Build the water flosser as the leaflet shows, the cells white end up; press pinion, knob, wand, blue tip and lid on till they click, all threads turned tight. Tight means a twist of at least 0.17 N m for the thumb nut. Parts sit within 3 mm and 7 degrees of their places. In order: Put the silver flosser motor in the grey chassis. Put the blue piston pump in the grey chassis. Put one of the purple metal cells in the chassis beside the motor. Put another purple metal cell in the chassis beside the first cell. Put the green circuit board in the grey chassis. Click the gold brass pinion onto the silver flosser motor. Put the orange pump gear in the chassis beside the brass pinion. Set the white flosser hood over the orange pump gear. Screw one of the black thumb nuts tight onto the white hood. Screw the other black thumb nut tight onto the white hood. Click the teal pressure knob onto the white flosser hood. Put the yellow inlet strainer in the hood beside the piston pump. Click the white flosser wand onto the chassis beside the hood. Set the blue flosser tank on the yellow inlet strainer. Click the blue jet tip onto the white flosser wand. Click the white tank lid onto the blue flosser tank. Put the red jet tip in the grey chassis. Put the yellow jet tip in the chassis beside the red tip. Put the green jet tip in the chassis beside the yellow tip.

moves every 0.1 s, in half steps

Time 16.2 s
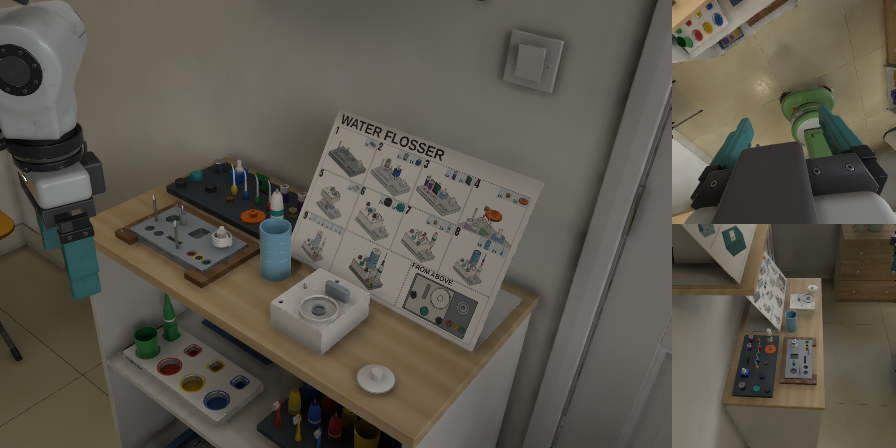C532 R437608395500600500557500418094e356564399

hold
B501503500
B504509500
B507518500
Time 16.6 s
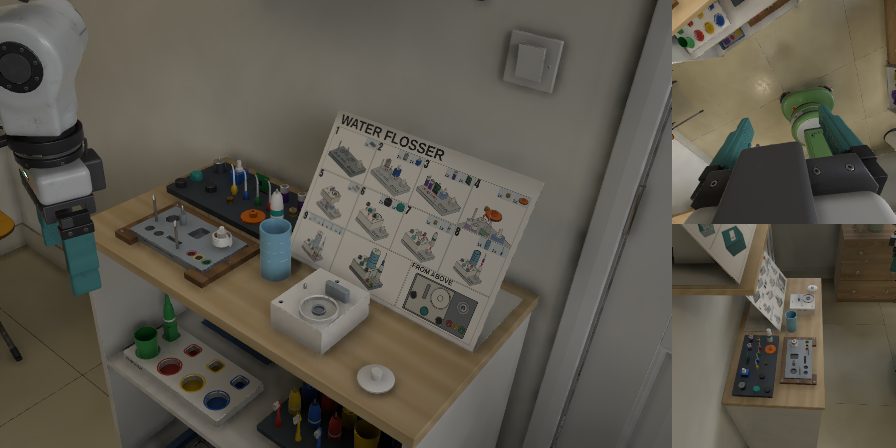C532 R437608397500600500557500418094e356564400

B511528500
B514536499
B517543499
B520549500
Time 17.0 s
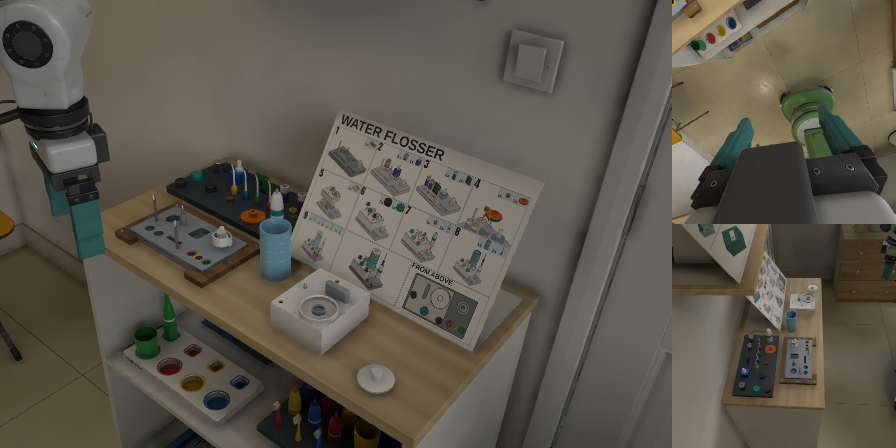C532 R433608416500600500557500418094e352564416

B522554500
B523558499
B524560499
B524562500
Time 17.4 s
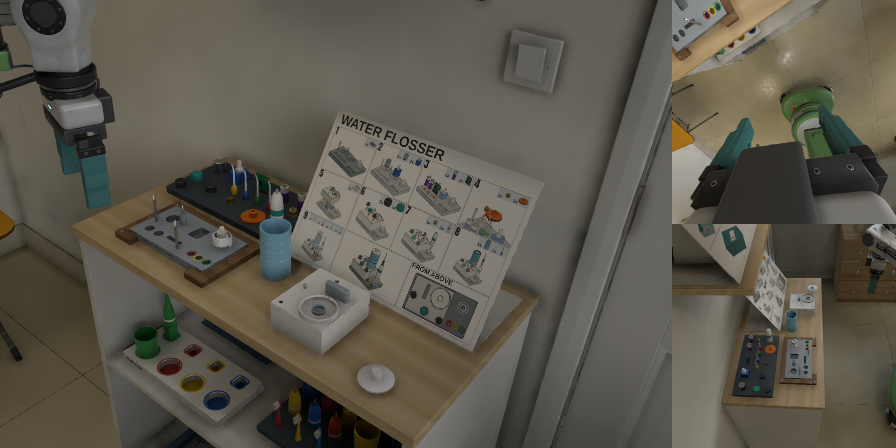C532 R427608443500600500557500418094e346564443

B524562500
B524559499
B522556499
B520552500
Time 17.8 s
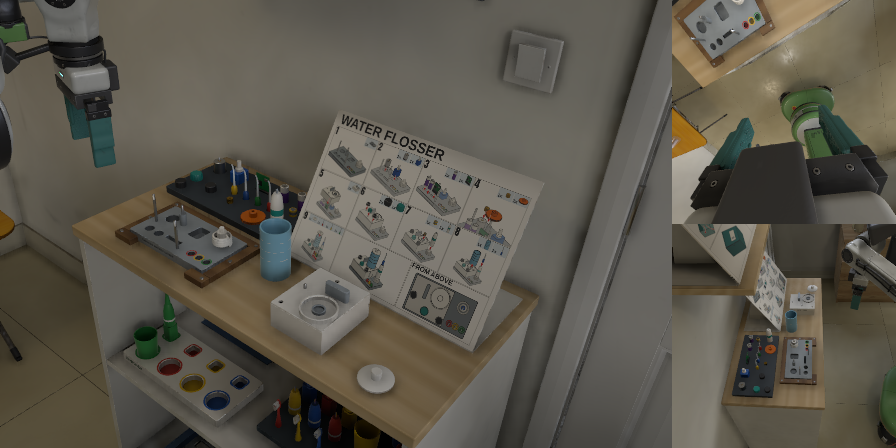C532 R420608470500600500557500418094e340564471

B518546500
B516539499
B513531499
B509523500
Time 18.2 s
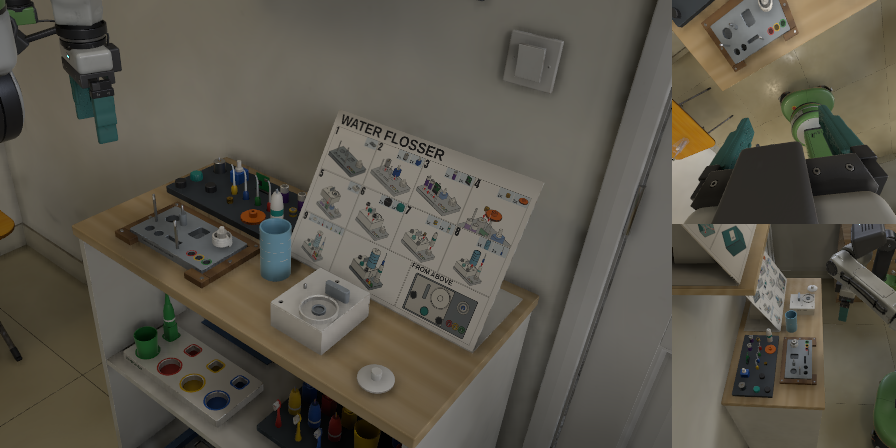C532 R417608487500600500557500418094e336564490

B505514500
hold
hold
hold
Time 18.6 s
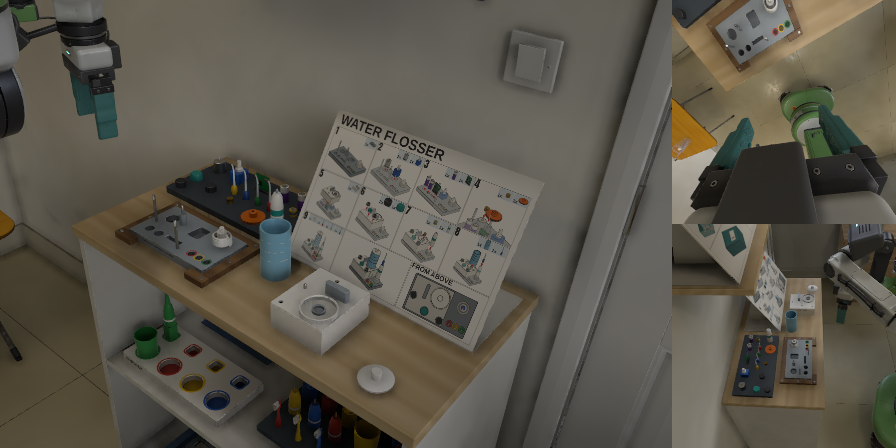C532 R416608489500600500557500418094e335564493

hold
R505508520500498500460
R511516541501494499460
R519528567501492499460
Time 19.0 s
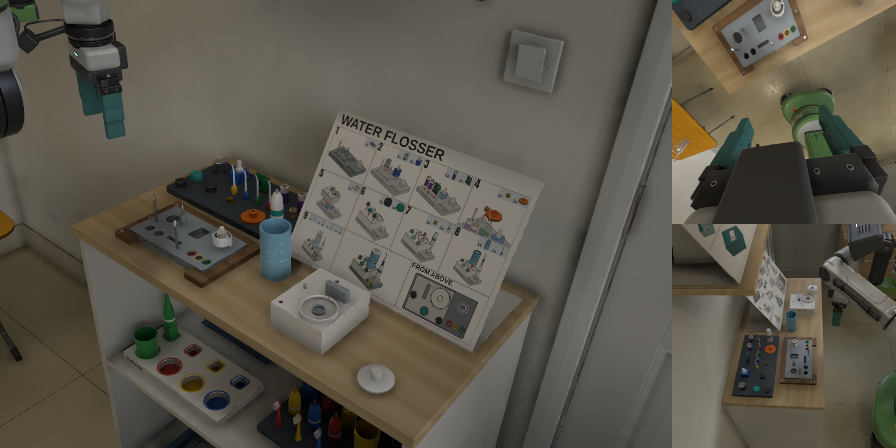C532 R418611495501600500559500419091e336565494

R524534587501490499500
R529542604503488497460e528524526
R531544611504486496463e535524528
R532546616504486496500e534526531
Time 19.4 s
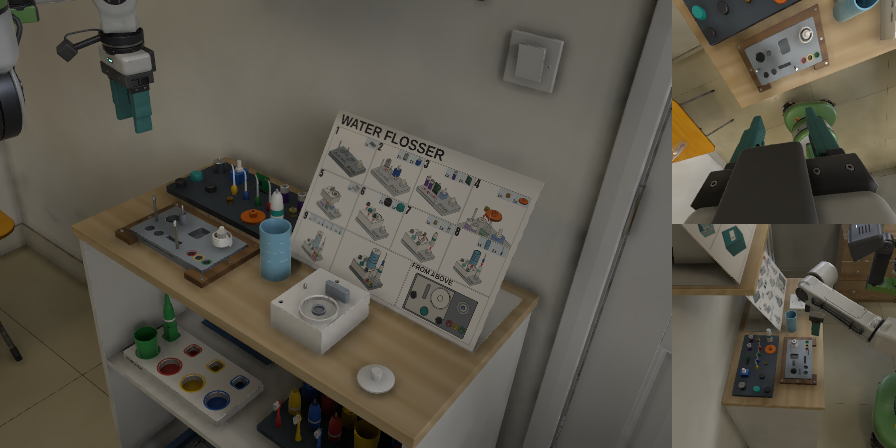C532 R424620518502600501566500425055e342571500

R533546617503486497500e541522535
R533546617504486499500
R533546617506486497500e554546534
R532544616506486497500e557554531
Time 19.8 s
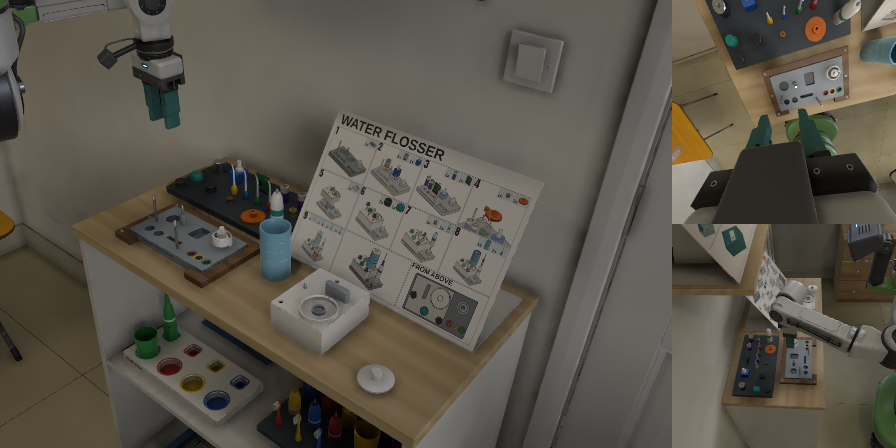C532 R431630542504600503574500432040e352577507

R532546616504486496500e560550529
R535546616504486496500e566534529
R532548616506486497500e574530529
R533550614506486497500e580530526
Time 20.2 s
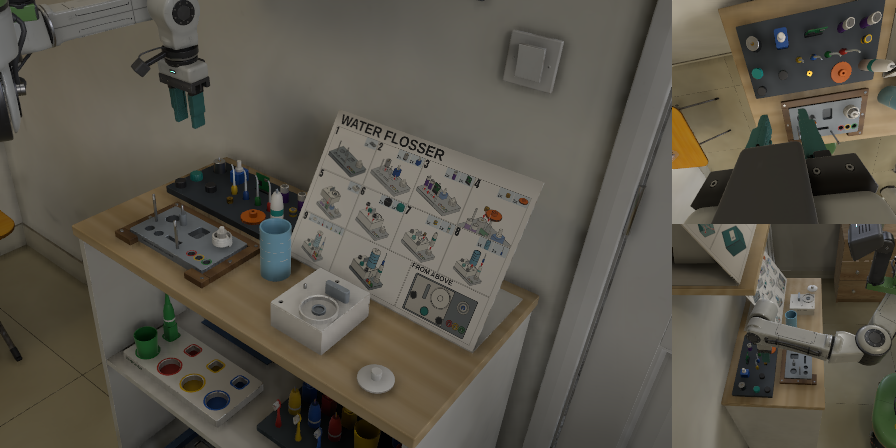C532 R438640567505600506580499440040e367586514

R532554613506484497500
R529564607506484497500
R527572598506486497500
R523580580504488499500
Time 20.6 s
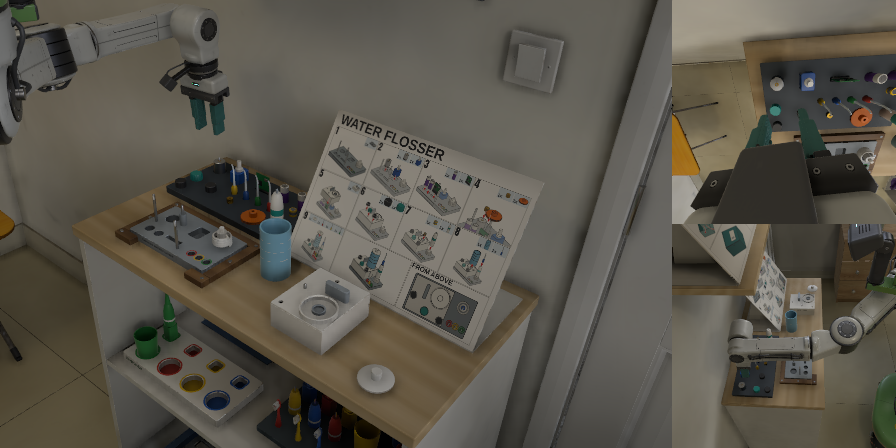C532 R444655589506599508586499449040e387591518

R519580559506490500500
R510570534
R504550516504498499500
R500526506
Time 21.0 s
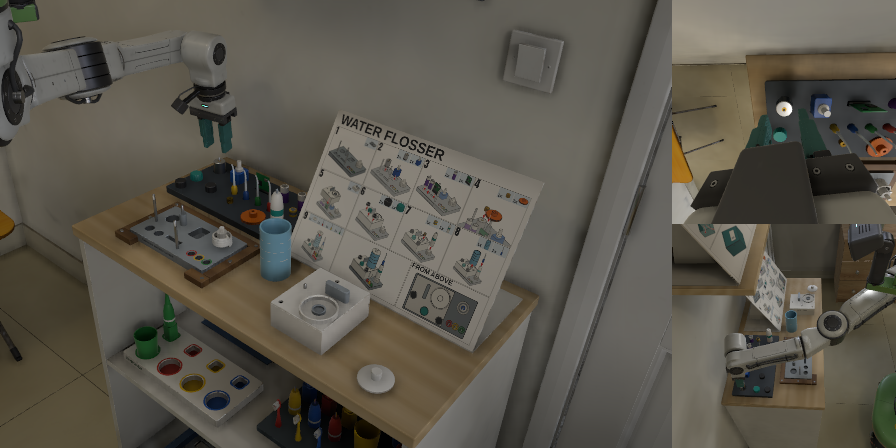C532 R445668595506599510588500452040e401596518

R501508501
hold
hold
E498502
E482519
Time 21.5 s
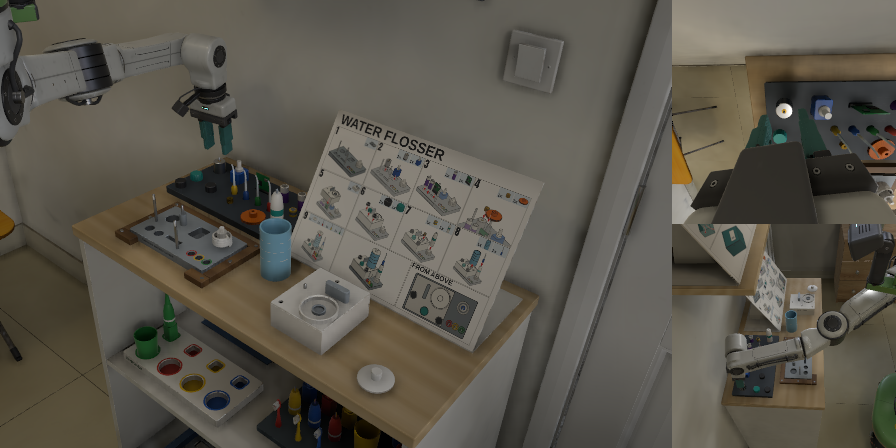C532 R445669595506599511588500452040e401597518

E453548
E421580
E399602
E395608
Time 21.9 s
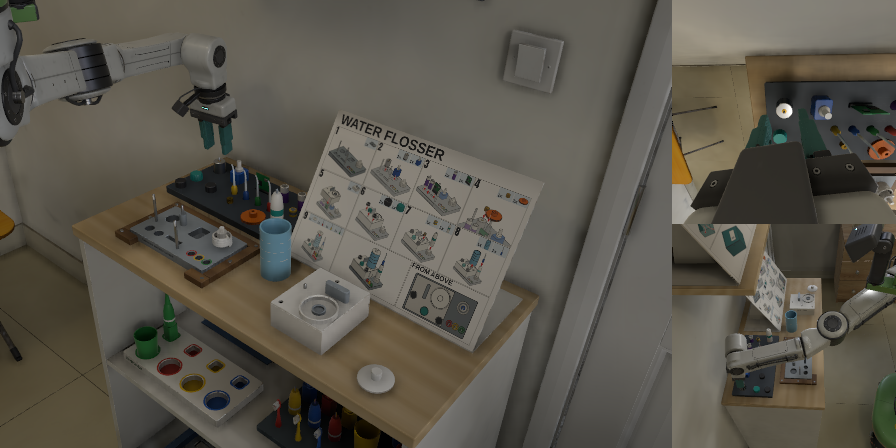C532 R445669595506599511588500452040e401597518

E409593
E439562
hold
hold
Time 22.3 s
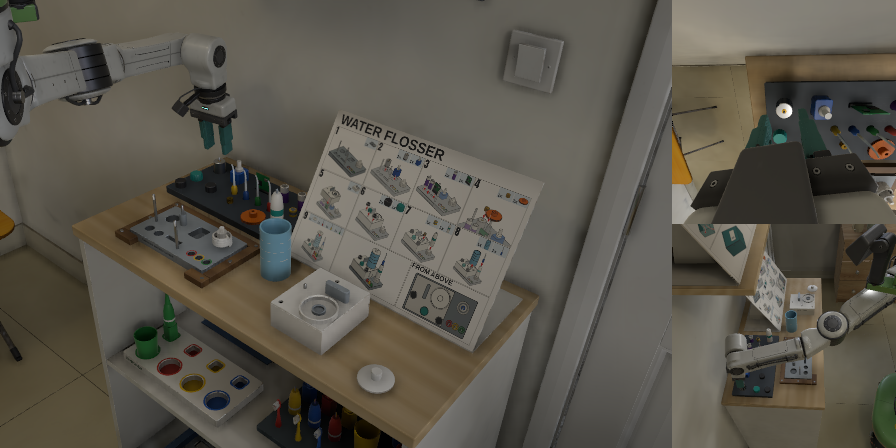C532 R445669595506599511588500452040e401597518

hold
hold
hold
hold
R500510500
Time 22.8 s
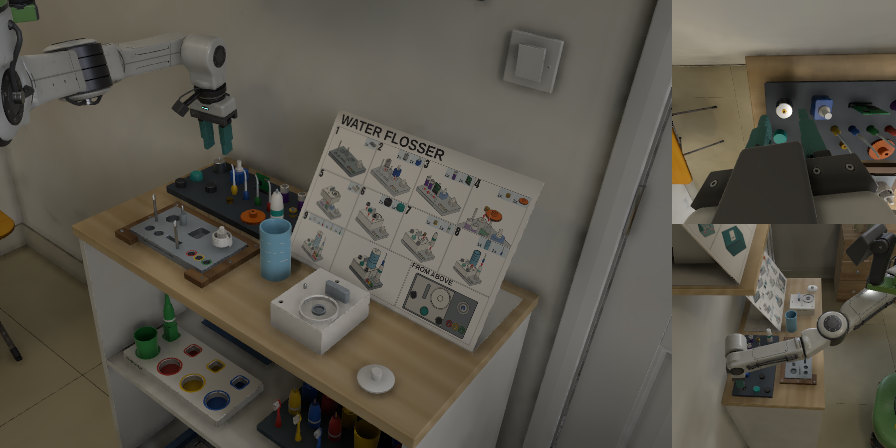C532 R445669595506599511588500452040e401597518

R500524502
R500542500
R500552500
R500542500
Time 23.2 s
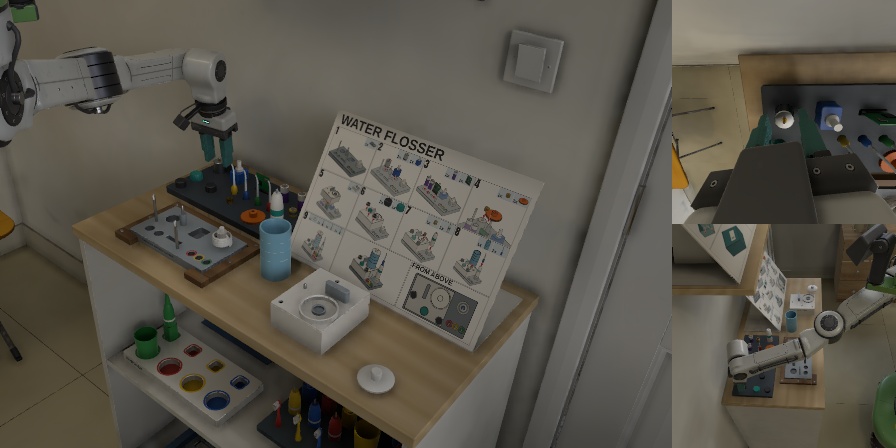C532 R445678595506599510588500452040e405600517

R498524500
R498508500
R500502500
hold
R500498500500500500460
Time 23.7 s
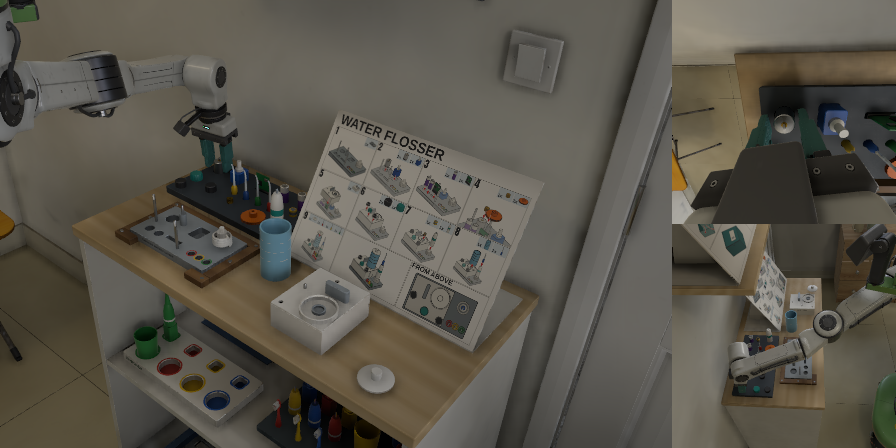C532 R445680595506599511588500452040e407601517

hold
hold
hold
hold
hold
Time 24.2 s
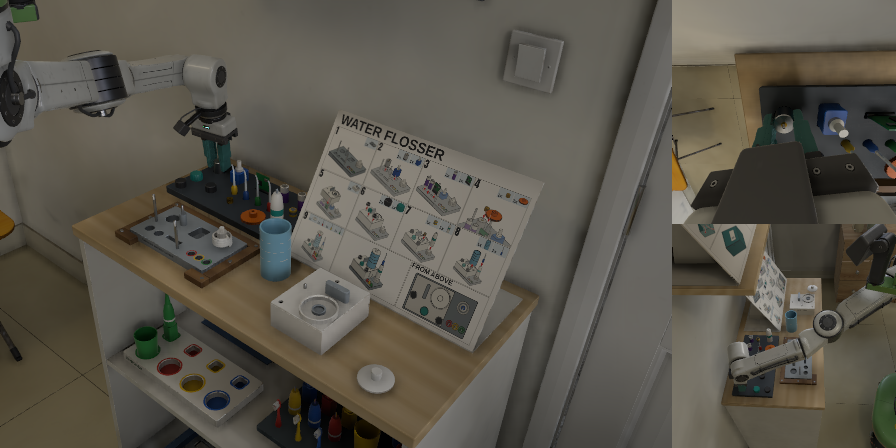C532 R445680595506599511588500452027e407601517

hold
hold
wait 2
R500478500500502500500
R498454498500508500500
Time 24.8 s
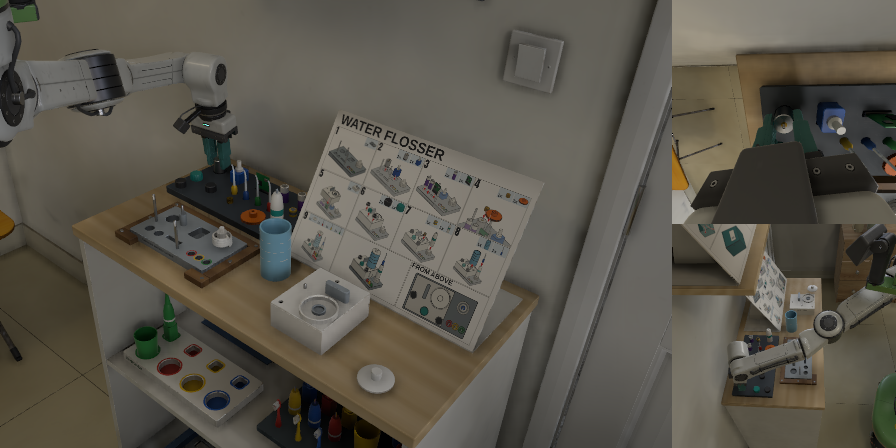C532 R445677595506599511587500451027e406601517

R496436487500520500500e444476507
R493434472498532500500
R490446459498534500500
R488464451498532500500
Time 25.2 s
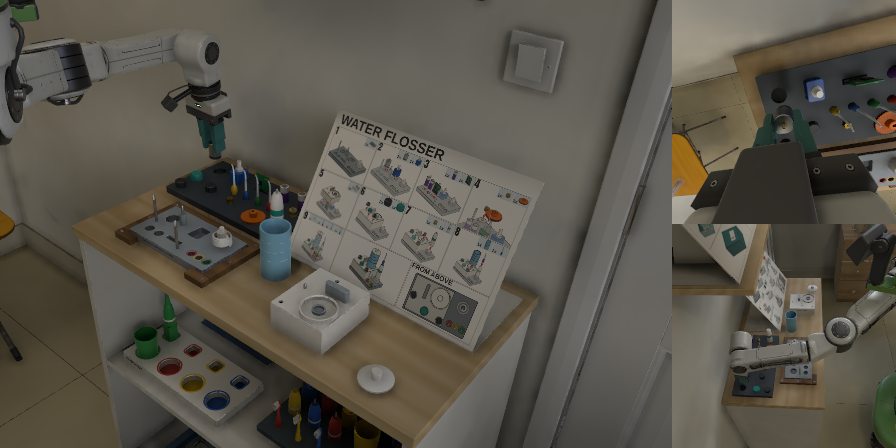C532 R444665589508599509575500434027e392597518

R482478437498534500500
R477486422498538500500
R473494403498546500500e406514471
R471500390498554500500e405514465
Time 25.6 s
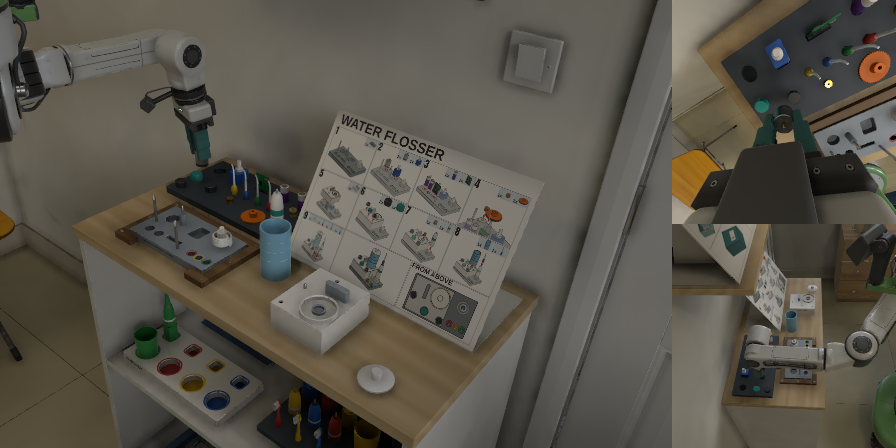C532 R439662571510599506551500414027e374599513

R467504381498560500500e408516459
R464510376498560500500e415518454
R467520383498556500500e428520453
R472530398498548500500e444524456
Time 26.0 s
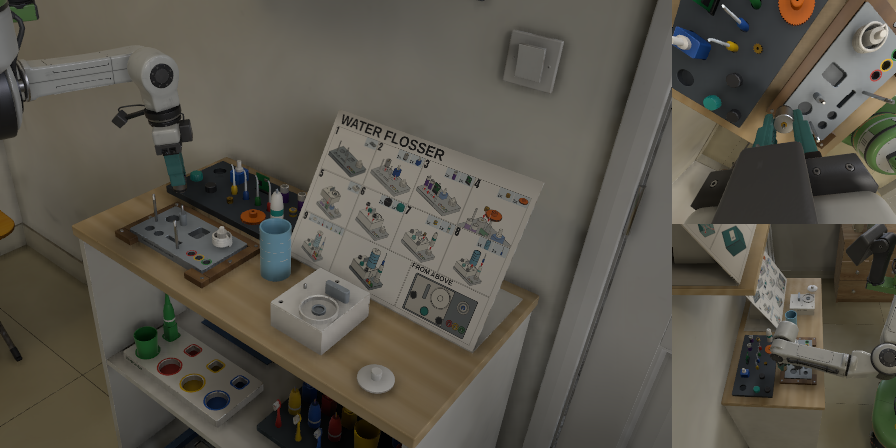C532 R431665546512599502512500401027e355603504

R481538431498530500500e466524469
R491538462
R497524483
hold
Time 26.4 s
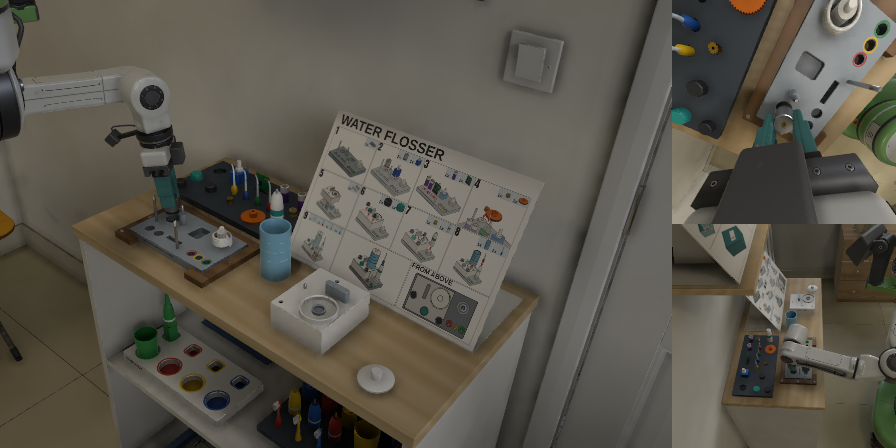C532 R429672539512599500503500400027e350607499

hold
hold
R502510502
R502520502
R500520500
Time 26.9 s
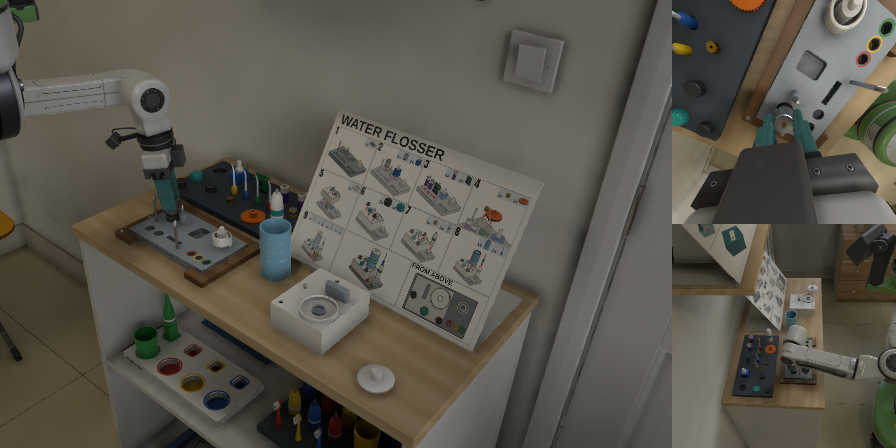C532 R430674539512599500503500400027e351608498

R500516500
R500516500
R500516500
R500518500
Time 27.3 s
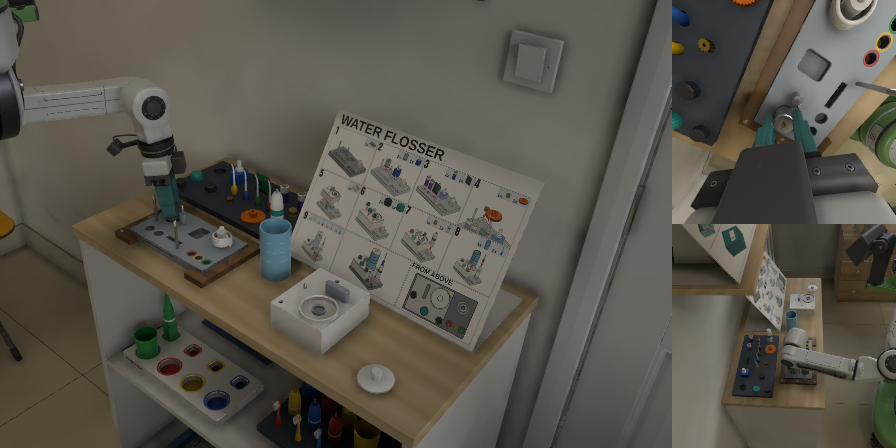C532 R429677539512599500503500400027e351610498

R500518500
R500512500
hold
hold
R500504500500502500510
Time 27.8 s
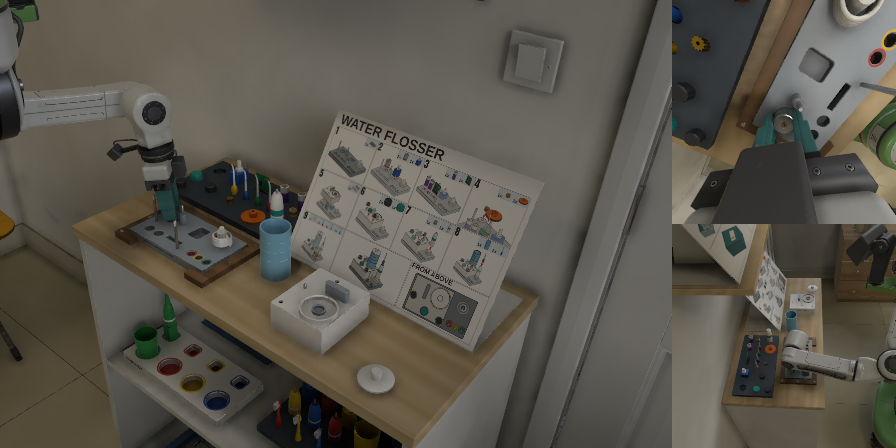C532 R429680539512599500503500400027e352611497

R500504500500502500508
hold
hold
hold
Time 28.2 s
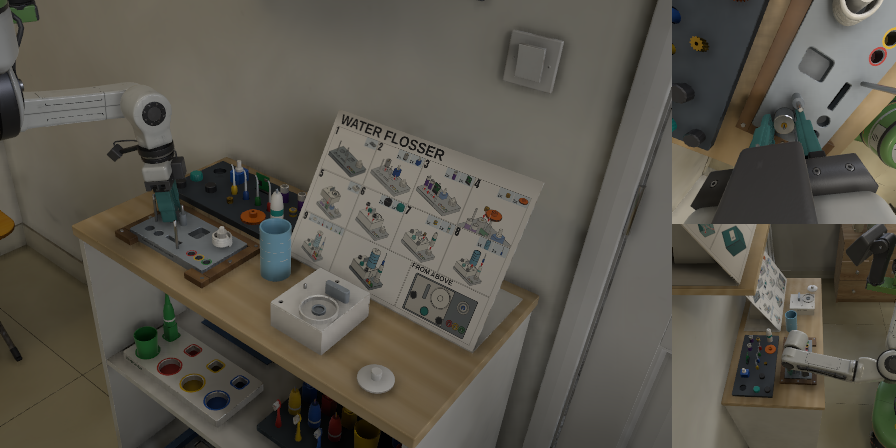C532 R429680539512599500502500400035e352612497

hold
R500486500
R500464500
R500442502502494500500
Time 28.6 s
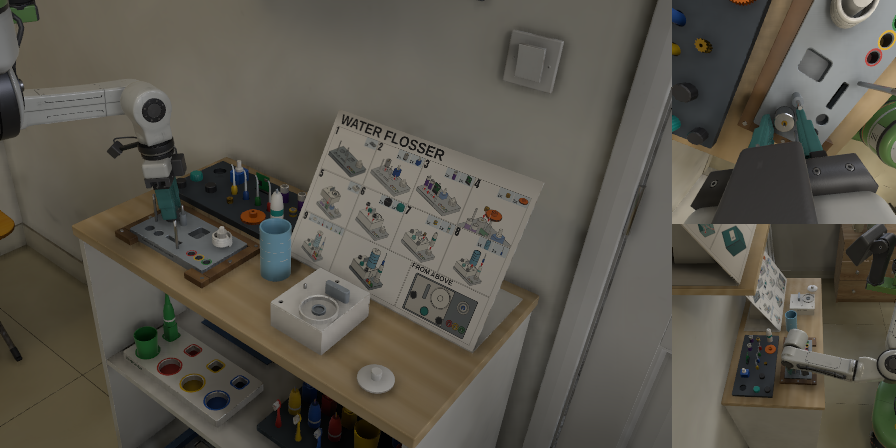C532 R430677539512599500502500400035e351610498

R503424505500488502500e495460515
R509424514499482504505e507458524
R517442528499476504500e523466529
R526464542499472504500e538474534
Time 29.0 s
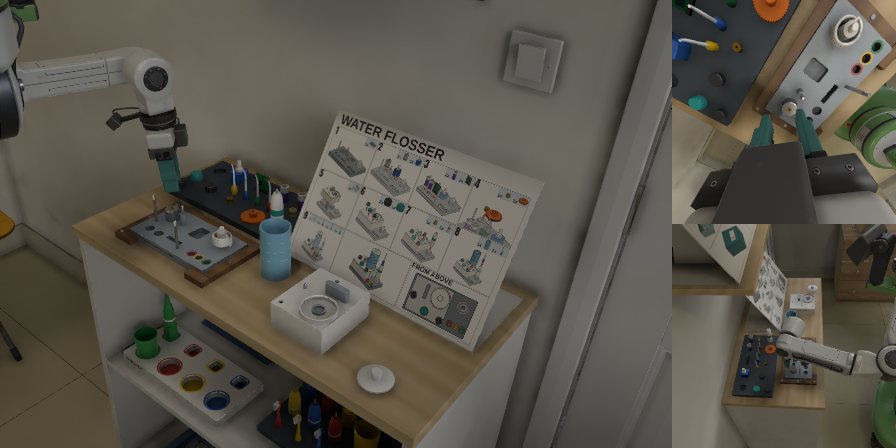C532 R431662542510599502515500401035e353603502

R534476554499468504500
R542488566499464506500
R549494581499456506500
R557498593499450506500
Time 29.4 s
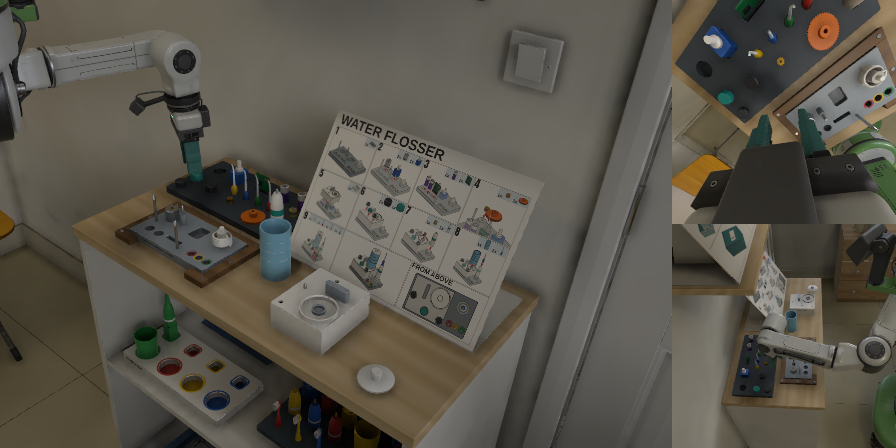C532 R440659557506600502542500409040e367599511

R561502600497448505500e618478542
R560506598497450505500e627474536
R552510586499456506500
R545516572499462504500
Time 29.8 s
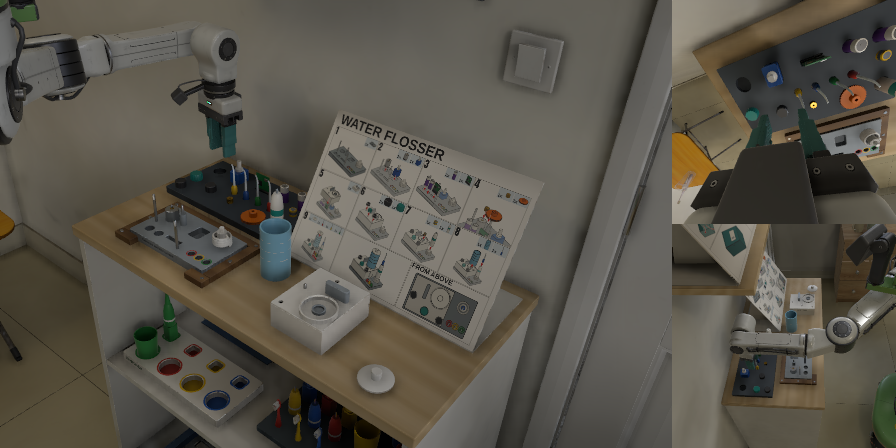C532 R452660577501600500571500430040e394595518

R536524556500476502500
R523530537
R510522520
R502510509
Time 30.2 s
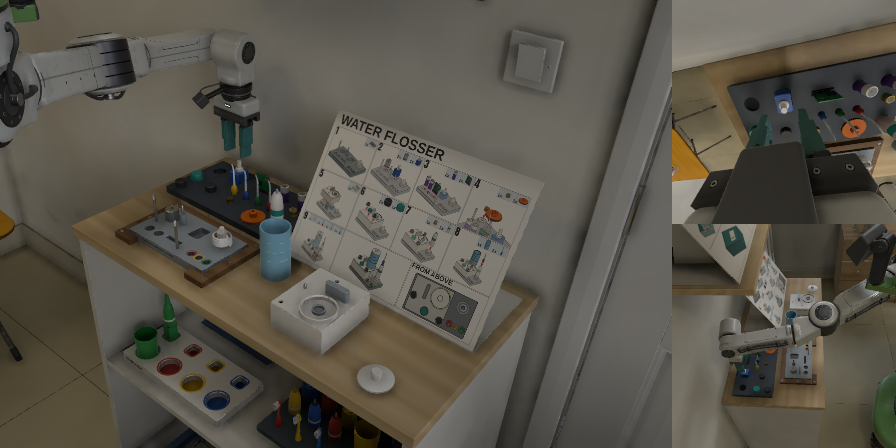C532 R458666585500600499578500438040e412594518

hold
hold
R500512500502498500500
R500524498
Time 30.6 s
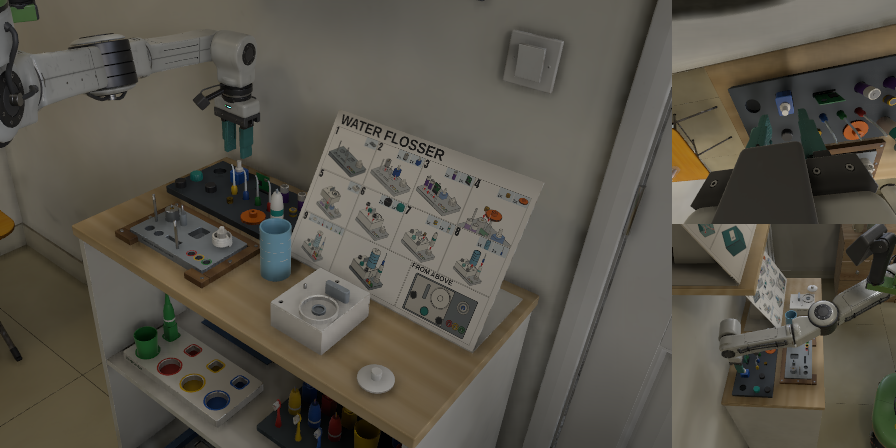C532 R458667585500600500578500438040e412594518

R500538498
R500544500
R502546500
R500544498
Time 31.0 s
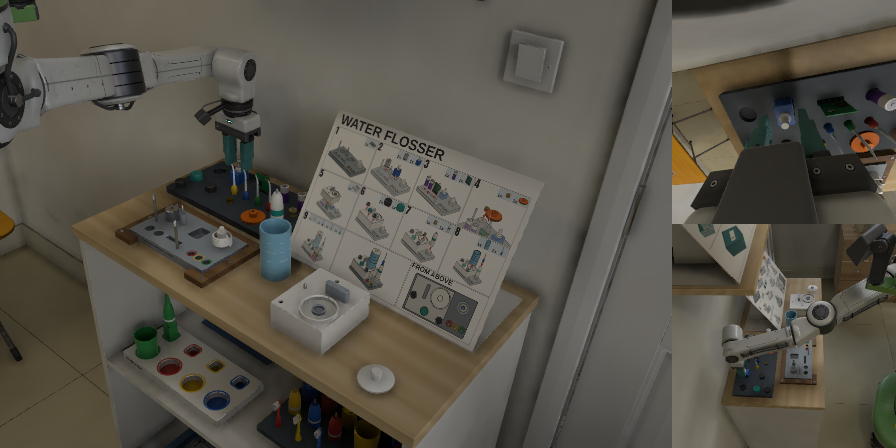C532 R458676585500600500579500438040e417598516

R498534500
R500520500
R500510500
hold
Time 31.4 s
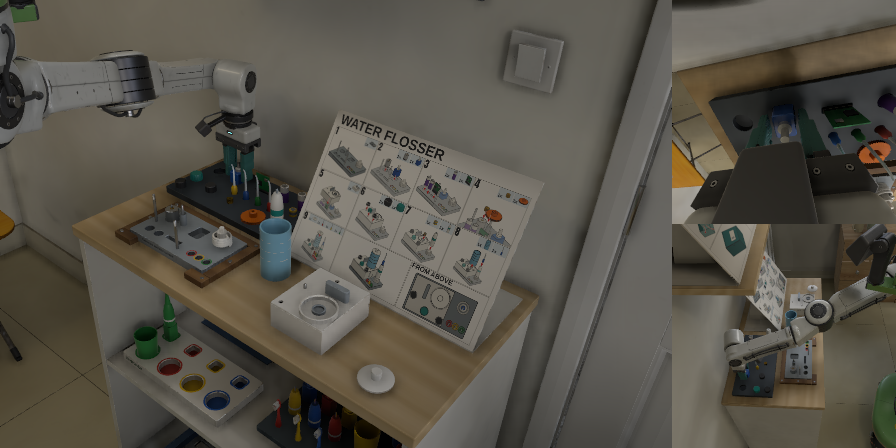C532 R458681585500600500579500438040e420600515

hold
R500498500500500498460
R500498500
hold
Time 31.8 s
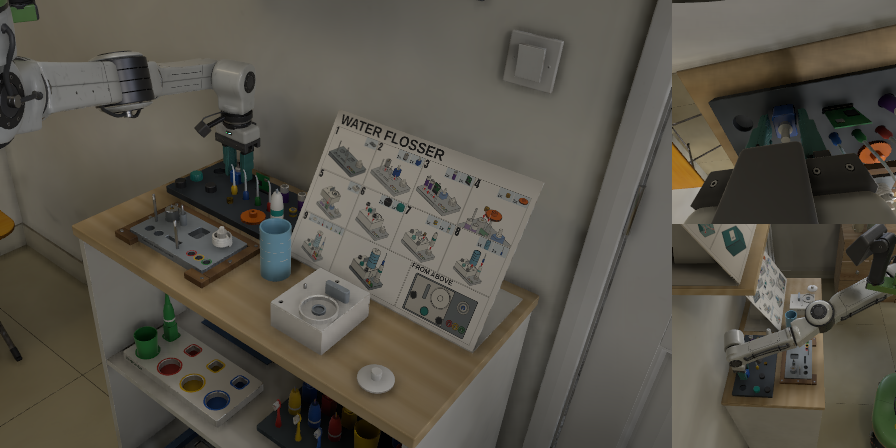C532 R458681585500600500579500438040e419600515

hold
hold
hold
hold
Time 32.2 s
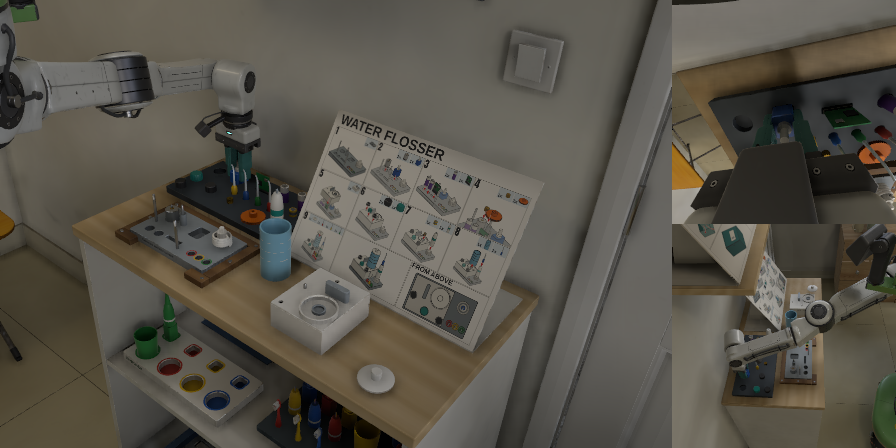C532 R458681585500600500579500438027e419600515

hold
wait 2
R500478500
R498456500
R491432494
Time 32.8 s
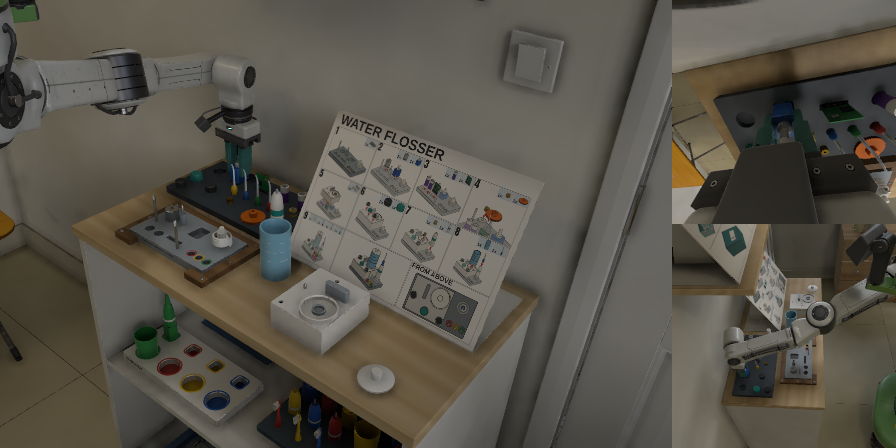C532 R458677585500600501579500438027e416599516

R480422486e423472517
R461434470
R442458452
R442474433
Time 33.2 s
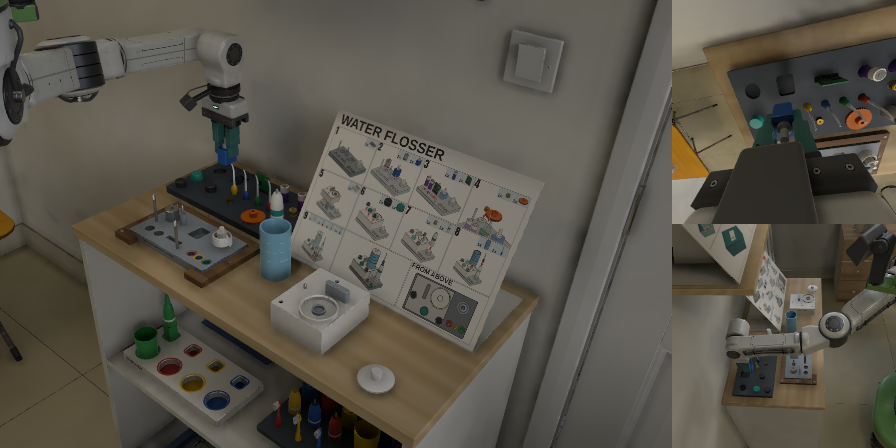C532 R451664579500600501579501438027e395596518

R459482408
R482490386e413516478
R500496378498500502500e435516479
R511502376e455520481
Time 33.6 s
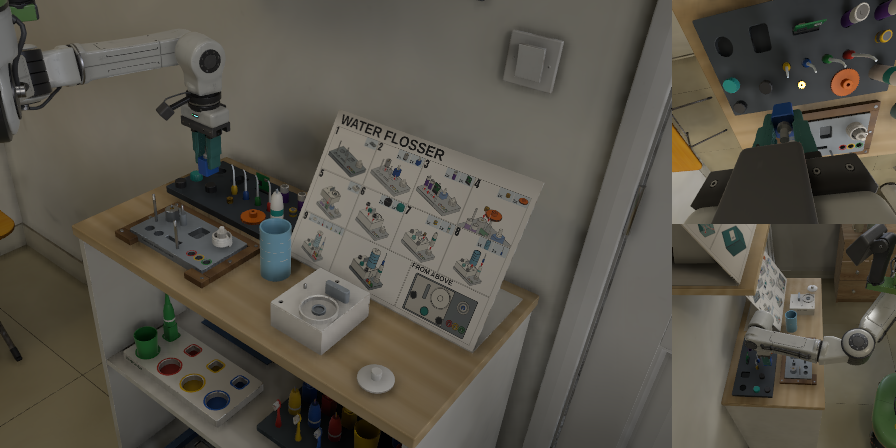C532 R446661557500600502579501438027e375599514

R509510373e462528478
R501520382e464530476
R494536397
R493546423
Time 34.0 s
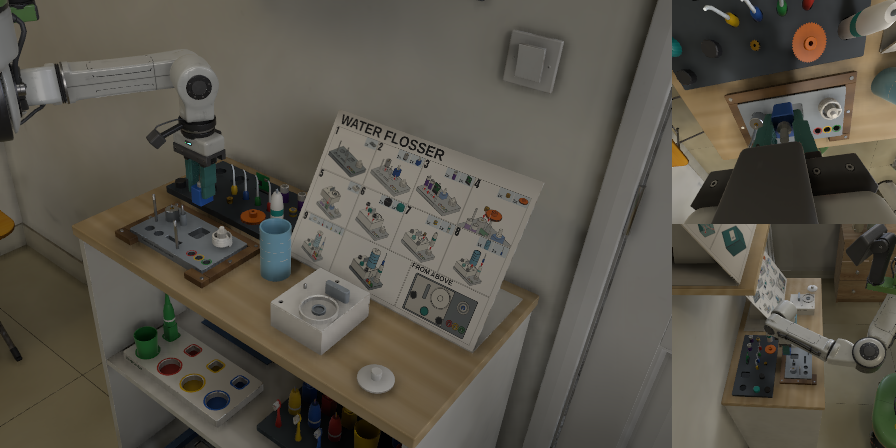C532 R446665533500600501579501438027e367605509

R495546452
R496536479
R497520493
hold
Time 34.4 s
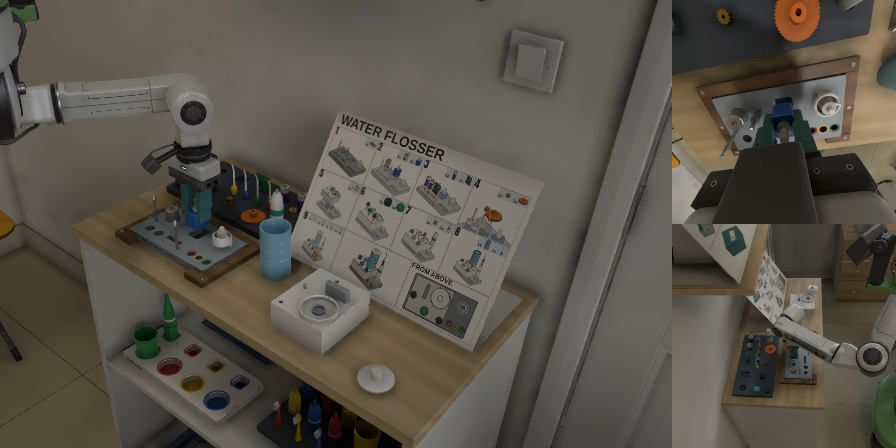C532 R445673527500600501579500438027e365611506

hold
hold
R500510500
R500520500
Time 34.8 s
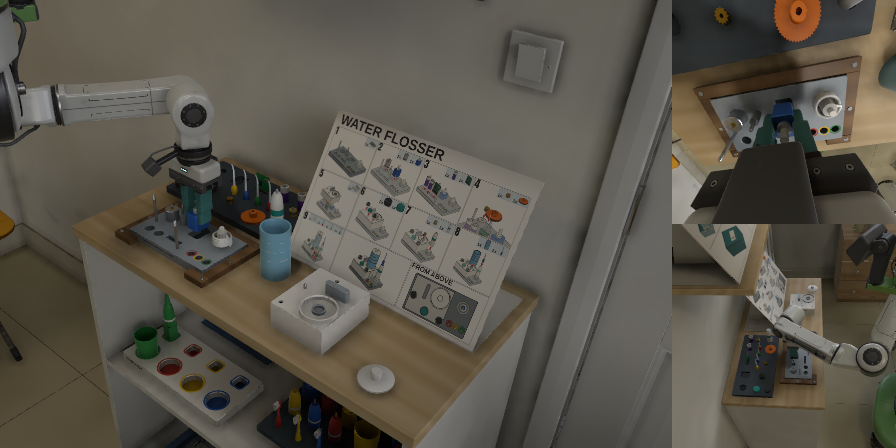C532 R445674527500600500579500438027e366611505

R500520498
R500516500
R500516500
R500516500
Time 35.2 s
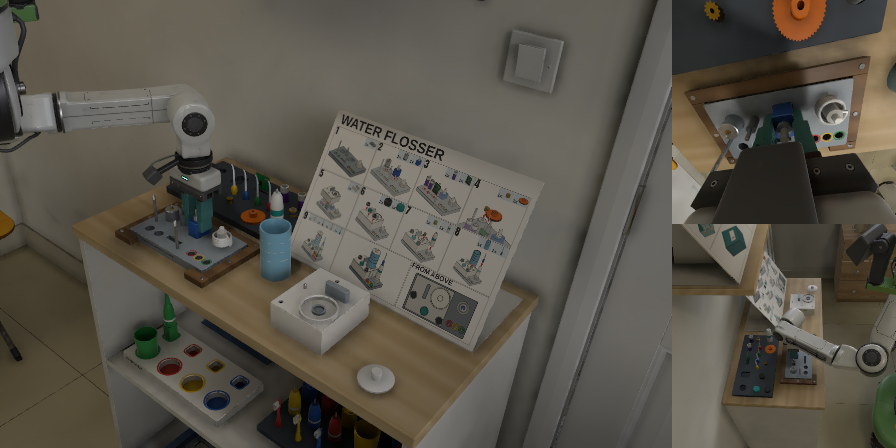C532 R445678527500600500579500438027e366613504

R500516500
R500516500
R500510500
R500504500
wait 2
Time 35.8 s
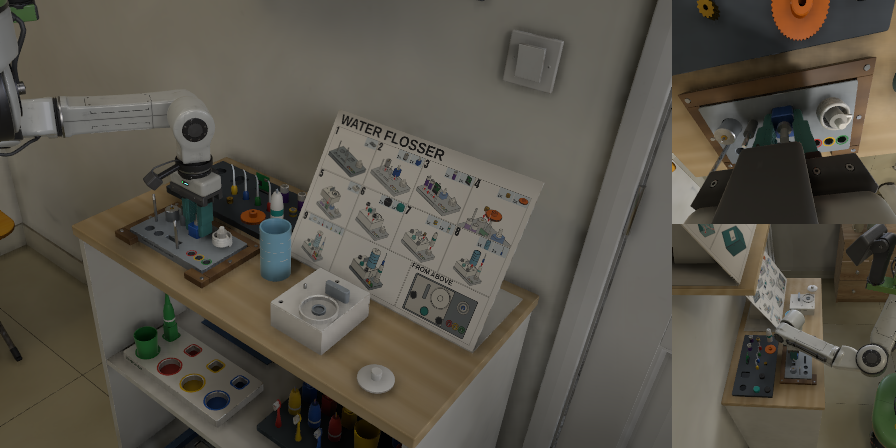C532 R445681527500600501579500438027e366615504

R500504500500500500510
R500504500500500500508
hold
hold
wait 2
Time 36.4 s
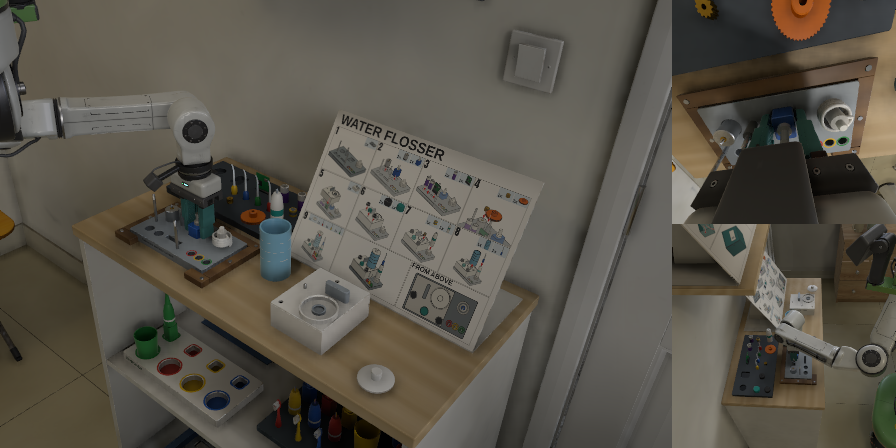C532 R445681527500600501579500438035e366615504

R500488500
R500472500e496482507
R500448500e493470513
R500426498e495464515
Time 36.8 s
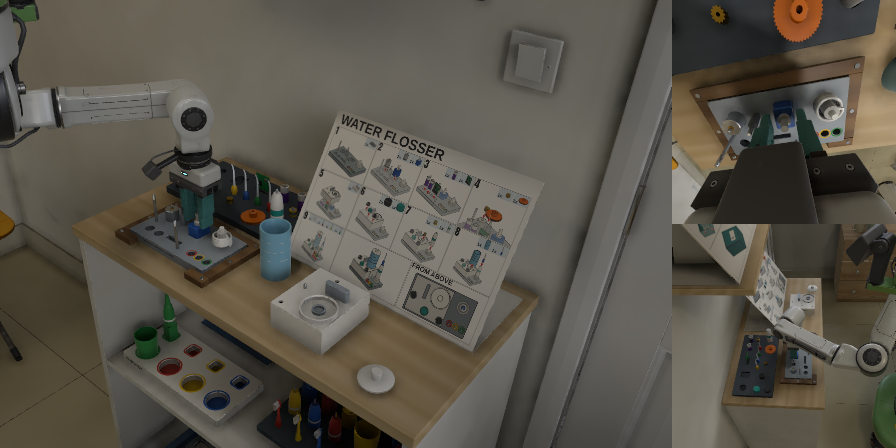C532 R445673527500600501579500438035e366612505

R514416511e510460522
R538420534e538456534
R560438555498500500495e565460540
R576462568e584466539
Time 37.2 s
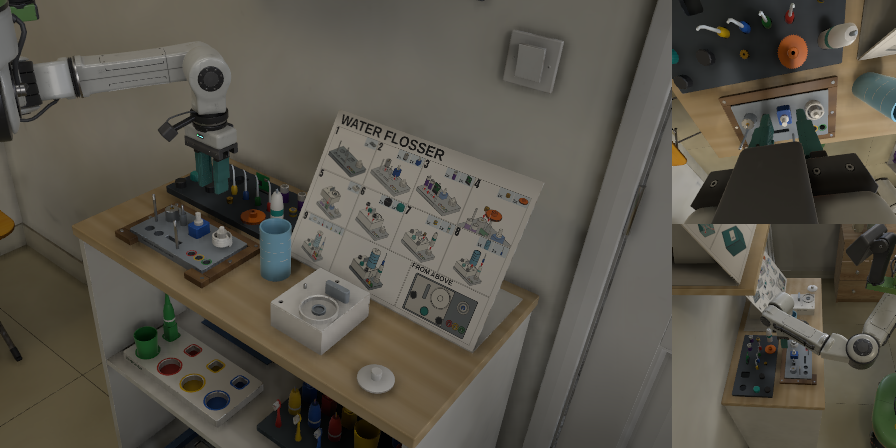C532 R455658535500600500579500438035e373603512

R583482574e595474534
R587494577e603478527
R587502577e606480519
R587512577
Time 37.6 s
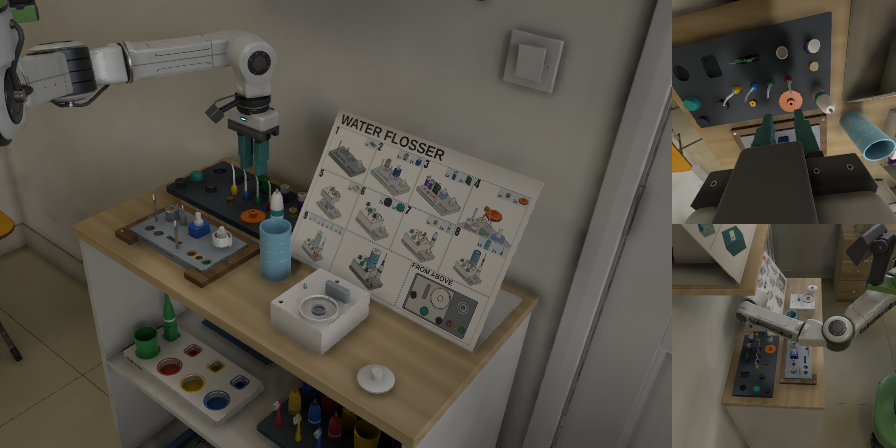C532 R473657551500600499579499438030e395598518

R578526571
R563538560
R543546541
R524546523
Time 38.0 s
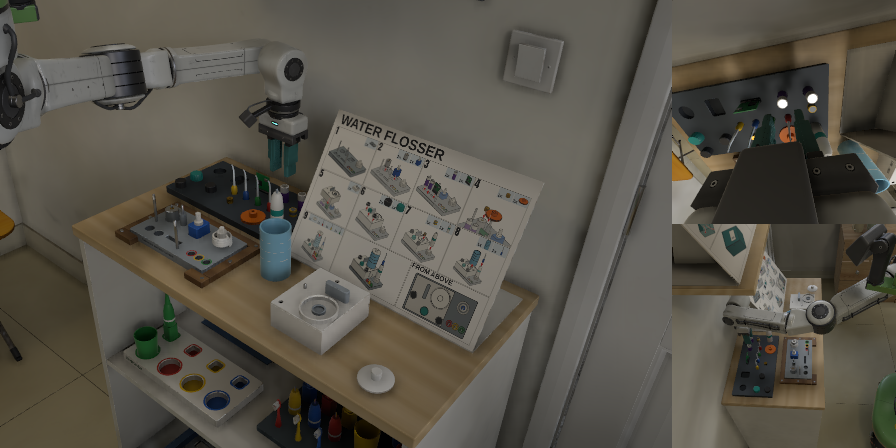C532 R485665562500600499579499438030e416597517

R508536512
R501518504502502500500
hold
hold
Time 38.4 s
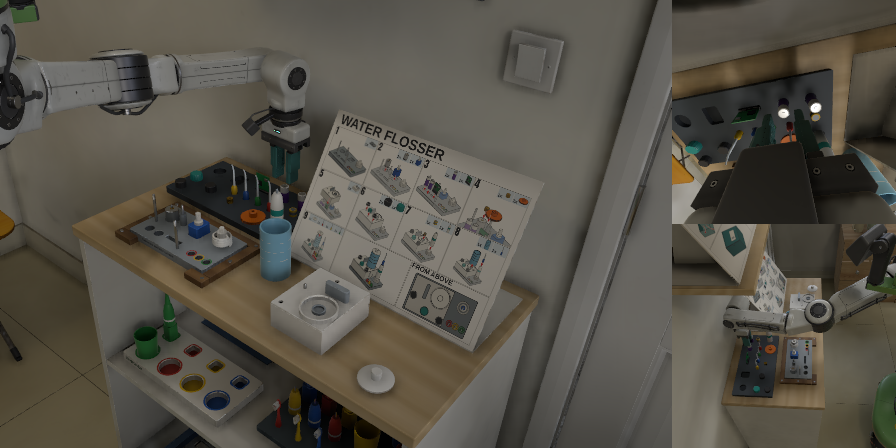C532 R486669563500600500578500438030e419599516

R498510500
R498524500
R498540500
R498548500
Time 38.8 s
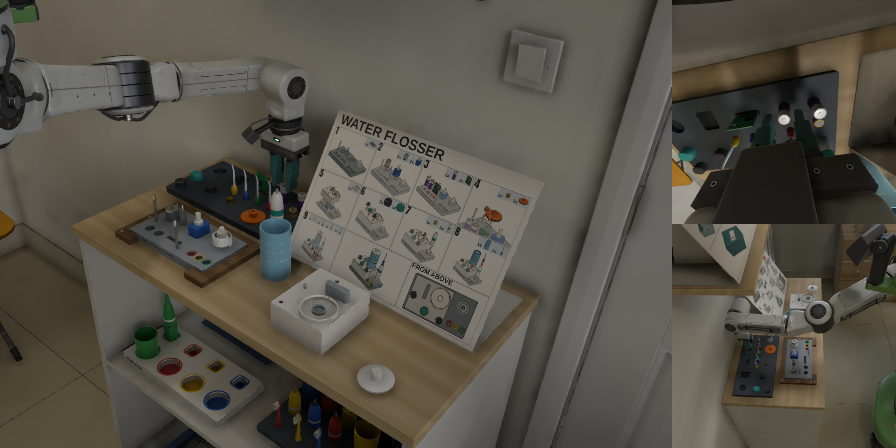C532 R485675563500600500578500438030e420601515

R500540500
R500522500
R500508500
R500502500
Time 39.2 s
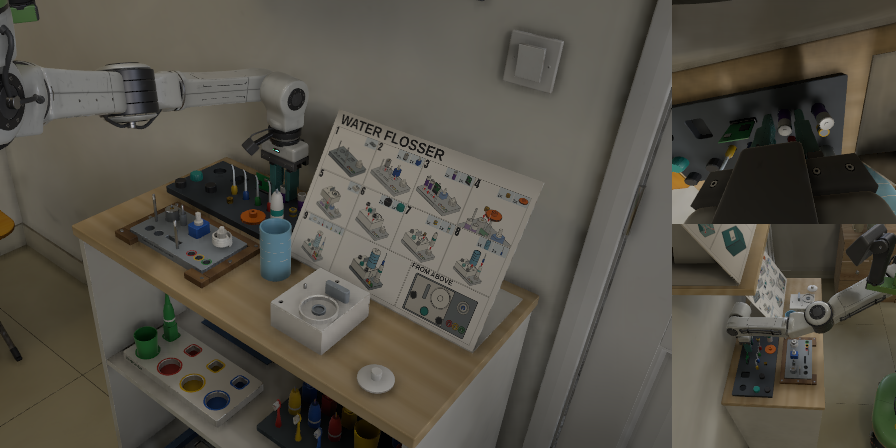C532 R486680563500600500578500438030e422604513

hold
R500500500500500500470
hold
hold
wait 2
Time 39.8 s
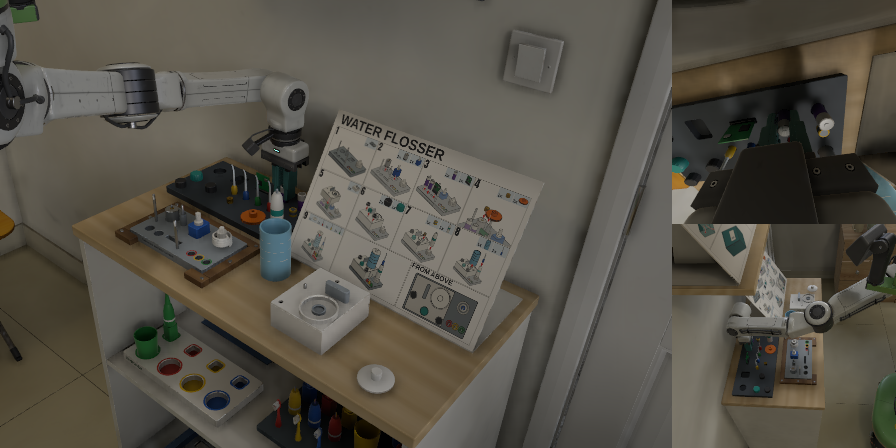C532 R486680563500600500578500438018e422604513

hold
hold
hold
R498478498e489486506
R498454498e482476511
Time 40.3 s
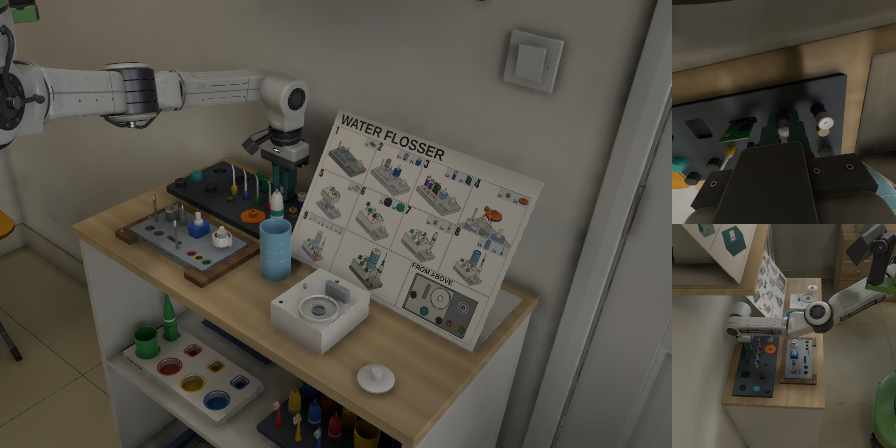C532 R486678563500600500578500438017e421603514

R493426496e470466516
R484410491
R461402480500498500500
R439408469
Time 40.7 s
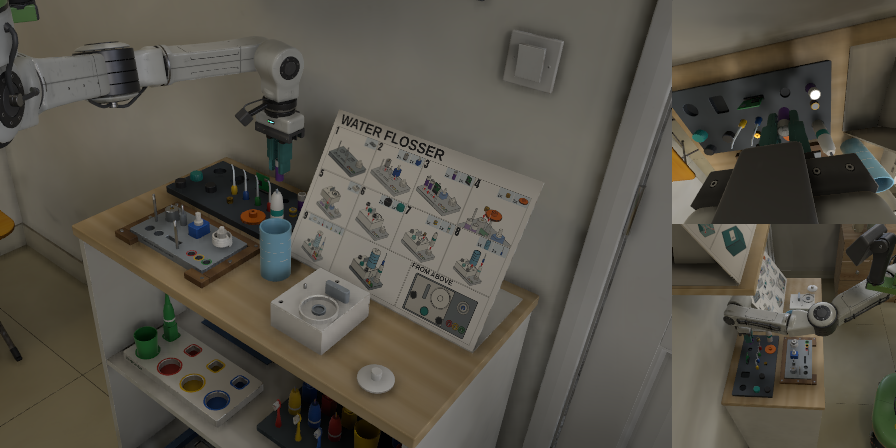C532 R481661561500600501578500438017e411596518

R417426459e390480508
R402448450e382490499
R393472444e380502488
R389488443e380512476
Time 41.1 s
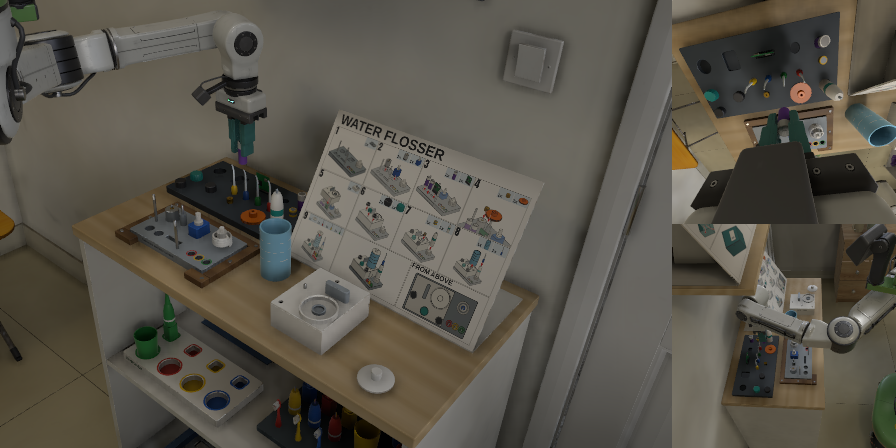C532 R462649551500600501579500438017e386594518

R390496441e384516466
R390500441e386514459
R390502441
R391506443
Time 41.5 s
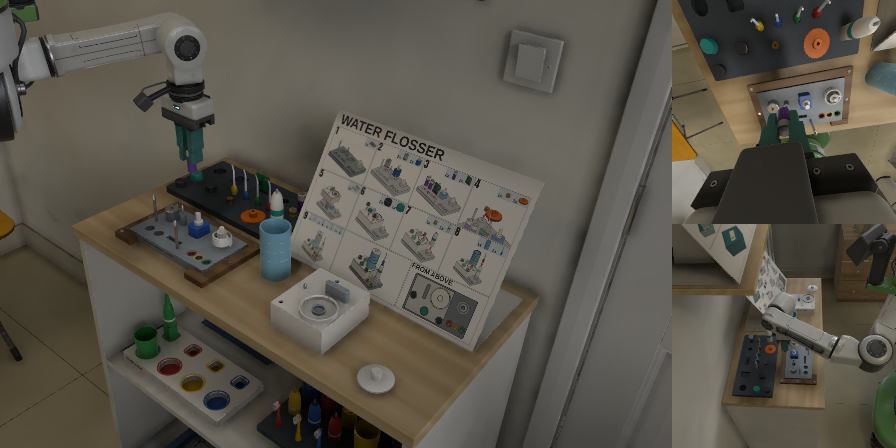C532 R438648539500600501579500438017e361597509

R402530450
R419560457e427534438
R448582473e457538452
R474588487
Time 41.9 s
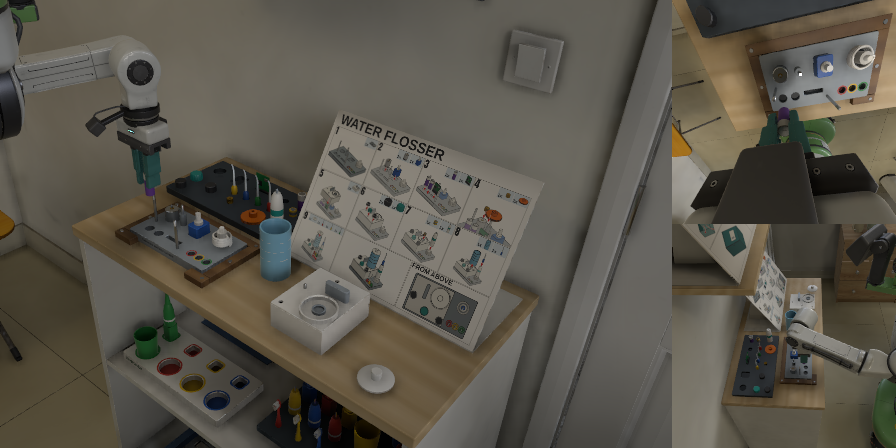C532 R422657530500600501579500438017e346604496

R491576494
R496552497
R498526500
R500508500
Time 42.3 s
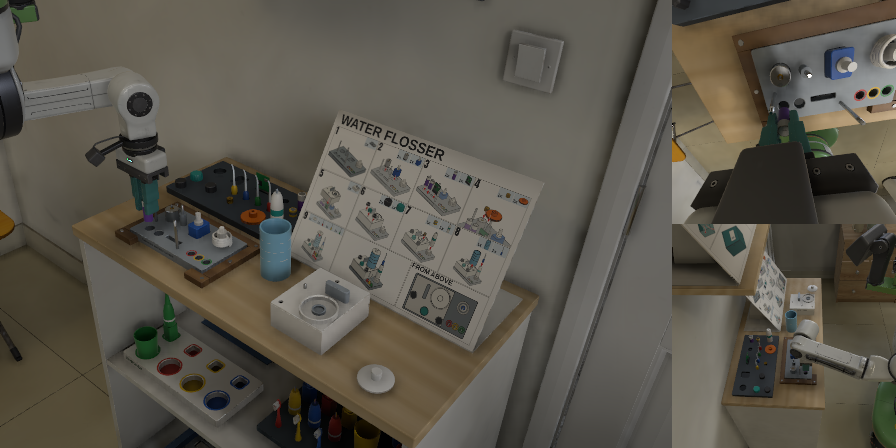C532 R420671529500600500579500438017e345610493

R500500500
hold
R500500500
R500510502
R502518502
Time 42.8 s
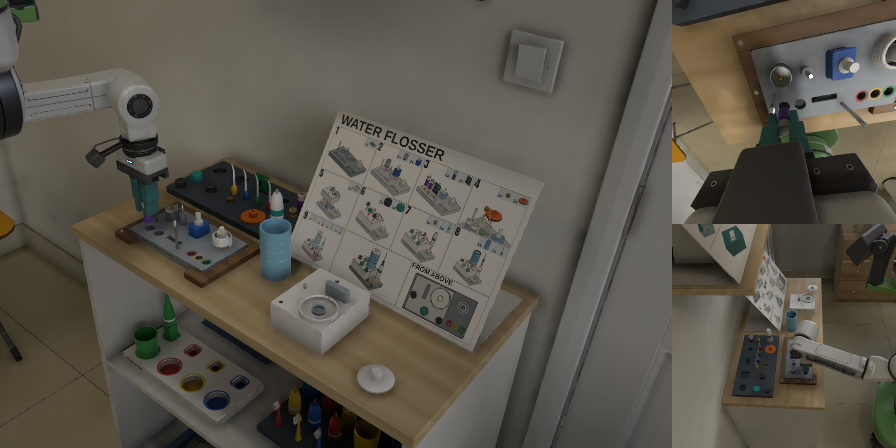C532 R420672529500600500579500438017e346611493

R502520500
R500516500
R498516500
R500516500
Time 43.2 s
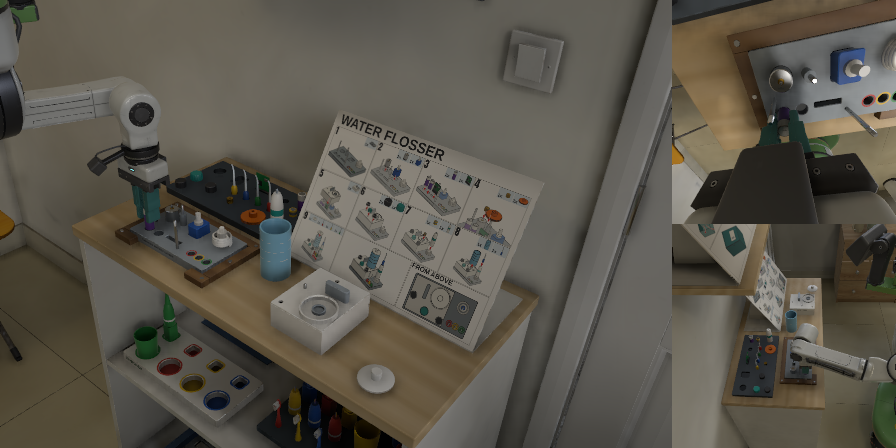C532 R420676530500600500579500438017e346613492

R500518500
R500516500
R500510500
hold
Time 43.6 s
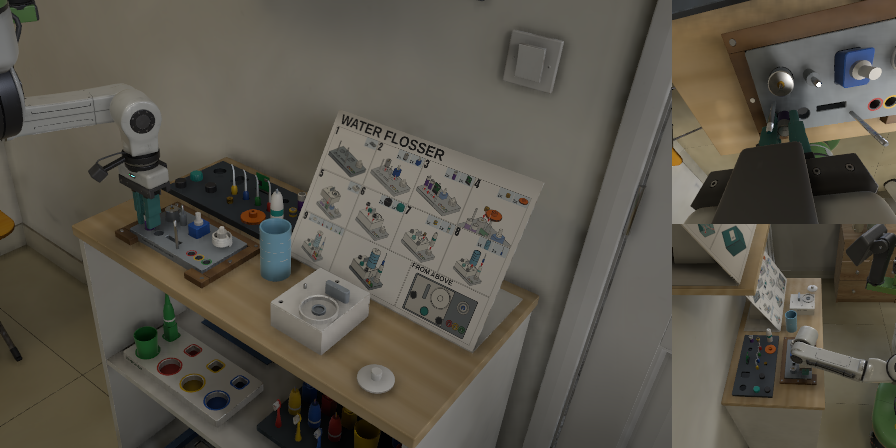C532 R420679530500600500579500438017e347614492

hold
R500502500500500500510
R500502500500500500508
hold
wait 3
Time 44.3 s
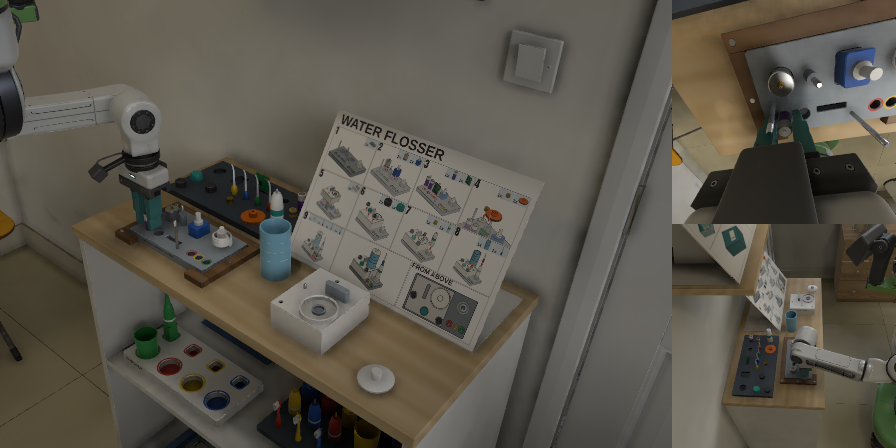C532 R420680530500600500579500438025e347614492

R500488500
R500468500
R500442500e493466513
R500418500
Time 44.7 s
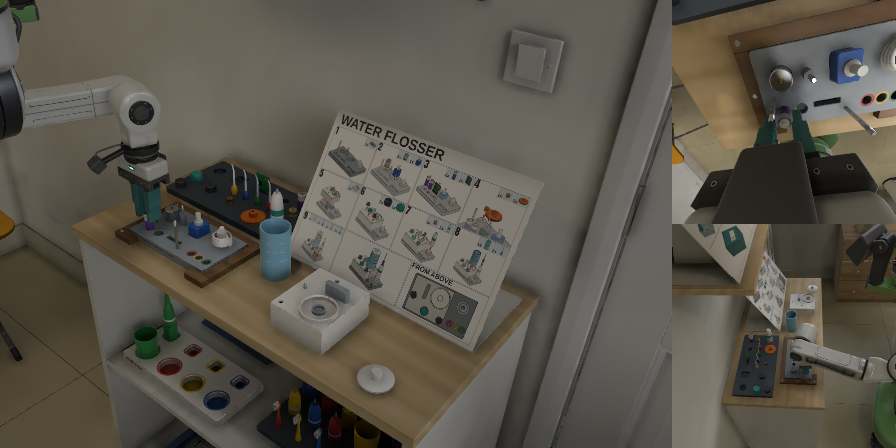C532 R420675530500600500579500438025e346611493

R506412501500498500505
R516420503500494500500
R529440508498492500500
R540462514498490500500
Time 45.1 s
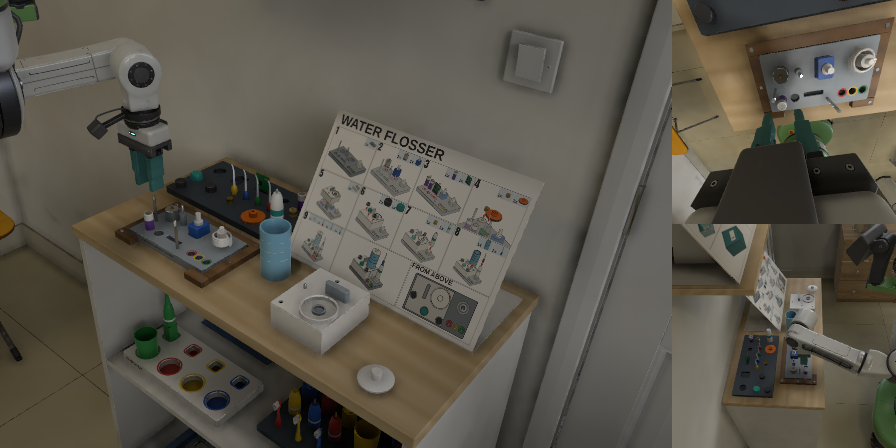C532 R423657531500600500581500441030e347604498

R555478519500488500500e549486540
R569486524502486500500e562486545
R584490529500484500500
R598496532500482500500
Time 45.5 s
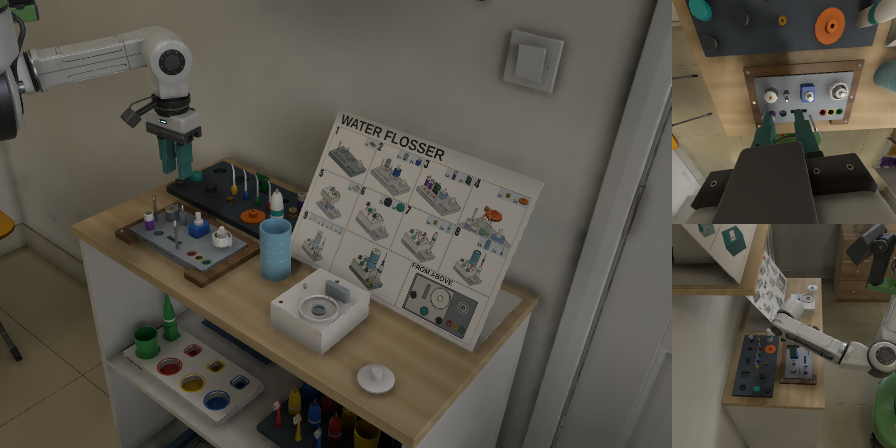C532 R438653536500600500586500450030e361601507

R609500536500480500500
R616500540500478500500e614490541
R620500541502478498500e620486534
R622502541502478498500e622484525
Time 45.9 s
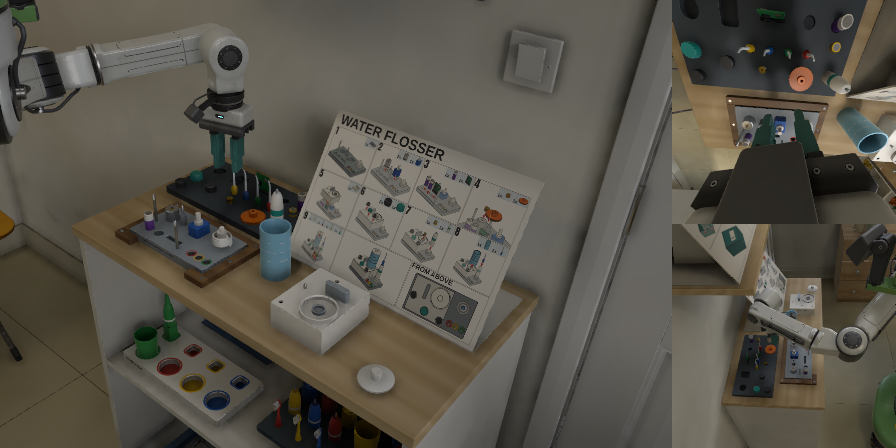C532 R462653544500600499593500464030e385600516

R620510543502478500500e625484515
R618518542502478500500
R607532538502478498500
R590550530502482498500
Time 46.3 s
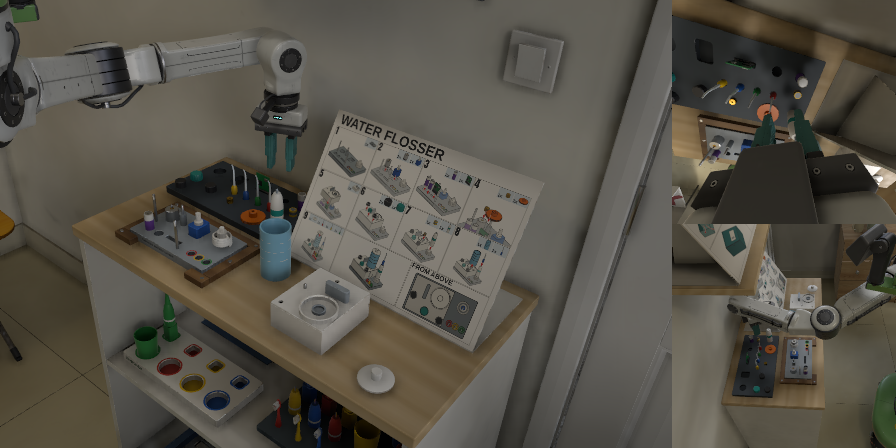C532 R487657552500600499598500480030e413598517

R561560522502488498500
R530554512502494498500
R509538508
hold
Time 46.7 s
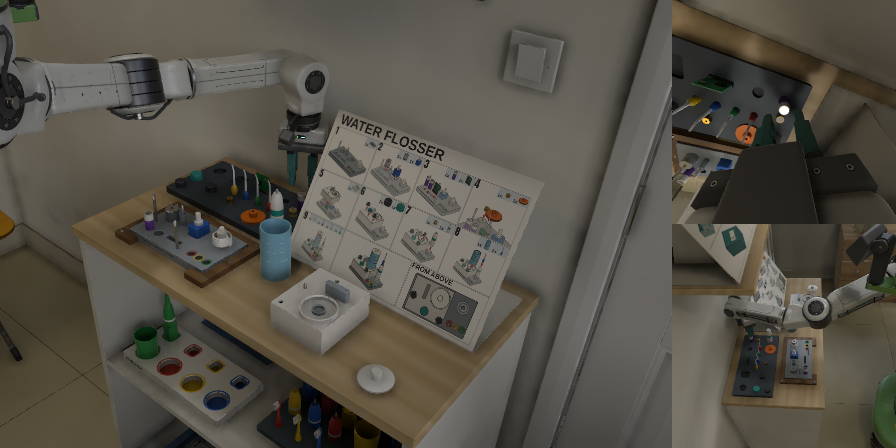C532 R495668555500600499599500486030e425601514

R500504502
hold
hold
R498510500
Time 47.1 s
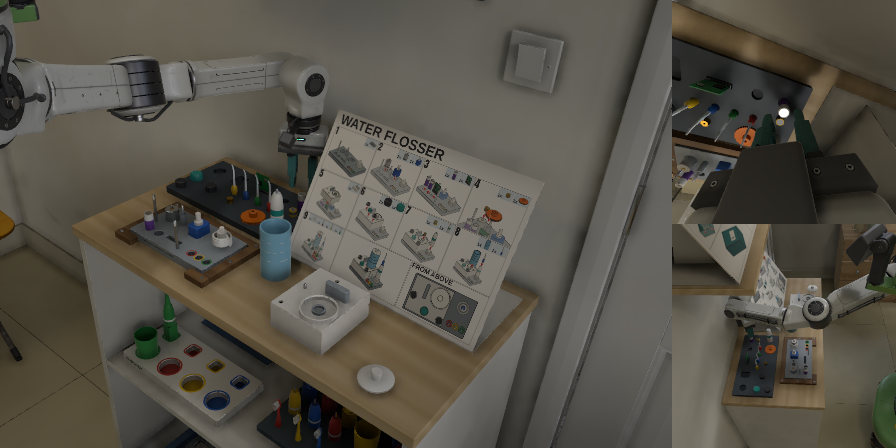C532 R495669556500600500599500485030e425601514

R498524500
R500542500
R500550500
R500540500
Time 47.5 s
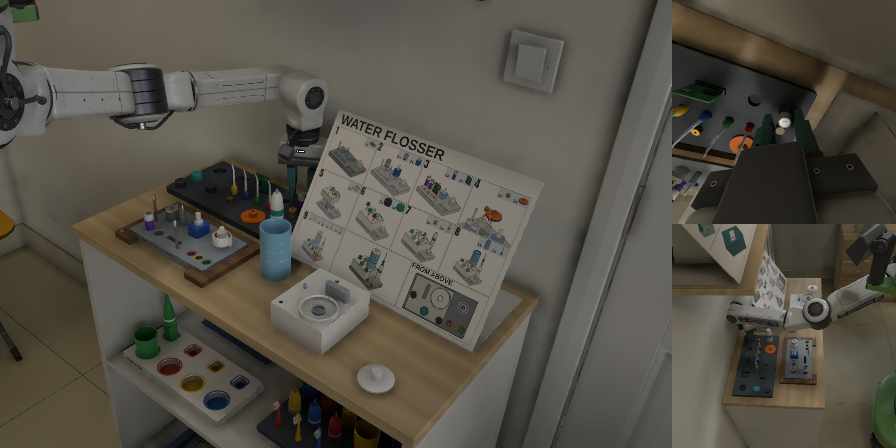C532 R495677556500600500599500485030e426605512

R500522500
hold
hold
R500498500500500500470
hold
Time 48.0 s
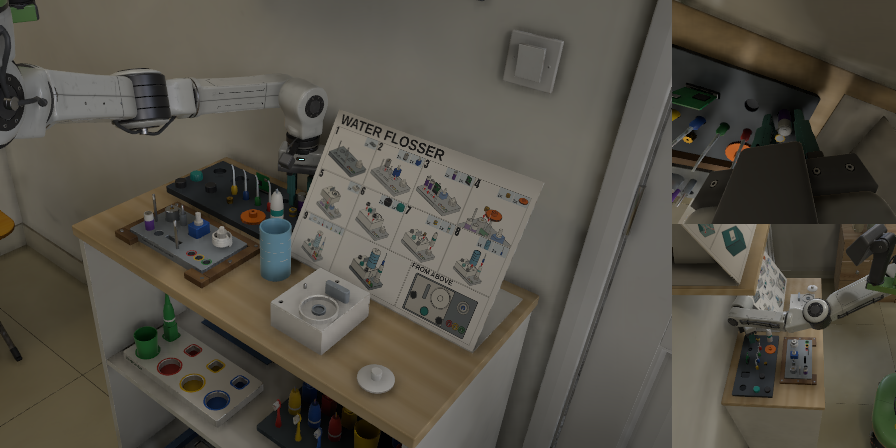C532 R495680556500600500599500485030e427606511

hold
hold
R498500500
hold
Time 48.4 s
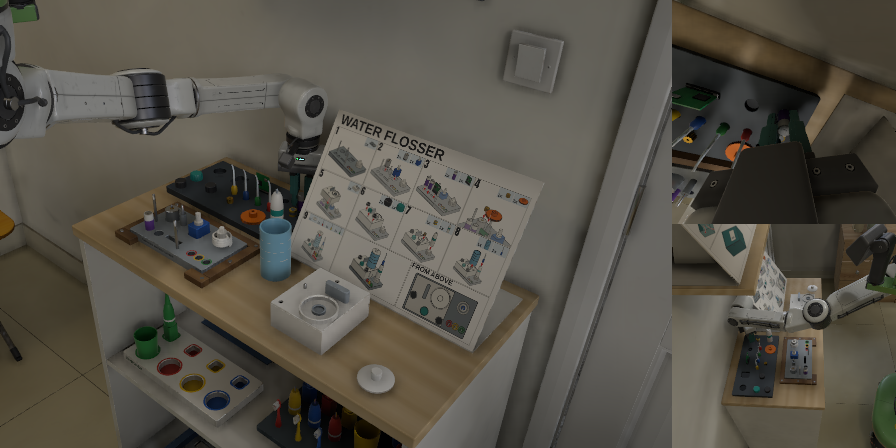C532 R495680556500600500599500485017e427606511

hold
hold
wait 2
R500478500e494484507
R498452498500498500500
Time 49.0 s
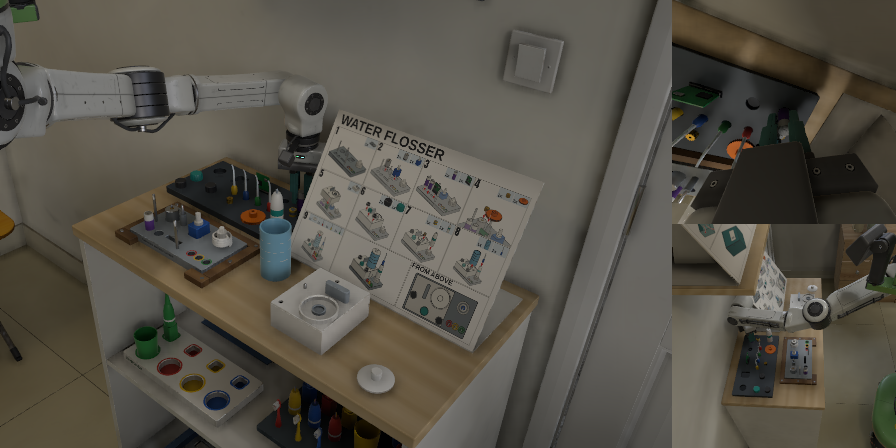C532 R495677556500600500599500486017e426605512

R491422496500488500500
R480406490500474500500
R449408478500464500500
R417422465498460500500e392488519
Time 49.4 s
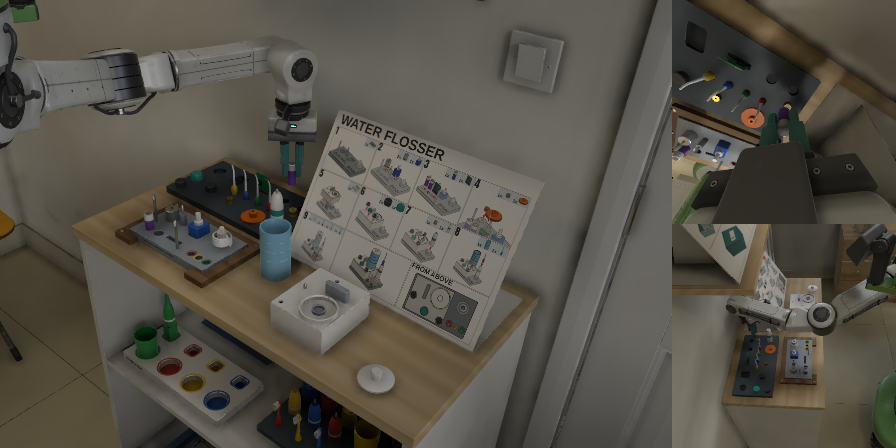C532 R487658552501600501600499506017e416600516

R395448454498456500500e376502510
R386470448498456502500e374516495
R382488448498456502500e377530481
R380496447498456502500e380536470
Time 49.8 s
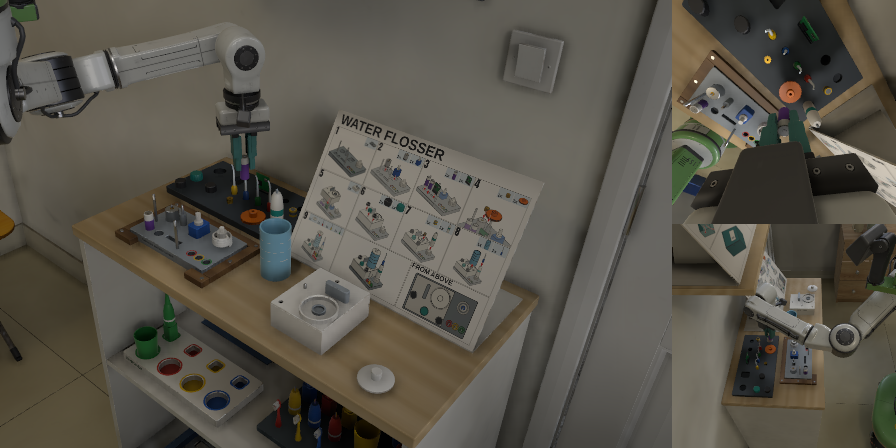C532 R463652542500600501593499537017e389602516

R378502447498456500500e379524463
R380508447498456500500e378506459
R382522448498456502500e386514448
R389538451498456502500e399534435
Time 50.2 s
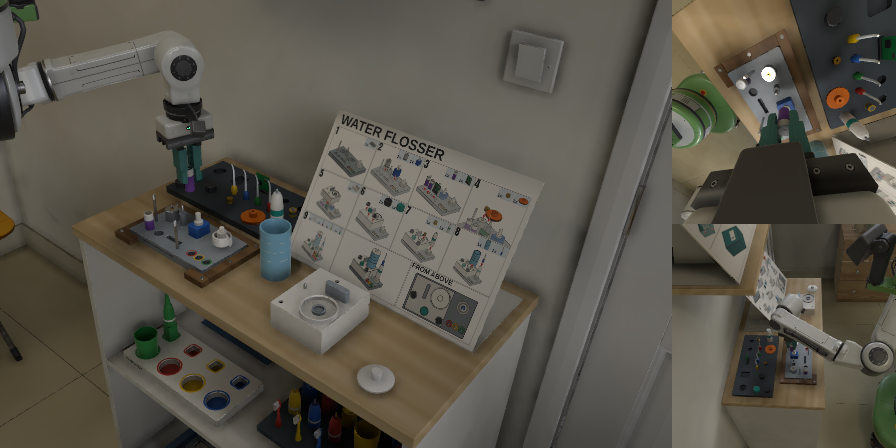C532 R438655531500600501576499565017e363606506

R408558459498460500500e420546431
R433570470500466500500
R463566482500480502500
R484552491
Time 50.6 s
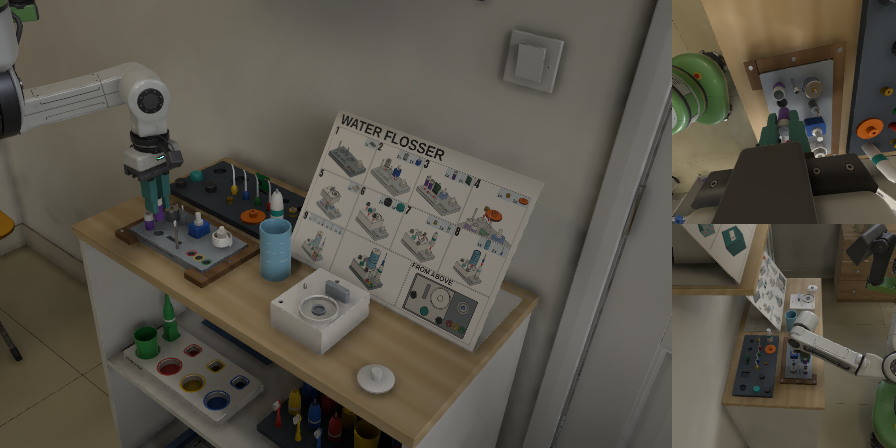C532 R426669525500600500561500579017e350616494

R495530497
hold
hold
hold
R498510500
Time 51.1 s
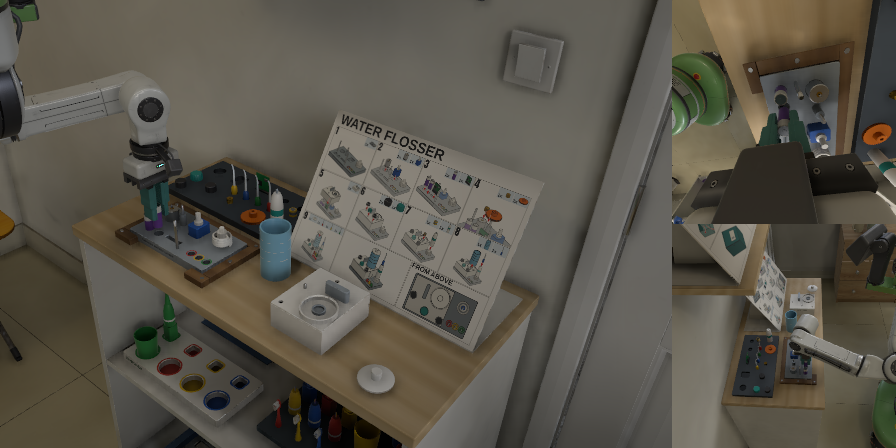C532 R425671525500600500562500579017e350618492

R498520502500500498500
R498520502
R500516500
R500516500
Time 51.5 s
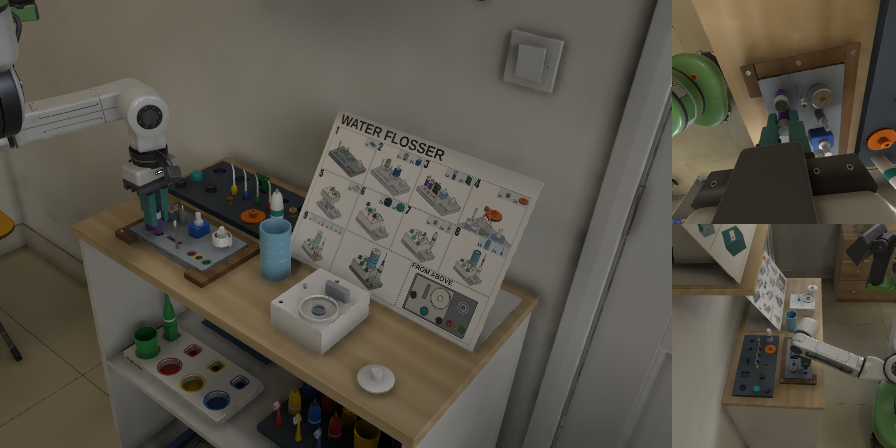C532 R425675525500600500562499579017e350620490

R500516500
R498518500
R500516500e500500500
R500510500
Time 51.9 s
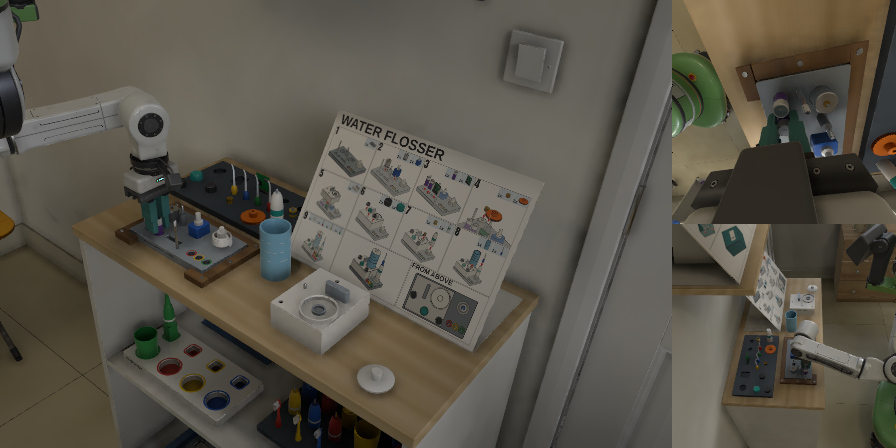C532 R425679525501600500562499579017e350621490

hold
hold
R500504500500500500510
R500504500500500500508
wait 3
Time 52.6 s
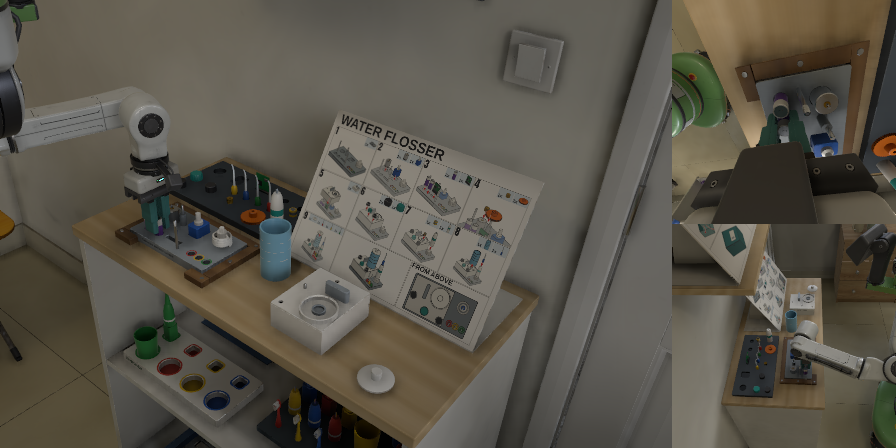C532 R425679525500600500562500579021e350621490

R500502500
R500488500
R500470500
R500446500
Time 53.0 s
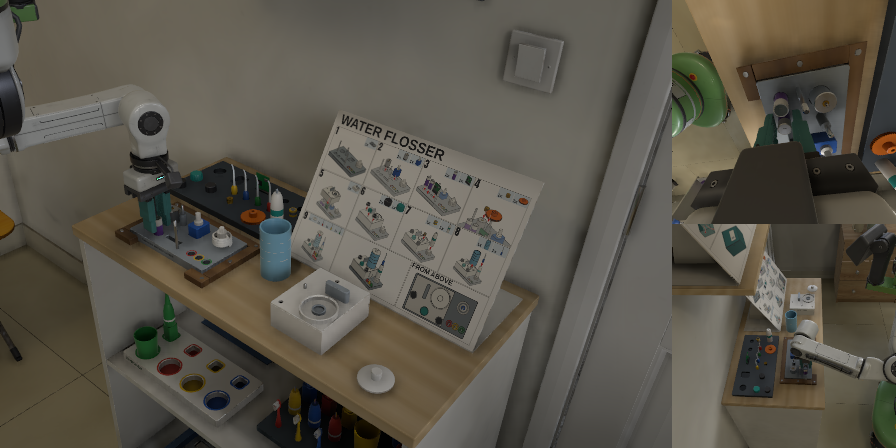C532 R425677525501600500562499579025e350620490

R502424500
R514414513500502500493e509458535
R532414533e530450553
R554436554e555456562
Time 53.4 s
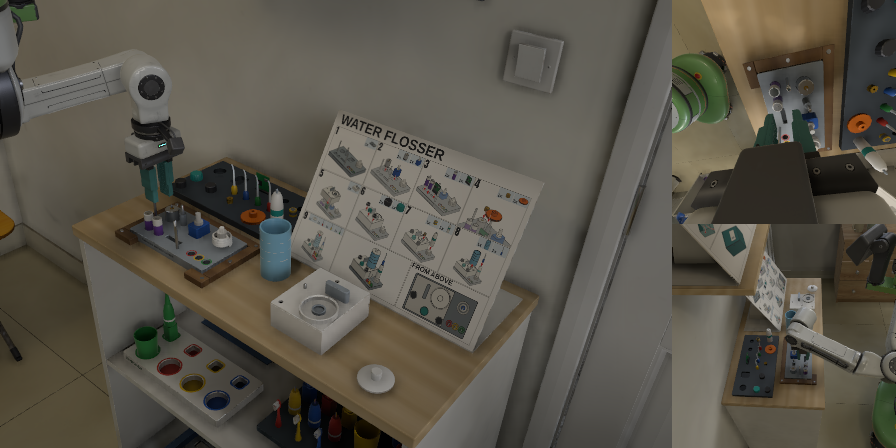C532 R428660529501600500562499578025e352612498

R572468570e578470561
R582492580e589476557
R583500584e594476552
R583502586e597476544
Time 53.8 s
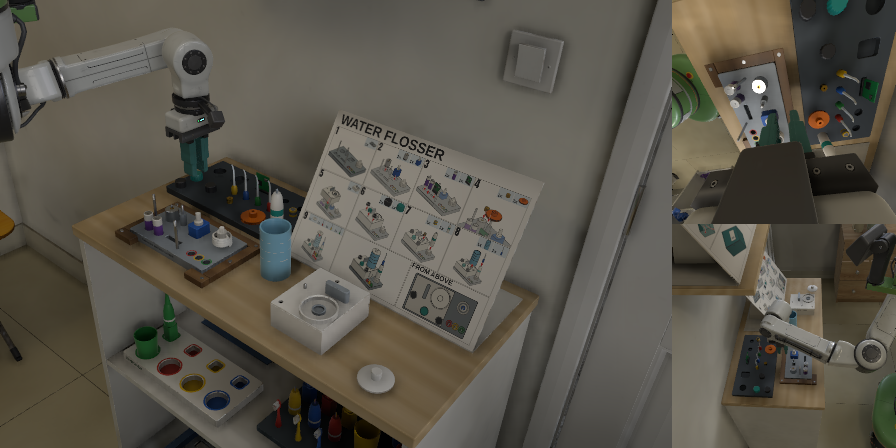C532 R445656545500600499562500578018e370605510

R583504584e603476537
R583508584e608474532
R583514584e614476523
R574524578e613480515
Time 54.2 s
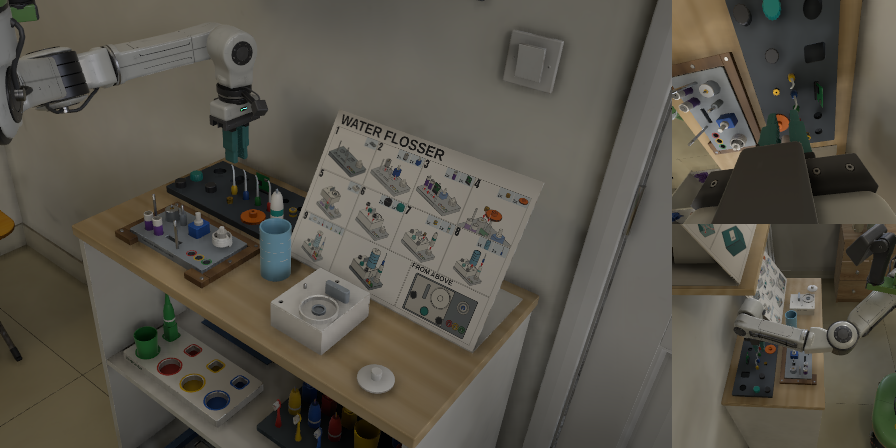C532 R460657560500600499562501578018e394600517

R562538566
R543546548
R523544527
R507534514
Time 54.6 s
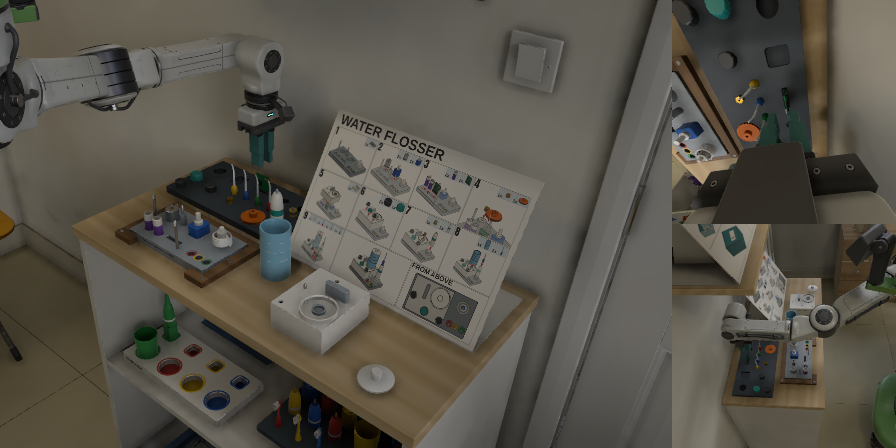C532 R473666573500600499562500578018e413599517

R501518506
hold
hold
R498512500
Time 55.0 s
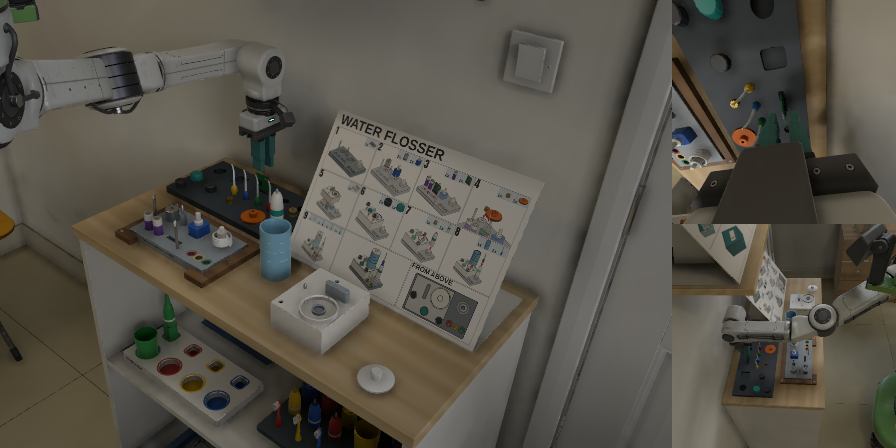C532 R473668574501600500562500578018e414599517

R498526498
R498540498
R500546500
R500538500
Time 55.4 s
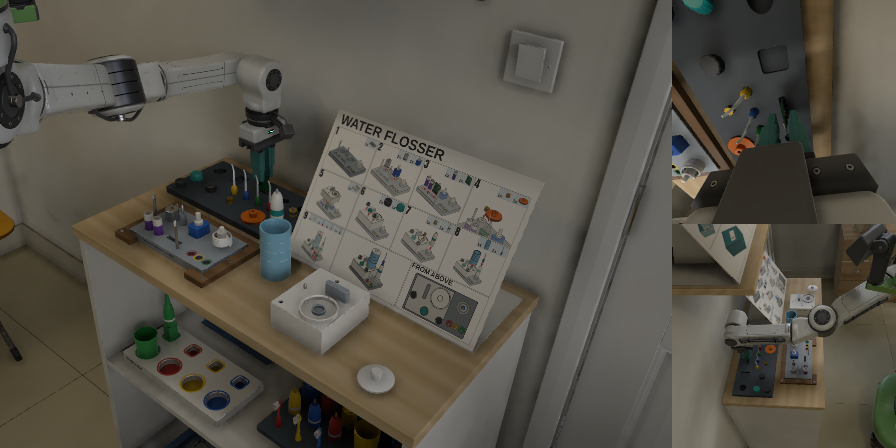C532 R473676573500600500562500578018e416603515

R500524500
hold
R500502500
R500500500502500500482
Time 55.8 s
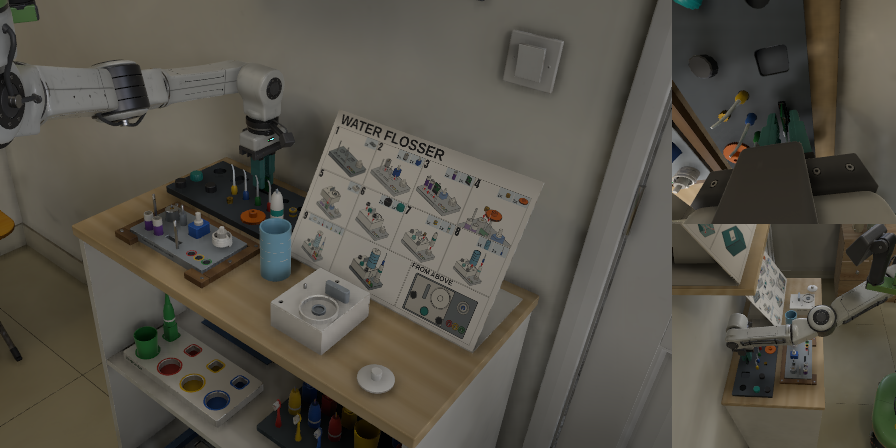C532 R473679573500600500562500578018e417604515

hold
hold
hold
hold
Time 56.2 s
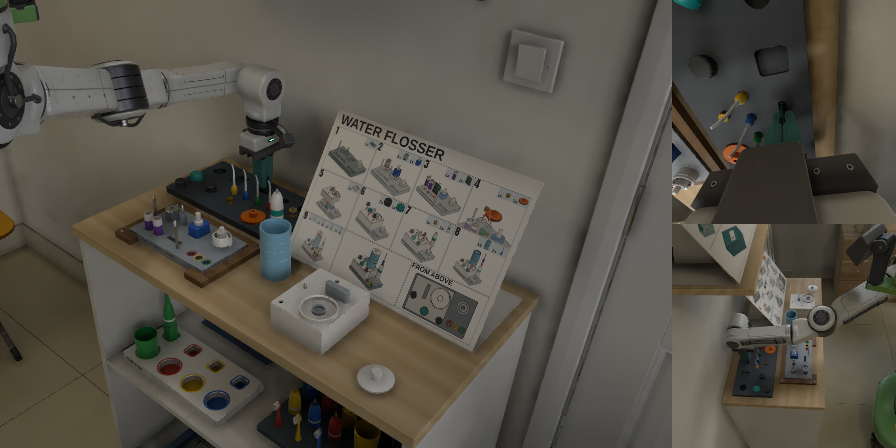C532 R473679573500600501562499578006e417604515

hold
hold
hold
R500478500
R498452498
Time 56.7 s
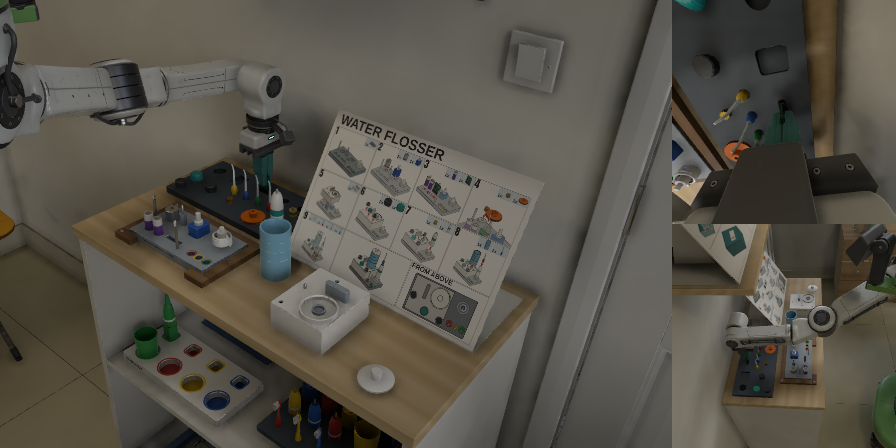C532 R473678573500600501562499578005e416604515

R493426493e466470516
R487410485
R475402464498500500500
R459408443
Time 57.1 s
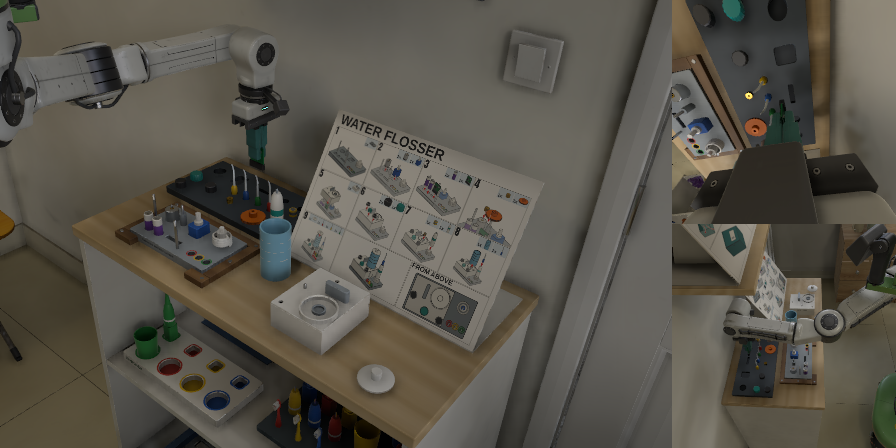C532 R469657568501600501562499578005e405598518

R444426423e398494500
R435450409e394506489
R428474402e396518479
R425490397e402528470
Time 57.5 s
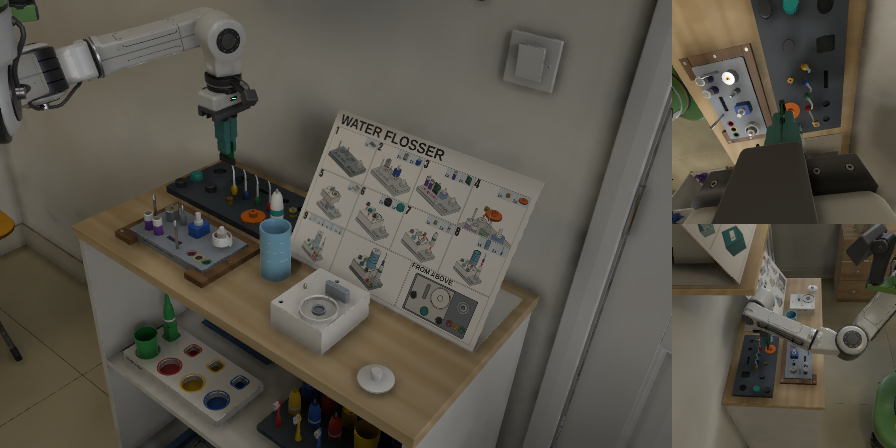C532 R457648552501600501562498578005e383599516

R425504397e402514468
R426518399e407506465
R430536404e417522457
R436556412e427544447
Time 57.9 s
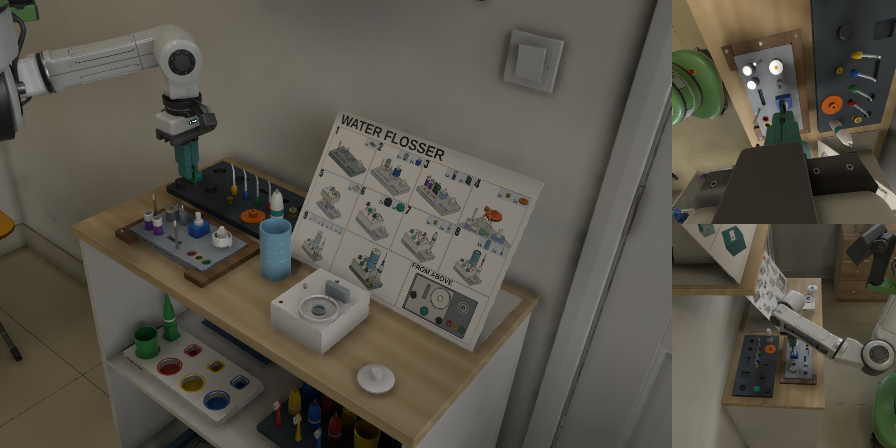C532 R440653528501600501562499578005e362603508

R452574433e447550449
R470582455e468548457
R484572476e486538471
R494552489e495526483
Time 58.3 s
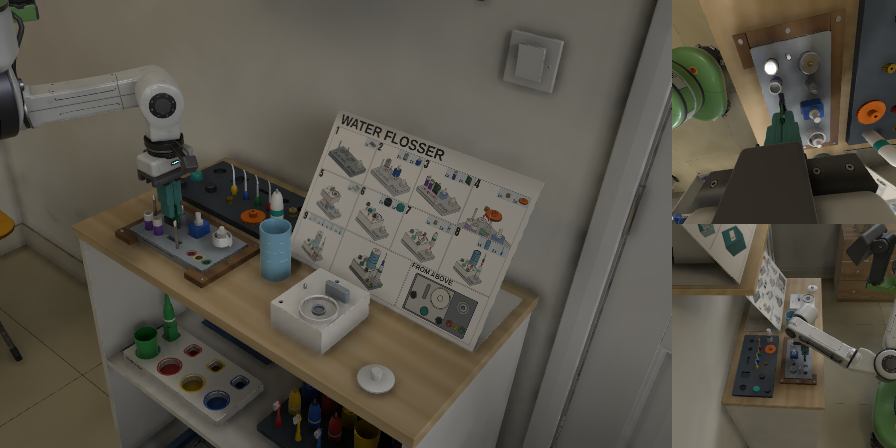C532 R434667520500600500562499578005e354613498

R498528498
hold
R500500500500498500500
hold
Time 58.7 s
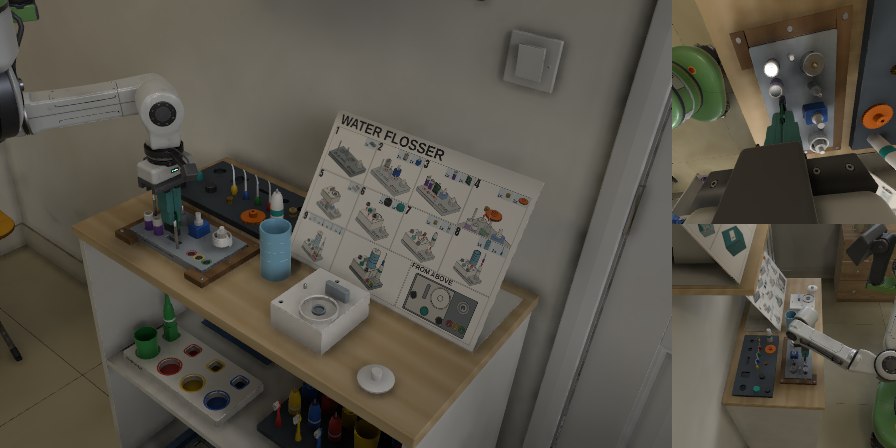C532 R434671520501600500562499579005e354614497

hold
R500510498
R500520498500502502500
R500520500
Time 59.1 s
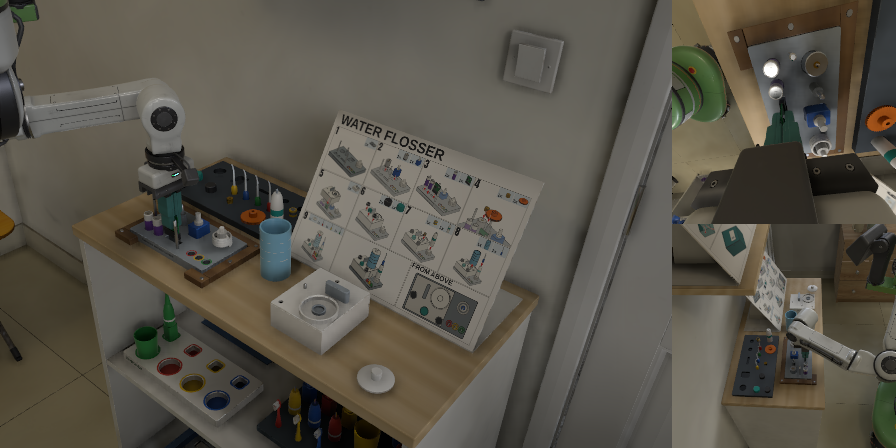C532 R434673520500600500562500578005e354615497

R500516500500500500500
R500516498
R500518498
R500518500
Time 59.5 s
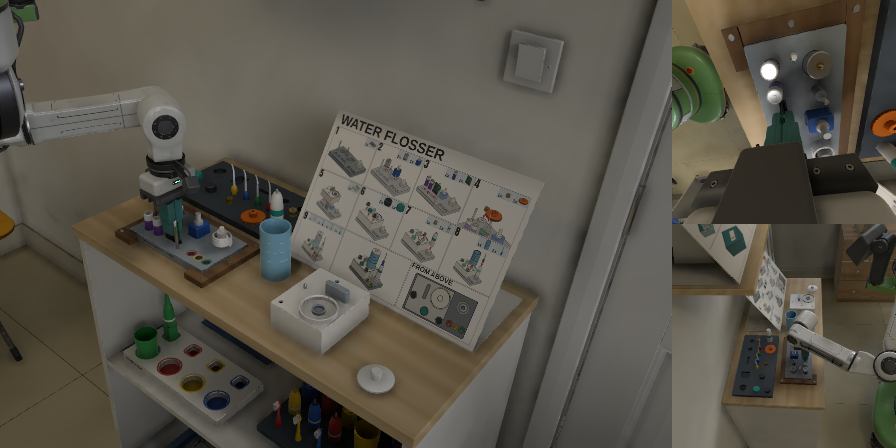C532 R434677519500600500562500579005e355617496

R500516500
R500510500
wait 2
R500504500500500500510
R500504500500500500508
hold
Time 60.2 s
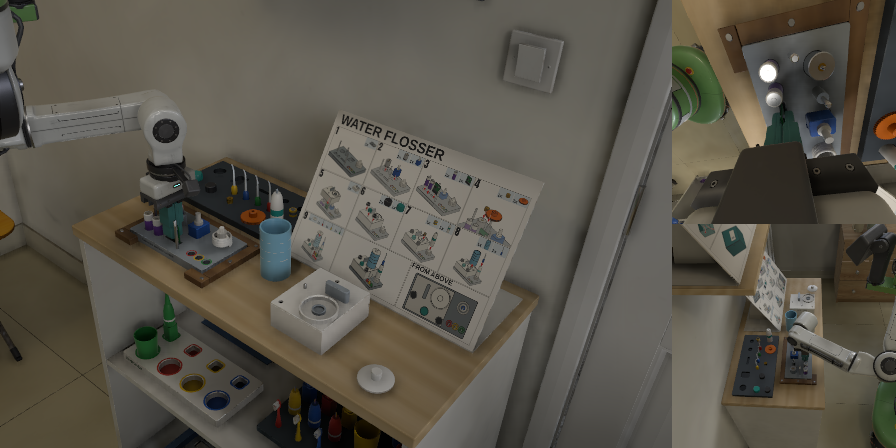C532 R434678520500600500562500578005e355618495

hold
hold
hold
R500486500
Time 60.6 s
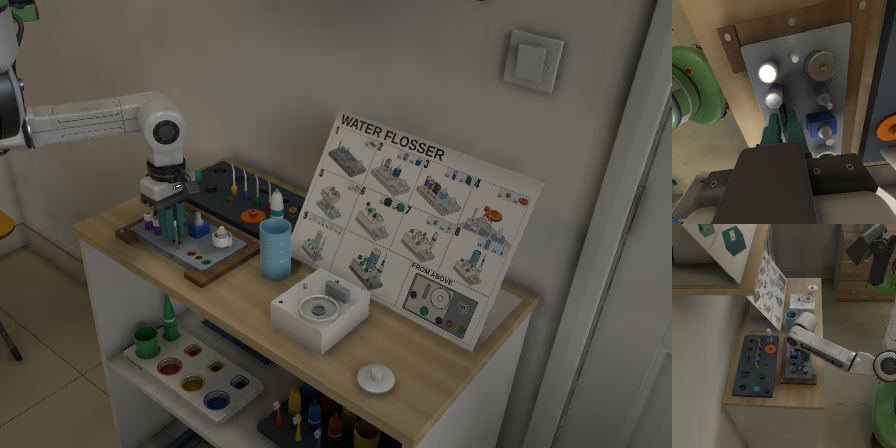C532 R434679520500600500562500578013e355618495

R500468500
R500446500500502500500e497470516
R502426502500506500500e497458524
R509432516500524500512
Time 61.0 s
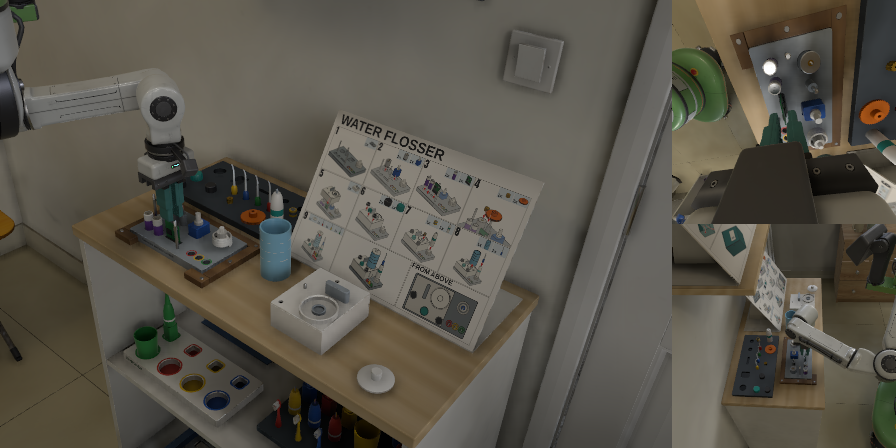C532 R434666520500600500565500576013e354613498

R520458535500548500500
R529480551500564500500
R532490555500568500500
R532494555500570500500e540464535
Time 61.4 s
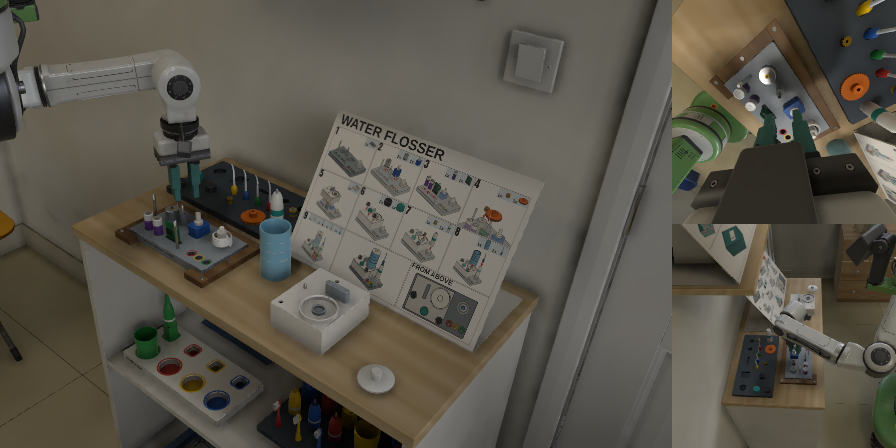C532 R440662531500600500592500539025e360605506

R532496555500570500500
R532498555500570500500
R532498555500570500500
R531498557500570500500
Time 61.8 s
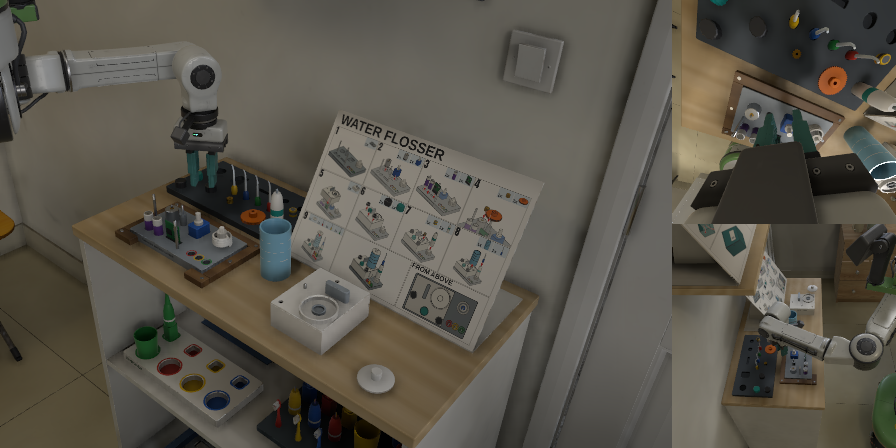C532 R447662543500600499599500488025e370599512

R531498557500570498500e545478521
R532500555500568498500e547478520
R532500555502564500500e551482519
R530504551502548500500e550490514
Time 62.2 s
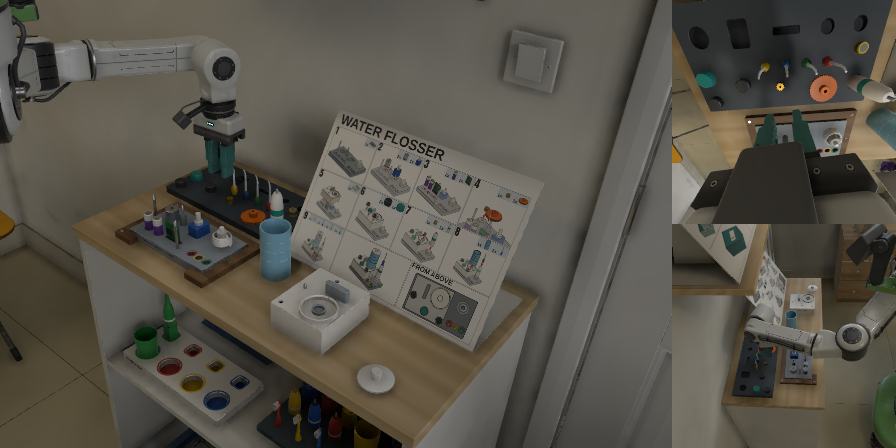C532 R454662555500600499582500443025e380595516

R525506546502524500500
R518504532
R507502514
R502500502
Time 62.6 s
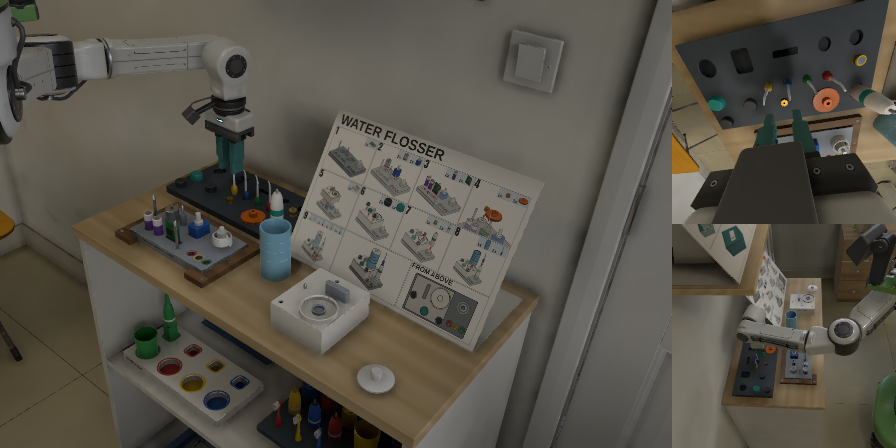C532 R457663560499600500579500438025e388595518

hold
hold
R500510500
R500524500500498498500
R500544500
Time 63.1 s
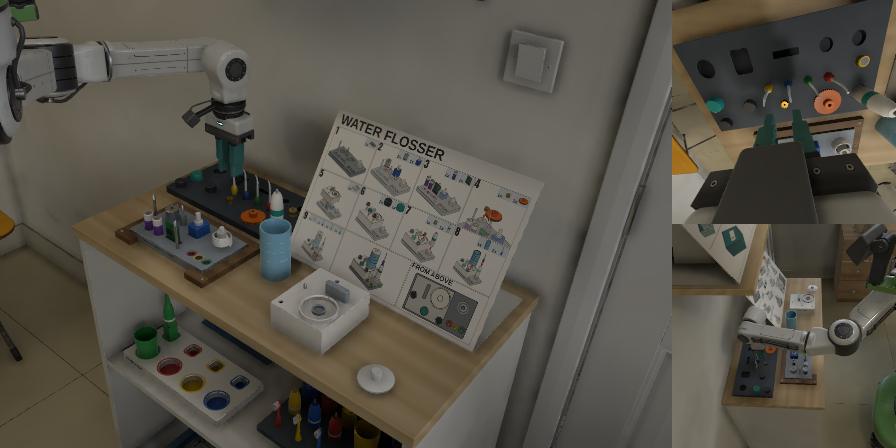C532 R457665560500600500579500439025e388596517

R500558500
R500566498
R500562498e513526495
R500544500
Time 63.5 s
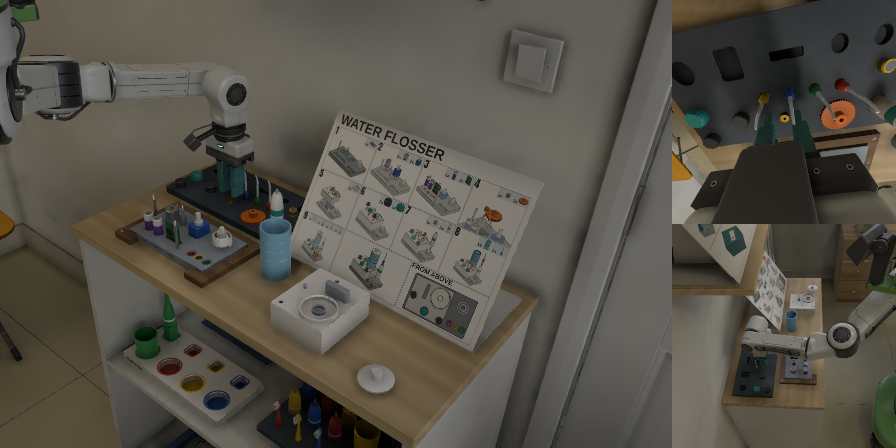C532 R457679560500600500579500439025e390603516

R500524500
hold
hold
R500500500500500500475
hold
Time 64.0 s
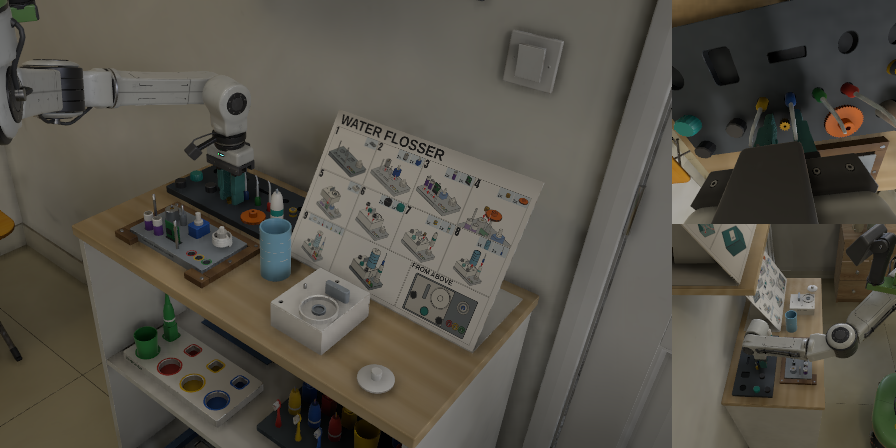C532 R457682560500600500579500439025e391604515

hold
hold
hold
hold
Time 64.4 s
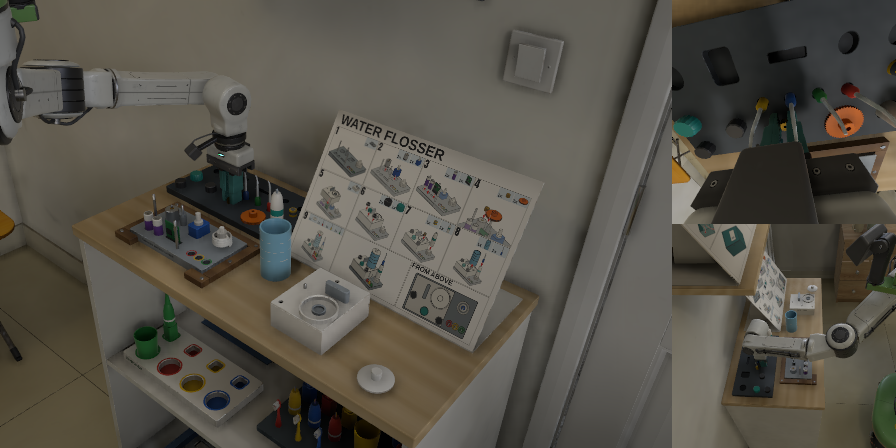C532 R457682560500600500579500439012e391604515

hold
hold
R500480500
R495462497
R473454482
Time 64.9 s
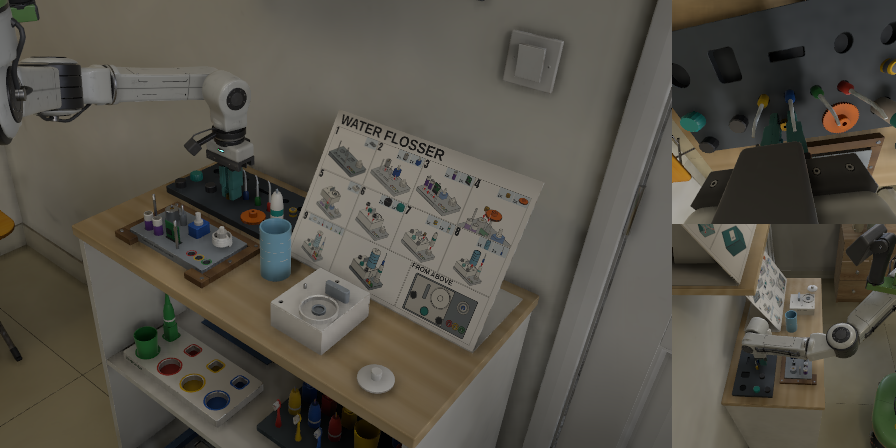C532 R457678560500600500579500439012e389603516

R450458463
R429464447e407484483
R419470439e399486473
R419478439e404490468
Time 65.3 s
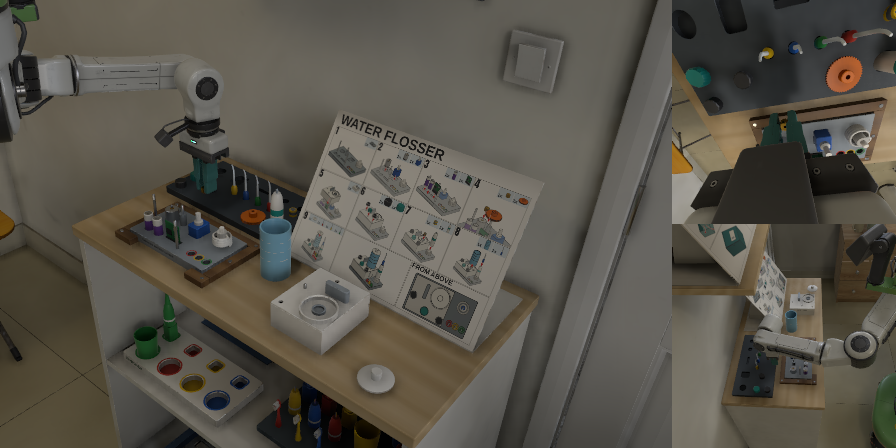C532 R443670550501600501579500439012e371600512

R428484445
R443492458
R459498469
R479500483
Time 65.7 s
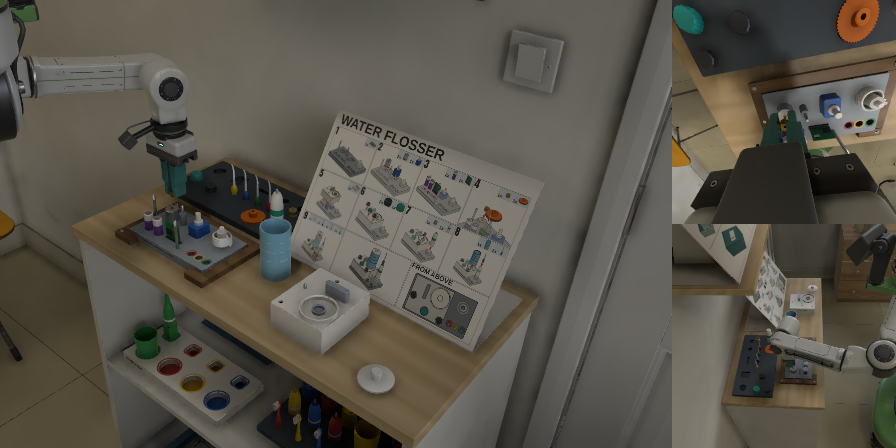C532 R431668541501600500579500439012e357599506

hold
R500500500
hold
hold
R502510500
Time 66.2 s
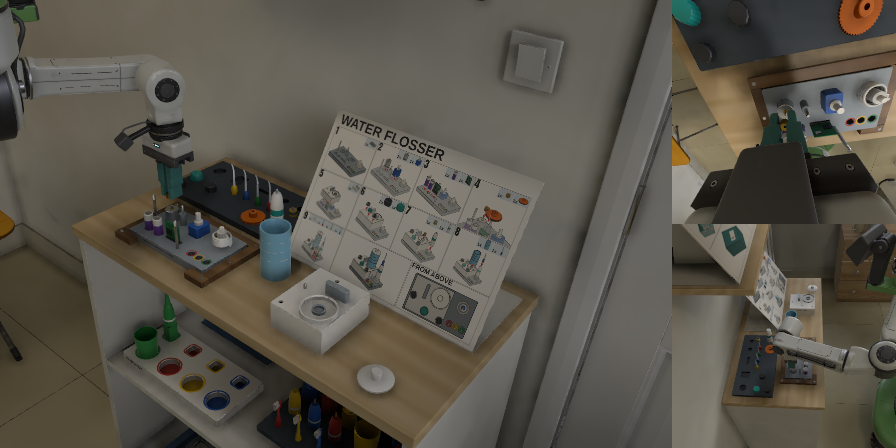C532 R430668540500600500579500439012e356599505

R504520501
R504522501500502502500
R502518500
R500514500500500500500
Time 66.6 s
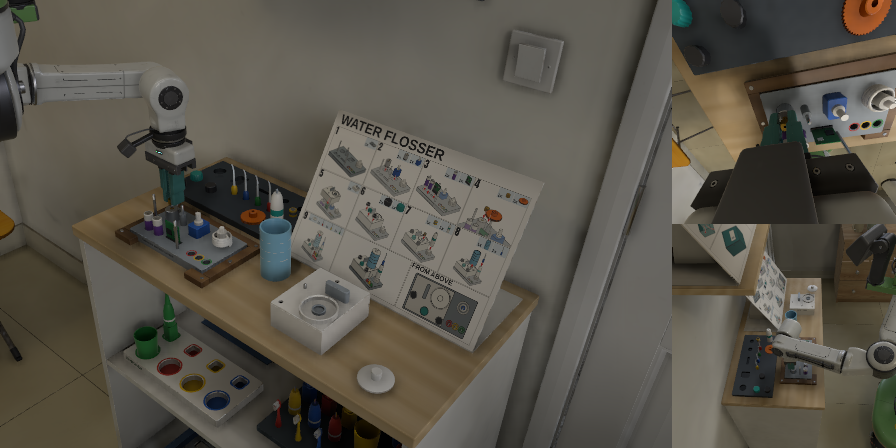C532 R431673541500600500579500438012e357602505

R500512500
R500510500
R500512500
R500512500
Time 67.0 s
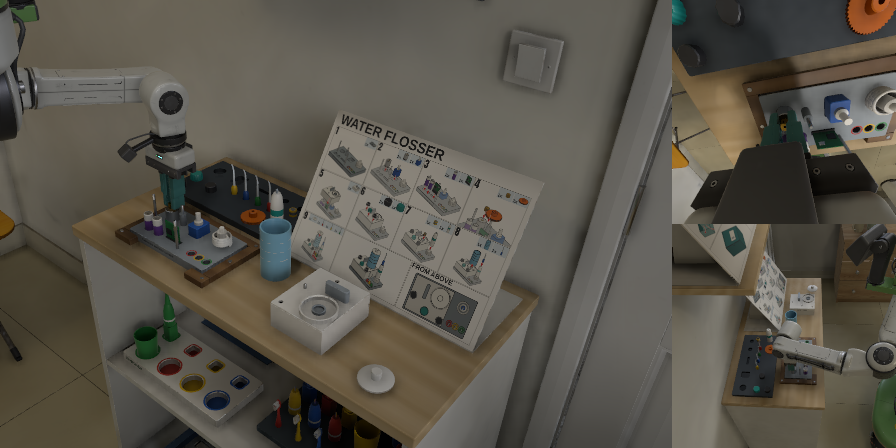C532 R431674540500600500579500439012e357603505

R500518500
R500524500
R500528500
R500528500
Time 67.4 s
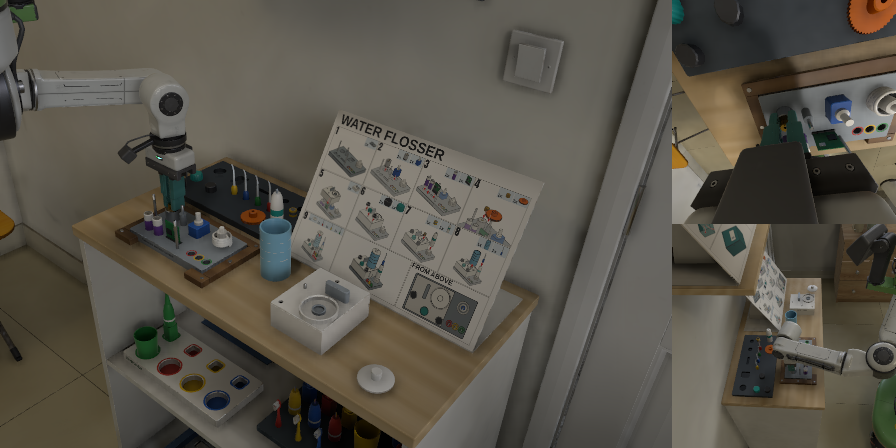C532 R431675540500600500579500439013e358604505

R500524500
hold
hold
R500516500e502500500
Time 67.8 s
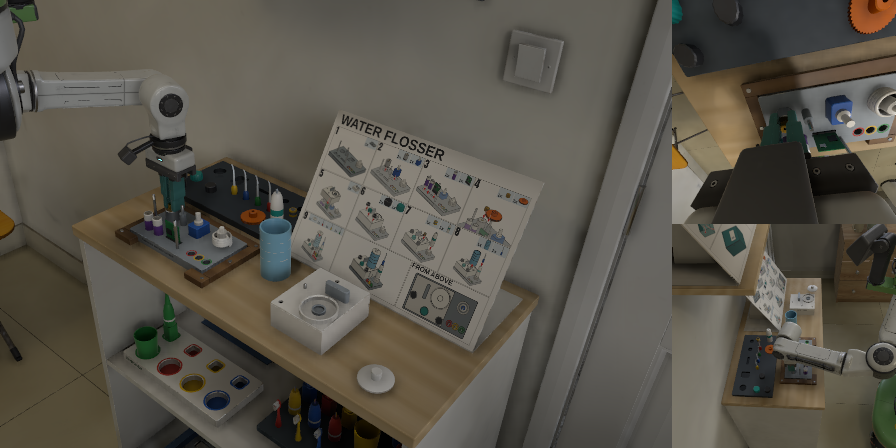C532 R431676540500600500579500439012e358604505

R500508500
R500502500
R500496500
hold
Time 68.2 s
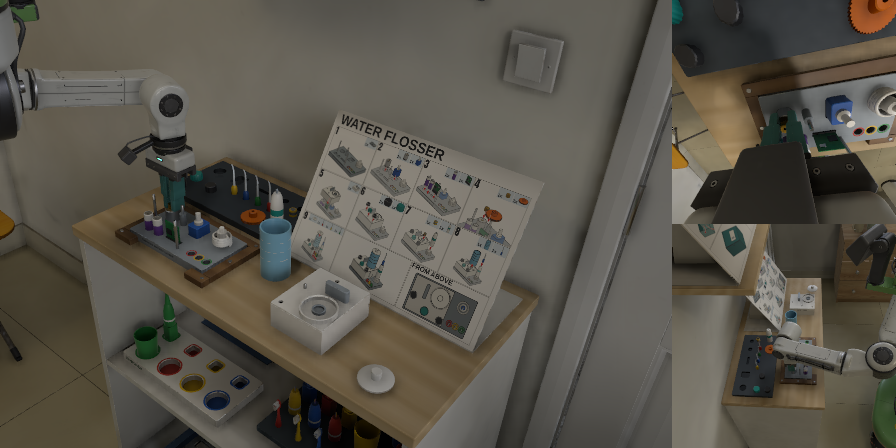C532 R431676541500600500579500439012e358603505

R500496500
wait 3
R500500500
R500502500500500500510
R500502500500500500508
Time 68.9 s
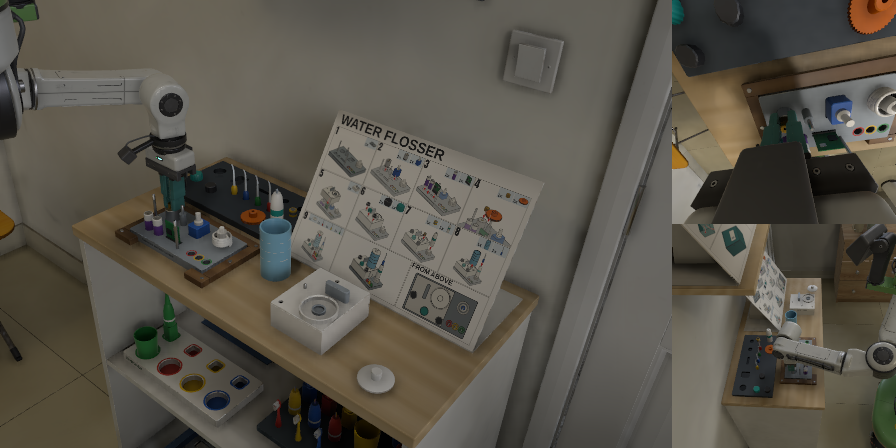C532 R431676541500600500579500439012e358603505

hold
R500500500
hold
hold
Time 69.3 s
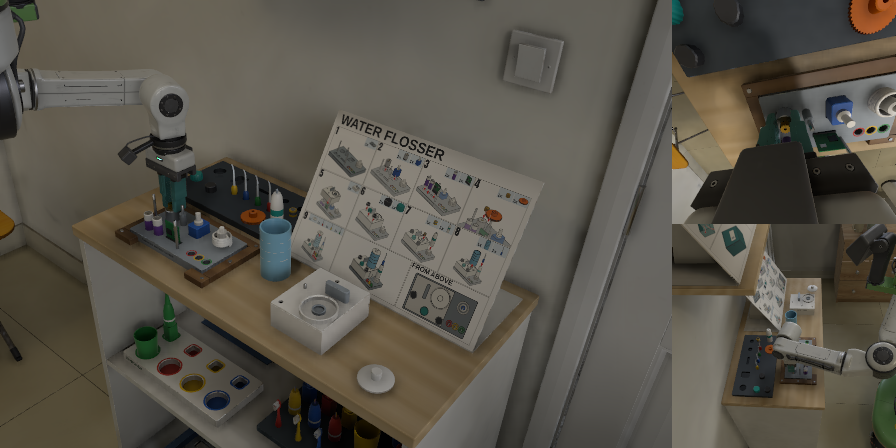C532 R431676541500600500579500439020e358603505

R500498498
R500482498
R500462500
R504450501
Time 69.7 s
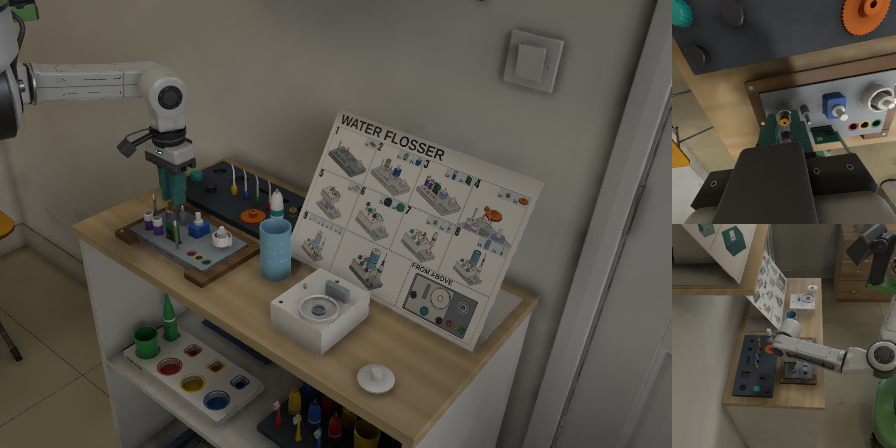C532 R431670541500600500579500438020e357601505

R510450500500500500510
R530466502
R546488503e540490524
R562506504e556498528
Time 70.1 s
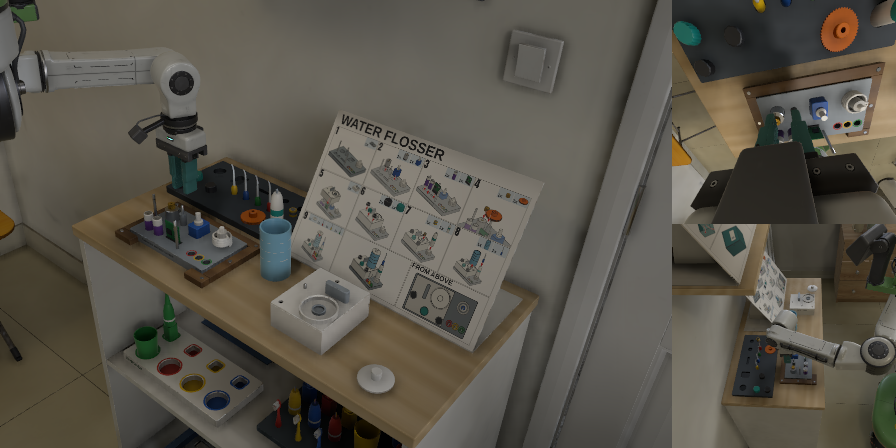C532 R438665541500600500579500438027e361598509

R574514507e568506528
R588520508
R596522509
R596522507
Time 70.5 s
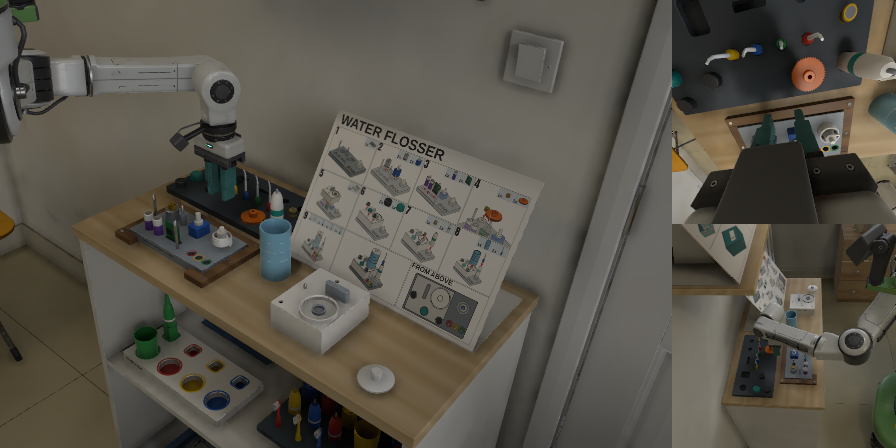C532 R457669543500600499579500438030e378600514

R586522507
R566520505e566508507
R544518503e544500505
R522510500e522500502
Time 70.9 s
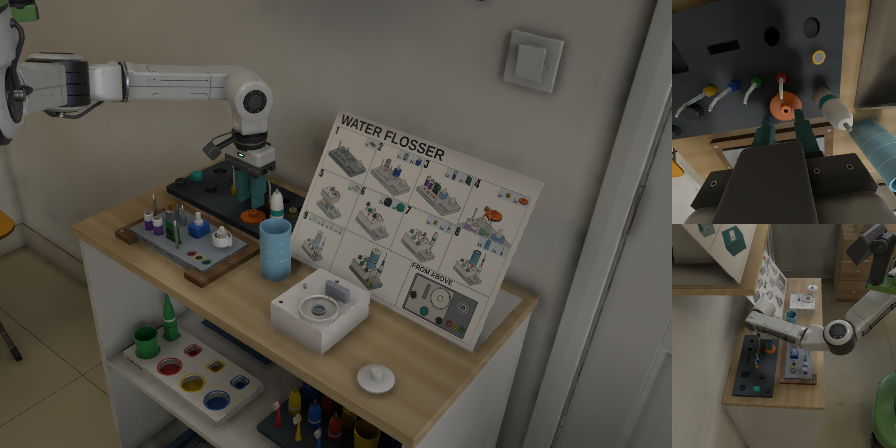C532 R470674544500600500579500438030e393602516

hold
hold
hold
R500512500
R500522500
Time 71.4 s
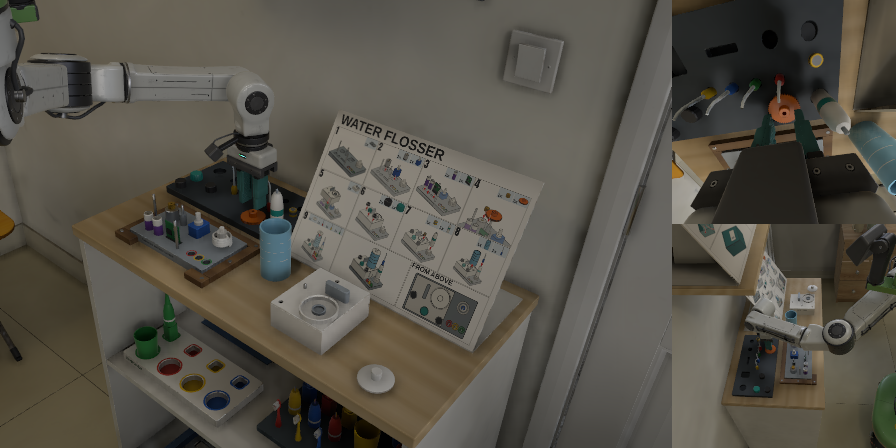C532 R470675544500600500579500438030e394602516

R500526500
R500522500
R500518500
R500514500
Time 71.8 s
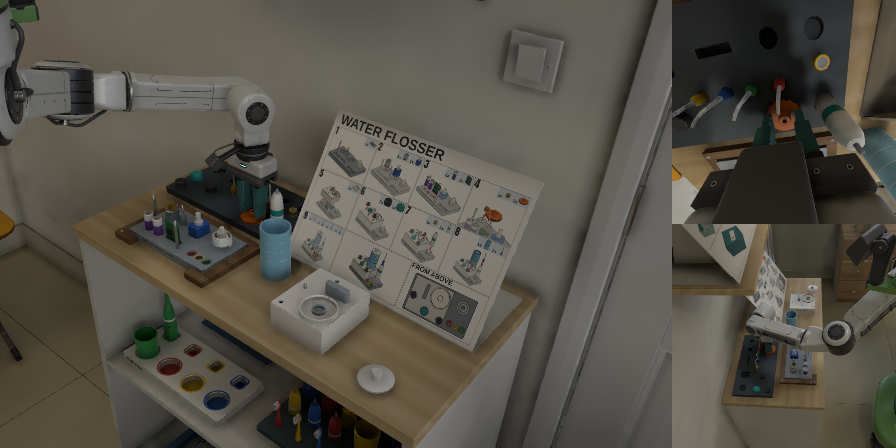C532 R470680544500600500579500439030e395605515

R500508500
hold
R500500498
R500500498500500500470
hold
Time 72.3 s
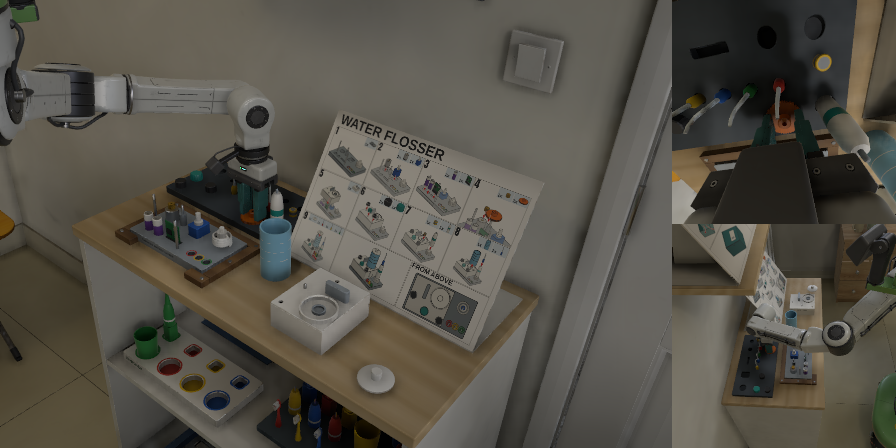C532 R470681544500600500579500438030e395606515

hold
hold
hold
hold
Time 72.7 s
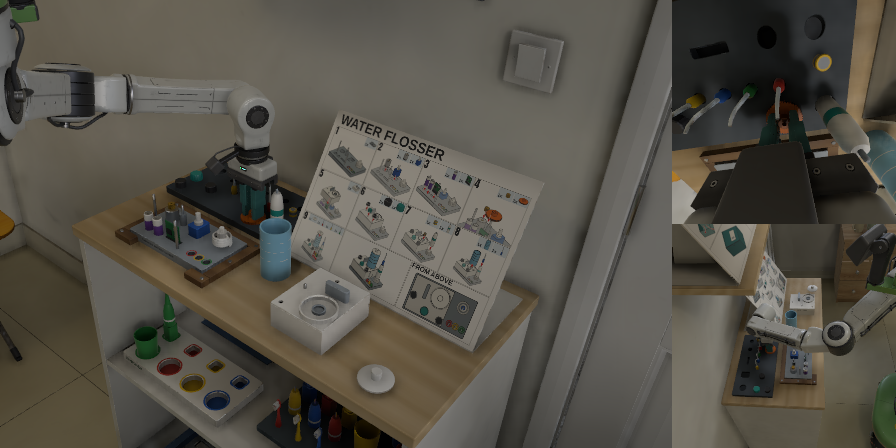C532 R470681544500600500579500438017e395606515

hold
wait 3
R496478499500488500500
R488456498500474500500
R465442491500456500500e453480501
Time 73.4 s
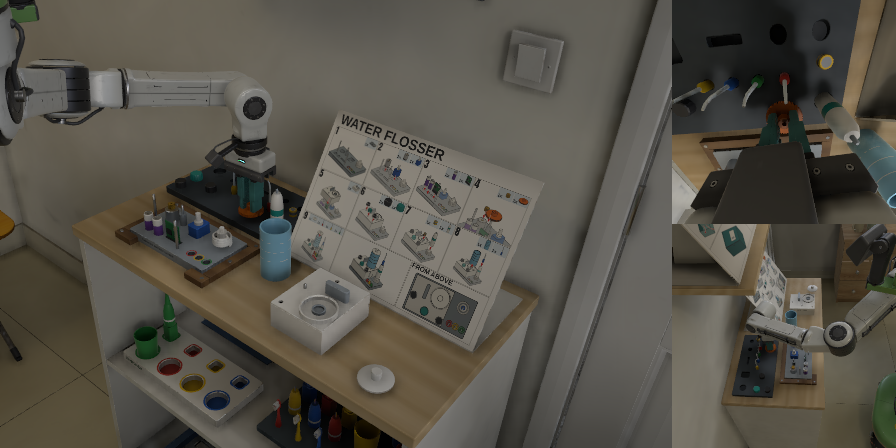C532 R469675543500600500586500449017e393604516

R438442481500440500500e427480496
R415450477500430500500e409490486
R406464473498428500500e403500476
R404476472498430500500e404506468
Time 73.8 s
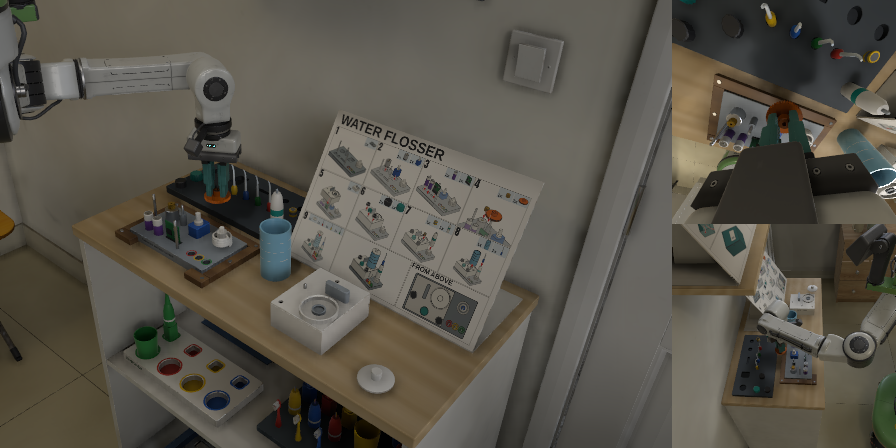C532 R451665538501600500600499498017e375602513

R406482473498438500500e411506464
R423492476500462500500
R444498483500486502500
R471502490
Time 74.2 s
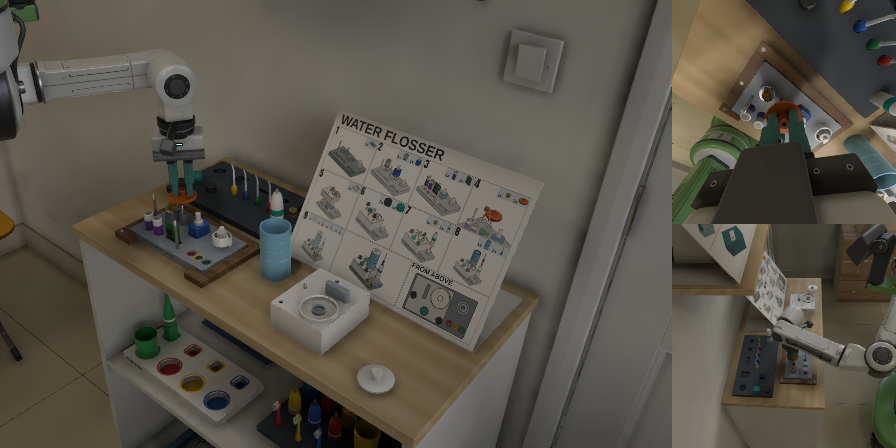C532 R436664534500600501598500521017e359603506

hold
hold
hold
R502508500
R502520500
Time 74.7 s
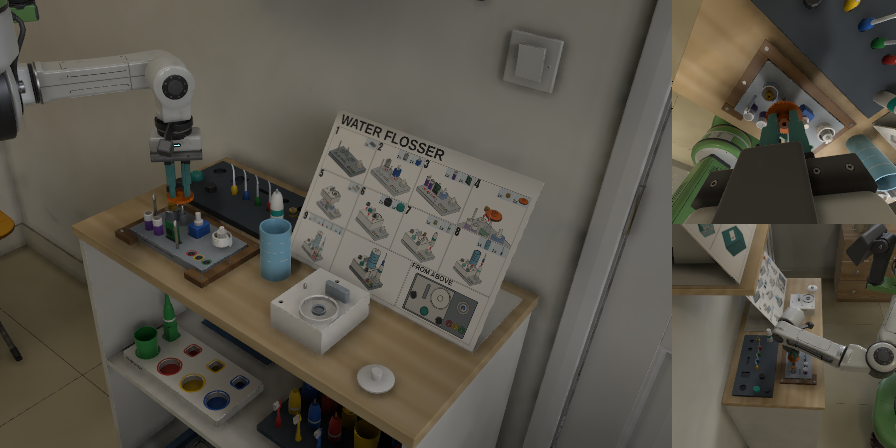C532 R436665534500600500598500521017e358604505

R502522498
R500518500
R500516500
R500516500
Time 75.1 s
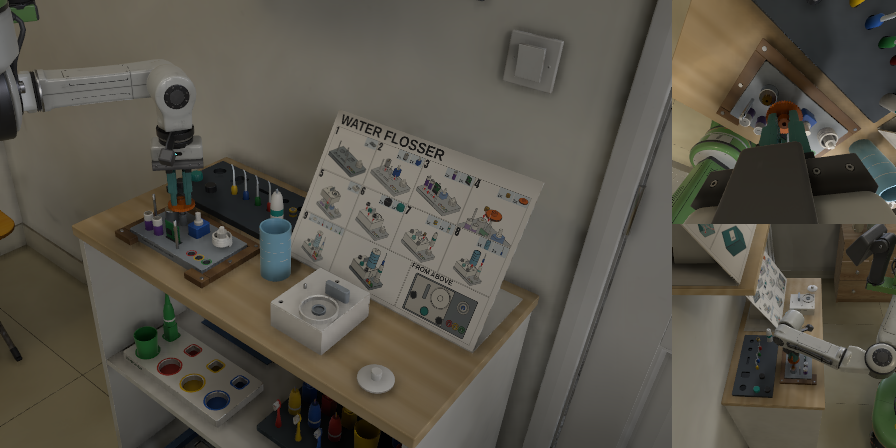C532 R436669534500600500598500521017e359606504

R500516500
R500516500
R500516500
R500516500
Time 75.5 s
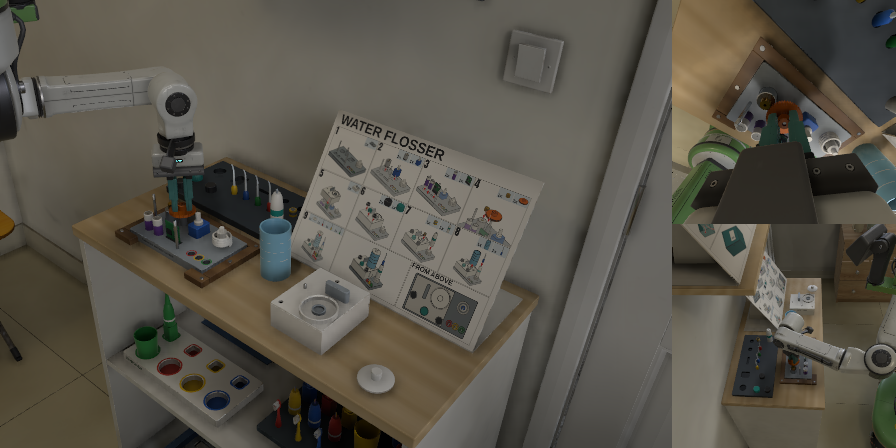C532 R436673534500600500598500521016e359608504

hold
hold
R498504500500500500510
R498504500500500500509
hold
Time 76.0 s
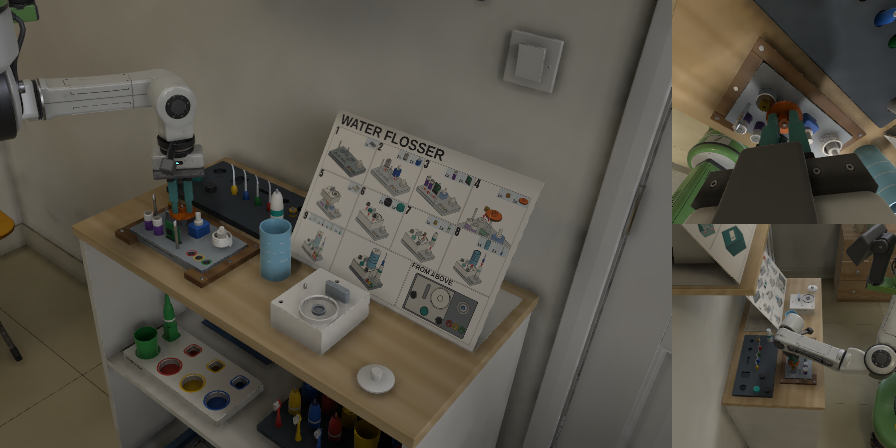C532 R436673534500600500598500521020e359608504

hold
hold
hold
R500496500
R500478500
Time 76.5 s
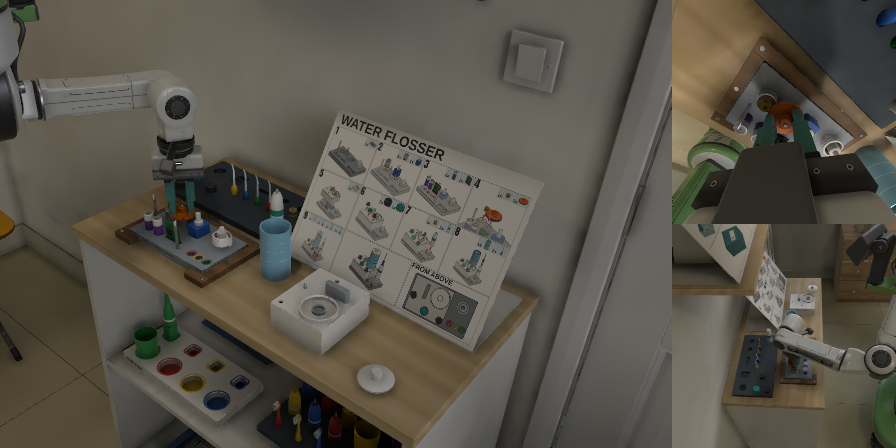C532 R436673534500600500598500521025e359609504

R505452497500504500500e496474509
R517432487500528500500e502456519
R532422474500554500500e515448527
R554436456498568500500e532458531
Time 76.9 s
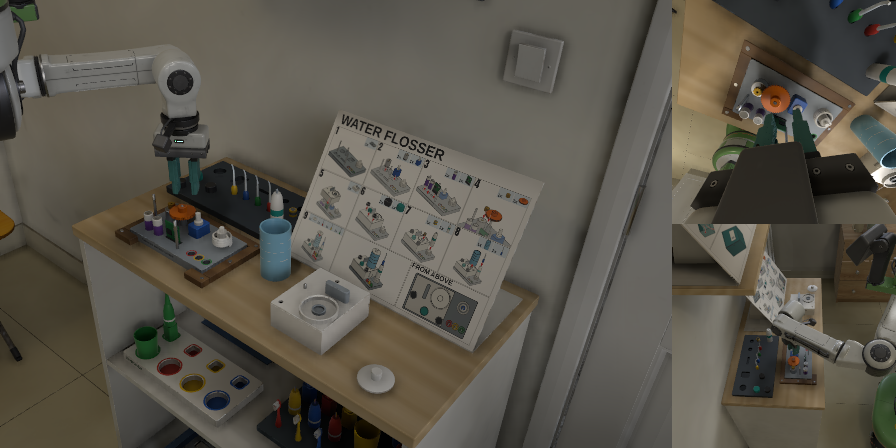C532 R441659530500600500600500495025e360601507

R572456439498574500500e551470533
R581474433500574500500e563478533
R581486431500574500500
R584494429500574500500
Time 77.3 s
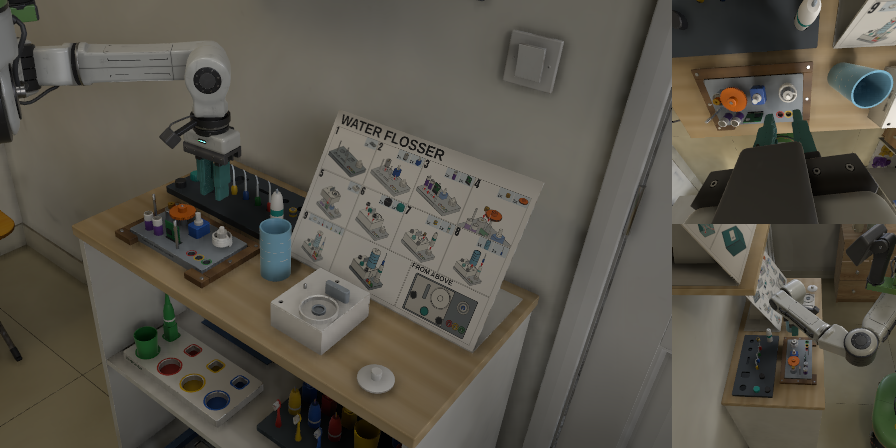C532 R458654516500600500582500443025e373596514

R584496429500574500500
R584498429500574500500e592490521
R583500431500574500500e597488515
R583500431500574500500e600490510
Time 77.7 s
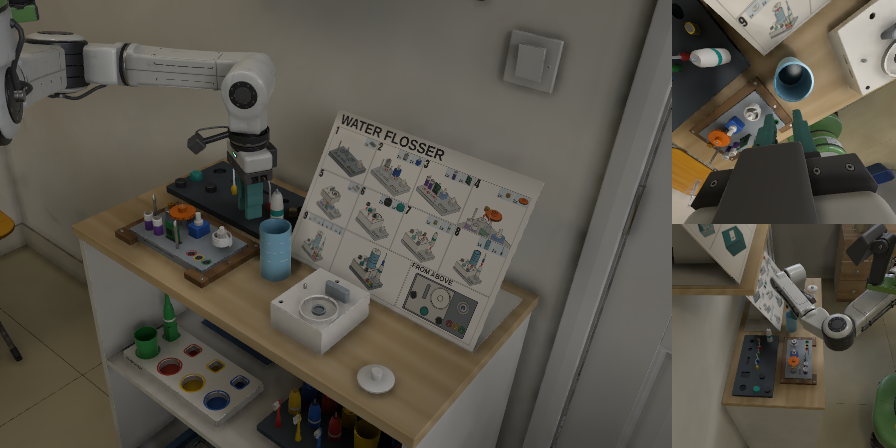C532 R476654501500600500539500408025e393594519

R583500431498574500500e604492503
R584500429498574500500e603494496
R585500432500574498500e602494490
R583504431500576498500e606494483
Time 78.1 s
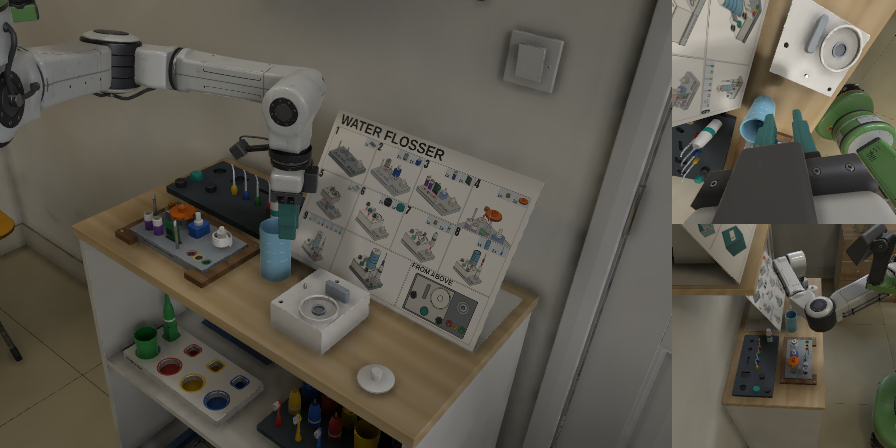C532 R494654486500600500484500401025e416592518

R583510431500574500500e605494476
R579520434500570500500
R571530441500562500500
R549540459500538500500
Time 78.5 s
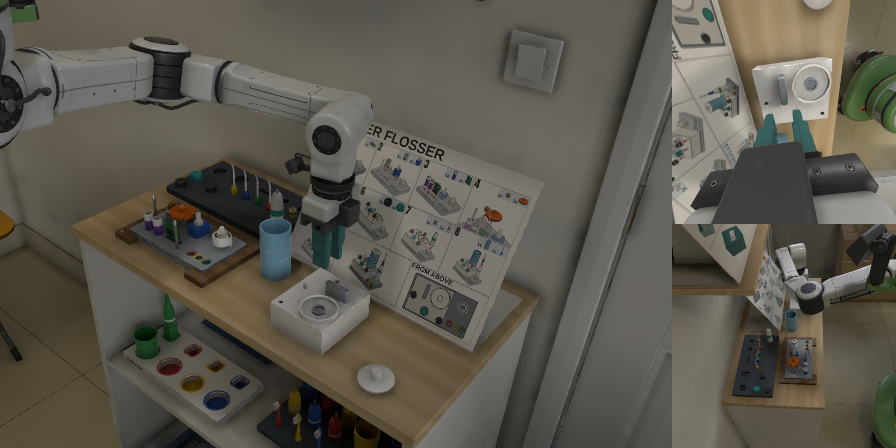C532 R510659472499600500440499420025e437593512

R527540477500514498500
R510524492
hold
hold
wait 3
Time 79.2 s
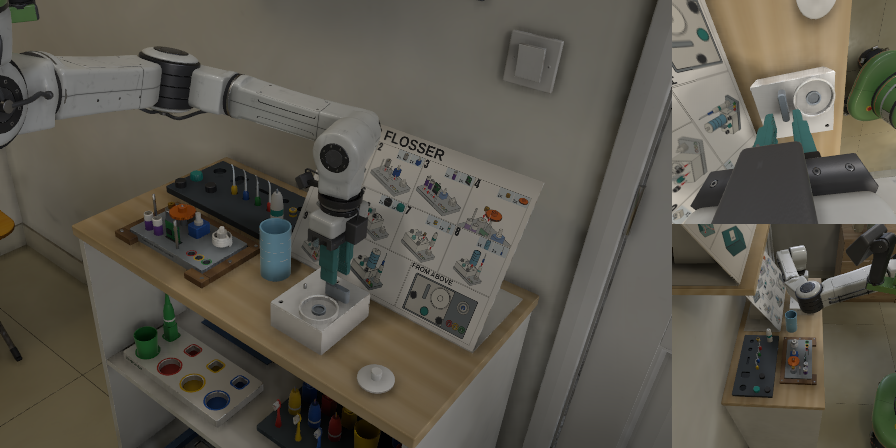C532 R512664471500600500438500422025e440596509

R500498500
hold
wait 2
R498510498
R497522495
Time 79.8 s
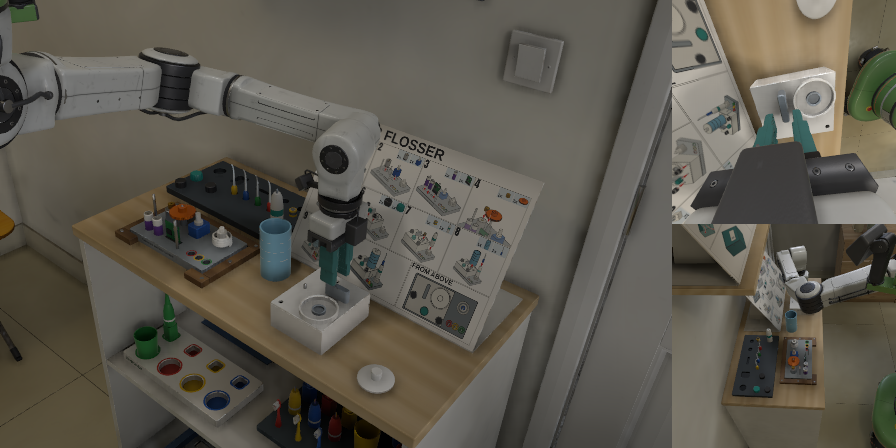C532 R512665470500600500438500422025e440596509

R496528497
R498528498
R500524500e500506498
R500516500
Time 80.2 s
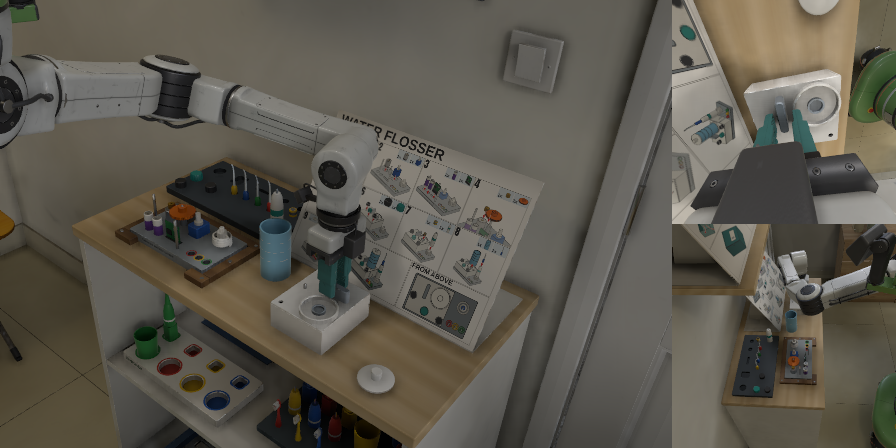C532 R512671470500600500438500422025e440599508

R500508500
hold
hold
R500498500500500500475
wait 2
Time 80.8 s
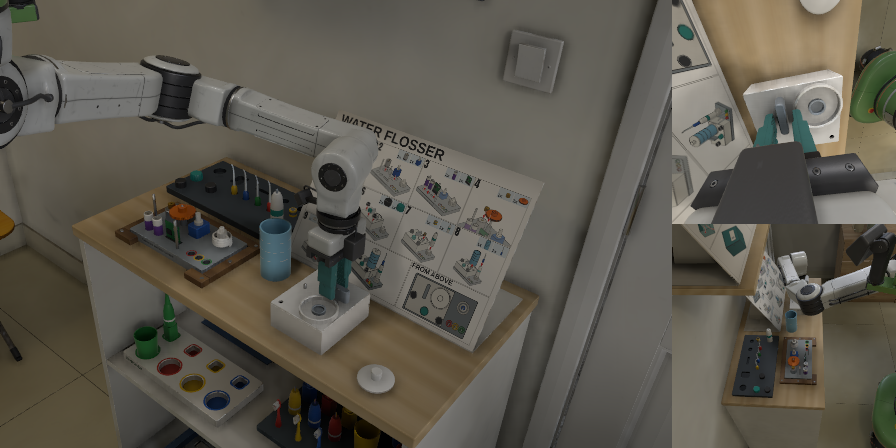C532 R512671470500600500438500422025e440599508

hold
hold
hold
hold
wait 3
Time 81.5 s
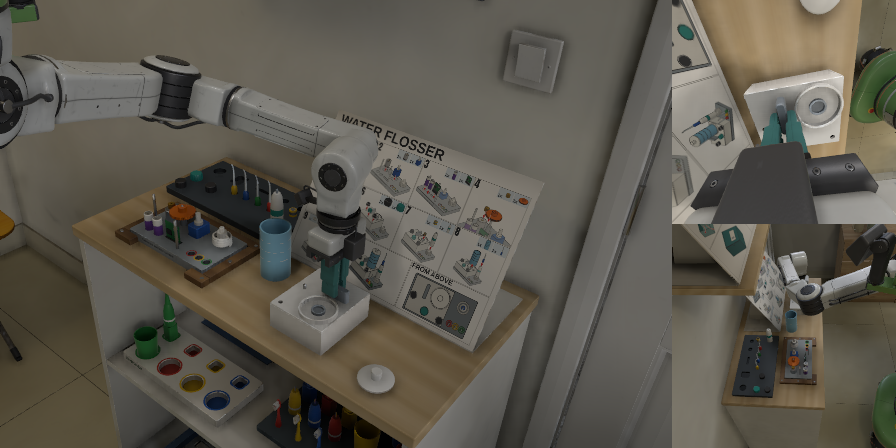C532 R512671470500600500438500422011e440599508

R498478500500494500500
R498452502500486500500
R493422507500474500500
R485402511498464500500e484454519
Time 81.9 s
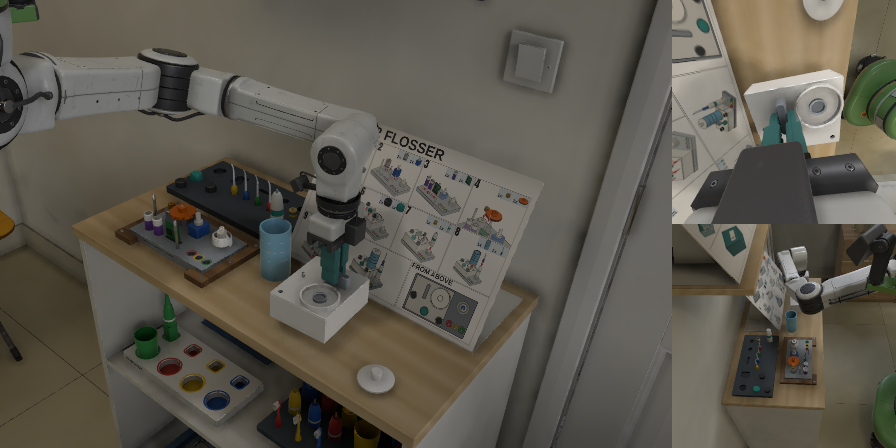C532 R511662471500600500447500415011e439596510

R469392524500458500500e466444528
R451394539500454500500e449446530
R432414556500452502500
R415436566500452502500
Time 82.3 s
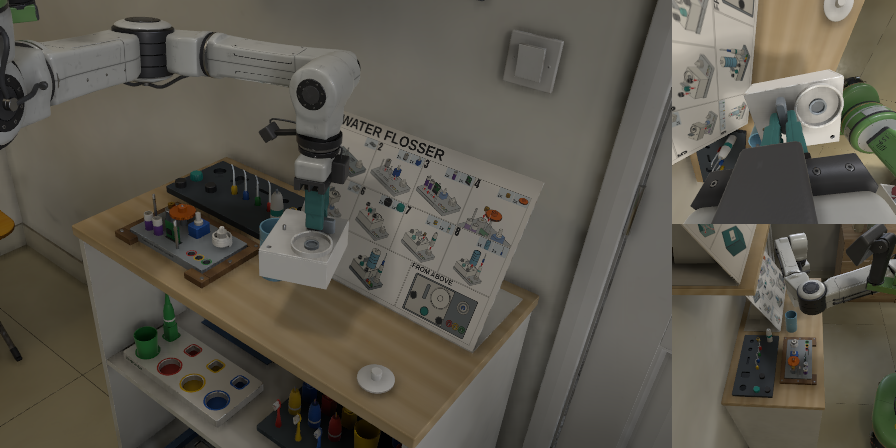C532 R501641479500600500477500403011e428585516

R405462575500454500500
R401482578500454500500
R398494579500454502500
R400498580500452502500
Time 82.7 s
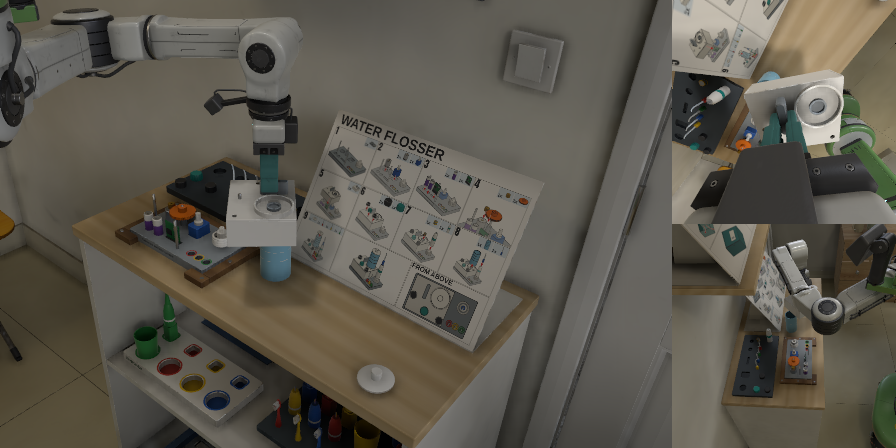C532 R481635495500600500512500401011e402585520

R400498580500452500500
R400500580500454500500
R398500579500454500500
R400502580500452502500e395498473
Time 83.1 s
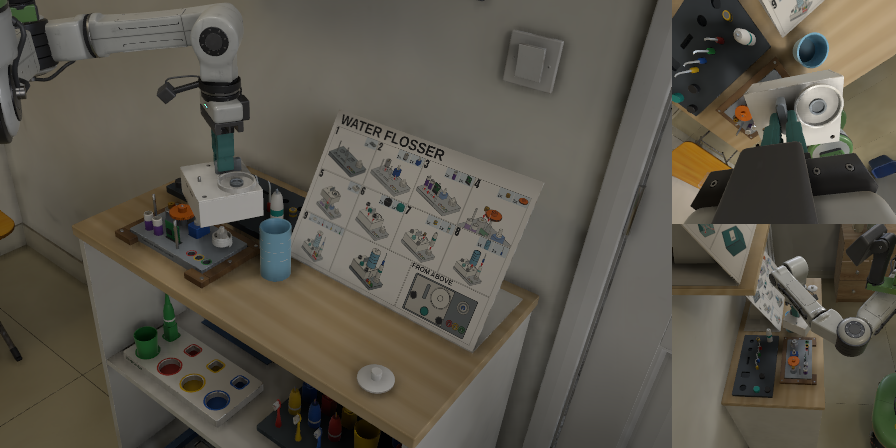C532 R459636512501600500546500411011e377587517

R400506580500452502500e402496468
R403512578500454500500e413504464
R412526570500460500500e428518463
R427538559500466500500e447520469
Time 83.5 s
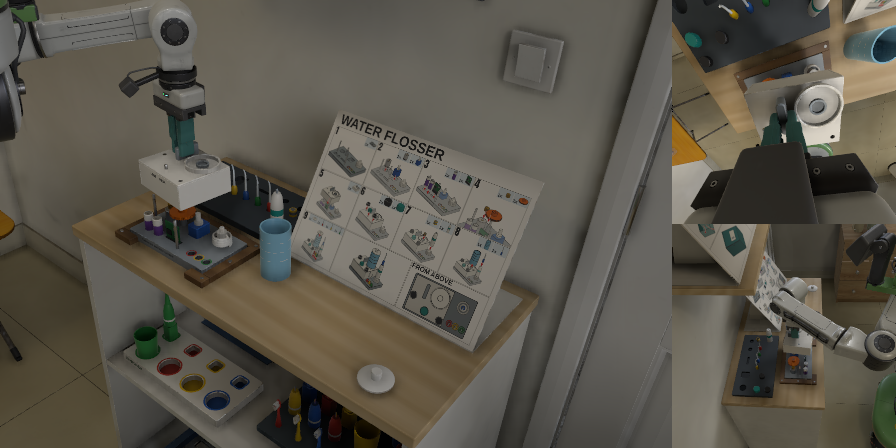C532 R438639529501600500573499431011e359589510

R452542537500480502500
R474540517
R493524505502500500500
hold
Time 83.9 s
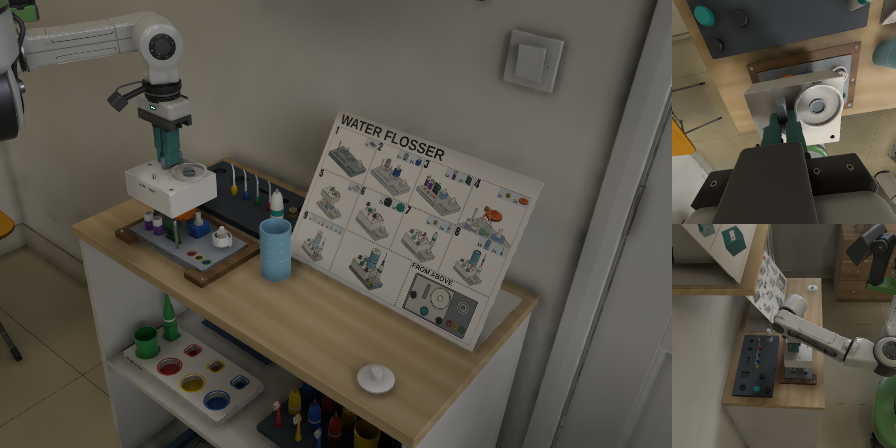C532 R431647534500600500579500438011e354593506

hold
hold
R500498500
R500504500498500500500
R502514500
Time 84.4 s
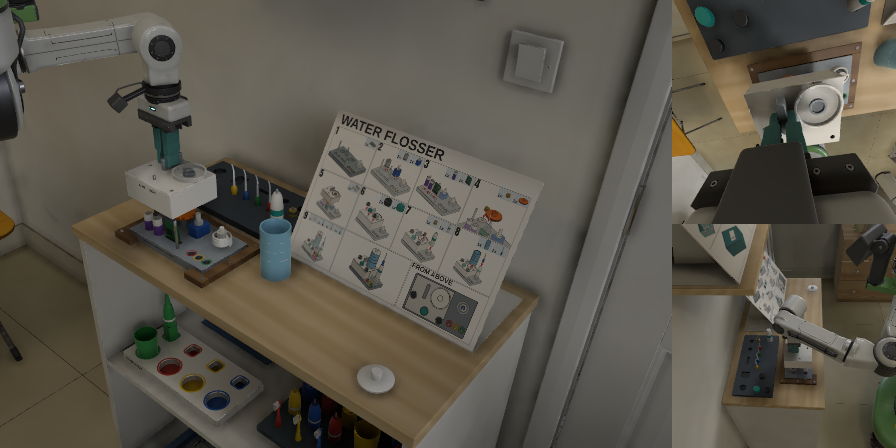C532 R431648534500600499579500438011e354593506

R504528499
R502542500
R500550500
R498550500
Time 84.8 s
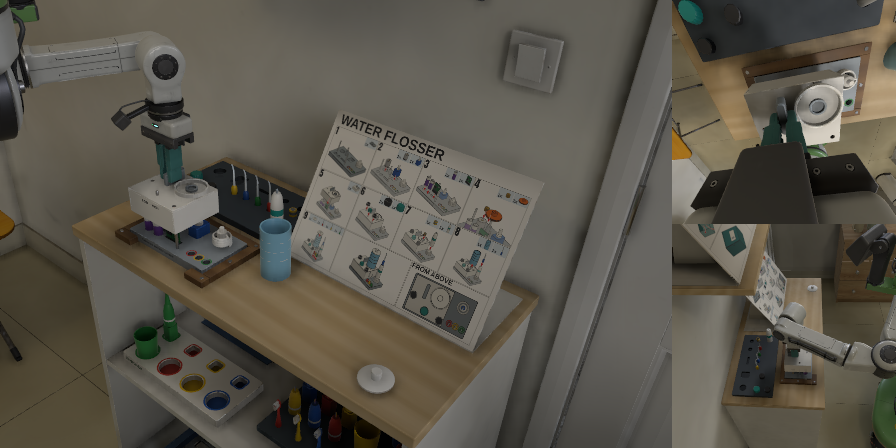C532 R432657534500600499579499438011e355598505

R498542500
R500528500
R500516500500500502500e502502500
R500508500e504496503
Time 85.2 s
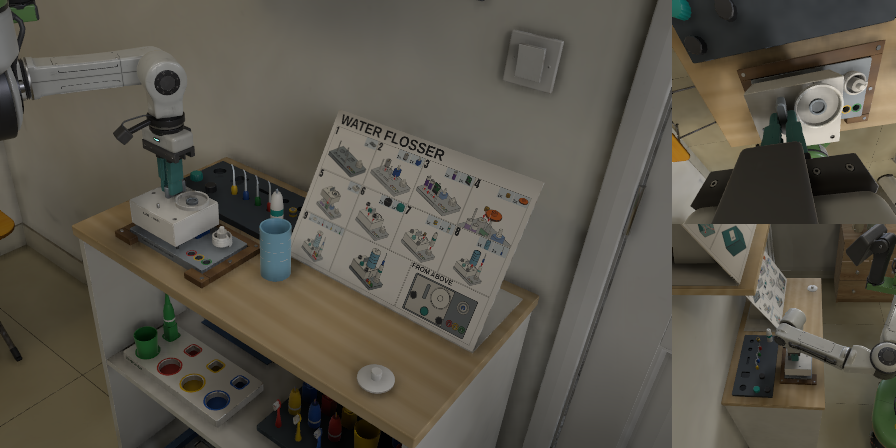C532 R432663534499600499579500438011e355601504

R500506500e502500500
R500508498e500506498
R500506498e498506498
R500502500
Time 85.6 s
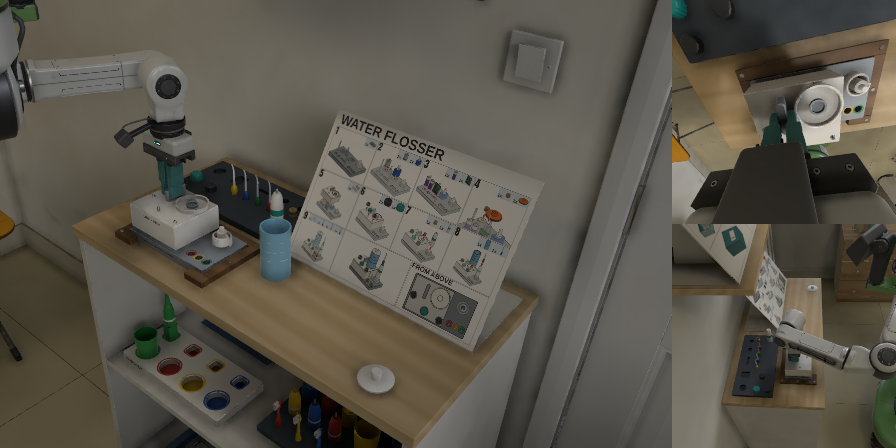C532 R432664534499600499579500438011e356602504

hold
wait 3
R500500498
R500504498
R500508500
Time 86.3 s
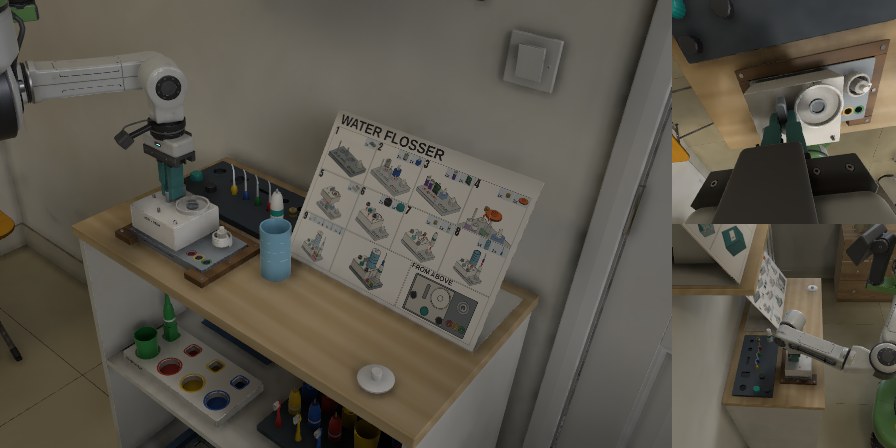C532 R432665534499600499579500438011e356602504

R500508500
R500506498
R500504498
hold
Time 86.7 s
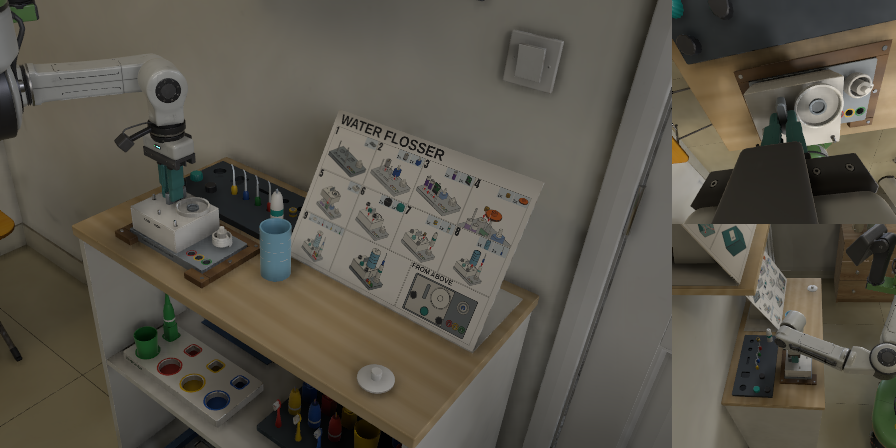C532 R432666534500600499579500438011e356603504

R500502500
hold
R500504500498500500510
R500504500500500500508
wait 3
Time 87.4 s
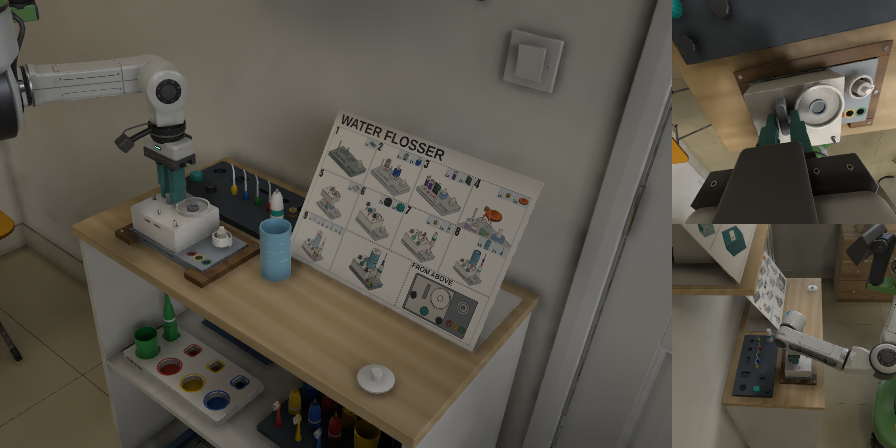C532 R432667534500600499579500438019e356603504

hold
R500496498
R500478498
R500462502500498500500
R504458513500488500500e504476511
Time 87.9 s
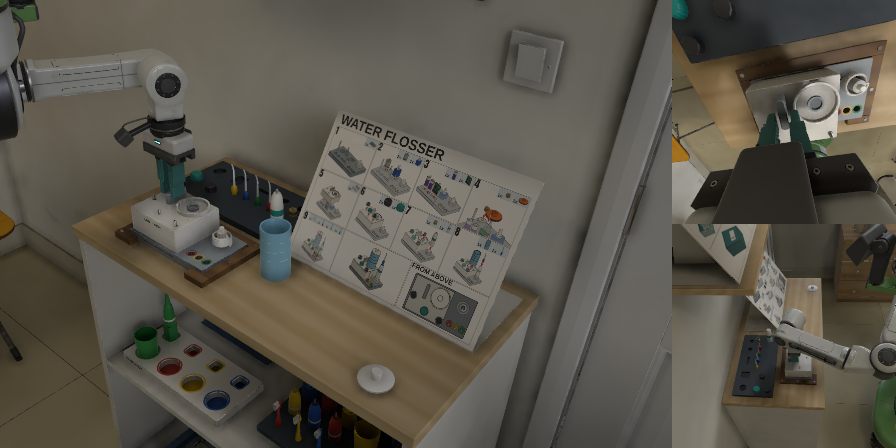C532 R432663534500600499579500439019e356602504

R509466526500476500500e513480515
R514482544500462500500e525492517
R519502559500450500500e535504517
R524514572500440498500e547508520
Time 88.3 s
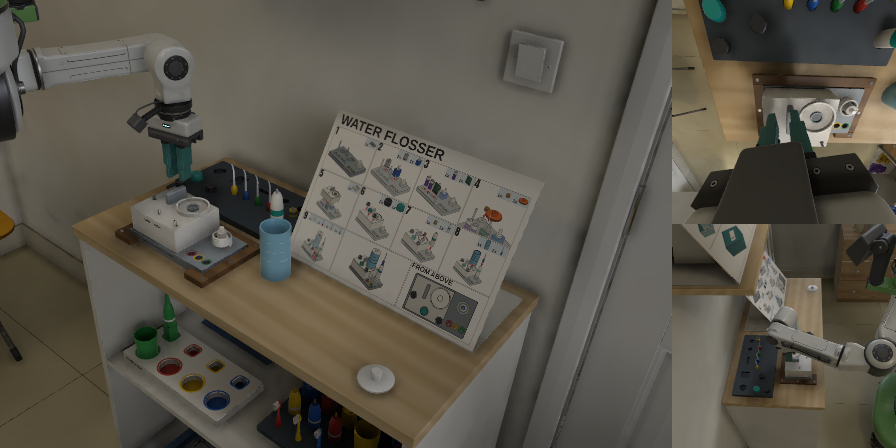C532 R435659543500600499592500461019e361599508

R527518579502434498518e553508521
R526524583502432500500e557510520
R527528581502432500500e565510521
R525536577502434500500e566510517
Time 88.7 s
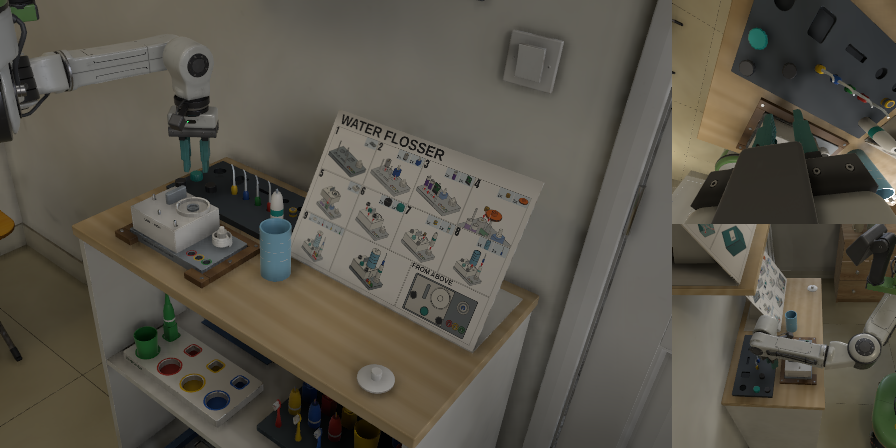C532 R440664560500600499599500510032e373601513

R521544568502442500500
R515546548502464500500
R507542526
R502524511
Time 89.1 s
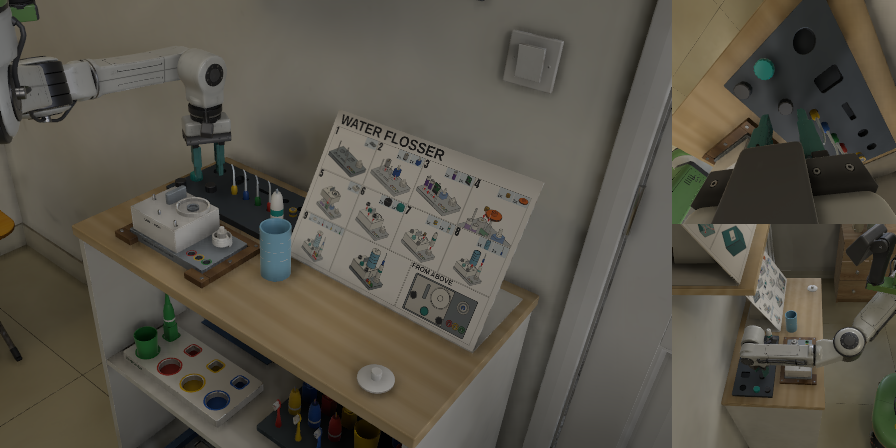C532 R444673571500600499593500538037e385604514

hold
hold
R500500500
R500500500
hold
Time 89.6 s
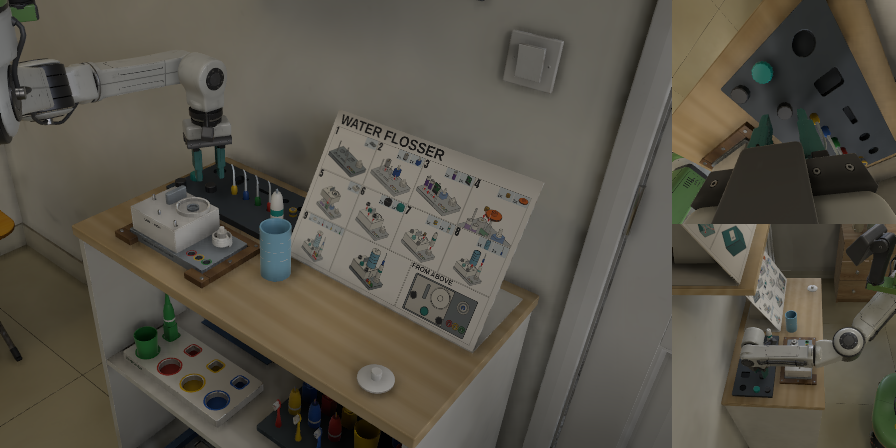C532 R444674571500600500593500537037e385605514

R500506500
R502516500
R502524500
R500528500
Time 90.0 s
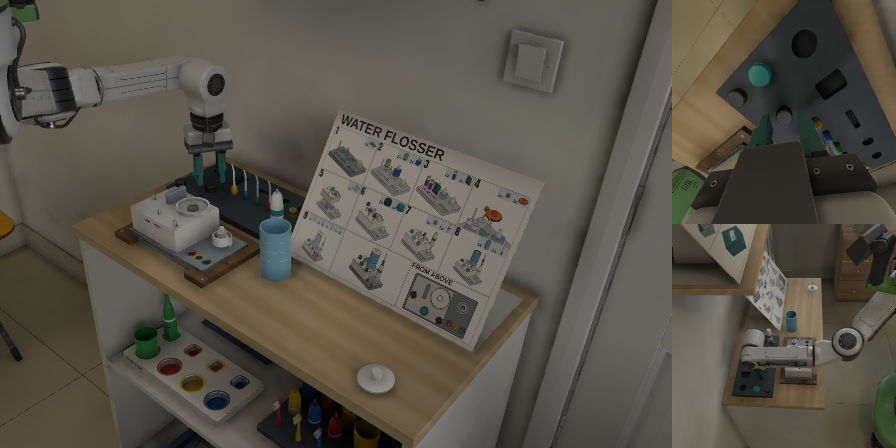C532 R444678571500600500593500537037e386606514

R500526498
R500520498
R500512500
hold
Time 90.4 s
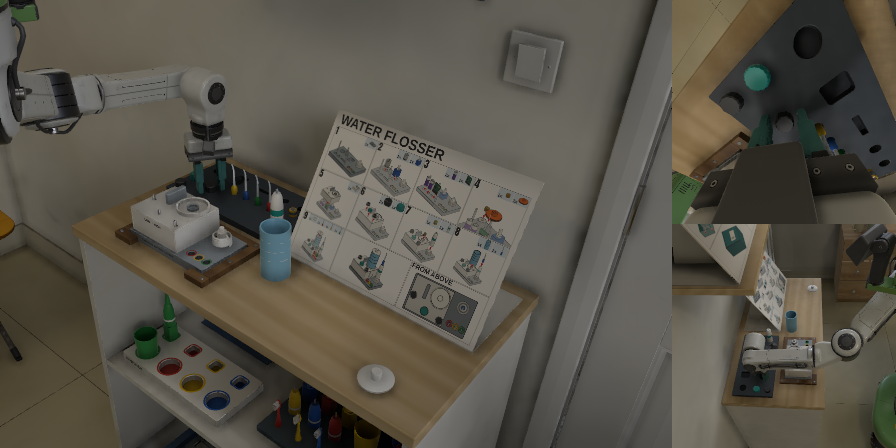C532 R444682571500600500593500537037e387608513

hold
R500498500500500498463
hold
R500500500500500500500
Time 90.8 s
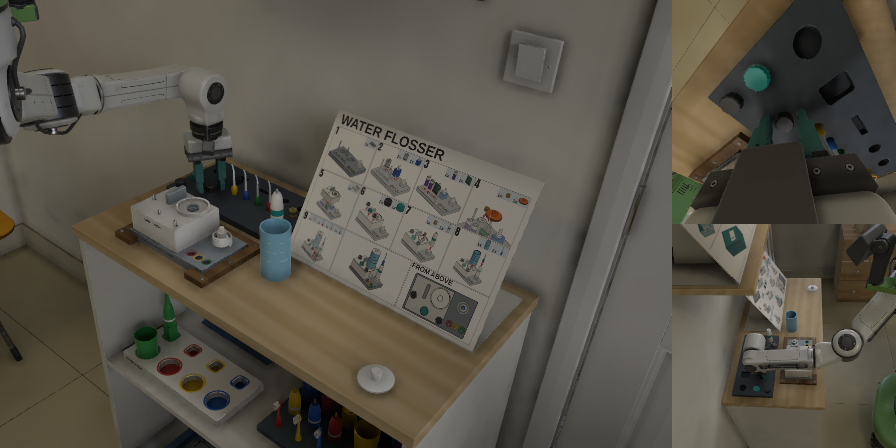C532 R444682571501600500593499537037e387609513

hold
hold
hold
hold
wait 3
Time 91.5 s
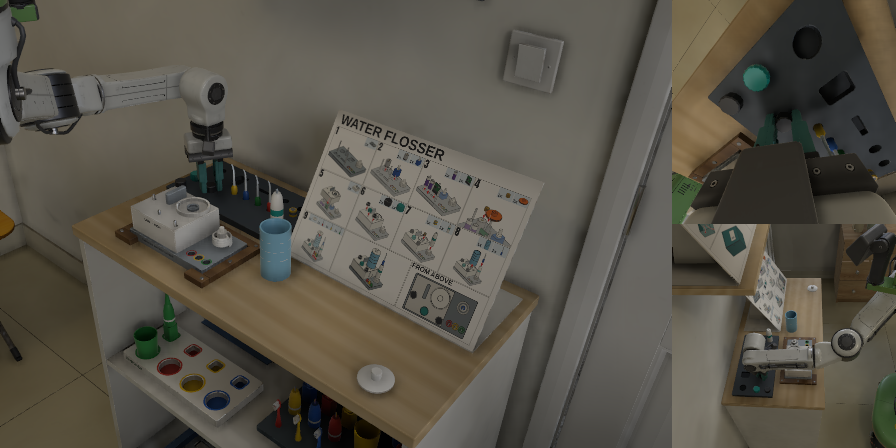C532 R444682571501600500593499537024e387609513

R497478495500484500500
R494456491500466500500e477482503
R486444479500448500500e461480500
R477446463500436500500
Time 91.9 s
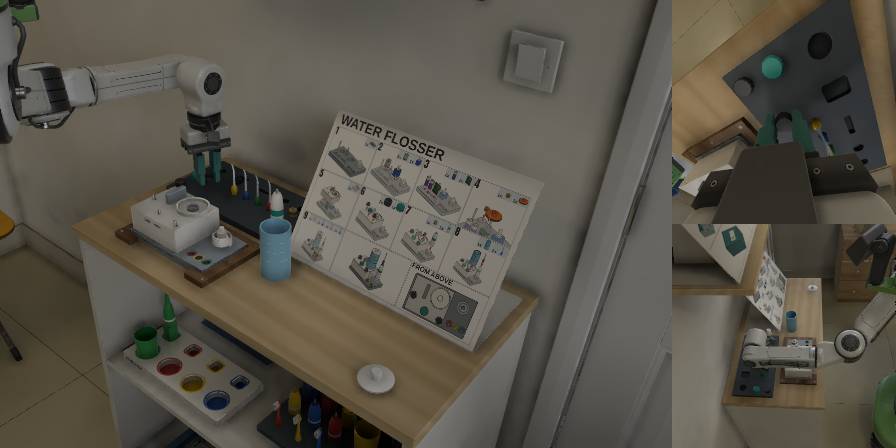C532 R443675569500600500582499557024e382606513

R471452451500430500500
R466458446498426500500
R465464442498426500500e442510476
R463468440498428500500e442512472
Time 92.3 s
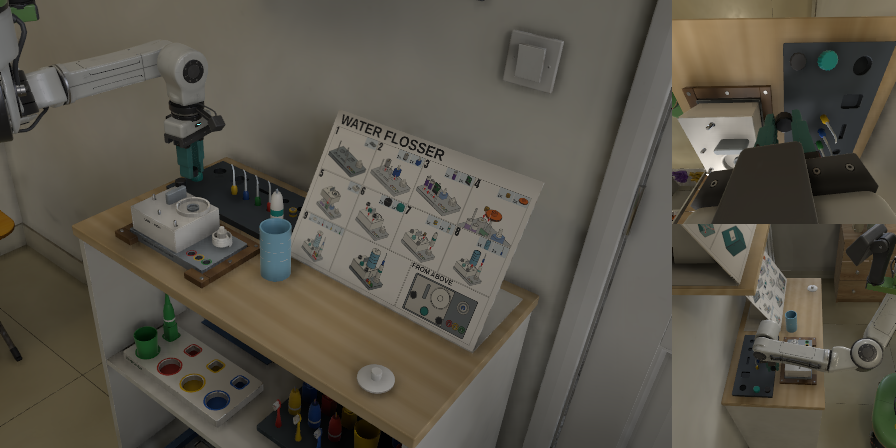C532 R436665558500600501542499591024e369608509

R461472439500428500500e447516469
R461474439500428500500e452522466
R462476437498430500500e456524465
R463478440498436500500e460524463
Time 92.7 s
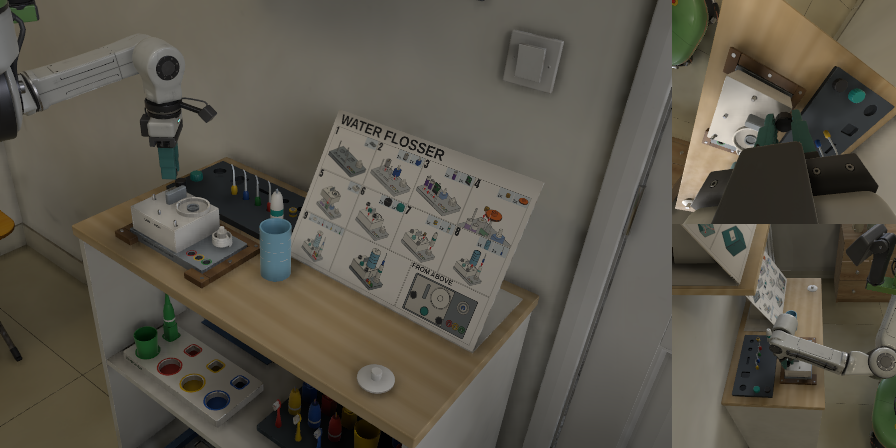C532 R428659545500600501490499600024e358612501

R468484447498460500500e466518467
R474490456
R485496474
hold
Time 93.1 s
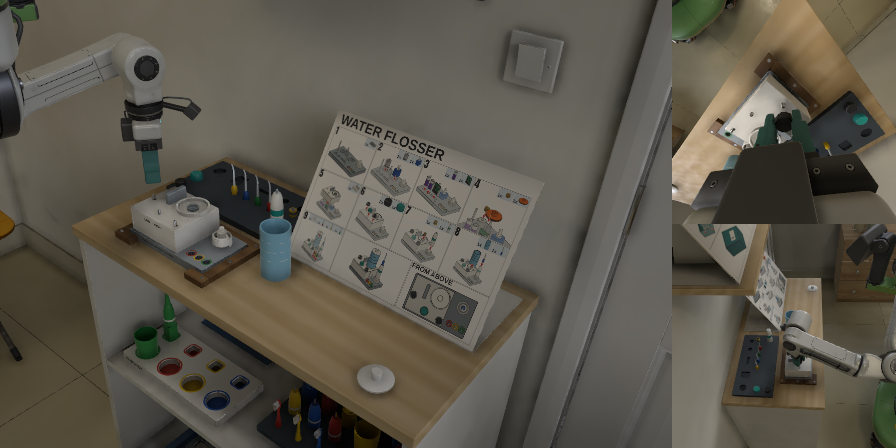C532 R422657536500600501473499596024e352615495

R500500500500500502500
hold
hold
R498510500
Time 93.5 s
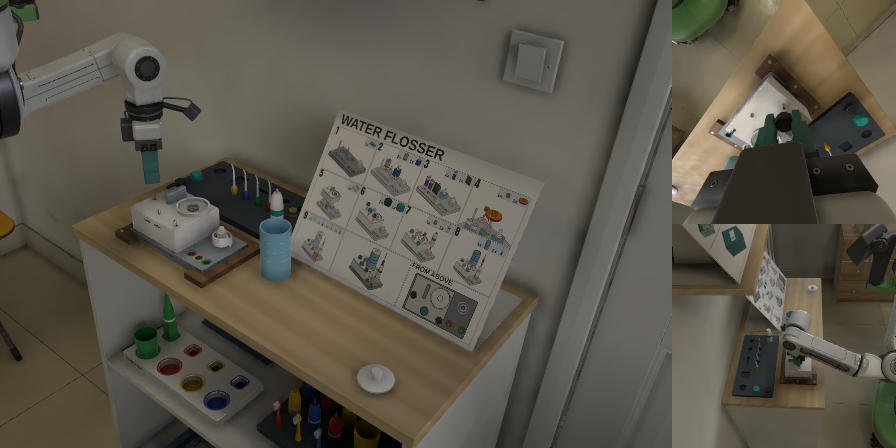C532 R422657536500600501473499596024e352615496

R496522499498500498500
R496534499
R498540500500500500500
R500534500
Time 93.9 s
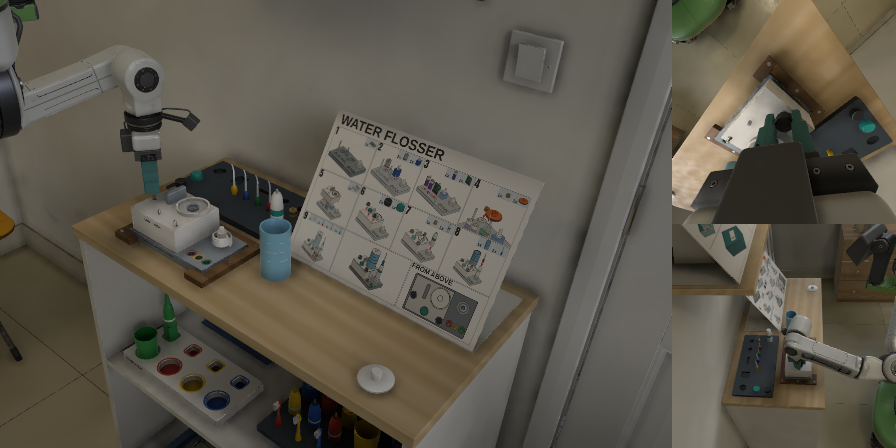C532 R421662536500600500473500596024e352618493

R500520500
R500512500
R500510500
hold
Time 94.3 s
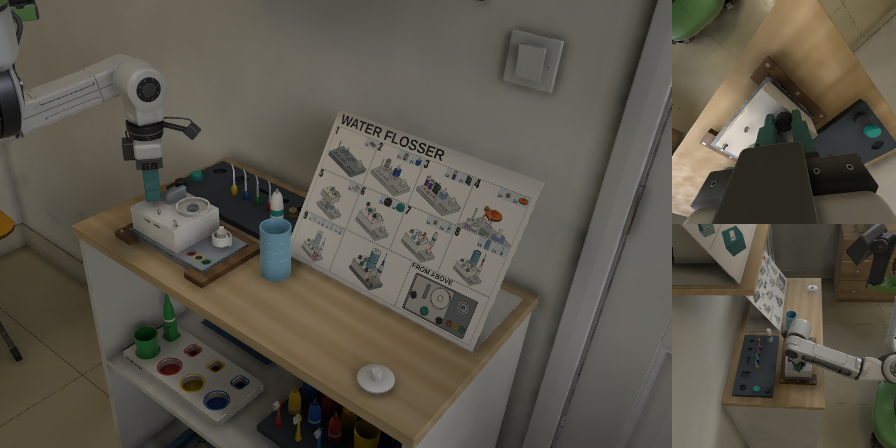C532 R422667536500600500473500596024e352620492

hold
R500504500500548500500e490480508
R500504500500596500500
R500504500500616500500e485458515
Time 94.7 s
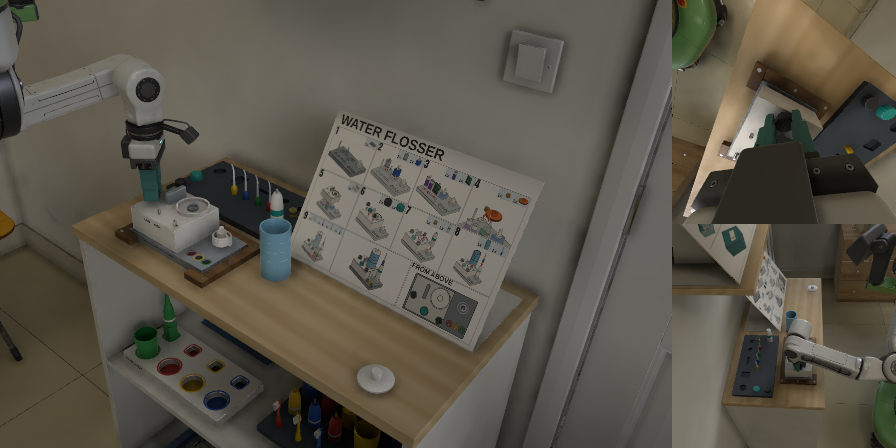C532 R422667536500600500506500600024e351616494

R500504500500618500500
R500504500500620500500
R500504500500620500500e493462515
R500504500500620502500
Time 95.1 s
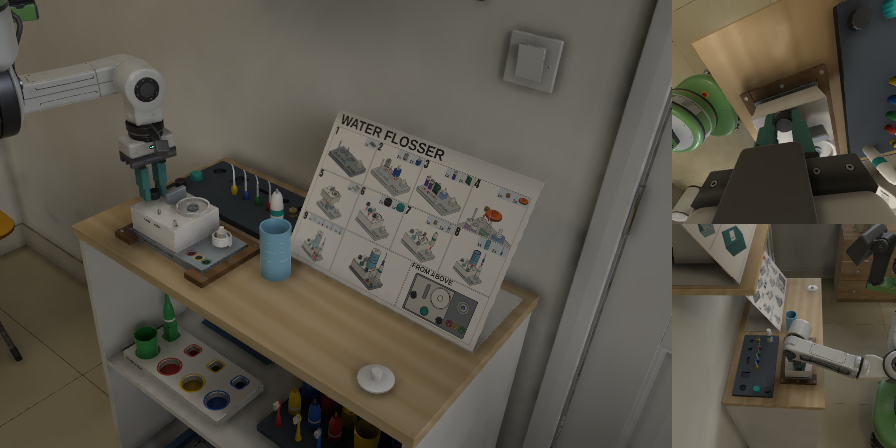C532 R422667536501600500580499560024e349608497

R500504500500618502500
R500504500500618500500e497466514
R498504500500620500500
R498504500500620502500
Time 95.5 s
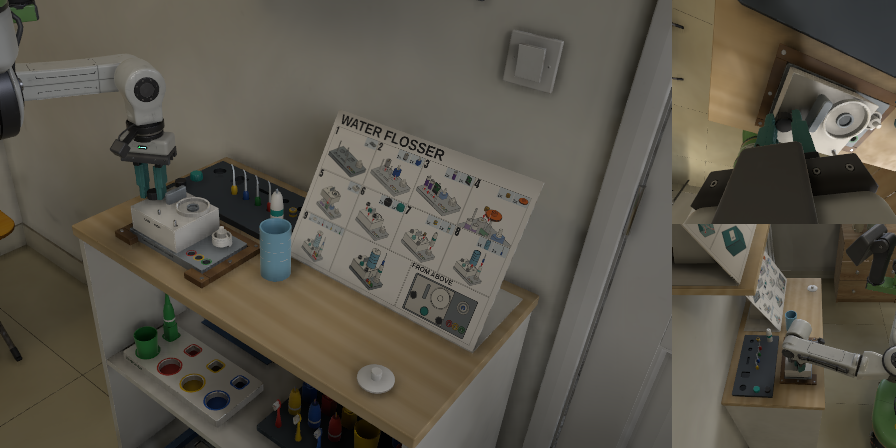C532 R422667536501600500597499477024e348601500

R498502498500620502500e500472510
R498502498500618500500
R498502498500618502500e502470511
R498502500500620502500
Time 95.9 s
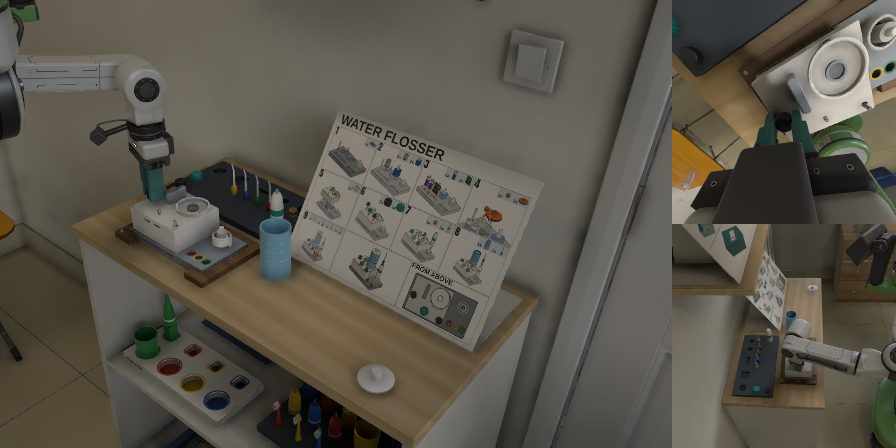C532 R422667536500600500546500411024e348595502

R498502500500620502500
R498502500500618500500e502474509
R498502500500618500500
R498502500502620500500
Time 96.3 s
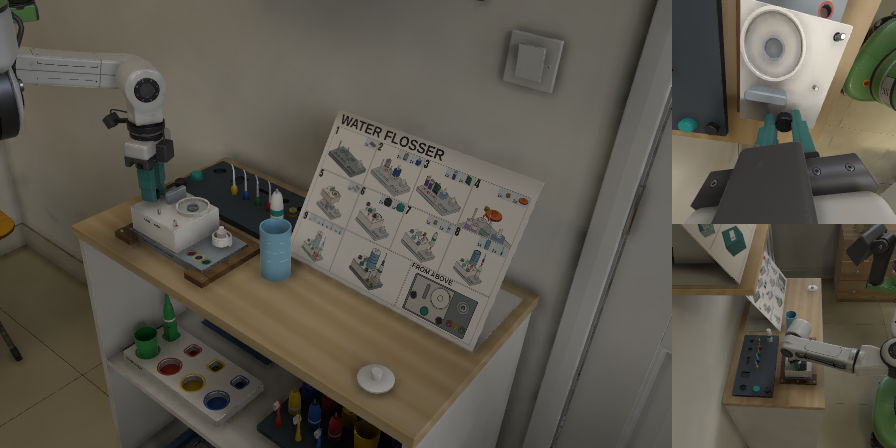C532 R422667536500600500461500408024e349590503

R498502500502620500500e505478507
R498502500500620500500
R498502500500618500500
R498502500502618500500e503482505
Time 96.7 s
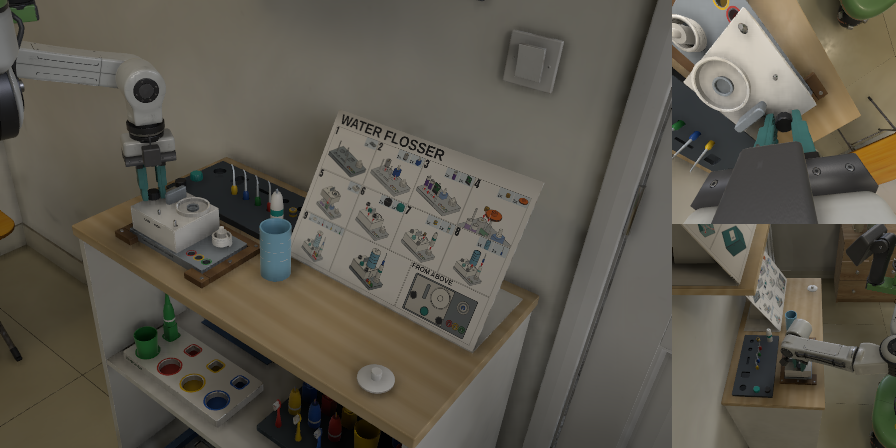C532 R422667536500600500404500471024e349587504

R498502500502612500500
R498502500500572500500
hold
hold
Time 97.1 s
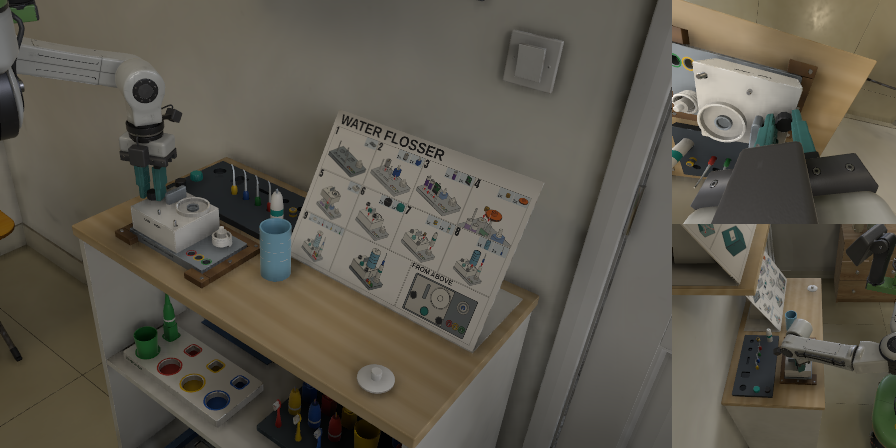C532 R422667536500600500403500523024e349584505

hold
R498502500500500500510
R498502500500500500506
hold
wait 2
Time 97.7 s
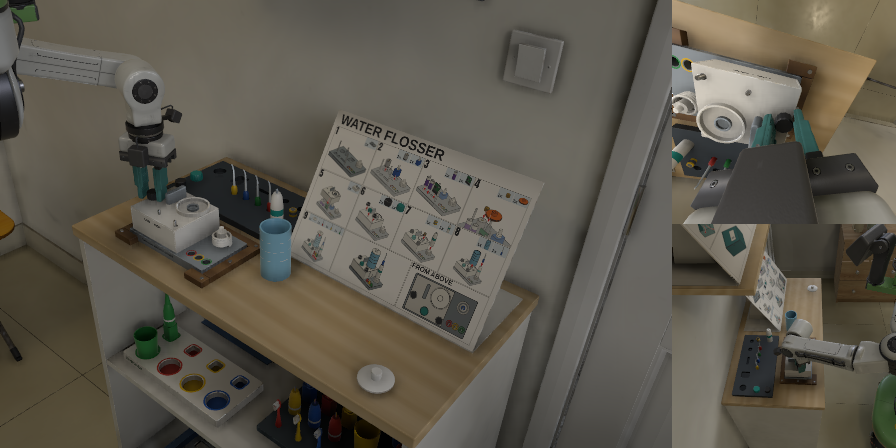C532 R422668536500600500403500524030e349584505

hold
R500498500500474500500
R500498500500428500500
R500500500500394500500e500510498
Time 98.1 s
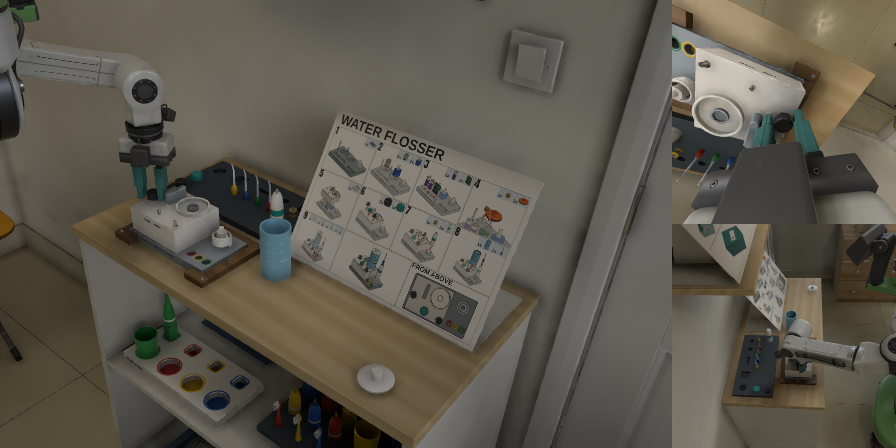C532 R422667536500600500400500500030e349586504

R500500500500384500500
R500498500500382502500
R500500498500382500500e499518496
R500500498500382500500
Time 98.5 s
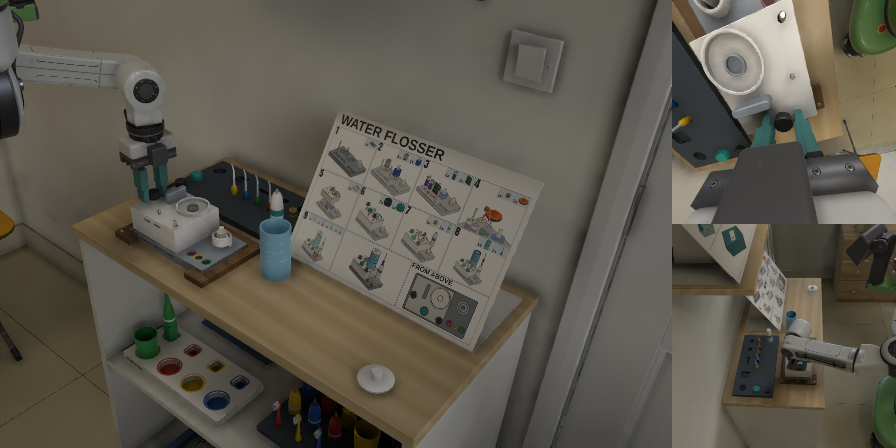C532 R422667536500600500435500424030e348589503

R500498500500382500500
R500498500500382500500e501518496
R500500500500382500500
R500500500500382500500
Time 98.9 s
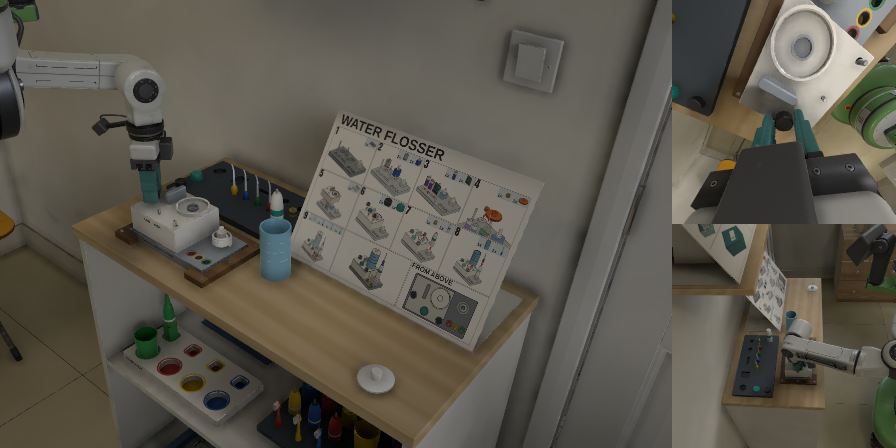C532 R422667536500600500517500401030e348593502

R500500498500384500500e503524495
R500498500500384502500
R500500500500382500500
R500500500500382500500e500528490
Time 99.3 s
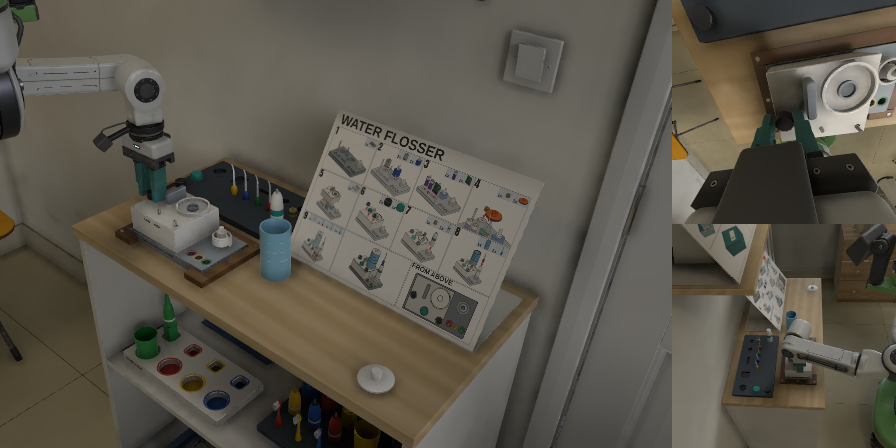C532 R422667536500600499586500449030e348599500

R500500498500382500500
R502498498500382500500e502526490
R500500500500382500500
R500500500500382500500
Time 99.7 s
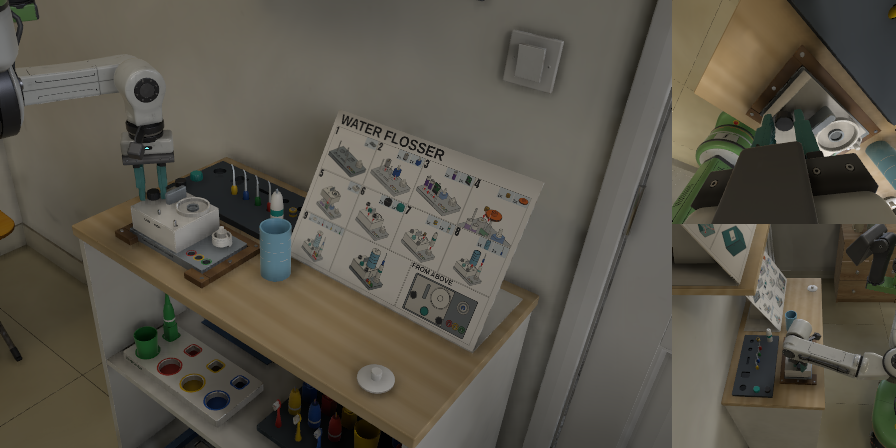C532 R422667536501600500594500534030e348605498

R500500500500382500500e504532489
R500498500500384500500
R500498500500384500500
R500500498500382500500e511536486
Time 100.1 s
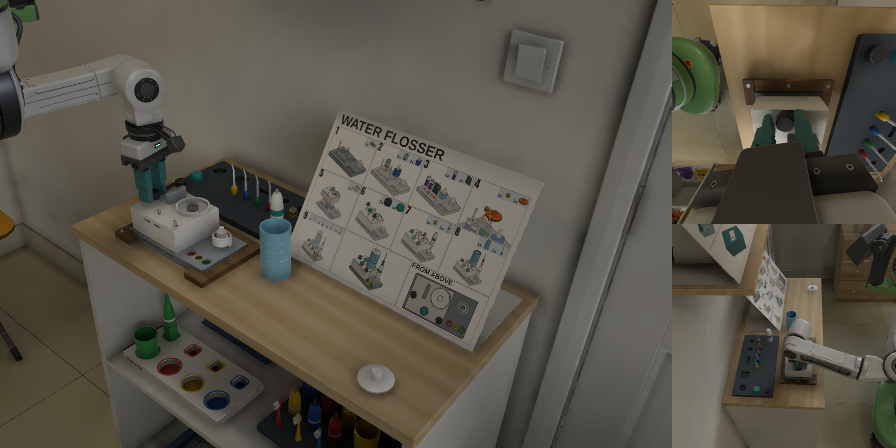C532 R422667536501600500535500594030e350613495

R500500500500382502500
R500500500500408502470
R500500500500456500500
R500498500502488500500
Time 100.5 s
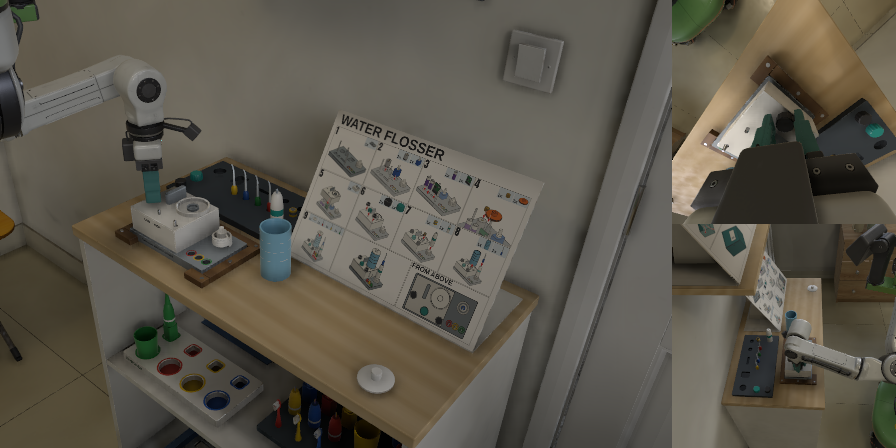C532 R422667536500600500473500596030e352619492

hold
hold
hold
hold
hold
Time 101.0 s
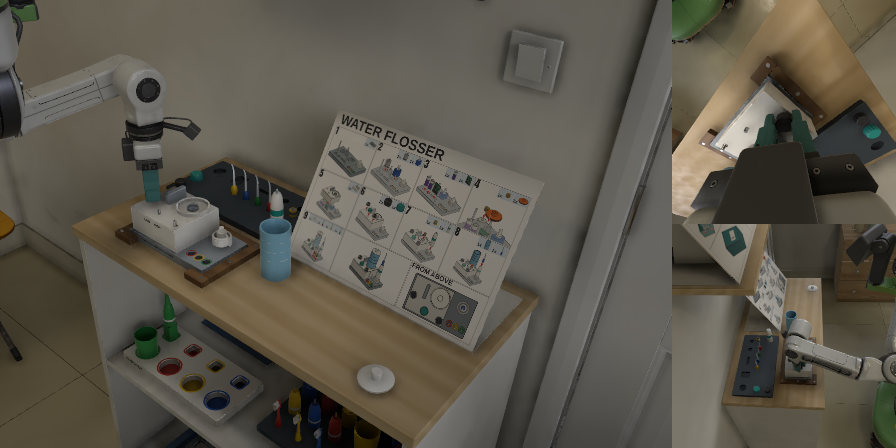C532 R421667536500600500472500596024e352619492

R500500498500550500500e492478509
R500500498500598500500
R500500498500616500500e487458516
R500500498500618500500
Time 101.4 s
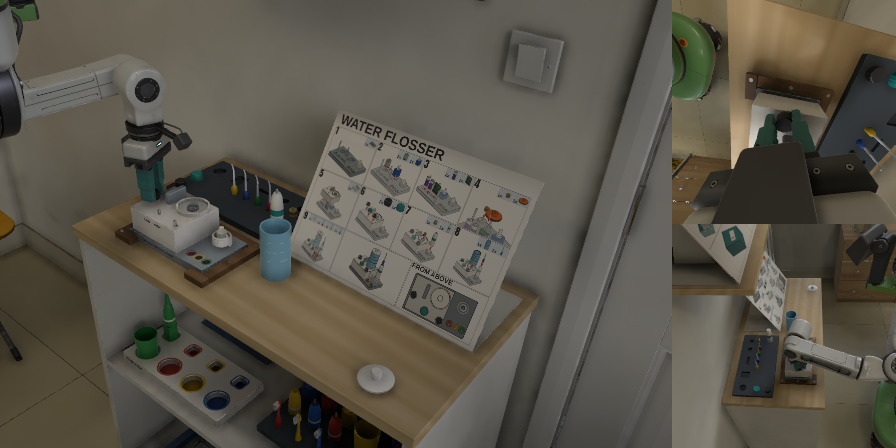C532 R422667536500600500537500593024e350613495

R500500498498620500500
R501500496498620500500e493462515
R501500496500620500500
R501500496500618500500
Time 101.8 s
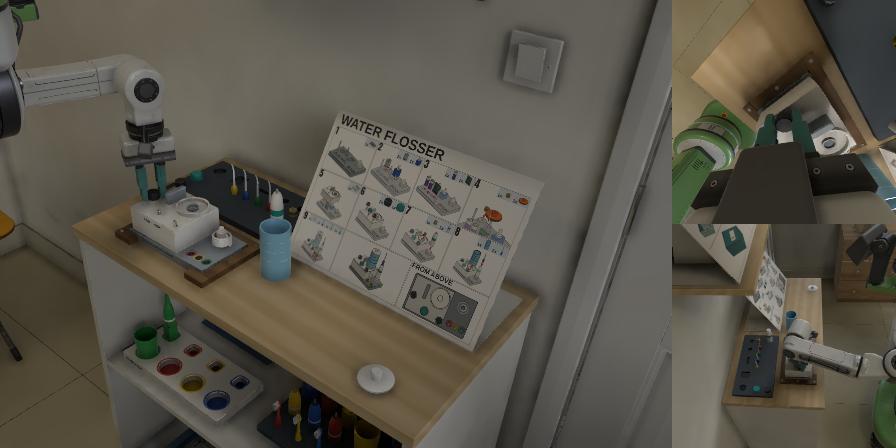C532 R422667536500600500595499531024e348606498

R499500496498618502500e497466514
R498500498500620502500
R498500498500620500500e500466512
R498500498500618502500
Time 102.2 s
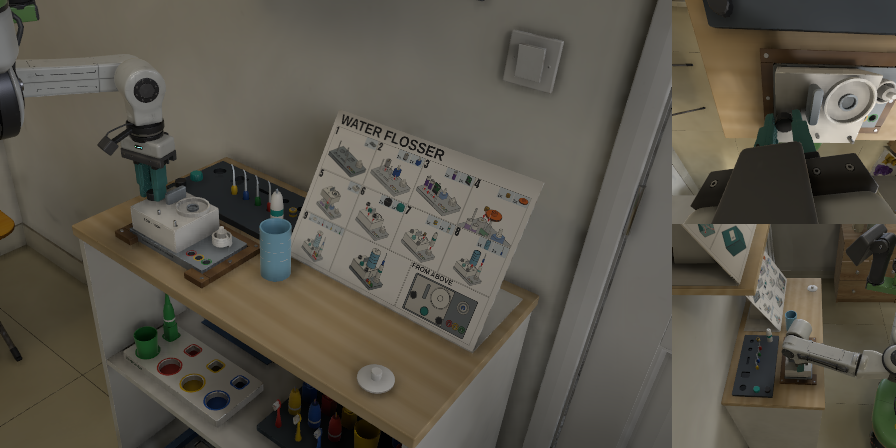C532 R422667536500600500585500447024e348599500

R498500498500618502500
R496500497500620502500e500474508
R496500497500620502500
R496500499500618502500e500472508
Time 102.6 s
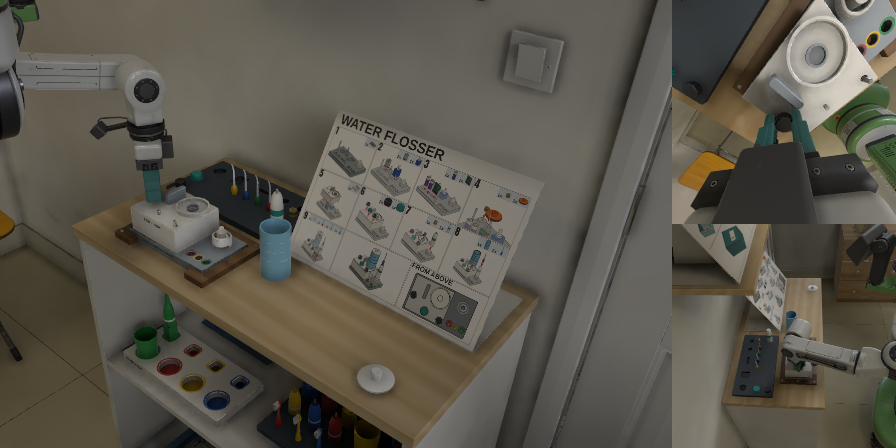C532 R422667536500600500514500401024e348594502

R496500499500618502500
R496500499500618502500
R496500501500618502500e501476506
R496500501502620502500
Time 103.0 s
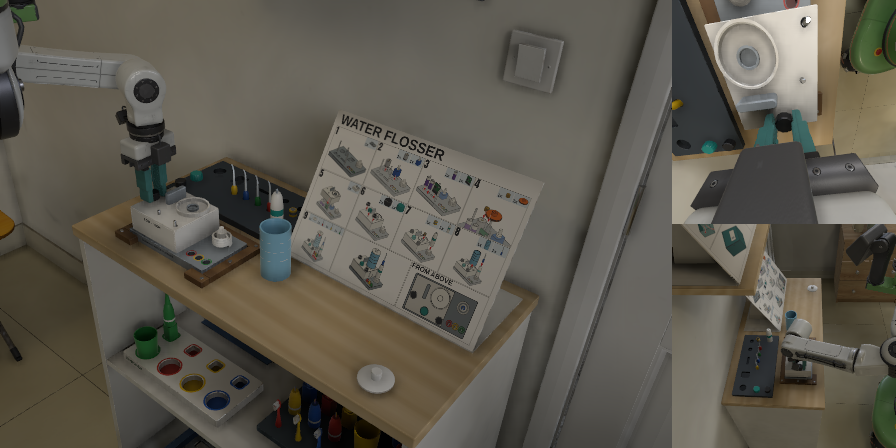C532 R422667535500600500433500425024e349589503

R496500501502620500500e505476507
R498500502500618500500
R498500502500618500500
R497500504502610500500e505484505
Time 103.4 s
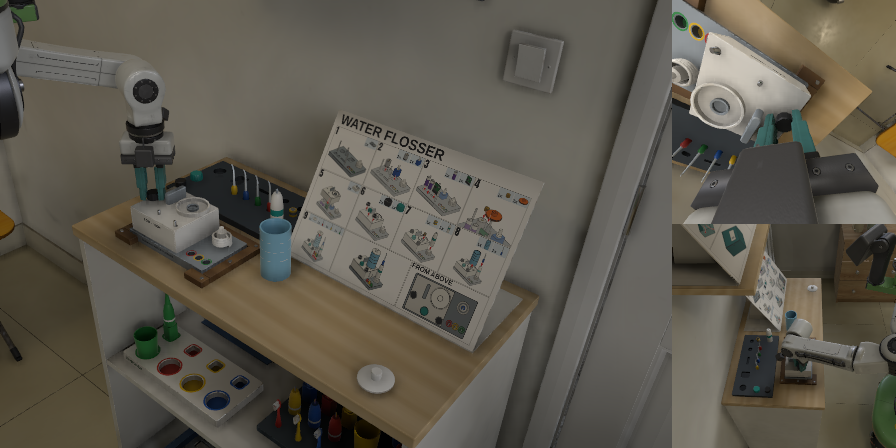C532 R422667535500600500400500502024e349585504

R497500504502570500500
R499500504500528500500
hold
hold
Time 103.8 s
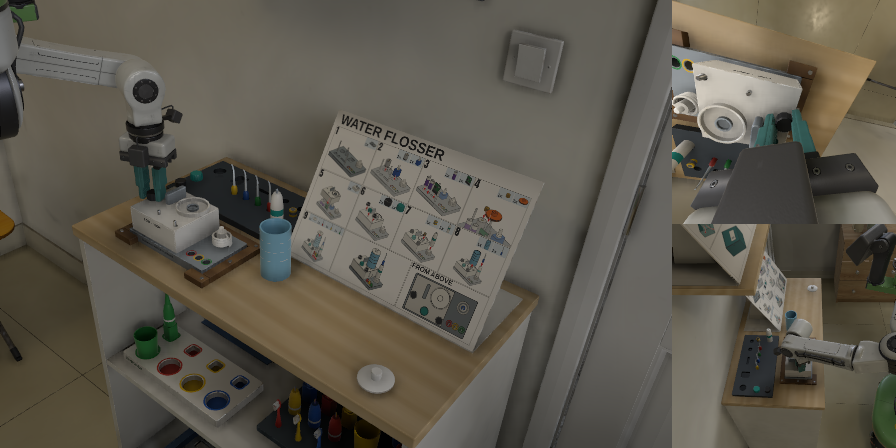C532 R422667535500600500403500524024e349584505

R500500502502498500510
R500500502502498500505
hold
hold
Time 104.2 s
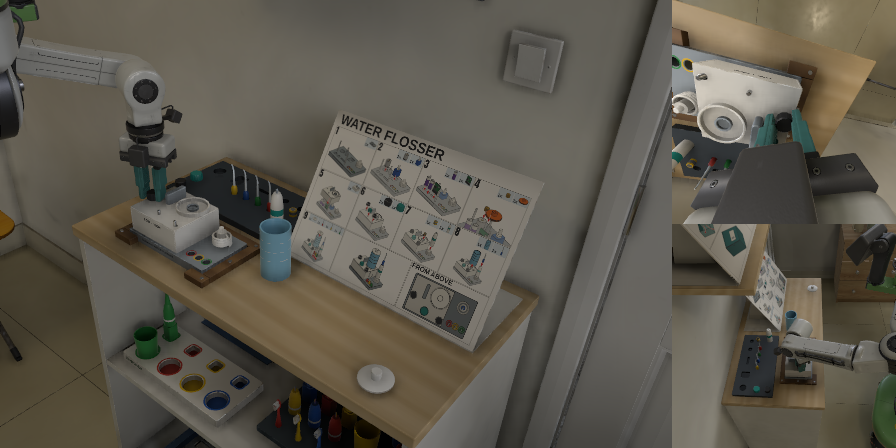C532 R422667535500600500403500524027e349584505

hold
hold
R498500500500492500500
R498500500500452500500
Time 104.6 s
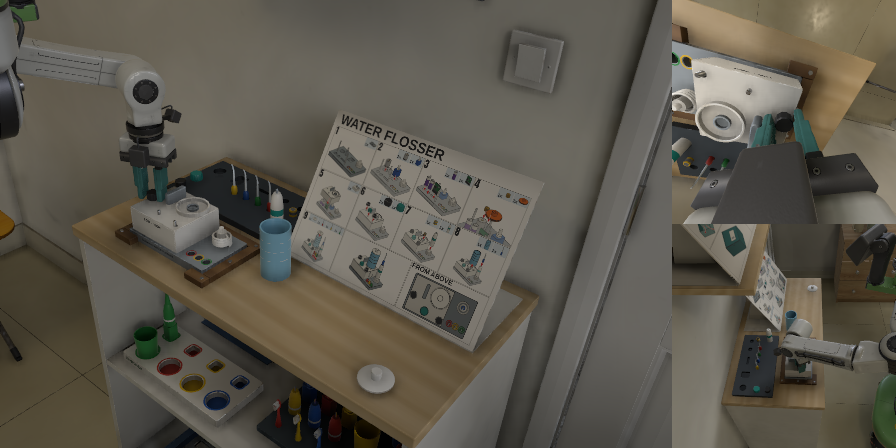C532 R422667536500600500401500517029e349584505

R500500500500408500500e498510498
R500500500500388500500
R500500500500384500500
R500500500500382500500e497516495
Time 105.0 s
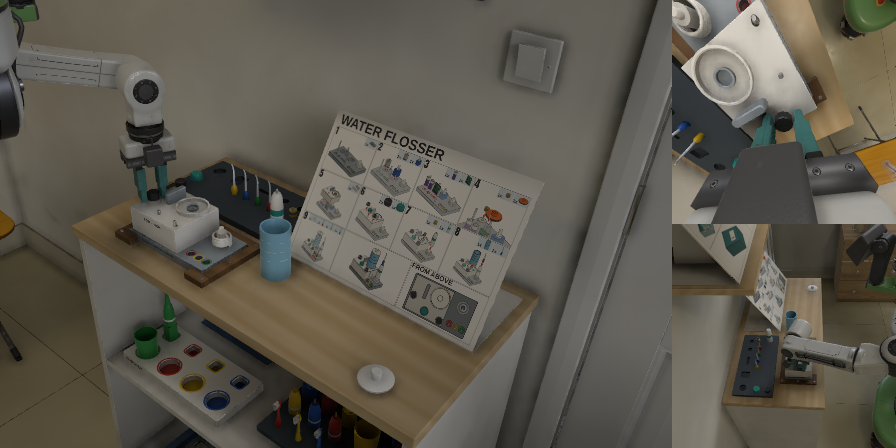C532 R422668536500600500420500440029e349587504

R500498500502382500500
R500498500500382500500
R500500498500382500500e497522493
R500500498500382500500
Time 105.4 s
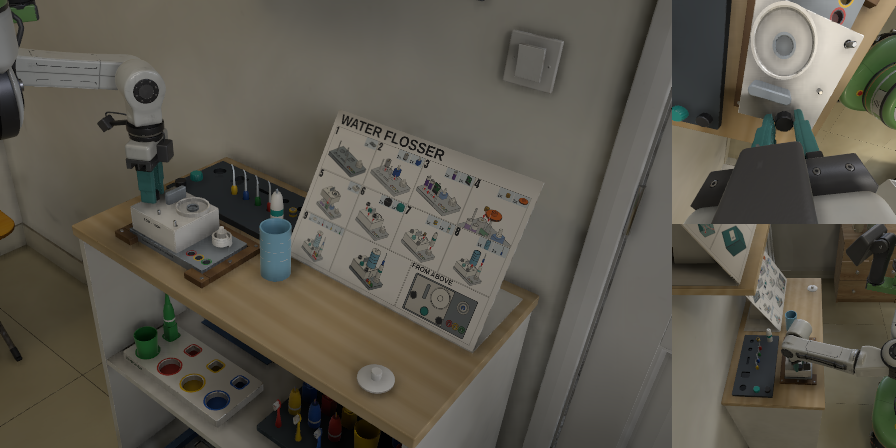C532 R422668536500600500495500400029e348591503

R500500500500382500500e497518493
R500500500500382500500
R500500500500382500500
R500500500500382500500e500526492
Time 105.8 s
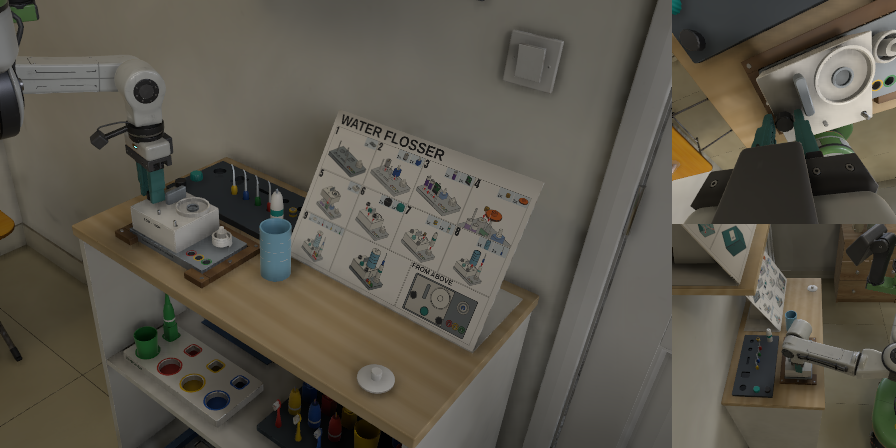C532 R422668536500600500574500432029e348597501

R500498500500384500500
R500498498500384500500
R500500498500382500500e502528490
R500500500500382500500
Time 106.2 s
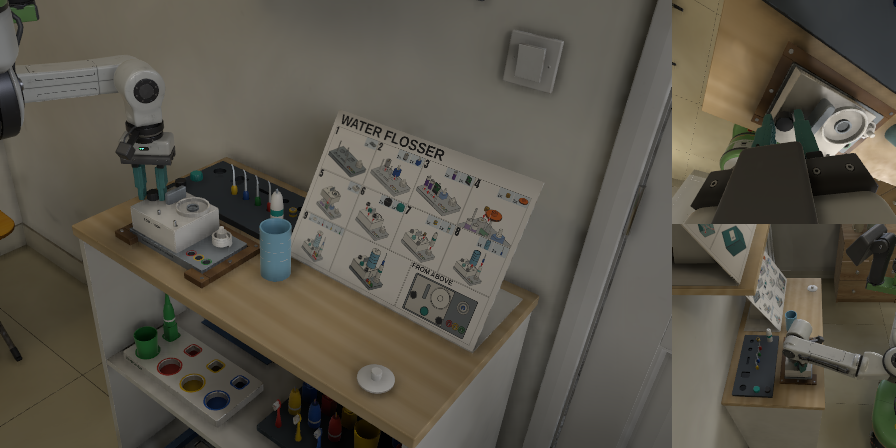C532 R422667536501600500600499501029e348602499

R500500500500382500500
R500500500500382500500e504532489
R500500500500382500500
R500500500500382500500e508532489
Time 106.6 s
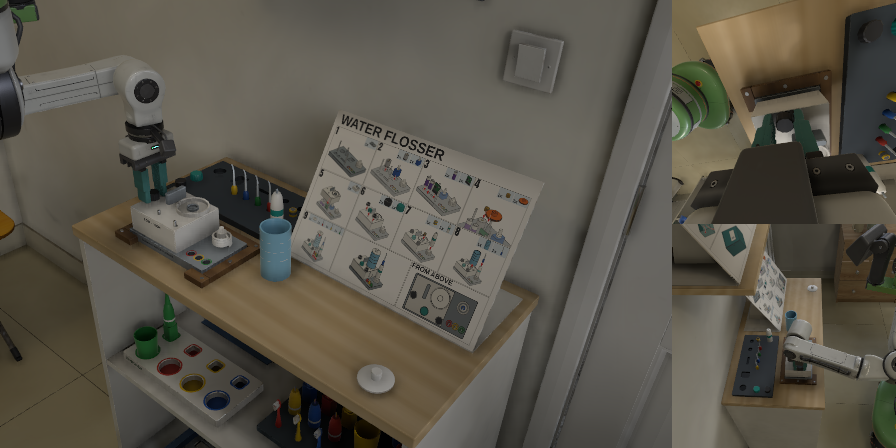C532 R422667536501600500554500584029e349610496

R502500500500384500500
R500498500500384500500
R500500498500390500471e511534486
R500500500500430500500
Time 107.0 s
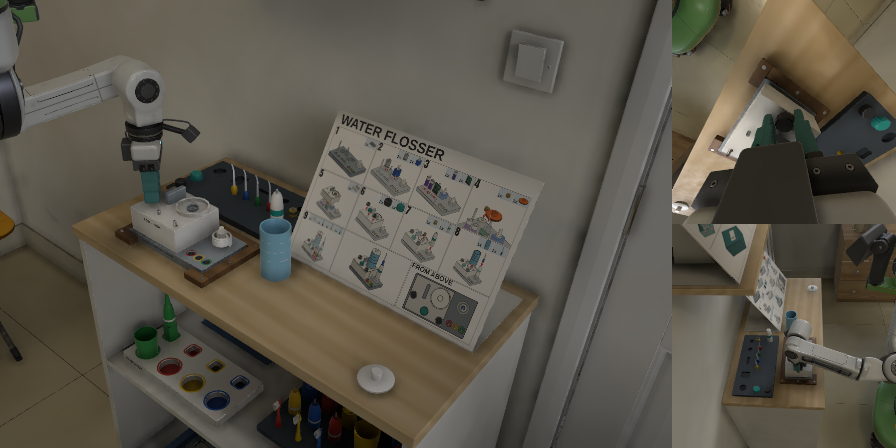C532 R422667536501600500477500597029e351618493

hold
hold
hold
hold
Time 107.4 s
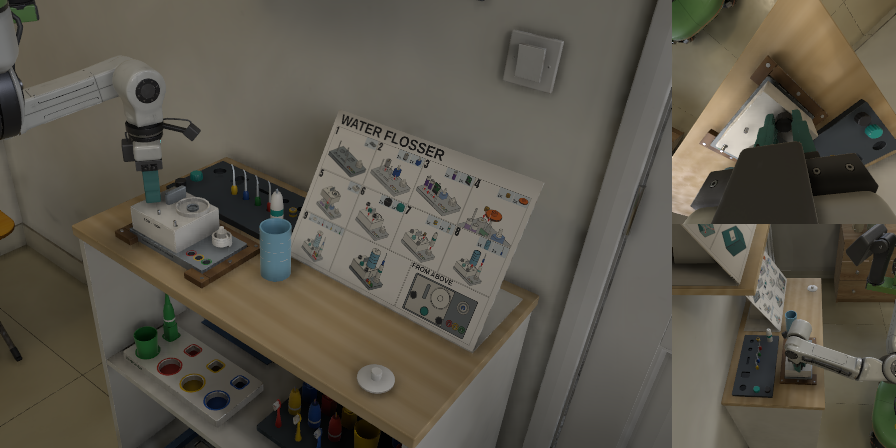C532 R422667536501600500473500596024e351618493

hold
hold
R500500500500548500500
R500500500500596500500e489466514
R500500500500616500500
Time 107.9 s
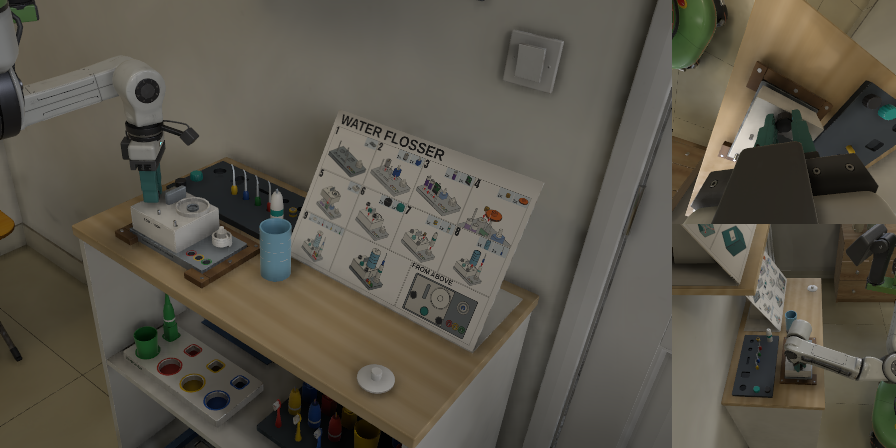C532 R422668536501600500507500600024e350615494

R500500500500616500500
R500500500500616500500e491462514
R500500500500618500500
R500500498500618500500e493462513
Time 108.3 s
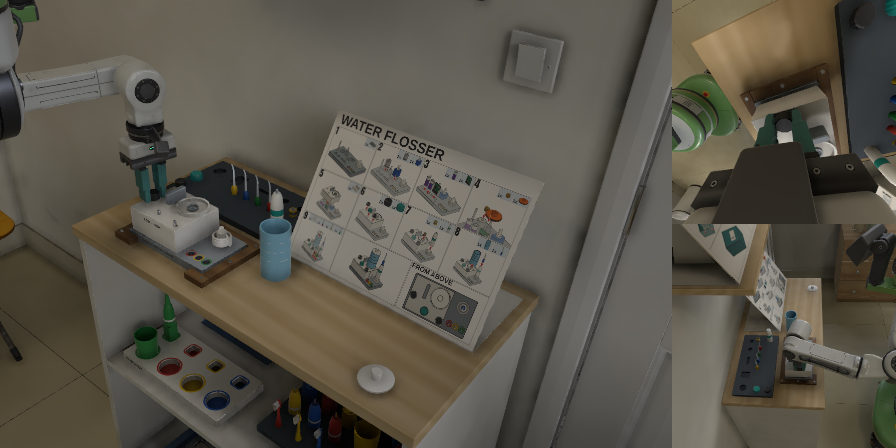C532 R422668536500600499574500568024e349607497

R500500498500618500500
R498500498500618500500
R498500498500618500500e496468509
R498500498500618500500
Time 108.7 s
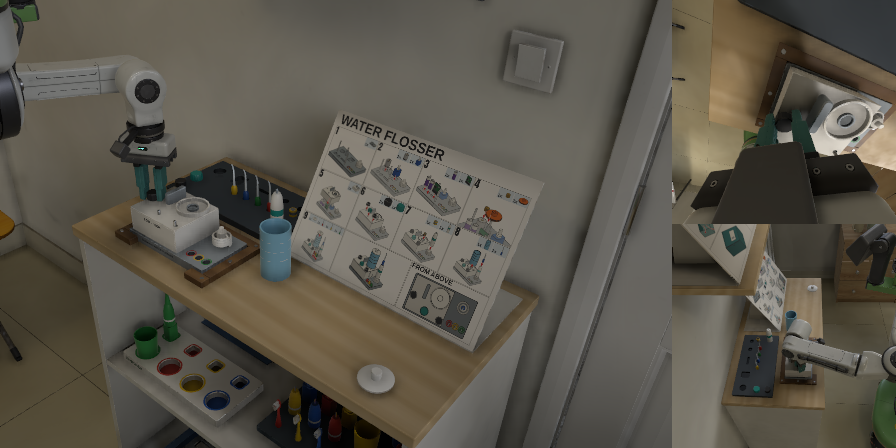C532 R422668536500600500597500476024e348600500

R498500498500618500500
R498500500500618500500e498474508
R498500500500618500500
R498500500500618500500e500472508
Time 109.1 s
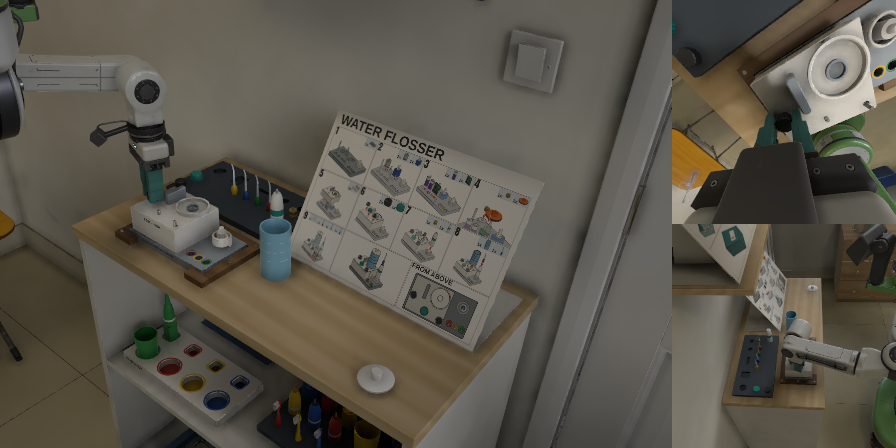C532 R422668536500600500544500410024e348595502

R498500500500616500500
R498500500498616500500
R498500500498618502500e501478506
R498500500500618502500
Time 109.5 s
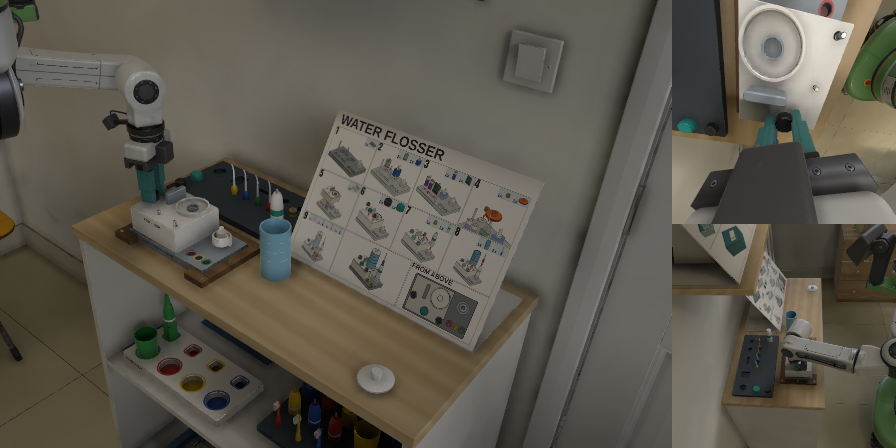C532 R422668536500600500460500408024e348590503

R498500500500618502500
R498500502500618502500e505480507
R498500502500618502500
R498500502500618502500
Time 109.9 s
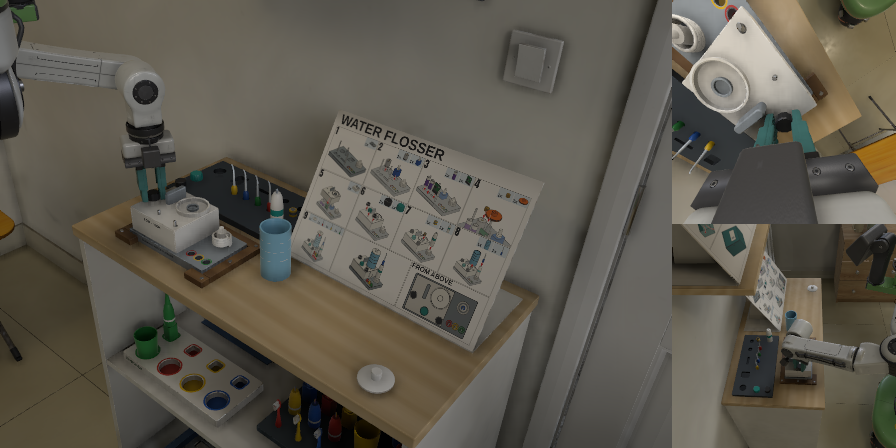C532 R422668536500600500404500471024e349586504

R498500502500610502500e503484505
R498500502500570502500
hold
hold
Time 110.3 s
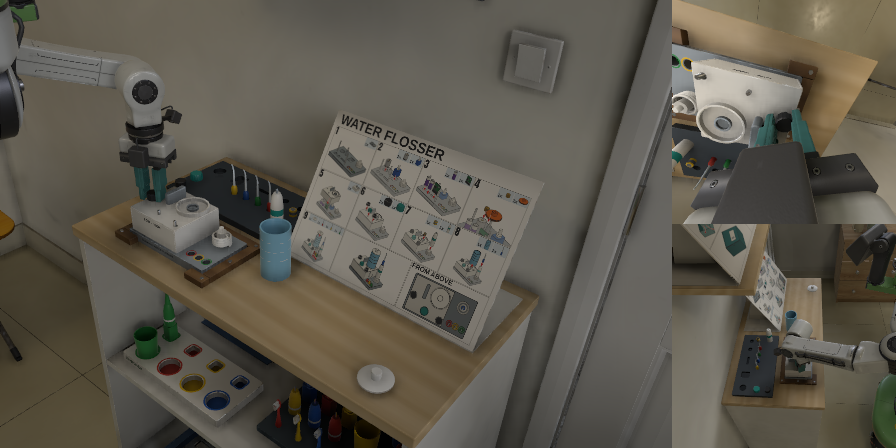C532 R422668536501600500403501524024e349584505

hold
R498500502502500502510
R500500502502500502505
hold
hold
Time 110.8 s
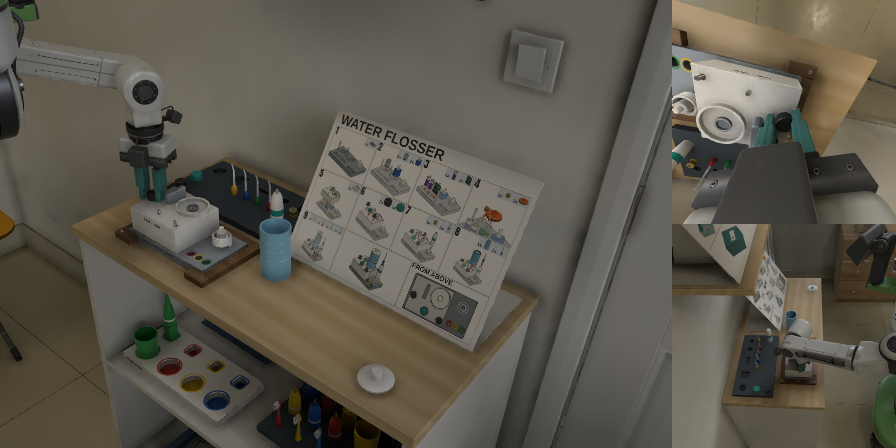C532 R422668536500600500403500524027e349584505

R500500500500498500500
hold
R498498500500474500500
R500498500500428500500e502504500
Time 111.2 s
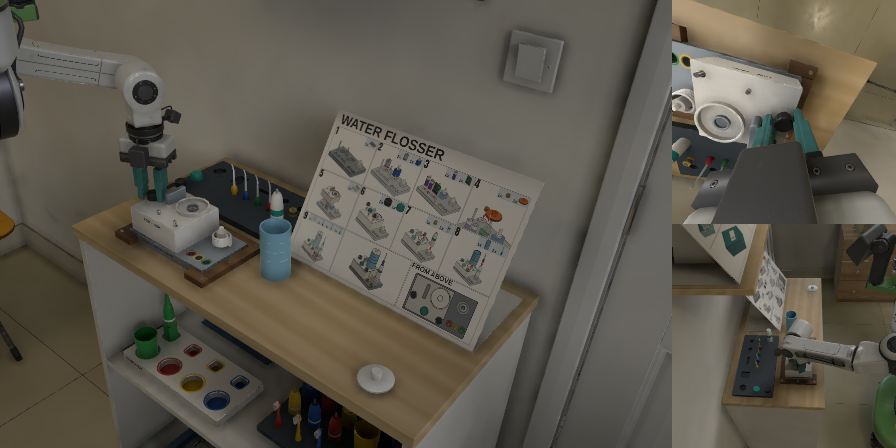C532 R422668536500600500401500517029e349584505

R500500500500394500500
R500500500500384500500
R500500498500382500500e497516495
R500498498500382500500
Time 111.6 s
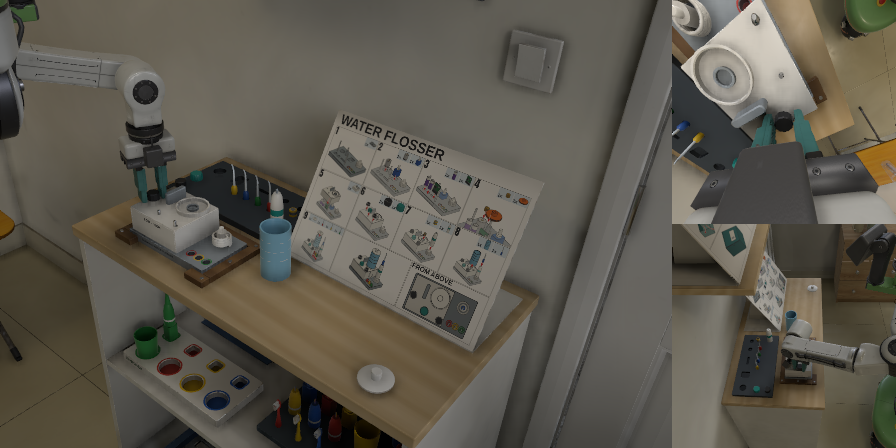C532 R422668536500600500421500439029e349587504

R500498500500382500500
R500500500500382500500e499516496
R500500500500382500500
R500500498500384502500
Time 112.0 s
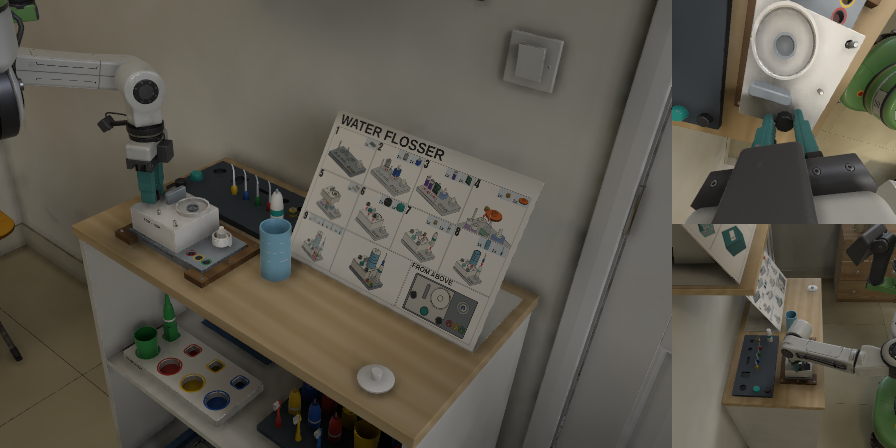C532 R422668536500600500495500400029e348591503

R500500500500384502500
R500500500500382500500e499522494
R498500500500382500500
R500498500500382500500
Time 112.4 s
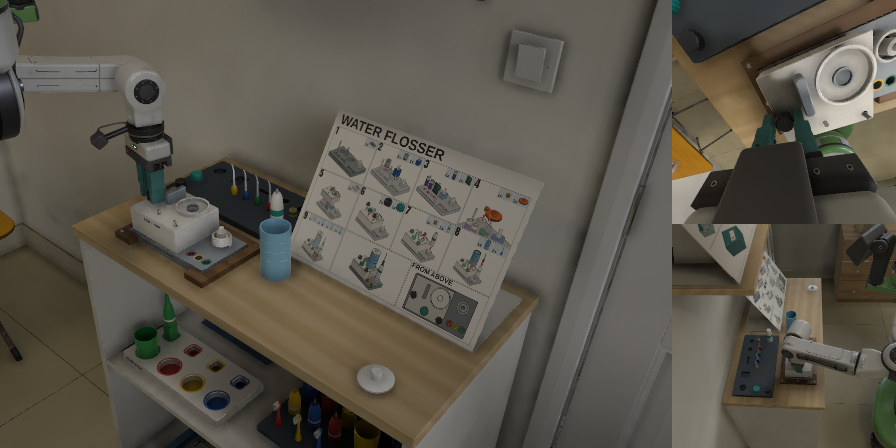C532 R421668536500600499573500432029e348597501

R502500498502382500500e500526490
R500500498502382500500
R500500500500384500500e502528490
R500500500500382500500
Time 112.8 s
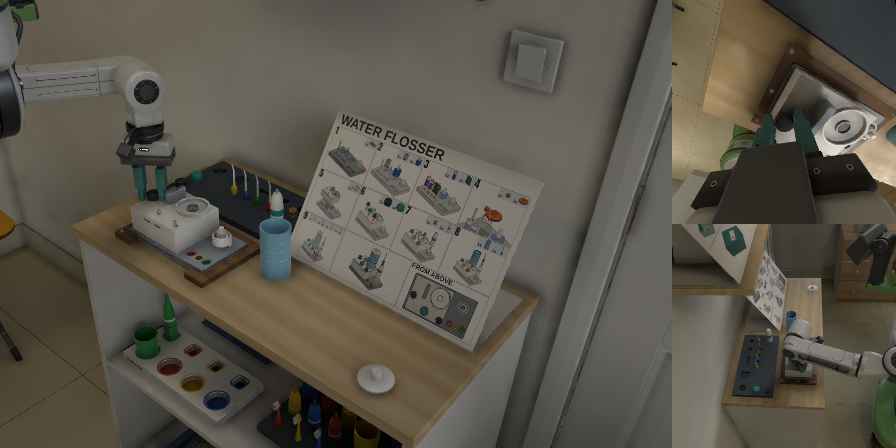C532 R422668536500600500599500512029e348603499

R500500500500382500500e502530488
R500498500500382500500
R500498500500382500500e505532487
R500500500500382500500
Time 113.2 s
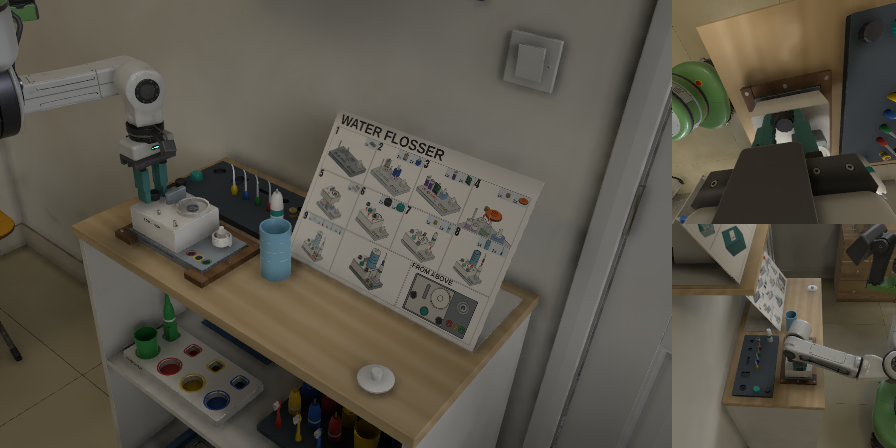C532 R422668536500600500554500584029e349610496

R500500500500384500500e509538486
R500500500500384500500
R500500500502408500471e508528489
R500500498502454500500
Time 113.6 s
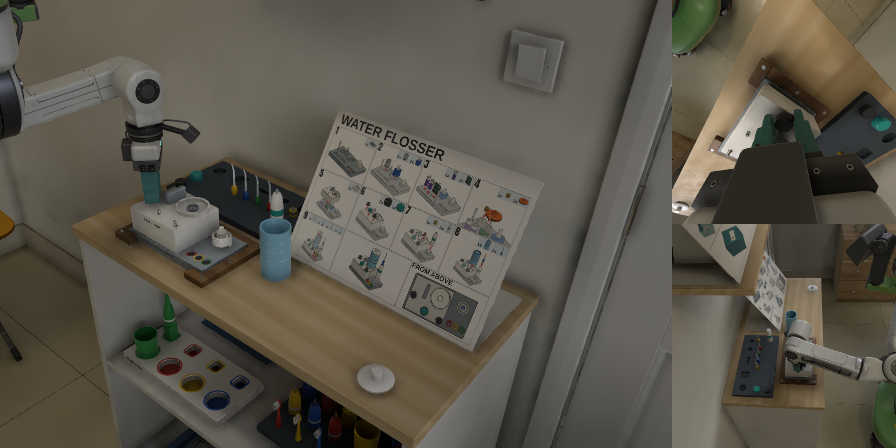C532 R422668536501600500478500597029e351618493

hold
hold
hold
hold
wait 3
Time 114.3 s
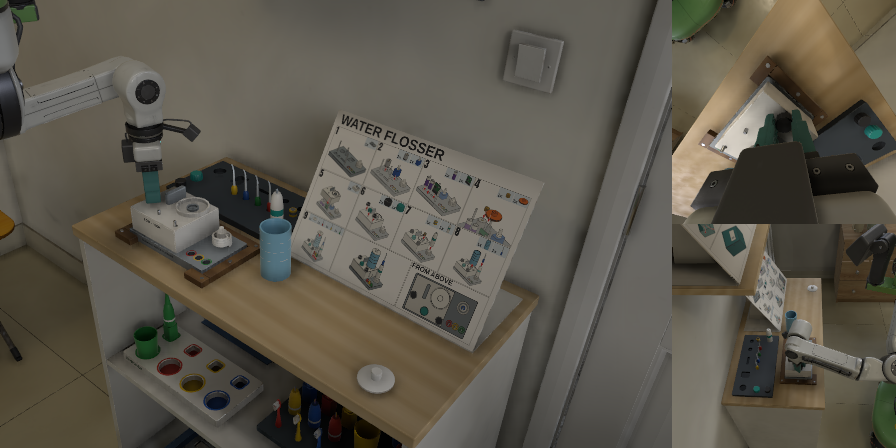C532 R422668536501600500473500596024e351618493

hold
R502500498
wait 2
R502500498500548500500
R502500498500596500500e491466514
R502500498500616500500
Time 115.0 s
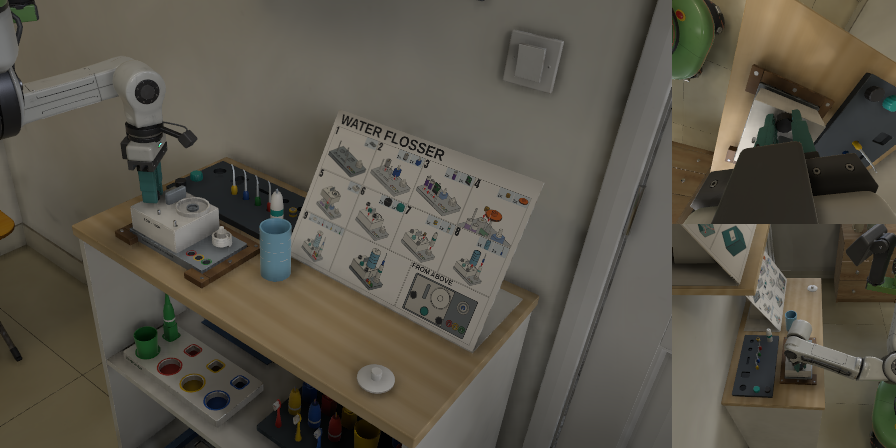C532 R422668536501600500517500599024e350615494

R500500498500618500500
R500500498500620500500e493462515
R500500498500620500500
R501500496500618500500e497462516
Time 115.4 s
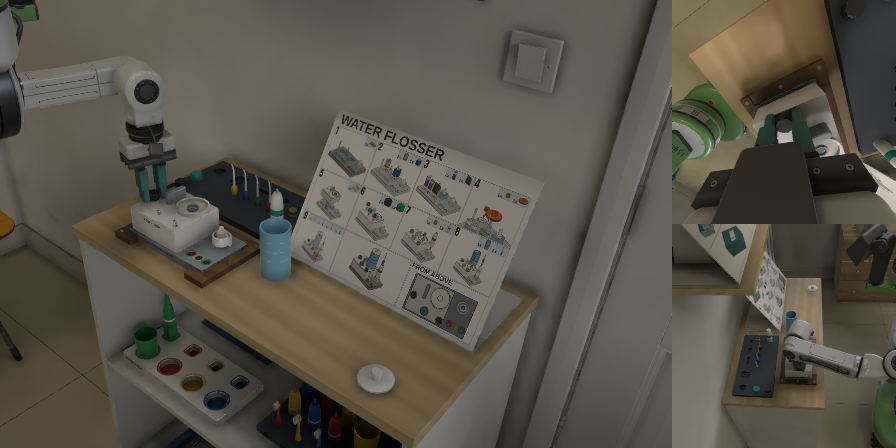C532 R422668536501600500581500559024e348607497

R501500496500618500500
R501500496500618500500
R501500496500618500500e500468512
R501500496500620500500
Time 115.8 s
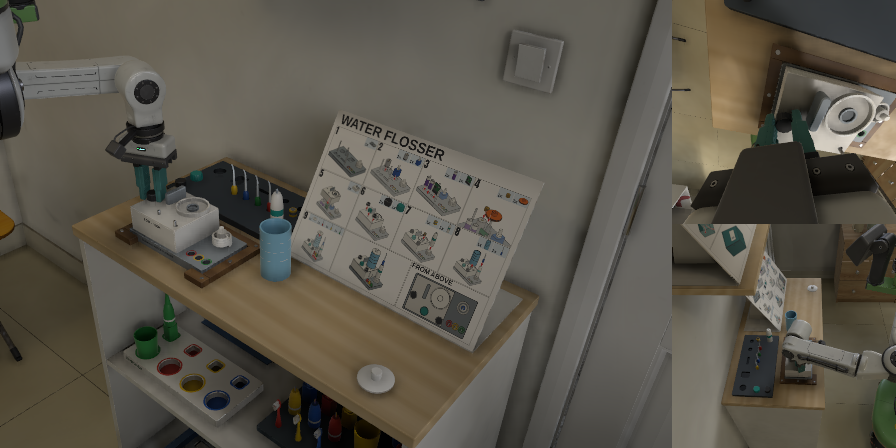C532 R422668536500600500594500467024e348600500

R499500496500620500500
R498500498500618502500e502470511
R498500498500618502500
R498500498500618502500
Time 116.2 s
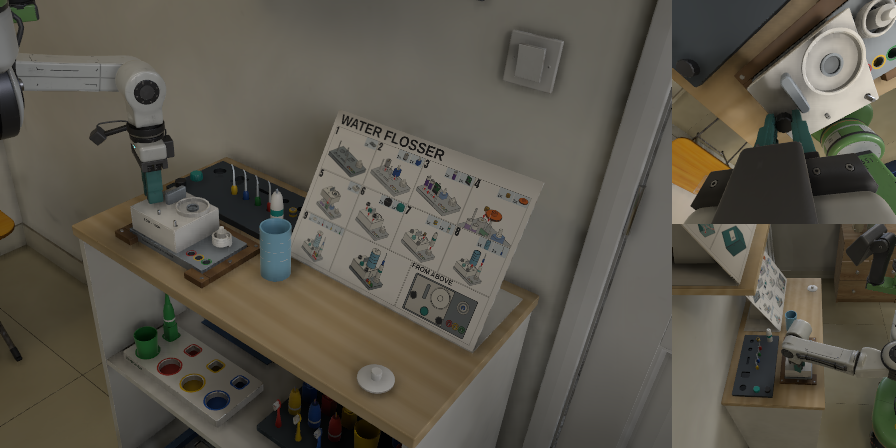C532 R422668536500600500535500406024e348594502

R498500498500618502500e502474509
R498500498500618502500
R498500498500618500500
R498500498500618500500e503476507
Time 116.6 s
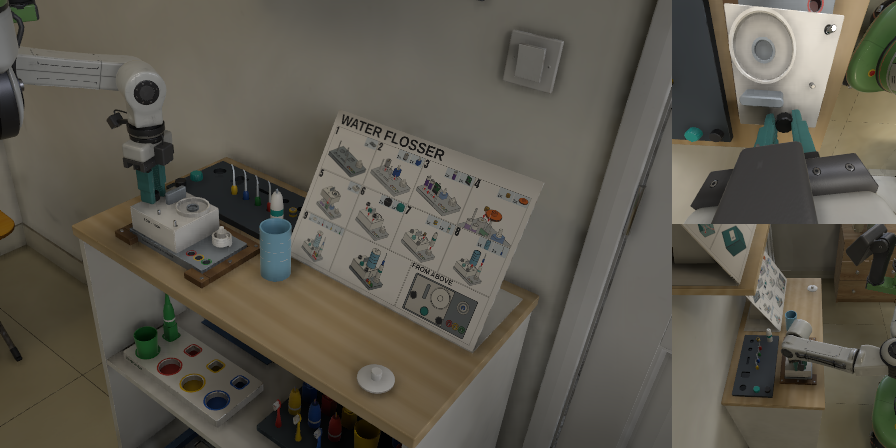C532 R422668536500600500451500413024e349590503

R498500500500618500500
R498500500500620500500
R498500500500618500500e503484505
R498500500500618500500
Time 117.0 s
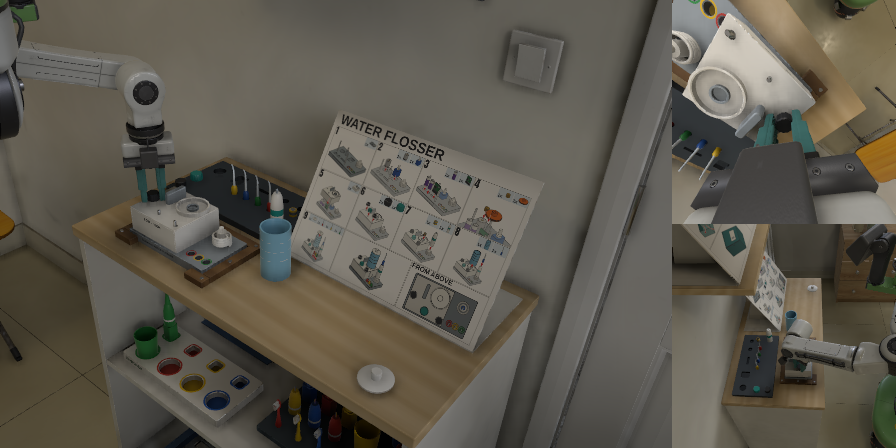C532 R422668536500600500404500471024e349586504

R500500500500610500500
R500500500500570500500e505486505
hold
R500500500502504500500
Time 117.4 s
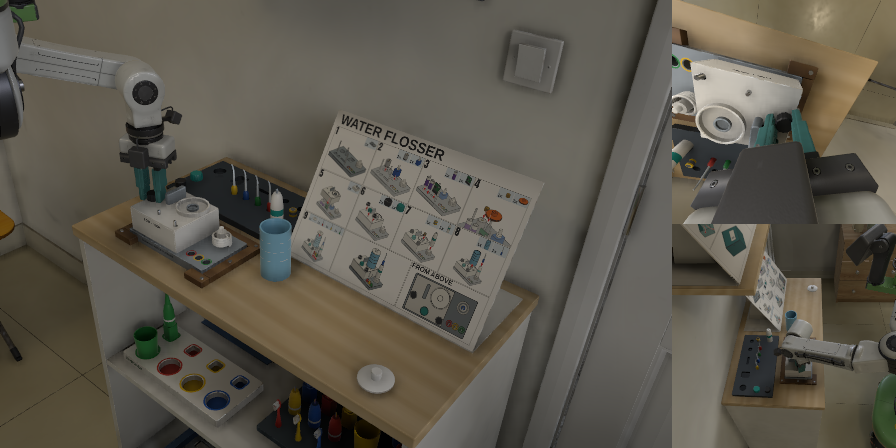C532 R422668535500600500403500523024e349583505

hold
hold
R500500500500500502510
R500500500500500502506
hold
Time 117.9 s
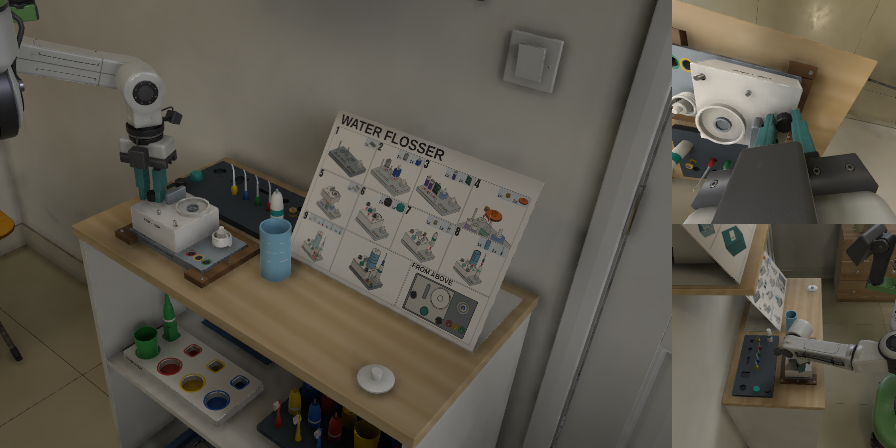C532 R422668535500600500403500524024e350583505

hold
hold
hold
R500500500500492500500
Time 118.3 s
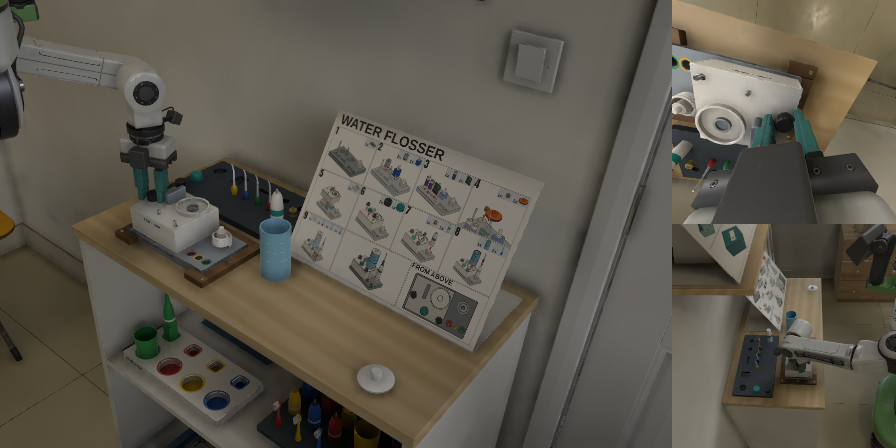C532 R422668536500600500403500524030e350583505

R500500500500452500500
R500498500500408500500
R498498500500386500500
R500500500502382500500e495514495
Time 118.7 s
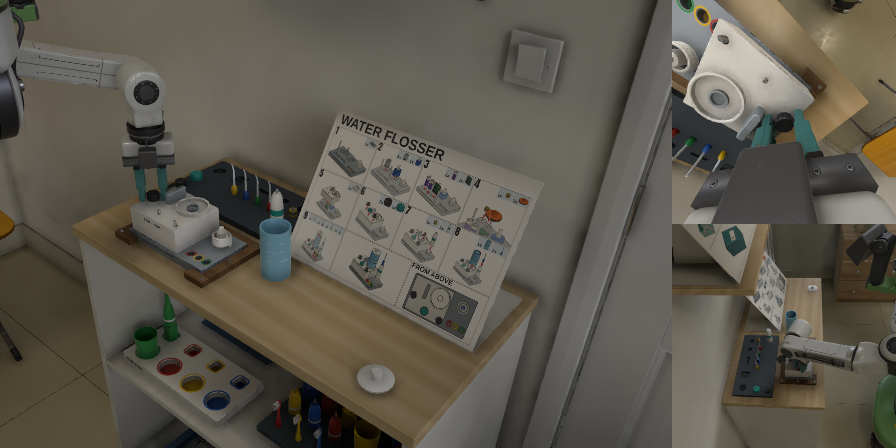C532 R422668536500600500405500468030e349586504

R500500500502382500500
R500500498500382500500e499516496
R500500498500382500500
R500500500500384500500
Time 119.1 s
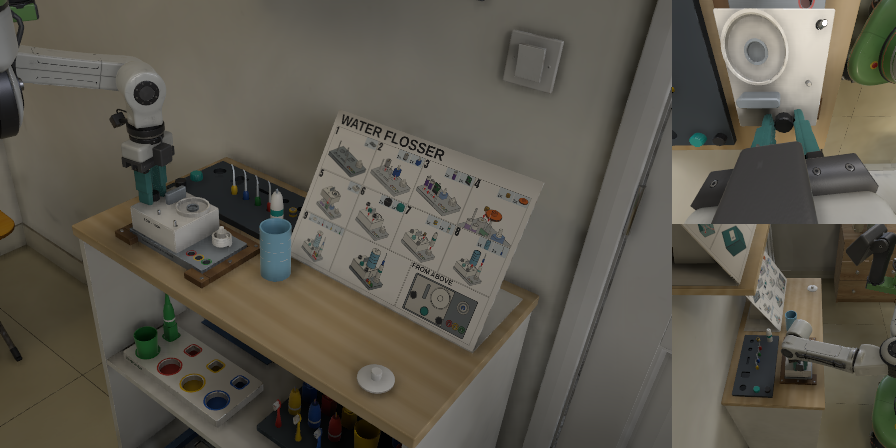C532 R422668536499600500464500407030e349590503

R500500500500384500500e495520493
R498498500500382500500
R500498500500382500500e499520494
R500500498500382500500
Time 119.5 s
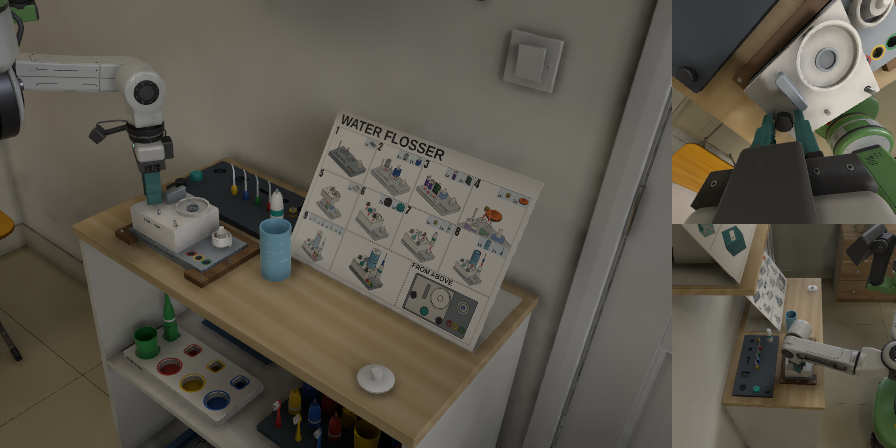C532 R422668536500600499547500412030e348594502

R500500500500382500500e500524492
R500500500500382500500
R500500500500382500500e502526492
R500500498500382500500
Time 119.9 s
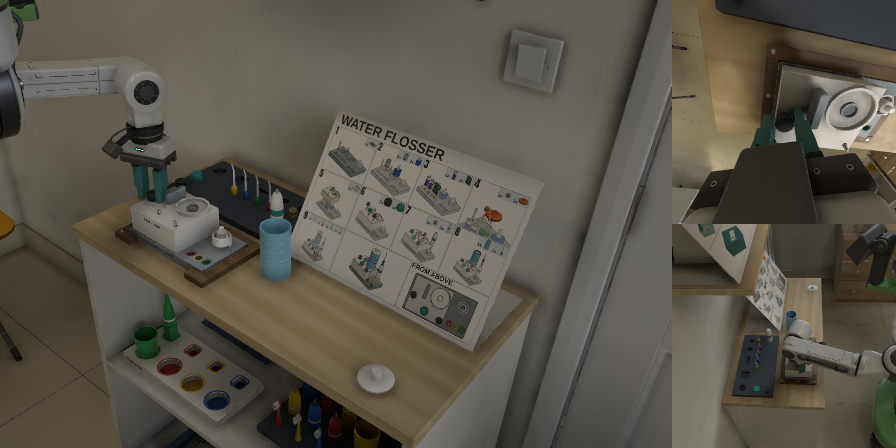C532 R422668536500600499598500480030e348600500

R500498498500384500500
R502498500500384500500e504528491
R500500500500382500500
R500500500500382502500
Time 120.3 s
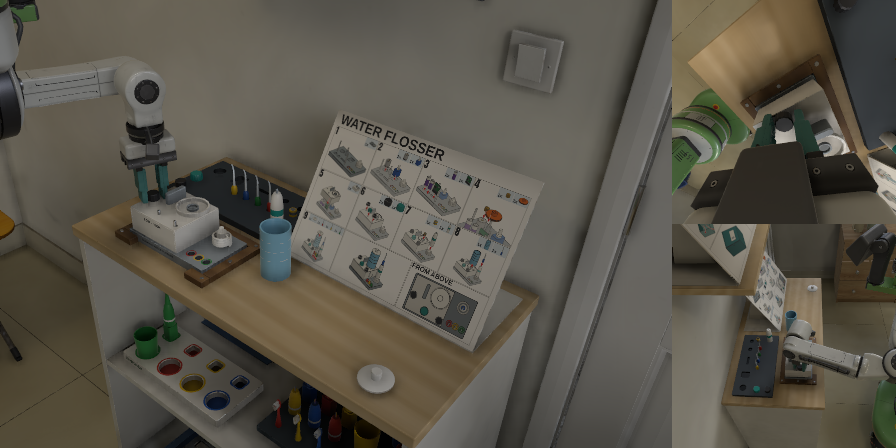C532 R422668536501600500579500562030e348607497

R500500500500382500500e507534487
R500500500502382500500
R500500500502382500500e509536486
R502500498500390500470
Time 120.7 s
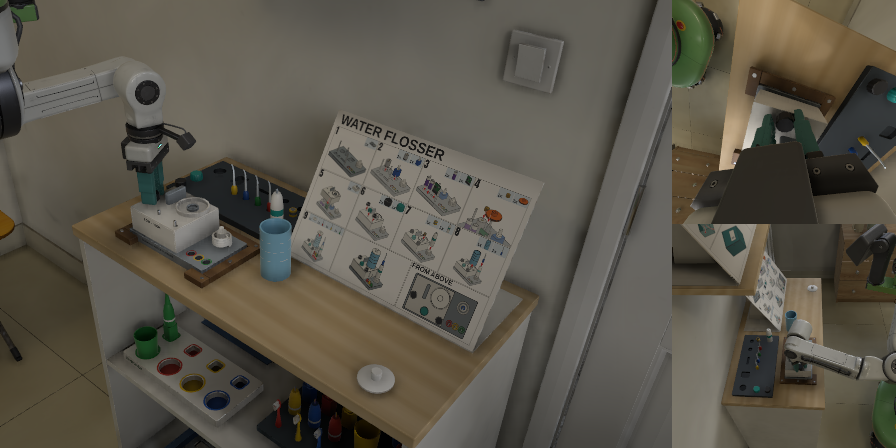C532 R422668536500600500503500600030e350615494

R500500500500432500500
R500500500500476500500
R500498500500496500500
hold
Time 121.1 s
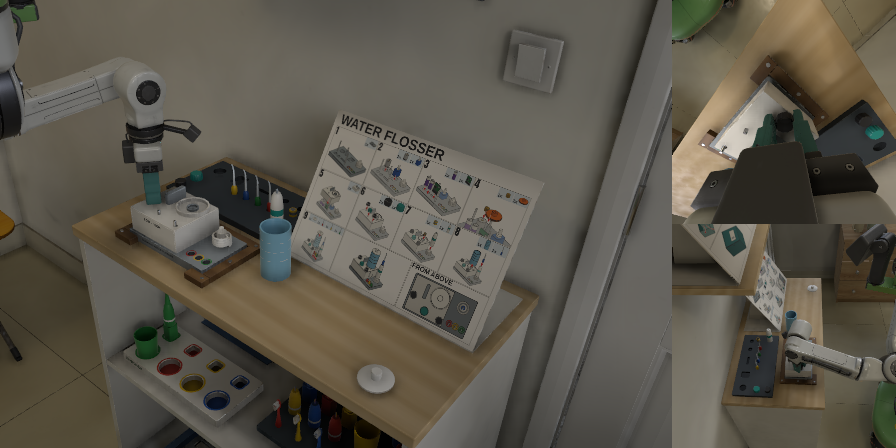C532 R422668536500600500473500596027e351618493

hold
hold
hold
R500500498500548500500e492478509
R500500498500598500500
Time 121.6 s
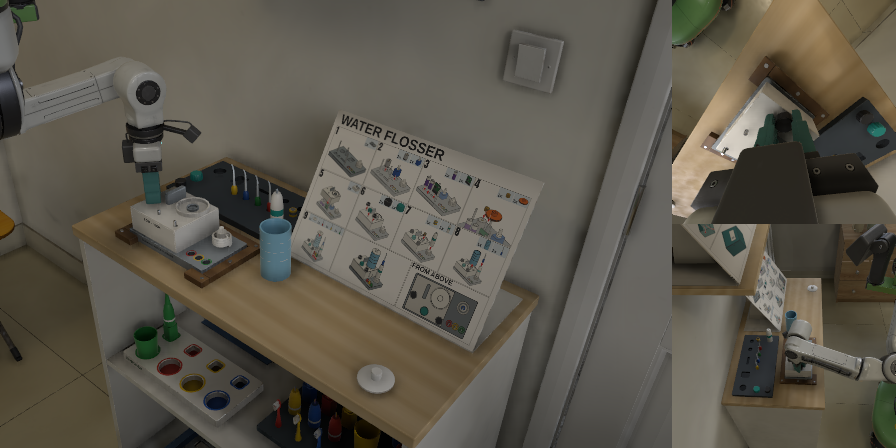C532 R422668536500600500485500599024e351616494

R500500498500616500500e489460516
R500500498500618500500
R500500498500618500500e493462515
R500500498500618500500
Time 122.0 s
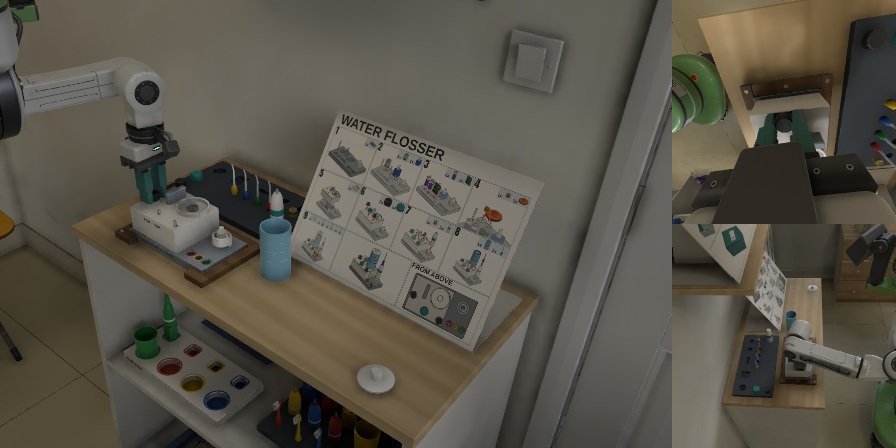C532 R422668536501600500566500575024e349608497

R500500498500618500500
R500500498500618502500e497464514
R500500498500618502500
R500500498500618500500
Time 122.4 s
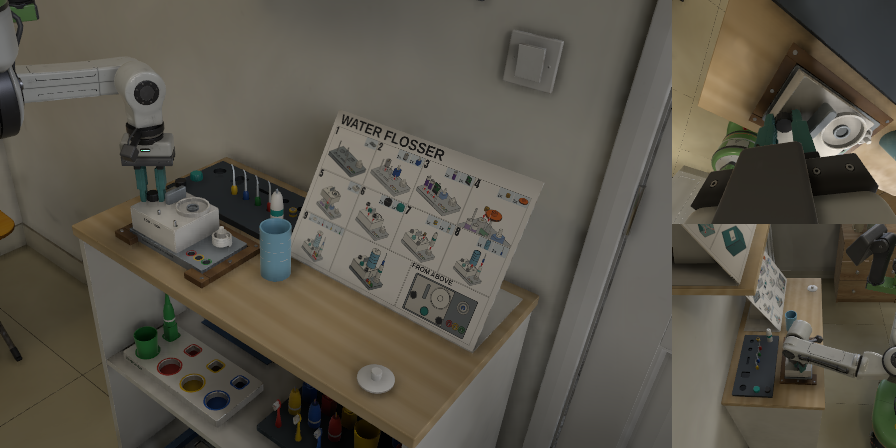C532 R422668536501600500600499498024e348601499

R500500498500618502500e500468512
R500500498500618502500
R500500498500618502500
R500500498500618500500e504472511
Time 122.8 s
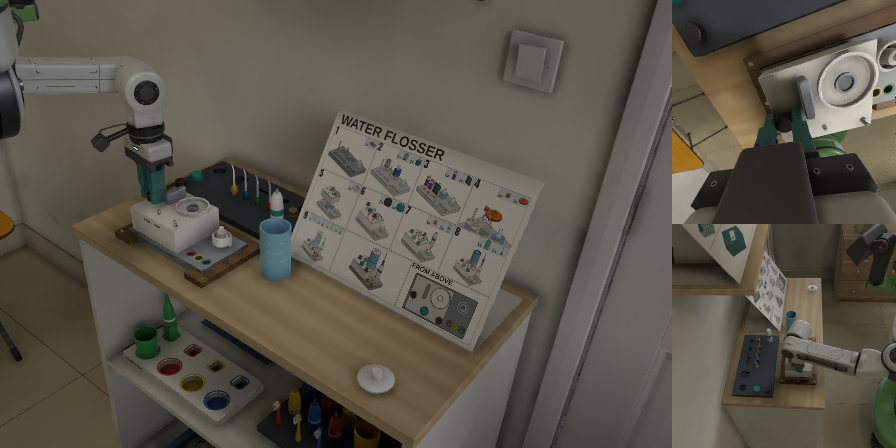C532 R422668536500600500563500422024e348596501

R500500498500618500500
R500500498500618500500
R500500498500618500500e501476506
R500500498500618500500
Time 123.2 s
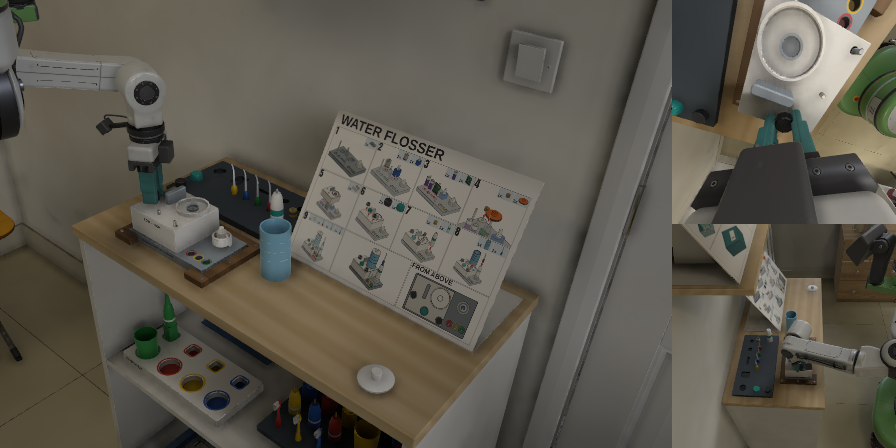C532 R422668536500600500492500400024e349590503

R500500498500618500500
R500500498500618500500e505480507
R500500498500618500500
R500500498500618500500
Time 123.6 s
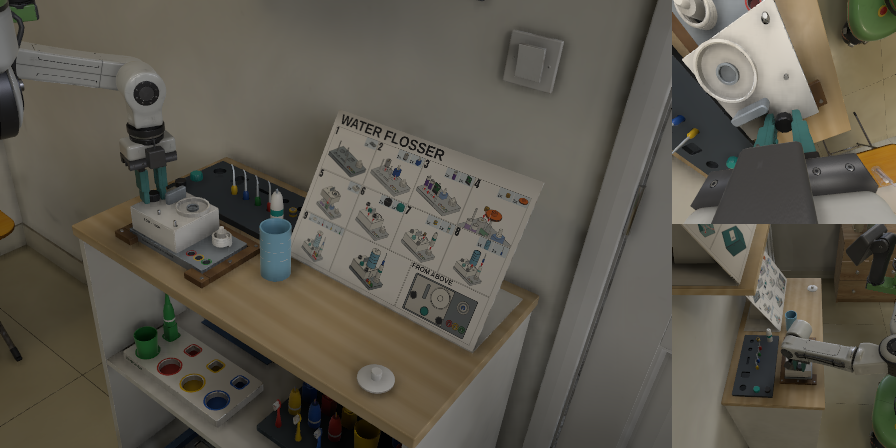C532 R422668536500600500419500442024e349586504

R500500498500620500500e503484505
R498500502500612500500
R500500502500572500500
hold
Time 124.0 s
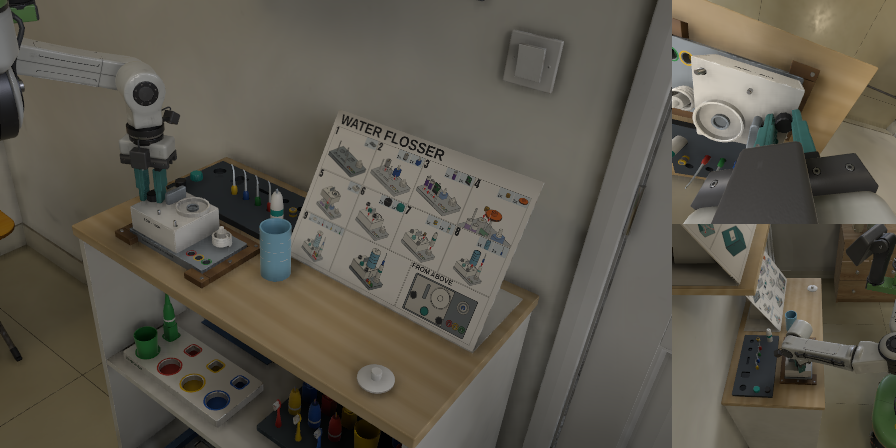C532 R422668536500600500402500520024e349584505

hold
R500500500500504500500
hold
hold
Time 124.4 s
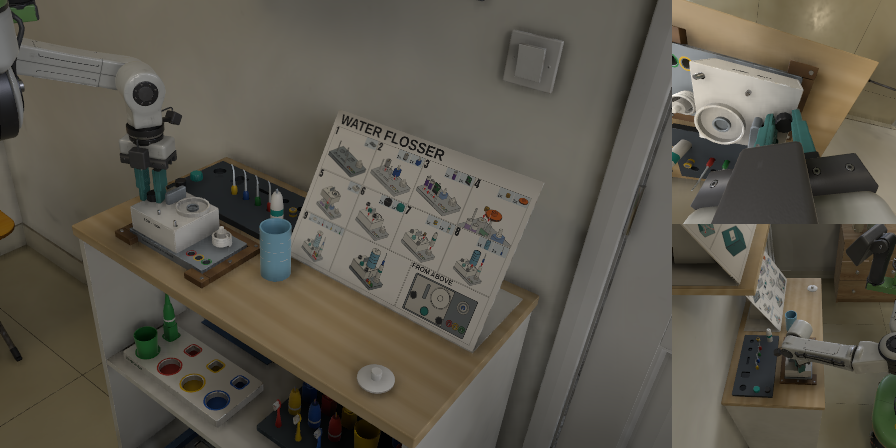C532 R422668536500600500403500523024e349584505

R500500500500502500510
R500500500500502500505
hold
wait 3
R500496498
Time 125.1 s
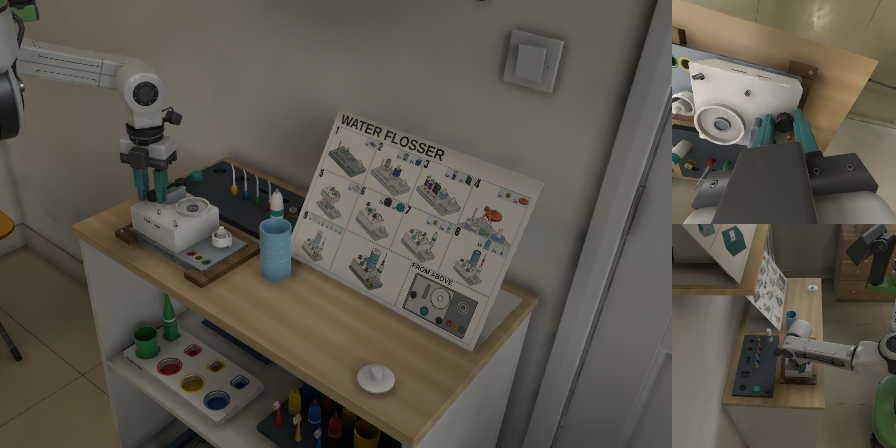C532 R422669536500600500403500523029e349584505

R500476498
R500458502500496500500
R500458510500476500500e498472502
R502470519500452500500e505482505
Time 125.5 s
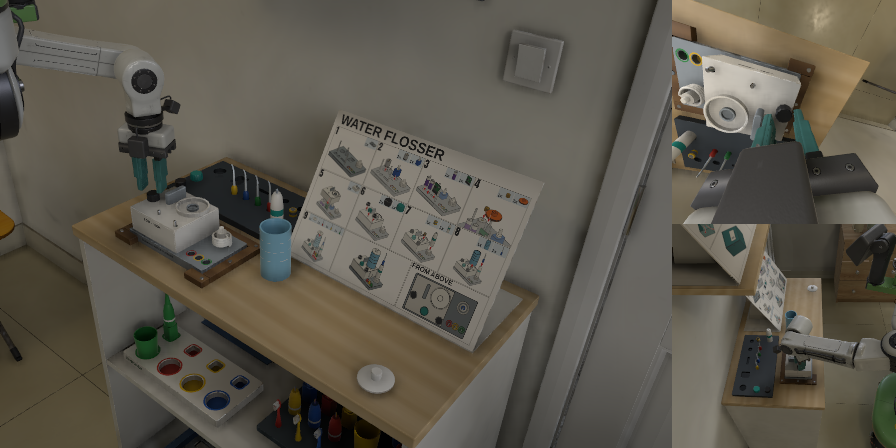C532 R422663536500600500402500520029e349580505

R505484527500436500500e513494509
R503496533500428500500
R503504533500426500500
R505508534500426500500
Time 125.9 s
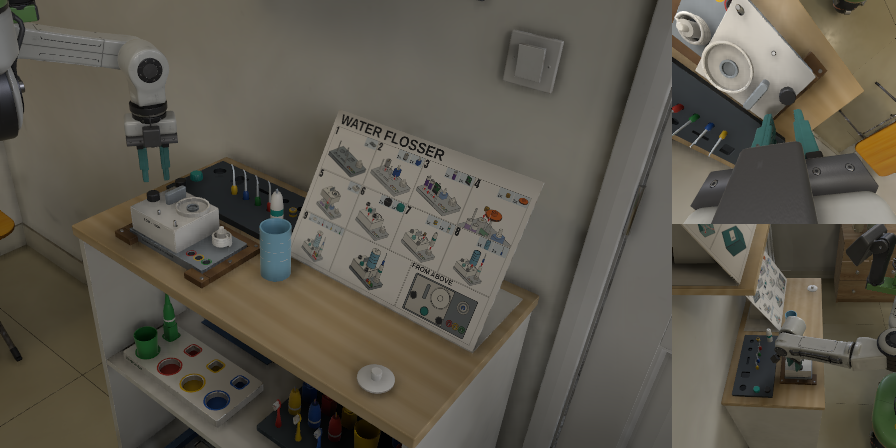C532 R423660543500600500406500466029e351581507

R505508536500426500500e518512510
R505510534500424500500e518508510
R503510533502424500500e518506510
R503510533502426500500
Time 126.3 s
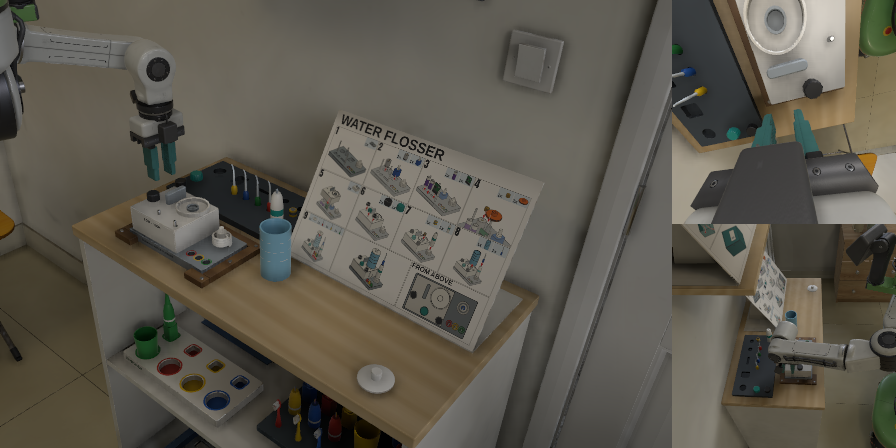C532 R424663550500600500439500421029e355583509

R505508536500426500500
R505508534500426500500
R503510533500426500500e522508511
R503510533500426500500
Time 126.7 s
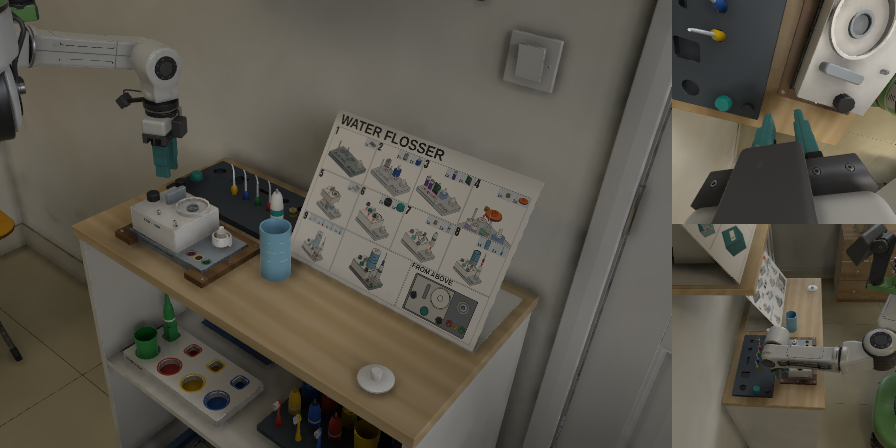C532 R425665558500600500489500401029e360586511

R503510535500426500500
R505510534502426500508
R504512531502426500500
R504514531500426500500e527508509
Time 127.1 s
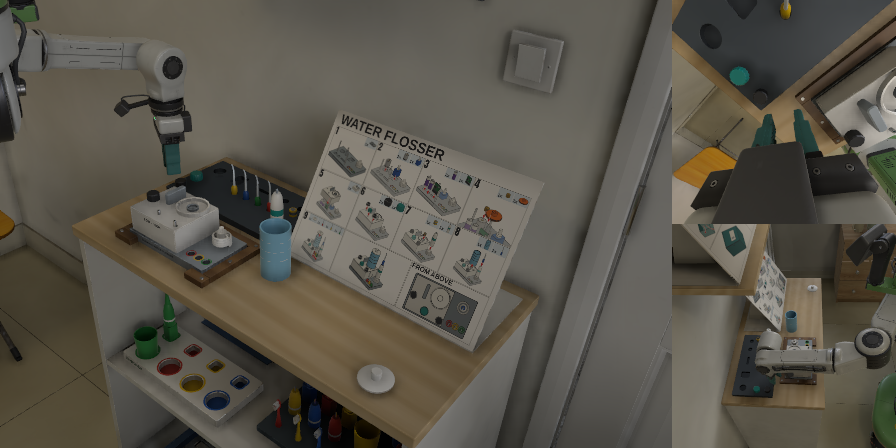C532 R425667565500600500543500410029e365589513

R503514533500426500500e529508510
R505518534500434500500e533510511
R504528531500460500500e533518509
R504530529502486500500
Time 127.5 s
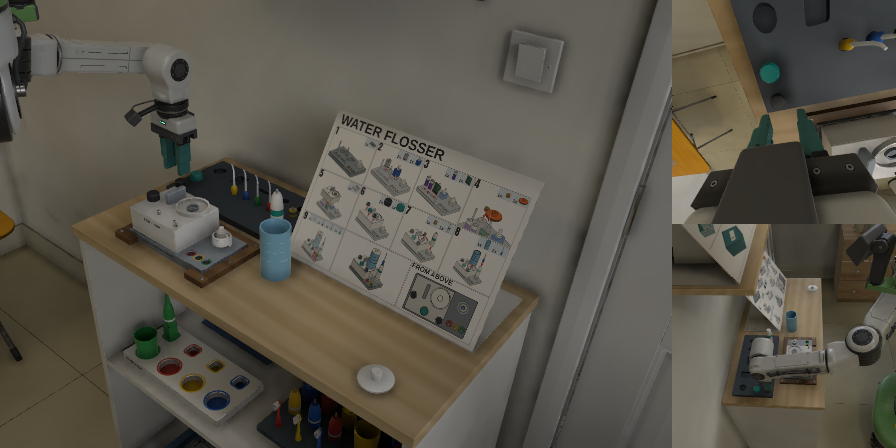C532 R426672572500600499578499437037e372592515

R502522519502498500500
hold
hold
hold
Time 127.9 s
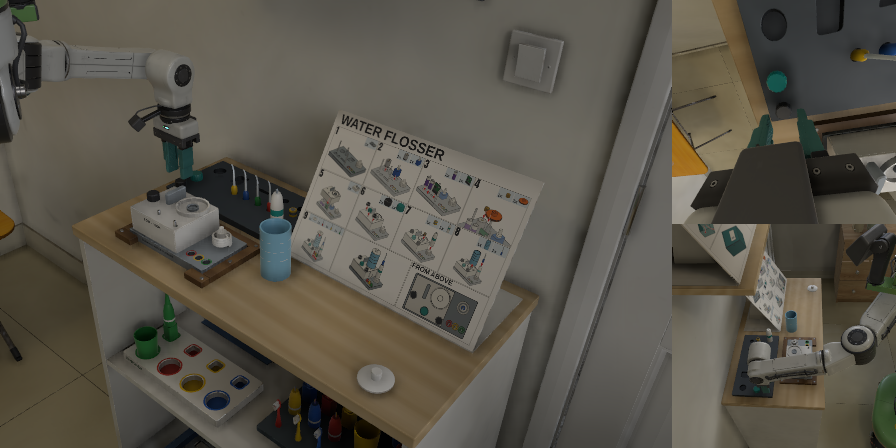C532 R427675575500600499579500438037e375593515

R500510502
R500522502
R500526500
R500522500
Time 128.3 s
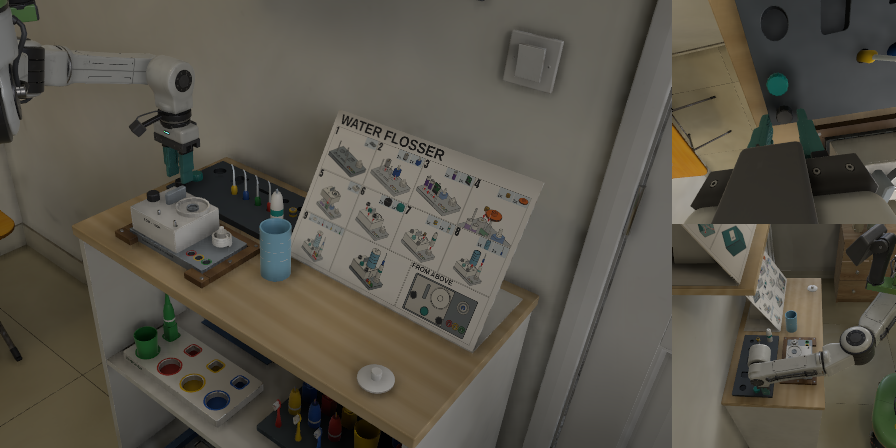C532 R427678575500600499579500438037e376596515

R500518500
R500516500
hold
hold
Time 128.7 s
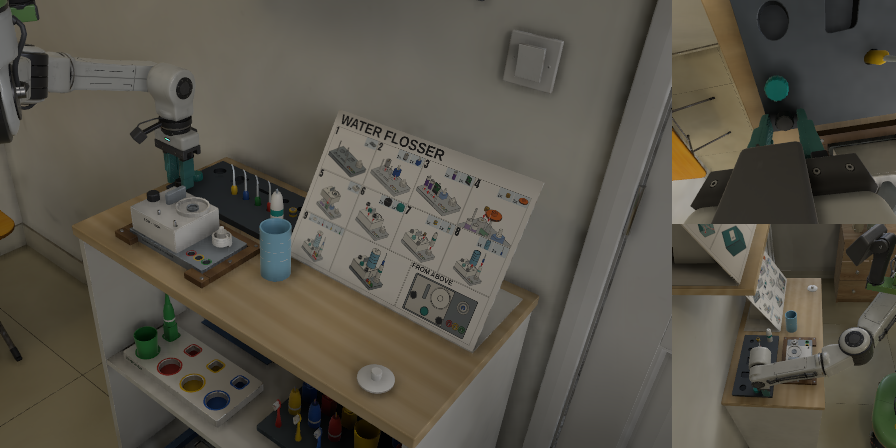C532 R427682575500600500579500438037e377598515

R500500500500500500463
hold
hold
hold
hold
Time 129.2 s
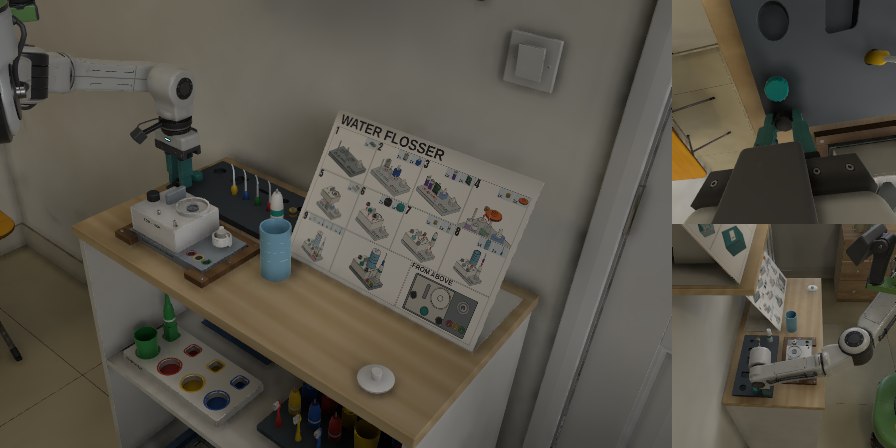C532 R427682575500600500579500438025e377598515

hold
hold
hold
R498476498500484500500
R499452494500466500500
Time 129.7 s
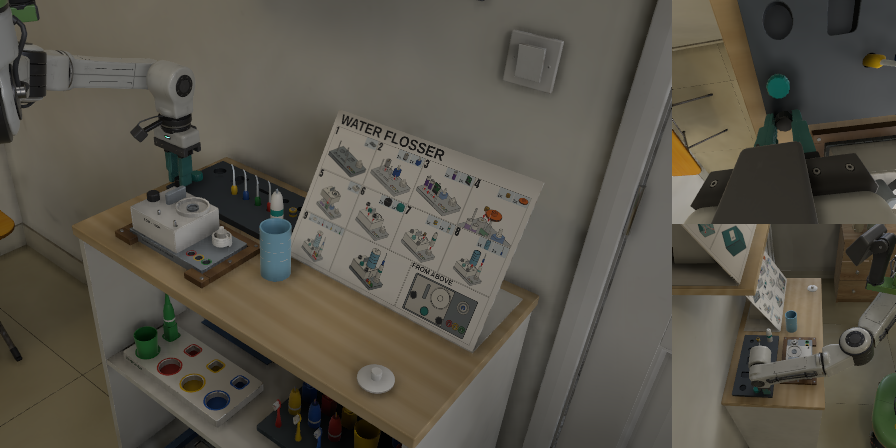C532 R427679575500600500583500445024e376597515

R504434482500448500500e471460500
R507428467500434500500e465456499
R508434451500428500500e458460494
R511444437500426500500
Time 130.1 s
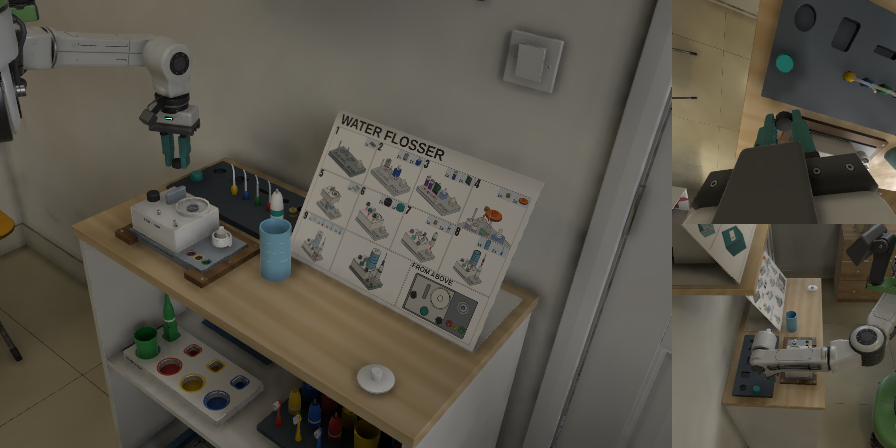C532 R428665567500600500599500490024e368588514

R513458425498424500500
R512468419498424500500
R513480417498424500500e464488485
R513484415500424500500e474488489
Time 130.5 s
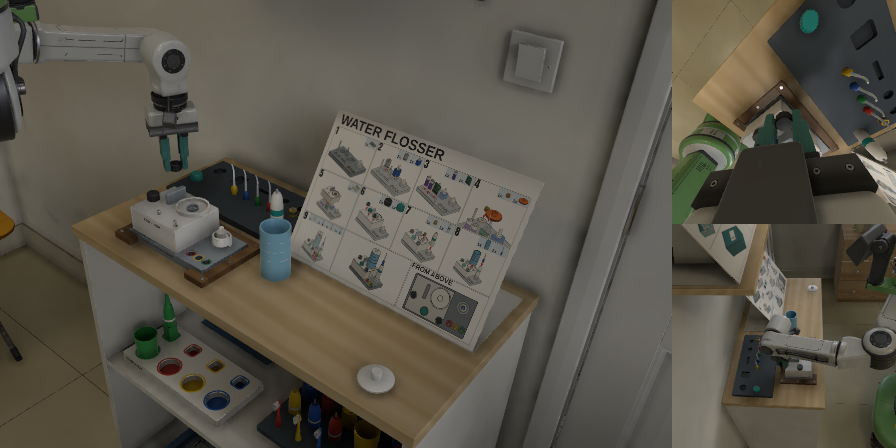C532 R431658550500600500590500544024e360585511

R515488413500424500500e474500487
R514494413498426500500e478508487
R515496415498426500500e484508491
R514494413500424500500e486510491
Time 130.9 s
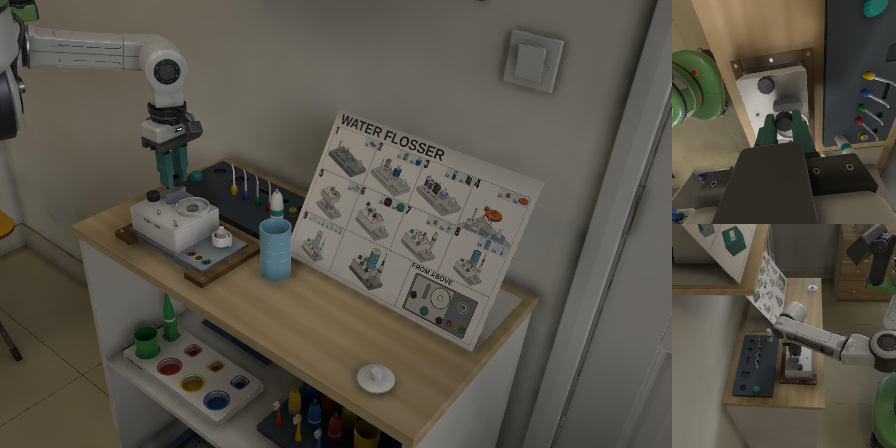C532 R433657533500600500559500581024e356585509

R514494413500426500500e493510494
R515496417498434500500
R512500429498458500500
R509504447
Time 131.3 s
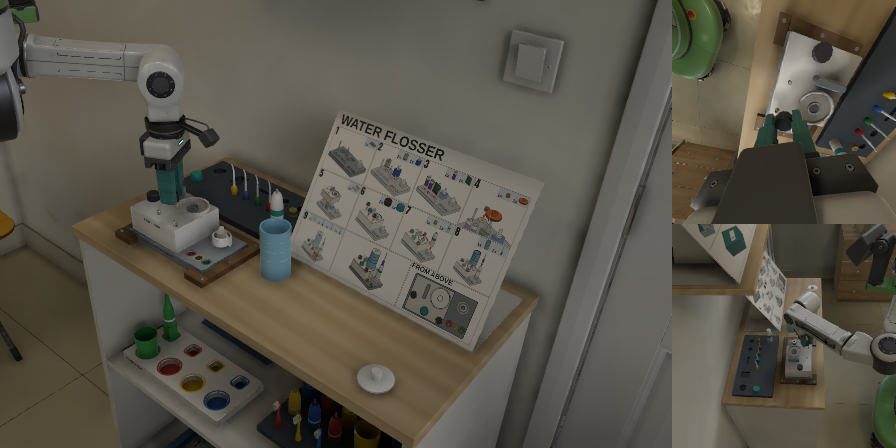C532 R436656515500600500517500598024e355588508

R504504470
hold
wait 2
R500498500
R500500500
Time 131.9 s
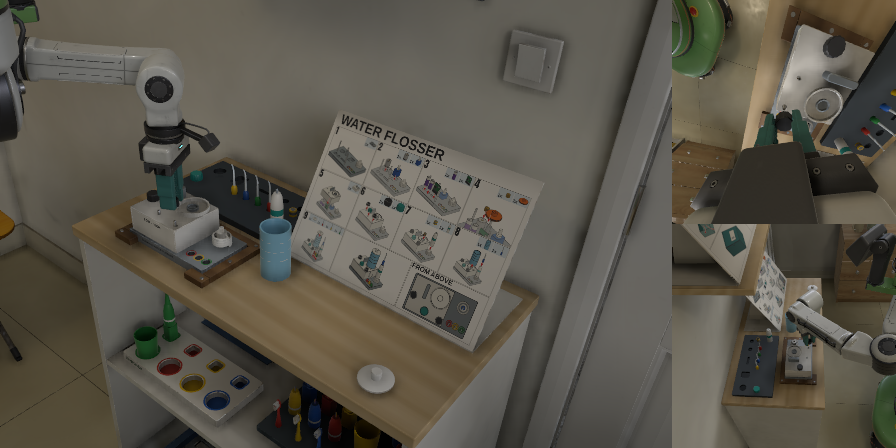C532 R437657512500600500517500598024e355589507

R502510498
R502522498
R502534498
R500540500e503518496
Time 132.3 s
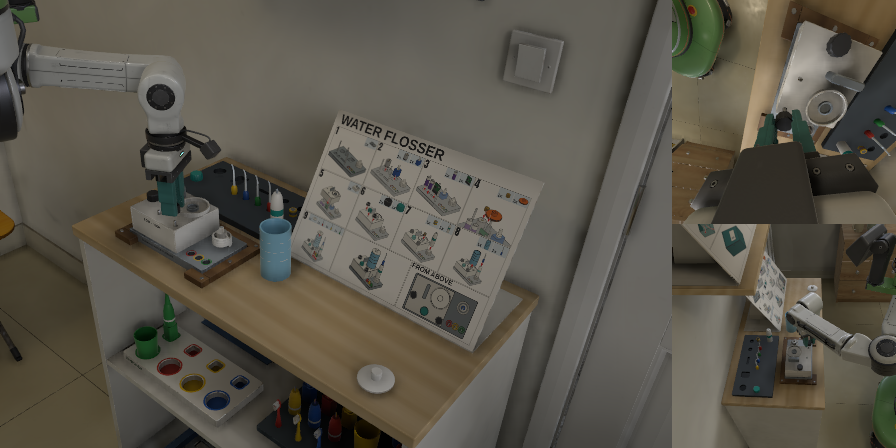C532 R437661512500600500517500599024e355592507

R500532500e502510498
R500520500
R500512500
R500508500
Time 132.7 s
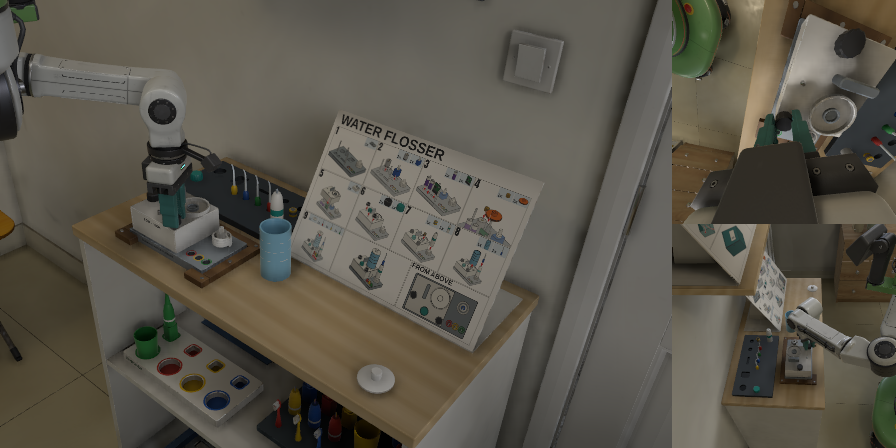C532 R437667512500600500517500598024e356594507

R500504500
hold
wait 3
R500504500500548500500
R500504500500596500500e504474509
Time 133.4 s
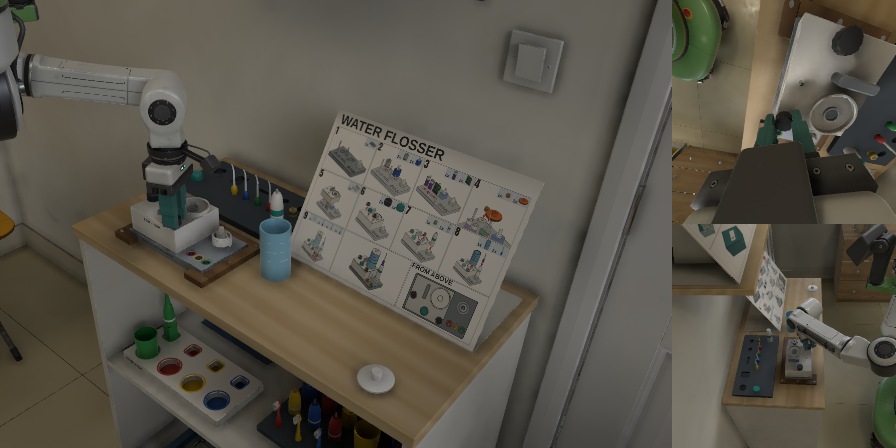C532 R437667512500600500530500595024e356594507

R500504500500616500500
R500504500500618500500e508466512
R500504500500618500500
R500504500500620500500
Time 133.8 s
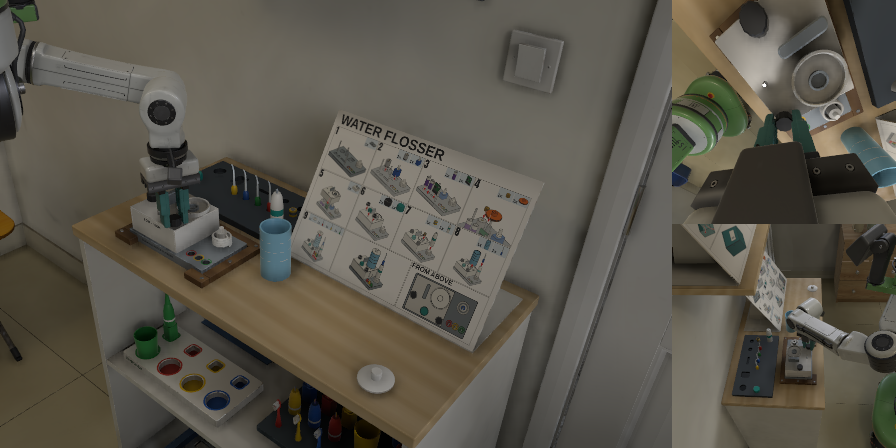C532 R437667512500600500592500540024e357587509

R500504500500618500500e500500500
R500504500500614500500
R500504500500614500500e500508498
R500504500500614500500e500510498
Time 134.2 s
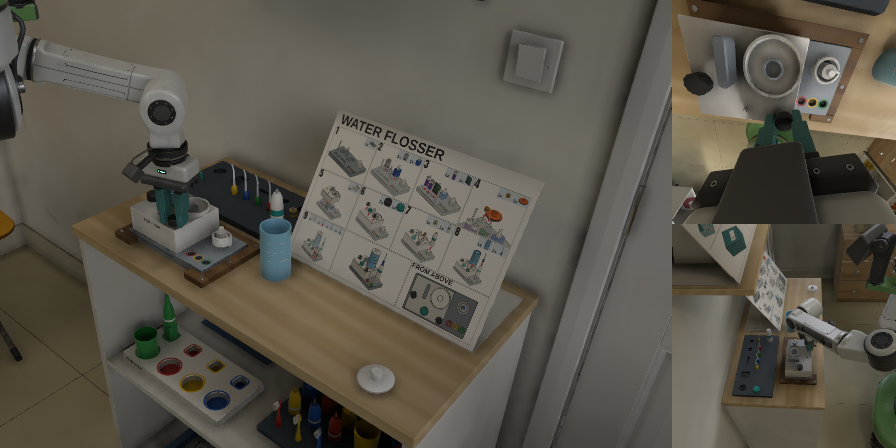C532 R437667512500600500595500468024e358586510

R500504500500614500500
R500504500500614500500e502502500
R500504500500614500500e502508498
R500504500500616500500
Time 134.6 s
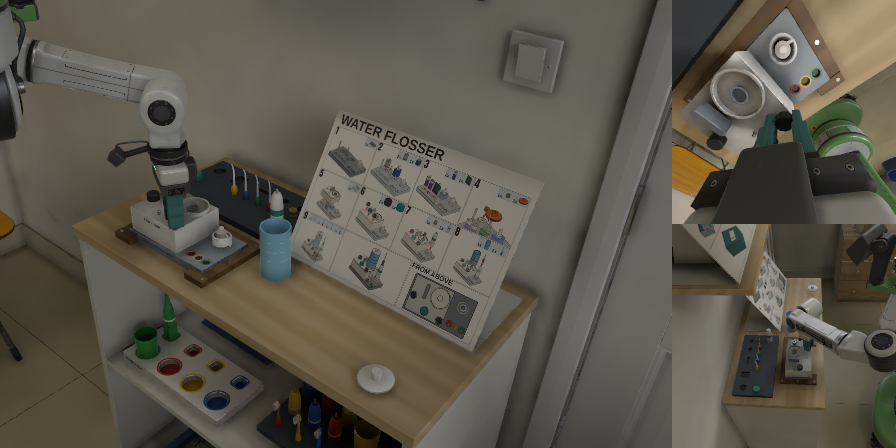C532 R437667512500600500530500405024e358586509

R500504500500618500500e502508498
R500504500500616502500
R500504500500614500500
R500504500500614500500e500508498
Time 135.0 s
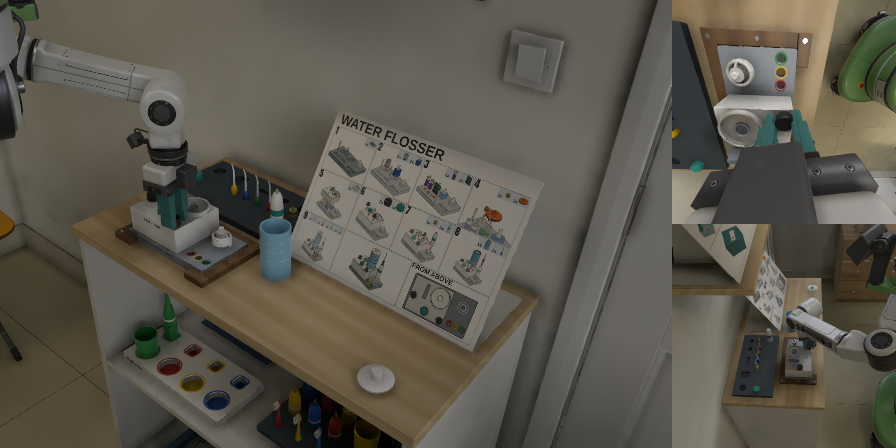C532 R437667512500600500448500414024e358585510

R500504500500614502500
R500502500500612500500
R500502500500612500500e500508498
R500502500500614502500
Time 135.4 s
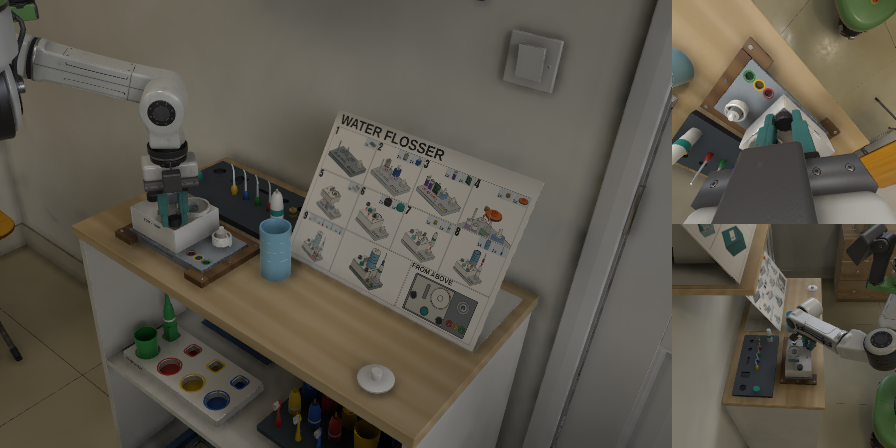C532 R437667512500600500402500480024e358586510

R500502500500614500500e502500500
R500502500500614500500e498508498
R500502500500600500500
R500502500500558500500
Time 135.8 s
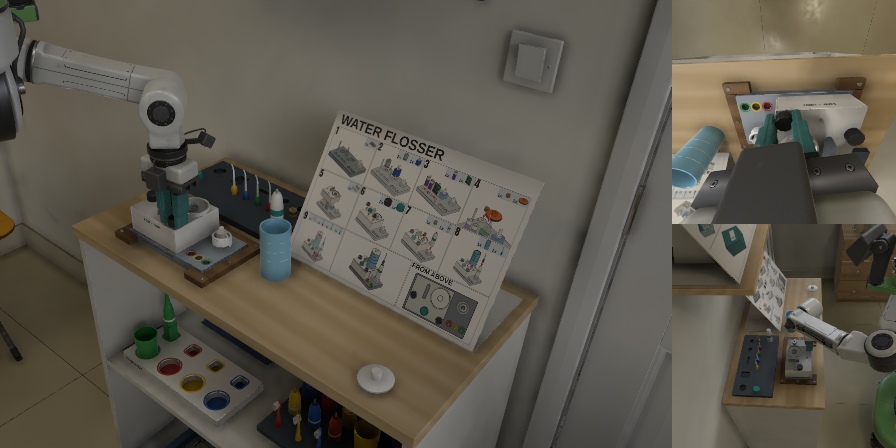C532 R437667512500600500417500556024e357586509

hold
hold
R500502500500500500510
R500502500500500500505
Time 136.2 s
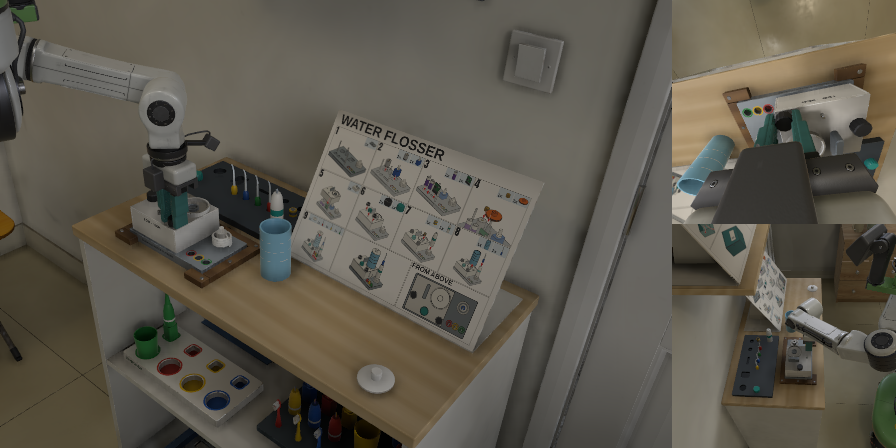C532 R437667512500600500422500563024e358586510

hold
hold
hold
R500500498500466500500
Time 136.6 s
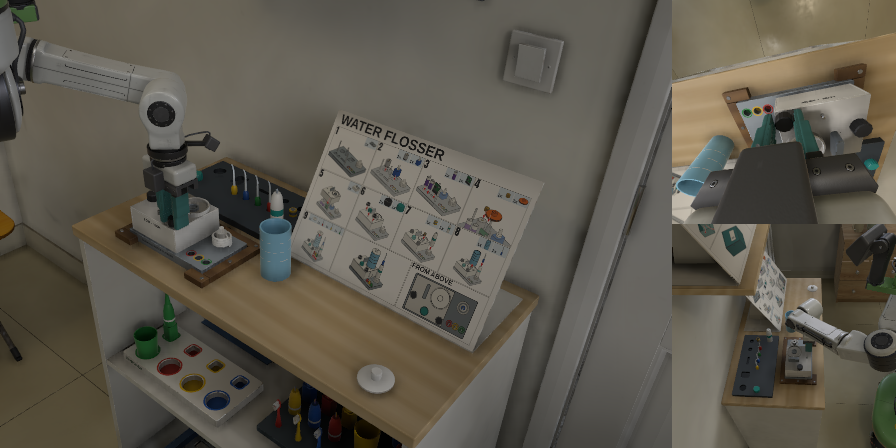C532 R437667512500600500421500561029e358586510

R500500498500418500500
R500498500500390500500
R500498500500384500500
R500500500500382500500
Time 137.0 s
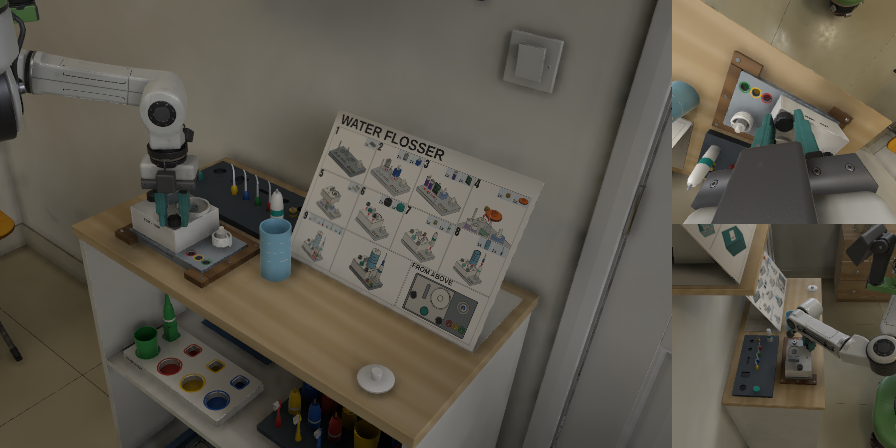C532 R437667512500600500401500486029e356592508

R500500500500382500500
R500500500500382502500
R500500500500382502500e498536487
R500500500500382500500
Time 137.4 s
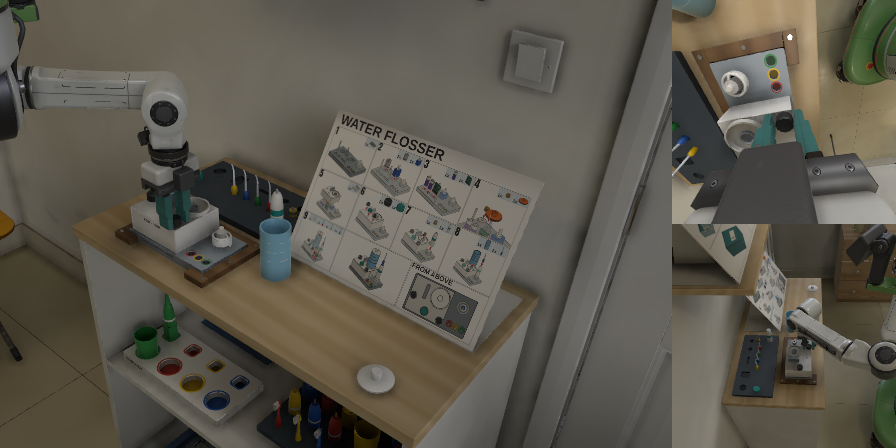C532 R437667512500600500447500415029e356601505

R498500498502384500500
R500498498502384500500
R500498500500382500500e504540482
R500500500500382500500
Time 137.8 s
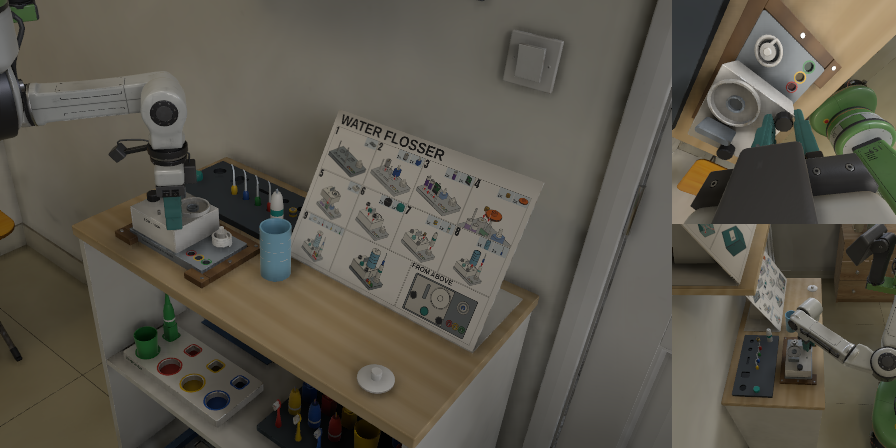C532 R437667512500600500531500405029e355610500

R500500500500382500500
R500500498500382500500
R500500500500384500500e511548476
R502500500500384500500
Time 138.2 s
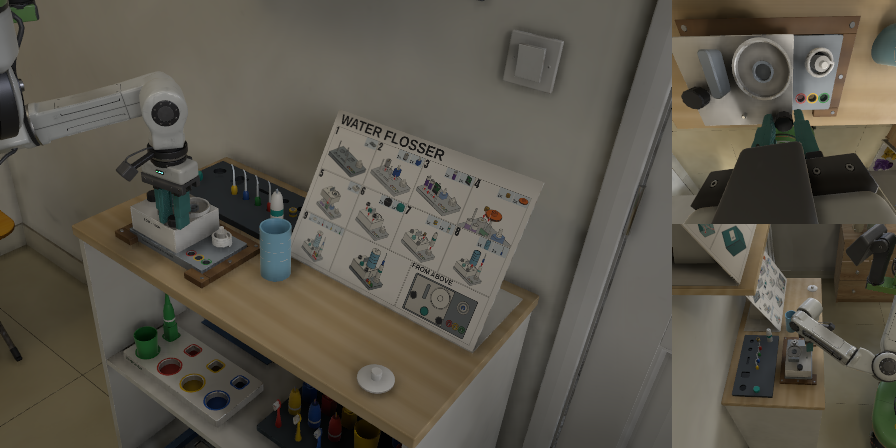C532 R437667512500600500592499462029e357621495

R500498500500382500500
R500498500500382500500
R500500500500382500500e522550470
R502500498500384500500
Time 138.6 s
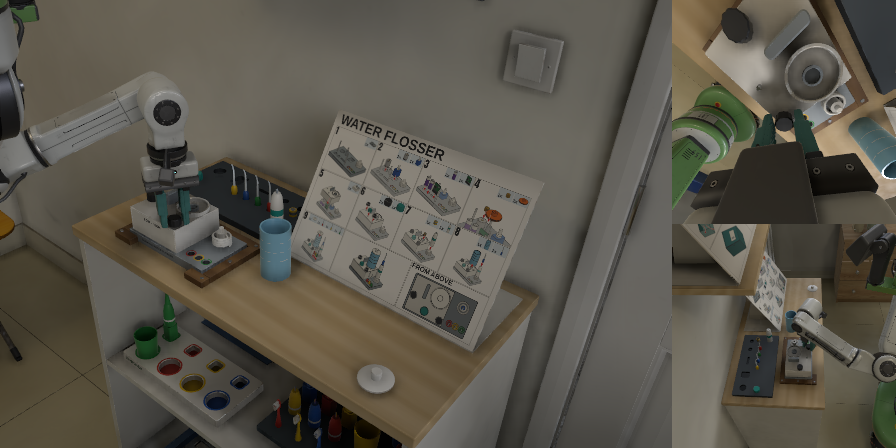C532 R437667512501600500593499537029e361632488

R500500500500384500500e526542471
R500500500500382502500e515522485
R500500500500384502471e505504497
R500500500502418500500e500500500
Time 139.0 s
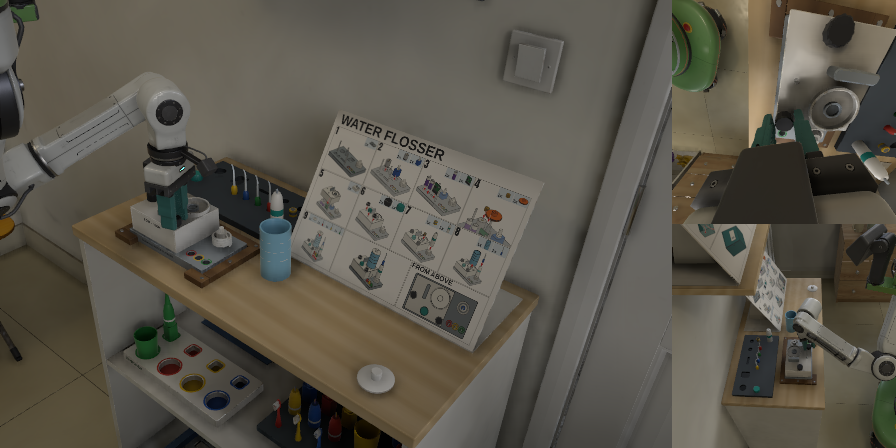C532 R437667512500600500525500597029e365638485

R500500500502464500500
R500498498500492500500
hold
hold
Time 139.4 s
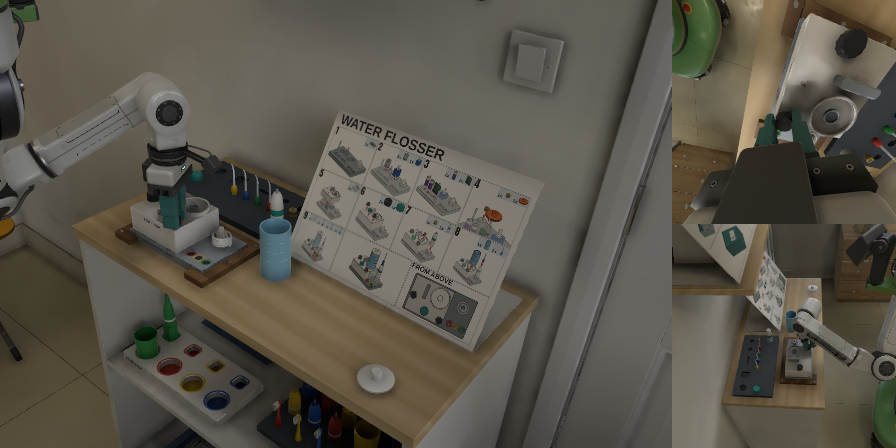C532 R437667512500600500517500599024e365638485

hold
hold
R500498500500548500500
R500498498500598500500e473454531
R500500500500616500500
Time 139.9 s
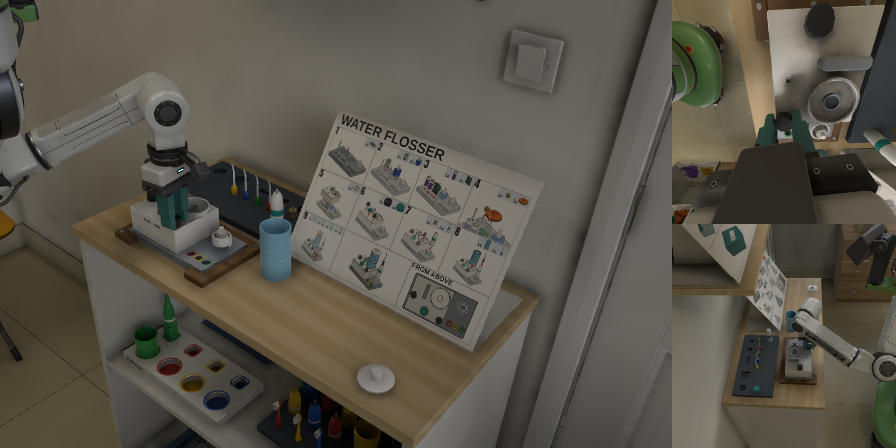C532 R437667512500600500558500581024e362634488

R500500500500618500500e474442536
R500500500500618500500
R500500500500618500500
R500500500500616500500e486446530
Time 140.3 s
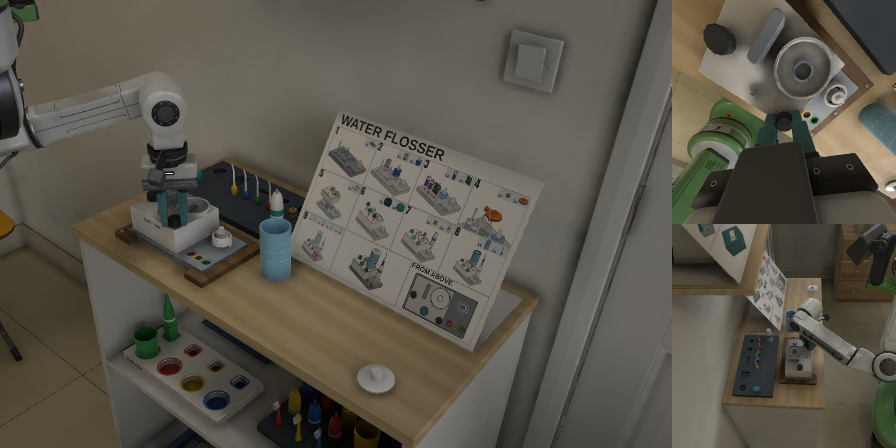C532 R437667512500600500600500507024e357622494

R500500500500616500500
R500500500500618500500
R500500500500618500500
R500500500500618500500e497450524
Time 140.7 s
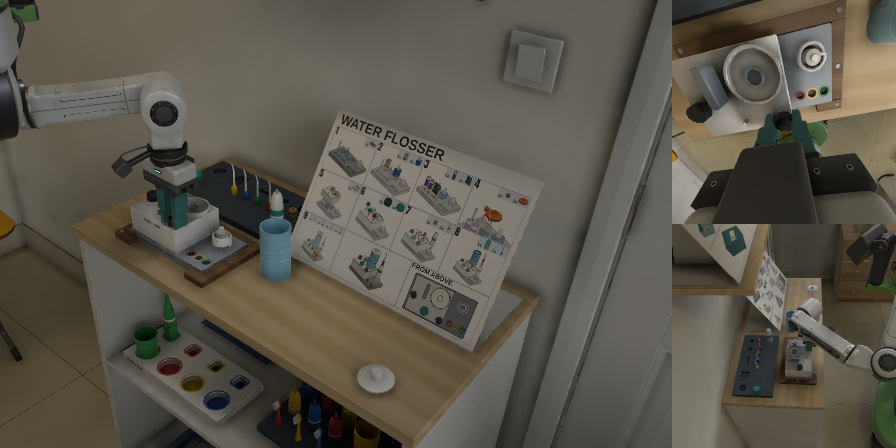C532 R437667512500600500570500429024e355611500

R500500500500618500500
R500500500500618500500
R500500500500616502500
R500500500500616502500e506454520
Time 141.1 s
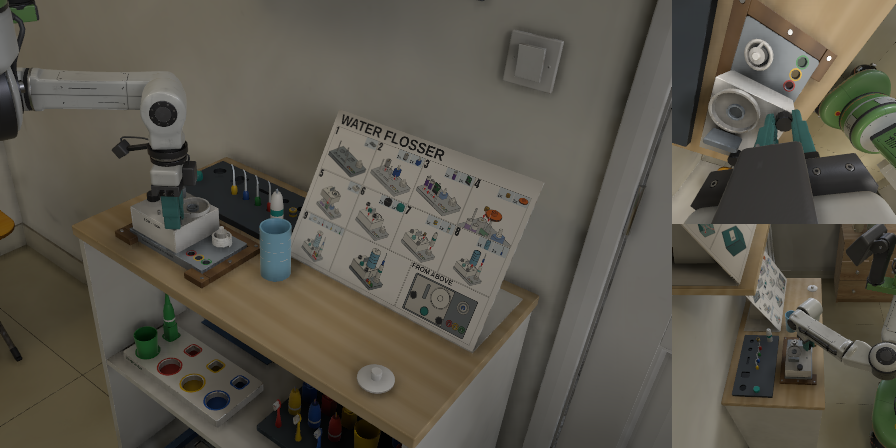C532 R437667512500600500491500400024e355602504

R500500500500618500500
R500500500500618500500
R500500500500618502500
R500500500500618500500
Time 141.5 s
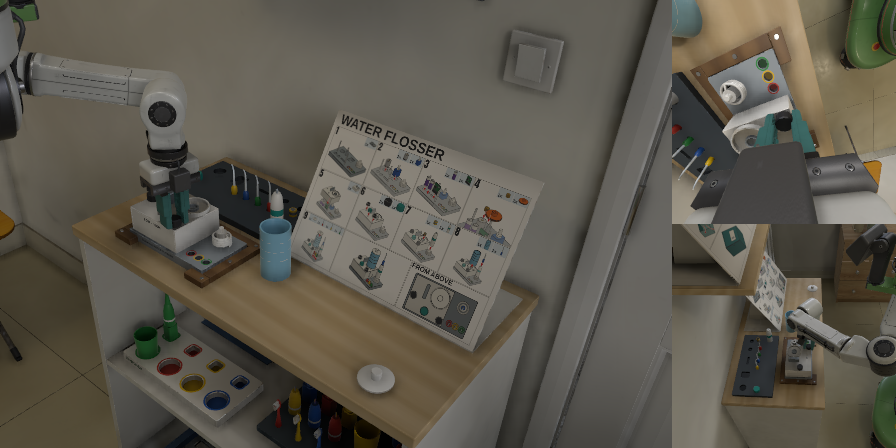C532 R437667512500600500418500443024e356593507

R500500498500618500500e510464512
R500500500500618502500
R500500500500618502500
R500500500500616502500e502496502
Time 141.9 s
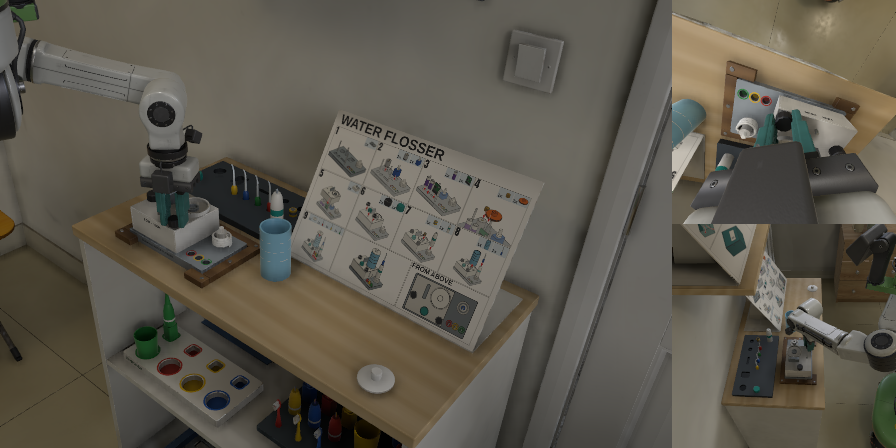C532 R437667512500600500404500526024e358586510

R500500500500608502500
R500500500500570502500
R500500500500528500500
hold
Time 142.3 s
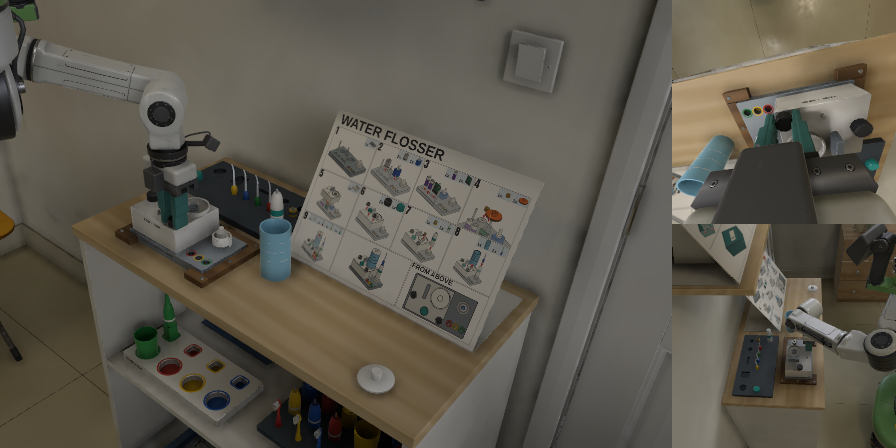C532 R437667512500600500423500563024e358585510

hold
R500500500500500500510
R500500500500500500506
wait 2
R500498498500494500500
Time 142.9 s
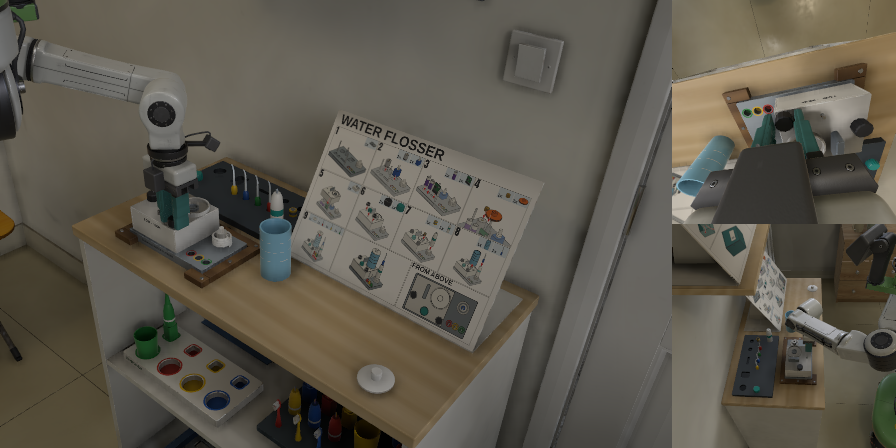C532 R437667512500600500423500563030e358586510

R500498498500456500500
R500500500500412500500
R500500500500388500500
R500500500502382502500
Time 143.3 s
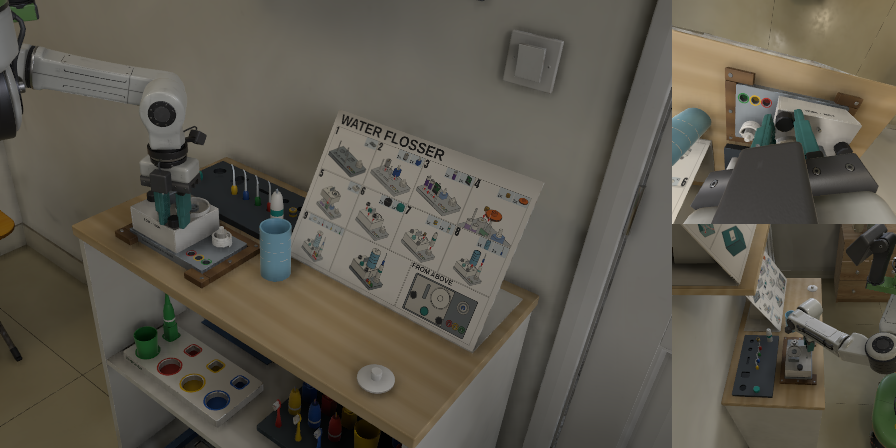C532 R437667512500600500401500515030e357590508

R498500500500382502500
R500500500500382500500
R500500500500382500500
R500500498502382500500
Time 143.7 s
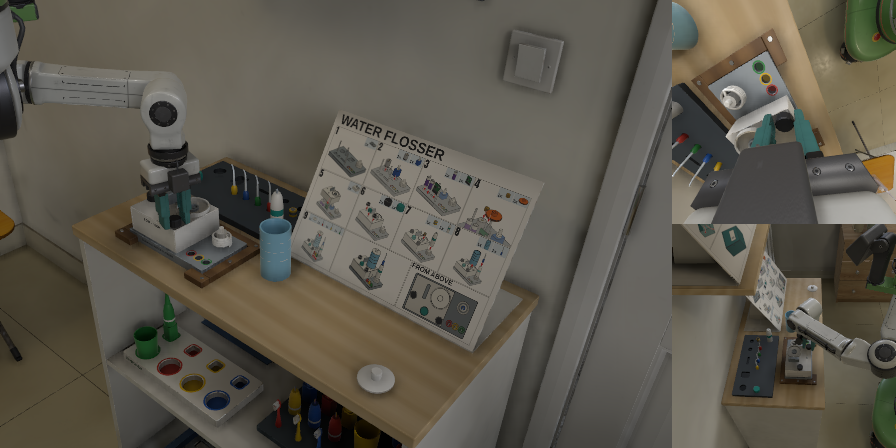C532 R437667512500600500425500433030e356599505

R500500500502382500500e499538485
R500500500500384500500
R500498500500384500500
R500498500500382500500
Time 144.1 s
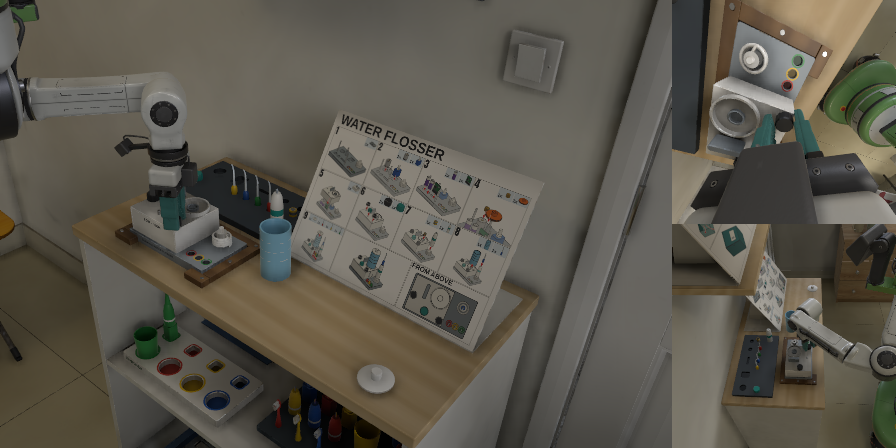C532 R437667512500600500502500400030e355608501

R500500498500382500500e504544480
R500500500500382500500
R500500500500382500500
R500500500500382500500
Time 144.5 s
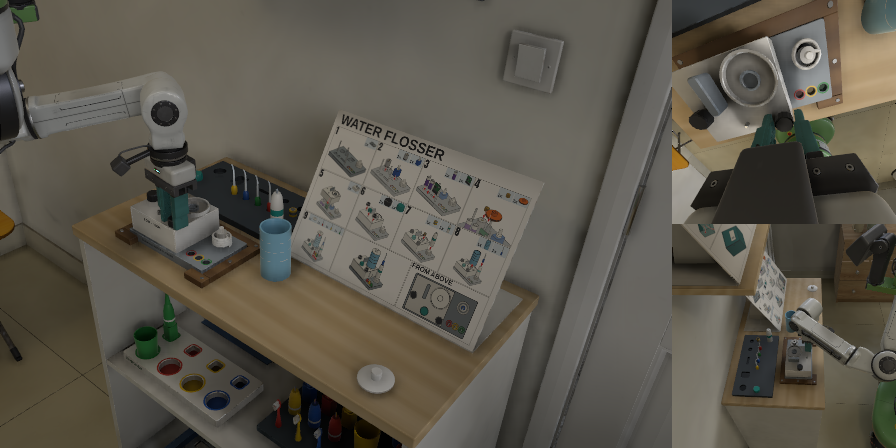C532 R437667512500600500578499438030e357619496

R500500500500384500500e514548472
R500500498500384500500
R500500498500382500500
R500500500500382502500e524552470
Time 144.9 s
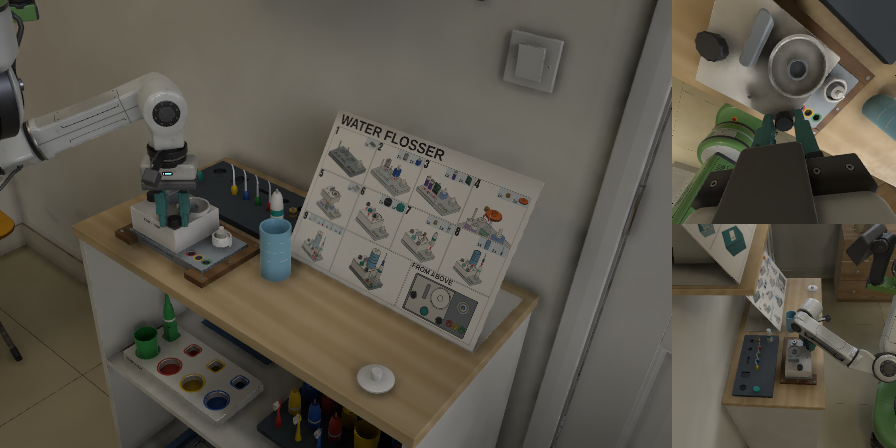C532 R437667512501600500598499520030e360630489

R500498500500384502500
R502498500502384500500e524540472
R502500498502382500500e513520484
R500500500500388500470e503504496
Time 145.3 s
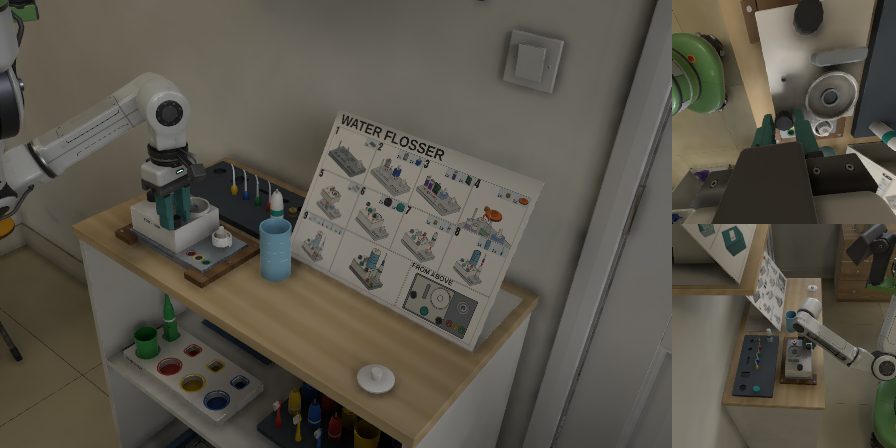C532 R437667512500600500548500588030e365638484

R500500500500426500500e500500500
hold
R500500500500496500500
hold
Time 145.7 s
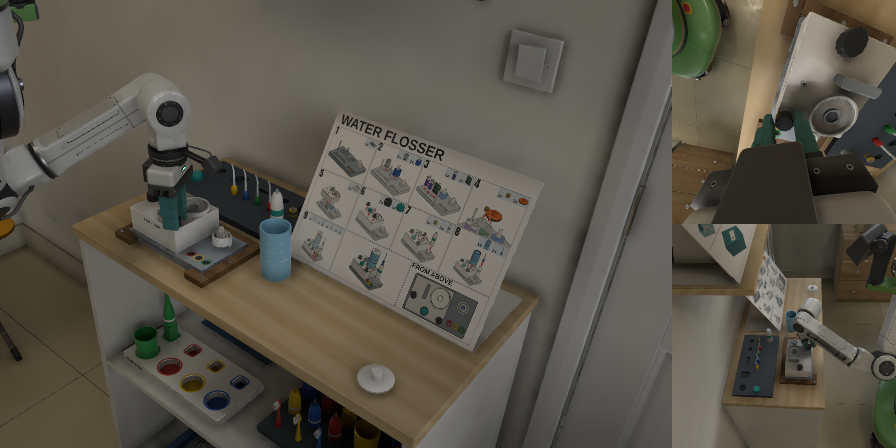C532 R437667512500600500517500599025e365638484

hold
hold
hold
R500500500500548500500
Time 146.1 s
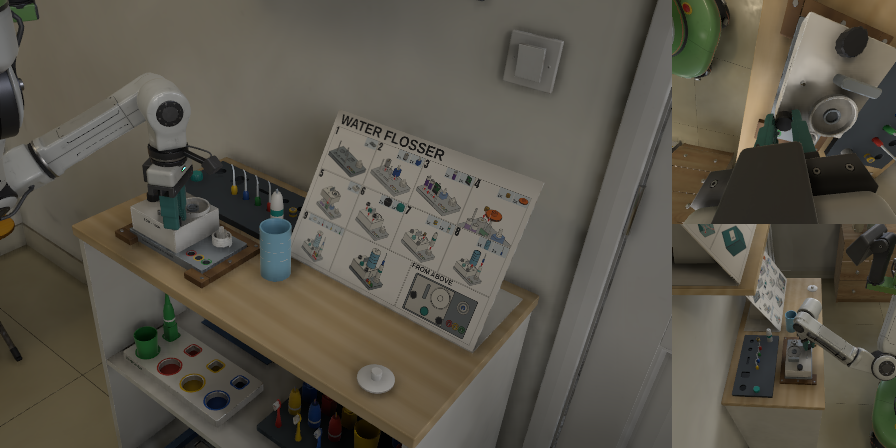C532 R437667512500600500521500598024e365638484

R500500500500596500500e473456531
R500500500500616500500
R500500500500618500500e474444536
R500500500500618500500
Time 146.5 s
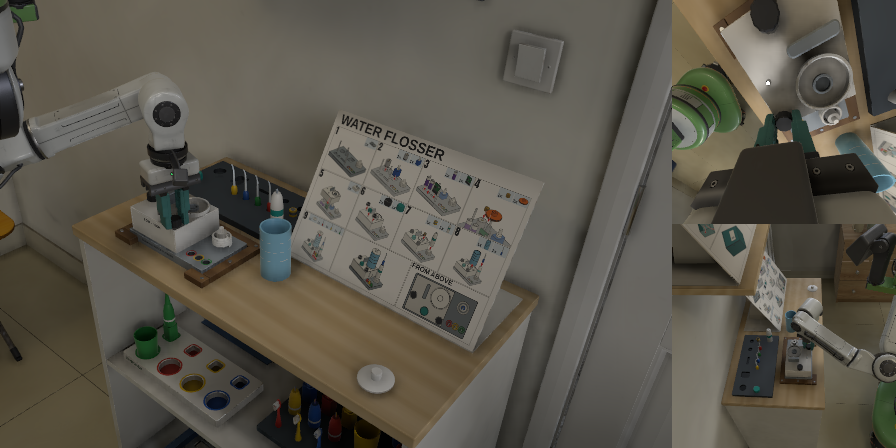C532 R437667512500600500587500549024e359628491

R500500500500618500500
R500500500500618500500e485444532
R500500500500618500500
R500500500500618500500
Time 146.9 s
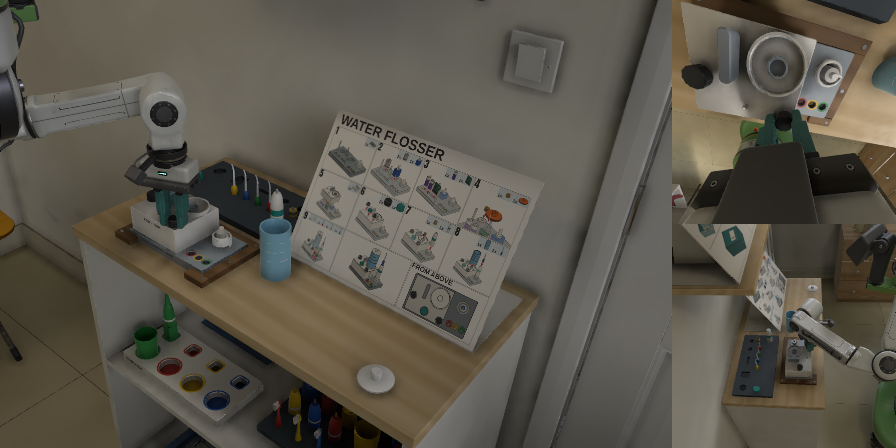C532 R437667512501600500594499465024e356617497

R500500500500618502500
R502500500500618502500e498446528
R502500500500618500500
R502500500500618500500
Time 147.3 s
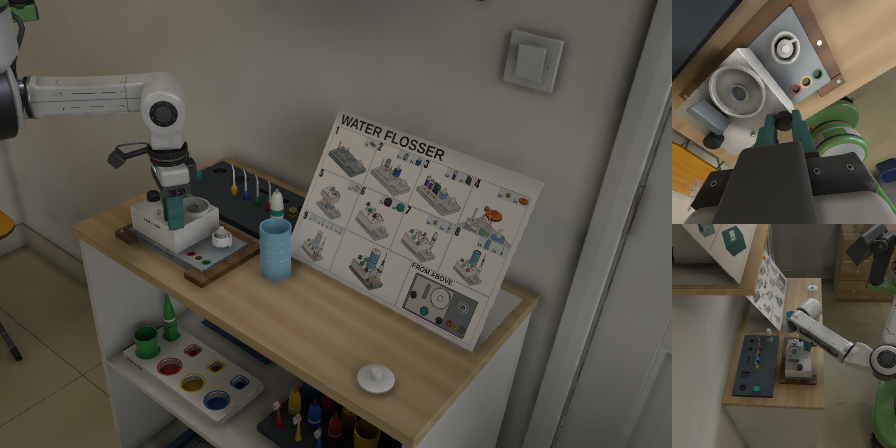C532 R437667512500600499533500406024e355606502

R502500500500616500500
R502500500500616500500e504456519
R502500500500618500500
R502500498500618500500
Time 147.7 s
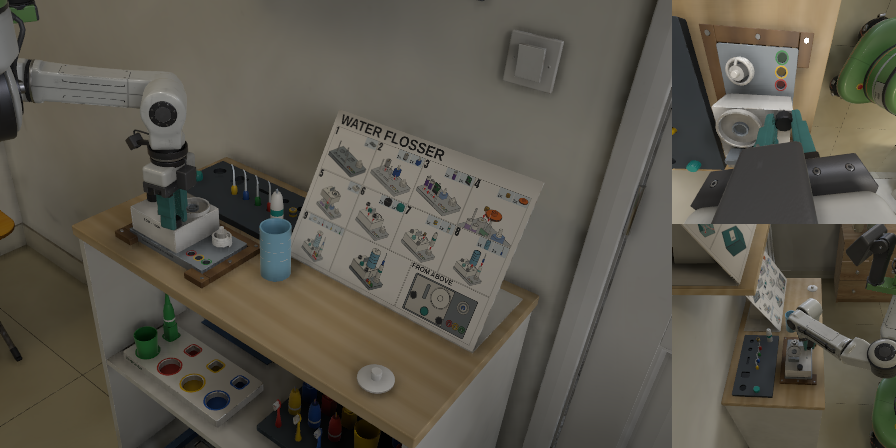C532 R437667512500600500450500413024e356597506

R502500498500618500500
R502500498500618500500e507460514
R500500498500618500500
R500500498500618500500
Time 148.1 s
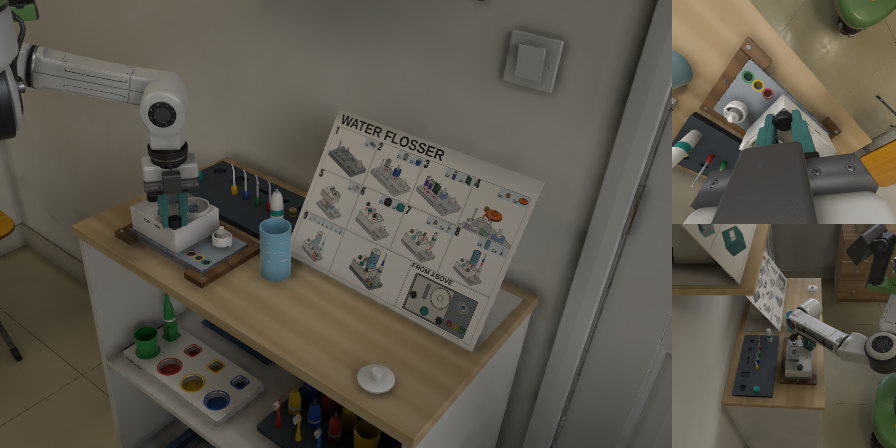C532 R437667512500600500402500483024e357589509

R500500498500618500500
R500500498500616500500e502498500
R500500498500608500500
R500500498500572500500
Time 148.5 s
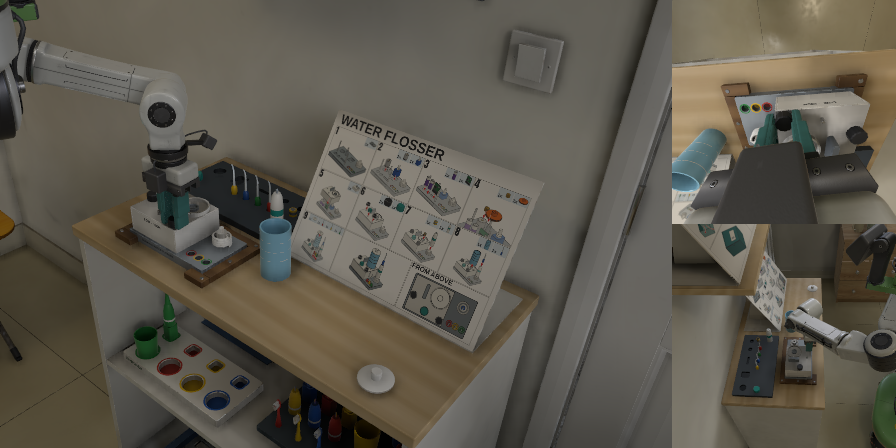C532 R437668512500600501419500558024e358586510

hold
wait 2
R498500498500500500510
R498500498500500500505
hold
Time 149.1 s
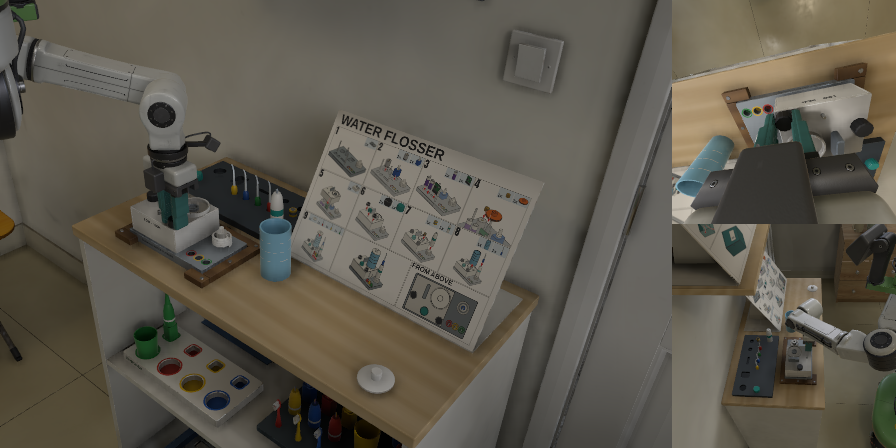C532 R437668512500600501423500563024e358585510

hold
hold
hold
R500498500500478500500
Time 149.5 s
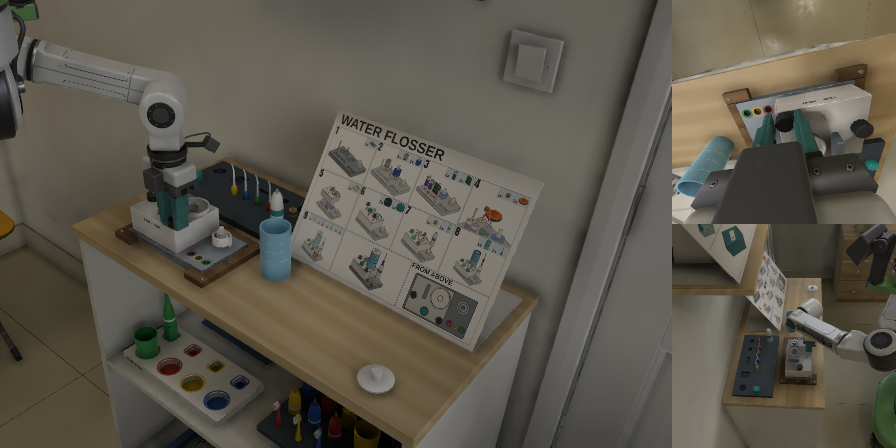C532 R437668512500600501422500563029e358585510

R500498500500432500500
R500500500500398500500
R500500500500384500500
R500500500500382500500
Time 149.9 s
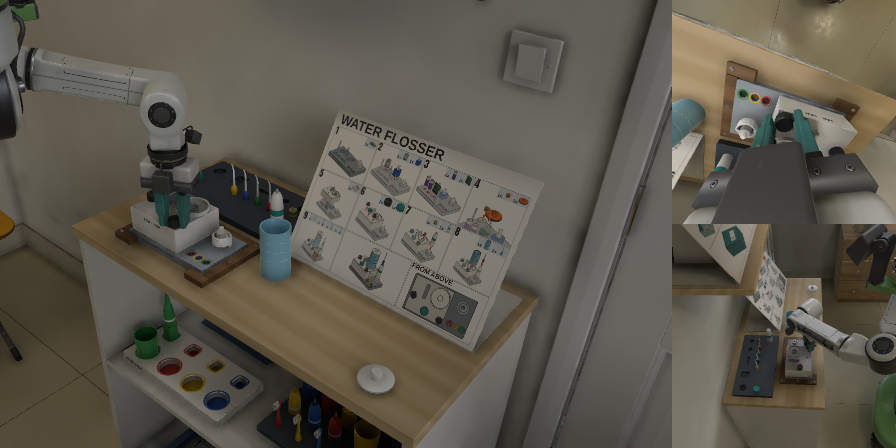C532 R437667512500600500400500504029e357591508

R500500500500382500500
R500500500500382500500
R500500500500382500500
R500500500500384500500e498536487
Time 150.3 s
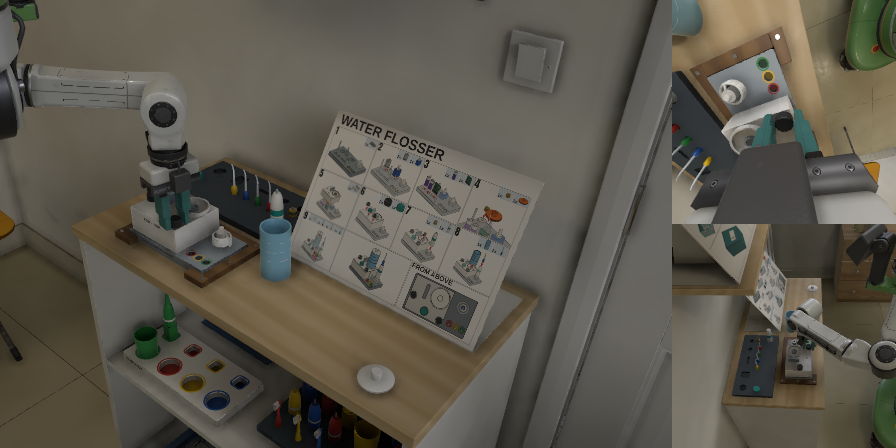C532 R437668512500600500433500426029e355601504

R500500498500384500500
R500500500500382502500
R500498500500382502500
R500500500500382500500
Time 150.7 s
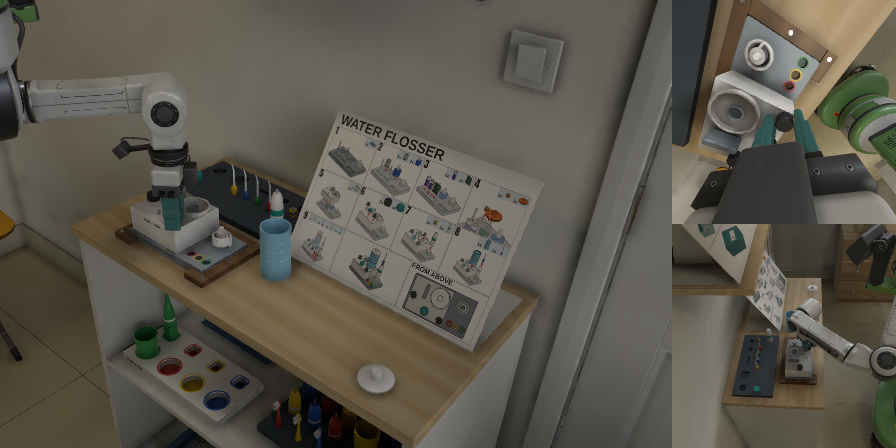C532 R437667512500600499514500401029e356610501

R500500498500382500500e505546476
R500500498500382500500
R500500500502384500500
R500500500500384500500
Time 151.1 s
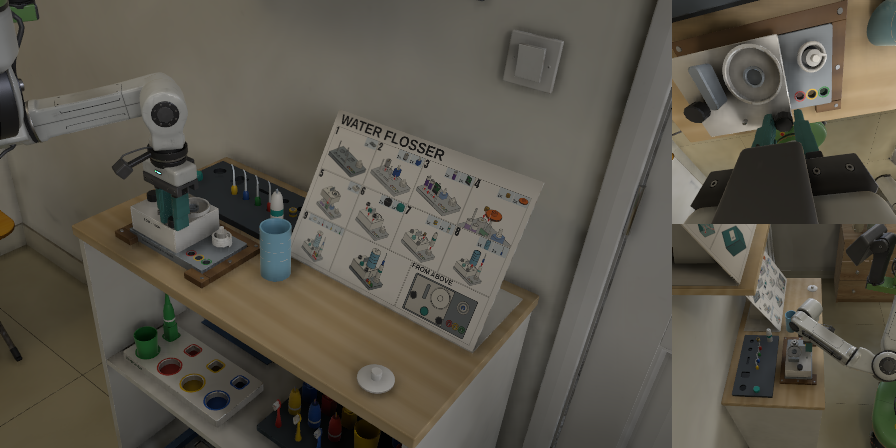C532 R437668512501600500585500447029e357620495

R500500500500382500500e515548475
R500500498500382502500
R500498498500384500500
R502498500500384500500
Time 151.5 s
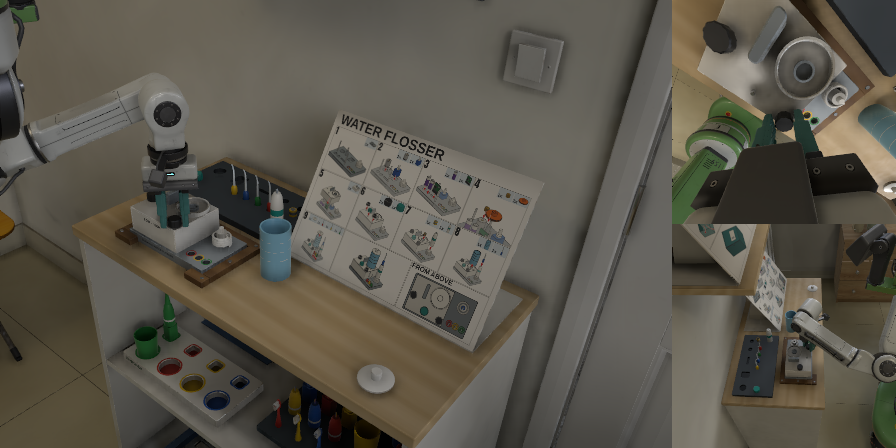C532 R437667512501600500595500530029e361632489

R500500500500382500500e527548467
R500502500500382500500e518528479
R500500500502382500500e508510491
R500500500502404502471e502500500
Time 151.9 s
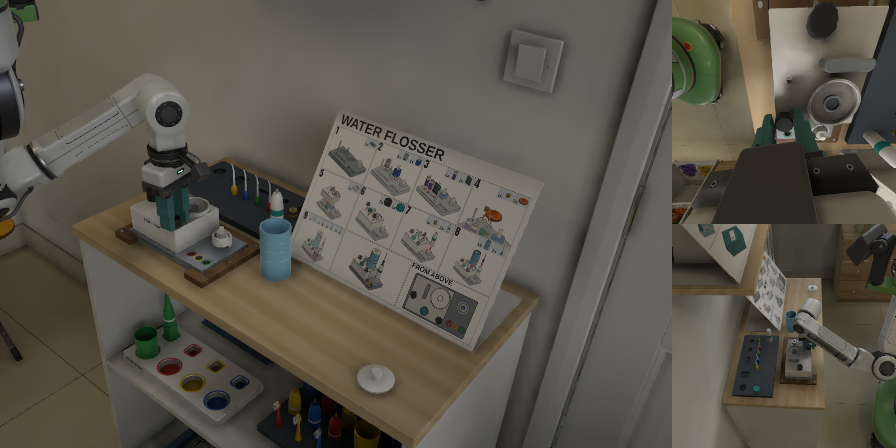C532 R437668512501600500538500593029e365638484

R500500498500450500500
R500498500
R500498500
hold
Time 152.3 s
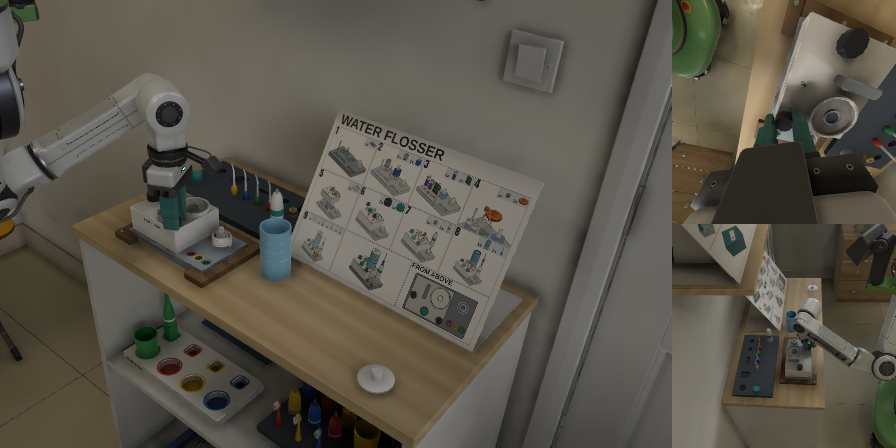C532 R437668512501600500517500599025e365639484

hold
hold
hold
R500500500500548500500
R500500500500598500500e473454533
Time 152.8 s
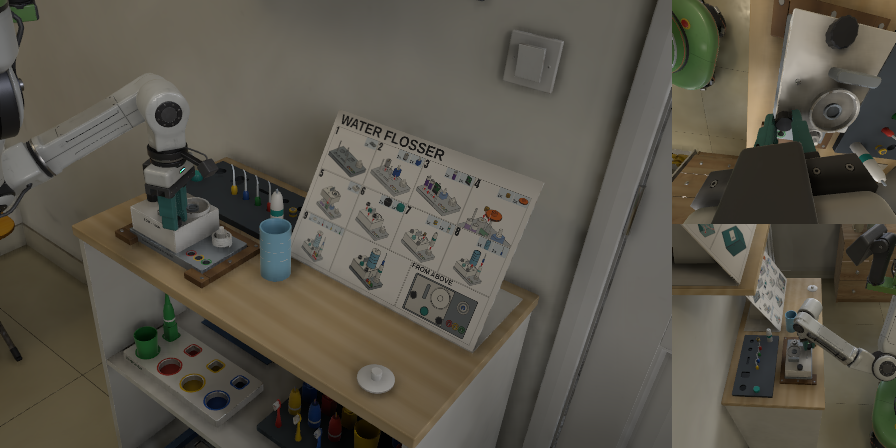C532 R437668512501600500530500595024e364637485

R500500500500616500500
R500500500500616502500e474442538
R500500500500618502500
R500500500500618500500
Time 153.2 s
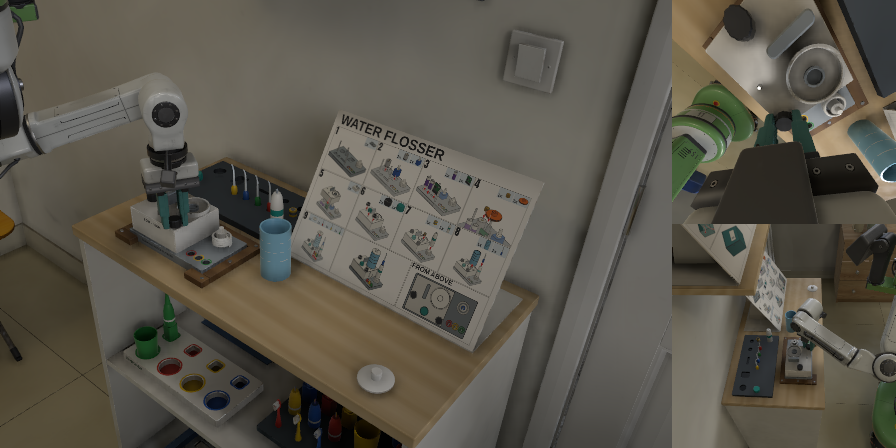C532 R437668512501600500596499529024e358625492

R500500500500618500500e487444532
R500500500500618502500
R500500500500618500500
R500500500500616500500
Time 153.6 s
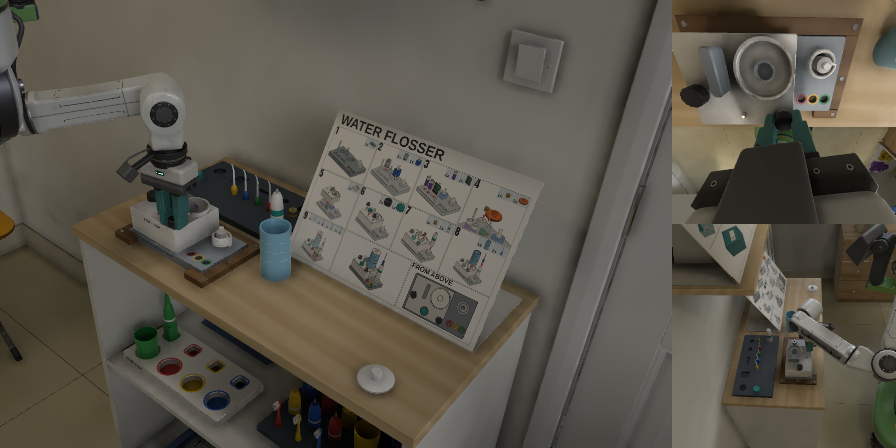C532 R437668512500600500584499445024e356614498

R500500500500618500500e499448526
R502500500500618500500
R502500500500618500500
R502500500500618500500
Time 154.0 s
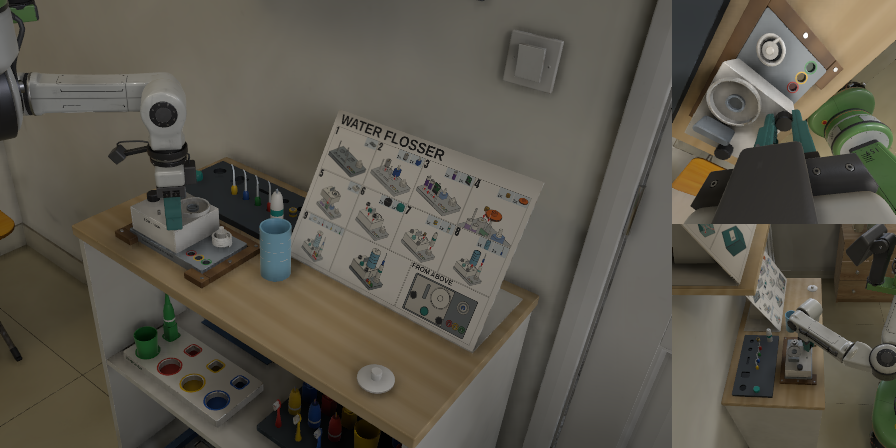C532 R437668512500600500512500401024e355604503

R502500500500618500500e504454519
R502500500500618500500
R502500500500616500500
R500500500500616500500
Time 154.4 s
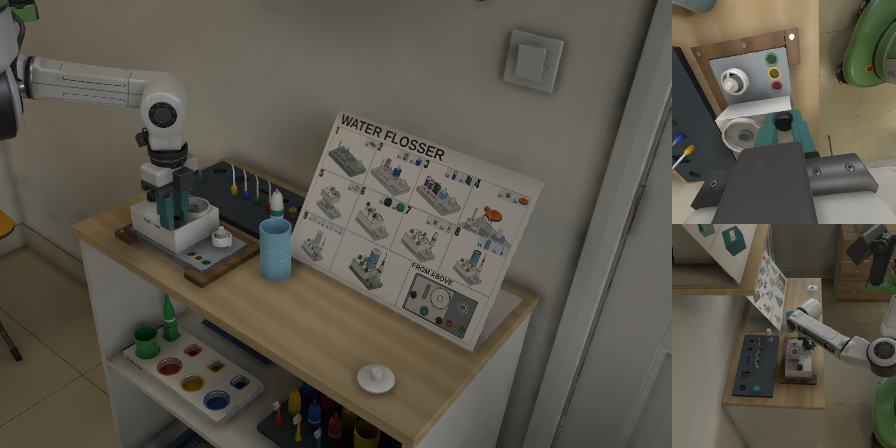C532 R437668512500600500432500426024e356595507

R500500498500618500500
R500500498500618500500e509460514
R500500498500618500500
R500500498500618500500
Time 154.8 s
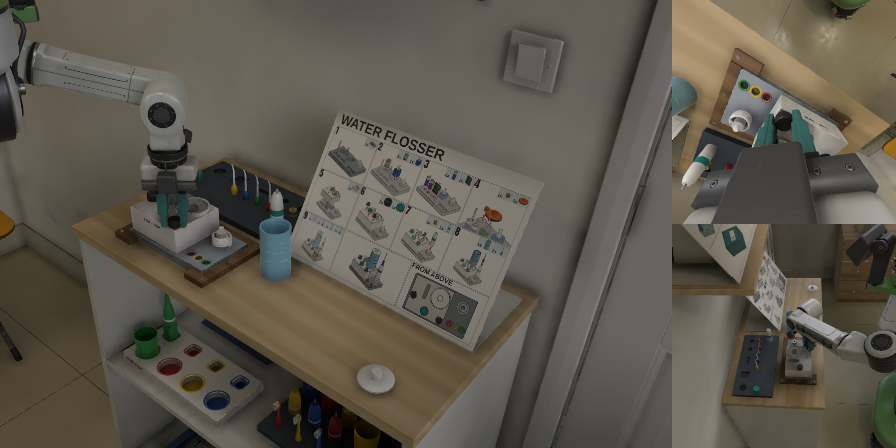C532 R437668512500600500400500504024e358587509

R500500498500616500500e502498500
R500500498500608500500
R500500498500570500500e498500500
R500500500500528500500
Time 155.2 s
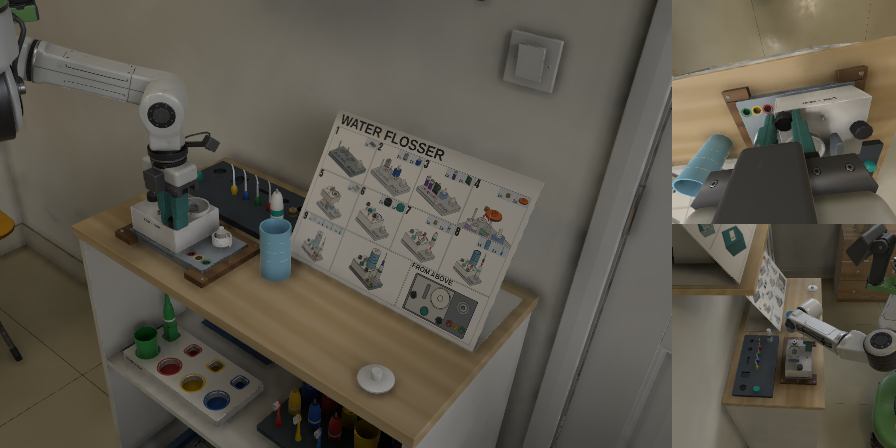C532 R437668512500600500422500563024e358586510

hold
hold
R498500500500500500510
R498500500500500500505
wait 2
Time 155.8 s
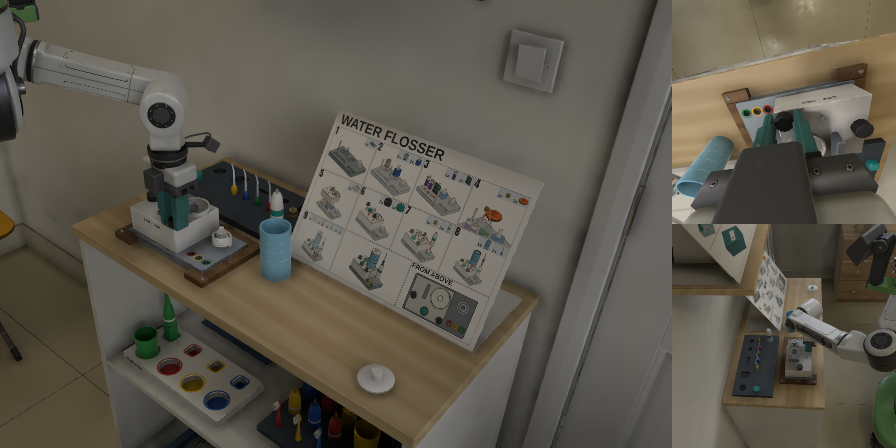C532 R437668512500600500423500563032e358586510

hold
hold
R500500498500494500500
R500500498500456500500
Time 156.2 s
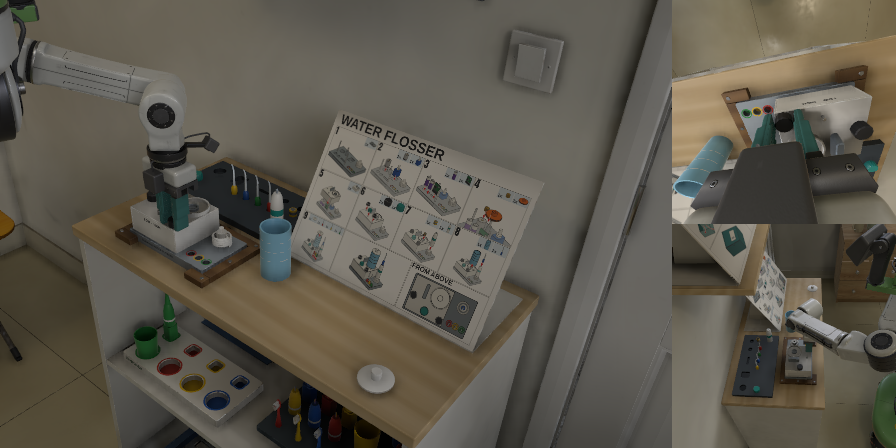C532 R437668512500600500419500559029e358586510

R500500500500412500500
R500500500500388500500
R500498500500382500500
R500498500500382500500
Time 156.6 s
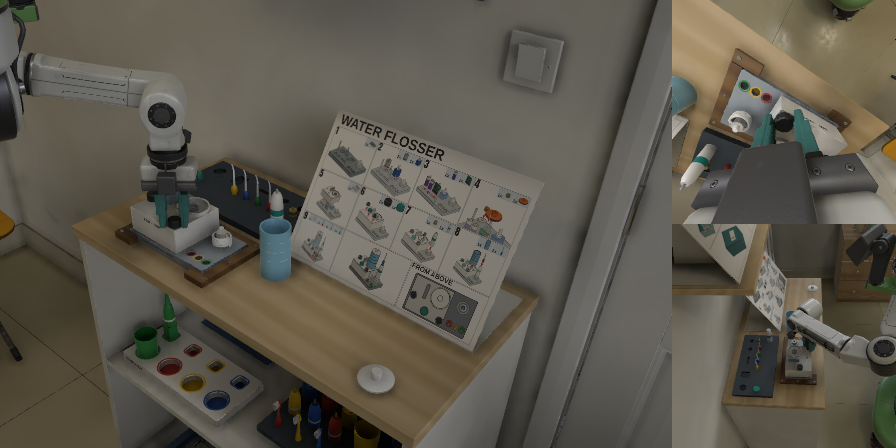C532 R437668512500600500402500482029e356593507

R500500500500382502500e498534489
R500500500500382502500
R500500500502384500500
R500500500502384500500
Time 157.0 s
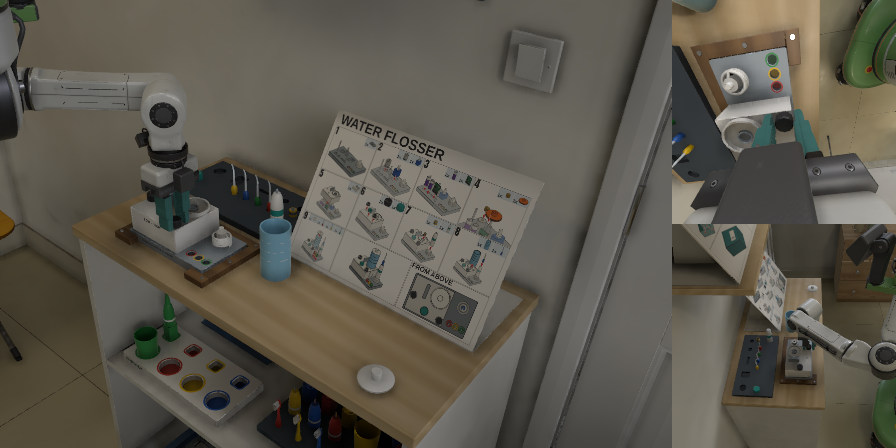C532 R437668512500600500450500413029e355601504

R500500498500382500500
R502500500500382500500e501540484
R500500500500382500500
R500500500500382500500
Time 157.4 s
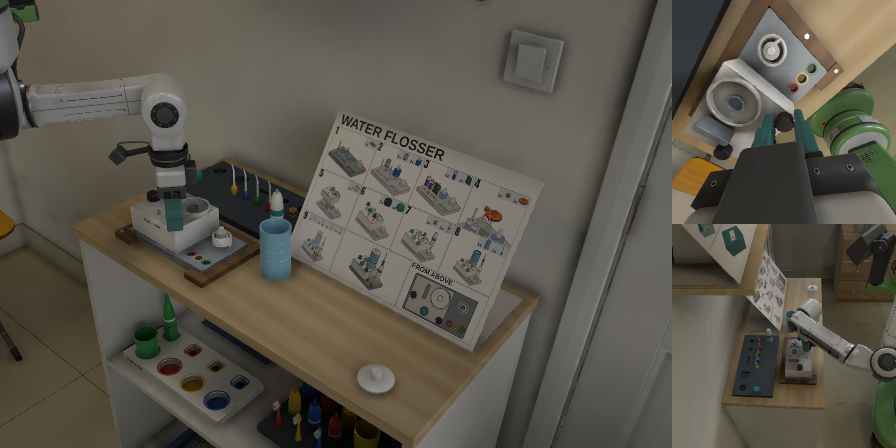C532 R437668512500600500535500406029e356611500

R500500498500382500500
R500500498500384500500
R500500500500384500500e511546476
R500498500500382500500
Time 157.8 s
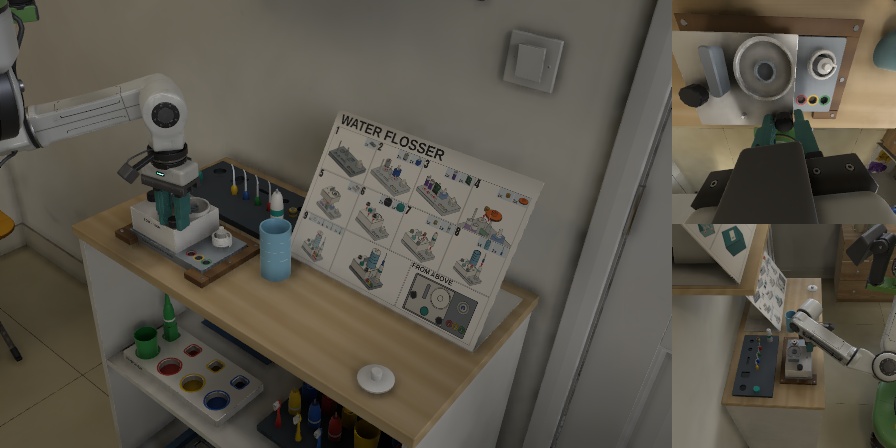C532 R437668512501600500594499466029e357622495

R500498500500382500500
R502500500500382502500
R502500500500384502500e527550469
R500500498502384500500
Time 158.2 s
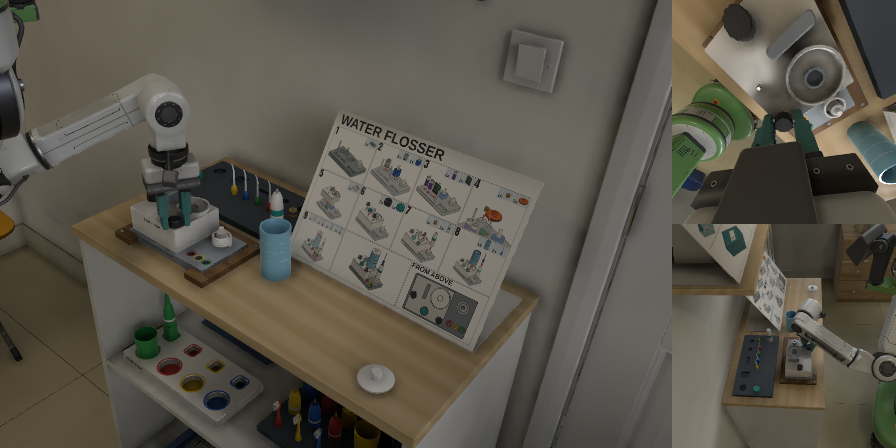C532 R437668512500600500587500550029e362633488

R500500500502382500500e522540470
R500500500500382500500e513520486
R500500500500388500471e505506497
R500498500500426500500e500500500
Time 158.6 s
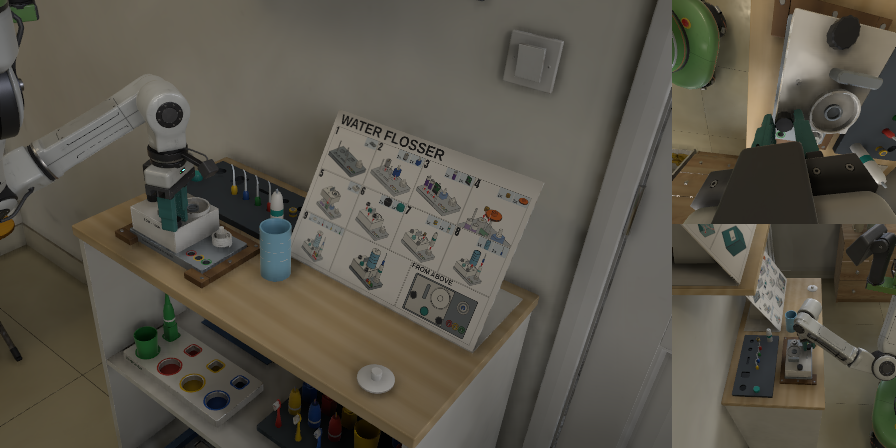C532 R437668512500600500529500596029e365639484

hold
R500500500500496500500
hold
hold
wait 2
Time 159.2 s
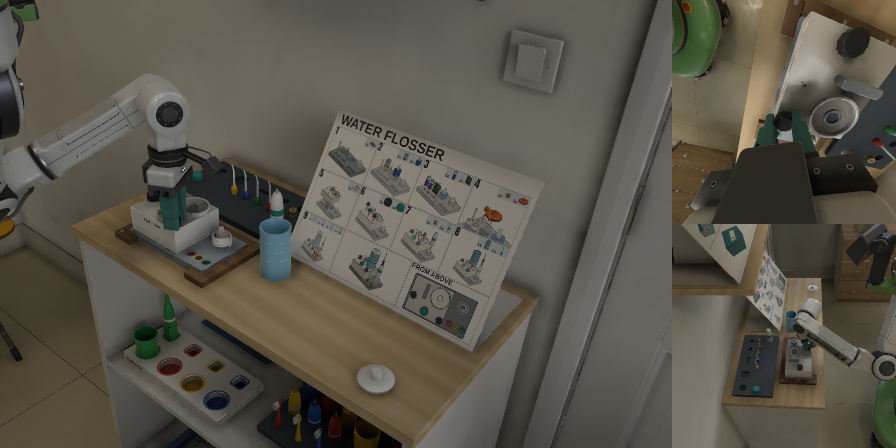C532 R437668512500600500517500599024e365639484

R500500500500548500500
R500500500500596500500e473456531
R500500500500616500500
R500500500500618500500e474444538
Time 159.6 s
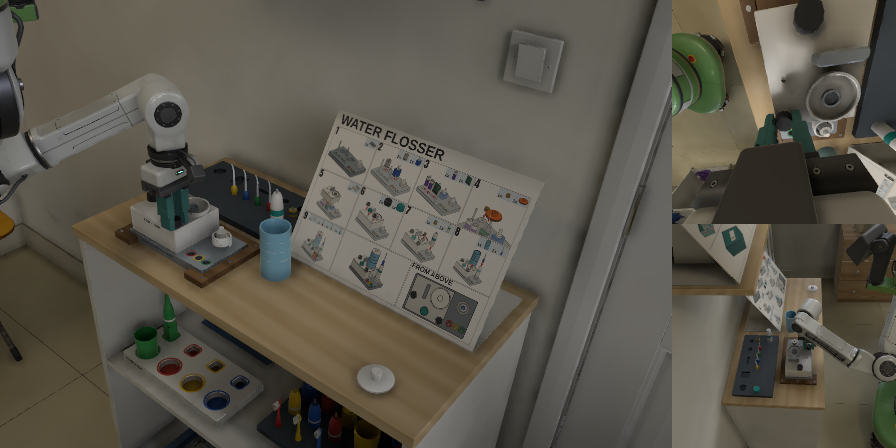C532 R437668512500600500566500575024e361631489

R500500500500618500500
R500500500500618500500
R500500500500618500500e483444531
R500502500500618500500
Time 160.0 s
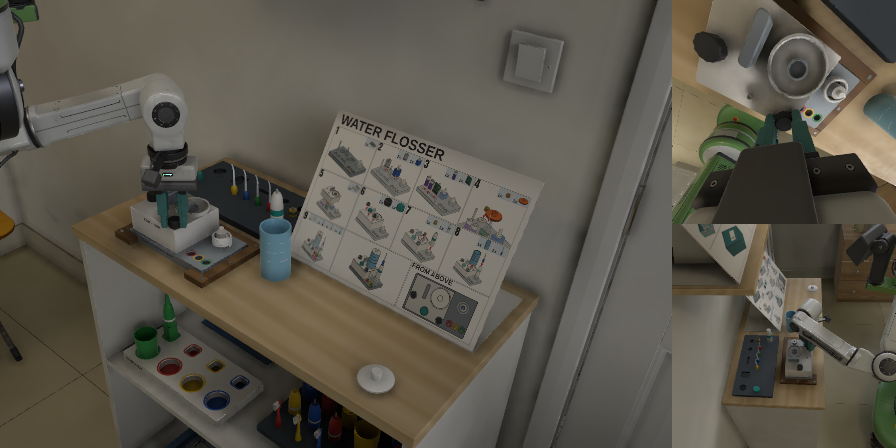C532 R437668512500600499600500497024e357620496

R500502500500618500500
R500502500500618500500e493448525
R502502500500618500500
R502502500500618500500
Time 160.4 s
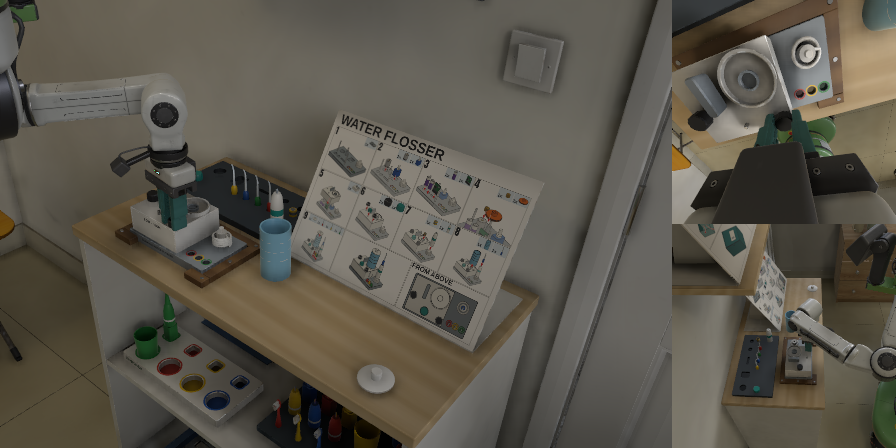C532 R437668512500600500562500421024e355609501

R502502500500618500500
R502502500500618500500e500452520
R502502500500618500500
R502502500498618500500
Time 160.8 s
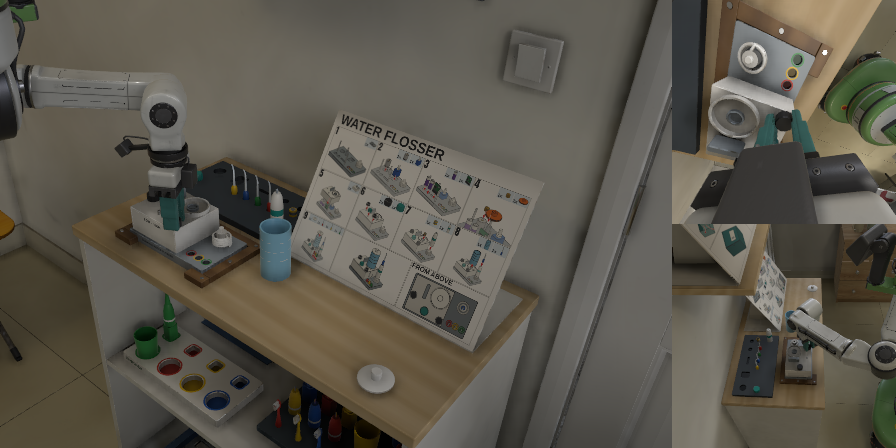C532 R437668512499600500480500402024e356599505

R502502500498618500500
R502502498500618500500
R500502498500616500500
R500502498500618500500e510464512
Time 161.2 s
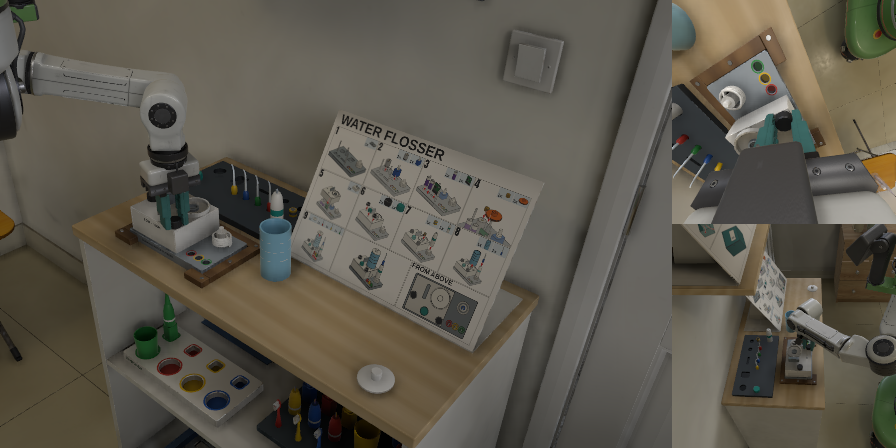C532 R437668512500600500412500452024e357592508

R500502498500618500500
R500502498500618500500
R500502498500616502500e502498502
R500500500500612502500
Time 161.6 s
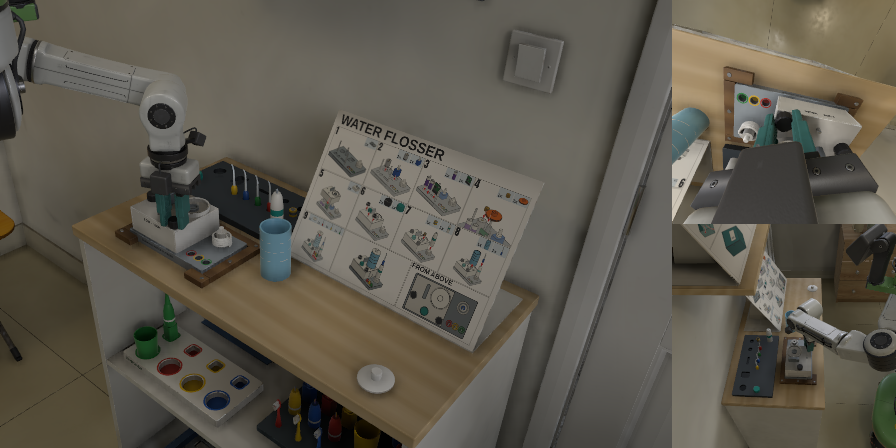C532 R437668512500600501406500534024e358586510

R500500500500574500500
R500500500500532500500
hold
hold
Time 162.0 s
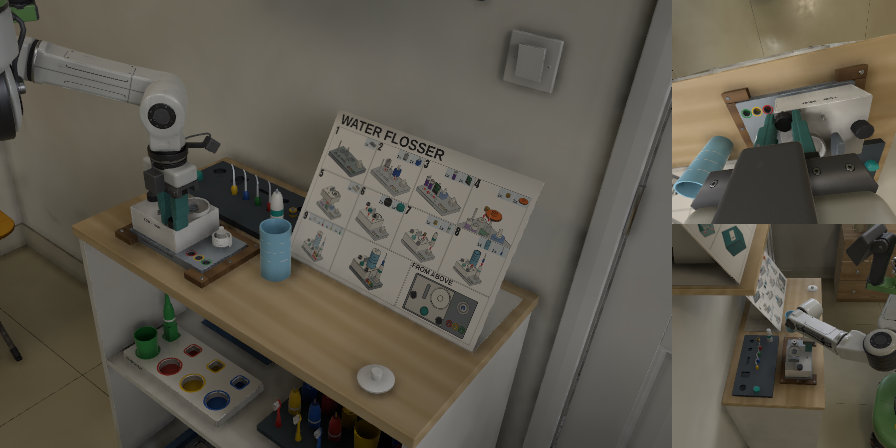C532 R437668512500600500422500563024e358586510

R500500500500502500510
R500500500500502500505
hold
hold
R500498498
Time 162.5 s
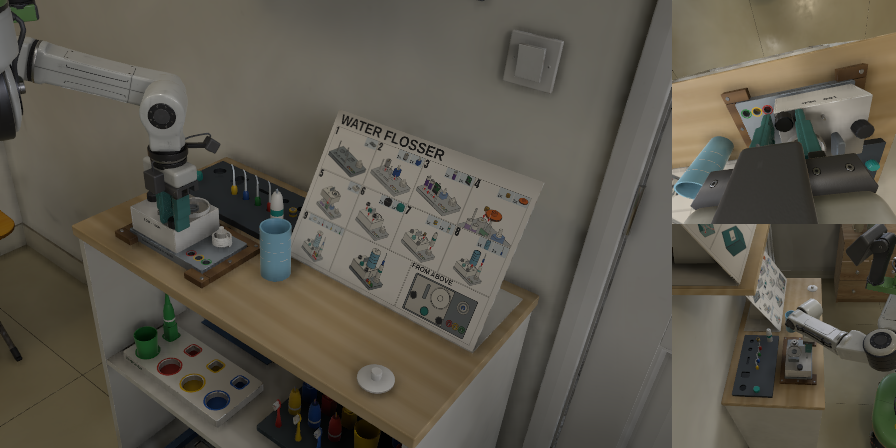C532 R437668512500600500423500563029e358586510

R500482498
R500462500500498500500e491502494
R498448510500488500500e486508491
R499444524500476500510e489496496
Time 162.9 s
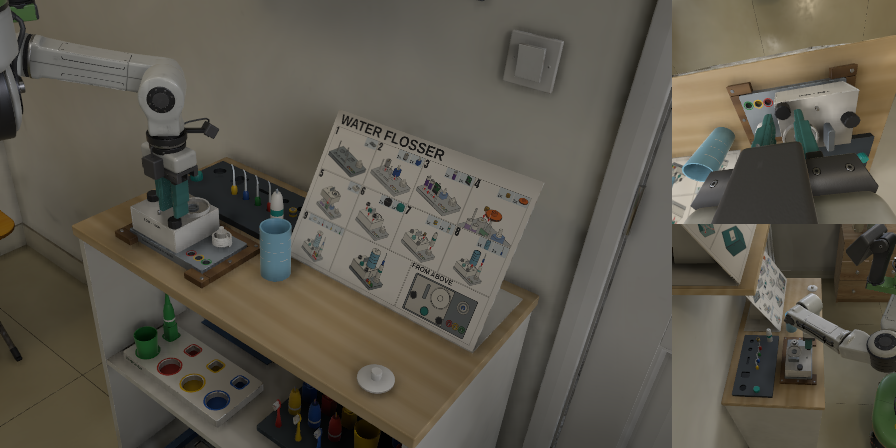C532 R437660513500600500419500559029e356586509

R496462548500458500500
R496488569500442500500
R496506579500434500500
R498508579500432500500
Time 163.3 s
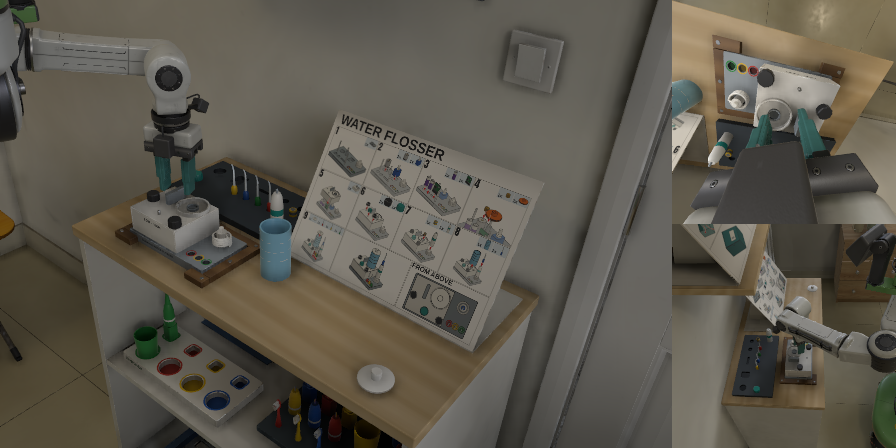C532 R436657528500600500402500520039e357586509

R496510579500430500500
R496512579500430500500
R496512579502432500500e526506511
R496512579502432500500
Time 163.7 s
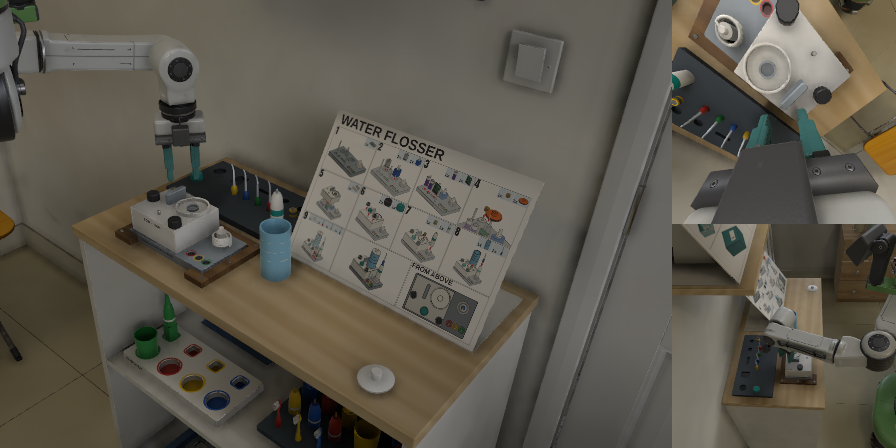C532 R436660545500600500405500468039e361589511

R496510579502432500500
R496512579502432500500
R496514579502432500500
R496516579502432500500e544506515
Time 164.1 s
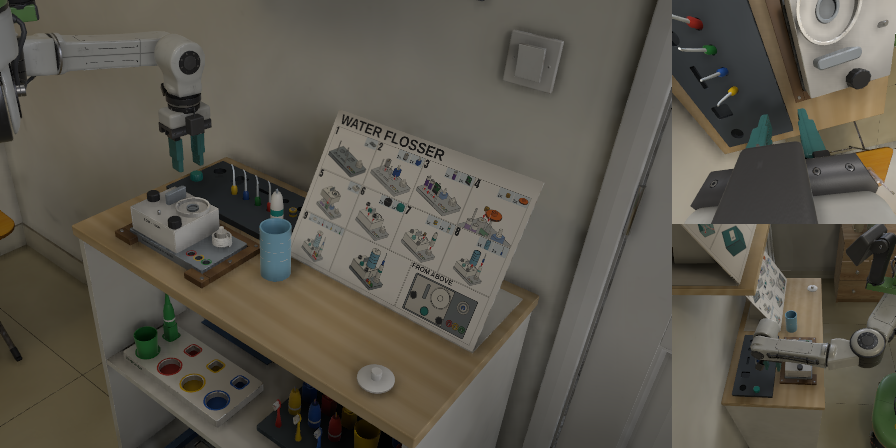C532 R435663562500600499433499426039e369592513

R497518577502432500500e548504516
R497520577502434500500e554508515
R497528573502438500500e559514512
R498532569502444498500e563516511
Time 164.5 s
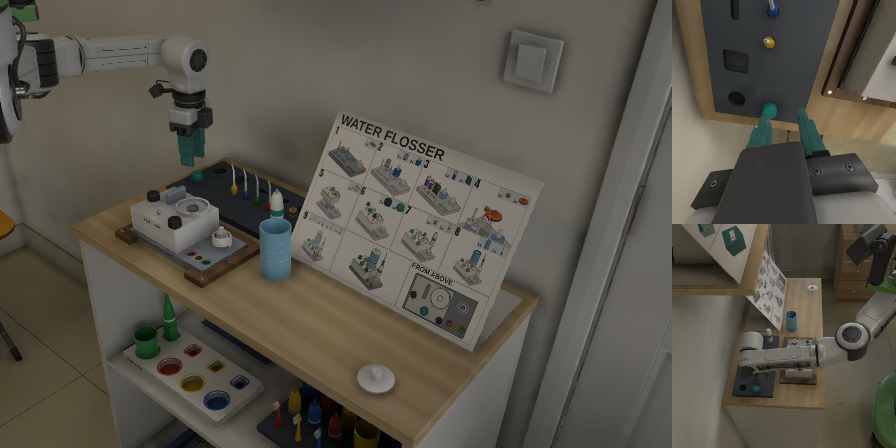C532 R434668578499600499475499403039e380594517

R498538551502464500500
R498536530502486500500
R499524514
hold
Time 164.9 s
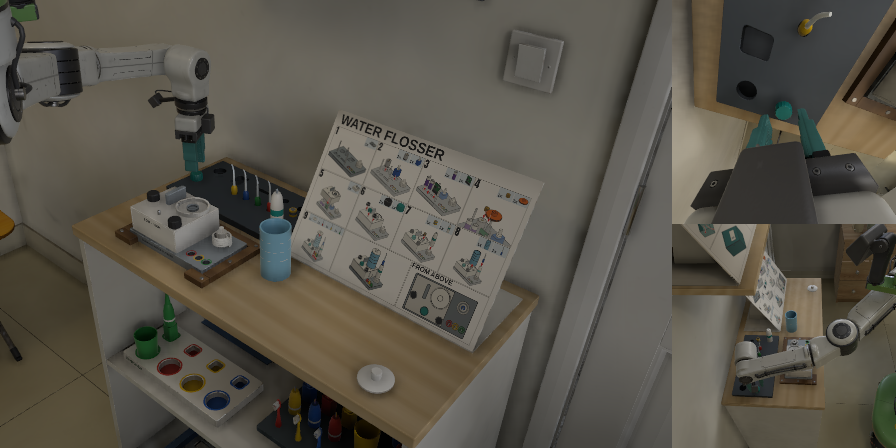C532 R434675584500600500487499401039e389597517

hold
hold
R500510500
R500522500
R502526500
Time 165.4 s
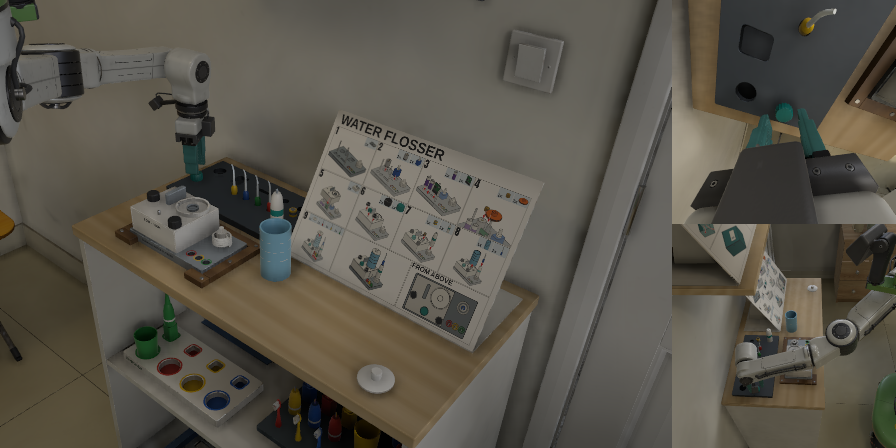C532 R434677584500600500486500401039e390599517

R500524500
R500522500
R500516500
R500508500
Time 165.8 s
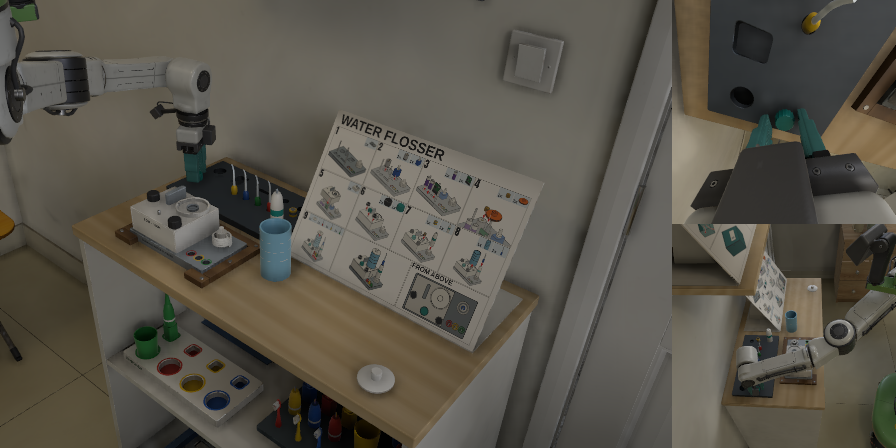C532 R434682584500600500486500401039e393601517

hold
hold
R500498498500500500461
hold
hold
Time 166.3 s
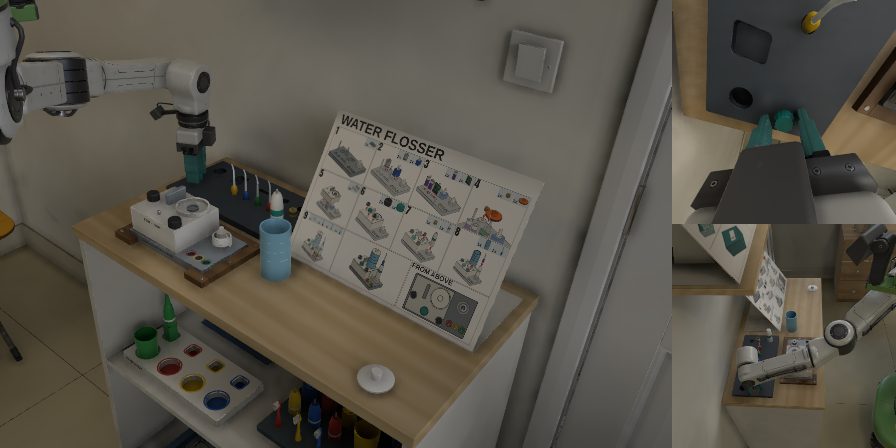C532 R434682584500600500486500401038e392601516

hold
hold
hold
hold
hold
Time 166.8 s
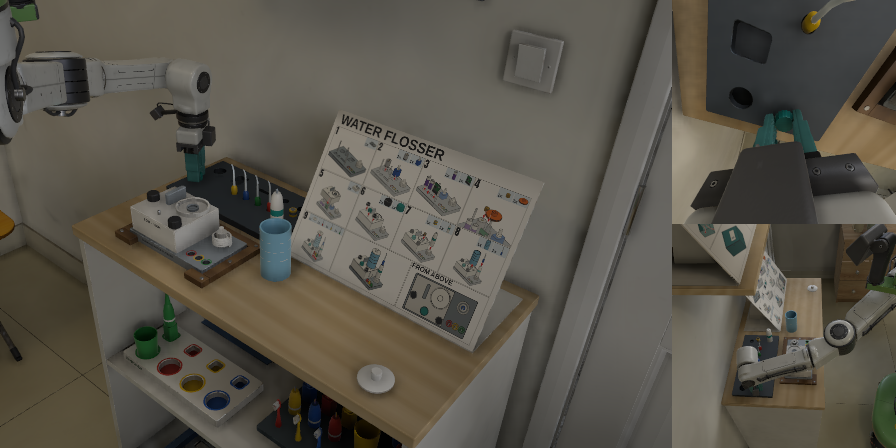C532 R434682584500600500486500401026e392601516

R500480500500498500500
R500460498500494500500
R498436487500488500500
R497424473500484500500e443460501
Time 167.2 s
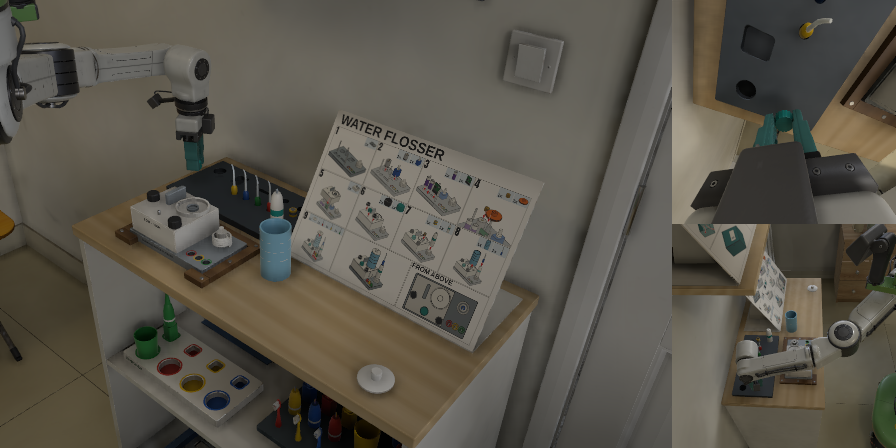C532 R434672582500600500492500400026e388598517

R494420448500480500500e424458495
R491426423498476500500e415464487
R487444402498474500500
R487464391498474500500
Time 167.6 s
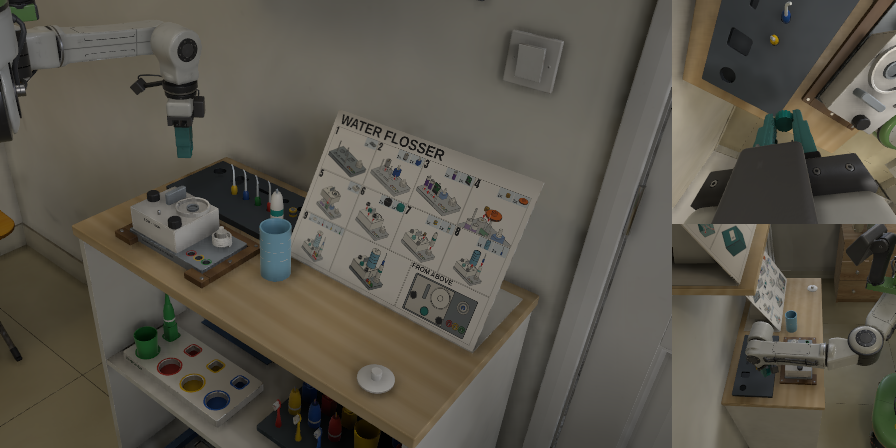C532 R432658565500600501510501400026e370590514

R487484383498476500500
R487494381498476500500
R487502381496476499500e443510468
R487506383496476499500
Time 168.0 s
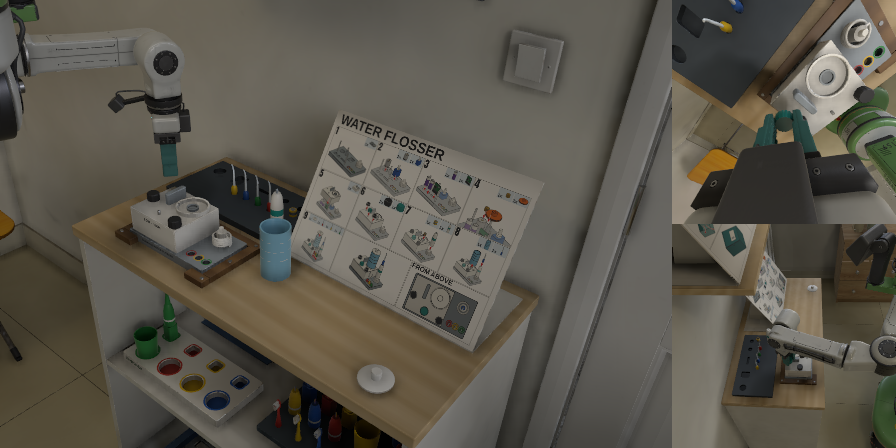C532 R429657541500600501527501404026e356592507

R489508394498478500500
R490512408498482500500
R493518433
R497520456
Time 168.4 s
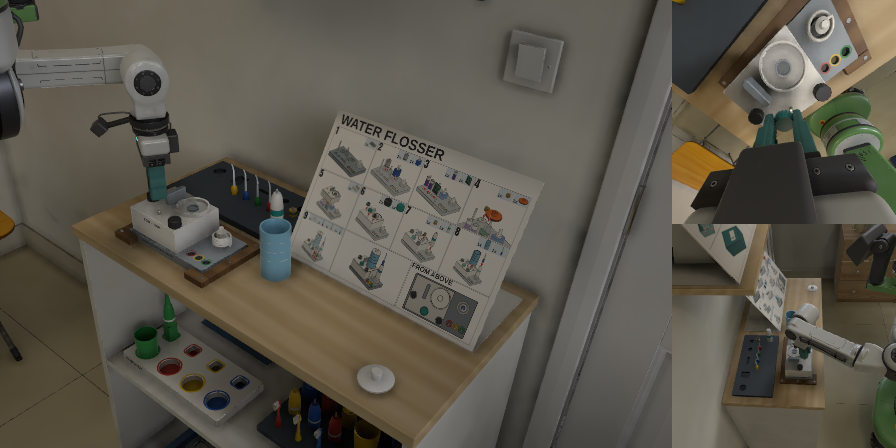C532 R427659525500600500537500407026e348596501

R498512479
R500504492
hold
hold
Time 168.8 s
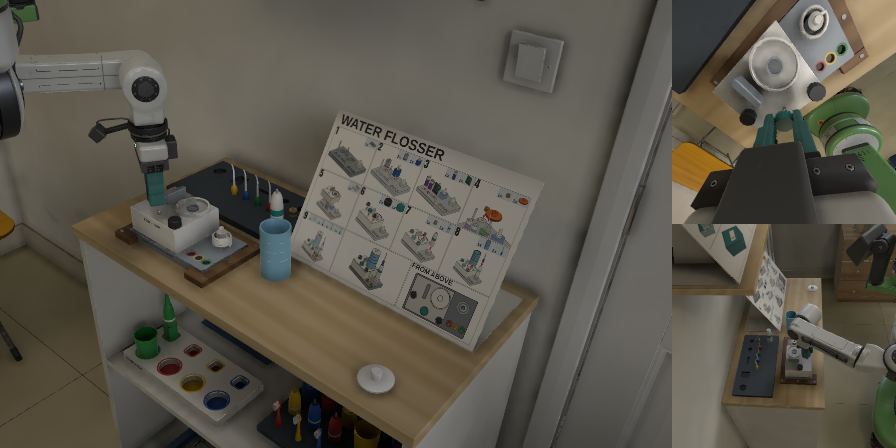C532 R427661522500600500537500407026e347597500

R502510502
R504520503
R502522500
R500516500
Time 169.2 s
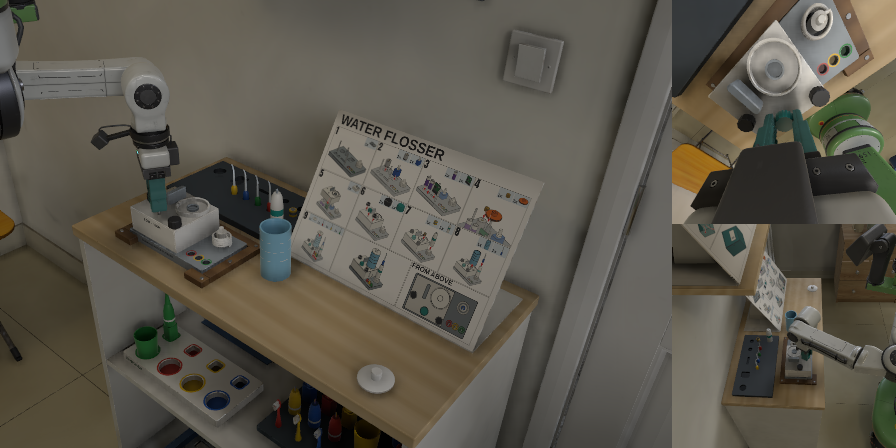C532 R427665522500600500537500407026e348599500

R500514500
R500514500e502500500
R500514500
R498514502502498500500
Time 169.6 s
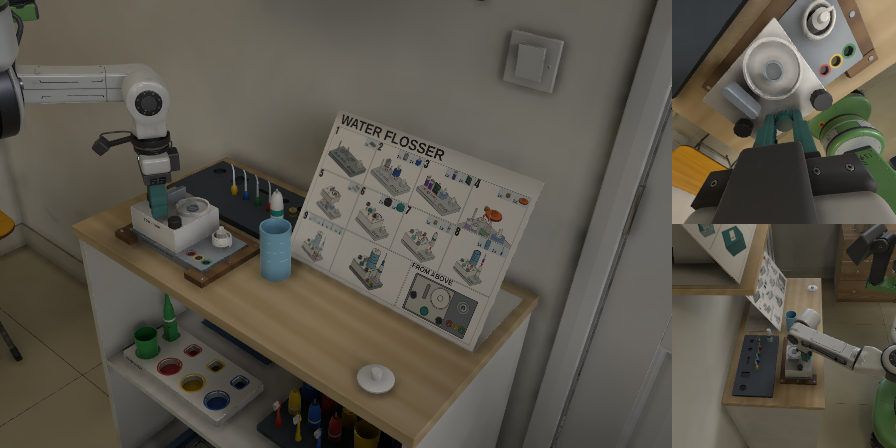C532 R427667522500600500537500407026e348600500

R498514502
R498520502
R498526502
R498530502
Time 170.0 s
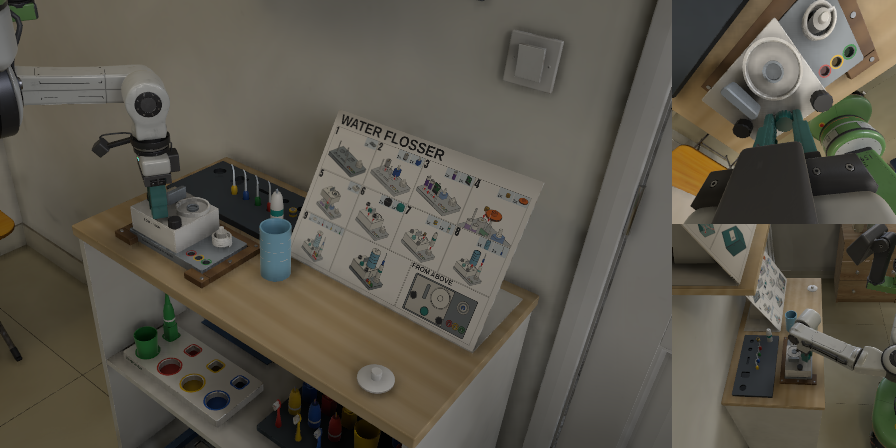C532 R428668522501600500537500407026e348600500

hold
R498526502500500502500
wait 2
R498518502
R498510502
R498502502
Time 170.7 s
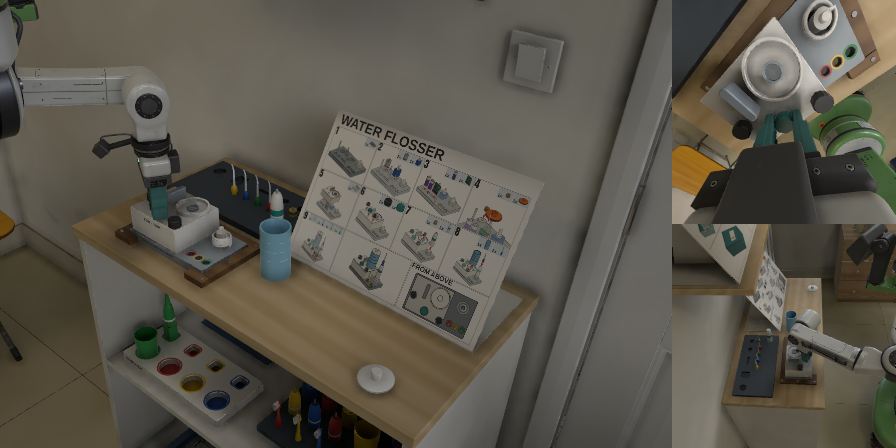C532 R428668522500600500537500407026e348601500

R498496502
R498494502
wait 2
R500494502500500500510
R500494502500500500508
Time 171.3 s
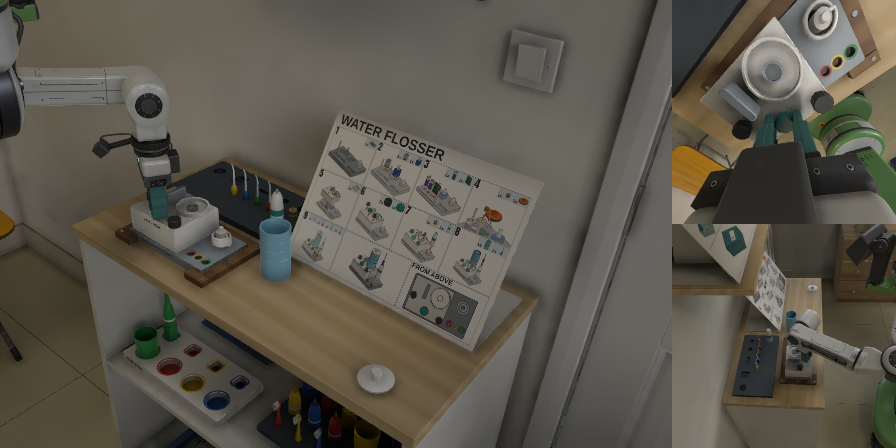C532 R427668522500600500537500407026e348601500

hold
hold
hold
hold
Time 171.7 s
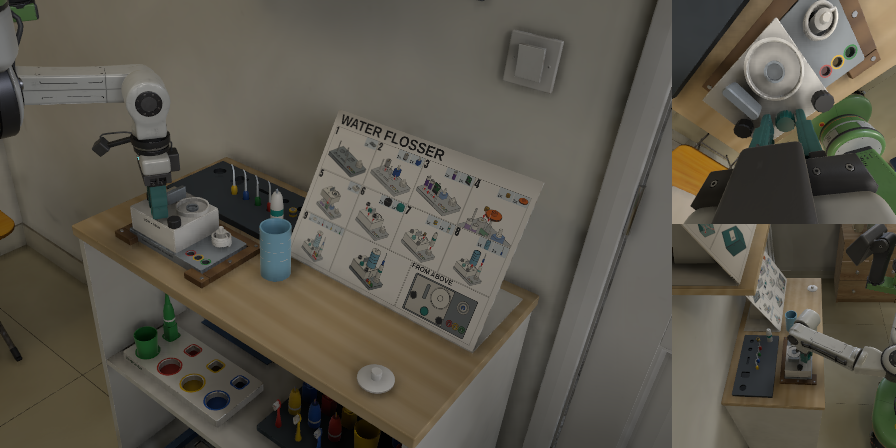C532 R427667522500600500537500407034e348600500

R500498498
R500480498
R502458500
R509434504500498500500
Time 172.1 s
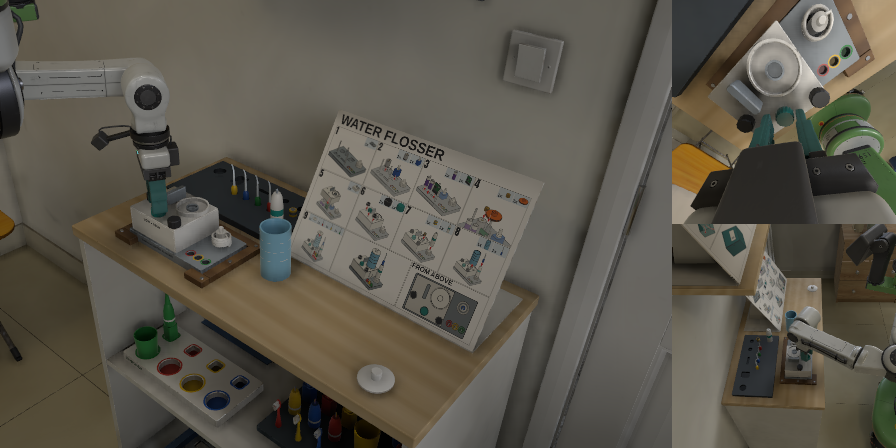C532 R427665522500600500537500407034e348598500

R525422509500494500495e519458526
R558436524500490500500e556462546
R592458539500486500500
R611478545500484500500
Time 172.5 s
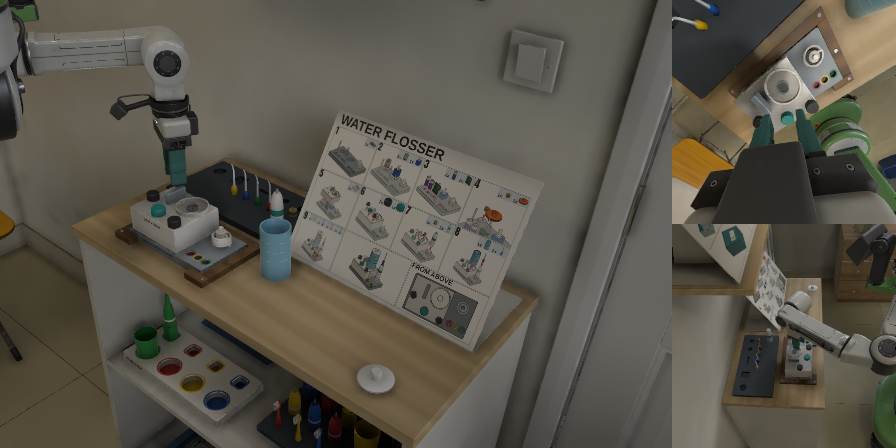C532 R439650527500600500544500410034e359591509

R613488547502484500500
R615496548502486500500e614492539
R615502548502486500500e616490532
R613514547502484498500e616498521
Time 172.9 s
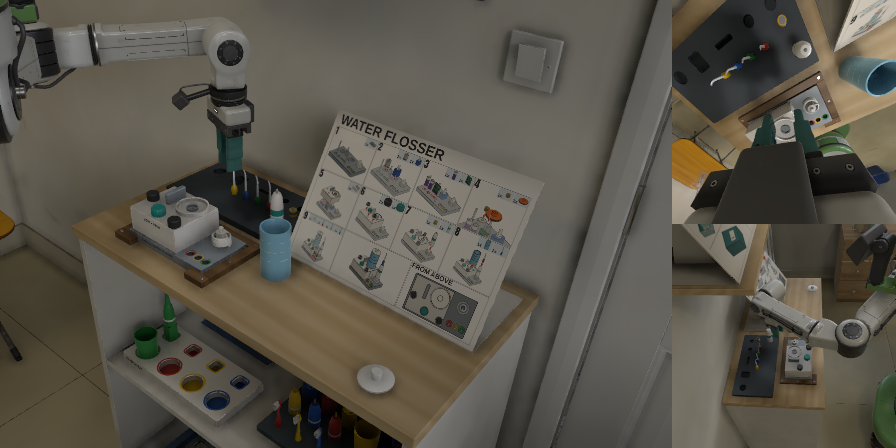C532 R464648537499600500553500415029e384590518

R609526547500484498500e616508511
R600546543500484498500e612520500
R588568538502486498500e604528492
R563584529502488500500e580534486
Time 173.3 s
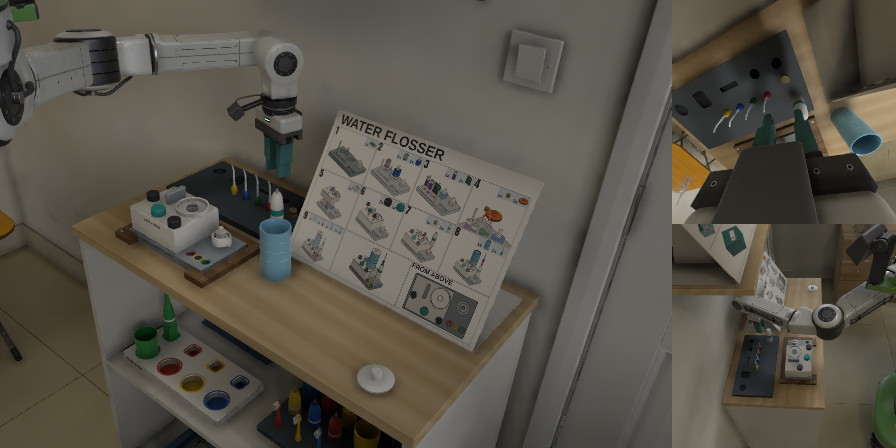C532 R485658546500600499563499422029e408593519

R537588518502488500500e555542482
R516574509e529534486
R505556505
R499530504
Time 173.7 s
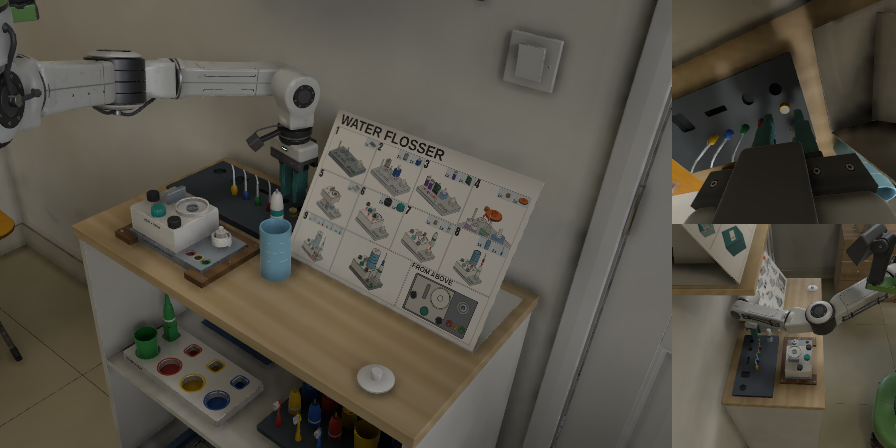C532 R491673549499600499567500426029e417600516

hold
hold
hold
hold
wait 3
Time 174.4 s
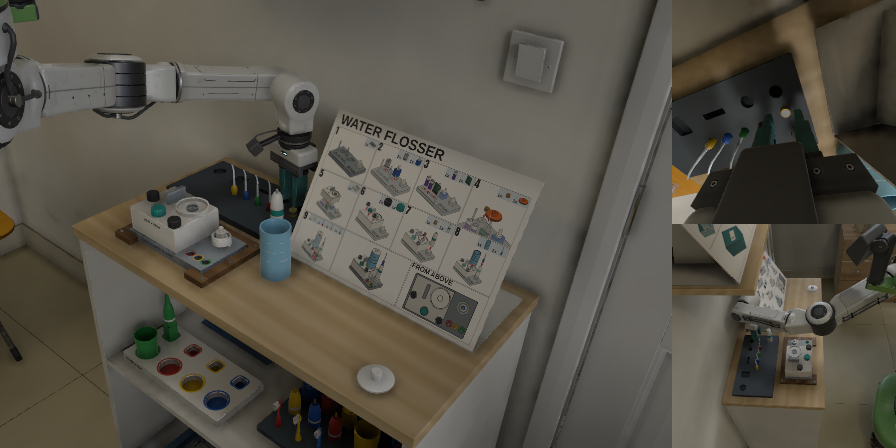C532 R491674549499600500567500426029e417601516

R500512498
R501522496500500498500
R500524498
R498520500
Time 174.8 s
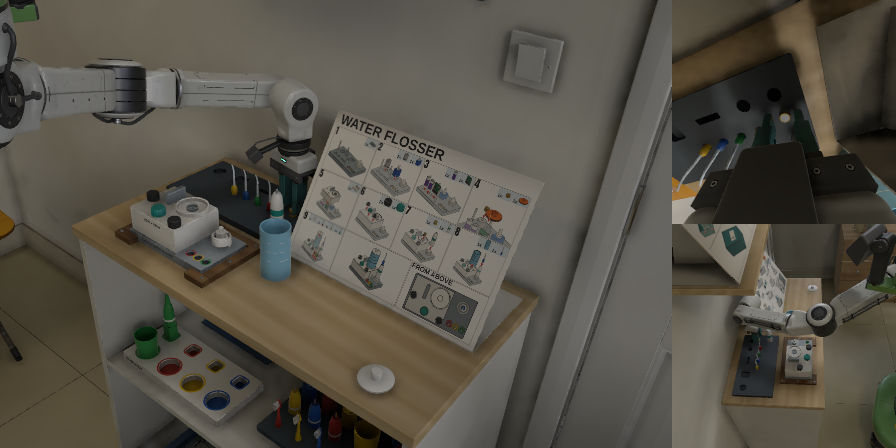C532 R491679549500600500567500426029e417603515

R498516500
R500514500
R500508500
hold
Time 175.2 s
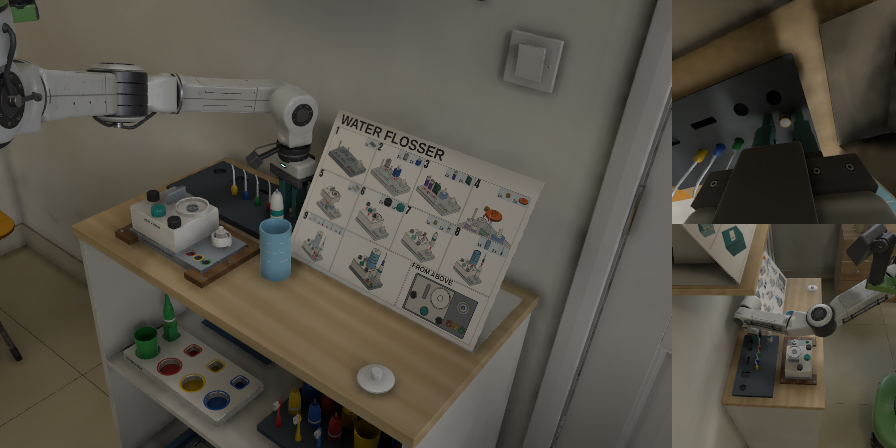C532 R491681549500600500567500426029e418604514

hold
R500500498500500500471
hold
hold
hold
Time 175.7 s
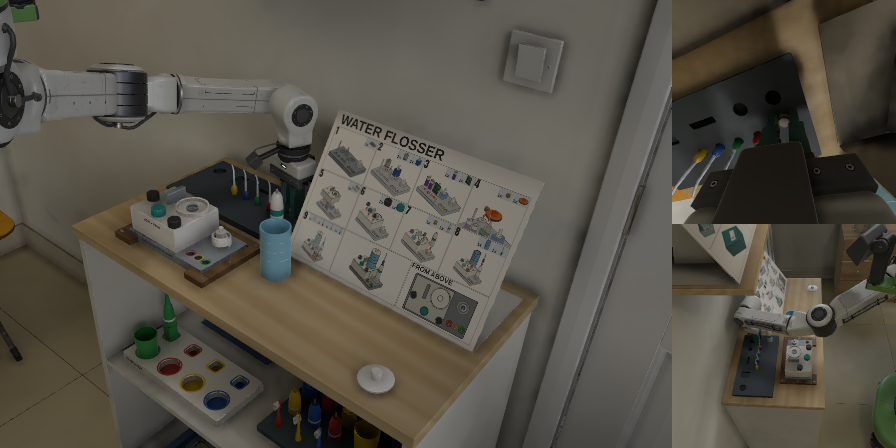C532 R491681548500600500567500426016e418604514

hold
hold
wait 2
R500480500
R500458500
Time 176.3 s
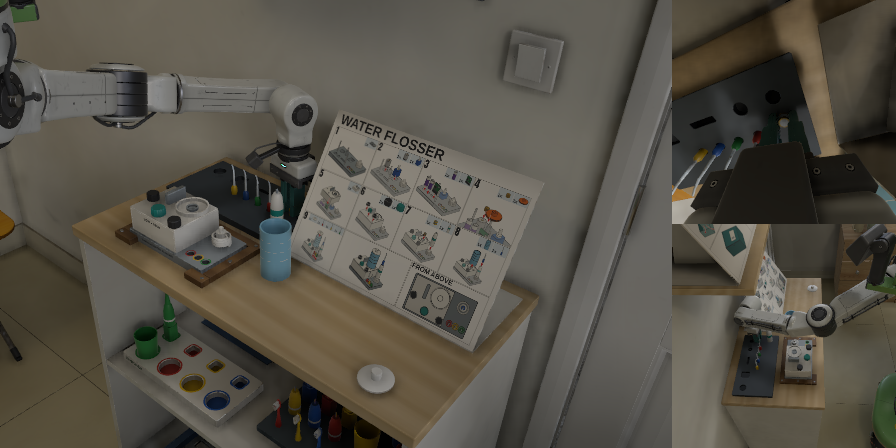C532 R491680548500600500567500426015e417604514

R498434500
R494422499e480456516
R483422494
R472432488
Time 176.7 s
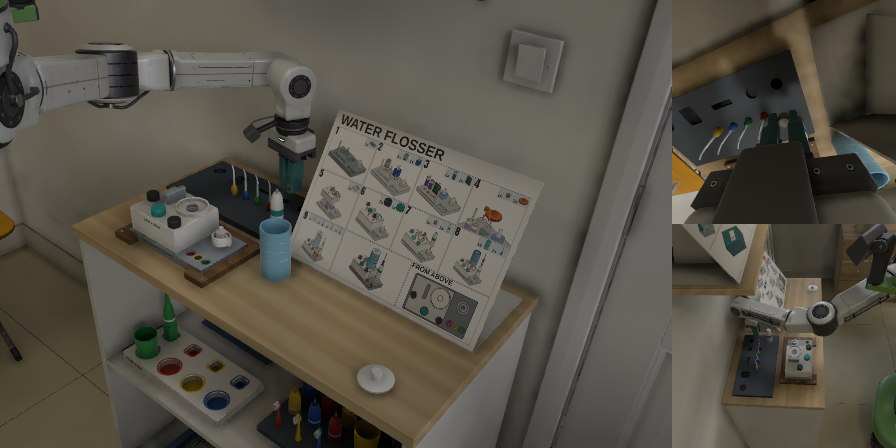C532 R489665548500600500567500426015e413596518

R464450485
R461466482
R449480478
R436488473
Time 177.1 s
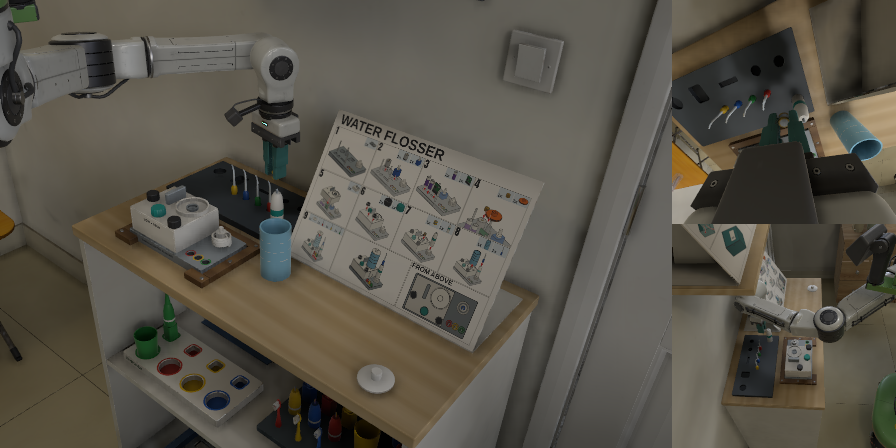C532 R482657545501600500567500426015e402594519

R423494468e417500496
R411498464e408502490
R400500459e398506481
R395506456e395508475
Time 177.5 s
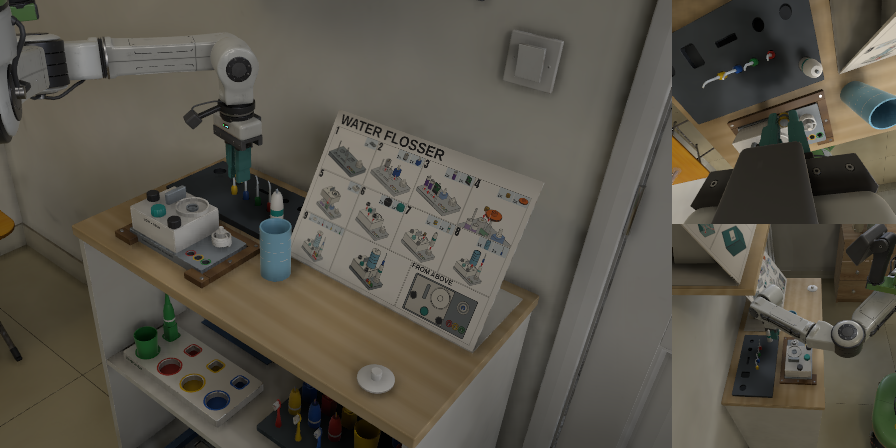C532 R462656537501600501567500426015e381595517

R402510460
R415516465
R440522476
R462524484
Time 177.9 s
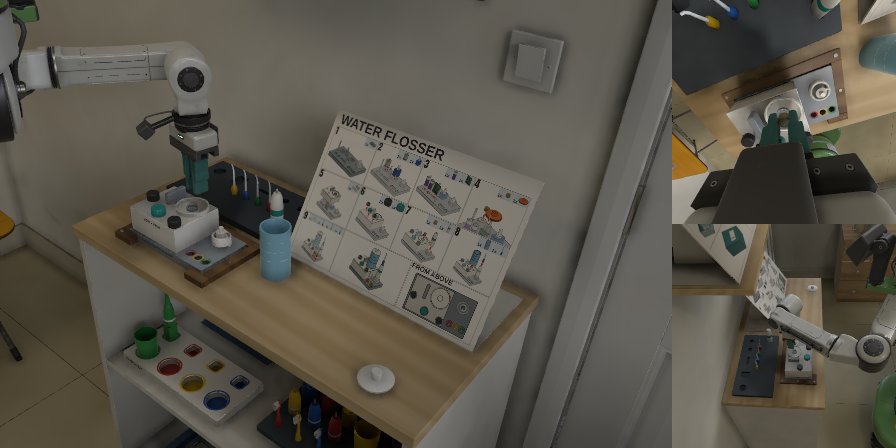C532 R444659529501600500567500426015e364597510

R483516493
hold
hold
hold
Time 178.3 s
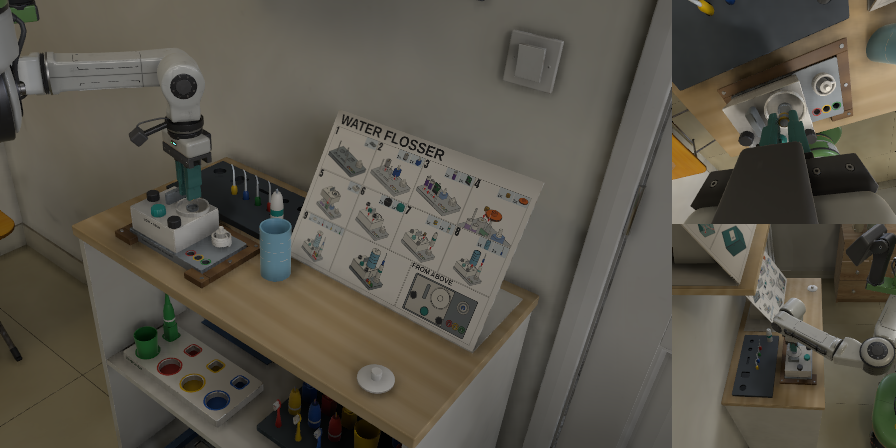C532 R442661528500600500567500426015e362599509

R502510500
R502520498500500502500
R502522498
R502518500
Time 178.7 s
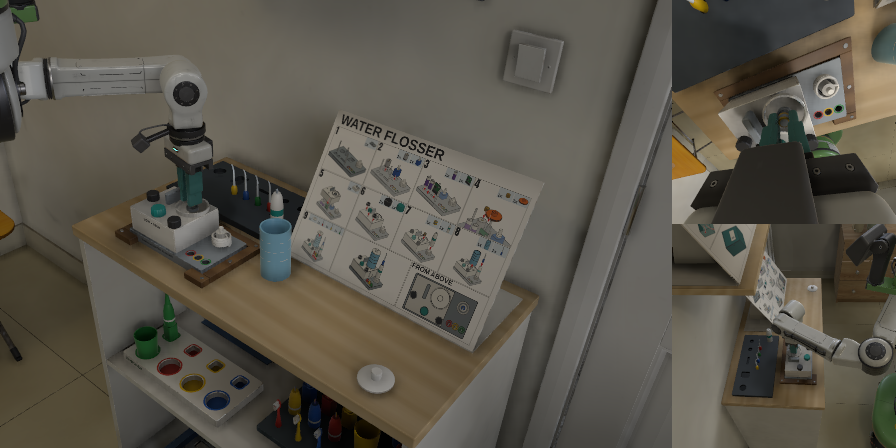C532 R442665528499600500567500426015e363600509

R500516500
R500514500
R500510500
hold
hold
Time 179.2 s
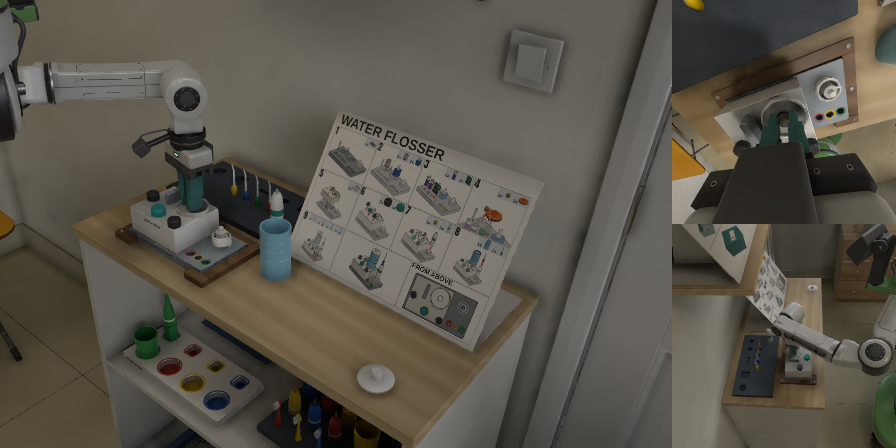C532 R442667528500600500567500426015e363602508

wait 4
R500504500500500500510
R500504500500500500509
hold
hold
hold
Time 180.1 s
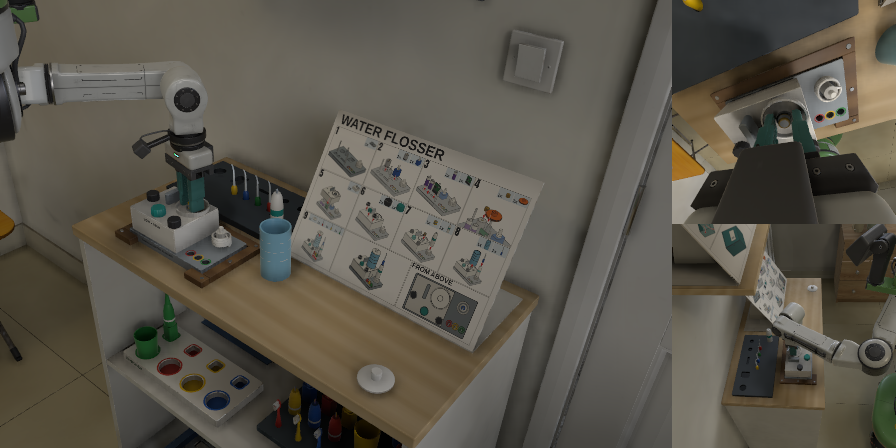C532 R442667528500600500567500426024e363602508

hold
R500494500
R502474500502498500500e499480506
R514456503502496500500e511470515
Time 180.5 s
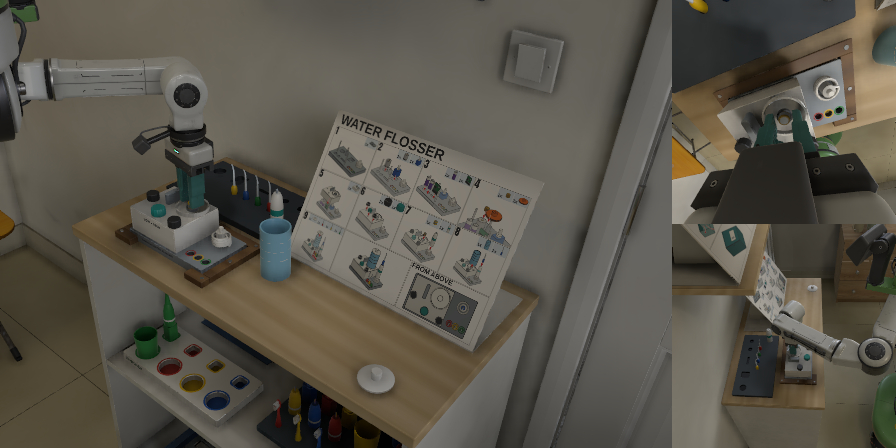C532 R443665528500600500567500426024e363600509

R547452510500492500500
R584460517500488500514
R610472520500486500500
R620482522500484500500e618490532
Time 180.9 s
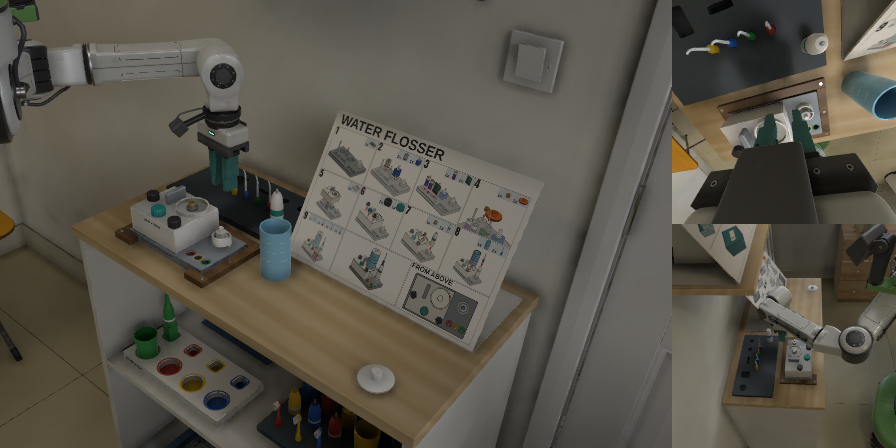C532 R462657532499600500574500433025e378597515

R618490522500486500500e616488523
R604494521500488498500e603488515
R578500516
R553502513
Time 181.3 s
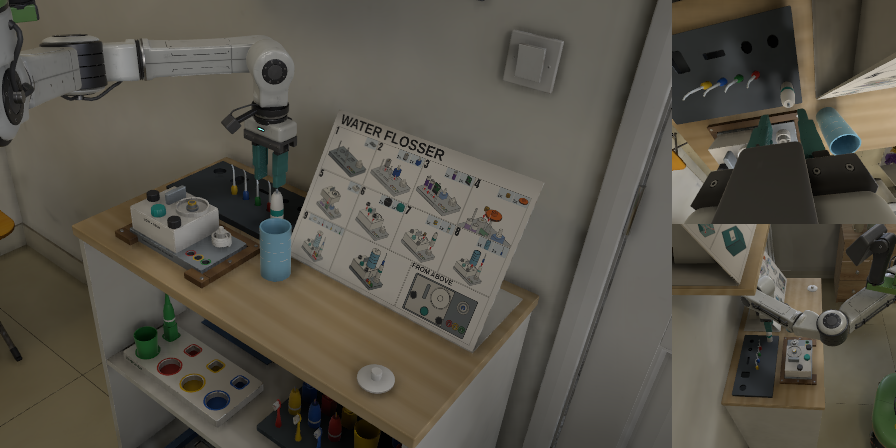C532 R481656536500600499578500438038e400595519

R525502505
R506500501
hold
hold
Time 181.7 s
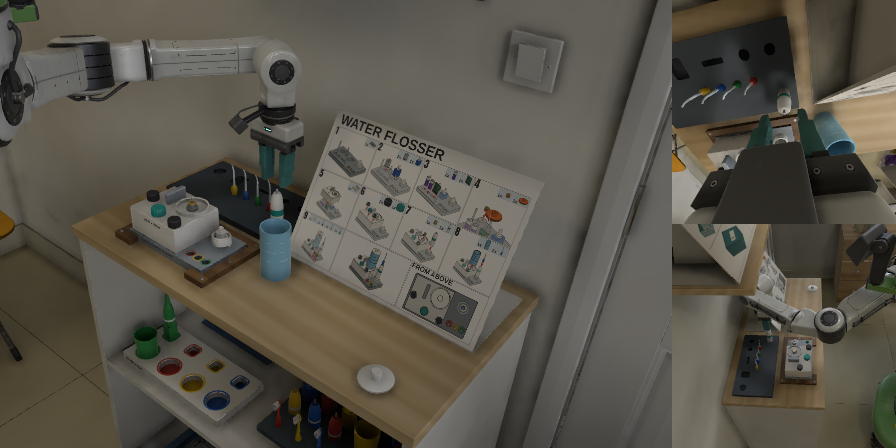C532 R483656536500600500578500438038e403595519

R500512500
R500526500
R500544500
R500560500
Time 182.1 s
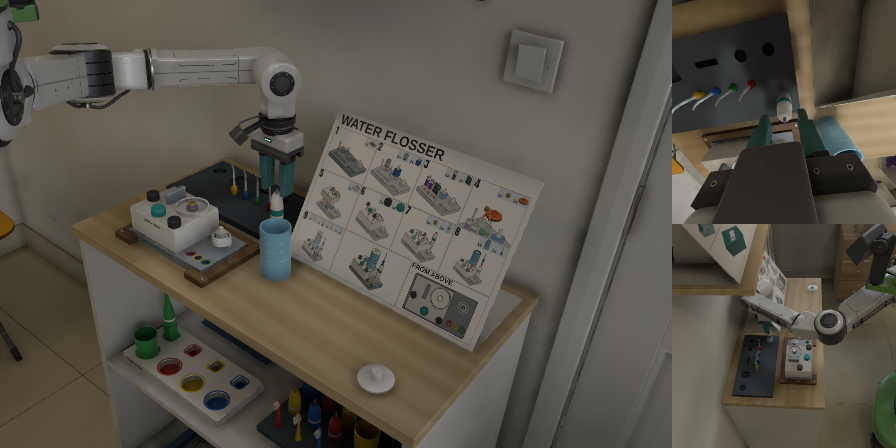C532 R483663537500600500578500438038e403598518

R500568500
R498564498e506528491
R498546500
R500524500
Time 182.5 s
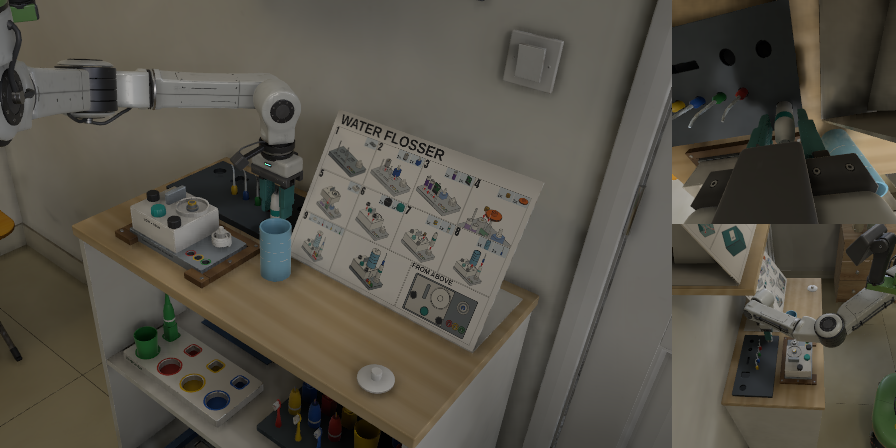C532 R483674536500600500578500438038e404604516

R500510500
hold
hold
R500498500500500500462
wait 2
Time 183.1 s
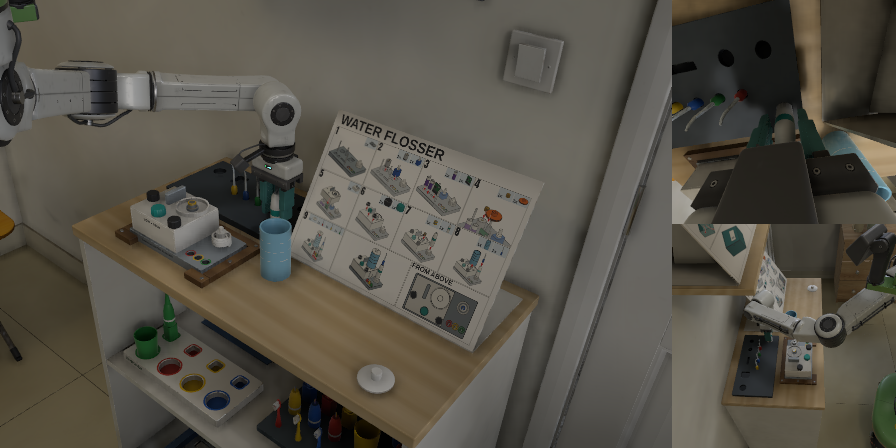C532 R483676537500600500578500438038e405604516

hold
hold
hold
hold
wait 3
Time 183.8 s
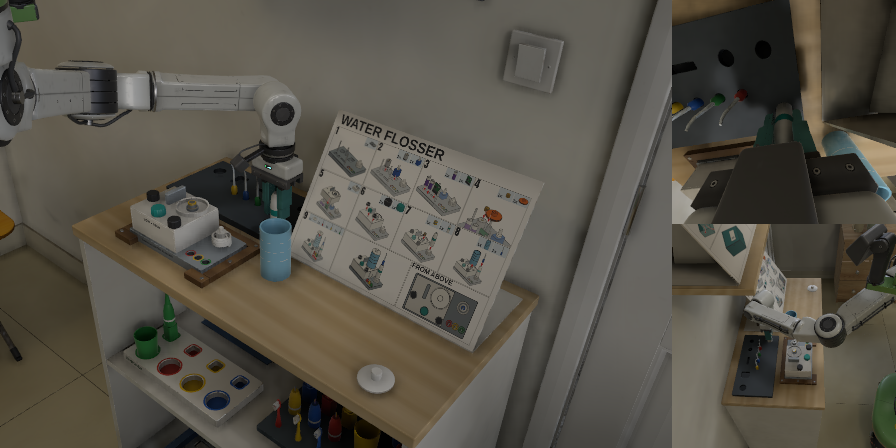C532 R483676537500600500578500438025e405604516

R500480500
R496456497
R486432489
R472422478e461460512
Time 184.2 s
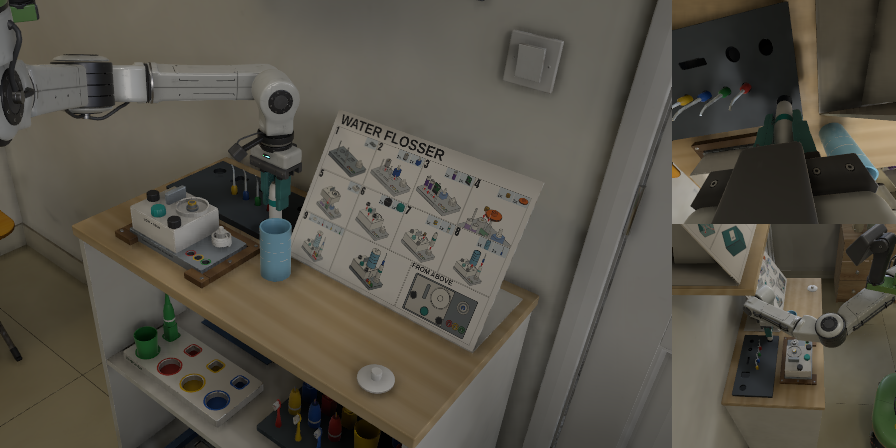C532 R482667536500600500578500438025e402601517

R445434458
R420454441
R413474435500498500500
R420490441e422504484
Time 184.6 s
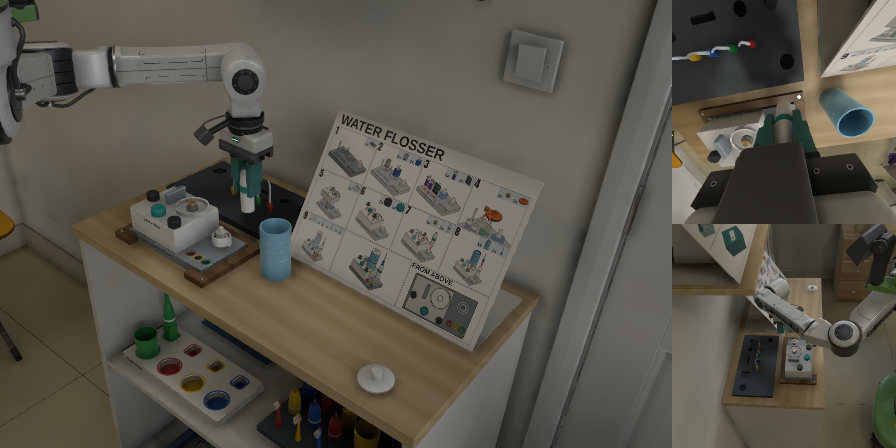C532 R468657525501600501579500438025e385598517

R438502453e440502486
R458506467498500502500
R479504483
R493502494
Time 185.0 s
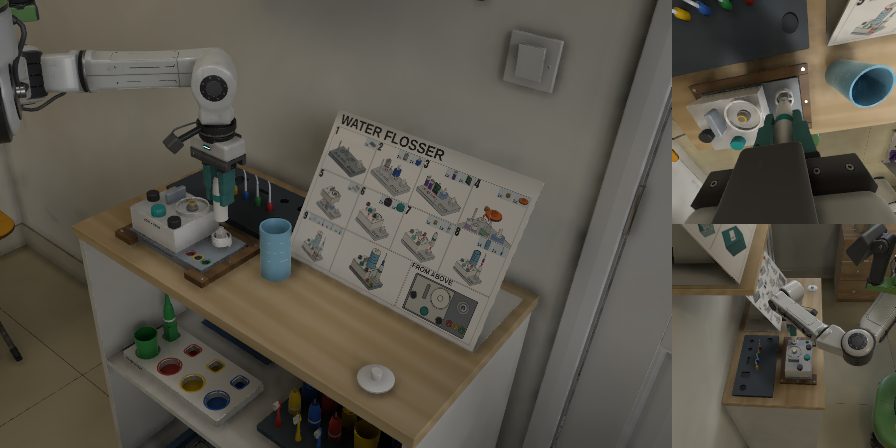C532 R458657517500600500579500438025e376598514

hold
hold
R500510500
R500520500
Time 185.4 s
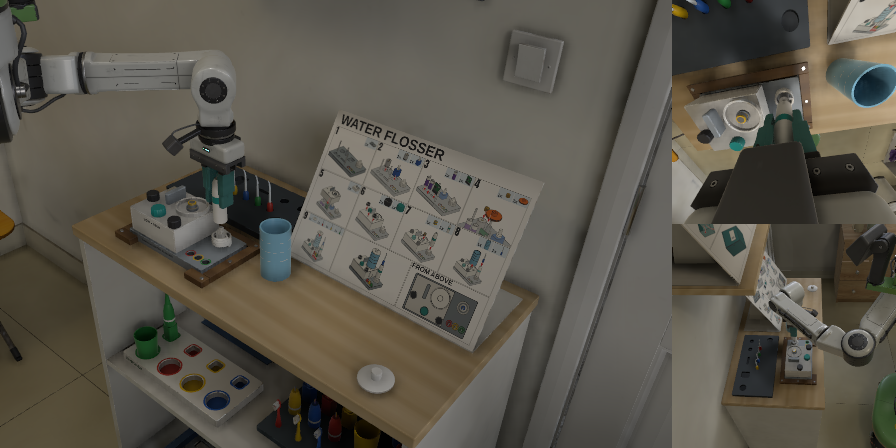C532 R458659517500600500579500438025e376599514

R500520500
R500516498
R500514498
R500514500
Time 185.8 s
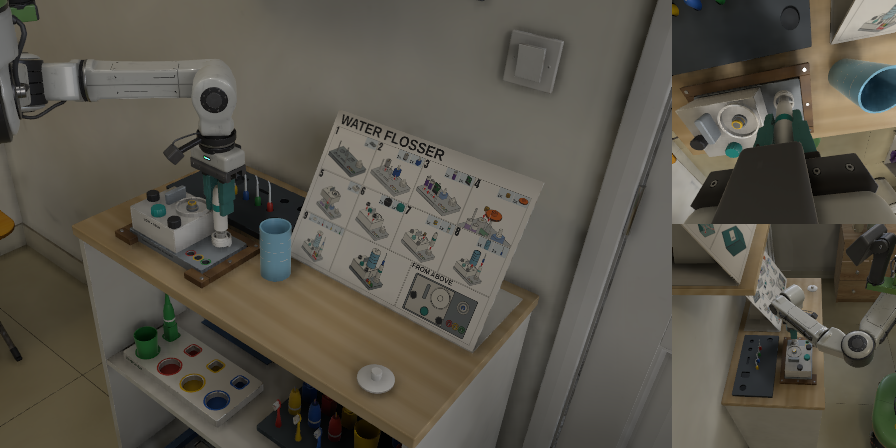C532 R458662517500600500579500438025e376601513

R500512500
R500514500
R500514500
R500518500
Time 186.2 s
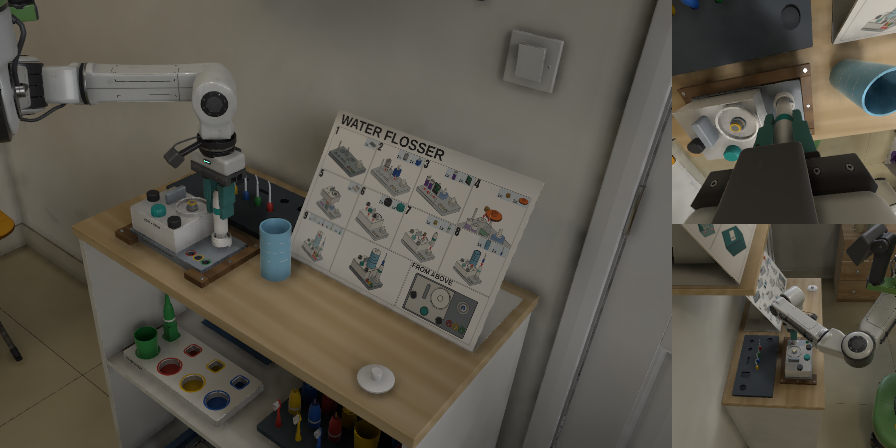C532 R458664517500600500579500438025e376602513

R500524500
R500528500
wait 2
R500520500
R500512500
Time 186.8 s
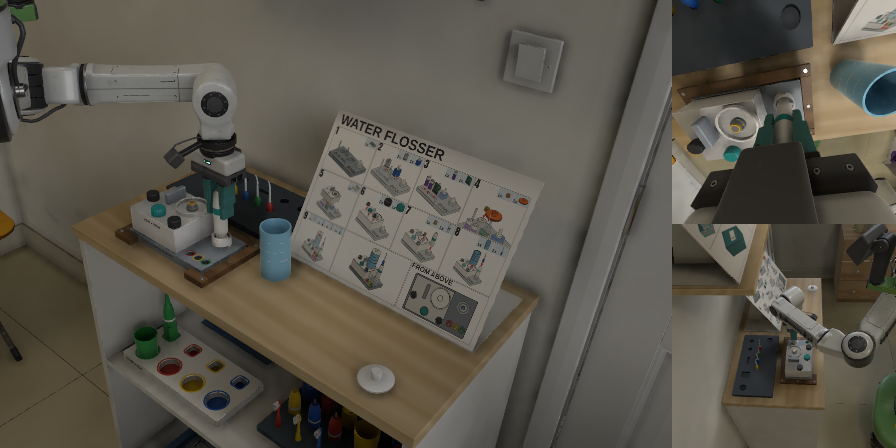C532 R458664517500600500579500438025e376603513

R500504500
R500496500
R500494500
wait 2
R500496500502500500510
R500496500502500500508
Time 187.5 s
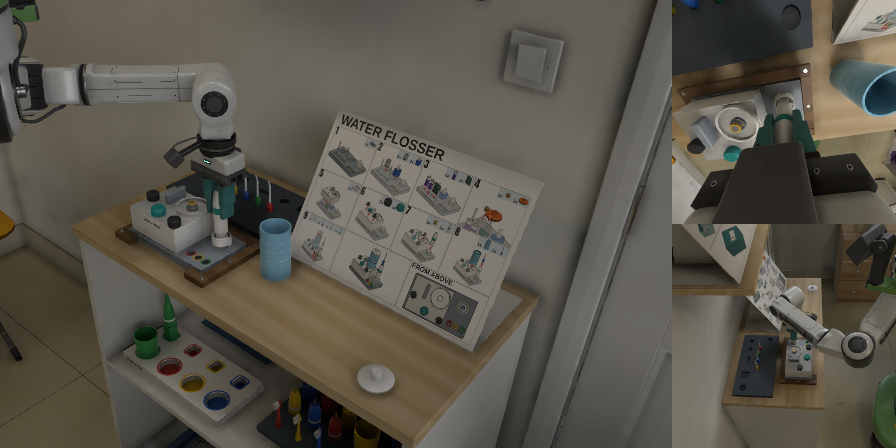C532 R458664517500600500579500439025e376603513

hold
hold
hold
hold
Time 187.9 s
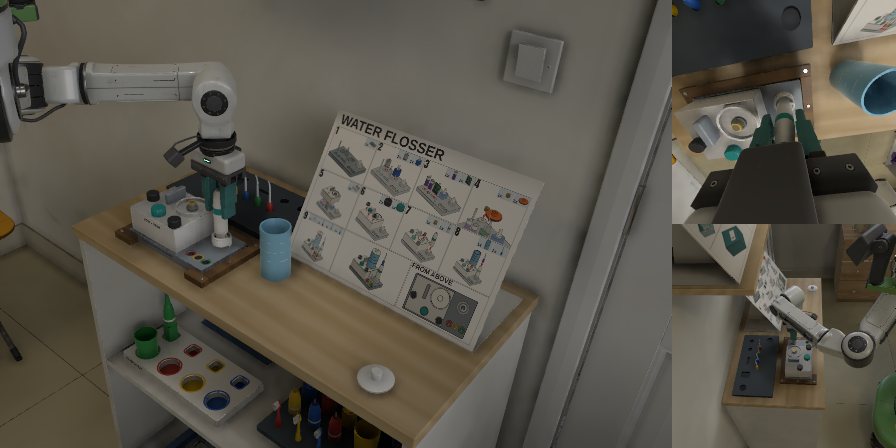C532 R458664517500600501579500438033e376603513

R498488498
R500470498e499480506
R500448500e498468510
R500428500e500460512
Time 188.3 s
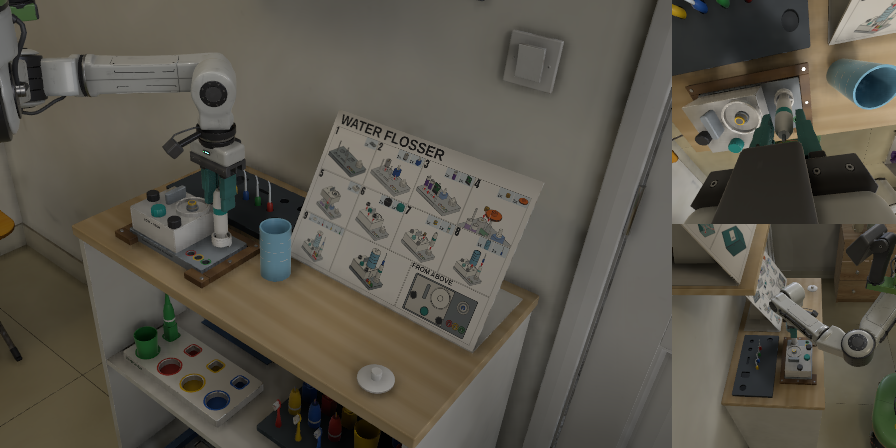C532 R458657517500600501579501438033e376599514

R505428497e506466511
R514440493e516472511
R528462483e528482512
R544486474e544492513
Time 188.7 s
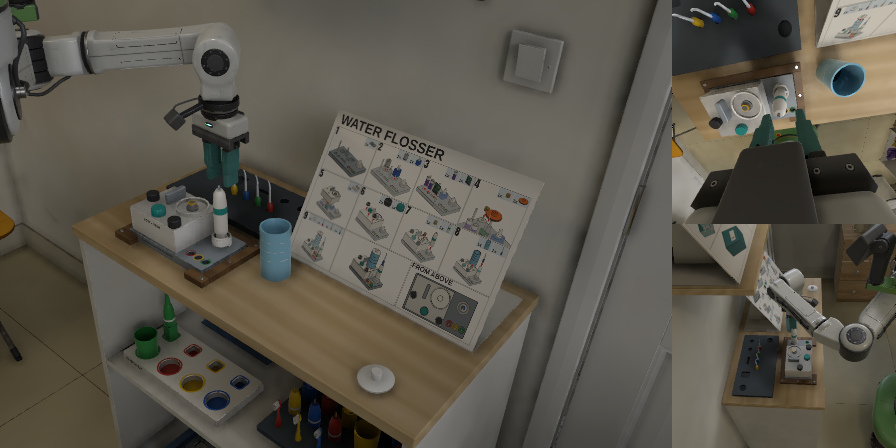C532 R461645516500600501579501438033e379593516

R562502466498500500540e563502513
R575510460498500500540e582508510
R582520457500500500540e586512507
R580534457500500500540e584520501
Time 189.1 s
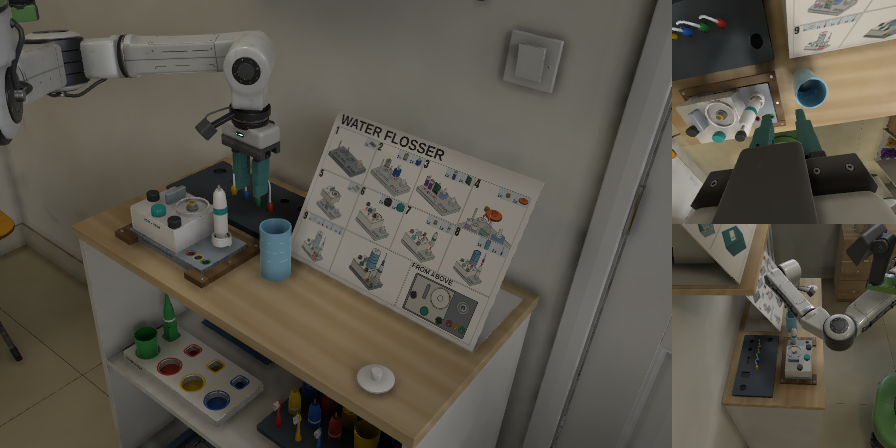C532 R476647508500600500579500438036e395594519

R562542466500500500539e562524496
R535544478
R514534491
R505516497
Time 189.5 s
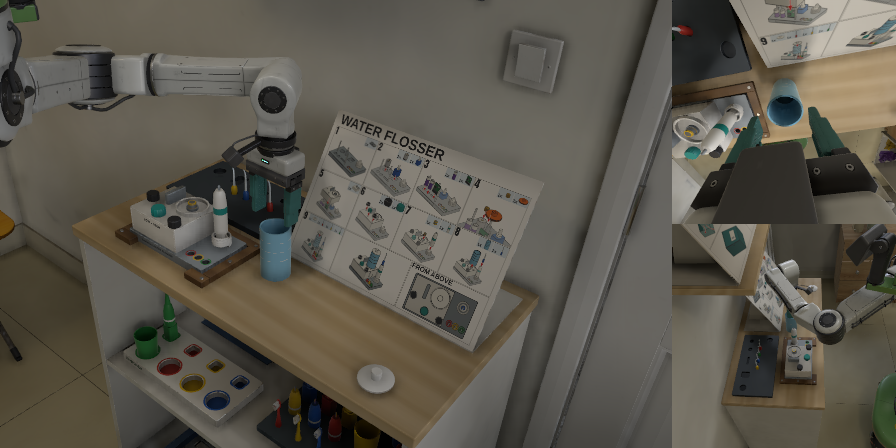C532 R485656502499600500579501438072e405599518

hold
hold
hold
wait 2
R500510500500502498500
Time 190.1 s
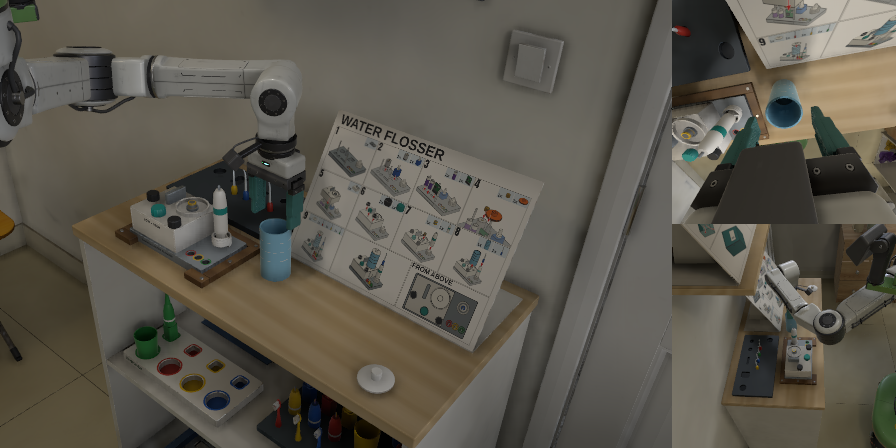C532 R485656502500600500579500438075e404599518

R500524500
R500542500
R500550500
R500540500
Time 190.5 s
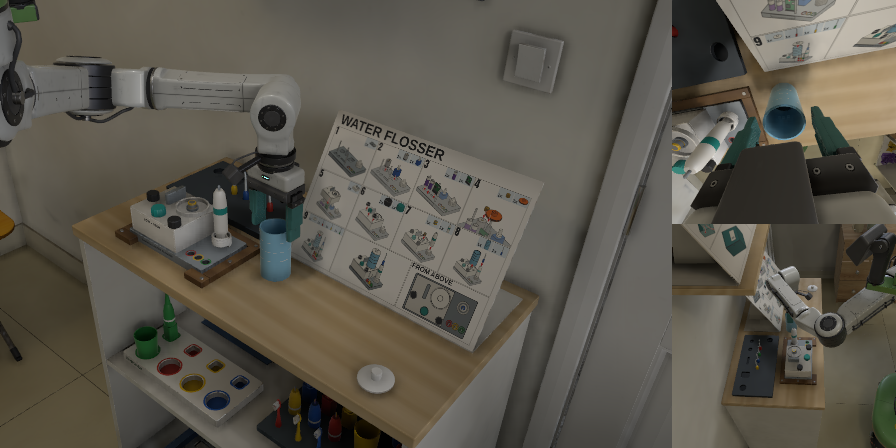C532 R485664502500600500578500438075e404604516

R498522500
R500510500
hold
hold
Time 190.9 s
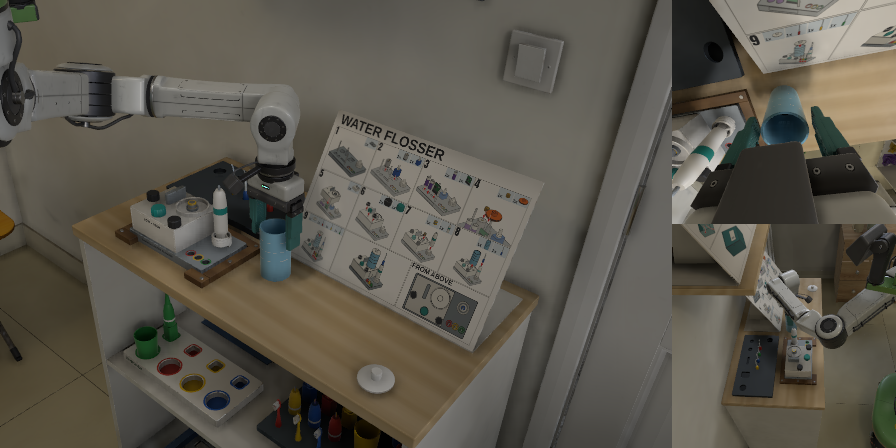C532 R485667502500600500578500438075e404605515

R498498500500500500480
hold
hold
hold
hold
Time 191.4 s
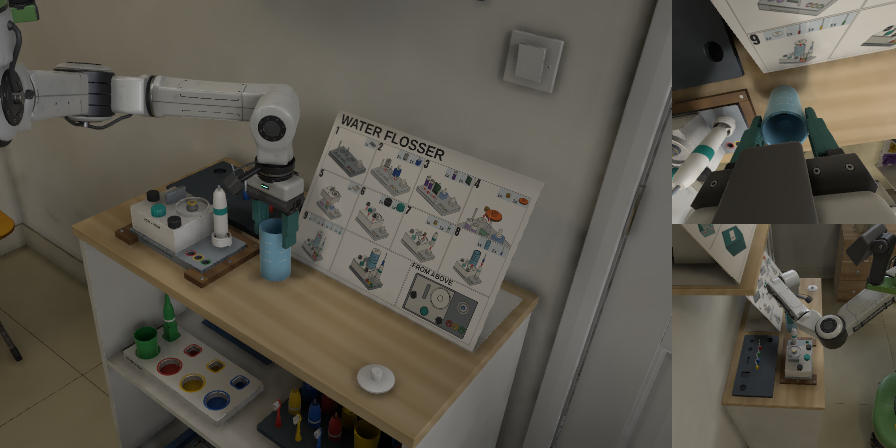C532 R485667502500600500578500438058e403605516

hold
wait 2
R495480503e497484505
R485460511e486472509
R465446532e463466511
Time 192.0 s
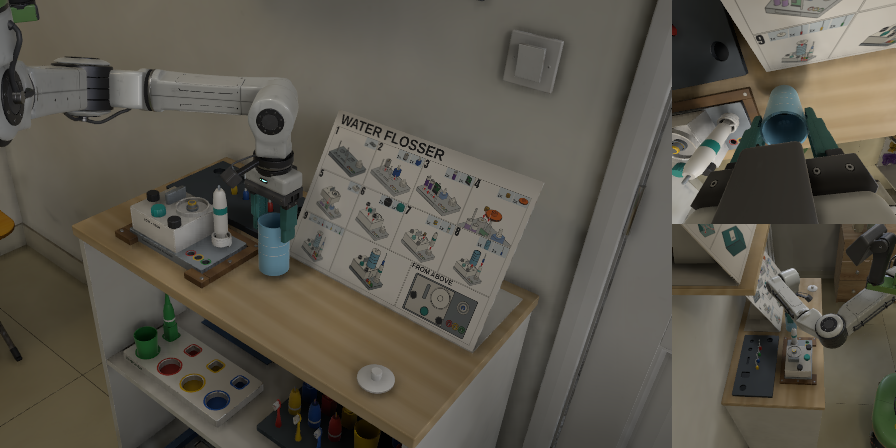C532 R484663504500600500578500438058e402602517

R446442554e443466509
R443444582e442464507
R449450602e450464504
R455456611e458462504
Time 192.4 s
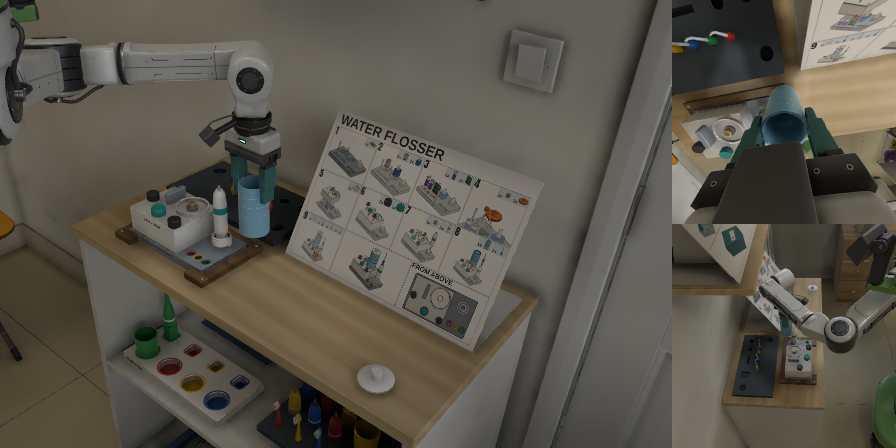C532 R473652520500600500578500438058e390595518

R454460609e465464503
R435460581
R412462541
R404472493
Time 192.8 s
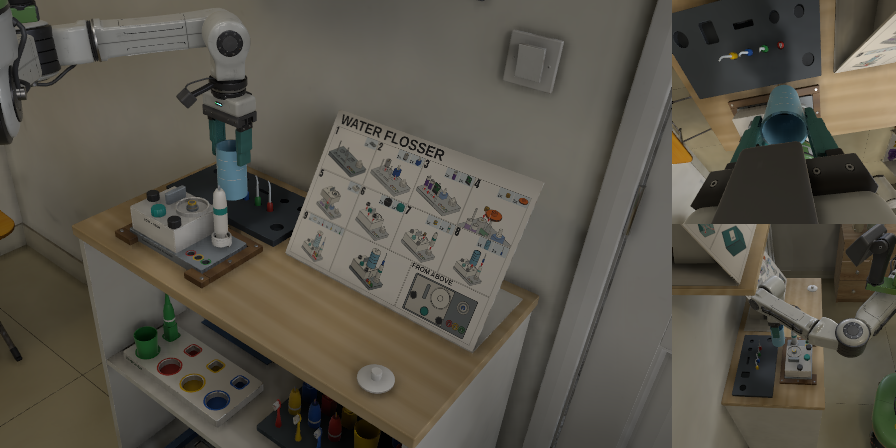C532 R459643537501600500578500438058e378589517

R412482460e412494472
R432490454
R452496464
R476500479
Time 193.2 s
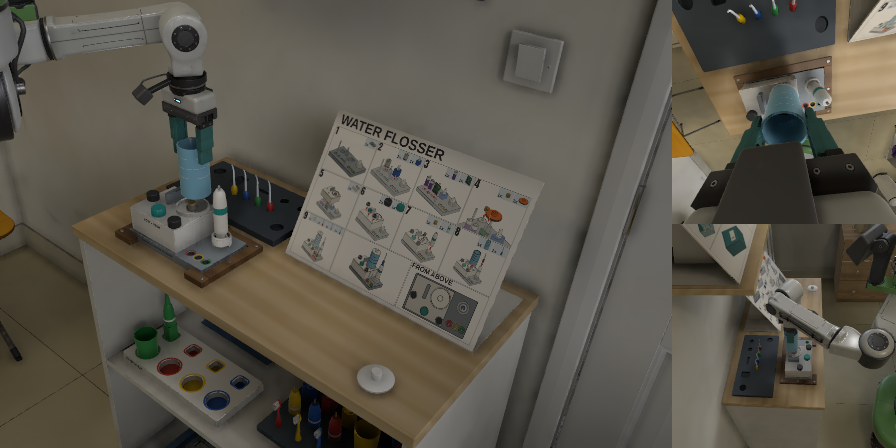C532 R443641529501600501578500438058e363589512

R493500493
hold
hold
hold
hold
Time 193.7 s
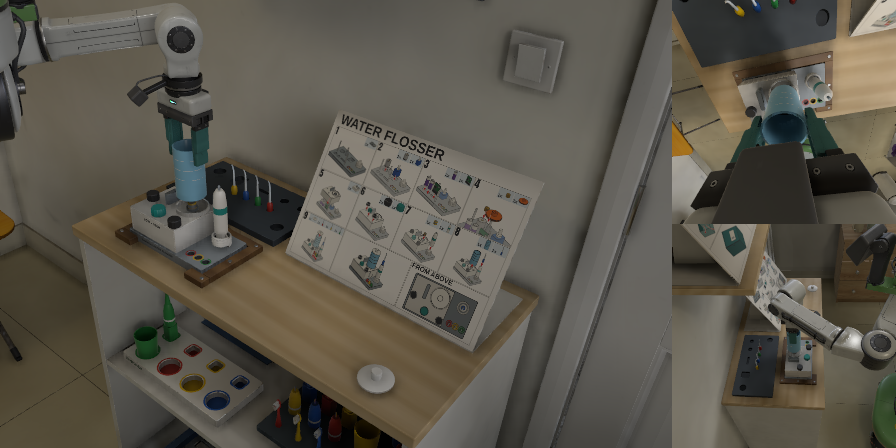C532 R443641528500600500578500438058e362589511

R500510500
R498520500
R498520500500498500500
R500516500
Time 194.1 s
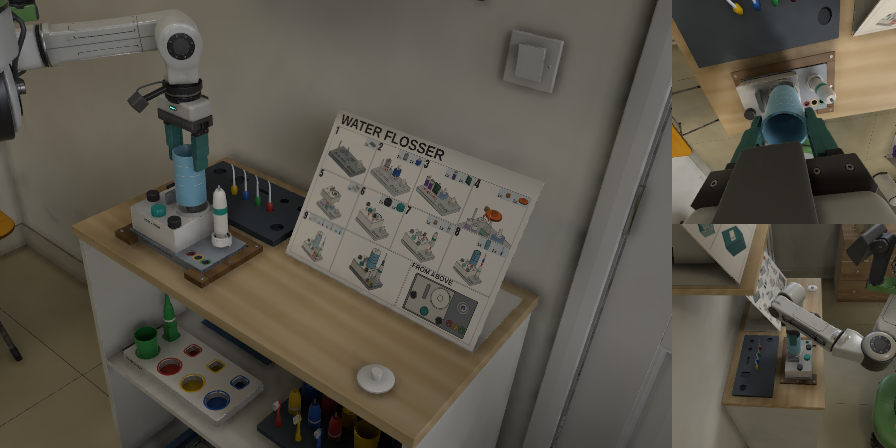C532 R442644528500600500579500438058e362591511

R500516500
R500518500
R500518500
R500516500
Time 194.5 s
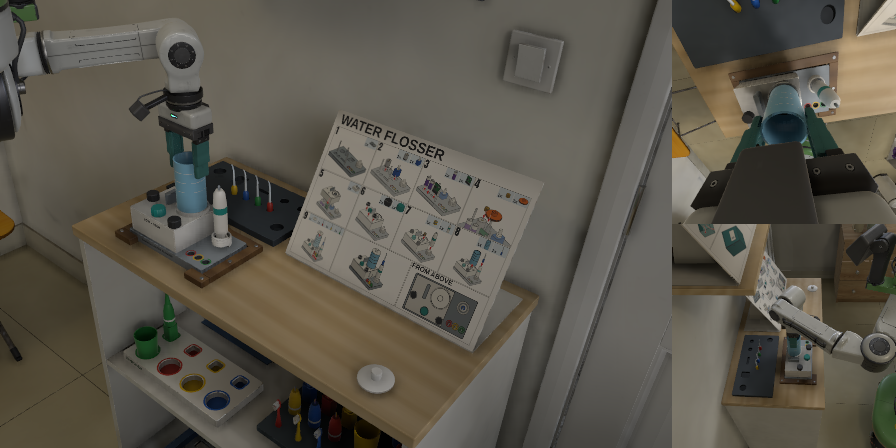C532 R442648528500600500579500438058e362593510

R500510500
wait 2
R500502500500500500510
R500502500500500500507
hold
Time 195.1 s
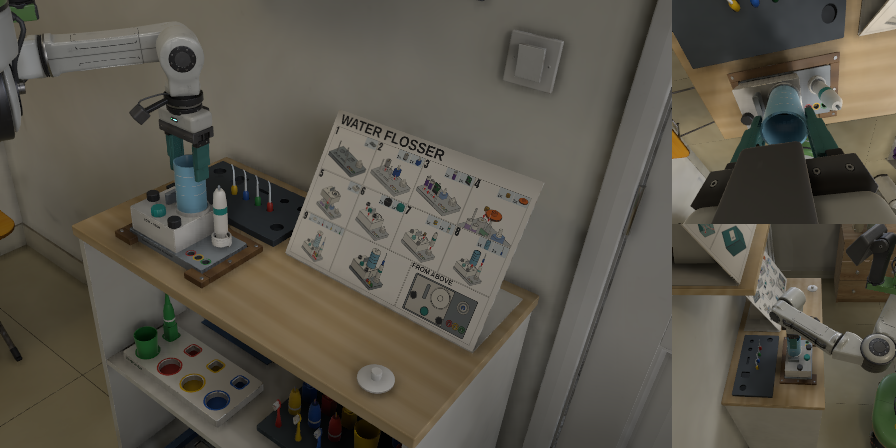C532 R442649528500600500579500438058e362594510

hold
hold
hold
R500486500
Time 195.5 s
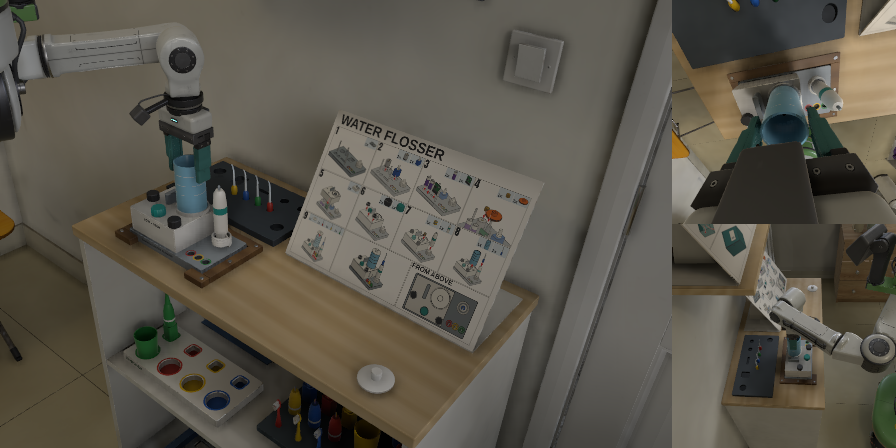C532 R442650528500600500579500438065e362594510

R500466500e499474506
R502450502
R507444507
R514458521
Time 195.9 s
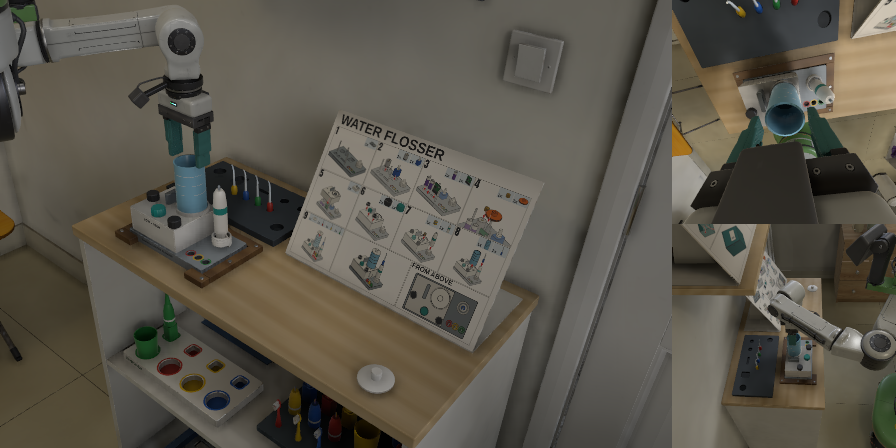C532 R443640529500600500579500438065e363588512

R523486539
R534512556
R541526568
R549536579500502500460e567502522
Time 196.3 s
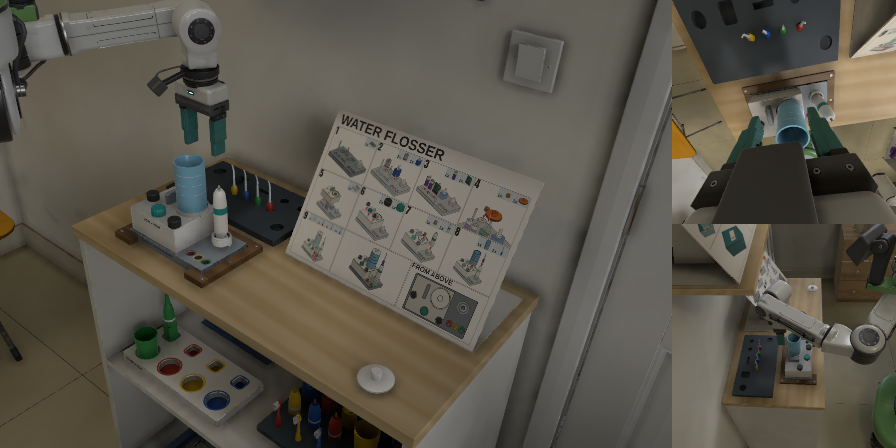C532 R450641540500600500579500438065e371588515

R555544591500502500460
R557550593502500500460
R550558584
R538560563
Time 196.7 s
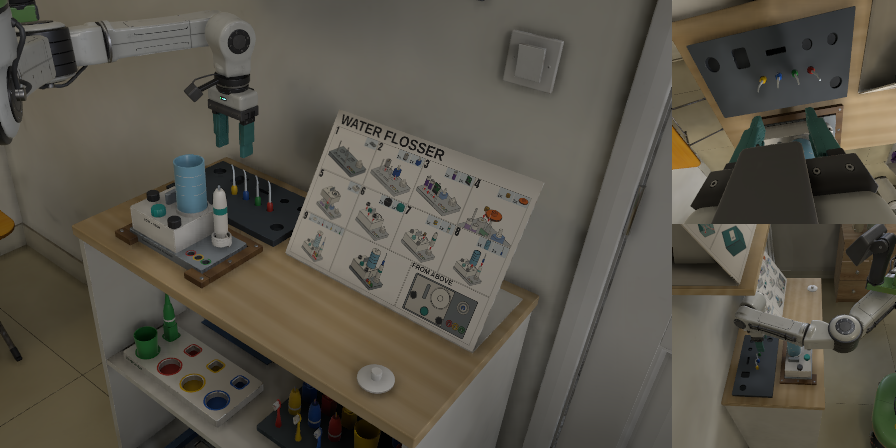C532 R461652559500600499578500438055e390591519

R523556537502500498461
R511538518
R503518507
hold
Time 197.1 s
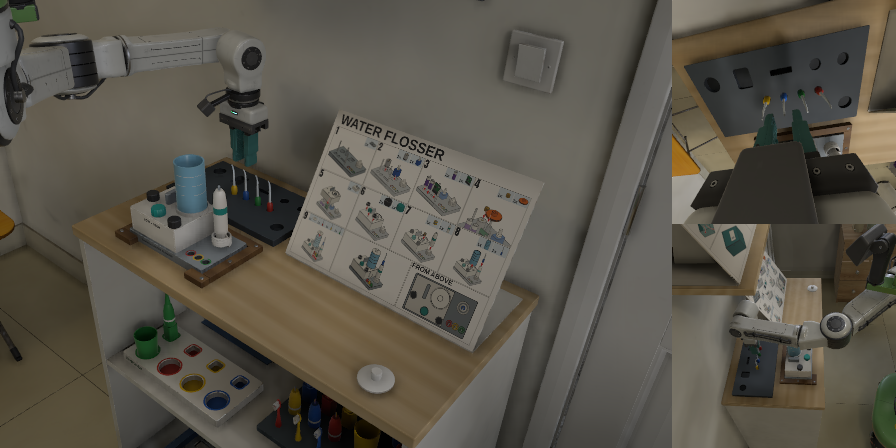C532 R464660564500600500578500438025e396595519

hold
hold
hold
hold
R500510500
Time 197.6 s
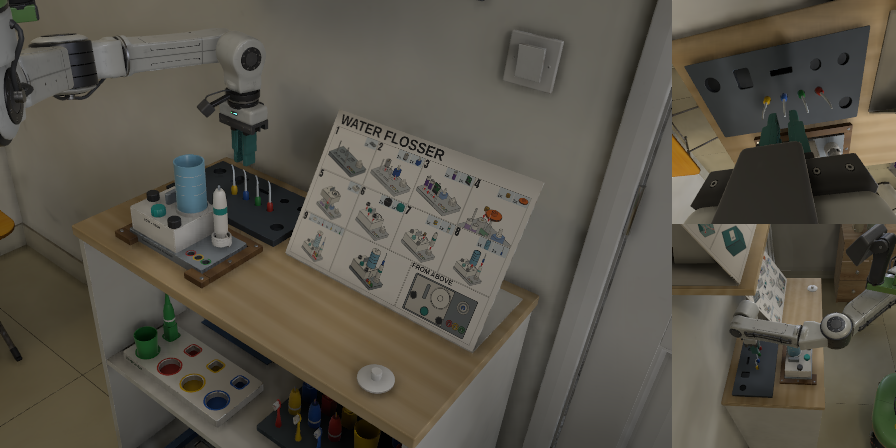C532 R464660564500600500578500438016e396595519

R500524500
R500540500e509512498
R500550500
R500554498
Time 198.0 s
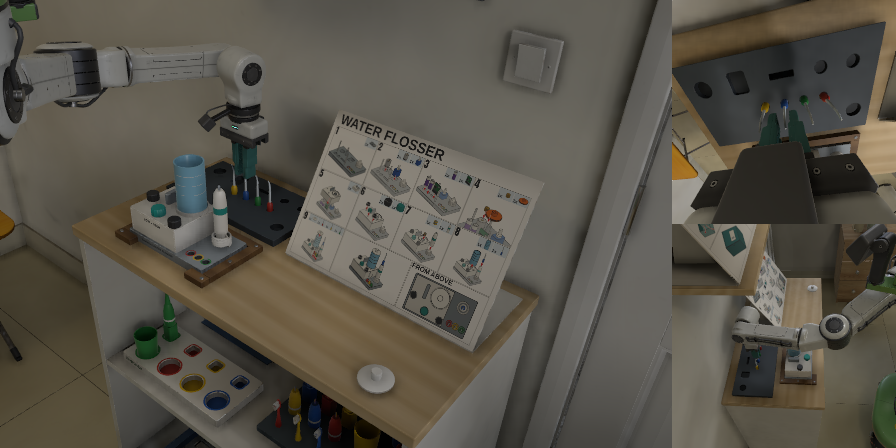C532 R464670564500600500578500438016e397597518

R500552498
R500538500
R500522500
R500510500
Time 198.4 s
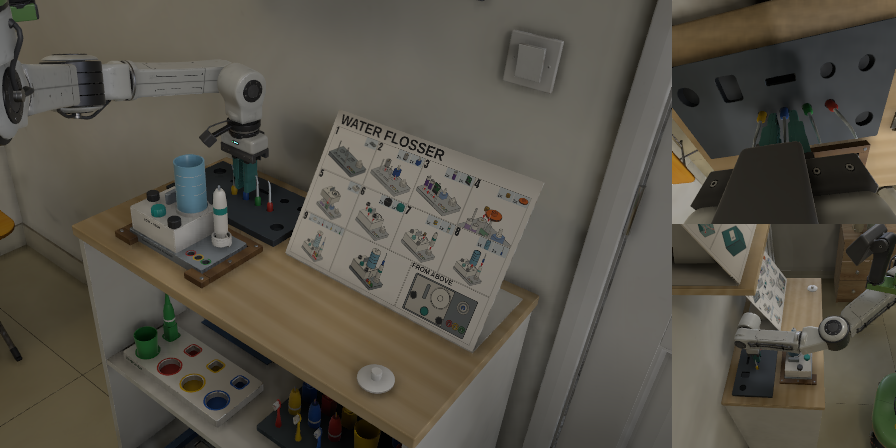C532 R464677564500600500578500438016e399602517

hold
hold
R500498500500500500484
hold
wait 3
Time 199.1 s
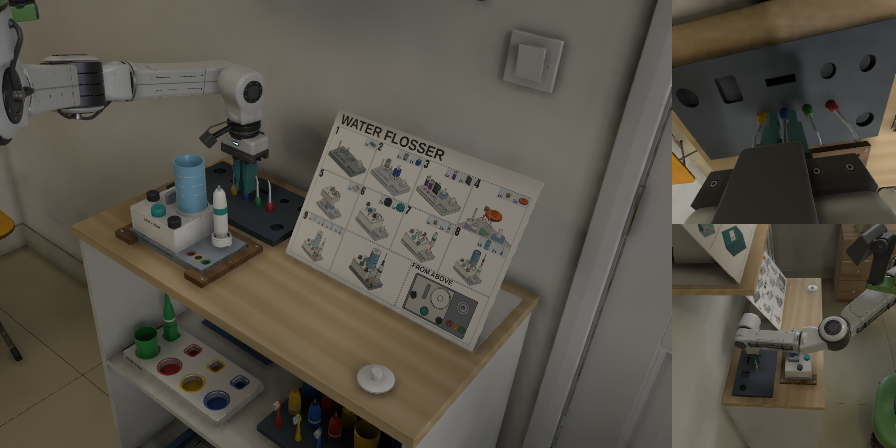C532 R464677564500600500578500438009e399602516

hold
hold
hold
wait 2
R500480500
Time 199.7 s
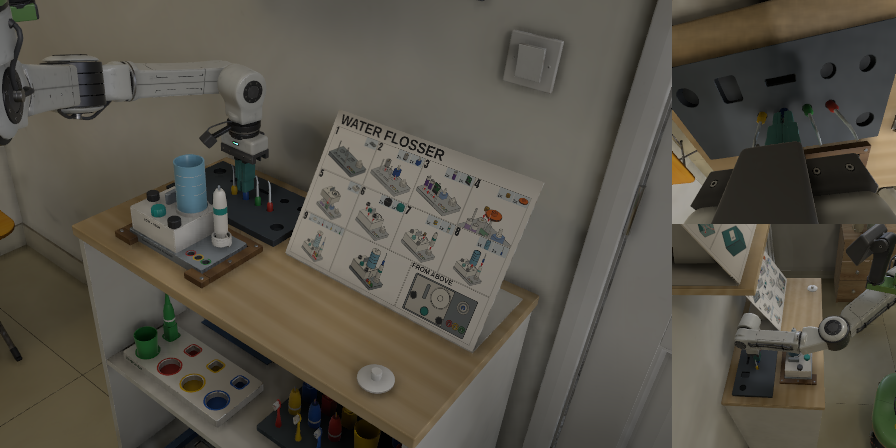C532 R464677564500600500578500438003e399602516

R498458498
R498436489
R497424477e473462511
R494422448e456462507
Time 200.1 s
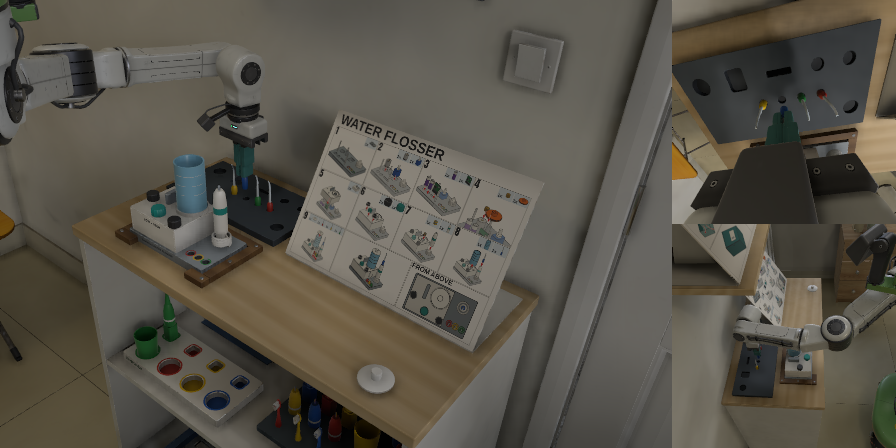C532 R464665562500600500578500438003e395597518

R490428418
R487434403
R486436399
R486438397
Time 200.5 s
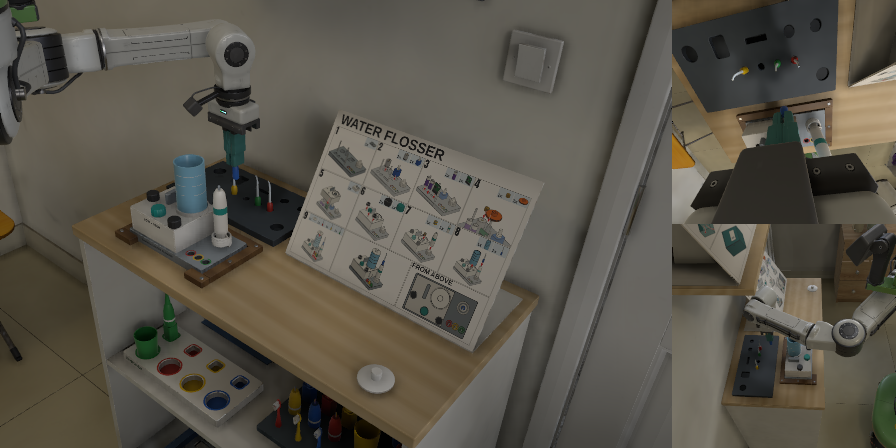C532 R462650543501600501578500438003e383592518

R486440399e466474497
R486446405
R488454418
R493468435
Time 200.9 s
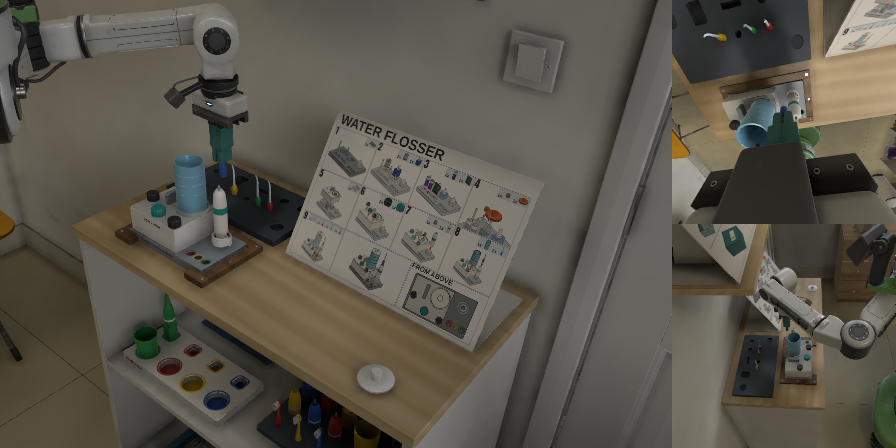C532 R458639523500600501578500438003e376587517

R495480454
R497492475
hold
hold
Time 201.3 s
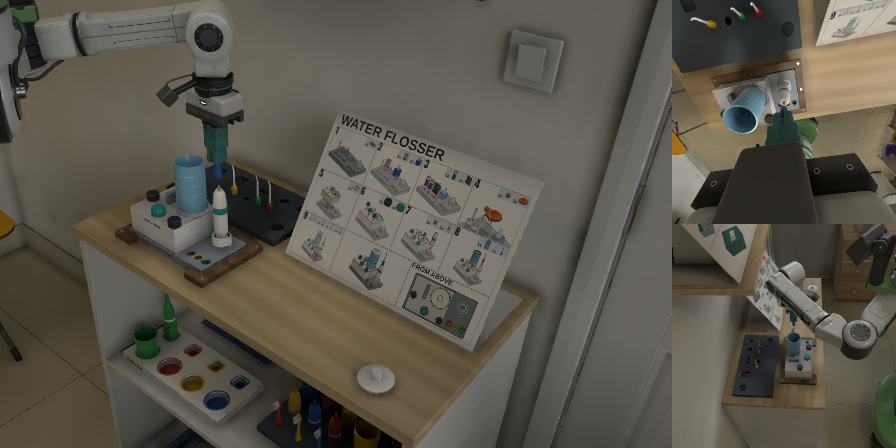C532 R458636517500600500578500438003e376587517

hold
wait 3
R502498498
hold
hold
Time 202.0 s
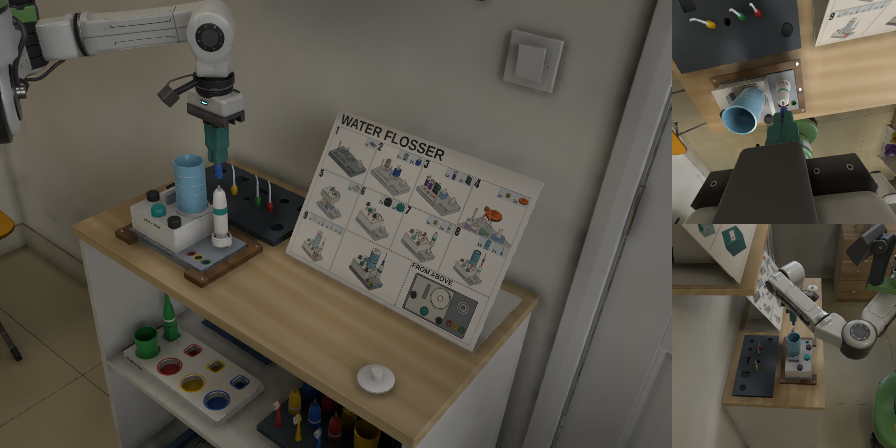C532 R458636517500600500578500438003e376587517

hold
R500510502
R500520502500498500500
R500522500
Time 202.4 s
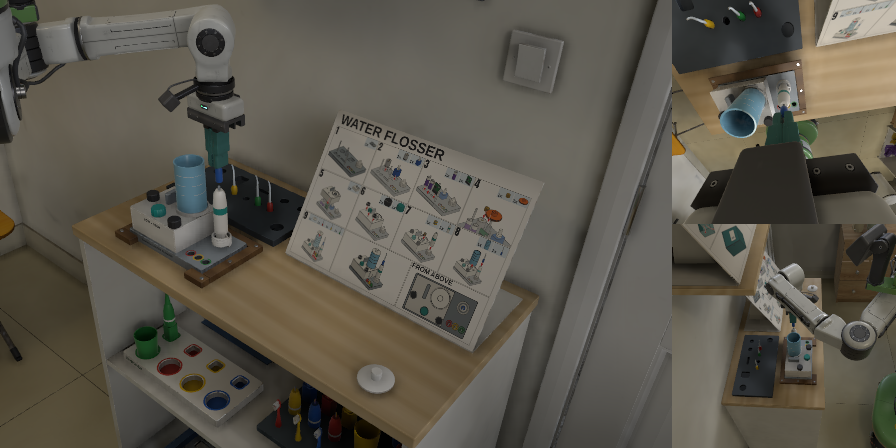C532 R458639517500600500579500438003e376588517

R500518500
R500514500
R500514500
R500514500
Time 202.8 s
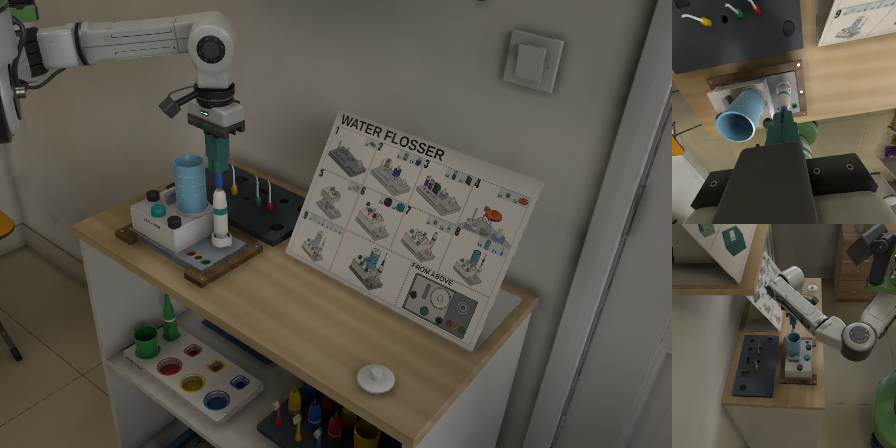C532 R458641517500600500579500439003e376590516

R500518500
R500524500
R500528500
R500530500
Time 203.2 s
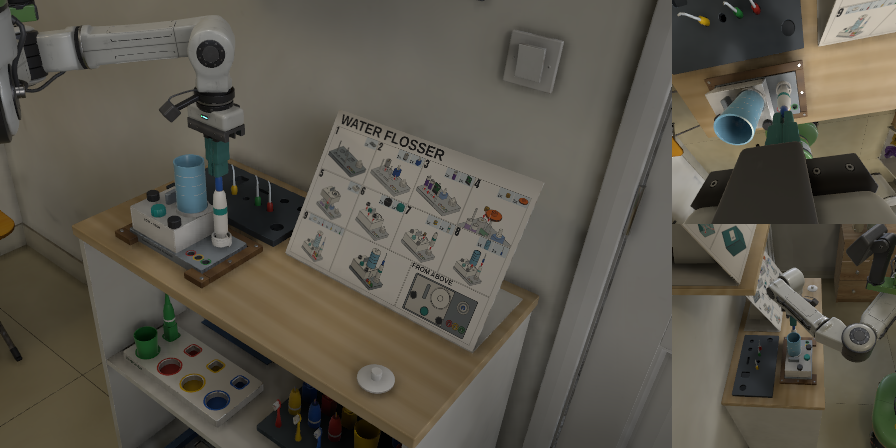C532 R458643517500600500579500439003e376591516

R500534500
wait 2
R500526500e500506498
R500516500
R500506500
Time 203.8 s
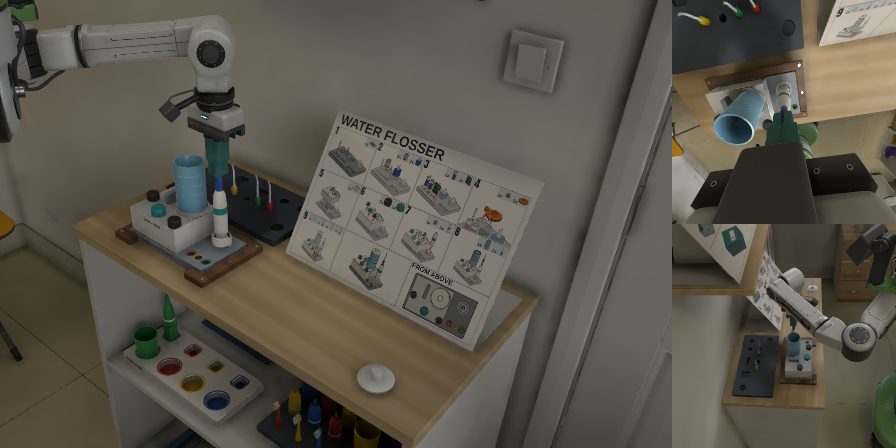C532 R458643517500600500579500439003e376591516

R502498500
R502496500
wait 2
R500494500500500500510
R500494500500500500509
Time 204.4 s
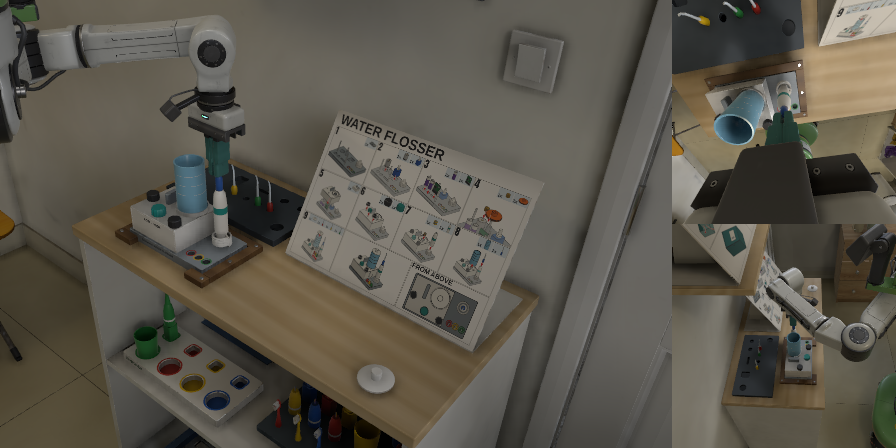C532 R458643518500600500579500439003e376591516

hold
hold
R500496498
hold
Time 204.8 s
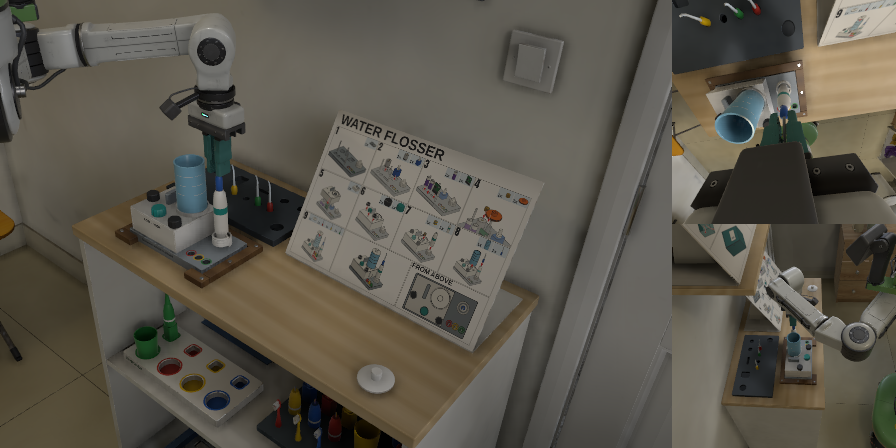C532 R458642517500600500579500439012e376590516

R500490500
R500470500
R500444500
R500424500e509478506
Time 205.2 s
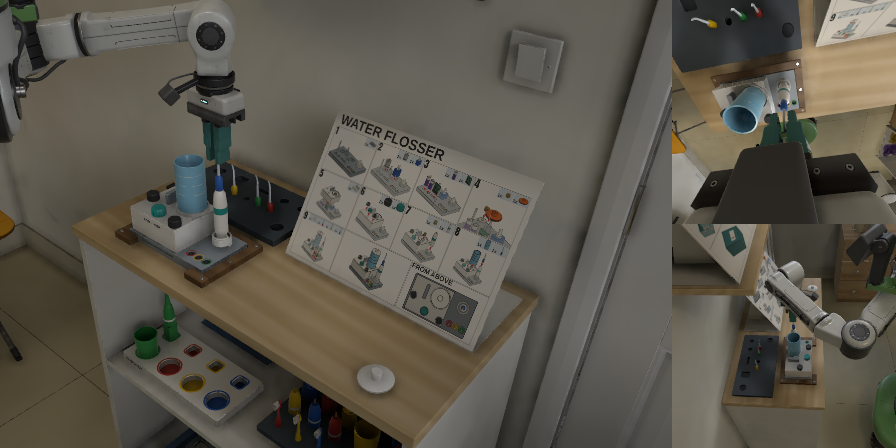C532 R458633518500600500579500439012e376587517

R503422496e511482506
R506436491e519490506
R516460481500502500520e529500506
R527490467
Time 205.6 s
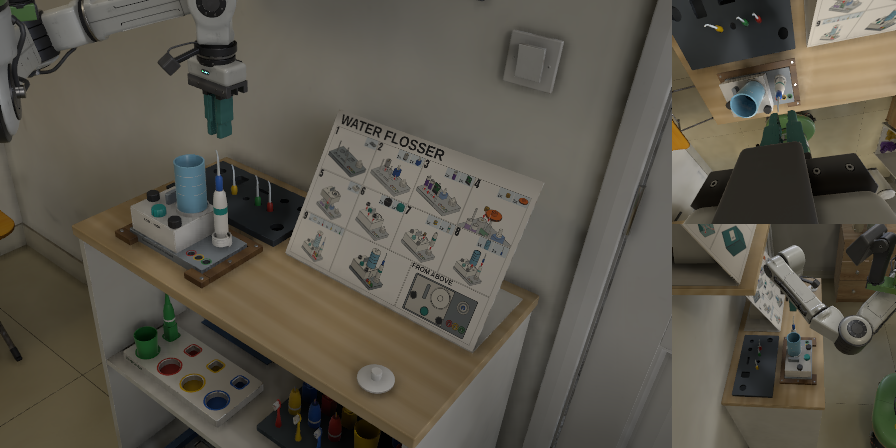C532 R461622515500600500579500438012e380585518

R538512453e541498508
R546524442e551498508
R557532432e564494509
R564540423e574498507
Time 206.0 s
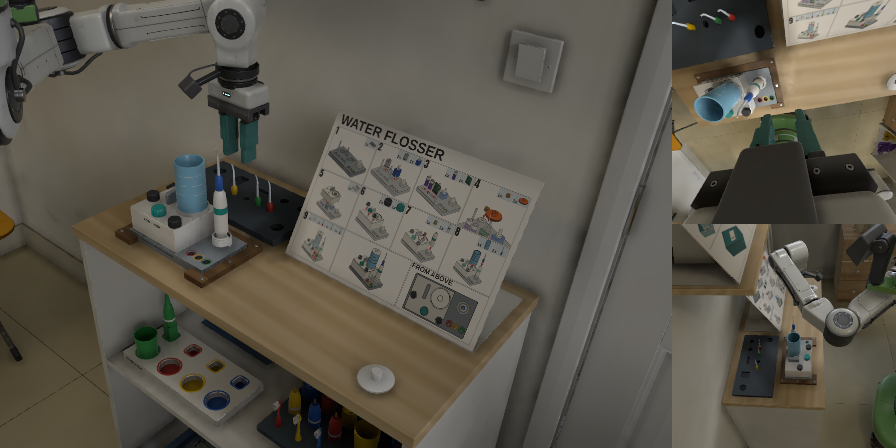C532 R470627504500600500578500438032e391585520

R568544416e587498503
R571546412e592496500
R573546413e599504494
R573546413e601522486
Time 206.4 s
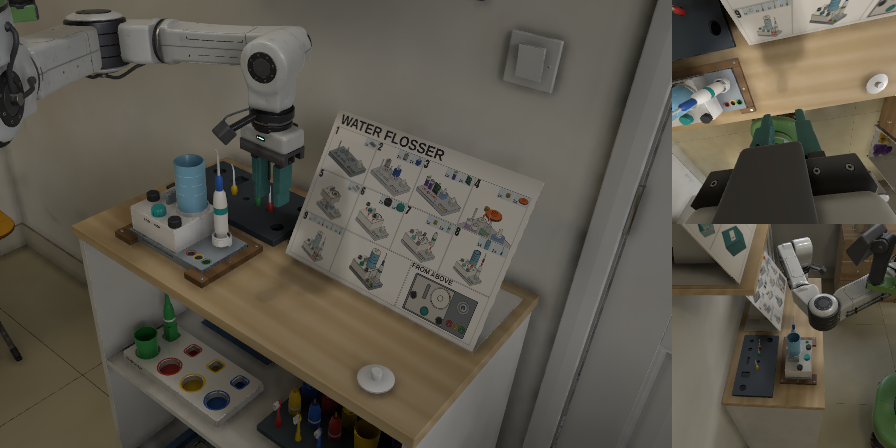C532 R487638483500600500579500438032e411585520

R573546413e605528476
R573546413e604526470
R573546413
R573546413
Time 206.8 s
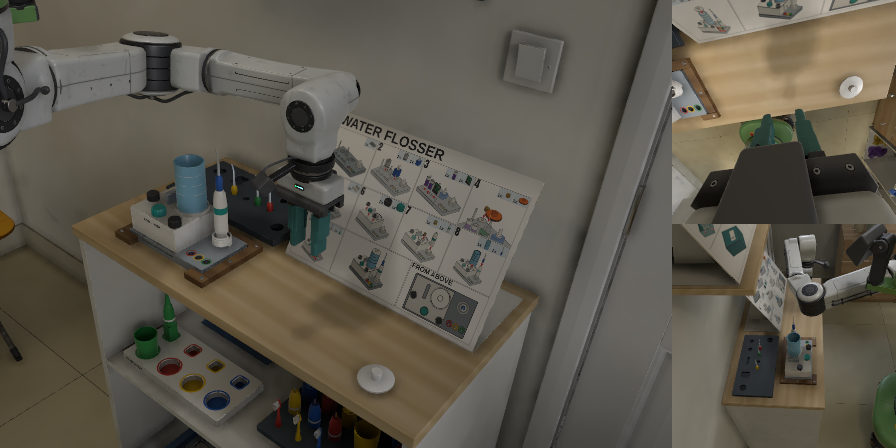C532 R503648464500600500578500438032e433591514

R573546413
R573548413e593524441
R570554414e588524436
R568558418e577538430
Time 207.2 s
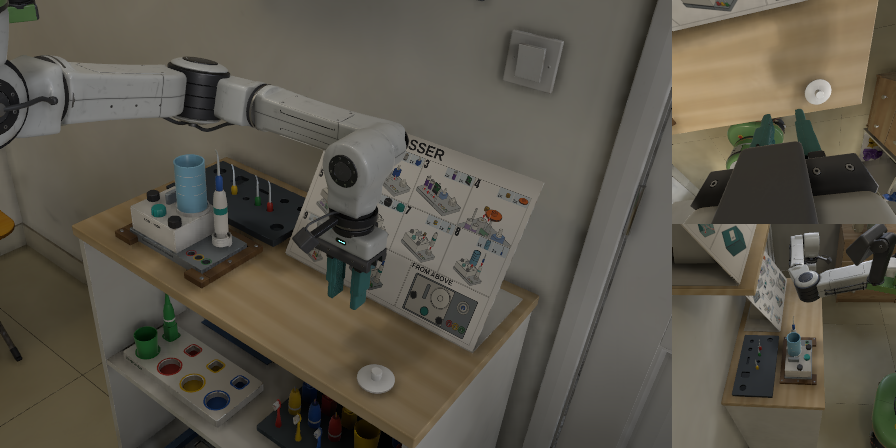C532 R518659446499600500579501438032e454597501

R562564427e563546431
R551568439
R535564458
R518552479
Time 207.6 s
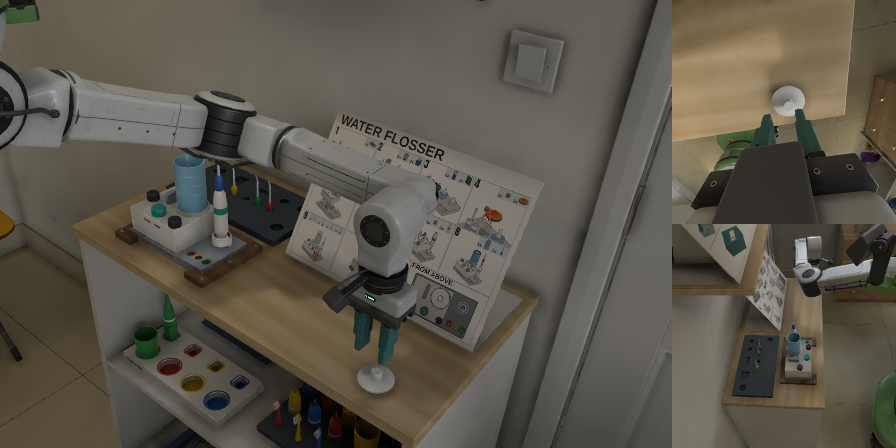C532 R528673434499600500579500438032e465605488

R507534493
R502514498
hold
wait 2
R500500500
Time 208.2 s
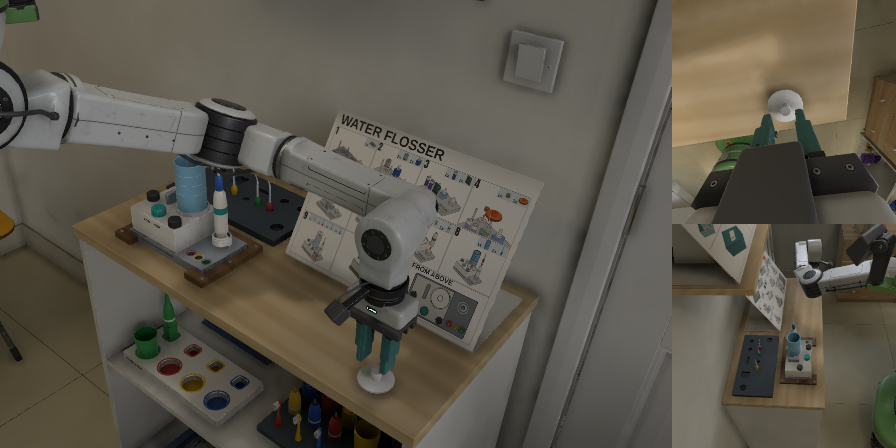C532 R528676433500600500578500438032e465608486

R502506500
R506516501
R506524501
R504528501
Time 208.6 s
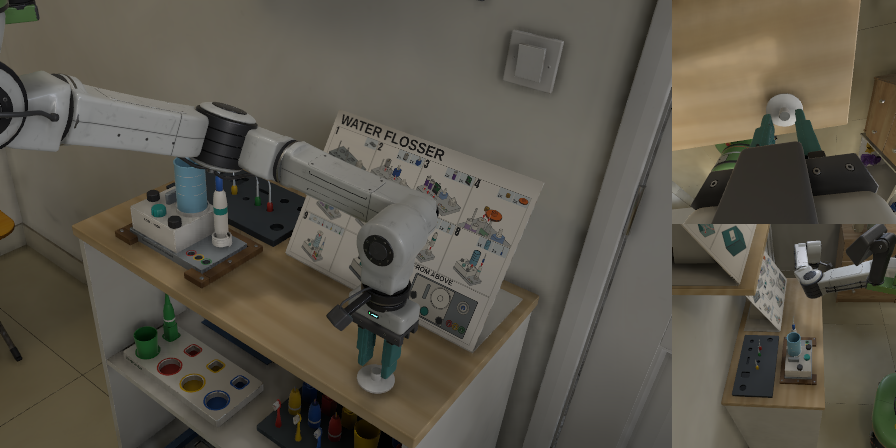C532 R529679434500600500579500438032e465609485

R500526500
R498520500e501504496
R500512500
hold
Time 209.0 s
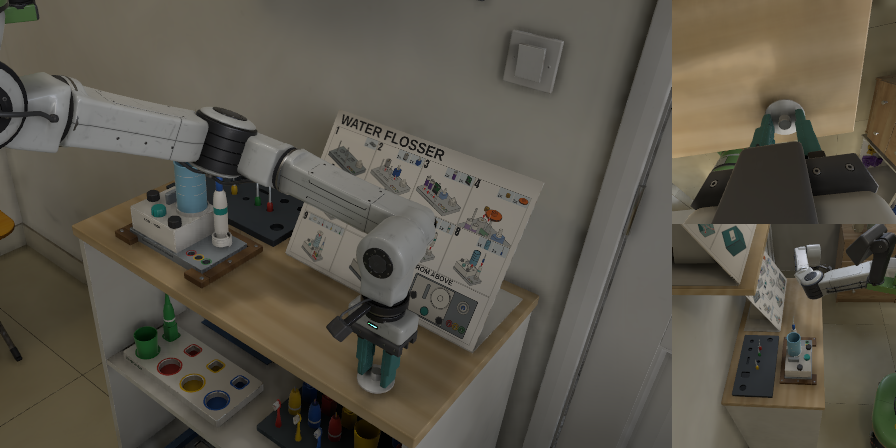C532 R529684434500600500578500438032e465611484

hold
R500500500500498500468
hold
hold
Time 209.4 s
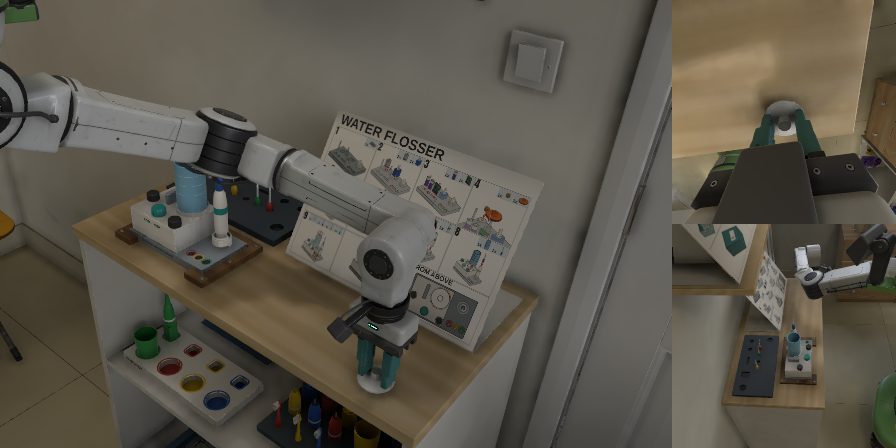C532 R529684434500600500579500439032e465611484

hold
hold
hold
hold
hold
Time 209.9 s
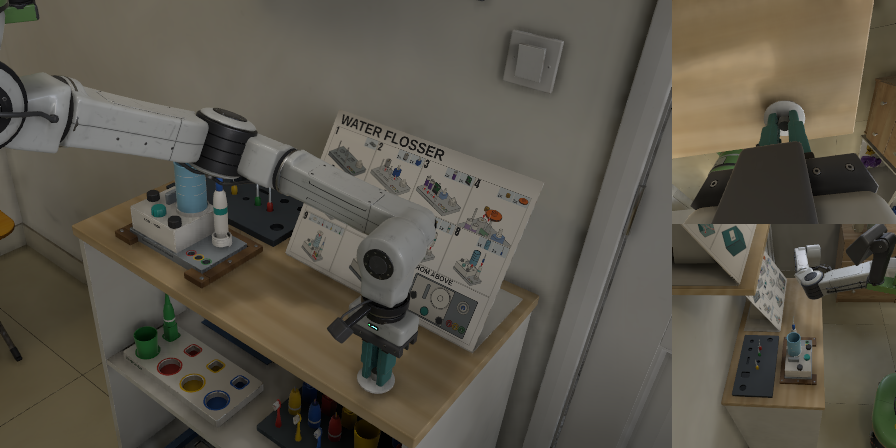C532 R529684434500600500579500439016e465611484

R495476505
R487454512
R471440535
R451436560e452468564
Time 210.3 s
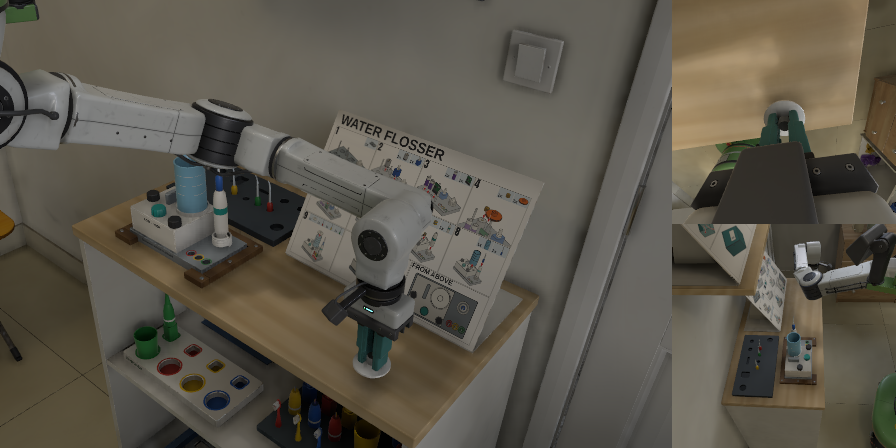C532 R526676437500600500579500439016e462608489

R438438583e434466574
R436446595e422470574
R438454606e415472568
R443460613e412474560
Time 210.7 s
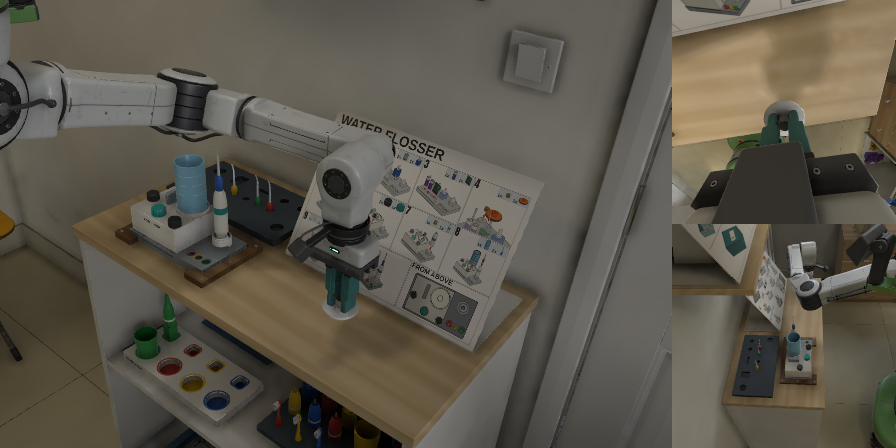C532 R513664457501600500579499439016e446601505

R450464616e412474552
R457464620e418472543
R465464622e428470534
R469466624e431470529
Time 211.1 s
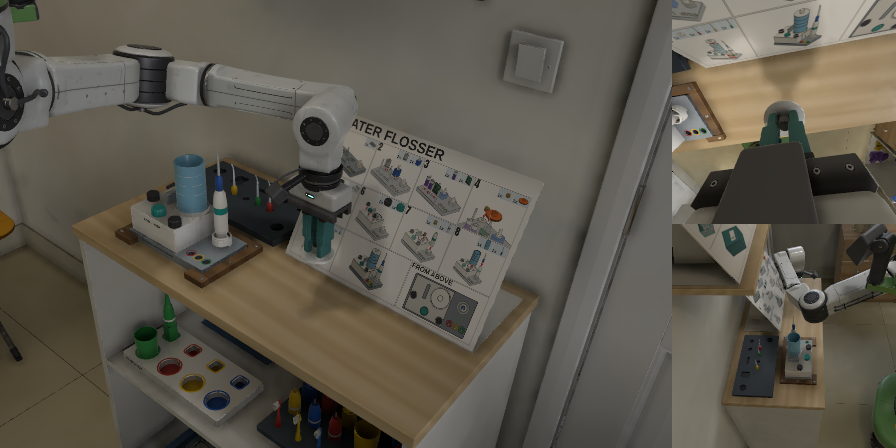C532 R504657482500600500579500439016e428596514

R473466625e440472523
R473464623e447472518
R468466620e450472514
R459464620e451472512
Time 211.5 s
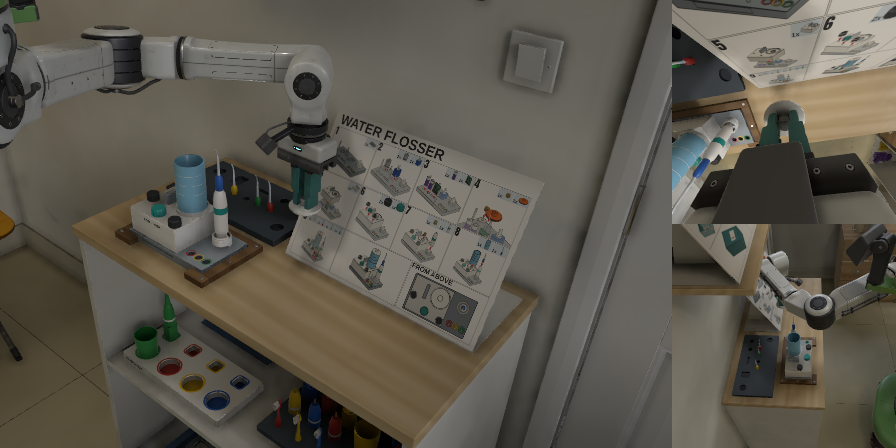C532 R497649509500600499579500439016e415590519

R443462611e436472512
R424462595
R403464568
R387466544
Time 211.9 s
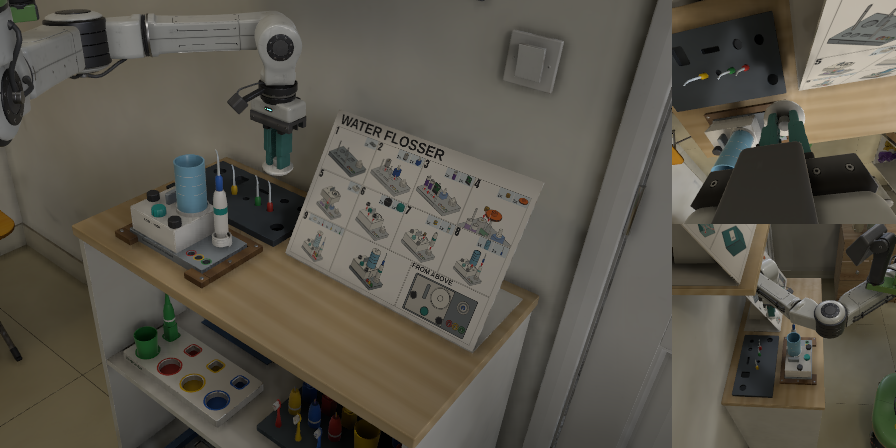C532 R484642528500600500579499439016e399585520

R376470520e386510487
R373474501
R382480486
R396486481
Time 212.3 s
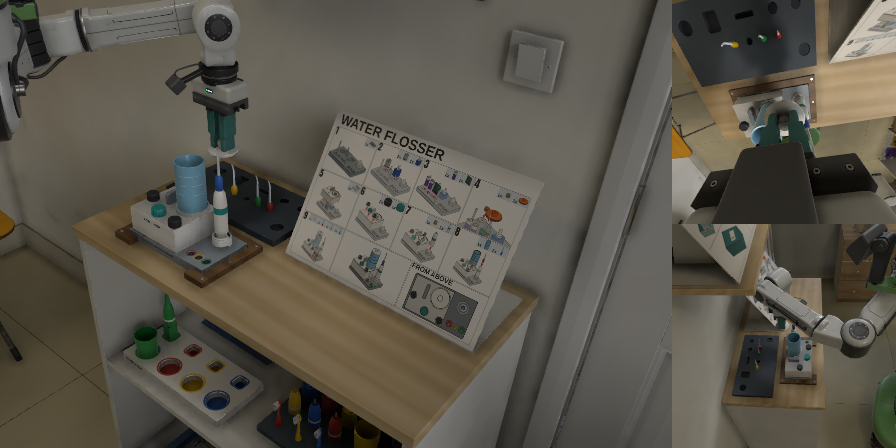C532 R455636531501600500579500439016e374586516

R420494482
R446500487e449486481
R473502492e473478492
R490500498e494488499
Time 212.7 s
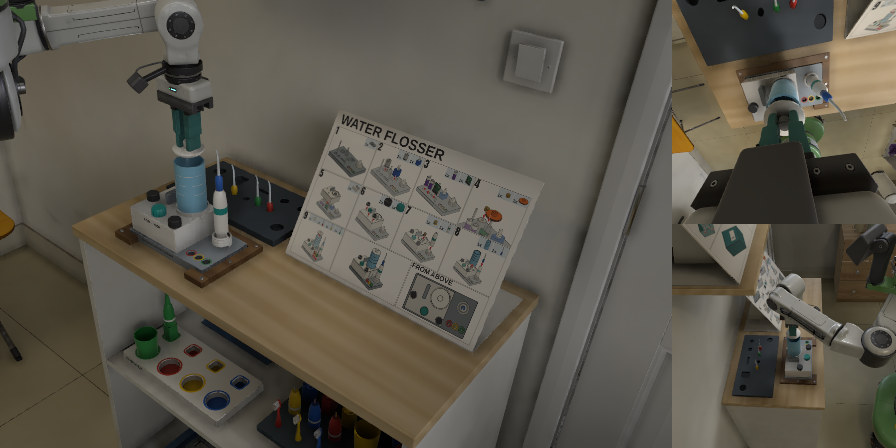C532 R443635528500600500579500439016e362585512

hold
hold
R502510500
R502520500500502500500
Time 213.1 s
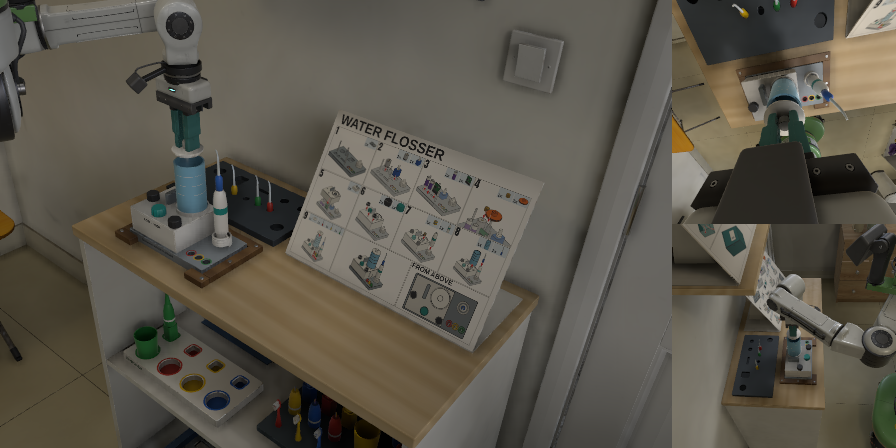C532 R442636528500600500579500439016e362585512

R500522500
R500518502
R500516502
R500516500
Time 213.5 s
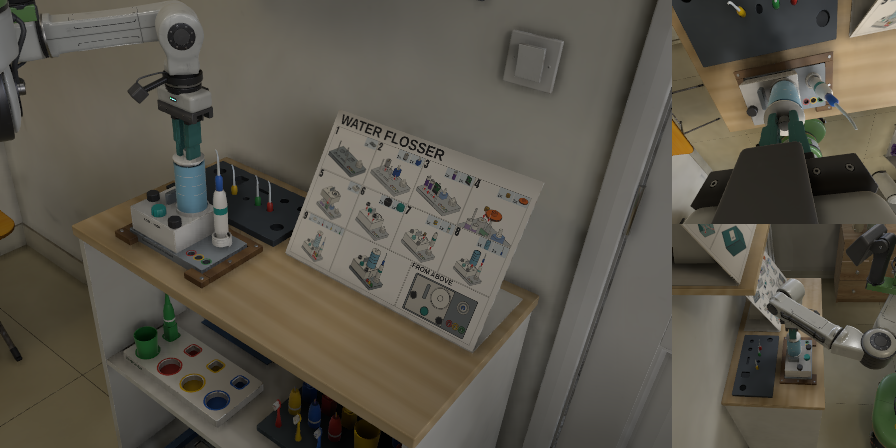C532 R443640529500600500578500438016e362588512

R500516498
R500516498
R500524500
R500528500
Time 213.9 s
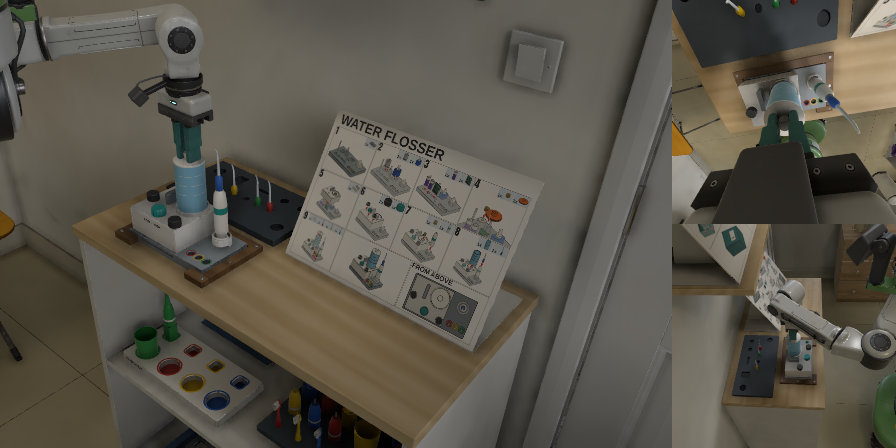C532 R443641529500600500578500438016e362588511

R498528500
hold
hold
R500520498
R500512498
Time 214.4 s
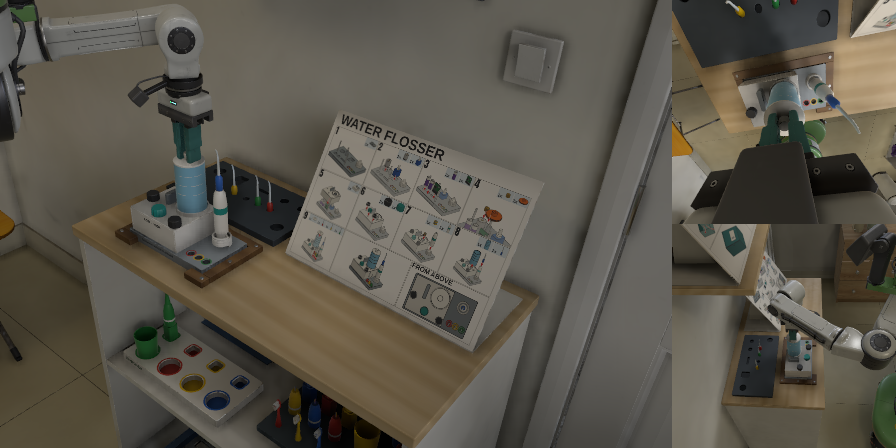C532 R443641529500600500578500438016e362589511

R500502498
R500496500
R498494500
hold
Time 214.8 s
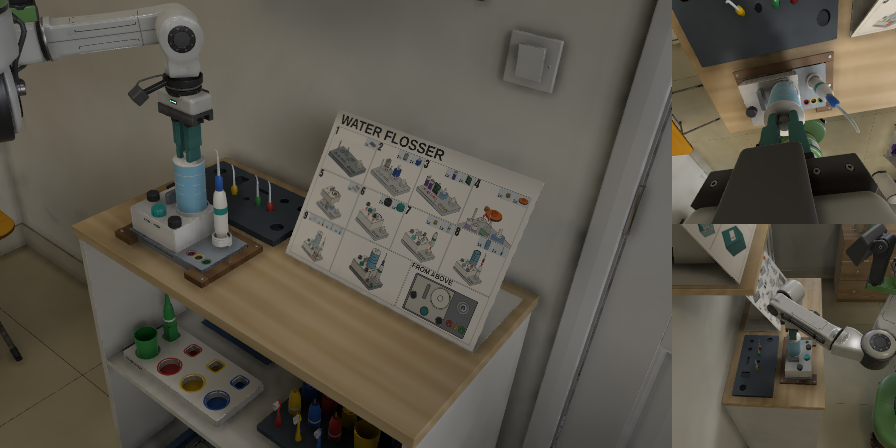C532 R442641529500600500578500438016e362589511

hold
hold
R500502500
R500504500500500500510
R500502500500500500507
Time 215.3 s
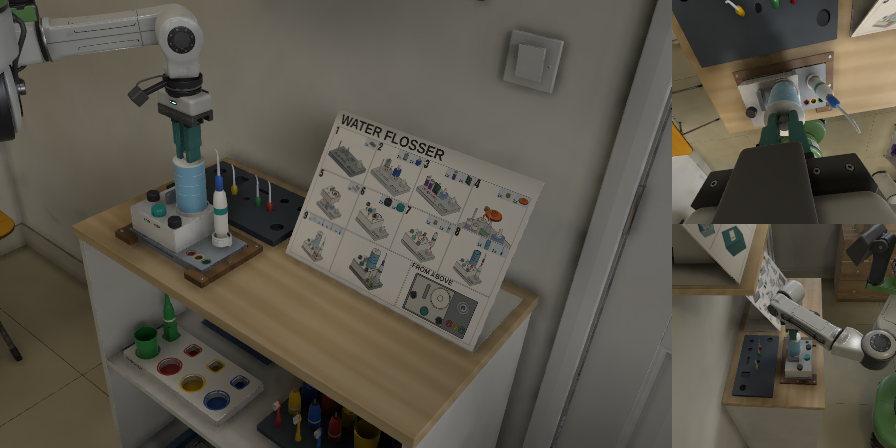C532 R442641529500600500578500438016e362589511

R500500500
hold
R500496498
R500478498
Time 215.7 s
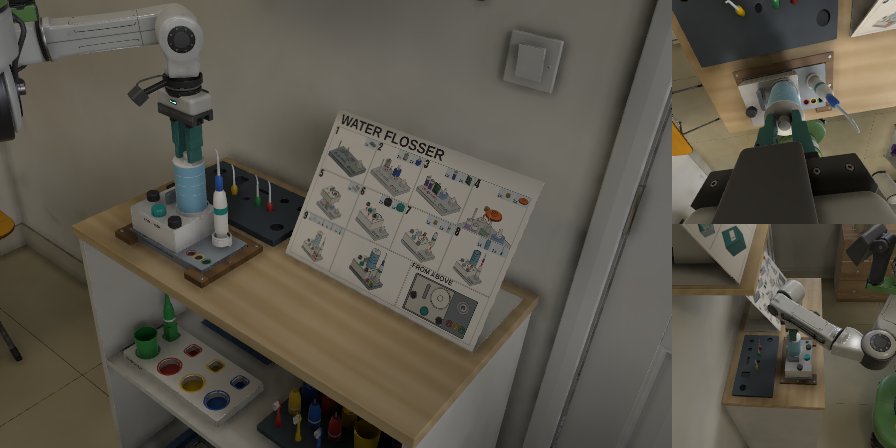C532 R442641528500600500578500438023e362589511

R502462500
R513462509
R525476517
R538500526
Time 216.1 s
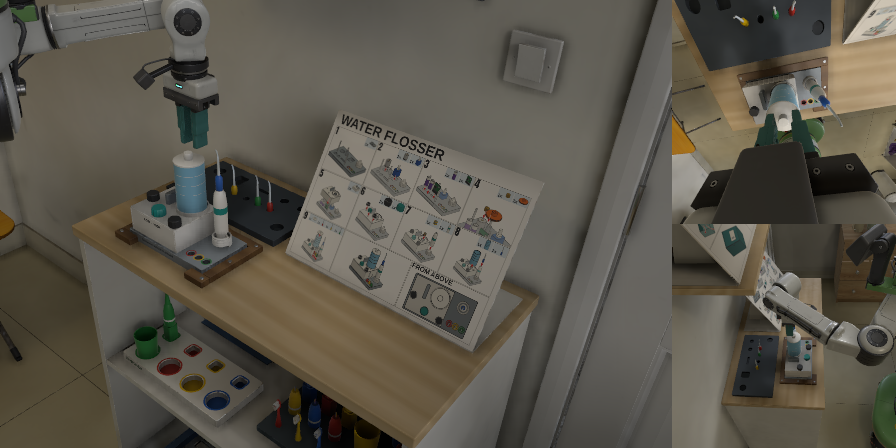C532 R446634531500600500578500438023e365585513

R551520533
R563538541
R572548549502500500493
R579556555
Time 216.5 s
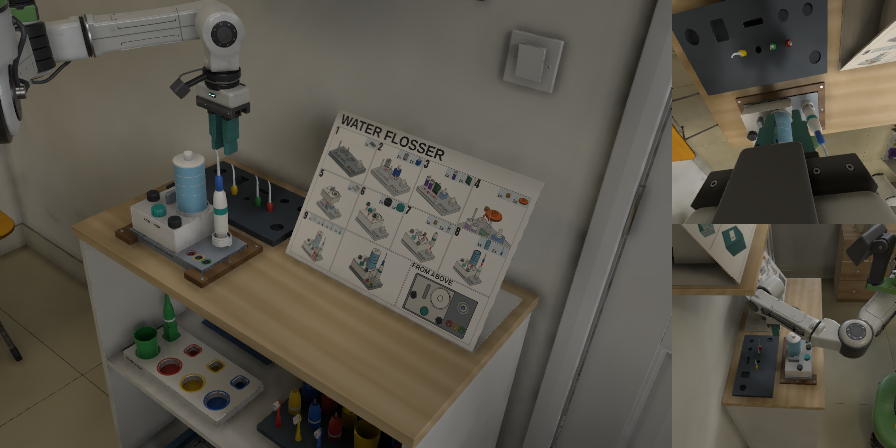C532 R460643541500600500578500438023e379588517

R584560558
R581562553e594516509
R570560547
R548552534
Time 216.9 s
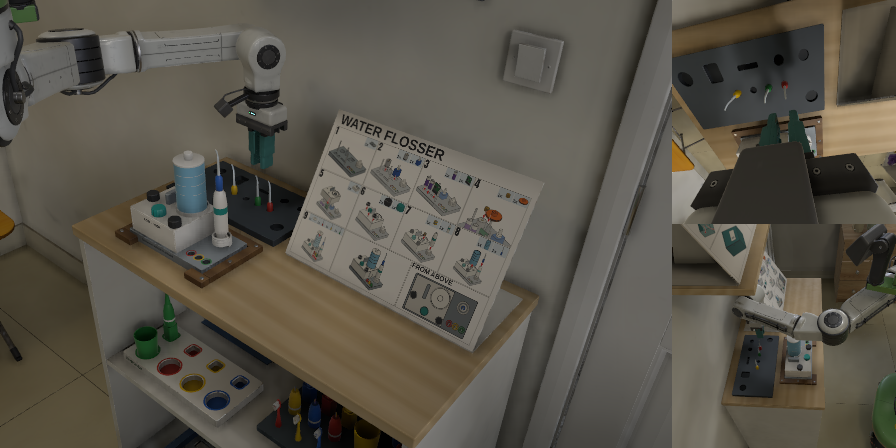C532 R476656551499600499578500438016e399592519

R529542520
R513524509
hold
hold
hold
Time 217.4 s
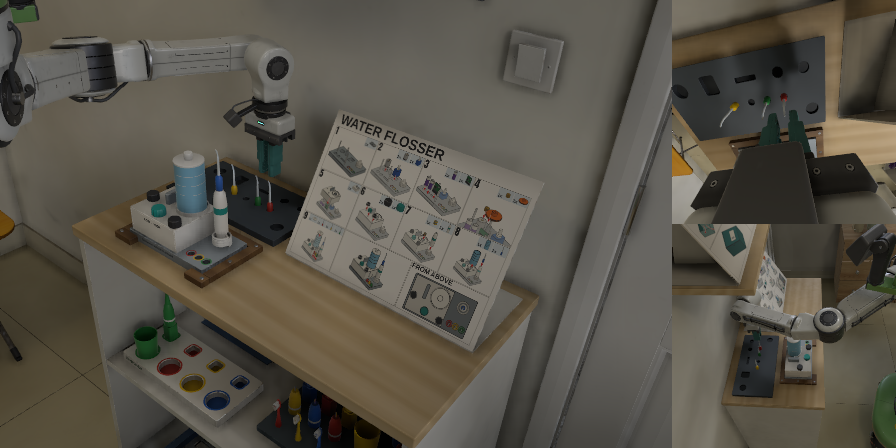C532 R478660553500600500578500438016e404595519

hold
R500510500
R500524500
R500542498
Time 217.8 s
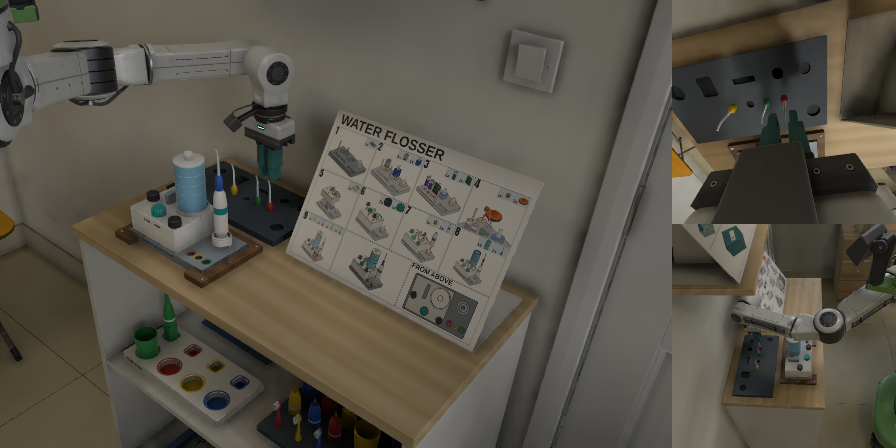C532 R478664553500600500578500438016e404596518

R500552498
R500542500
R498524500
R498508500
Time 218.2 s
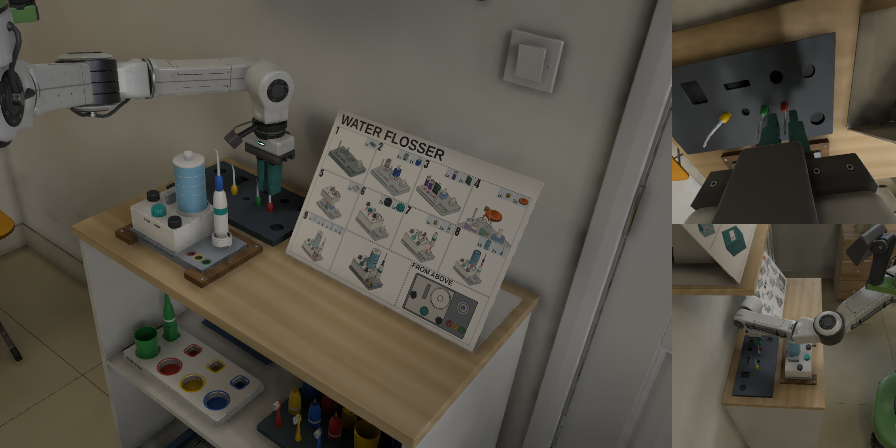C532 R478671553500600500578500438016e405601517

hold
hold
R500498500500500500484
hold
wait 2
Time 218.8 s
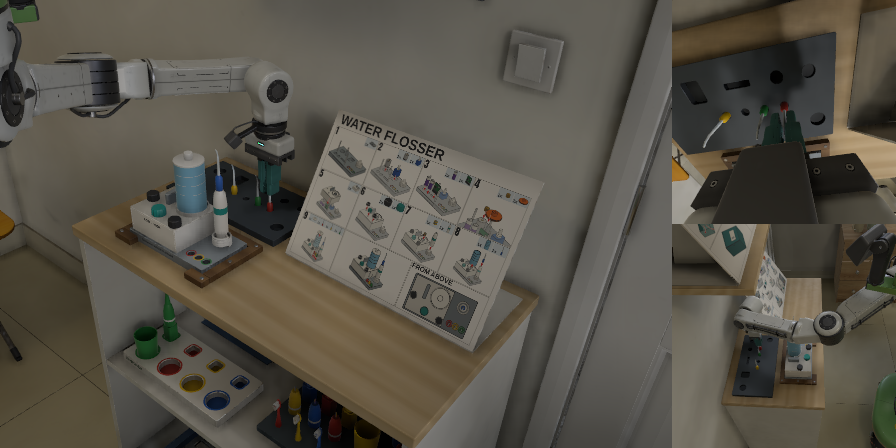C532 R478671553500600500578500438005e405601517

R500500500
hold
hold
hold
R500478500
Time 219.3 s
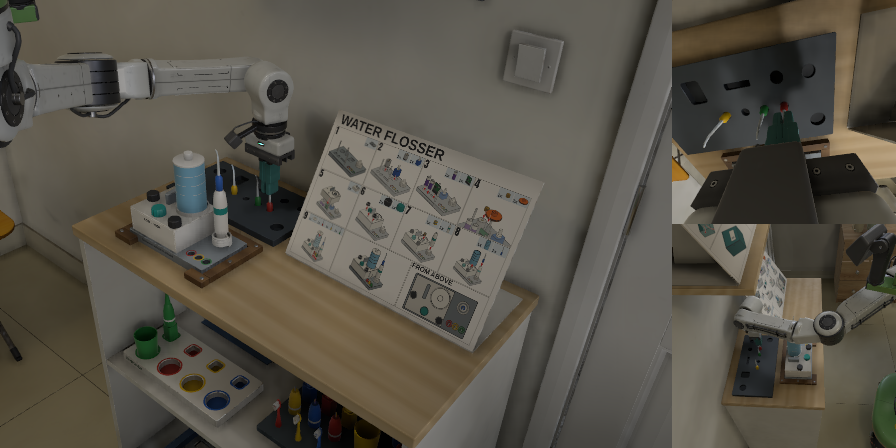C532 R478671553500600500578500438003e405601517

R500452500e494470509
R498422500e487456512
R492404498e483450513
R480388498e471448511
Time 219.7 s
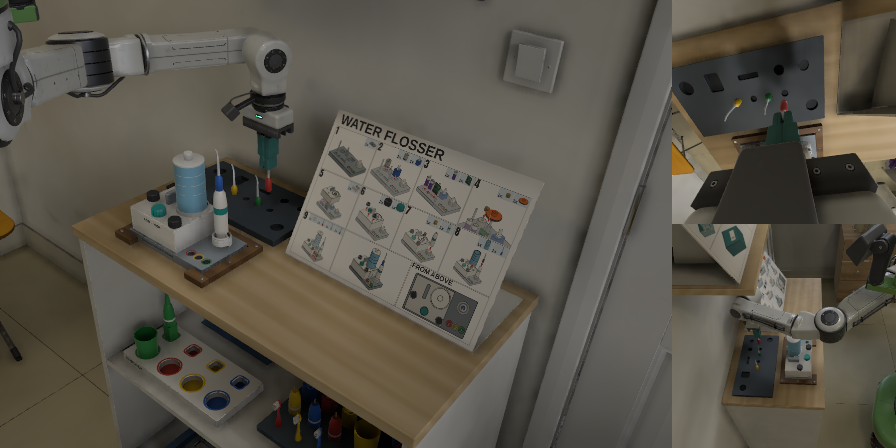C532 R477654553500600501578500438003e403593519

R466382497e463440511
R449386492e450454506
R435398479e435484497
R430416453e428500492
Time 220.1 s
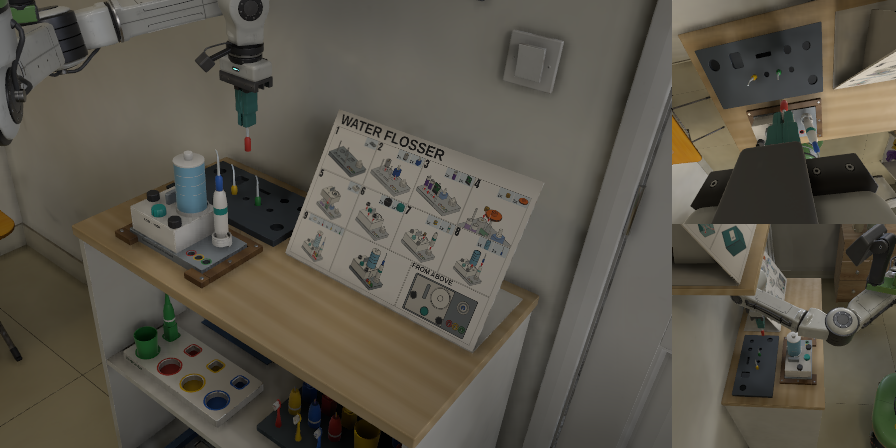C532 R466630550500600501578500438003e391585520

R433436427
R446462401
R456482385e440502486
R457496379e442502484
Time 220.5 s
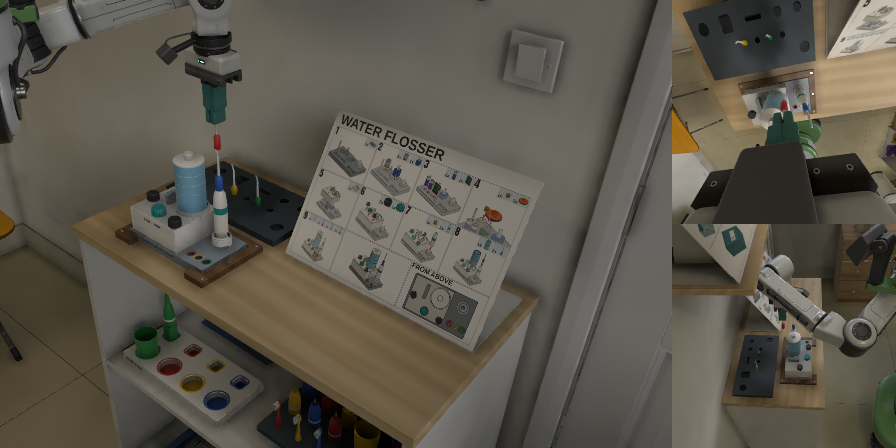C532 R454623528500600501578501438003e377585517

R454508383e444504483
R458542406e445506481
R463580431e449502479
R474608458e461524480
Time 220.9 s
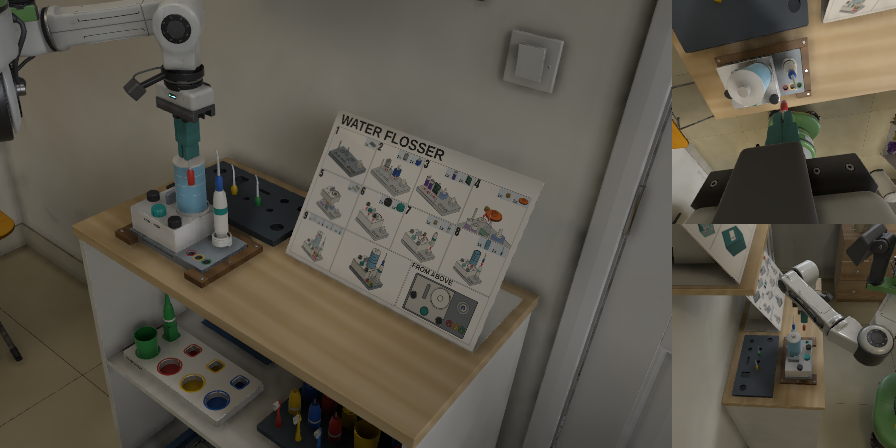C532 R446634511500600501578501438003e365585513

R486620479e475550481
R494616489
R497602495
R498578498
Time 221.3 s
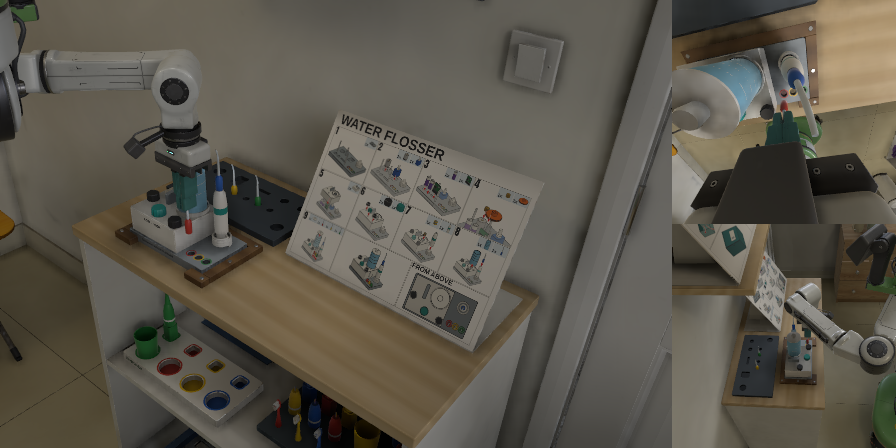C532 R444656509500600500579500438003e362597509

R500554498
R500528500
hold
hold
hold
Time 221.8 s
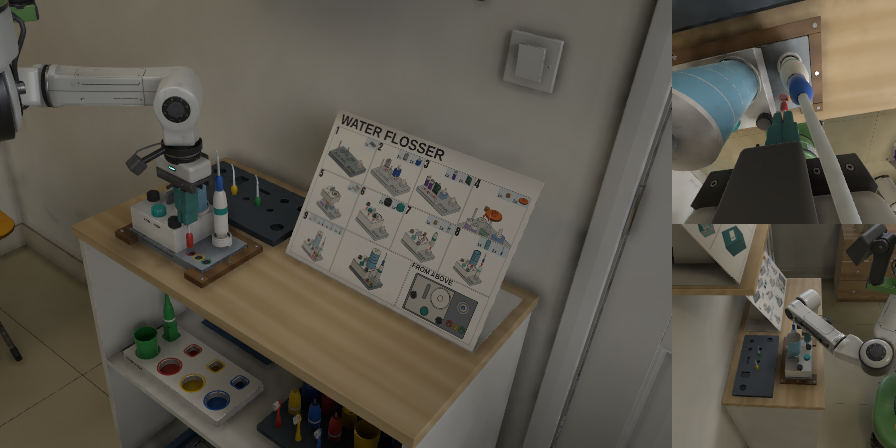C532 R444663508500600500578500438003e362602508

hold
R500508500
R502520502498498500500
R502522502
R500518500
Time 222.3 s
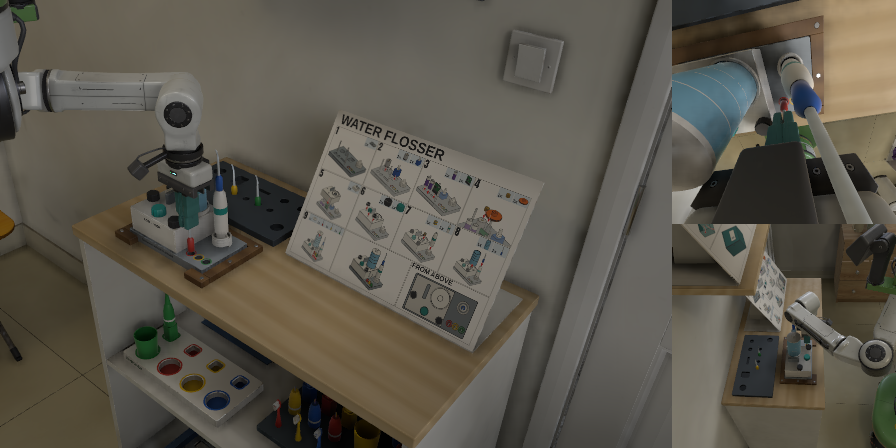C532 R445666509500600499579499439003e362603507

R500516498e502502500
R500516500
R500516500
R500516500
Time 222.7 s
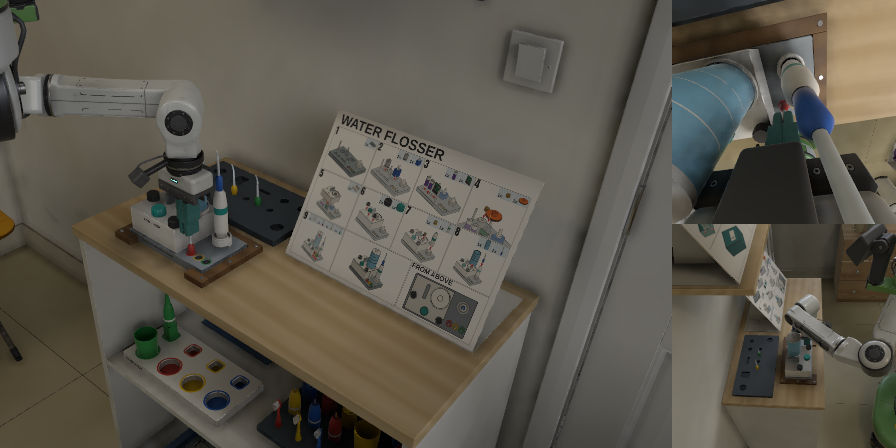C532 R445670509500600499579500439003e362605507

R500510500
R500504500
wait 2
R500504500500500500510
R500504500500500500509
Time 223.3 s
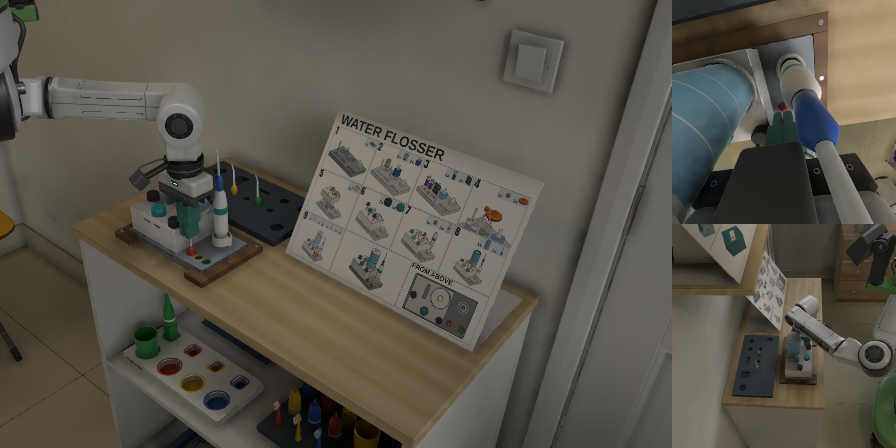C532 R445671509500600499579500439003e362605507

hold
hold
hold
hold
R500488500
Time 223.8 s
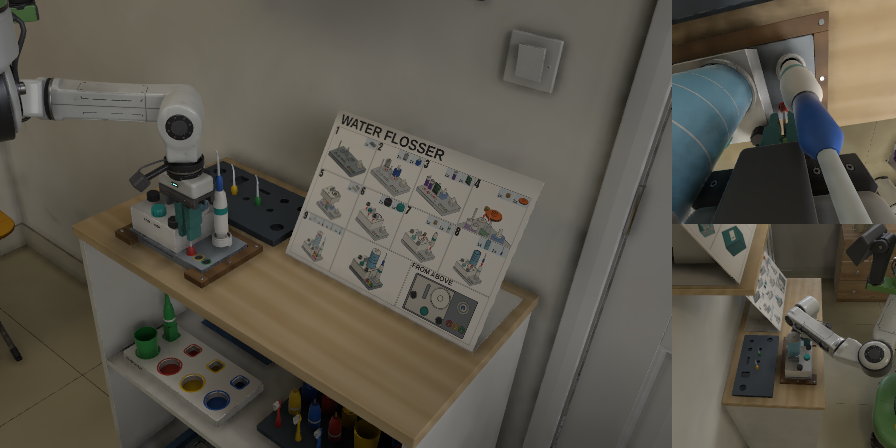C532 R445672509500600499579500439012e362605507

R500468500
R500444500
R500420500502500498500
R501400504502500498505e499444516
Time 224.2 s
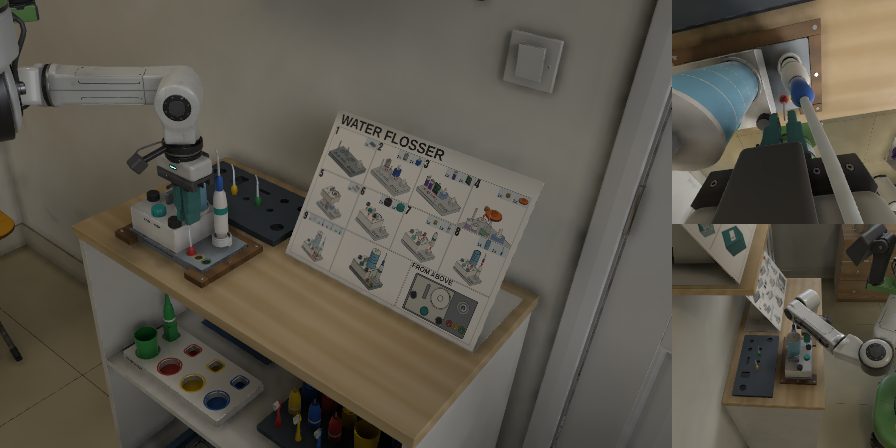C532 R445660509501600500579500439012e362600508

R504386511502500498500e502436519
R507388528502502498500e507436518
R510402549503502496500e509448514
R517430577503500496500e514468513
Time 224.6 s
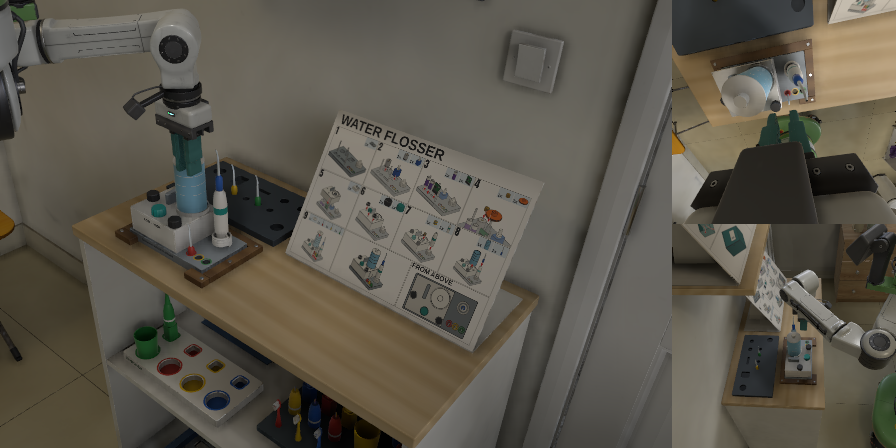C532 R446637515502600502579500438017e363587512

R522468602505500497500e526486513
R525492617e534498515
R524500621505500497500e540506514
R524510621505500497500
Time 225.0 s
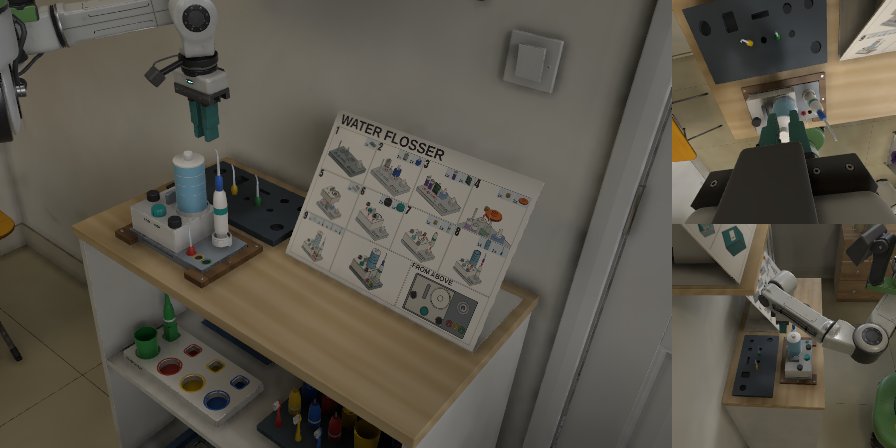C532 R451633538504600504579499438017e370586515

R523520619505500497500
R522540613505500497500
R521562600507500497500
R515580578507500497500
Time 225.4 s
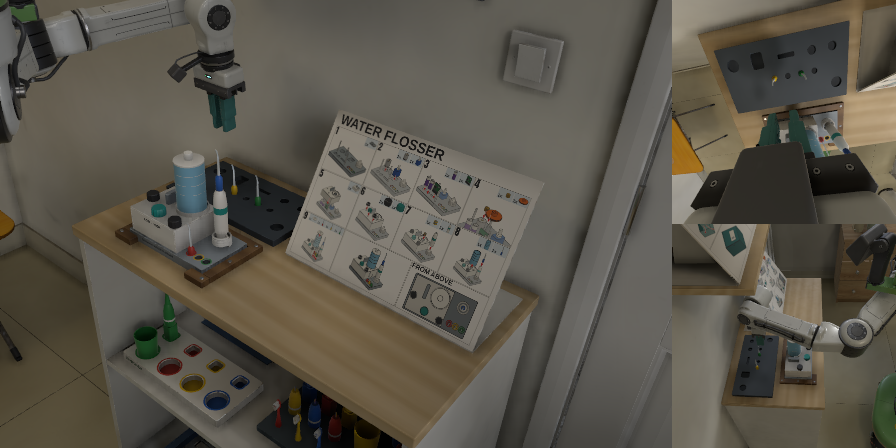C532 R456641562506600507578499438017e380589518

R510590553e527536497
R504584529504500499500e517536495
R504566513e509532494
R499542504e505518497
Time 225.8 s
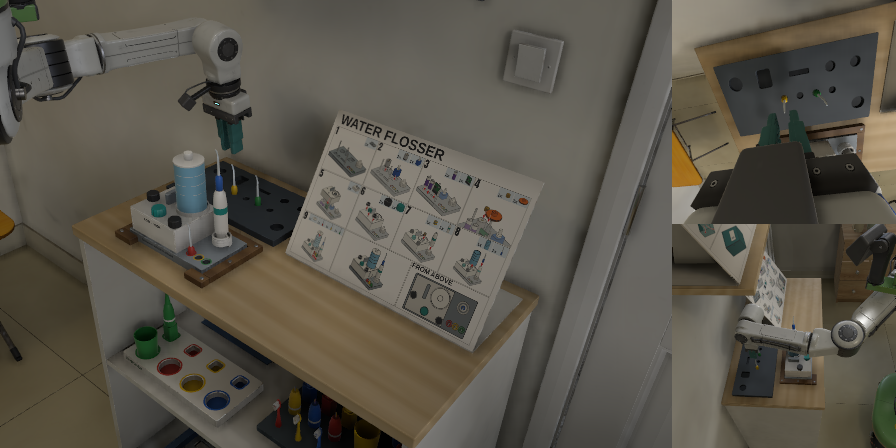C532 R457657570507599509578500438017e385596517

hold
R500504500
hold
hold
R500510498
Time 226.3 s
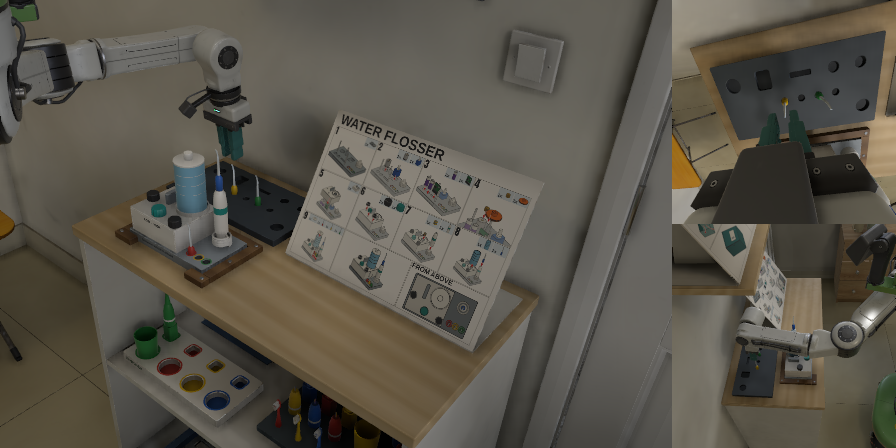C532 R457660570507599509578500438017e386597517

R500524500500502500500
R500542500
R500552500
R500542498
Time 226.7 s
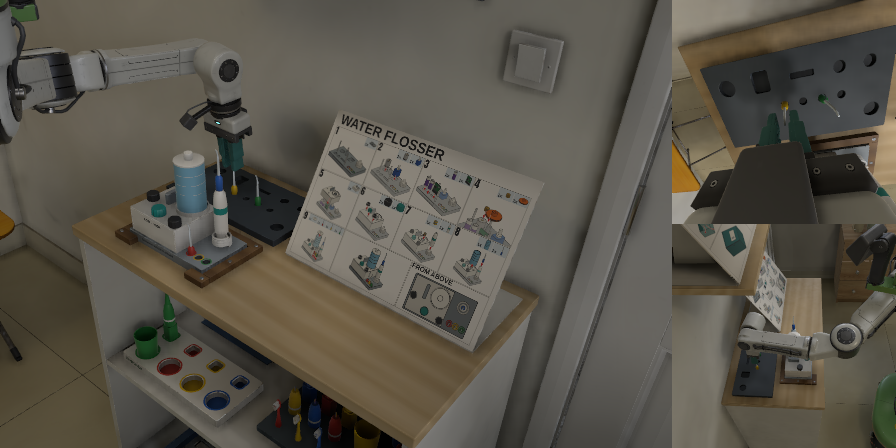C532 R457668570508599509578500437017e387601516

R500524500
hold
hold
R500498500500500500483
hold
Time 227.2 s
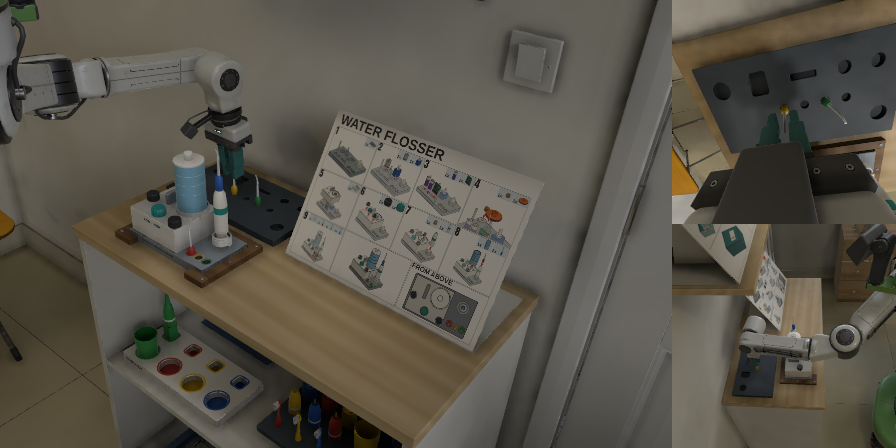C532 R457671570508599509578500437017e387603515

hold
hold
hold
hold
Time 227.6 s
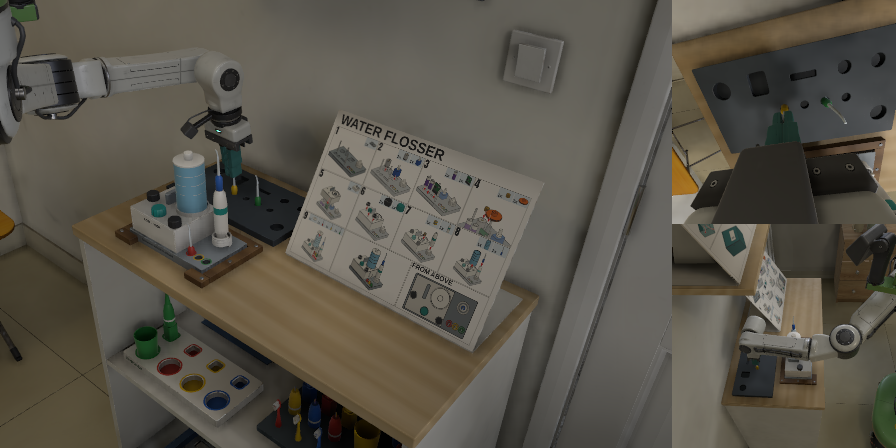C532 R457671570508599509578500437003e387603515

hold
hold
R498478498
R498450498
R500418498e486458509
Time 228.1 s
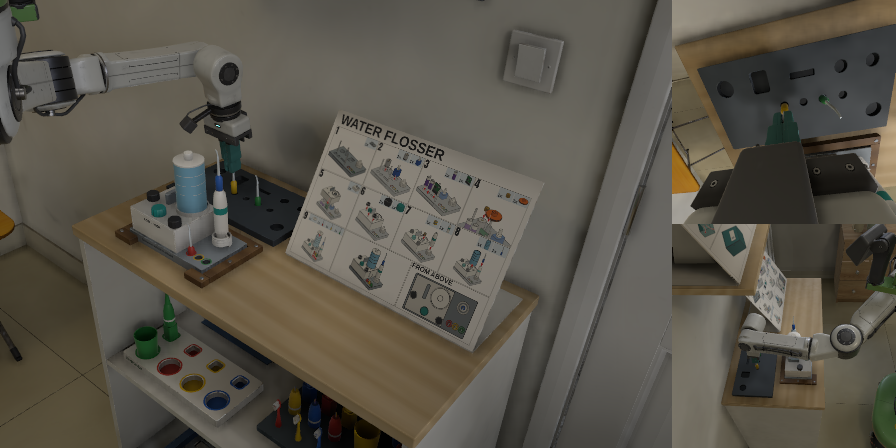C532 R457666570508599509578500437003e386600516

R501400494e485446511
R497384483e480440510
R496378469e476440507
R494382448e471452502
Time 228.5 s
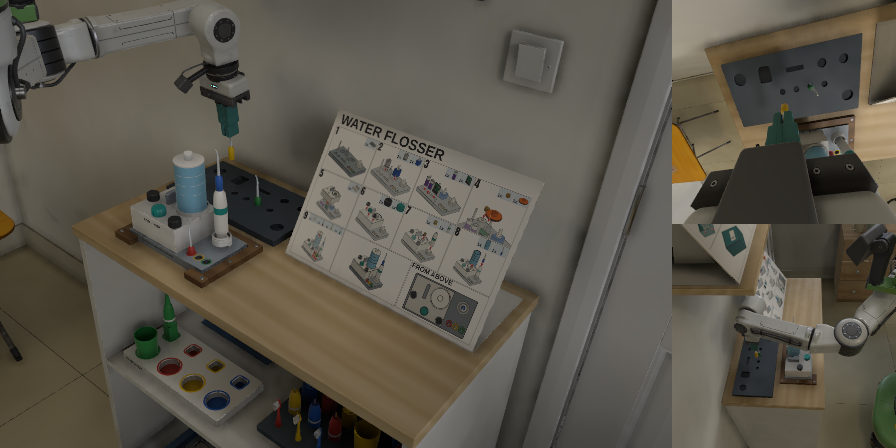C532 R457642566508599510578500437003e382588518

R490396427e468480496
R486420405498498500500
R486444389
R484470376
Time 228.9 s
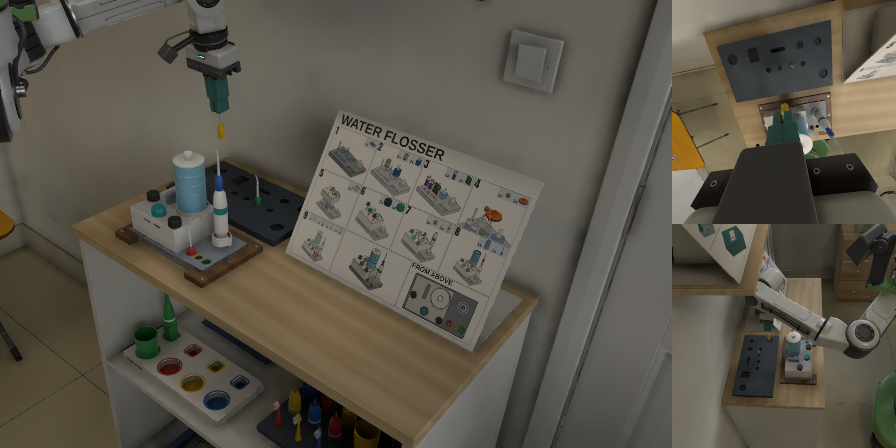C532 R454624547508599510578500438003e374585516

R483488370e460502486
R482498368e464494489
R483506370e473498491
R486538387e482516490
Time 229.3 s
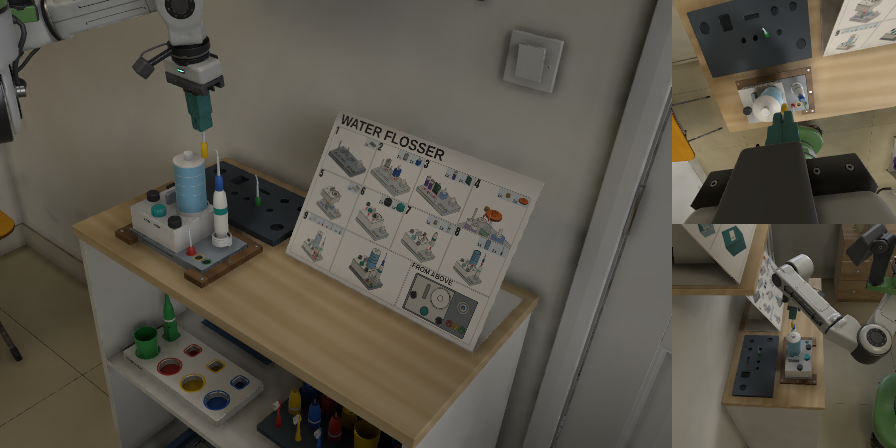C532 R451623520508599510578500438003e366585514

R487572412e484536487
R491606441e489562482
R497620467e488572477
R499618484
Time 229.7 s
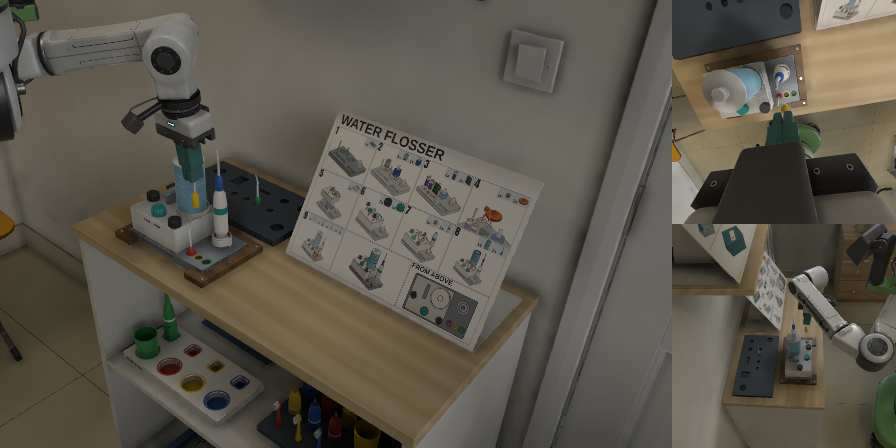C532 R449643506507599509579500438003e363596510

R499606494500498500500
R498582498
R498556498
R498528498
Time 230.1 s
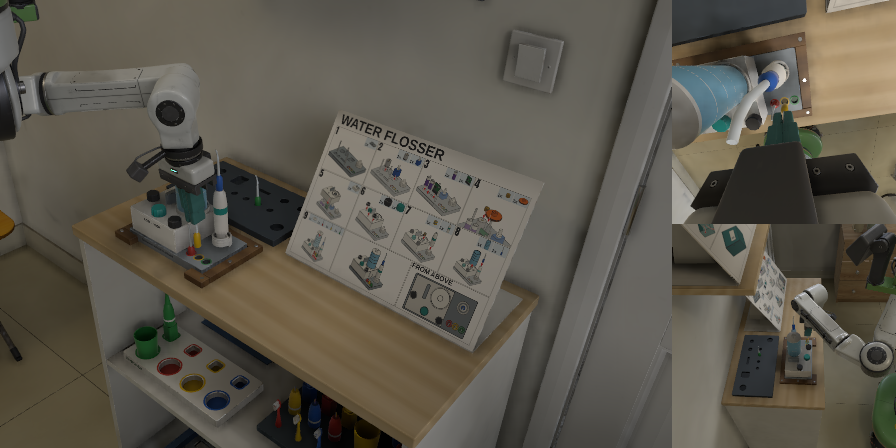C532 R449662505507599509579500439003e362607506

R500508500
hold
hold
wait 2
R500510500500502500500
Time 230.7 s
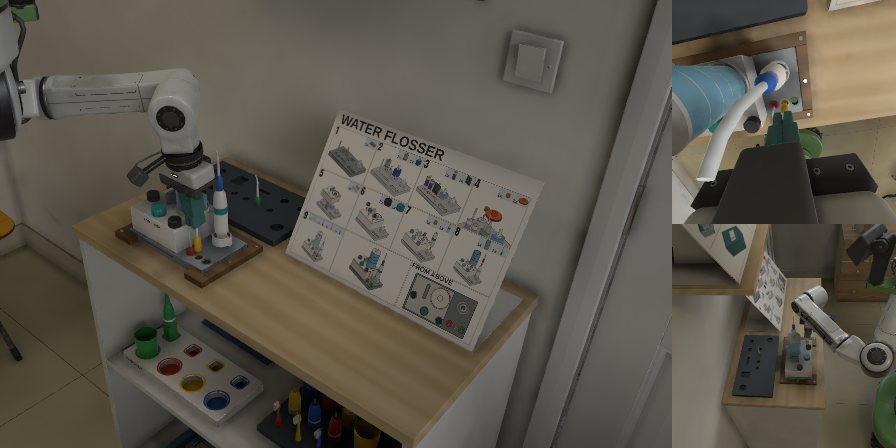C532 R449663505507599509579500439003e362607505

R500520500
R502522500
R502518500
R500516500
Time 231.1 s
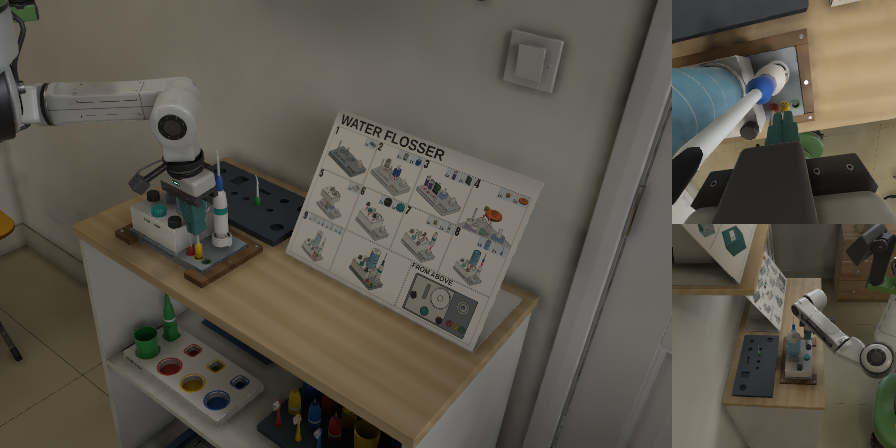C532 R449667506507599509579500438003e362610505

R498516500e502500500
R500518500
R500516500
R500510500
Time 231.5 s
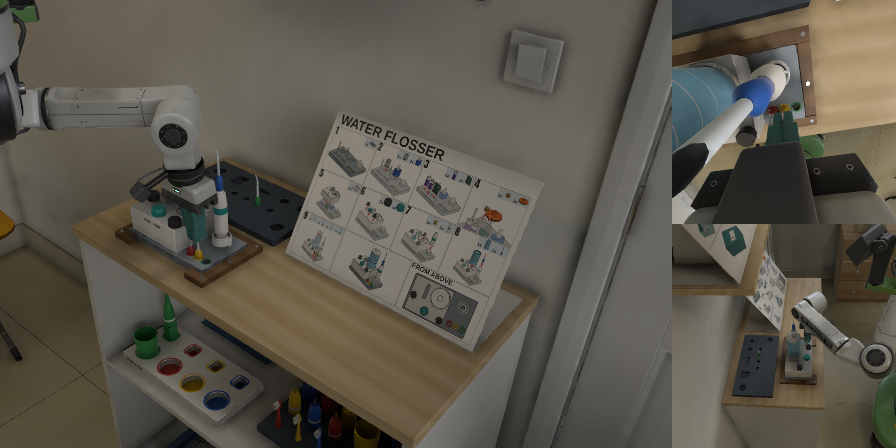C532 R449670506507599509579500438003e362610504

hold
R500504500500500502500
hold
hold
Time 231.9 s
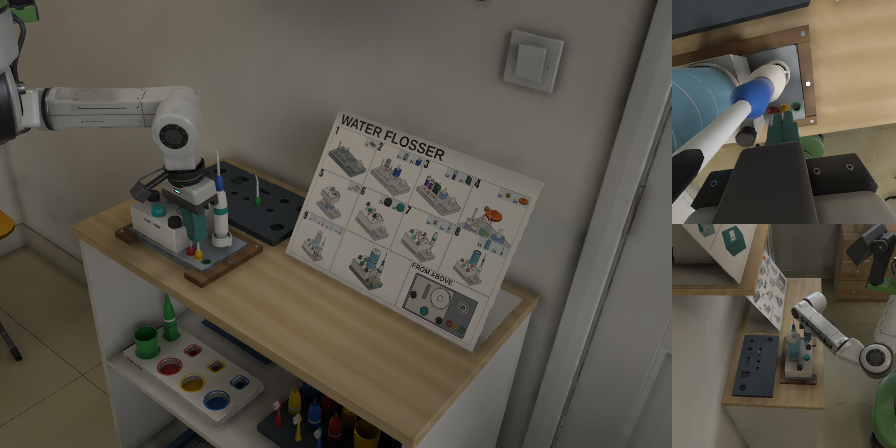C532 R449670506507599509579500438003e362610504

R500504500500500500510
R500504500500500500509
hold
hold
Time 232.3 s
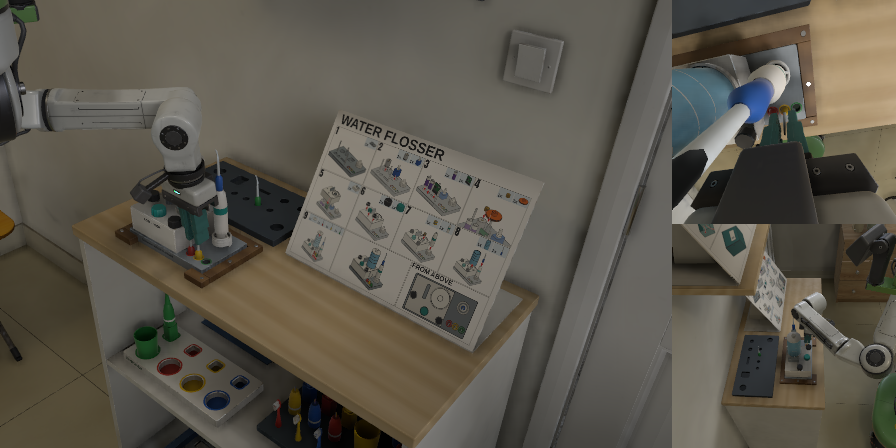C532 R449671506507599509579500438013e362611504

R498496500
R500476500
R500452500
R500424498
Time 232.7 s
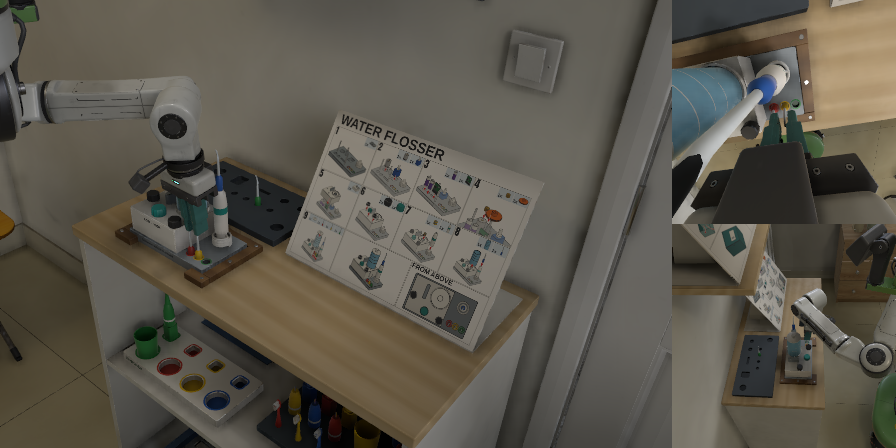C532 R449664506507599509579500438012e362608505

R504406499500500500505
R524404501e532450533
R551420502e559454541
R586452507e596470542
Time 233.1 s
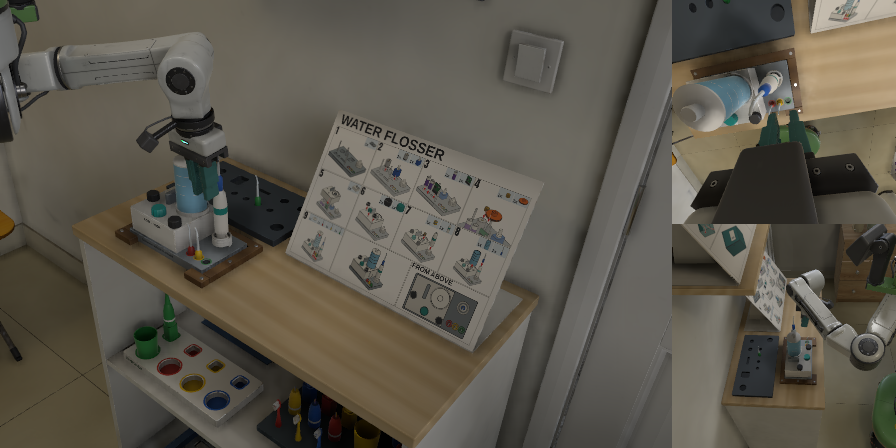C532 R456646506507599509578500438017e369599512

R608484522e609484536
R593504555
R559510592
R515512615
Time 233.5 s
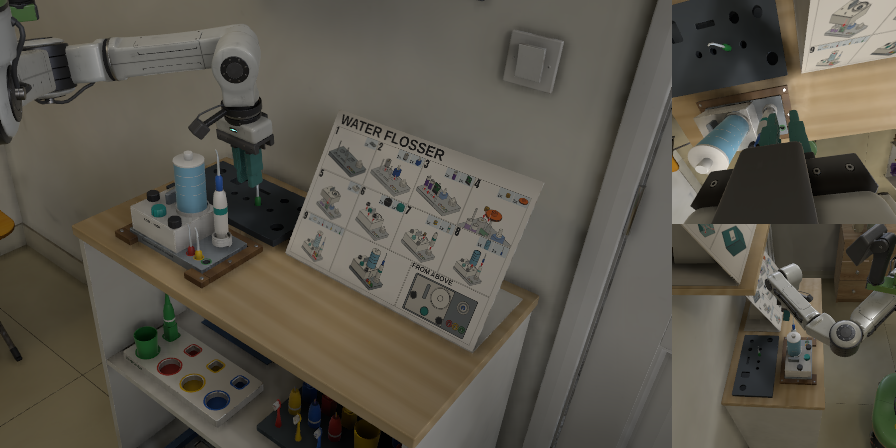C532 R472646517507599508579500438017e387596517

R483516623e482494498
R472520629502500498500e482494498
R480524629e498494502
R495532615
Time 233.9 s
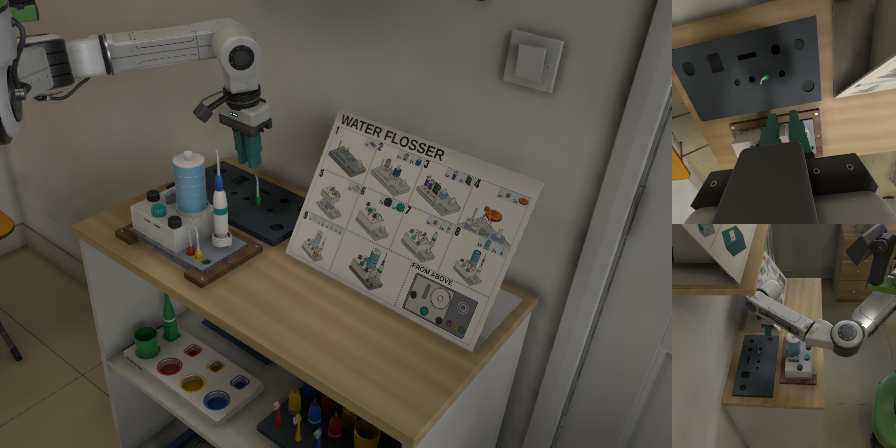C532 R469651546507599509578500438017e386595517

R507540597
R509544567
R507542538
R501526516
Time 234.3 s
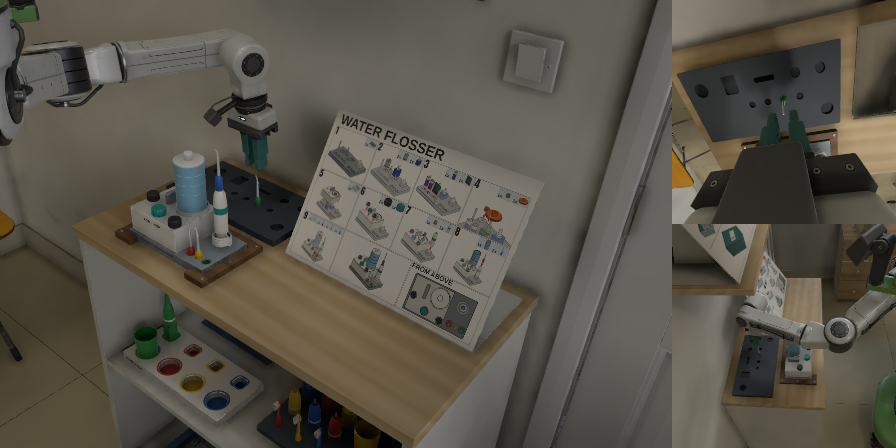C532 R472659558507599509578500438017e393598518

hold
R498502502
hold
hold
hold
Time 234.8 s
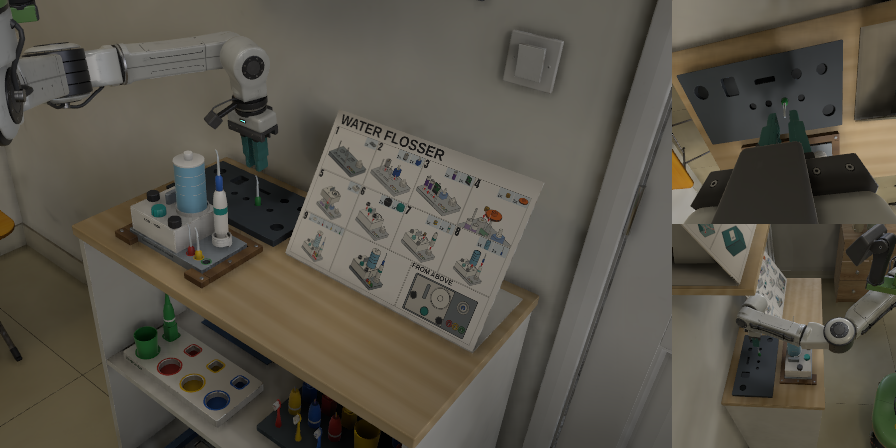C532 R471660559507599509578500438017e393598517

R498510500500502500500
R498524500
R500542500
R500550498
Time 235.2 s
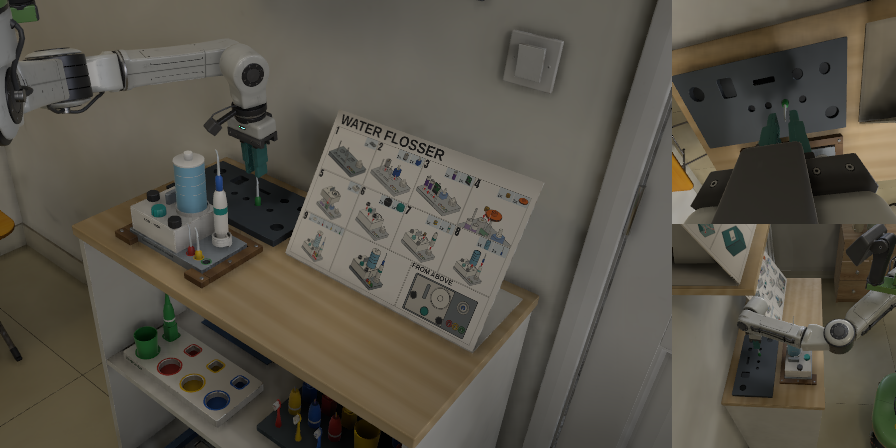C532 R471665559507599509578500437017e393601517

R500540498e503516495
R500524500e501508496
Re500502498
R500502500
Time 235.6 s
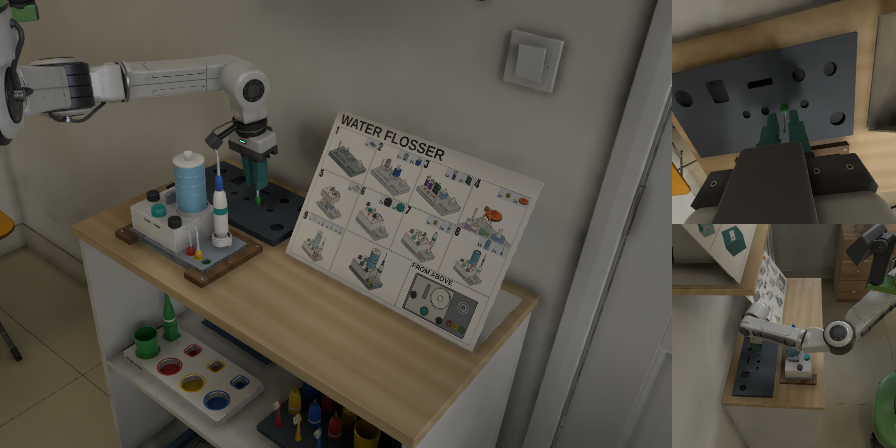C532 R471671558507599509578500437017e394604516

hold
R500500500500500500483
hold
hold
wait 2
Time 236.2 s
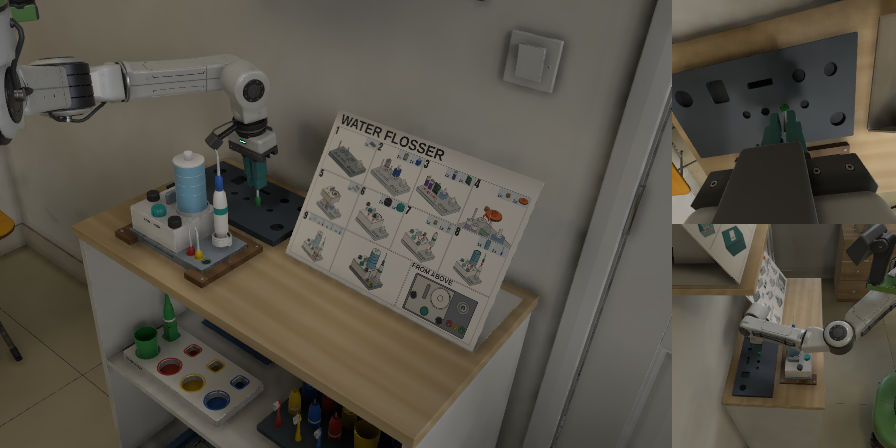C532 R471671559507599509578500437007e394604516

hold
hold
hold
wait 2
R500478498
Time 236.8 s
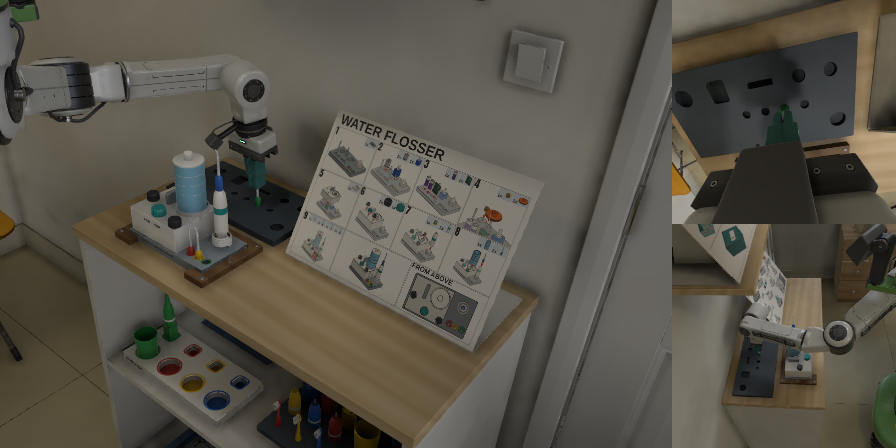C532 R471671559507599509578500437003e394604516

R499452496
R495428487
R492416470e472460509
R492418437e466460507
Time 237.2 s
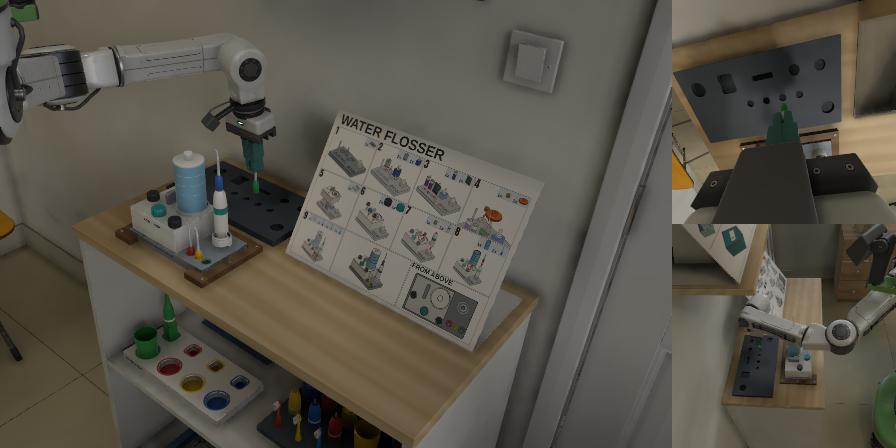C532 R471657555508599510578500437003e390598517

R494432409
R508456389
R522474382
R533490378498498500500e518504502
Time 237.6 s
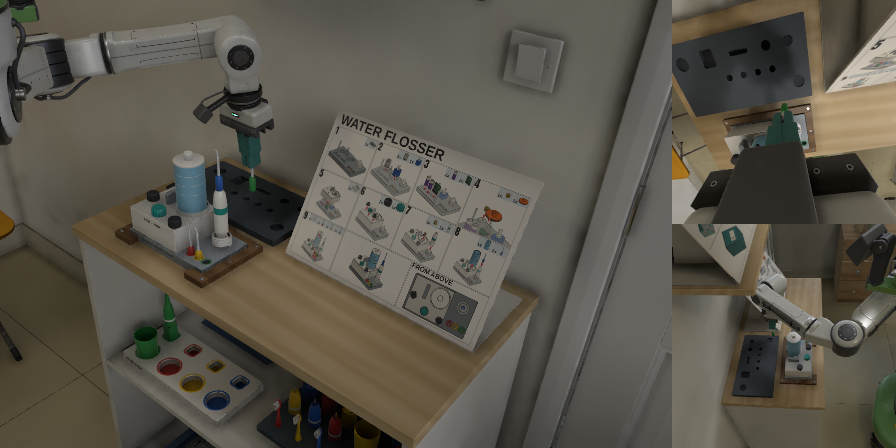C532 R472647534508599510578500437003e386595517

R533498378
R507500383
R471502392
R430510423e442520484
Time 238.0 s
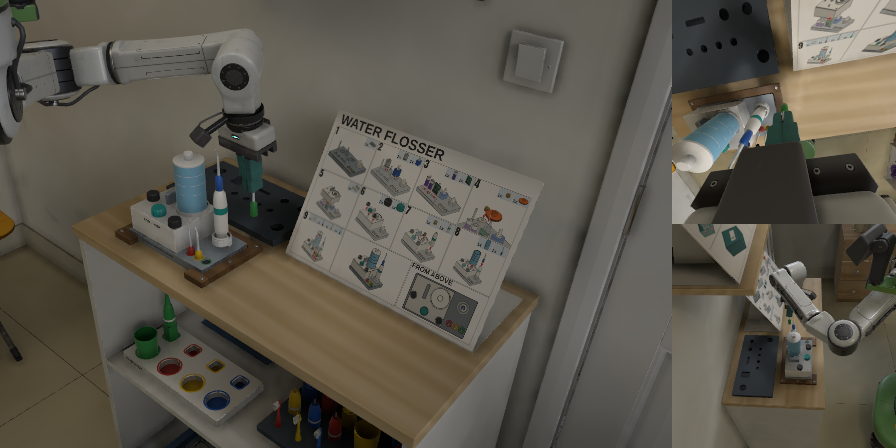C532 R473646509508599510578500438003e387598517

R403526454e407520473
R407548477e403528464
R429564490e424534462
R460564496e455532472
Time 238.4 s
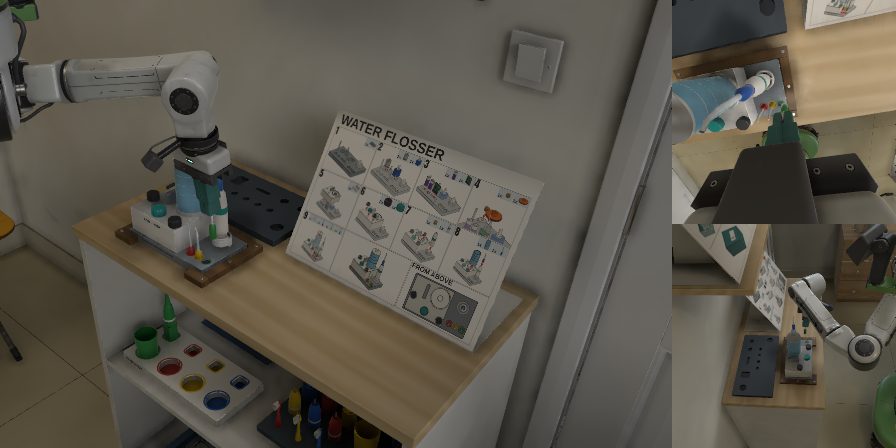C532 R455656502508599509578499438003e369603510

R482550498
R496528499
hold
hold
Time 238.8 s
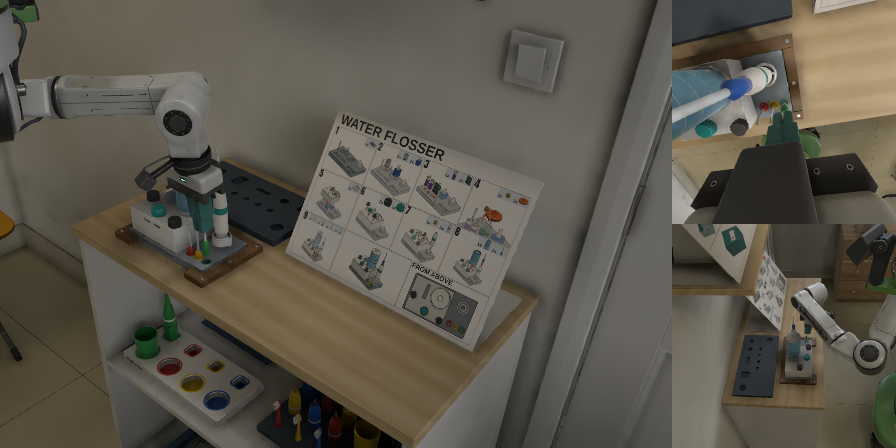C532 R453663502508599509578500438003e367607508

hold
R498510500
R498520502500498502500
R500520502
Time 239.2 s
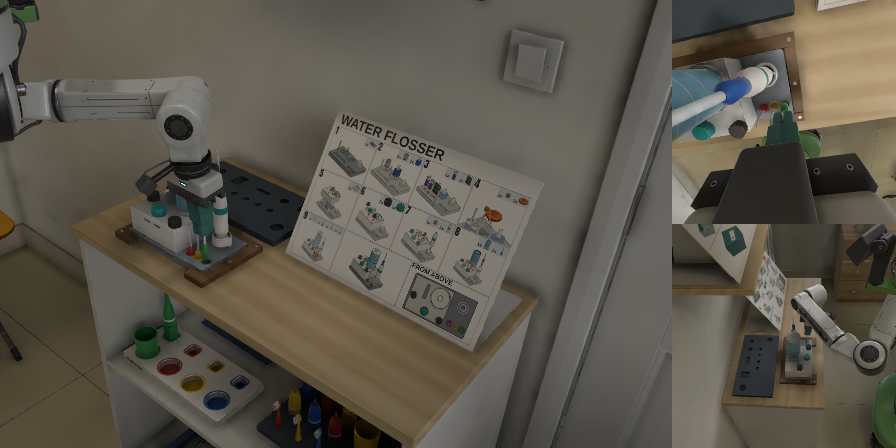C532 R453665502507599509579500439003e366608507

R500516500
R500516498
R500518498
R500518500
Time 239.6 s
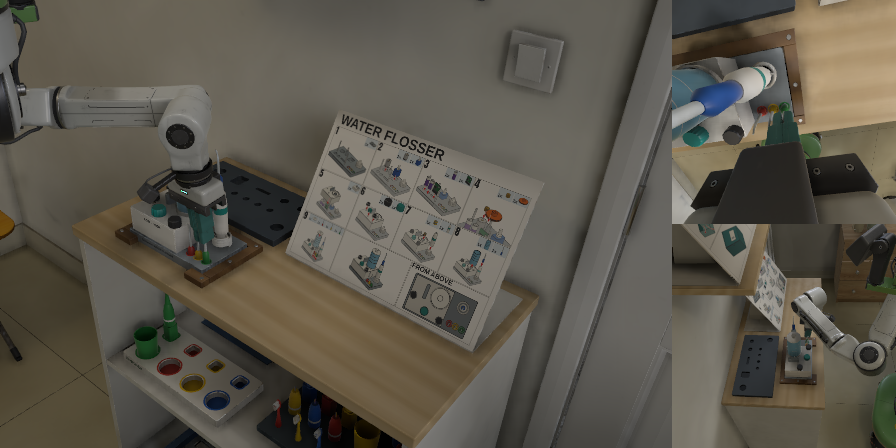C532 R453669502507599509579500439003e367610507

R500516500
R500510500
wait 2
R500502500500500500510
R500502500500500500509
hold
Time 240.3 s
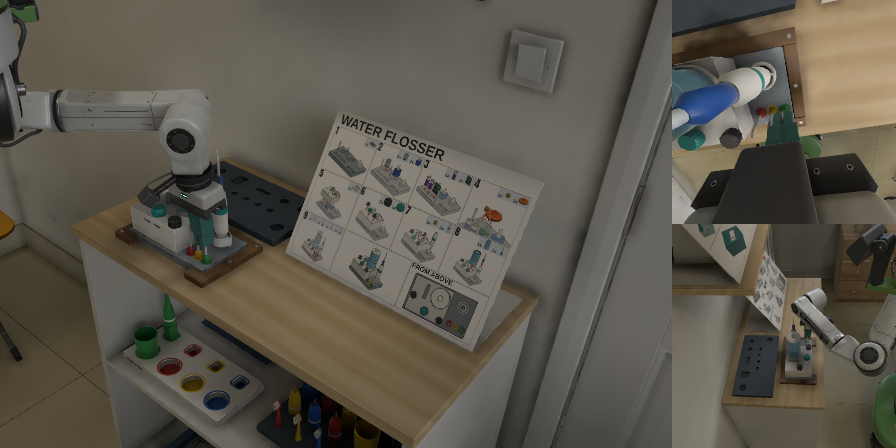C532 R453671502507599509579500439003e367611506

hold
hold
hold
R500490500
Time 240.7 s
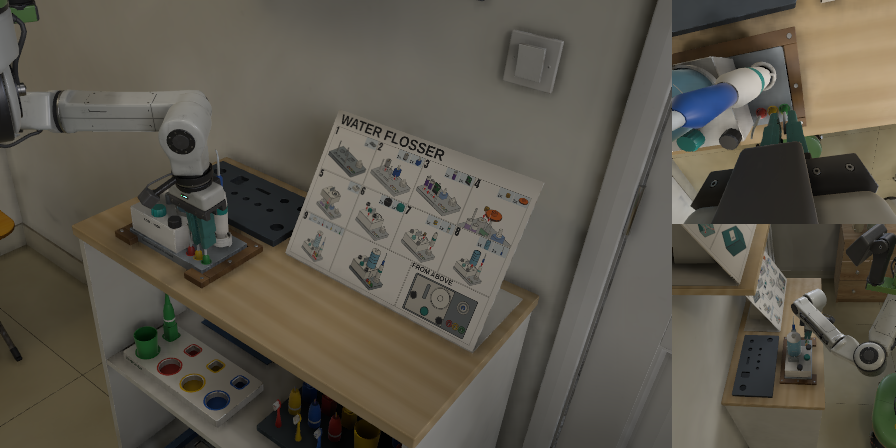C532 R453671502507599509579500439012e367611506

R500472500
R500448500
R500428500e505462517
R476430505498500502540e480456508
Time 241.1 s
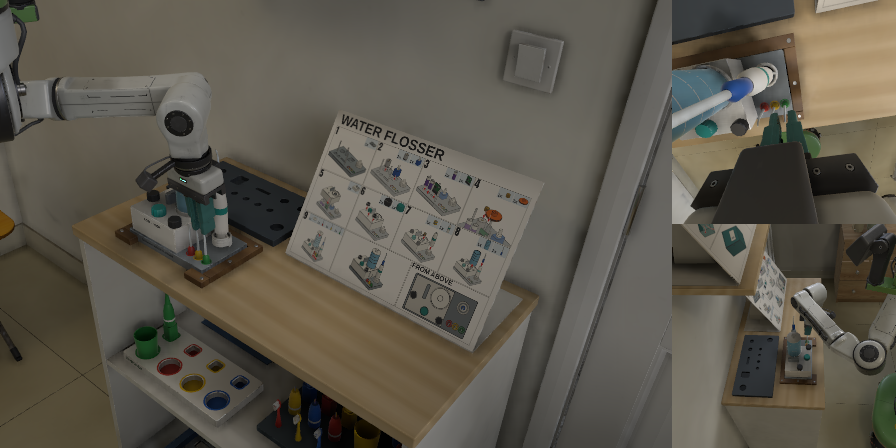C532 R453661502507599509579500439012e367606508

R434452515495500503540
R400476523495500505540
R389492524493500505540
R387500524493500505540
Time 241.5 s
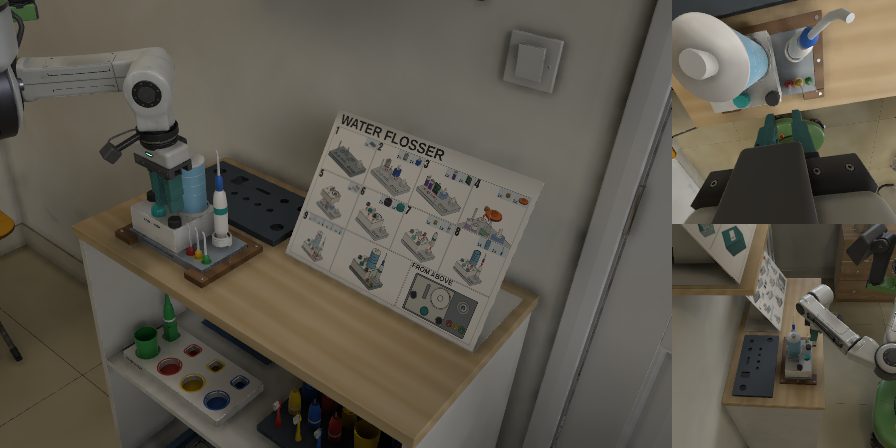C532 R435654507504600505579500439028e350600501

R387502526493500507540
R393504525494500507540e422472439
R405506524495500505540
R423506517497500504539
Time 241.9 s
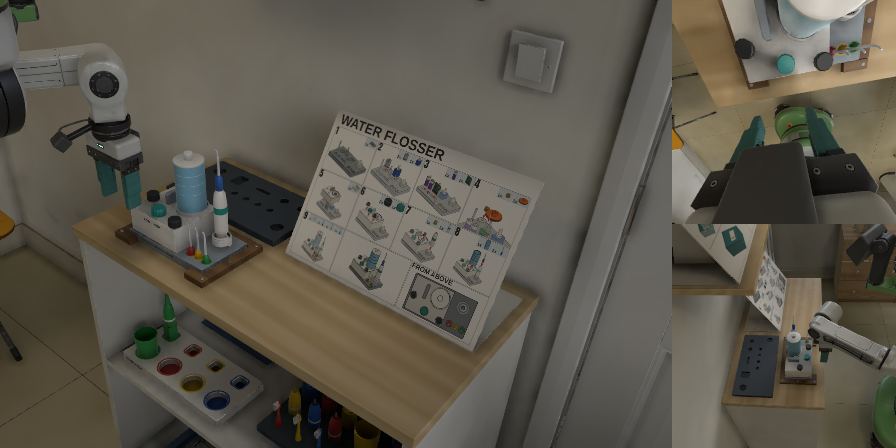C532 R412655512501600501579500438064e333596487

R444506513
R466506507
R485504503
hold
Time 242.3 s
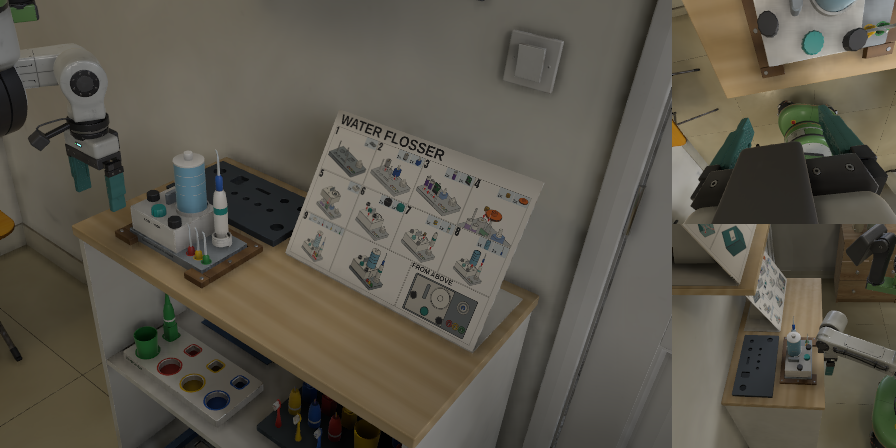C532 R404656514500600501579500438094e328595481

R502500500
hold
hold
hold
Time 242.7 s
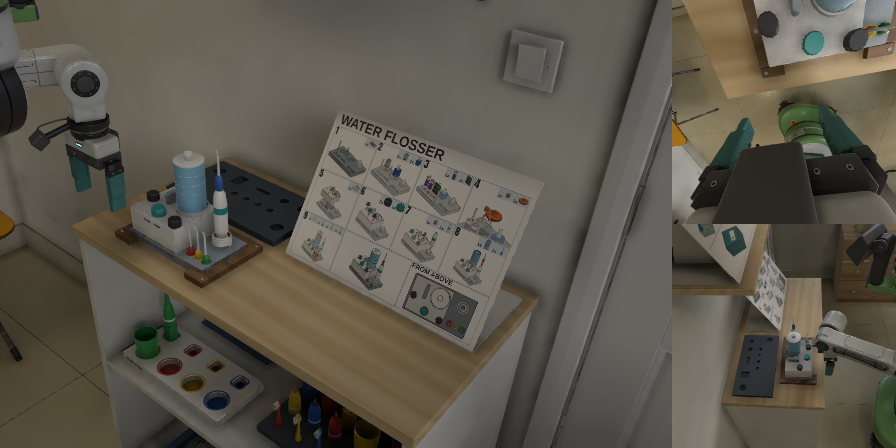C532 R404656514500600501579501438094e328595482

hold
hold
hold
hold
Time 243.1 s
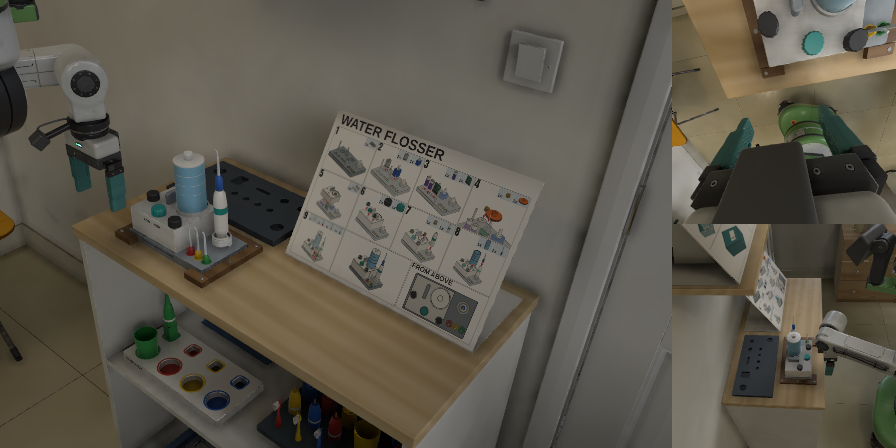C532 R404656514500600501579501438094e328595482

hold
hold
hold
hold
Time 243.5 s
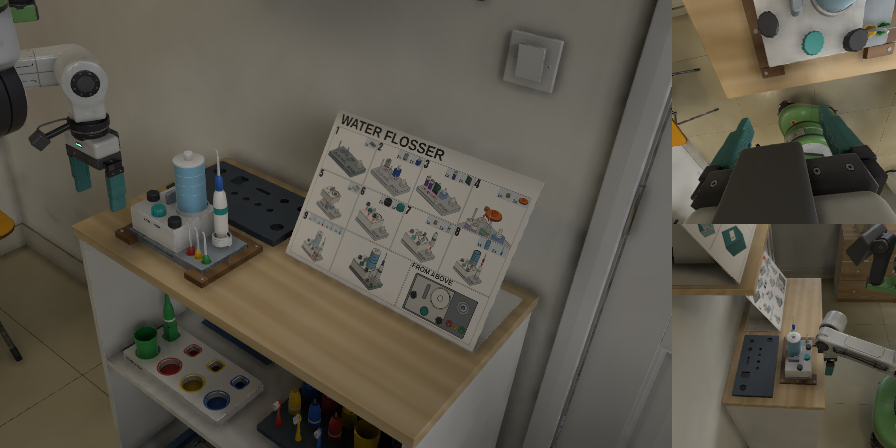C532 R404656514500600501579501438094e328595482

done
